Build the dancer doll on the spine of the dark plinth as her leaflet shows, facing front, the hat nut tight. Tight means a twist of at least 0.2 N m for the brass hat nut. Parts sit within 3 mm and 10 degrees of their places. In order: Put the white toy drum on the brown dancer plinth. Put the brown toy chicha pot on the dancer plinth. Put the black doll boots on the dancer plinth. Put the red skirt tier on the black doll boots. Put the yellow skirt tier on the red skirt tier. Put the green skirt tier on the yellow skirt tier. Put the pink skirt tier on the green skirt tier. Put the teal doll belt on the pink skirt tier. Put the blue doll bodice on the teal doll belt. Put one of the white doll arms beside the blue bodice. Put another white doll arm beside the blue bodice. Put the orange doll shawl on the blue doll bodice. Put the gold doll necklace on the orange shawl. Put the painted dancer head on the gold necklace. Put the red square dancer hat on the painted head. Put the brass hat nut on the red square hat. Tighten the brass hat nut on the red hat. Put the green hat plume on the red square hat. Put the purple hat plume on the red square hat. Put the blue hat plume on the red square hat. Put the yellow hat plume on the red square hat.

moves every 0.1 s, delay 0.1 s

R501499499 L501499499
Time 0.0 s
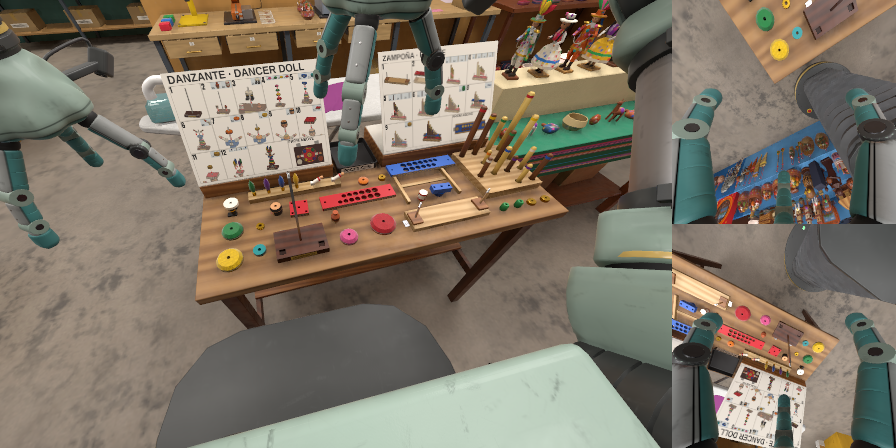C551 R509534321500600500402500478142t500418647i571541647m429541647e574503323 L427554310500600500597500522142t500582647i571459647m429459647e375516268 E487551

B503497501
B512488503
B523477506
B532468508
B538463509
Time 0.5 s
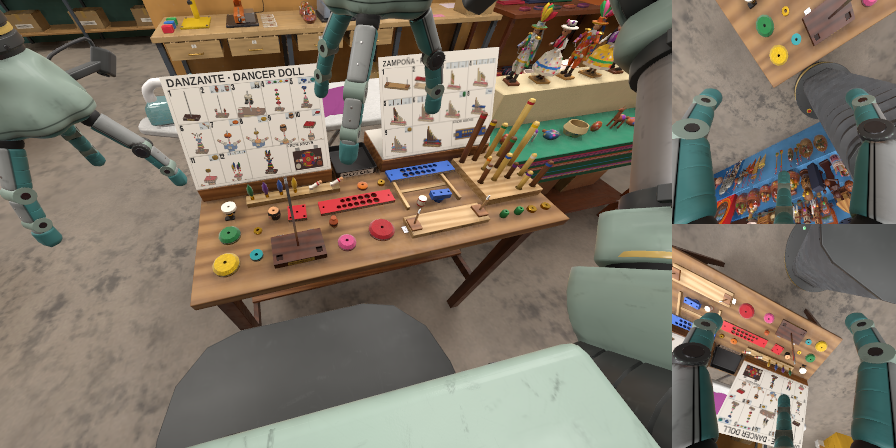C551 R510534322500600500402501478142t500418647i571541647m429541647e575503324 L428554311501600500597499522142t500582647i571459647m429459647e376516270 E487551

B540462510
B537465509
B530471507
B519481505
B508492503
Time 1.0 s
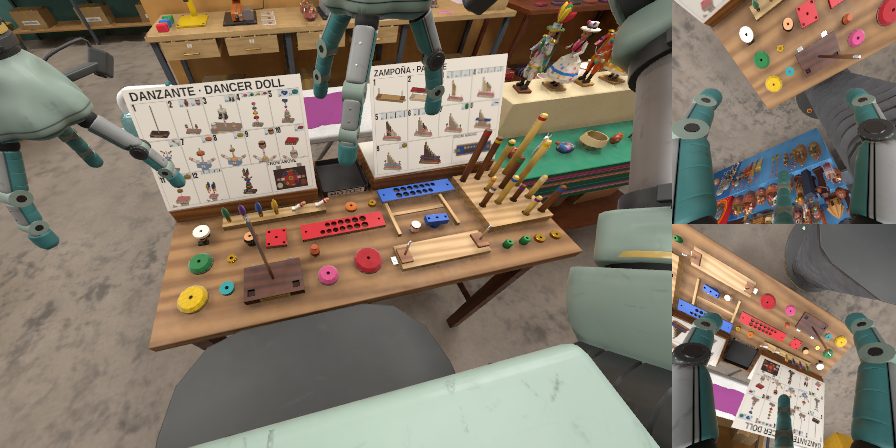C551 R509535320500600499402499478142t500418647i571541647m429541647e572502319 L427554309500600499598500522142t500582647i571459647m429459647e373516265 E487551

hold
hold
hold
hold
hold
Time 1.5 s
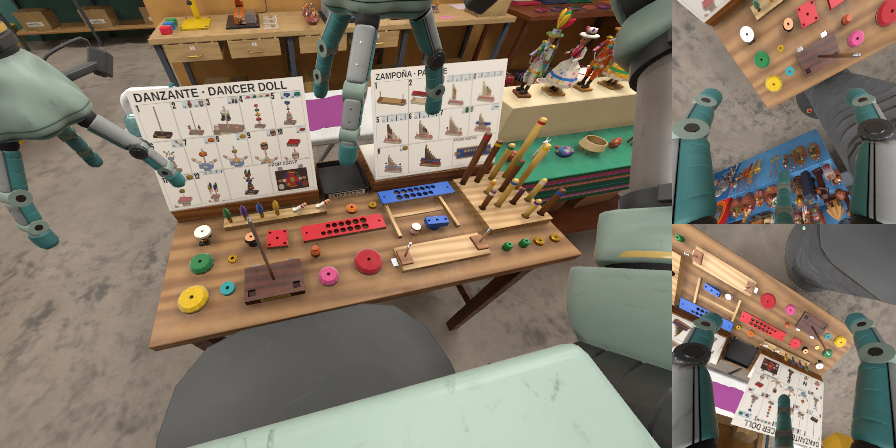C551 R510534321500600500402500478142t500418647i571541647m429541647e575503324 L427554310500600500597500522142t500582647i571459647m429459647e375516269 E487551

hold
hold
hold
hold
hold
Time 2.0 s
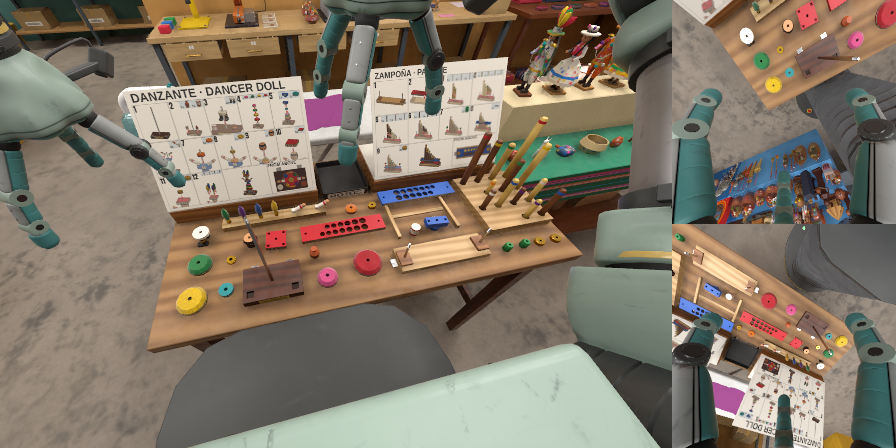C551 R510534321500600500402500478142t500418647i571541647m429541647e574503323 L427554310500600500597500522142t500582647i571459647m429459647e375516268 E487551

hold
hold
E507499
E526495
E546492
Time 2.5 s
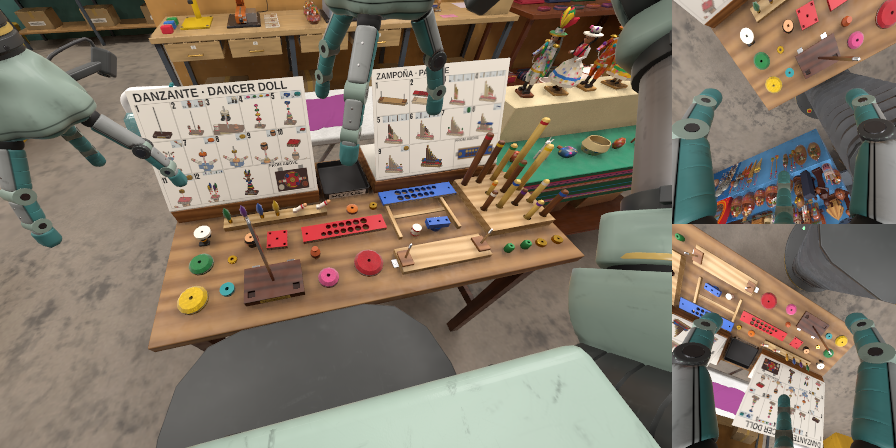C551 R511534321500600500402500480142t500418647i571541647m429541647e575503322 L428554311500600500598500521142t500582647i571459647m429459647e375516270 E488551

E552491
E539493
hold
hold
hold
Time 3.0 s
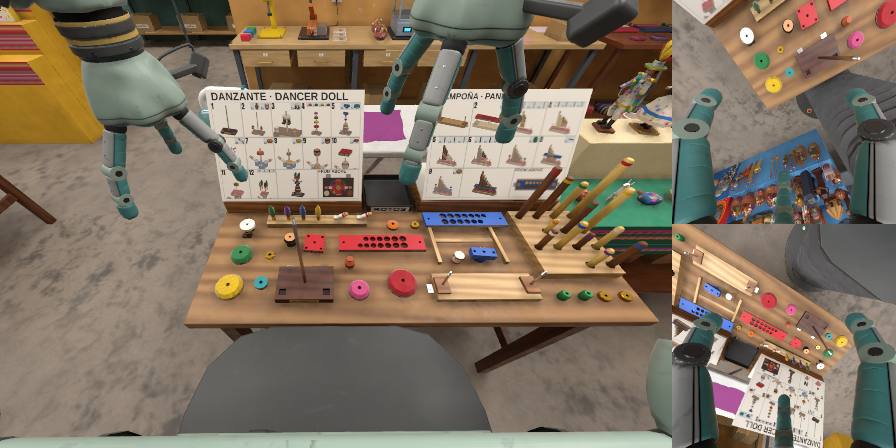C549 R528535316500600500400500499142t500418647i571541647m429541647e592503305 L446555323500600500600500501142t500582647i571459647m429459647e386517294 E500549

hold
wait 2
R507511503498487499500t500504500i497498500m503498500 L500514509t500496500i496502500m504502500
R513524508497473498500t500512500i490494500m510494500 L498531520500501500500t500488500i489506500m511506500
R521539514494459497500t500512500i490494500m510494500 L497550533t500488500i490506500m510506500
R525547518492450498500t500509499i491495499m509495499 L497560540500501500500t500491500i491506500m509506500
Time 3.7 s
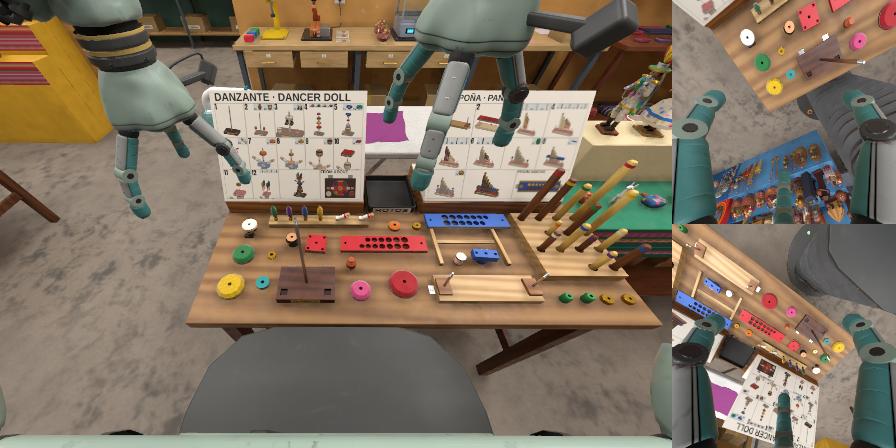C549 R531539318501600498401501487136t500424647i566538647m434538647e594505305 L446560327500600500600500500136t500576647i566462647m434462647e386520296 E500549

R527551520491445498500t500506500i491495500m509495500 L497566543501501500500t500494500i491506500m509506500
R527552519490444499500t500505500i490495500m510495500 L496567543501502500500t500495500i490505500m510505500
R527552518489443500500t500505500i490494500m510494500 L496567543t500495500i490505500m510505500
R527553518488444502500t500507500i490494500m510494500 L495567543501502500500t500493500i490505500m510505500
R527553519487444503500t500508500i490494500m510494500 L496567544t500492500i490506500m510506500
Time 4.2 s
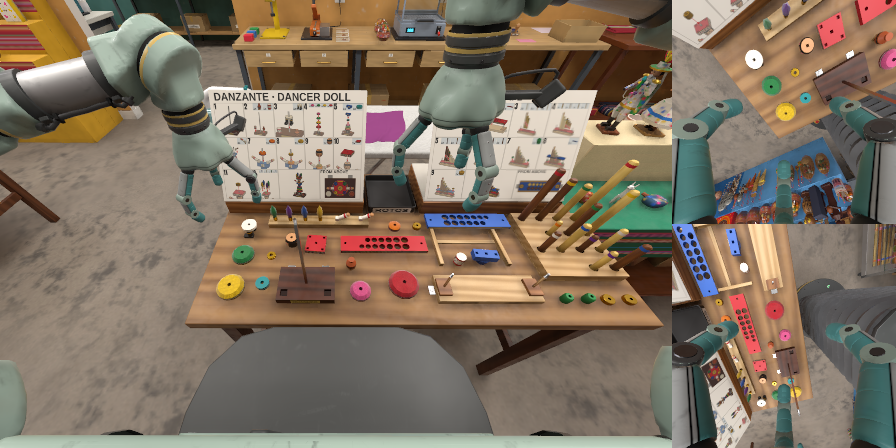C549 R542561326509599488440496420104t500437647i550529647m450529647e600514305 L444588345500600499600500498104t500564647i550471647m450471647e388535303 E500549

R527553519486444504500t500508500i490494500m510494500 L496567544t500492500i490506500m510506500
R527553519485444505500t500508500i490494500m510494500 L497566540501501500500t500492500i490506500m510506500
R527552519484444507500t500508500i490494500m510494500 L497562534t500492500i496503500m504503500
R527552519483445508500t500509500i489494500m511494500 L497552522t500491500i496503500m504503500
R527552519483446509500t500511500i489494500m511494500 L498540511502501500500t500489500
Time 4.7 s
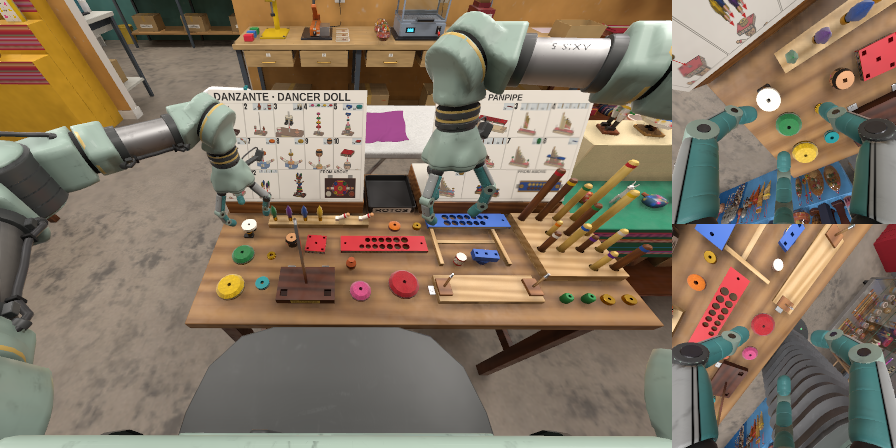C549 R554584334518596477520474406072t500449647i535520647m465520647e602522308 L442617363500600499600500496074t500551647i537479647m463479647e396552310 E500549

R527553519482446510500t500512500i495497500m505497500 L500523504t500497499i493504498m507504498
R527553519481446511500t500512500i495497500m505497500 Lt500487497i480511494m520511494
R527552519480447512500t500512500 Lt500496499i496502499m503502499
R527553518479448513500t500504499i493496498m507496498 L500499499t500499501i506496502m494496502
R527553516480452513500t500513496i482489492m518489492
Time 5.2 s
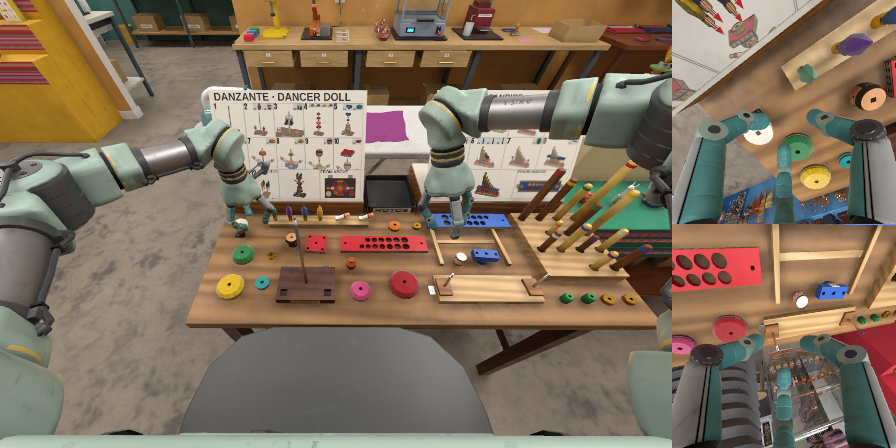C549 R566608343526591468584462461044t500467647i525514647m475514647e597531314 L442628367500600500600500495044t500536645i523487644m477487644e398558312 E500549

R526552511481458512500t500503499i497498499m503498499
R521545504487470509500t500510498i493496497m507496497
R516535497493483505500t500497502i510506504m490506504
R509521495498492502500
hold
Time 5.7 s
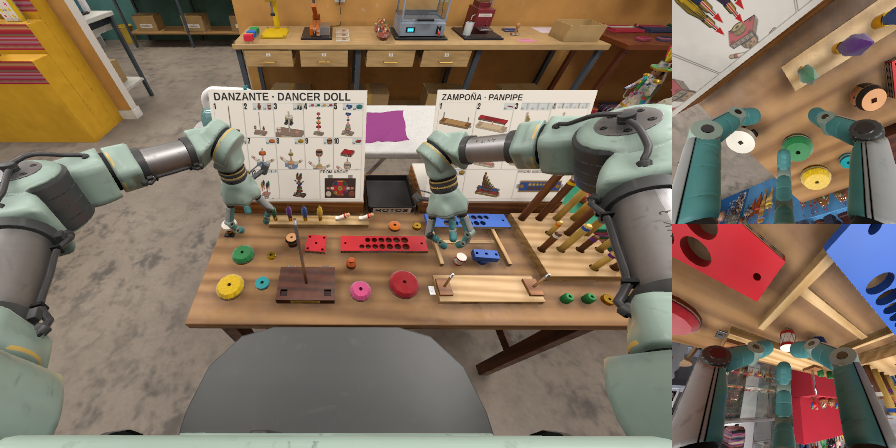C549 R576629347532586461594474520023t500477645i516509644m484509644e592544318 L442628367500600500600500495062t500540647i533481647m467481647e398558311 E500549

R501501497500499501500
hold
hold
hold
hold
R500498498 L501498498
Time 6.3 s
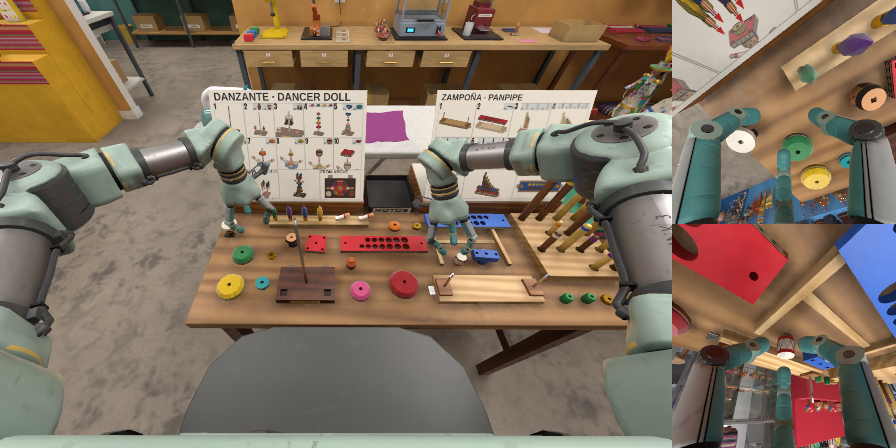C549 R577632346532587462594475523039t500473646i524513647m476513647e593545318 L442628367500600500600500495062t500540647i533481647m467481647e398558311 E500549

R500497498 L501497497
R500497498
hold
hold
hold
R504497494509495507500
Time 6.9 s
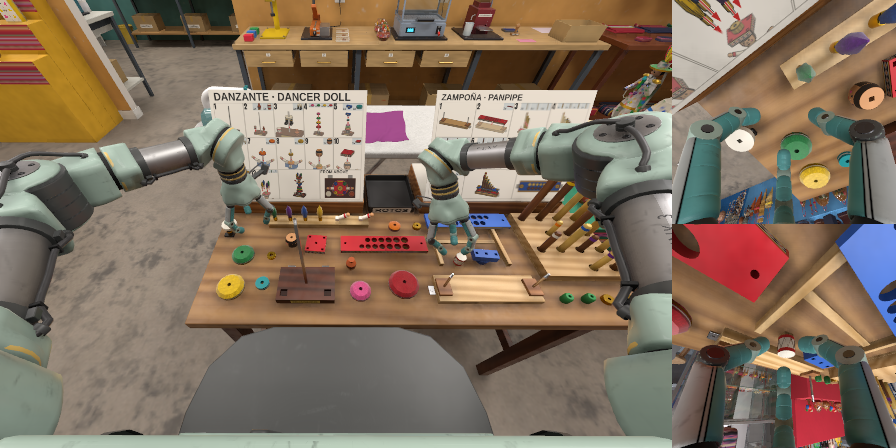C549 R577632346532587462594475523039t500473646i524513647m476513647e593545318 L442628366500600500600500495062t500540647i533481647m467481647e398558311 E500549

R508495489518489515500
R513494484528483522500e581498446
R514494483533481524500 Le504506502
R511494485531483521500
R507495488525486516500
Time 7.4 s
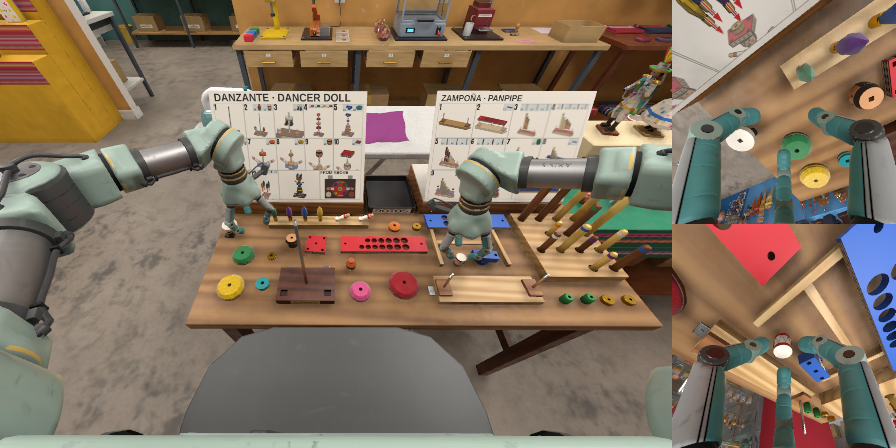C549 R581631343513599497593489536039t500473646i524514647m476514647e616544302 L442628366500600501600500495062t500540647i534481647m467481647e397558311 E500549

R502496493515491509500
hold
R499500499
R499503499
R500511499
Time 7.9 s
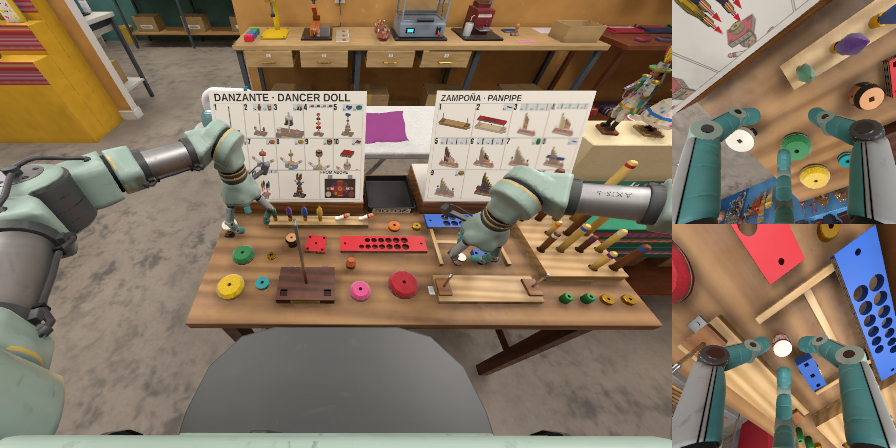C549 R582630341501599516590492544039t500473646i524514647m476514647e630547287 L442628367500600500600500495062t500540647i534481647m467481647e398559311 E500549

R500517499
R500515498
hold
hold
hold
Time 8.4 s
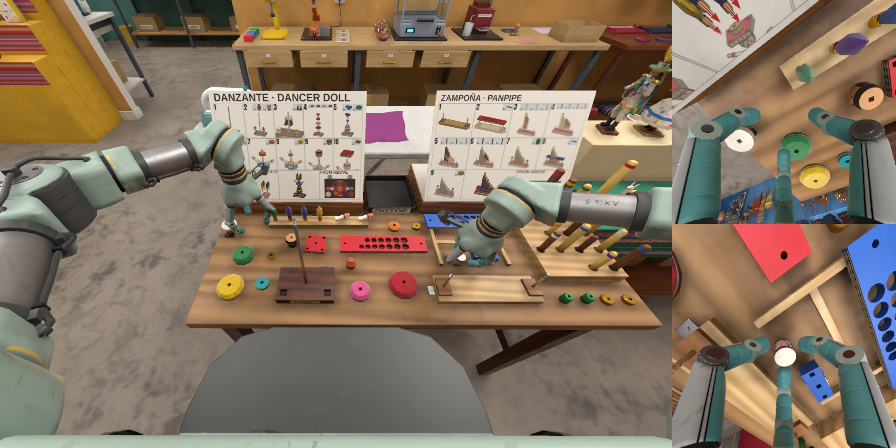C549 R582636341501599516590492544039t500473646i524514647m476514647e629550288 L442628366500600500600500495062t500540647i534481647m467481647e398559311 E500549

hold
R500499499t500508500i493496500m507496500 L483496500
Rt500512500i489494500m511494500 L468494501
Rt500512500i489494500m511494500 L460497502
Rt500502499i496498498m504498498 L465503502499500500500
Rt500504497i493496495m507496495 L477505501
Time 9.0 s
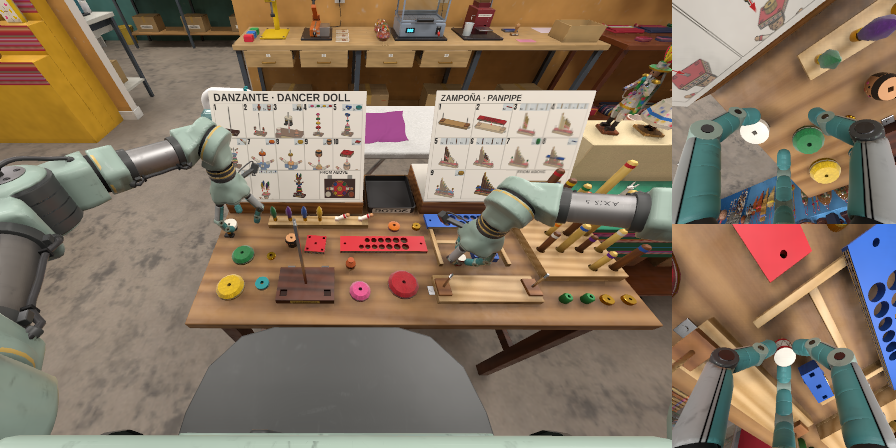C549 R582636341501599516590492543022t500482647i517510648m483510648e629550288 L433627367500600500600500495062t500540647i534481647m467481647e393558309 E500549

Rt500507495i489494493m511493493
Rm511494495
Ri491495496
R499497499t500507497
R498492499
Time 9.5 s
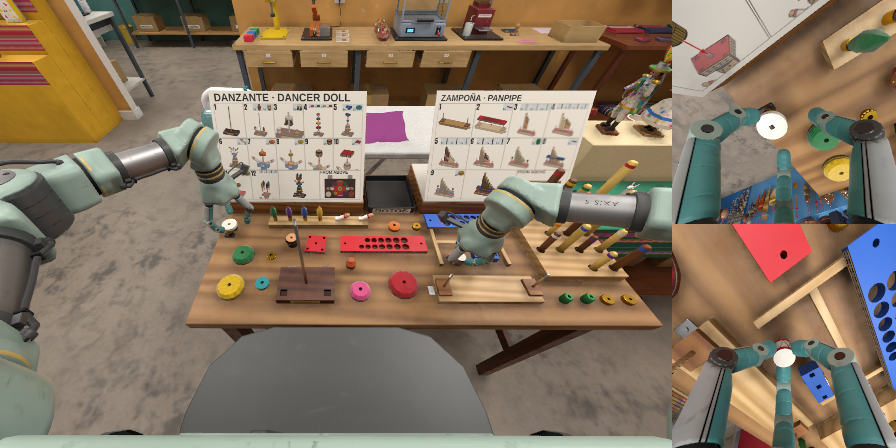C549 R582636341501599516590492543020t500482645i516509646m484509646e629550288 L428629368500600499600500495062t500540647i533481647m467481647e392559308 E500549

R495478498
R490461497
R481444495500501500500
R472433493
R467427492e487461510
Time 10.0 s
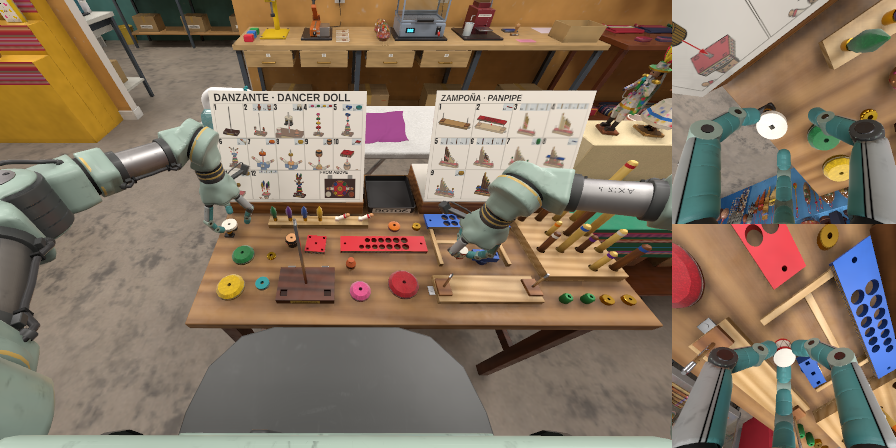C549 R579625341501599516590492543020t500482645i516509646m484509646e629545288 L428629368500600499600500495062t500540647i533481647m467481647e392559308 E500549

R465426492500501500500e483458511
R465426492
R466426492499501500500
R466426491499501500500
R465427491
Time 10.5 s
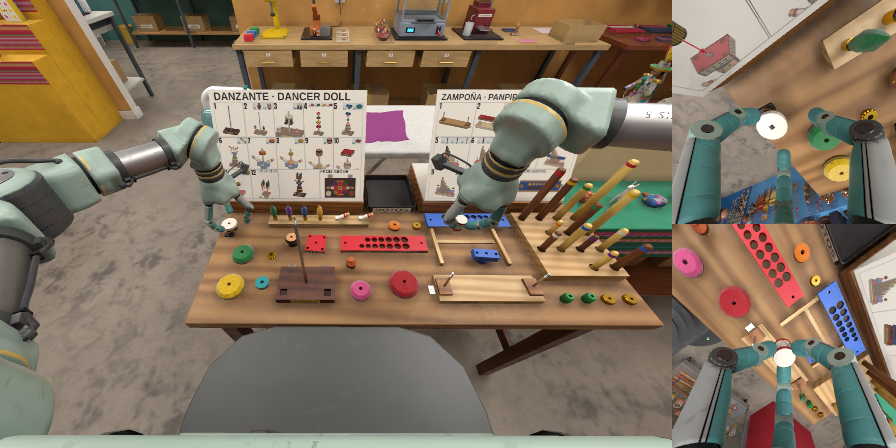C549 R564593338502599516590492542020t500482645i516509646m484509646e623526291 L428628368500600499600500495062t500540647i533481647m467481647e392558308 E500549

R461430491500502500500
R456434490
R445446488
R435460485500501500500
R427477484
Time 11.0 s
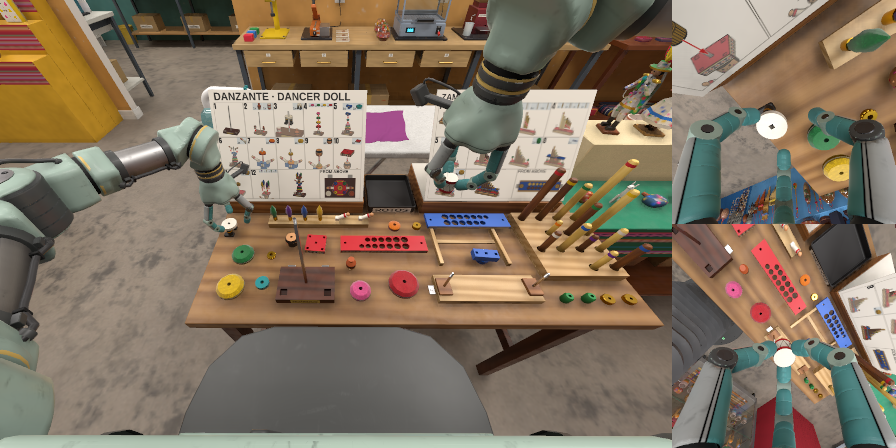C549 R546563334502599516591492540020t500482645i516509646m484509646e609508295 L428628368500600499600500495062t500540647i533481647m467481647e392558308 E500549

R424489483
R422496482500501501500
R422498482
R422499482500502501500
R422499482m510493495
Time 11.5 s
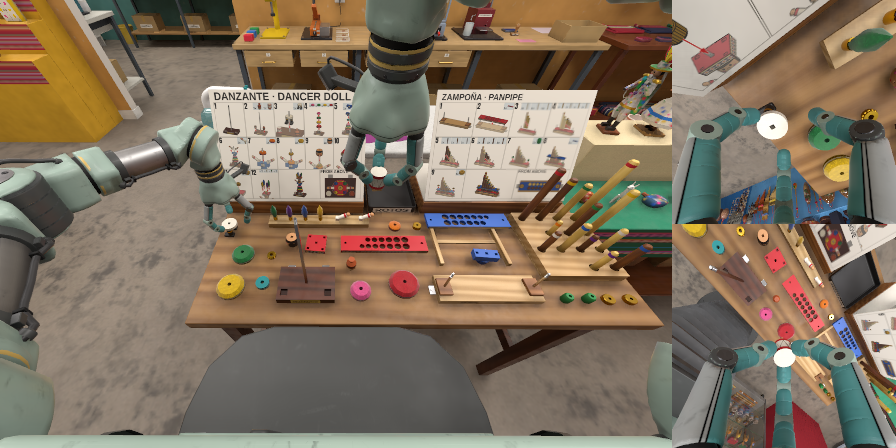C549 R513558327502599516592492539020t500482645i516509646m484509646e581500306 L428628368500600499600500495062t500540647i533481647m467481647e392558308 E500549

R422501482
R424505482500501500500
R431520484
R442538486500501501500
R462557491500501501500
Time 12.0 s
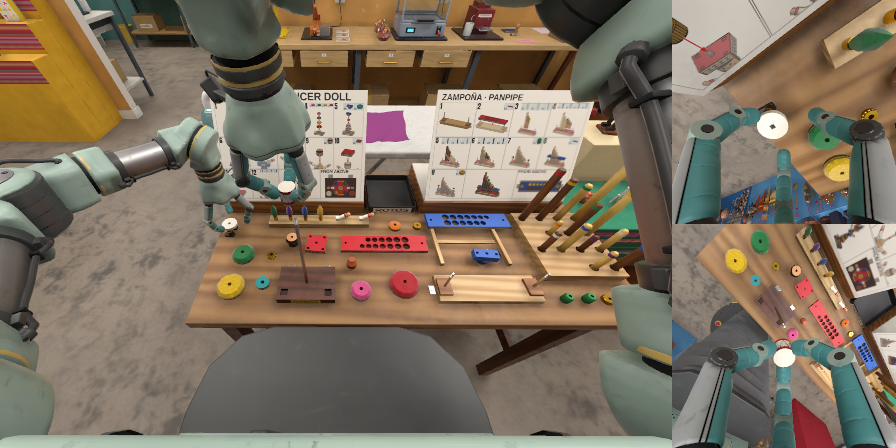C549 R480560320503599515593491537020t500482646i516509646m484509646e548499310 L428628368500600499600500495062t500540647i533481647m467481647e393558308 E500549

R481569495
R495577498501501501500
R500579498501501501500
R501579497500501501500
R500578497500501501500
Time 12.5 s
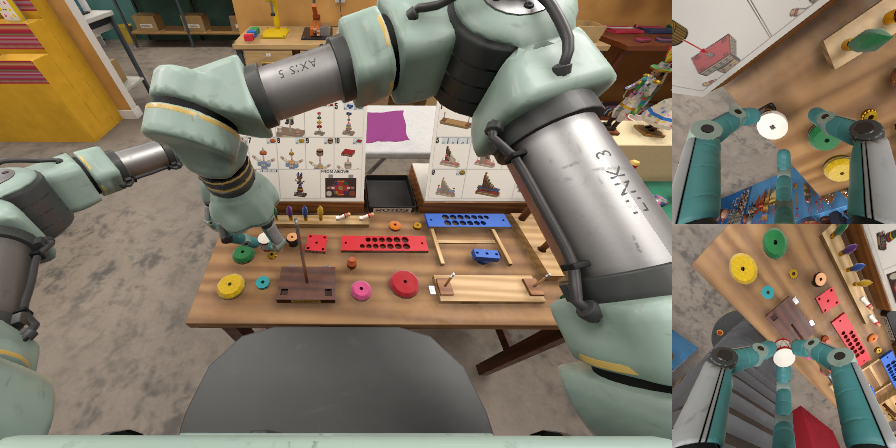C549 R469590318503599515593492535020t500482646i516509646m484509646e536517317 L429628368500600499600500495062t500540647i533481647m467481647e393558308 E500549

R501577498
R501572499500501500500
R502559499
R501543499
R501525498501500501500
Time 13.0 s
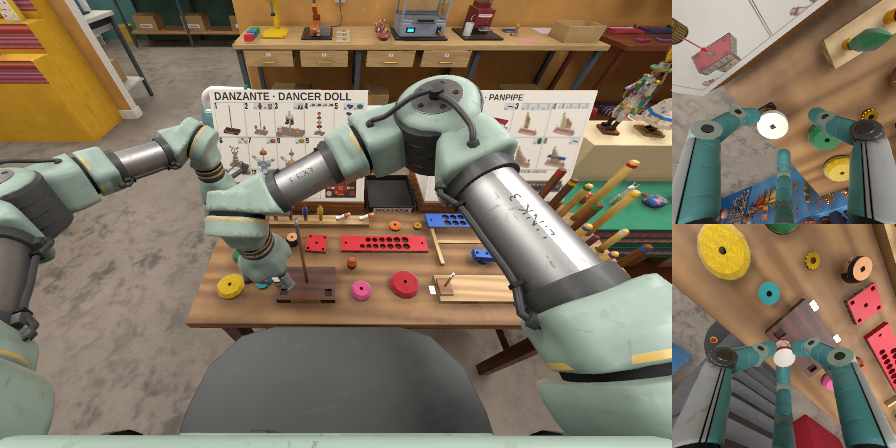C549 R469623318504599515594492533020t500482646i516509646m484509646e531539322 L428628368500600499600500495062t500540647i533481647m467481647e393558308 E500549

hold
hold
hold
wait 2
R502498500
hold
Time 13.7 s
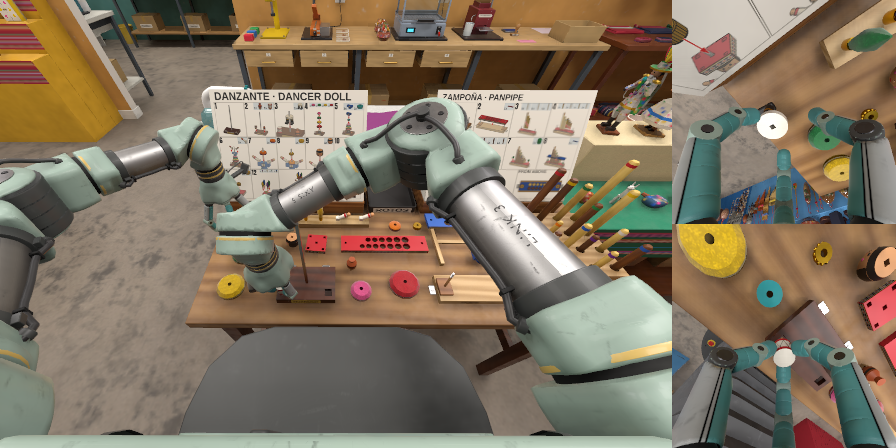C549 R469629317503599515594492533020t500482646i516509646m484509646e531543322 L428628368500600499600500495062t500540647i533481647m467481647e393558308 E500549

hold
hold
R501499499e502505501
R500501500
R500502500
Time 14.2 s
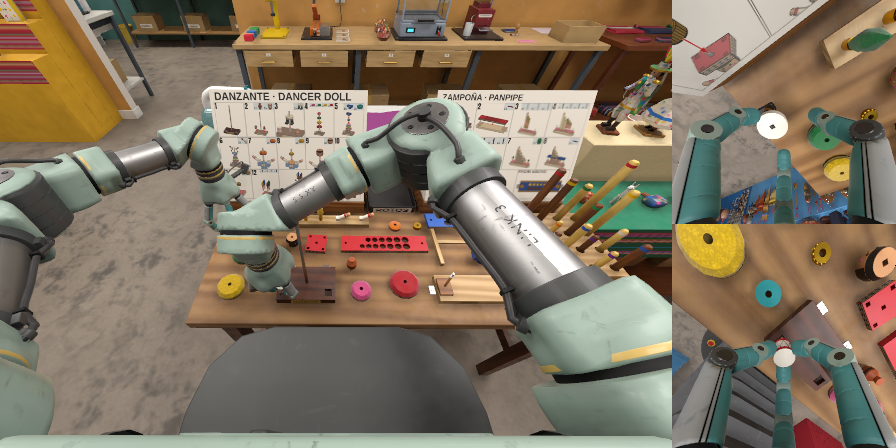C549 R469629318503599515594492533020t500482646i516509646m484509646e531544323 L428628368500600499600500495062t500540647i533481647m467481647e393558308 E500549

R500504500
R501504499
R501505499
R501505499
R501499499
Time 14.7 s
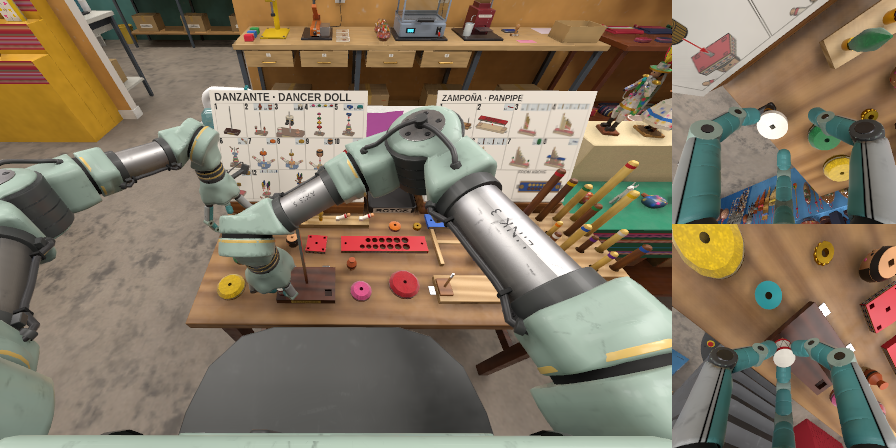C549 R469631318503599515594492533020t500482646i516509646m484509646e531546323 L428629368500600499600500495062t500540647i533481647m467481647e393558308 E500549

hold
hold
hold
hold
hold
R501498499
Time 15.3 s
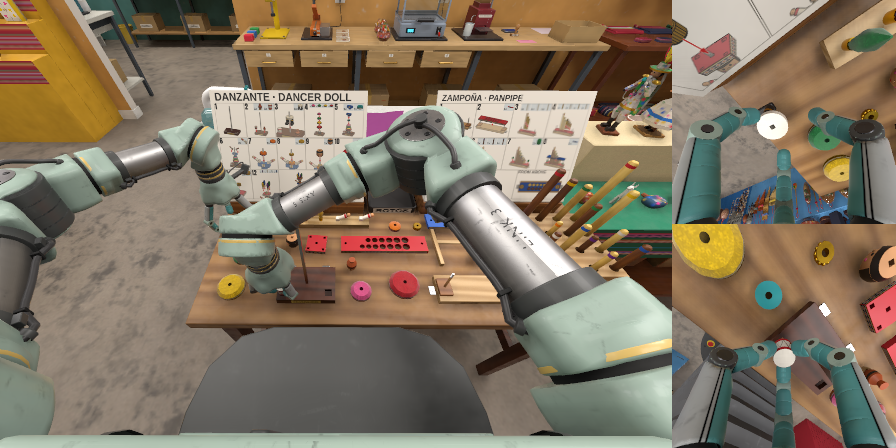C549 R469631318503599515594492533020t500482645i516509646m484509646e531546323 L428629368500600499600500495062t500540647i533481647m467481647e393558308 E500549

R501496499
R501495499
R501494499
hold
hold
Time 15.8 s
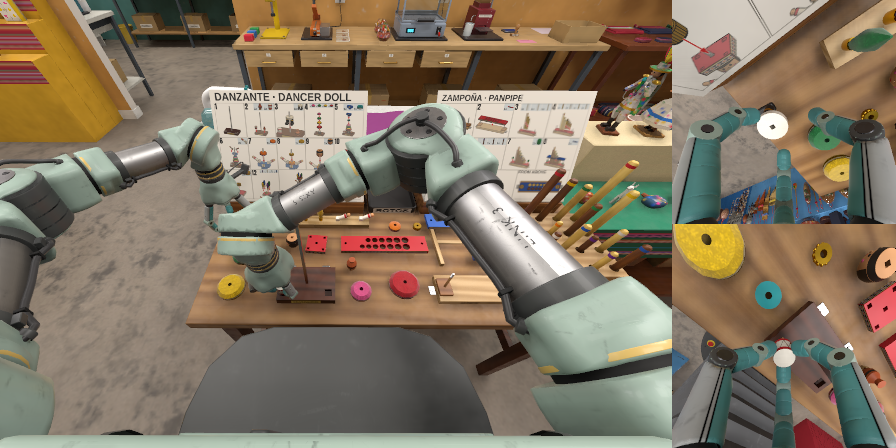C549 R469630318503599515594492533020t500482646i516509646m484509646e531545323 L428629368500600499600500495062t500540647i533481647m467481647e393558308 E500549

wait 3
R500500500i492495496m511494494
R500501500
R500503499
R501504499
R501505499
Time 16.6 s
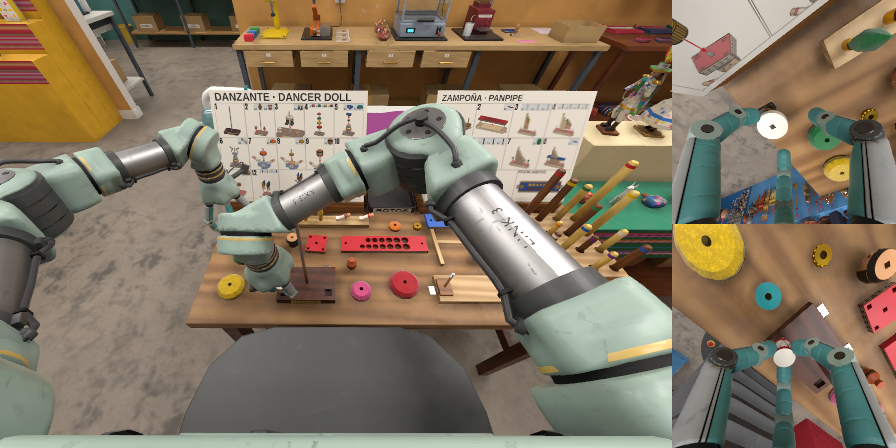C549 R469631318503599515594492533020t500482646i516508646m485509646e531545323 L428629368500600499600500495062t500540647i533481647m467481647e393558308 E500549

R501505499
R501498499
Rt500506498i490495496m509492495
hold
hold
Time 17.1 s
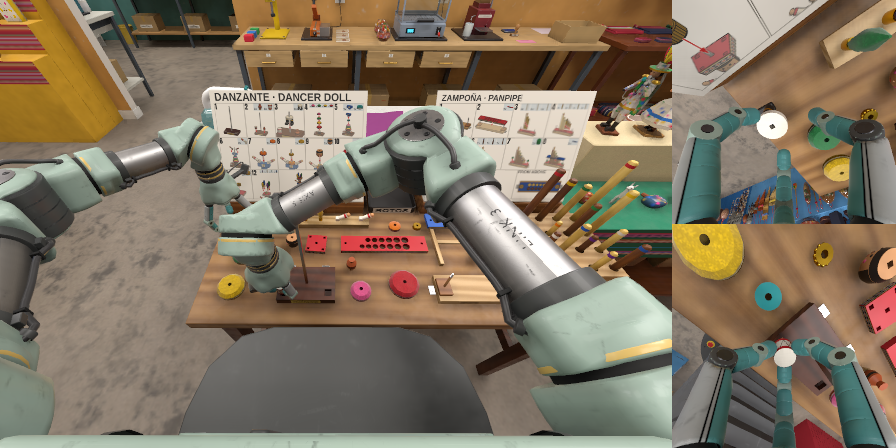C549 R469631318503599515594492533020t500482646i517508646m485509645e531546323 L428629368500600499600500495062t500540647i533481647m467481647e393558308 E500549

hold
hold
hold
R501500499
Rt500508497i491496496m509495496
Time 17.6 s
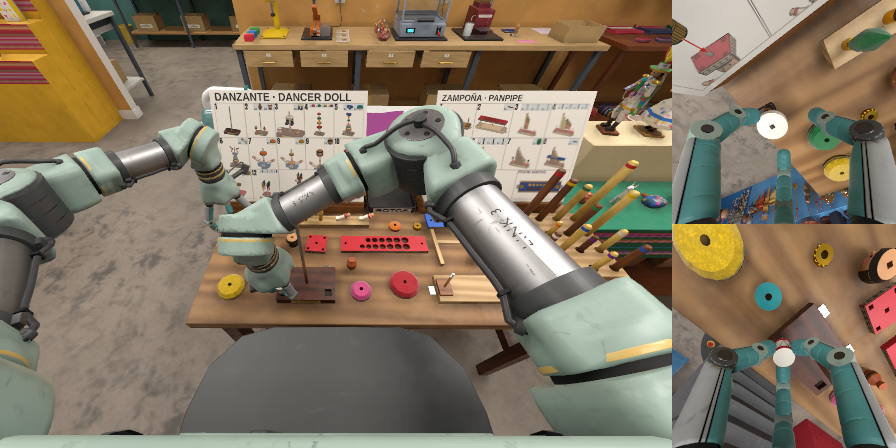C549 R469631318503599515594492533020t500481646i516508646m485508645e531546323 L428629368500600499600500495062t500540647i533481647m467481647e393558308 E500549

R501501498
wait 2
R501500499
R502498499
R501499499
R501498498
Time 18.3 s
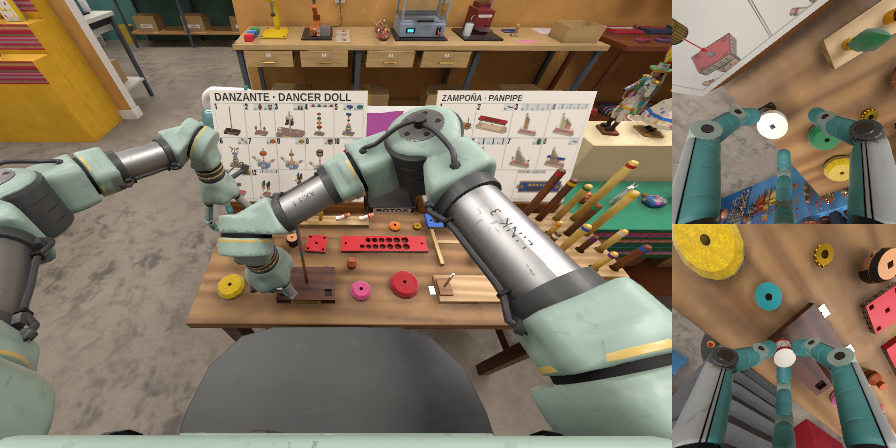C549 R469631318503599515594492533020t500482646i516509646m484509646e531546323 L428629368500600499600500495062t500540647i533481647m467481647e393558308 E500549

R500497499
R499498499
R500499499
R501501499
hold
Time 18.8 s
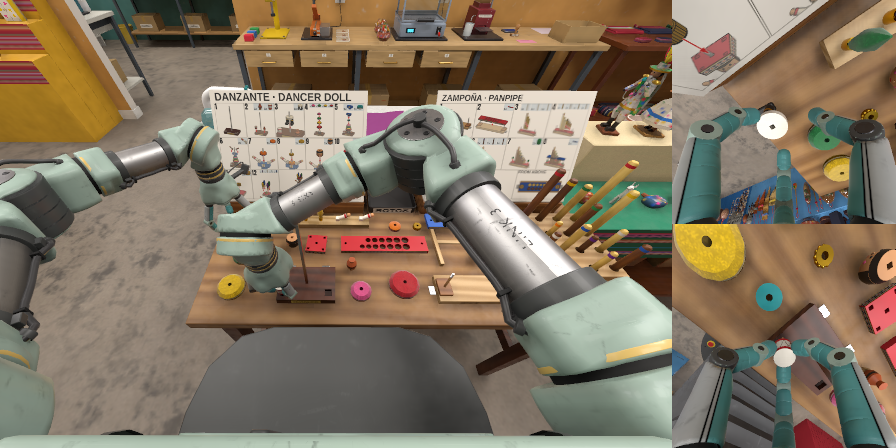C549 R468631318503599515594492533020t500482646i516509646m484509646e530545322 L428629368500600499600500495062t500540647i533481647m467481647e393558308 E500549

R501501499
R501501499
R502500499
R502499501
hold
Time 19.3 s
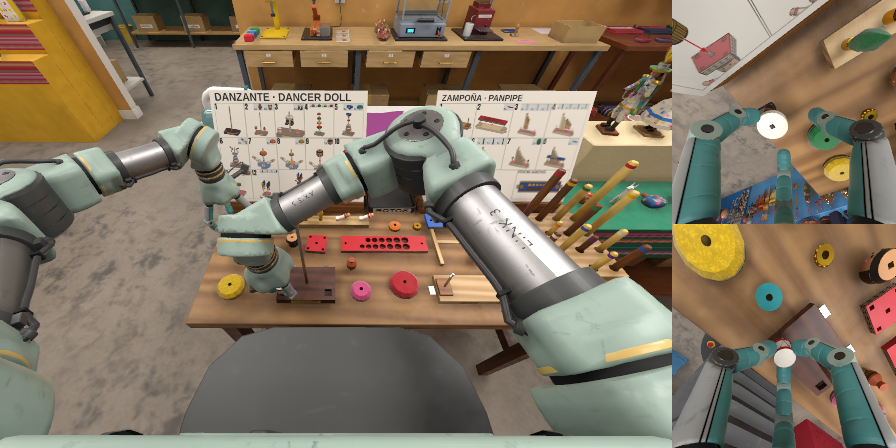C549 R469631318503599515594492533020t500482646i516509646m484509646e530546323 L428629368500600499600500495062t500540647i533481647m467481647e393558308 E500549

R501498500
R502497500
R503498499
R503498498
R502497497
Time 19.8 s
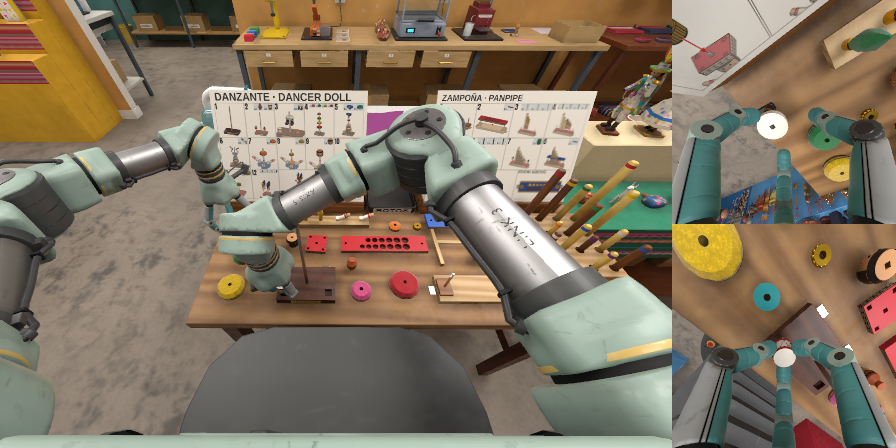C549 R469631319503599515594492533020t500482646i516509646m484509646e531545323 L428629368500600499600500495062t500540647i533481647m467481647e393558308 E500549

hold
R501498498
R501500499
R501501499
R501501499
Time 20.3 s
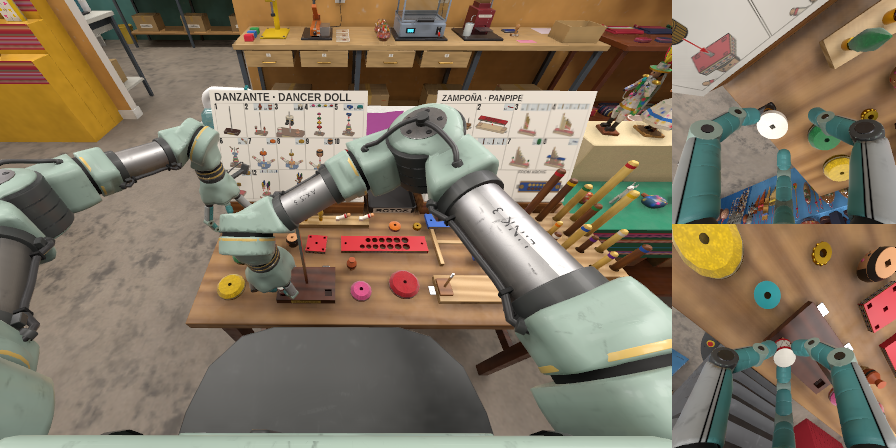C549 R469631318503599515594492533020t500482646i516509646m484509646e531545323 L428629368500600499600500495062t500540647i533481647m467481647e393558308 E500549

R501501499
R501501499
hold
R501501499
R501502499
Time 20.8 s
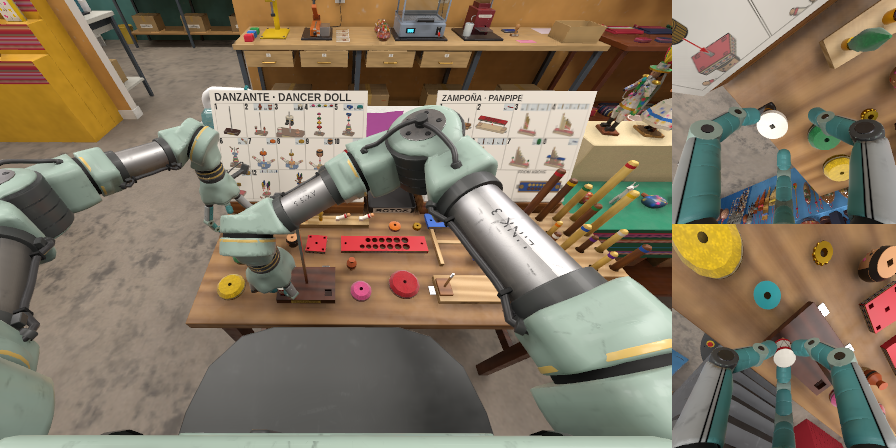C549 R469631318503599515594492533020t500482646i516509646m484509646e531546323 L428629368500600499600500495062t500540647i533481647m467481647e393558308 E500549

hold
hold
R501501499
R501500499
hold
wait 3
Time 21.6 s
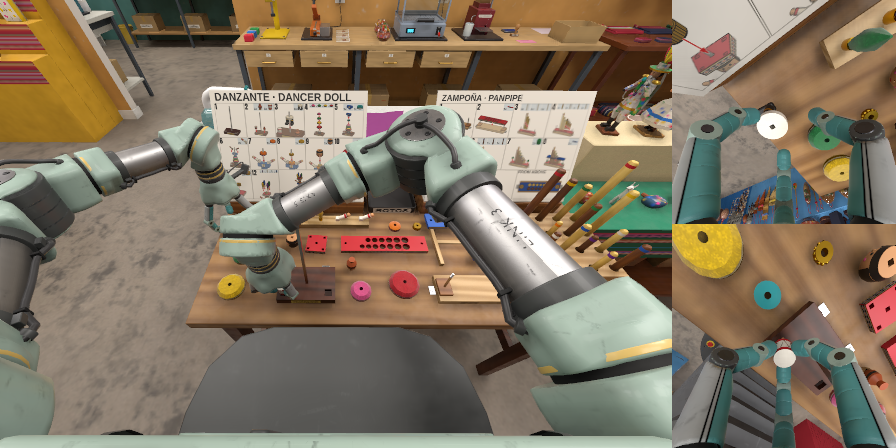C549 R469632318503599515594492533020t500482646i516509646m484509646e531546323 L428629368500600499600500495062t500540647i533481647m467481647e393558308 E500549

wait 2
R500500500
R500498498
hold
R500498498
R499497499
R499498498
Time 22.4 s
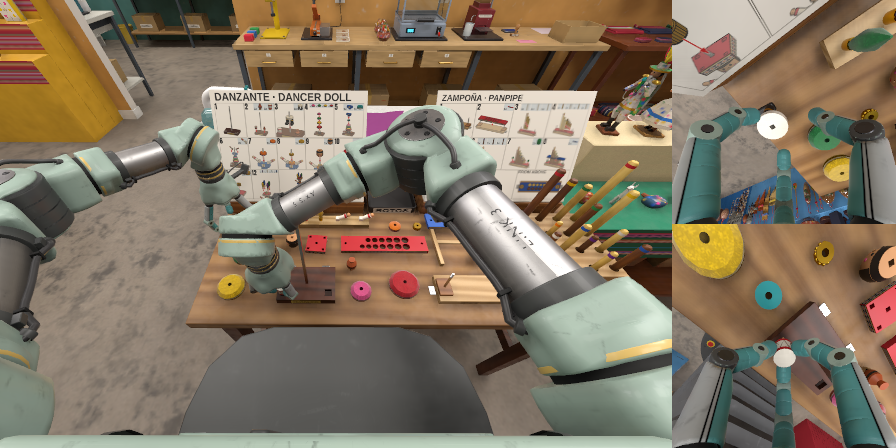C549 R469631318503599515594492533020t500482646i516509646m484509646e531546322 L428629368500600499600500495062t500540647i533481647m467481647e393558308 E500549

hold
R500500499t500508496m509494495
R501501499
R501501499
R501501499
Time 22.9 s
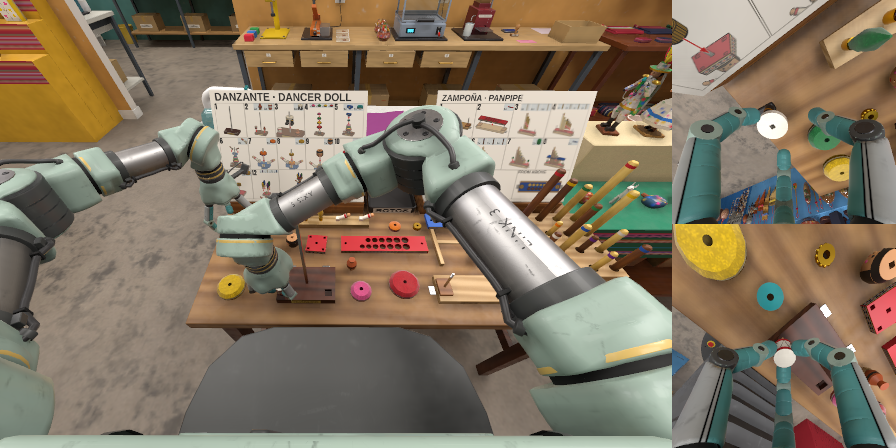C549 R468631318503599515594492533020t500482646i516509646m484509646e530546322 L428629368500600499600500495062t500540647i533481647m467481647e393558308 E500549

R502501499
R502499499
R501498499
R500499500
R500498500
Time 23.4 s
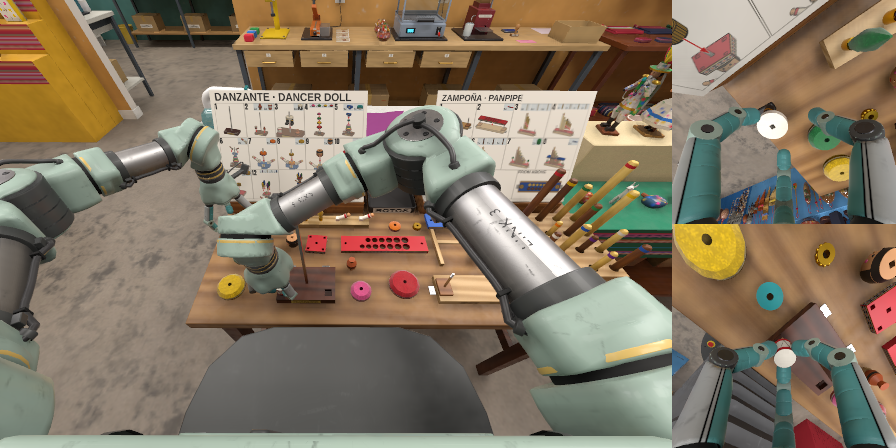C549 R469631318503599515594492533020t500483645i516509646m484509646e530546322 L428629368500600499600500495062t500540647i533481647m467481647e393558308 E500549

R500497501
R501498500
R501500500
R501501499
R501501499
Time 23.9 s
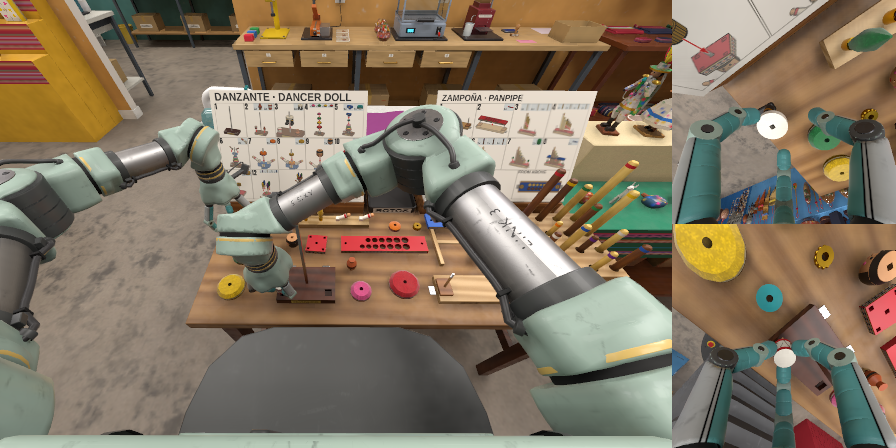C549 R468631318503599515594492533020t500483645i516509646m484509646e530545322 L428629368500600499600500495062t500540647i533481647m467481647e393558308 E500549

R501501499
hold
R501500498
R501499500
hold
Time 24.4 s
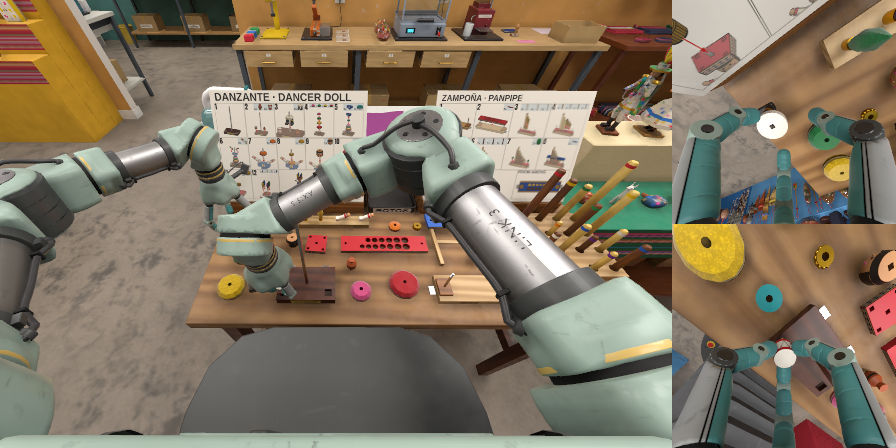C549 R468631319503599515594492533020t500483645i516509646m484509646e530546322 L428629368500600499600500495062t500540647i533481647m467481647e393558308 E500549

R502498500
R503497501
hold
hold
R502497498
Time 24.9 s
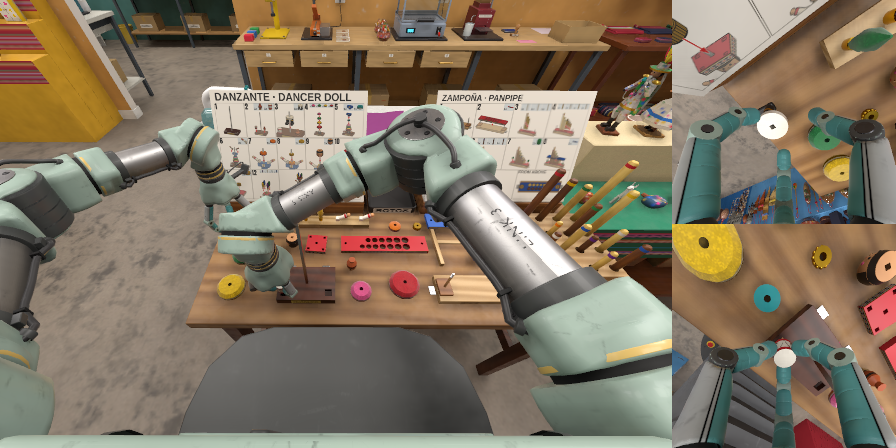C549 R469631319503599515594492533020t500483645i516509646m484509646e531545323 L428629368500600499600500495062t500540647i533481647m467481647e393558308 E500549

R502498498
hold
R501500499
R501501499
R501501499i491494496m509494496
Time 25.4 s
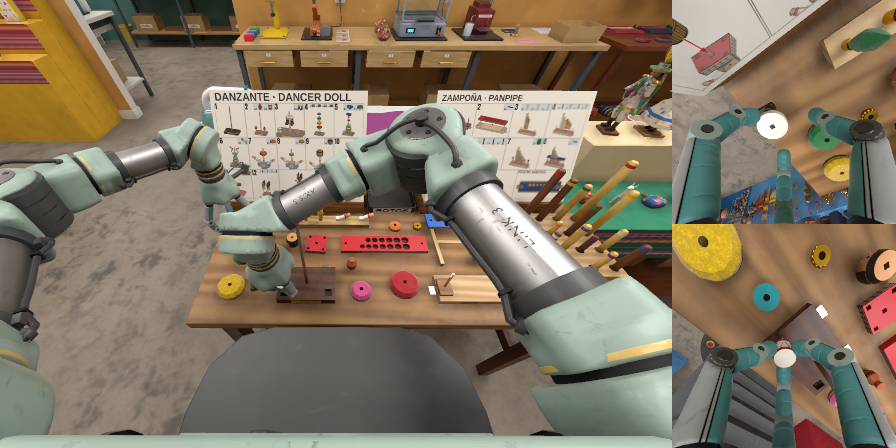C549 R469631319503599515594492533020t500483645i516509646m484509646e531545323 L428629368500600499600500495062t500540647i533481647m467481647e393558308 E500549

R501501499
R501501499
hold
hold
hold
R502499498
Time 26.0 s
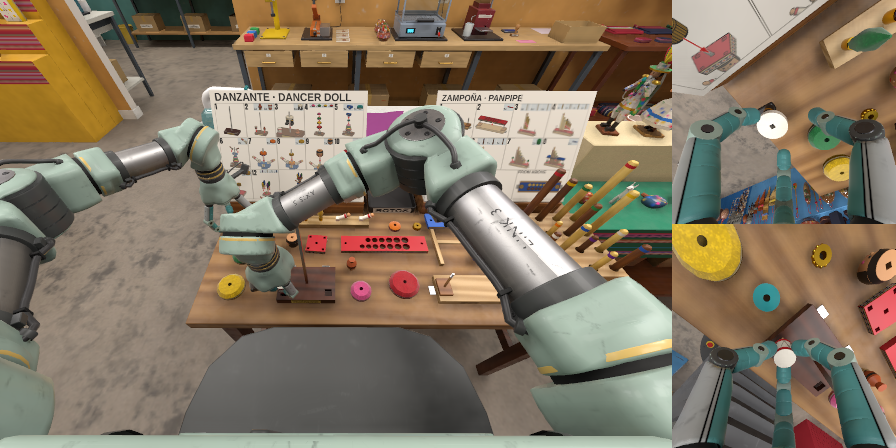C549 R469632319503599516594492533020t500483645i516509646m484509646e531546323 L428629368500600499600500495062t500540647i533481647m467481647e393558308 E500549

R503499498
R503498498
R503497498
R502498497
hold
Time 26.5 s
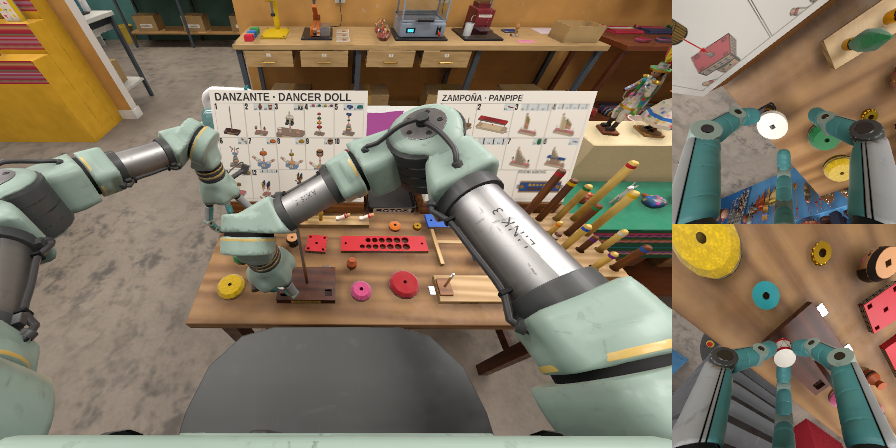C549 R470631319503599515594492533020t500482645i516509646m484509646e531545323 L428629368500600499600500495062t500540647i533481647m467481647e393558308 E500549

R500497497
hold
R500498498
R501500499
R501501499
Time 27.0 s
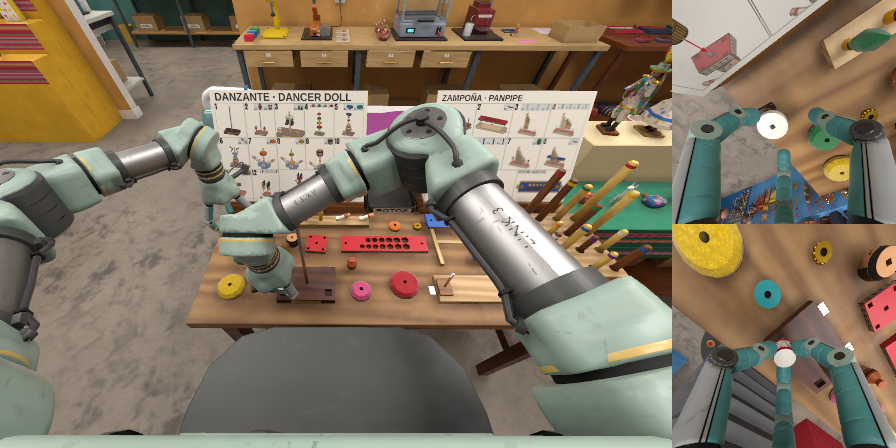C549 R469631318503599515594492533020t500482645i516509646m484509646e531545323 L428629368500600499600500495062t500540647i533481647m467481647e393558308 E500549

R501501499
R501501499
R501501499
hold
hold
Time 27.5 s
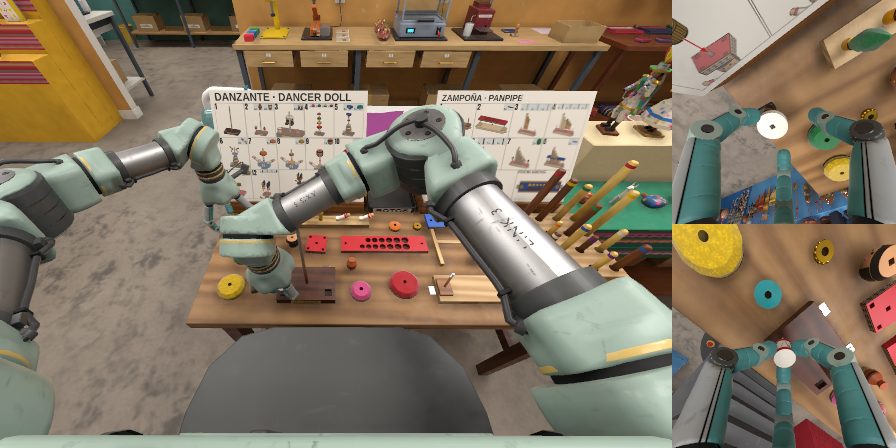C549 R469632318503599515594492533020t500482645i516509646m484509646e531546323 L428629368500600499600500495062t500540647i533481647m467481647e393558308 E500549

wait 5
R501500500
R501499499
R501499498
hold
hold
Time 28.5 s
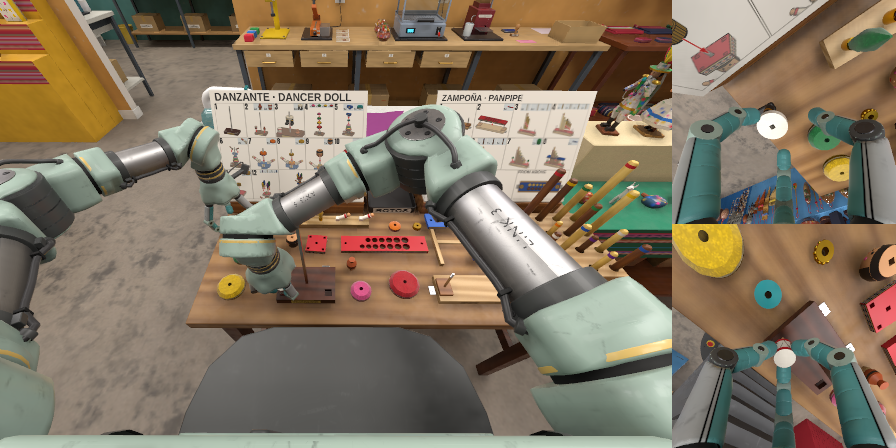C549 R469631318503599515594492533020t500482645i516509646m484509646e531545323 L428629368500600499600500495062t500540647i533481647m467481647e393558308 E500549

R501500499
hold
R501500498
R500499498
hold
R500500499
Ri490494495m509495496
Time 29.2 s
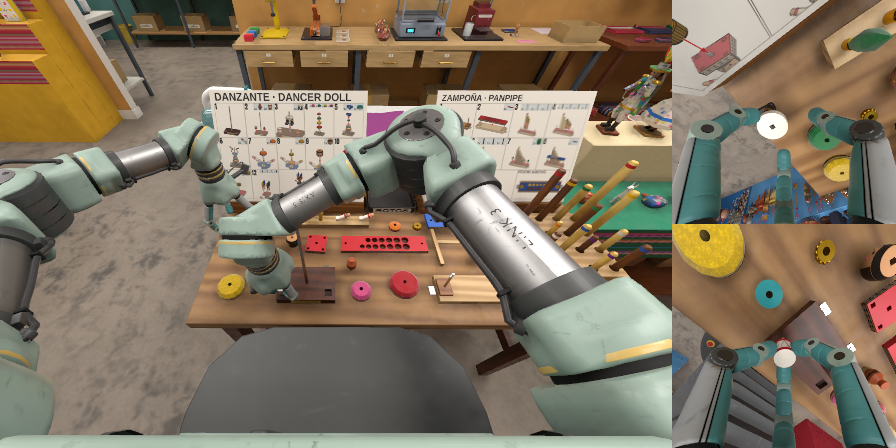C549 R469632318503599516594492533020t500482645i516509646m484509646e531545322 L428629368500600499600500495062t500540647i533481647m467481647e393558308 E500549

R501501499
hold
R500499499
hold
hold
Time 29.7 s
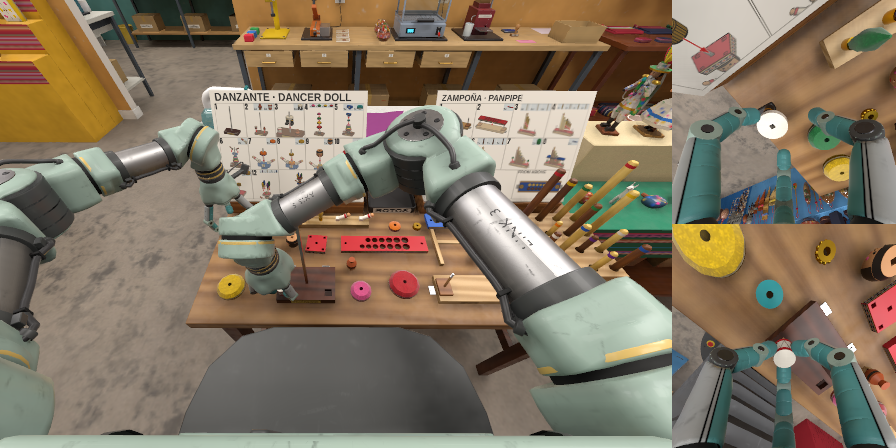C549 R469632318503599516594492533020t500482645i516509646m484509646e530546323 L428629368500600499600500495062t500540647i533481647m467481647e393558308 E500549

R500500499
hold
R501501499
hold
R499499500
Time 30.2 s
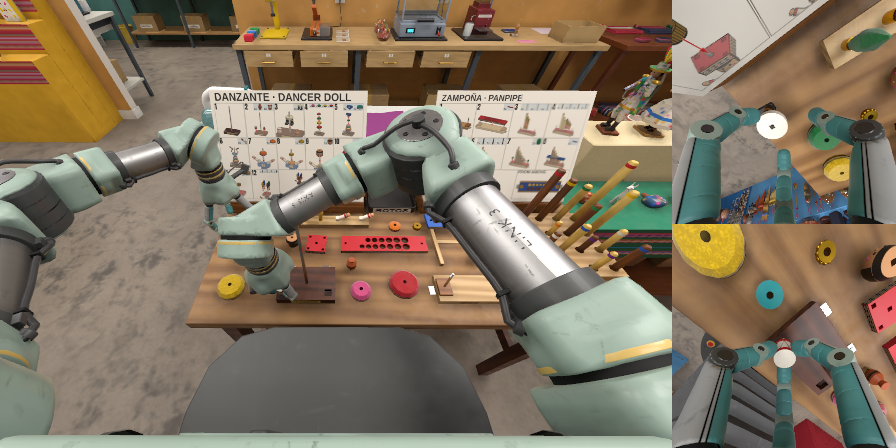C549 R469632318503599516594492533020t500483645i516509646m484509646e530546322 L428629368500600499600500495062t500540647i533481647m467481647e393558308 E500549

hold
R500500499
hold
hold
hold
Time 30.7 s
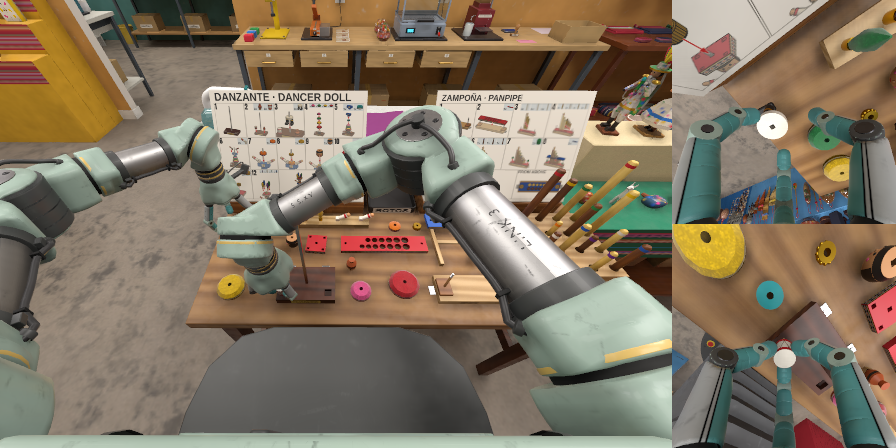C549 R469632318503599515594492533020t500483645i516509646m484509646e530546322 L428629368500600499600500495062t500540647i533481647m467481647e393558308 E500549

R500499500
R499498500
hold
R500499499
R501500499
Rt501507497i490495495m509493495
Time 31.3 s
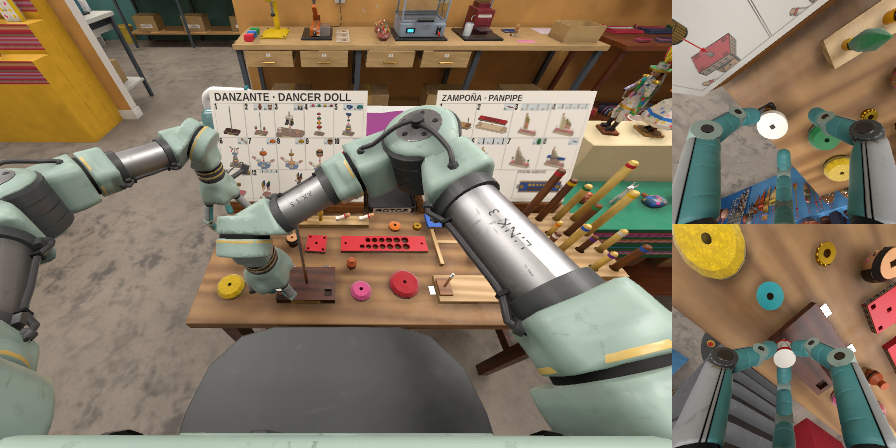C549 R468631318503599515594492533020t500483645i516509646m484509646e530545322 L428629368500600499600500495062t500540647i533481647m467481647e393558308 E500549

R501501499
R500500500
R499499501
R499498500
R500499499
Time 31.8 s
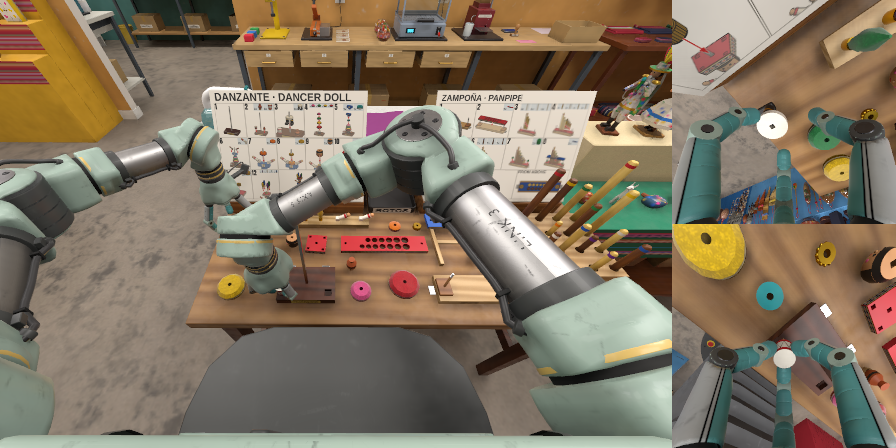C549 R468632318503599515594492533020t500482645i516509646m484509646e530546322 L428629368500600499600500495062t500540647i533481647m467481647e393558308 E500549

R501500499
hold
R501501499
hold
R500499501
hold
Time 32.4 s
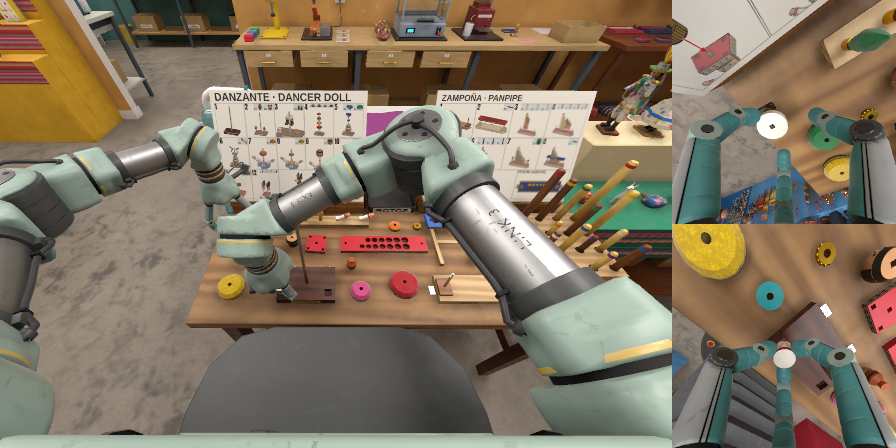C549 R468632318503599515594492533020t500482645i516509646m484509646e530546322 L428629368500600499600500495062t500540647i533481647m467481647e393558308 E500549

R501499500
hold
hold
R501501500
R501500500
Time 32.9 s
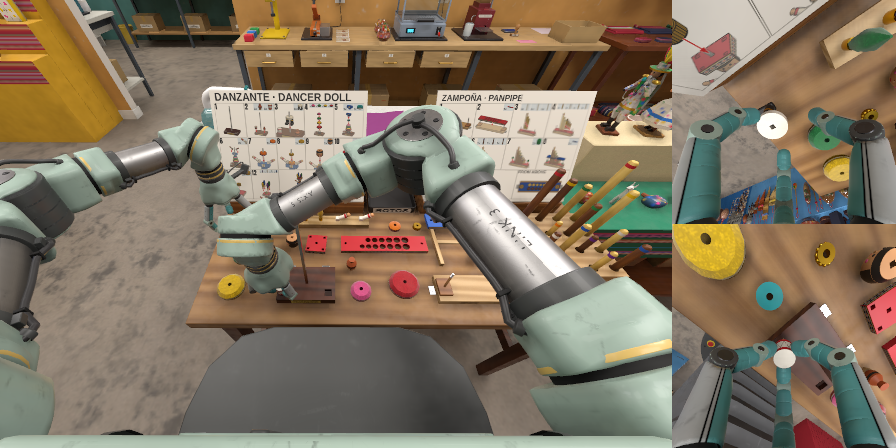C549 R469632318503599515594492533020t500482645i516509646m484509646e530545322 L428629368500600499600500495062t500540647i533481647m467481647e393558308 E500549

R501499501
hold
R501499500
R501500499
hold
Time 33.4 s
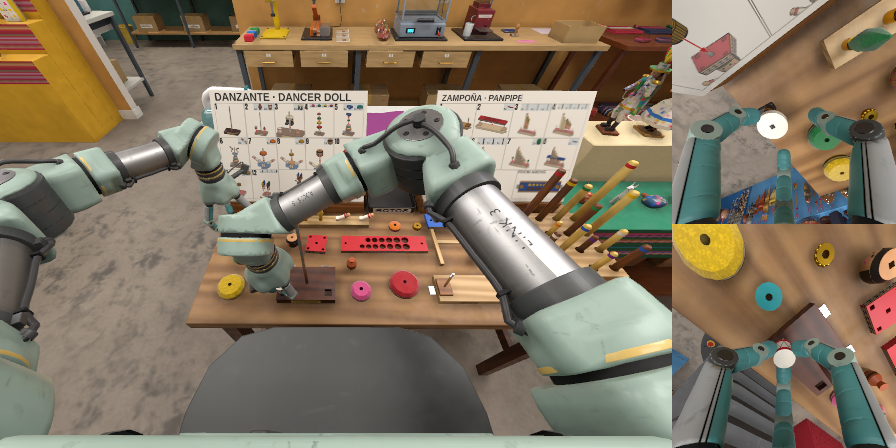C549 R469631318503599515594492533020t500482645i516509646m484509646e530545322 L428629368500600499600500495062t500540647i533481647m467481647e393558308 E500549

R501501499
R501500501
R501499502
R501499501
R501500499
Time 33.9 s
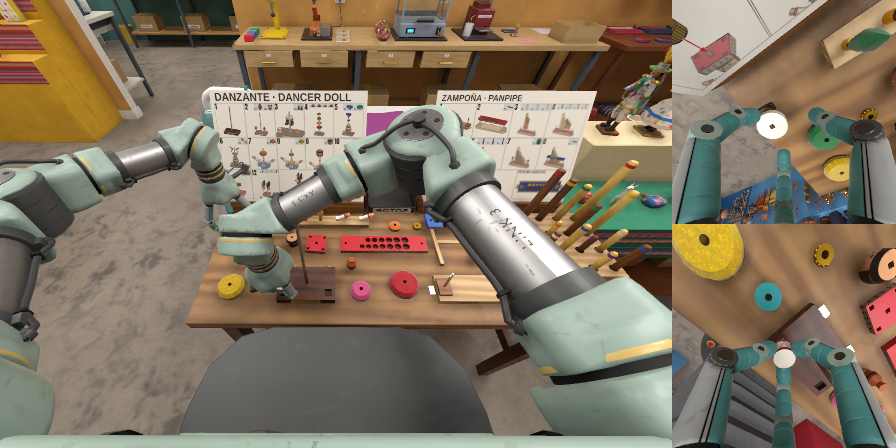C549 R469631319503599515594492533020t500482645i516509646m484509646e530546323 L428629368500600499600500495062t500540647i533481647m467481647e393558308 E500549

hold
hold
R501498499
R501497498
R502497497500498500500
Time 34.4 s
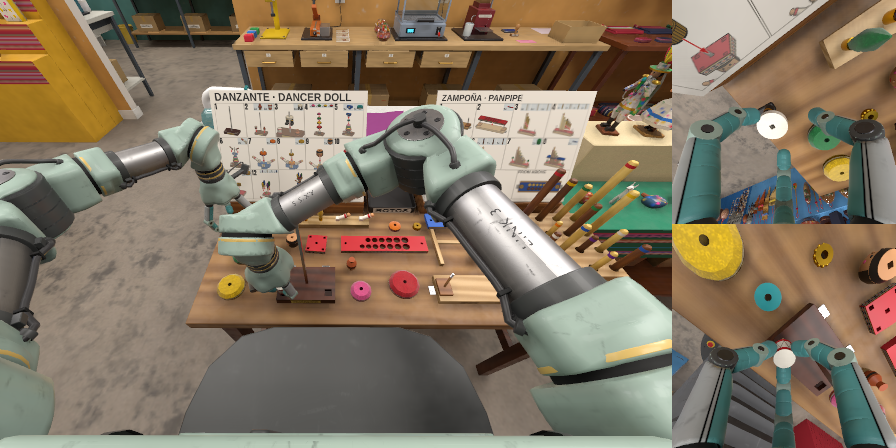C549 R469631319503599515594492533020t500482646i516509646m484509646e530545323 L428629368500600499600500495062t500540647i533481647m467481647e393558308 E500549

R503498495500496500500
R504498496
hold
hold
hold
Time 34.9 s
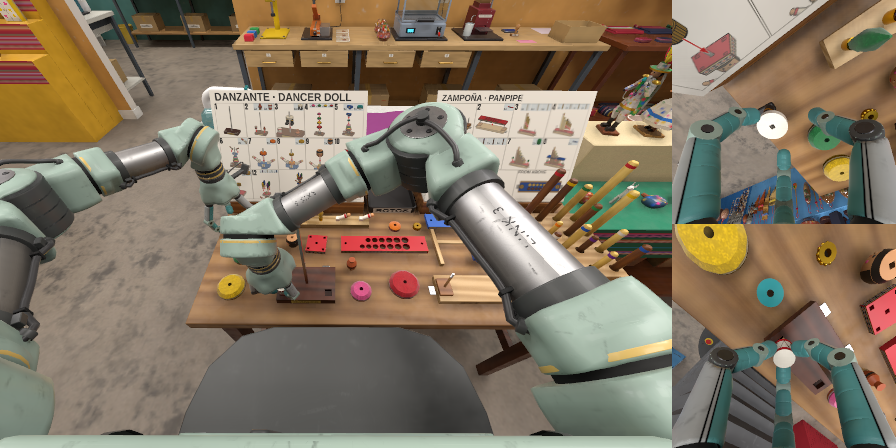C549 R470631318502599515593492537020t500482646i516509646m484508646e531545323 L428629368500600499600500495062t500540647i533481647m467481647e393558308 E500549

hold
R501499499499500500500i491495496m509495496
R501499500496499501500
R501499500495498502500
hold
R501499500
R501501499
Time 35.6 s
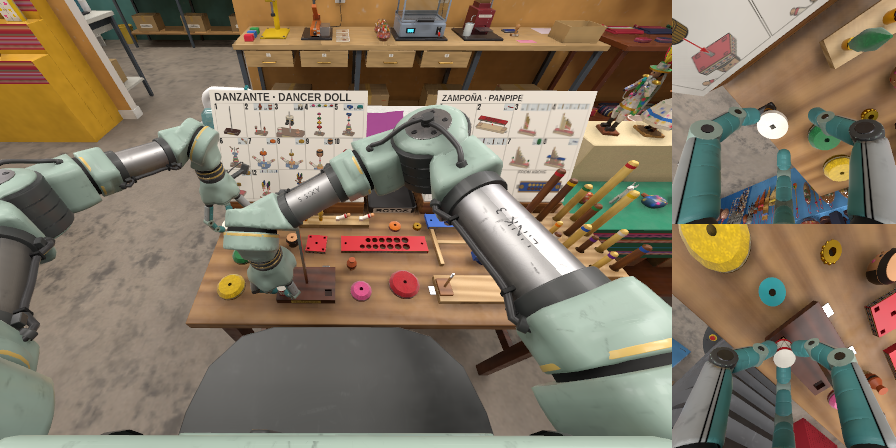C549 R470631318501599511592495538020t500482645i516509646m484509646e533546323 L428629368500600499600500495062t500540647i533481647m467481647e393558308 E500549

R500502499
R501503499
R501504499
R501504499
R501497499
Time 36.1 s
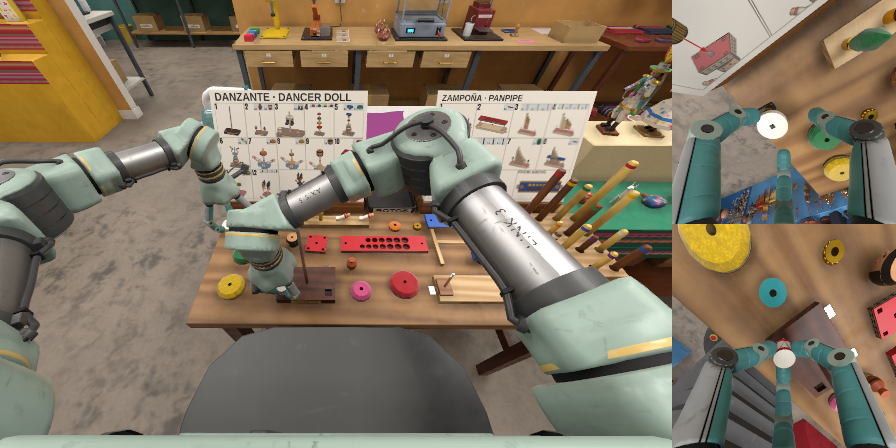C549 R470632318501599511592495539020t500482645i515509646m483509646e533547323 L428629368500600499600500495062t500540647i533481647m467481647e393558308 E500549

R501495499
hold
hold
hold
Rt500508497i492494496m510496496
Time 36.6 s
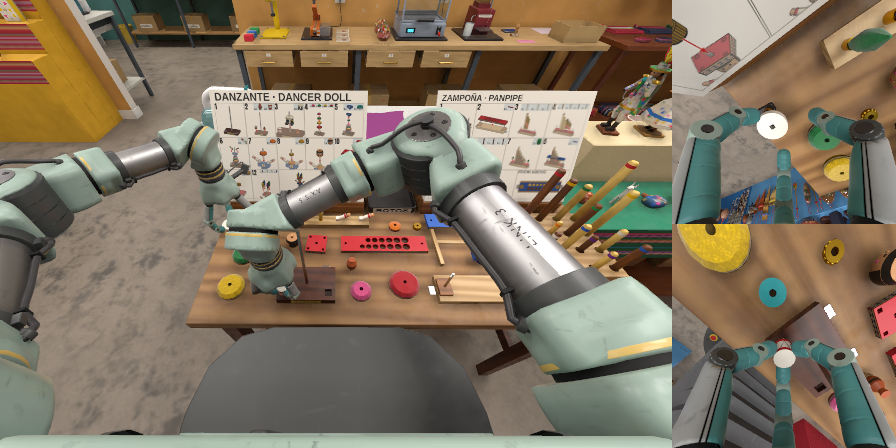C549 R469632318501599511592495539020t500482645i515509646m483508646e533547323 L428629368500600499600500495062t500540647i533481647m467481647e393558308 E500549

R501499499
R501500499
R501501499
R501503499
R501503499
R501504499
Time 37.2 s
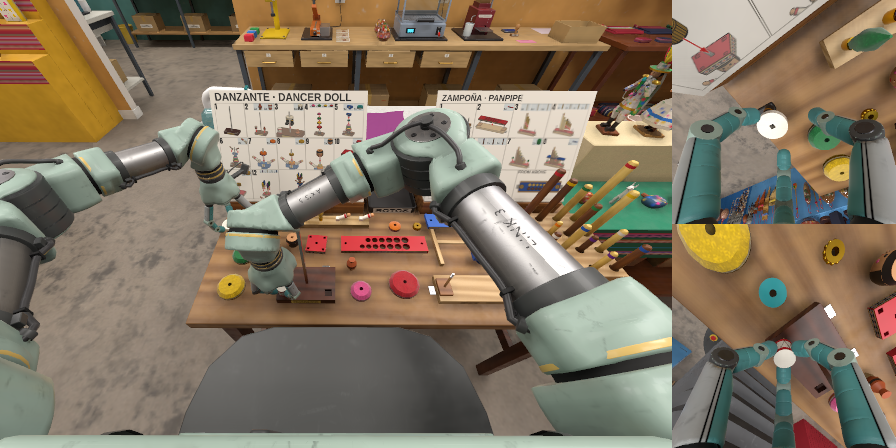C549 R469633318500599511592495539020t500483646i516509646m484509646e533547323 L428629368500600499600500495062t500540647i533481647m467481647e393558308 E500549

hold
hold
hold
Rt500506498i493494497m508496497
Rt500502499i497498499m503499499
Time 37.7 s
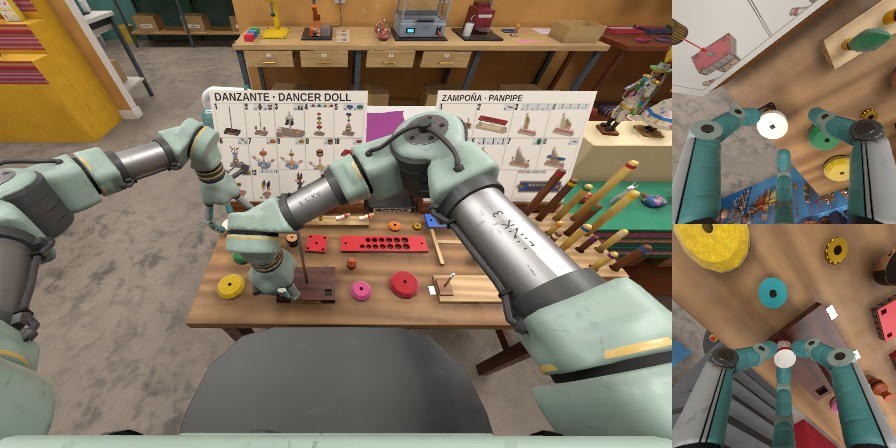C549 R469634318500599511592495539020t500483646i516509646m484509646e533548323 L428629368500600499600500495062t500540647i533481647m467481647e393558308 E500549

R501499499t500499500i501500500m499500500
R500497498t500498500i502501500m498501500
R494487495499503501500t500497500i503501500m497502500
R486476494497509502500t500496500i503502500m497502500
R475473501493521506500t500493500i505503500m495503500
R471478513489532508500i505503500
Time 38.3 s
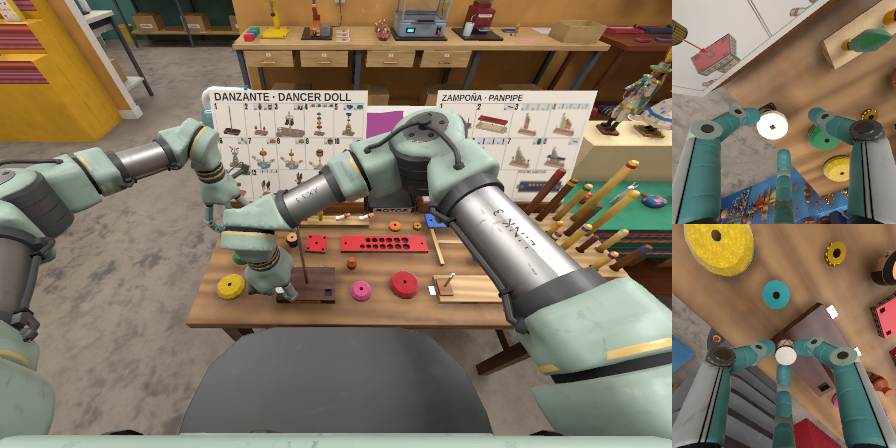C549 R467630317500600509594497535028t500479646i519511646m480511646e532546323 L428629368500600499600500495062t500540647i533481647m467481647e393558308 E500549

R483481535486537509500t500496500m497502500
R500480555486537508500
R517479568486536506500
R527480568485535505500
R541485558483537504500
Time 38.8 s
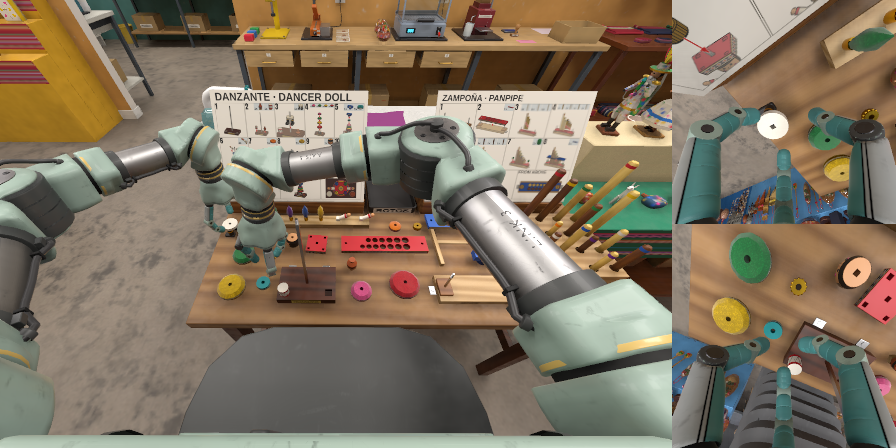C549 R462621333490599493598509484039t500473646i524514647m476513646e536549324 L429629368500600499600500495062t500540647i533481647m467481647e393558308 E500549

R555492544482538503500
R568500523481537501500
R574506506481534500500
R577510495482531499500
R576512490482530498500
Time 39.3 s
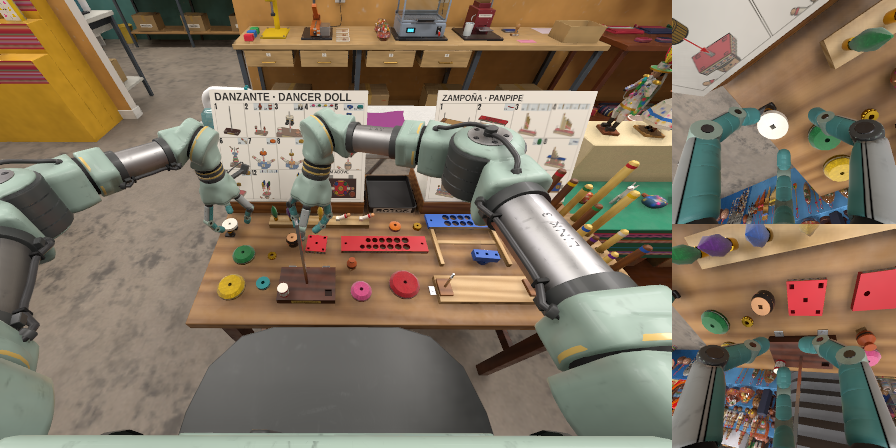C549 R485619350477594475574500433039t500473646i524514647m476513646e557553326 L428629367500600499600500495062t500540647i533481647m467481647e393558307 E500549

R572515488482528497500
R564519486482525496500
R543522485487517497500
R521524486492510498500
R505517490
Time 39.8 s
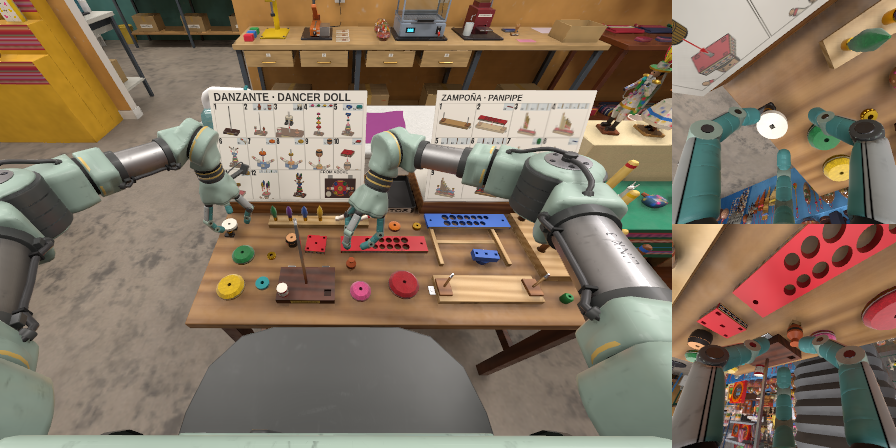C549 R513626345468587463542477412039t500473646i524514647m476513646e584561321 L428629367500600499600500495062t500540647i533481647m467481647e392558307 E500549

hold
hold
hold
hold
R498497495510491497500e497495502
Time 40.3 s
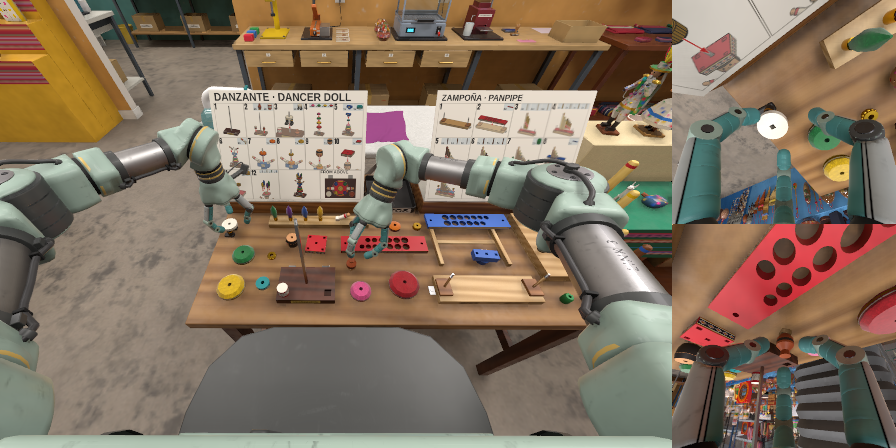C549 R514631343468586461539475411039t500473646i524514647m476513646e585564320 L428629367500600499600500495062t500540647i533481647m467481647e392558307 E500549

R495495491521482493500e497486503
R491493486530472488500
R489492484533468485500
R490493485528471485500
R492494489521477487500
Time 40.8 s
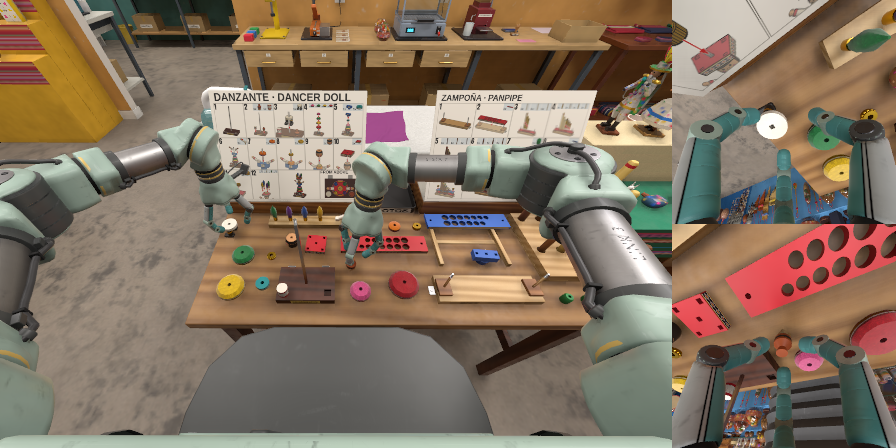C549 R512629339490599487564496423039t500473646i524514647m476513646e583557321 L428629367500600499600500495062t500540647i533481647m467481647e392558307 E500549

R496496494512486492500
R499498497
R501500498
R501503499
R501509499
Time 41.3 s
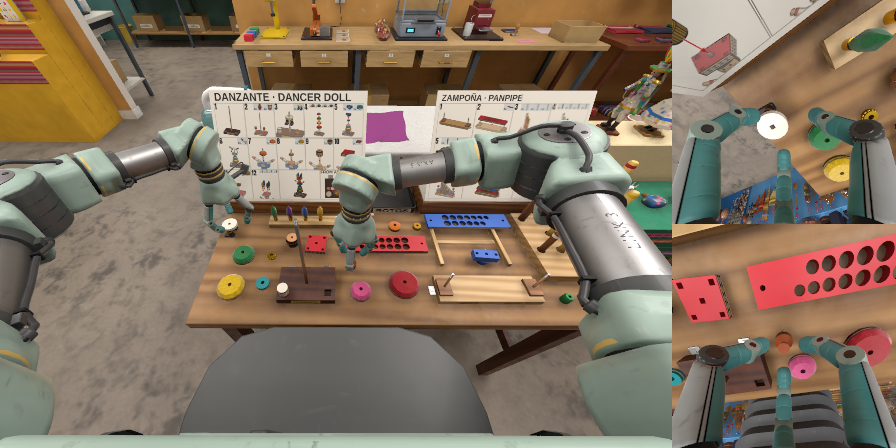C549 R511629338500600501576500435039t500473646i524514647m476513646e577550323 L428629368500600499600500495062t500540647i533481647m467481647e392558307 E500549

R501516499
R501520498
R501520498
R501513499
R501506499
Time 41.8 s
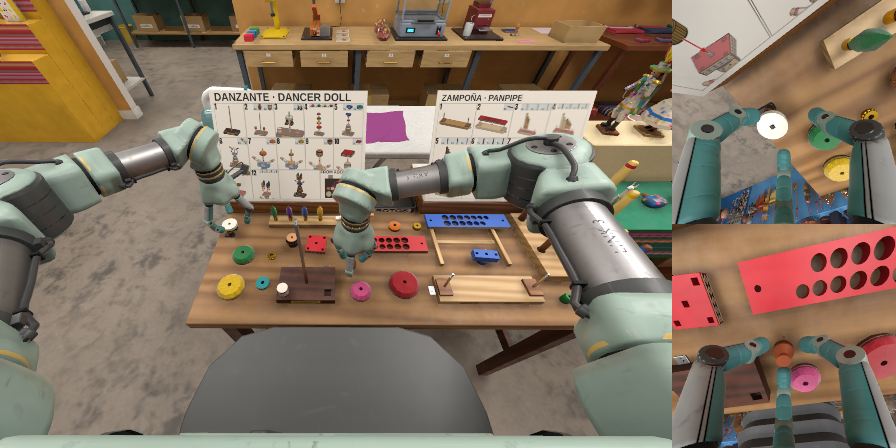C549 R511636338500600500576500435039t500473646i524514647m476513646e576555323 L428629368500600499600500495062t500540647i533481647m467481647e392558307 E500549

hold
hold
hold
Rt500503500i497498500m503499500
Rt500511500i490494500m510495500
Ri490494500
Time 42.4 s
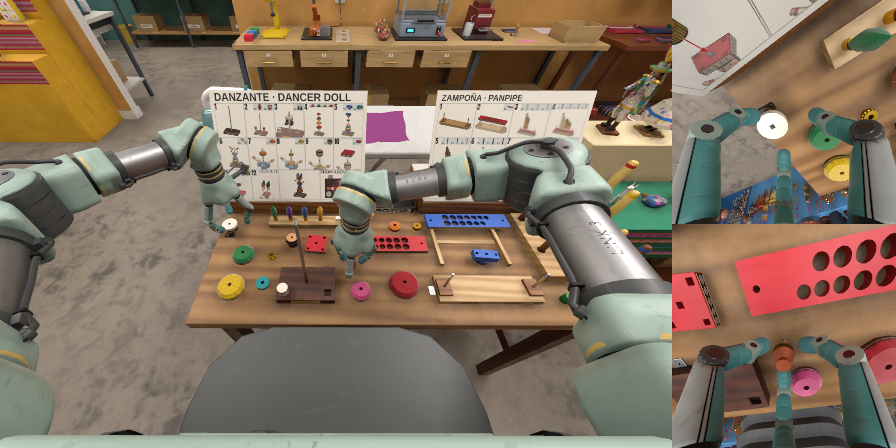C549 R511637338500600500576500435035t500475646i522513647m478513646e576556323 L428629368500600499600500495062t500540647i533481647m467481647e392558307 E500549

R500499499500501500500t500510500i491494500m509494500
Rt500501499i496498498m503498498
Rt500504497i493496495m507496495
R501499499t500507495i489494493m510494493
Ri490495495m510495495
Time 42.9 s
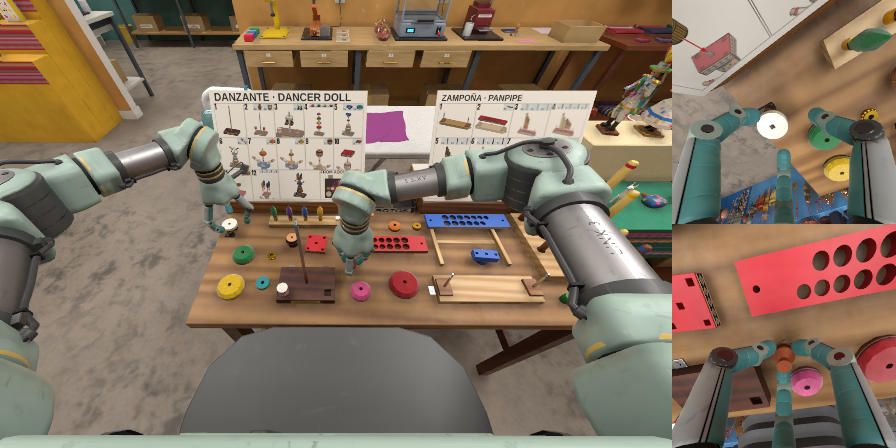C549 R511637338500600500575500434022t500481646i516509646m483509646e576556323 L428629368500600499600500495062t500540647i533481647m467481647e392558307 E500549

R501497499t500507497m509495496
R500494497500501500500
R493485488500508500500
R484477477500516500500
R471475461500528500500
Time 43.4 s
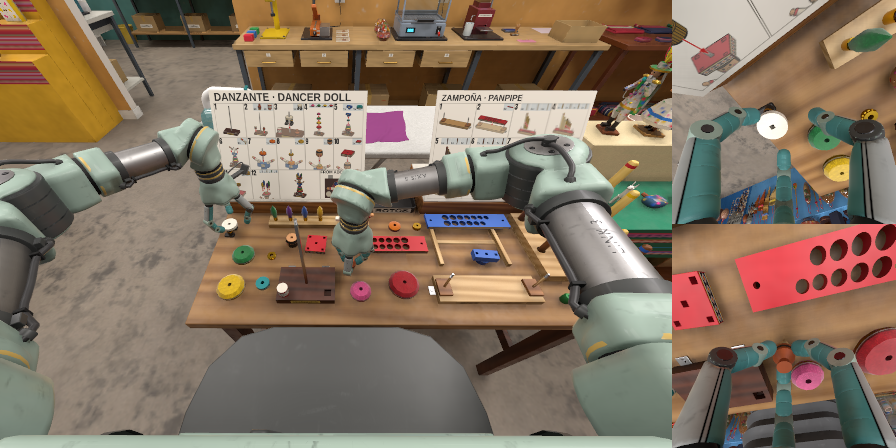C549 R509635336500600500572500430021t500482645i516509646m484509646e576555323 L428629367500600499600500495062t500540647i533481647m467481647e392558307 E500549

R464481450500536500500
R467493454500533500500
R477504466500524500500
R488506482500514501500
R496504492
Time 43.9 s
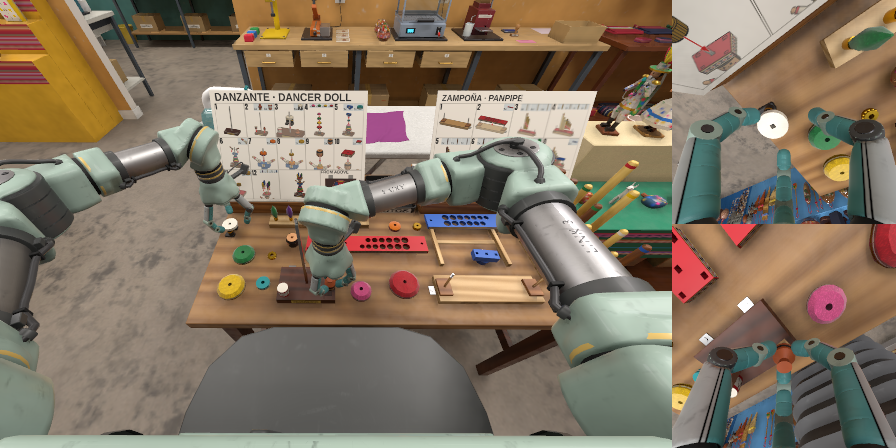C549 R497630319501600500536500407021t500482645i516509646m483509646e566557325 L428629368500600499600500495062t500540647i533481647m467481647e393558308 E500549

hold
R501499498499500500500
hold
hold
R501499499
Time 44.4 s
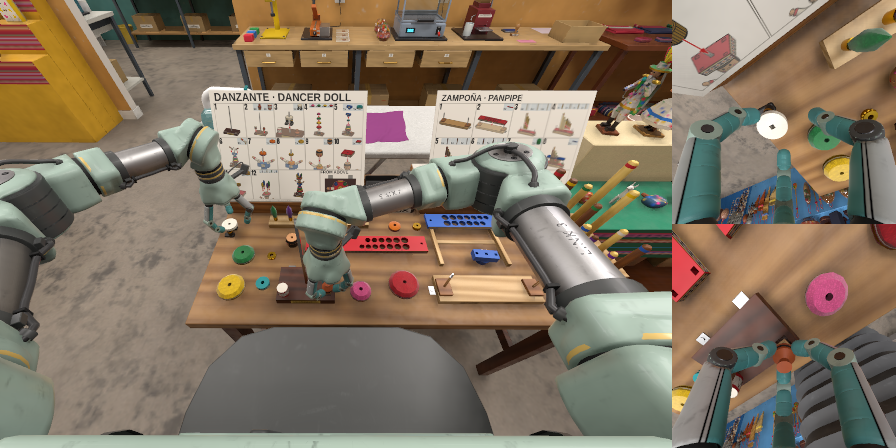C549 R496631318500600499533500406021t500482645i516509646m483509646e564559325 L428629368500600499600500495062t500540647i533481647m467481647e393558308 E500549

R501501499501501500500
R501503499501503500500
R501505499
R501505499
R501505499
R501505499
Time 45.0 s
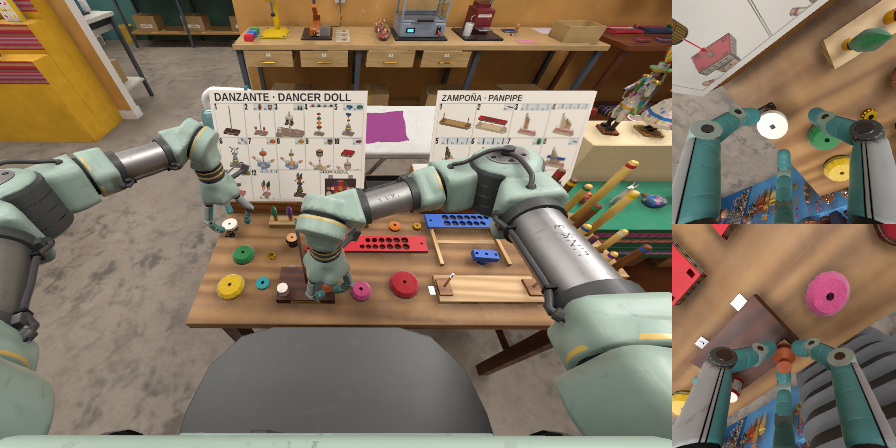C549 R496633318500600500531500405021t500482645i516509646m483509646e564560325 L428629368500600499600500495062t500540647i533481647m467481647e393558308 E500549

R501505499
R500504499
R500502499
hold
hold
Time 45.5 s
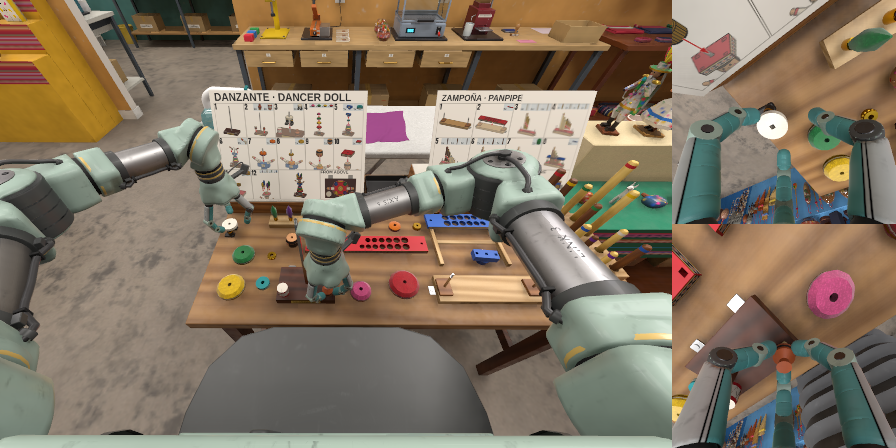C549 R496635318500600500531500405021t500482645i516509646m484509646e564562325 L428629368500600499600500495062t500540647i533481647m467481647e393558308 E500549

R501500499 L500504500500498500500
L500510501501495500500
L500513501
L501513500
hold
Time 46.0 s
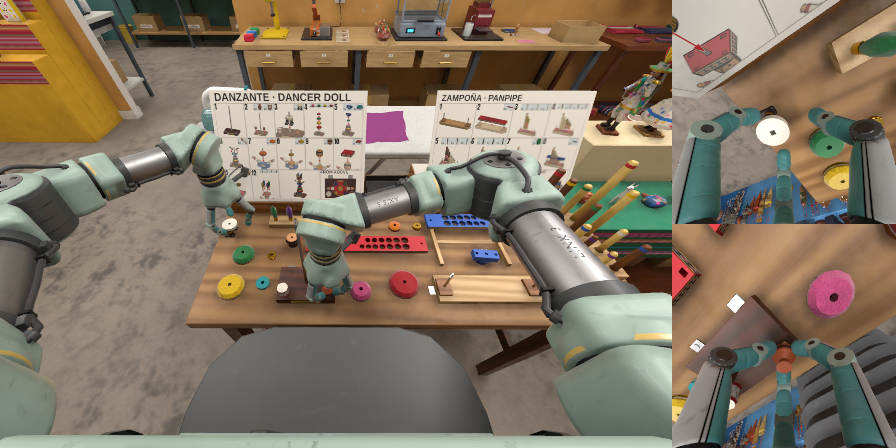C549 R496635318500600500531500405021t500482645i516509646m484509646e564562325 L428632368500600500600500500062t500540647i534481647m467481647e393560308 E500549

L501503499
hold
Ri491494495
hold
Rt500505498i494496497m507496497 Lt500495500i496502500m504502500
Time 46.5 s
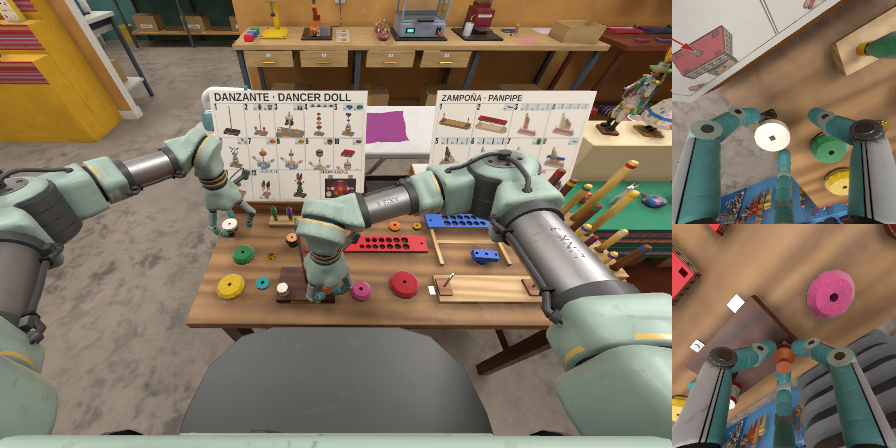C549 R496635318500600500531500405021t500482645i516509646m484509646e564562325 L428634368500600500600500500062t500540647i534481647m467481647e393562308 E500549

Rt500502499i498499499m502499499 Lt500487500i489506500m511506500
Rt500499500i500501500m499500500 L501498499499499500500t500487500i489506500m511506500
R501499499t500498500i501501500m498501500 Lt500497499i496503499m504503499
R501497499t500497500i502502500m497502500 L501499499500500500500t500498498i494503497m506503497
R501486499t500496500i504502500m496502500 L501499499i493503497m507503497
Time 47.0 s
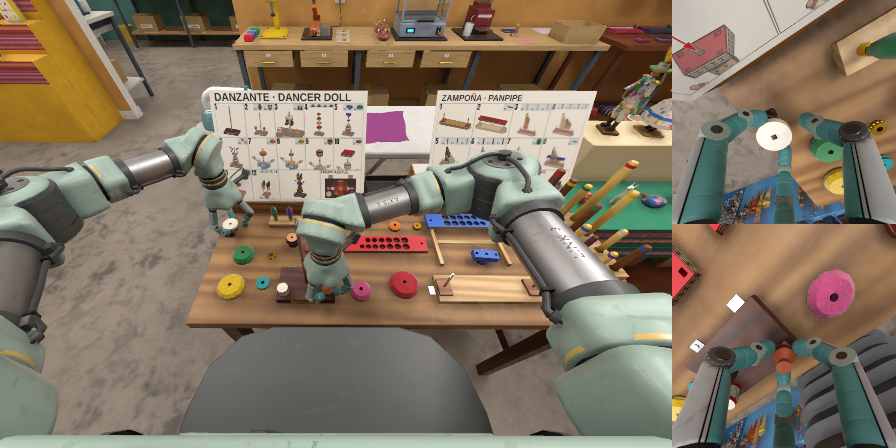C549 R496635318500600500531500405025t500480646i518510646m482510646e564562325 L428634368500600499600500501044t500528646i527486647m473485647e394562308 E500549

R505475500500499500500t500488500i511507500m490506500
R521472503500495500500t500480501i518510501m483510501
R540477506500491500500t500475501i522513501m478513501
R557486510500487500500t500478500i521512500m480512500 L501496499
R566493512499485500500t500486500 L503493498
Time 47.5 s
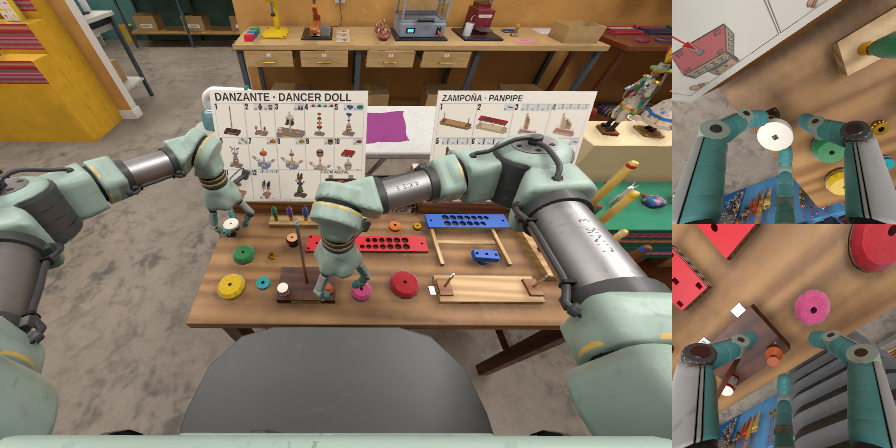C549 R504627320500600500537500407073t500454647i538522647m462522647e571555325 L428634368500600500600500500042t500527645i527487646m473487646e394562308 E500549

R569498514499483500500 L507481495500496501500
R568501517500483500500m497502500 L512468491500491501500
R562508519500484500500 L523456484500481500500
R553515519500487500500 L533450478500473500500
R536521514500491500500 L539448474500468500500
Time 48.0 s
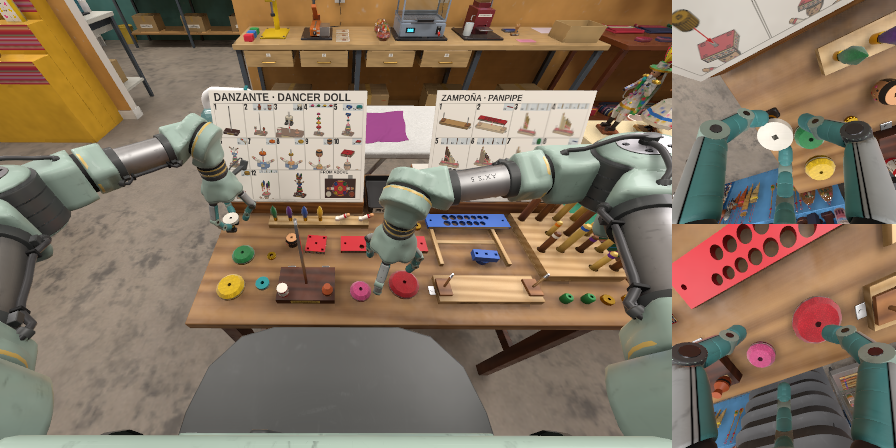C549 R532628327500600500559500419095t500445647i548528647m452528647e597550316 L433623365500600500599500514042t500527645i527487646m473487646e392557308 E500549

R520523508 L541448472499467500500
R507517503 L541448471499466500500
R502508500500499499500 L540447470499466500500
L539447471500466500500
L539447470500466500500
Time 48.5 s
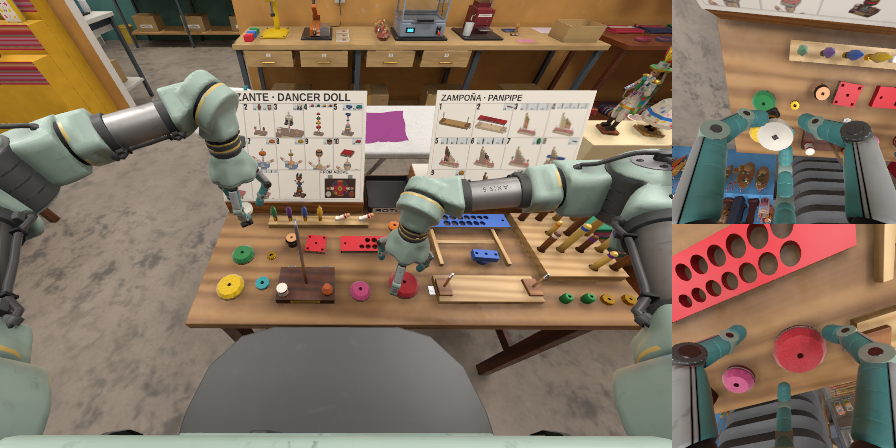C549 R539635330500600499564499423095t500445647i548528647m452528647e603554312 L450601353500600500580500561042t500527645i527487646m473487646e394547309 E500549

L539448470500466500500e522482512
L539448469499466500500
L539449469499466499500
L540451468499466499500
L540456466500467500500
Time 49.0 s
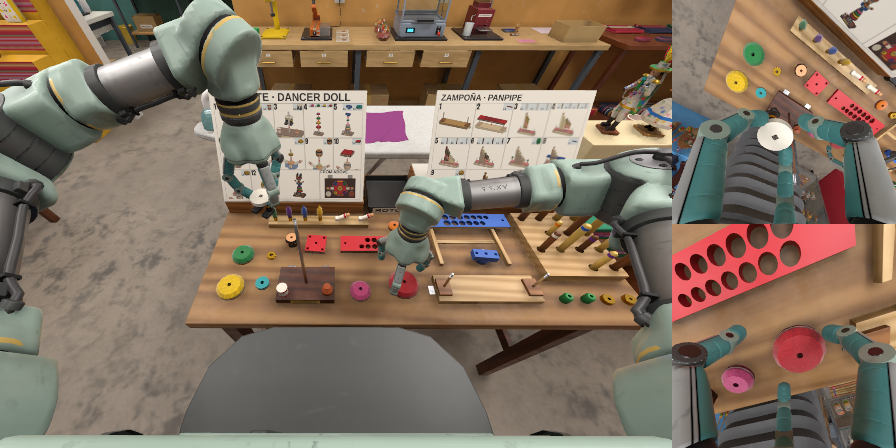C549 R539635330500600499564499423095t500445647i548528647m452528647e603553312 L467578340500600500539500592042t500527645i527487646m473487646e403538314 E500549

L539463467500469500500
L532479473500475500500
L523494480499483500500
L512502489499491500500
hold
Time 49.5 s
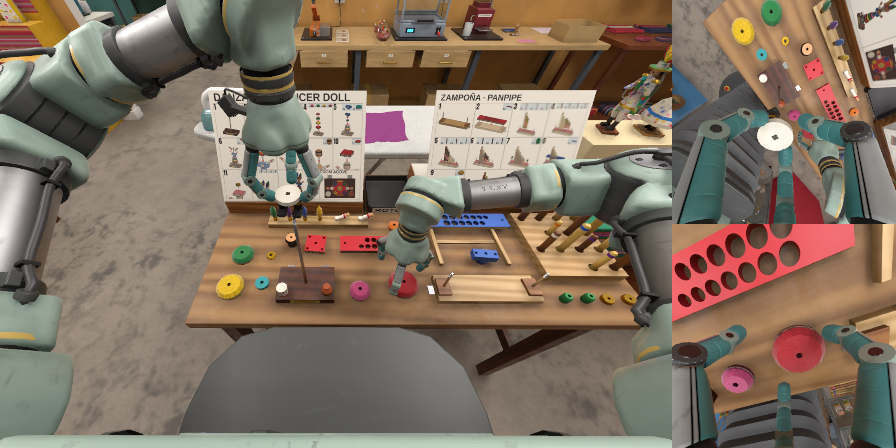C549 R539635331500600499564499423095t500445647i548528647m452528647e603553312 L482568329500600500502500600042t500527645i527487646m473487646e416533319 E500549

hold
hold
L499499498
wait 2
R499499499
L499499499
R498499499
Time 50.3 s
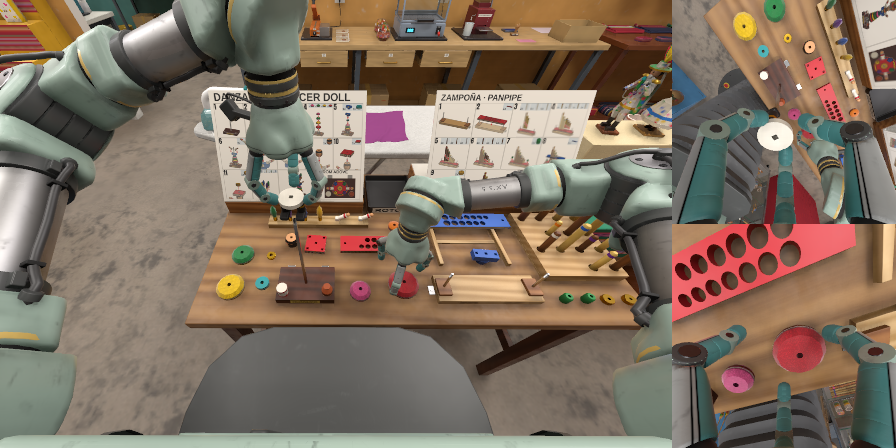C549 R539635330500600499564499423095t500445647i548528647m452528647e603553312 L482568328500600500500500600042t500527645i527487646m473487646e417533320 E500549

R499499499
L499499498
hold
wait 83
R500505499501500500500 L499500497500496500500
R500512499 L499502496500492500500
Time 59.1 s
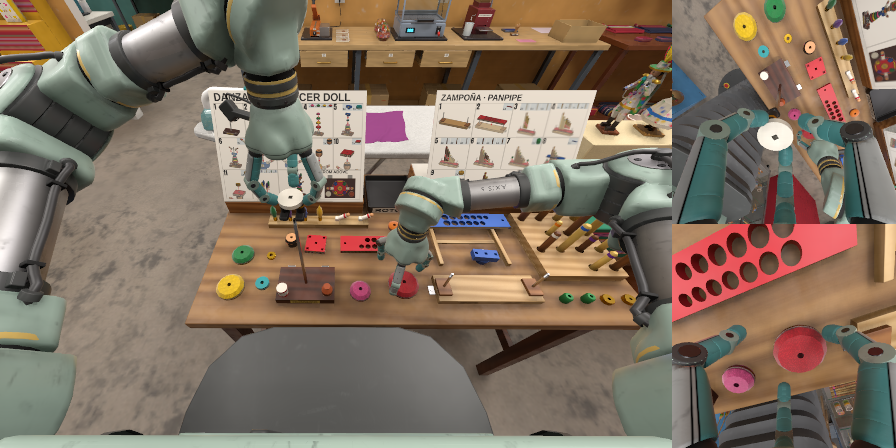C549 R539635330500600499564499423095t500445647i548528647m452528647e603554312 L482568328500600500500500600042t500527645i527487646m473487646e417534320 E500549

R500516499 L499508496500492500500
R500515499 L499512497e496507500
R499509499 L499517498e495510500
R499504499 L499520498e497514501
L499522498
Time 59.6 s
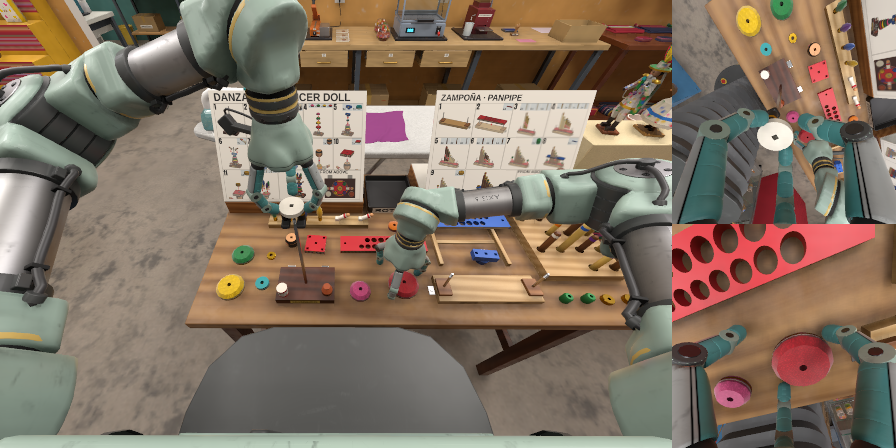C549 R539641331500600500564500423095t500445647i548528647m452528647e602557313 L482573327500600500492500600042t500527645i527487646m473487646e416536320 E500549

L500522499499500500500
L500525500493500499500
L500528501486500499500
L499532502478500498500
L499535503473500498500
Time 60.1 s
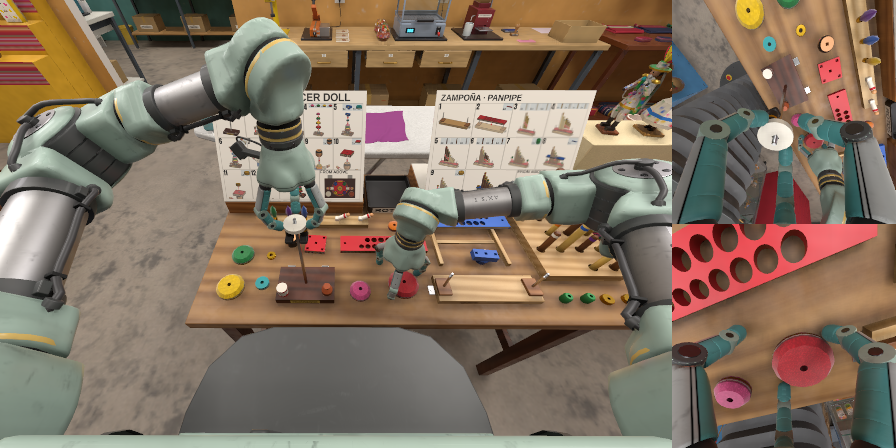C549 R539641331500600500564500423095t500445647i548528647m452528647e602558313 L482585328501599489492511599042t500527645i527487646m473487646e415545321 E500549

L499539502472500498500
L499542502475500498500
R500499499 L499547501484500499500
L499552500
L499555499
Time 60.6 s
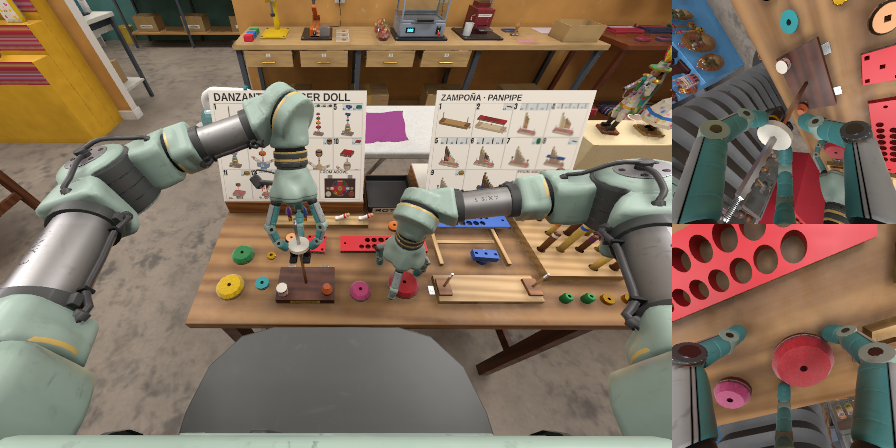C549 R539641331500600500564500423095t500445647i548528647m452528647e602558313 L482603328503589455493545589042t500527645i527487646m473487646e418558321 E500549

L499555498e502537494
L499552498e503536493
L500547499
L500536499
L500524499
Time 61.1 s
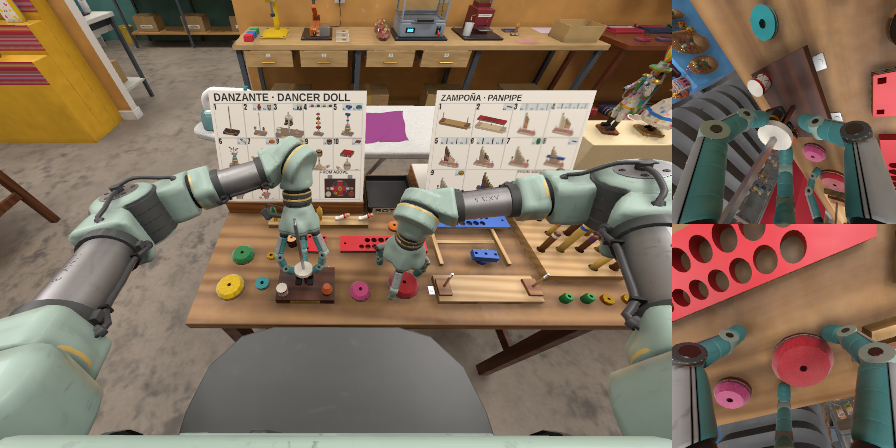C549 R539641330500600500564500423095t500445647i548528647m452528647e602558312 L482626328503589454493546589041t500527645i526487646m473487646e419573319 E500549

L500512499
hold
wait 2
L499499499
hold
hold
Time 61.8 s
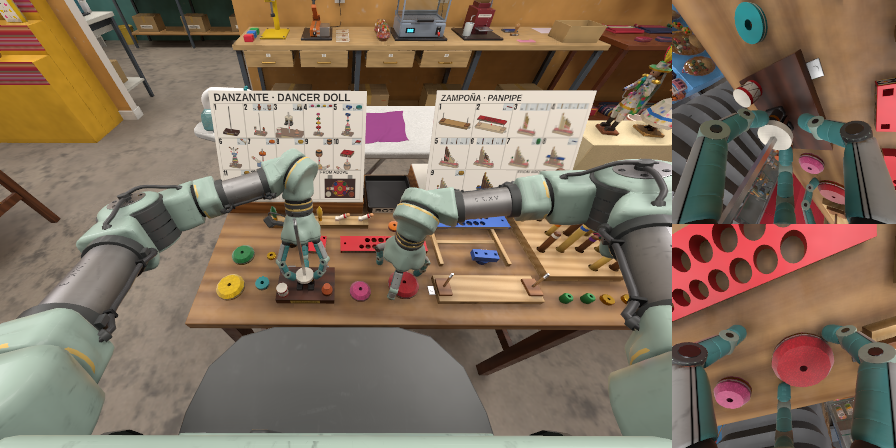C549 R539641331500600500564500423095t500445647i548528647m452528647e602558313 L482631328503589455493545589041t500527645i526487646m473487646e420577318 E500549

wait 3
Rt500501500i499500500m500499500
Rt500505500i492495500m508495500 Lt500503501i497499499m504500499
R500499500t500507500i491495500m509495500 Lt500512501i506494500m495494500
Rt500501500i498499500m502499500 Lt500521502i515489501m486489501
Rt500503500i495498500m505497500 L500497499t500520501i517489501m484489501
Rt500503500i494497500m506497500 L500487504m488493500
Rt500506499i492496499m509495499 L499475511
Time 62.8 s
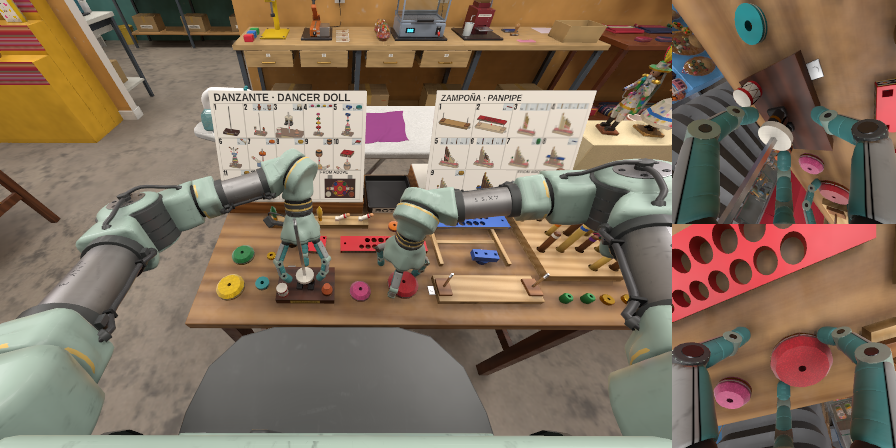C549 R539641331500600500564500423086t500449647i544525647m455525647e602558313 L482631328503589455493545589074t500546647i538478647m462478647e419577318 E500549

Rt500505499i492496499 L495466518501502499500
L487465522503505498500
R500497499500500501500 L471473527508512495500
R498493499 L453484529513519492500
R493479499500502500500 L438496522518527491500
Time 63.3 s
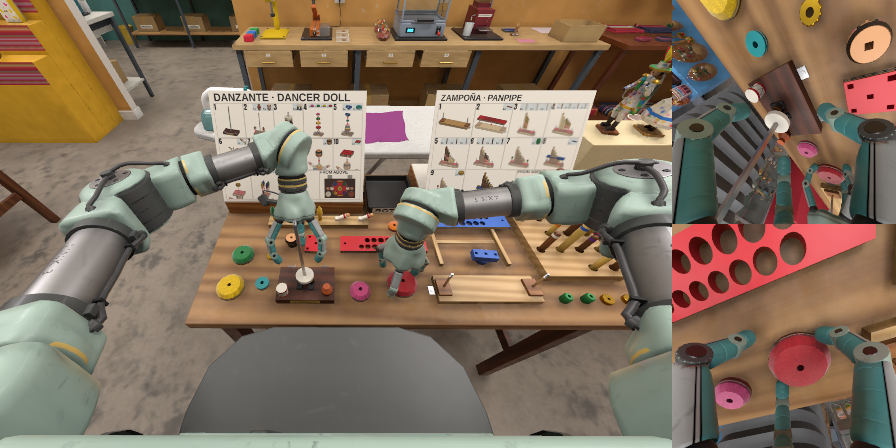C549 R539641331500600500564500423079t500456646i543522646m456522646e602558312 L477619336503591458500542591086t500551647i544475647m456475647e418566320 E500549

R486462499501504500500 L432505509521532492500
R474446499501508500500 L433512488521533493500e434502462
R465437499500510500500 L438518470520532495500
R459433499500512500500 L447523461518529497500
R457431499500512500500 L457527461515525499500
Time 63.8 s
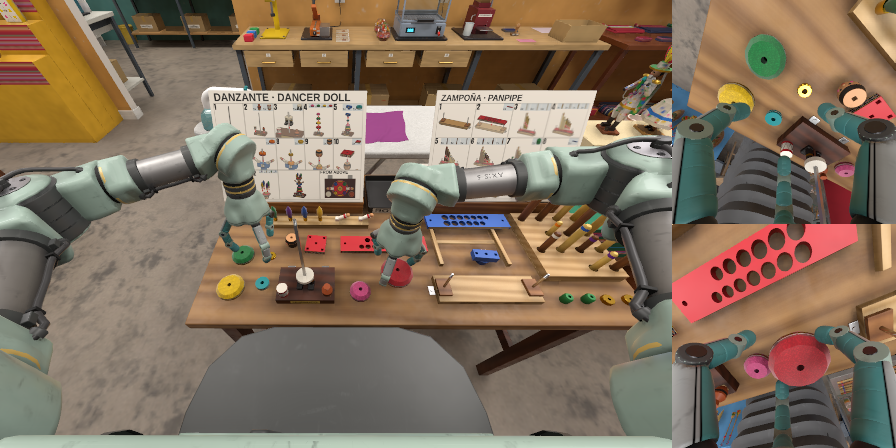C549 R532625331499600501558501418078t500456646i543522646m456522646e598549315 L450622338501599485544513589086t500551647i544475647m456475647e392563307 E500549

R458432499500513500500 L472529472510517500500
R459432500499513500500 L486527484505509500500
R459432500499513500500 L496518494
R458432500500513500500
R455435499500513500500
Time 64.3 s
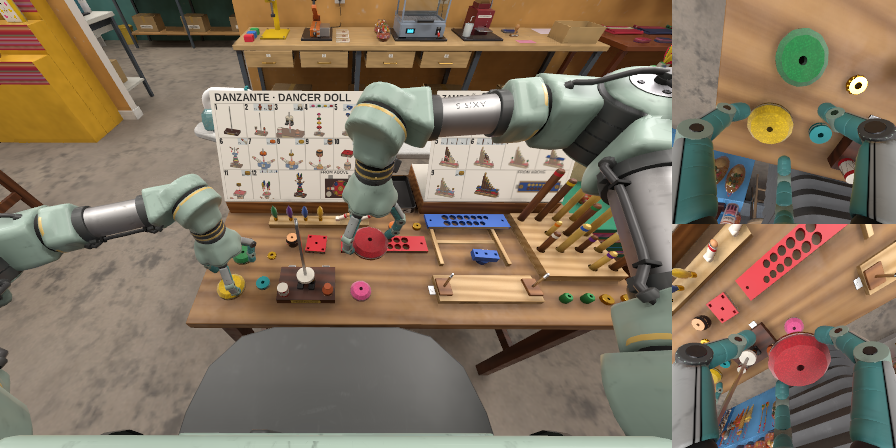C549 R513596332500600500541500409078t500456646i543522646m456522646e583532320 L438634328501600500565500576086t500551647i544475647m456475647e378568293 E500549

R451440498500513500500 L500499498
R444455497500513500500
R440472498500512500500
R450494498500509500500
R466507499500506501500
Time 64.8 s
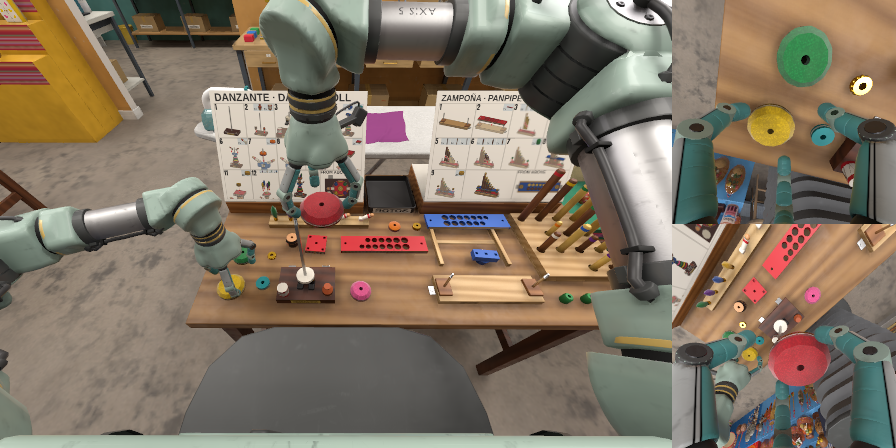C549 R491573331500600500522500402078t500456646i543522646m456522646e560517320 L438635328500600500565500576086t500551647i544475647m456475647e378568292 E500549

R484510499
hold
L502498499
hold
R500499498
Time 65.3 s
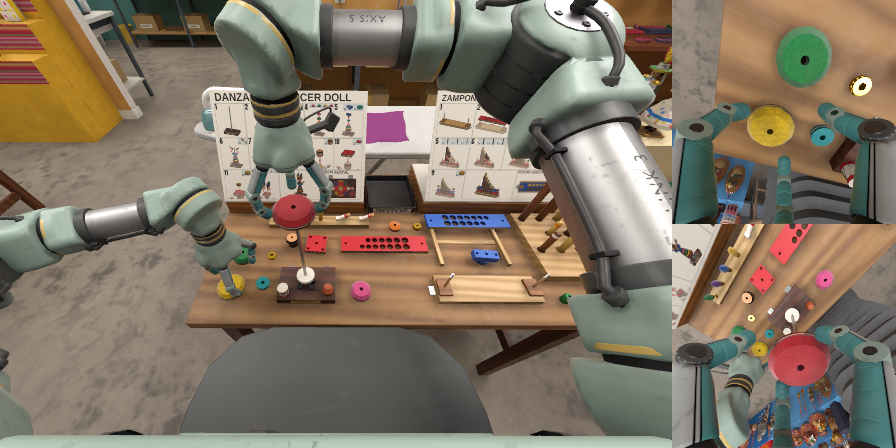C549 R482575331500600500517500401078t500456646i543522646m456522646e551519320 L438635328500600500565500576086t500551647i544475647m456475647e378568292 E500549

hold
hold
R502499499
L502498500
hold
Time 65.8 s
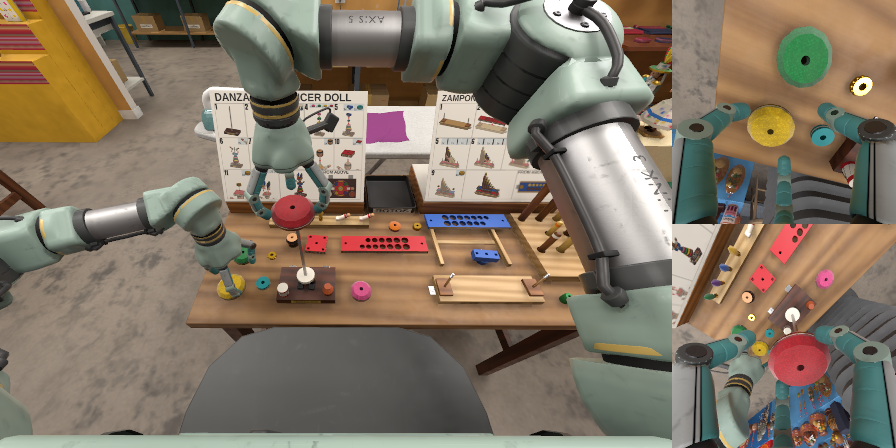C549 R481575331500600500517500401078t500456646i543522646m456522646e551519321 L438635328501600500565500576086t500551647i544475647m456475647e378568292 E500549

hold
hold
R502500497 L502506498
R503502495 L502512498501500501500
R503507495 L502516498
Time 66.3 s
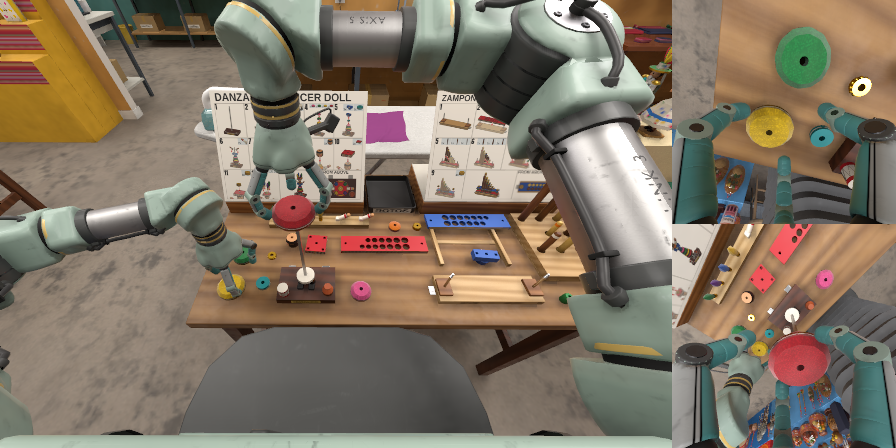C549 R482576331500600500517500401078t500456646i543522646m456522646e551519321 L439636328500600500565500576086t500551647i544475647m456475647e379568293 E500549

R502512497 L501515499
R502517499499500499500
R501521500496500499500 L501504499
R501528501486500498500
R500534502476500496500
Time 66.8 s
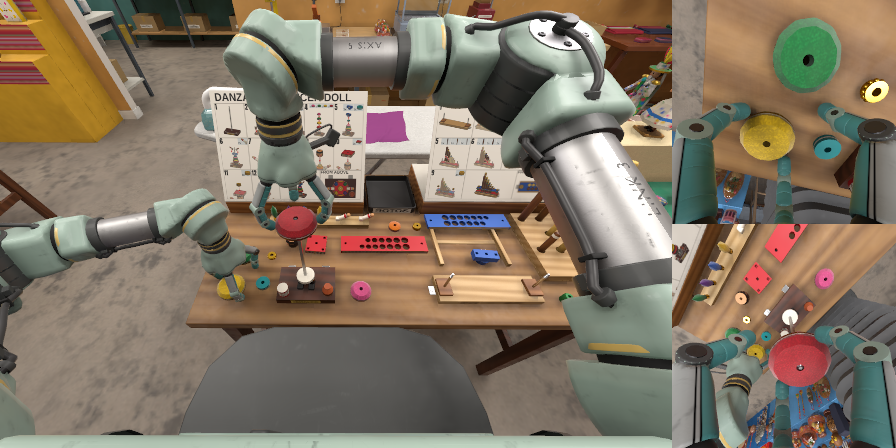C549 R482583330501600497517497401078t500456646i543522646m456522646e552523322 L439641328500600500565500576086t500551647i544475647m456475647e379571292 E500549

R501539502469500495500
R500542502468500494500
R500546501476500496500
R501550500487500498500
R502554499
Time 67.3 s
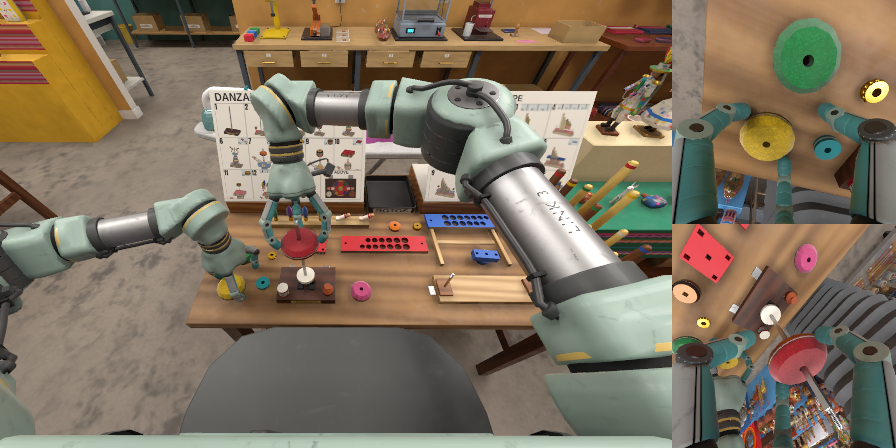C549 R482601330508590457515457411078t500456646i543522646m456522646e541538324 L439641328500600500565500576086t500551647i544475647m455475647e380571292 E500549

R502555498499500500500
R501553498
R501547499
R501536499
R501524499
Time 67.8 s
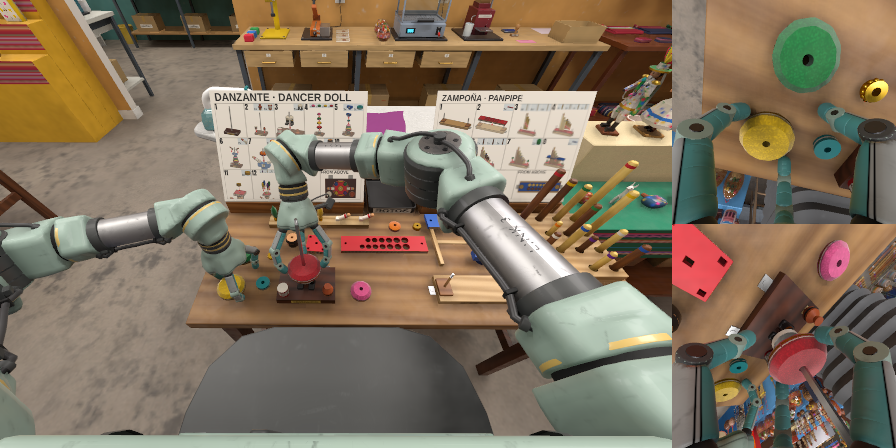C549 R482624330508589455515454412078t500456646i543522646m456522646e538554324 L439641328500600500565500576086t500551647i544475647m455475647e380571292 E500549

R501512499
hold
hold
hold
Rt500499501i494499500m507499500 L501499499500499500500t500492500i493504500m507504500
Rt500494500i499502500m502502500 Lt500498500i497501500m503501500
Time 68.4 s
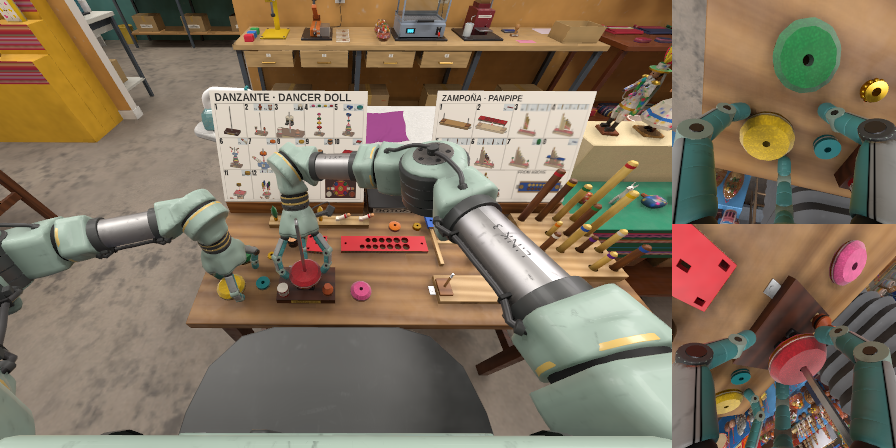C549 R482629330508589455515454412078t500456646i543522646m456523646e538558324 L439641328500600500565500576085t500551647i544475647m456475647e379571292 E500549

Rt500489500i504505500m496505500 Lt500494499i492504499m508504499
R501497499t500489500i506506500m494505500 Lt500494499i492504499m508504499
R500487504i506506500m494505500 Li492505499m508505499
R499475510i503503500m497502500 L501498499500501500500t500496500m508504499
R500465517501500500500i501501500 Lt500498500m508503499
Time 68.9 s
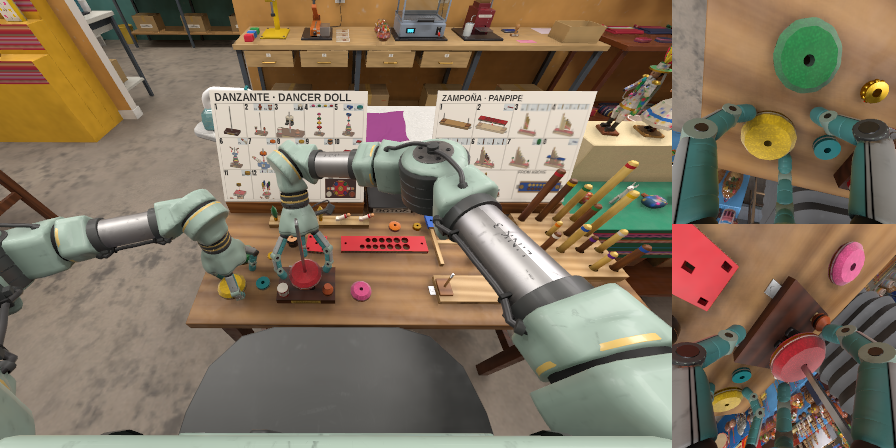C549 R482627331508589455515455412097t500444646i549528647m451528646e537558324 L439641328500600500564500577071t500541646i539480647m460479646e379572292 E500549

R504461522502500501500 L500498499
R515460530505499502500 L500497499
R529462536507497503500 L501493499
R545465532510496503500 L505480499
R555469521512495504500 L510465499
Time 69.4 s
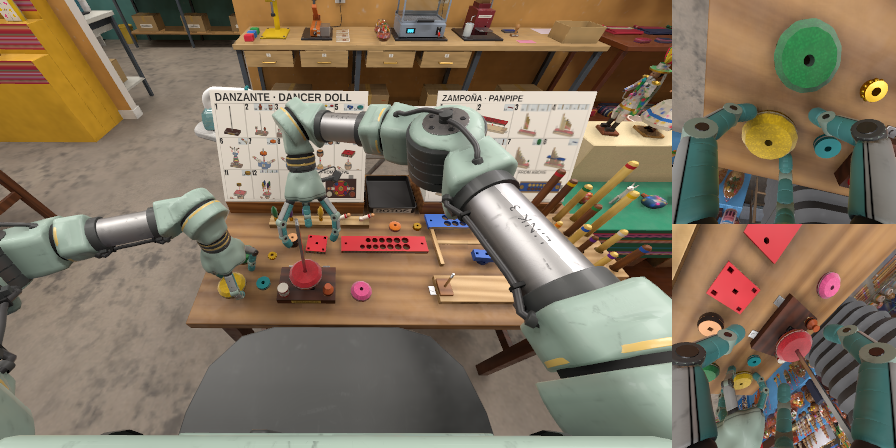C549 R487611344507592461518460410098t500443646i549529647m450529646e538546324 L439640328500600500565500576070t500540646i540480647m460480646e380571292 E500549

R558477500513496504500e573481503 L517453499
R555485481512496503500 L523448499i492501499
R553492466511496503500 L527444499
R554495458510496503500 L530439499
R556496452510496503500 L532435499
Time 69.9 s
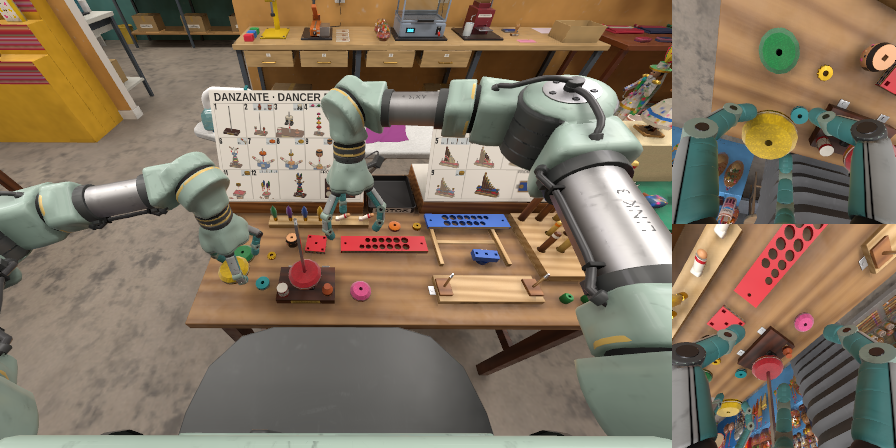C549 R511604341504598479525479406098t500443646i549529647m450529646e568537324 L447619328500600500565500576070t500540646i540480647m460480646e382562298 E500549

R557497449510496502500 L533432499
R556497449511495502500 L534432499
R554497451510495502500 L534432500
R546497458508496502500 L537435500
R536498467506497501500 L541438499
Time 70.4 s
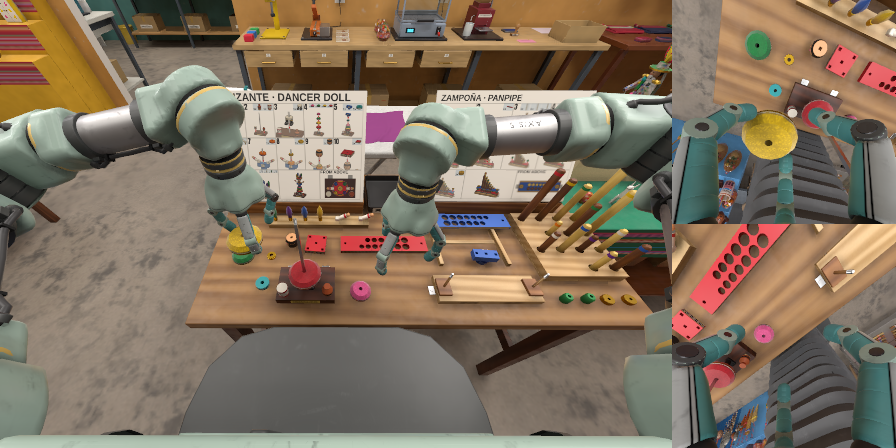C549 R535603321501600496532496405098t500443646i549529647m450529646e600536313 L461591329500600500565500576070t500540646i540480647m460480646e393545309 E500549

R524498478504498501500 L548448499
R512499488502499500500 L554461500
L551480500
L539497500e536502515
L523506499
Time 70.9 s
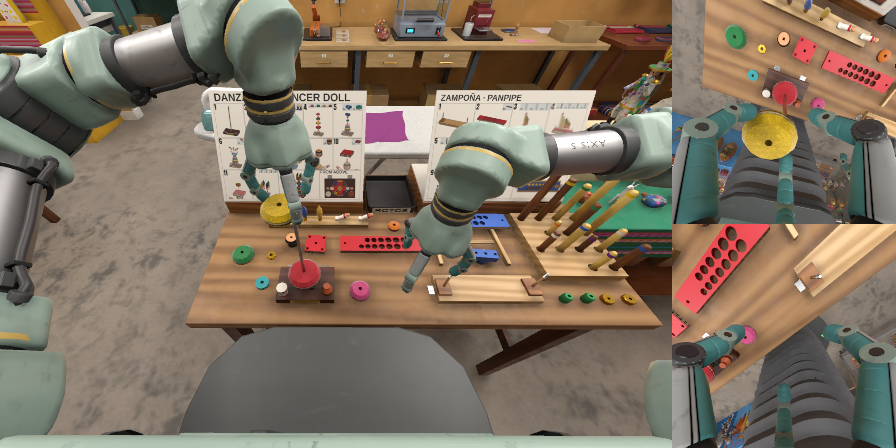C549 R542603315500600501534501406098t500443646i549529647m450529646e611536305 L482573329499600500565500576070t500540646i540480647m460480646e413531318 E500549

hold
hold
hold
hold
hold
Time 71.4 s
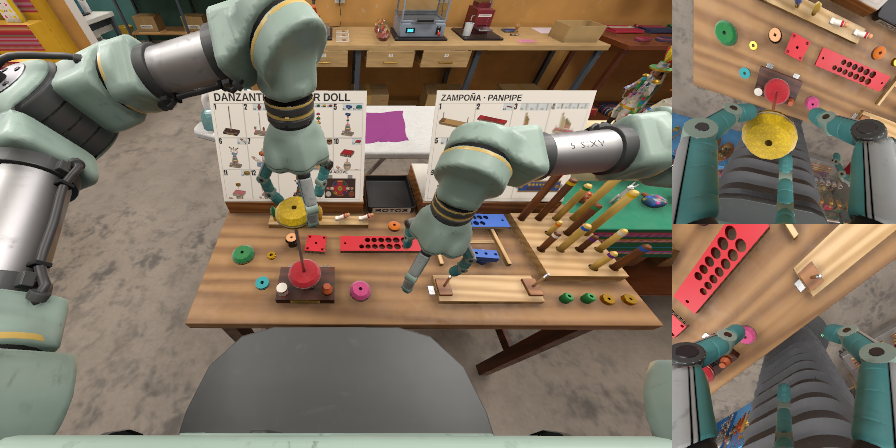C549 R542603314500600500534500406098t500443646i549529647m450529646e611536305 L486575329500600500565500576070t500540646i540480647m460480646e419533320 E500549

hold
hold
R499499499 L499499499
L498499499
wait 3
L499500498
L498501497
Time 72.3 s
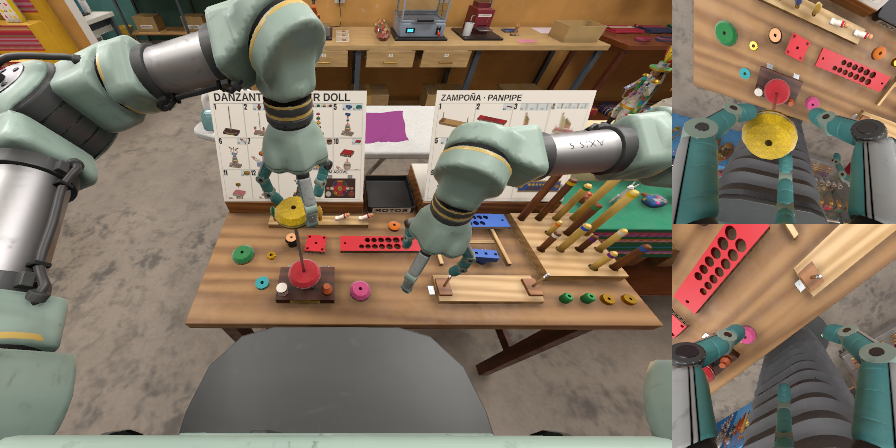C549 R542603314500600500534500406098t500443646i549529647m450529646e611536305 L486575329500600500565500576070t500540646i540480647m460480646e419533320 E500549

R499498499 L498506497
L498511498
L499516498
R499499499 L499520499498500501500
L500525500492500506500
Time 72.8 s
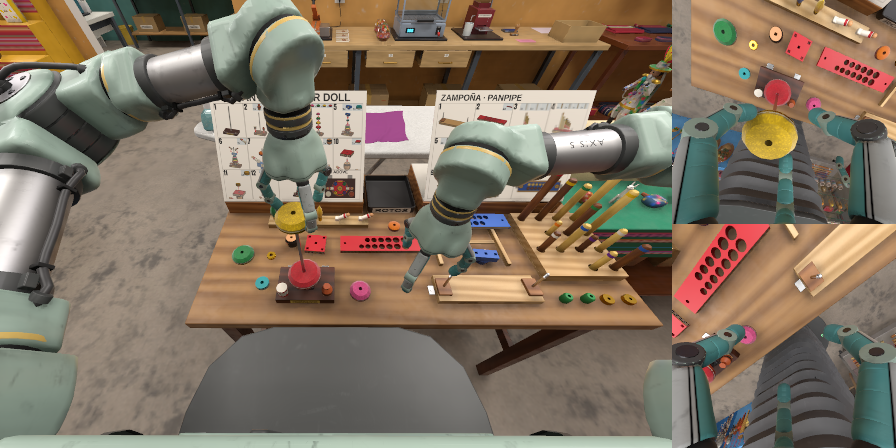C549 R542602315500600500534500406098t500443646i549529647m450529646e611536305 L485579329500600500565500576070t500540646i540480647m460480646e418535320 E500549

L501530501484500513500
L502535501478500518500
L503538502477500520500
L502542501481500517500
L501545500486500512500
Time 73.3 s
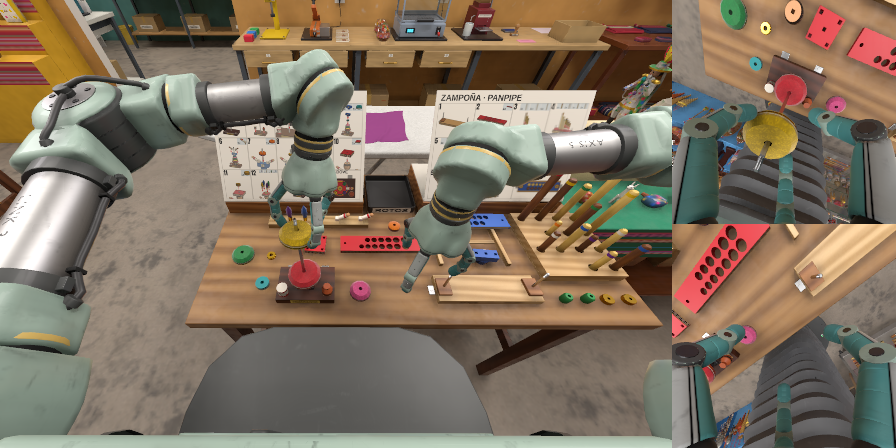C549 R542603315500600500534500406098t500443646i549529647m450529646e611536305 L485592329481596477562530573069t500540646i539480646m460480646e429539324 E500549

L499549499492500507500
Re501501500 L499551498e509538503
L499549498
L499544498
L499533499
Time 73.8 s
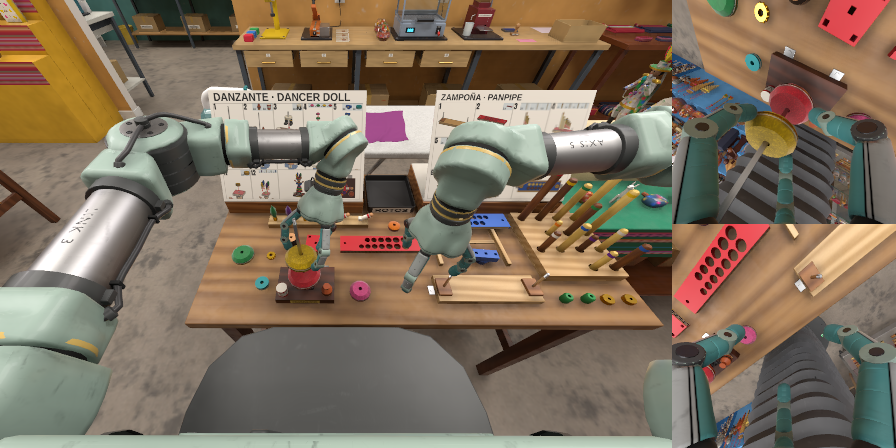C549 R542602314500600500534500406098t500443646i549529647m450529646e611535305 L485614329471589465557546568069t500540646i539480646m461480646e437551326 E500549

L499522499
L499511499
hold
hold
hold
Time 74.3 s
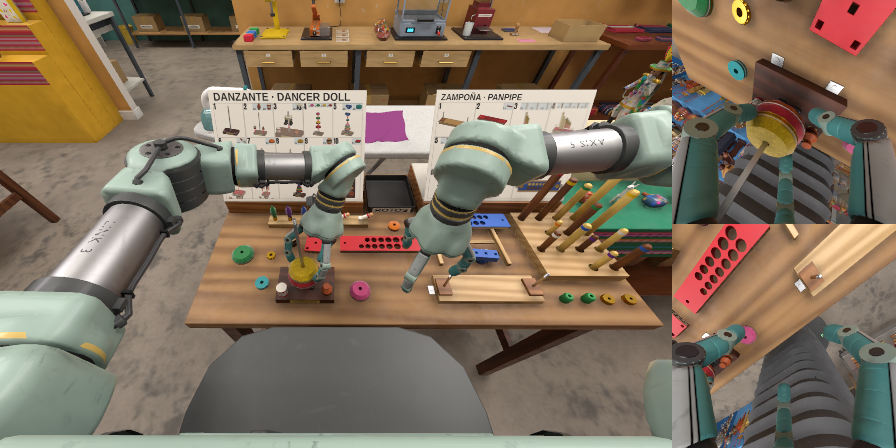C549 R542602314500600500534500406098t500443646i549529647m450529646e611535305 L485624329471589465557546568069t500540646i539480646m461480646e438558325 E500549

Li493501499
L499499499500499500500t500503500i496499500m504499500
Lt500509500i502496500m498496500
L500497499500500500500t500512500i505494500m495494500
L503487503i506494500m494494500
L507476508
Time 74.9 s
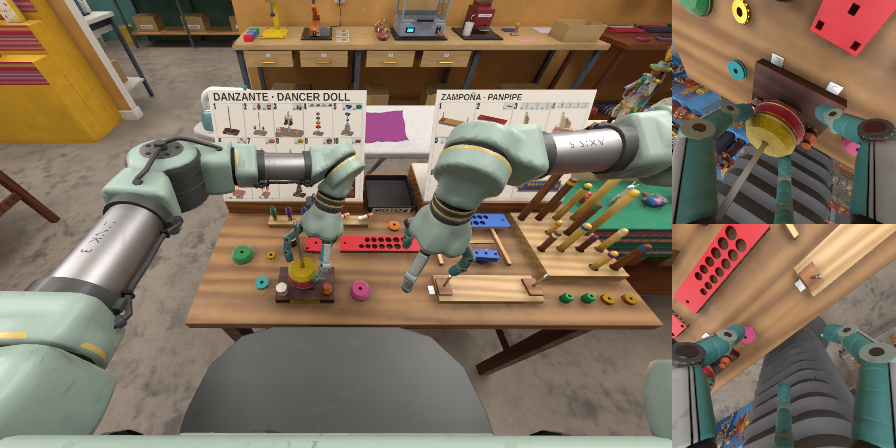C549 R542602314500600500534500406098t500443646i549529647m450529646e611535305 L486623329471589465557546568082t500550646i542476647m457476646e437558325 E500549

L511467516501500499500m498499500
L511468523502500498500t500501501
L502481535506500495500
L489497544509500492500
Re499502501 L466510539512500490500e462510496
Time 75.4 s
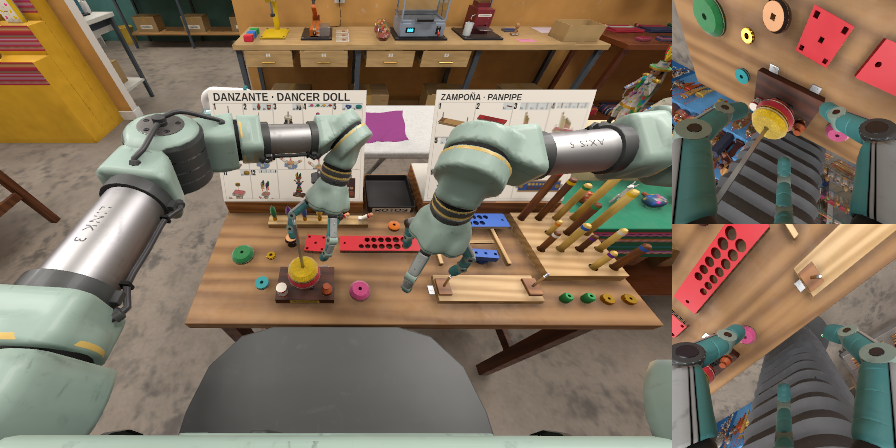C549 R542602314500600500534500406098t500443646i549529647m450529646e611535305 L489613339474591468559541570090t500553647i546473647m454474646e442549326 E500549

L446516527513500489500e437516491
L432518514513500489500e420519483
L428517507512500490500e418519475
L427516504512500491500
L429517503512500491500
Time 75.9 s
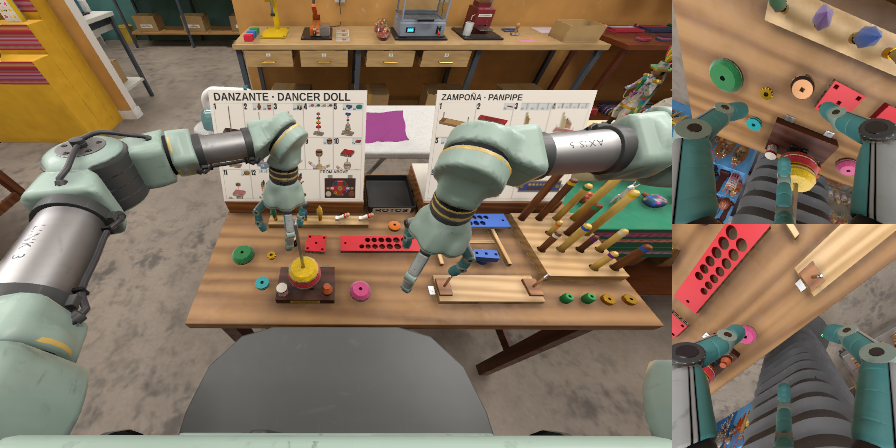C549 R542603314500600500534500406098t500443646i549529647m450529646e611536305 L465621350489598486563518575090t500553647i546473647m454474646e417555321 E500549

L434521502511500491500
L443525502509500492500
L461527501506500495500
L479526500
L493517500
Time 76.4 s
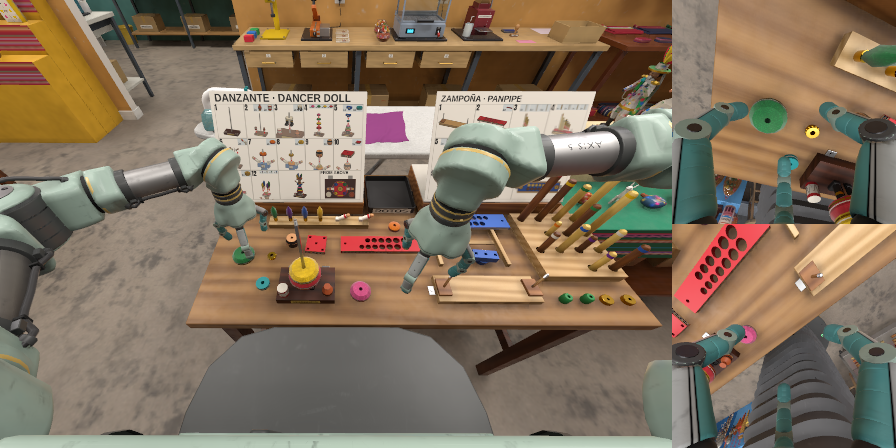C549 R542603315500600500534500406098t500443646i549529647m450529646e612536305 L441632352500600499564500577090t500553647i546473647m454474646e390563305 E500549

hold
L500501499
hold
hold
hold
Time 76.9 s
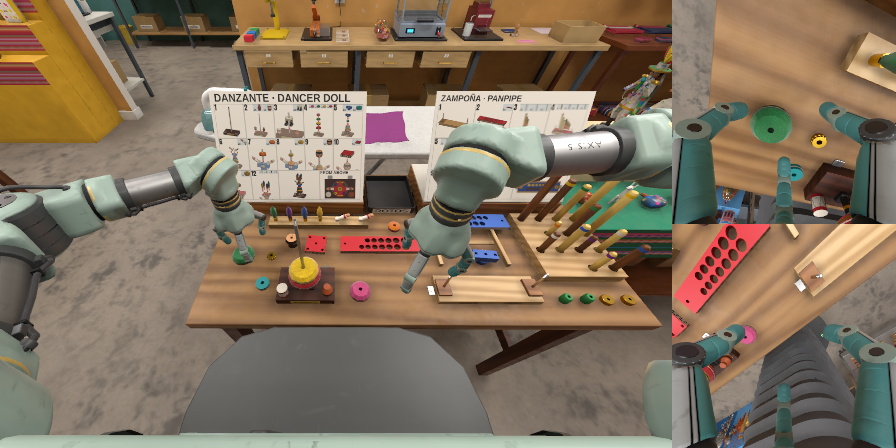C549 R542603314500600500534500406098t500443646i549529647m450529646e611536305 L440635352500600500564500576090t500553647i546473647m454474646e389566304 E500549

hold
L501498499
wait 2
L501505499t500499500i498501500m502501500
L501512499t500495500i493504500m507504500
L500517499t500499500i499501500m502501500
L500515499t500495500i494503500m506503500
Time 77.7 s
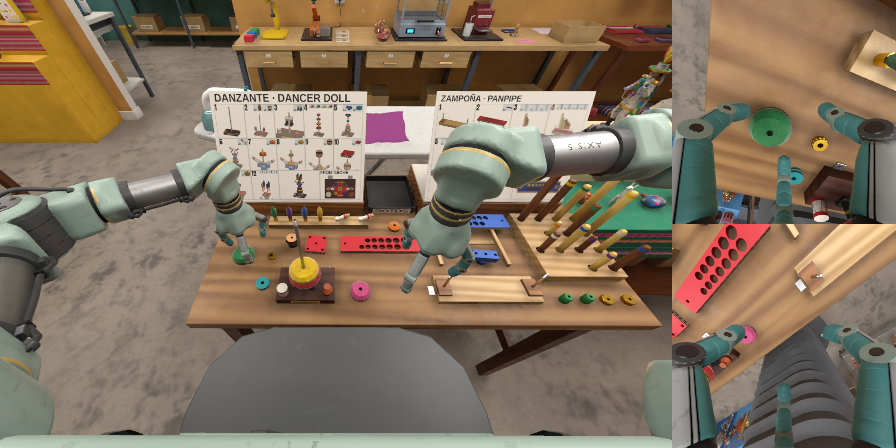C549 R542603315500600500534500406098t500443646i549529647m450529646e611536305 L440638352500600500564500576082t500550647i542475647m458476646e389567304 E500549

L500510499t500499500i501500500m499499500
L501504499501500500500
Li502499500
hold
hold
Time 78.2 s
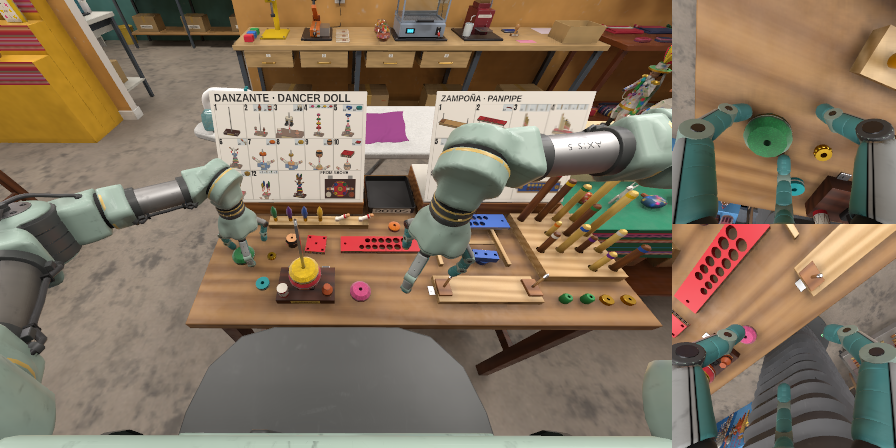C549 R542603314500600500534500406098t500443646i549529647m450529646e611536305 L440641352500600500564500577082t500549647i542476647m458475646e390569304 E500549

Lt500492500i493504500m507504500
L499498499t500488500i490506500m510506500
Lt500489500i490506500m510506500
Lt500496499i495503499m505503499
Lt500497498i493503498m507503498
hold
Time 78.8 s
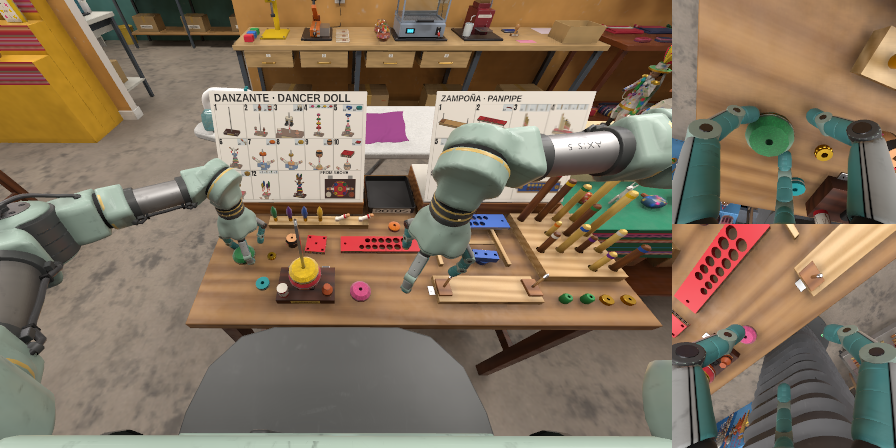C549 R542603315500600500534500406098t500443646i549529647m450529646e611536305 L440641352500600500564500577063t500537647i536481647m464481647e390569304 E500549

Lm507502499
hold
hold
hold
L501497499
L501493499
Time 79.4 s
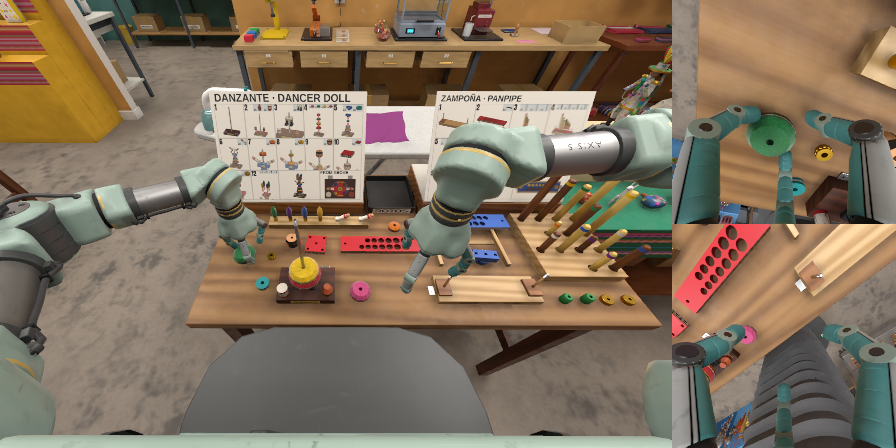C549 R542603314500600500534500406098t500443646i549529647m450529646e611536305 L440641352500600500564500577060t500535645i535482646m464482646e390569304 E500549

L505479497
L509463494
L518447490
L525437486
L530432484
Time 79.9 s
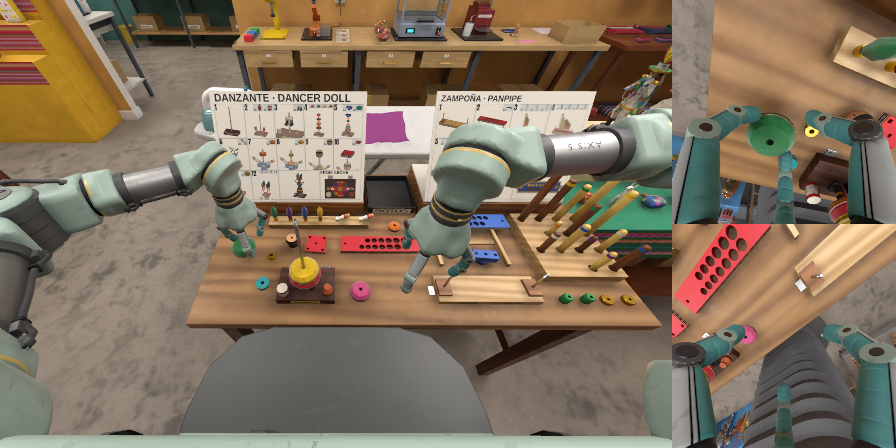C549 R542603314500600500534500406098t500443646i549529647m450529646e612536305 L444628350500600501564499577060t500535645i535482646m465482646e389564305 E500549

L532430483
L532431482
L532430482
L532431482
L533431482
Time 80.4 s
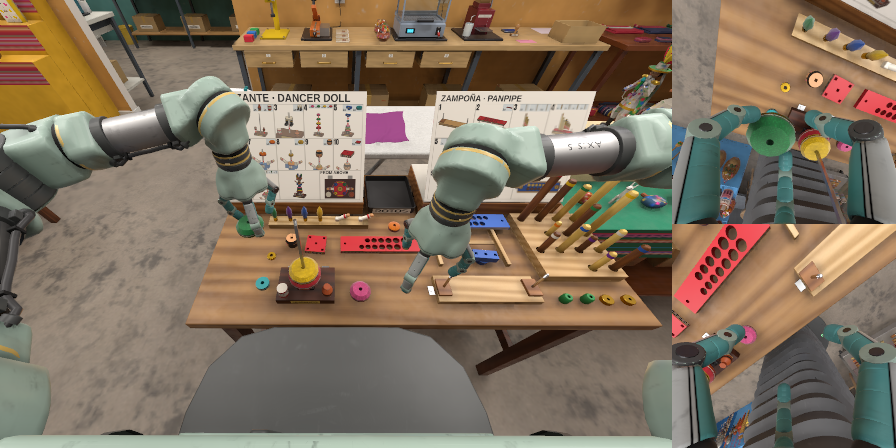C549 R542603314500600500534500406098t500443646i549529647m450529646e611536305 L458598343500600501564499577060t500535645i535482646m465482646e394547310 E500549

L536434480
L541440478e534466512
L548456474
L552475472
L544495477
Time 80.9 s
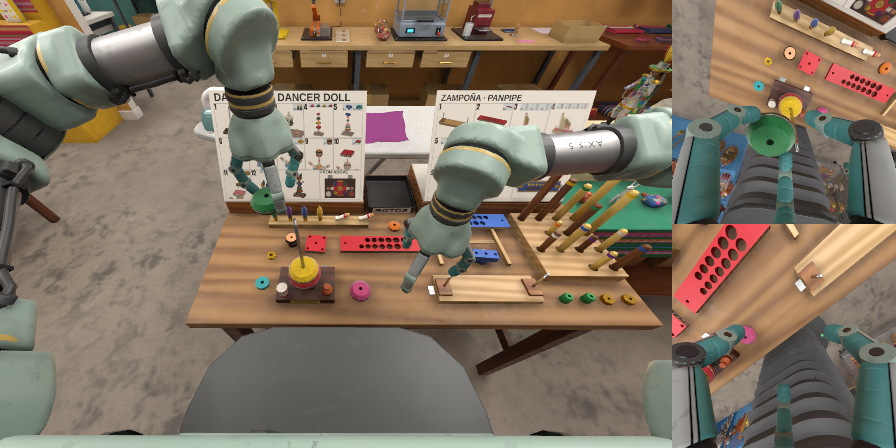C549 R542603315500600500534500406098t500443646i549529647m450529646e611536305 L475573334500600501564499577060t500535645i535482646m465482646e407530315 E500549

L530507484
L514510491
hold
L500501498
hold
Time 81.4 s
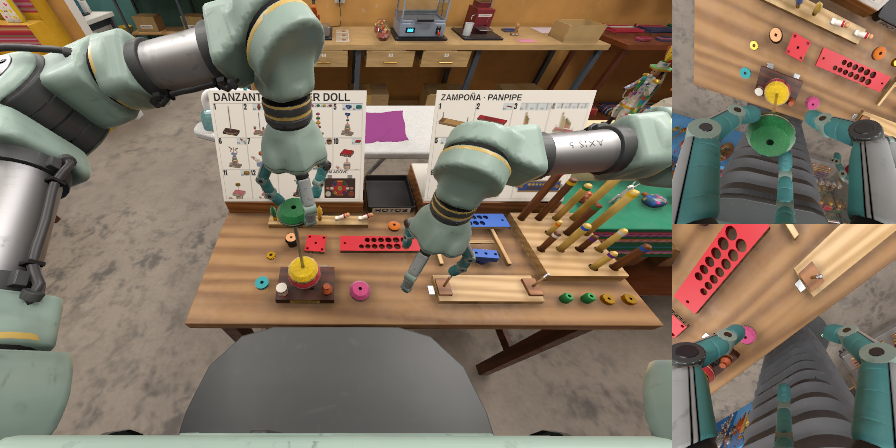C549 R542603315500600500534500406098t500443646i549529647m450529646e611536305 L486575329500600500564500577060t500535645i535482646m465482646e418530319 E500549

hold
hold
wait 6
L499500497
L498502496
L498507497
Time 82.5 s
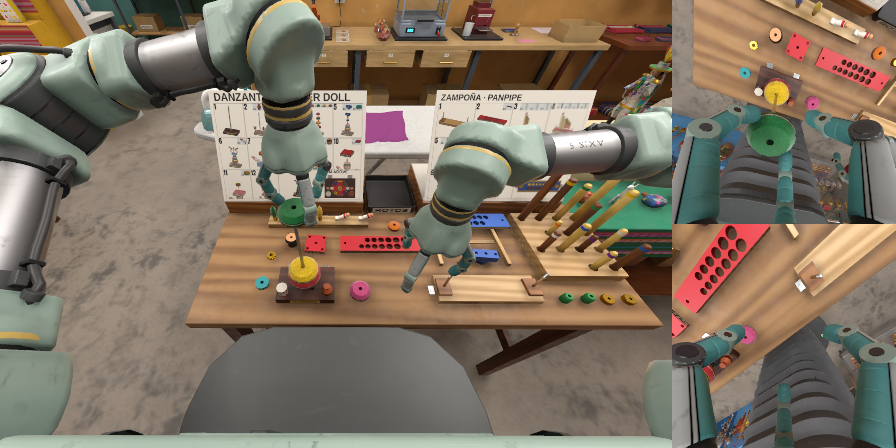C549 R542603315500600500534500406098t500443646i549529647m450529646e611536305 L486575329500600500564500577060t500535645i535482646m465482646e418531319 E500549

L498511498
L499515498
L499518499499500501500
L500522500493500505500
L501527501487500510500
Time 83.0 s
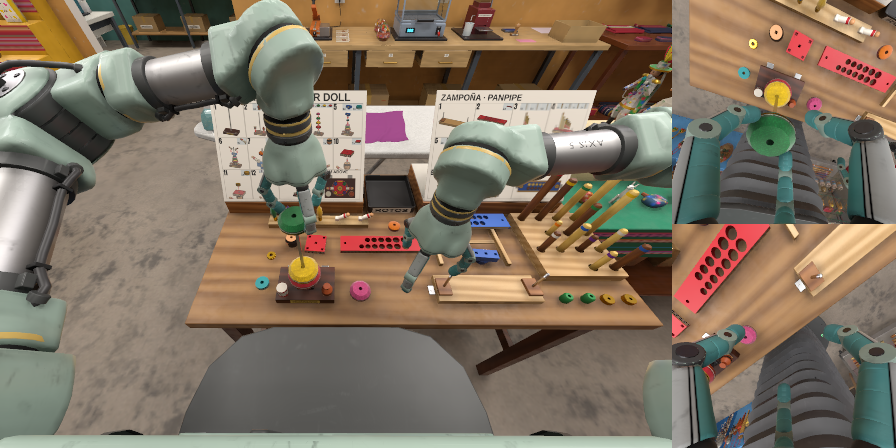C549 R542603315500600500534500406098t500443646i549529647m450529646e611536305 L485580328500600500564500577060t500535645i535482646m465482646e417534320 E500549

L502531501481500516500
L502534501478500518500
L502537501479500518500
L501540500483500515500
L500544499490500509500
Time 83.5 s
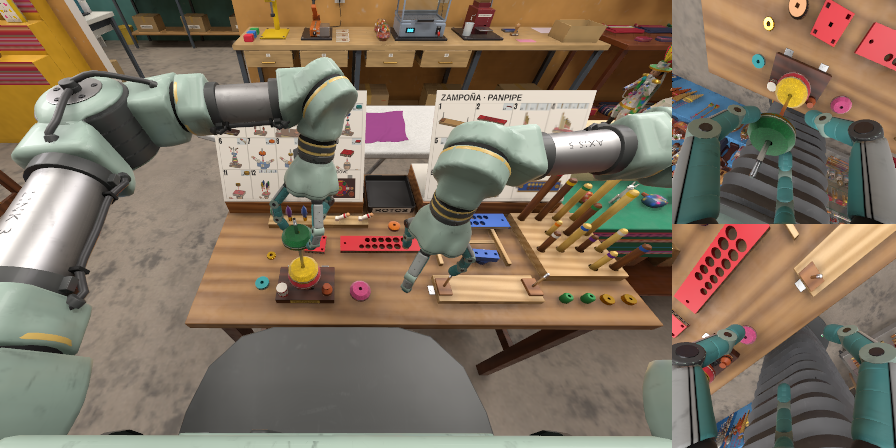C549 R542603315500600500534500406098t500443646i549529647m450529646e611536305 L485594328479594474561534572060t500535645i536482646m465482646e430538324 E500549

L499547499495500504500e512534504
L499545499e505536503
L499539499
L500529499
L500519498
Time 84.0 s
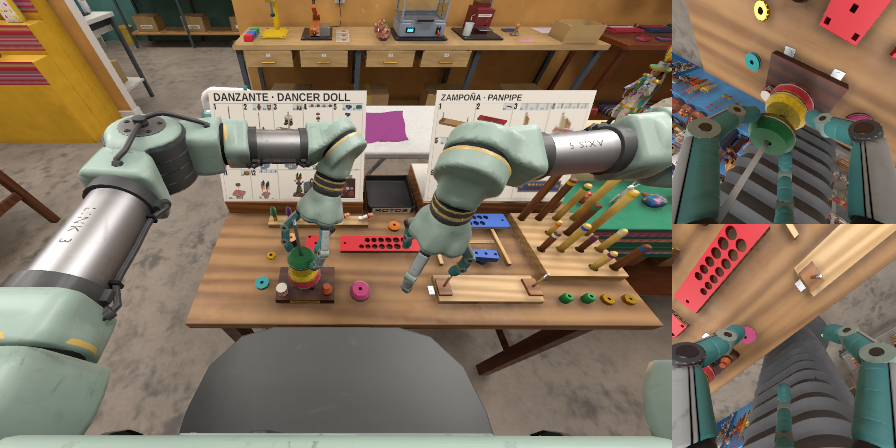C549 R542603314500600500534500406098t500443646i549529647m450529646e611536305 L485614328471589464557546568060t500535645i536482646m465482646e437550326 E500549

L500510499
L499504499
hold
hold
hold
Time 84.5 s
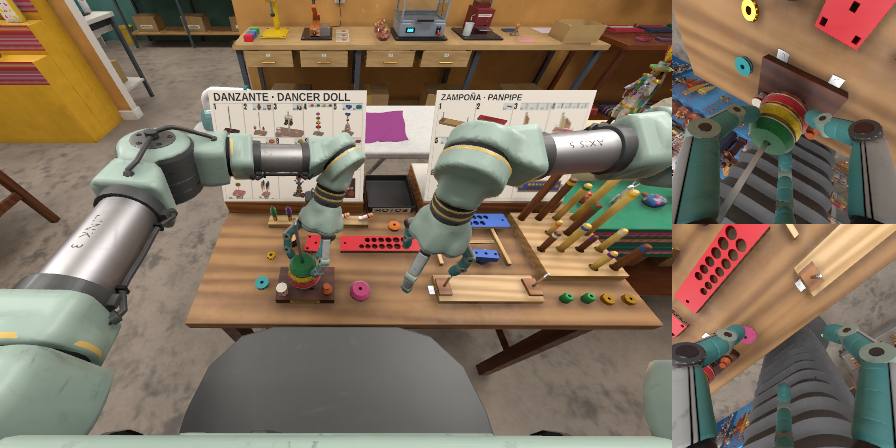C549 R542602314500600500534500406098t500443646i549529647m450529646e611536305 L485619328471589465557546568060t500535645i536482646m465482646e437554325 E500549

hold
hold
L498499499
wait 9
Rt500507500i494496500m506496500 Lt500501500m506501499
R500499499t500512500i490494500m511494500 Lt500505501i498498500m502499500
Rt500511500i490494500m511494500 Lt500510501i503495500m496496500
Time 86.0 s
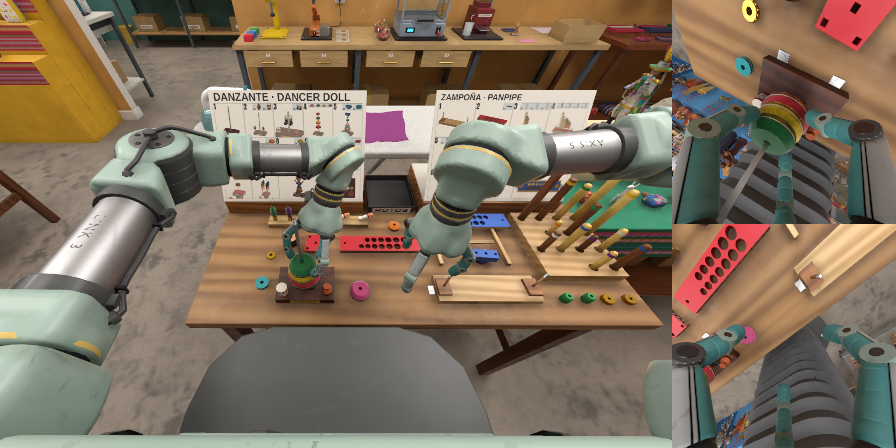C549 R542602314500600500534500406095t500445646i548528647m452528646e611536305 L485619328471589465557545568060t500535645i536482646m465482646e436554325 E500549

R498501499t500501500i499499500m501499500 L500497499t500511501i505494500m494494500
R489508503t500503500i494497500m505497500 L503486503i505495500m494494500
R477518507i497498500m503498500 L506474509501499500500m496497500
R464528512t500502500 L504463517503494501500m499499500
R455536516t500506499i493496499m508496499 L496461524507487503500
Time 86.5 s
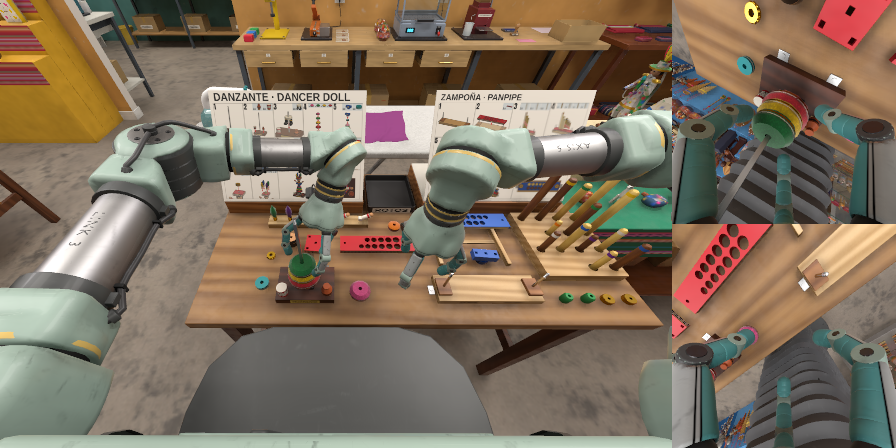C549 R539605316500600500534500406072t500455646i538522647m462522646e608538308 L486615330471589465557545568079t500547646i541476646m459476646e438551326 E500549

R450540518t500502500i498499500m502499500 L479467530513474505500
R450542517500500500500t500505499i494496499m506497499 L461477533519461506500
R456542514t500499501i502501501m497501501 L446486527522452506500e443503490
R465541511 L439491518522448506500
R477536507 L436494505520447504500
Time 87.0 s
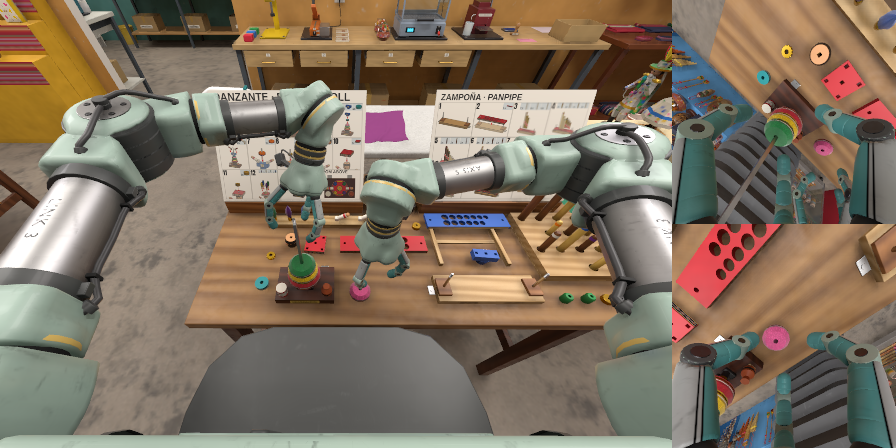C549 R520623323500600499534499406061t500460646i533519646m467519646e588550320 L476603342478594473520531593080t500548646i541476646m459476646e427543324 E500549

R489529503 L435496495519446503500
R497517500 L434497488518446501500
R500507499 L433498484516445500500
L434498483514446498500
L438499484512449497500
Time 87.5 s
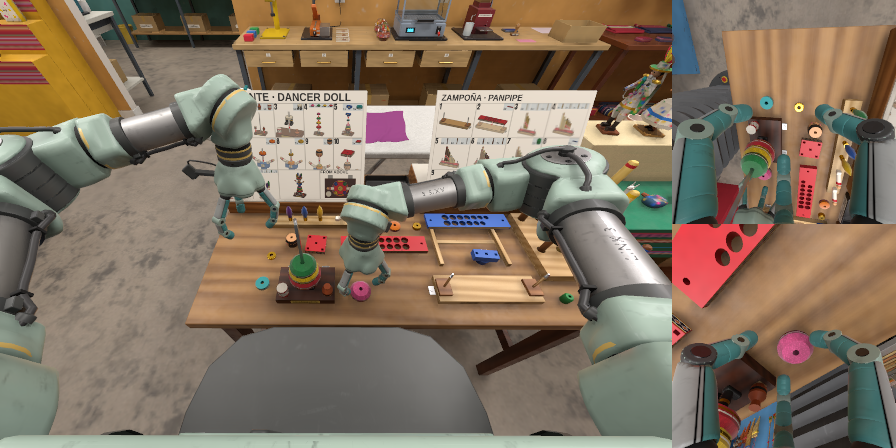C549 R514635325500600500534500406067t500458647i536520647m464520647e582558322 L448602342491599489443504582080t500548646i541476646m459476646e395551310 E500549

L449499487509458496500e457520457
L462499490506469497500
L479498493503482498500
hold
hold
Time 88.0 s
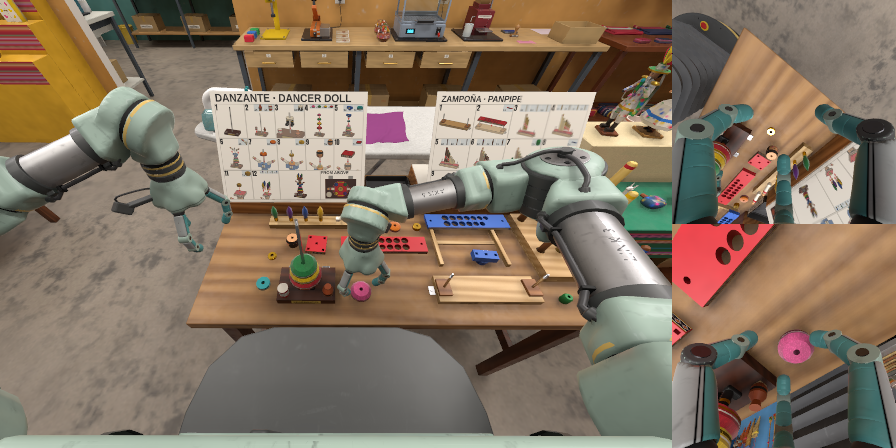C549 R514635325500600500534500406067t500458647i536520647m464520647e583559322 L428603337500600499407500536080t500548646i541476646m459476646e377558292 E500549

L501499499
hold
hold
hold
L502498499
R501498499 L503498499
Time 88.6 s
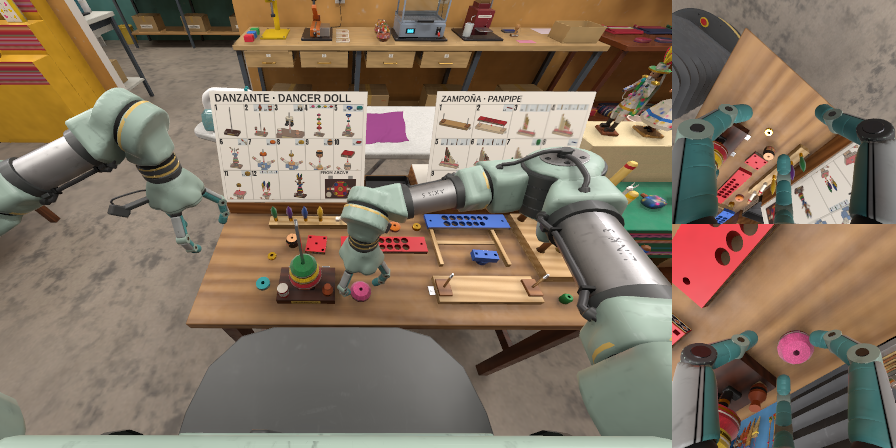C549 R514635325500600500534500406067t500458647i536520647m464520647e582559322 L427603337500600499406500535080t500548646i541476646m459476646e376558291 E500549

hold
hold
hold
R501506499
R502512499
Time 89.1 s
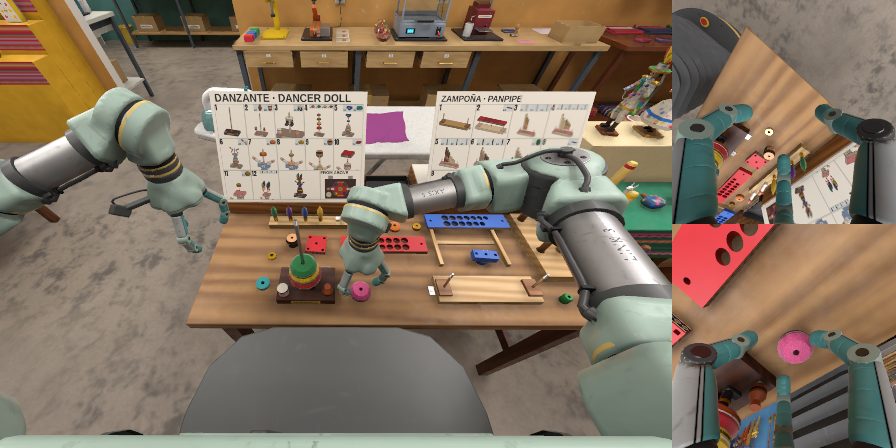C549 R514635325500600500534500406067t500458647i536520647m464520647e582559322 L427603337500600499406500535080t500548646i541476646m459476646e376558292 E500549

R502517499
R502516499
R501510499
hold
hold
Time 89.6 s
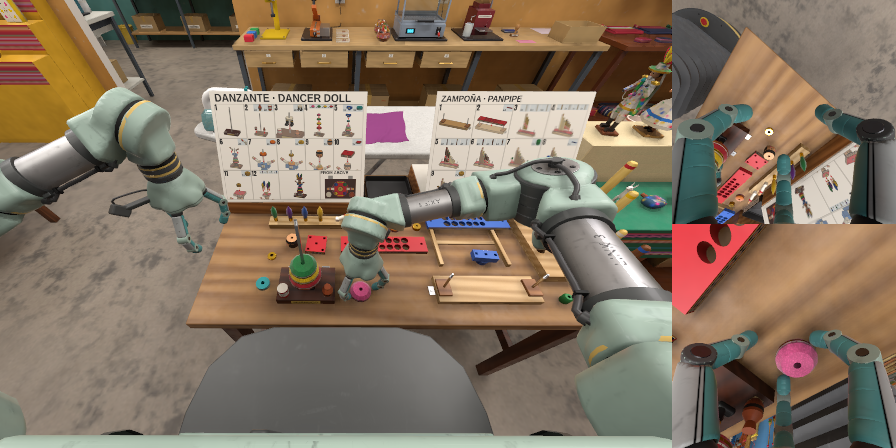C549 R515641325500600500534500406067t500458647i536520647m464520647e582563321 L427603337500600499406500535080t500548646i541476646m459476646e376558292 E500549

hold
Rt500505500i496498500m504498500
R500499499501499500500t500511500i495497500m505498500
Rt500506500i495497500m505498500
R501499499500500500500t500506500i494497500m505497500
Rt500502499i496498499m504498499
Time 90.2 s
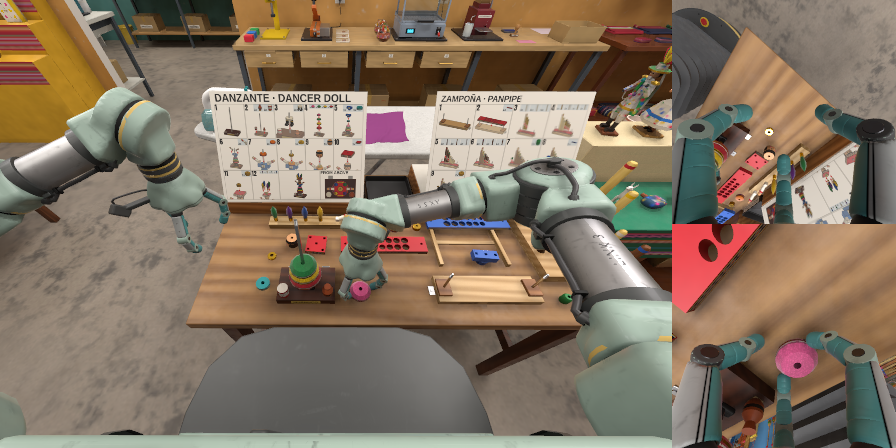C549 R514641325500600500535500406057t500466647i533518647m467519647e582563321 L427603337500600499406500535080t500548646i541476646m459476646e376558292 E500549

Rt500505498i492496497m508496497
Rt500504498
Rm508497498
R500497499
R500493499
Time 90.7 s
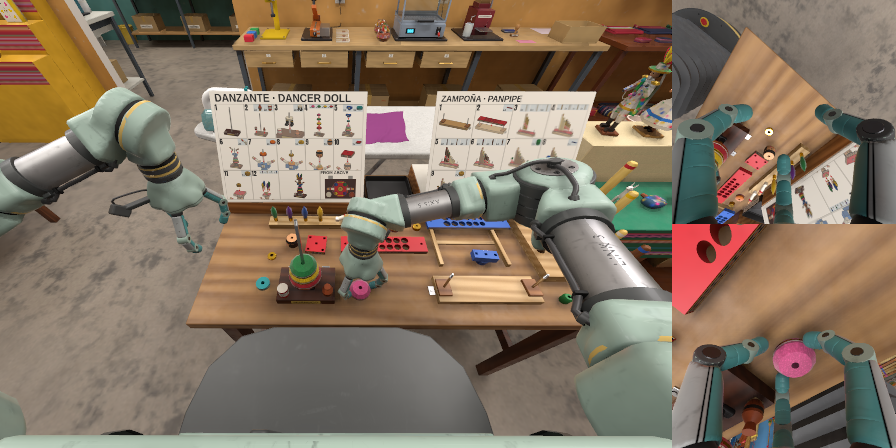C549 R515642325500600500534500406050t500472645i531515646m468516646e582563321 L427603337500600499406500535080t500548646i541476646m459476646e376558292 E500549

R498477500
R495459500501501500500
R490439501501503500500
R485428500500504500500
R483421501500505500500
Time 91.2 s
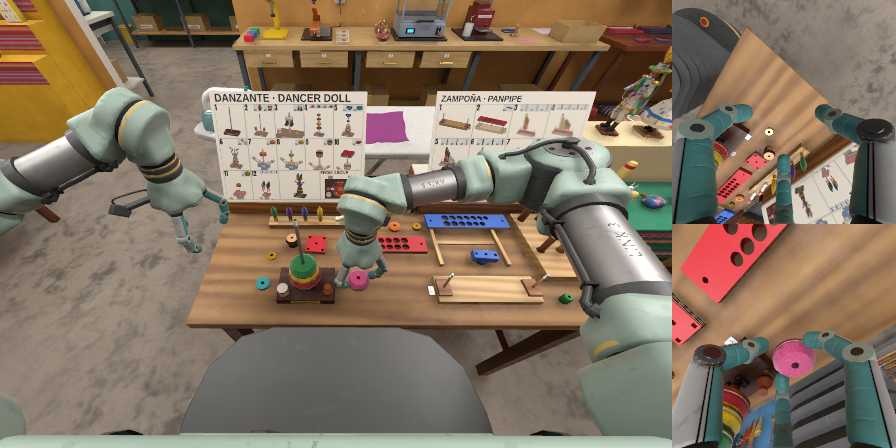C549 R512627326500600501532501405050t500472645i531515646m468516646e581555322 L427603337500600499406500535080t500548646i541476646m459476646e376558292 E500549

R482419501499505500500
R482419501500505500500
R482419501500505500500
R478421501500505500500
R472425502499505500500
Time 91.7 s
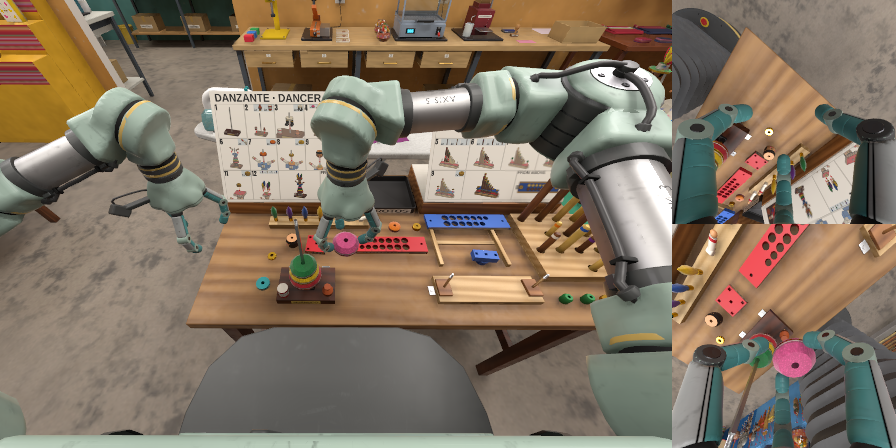C549 R504592327500600501525501403050t500472645i531515646m468516646e575533322 L427603337500600499406500535080t500548646i541476646m459476646e376558292 E500549

R458442503499505500500
R448462504500505500500
R452488504500504500500
R465505503
R483510501
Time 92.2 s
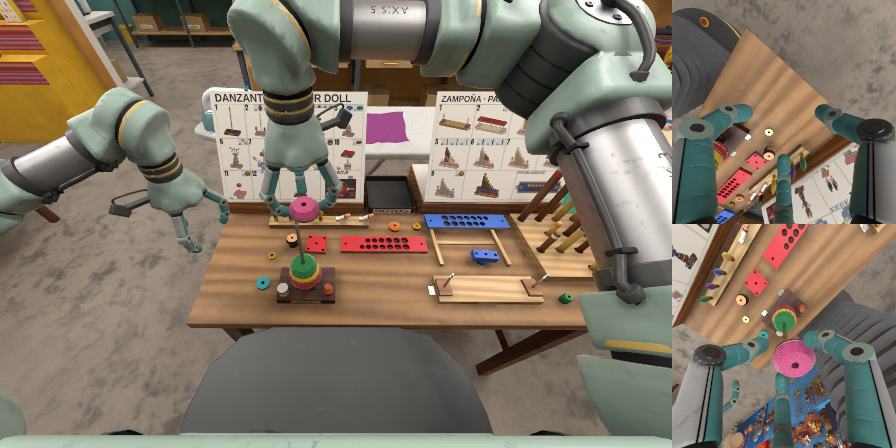C549 R485573329501600500518500402050t500472645i531515646m468516646e556518320 L428603337500600499406500535080t500548646i541476646m459476646e376558292 E500549

hold
hold
R501499499
hold
R500499499
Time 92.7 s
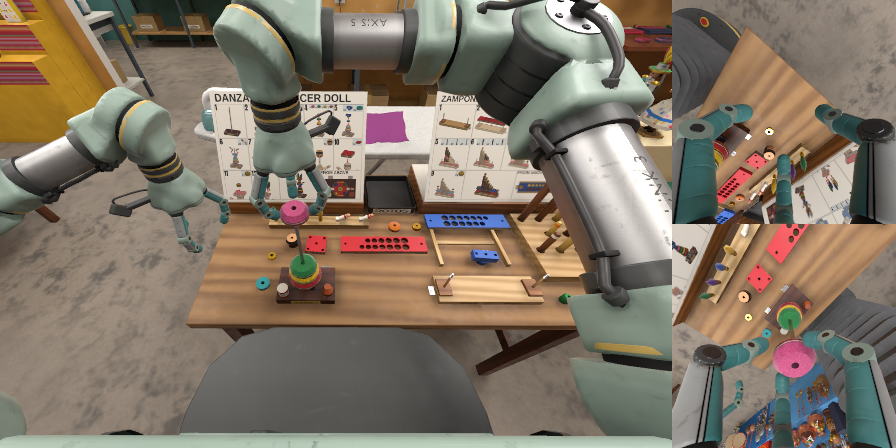C549 R482576329500600500517500402050t500472645i531515646m468516646e552519321 L428603337500600499406500535080t500548646i541476646m459476646e376558292 E500549

hold
hold
hold
R502500497
R502502495
R501506495
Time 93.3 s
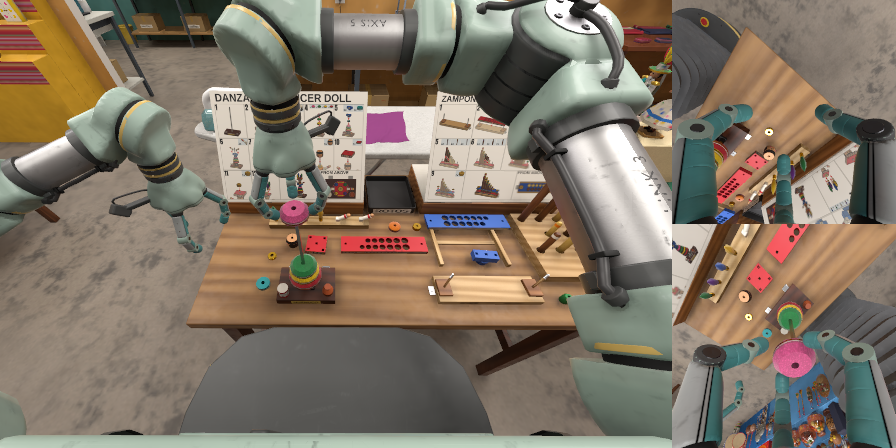C549 R482576329500600500517500402050t500472645i531515646m468516646e552519321 L428603337500600499406500535080t500548646i541476646m459476646e376558292 E500549

R501511497
R501516498
R501520499498500500500
R501525500489500499500
R501530502480500497500
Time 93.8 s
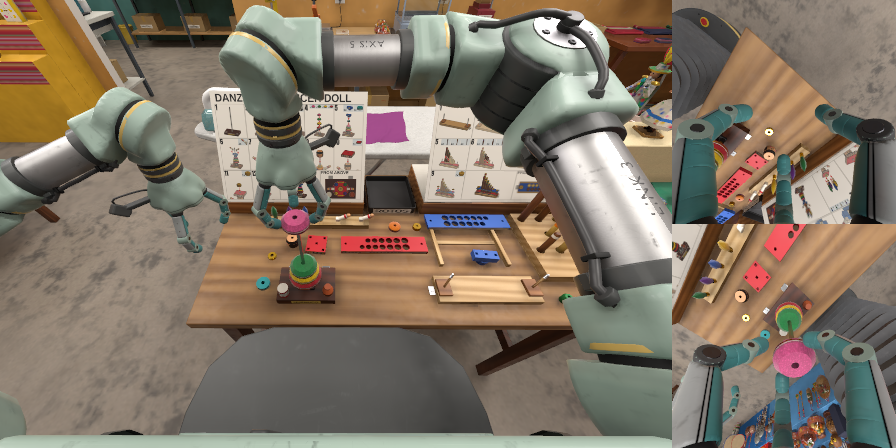C549 R482582328500600499517499402050t500472645i531515646m468516646e552523322 L428603337500600499406500535080t500548646i541476646m459476646e376558292 E500549

R501535502472500495500
R500538502470500495500
R500541501475500496500
R500544500482500497500
R501545499
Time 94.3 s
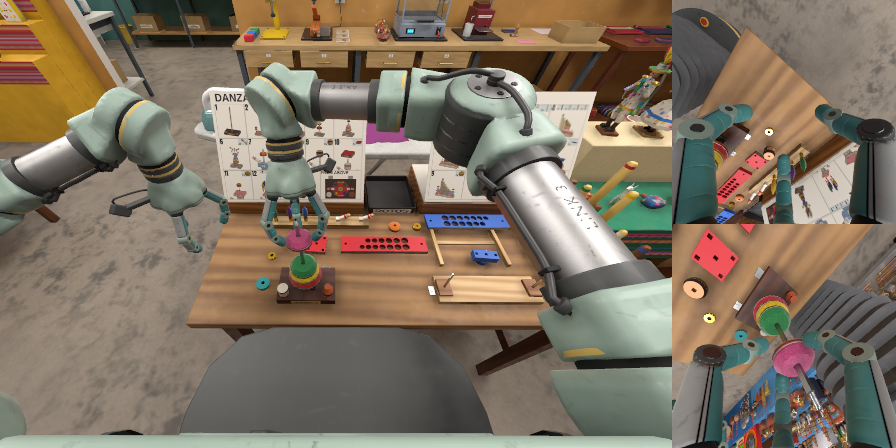C549 R482597328507593463516463409050t500472645i532515646m468516646e544537324 L428603337500600499406500535080t500548646i541476646m459476646e376558292 E500549

R501543498496501500500
R501533498
R501523498
R501511499501500500500
hold
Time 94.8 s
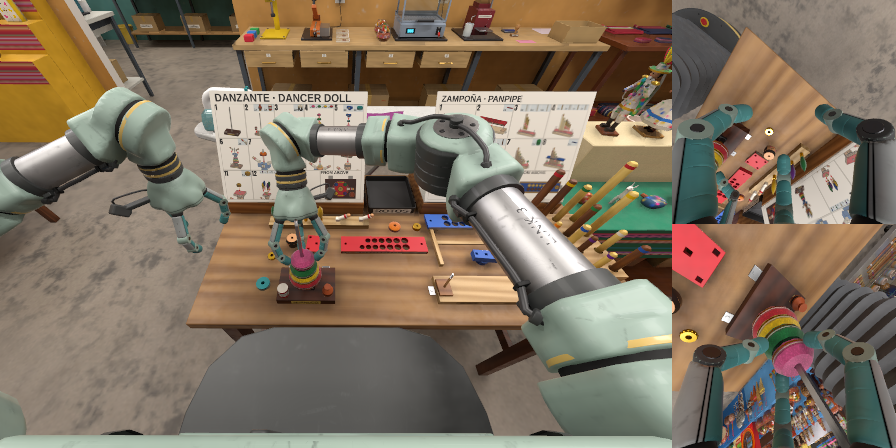C549 R482614328507589455515455412049t500472645i532514646m469515646e541549325 L428603337500600499406500535080t500548646i541476646m459476646e376558292 E500549

hold
hold
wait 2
R502499498
hold
R502499499
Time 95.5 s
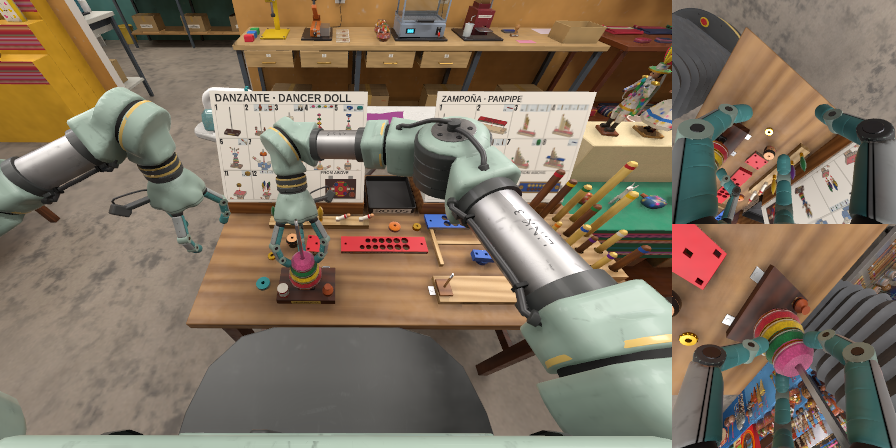C549 R482615328508589456515455412049t500472645i532514646m469515646e541550325 L428603337500600499406500535080t500548646i541476646m459476646e376558292 E500549

hold
hold
hold
Lt500496500i496502500m504502500
Rt500495501i497502500m502502500 Lt500488500i490506500m510506500
Rt500485502i506507501m494506501 Lt500488500i490506500m510506500
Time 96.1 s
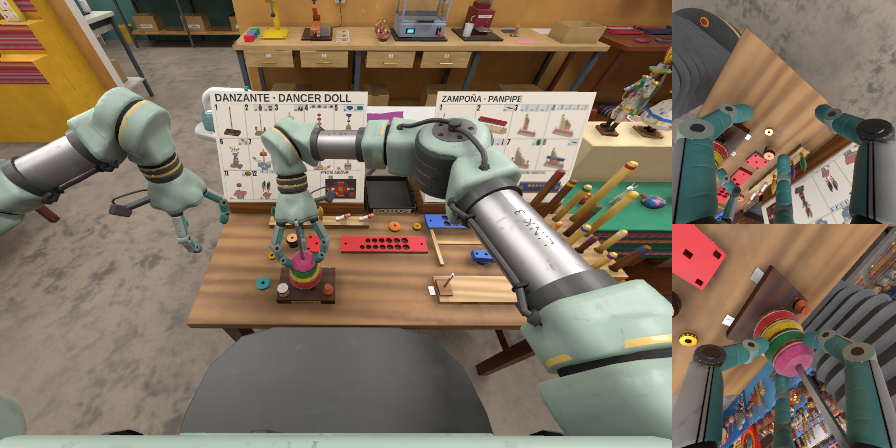C549 R482615328508589456515455412049t500472645i532514646m469515646e541550325 L428603337500600499406500535078t500547646i541476646m459476646e376558292 E500549

R501497499t500479501i511510500m489509500 Lt500498500i497502500m503502500
R500487504i512509500m488509500 Lt500495499i493504499m507505499
R500475511i508505500m492505500 L503501498t500499500i500501500m501501500
R505467518t500497500m497502500 L513513493t500495499i496503499m505503499
R513467523502501500500i501501500 L526527488501499500500t500499501i500500501m500500501
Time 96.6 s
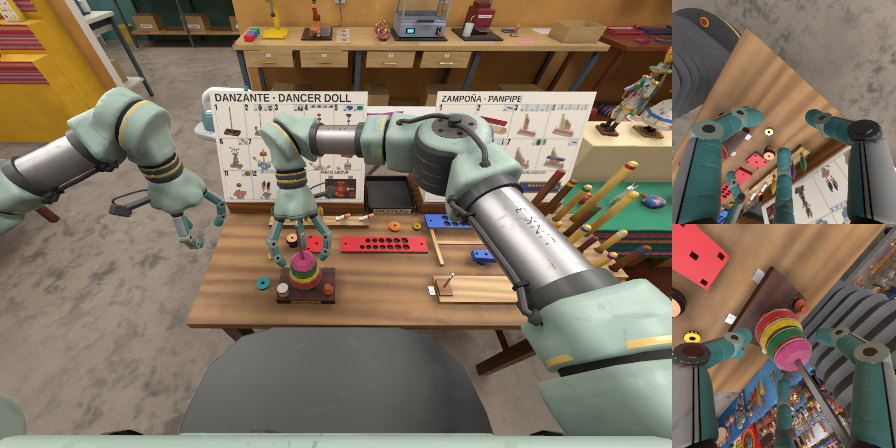C549 R482612330508589456515455412083t500451646i543525647m457525647e540547325 L428603337500600499406500535054t500535646i530482646m470483646e376558292 E500549

R532480527504502500500 L540542483t500498500i496502500m504502500
R552496530507503500500 L548551480t500501501i500500501m499499501
R567509528508504499500e554501504 L549556479t500501500m499499500
R572513523508504500500e562504501 L544556481
R574513515508504500500e565506498 L531549486
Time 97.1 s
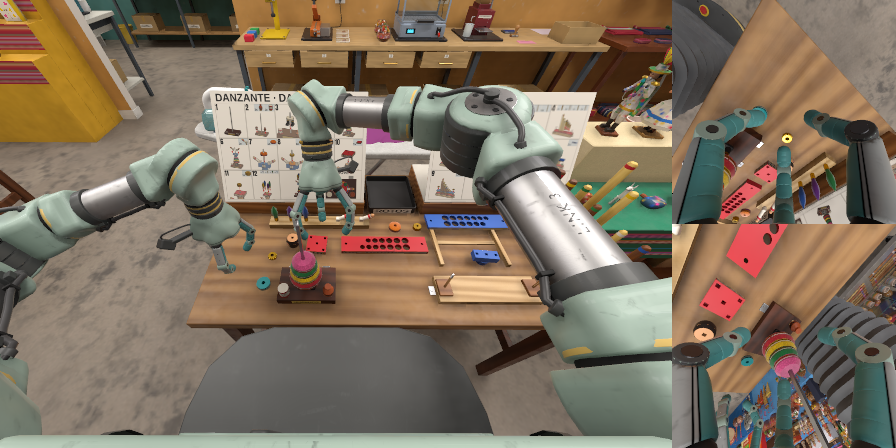C549 R497605343506592462512461409085t500449646i544525647m456525647e552540326 L443621331500600500406500534052t500534647i529483647m471483647e384572296 E500549

R575512509509504500500 L517539491
R575512504509504499500 L506523495
R576512501509504500500 L502511498
R576511500508505500500
R577511499508505500500
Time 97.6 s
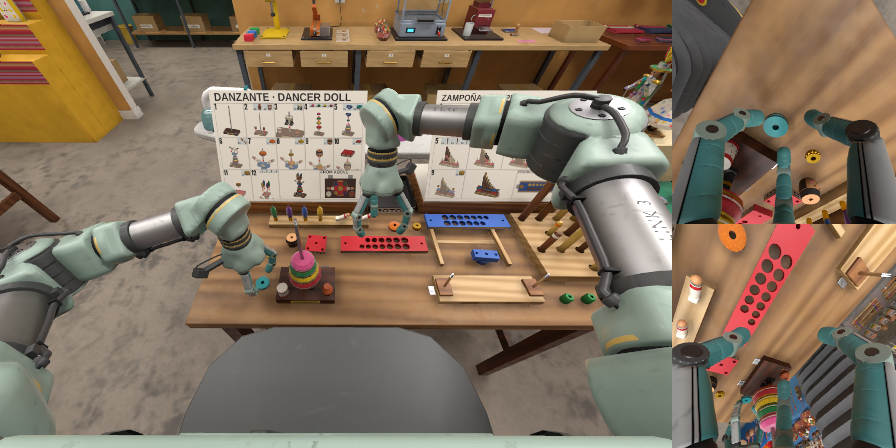C549 R529611348505596474506473404085t500449646i544525647m456525647e582542322 L451636327500600500406500534053t500535647i530483647m470483647e388583297 E500549

R577511499508505500500
R577512499508504500500
R576511499508504500500
R575511499508504500500
R576512499508504501500
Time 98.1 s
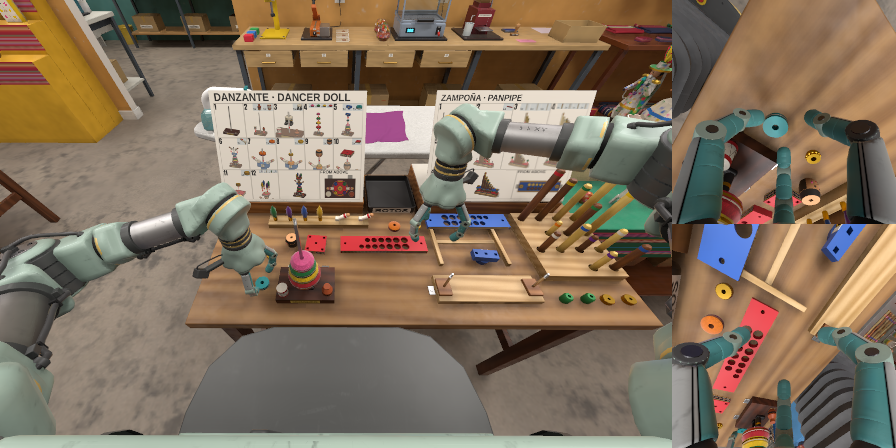C549 R562617349502599485499485401085t500449646i544525647m456525647e609543308 L451637327500600500406500534053t500535647i530483647m470483647e388583297 E500549

R575512500508504501500
R571516500508504501500
R563519499507504500500
R544524499505503500500
R524524499
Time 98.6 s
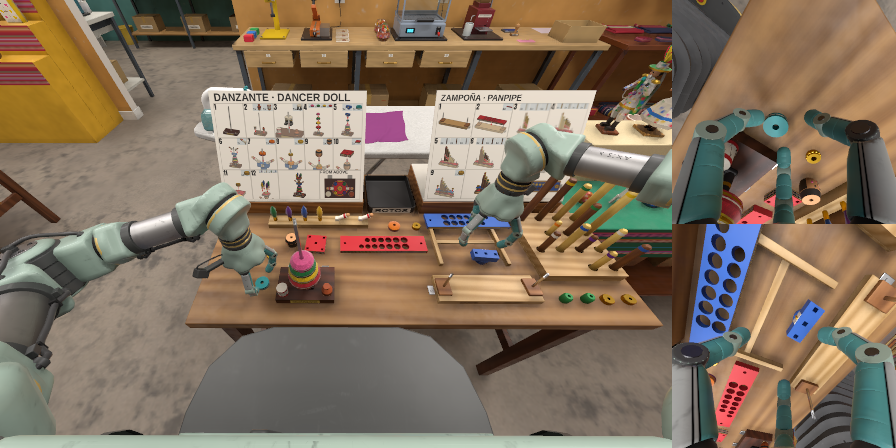C549 R594624349500600497494497400085t500449646i544526647m456525647e627548291 L451637327500600500406500534053t500535647i530483647m470483647e387583297 E500549

R508517499 L499499499
R502508499
hold
hold
hold
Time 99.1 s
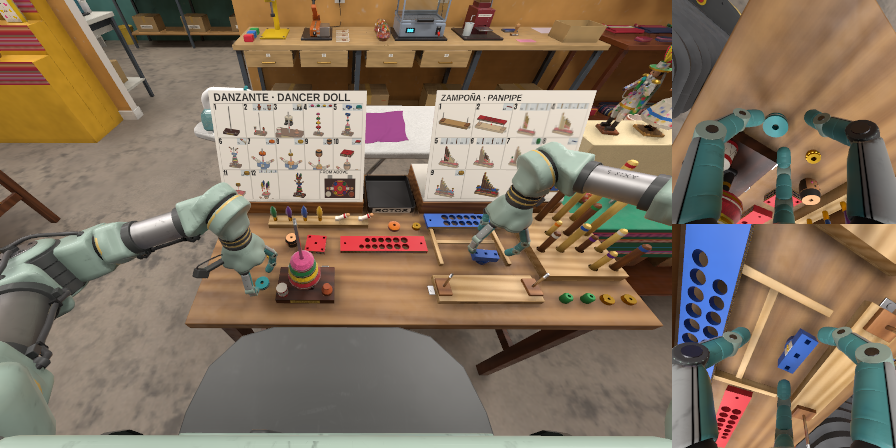C549 R600631349500600499492499400085t500449646i544526647m456525647e629551288 L451637327500600500406500534053t500535647i530483647m470483647e388583297 E500549

hold
hold
R497498500 L498499500
hold
hold
hold
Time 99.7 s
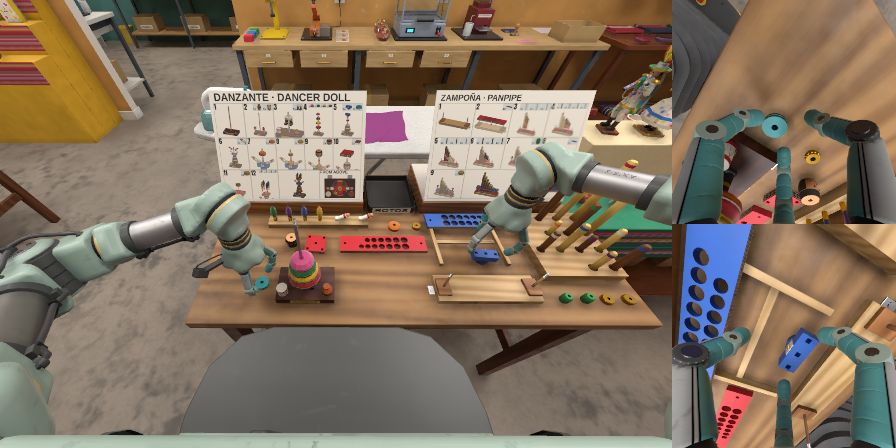C549 R600631350500600499492499400085t500449646i544526647m456525647e629551289 L450637327500600500406500534053t500535647i530483647m470483647e387583297 E500549

hold
L500507499
L500515498500501500500
L500515498
hold
L499501500501500500500
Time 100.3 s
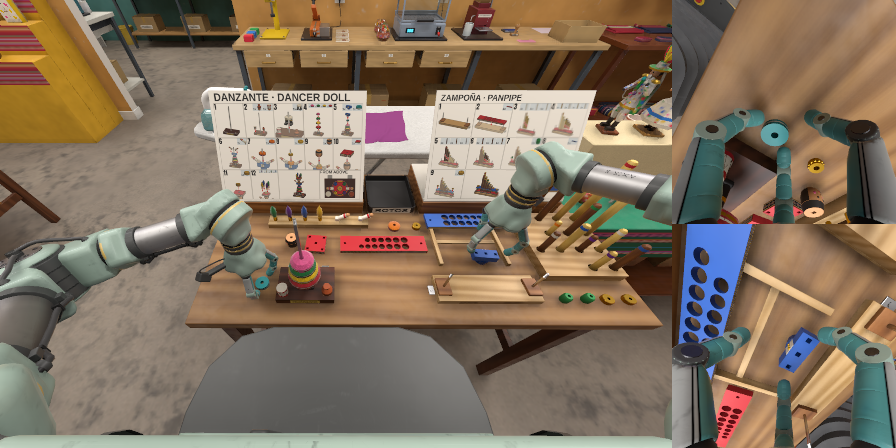C549 R600631350500600499492499400085t500449646i544526647m456525647e629551289 L451641327500600500406500535053t500535647i530483647m470483647e388585296 E500549

L499499499
hold
Lt500496500i496502500m504502500
Lt500488500i490506500m510506500
L500499499500499500500t500491500i493504500m507504500
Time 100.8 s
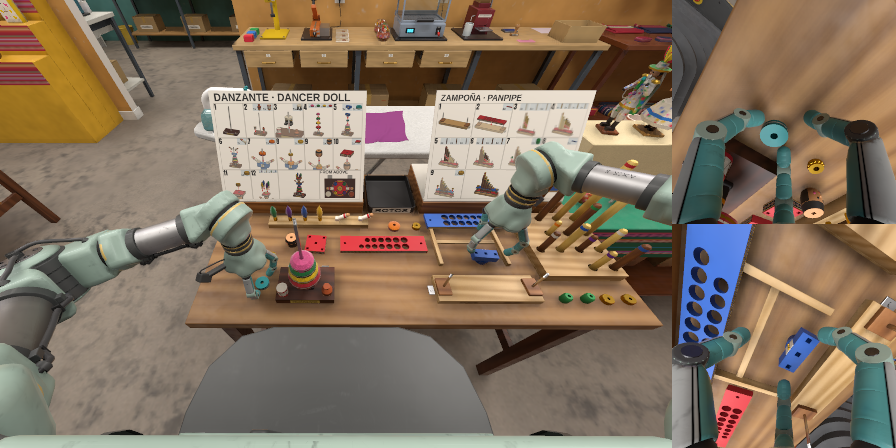C549 R600631350500600499492499400085t500449646i544526647m456525647e629551289 L450641327500600500406500535049t500532647i528484647m472484647e388585296 E500549

Lt500496499i494503498m505503498
L500499500500500500500t500499499i495502498m504502498
Lt500497499i494503498m506503498
hold
hold
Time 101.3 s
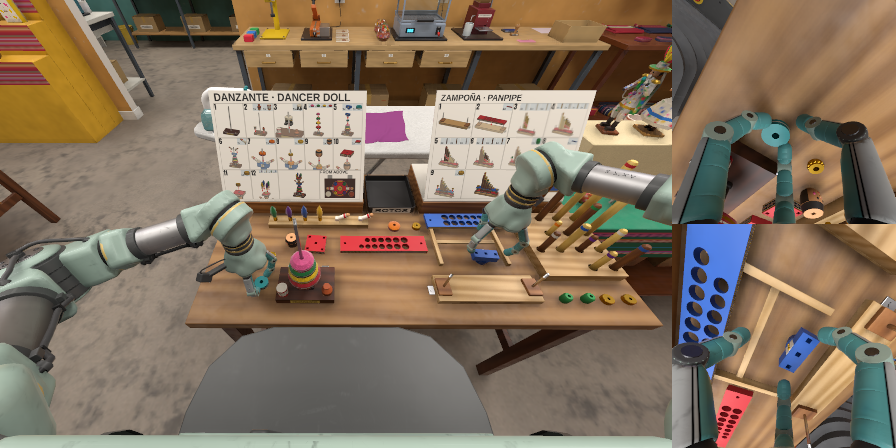C549 R600631350500600499492499400085t500449646i544526647m456525647e629551289 L451641327500600500406500534034t500524646i523489646m477488646e388585296 E500549

hold
L499497499m505501499
L500493499
L501478499
L503461499
L507442499
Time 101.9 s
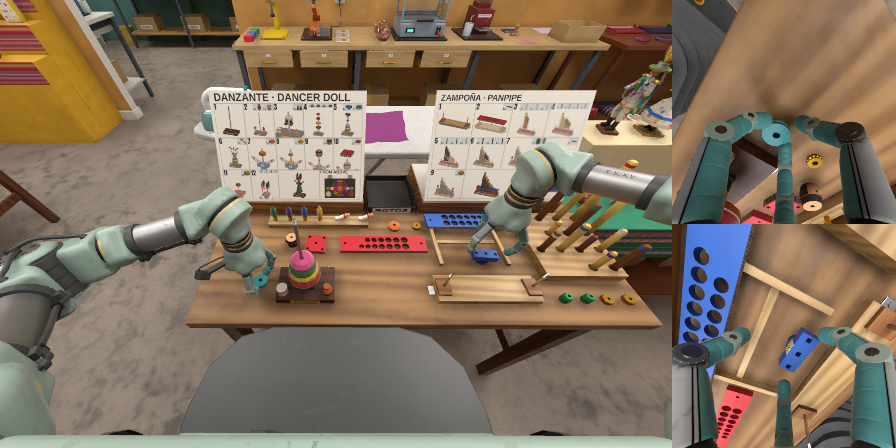C549 R600631350500600499492499400085t500449646i544526647m456525647e629551289 L451637327500600500406500534033t500522645i523489646m477488646e388584296 E500549

L510430498
L513424498
L514422498
L514421497e514445522
L514421497e515441519
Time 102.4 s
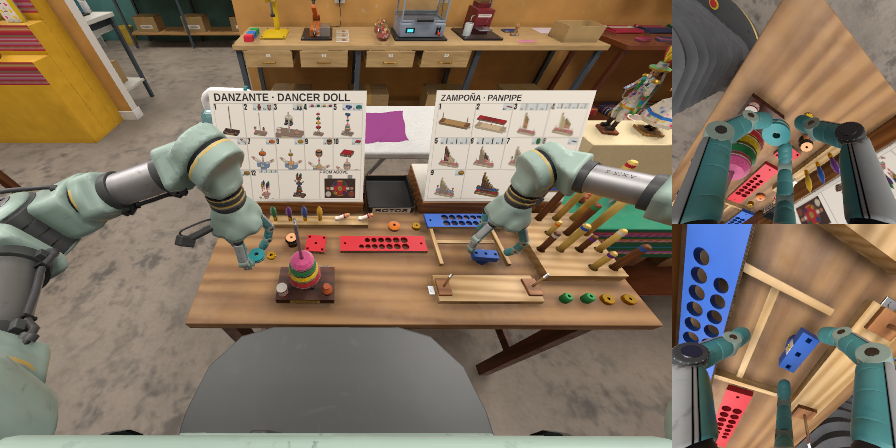C549 R600631350500600499492499400085t500449646i544526647m456525647e629551289 L456607327500600501406500534033t500522645i523489646m477488646e390567305 E500549

L518423498
L525427497
L539441496
L549458495e547464522
L546482496e543481519
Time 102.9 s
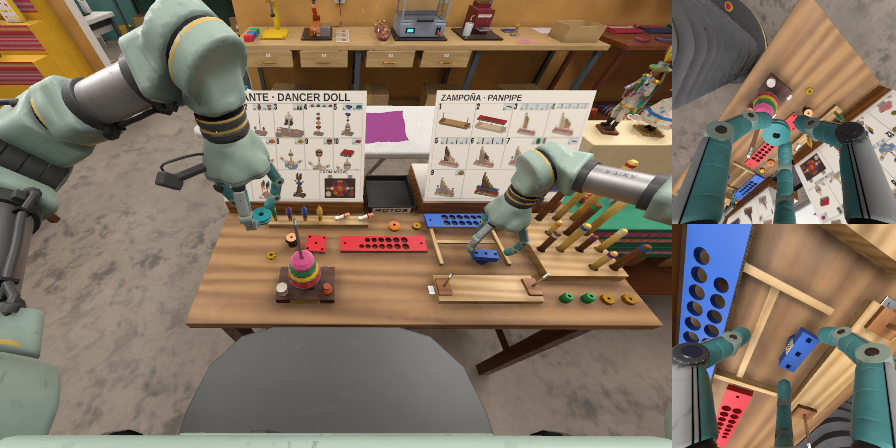C549 R600631350500600499492499400085t500449646i544526647m456525647e629551289 L467576326500600500406500534033t500522645i523489646m477488646e401543314 E500549

L534499497e530495513
L517506498
hold
L500501499
hold
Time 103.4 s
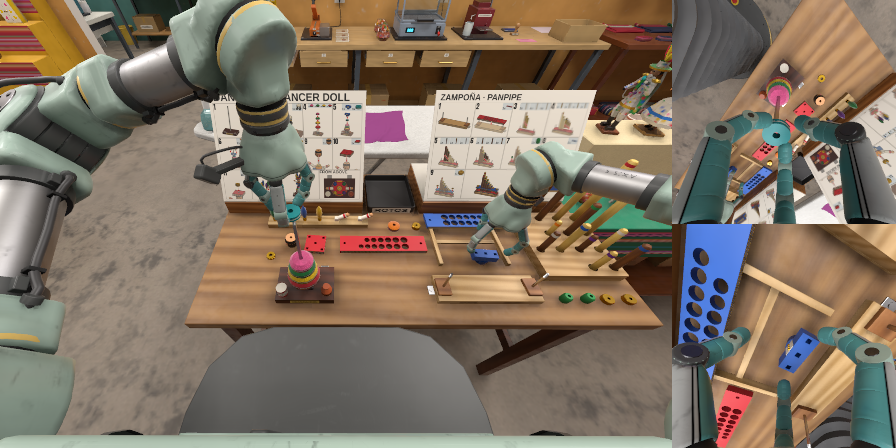C549 R600631350500600499492499400085t500449646i544526647m456525647e628551288 L478575326499600500406499534033t500522645i523489646m477488646e413538319 E500549

hold
hold
hold
hold
hold
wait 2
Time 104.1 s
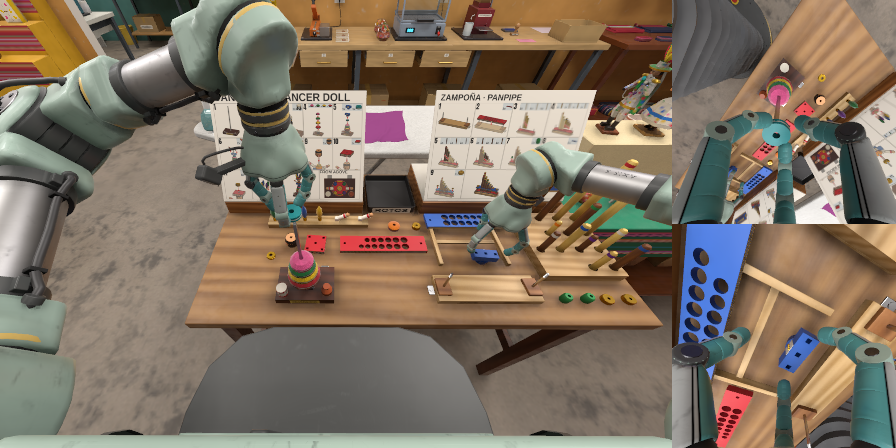C549 R600631350500600499492499400085t500449646i544526647m456525647e629551289 L479575326500600500406500534033t500522645i523489646m477488646e413539319 E500549

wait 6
R499504499501501500500 L500501498
R499510499 L501503498
R499514498501501500500 L502507498
R499513499 L501511498500500499500
R499508499 L499515499499500497500
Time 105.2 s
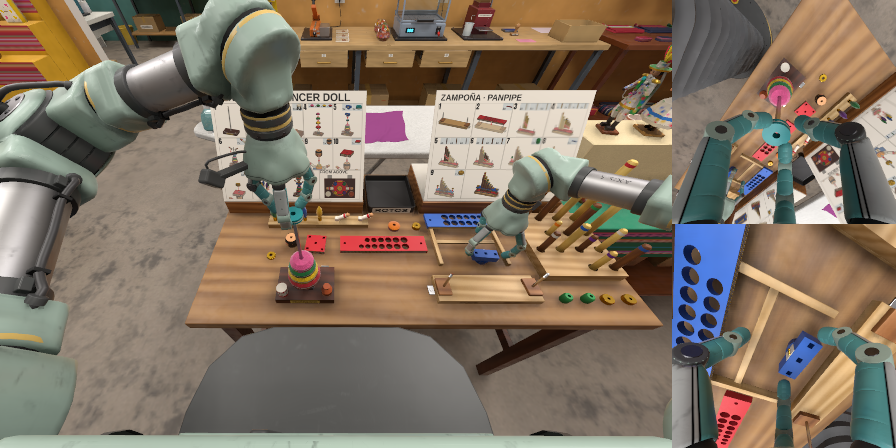C549 R600635350500600500491500400085t500449646i544526647m456525647e628553289 L479577326500600500406500534033t500522645i523489646m477488646e413540319 E500549

L497519499498500493500
L496524499495500487500
L496529499493500480500
L496532500491500476500
L496534500491500475500
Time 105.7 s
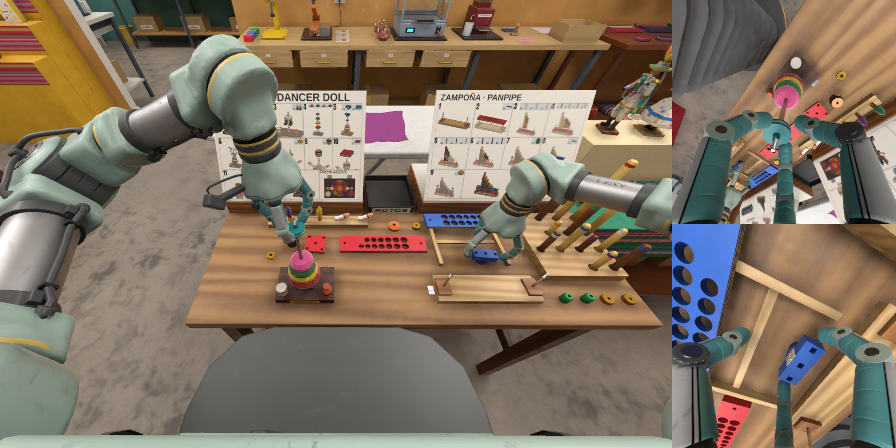C549 R600636350500600500491500400085t500449646i544526647m456525647e628554289 L479587326517598494408518534033t500522645i523490646m477489646e407554317 E500549

L496535500492500478500
L497537499494500483500
L498537499497500490500
L499535499
L500527499
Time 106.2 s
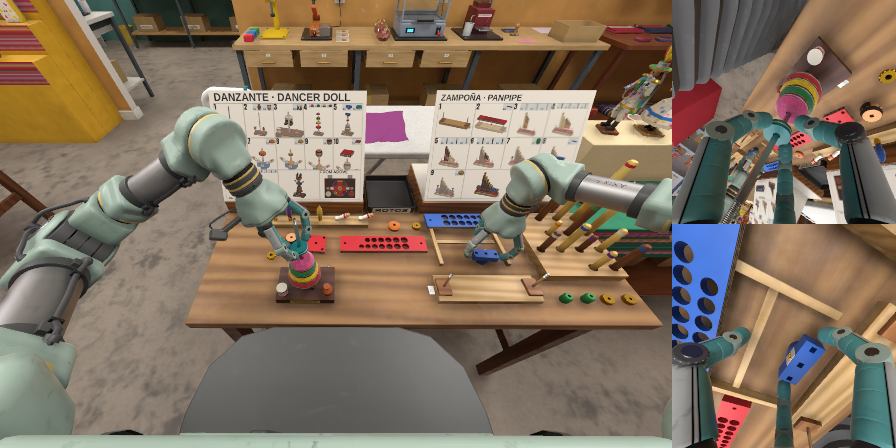C549 R600636350500600500491500400085t500449646i544526647m456525647e629554289 L479603326542589485416545531033t500522645i523490646m477489646e397578307 E500549

L500519499
L499510499
hold
hold
hold
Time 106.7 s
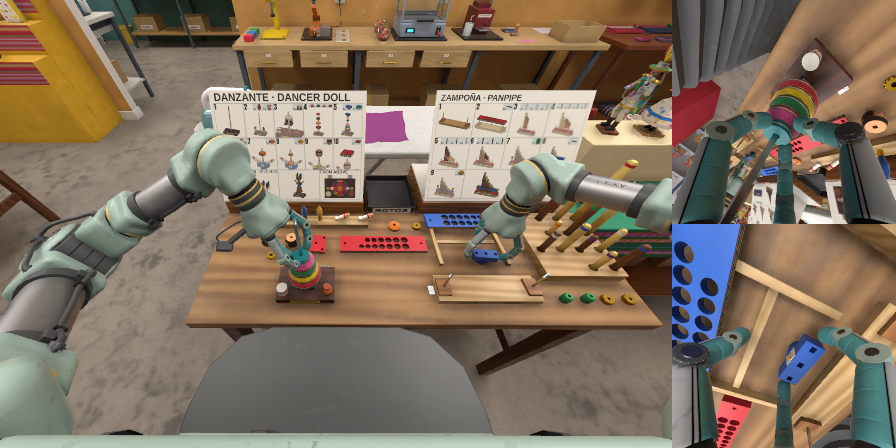C549 R600636350500600500491500400085t500449646i544526647m456525647e628554289 L479609326542589485416545531032t500521645i522489646m477489646e397583304 E500549

hold
hold
Lt500502501
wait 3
L499499499
hold
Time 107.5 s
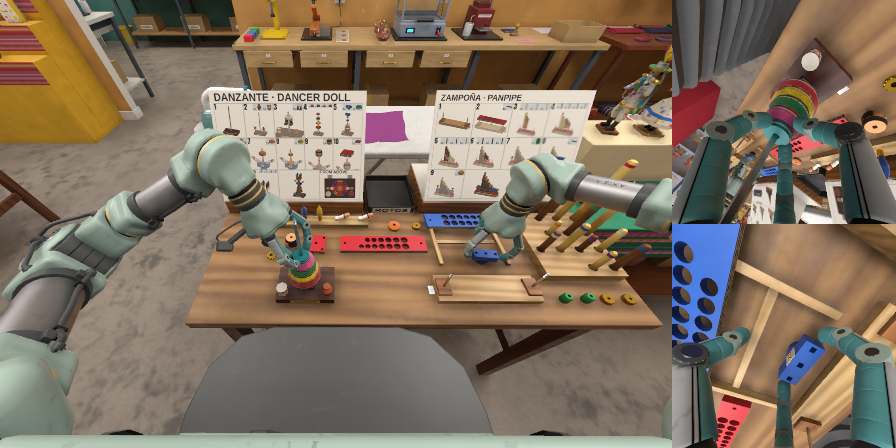C549 R600636350500600500491500400085t500449646i544526647m456525647e628554289 L479609326542589485416545531032t500521645i523489646m477488646e396583304 E500549

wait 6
Rt500504500i496498500m503498500
Rt500512500i490494500m510494500 L500500499500499499500t500504501i498499499m503500499
Rt500512500i490494500m510494500 Lt500508502i502496500m498497500
Rt500503500i496497500m504498500 L499498499t500511501i505495500m495495500
Rt500503499i493497498m507497498 L494487501t500509501i505495500m495496500
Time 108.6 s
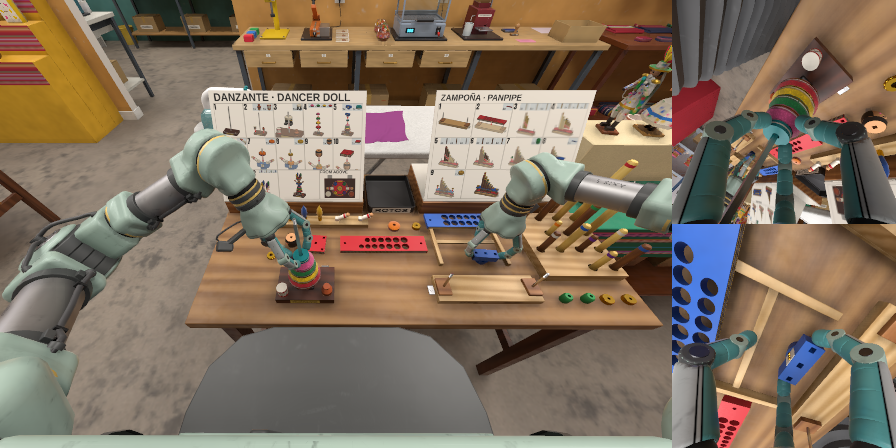C549 R600636350500600500491500400069t500459646i538521647m462521647e628554289 L479610326543589485416545530036t500525646i524488646m476488647e396583304 E500549

L487474503t500504500
Rt500505499i491496498m509496498 L478466505500499502500i502499500
L469466507499496505500
R499497499 L455477509498489511500
R498493499500499500500 L441491512498481517500
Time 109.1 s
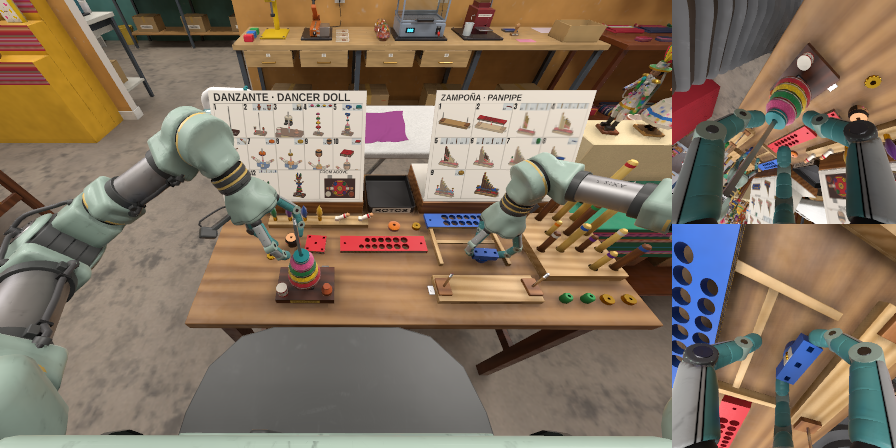C549 R600636350500600500491500400063t500464645i537518646m463518646e628554289 L473600328541590485415544529049t500533646i528484646m472484647e393576304 E500549

R488482497500492500500 L431502513499475521500
R474470495500483500500 L428506513500473522500
R453462492500469500500 L429507512502473522500
R436460489500457500500 L433508511503475521500
R425460485500449500500 L445507509503479517500
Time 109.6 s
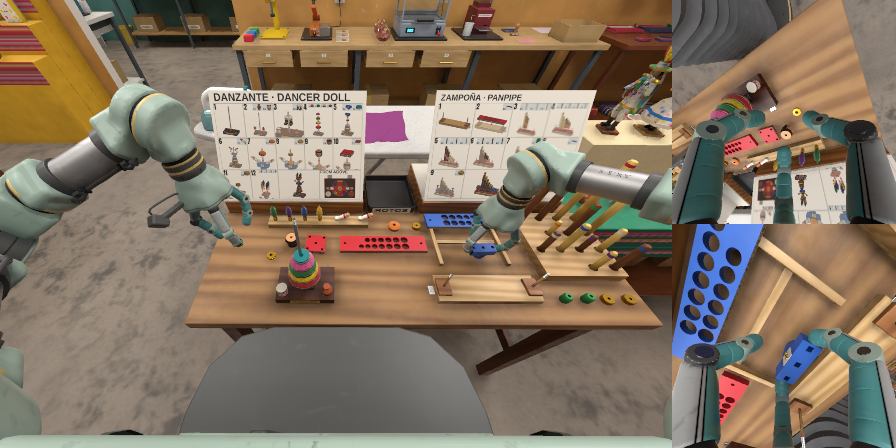C549 R592628349500600500509500400062t500464645i537518646m463518646e628550290 L444600334517598495402517496050t500533646i529484646m471484647e380563297 E500549

R422460483500446500500 L459505507503484512500
R422460481500445500500 L476502504502491507500
R424461480500445500500
R426461478500445500500
R427461478499445500500
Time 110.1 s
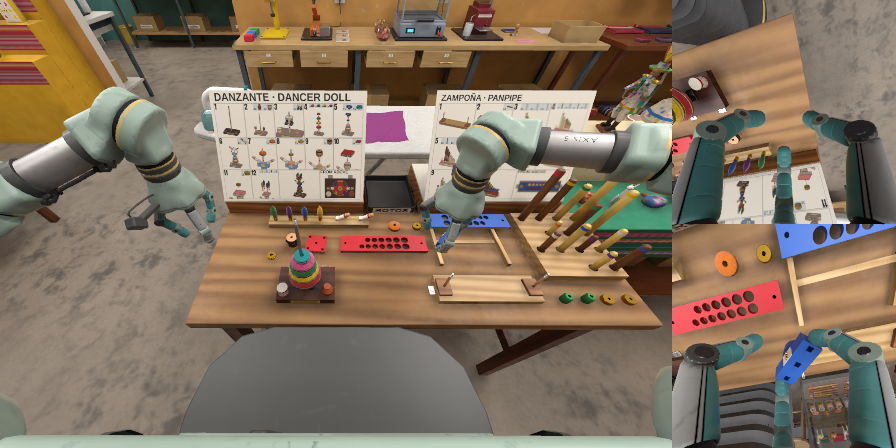C549 R559611342500600501578500437062t500464645i537518646m463518646e616539302 L427603337501600500403501475050t500533646i529484646m471484647e375559291 E500549

R429461477499445500500
R430461477499445500500
R432460477500446501500
R434460477500446501500
R436460478500446501500
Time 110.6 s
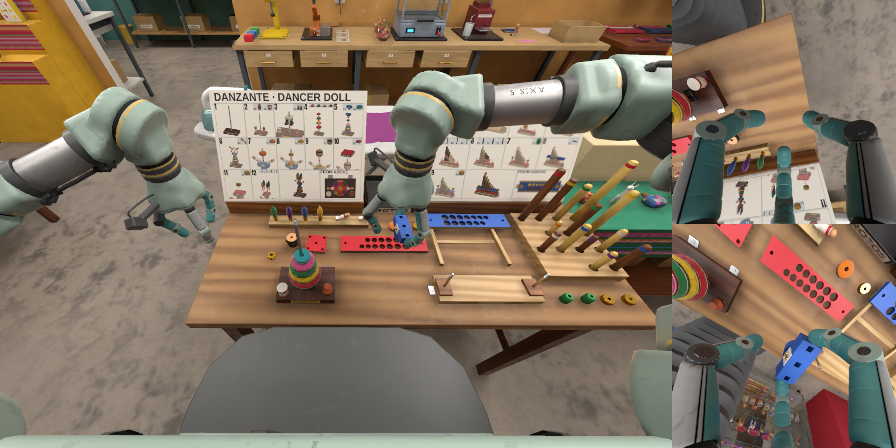C549 R528595332500600500599500516062t500464645i537518646m463518646e595525313 L427603337501600500403501475050t500533646i529484646m471484647e376559291 E500549

R437461478499445500500
R439461479499445500500
R440461481500445500500
R443462483500447501500
R447466485500450501500
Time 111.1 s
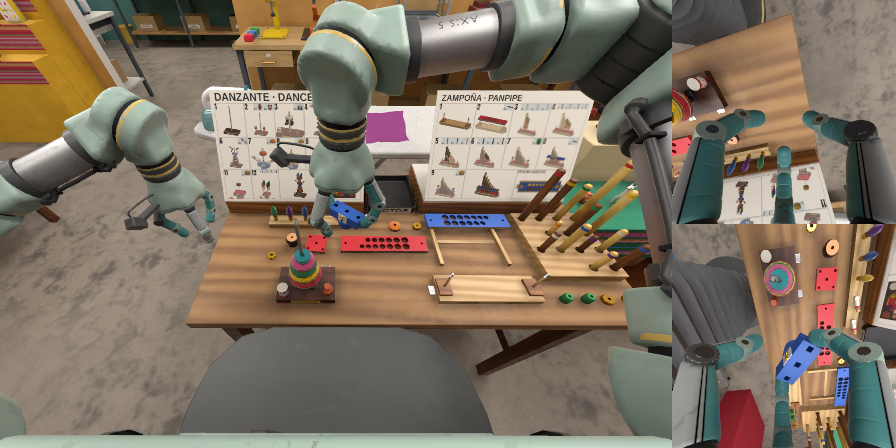C549 R500578324500600500555500584062t500465645i537518646m463518646e570511316 L427603337501600500403501475050t500533646i529484646m471484647e376559291 E500549

R459480488500460501500
R472494492500472500500
R486501495500484500500
R495501498
hold
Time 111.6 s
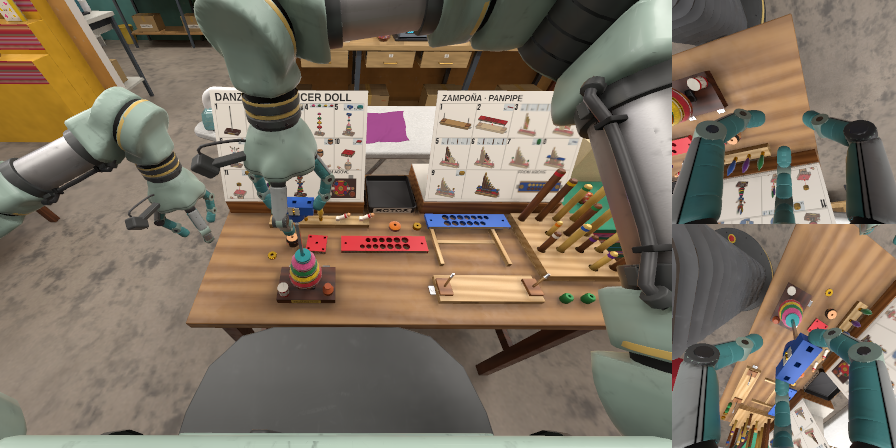C549 R483570319501600500502500600062t500465645i537518646m463518646e553506315 L428603337501600500403501475050t500533646i529484646m471484647e376559292 E500549

hold
hold
hold
hold
R502499499 L502498499
R503500498
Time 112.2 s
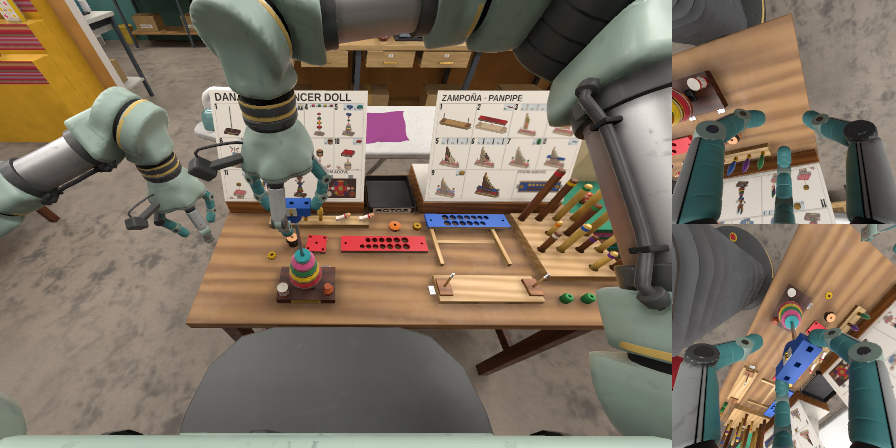C549 R483570319500600500500500600062t500465645i537518646m463518646e553506315 L427603337501600500403501475050t500533646i529484646m471484647e376559292 E500549

hold
hold
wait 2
R501500501
R501502503
R501507503
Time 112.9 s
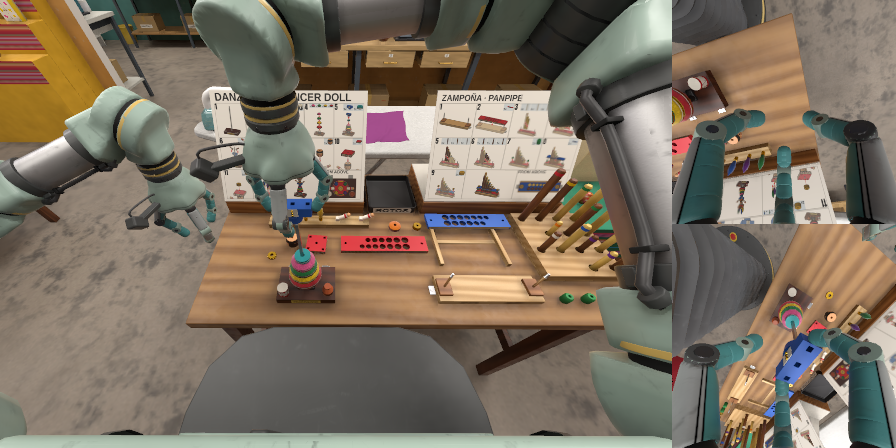C549 R483571319500600500500500600062t500465645i537518646m463518646e553506315 L428602337501600500403501475050t500533646i529484646m471484647e376559292 E500549

R501513501
R501521499
R501527498
R502531498
R501532499
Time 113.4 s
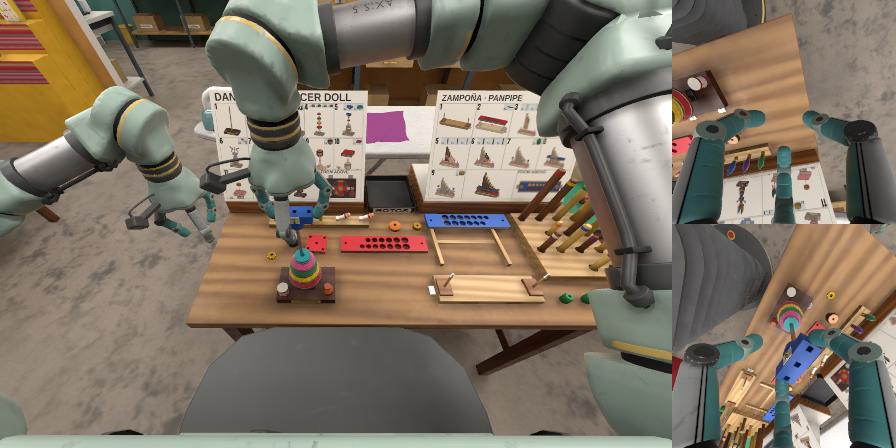C549 R483578320500600500500500600062t500465645i537518646m463518646e553510317 L428602337501600500403501475050t500533646i529484646m471484647e376559292 E500549

R501533499
R501533499
R501533498
R502532498
R501526498
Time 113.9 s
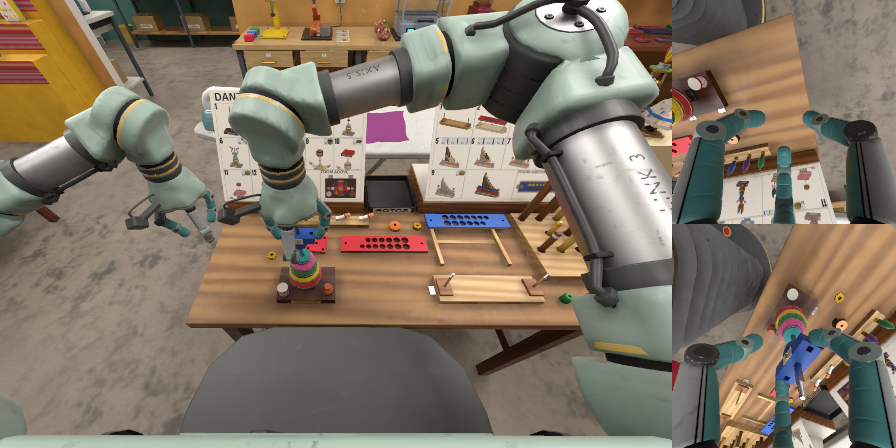C549 R483593320500600500500500600062t500465645i537518646m463518646e552519321 L428602337501600500403501475050t500533646i529484646m471484647e376559292 E500549

R501519499
R501511499
hold
hold
hold
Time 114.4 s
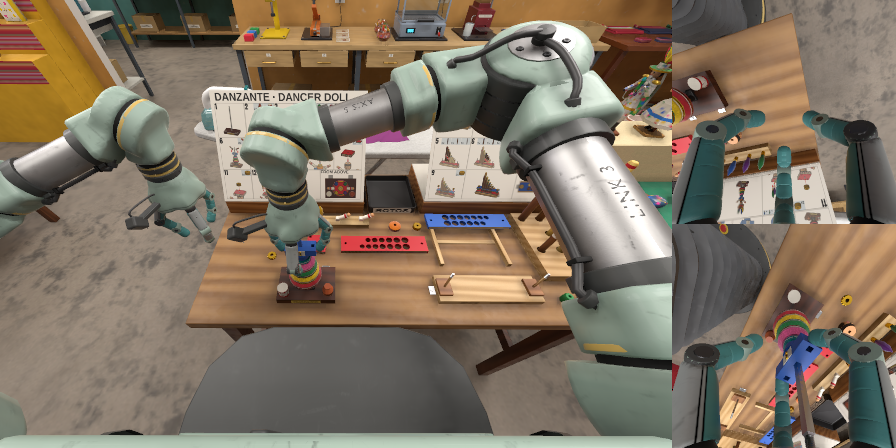C549 R483601320500600500500500600062t500465645i537518646m463518646e551525322 L428602337501600500403501475050t500533646i529484646m471484647e376559292 E500549

hold
Le500493501
Le499486500
Le497477499
Le497474499
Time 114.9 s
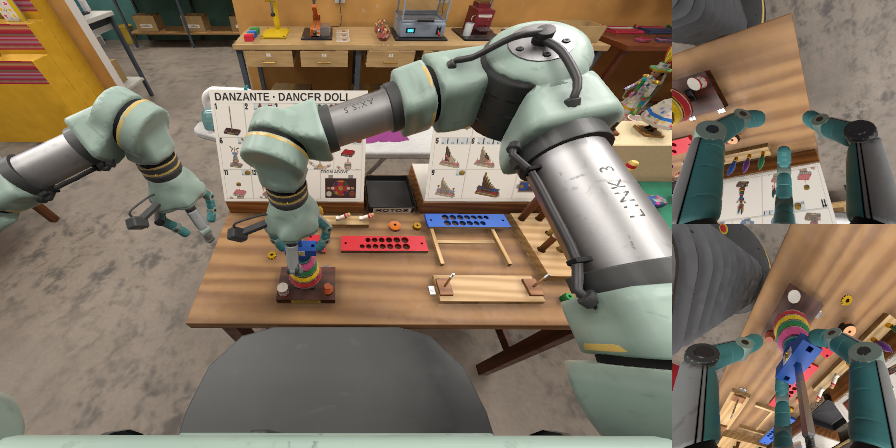C549 R483601320500600500500500600062t500465645i537518646m463518646e551525322 L428603337501600500403501475050t500533646i529484646m471484647e376557292 E500549

Re499502500 Le499475499
Le500473499
Le501472499
L501499498e501474499
Le503473500
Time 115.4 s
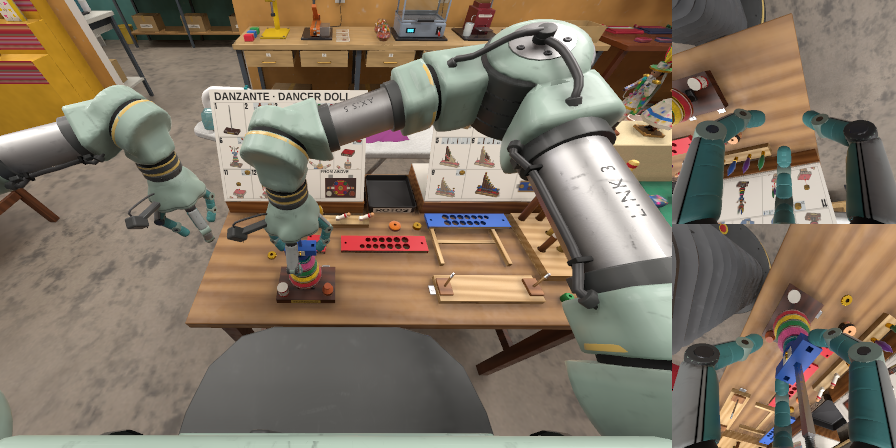C549 R483601320500600500500500600062t500465645i537518646m463518646e551524322 L428602337501600500403501475050t500533646i529484646m471484647e375545291 E500549

Le504472500
Le506472501
Le508470501
Le509470501
L501498499e510470501
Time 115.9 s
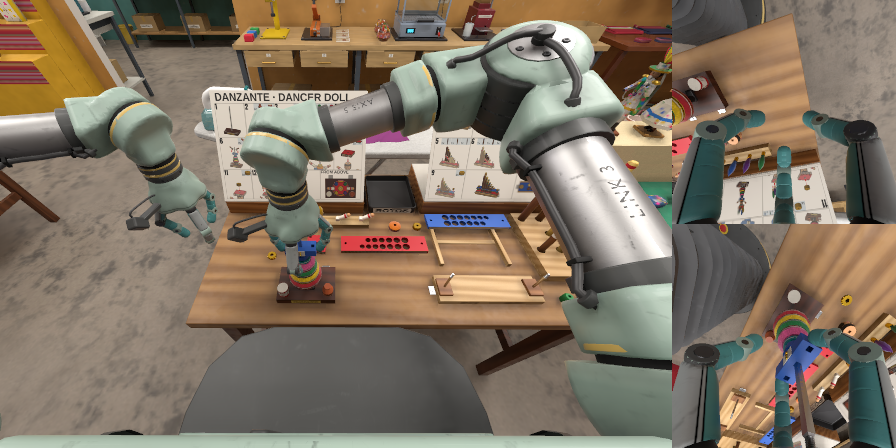C549 R483601320500600500500500600062t500465645i537518646m463518646e551525322 L428603337501600500403501475050t500533646i529484646m471484647e376533290 E500549

Le512470502
Le514468502
Le512475502
hold
hold
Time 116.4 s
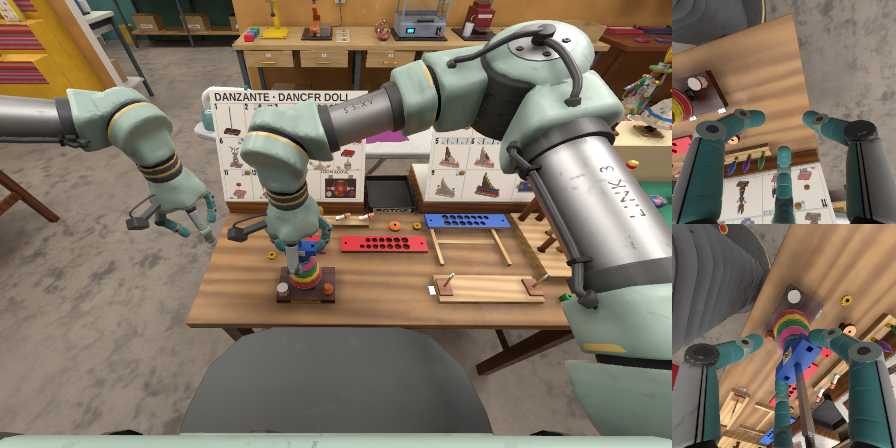C549 R483601320500600500500500600062t500465645i537518646m463518646e551525322 L428603337501600500403501475050t500533646i529484646m471484647e381519290 E500549

hold
hold
Ri492499499m508499499 Lt500494500i495503500m506503500
Rt500495501i497502500m503501500 Lt500489500i490505500m510506500
Rt500489501i503505500m497505500 Lt500489500i490505500m510506500e500504502
R502496499500502500500t500488501i505506500m495506500 Lt500499500i498501500m503502499
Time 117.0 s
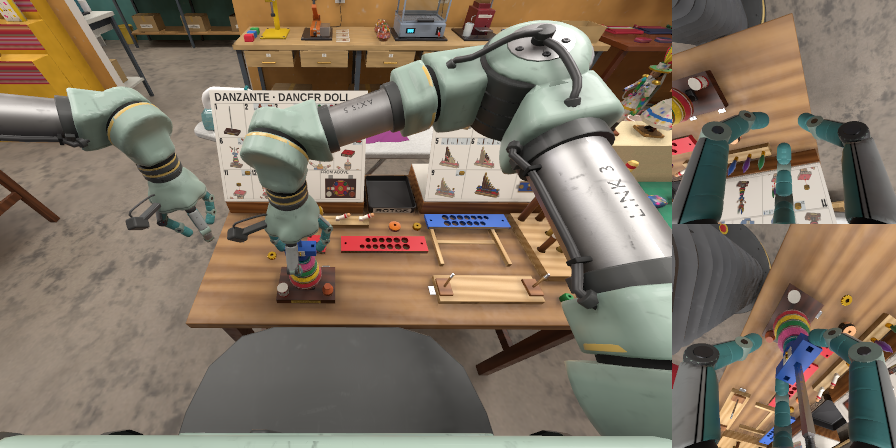C549 R483601320500600500500500600065t500462646i537519646m463519646e551525323 L428603337501600500403501475035t500525646i522487646m478487647e381518290 E500549

R505484498500508500500i505506500m495506500 Lt500495498i494504497m507504497
R510470498500517500500t500496500 L502498501t500499500i500501500m501500500
R518464497500531500500i502501500m498501500 L512492512502500502500t500496499i496503499m504502499e509504513
R525467496500544500500 L523485525503500503500t500496499i495503498m505503498e520504524
R530476496500553500500 L536478540505500504500t500499501i499500501m500500501e536498535
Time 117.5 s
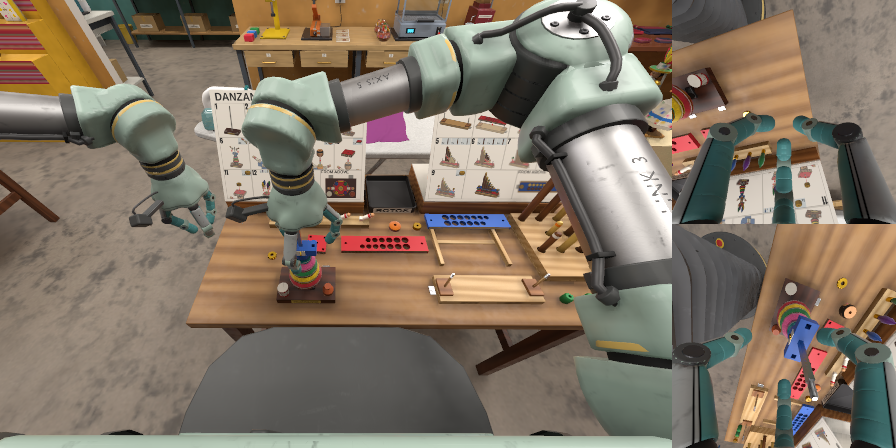C549 R487592320500600500525500597082t500451646i543525646m458525646e555520321 L430601340500600501403500475023t500520645i517490645m484491645e382519291 E500549

R533484497500556500500 L543474549505500505500t500501501i500500501m500500501e549491539
R534492496500557500500 L548471554506500506500t500497499i496502499m504502499
R535498496500557500500 L549471555507500506500t500500501i501500501m499499501
R536503495500557500500 L552475553507500506500t500501501
R536506495500557500500 L555482549508500506500
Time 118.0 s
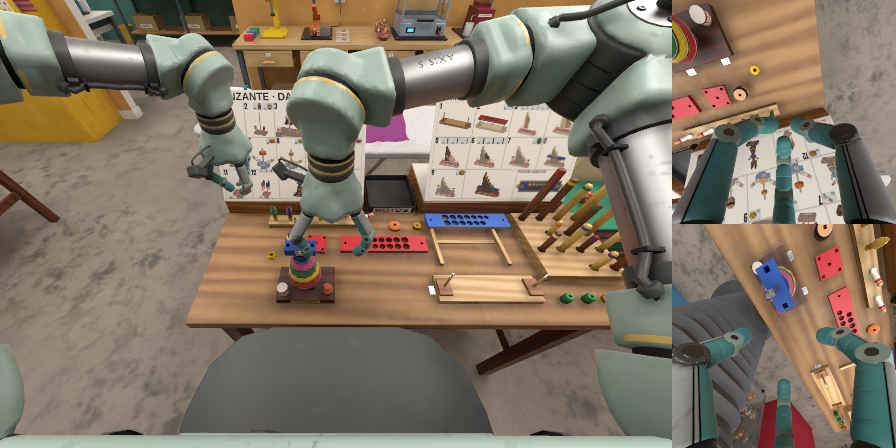C549 R500587318500600500589500545082t500451646i543524646m457524646e569518319 L448590362492599509403494475018t500518646i515492646m486492646e402515306 E500549

R537509494500558500500 L561499538508500506500
R537511495500558500500 L565516526508500506500i500499500m499500500
R538513495500558499500 L565534511508500506500m499500500
R537513495500557499500 L563544501508500506500
R537514495500557499500 L560550494508500506500
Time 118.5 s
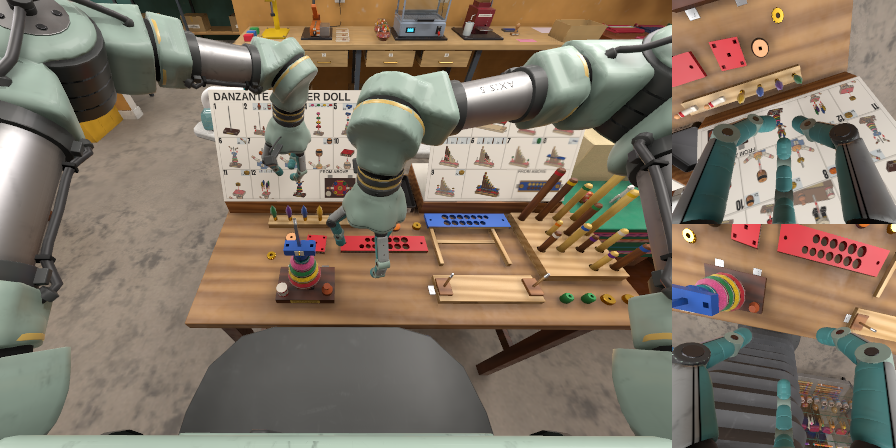C549 R516592317500600500592500461082t500451646i543524646m457524646e584524317 L474595376482597519404488473022t500519647i517490646m483490646e431517318 E500549

R536513495500557500500 L558552492507500505500
R536513495500557500500 L558552491507500505500
R536513495500557500500 L556552492506500505500
R535513495500556499500 L547552496506501504500e552550502
R533512496500552499500 L533550500505501503500e538556501
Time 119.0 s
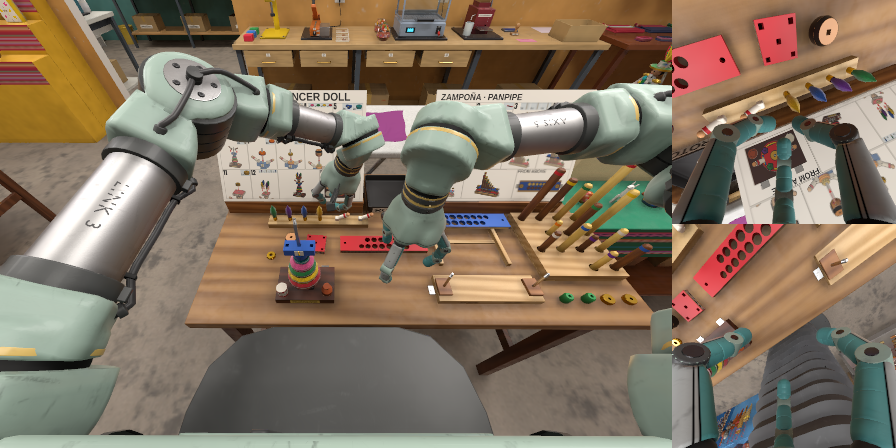C549 R532598315499600500530500405082t500451646i543524646m457524646e600533312 L499618374474592528406482472023t500519647i517490646m483490647e456532324 E500549

R526509496500543499500 L515543504e521551501
R518507497500532499500 L502533505
R510503498500519499500 L496519504501500500500
hold
hold
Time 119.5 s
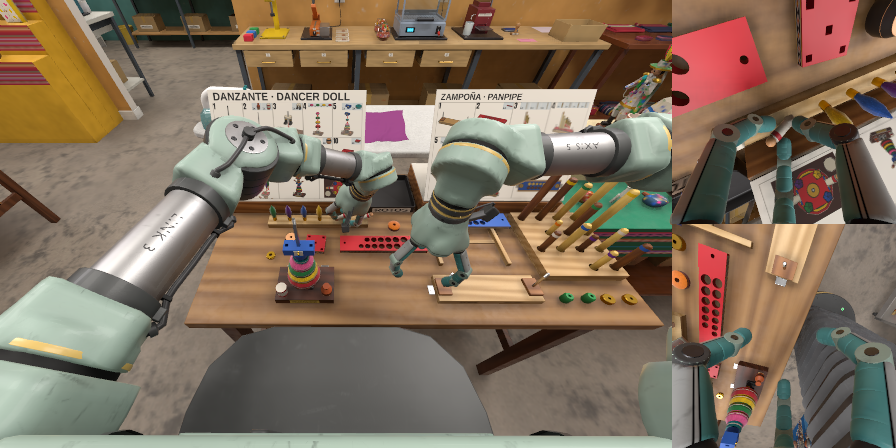C549 R542602314500600500477500403082t500451646i543524646m457524646e611539306 L504634376472591531406481472023t500519647i517490646m483490647e466550324 E500549

hold
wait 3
R498499499 L498498499
R496498499 L497498499
L497498499
hold
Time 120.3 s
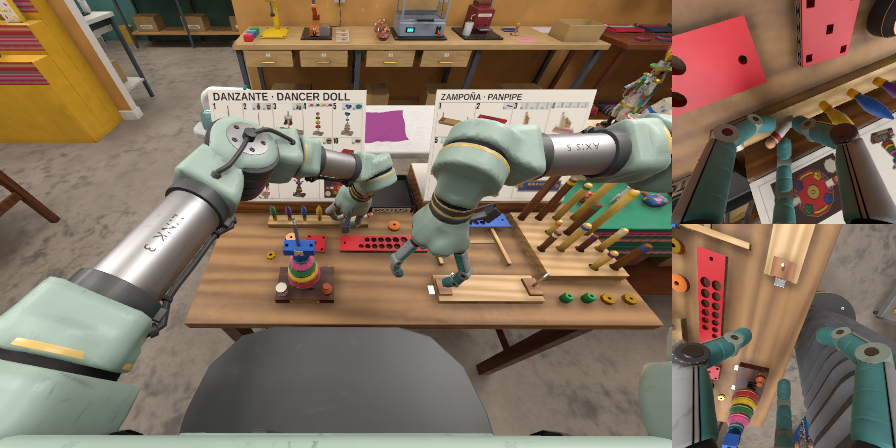C549 R542602314501600500477500403082t500451646i543524646m457524646e611539306 L504634376472591531406481472023t500519647i517490646m483490647e466550324 E500549

hold
hold
Lt500495500i496503500m504502500
hold
Lt500498500i498501500m502501500
Lt500496498i496502498m505503498
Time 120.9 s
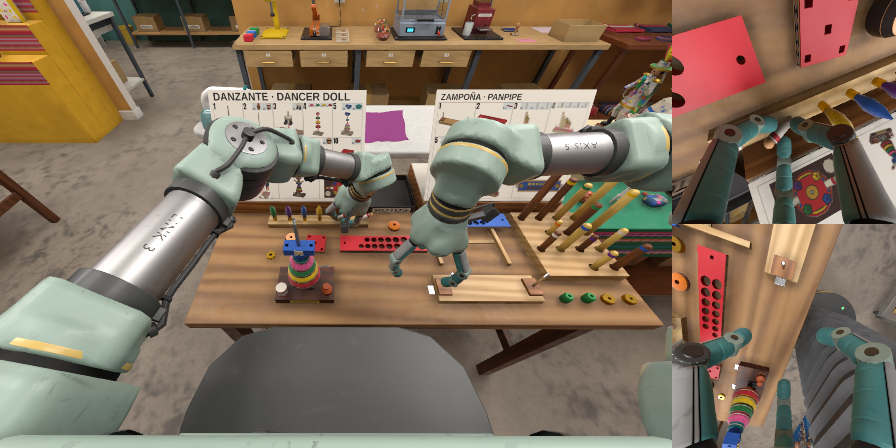C549 R542602314501600500477500403082t500451646i543524646m457524646e610539306 L504634376472591531406481472016t500516647i514492647m486492647e466550324 E500549

Li496502498
Lt500497499
hold
hold
L499498499
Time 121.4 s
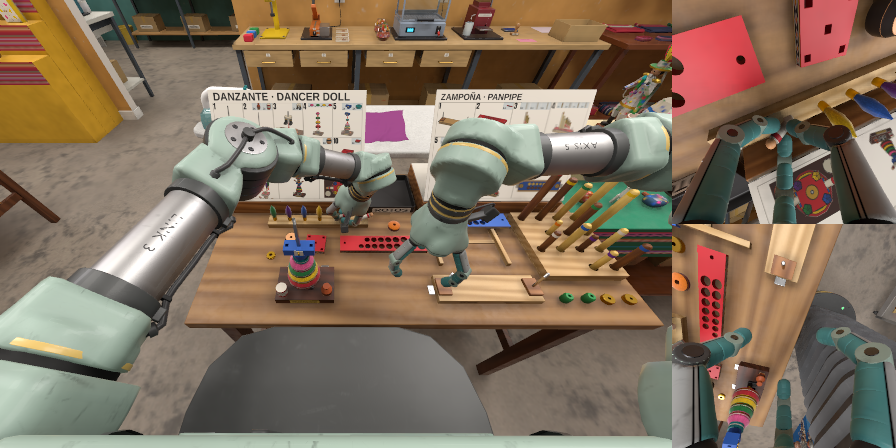C549 R542602314501600500477500403082t500451646i543524646m457524646e610539306 L504634376472591531406481472011t500512645i513493646m487494646e466550324 E500549

L500497499
L500495498
L500493498
L500491498
L500490499
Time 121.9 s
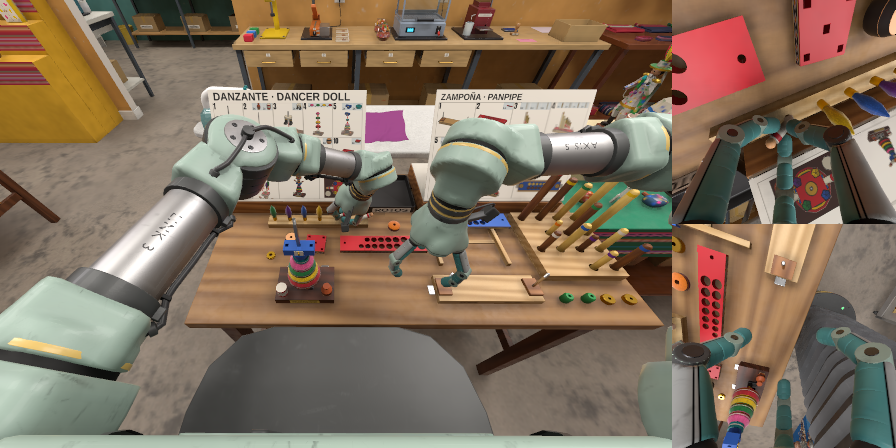C549 R542602314501600500477500403082t500451646i543524646m457524646e610539306 L504633376472591531406481472011t500512645i513494646m487494646e466549324 E500549

L499487499
L498484498499501500500
L494475496496508500500
L489467493491517502500
L481464489486530503500
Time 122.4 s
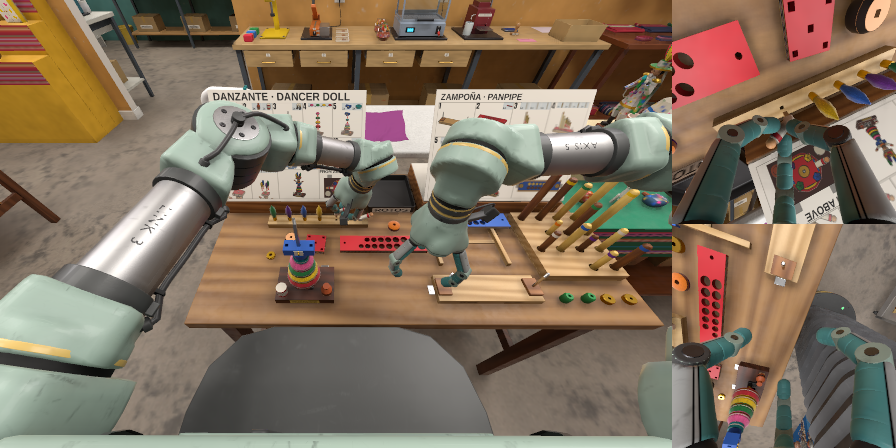C549 R542602314501600500477500403082t500451646i543524646m457524646e610539306 L504626375473591530405480477011t500512645i513494646m487494646e464545324 E500549

L475467484481541503500
L471470482479548502500
L471471481480550502500
L472472481481552500500
L473472480482552498500
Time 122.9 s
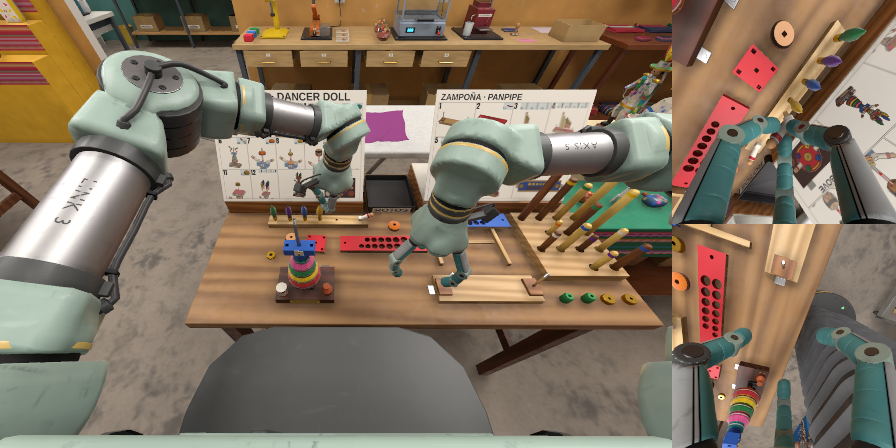C549 R542602314501600500477500403082t500451646i543524646m457524646e611539306 L494613368485597518413479544011t500512645i513494646m487494646e447532324 E500549

L474473478484553496500
L476474476486553495500
L478476474487554493500
L480477472489554492500
L481479469490554490500
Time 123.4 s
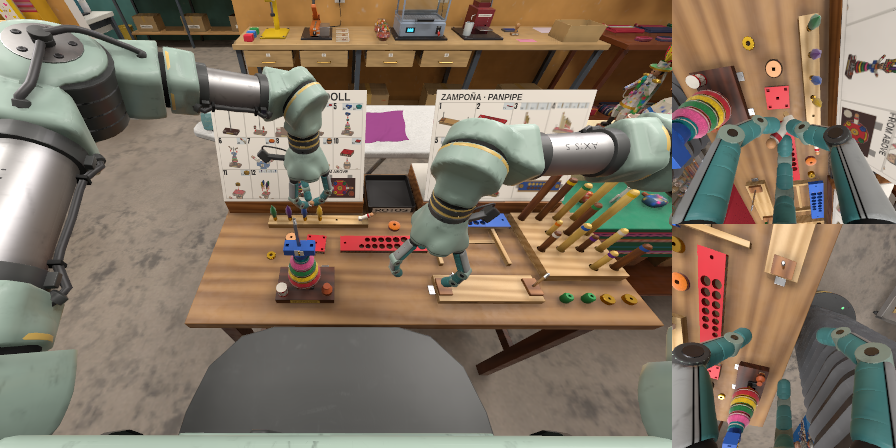C549 R542602314501600500477500403082t500451646i543524646m457524646e611539306 L484602358500600501472499596011t500512645i513494646m487494646e428524320 E500549

L483479467492553488500
L484480465493553486500
L486481462494553484500
L487482460496553482500
L488482460498552480500
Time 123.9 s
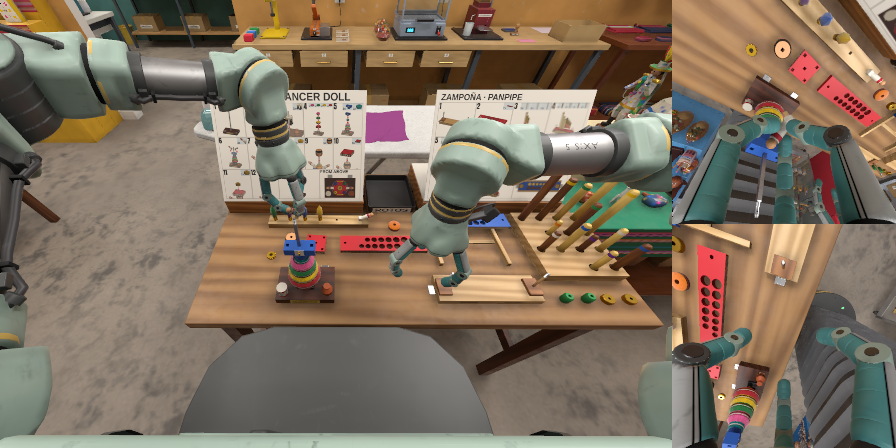C549 R542602315501600500477500403082t500451646i543524646m457524646e611539306 L477593343514598484550507586011t500512645i513494646m487494646e412523315 E500549

L487484460499549479500
L488487463500545480500
L490495470501536483500
L493503479501525488500
L497505488501514493500
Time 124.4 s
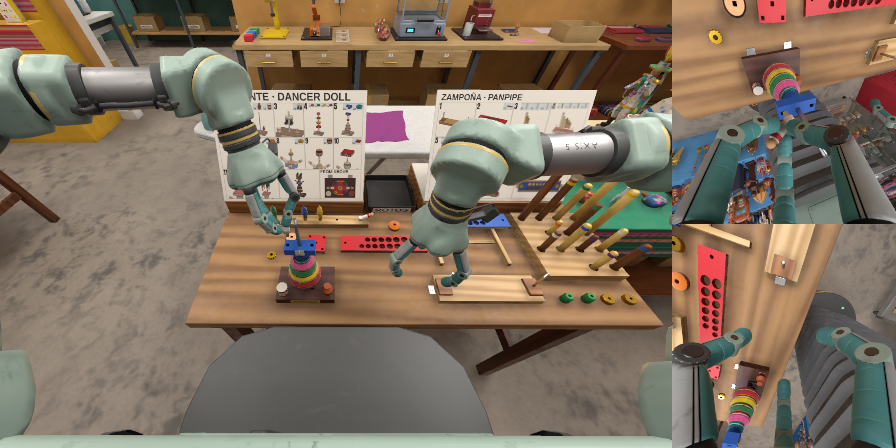C549 R542602315501600500477500403082t500451646i543524646m457524646e611539306 L473588328526592471592485536011t500512645i513494646m487494646e398526309 E500549

L499503494500506497500
hold
hold
R500499498
hold
hold
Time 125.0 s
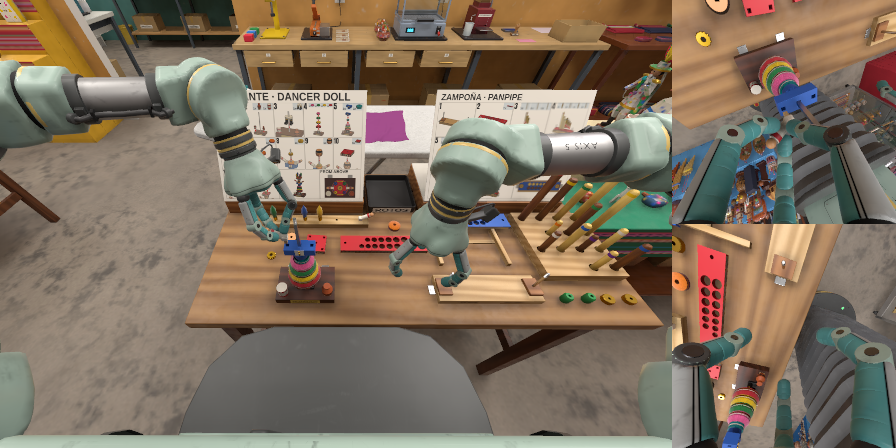C549 R542602315501600500477500403082t500451646i543524646m457524646e611539306 L472590326528591469594481528011t500512645i513494646m487494646e396529308 E500549

hold
L501500499
hold
R500499499
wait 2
L500499499
L500500500
L500501500
L500502500
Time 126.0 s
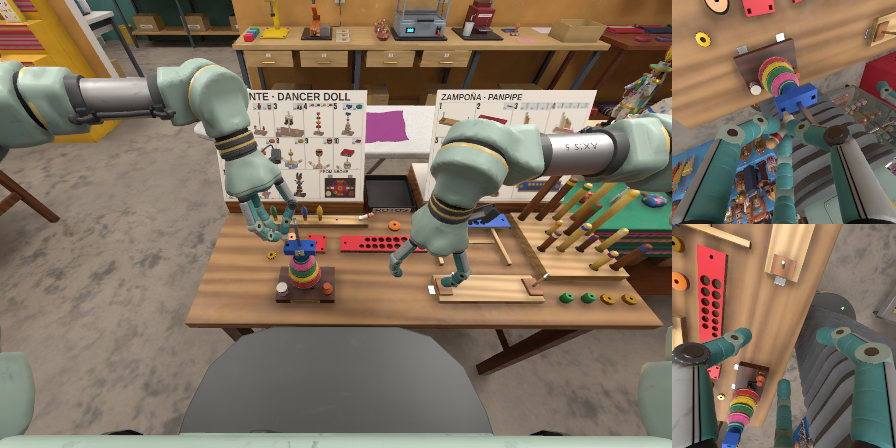C549 R542602315501600500477500403082t500451646i543524646m457524646e611539306 L473590326527591469594481528011t500512645i513494646m487494646e396529308 E500549

L500502499
hold
L500502498
L500502499
L500503499
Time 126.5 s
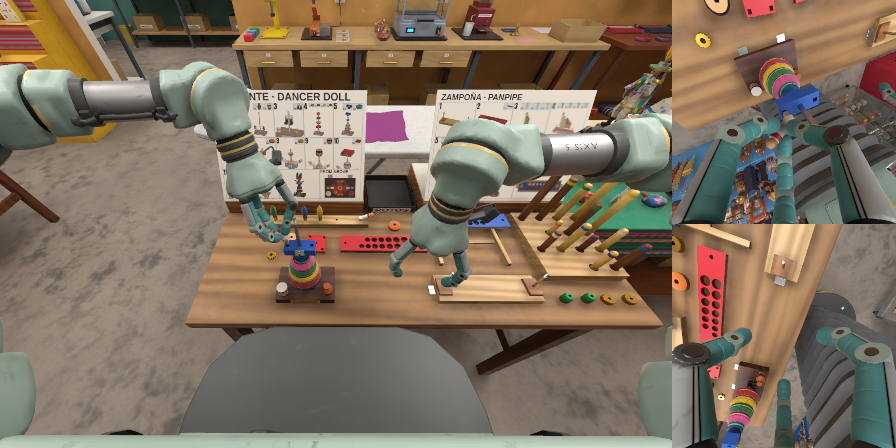C549 R542602315501600500477500403082t500451646i543524646m457524646e611539306 L473591326527591469594481528011t500512645i513494646m487494646e396530308 E500549

L500502499
hold
hold
hold
hold
hold
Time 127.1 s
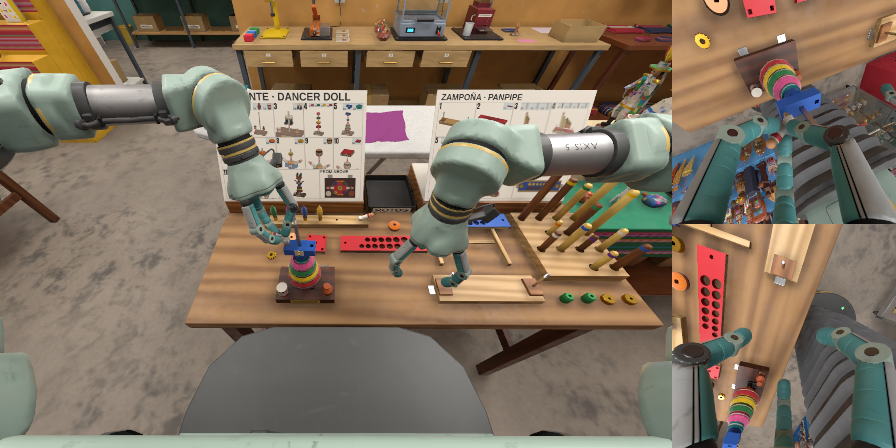C549 R542602315501600500477500403082t500451646i543524646m457524646e611539306 L473592326527591469594481528011t500512645i513494646m487494646e396530309 E500549

hold
L500500498
L500502498
L501504497
L501504498
L501504498
L501504499
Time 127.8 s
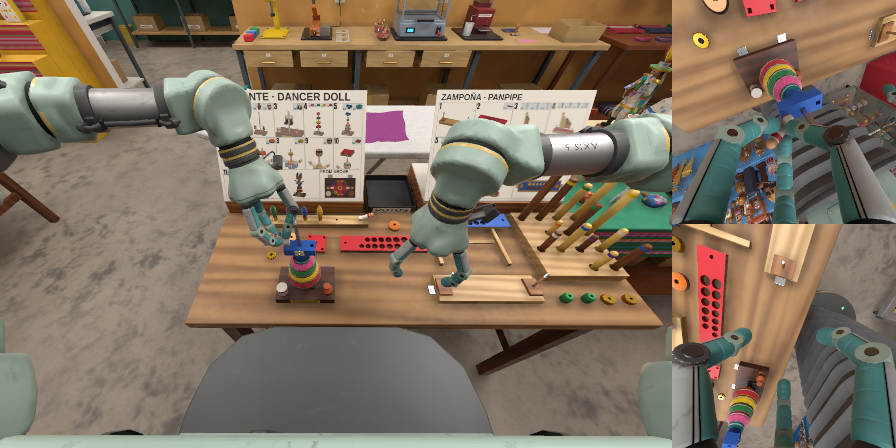C549 R542602315501600500477500403082t500451646i543524646m457524646e611539306 L473594326527591468594481528011t500512645i513494646m487494646e396531309 E500549

hold
L500501499
hold
hold
R497504514502500504500t500509500i492496500m507496500 L500500499t500502500i498501499m502500499
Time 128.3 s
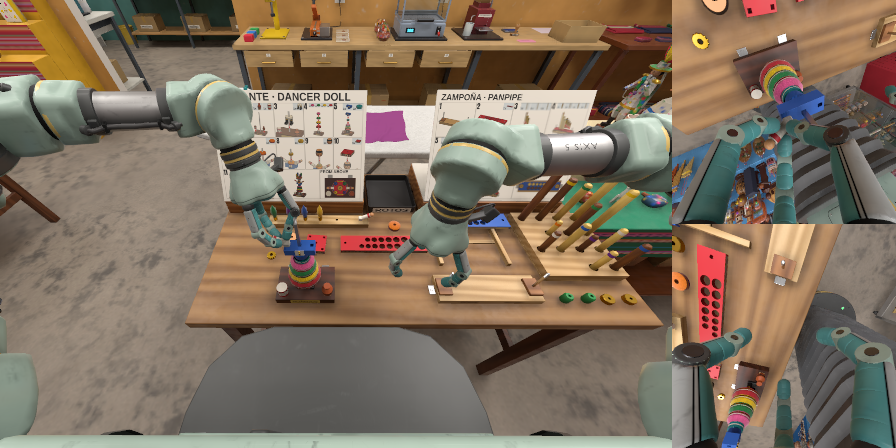C549 R542602315501600500477500403082t500451646i543524646m457524646e611539306 L473595326528591469594481528010t500511645i513493646m487494646e396532309 E500549

R493510531504500507500t500512500i489494500m511494500 L500499499t500506501i502498500m498498500
R488516549506500511500t500512500i490494500m510494500 Lt500511502i506495501m494495501
R486519560508500514500t500512500i490494500m510494500 Lt500511502i507495501m493495501
R485522565509500516500t500512500i490494500m510494500 Li506496501
R485523567509500516500t500512500i490494500m510494500 L500496499
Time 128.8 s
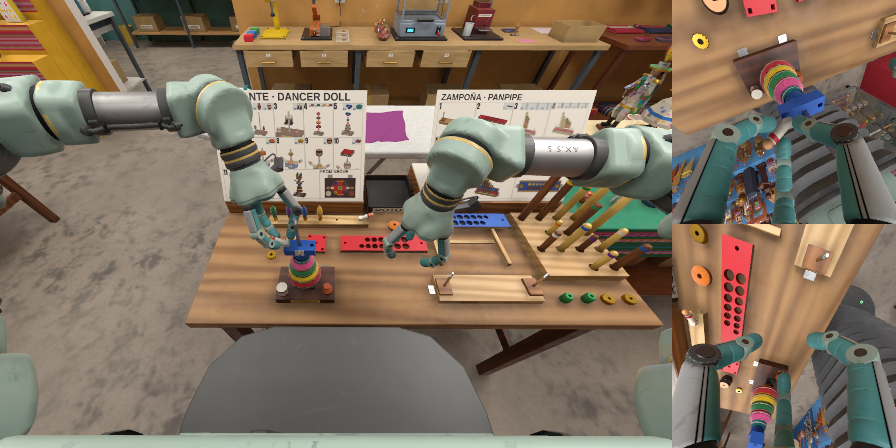C549 R538607329489599505477503403055t500466646i531518646m468518646e612545306 L473595326527591469594481528025t500521647i517490646m483490647e396532309 E500549

R484523568510500516500t500511500i490494500m510494500 L497487502m498499500
R484523568510500516500t500505500i494497500m506497500 L492478505
R484523567510500517500t500503500i496498500m504498500 L480474503503502501500
R484525564510500516500i498499499m502499499 L468477499506504503500
R484532551508500514500t500505498i494497497m506497497 L452490497511507506500
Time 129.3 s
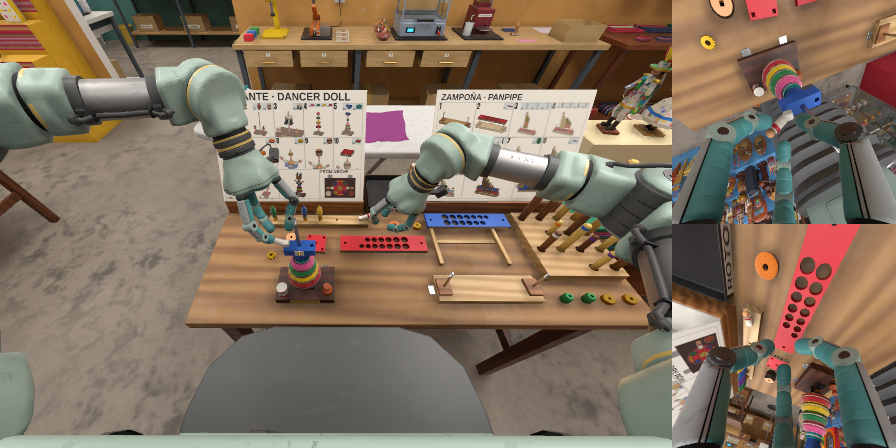C549 R530617359466593517476509403028t500479647i519511646m481511647e608560308 L470589327527591469594481528032t500524647i521488647m479488647e395529307 E500549

R484537535507500510500t500501500i499499500m501499500 L441505499514509509500
R484535520504501506500t500503499i496498499m504498499 L436518506516510510500
R486528511503501503500t500503499i496498499m504497499 L437525513515511511500
R490516505t500500501i501501501m499500501 L441528518514511511500
R496507502t500497501 L447527519513510511500e485504485
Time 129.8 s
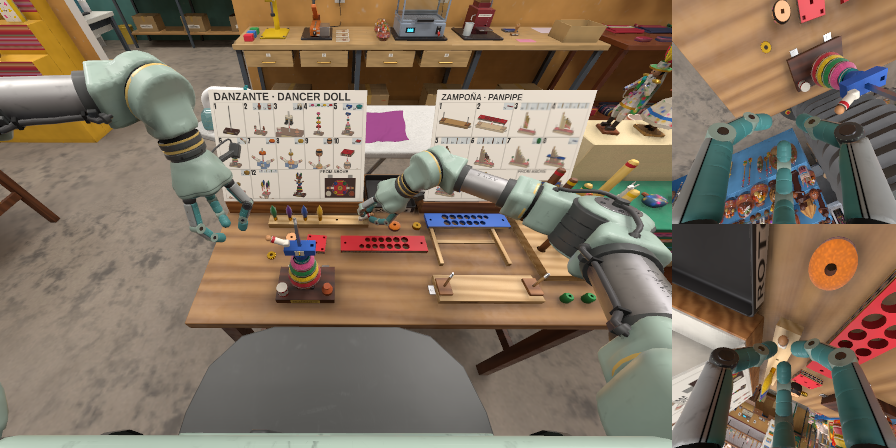C549 R524632375454585524474513404017t500484645i514508645m485508645e600574311 L446592330513598486599489513032t500524647i521488647m479488647e383526295 E500549

R499501500 L457522516511508509500
Rm499501501 L469516512508506507500
L482509506
hold
L499500500501500501500
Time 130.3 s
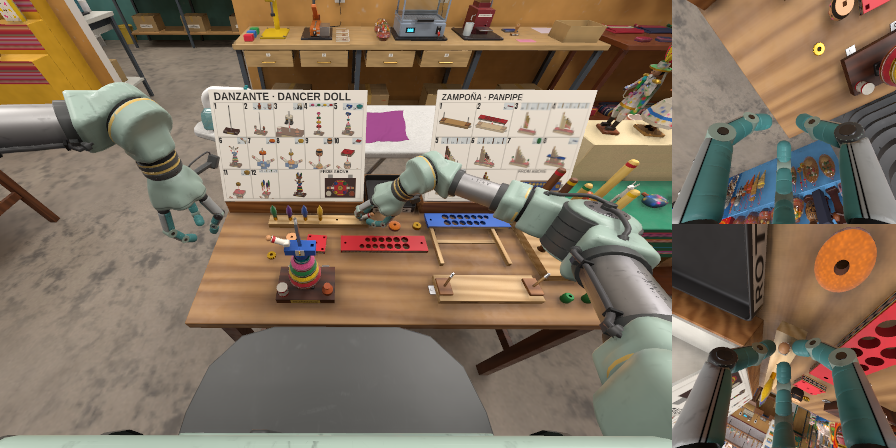C549 R523634376454585525474514405023t500481646i517510646m483510647e599575311 L428602337500600499600500500032t500524647i521488647m479488647e377528290 E500549

hold
hold
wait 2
R501498499
R502498499 L501498499
hold
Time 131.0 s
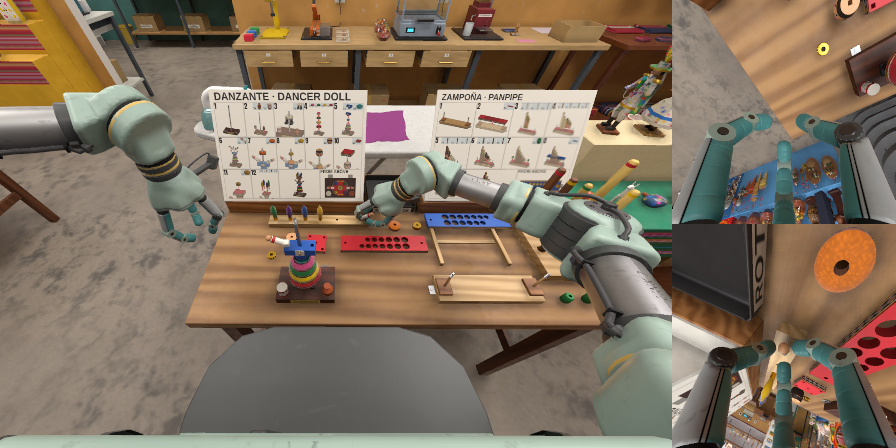C549 R523634376454585525474514405023t500481646i517510646m483510647e599575311 L427602337500600500600500500032t500524647i521488647m479488647e377528290 E500549

hold
hold
Rt500504501i497498501m504498500 L514510503t500499500i499501500m501500500
R500499498500499500500m505497500 L528523508
Rt500504500i496497500 L542535513
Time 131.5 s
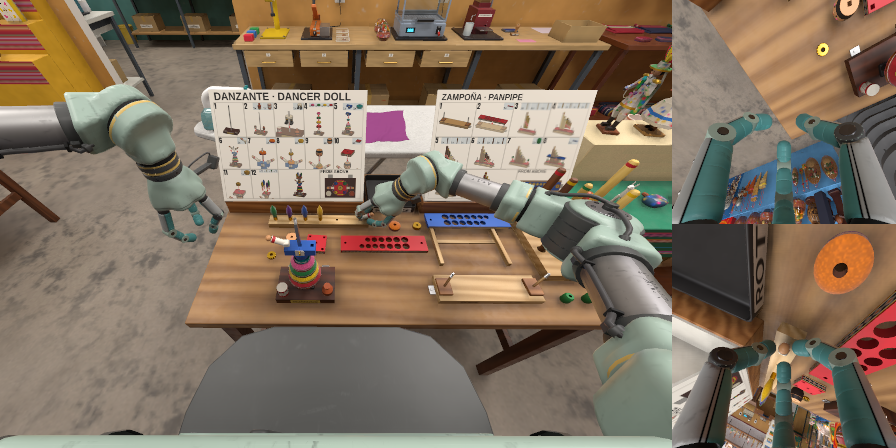C549 R523634376454585525474514405022t500482647i517510647m484509647e599575311 L428603337500600500600500500032t500524647i521488647m479488647e378528291 E500549

Rt500504498i496497498m505498498 L547539515
Rt500502500i498499500m501500500 L543535513
Rt500501500 L533527509501500499500
Rt500501500 L519515504
R500498498i498498499
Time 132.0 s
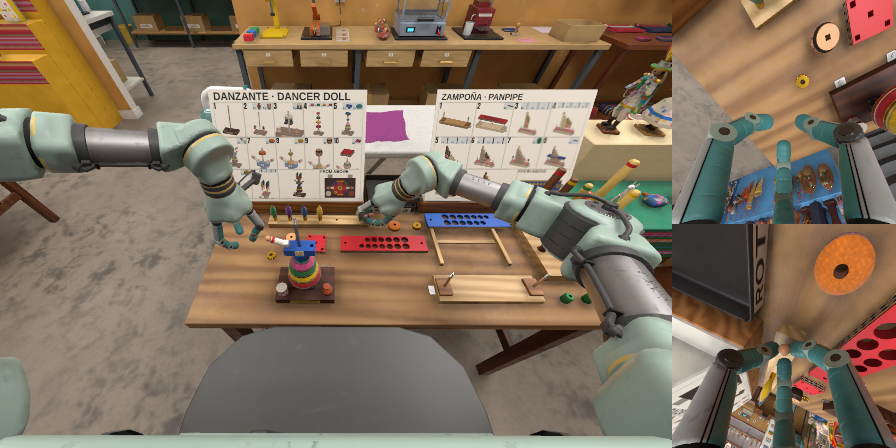C549 R523634376453585524474513404013t500485647i513508647m488507647e599575310 L445618343499600499600501500030t500523647i520489647m480488647e391536305 E500549

R500497498
R501497499
R502495499t500502499i498498499
R502493499
R501491499i498497499
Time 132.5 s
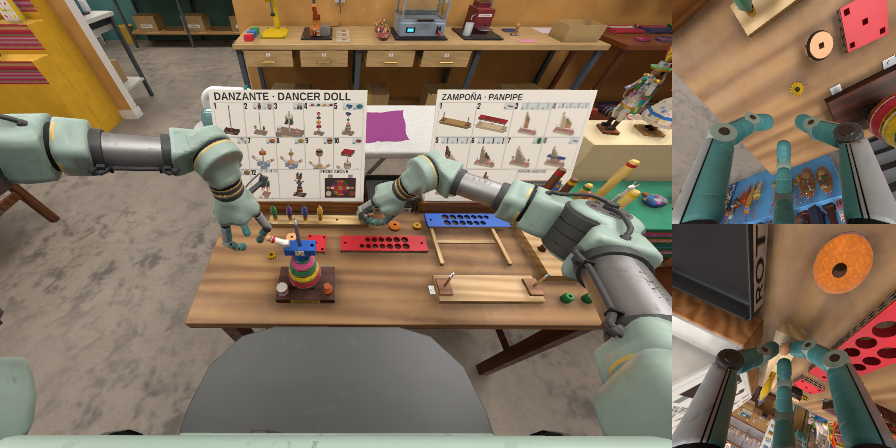C549 R523633376453585524474513404013t500485647i513508647m488507647e600575311 L448620344500600500600500500030t500523647i520489647m480488647e392537307 E500549

R500490499
R500488499
R500485497i498497498
R497476492e502485503
R492466485t500502499i497497498
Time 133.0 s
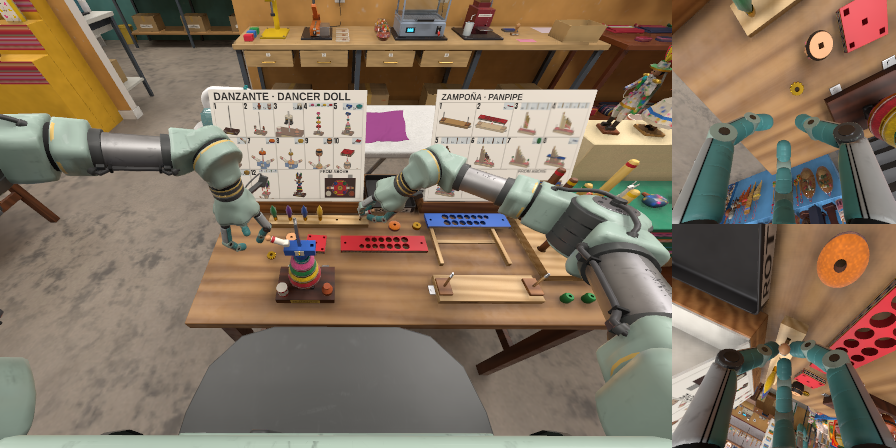C549 R523629376453585525474514404013t500485647i513508647m488507647e600572311 L448620344500600500600500500030t500523647i520489647m480488647e392537307 E500549

R483460470
R475460457
R470460448t500503499
R468460445i498496499
R468460445
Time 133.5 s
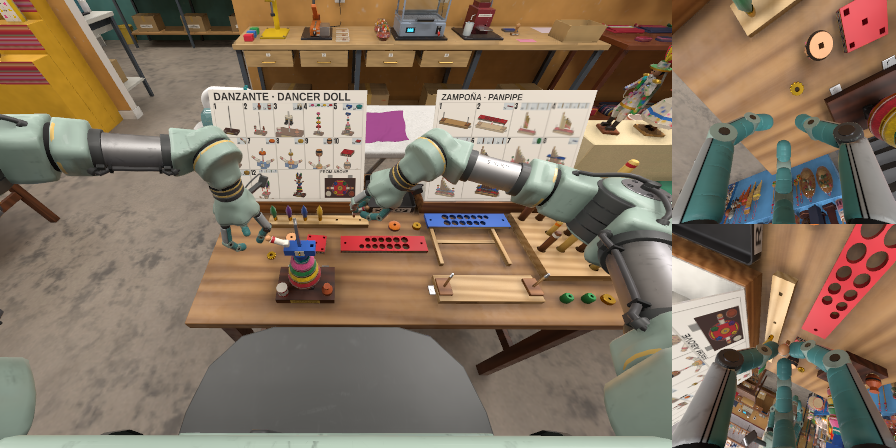C549 R516614363453585525474514404013t500485647i512508646m488507647e603564311 L448620344500600500600500500030t500523647i520489647m480488647e392537307 E500549

R468461445
R468461445
R469461445t500503498i497496498
R470462447
R472467451e471475514
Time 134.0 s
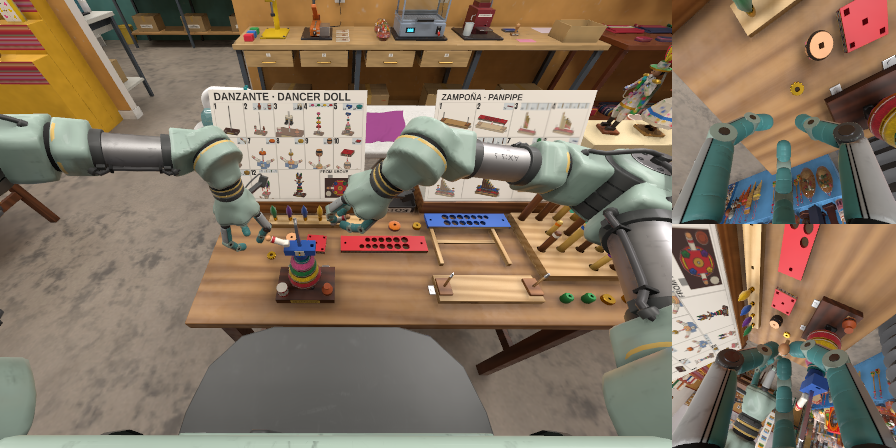C549 R502597339453585525474514404013t500486647i513507647m488507647e598555315 L448620344500600500600500500030t500523647i520489647m480488647e392537307 E500549

R478480461e475481511
R485493473i497496498e482493508
R493501485e491501503
hold
L501500499
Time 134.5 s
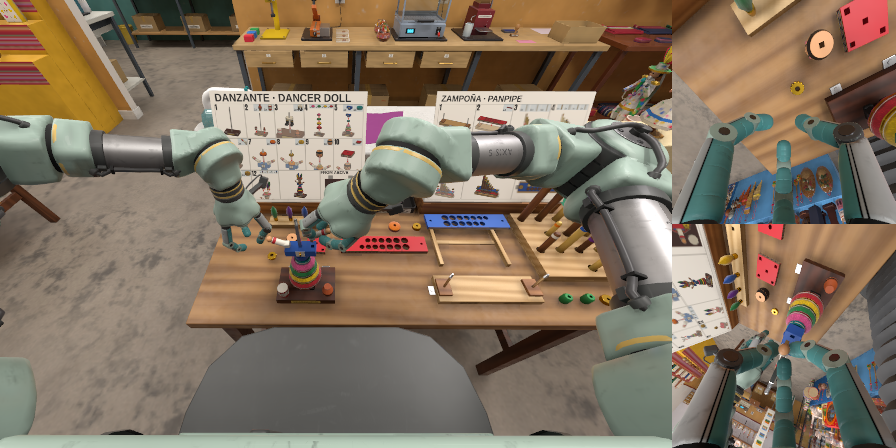C549 R493590324453585525474514404013t500486646i512507647m488507647e589548320 L448620344500600500600500500030t500523647i520489647m480488647e392538307 E500549

Rt500504499
hold
hold
hold
R501500499
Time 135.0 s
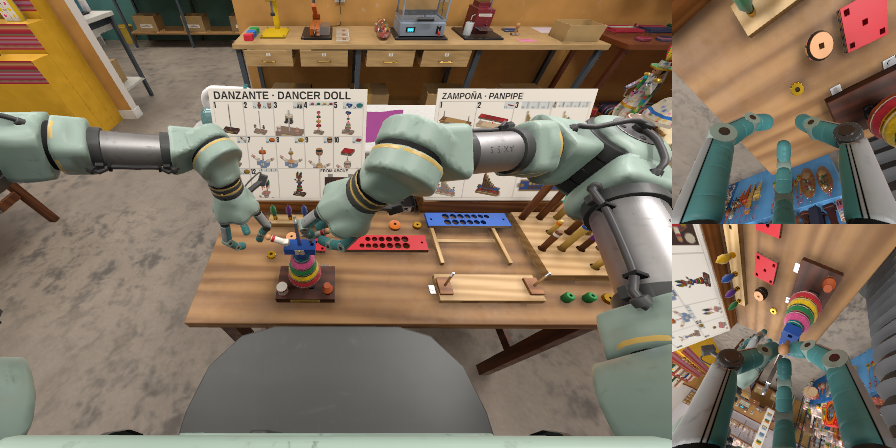C549 R493589323453585525474514404012t500486647i512507647m488507647e588547320 L448619344500600500600500500030t500523647i520489647m480488647e392537307 E500549

R502502499
R502502499i496496498
R501502499
R501501499
R501502498
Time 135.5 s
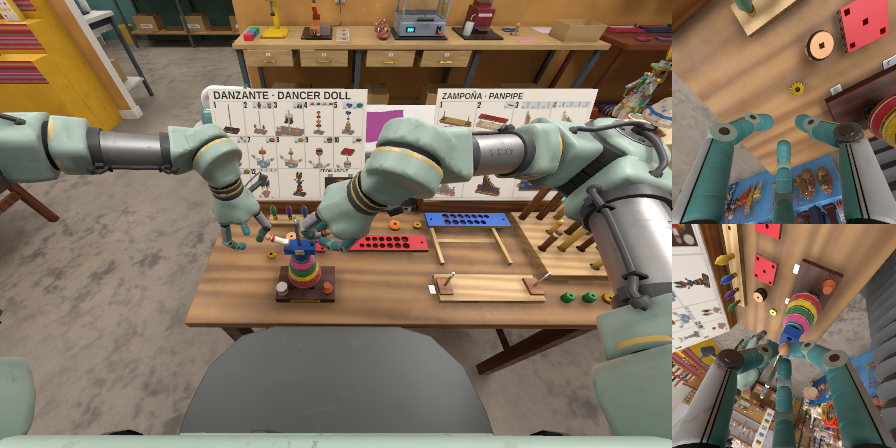C549 R493590324453585525474514404012t500486647i512508647m488507647e589548320 L448619344500600500600500500030t500523647i520489647m480488647e392537307 E500549

R501502498i497495498
R500503499
R500502499
R500502499
hold
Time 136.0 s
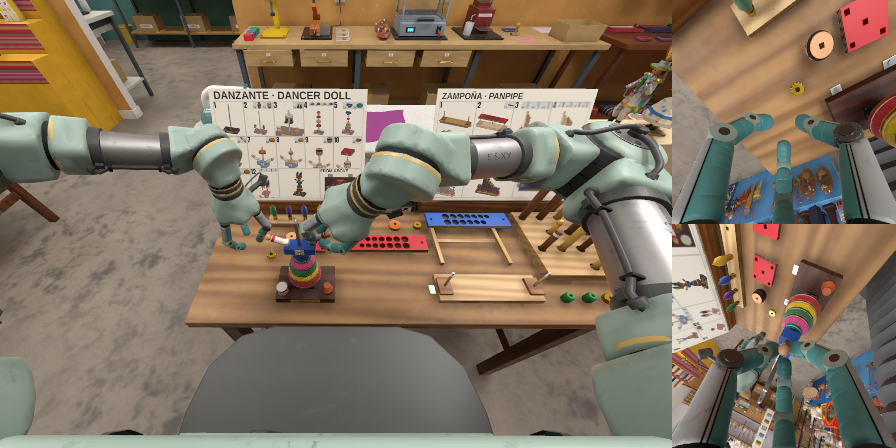C549 R493591324453585525474514404012t500486647i512507647m488507647e589549320 L448619344500600500600500500030t500523647i520489647m480488647e392537307 E500549

hold
hold
R500501499
R500502499
R500503498
R500504498
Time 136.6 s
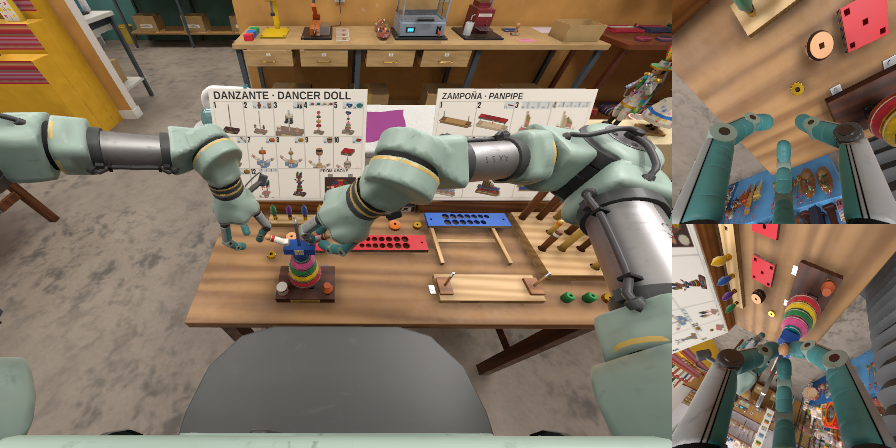C549 R493592324453585525474514404012t500486647i512507647m488507647e589550320 L448619344500600500600500500030t500523647i520489647m480488647e392537307 E500549

R500504498i496494497
R500504499
R500502499
Rt500504498
R500500499500501500500
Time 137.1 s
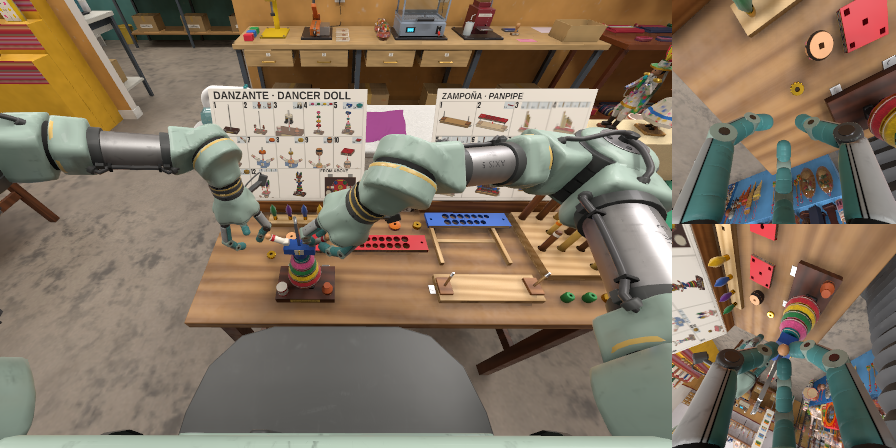C549 R493594323453585525474514404012t500486647i512507646m488507647e589551320 L448619344500600500600500500030t500523647i520489647m480488647e392537307 E500549

hold
Ri497495498
Rt500500498i501497498m496502499
Rt500490499i509503499m489506500
R501499499500499500500t500480499i518508499m484509500
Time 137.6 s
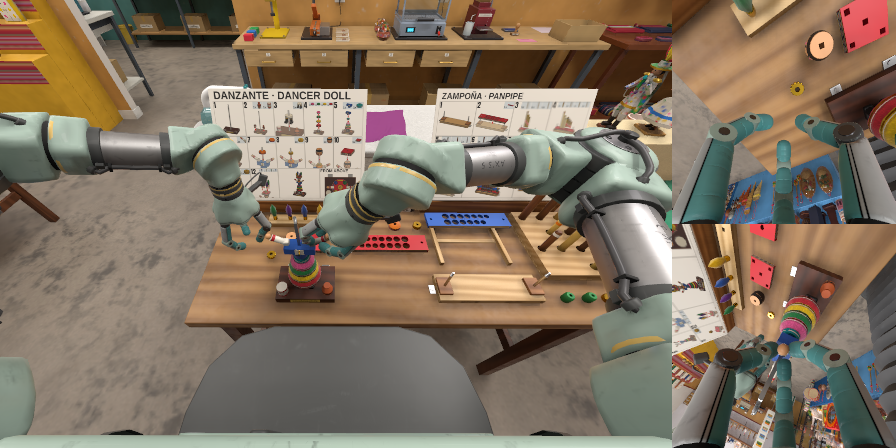C549 R493594323454585525474514404015t500484646i513506646m486508646e588551320 L448619344500600500600500500030t500523647i520489647m480488647e392537307 E500549

Rt500481500i517510500
R501498499500500500500t500490501i510507501
Rt500499501i503504501
R501497498
R506489496
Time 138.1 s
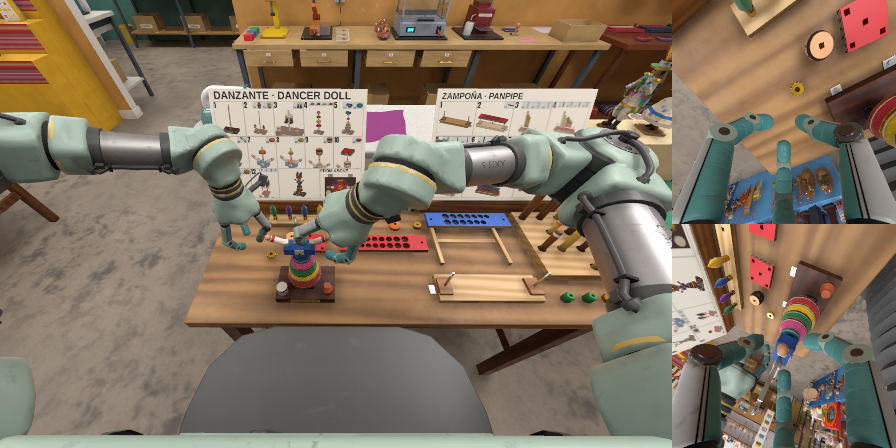C549 R493594323454585525474513404051t500466646i530516646m472516647e589551320 L448619344500600500600500500030t500523647i520489647m480488647e392537307 E500549

R513480495501499500500
R523477503503496498500
R532483514504490494500
R540494532506484490500
R545506544508479488500
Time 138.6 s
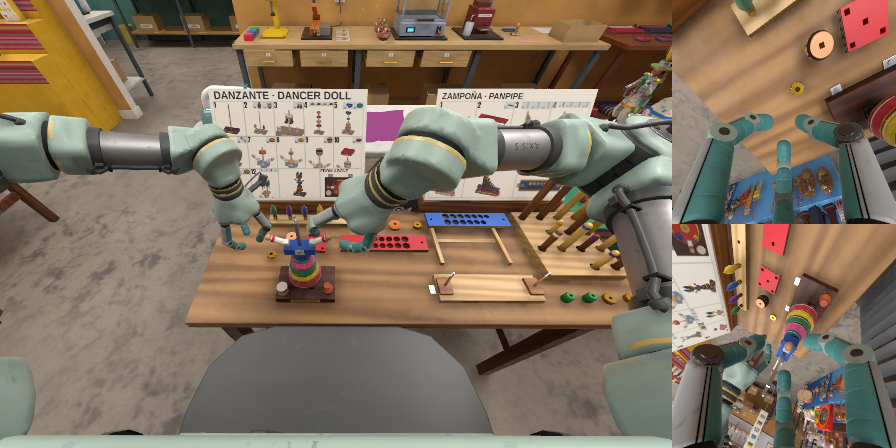C549 R501588326455586524481518403051t500467647i529517646m472517647e595546317 L448619344500600500600500500030t500523647i520489647m480488647e392537307 E500549

R546518551509476487500
R545528551509475486500
R543536548509474486500
R540541545508474486500
R539544544508474486500e501508500
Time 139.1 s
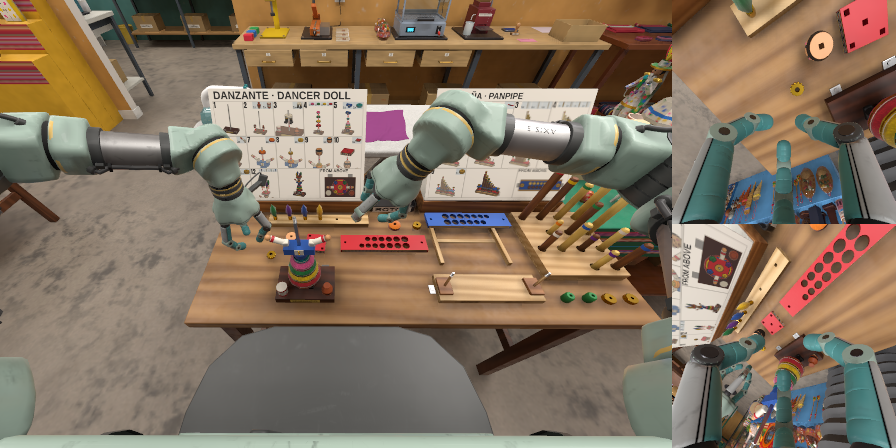C549 R520598348465591521521530407051t500467647i529517646m472517647e606545310 L448619344500600500600500500030t500523647i520489647m480488647e392537307 E500549

R538545543507474486500
R538546543507474487500
R537547542506474487500
R533546539505476489500
R527545534504479490500
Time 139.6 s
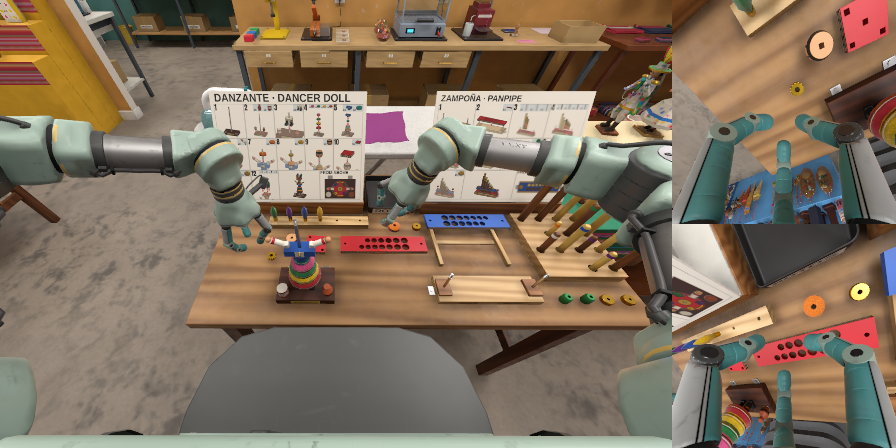C549 R537621367476595518561529426051t500467647i529517646m472517647e605551311 L448621344500600500600500500030t500523647i520489647m480488647e392538307 E500549

R516540524503486493500
R506532514
R501519506
R499508501501499500500
hold
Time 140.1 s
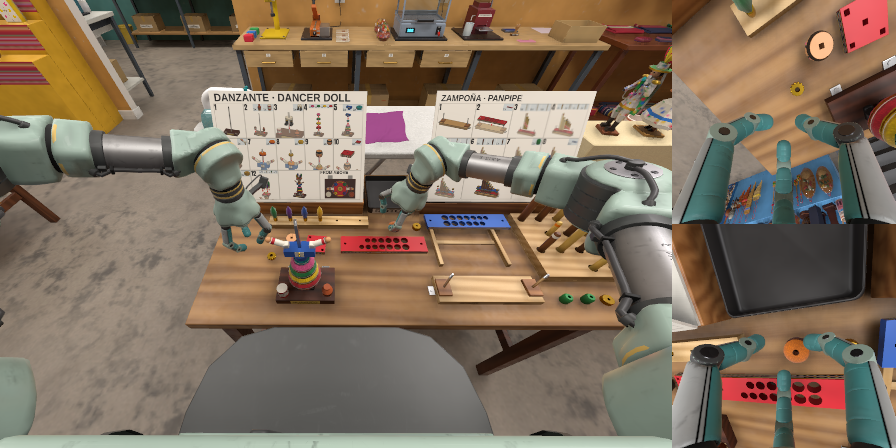C549 R543635375480597517574526437051t500467647i529517646m472517647e599559314 L448621344500600500600500500030t500523647i520489647m480488647e392538307 E500549

hold
hold
R500508499
R500515499500501499500
R500515499
hold
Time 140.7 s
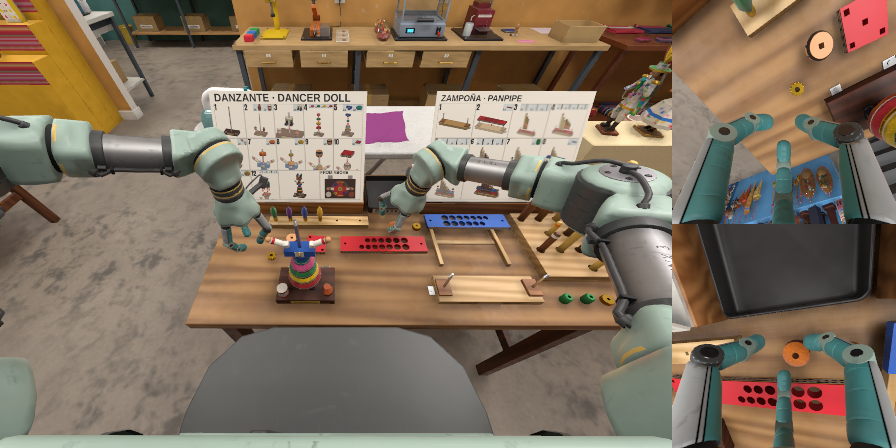C549 R542638376480597517574526438051t500467647i529517646m472517647e599561314 L448620344500600500600500500030t500523647i520489647m480488647e392538307 E500549

R500501499500500500500
hold
hold
R500499499500499500500t500504500i497499500m503498500
Rt500511500i490495500m509495500
Ri490495500
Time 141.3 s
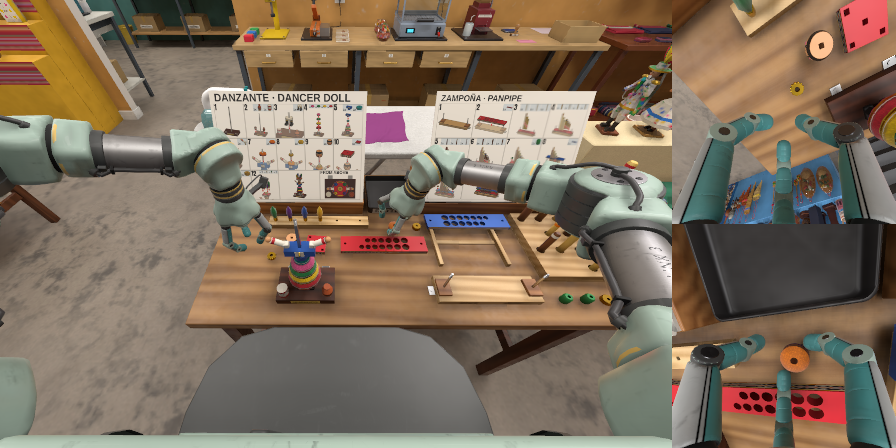C549 R542640376481597516574525438049t500468647i529517646m472516646e598562314 L448621344500600500600500500030t500523647i520489647m480488647e392538307 E500549

Rt500503499i496498499m504498499
Rt500501498i495498497m506497497
Ri495498497
R500497499
R499493498
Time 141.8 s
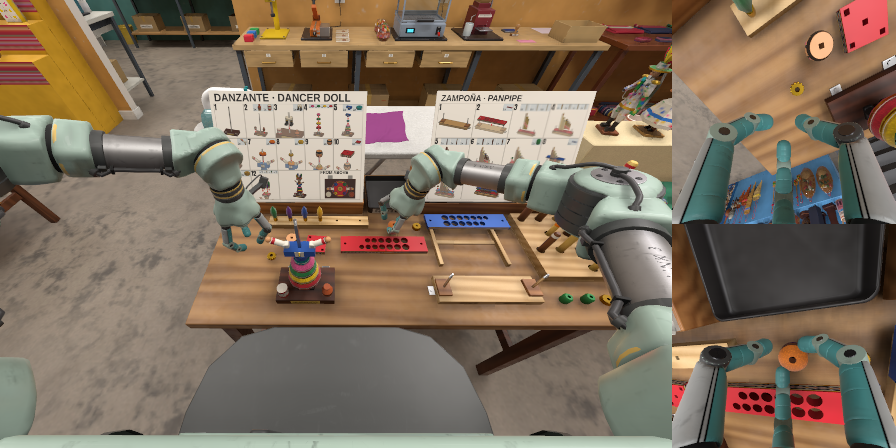C549 R542641376481597516574525438035t500477645i524512646m477511646e598562314 L448621344500600500600500500030t500523647i520489647m480488647e392538307 E500549

R494480494
R487466489500499501500
R476454480500498501500
R466447472500497500500
R460444466500496500500
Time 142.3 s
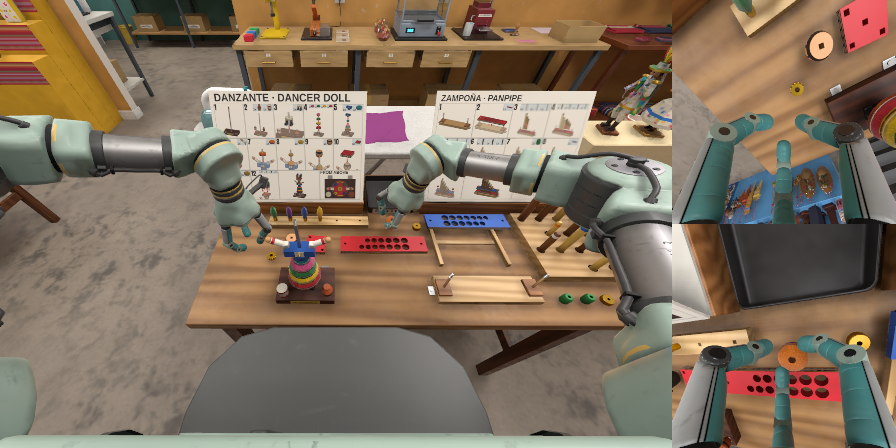C549 R538631373480597516575526439034t500477645i524512646m477511646e599557314 L448621344500600500600500500030t500523647i520489647m480488647e392538307 E500549

R457444465500496500500
R457444464500496500500
R457444465500496500500
R457444464499496500500
R457444464499496500500
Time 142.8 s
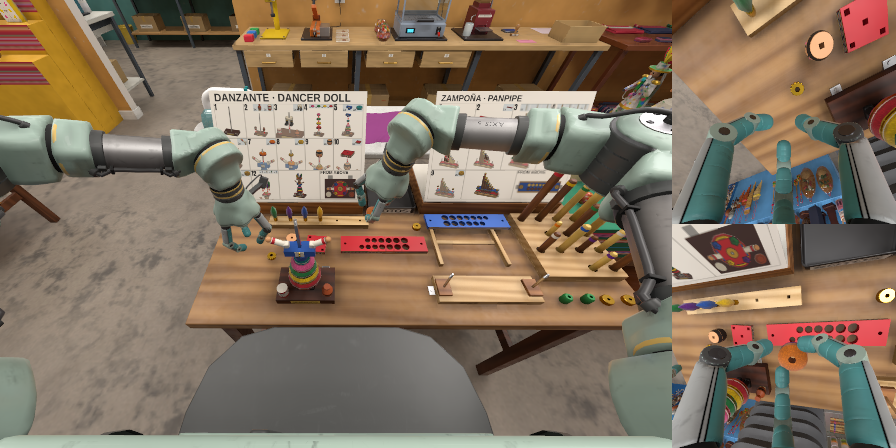C549 R520607358479596516578527443034t500477645i524512646m477511646e595542316 L448621344500600500600500500030t500523647i520489647m480488647e392538307 E500549

R456445464
R455447463500496500500
R453451461500496500500
R451456459500496500500
R449463458500496500500
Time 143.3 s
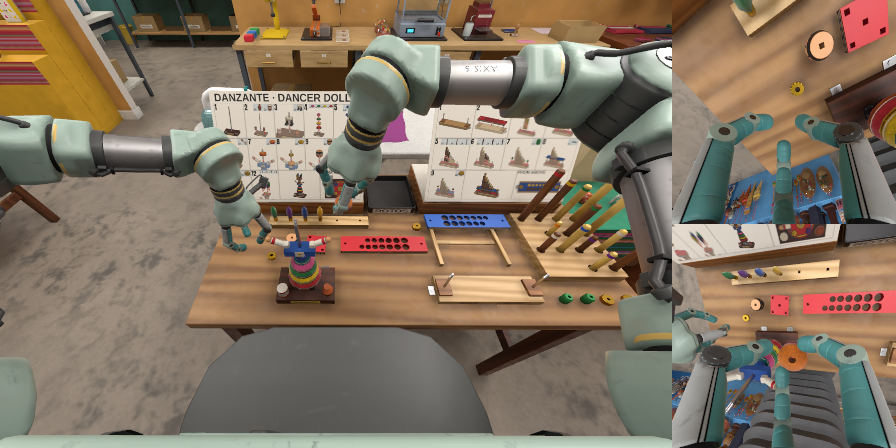C549 R500584343478596514581526448034t500477645i524512646m477511646e582526319 L448621344500600500600500500030t500523647i520489647m480488647e392538307 E500549

R451471459
R461485467499497500500
R473498477
R487503488
R496502494
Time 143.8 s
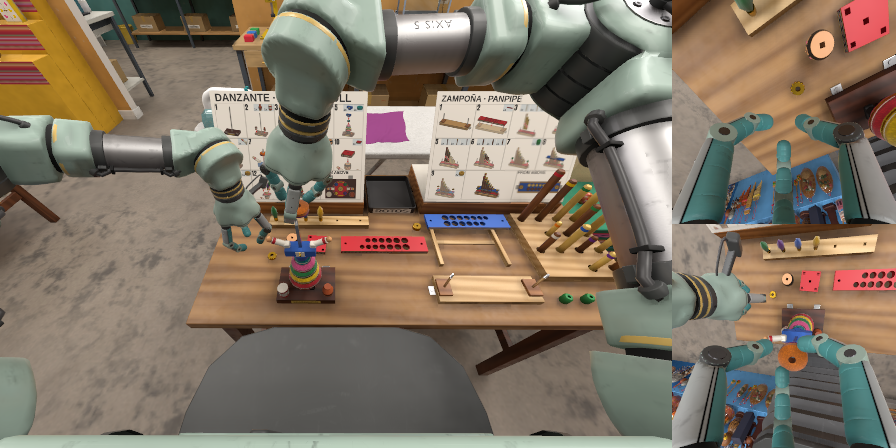C549 R481574327478597513584525451034t500477645i524512645m477511646e565518320 L448621344500600500600500500030t500523647i520489647m480488647e393538307 E500549

R500500498
hold
hold
hold
hold
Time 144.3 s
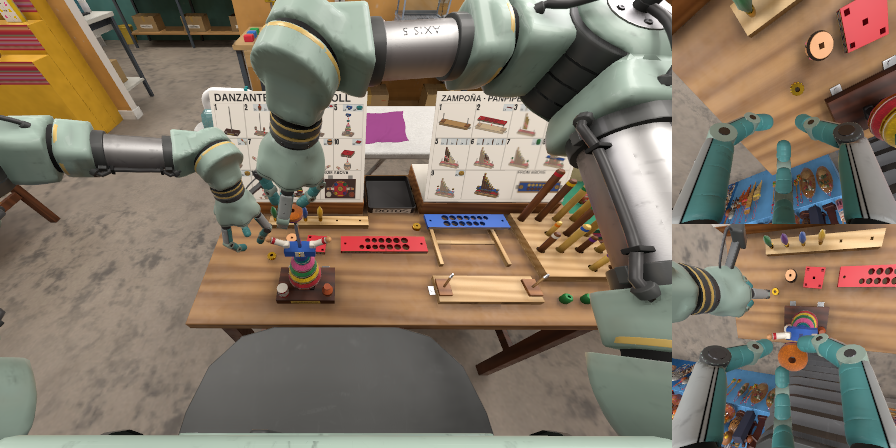C549 R480575326478597513584526451034t500477645i524512645m477511646e563518320 L448621344500600500600500500030t500523647i520489647m480488647e392538307 E500549

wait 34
Li501500500
Lt500508502i507496502m493496502
Lt500525505i521487505m480489504
Lt500541504i536479504m467481505
Lt500545498i536479499m465480500
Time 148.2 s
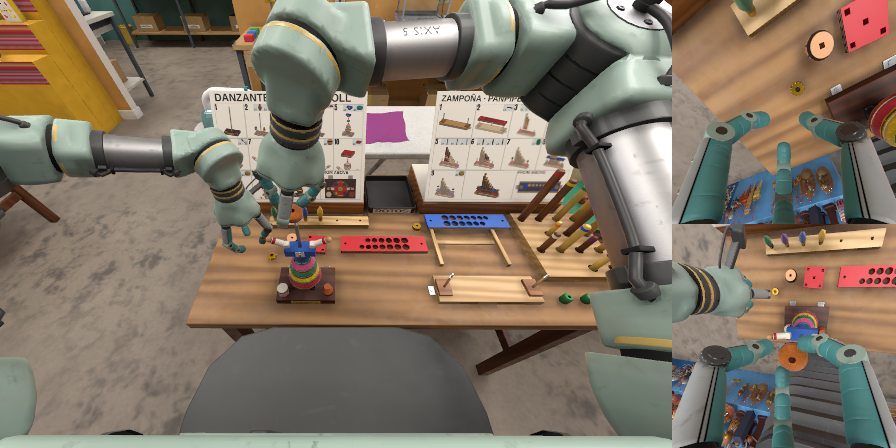C549 R480575326478597513584526451034t500477645i524512645m477511646e563518320 L448621344500600500600500500049t500534650i528484650m472484649e392538307 E500549

Lt500531495m475486497
Lt500517495i518490495m481489495
Lt500504498m488493496
Lt500501499
hold
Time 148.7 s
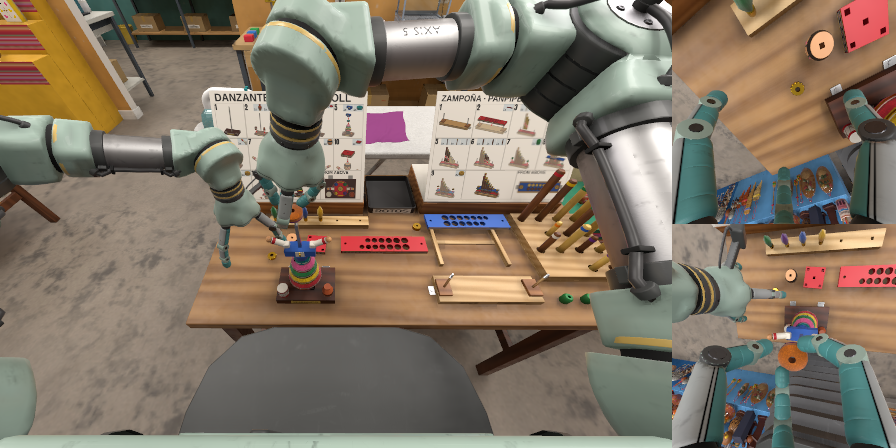C549 R480575326478597513584526451034t500477645i524512645m477511646e563518320 L448621344500600500600500500142t500580647i569460648m432461648e392538307 E500549

Lt500501500
R502500498 Lt500488500i493504500m507504500
R504501497 Li490506500m510506500
R504505497 Lt500490499i492505499m509505499
R504510497 Lt500495499i492504499m509505499
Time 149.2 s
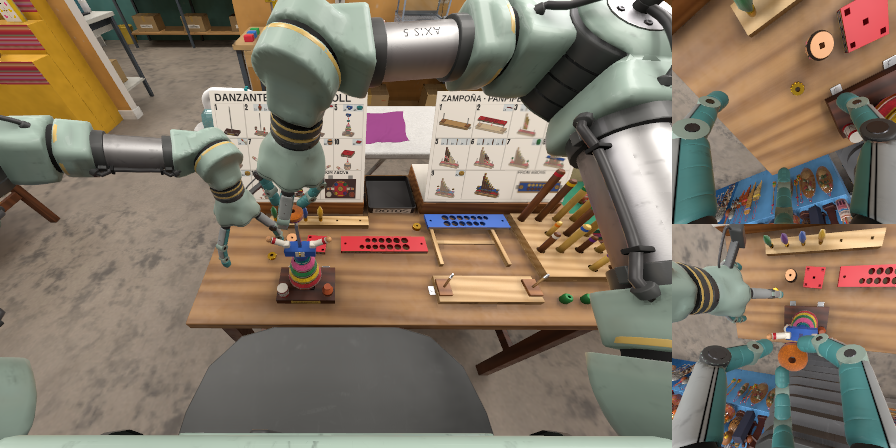C549 R480575326478597513584526451034t500477645i524512645m477511646e563519320 L448621344500600500600500500128t500570647i564463648m436463647e392538307 E500549

R502515498499500498500 Lt500496500i492505500m510506500
R501519499497500494500 Lt500496500i491505500m511506500
R499523500494500488500 Lt500495500i491505500m511506500
R497527500490500482500 Lt500493500i491505500m510506500
R497531500490500483500 Lt500492500i490505500m510506500
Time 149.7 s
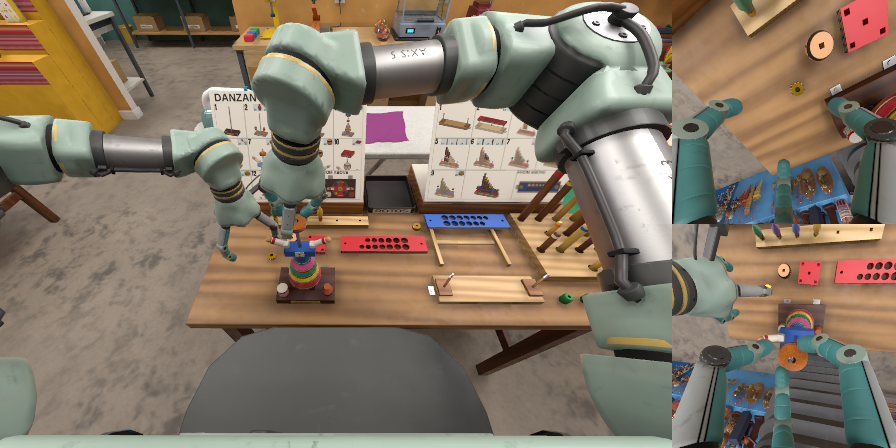C549 R481582326484598509585519451034t500477645i524512645m477510646e560521321 L448621344500600500600500500101t500562647i551471647m452472647e392538307 E500549

R499532500494500489500 Lt500492500i490506500m510506496
R501530499 Lt500492500i490506496m510506492
R502523499500500499500 Lt500492500i490506491m511507487
R502515498 Lt500491499i489506487m510506490
Lt500488493i490506490m510505495
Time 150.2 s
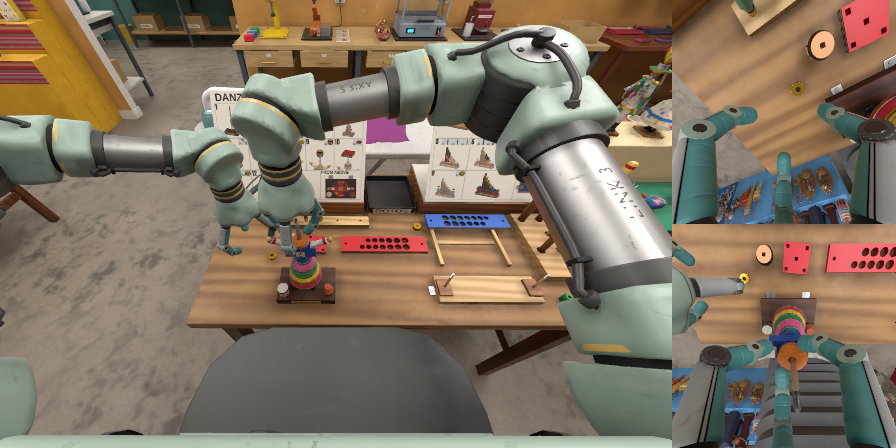C549 R480595326500600500586501450034t500477645i524512645m477510645e550526323 L448621344500600500600500500067t500549647i535480643m469482638e393538307 E500549

Lt500488489i491505494m503501498
Lt500488488i496503498m504503499
R501499499 Lt500490492i496503499
Lt500492497
Lt500494499
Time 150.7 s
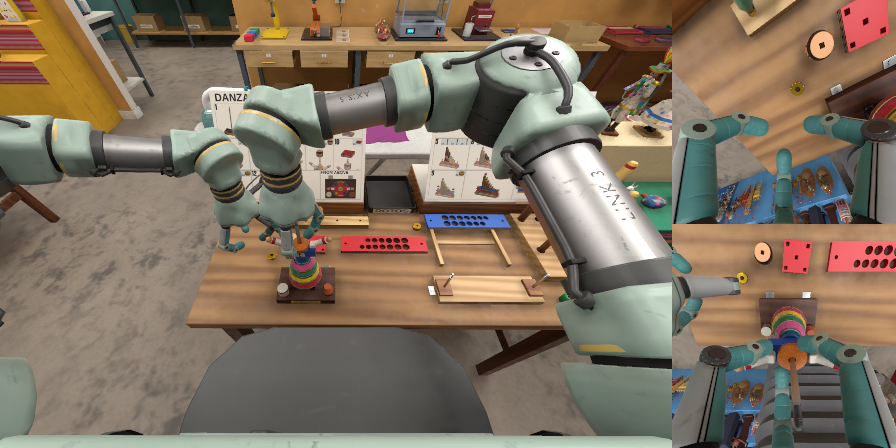C549 R480598326500600501586501450034t500477645i524512645m477510645e550527323 L448621344500600500600500500039t500530633i523487633m478488632e393538307 E500549

Lt500506503i498501499m502501499
R502500499 Lt500506502i497501499m504502499
Lt500497499i499500500m500500501
Lm499499501
R501499499
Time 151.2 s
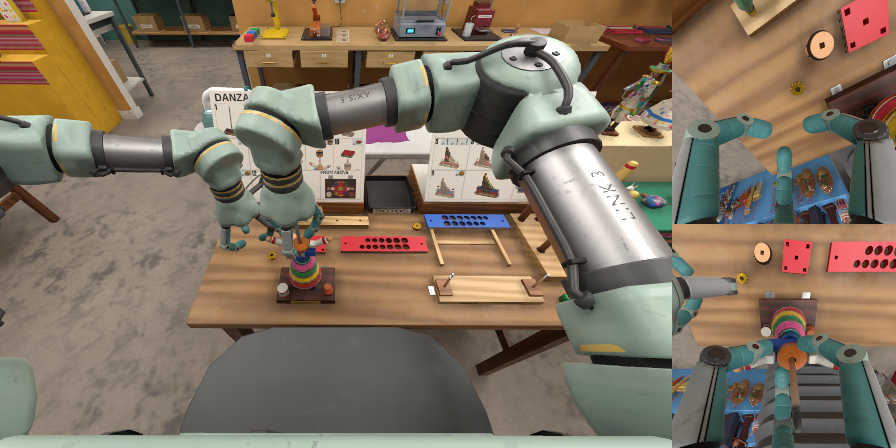C549 R481598326499600501586501450034t500477645i524512645m477510645e550528323 L448621344500600500600500500034t500530634i520489632m481489632e393538307 E500549

hold
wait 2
R501499499500499500500
Rt500498500i497501499m503501499
R502499499t500494501i501503500m499504500
R502497499t500490502i504505501m495506501
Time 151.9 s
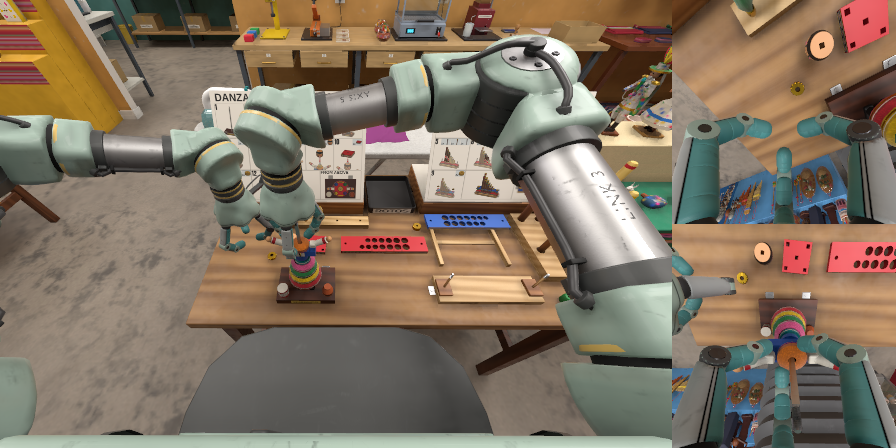C549 R480598326500600500587501450035t500476645i524512645m477510645e550528323 L448621344500600500600500500032t500524633i520488632m479488633e393538307 E500549

R502483499i505505501m494506501
R505468499500499500500t500495501i504503501m495504501
R523463503500496500500
R545469506500493500500m499501500 L502499499
R563481510500491500500 L509504501
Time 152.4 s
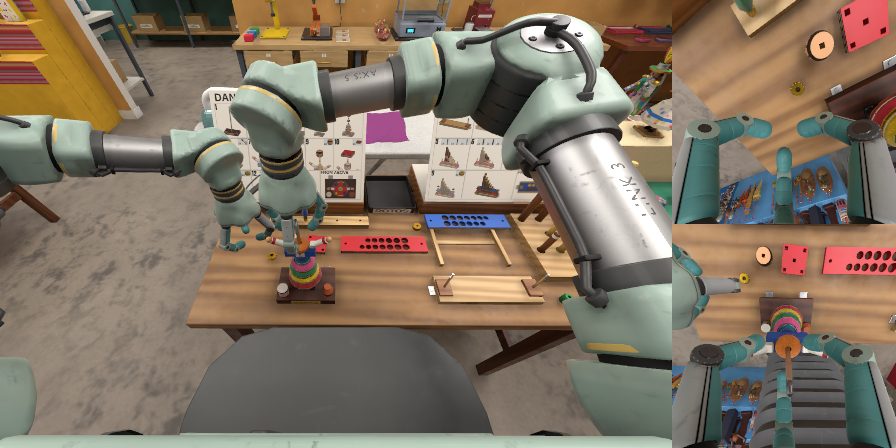C549 R483590326500600500588500452052t500466647i529517646m470517647e553522322 L448621344500600500600500500032t500524633i520488632m479488633e393538307 E500549

R572491511500491500500 L517512504
R575500512499491500500 L523530507
R575505512499491500500 L523546507500501500500
R572513512500491499500 L517549505
R569522511500491499500 L509540502
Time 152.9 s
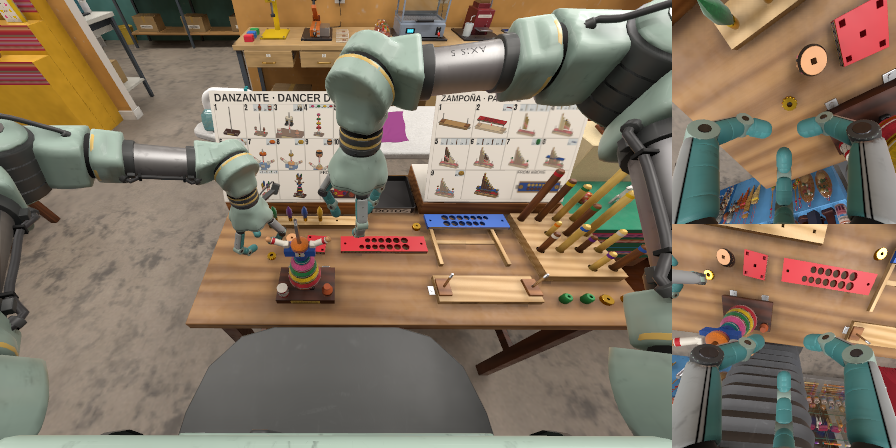C549 R512586332499600500593501464052t500466647i529517646m470517646e581519317 L454630346500600500600500500032t500524633i520488632m479488633e398544312 E500549

R562530509500492499500 L504523499
R555535507500492499500
R543532505500494499500
R531526504500495500500 L500499499500500500500
R517514502
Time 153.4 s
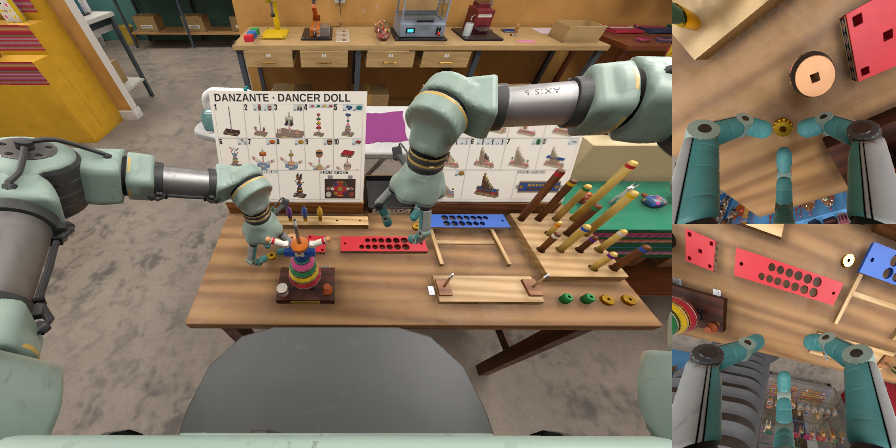C549 R538599336500600500597500476052t500466647i529517646m470517646e602527309 L456641347500600500600500499032t500524633i520488632m479488633e401551314 E500549

hold
hold
R500499499
hold
R500499499
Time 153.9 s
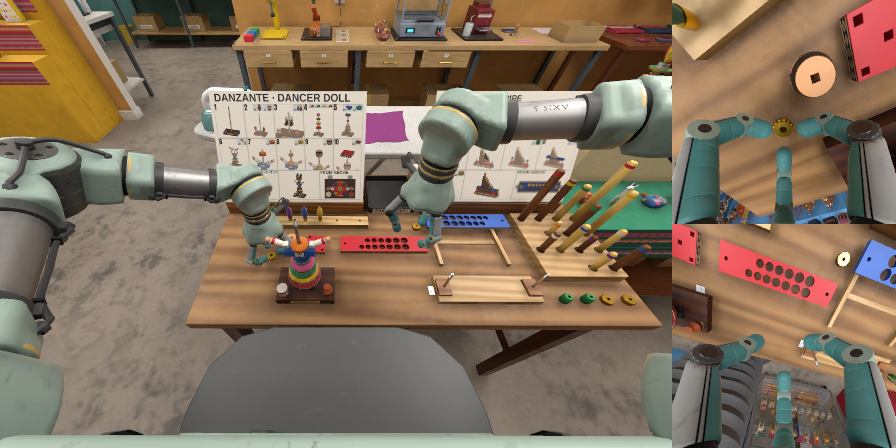C549 R543603337500600500598500478052t500466647i529517646m470517646e606529308 L456641347500600500600500499032t500524633i520488632m479488633e402551314 E500549

hold
R499499499
R498499499
hold
hold
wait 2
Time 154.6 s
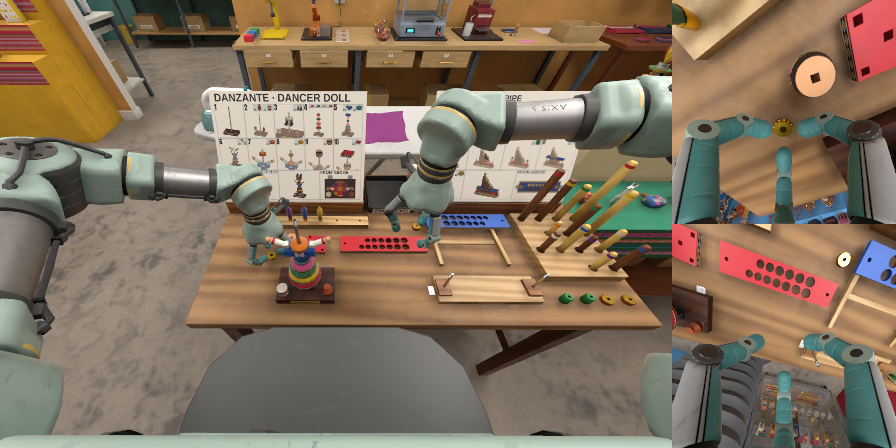C549 R542603337500600500598500478052t500466647i529517646m470517646e605529308 L456641347500600500600500499032t500524633i520488632m479488633e402551314 E500549

L500507499
L499514499500499500500
L499514499
hold
hold
R500498498
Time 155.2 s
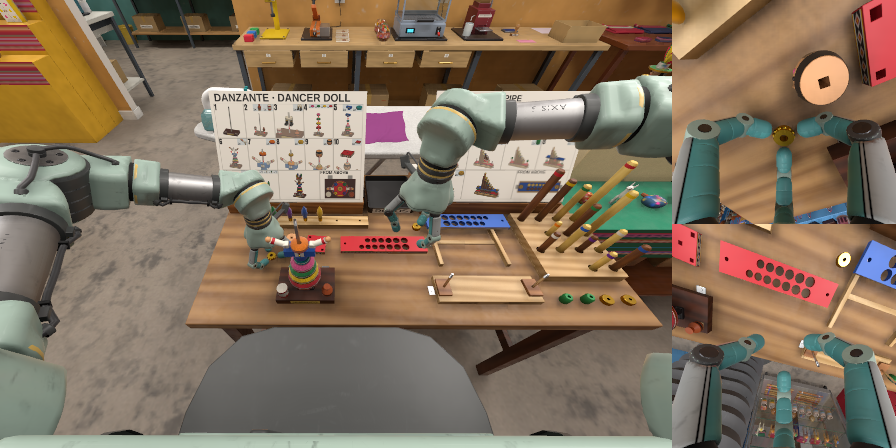C549 R542603337500600500598500478052t500466647i529517646m470517646e605529308 L456645347500600500600500500032t500524633i520488632m479488633e402554314 E500549

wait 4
L499499499
hold
hold
hold
Lt500496500i497502501m504502500
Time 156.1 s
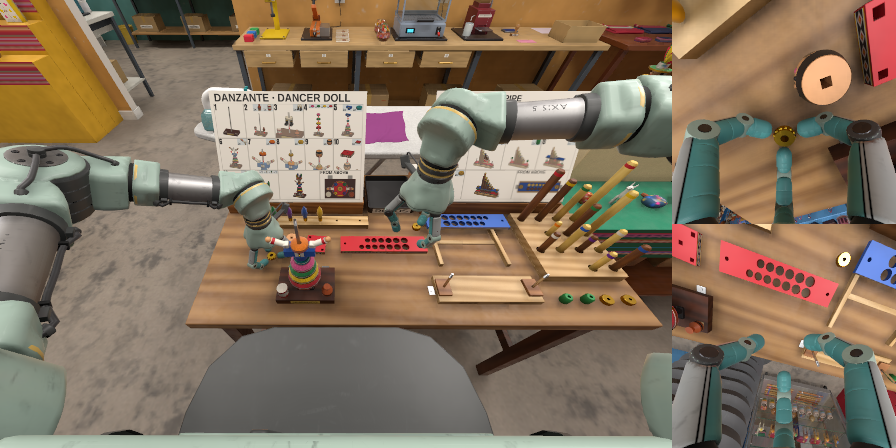C549 R542603337500600500598500478052t500466647i529517646m470517646e605529308 L456645347500600500600500500032t500524633i520488632m479488633e402554314 E500549

L500498499501500501500t500489500i490506501m511506500
Lt500489500i490506500
Lt500501500i498501499m501501499
L500499499t500501498i497501496m503502496
Lt500499497i496502495m504502495
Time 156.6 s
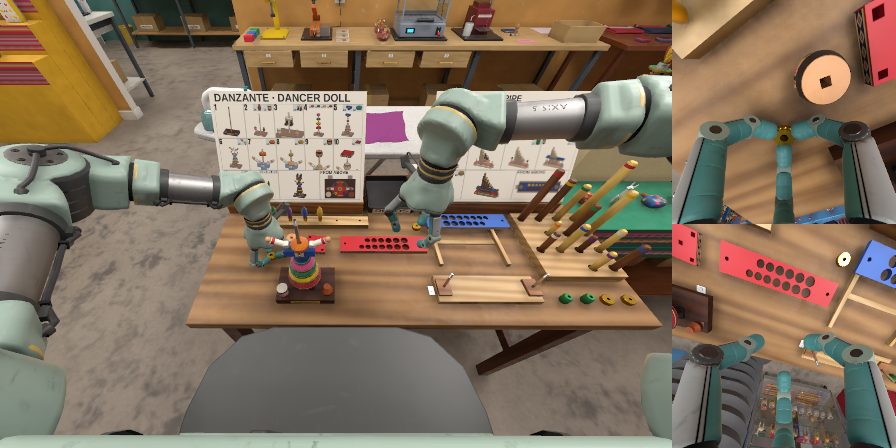C549 R542603337500600500598500478052t500466647i529517646m470517646e605529308 L456645347499600501600501500019t500519633i515492634m485491633e402554314 E500549

Lt500496497i496502497m505502497
Li497502499
L500497499t500497499
L500492499
L501477498500499500500i496502498m504503498
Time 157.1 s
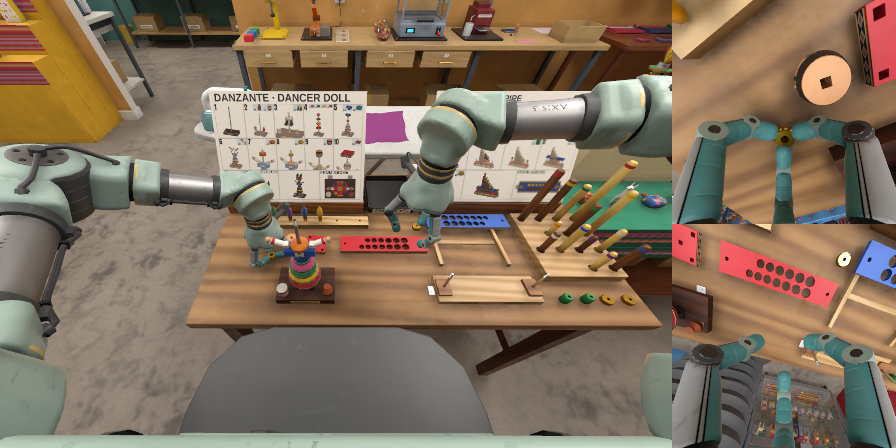C549 R542603337500600500598500478052t500466647i529517646m470517646e605529308 L456645347499600500600501500018t500518632i514492632m486491632e402554314 E500549

L503460497500496500500
L505441495500492500500
L507429493500488500500
L508423491500486500500
L510421490500485500500
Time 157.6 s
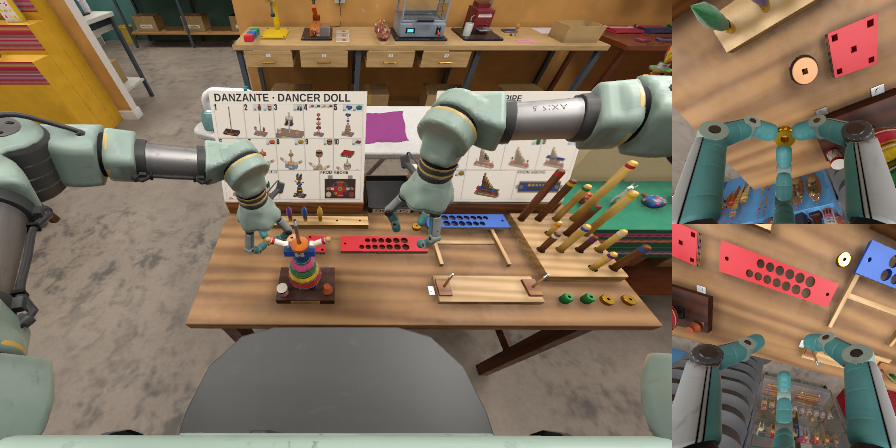C549 R542603337500600500598500478052t500466647i529517646m470517646e605529308 L458624346499600501599500510018t500518632i514492632m486492632e400543313 E500549

L513422487499485500500
L518424483499485500500
L527431476499485500500
L536438469500484500500e523462498
L542448463500485500500
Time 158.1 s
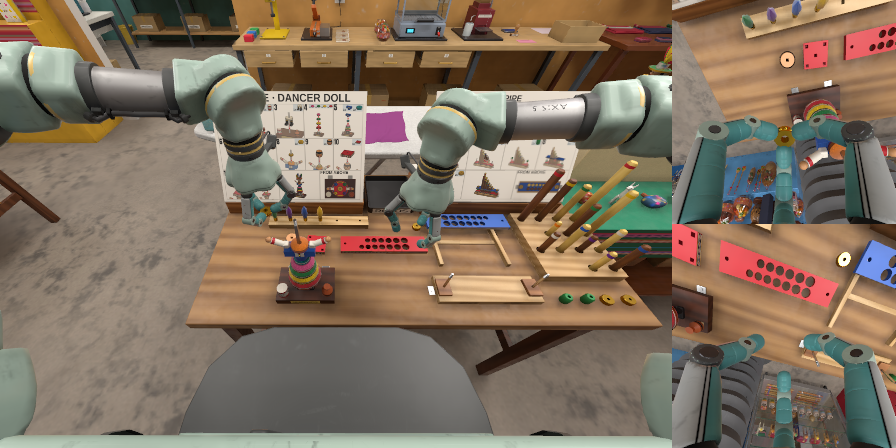C549 R542603337500600500598500478052t500466647i529517646m470517646e605529308 L466591339500600500594500533018t500518632i514492632m486492632e402524310 E500549

L544458461500486500500
L537475467499489500500
L526491476499492500500
L514500486i496503498m503503498
hold
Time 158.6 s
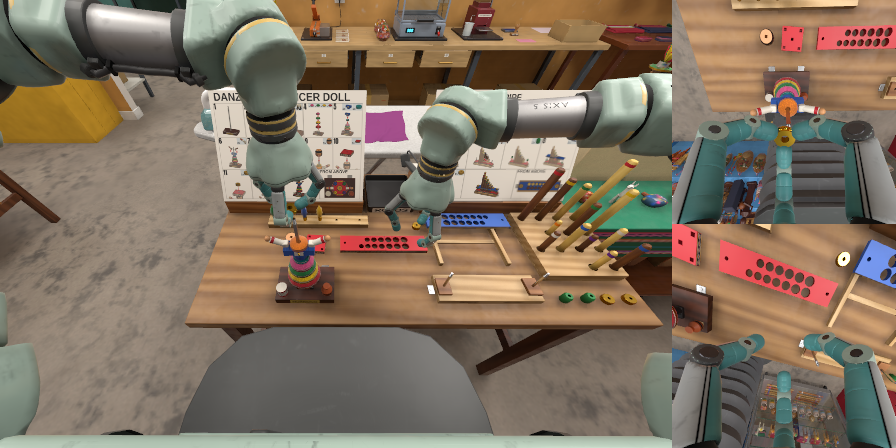C549 R542602337500600500598500478052t500466647i529517646m470517646e605529308 L481578326499600500587501549018t500518632i514492632m486492632e412512311 E500549

hold
hold
hold
L499501499
L498503499
L498508499
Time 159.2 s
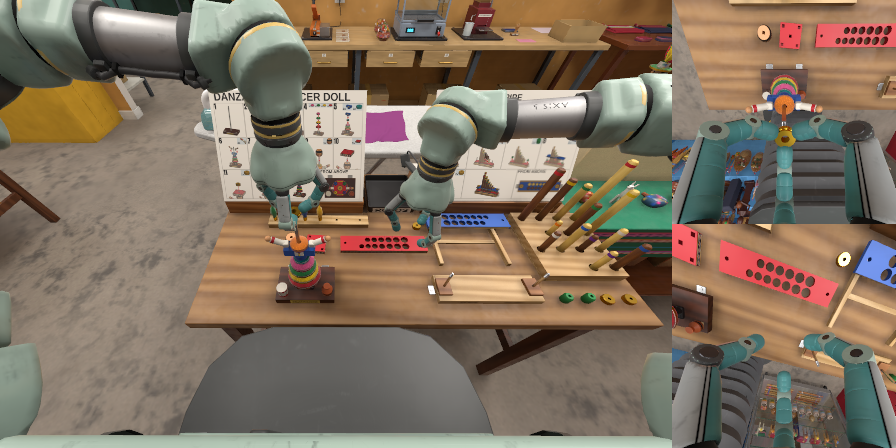C549 R542602337500600500598500478052t500466647i529517646m470517646e605529308 L482578325500600500587500550018t500518632i514493632m485492632e414513311 E500549

L499514499
L499522499
L500528498
L500532498
L499533498
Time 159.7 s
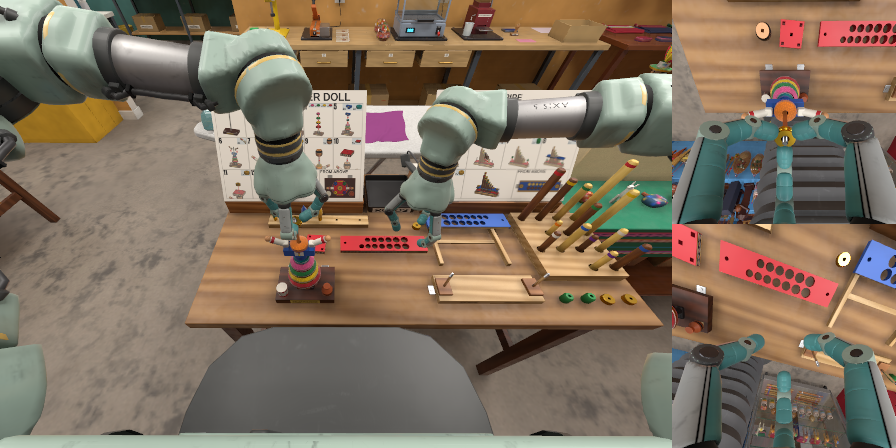C549 R542602337500600500598500478052t500466647i529517646m470517646e605529308 L482586325499600500587501550018t500518632i514493632m485492632e413517313 E500549

L499528499
L499521499
L500511499
hold
hold
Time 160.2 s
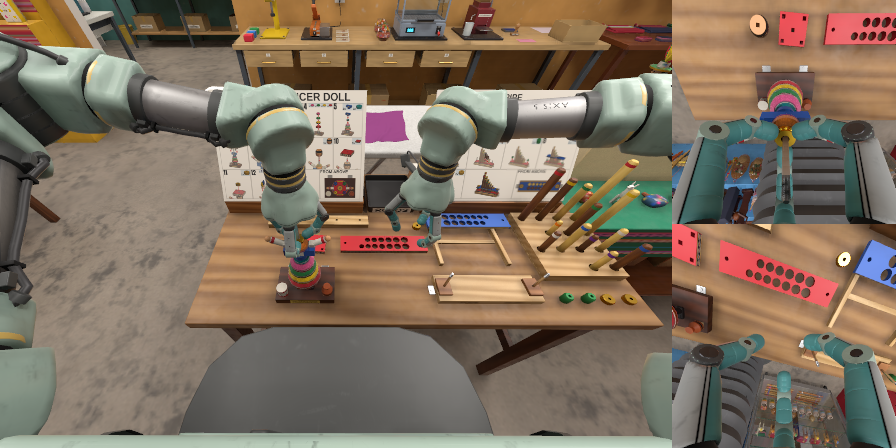C549 R542602337500600500598500478052t500466647i529517646m470517646e605529308 L482597325499600500587501550018t500518632i514493632m485492632e414524316 E500549

hold
Rt500502500i498499500m502499500 Lt500498499i499501499m502501499
Rt500506498i494496498m506496498 L499499499500499500500t500501500i499500500m501500500
Rt500502500i499499500m501499500 Lt500502500i501499500m499499500
R497500500t500504499i495497499m505497499 L499497499t500503500i502499500m497499500
R483504504t500498501i501501501m499501501 L495485500500493500500t500504500i504498500m496498500
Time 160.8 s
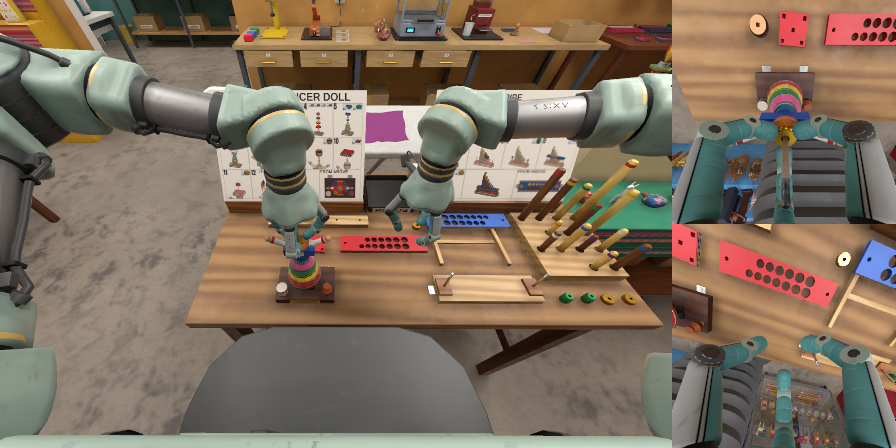C549 R542602337500600500598500478044t500470646i526515645m474515646e605529308 L482597325499600500586501550020t500520632i515492633m485492633e414525316 E500549

R465509509 L488471502500484500500t500507500i508495500m493496500
R445514514 L476466505501469500500t500512503i514491504m487492504
R433518518 L465470507501457500500t500514509i519488513m482489513
R426519519 L457480508500449500500t500518513m485491512
R425520520 L453487509500447500500i512493508m488493508
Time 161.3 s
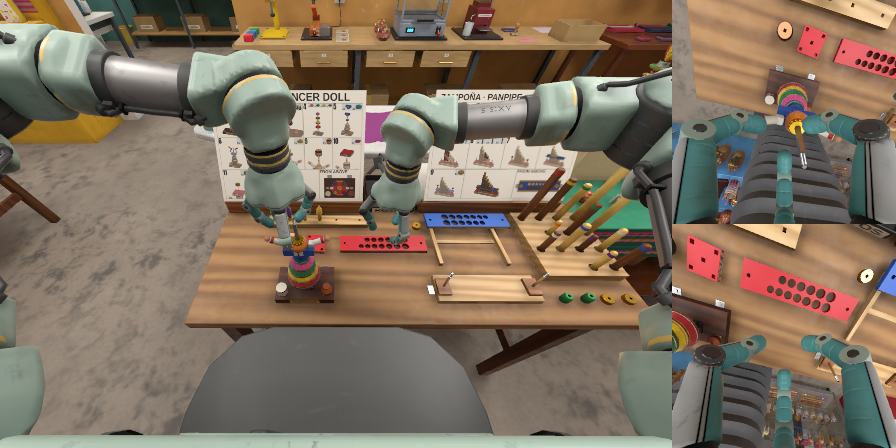C549 R526607342500600500598500478046t500468647i527515646m473516646e590532317 L475588326499600500567500574051t500533637i529483639m471484638e407520311 E500549

R425520519501500500500 L451493509500446500500
R426520519 L451496510500446500500
R426520519501500500500 L451499510500446500500
R427520519 L452501509500446501500t500502500
R431523519 L455506509500446501500e474511480
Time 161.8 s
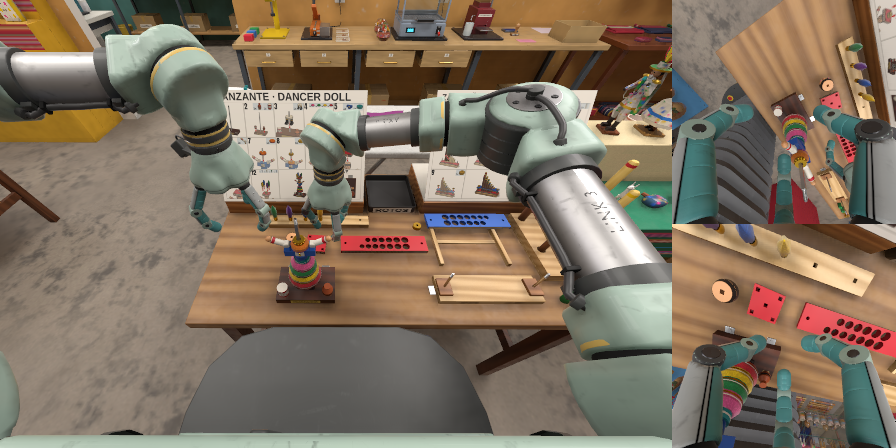C549 R494616351501600499598499478047t500468647i527516646m473516646e557540325 L454585331500600500491500600077t500546646i541476647m459477646e391523301 E500549

R439526517 L458511508500446501500
R458529511 L463517508500446501500
R478528506 L467522507500446500500
R493519503 L471527506500448500500
R500509501 L476530505501452501500
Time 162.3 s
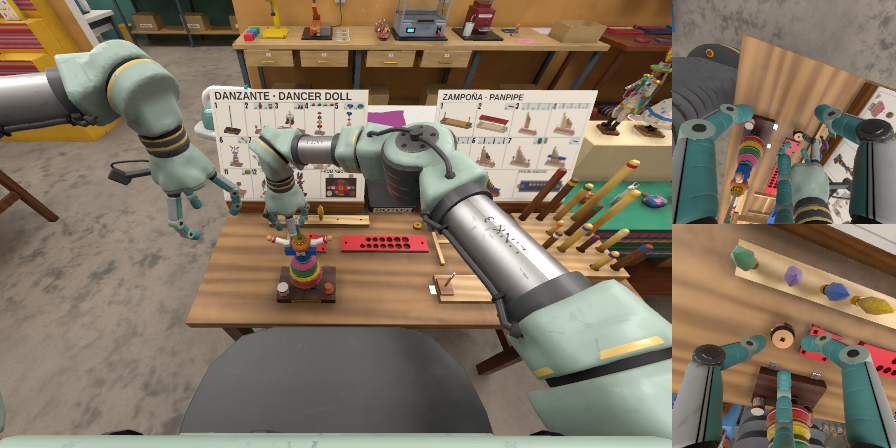C549 R471628357501600499598499478047t500468647i527516646m473516646e530552322 L436590335500600499421501561079t500547647i541476647m459477646e381529293 E500549

L482527503500461501500
L487521502501470501500
L493512500500482500500
hold
hold
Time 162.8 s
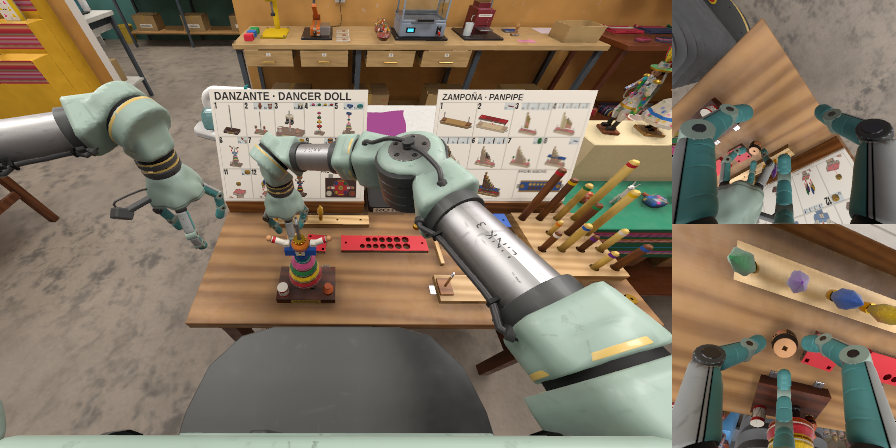C549 R470631358501600500598499478047t500468647i527516646m473516646e528554322 L428601337500600500400500510079t500547647i541476647m459477646e376538290 E500549

hold
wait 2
R502498498 L502499499
hold
hold
L502498499
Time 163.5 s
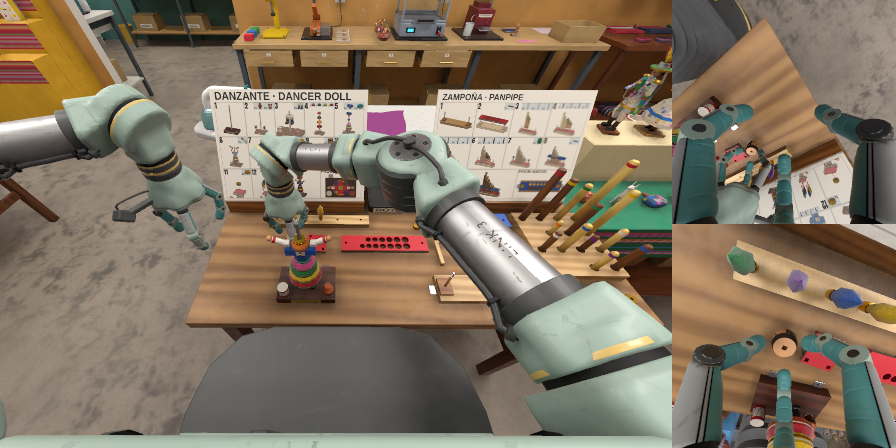C549 R470630358500600500598500478047t500468647i527516646m473516646e529554322 L428602337500600499400500508079t500547647i541476647m459477646e376538290 E500549

hold
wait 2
R502507498
R502515498
R502520498
R501518498
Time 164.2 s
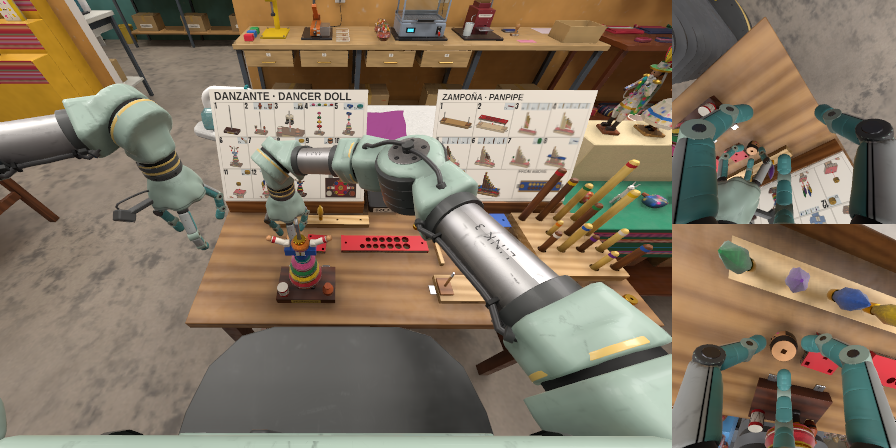C549 R470634358500600500598500478047t500468647i527516646m473516646e529555322 L428602337500600499400500508079t500547647i541476647m459477646e376538290 E500549

R501512499
hold
hold
hold
R502498499501500501500t500504500i497498500m503498500
Rt500512500i490494500m510494500
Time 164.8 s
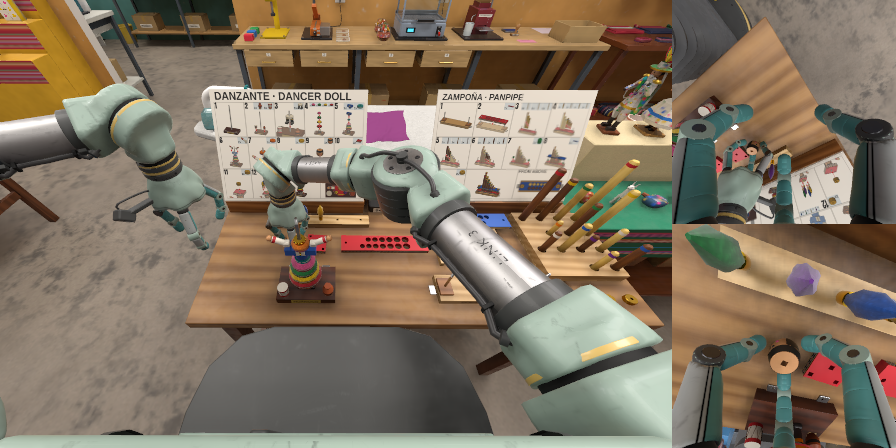C549 R470638358501600500598499478047t500468647i527516646m473516646e528559321 L428602337500600499400500508079t500547647i541476647m459477646e376538290 E500549

Rt500512500m510494500
R501498498500501501500t500502499i498499499m502499499
Rt500503498i495497497m506496497
Rt500507496i491495495m510494495
R501497498t500508497i490494496
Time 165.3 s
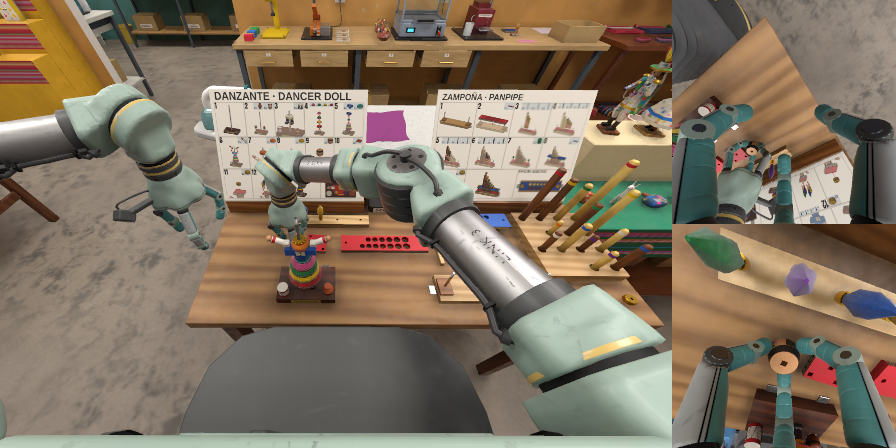C549 R470638358499600500597501478033t500476647i521512646m479513646e529559322 L428602337500600499400500508079t500547647i541476647m459477646e376538290 E500549

R502492498500499500500t500508497m510494496
R503478495500493500500
R505461490500484500500i491495496
R508444482500469500500
R511433475500457500500
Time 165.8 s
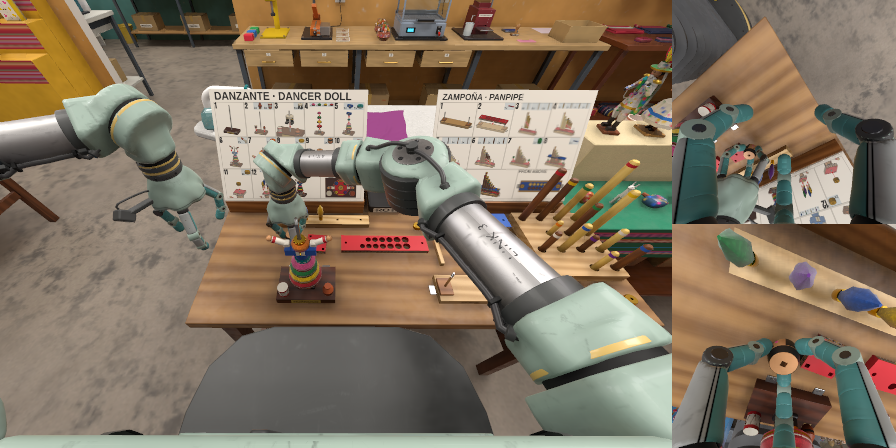C549 R471632356499600500599501485031t500477646i520511646m479512646e531554323 L428602337500600499400500508079t500547647i541476647m459477646e376538290 E500549

R512428470500449500500
R512426468500446500500
R513426468499444499500
R513426468499444499500
R513426468499444499500
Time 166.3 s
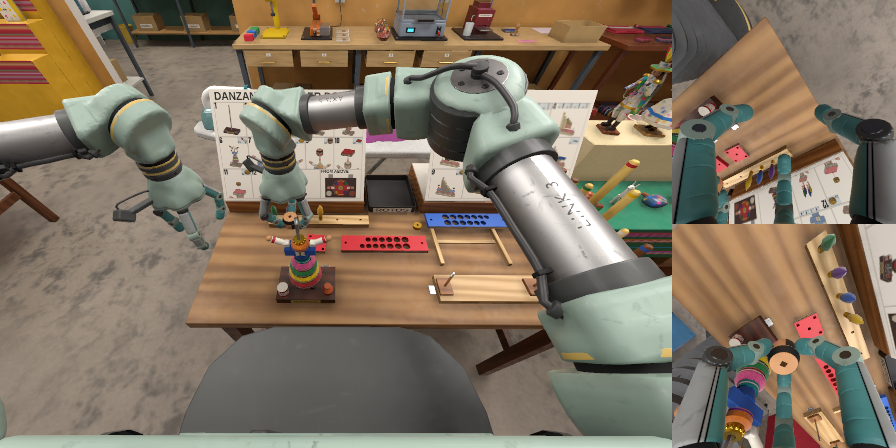C549 R475602345499600501584501555031t500477646i520511646m479512646e542530323 L428602337500600499400500508079t500547647i541476647m459477646e376538290 E500549

R513427467499444500500
R514434464499445500500
R515445463499449500500
R513471467499461500500m509493495
R510494475499475500500
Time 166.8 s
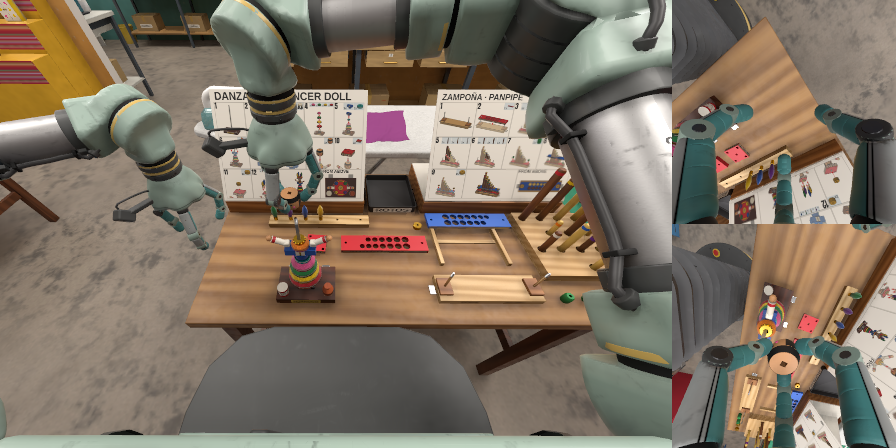C549 R481573331499600500516500599031t500477646i520511646m479512646e550508316 L428602337500600499400500508079t500547647i541476647m459477646e376538290 E500549

R506506485499487500500
hold
hold
hold
hold
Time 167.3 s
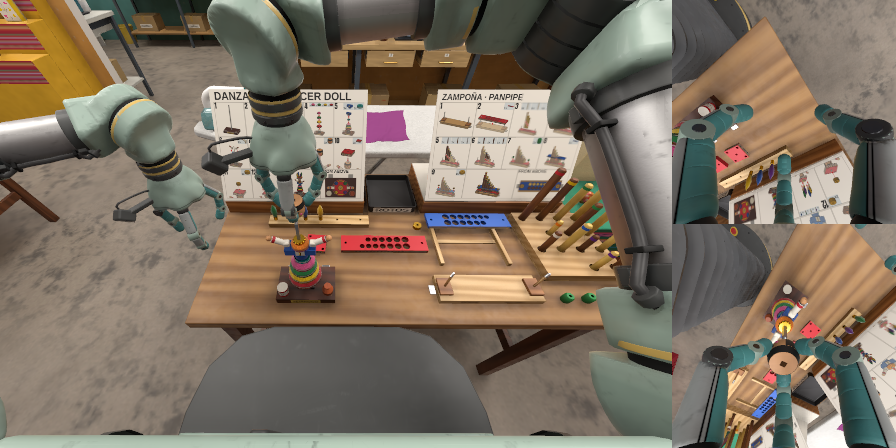C549 R483572325499600499493501600031t500477646i520511646m479512646e553507315 L428602337500600499400500508079t500547647i541476647m459477646e376538290 E500549

R501501498500504500500
R500503499500507500500
R500508499
R500513499
R501519499
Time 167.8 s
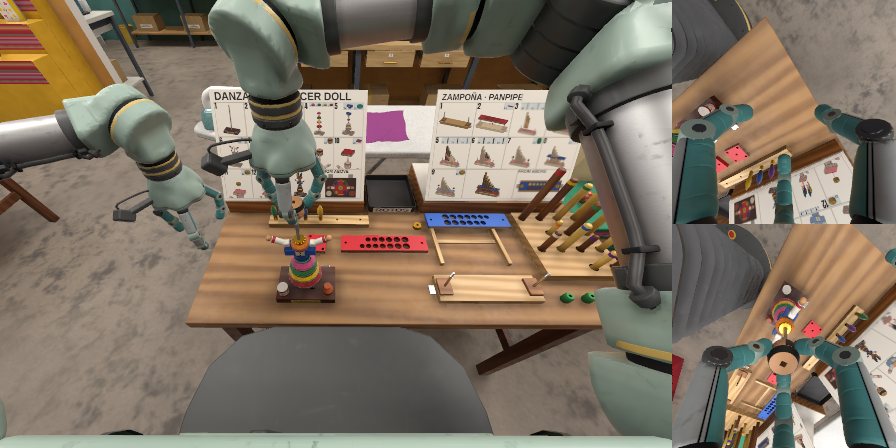C549 R483573325500600499498501600031t500477646i520511646m479512646e553507316 L428602337500600499400500508079t500547647i541476647m459477646e376538290 E500549

R501524499
R501528499
R501529499501500500500i492495497
R502524498
R501517498
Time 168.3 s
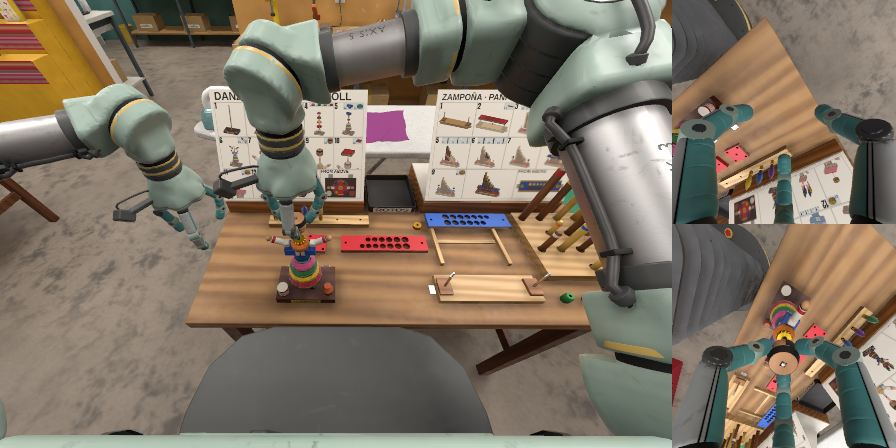C549 R483584325500600499499501600031t500477646i520511646m479512646e552514319 L428602337500600499400500508079t500547647i541476647m459477646e376538290 E500549

R501509498
hold
hold
hold
Rt500506498i494496498m507495498
Rt500502499i498499499m502498499
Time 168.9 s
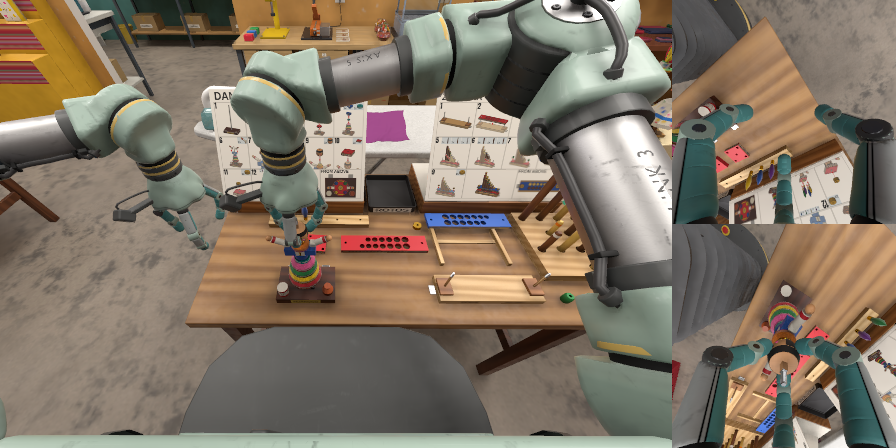C549 R483589325500600499499501600031t500477646i520511646m479512646e552517320 L428602337500600499400500508079t500547647i541476647m459477646e376538290 E500549

Rt500499500i501500500m499500500
R502497499t500498500i502501500m498501500
R503485499500501500500t500497500i503501500m498501500
R506471501500502500500t500497500i503501500m498501500
R517459509500508500500i502501500
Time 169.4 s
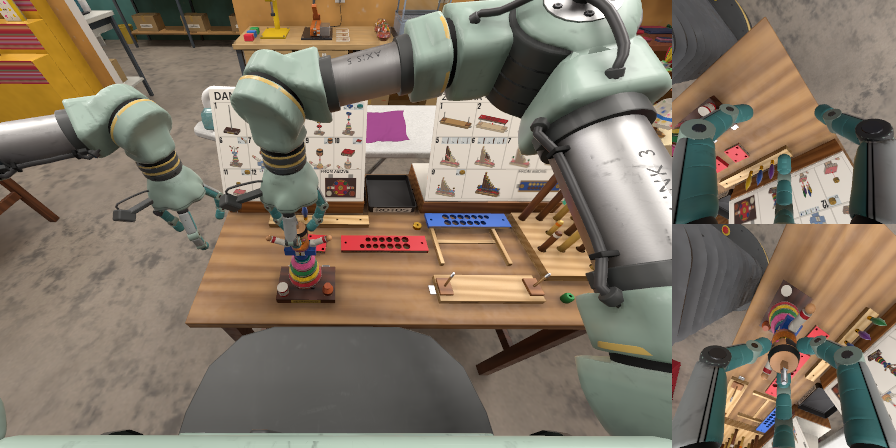C549 R483588325500600499499501600036t500474646i522513646m477513646e552516319 L428602337500600499400500508079t500547647i541476647m459477646e376538290 E500549

R531457518500515500500t500498500i502502500m499501500
R546467527500523500500t500498500m499501500
R555483533500528500500i502501500m499501500 L504500500
R558506534500530500500 L517507505
R556524534500529500500 L533515511
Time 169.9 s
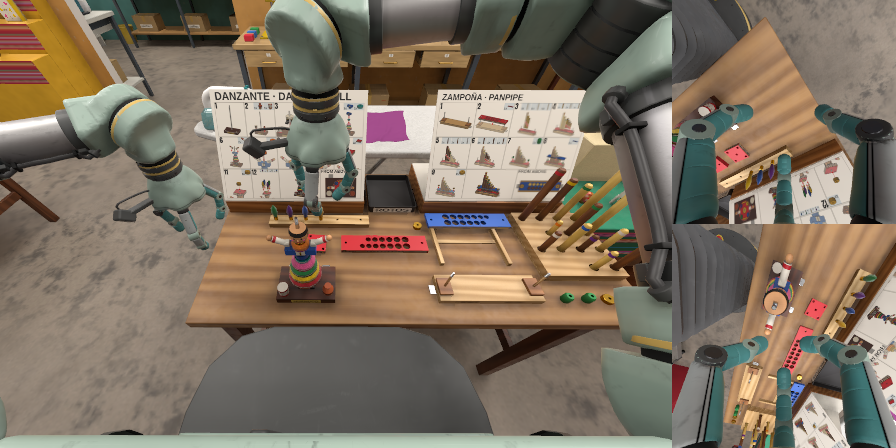C549 R497574333500600499523501597042t500471646i525515646m475514646e565508316 L428602337500600499400500508079t500547647i541476647m459477646e376538291 E500549

R553538532500527499500 L550523517e536510540
R551544530500526499500e534534506 L561528521501500500500
R550546529501526499500 L567531522
R549547528501526500500 L568533522
R549547528501526500500 L569532522
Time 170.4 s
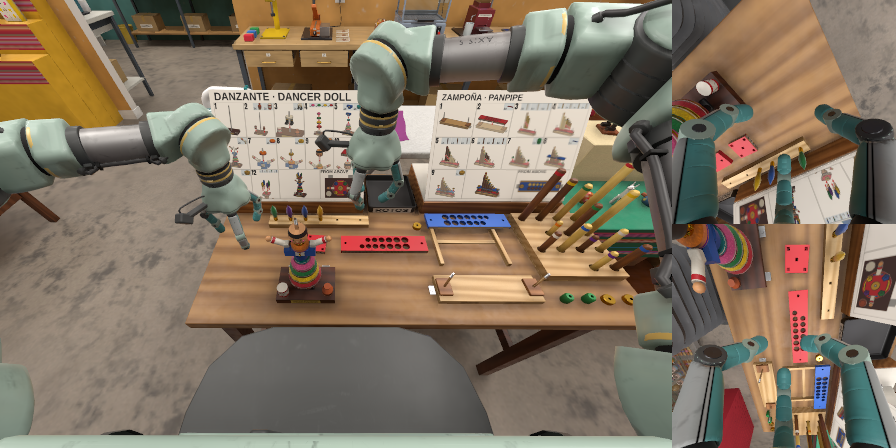C549 R519589348500600499561501579043t500470646i526515646m475515646e582519317 L448612345500600499400500508079t500547647i541476647m459477646e390543306 E500549

R549546528501526500500 L568533522
R549546529501526500500 L564534521
R549546529501526500500 L555536519
R549547529500526500500 L538535512
R547546528500525499500 L521532506
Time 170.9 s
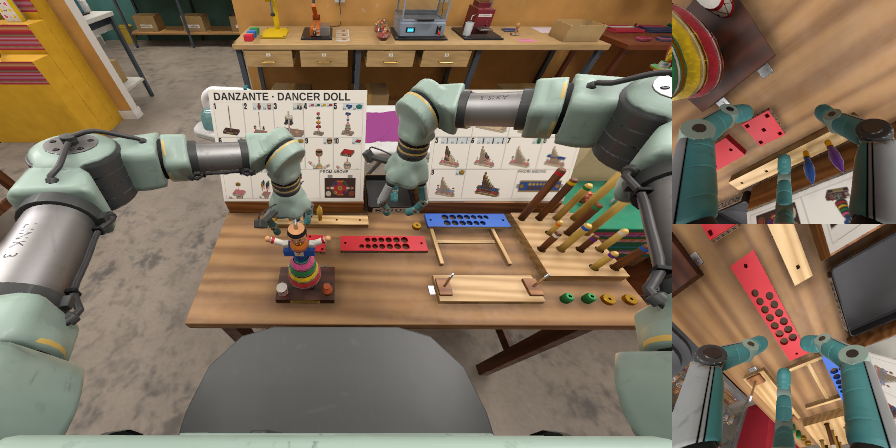C549 R540610361499600500587501549043t500470646i526515646m475515646e593534316 L476628355500600499400500508079t500547647i541476647m459477646e416554321 E500549

R542546525501523499500 L507521501
R534545521501519499500
R523540513501512500500
R512532506501506500500
R504519501
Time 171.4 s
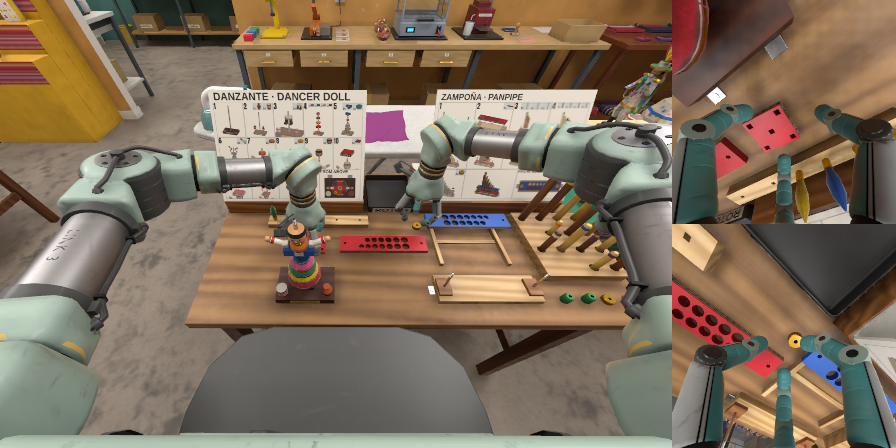C549 R558631372500600499598500519043t500470646i526515646m475515646e596549316 L481637356500600500400500508079t500547647i541476647m459477646e422560322 E500549

hold
R499501499
hold
hold
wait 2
R499498499 L499499499
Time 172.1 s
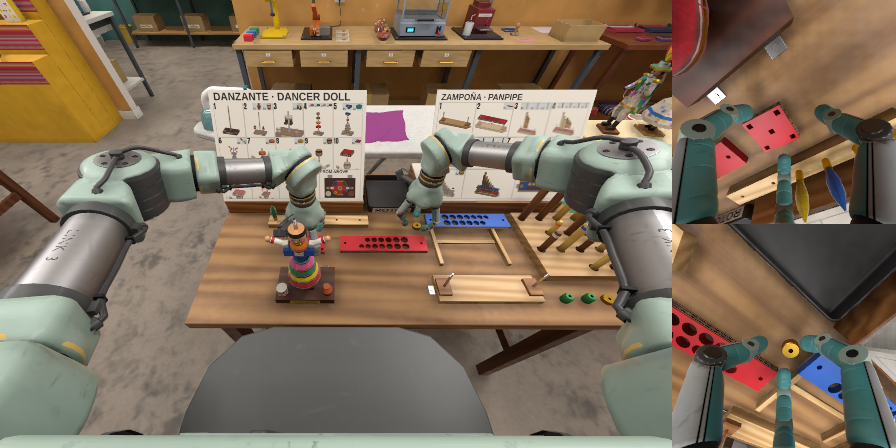C549 R559636373500600500598500517043t500470646i526515646m475515646e595552316 L481637356500600500400500508079t500547647i541476647m459477646e422560322 E500549

R498498499 L498499499
R498498499500501500500
hold
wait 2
L500507499500501500500
L500513499
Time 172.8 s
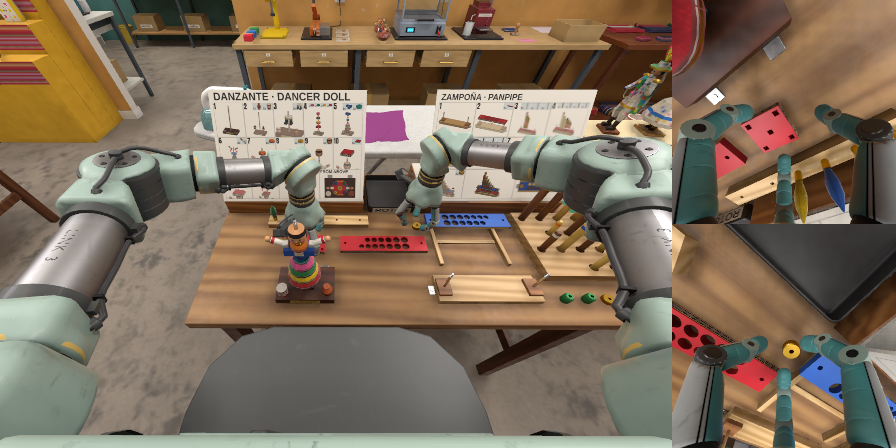C549 R558636373500600500599500517043t500470646i526515646m475515646e595552317 L481637356500600500400500508079t500547647i541476647m459477646e422560322 E500549

L500513499
hold
hold
hold
L499501498t500492494i493504494m507504494
L498503498t500488490i490506490m511506490
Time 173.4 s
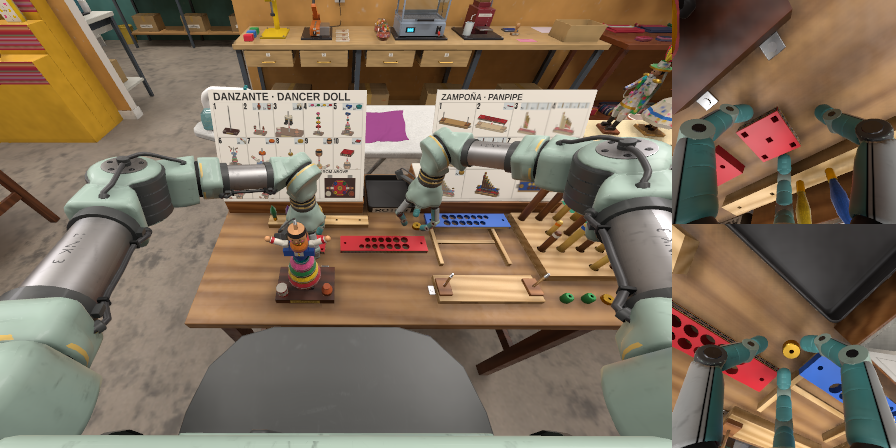C549 R558636373500600500599500517043t500470646i526515646m475515646e595552317 L481641357500600500400500509079t500547647i541476647m459477646e422563322 E500549

Li494504494m506503494
Lt500495495i500500501m500500501
L500499499501501500500t500499502i496501501m504501501
Lt500499503i492504499m508504499
hold
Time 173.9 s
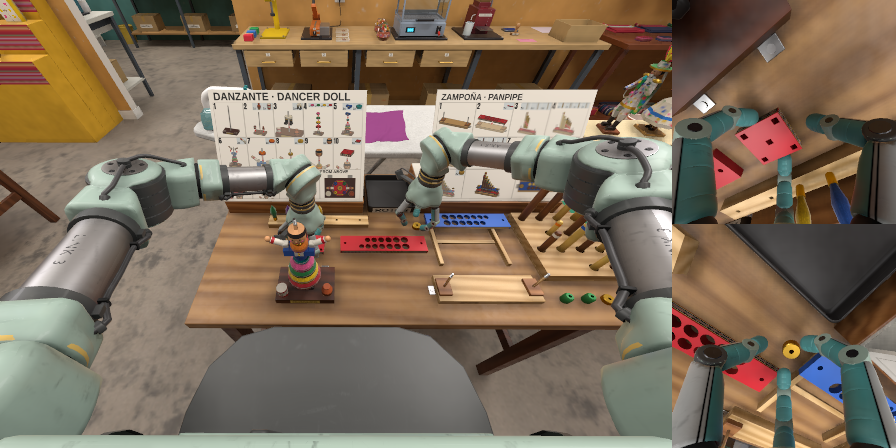C549 R558636373500600500599500517043t500470646i526515646m475515646e595552317 L481642356500600500400500509060t500535637i535481641m465481641e422564321 E500549

L500498499500500500500
L499496499
L499492499m507501498
L499479498
L499464496500499500500
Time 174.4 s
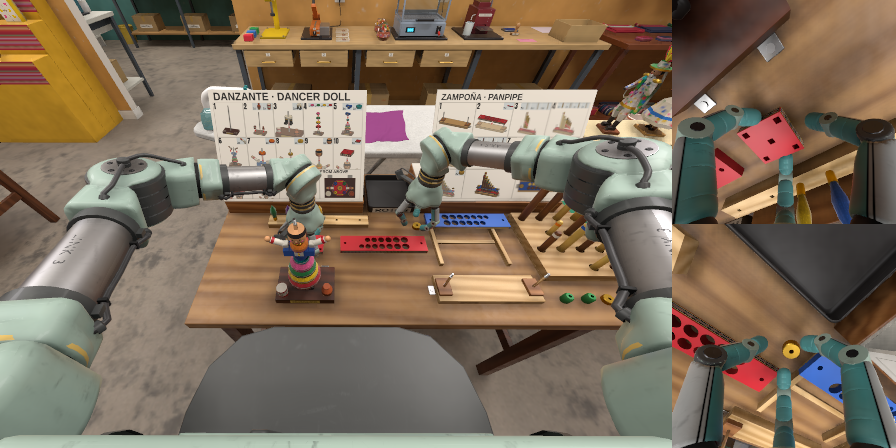C549 R558636373500600500599500517043t500470646i526515646m475515646e595552317 L481641356500600500400500510057t500534640i534483641m466483640e422563321 E500549

L499447494
L499435492500498500500
L499429491500498500500
L499426490500498500500
L498427490500498500500
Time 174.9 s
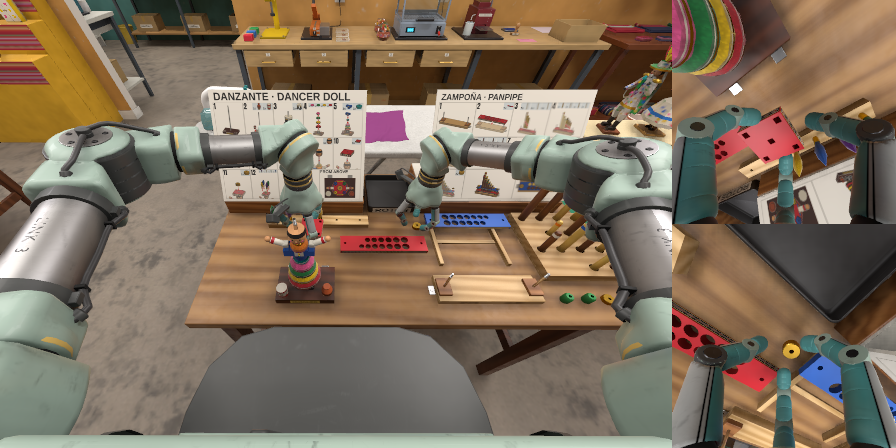C549 R558636373500600500599500517043t500470646i526515646m475515646e595552316 L481619354500600501400500508057t500534640i534483641m467484640e419549321 E500549

L498426490499498500500
L498427487499498500500
L498429482499498500500
L496437469500497500500
L494448455
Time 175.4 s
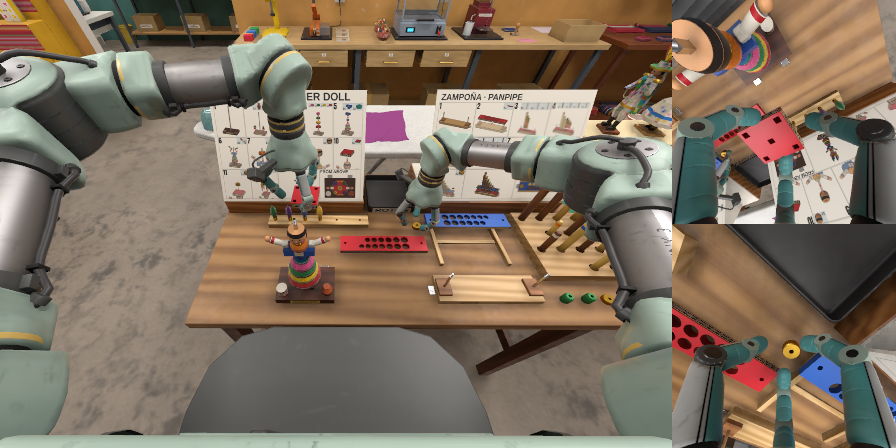C549 R558636373500600500599500517043t500470646i526515646m475515646e595552317 L480588350500600500400500505057t500534640i534483641m467484640e416529318 E500549

L492464444500498500500
L492480441499498501500
L493497452499498501500e486497493
L495508467
L498509483
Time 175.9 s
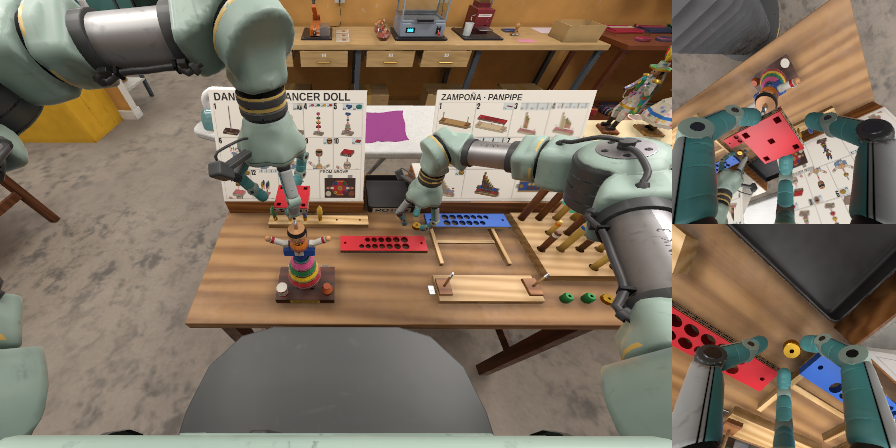C549 R558636373500600500599500517043t500470646i526515646m475515646e595552317 L477573329499600501400499501057t500534640i534483641m467484640e410520313 E500549

L499505492
hold
hold
hold
hold
hold
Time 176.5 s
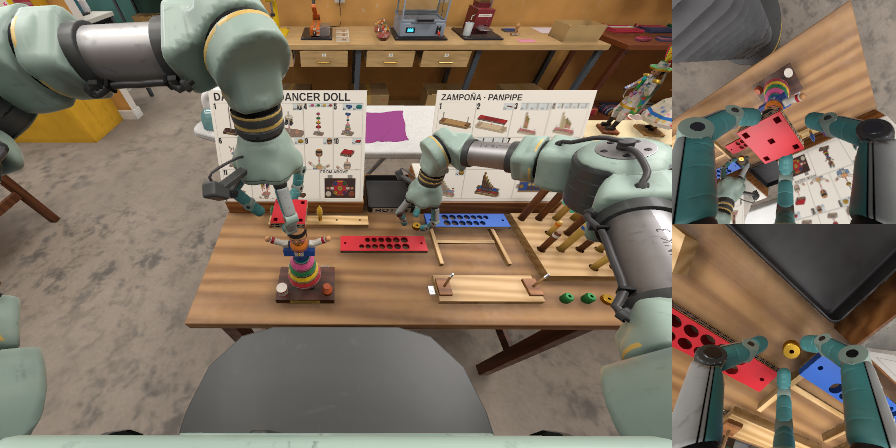C549 R558636373500600500599500517043t500470646i526515646m475515646e595552317 L477576324499600500400499501057t500534640i534483641m467484640e408521312 E500549

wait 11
R499499498500499500500t500503500i497499500m502499500 L502501499500499499500
Rt500503499i496498499m504498499 L504503499500498500500
Rt500502500i498499500m502499500 L503507499
R500500499t500502500i498499500m502499500 L502510499
Rt500505499i494497498m506497498 L500514499
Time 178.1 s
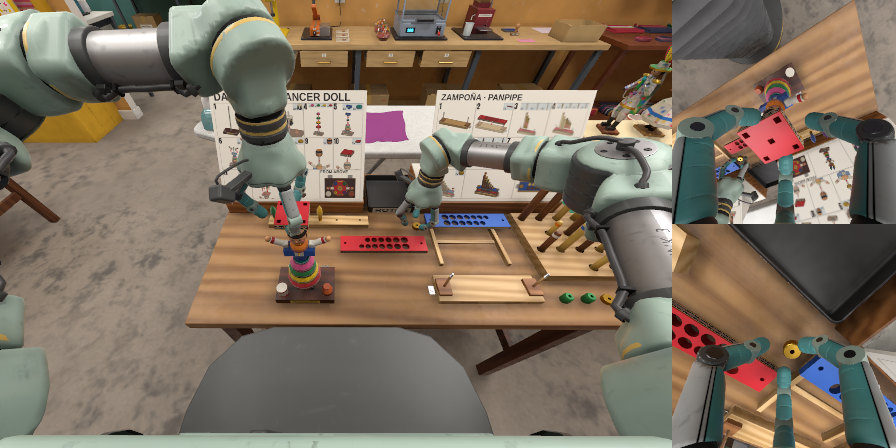C549 R558636373500600500598500518038t500473646i523513646m477513646e595552317 L478578325499600500400499499057t500534640i534483641m467484640e409522313 E500549

R500500499t500501500i498499500m502499500 L500516499
Rt500498501i502501501m498501501 L499515499
R500501499 L499512499
R500507499 L499507498
R500513498
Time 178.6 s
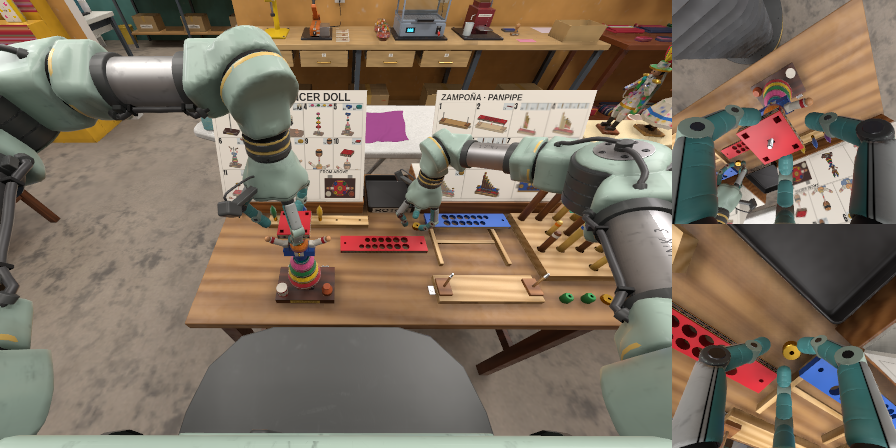C549 R558637373500600500598500518037t500473647i523513646m478513646e595553317 L478584325499600500400499499057t500534640i534483641m467483640e409526314 E500549

R500511498 L500501499
hold
R499500499
hold
hold
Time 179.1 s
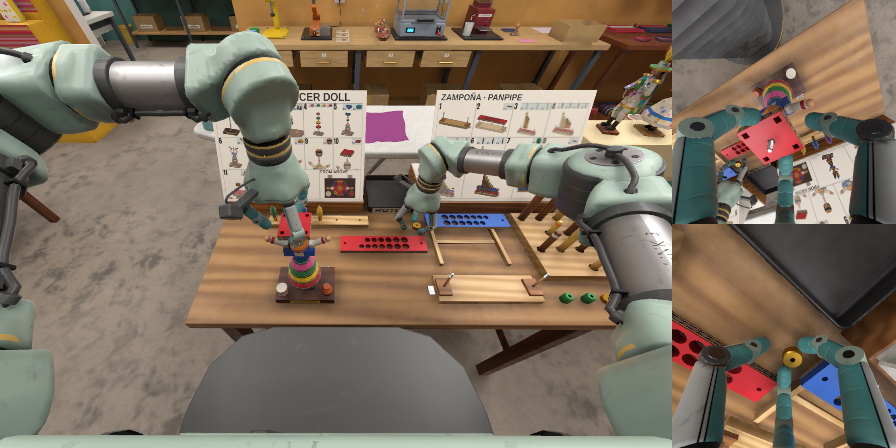C549 R558641373500600500598500517037t500473647i523513646m477513647e594555317 L478585325499600500400499499057t500534640i534484641m467483640e409527315 E500549

L499499499
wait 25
R500499498500500499500t500502500i499499500m501499500
Rt500510500i491495500m509495500 Lt500501501i494500500m505500500
Rt500503499i497498499m503498499 Lt500506504i499497503m500497503
R500498499t500506498i492496497m508496497 L498497499t500510506i504494505m495495506
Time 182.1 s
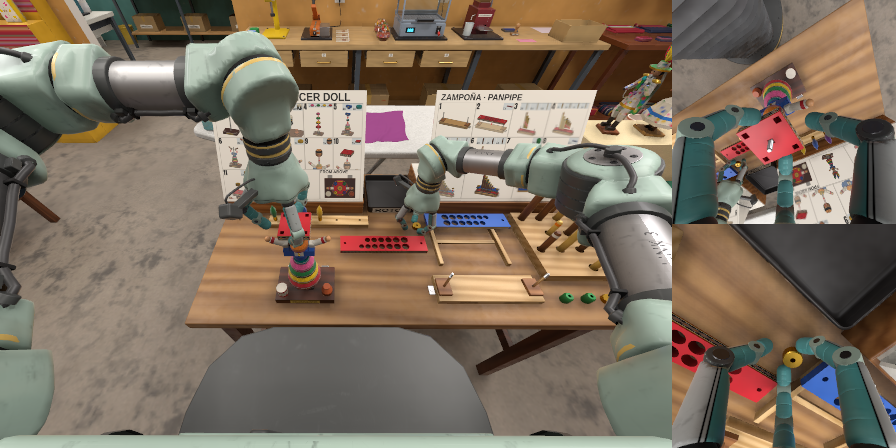C549 R558641373500600500598500517028t500479647i520511647m481511647e594555317 L478585325499600500400499499058t500535641i534483641m466483641e409527315 E500549

Rt500504498i493496497m507496497 L493485502500501499500t500509505i505494505m494495505
L484472508500504499500m495496504
R499496499 L466467518500508500500m498499501
R498492498 L452474530501512500500
R493480494 L451496542500515500500m501500500
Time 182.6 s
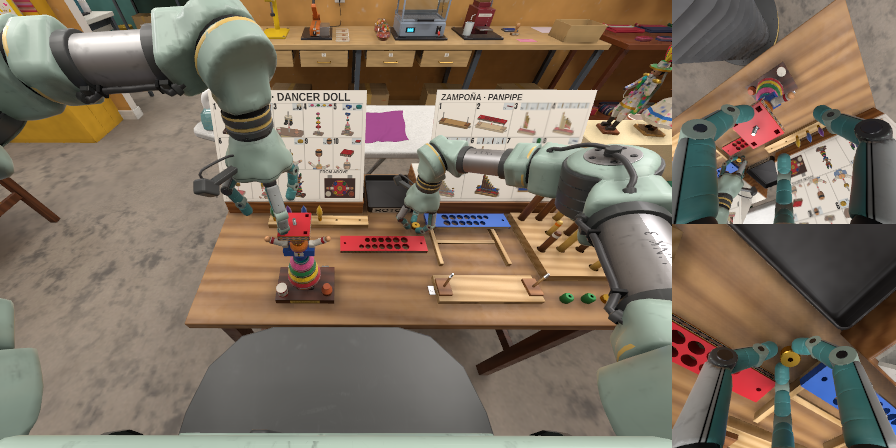C549 R558640373500600500598500517022t500483645i519508646m482508646e594555317 L470577329500600500400500505076t500546647i540477647m460477647e404523311 E500549

R485467490 L460520552500517500500
R473456483 L475540556500517500500
R462451476 L486551557501516500500
R455448471 L493556556501516500500
R452447468 L495557555501515500500
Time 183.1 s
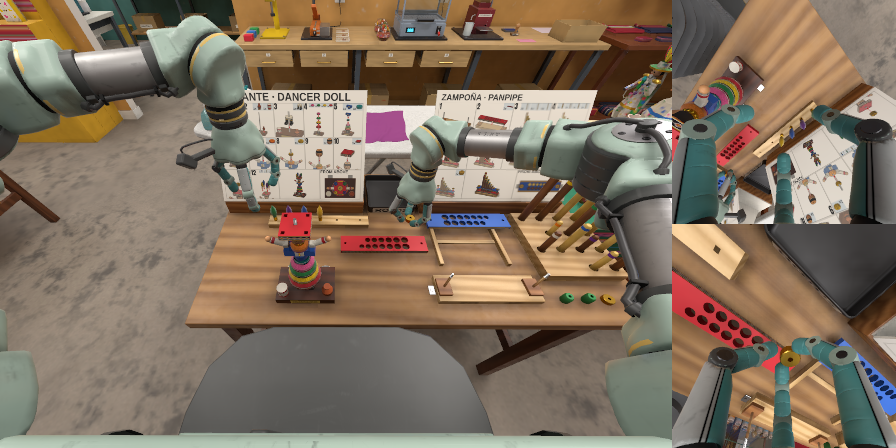C549 R548625367500600500598499517022t500483645i519508646m482508646e595546317 L457589352501600499404501529076t500546647i540477647m460477647e399527309 E500549

R451447468 L495556553501515500500
R451447468 L496552550502514500500
R451447468 L497543541502511500500
R451447468 L499532530502508500500
R452447468 L500519516501505501500
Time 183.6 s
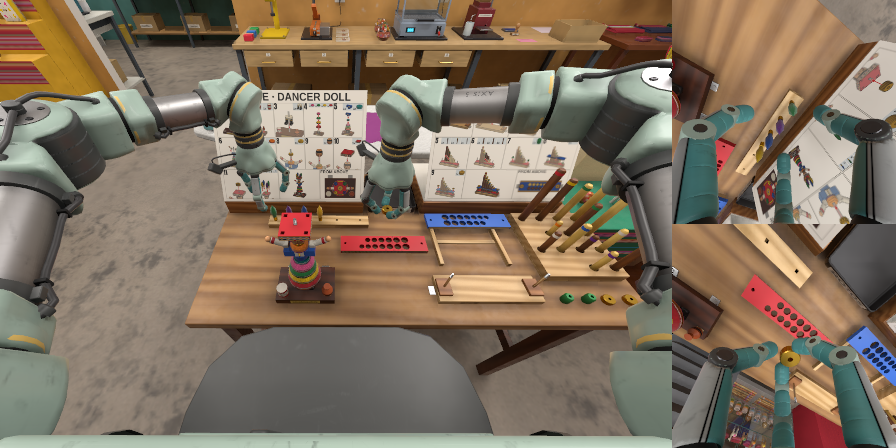C549 R527602353501600500598499517022t500483645i519508646m482507646e588531318 L455611374501600499412501547076t500546647i540477647m461477647e410541318 E500549

R451447468
R451449468
R449452467
R446458466
R443464464
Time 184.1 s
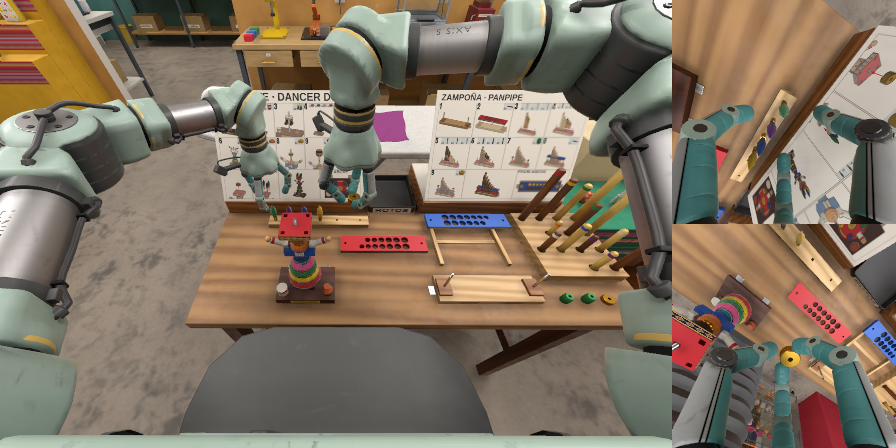C549 R505581340501600500598499518022t500483645i519508646m482507646e573517318 L455615377500600500414500550076t500546647i540477647m461477647e414545320 E500549

R442474463
R444484464
R456497471
R471506480
R486508489
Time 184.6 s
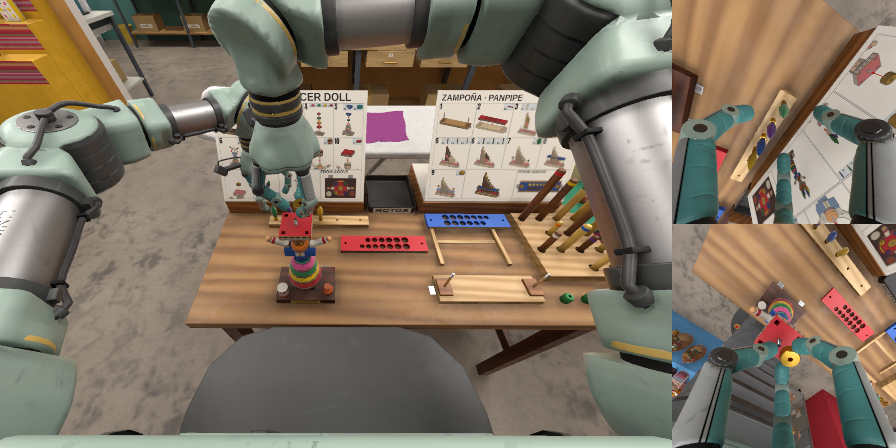C549 R482573326501600500598499517022t500483645i519508646m482507646e553510317 L455615377500600500414500550076t500546647i540477647m461477647e414545320 E500549

hold
hold
hold
hold
hold
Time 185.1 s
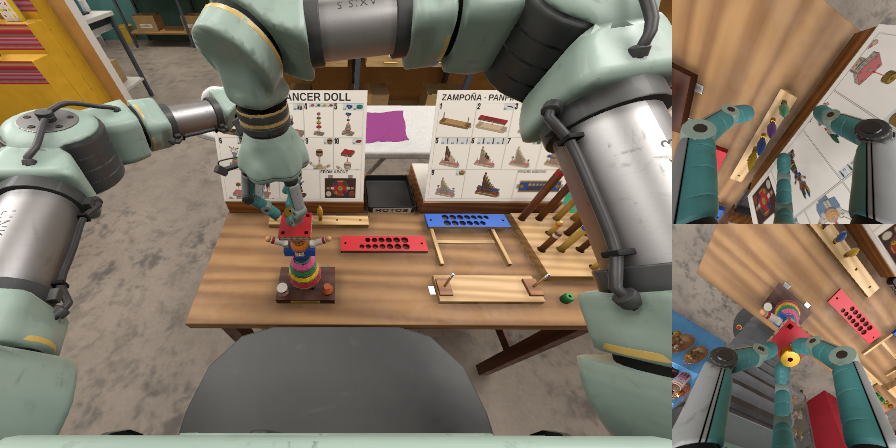C549 R479575324501600500598500518022t500483645i519508646m482507646e549511317 L455615377500600500414500550076t500546647i540477647m461477647e414545320 E500549

hold
R502499499 L502498499
R503499499
R503499499
hold
hold
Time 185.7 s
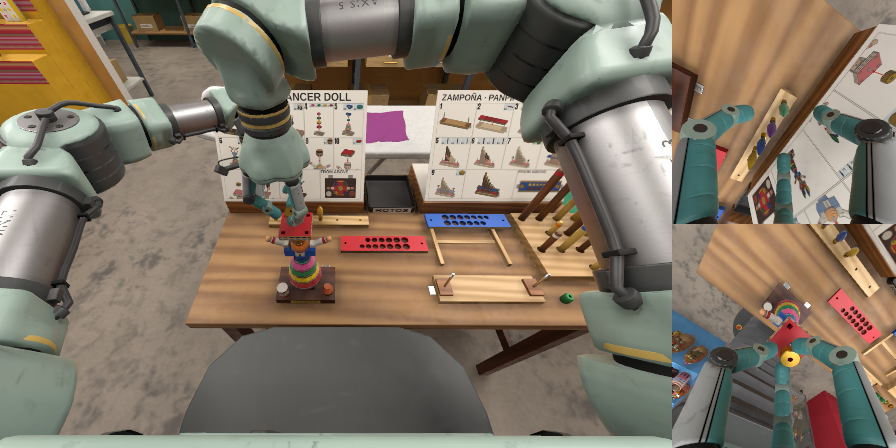C549 R480575324500600500598500517022t500483645i519508646m482507646e549511317 L455615377500600500413500550076t500546647i540477647m461477647e414545320 E500549

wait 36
R502499499
R503501499
R504502499
R503504498
R502504498
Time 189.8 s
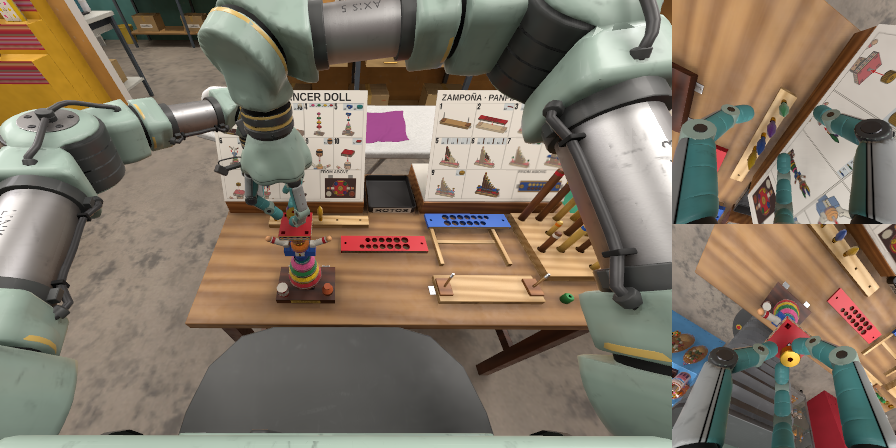C549 R481576324501600500598500517022t500483645i519508646m482507646e550512317 L455614377500600500413500550076t500546647i540477647m461477647e414545320 E500549

R501504498
R501504499
R501504499
R501505499
R501505498
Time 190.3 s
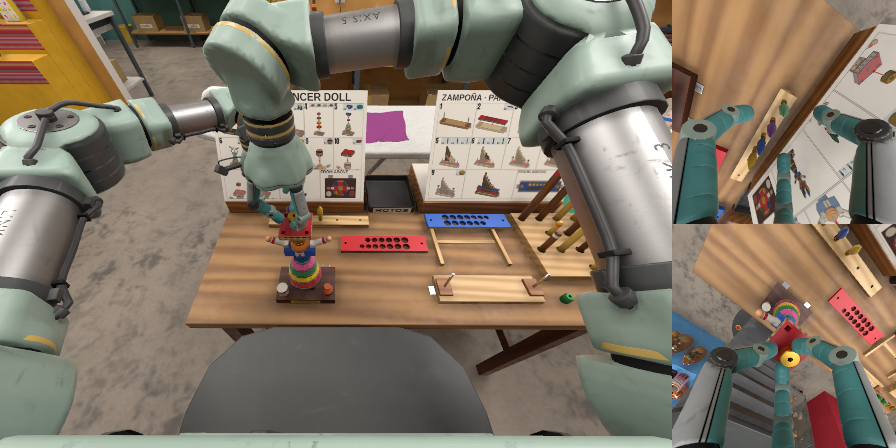C549 R481578324500600500598500517022t500483645i519508646m482507646e550513318 L455614377500600500413500550076t500546647i540477647m461477647e414545320 E500549

R501504498
hold
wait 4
Rt500498501i496501499m503501499
Rt500493501i501504500m498504500
R502498499500499500500t500490502i504505501m494506501
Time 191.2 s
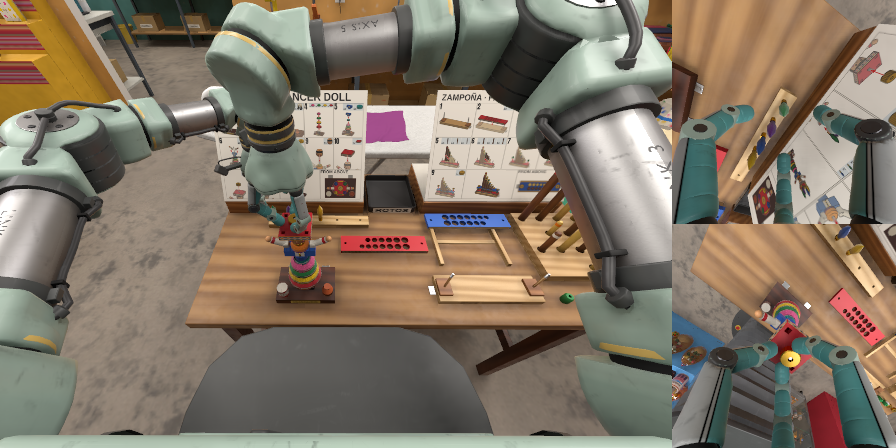C549 R481579324501600500598499518022t500483645i519508646m482507646e550514318 L455614377500600500413500550076t500546647i540477647m461477647e414545320 E500549

R502490499500493500500t500492501i505505501m494506501
R503482499500485500500i504504501
R502482499500475501500i502502500
R502487499500468501500
R502494499500470500500
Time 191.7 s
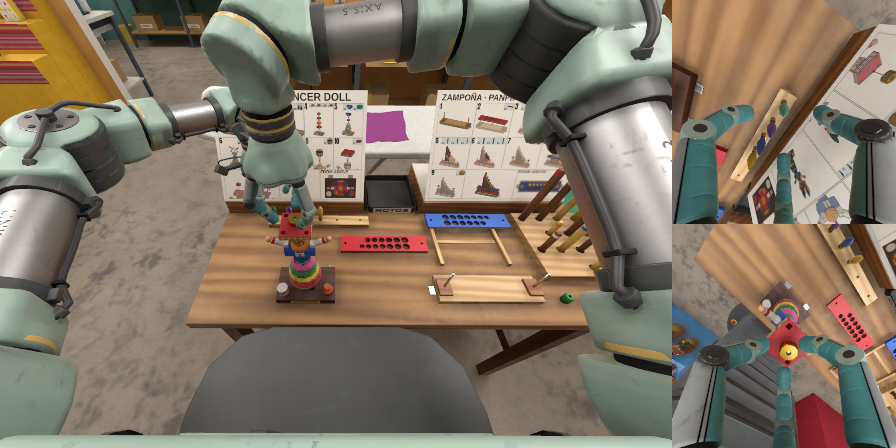C549 R481575324501600500595500532039t500473646i524514647m476514647e550511317 L455614377500600500413500550076t500546647i540477647m461477647e414545320 E500549

R502497500500476500500
R502498499500486500500
hold
hold
hold
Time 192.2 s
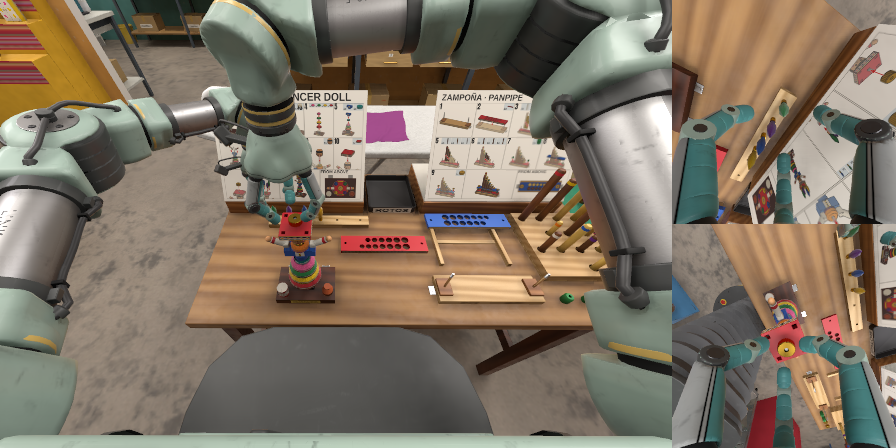C549 R481574324500600500579500561040t500473646i524514647m476514647e551510317 L455615377500600500413500550076t500546647i540477647m461477647e414545320 E500549

Rt500499500
Rt500492502i506504502m494504502
Rt500476505i522512505m478512505
Rt500460503i537521502m464521502
Rt500460498i538522497m462522497
Rt500471495i526515495m474515495
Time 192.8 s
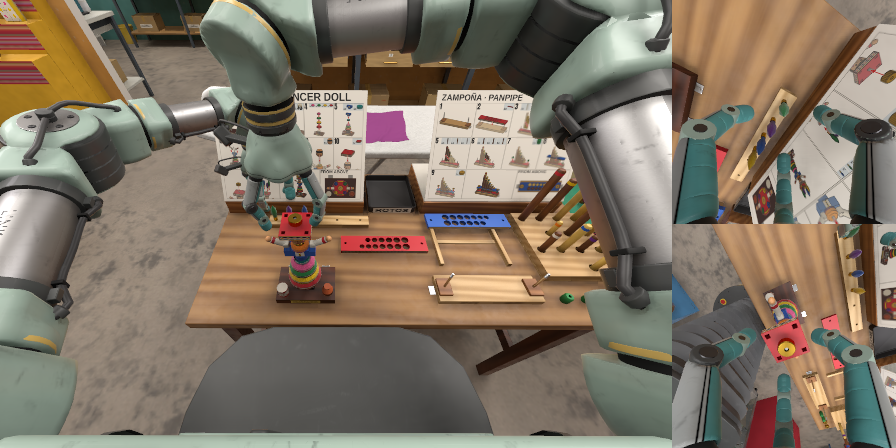C549 R481574324500600500579500561088t500447652i545526652m455526652e551510317 L455614377500600500414500550076t500546647i540477647m461477647e414545320 E500549

Rt500485496
hold
hold
hold
R501497499500487500500t500506501i497498500m503498500
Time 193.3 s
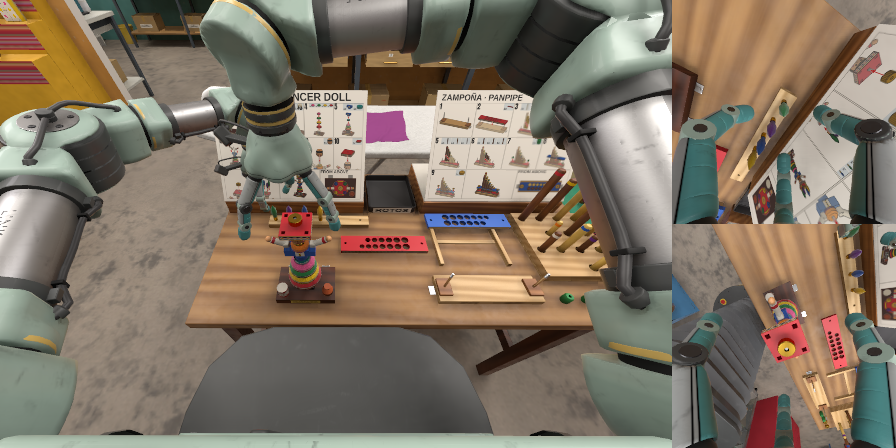C549 R481574324500600500579500561142t500418647i571541647m430541647e551510317 L455614377500600500413500550076t500546647i540477647m461477647e414545320 E500549

R502496499500472500500t500513500i490494500m510494500
R503496499500457500500t500512500m510494500
R503499499500448501500t500509499i491495499m509495499
R503502500500443501500t500506499i491495499m509495499
R503504500500441500500t500505500i491495500m509495500
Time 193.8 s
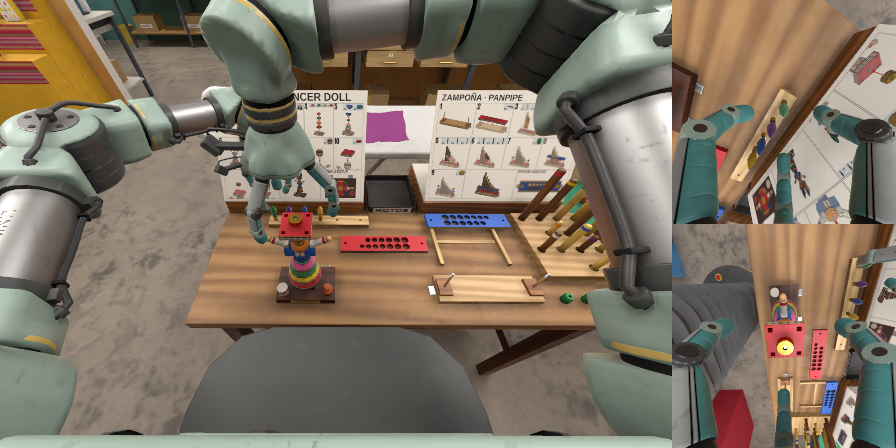C549 R482573324500600500546500589121t500432647i560534647m441534647e551509316 L455614377500600500413500550076t500546647i540477647m461477647e414545320 E500549

R503505500500442500500t500505500i490494500m510494500
R503505499500445500500t500506500i490494500m511494500
R503507499500455500500t500508500i490494500m510494500
R502508499500467500500t500508500i490494499m510494498
R502506499500481500500t500508500i490494495m510494494
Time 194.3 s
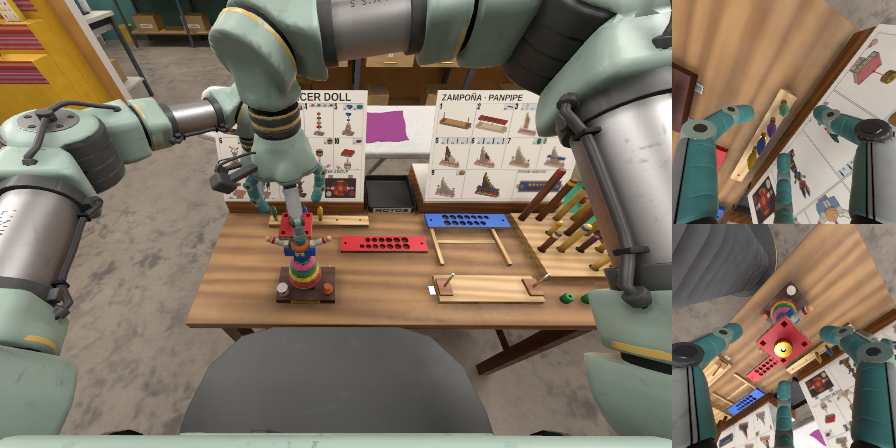C549 R482576324500600500465500594091t500442646i545526647m456525647e552509316 L455614377500600500413500550076t500546647i540477647m461477647e414545320 E500549

Rt500508500i490494491m510494490
Rt500508500i489494487m511494488
Rt500512494i490494491m510494492
Rt500512491i491495495m509495496
Rt500512489i497498499m503498499
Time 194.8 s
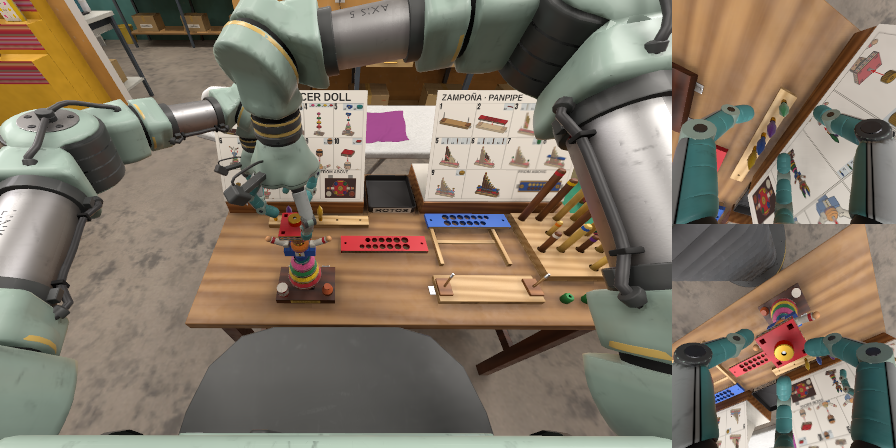C549 R483578325500600500450500587055t500456645i527516634m473515634e552510317 L455614377500600500414500550076t500546647i540477647m461477647e414545320 E500549

Rt500512492i496498500m503498500
Rt500509495
Rt500506498i498499500
Rt500495503i498499499m503499499
Rt500496501i495497497m505497497
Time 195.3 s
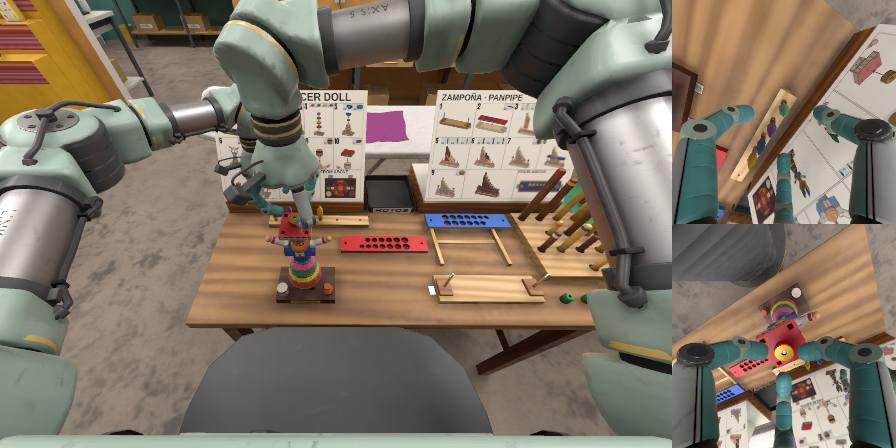C549 R483578325500600500450500587035t500473633i522512633m479512633e552510317 L455614377500600500413500550076t500546647i540477647m461477647e414545320 E500549

Rt500502499i500500499m499500500
Rt500506498i501501501m498501501
hold
hold
hold
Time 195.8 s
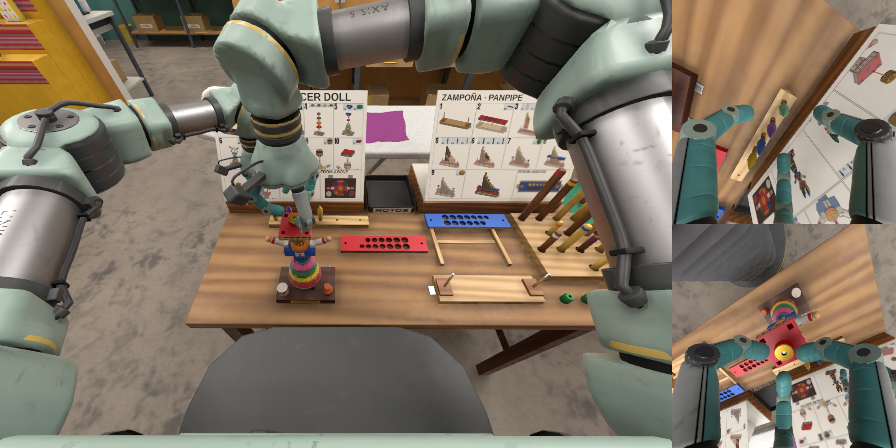C549 R483578325500600500450500587033t500475633i521512633m479512633e552510317 L455614377500600500413500550076t500546647i540477647m461477647e414545320 E500549

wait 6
R501503499
R501508498
R501512498
R501512498
R501509499
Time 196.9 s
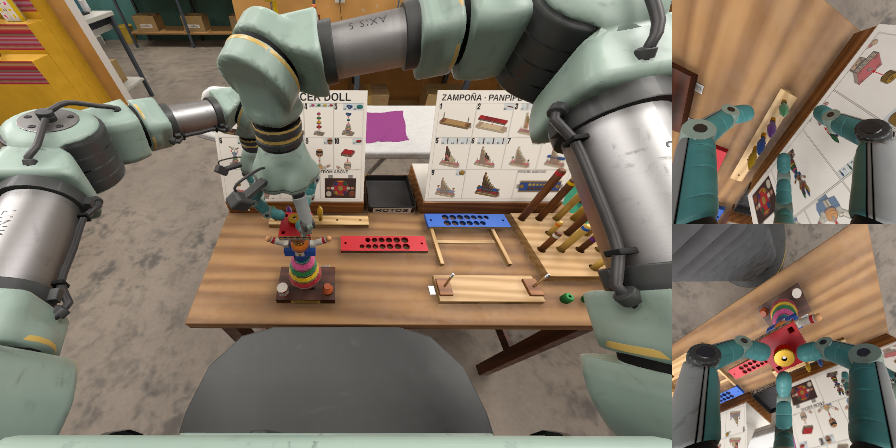C549 R483581324500600500450500587033t500475633i521512633m479512633e552512317 L455614377500600500413500550076t500546647i540477647m461477647e414545320 E500549

hold
R501500499
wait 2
R501498499500501501500t500505500i496497500m504498500
R501498499500502501500
R501498499500504501500t500505500i496497500m505497500
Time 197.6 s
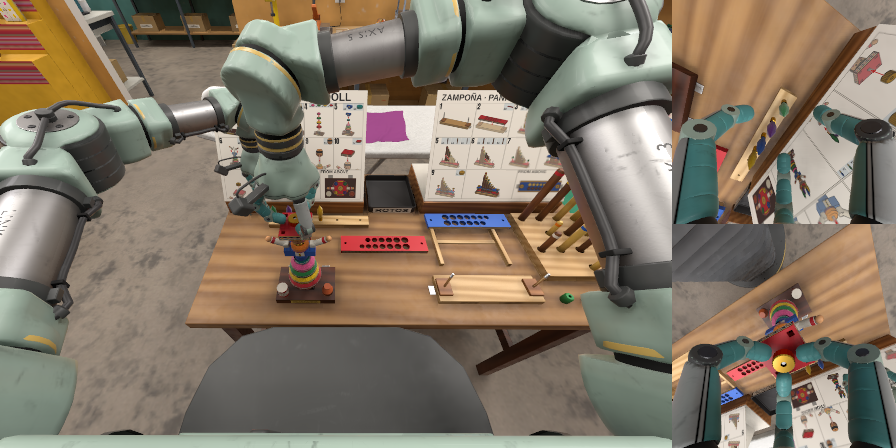C549 R483583325500600500451500587028t500478633i519511633m481511633e552513318 L455614377500600500414500550076t500546647i540477647m461477647e414545320 E500549

R501499498500508500500t500504500i495497500m505497500
R501499498500517500500t500499500i495498500m505497500
R501500499500528500500t500500499i498499499m502499499
R501500499500544500500t500502497i496498496m504497496e501508503
R502500498500558500500t500505496i493497494m506495494
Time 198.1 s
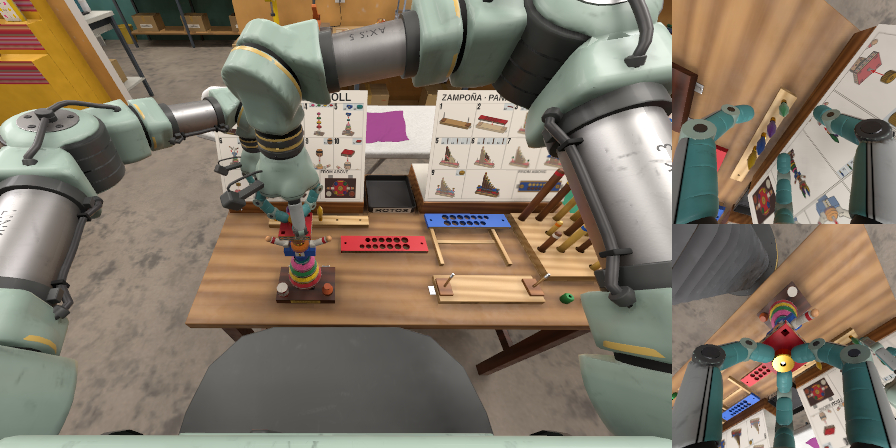C549 R482583325500600500474500596022t500480633i516508633m484510633e552514318 L455614377500600500413500550076t500546647i540477647m461477647e414545320 E500549

R502500498501567500500t500505497m506495495
R501499498501570500500
R501499498500571500500
R501499498500572500500i494498497
R501498498500572500500
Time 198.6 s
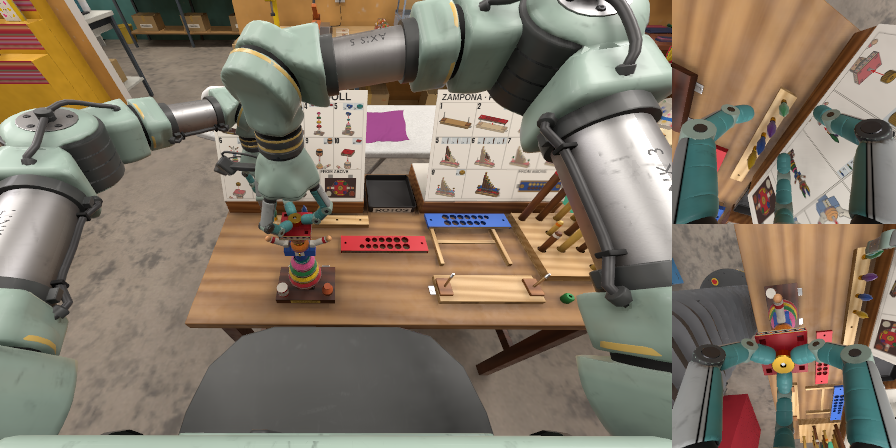C549 R483583325500600500567500574020t500481632i515508632m485509632e552516319 L455614377500600500414500550076t500546647i540477647m461477647e414544320 E500549

R501499498500572500500e500510504
R501499498501572500500
R501499498501572500500
R500499499501572500500
R500499499500572500500
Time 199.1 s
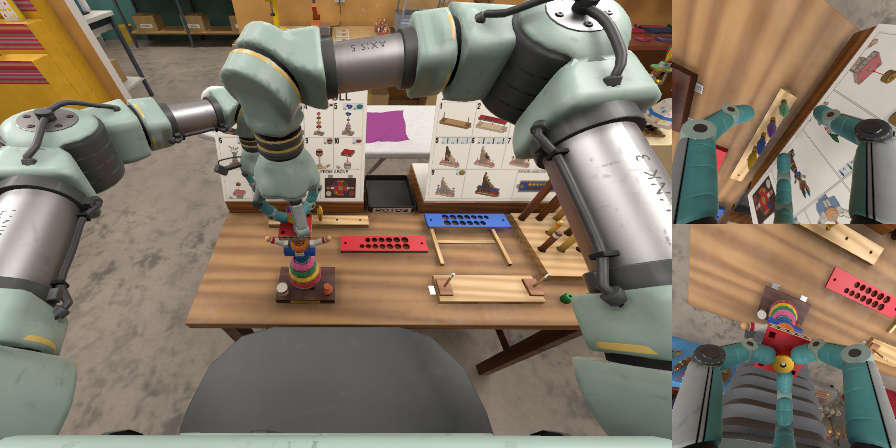C549 R483583324501600501597500475020t500481632i515508632m485509632e552519320 L455614377500600500413500550076t500546647i540477647m461477647e414544320 E500549

R500499499500572500500
R500499499500571500500e500515505
R500499499500571500500t500503499i493497496m505494496
R500499499500572500500
R501499499501572500500
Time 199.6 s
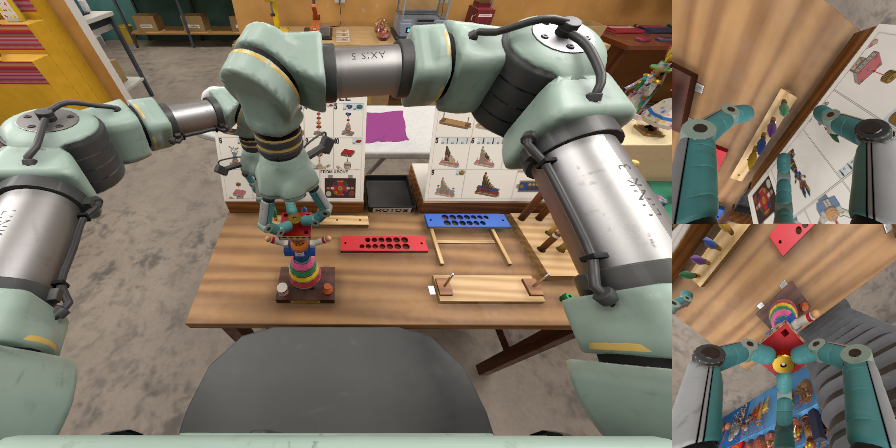C549 R483583324501600499524499403020t500481632i515508632m485509632e552524322 L455614377500600500413500550076t500546647i540477647m461477647e414545320 E500549

R501499500501572500500
R501499500500572500500
R501499500500572500500
R501499500500572500500
R501499500500572500500
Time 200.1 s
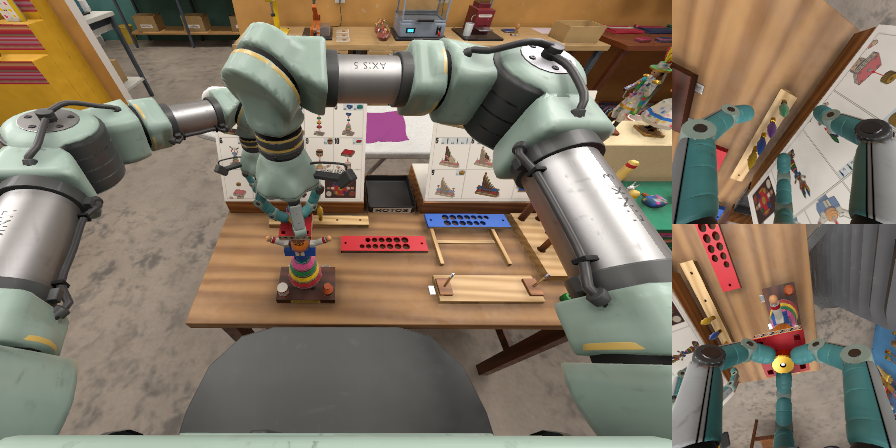C549 R483583324500600500425500434020t500481632i515508632m484509632e553529324 L455614377500600500413500550076t500546647i540477647m461477647e414545320 E500549

R501499500500572500500e499521504
R502499500500568500500
R502499499500548500500
hold
R502499499500508500500
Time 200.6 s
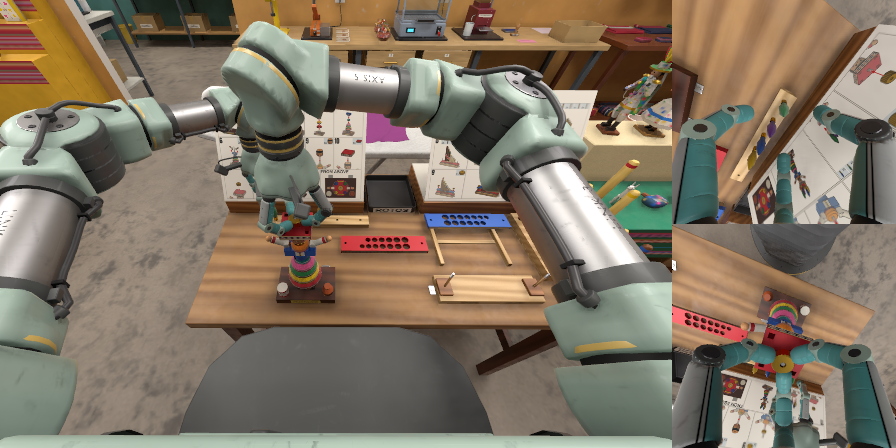C549 R483583324500600499402500521020t500481632i515508632m484509632e552536325 L455614377500600500413500550076t500546647i540477647m461477647e415544320 E500549

hold
hold
R502498499500488500500t500503499i495498497m504495497
R502496499501474501500t500501499i498499499m502498499
R502496499501456501500t500499500i501500500m500501500
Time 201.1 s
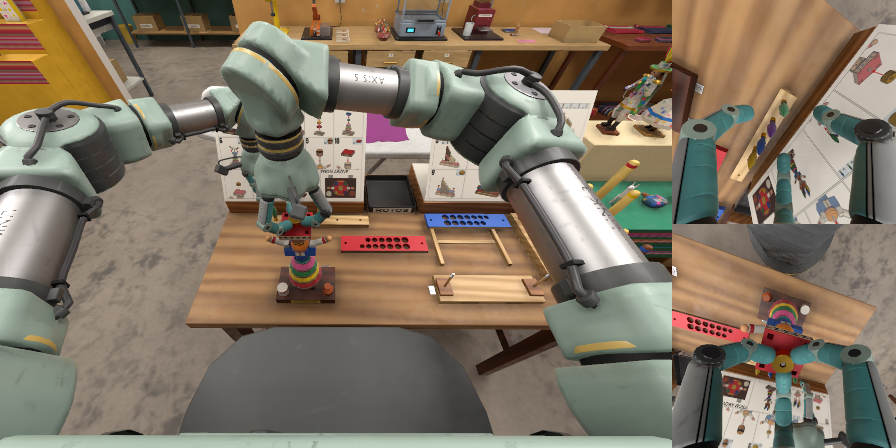C549 R483583324500600499402500518020t500481632i515509632m484508632e552536325 L455614377500600500414500550076t500546647i540477647m461477647e415544320 E500549

R502497499500442501500t500498500i502500500m499502500
R502498499500434500500t500497500i503501500m497502500
R502498499500431500500
R501498499500430500500
R501498499500430500500i502501500
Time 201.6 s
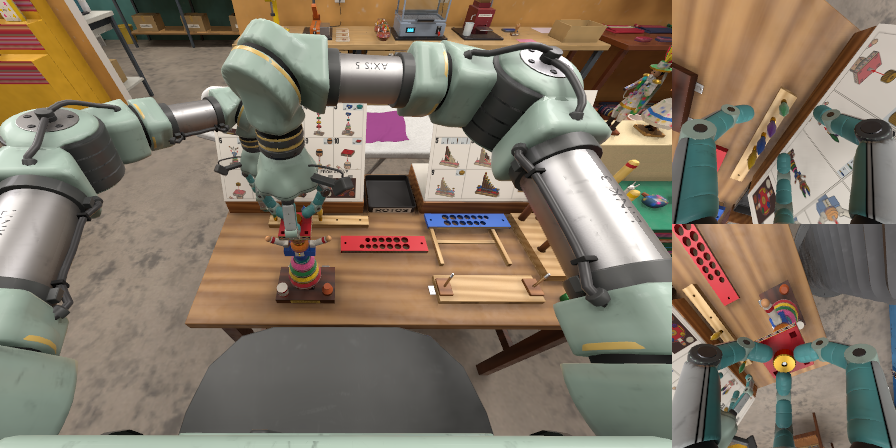C549 R483582324500600500424500435028t500477632i518510633m481511632e553530324 L455614377500600500413500550076t500546647i540477647m461477647e414544320 E500549

R501499499500430500500m499501500
R501499498500431500500i501501500
R501499498500431500500
R501499499500431500500
R501499499500430501500e500494498
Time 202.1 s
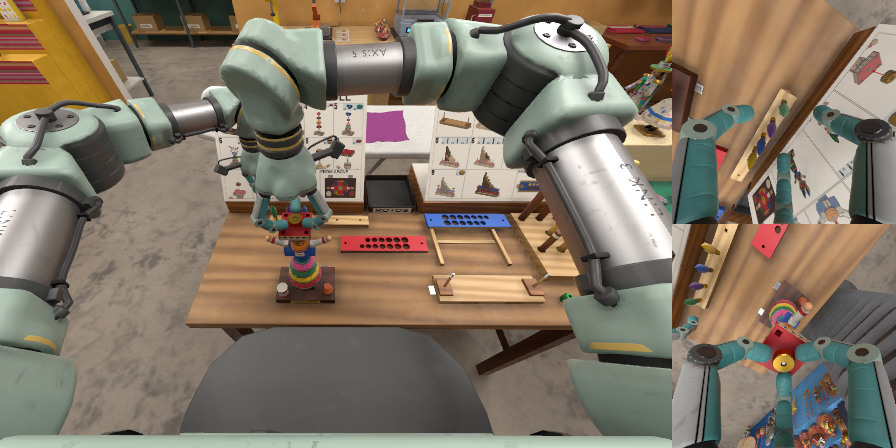C549 R483582324501600499519499402030t500477632i520511633m480512633e553523322 L455614377500600500413500550076t500546647i540477647m461477647e414544320 E500549

R501498499500430501500
R501499499500430500500
R501498499500430500500
R501499498500430500500
R501498498500431500500
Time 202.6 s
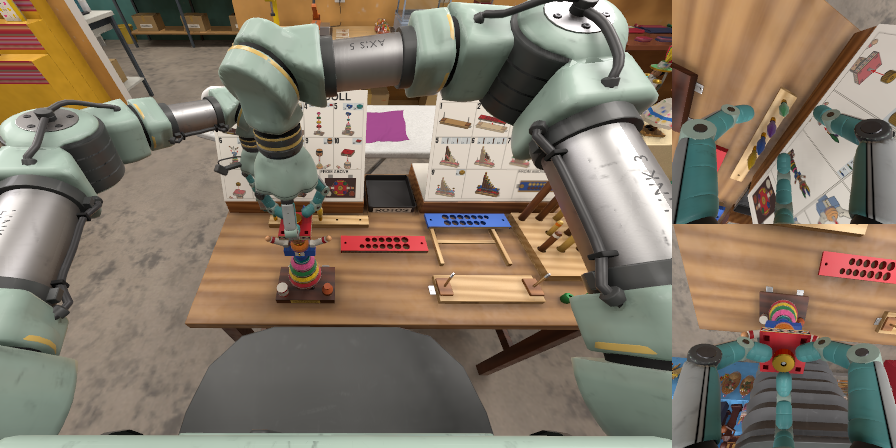C549 R483582325501600500595499469030t500477632i520511633m480512633e552519320 L455614377500600500413500550076t500546647i540477647m461477647e414544320 E500549

R502499498500431500500
R501498499500430500500
R501499499500430500500
R501499499500430501500
R501499499500431500500
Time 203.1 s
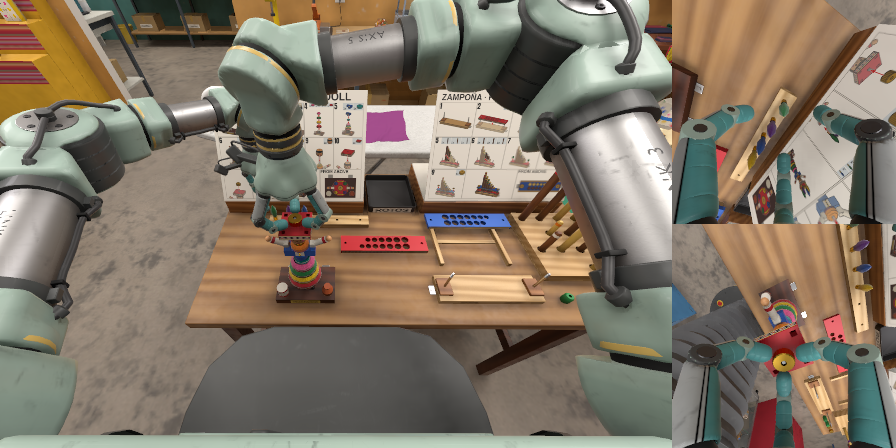C549 R483582325501600501574499567030t500477632i520511633m480512633e552515319 L455614377500600500413500550076t500546647i540477647m461477647e414544320 E500549

R502499499500431500500e501500500
R501499499500430500500
R501499499499430500500
R501499499500430500500
R501499499500434500500
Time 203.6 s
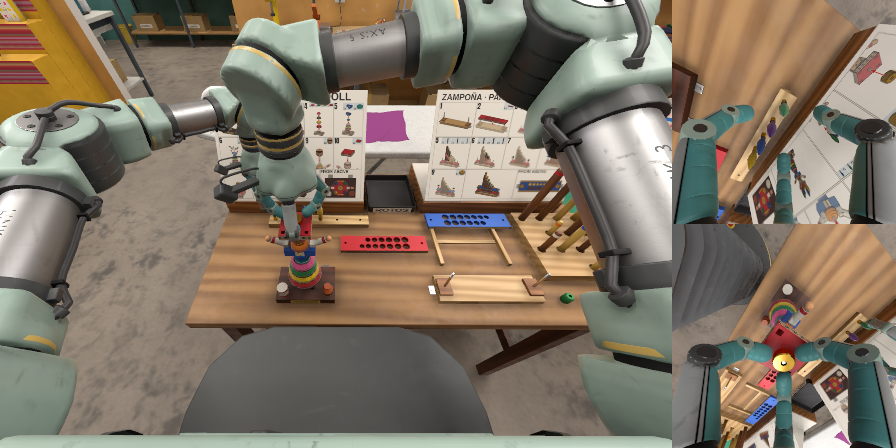C549 R483582325500600500479500598030t500477632i520511633m480512633e552514318 L455614377500600500413500550076t500546647i540477647m461477647e414544320 E500549

R501498498500454500500
R501498498500476500500
hold
hold
hold
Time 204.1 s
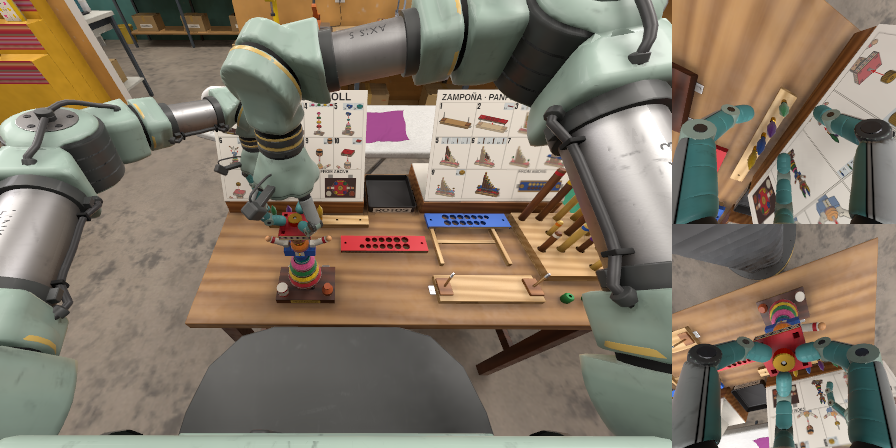C549 R483582324500600500433500574030t500477632i520511633m480512633e552513318 L455614377500600500414500550076t500546647i540477647m461477647e414544320 E500549

R502499499500501500500t500504500i496498500m504498500
R502499499500503500500t500505500
R501499499500505500500t500505500i496498500m504498500
R501499499500508500500t500504500m504497500
R501499499500517500500t500499500m501499500
R501499499500528500500t500501498i496498497m503498497
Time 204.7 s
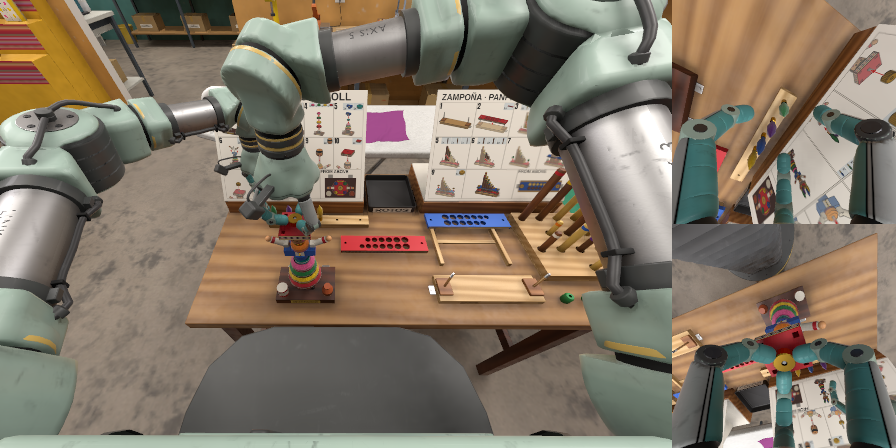C549 R483582324500600500437500578022t500482633i517510633m484510633e552513318 L455614377500600500413500550076t500546647i540477647m461477647e414544320 E500549

R501500499500543500500t500503497i493497495m506496495
R501500499500556500500t500503498i494498497m504497497
R501499499500564500500
R501499499500568501500m505497497e501509504
R501499499501569500500t500503498i494497497
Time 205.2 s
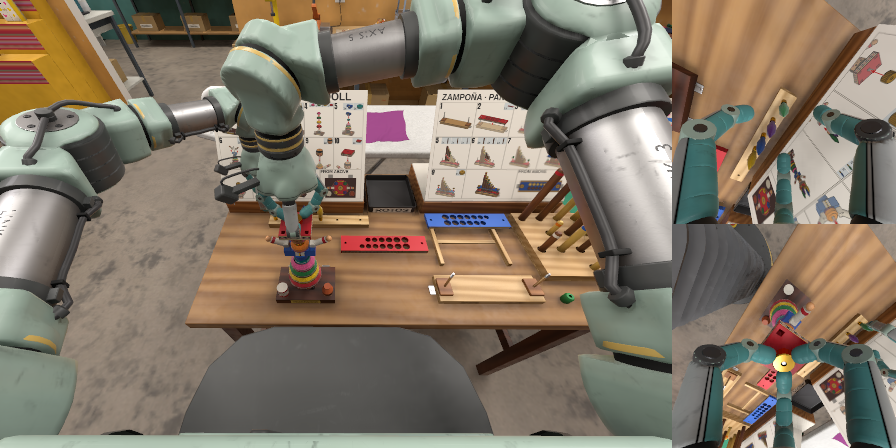C549 R483582324500600500497500600021t500481632i516509632m484509632e552514318 L455614377500600500413500550076t500546647i540477647m461477647e414544320 E500549

R501499499501569500500t500504498i493497496m506496496
R501499499500569500500
R501499499500569500500
R501499498500569500500
R501499499500569500500e500510504
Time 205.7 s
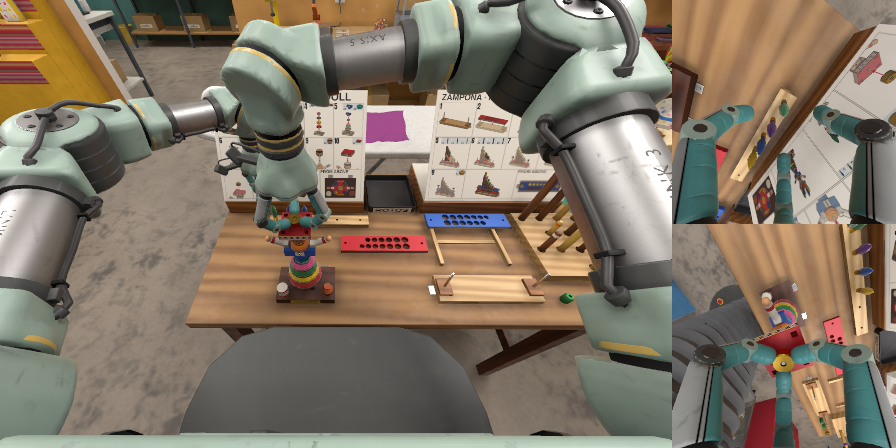C549 R483583325500600500585500553020t500481632i516508632m484509632e552516320 L455614377500600500414500550076t500546647i540477647m461477647e414544320 E500549

R501499499501569500500
R501499499501569500500
R501499499501569500500
R501499499500569500500
R501499499500569500500
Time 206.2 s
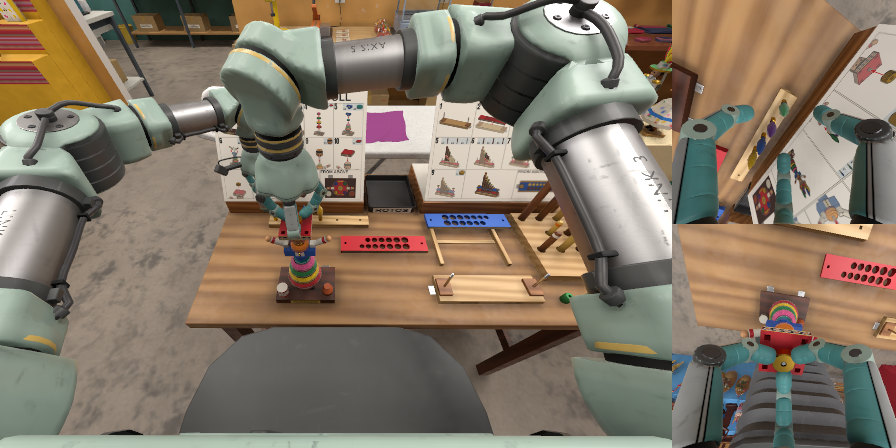C549 R483583325500600500589500453020t500482632i516508632m484509632e552520321 L455614377500600500413500550076t500546647i540477647m461477647e414545320 E500549

R501499499500569500500e500513504
R501499499500569500500
R501499499500569500500
R501499499500569500500
R501499499500568500500
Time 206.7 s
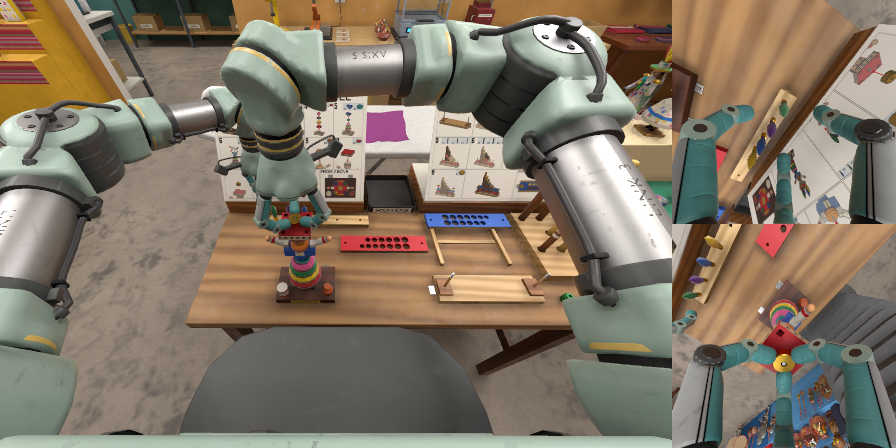C549 R483583325500600500505500400020t500482632i516508632m484509632e553524322 L455614377500600500413500550076t500546647i540477647m461477647e414544320 E500549

R501499499500568500500
R501499499500569500500
R501499499500569500500e500517504
R502499499500569500500
R502499499500569500500
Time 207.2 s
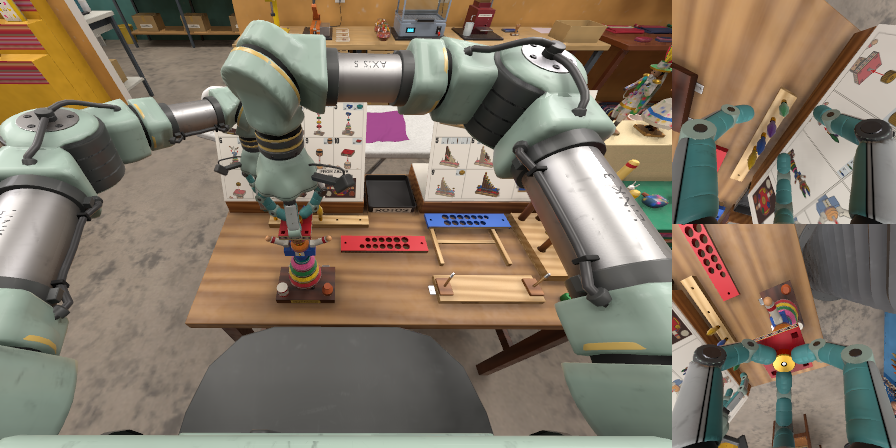C549 R483583325500600500416500445020t500482632i516508632m484509632e552529324 L455614377500600500414500550076t500546647i540477647m461477647e414544320 E500549

R501499499500565500500
R501499499500546500500
hold
hold
hold
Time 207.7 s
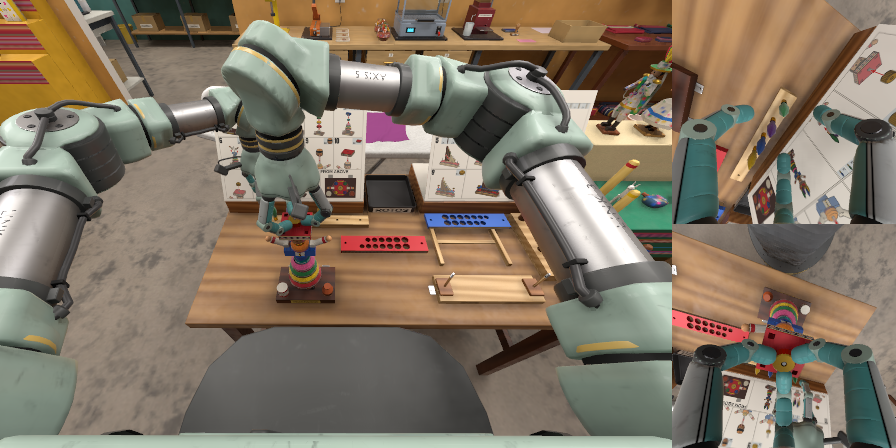C549 R483583324500600500403500523020t500482632i516508632m484509632e552535325 L455614377500600500413500550076t500546647i540477647m461477647e414544320 E500549

hold
R502498499501489500500t500503498i495498497m504496497
R502498499501475500500t500501499i498499499m501499499
R502498499501457500500t500499500i501500500m500501500
R501498499500443500500t500498500i502500500m499501500
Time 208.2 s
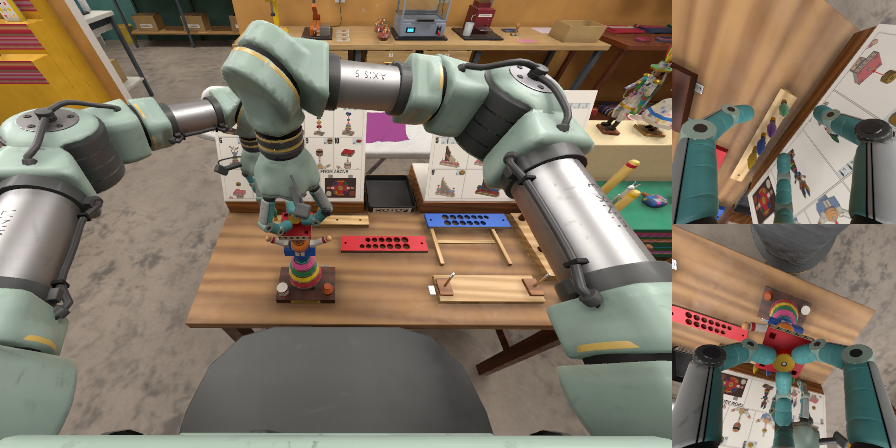C549 R483583324500600500401500512021t500482632i516509632m484509632e552534324 L455614377500600500414500550076t500546647i540477647m461477647e414544320 E500549

R501498499500434500500t500497500i503501500m498502500
R501498499500431500500t500497500e501491498
R501498498500430500500
R501499498500430500500i501501500
R501499499500430500500m499500500
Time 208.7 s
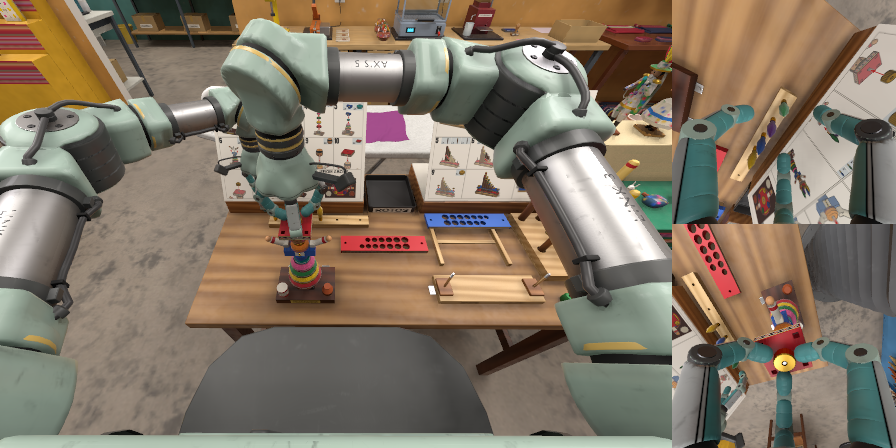C549 R483582325500600500432500427028t500478632i519510632m482511632e553528323 L455614377500600500413500550076t500546647i540477647m461477647e414544320 E500549

R501499499500431500500
R501499499500431500500t500499501
R501498498500430500500m499501500
R501498498500430500500
R501499499500430500500
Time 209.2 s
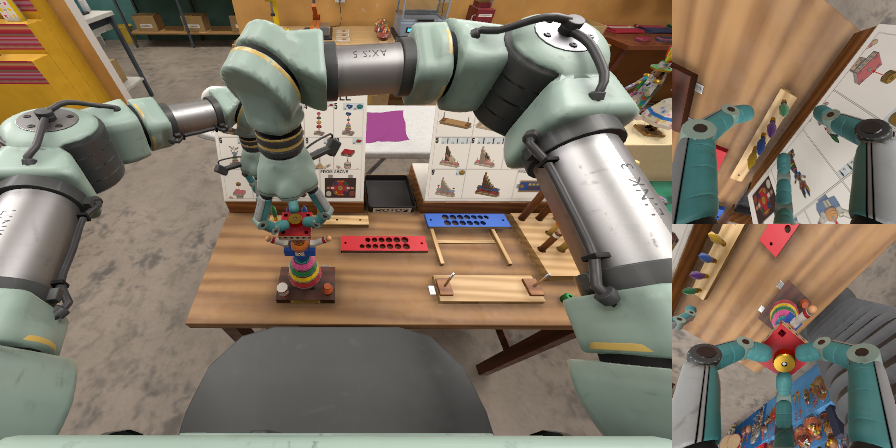C549 R483583324500600500530500405030t500477632i520511632m481511632e553523322 L455614377500600500413500550076t500546647i540477647m461477647e414544320 E500549

R501499499500430500500
R501499499500430501500
R501498499500430501500
R502499498500431500500
R502499499500431500500
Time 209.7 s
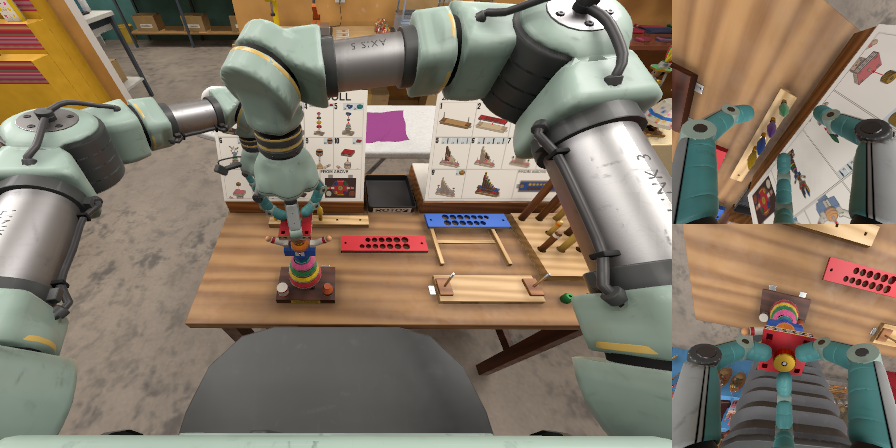C549 R483583324500600500598500479030t500477633i520511632m480512632e553518320 L455614377500600500413500550076t500546647i540477647m461477647e414544320 E500549

R501499498500430500500
R501499499500430500500e499500500
R501498499500430500500
R501498499500430500500
R501498499500430500500
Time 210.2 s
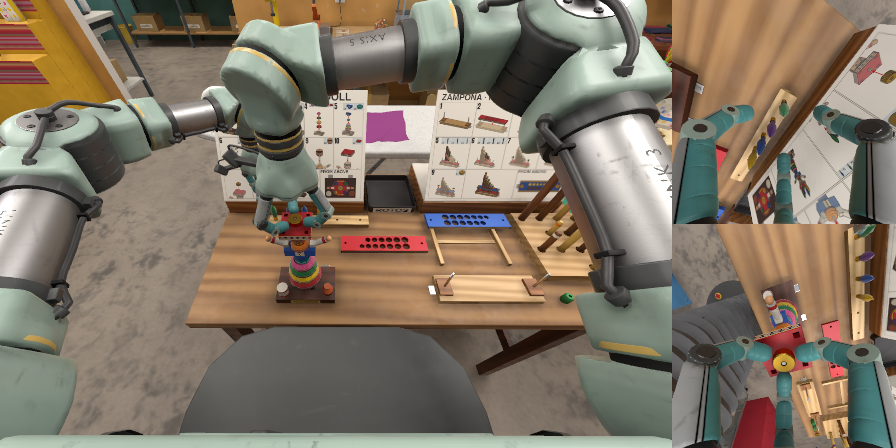C549 R483583324500600500566500575030t500477633i520511632m480512632e552516319 L455614377500600500413500550076t500546647i540477647m461477647e414544320 E500549

R501499499500430500500
R501499499500430500500
R501499498500431500500
R501499498500435500500
R501499499500454500500
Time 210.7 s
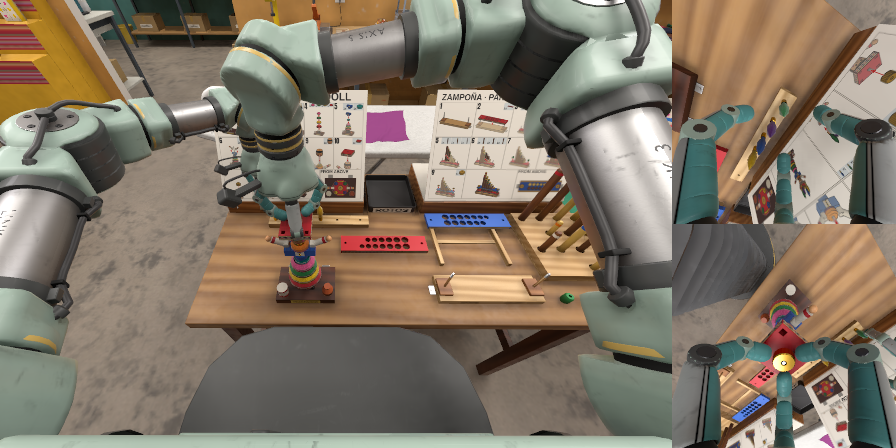C549 R483583325500600500468500595030t500477633i520511632m480512632e552514318 L455614377500600500414500550076t500546647i540477647m461477647e414544320 E500549

R502499499500476500500
hold
hold
R501498499500500500500
hold
hold
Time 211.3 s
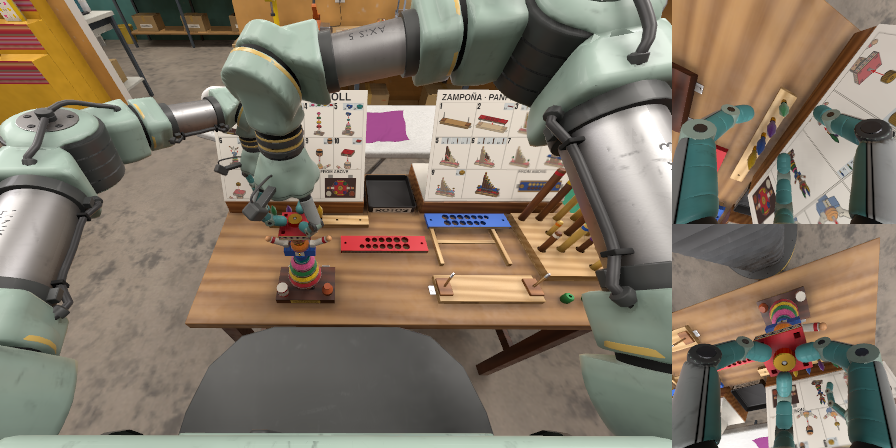C549 R483582325500600500433500574030t500477633i520511632m480512632e552513318 L455614377500600500413500550076t500546647i540477647m461477647e414544320 E500549

R501499498500501500500t500505500i496498500m503498500
R501499498500502500500m504498500
R501499498499505500500t500505500i496498500m504498500
R501499499500508500500t500504500i499500500m504497500
R501499499500517501500t500499500m500499500
R501500499500527501500t500501498i496498498m502498498
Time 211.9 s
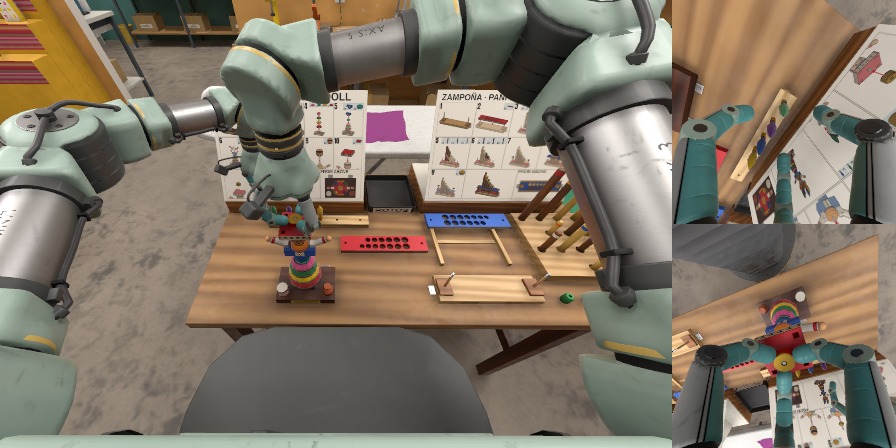C549 R483582324500600500437501577022t500482633i517510633m484510633e552513318 L455614377500600500413500550076t500546647i540477647m461477647e414544320 E500549

R501500499500543500500t500502497i494497496m504497497
R501500499500556500500
R501499498500565500500t500503498i494497497m504497498
R501499498500568500500t500504498m505497497
R501499498500569500500i493497497e501509504
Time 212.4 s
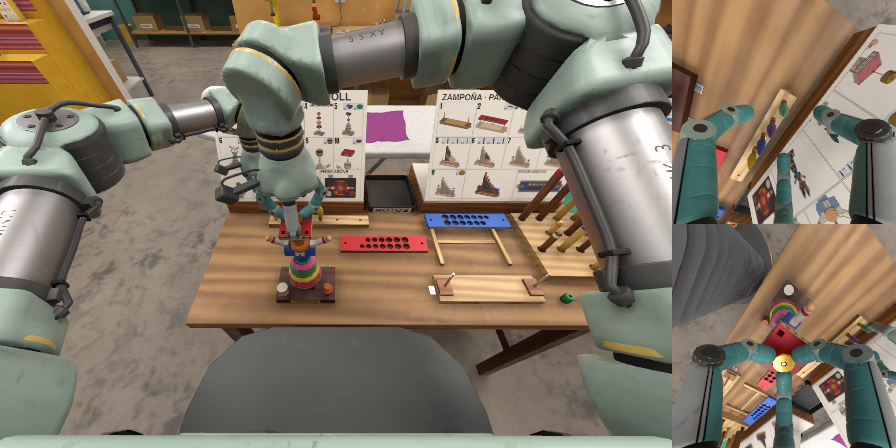C549 R483583324500600500497500600021t500481632i516509632m484509632e552514318 L455614377500600500413500550076t500546647i540477647m461477647e414544320 E500549

R501499499500569500500t500505498i492496496m506496497
R501499499500569500500
R501499499501569500500
R501499498501569500500i493496496
R501499498500569500500
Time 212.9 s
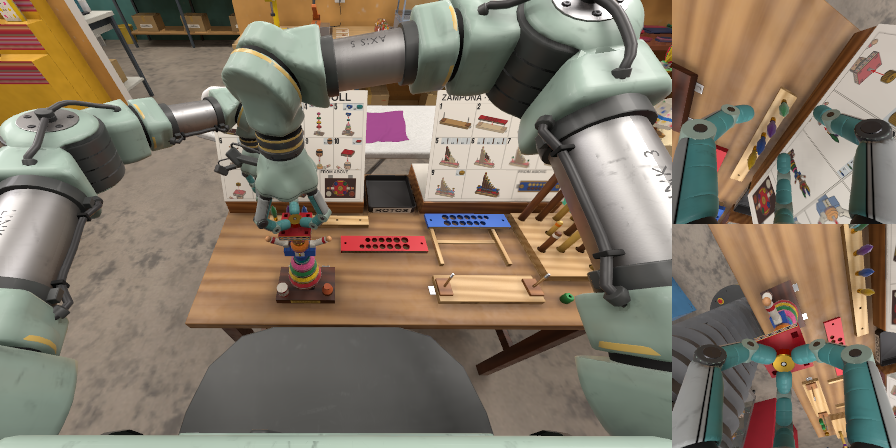C549 R483583324500600500585500553020t500482632i516509632m484509632e552517320 L455614377500600500414500550076t500546647i540477647m461477647e414545320 E500549

R501499499500569500500
R501499499500569500500
R501499499500569500500e500512504
R501499499500569500500
R501499499500569500500
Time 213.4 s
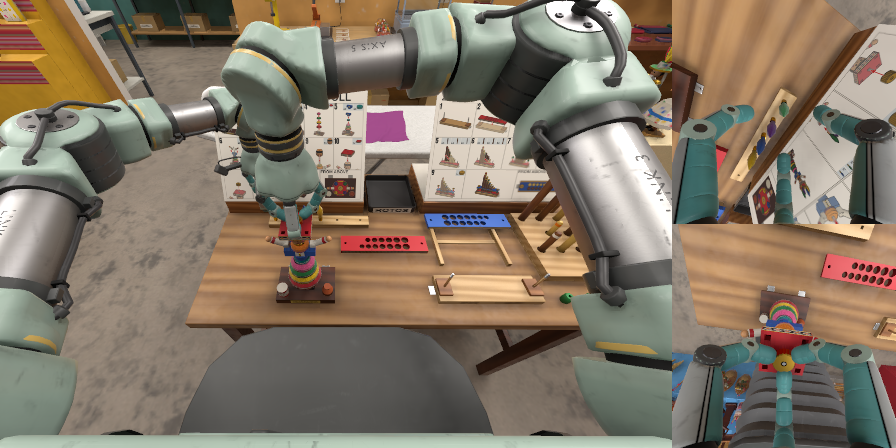C549 R483583324500600500589500454020t500482632i516509632m485509632e553519321 L455614377500600500413500550076t500546647i540477647m461477647e414545320 E500549

R501499499500569500500
R501499499500569500500
R501499499500569500500
R501499499500569499500
R501500499500569499500e498515504
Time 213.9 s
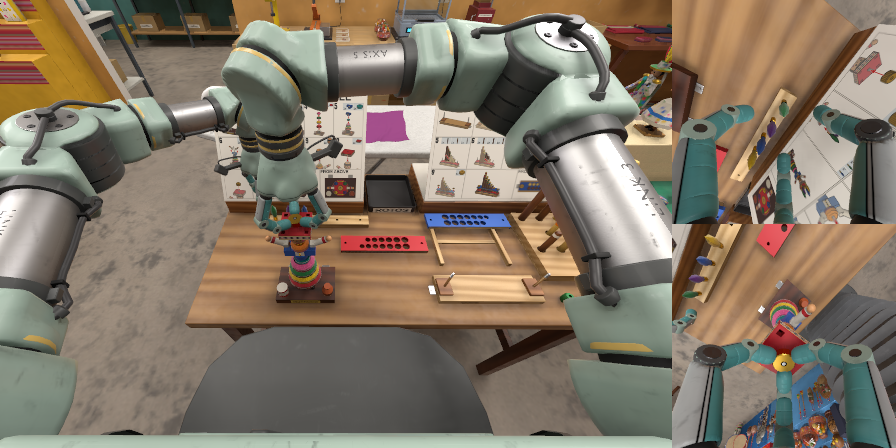C549 R483583325500600500505500400020t500482632i516509632m485509632e553524322 L455614377500600500413500550076t500546647i540477647m461477647e414544320 E500549

R501500499500569500500
R501499499500569500500
R501499499500569500500
R501499499500569500500
R501500499500569500500
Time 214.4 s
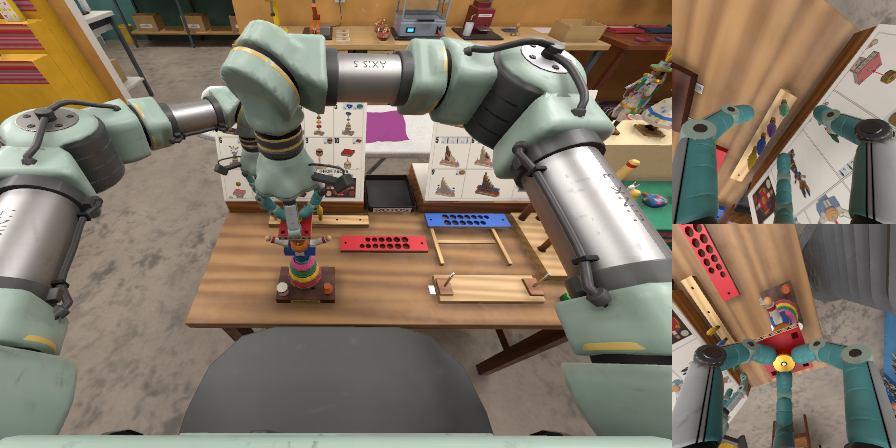C549 R483583325500600499416500445020t500482632i516509632m485509632e552529324 L455614377500600500413500550076t500546647i540477647m461477647e414544320 E500549

R501499498500565500500
R501499498500546500500
hold
Rt500503499i494496497m505496497
Ri495497497m504497497
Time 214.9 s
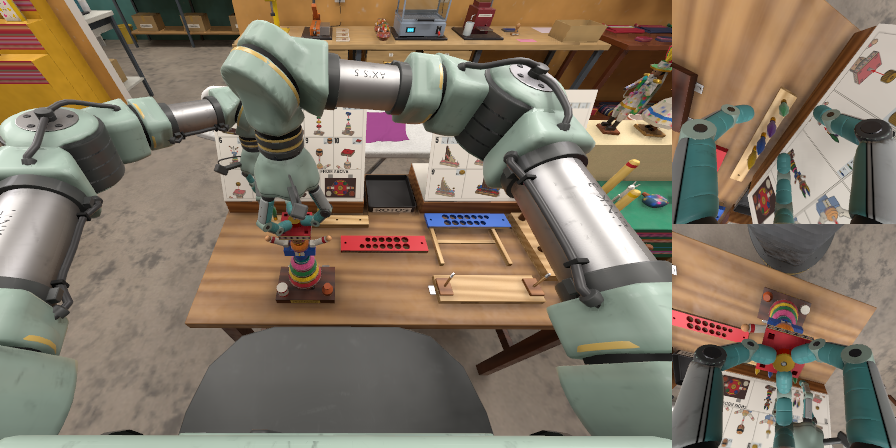C549 R482583324500600499403500523020t500482632i516509632m485509632e552534324 L455614377500600500414500550076t500546647i540477647m461477647e414544320 E500549

hold
R502499499500498500500t500502499i496498498m503498498
R502499499501489500500t500501499i499499499m501499499
R501499499501476500500t500499500i501500500m499500500e500499500
R501498499501458500500t500498500i502501500m499501500
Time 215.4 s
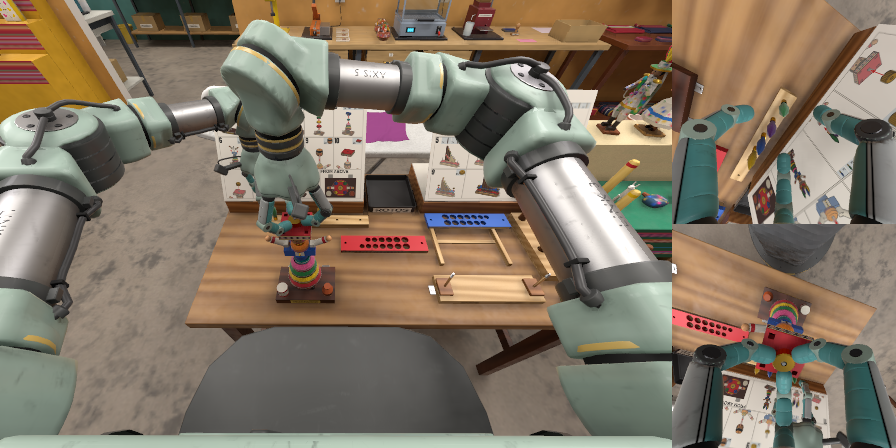C549 R483583324500600500401500517022t500481632i516509633m484509632e552533324 L455614377500600500413500550076t500546647i540477647m461477647e414544320 E500549

R501498499500443500500t500496500i503501500m498502500
R501498499500434500500m498502500
R501499498500431500500i502501500
R501499498500430500500i501501500
R502499498500430500500i501501500m499501500
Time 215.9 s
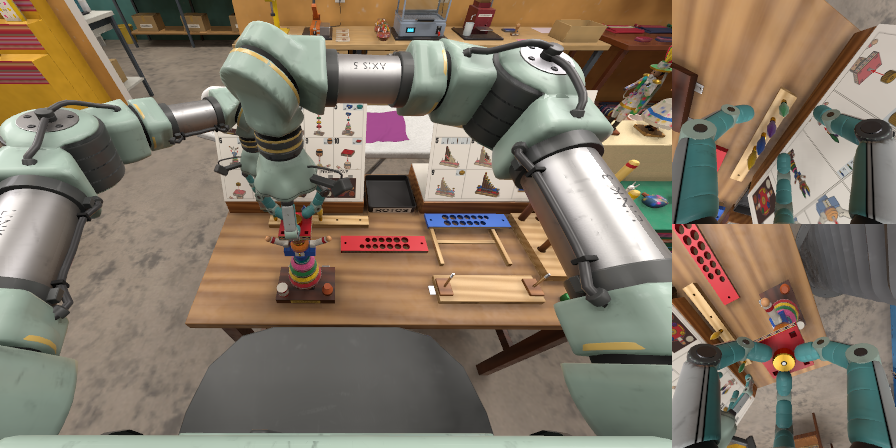C549 R483583324500600500425500434029t500477632i520510633m481511632e552529323 L455614377500600500413500550076t500546647i540477647m461477647e414544320 E500549

R502498499500430500500
R501499499500430500500
R501499499500430500500
R501499499500430500500
R501498499500431500500e501495498
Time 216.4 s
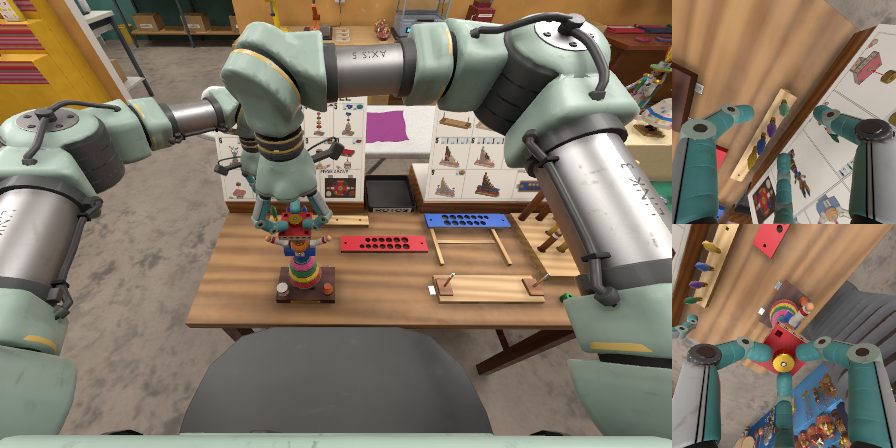C549 R483583324500600500521500402030t500477632i520511633m480512632e553523322 L455614377500600500413500550076t500546647i540477647m461477647e414544320 E500549

R501498498500431500500
R501499499500430501500
R501499499500430500500
R501499499500430500500
R501498498500430500500
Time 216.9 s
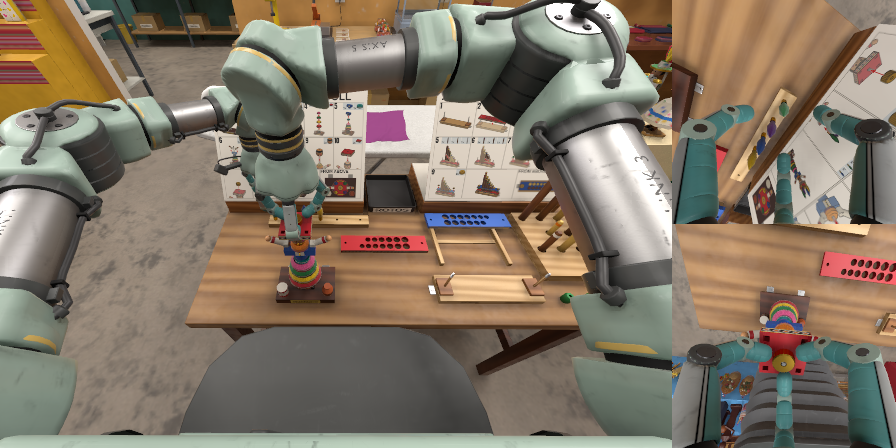C549 R483583325500600500595500469030t500477632i520511633m480512632e553519321 L455614377500600500413500550076t500546647i540477647m461477647e414544320 E500549

R501498499500430500500
R501498499500430500500
R501499499500430500500
R501499499499430500500
R502499498499430500500
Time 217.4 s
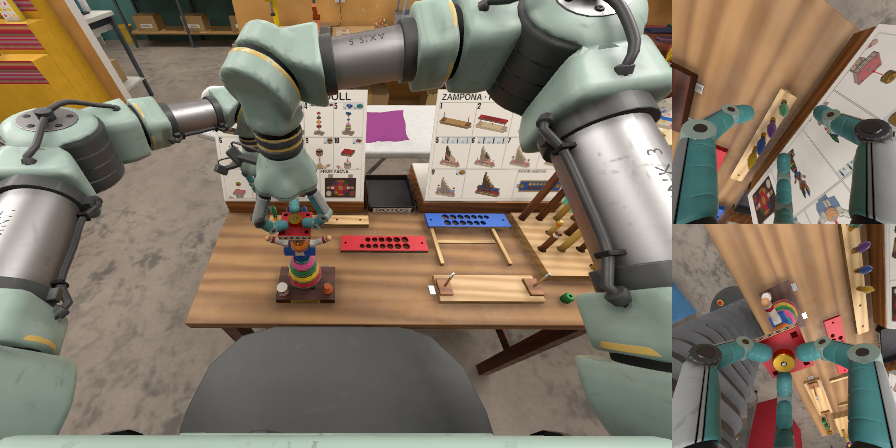C549 R483583324500600500573500568030t500477632i520511633m480512632e552516319 L455614377500600500413500550076t500546647i540477647m461477647e414544320 E500549

R501499499500430500500
R501499499500430500500
R501499499500430500500
R501498499500430500500
R501498498500434500500
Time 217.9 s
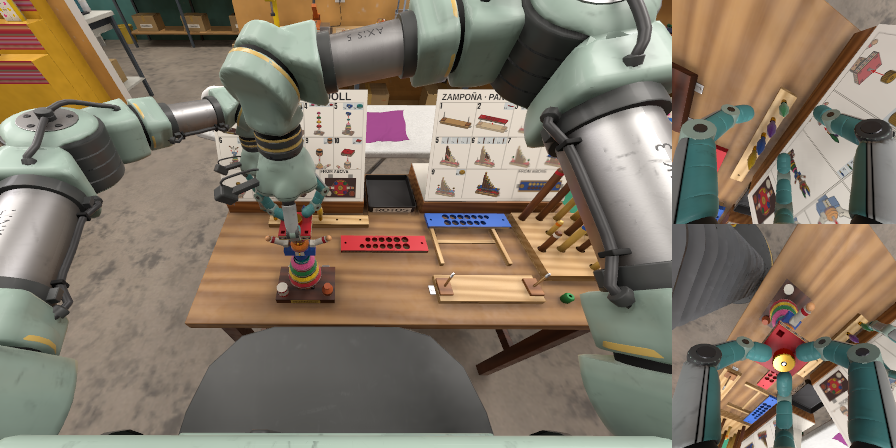C549 R483583325501600500477500597030t500477632i520511633m480512632e552513318 L455614377500600500413500550076t500546647i540477647m461477647e414544320 E500549

R501499498500454500500
R501499498500476500500
R501499499
hold
hold
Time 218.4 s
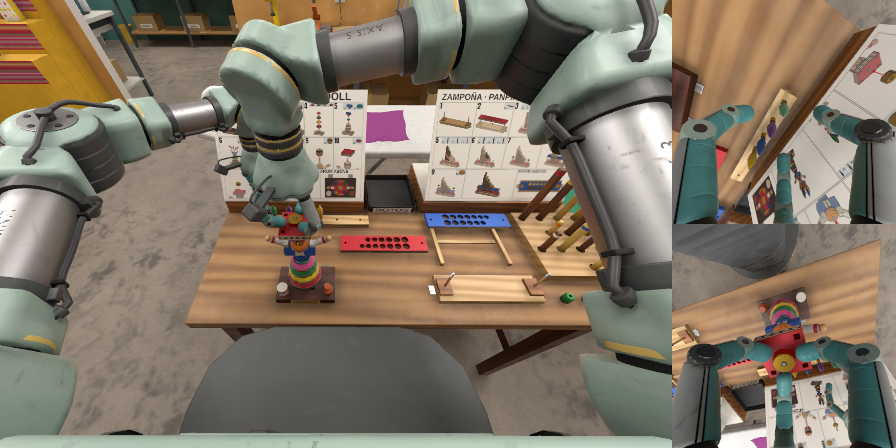C549 R483583324501600500432500573030t500477632i520511633m480512632e551512318 L455614377500600500413500550076t500546647i540477647m461477647e414544320 E500549

R502499499500501501500t500505500i496498500m503498500
R502499499500503501500i495498500m504497500
R502499499500505501500t500505500i495498500
R501499499500508500500t500504500i495498500m504497500
R501499499500517500500t500499500i498499499m501499500
R501499499500528500500t500501498i495498496m503498497
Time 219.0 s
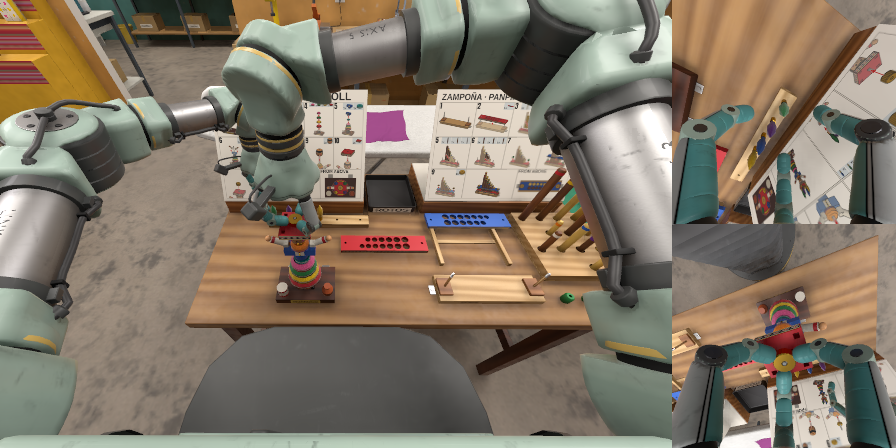C549 R483583324500600500436500576022t500482633i517509634m484510633e552512318 L455614377500600500413500550076t500546647i540477647m461477647e414544320 E500549

R501500499500543500500t500503497i493496495m506496496e501508504
R501500499500556500500t500503498i494498497m504497497
R502499499500565501500
R501499499500568501500i495498497
R501499498500569500500t500503498i494498496m505497497
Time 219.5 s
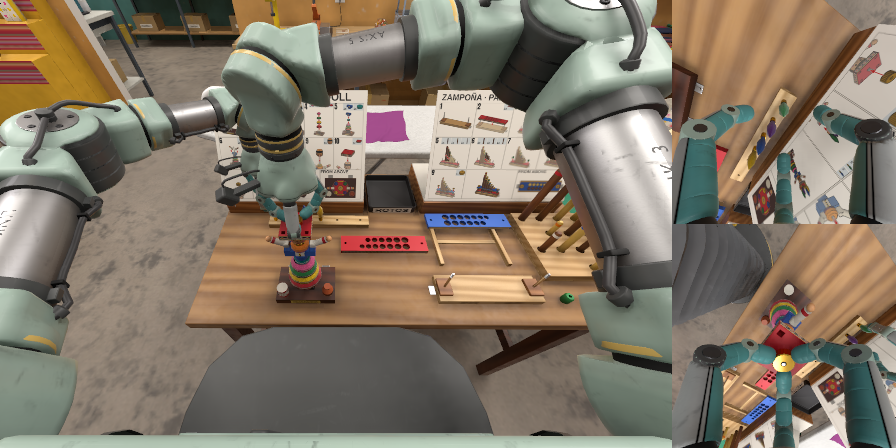C549 R483583325500600500496500600021t500481632i516508632m484509632e552515319 L455614377500600500413500550076t500546647i540477647m461477647e414544320 E500549

R501499498500569500500t500504498i493497496m506497497
R501499498500569500500m506497496
R501499499501569500500
R501499499500569500500
R501499499500569500500
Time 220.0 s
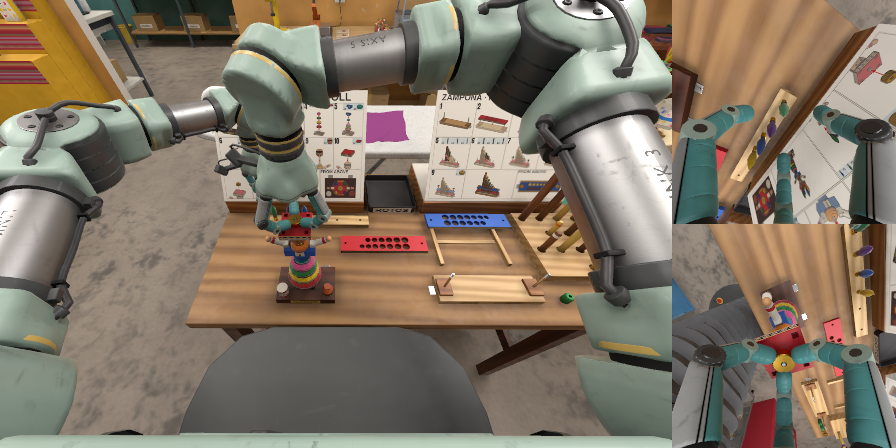C549 R483583324500600500584500554020t500482632i516508632m484509632e552516319 L455614377500600500414500550076t500546647i540477647m461477647e414544320 E500549

R501499499500570500500e500511504
R501499499500570500500
R501499499500569500500
R501499499500569500500
R501499499500569500500
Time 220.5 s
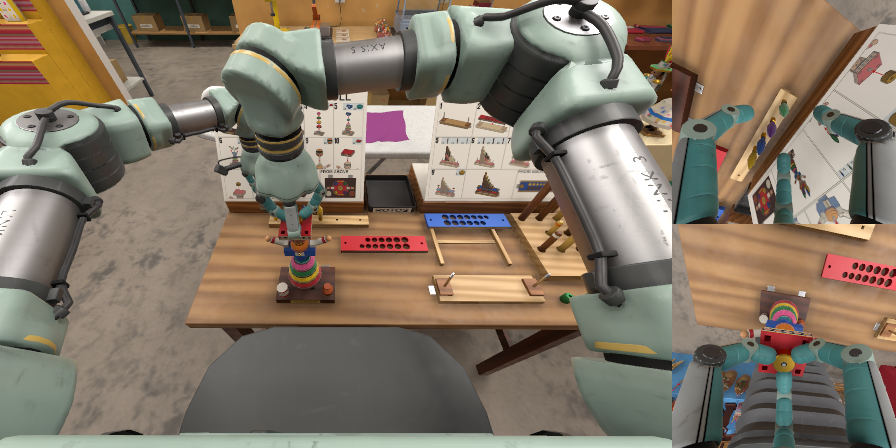C549 R483583325500600500589500454020t500482632i516508632m484509632e553520321 L455614377500600500413500550076t500546647i540477647m461477647e414544320 E500549

R501499499501569500500
R501499499500569500500
R501499499500569500500e499514504
R501499499500569500500
R501499499500569500500
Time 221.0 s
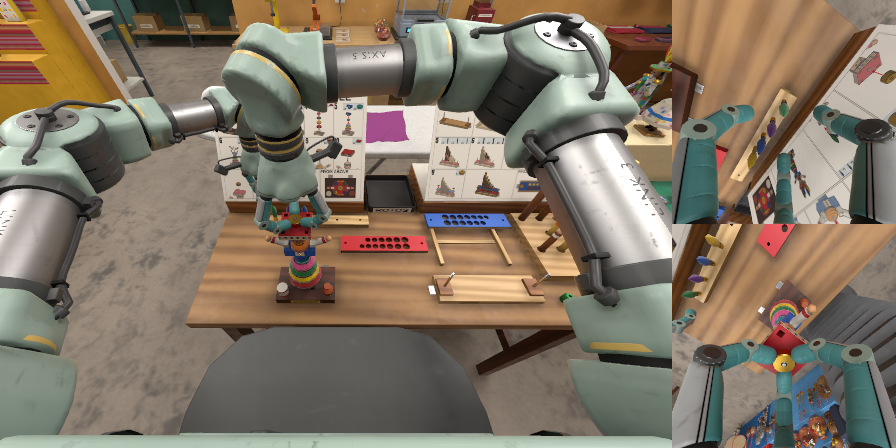C549 R483583325500600500506500400020t500482632i516508632m484509632e553524322 L455614377500600500413500550076t500546647i540477647m461477647e414544320 E500549

R501499499500569500500m505495497
R501499499500569500500
R501499499500569500500
R501499499500569500500
R501499499500569500500e499519504
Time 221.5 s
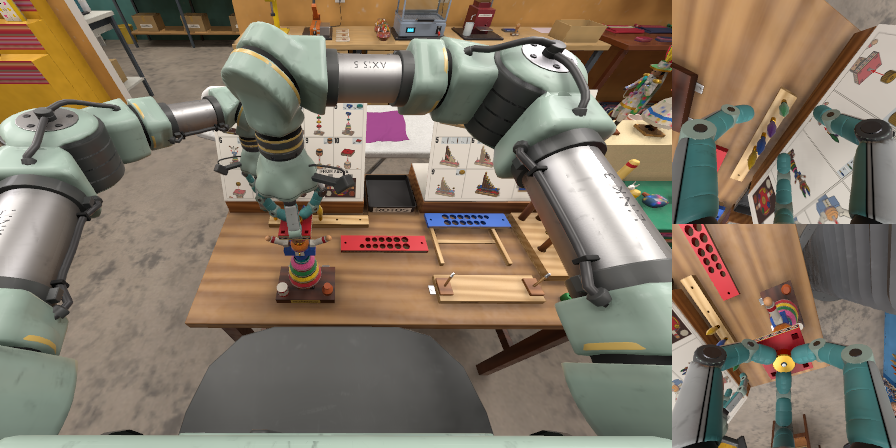C549 R483583325500600500417500445020t500482632i516508632m484509632e552529324 L455614377500600500414500550076t500546647i540477647m461477647e414544320 E500549

R502499499500566500500
R502499499500546500500
R501499499500524500500
hold
Rt500503498i494498497m505497497
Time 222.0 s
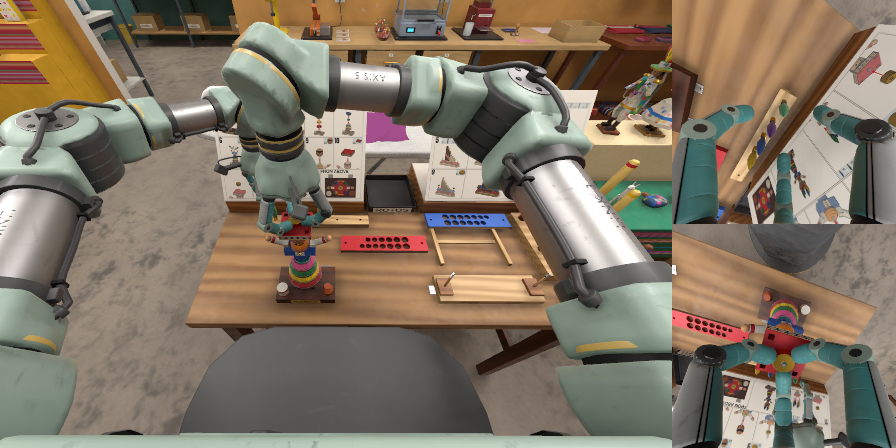C549 R483583324500600500403500523020t500482632i516508632m484509632e552535325 L455614377500600500413500550076t500546647i540477647m461477647e415544320 E500549

Rt500502499i495499498m504498498
Rt500501499i496499498m503498498
R502498499500497500500t500501500i499499500m501499500
R502498499500493500500t500499500i501500500m499500500
R502498499500483500500t500498500i502501500m498501500
R501498499500473500500t500497500i502501500m497501500
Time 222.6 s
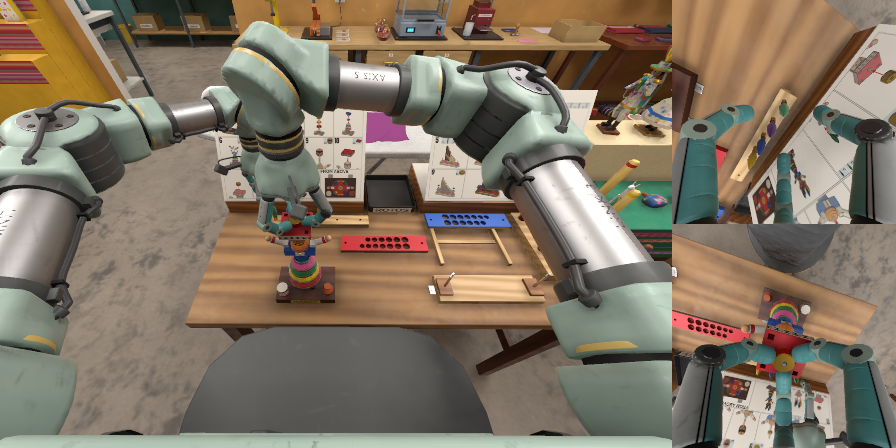C549 R483583325500600500402500521022t500481632i517509633m483509632e552534325 L455614377500600500414500550076t500546647i540477647m461477647e414544320 E500549

R501498498500457500500t500497500m498501500
R501498498500444500500
R501499498500435501500i501501500m499501500
R501499499500432501500m499501500
R501499499500431501500m499501500
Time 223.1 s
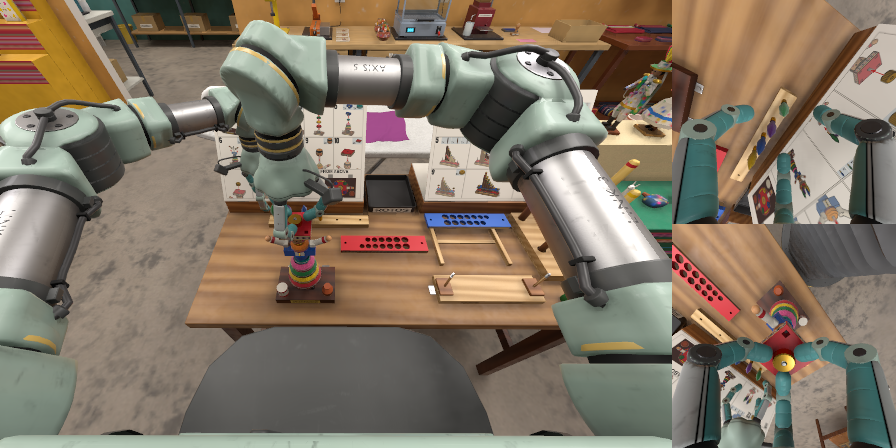C549 R483583324500600500410500457028t500477632i519510633m481510632e552530324 L455614377500600500413500550076t500546647i540477647m461477647e414544320 E500549

R501499499500431500500
R501499499500431500500
R501498499500431500500
R501498498500430500500
R501498498500430500500
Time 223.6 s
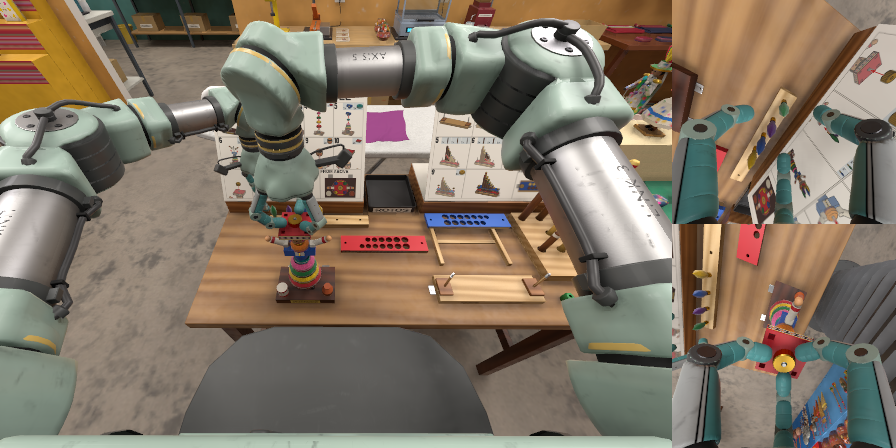C549 R483583325500600499492500400030t500477632i520511633m480511632e553524322 L455614377500600500413500550076t500546647i540477647m461477647e414544320 E500549

R501499498500431500500
R501499499500431501500e501496499
R501499499500431501500
R502499499500431501500
R502499499500431500500
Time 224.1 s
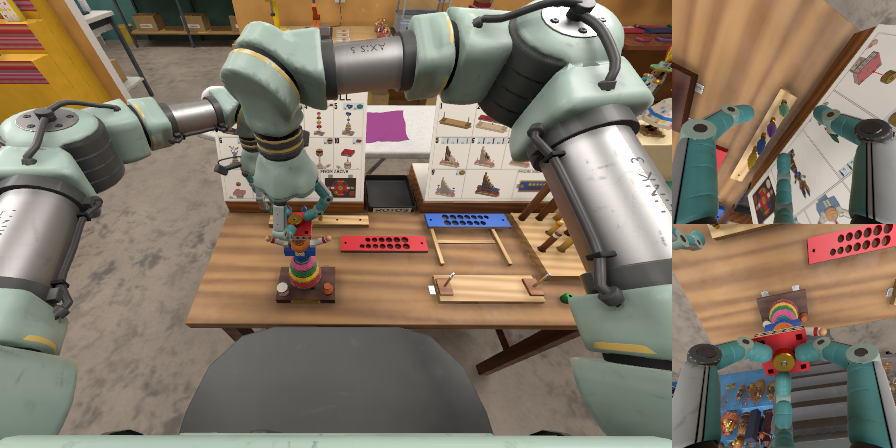C549 R483583324500600500582500443030t500477632i520511633m480511632e552520321 L455614377500600500413500550076t500546647i540477647m461477647e414544320 E500549

R502499499500431500500
R501498499500431500500
R501498499500431500500
R501499499500431500500
R501499498500431500500
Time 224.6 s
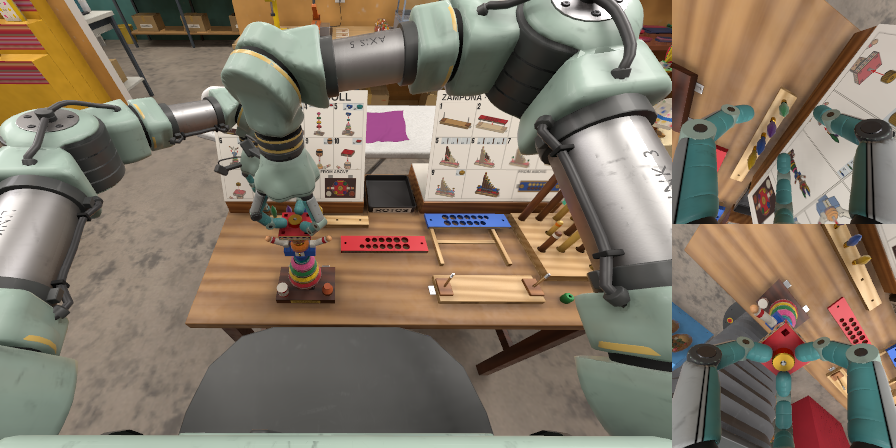C549 R483583325500600500591500543030t500477632i520511633m480511632e552516319 L455614377500600500414500550076t500546647i540477647m461477647e414544320 E500549

R501499498500431501500
R501498499500430501500
R501499499500431500500
R501499499500431500500
R501499499500431500500
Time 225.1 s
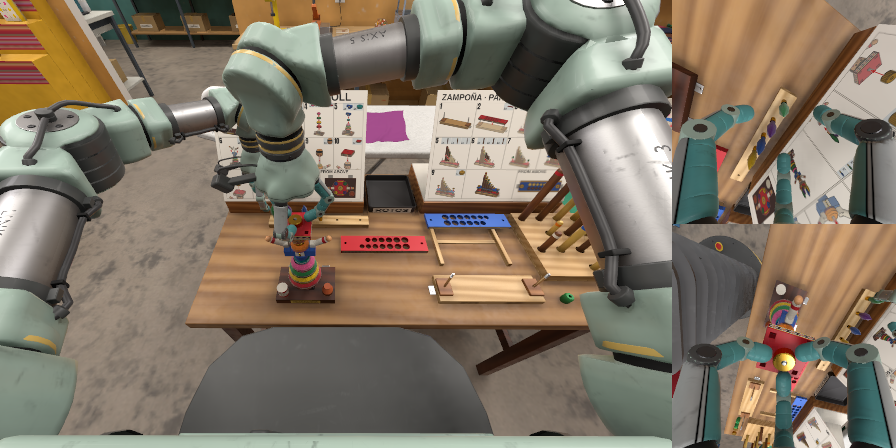C549 R483583324500600500508500600030t500477632i520511633m480511632e552514318 L455614377500600500413500550076t500546647i540477647m461477647e414544320 E500549

R501498499500434500500
R501498499500454500500
R501499499500476500500
hold
hold
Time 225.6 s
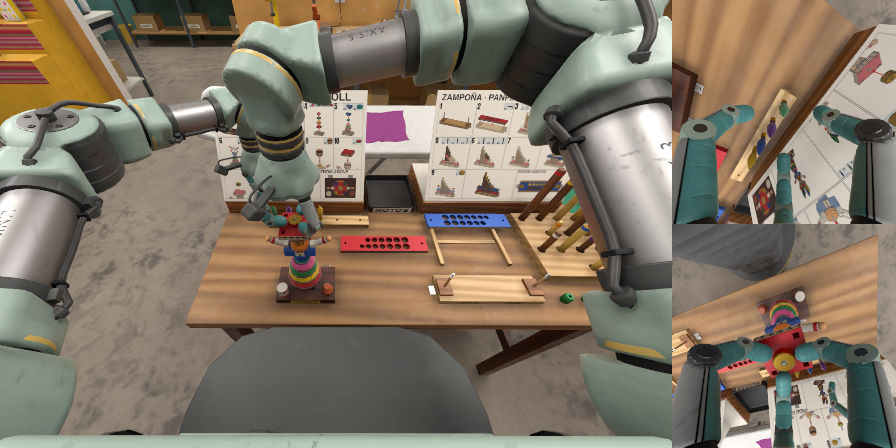C549 R483583325500600500433500575030t500477632i520511633m480511632e552513318 L455614377500600500413500550076t500546647i540477647m461477647e414544320 E500549

hold
R501498498500501500500t500504500i496498499m504498500
R501498498500503500500t500505500i495498499
R501498498500505500500i495498500m504498501
R501499499500508500500t500501500i500501500m504498500
R501499499500517500500t500500499i497498498m503499498
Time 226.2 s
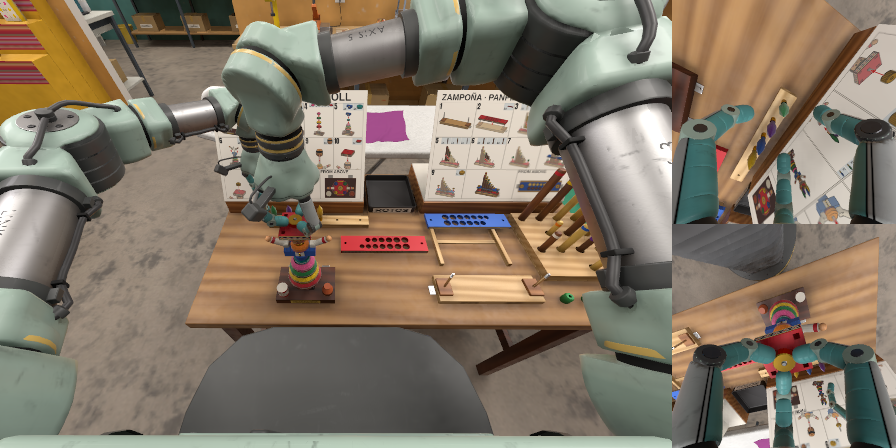C549 R483583324500600500434500575023t500481632i516510633m483510633e552513318 L455614377500600500413500550076t500546647i540477647m461477647e414544320 E500549

R501500499500527500500t500504497i492496494m507496494e501507503
R501500498501541500500t500506497i490495494m508495494
R501500498501553500500i491496495m507495495
R502499498500561500500
R501499498500563500500
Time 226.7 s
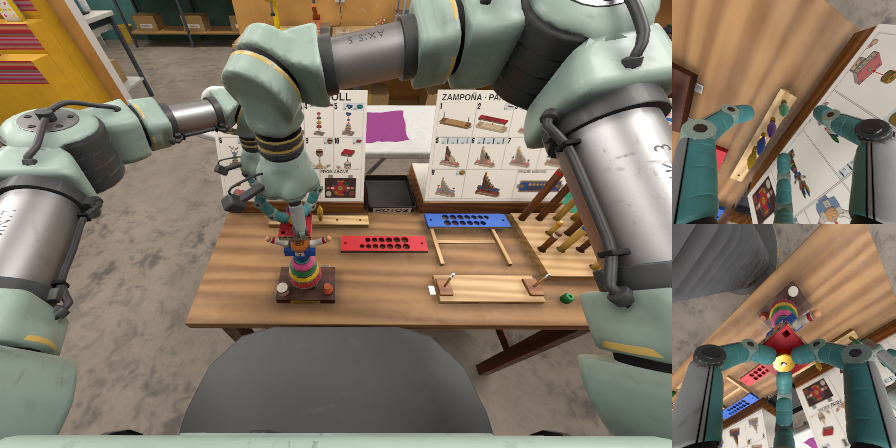C549 R483583324500600500475500597020t500482631i516508632m485509632e552514318 L455614377500600500414500550076t500546647i540477647m461477647e414544320 E500549

R501499499500564500500t500505497i490495494m509494494
R501499499501564500500t500506496i489494493m510493493
R501499498501564500500t500507496
R501499498500564500500i489494493
R501499498500564500500e502510504
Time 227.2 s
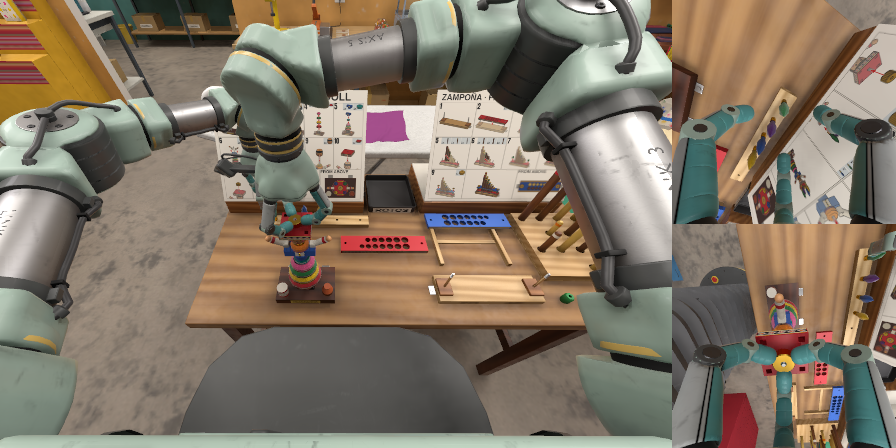C549 R483583324500600500565500576020t500482631i515508632m485509632e552515319 L455614377500600500413500550076t500546647i540477647m461477647e414544320 E500549

R501499499500562500500
R501499498501550500500
R501499499501536500500
R501499498500526500500
R501499499500522500500t500504498i492496496m506495496
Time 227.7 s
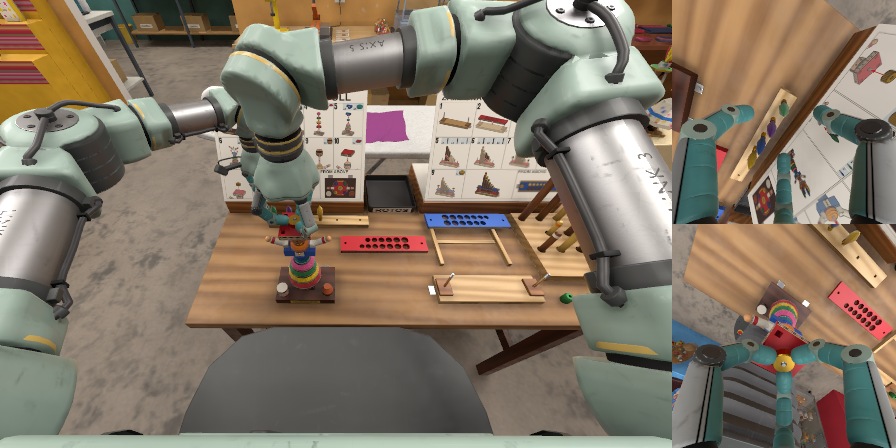C549 R483583324500600500600500504020t500482631i515508632m485509632e552518320 L455614377500600500413500550076t500546647i540477647m461477647e414544320 E500549

R501499499500521500500
R501499499500521500500
R501499499500521500500
R501499499500521500500i492496495
R501499499500521500500
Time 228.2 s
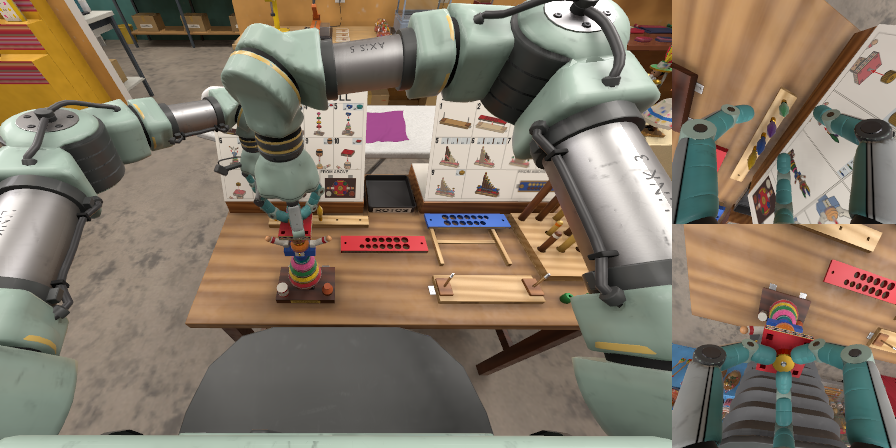C549 R483583324501600500596499471020t500482631i515508632m484509632e552519320 L455614377500600500413500550076t500546647i540477647m461477647e414544320 E500549

R501499499500521500500
R501499499500521500500
R501499499500496500500
hold
hold
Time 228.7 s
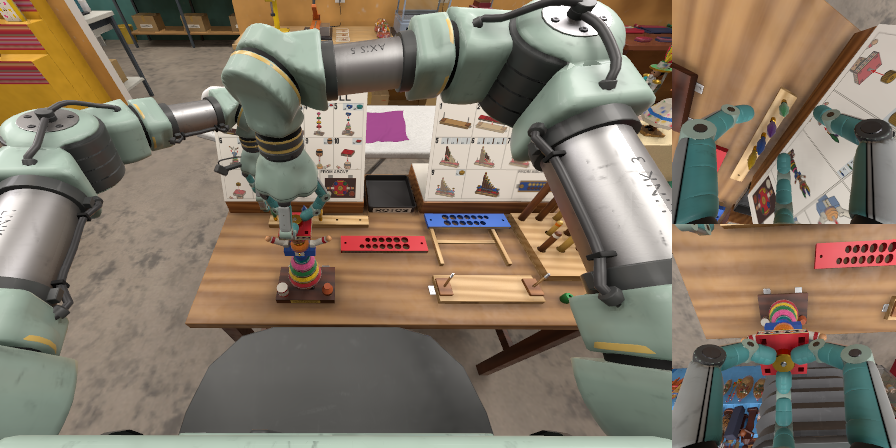C549 R483583325500600500585499448020t500482631i515508632m484509632e552520321 L455614377500600500413500550076t500546647i540477647m461477647e414544320 E500549

hold
hold
R501498498500497500500t500503498i495497497m505497497
R500497498501492501500t500501500i499499500m501499500
R500497498501483501500t500499500i501500500m499500500
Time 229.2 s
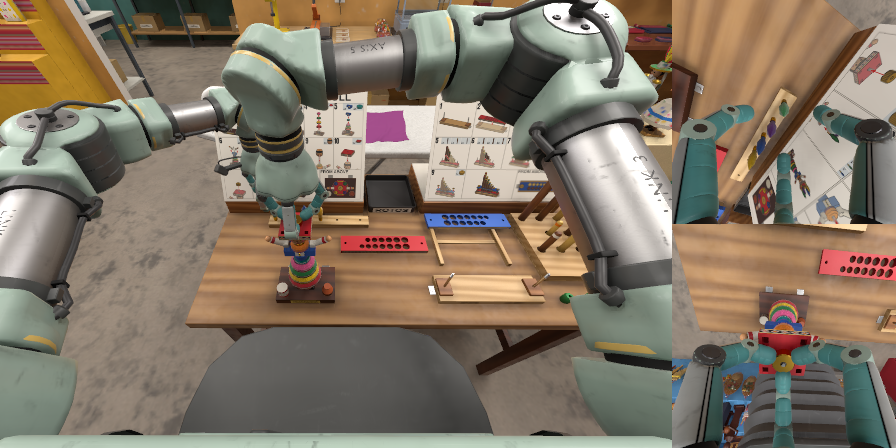C549 R483583325500600500590499457020t500482631i515509632m484508632e552519321 L455614377500600500414500550076t500546647i540477647m461477647e414544320 E500549

R500498498500475501500t500498500i502501500m498501500
R501498498500475500500t500497499i503501499m498502499
R501499499500480500500
R501499499500489500500t500499500
R501499499500495500500t500499500i501501500
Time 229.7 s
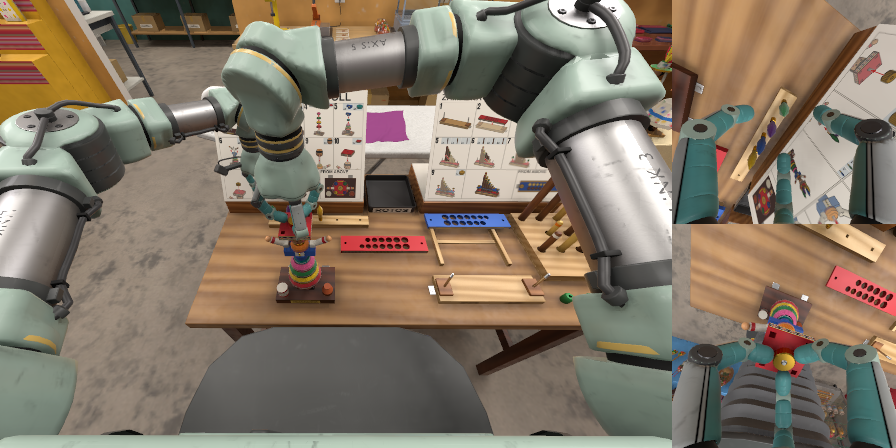C549 R483583324500600500599500486027t500478631i518511632m481510632e553518320 L455614377500600500414500550076t500546647i540477647m461477647e414544320 E500549

Rt500499501i501501501m499501501
Ri501501501
Rt500499501i501500501
Rt500504501i497498500m503498500
Rt500505500i496497500m504498500
R501498499500501500500t500505500i496497500m504498500
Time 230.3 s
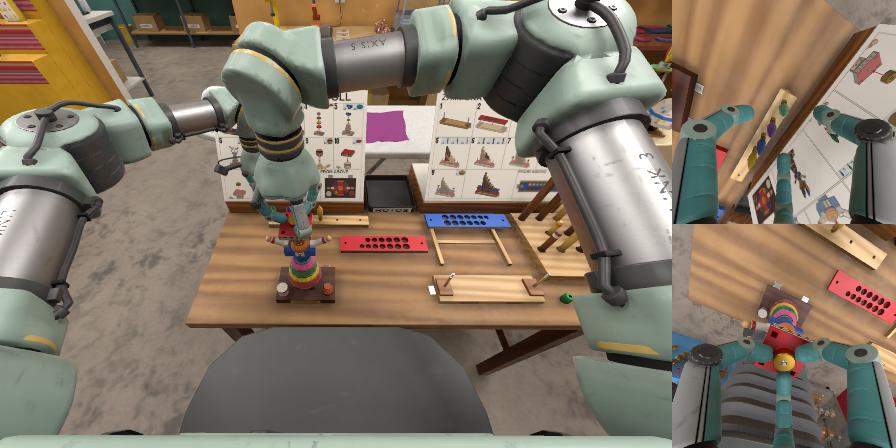C549 R483583324500600500600500490026t500479633i518511633m481510632e552518320 L455614377500600500413500550076t500546647i540477647m461477647e414544320 E500549

Rt500504500i498499500m504498500
Rt500502498i495497497m505498497
Rt500509493i485491488m515492489
Rt500513490i480488483m519489484
R501499499i482489485
R501499498500502500500t500512492m518490486
R501500498500507500500
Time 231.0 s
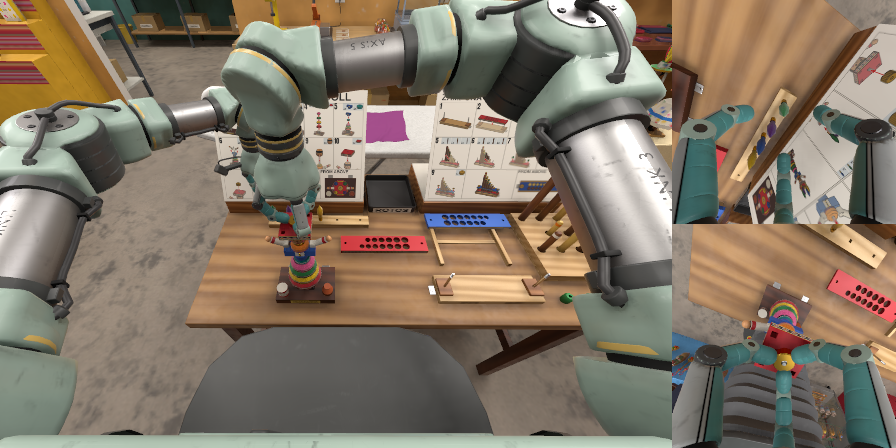C549 R482583324500600500599500490019t500483631i515509632m484509632e552518320 L455614377500600500413500550076t500546647i540477647m461477647e414544320 E500549

R501500499500512500500
R501500499500516500500
R501500499500518500500t500514491i479489483m520488484
R501500499500518500500t500516489i477487480m522487481
R501500499500518500500t500517487i475486477m524486478
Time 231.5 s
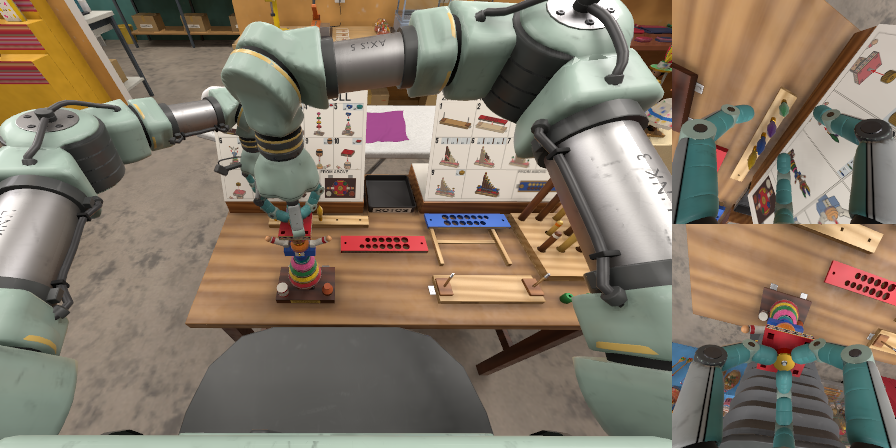C549 R482583324500600500596500473019t500483632i516509632m485509632e552518320 L455614377500600500413500550076t500546647i540477647m461477647e414544320 E500549

R501500499500518500500
R501500499501517500500
R501500499500512500500
hold
R501500499500502500500
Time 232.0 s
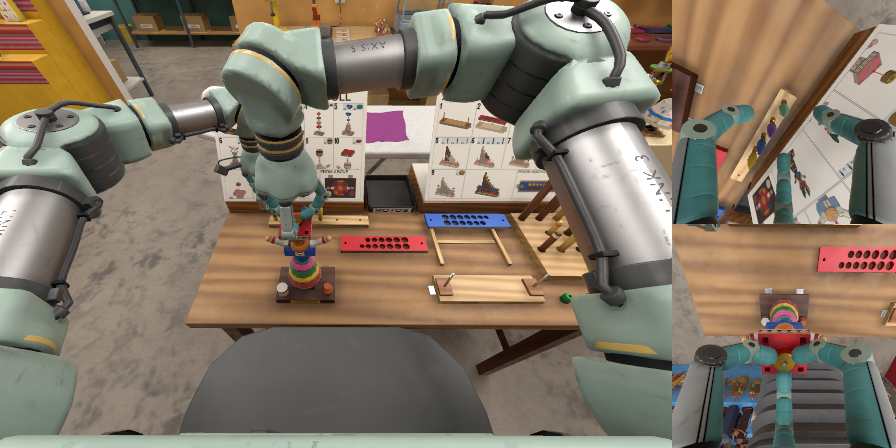C549 R482583325500600500586500449019t500483631i516509632m485509632e552519321 L455614377500600500413500550076t500546647i540477647m461477647e414545320 E500549

hold
hold
hold
R501500498500512500500t500514490i478488482m521487482
R502500498500525500500t500512492i481490485m518489485
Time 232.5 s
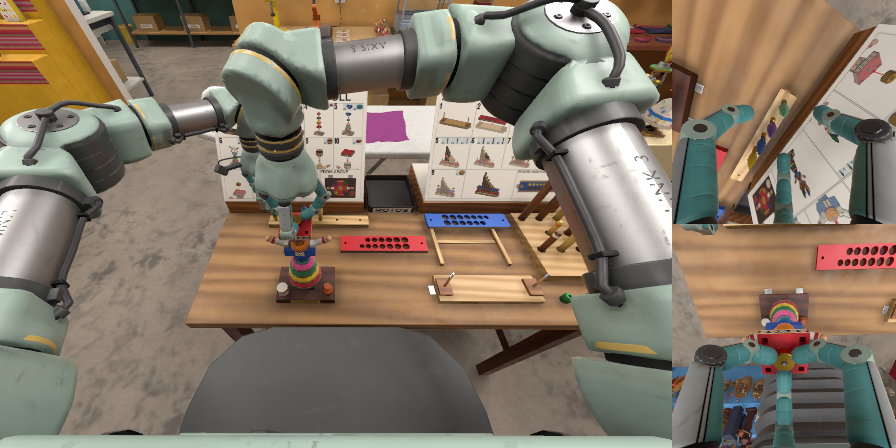C549 R482583325500600500585500447019t500483631i516509632m485509632e552519321 L455614377500600500413500550076t500546647i540477647m461477647e414545320 E500549

R502500498500541500500t500511493i482491487m516490487
R501500499500552500500t500509494i484492489m515491489
R501501498500559500500i485492489m514492489e500513504
R501501498500562500500t500508495i486493490m513492490
R501500498500562500500i486493491m512492491
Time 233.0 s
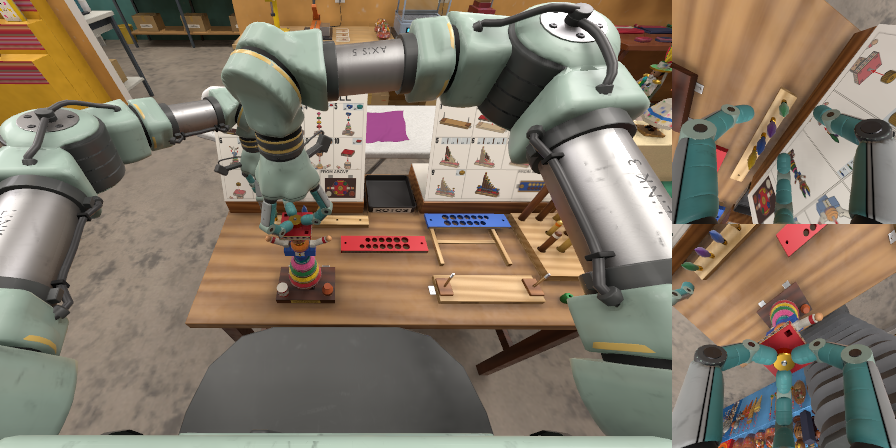C549 R483583325500600500533500406019t500483631i516509632m485509632e553521321 L455614377500600500414500550076t500546647i540477647m461477647e414544320 E500549

R501500499500562500500t500508495i487494491
R501500499500563500500i487494492m512493492
R501500499500563500500t500507496m511493492
R501500499500563500500
R501500499500563500500i487495492
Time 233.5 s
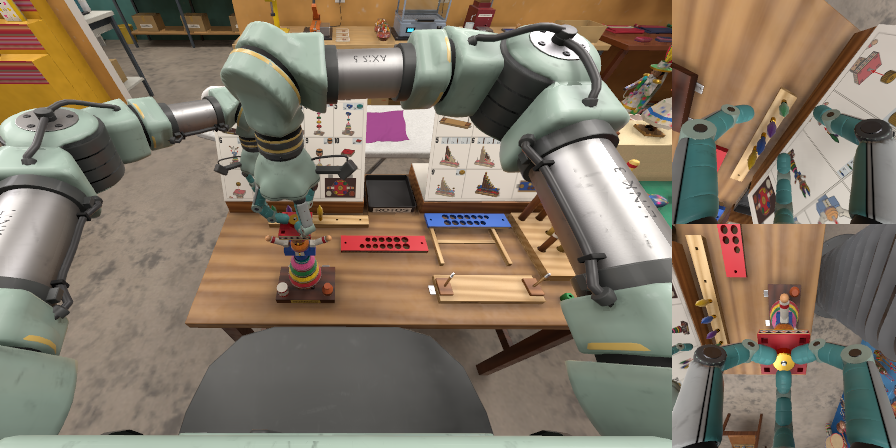C549 R483583325500600500443500418019t500482631i516508632m485508632e553525323 L455614377500600500413500550076t500546647i540477647m461477647e414544320 E500549

R501500499500563500500e499516504
R501500499500562500500
R501500499500562500500
R501500498500559500500
R501500498500542500500
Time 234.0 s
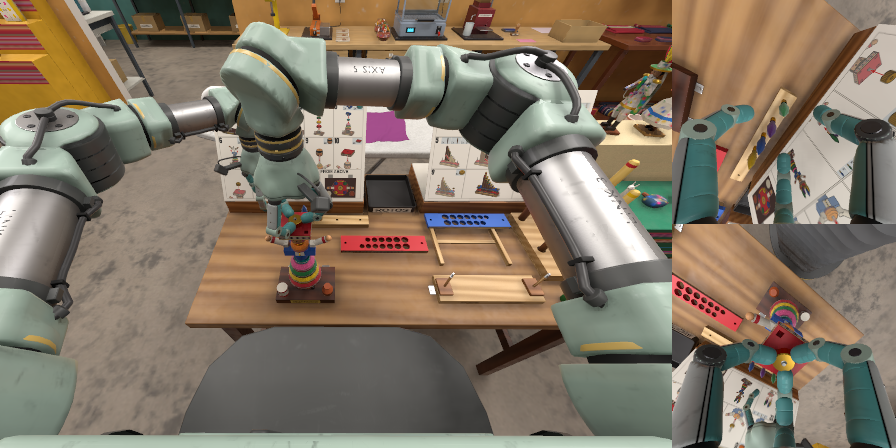C549 R483583325500600500400500497020t500482632i516507632m486511632e552531324 L455614377500600500413500550076t500546647i540477647m461477647e414544320 E500549

R501500498500522500500i486498492m508489492
hold
hold
Ri485500492m507486492
Rt500505497i489500495m507493495
R502499499500497501500t500502499i496500498m502496498
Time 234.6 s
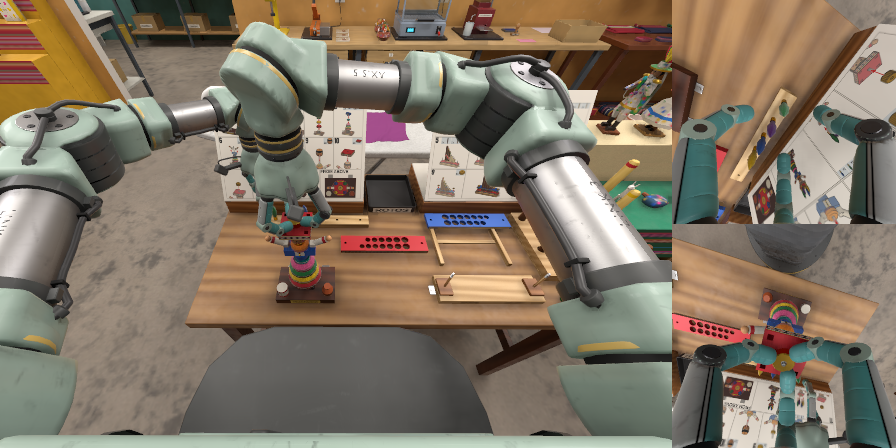C549 R482583324500600500403500525020t500482632i517506632m487512632e552533324 L455614377500600500414500550076t500546647i540477647m461477647e414544320 E500549

R502499499500493501500t500499500i501500500m499500500
R501499499500483501500t500498500i502501500m498501500
R501499499500473500500t500496500i503502500m497501500
R501498499500457500500m497501500
R501498499500445500500i502501500
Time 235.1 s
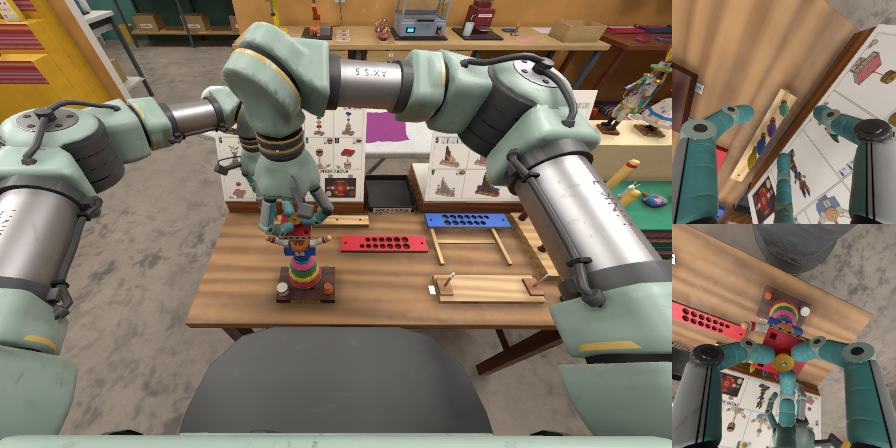C549 R483583324500600500400500508024t500480632i519507632m485514632e552532324 L455614377500600500413500550076t500546647i540477647m461477647e414544320 E500549

R501498499500437500500i501502500m497499500
R501498499500434500500t500499501i500503501m497498501
R501499499500432500500
R501499499500432501500
R501499498500432501500i500501500e501493498
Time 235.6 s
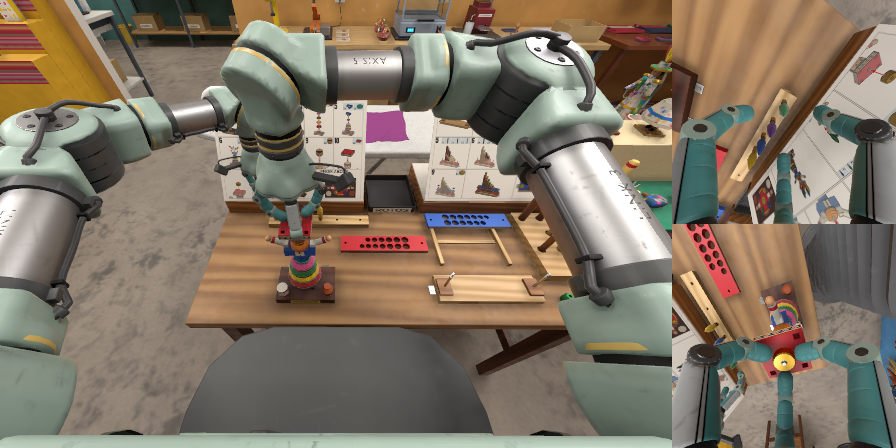C549 R483583325500600499433500426030t500477632i520510633m481512632e553526323 L455614377500600500414500550076t500546647i540477647m461477647e414544320 E500549

R502499498500433500500
R501499498500433500500
R501499499500432500500m499499500
R501498499500432500500
R501498499500432500500
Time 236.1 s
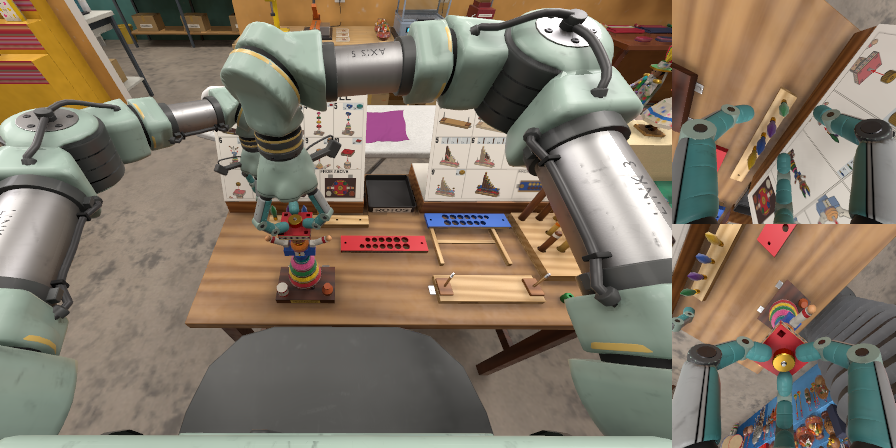C549 R483583324500600499528499404030t500477633i520511633m480512633e552522321 L455614377500600500413500550076t500546647i540477647m461477647e414544320 E500549

R501498498500433500500
R501499499500433501500
R502499499500432501500
R502499499500436501500
R501498499500455500500
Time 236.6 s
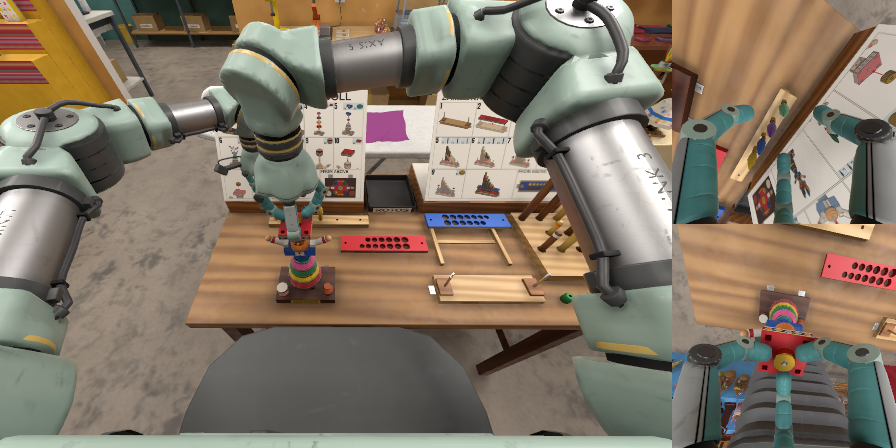C549 R483583324501600500597499474030t500477633i520511633m480511633e552518320 L455614377500600500413500550076t500546647i540477647m461477647e414544320 E500549

R501499499500477500500
hold
hold
hold
R501499498500501500500t500504500i496498500m504498500
R501498498500502501500t500505500
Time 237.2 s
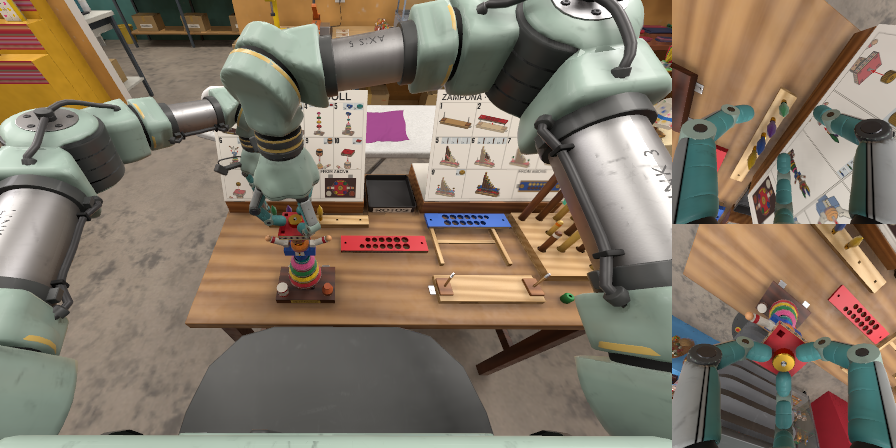C549 R483583325500600500599500514030t500477633i520511633m480511633e552516319 L455614377500600500413500550076t500546647i540477647m461477647e414544320 E500549

R501498498500505501500t500505500i496498500m505498500
R501499499500508501500t500504500i495497500m505498500
R501499499500517500500t500499499i499499499m501500499
R502500499500527500500t500502497i494497496m505497496e500508503
R501500499500538500500t500506495i490495492m509494492
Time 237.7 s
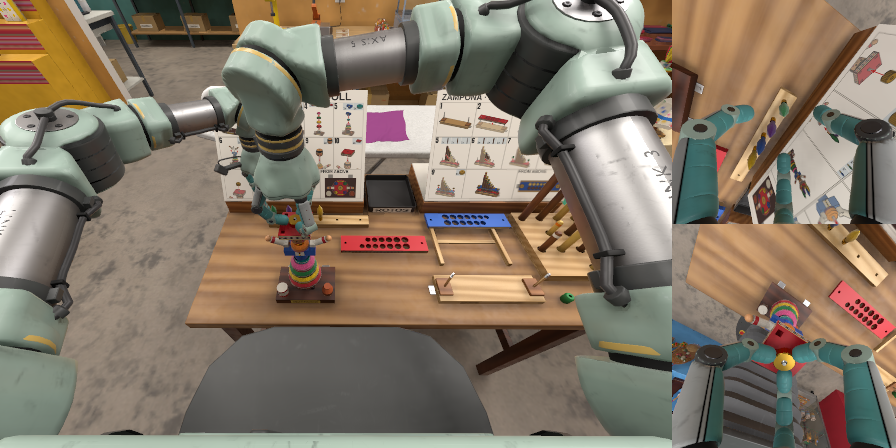C549 R483583324500600500600500504022t500481633i517509634m484510633e553517320 L455614377500600500414500550076t500546647i540477647m461477647e414544320 E500549

R501500499501546500500t500509495i487494491m511492491
R501499498501551500500t500508496
R501499498500550500500i487498493m509490493
R501499498500536500500m508487493
Ri486500493m507485493
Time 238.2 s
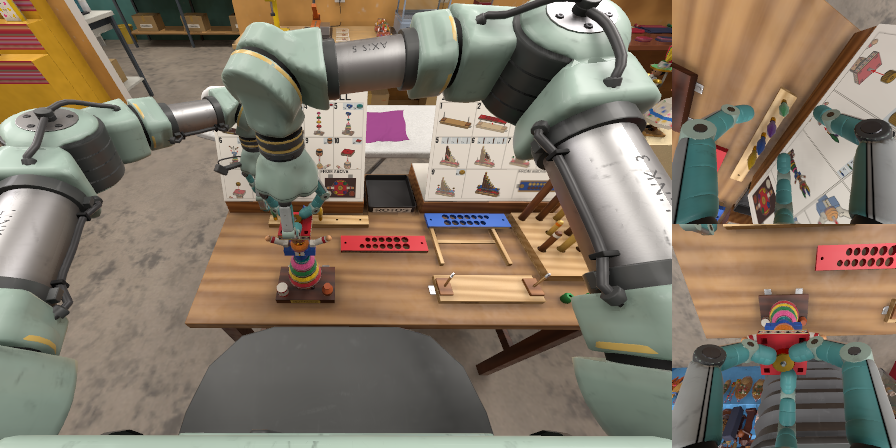C549 R483583324500600500581500442020t500482631i517505631m488514631e553519321 L455614377500600500413500550076t500546647i540477647m461477647e414544320 E500549

R501499499500497500500m505484492
hold
Rm505483492
hold
Ri490498495m506482491
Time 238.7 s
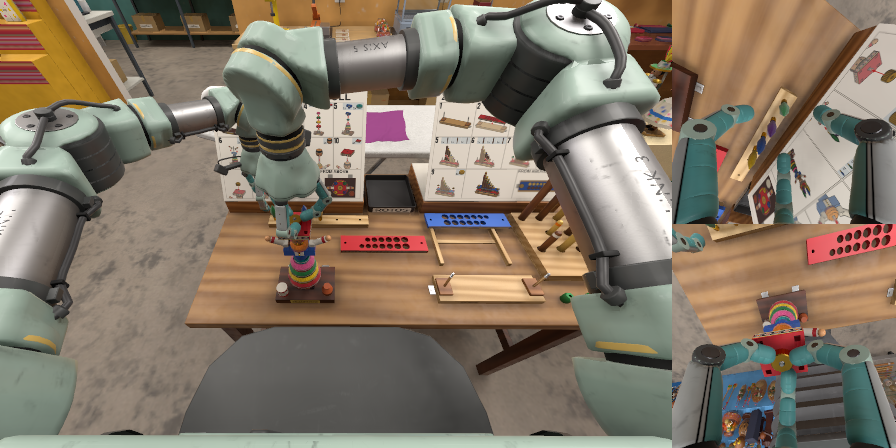C549 R483583325500600500576500435020t500481632i513508631m487513632e553519321 L455614377500600500413500550076t500546647i540477647m461477647e414544320 E500549

Rt500507496i492498496m506486493
R498499498500497500500t500503499i497499499m503495498
R497499498500493500500t500499500i501500500m500501500
R497499498500484500500t500498500i502501500m498501500
R498500498500476500500t500496500i502501500m496502500
R499500499500474500500i502501500
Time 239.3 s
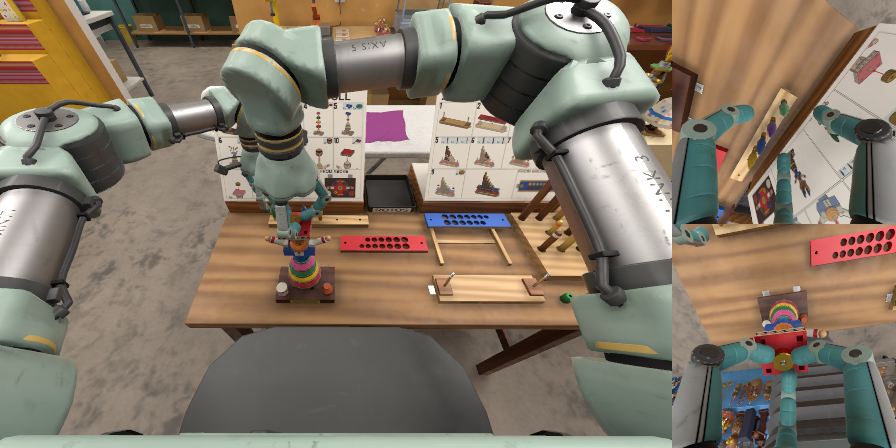C549 R482583324500600500580500441022t500480632i515509631m487514632e552519320 L455614377500600500413500550076t500546647i540477647m461477647e414544320 E500549

R500499499500479500500
R500499499500487500500i501499499
Ri500498499
hold
hold
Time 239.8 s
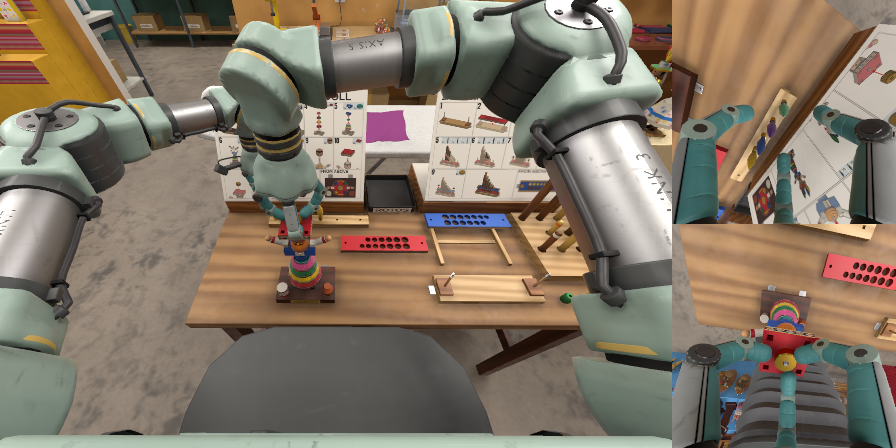C549 R482583324500600500593500464029t500477632i518511631m483516632e552518320 L455614377500600500413500550076t500546647i540477647m461477647e414544320 E500549

R501498499501500501500t500504500i502500501m500494500
R502498499t500505500i502501501m502493500
Rt500505500i501501501
R502499499500501500500t500504501m504497500
Rt500503501m499500500
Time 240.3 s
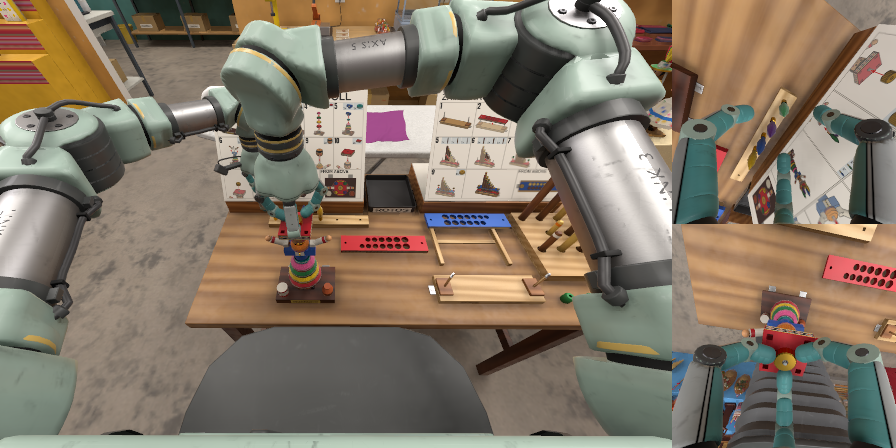C549 R482583324499600500594501465024t500481632i519511632m484510633e553518320 L455614377500600500414500550076t500546647i540477647m461477647e414544320 E500549

Rt500502498i495497497m506496496
R501500499500501500500t500510492i485491490m516490487
R502500499500502500500t500515488i478487483m523486480
R501500499500507500500t500516487i478488482m523486478
R501500499500512500500t500517487i477487481m524485477
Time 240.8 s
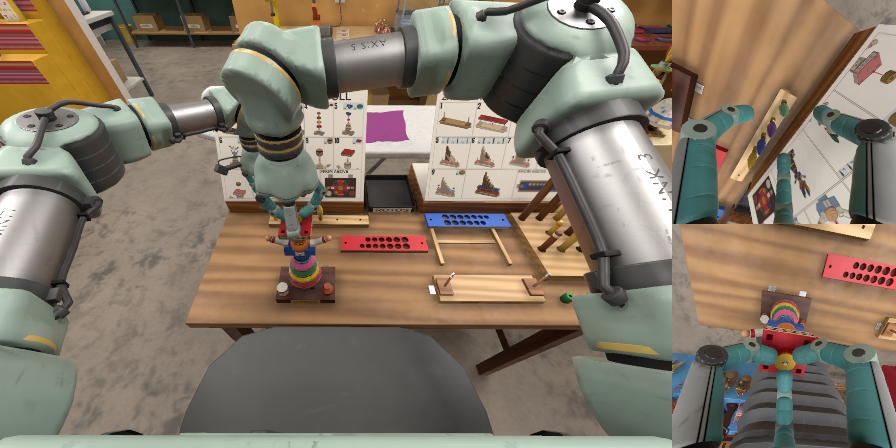C549 R482583324500600500593501463019t500483631i517509630m486509632e553518320 L455614377500600500413500550076t500546647i540477647m461477647e414544320 E500549

R501500499500516500500i477488481
R502500500500518500500
R502500500500518500500
R502501500500519500500
R502501500500519501500
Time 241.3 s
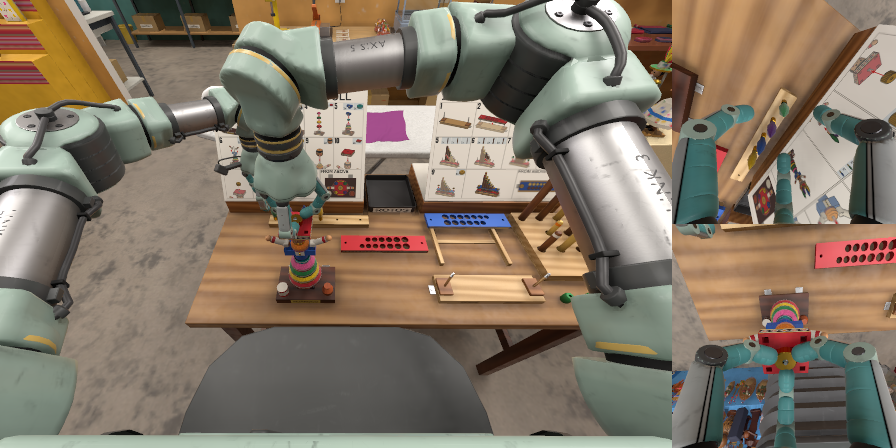C549 R482583324500600501582500442020t500483632i519507631m487511632e552519321 L455614377500600500413500550076t500546647i540477647m461477647e415544320 E500549

R502501499500518501500i474491481m521482478
R502501499500513500500
Rt500517486i473493481m520480478
hold
hold
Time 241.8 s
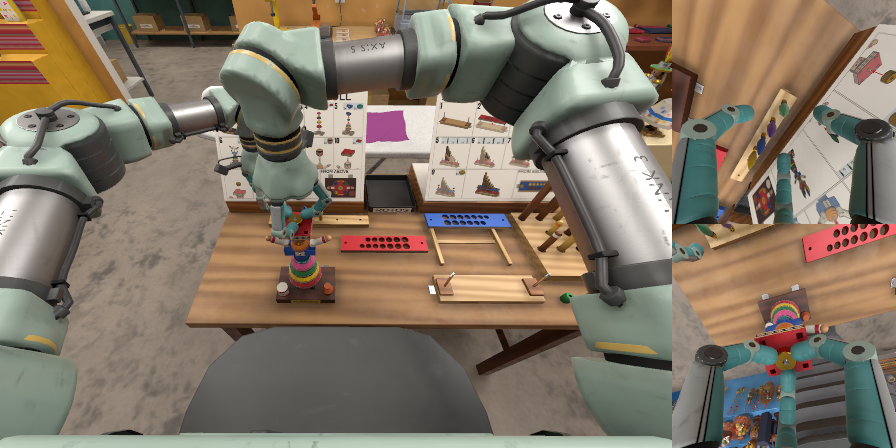C549 R482583324500600501570501428020t500483632i519506631m488512632e552519321 L455614377500600500414500550076t500546647i540477647m461477647e415544320 E500549

Ri472495480m519479477
hold
Rm519478477
hold
Ri472496480m519477477
hold
Lt500505501i504498501m495498501
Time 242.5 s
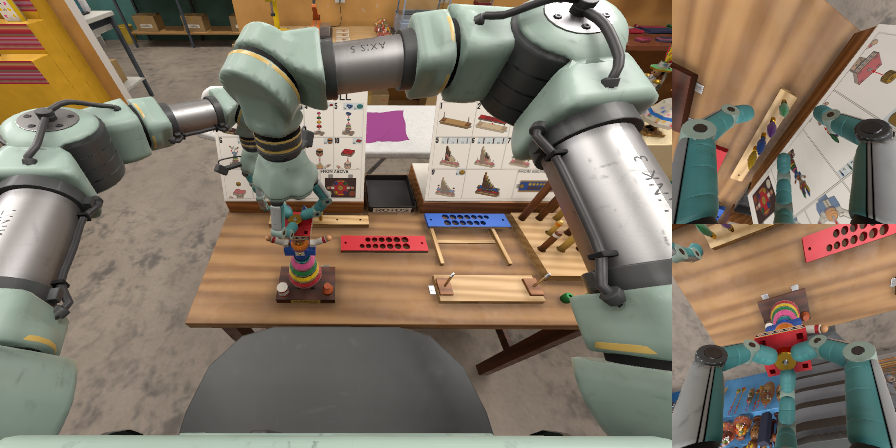C549 R482583324500600501569501428020t500483632i519506631m488512632e552519321 L455614377500600500413500550076t500546647i540477647m461477647e415544320 E500549

Lt500517503i514492503m485492503
Lt500528502i524486501m475486501
Ri473495481m519477477 Lt500526499i525486498m475485498
Lt500518497i517490497m483490497
Lt500509498
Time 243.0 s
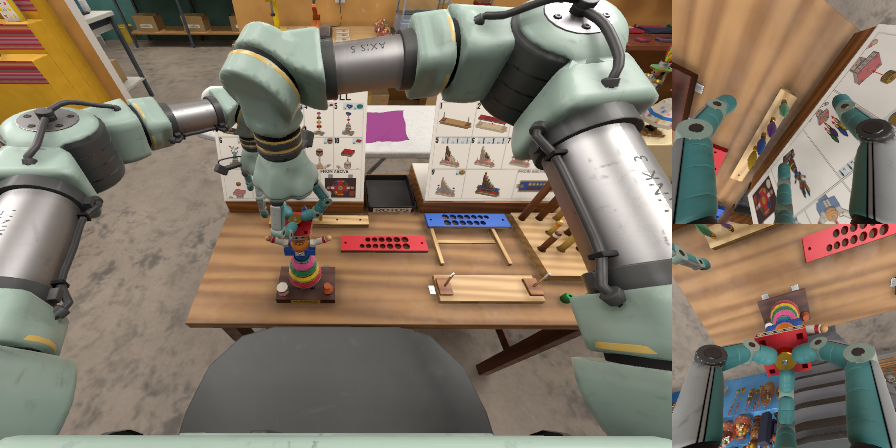C549 R482583324500600501569501428020t500483632i517509631m487511632e552519321 L455614377500600500413500550129t500573649i562464649m437464649e414544320 E500549

hold
hold
R501500499t500514490i481492487m518484483 L501496499t500495500i497502500m504502500
Rt500505497i492498497m506493496 L501494499t500487500i490506500m510506500
Rt500499500i501500500m499500500 L501492499i490506500m510506500
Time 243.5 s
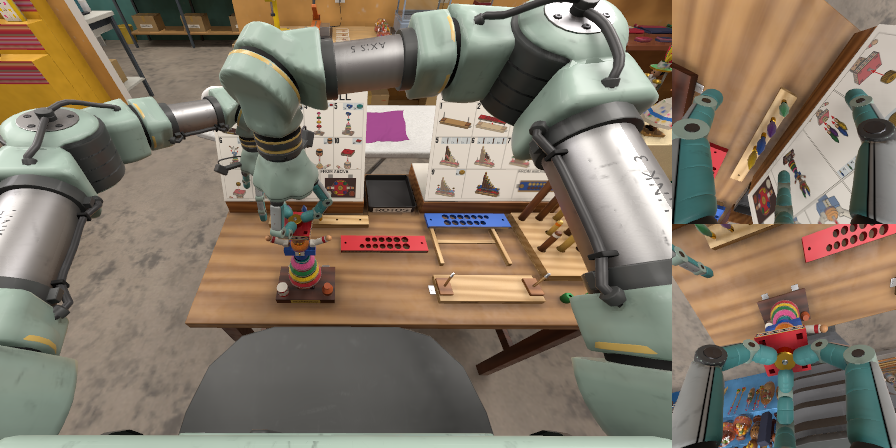C549 R482583324500600501569501428019t500483632i516510631m487510632e552519321 L455614377500600500413500550142t500580647i570460647m430460647e414544320 E500549

R502498499t500498500i502501500m498501500 L501492498t500491499i491505499m509505499
R510490499t500496500i503502500m497502500 L501492498t500495499i491505499m509505499
R522481499t500496500i503502500m496502500 L500492499t500495500i490506500m510505500
R543481498t500497500i501501500 L501492499t500495500i489506500m510506500
R561488497t500497500i500500501m496501500 L501492498t500493500i489506500m511506500
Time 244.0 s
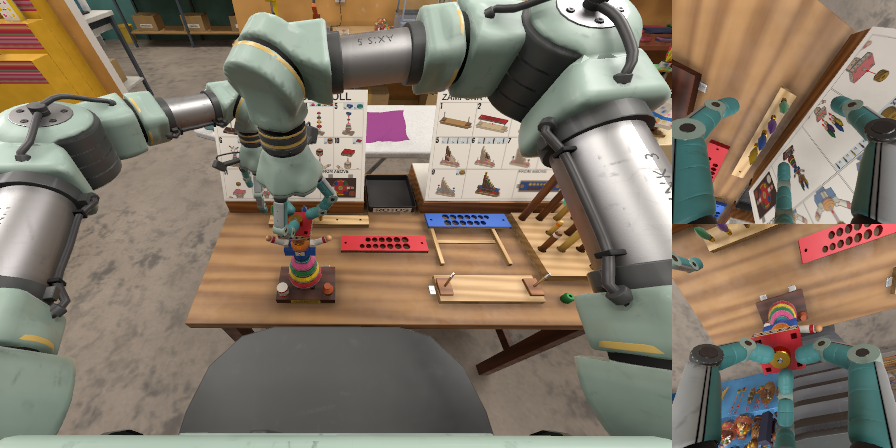C549 R485580324500600501569501427026t500479632i519512631m484512632e555517320 L455611377500600500413500550109t500565647i553469646m447469646e415542319 E500549

R572496494499500500500i501500501m497500500 L502491498t500492500i490506500m510506500
R575500491i501500501 L501491499t500492500i490506500m510506500
R574501486499500500500t500500501i501500501 L501492499t500492500i490506500m510506500
R573502483 L500493498t500491500i490506500m510506500
R570503480 L500493498t500491500i490506500m510506500
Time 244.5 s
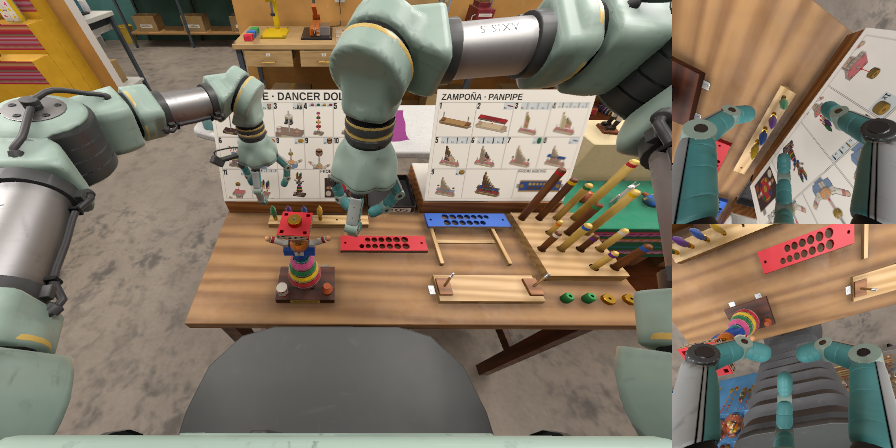C549 R514578322499600500569501427031t500476632i520512632m480513632e584516314 L455608377500600500414500550077t500553647i537478647m462478647e414541319 E500549

R565503480 L500494498t500488500i490506500m510506500
R553502483 L500495499t500488500i490506500m510506500
R539501488499500499500 L500496499t500488500i490506500m511506500
R522500493 L500496499t500488500i496503500m505503500
L500496499t500488500i495503500m505503500
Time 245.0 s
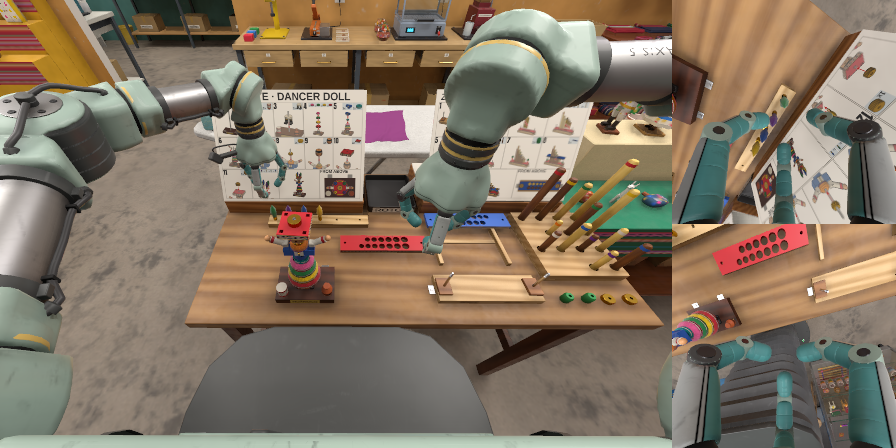C549 R540579315499600500569501427032t500476633i521512632m480513632e609519302 L455606377500600500413500550042t500535647i522487647m477487647e414540319 E500549

L499496499t500493500i499501500m502501500
L499496499t500497499i493504498m507504498
L500496498t500497500i499501500m501501500
L500496498t500497499i498501499m502501499
L500496498t500494498i495503497m505503497
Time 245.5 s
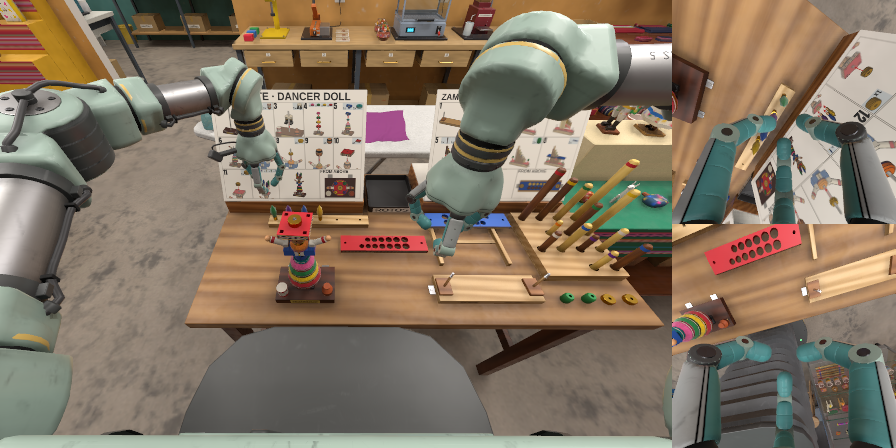C549 R542580315500600499569500427032t500476633i521512632m480513632e611520300 L455605377500600500413500550025t500524646i516491646m484491646e414539319 E500549

Lt500499500i499500500m499500500
Lt500498499i497501499m503502499
L500500499t500498499i497502499m503502499
L500503499t500500501i503498501m497498501
L500506498t500500501i501500501m499499501
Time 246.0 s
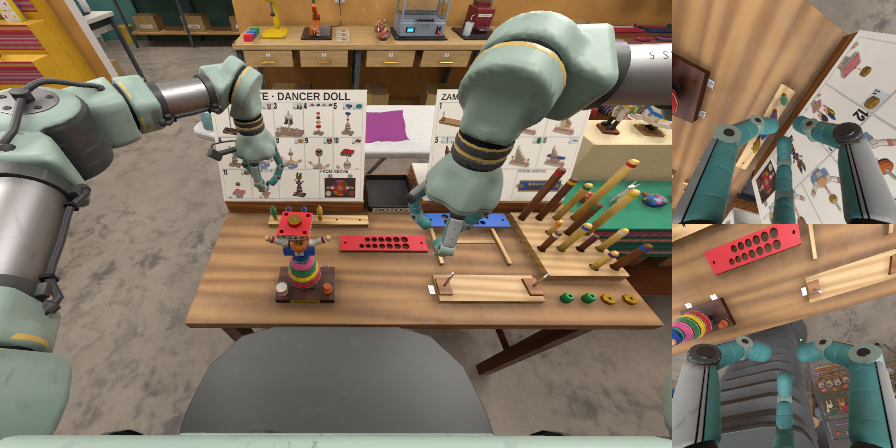C549 R542579315500600499569500427032t500476633i521512632m480513632e611520300 L455604377500600500413500550017t500519645i513492644m487493645e414538319 E500549

L500508498t500501501i505497502m495497502
L500509498
L500510499t500501501
L500510499
L500510499
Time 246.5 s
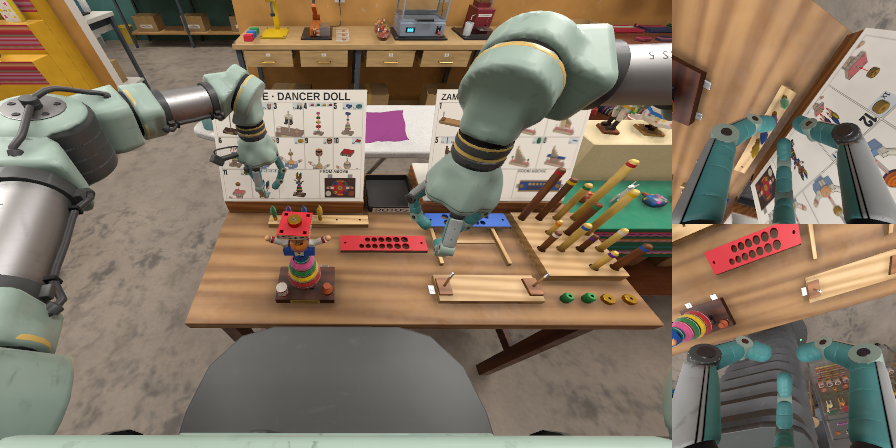C549 R542580315500600499569500427032t500476633i521512632m480513632e611520300 L455608377500600500414500550024t500520646i517490646m483490646e414541320 E500549

L500509498
L500509498
L499509498
L499509499
L500512499
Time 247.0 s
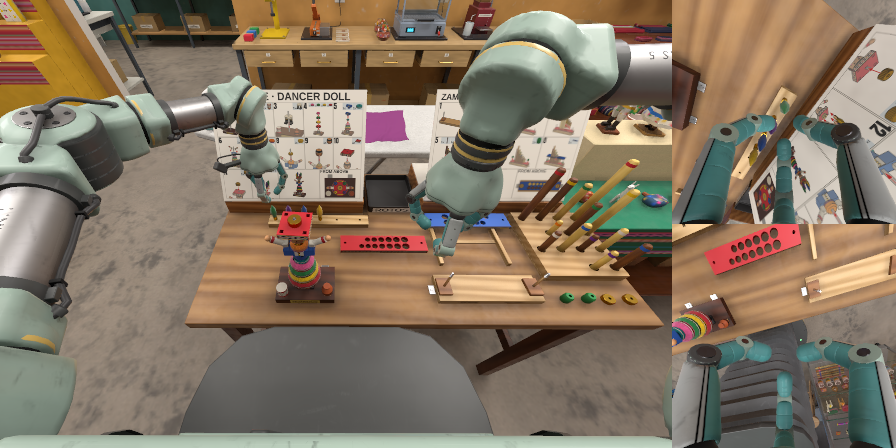C549 R542580315500600499569500427032t500476633i521512632m480513632e611520300 L455613377500600500414500550025t500521647i518490646m482490646e414544320 E500549

L500525499
L500539499
L500541498
L500533499
L500518499
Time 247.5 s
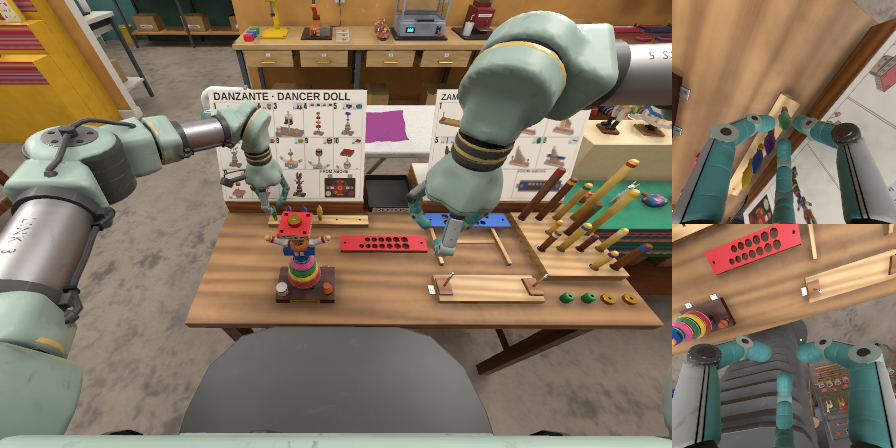C549 R542580315500600499569500427032t500476633i521512632m480513632e611520300 L455625377500600500413500550025t500521647i518490646m482490646e415551320 E500549

L499507498
hold
hold
hold
L500499499
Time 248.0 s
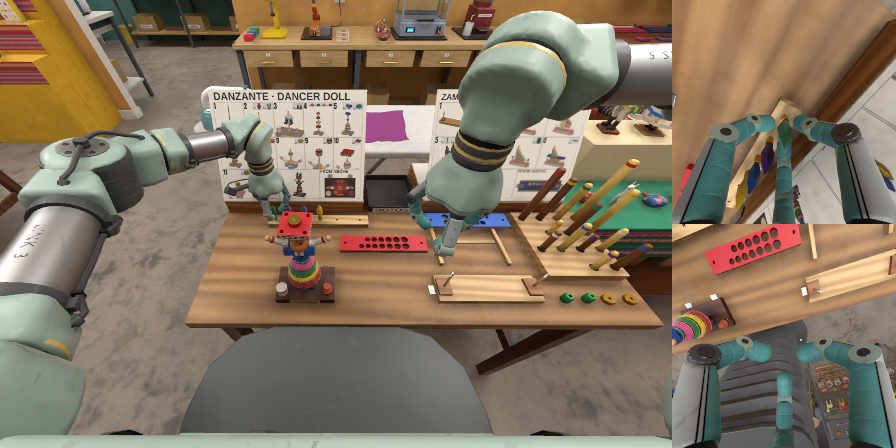C549 R542579315500600499569500427032t500476633i521512632m480513632e611520300 L455630377500600500413500550025t500521647i518490646m482490646e415554320 E500549

hold
R499499499
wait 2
Lt500494500i496502500m504502500
hold
Lt500494500i496502500m504502500
Lt500494500i496503500m504502500
Lt500498499i498501499m502501499
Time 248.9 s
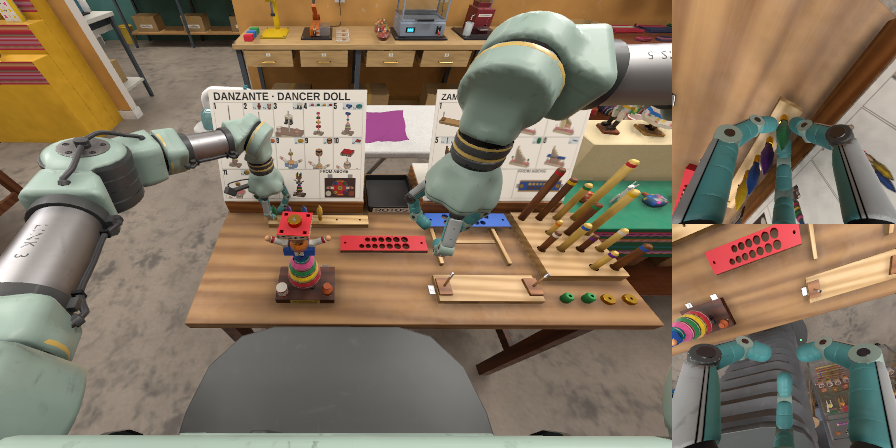C549 R542580315500600499569500427032t500476633i521512632m480513632e611520300 L455630377500600500413500550017t500515647i515491647m485491647e415555320 E500549

Lt500496497i494504496m506504496
Lt500493495i490506494m510506494
Lt500491495i489506494m511506494
L500497499t500492496
L500494498
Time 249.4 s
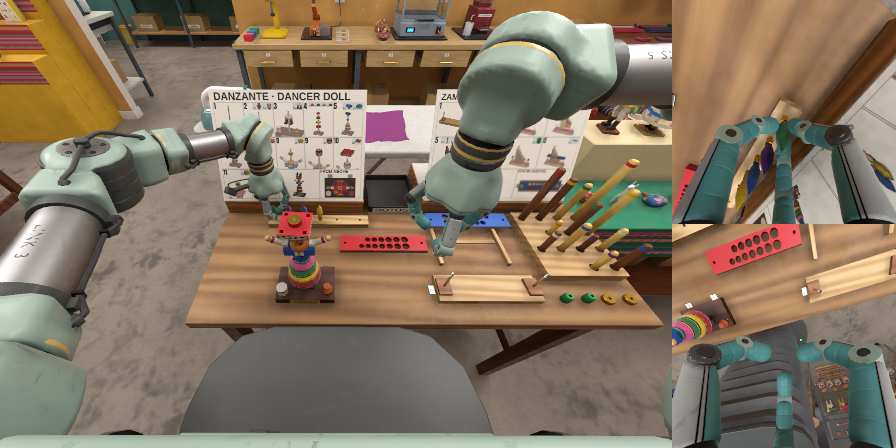C549 R542580315500600499569500427032t500476633i521512632m480513632e611520300 L455630377500600500413500550014t500514646i513492646m486492646e415554320 E500549

L500489498i490506495m510506495
L500483497
L505471491
L511458482
L519448471
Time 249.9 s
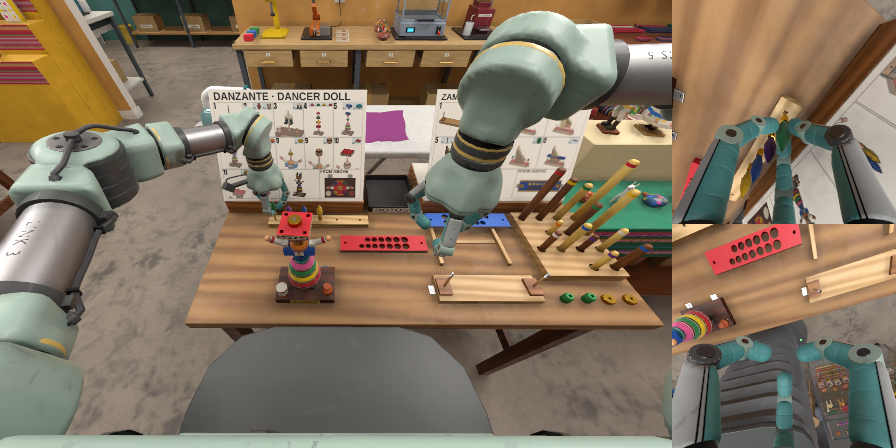C549 R542580315500600499569500427032t500476633i521512632m480513632e611520300 L455625376500600500413500550014t500514646i513492646m486492646e414551320 E500549

L525443461
L529441456
L530440454
R499499499 L530440454
L530441454
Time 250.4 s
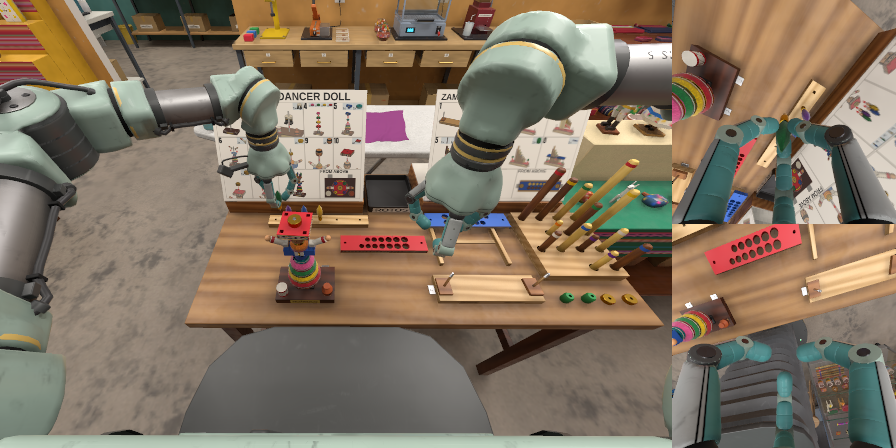C549 R542579315500600499569500427032t500476633i521512632m480513632e611520300 L466601361500600501414500550014t500514646i513492646m486492646e410536317 E500549

L531441453
L531442453
L532446452
L531455453
L525473460
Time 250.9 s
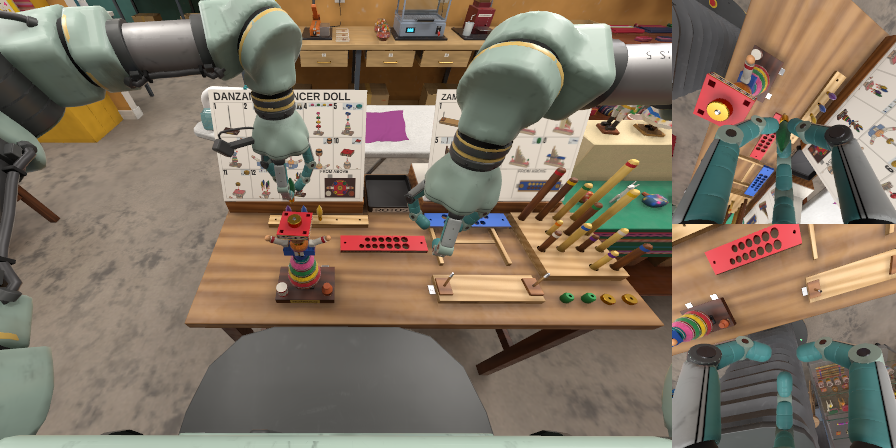C549 R542580315500600499569500427032t500476633i521512632m480513632e610520301 L480576341500600501413500550014t500514646i513492646m486492646e414520315 E500549

L518491471
L509501484
L504502493
L500500497
hold
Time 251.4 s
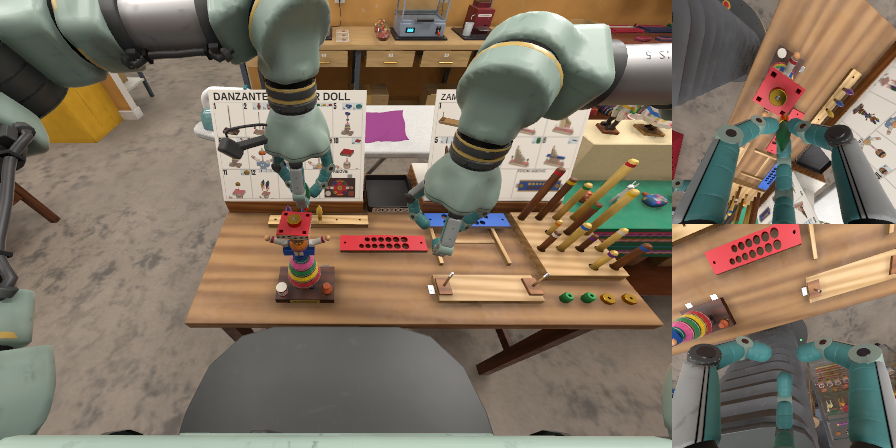C549 R542580315500600499569500427032t500476633i521512632m480513632e610520301 L487571330500600500413500550014t500514646i513492646m486492646e419516315 E500549

hold
hold
hold
hold
L498500499
hold
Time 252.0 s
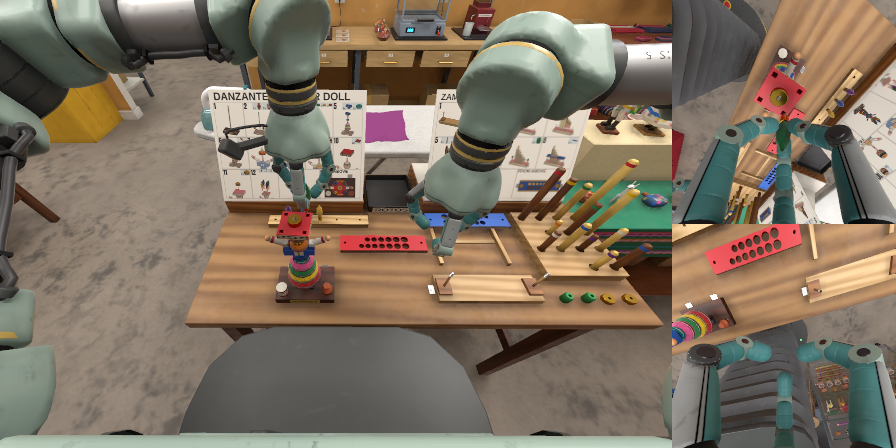C549 R542580315500600499569500427032t500476633i521512632m480513632e610520301 L487571330500600500414500550014t500514646i513492646m486492646e419516315 E500549

hold
L499499499
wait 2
L500500499
L500502498
L501504497
hold
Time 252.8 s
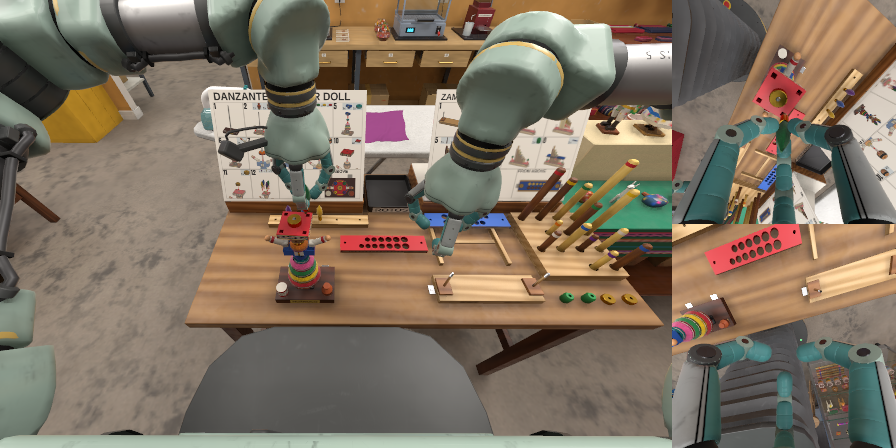C549 R542580315500600499569500427032t500476633i521512632m480513632e610520301 L487572330500600500413500550014t500514646i513492646m486492646e419517315 E500549

L500502498
L500502499
L499503499
L499504499
L499498499t500494498i490505495m511506495
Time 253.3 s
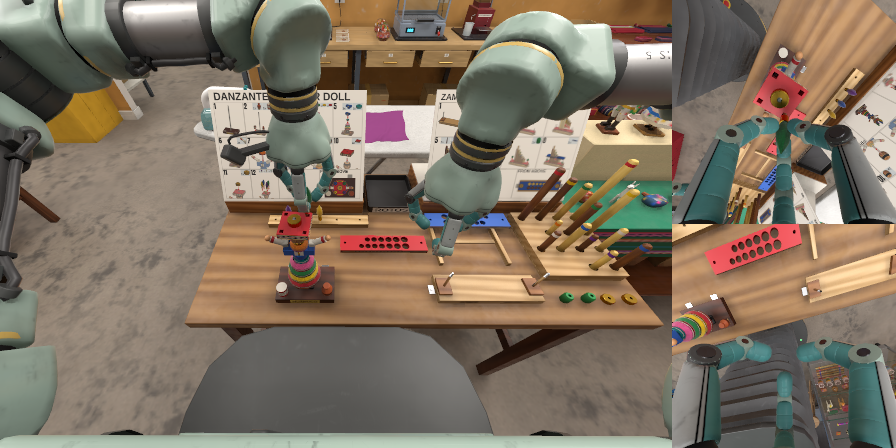C549 R542580315500600499569500427032t500476633i521512632m480513632e610520301 L487573330500600500414500550013t500513646i513493646m486492646e419518316 E500549

hold
hold
hold
hold
hold
L499500499
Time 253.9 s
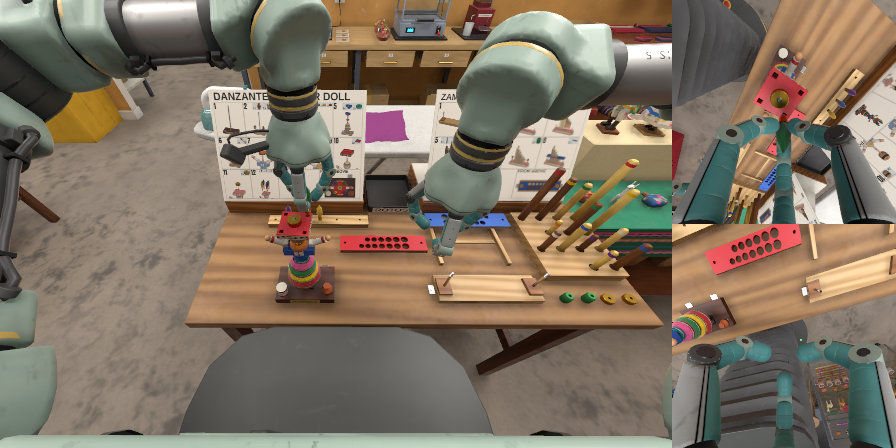C549 R542580315500600499569500427032t500476633i521512632m480513632e610520301 L487572330500600500413500550013t500513646i513493646m487492646e419517316 E500549

L499502499
L499504499
L499504499
L499503499
hold
hold
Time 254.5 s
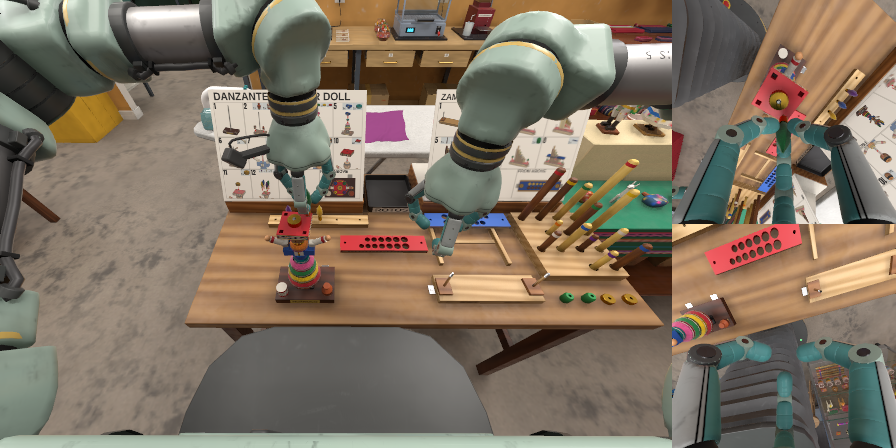C549 R542580315500600499569500427032t500476633i521512632m480513632e610520301 L487574330500600500414500550013t500513646i513493646m487492646e419518316 E500549

L500499498
hold
Li490503495m511506494
hold
L499501499
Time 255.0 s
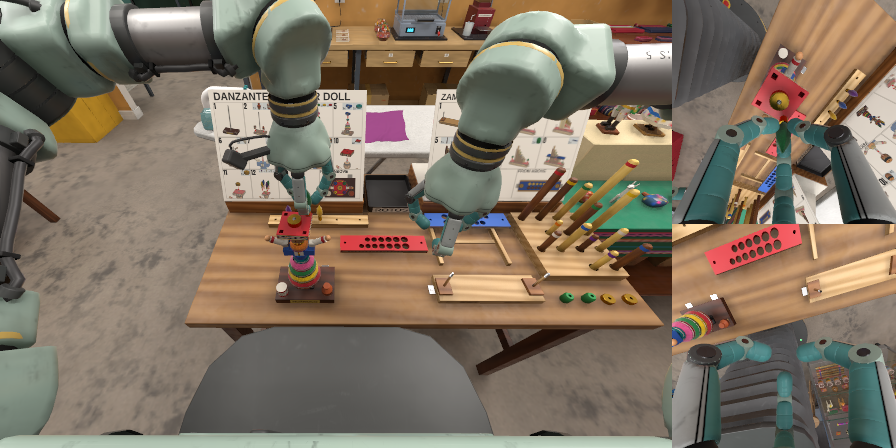C549 R542580315500600499569500427032t500476633i521512632m480513632e610520301 L487574329500600500413500550013t500513646i513492646m487492646e419519316 E500549

L499502499
L499503499
L499502499
hold
hold
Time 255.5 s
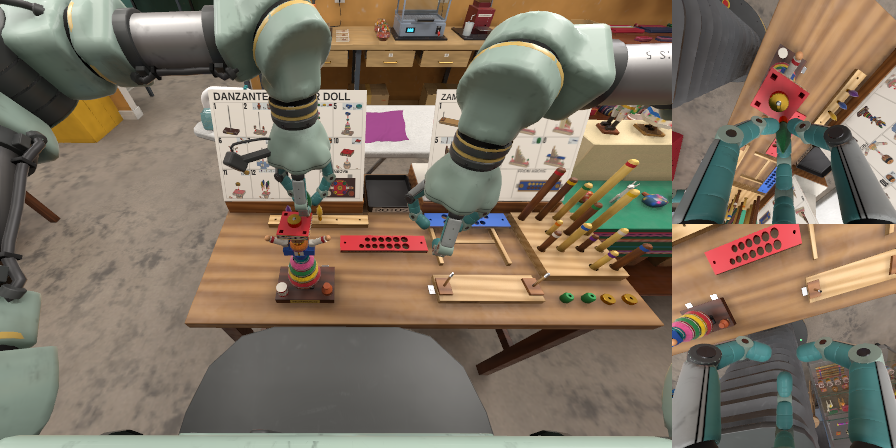C549 R542580315500600499569500427032t500476633i521512632m480513632e610520301 L487575330500600500413500550013t500513646i513492645m487492646e418519316 E500549

Lt500497498i495502498m506503497
L500499499t500499500i500500501m500500501
Lt500502500i501499500m499499500
Lt500503500i502499500m498499500
Lt500504500i503498499m497498499
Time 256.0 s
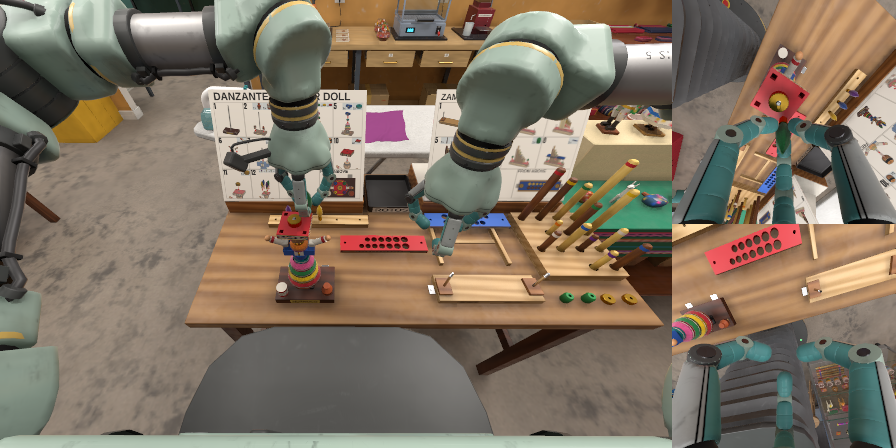C549 R542580315500600499569500427032t500476633i521512632m480513632e610520301 L487575330500600500413500550016t500515646i514491646m485492647e419519316 E500549

L499496498
L499484498t500503500i502499500
L496471500t500503500i501500501m499500501
L484466508i501500501
L467470517
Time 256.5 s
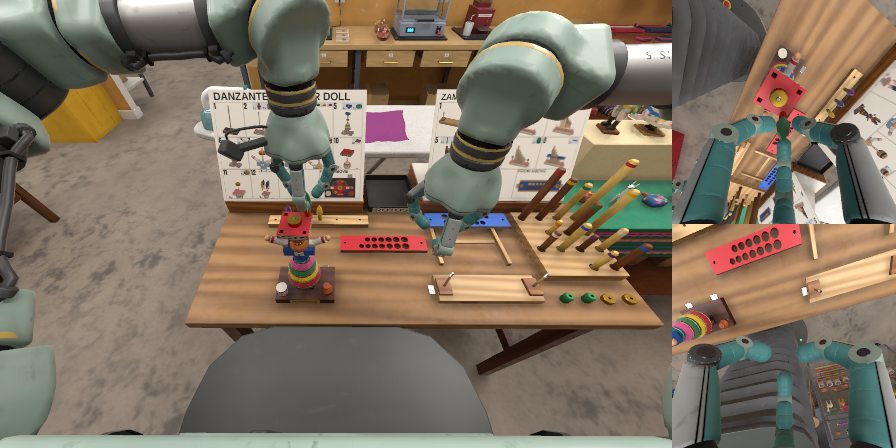C549 R542580315500600499569500427032t500476633i521512632m480513632e610520301 L487569330500600500414500550024t500520646i517490646m482490646e419517315 E500549

L451486529
L444503538
L452526544
L466544547
L484558546
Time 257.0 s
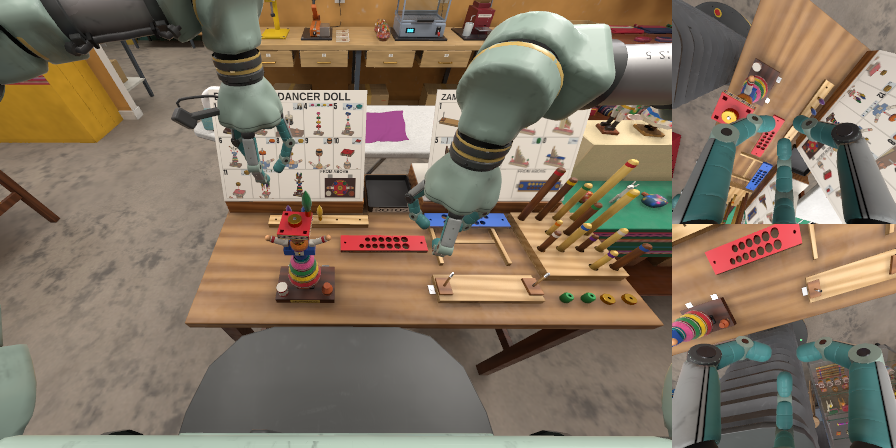C549 R542580315500600499569500427032t500476633i521512632m480513632e611520301 L468569345501600499413501550024t500521646i517490646m482490647e408515310 E500549

L495564545
L501567543
L502568542
L503568542
L503567541
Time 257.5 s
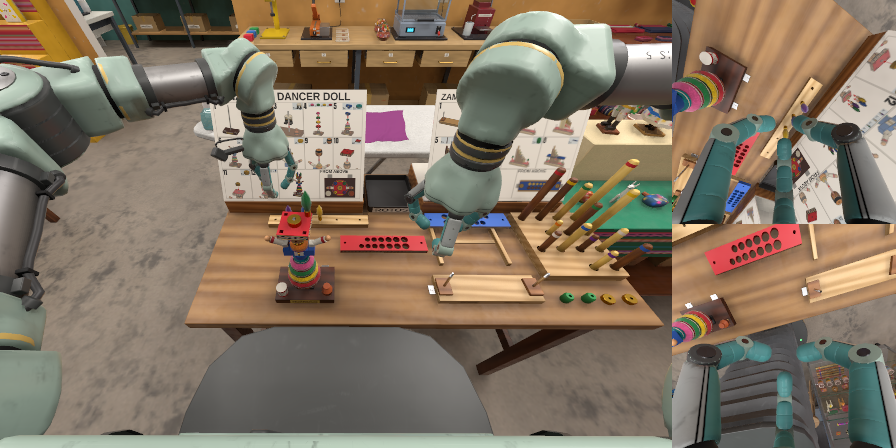C549 R542580315500600499569500427032t500476633i521512632m480513632e610519300 L465598365500600499414501550024t500521646i517490646m482490647e411532317 E500549

L503562533
L502556524
L502546512
L501537504
L501528500
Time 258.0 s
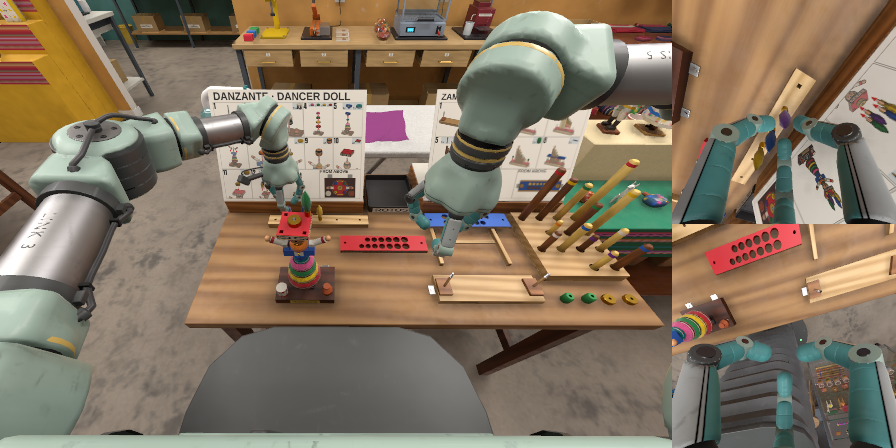C549 R542580315500600499569500427032t500476633i521512632m480513632e610519300 L466623377500600499414500550024t500521646i517490646m482490647e422550322 E500549

L500520499
L500511499
hold
L500500498
hold
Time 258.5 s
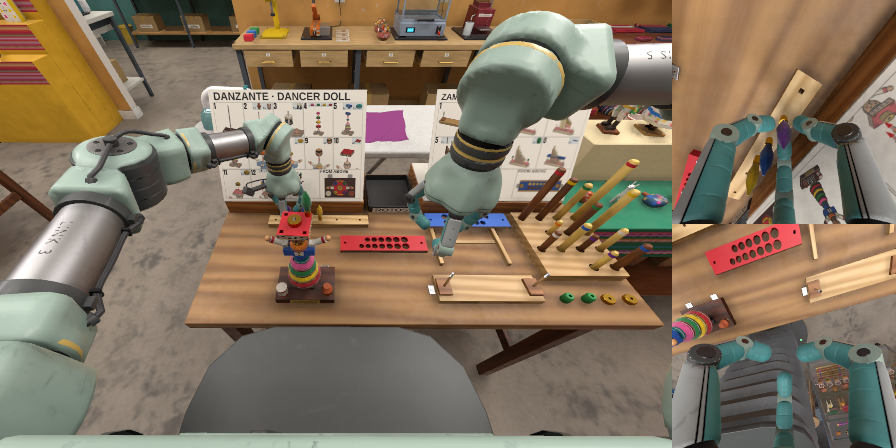C549 R542580315500600499569500427032t500476633i521512632m480513632e610519300 L466630377500600500413500550024t500521646i517490646m482490647e423555323 E500549

hold
Lt500496500i497502500m504502500
Li496502500m505502500
Lt500495500i496502500m505502500
Lt500495500i496503500m505503500
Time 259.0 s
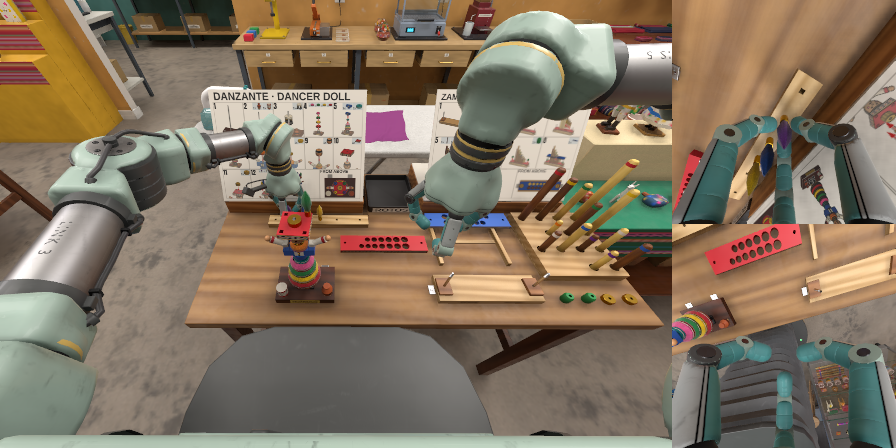C549 R542580315500600499569500427032t500476633i521512632m480513632e610520300 L466630377500600500413500550018t500517646i515491647m486492647e423555323 E500549

Lt500499500i499501500m502501499
Lt500497498i495503497m506504496
Lt500494496i490505494m510506494
Lt500492496i489506494m511507494
L500497499m510506494
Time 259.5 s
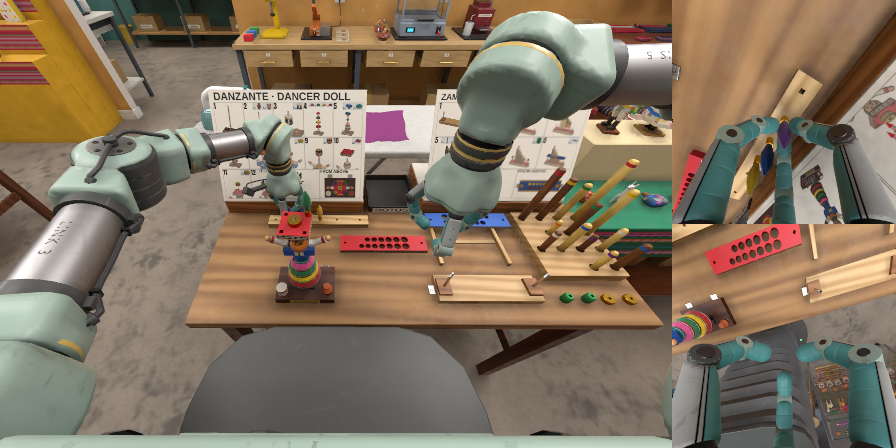C549 R542580315500600499569500427032t500476633i521512632m480513632e610519300 L466630377500600500413500550014t500516646i513492646m487493646e423555323 E500549

L500494499
L500489499
L499484497
L498474491
L498464482
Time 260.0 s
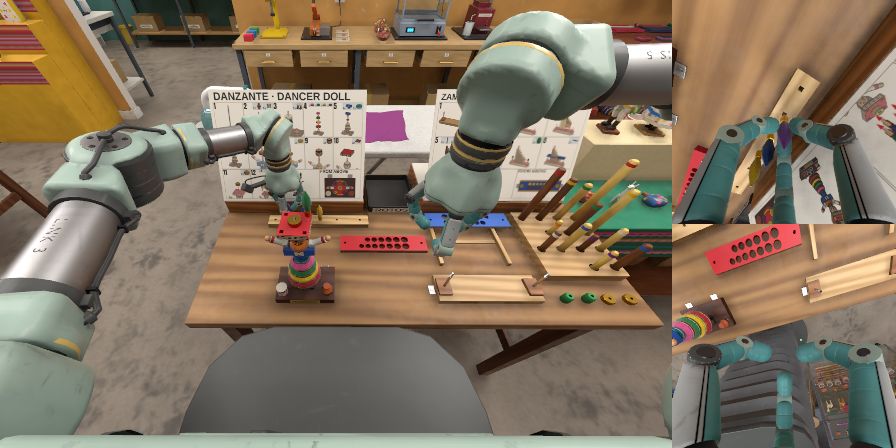C549 R542580315500600499569500427032t500476633i521512632m480513632e610519300 L466627377500600500414500550014t500516646i513493646m488493646e422554323 E500549

L496454469
L495449458
L493446450
L493445448
L493445447
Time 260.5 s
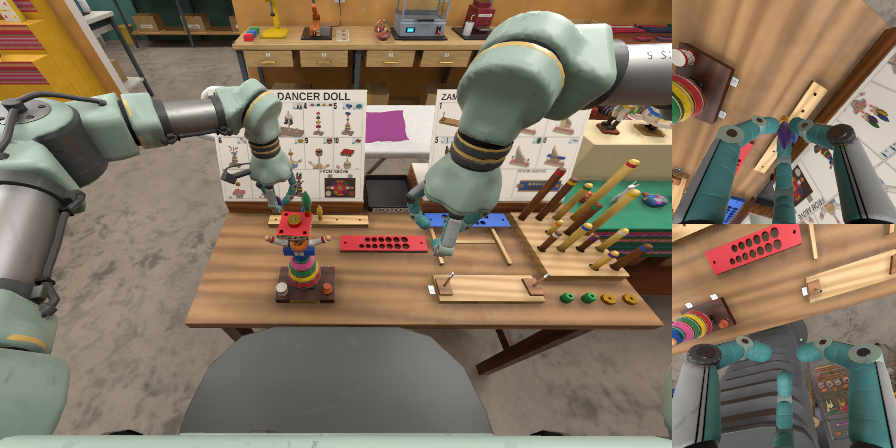C549 R542580315500600499569500427032t500476633i521512632m480513632e611520300 L464607362500600501414500550014t500516646i513493646m488493646e411541318 E500549

L494446447
L494446447
L494445448
L494445448
L495445447
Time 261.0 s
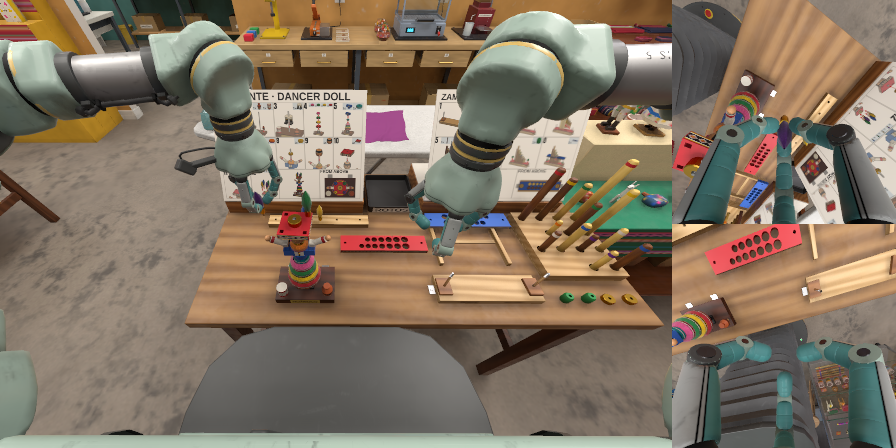C549 R542580315500600499569500427032t500476633i521512632m480513632e611520301 L462583339500600501413500550014t500516646i513493646m488493646e399527309 E500549

L499446447
L508449449
L528464461
L548482475t500492496m509505496
L561501491
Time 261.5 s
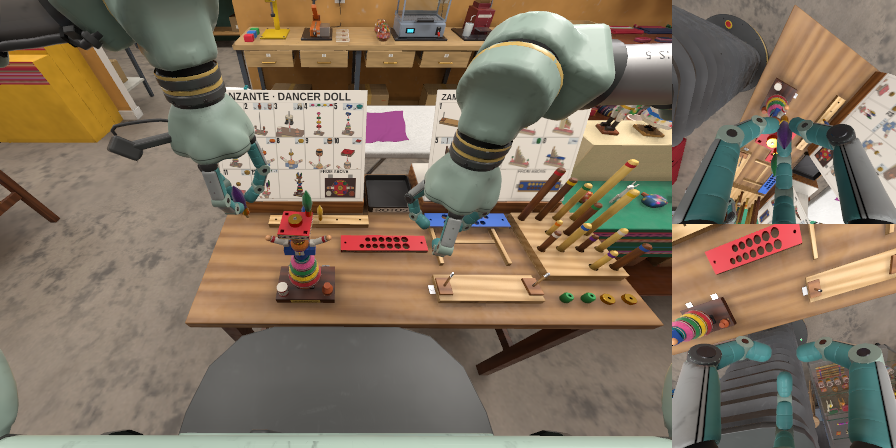C549 R542579315500600499569500427032t500476633i521512632m480513632e611520301 L466563320500600501413500550014t500516646i513493646m488493646e397514303 E500549

L561513501
L547520504
L529520502500500500500
L513514500
hold
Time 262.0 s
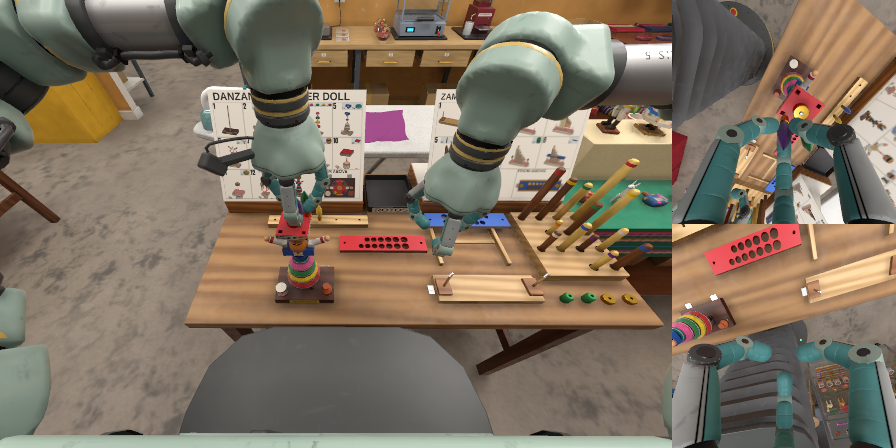C549 R542580315500600499569500427032t500476633i521512632m480513632e610520300 L486570319499600500413499550014t500515646i513492646m488493646e416515313 E500549

hold
hold
hold
hold
L499501499
L499503498
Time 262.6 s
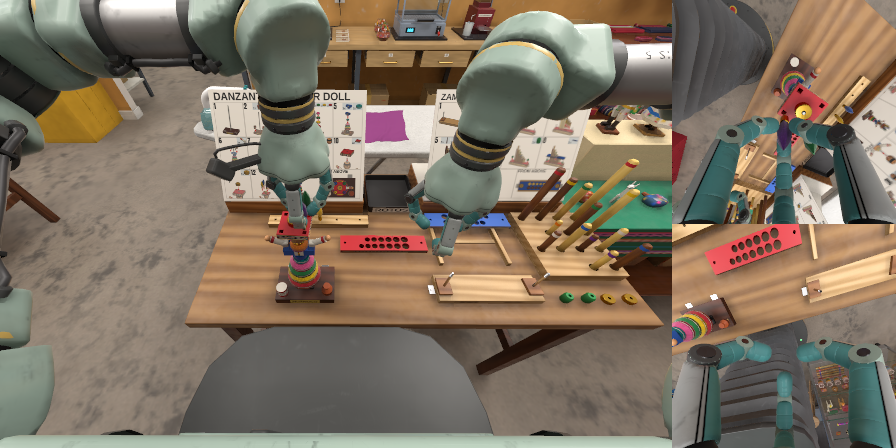C549 R542580315500600499569500427032t500476633i521512632m480513632e610520301 L487571319499600500414499550014t500515646i513492646m488493646e418516315 E500549

L498504498
L499503498
L499502499
L499502499
L499503499
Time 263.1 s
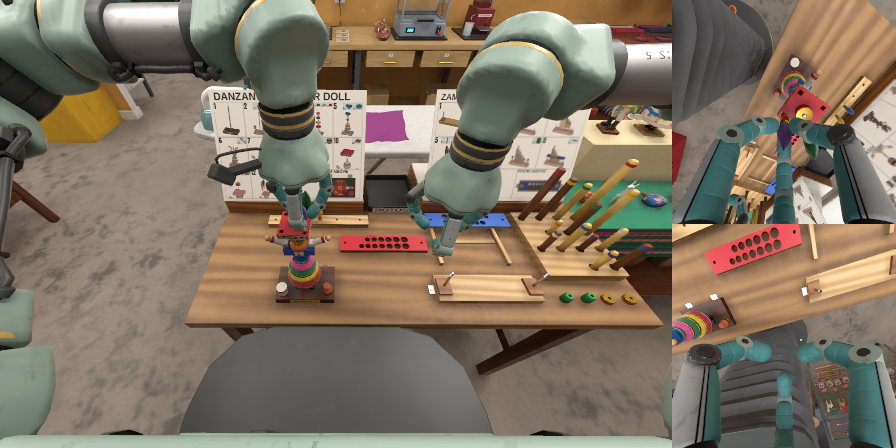C549 R542580315500600499569500427032t500476633i521512632m480513632e610520301 L487572319499600500414500550014t500515646i513492646m488493646e417517315 E500549

L499503498
L500504498
L500504499
L500504499
L499503499
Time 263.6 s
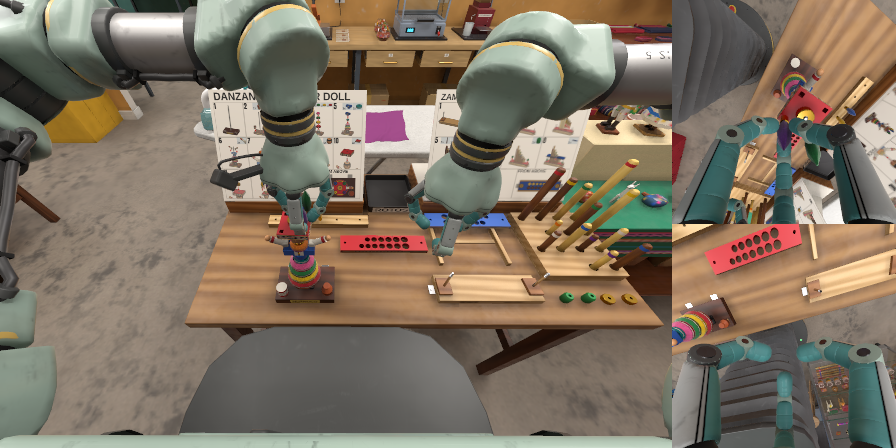C549 R542580315500600499569500427032t500476633i521512632m480513632e610520301 L487575319499600500414499550014t500515646i513492646m488493646e417518315 E500549

hold
L499499499
hold
Lt500493497i491507495m509506495
hold
hold
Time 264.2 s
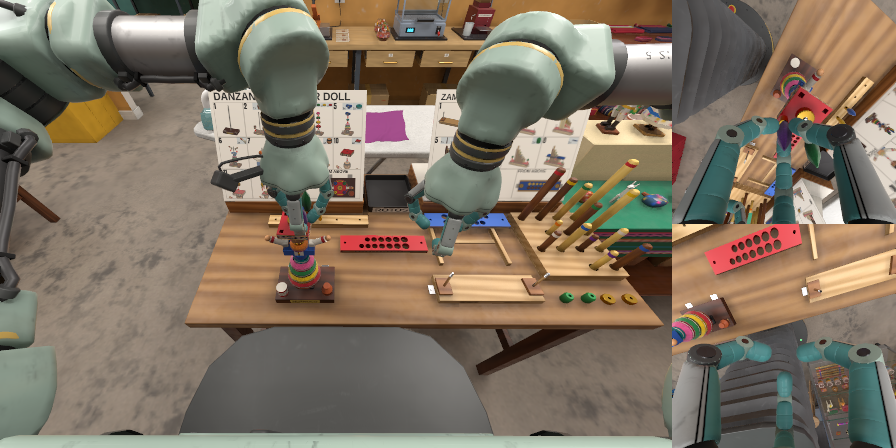C549 R542580315500600499569500427032t500476633i521512632m480513632e610520301 L487575319499600500414500550013t500515646i513493646m488493646e417519316 E500549

hold
Lt500495498i493504497m506505497
Lt500498499i498501499m502501499
Lt500501500i501500500m499499500
Lt500502500i502499500m498499500
Lt500503500i503499500m497499500
L500497498m498499500
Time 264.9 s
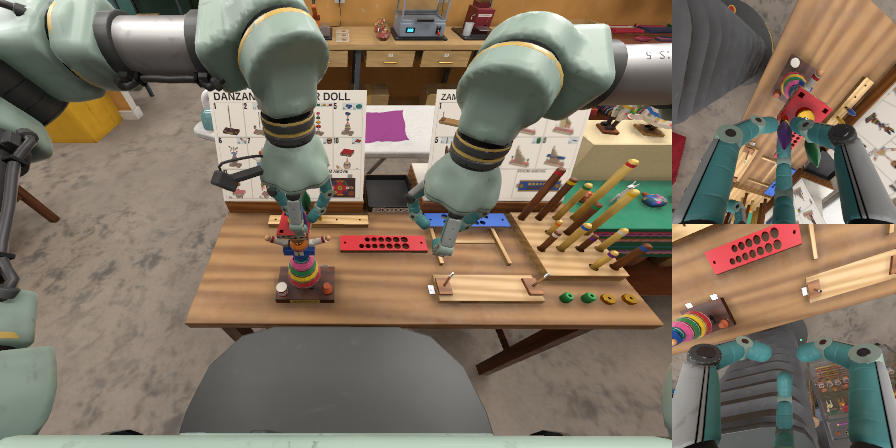C549 R542580315500600499569500427032t500476633i521512632m480513632e610520301 L487575319499600500414499550017t500517646i514492646m486492647e417519316 E500549

L500484498t500501500i502499500m497498500
L500469499t500501500
L499452499i501499500
L498444504
L495450524
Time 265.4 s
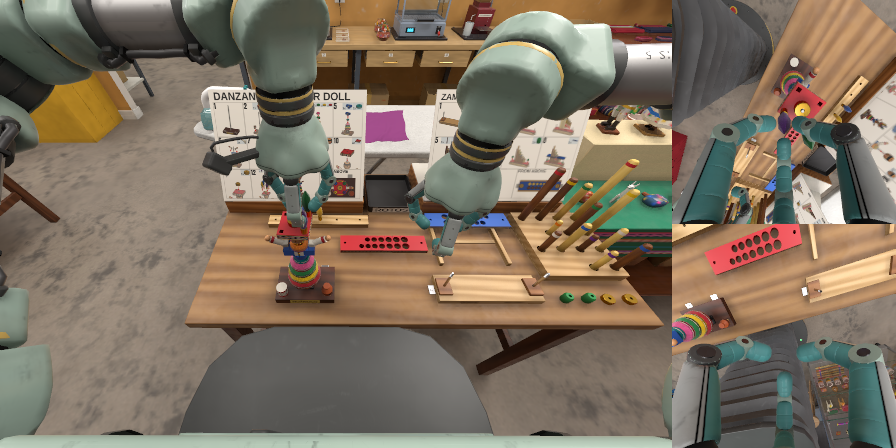C549 R542580315500600499569500427032t500476633i521512632m480513632e610520301 L487566319500600500414500550023t500519646i517491646m483490647e418513313 E500549

L491464548
L488481568
L486494576
L486510576
L487525571
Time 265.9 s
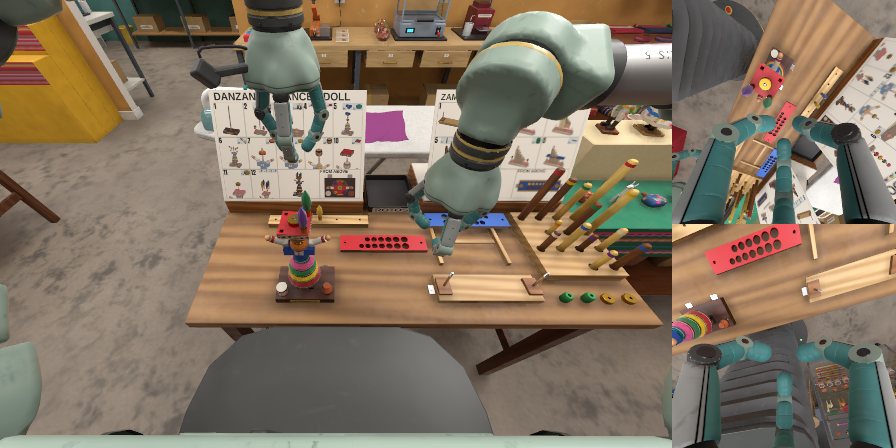C549 R542580315500600499569500427032t500476633i521512632m480513632e610520301 L484552340500600499414500550024t500520646i517490646m483490647e421505310 E500549

L489544558
L491560544
L493572531
L495577524
L496578521501500499500
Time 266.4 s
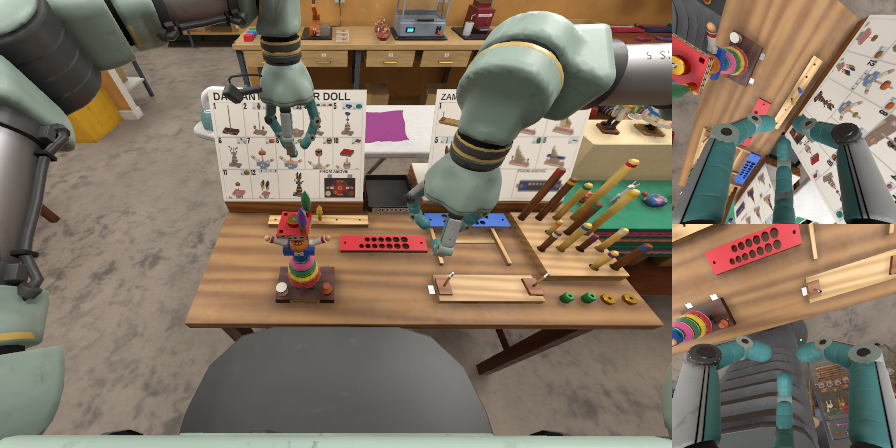C549 R542580315500600499569500427032t500476633i521512632m480513632e610520300 L479571365499600499414500550024t500520646i517490646m483490647e427517318 E500549

L496577519
L496577519
L496576518
L497569514
L498560509
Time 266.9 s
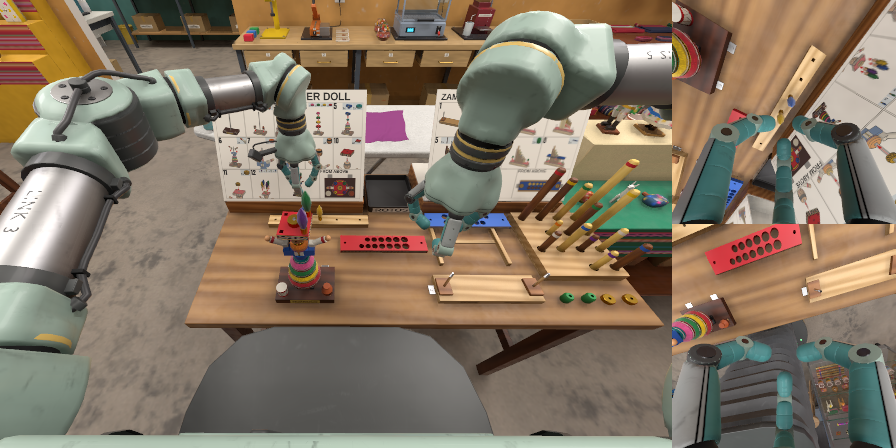C549 R542580315500600499569500427032t500476633i521512632m480513632e610519300 L478606374500600499414500550024t500520646i517490646m483490647e429539324 E500549

L498548504
L499538501
L499527499
L499519498
L499511499
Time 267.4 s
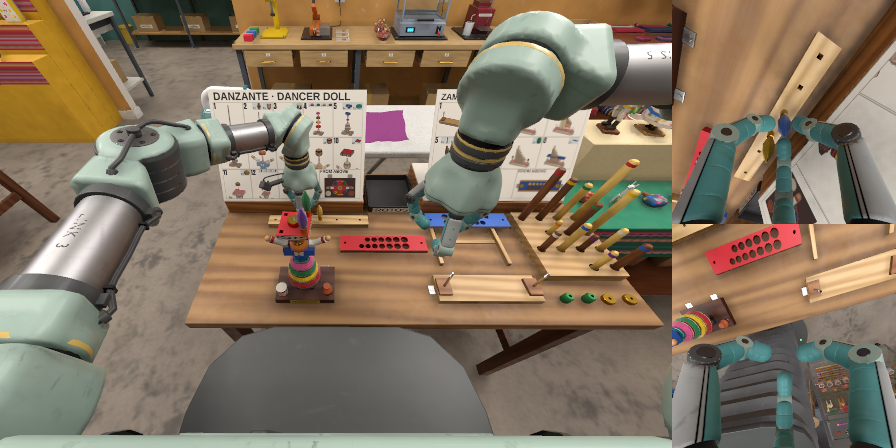C549 R542580315500600499569500427032t500476633i521512632m480513632e610519300 L477627377500600500414500550024t500520646i517490646m483490647e431553325 E500549

hold
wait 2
L500498498
hold
Lt500496500i496502500m504503500
hold
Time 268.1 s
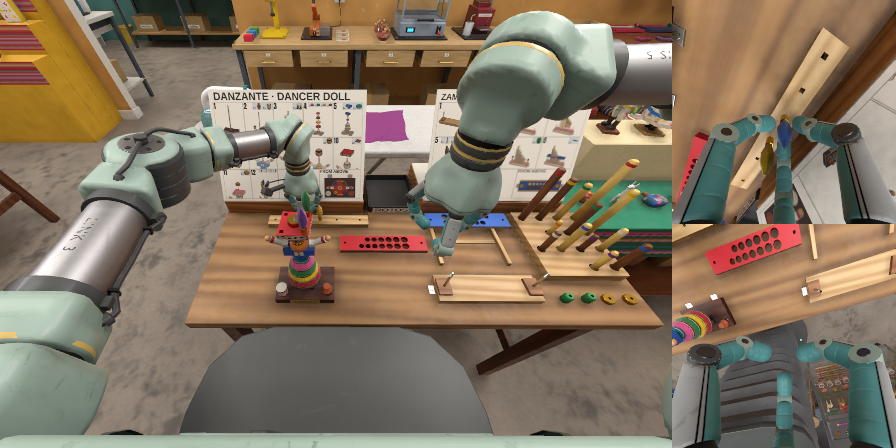C549 R542580315500600499569500427032t500476633i521512632m480513632e610520300 L477630377500600500414500550024t500520646i517490646m483490647e432555325 E500549

Lm504503500
Lt500496501i496502500m505502500
Lt500499500i498501499m503501499
Lt500496498i494504497m507504496
Lt500493495i490506494m510506493
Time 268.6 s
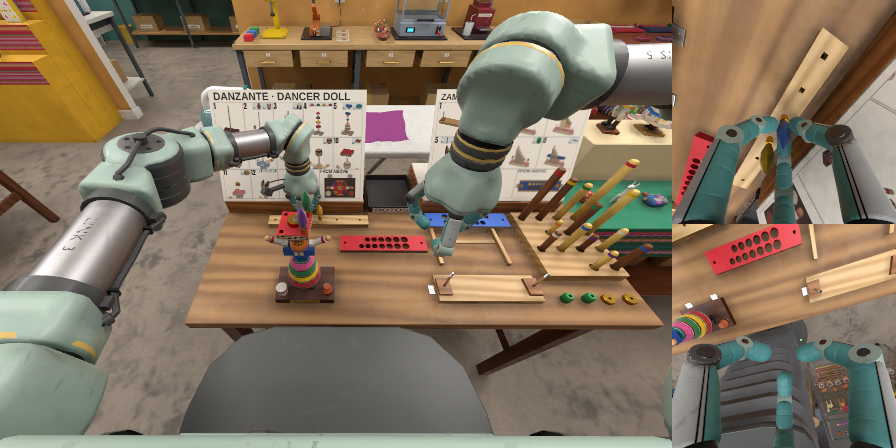C549 R542580315500600499569500427032t500476633i521512632m480513632e610520300 L477630377500600500414500550016t500516647i514492647m486492647e432555325 E500549

Lt500492496i489506494m510506494
L499497498
L499496498i490505495
L499492498
L499488499
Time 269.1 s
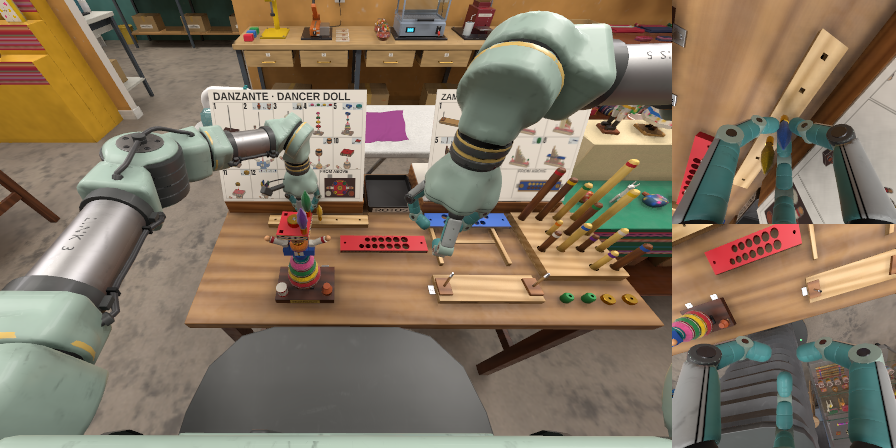C549 R542580315500600499569500427032t500476633i521512632m480513632e610519300 L477630377500600500414500550014t500515646i513493646m487493646e431555325 E500549

L499479495
L500467489
L500455479
L499446467
L498442458
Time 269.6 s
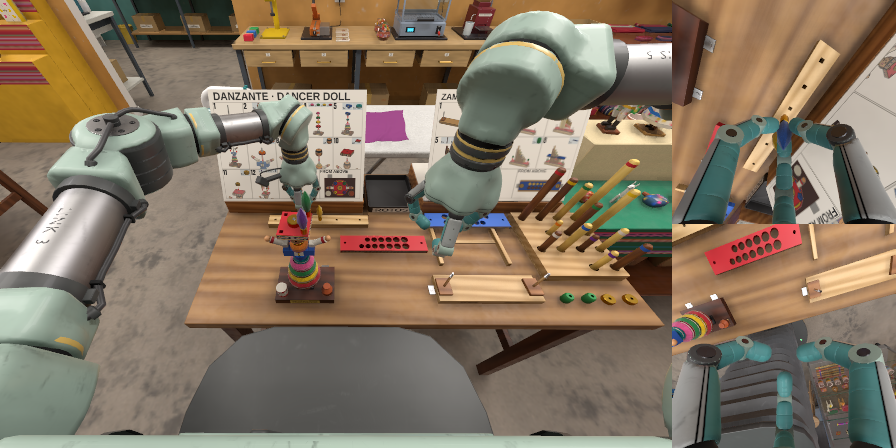C549 R542580315500600499569500427032t500476633i521512632m480513632e610519300 L477617373500600500414500550014t500515646i513493646m487493646e428548324 E500549

L498440454
L499440453
L499439453
L499440453
L499440453
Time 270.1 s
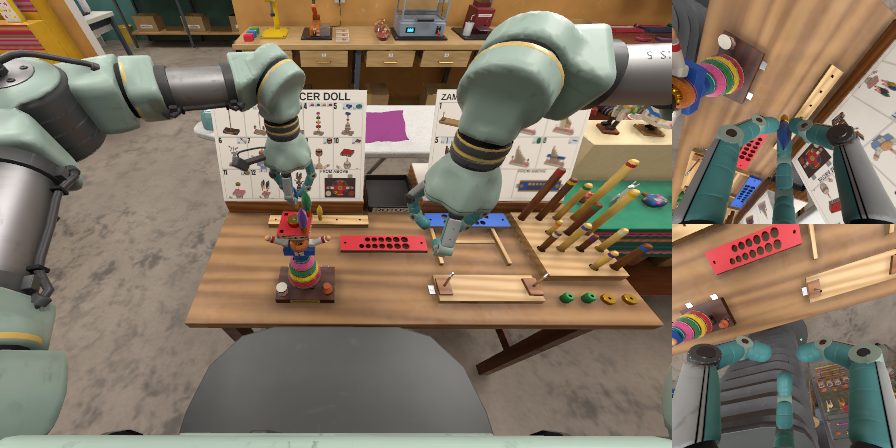C549 R542580315500600499569500427032t500476633i521512632m480513632e611520300 L477592354500600501414500550014t500515646i513493646m487493646e416531319 E500549

L499443451
L500447450
L500461455
L500481465
L499496478
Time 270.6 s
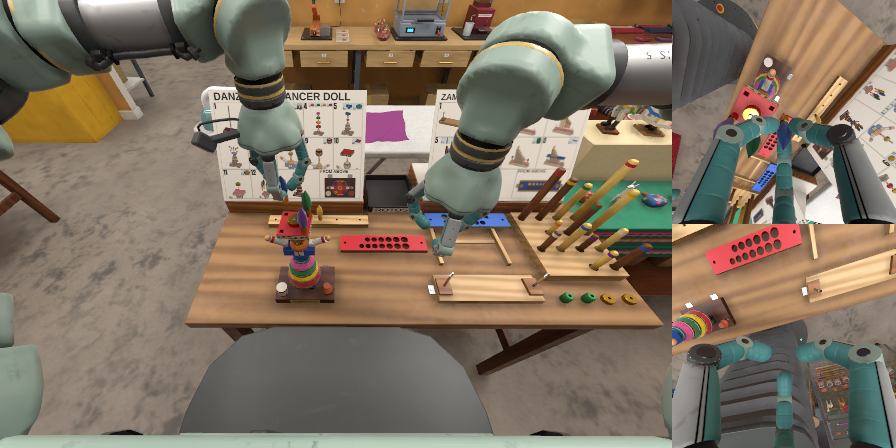C549 R542580315500600499569500427032t500476633i521512632m480513632e610520301 L477570334500600501414500550014t500515646i513493646m487493646e410516312 E500549

L499502489
Lm508506496
L500500498
hold
hold
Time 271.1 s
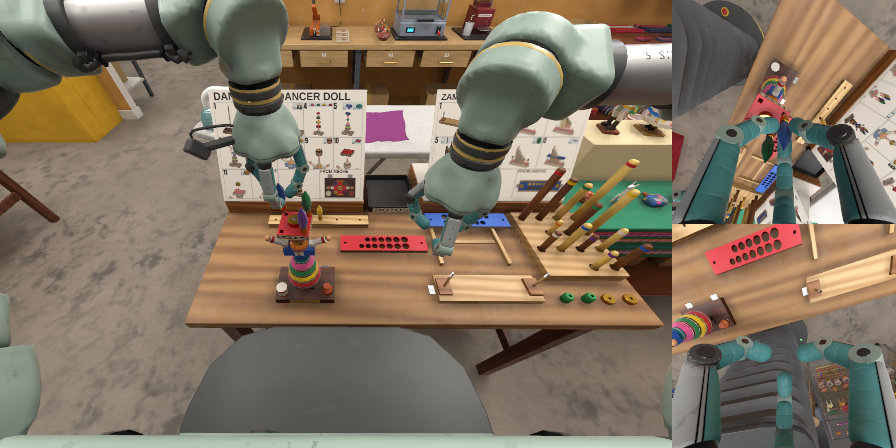C549 R542580315500600499569500427032t500476633i521512632m480513632e610520301 L477571330500600500414500550014t500515646i513493646m487493646e409516311 E500549

hold
hold
L500501499
L501503499
L501503499
L500502499
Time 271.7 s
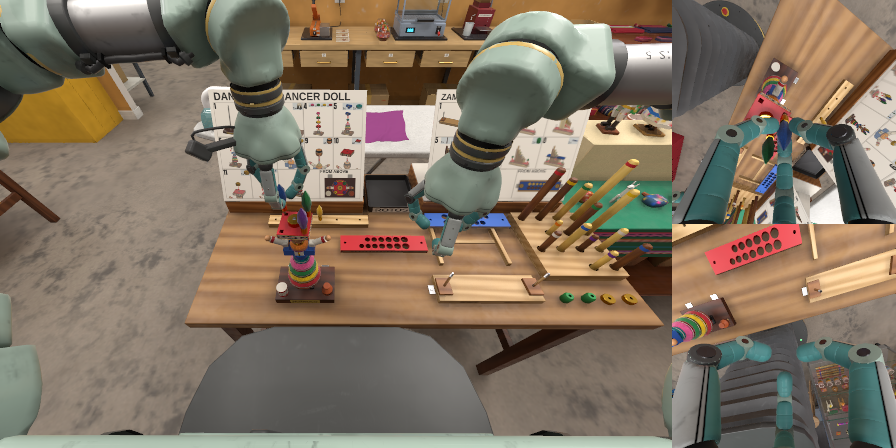C549 R542580315500600499569500427032t500476633i521512632m480513632e610520301 L477571330500600500414500550014t500515646i513492646m487493646e409517311 E500549

L500502499
L499502499
L499503499
L499503499
L500504498
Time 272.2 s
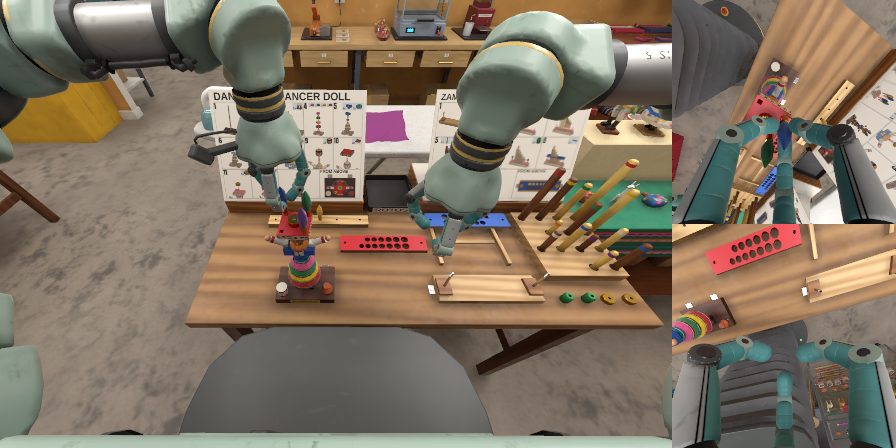C549 R542580315500600499569500427032t500476633i521512632m480513632e610520301 L477573330500600500414500550014t500515646i513492646m487493646e409518312 E500549

L500503498
L500503499t500492496i492506495m509505495
L500503499
hold
hold
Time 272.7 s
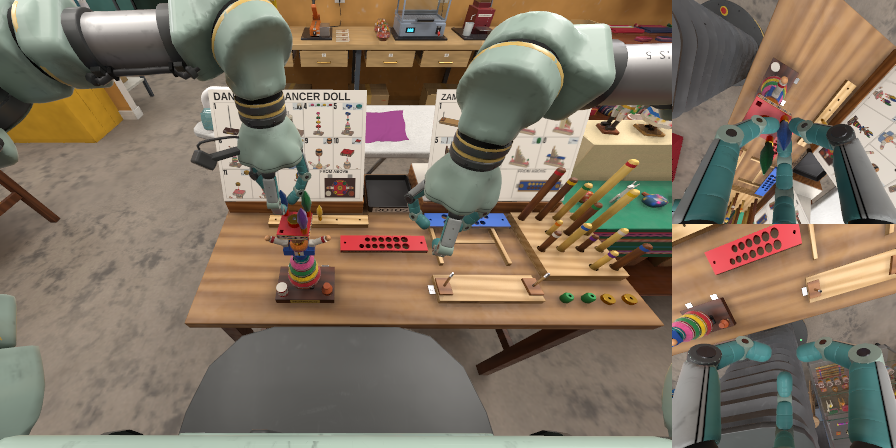C549 R542580315500600499569500427032t500476633i521512632m480513632e610520301 L477575330500600500414500550014t500515646i513493646m487493646e409519312 E500549

hold
Lt500496498i496503498m504502498
Lt500500501i499500500m501500500
Lt500501500i501499500m499499500
Lt500503500i502499500m498499500
Li502499500
L500496499
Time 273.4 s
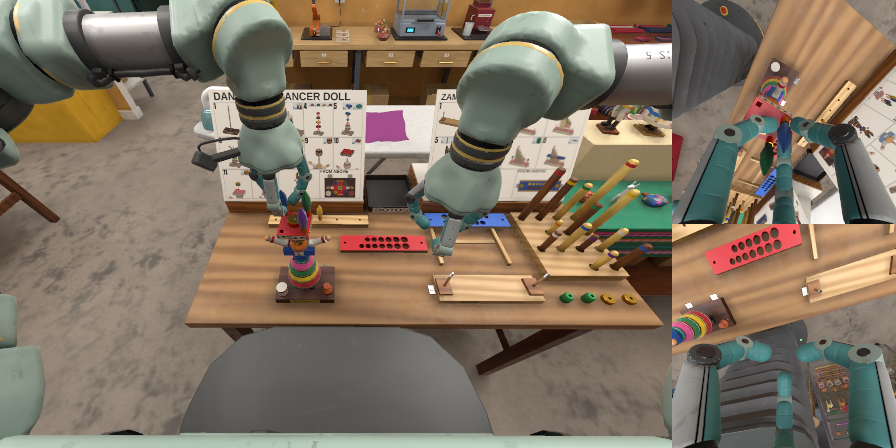C549 R542580315500600499569500427032t500476633i521512632m480513632e610520301 L477575330500600500414500550018t500518646i515492646m485492646e409519312 E500549

L499484499t500501500i502499500m498498500
L501471500t500501500m498498500
L511461505i502499501
L525460512t500501501
L541466523
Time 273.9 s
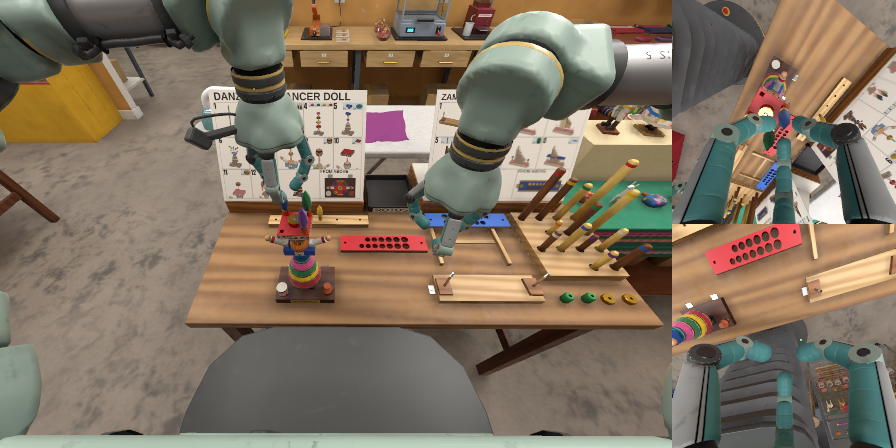C549 R542580315500600499569500427032t500476633i521512632m480513632e611520301 L479566331500600500414500550023t500519646i517491646m483490646e411514311 E500549

L551479532t500501500
L545504540
L531529545
L511550544501500500500
L496561541
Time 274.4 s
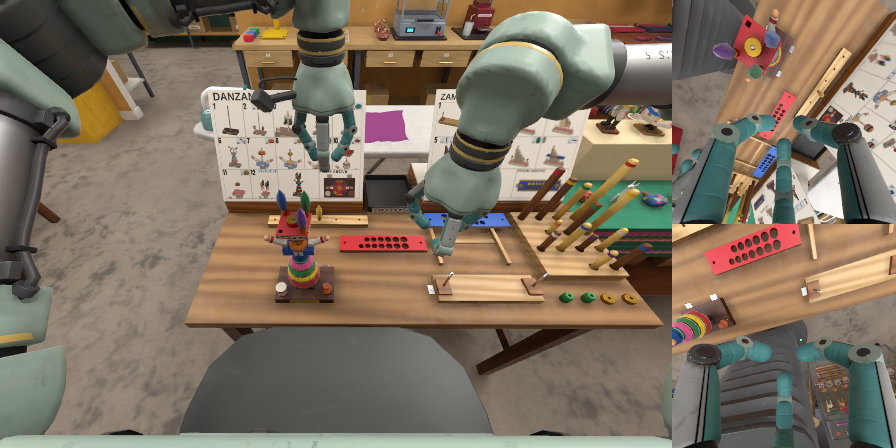C549 R542580315500600499569500427032t500476633i521512632m480513632e610520301 L496565347500600499414500550024t500521646i518490647m483490646e432511316 E500549

L488566537
L486567536
L486567535
L487567536
L487566535
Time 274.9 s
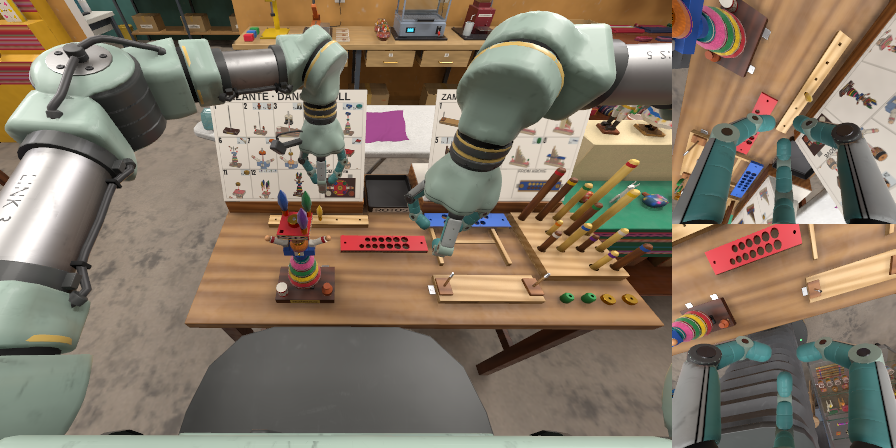C549 R542580315500600499569500427032t500476633i521512632m480513632e610520300 L493594364500600499414500550024t500521646i518490647m483490646e435529323 E500549

L488565534
L490559526
L493552517
L496542508
L498534502
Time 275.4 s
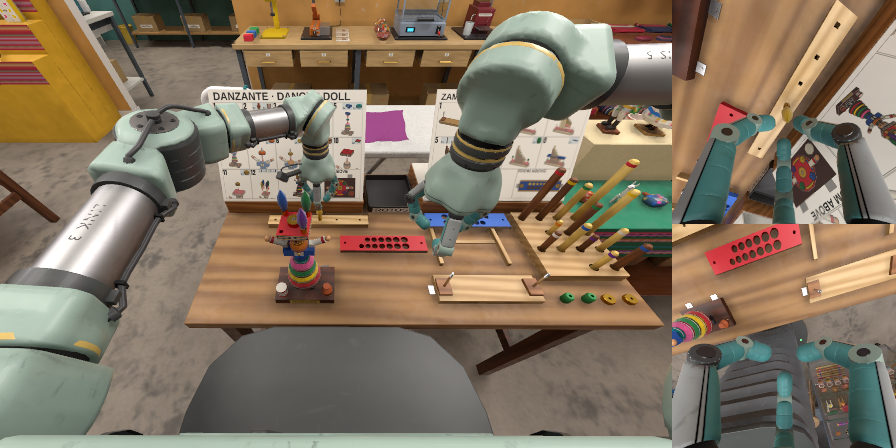C549 R542580315500600499569500427032t500476633i521512632m480513632e610519300 L489621376500600499414500550024t500521646i518490647m483490646e440548326 E500549

L499525499
L499518498
L499510499
hold
hold
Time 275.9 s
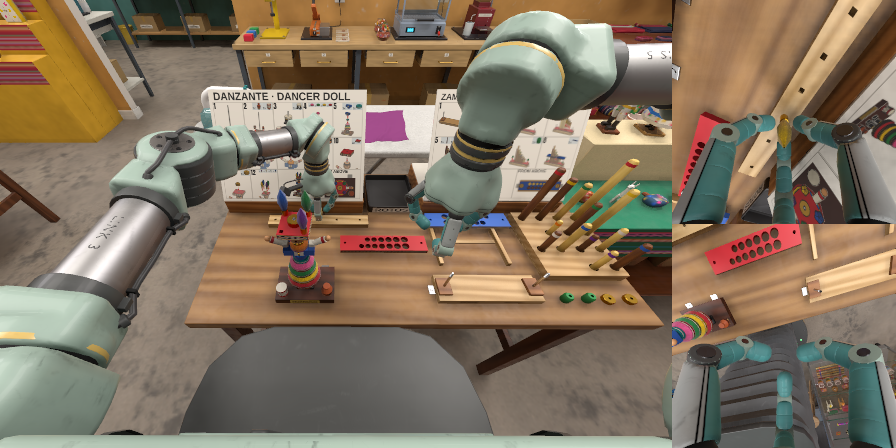C549 R542580315500600499569500427032t500476633i521512632m480513632e610519300 L488630377500600500414500550024t500521646i518490647m483490646e442555326 E500549

hold
hold
hold
L499498498
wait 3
L499498498t500496500i495502500m503502500
L499498498500499500500
Lt500496500i495503499m503502500
L499498499500500500500t500496500i495503499m504502500
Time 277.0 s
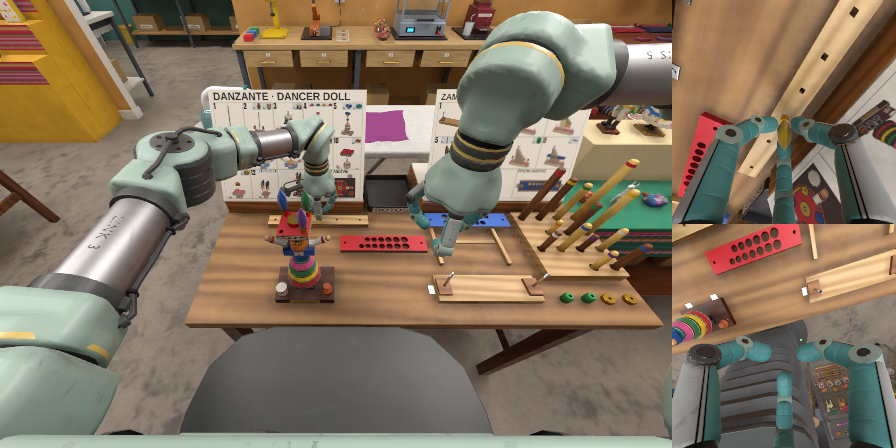C549 R542580315500600499569500427032t500476633i521512632m480513632e610520300 L488630377500600500413500550018t500517646i514492647m485491646e442555326 E500549

Lt500501500i499501500m500499500
Lt500497499i495503498m504502498
L499499498t500494497i491505495m508505496
Lt500491496i489506494m510506495
L499497498m510506495
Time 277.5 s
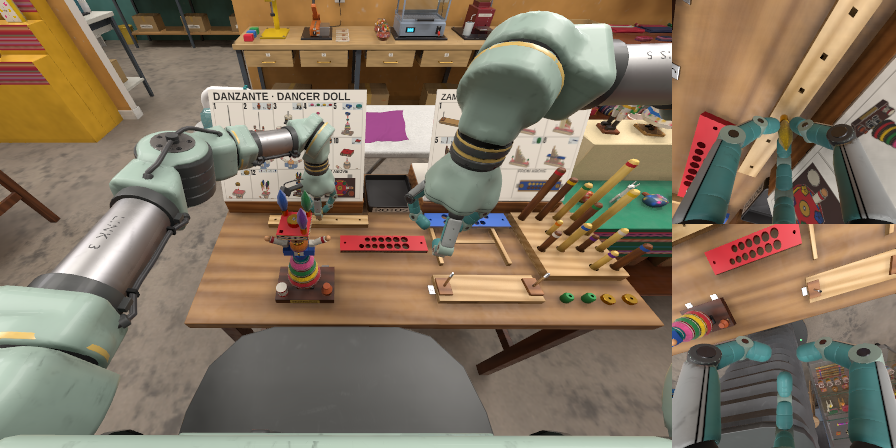C549 R542580315500600499569500427032t500476633i521512632m480513632e610519300 L488630377500600500414500550014t500516646i512493646m486492646e442555326 E500549

L499494498
L499489498
L498483497
L494470493
L489456486
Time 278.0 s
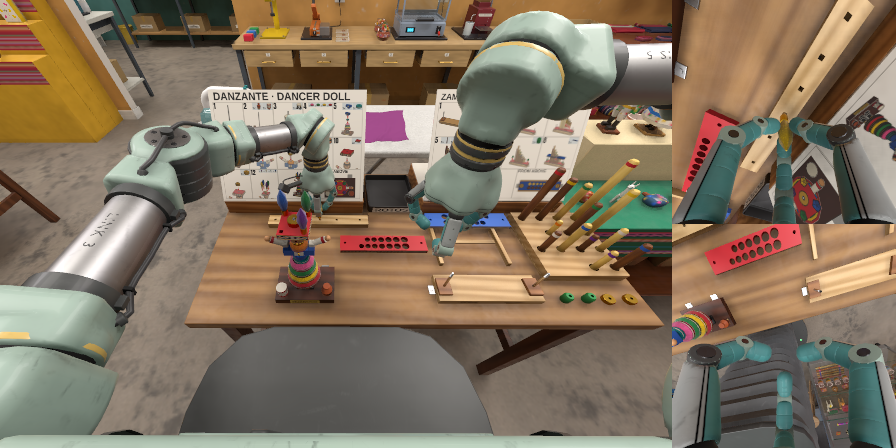C549 R542580315500600499569500427032t500476633i521512632m480513632e610519300 L488626376500600500414500550014t500516646i512493646m486492646e441553326 E500549

L482443478
L477437470
L473434466
L472433465
L472432465
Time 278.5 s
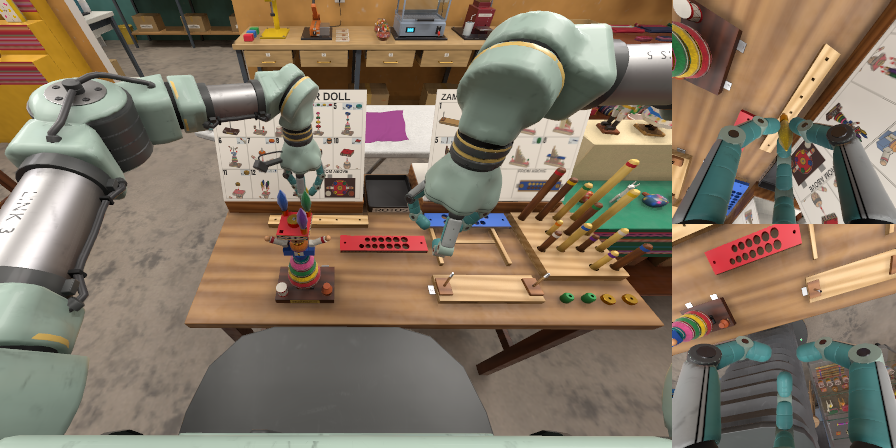C549 R542580315500600499569500427032t500476633i521512632m480513632e610520300 L480602366500600501414500550014t500516646i512493646m486492646e426537323 E500549

L473432465
L473432464
L473433463
L473437458
L474444451
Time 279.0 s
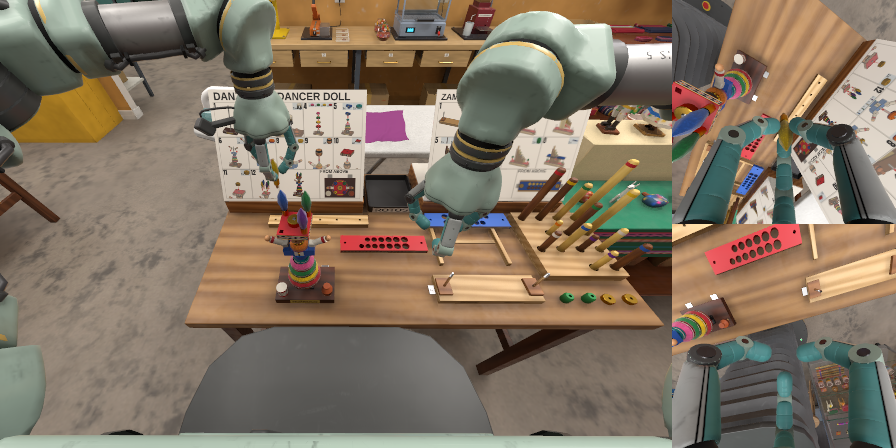C549 R542580315500600499569500427032t500476633i521512632m480513632e610520300 L468573351500600501413500550014t500516646i512493646m486492646e411518313 E500549

L475457441
L479472433
L492489430
L509504435
L531517459
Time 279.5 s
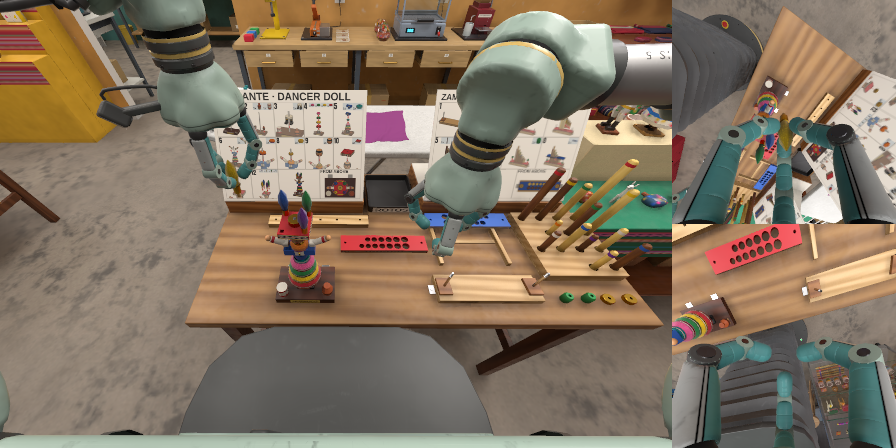C549 R542579315500600499569500427032t500476633i521512632m480513632e611520301 L461559325500600501413500550014t500516646i512493646m486492646e397509300 E500549

L547525485
L546528501
L533526504
L516517502
L505508499
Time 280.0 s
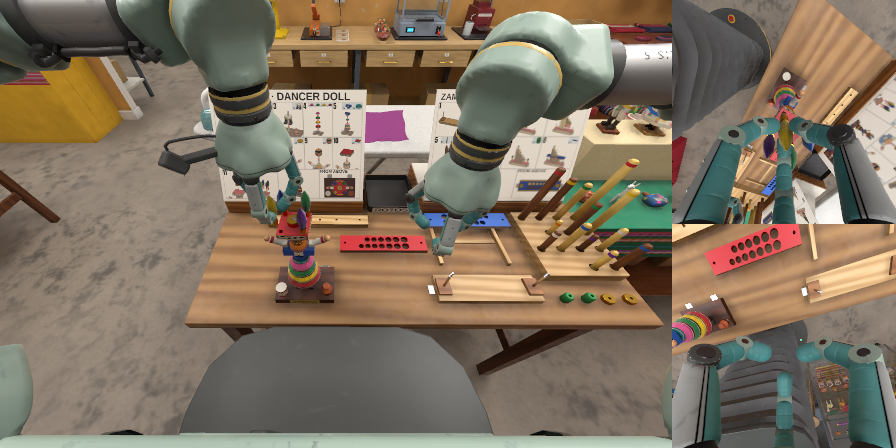C549 R542580315500600499569500427032t500476633i521512632m480513632e610520300 L476569319499600500413499550014t500516646i512493646m486492646e406513308 E500549

hold
hold
hold
hold
Li491506495m509507494
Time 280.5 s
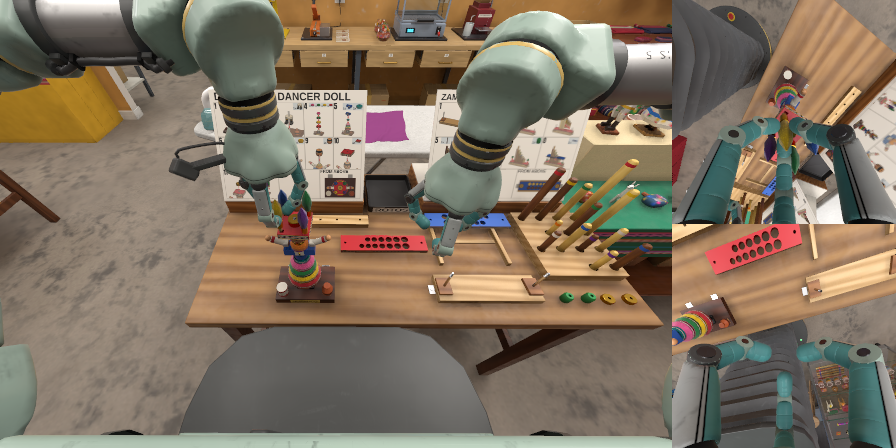C549 R542579315500600499569500427032t500476633i521512632m480513632e611520301 L477571319500600500414500550014t500516646i512493646m486492646e408514310 E500549

hold
L500500499
Lt500495497i495503497m506504497
hold
hold
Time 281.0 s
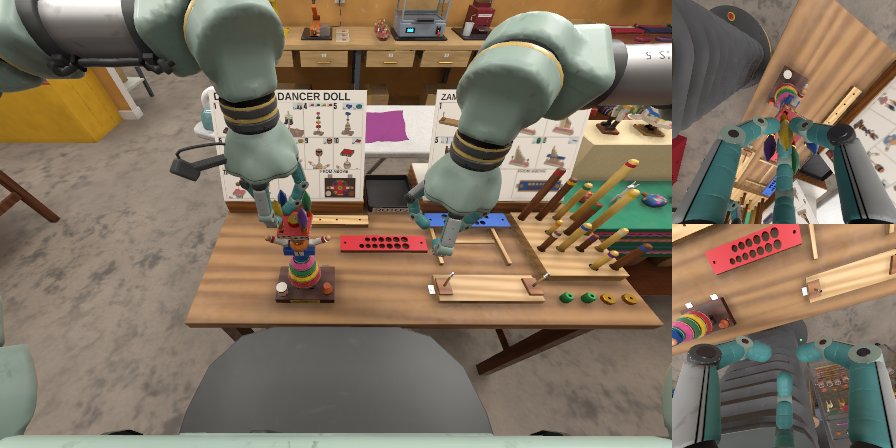C549 R542580315500600499569500427032t500476633i521512632m480513632e610520301 L477571320500600500414500550014t500516646i512493646m486493646e408515310 E500549

hold
L499499499
L499501500
L498503500
L498503500
L499502500
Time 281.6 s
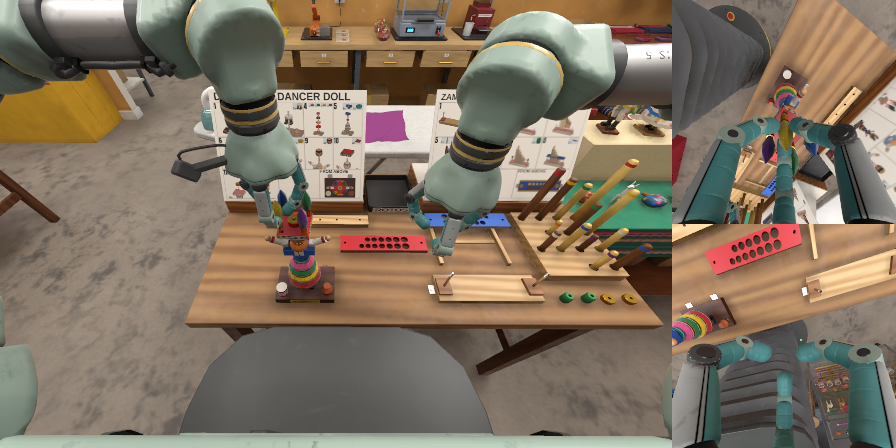C549 R542580315500600499569500427032t500476633i521512632m480513632e610520301 L477572320500600500414500550014t500516646i512493646m486493646e408515310 E500549

L499502499
L500502499
L500504499t500494498i494504497m507505496
L499499499t500493498i493505497m508506496
L499498499
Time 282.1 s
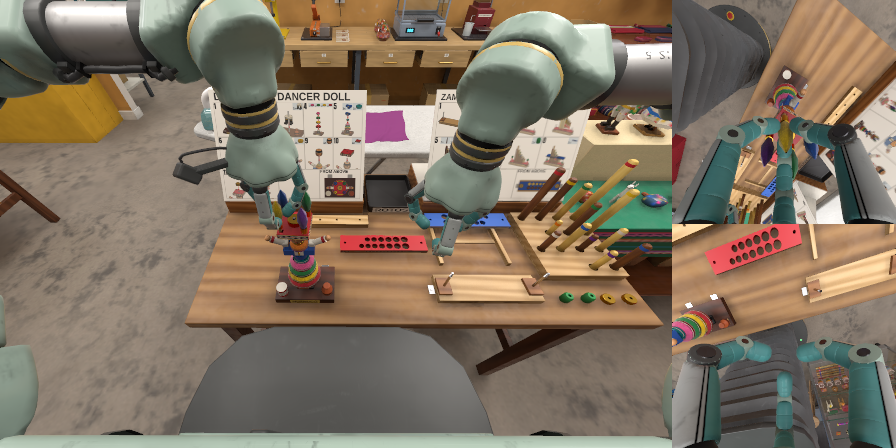C549 R542580315500600499569500427032t500476633i521512632m480513632e610520301 L477573320500600500413500550013t500516646i512493646m487493645e407516310 E500549

Lt500493497
Li493504496
hold
hold
Lt500495498i495503498m506504497
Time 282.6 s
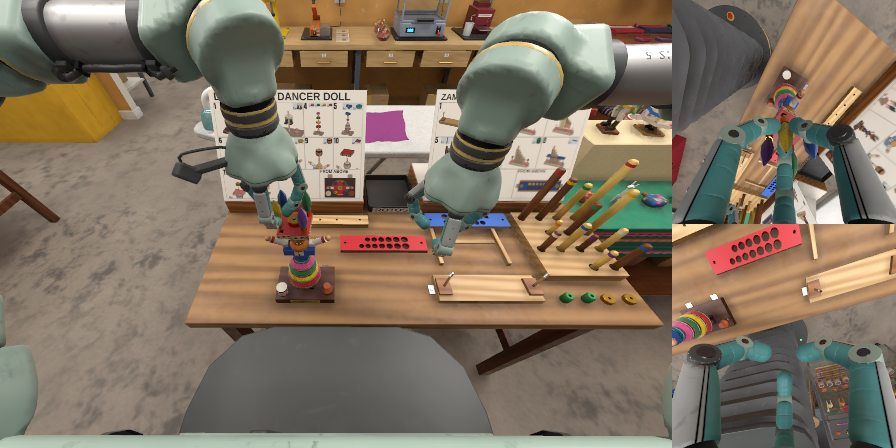C549 R542580315500600499569500427032t500476633i521512632m480513632e610520301 L477572320500600500413500550013t500515646i512493646m487493646e407516310 E500549

L500501499
L500503499
L500504498
L499503498
hold
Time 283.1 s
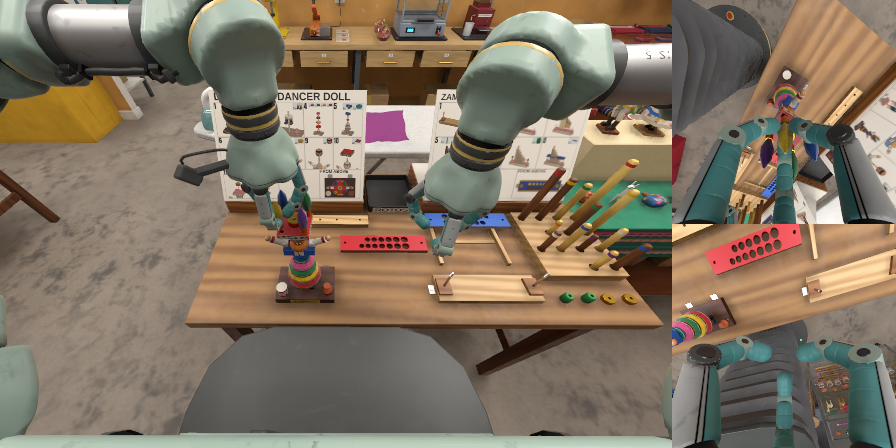C549 R542580315500600499569500427032t500476633i521512632m480513632e610520301 L477573320500600500413500550012t500515646i512493646m487494645e407516310 E500549

hold
L500500499
Lm505502498
hold
L500500499
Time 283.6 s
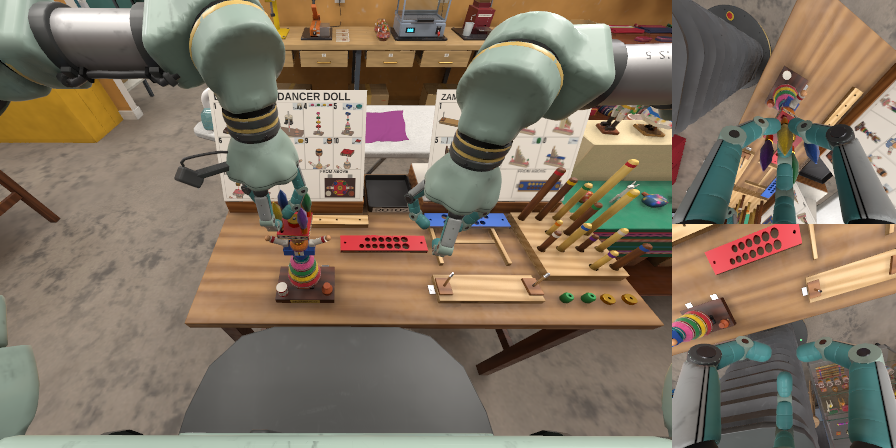C549 R542580315500600499569500427032t500476633i521512632m480513632e610520301 L477574320500600500413500550012t500514646i511494646m487494645e407517310 E500549

L499501499
L499503499
L499504499t500495498i494504497m506503497
L500504498i494504496
Lm506503497
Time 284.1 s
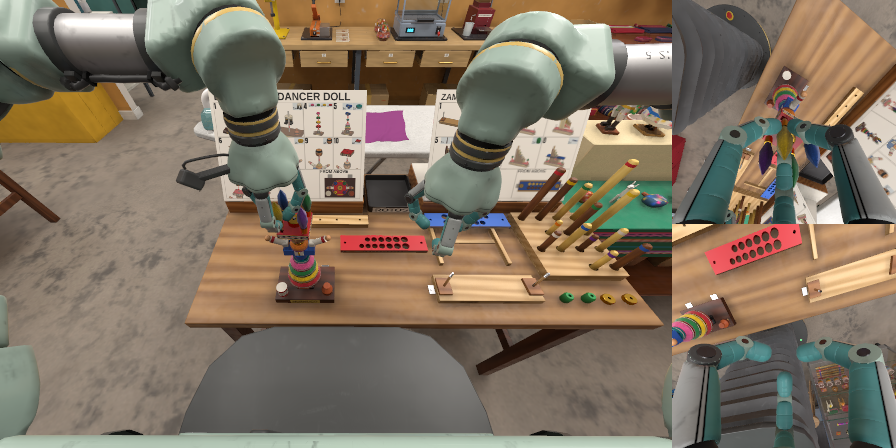C549 R542580315500600499569500427032t500476633i521512632m480513632e610520301 L477575320500600500414500550009t500513645i510494646m488494645e407517311 E500549

Lt500496498
Lt500495497i494503497m507504496
hold
L499499499
hold
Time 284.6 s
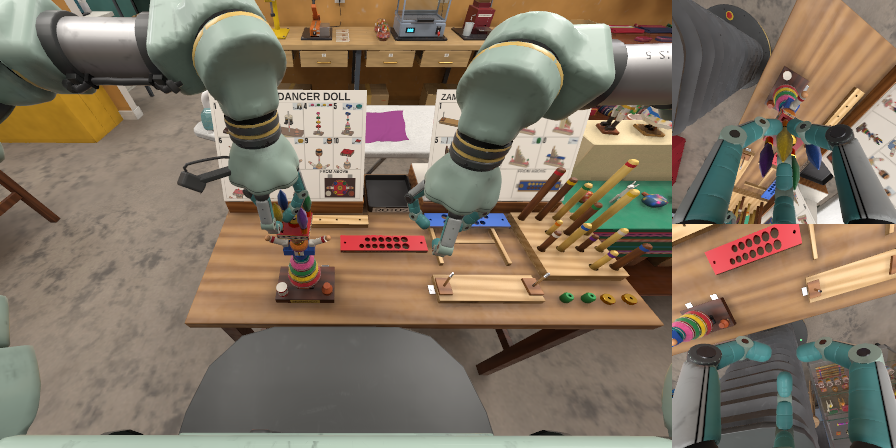C549 R542580315500600499569500427032t500476633i521512632m480513632e610520301 L477576320500600500414500550008t500513645i510495645m489494644e407518311 E500549

L499497499t500497498i495502498m505503498
Lt500498499i497501499m504502499
L500497497
Lm504502498
L499498497
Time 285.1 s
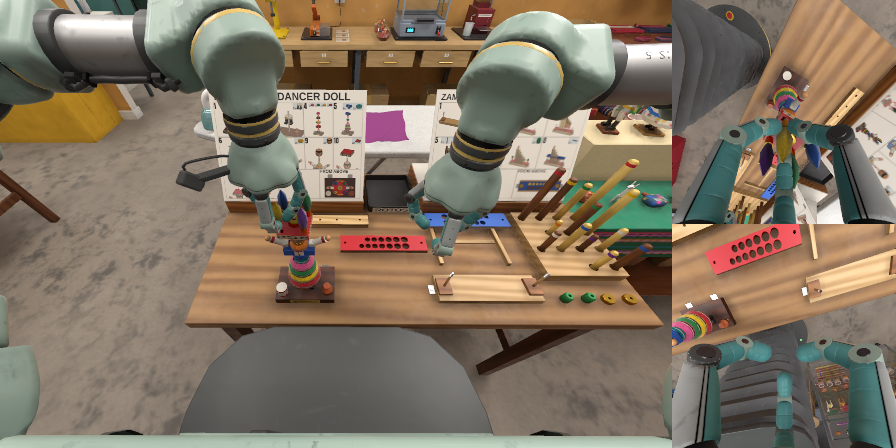C549 R542580315500600499569500427032t500476633i521512632m480513632e610520301 L477575320500600500413500550009t500513645i510495645m488494645e407517311 E500549

hold
hold
L500499499
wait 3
L500499498
hold
hold
L500499498i496501499
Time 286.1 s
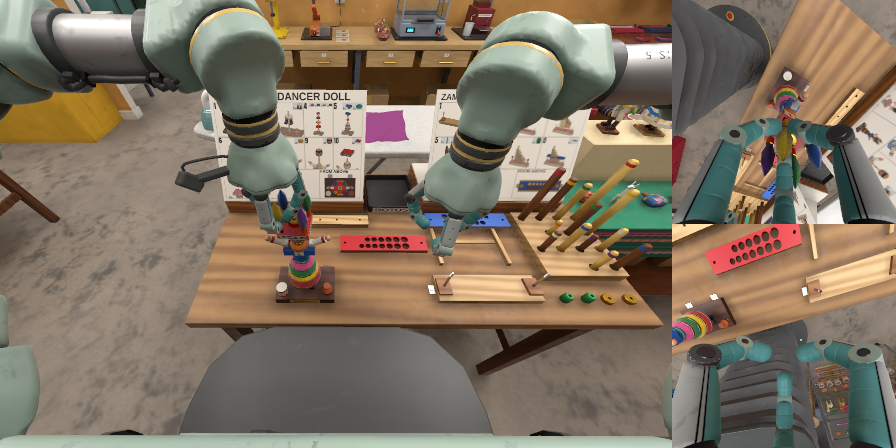C549 R542580315500600499569500427032t500476633i521512632m480513632e610520301 L477575319500600500414500550009t500513645i510495645m489494645e407517310 E500549

L500500498
L500502499
L500503499i496501498
L500503499
L500502499
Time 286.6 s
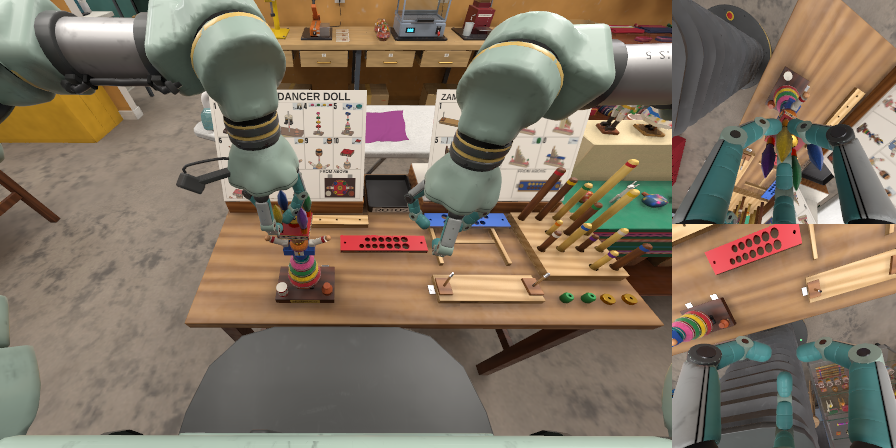C549 R542580315500600499569500427032t500476633i521512632m480513632e610520301 L477576319500600500414500550009t500513645i510494646m489494645e407518311 E500549

L500502499
L499502498
L499503498
L499503499
hold
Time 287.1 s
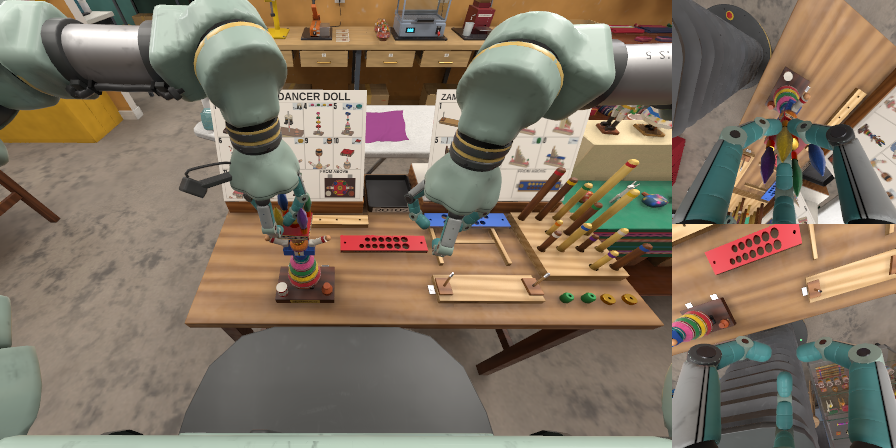C549 R542580315500600499569500427032t500476633i521512632m480513632e610520301 L477577319500600500413500550009t500513645i510494645m489494645e407519311 E500549

hold
hold
Li497501499
Lt500499500i499500500m501501500
Lt500501500i501500500m499500500
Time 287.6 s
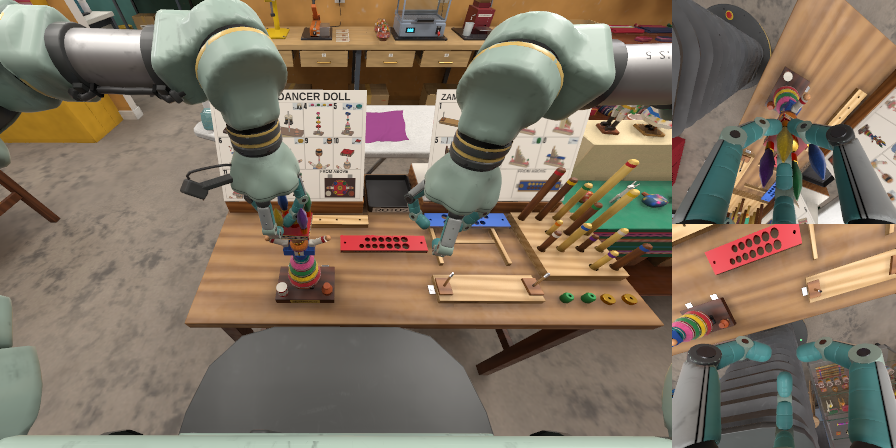C549 R542580315500600499569500427032t500476633i521512632m480513632e610520301 L477578319500600500413500550009t500513645i510494645m489494645e407519311 E500549

Lt500502500i502499500m498499500
Lt500503500i503498500m497498500
Lt500503500
Li505497500m497498500
L500497499t500502500
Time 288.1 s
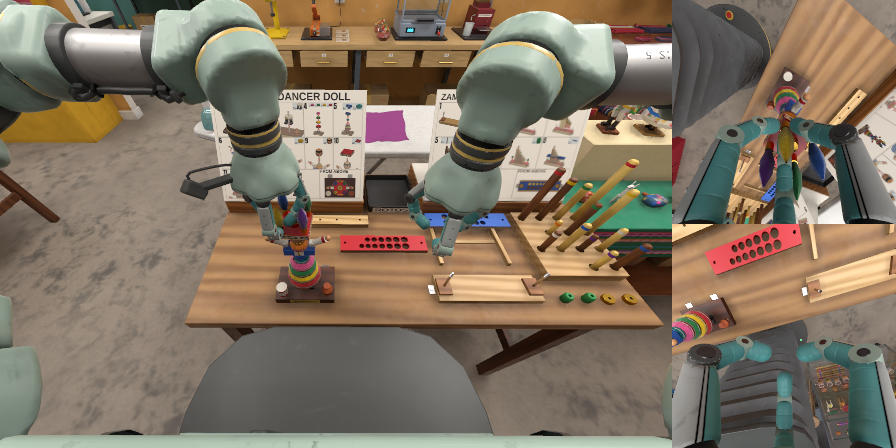C549 R542580315500600499569500427032t500476633i521512632m480513632e610520301 L477578319500600500413500550015t500517645i513493646m486493645e407519311 E500549

L500485499m498498501
L500472499
L502459498t500501501m499499501
L503454498t500501501i501499501m499499501
L498453498t500501501m499499501
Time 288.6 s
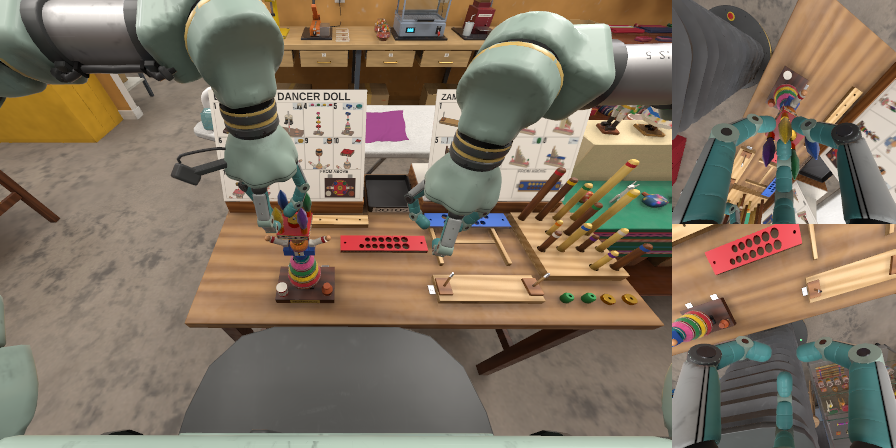C549 R542580315500600499569500427032t500476633i521512632m480513632e610520301 L477570319500600500414500550022t500519645i517490646m484491646e408515309 E500549

L489457499t500501501
L472469499m499500500
L456483499
L446494500
L444498500
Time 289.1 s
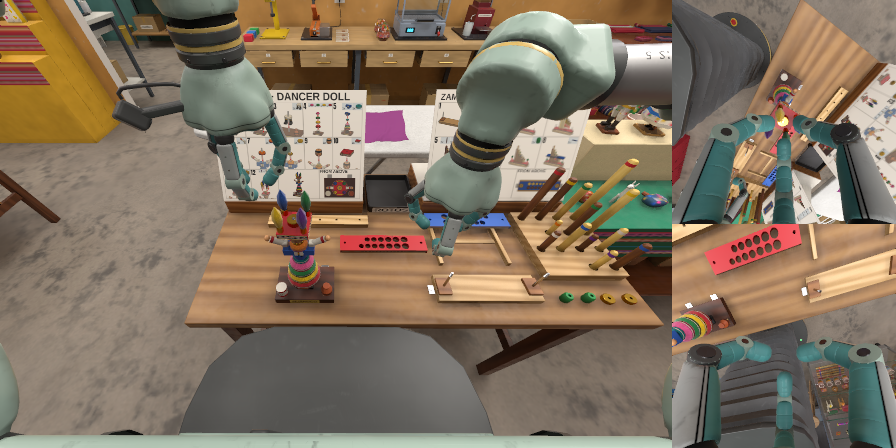C549 R542580315500600499569500427032t500476633i521512632m480513632e610520301 L469555320500600500414500550025t500520647i518490647m482490646e402506302 E500549

L451499499
L462499499
L478499499
L490499499
hold
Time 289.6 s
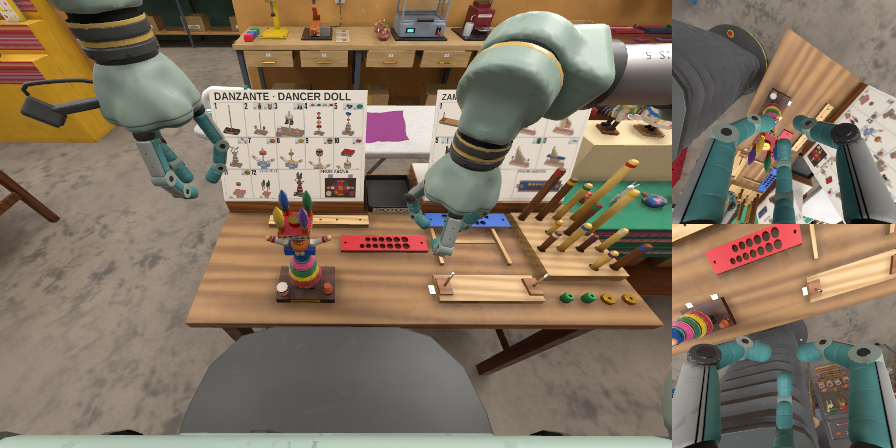C549 R542579315500600499569500427032t500476633i521512632m480513632e611520301 L450554320500600500413500550025t500520647i518490647m482490646e388509291 E500549

hold
hold
hold
hold
hold
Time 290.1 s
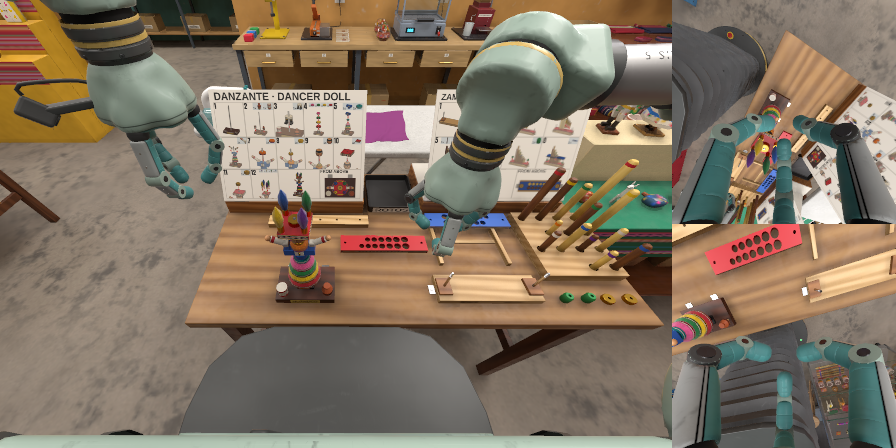C549 R542580315500600499569500427032t500476633i521512632m480513632e611520301 L449555320500600500413500550025t500520647i518490647m482490646e387509291 E500549

L501498498
hold
hold
hold
hold
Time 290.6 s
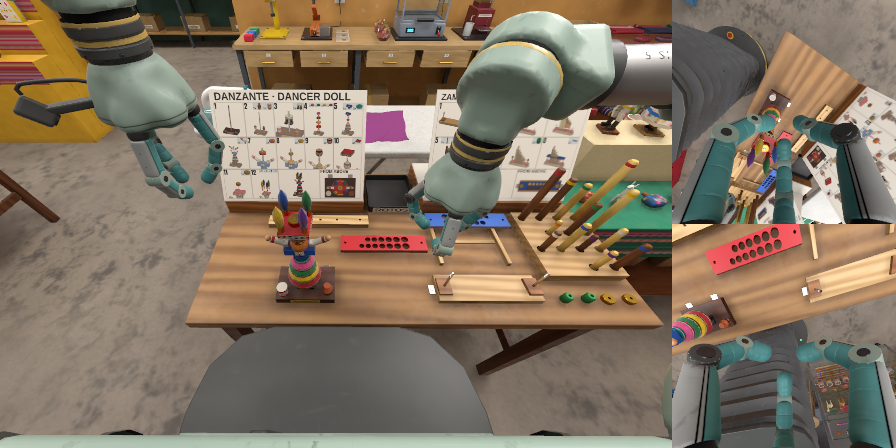C549 R542580315500600499569500427032t500476633i521512632m480513632e611520301 L450554320500600500414500550025t500520647i518490647m482490646e387509291 E500549

done
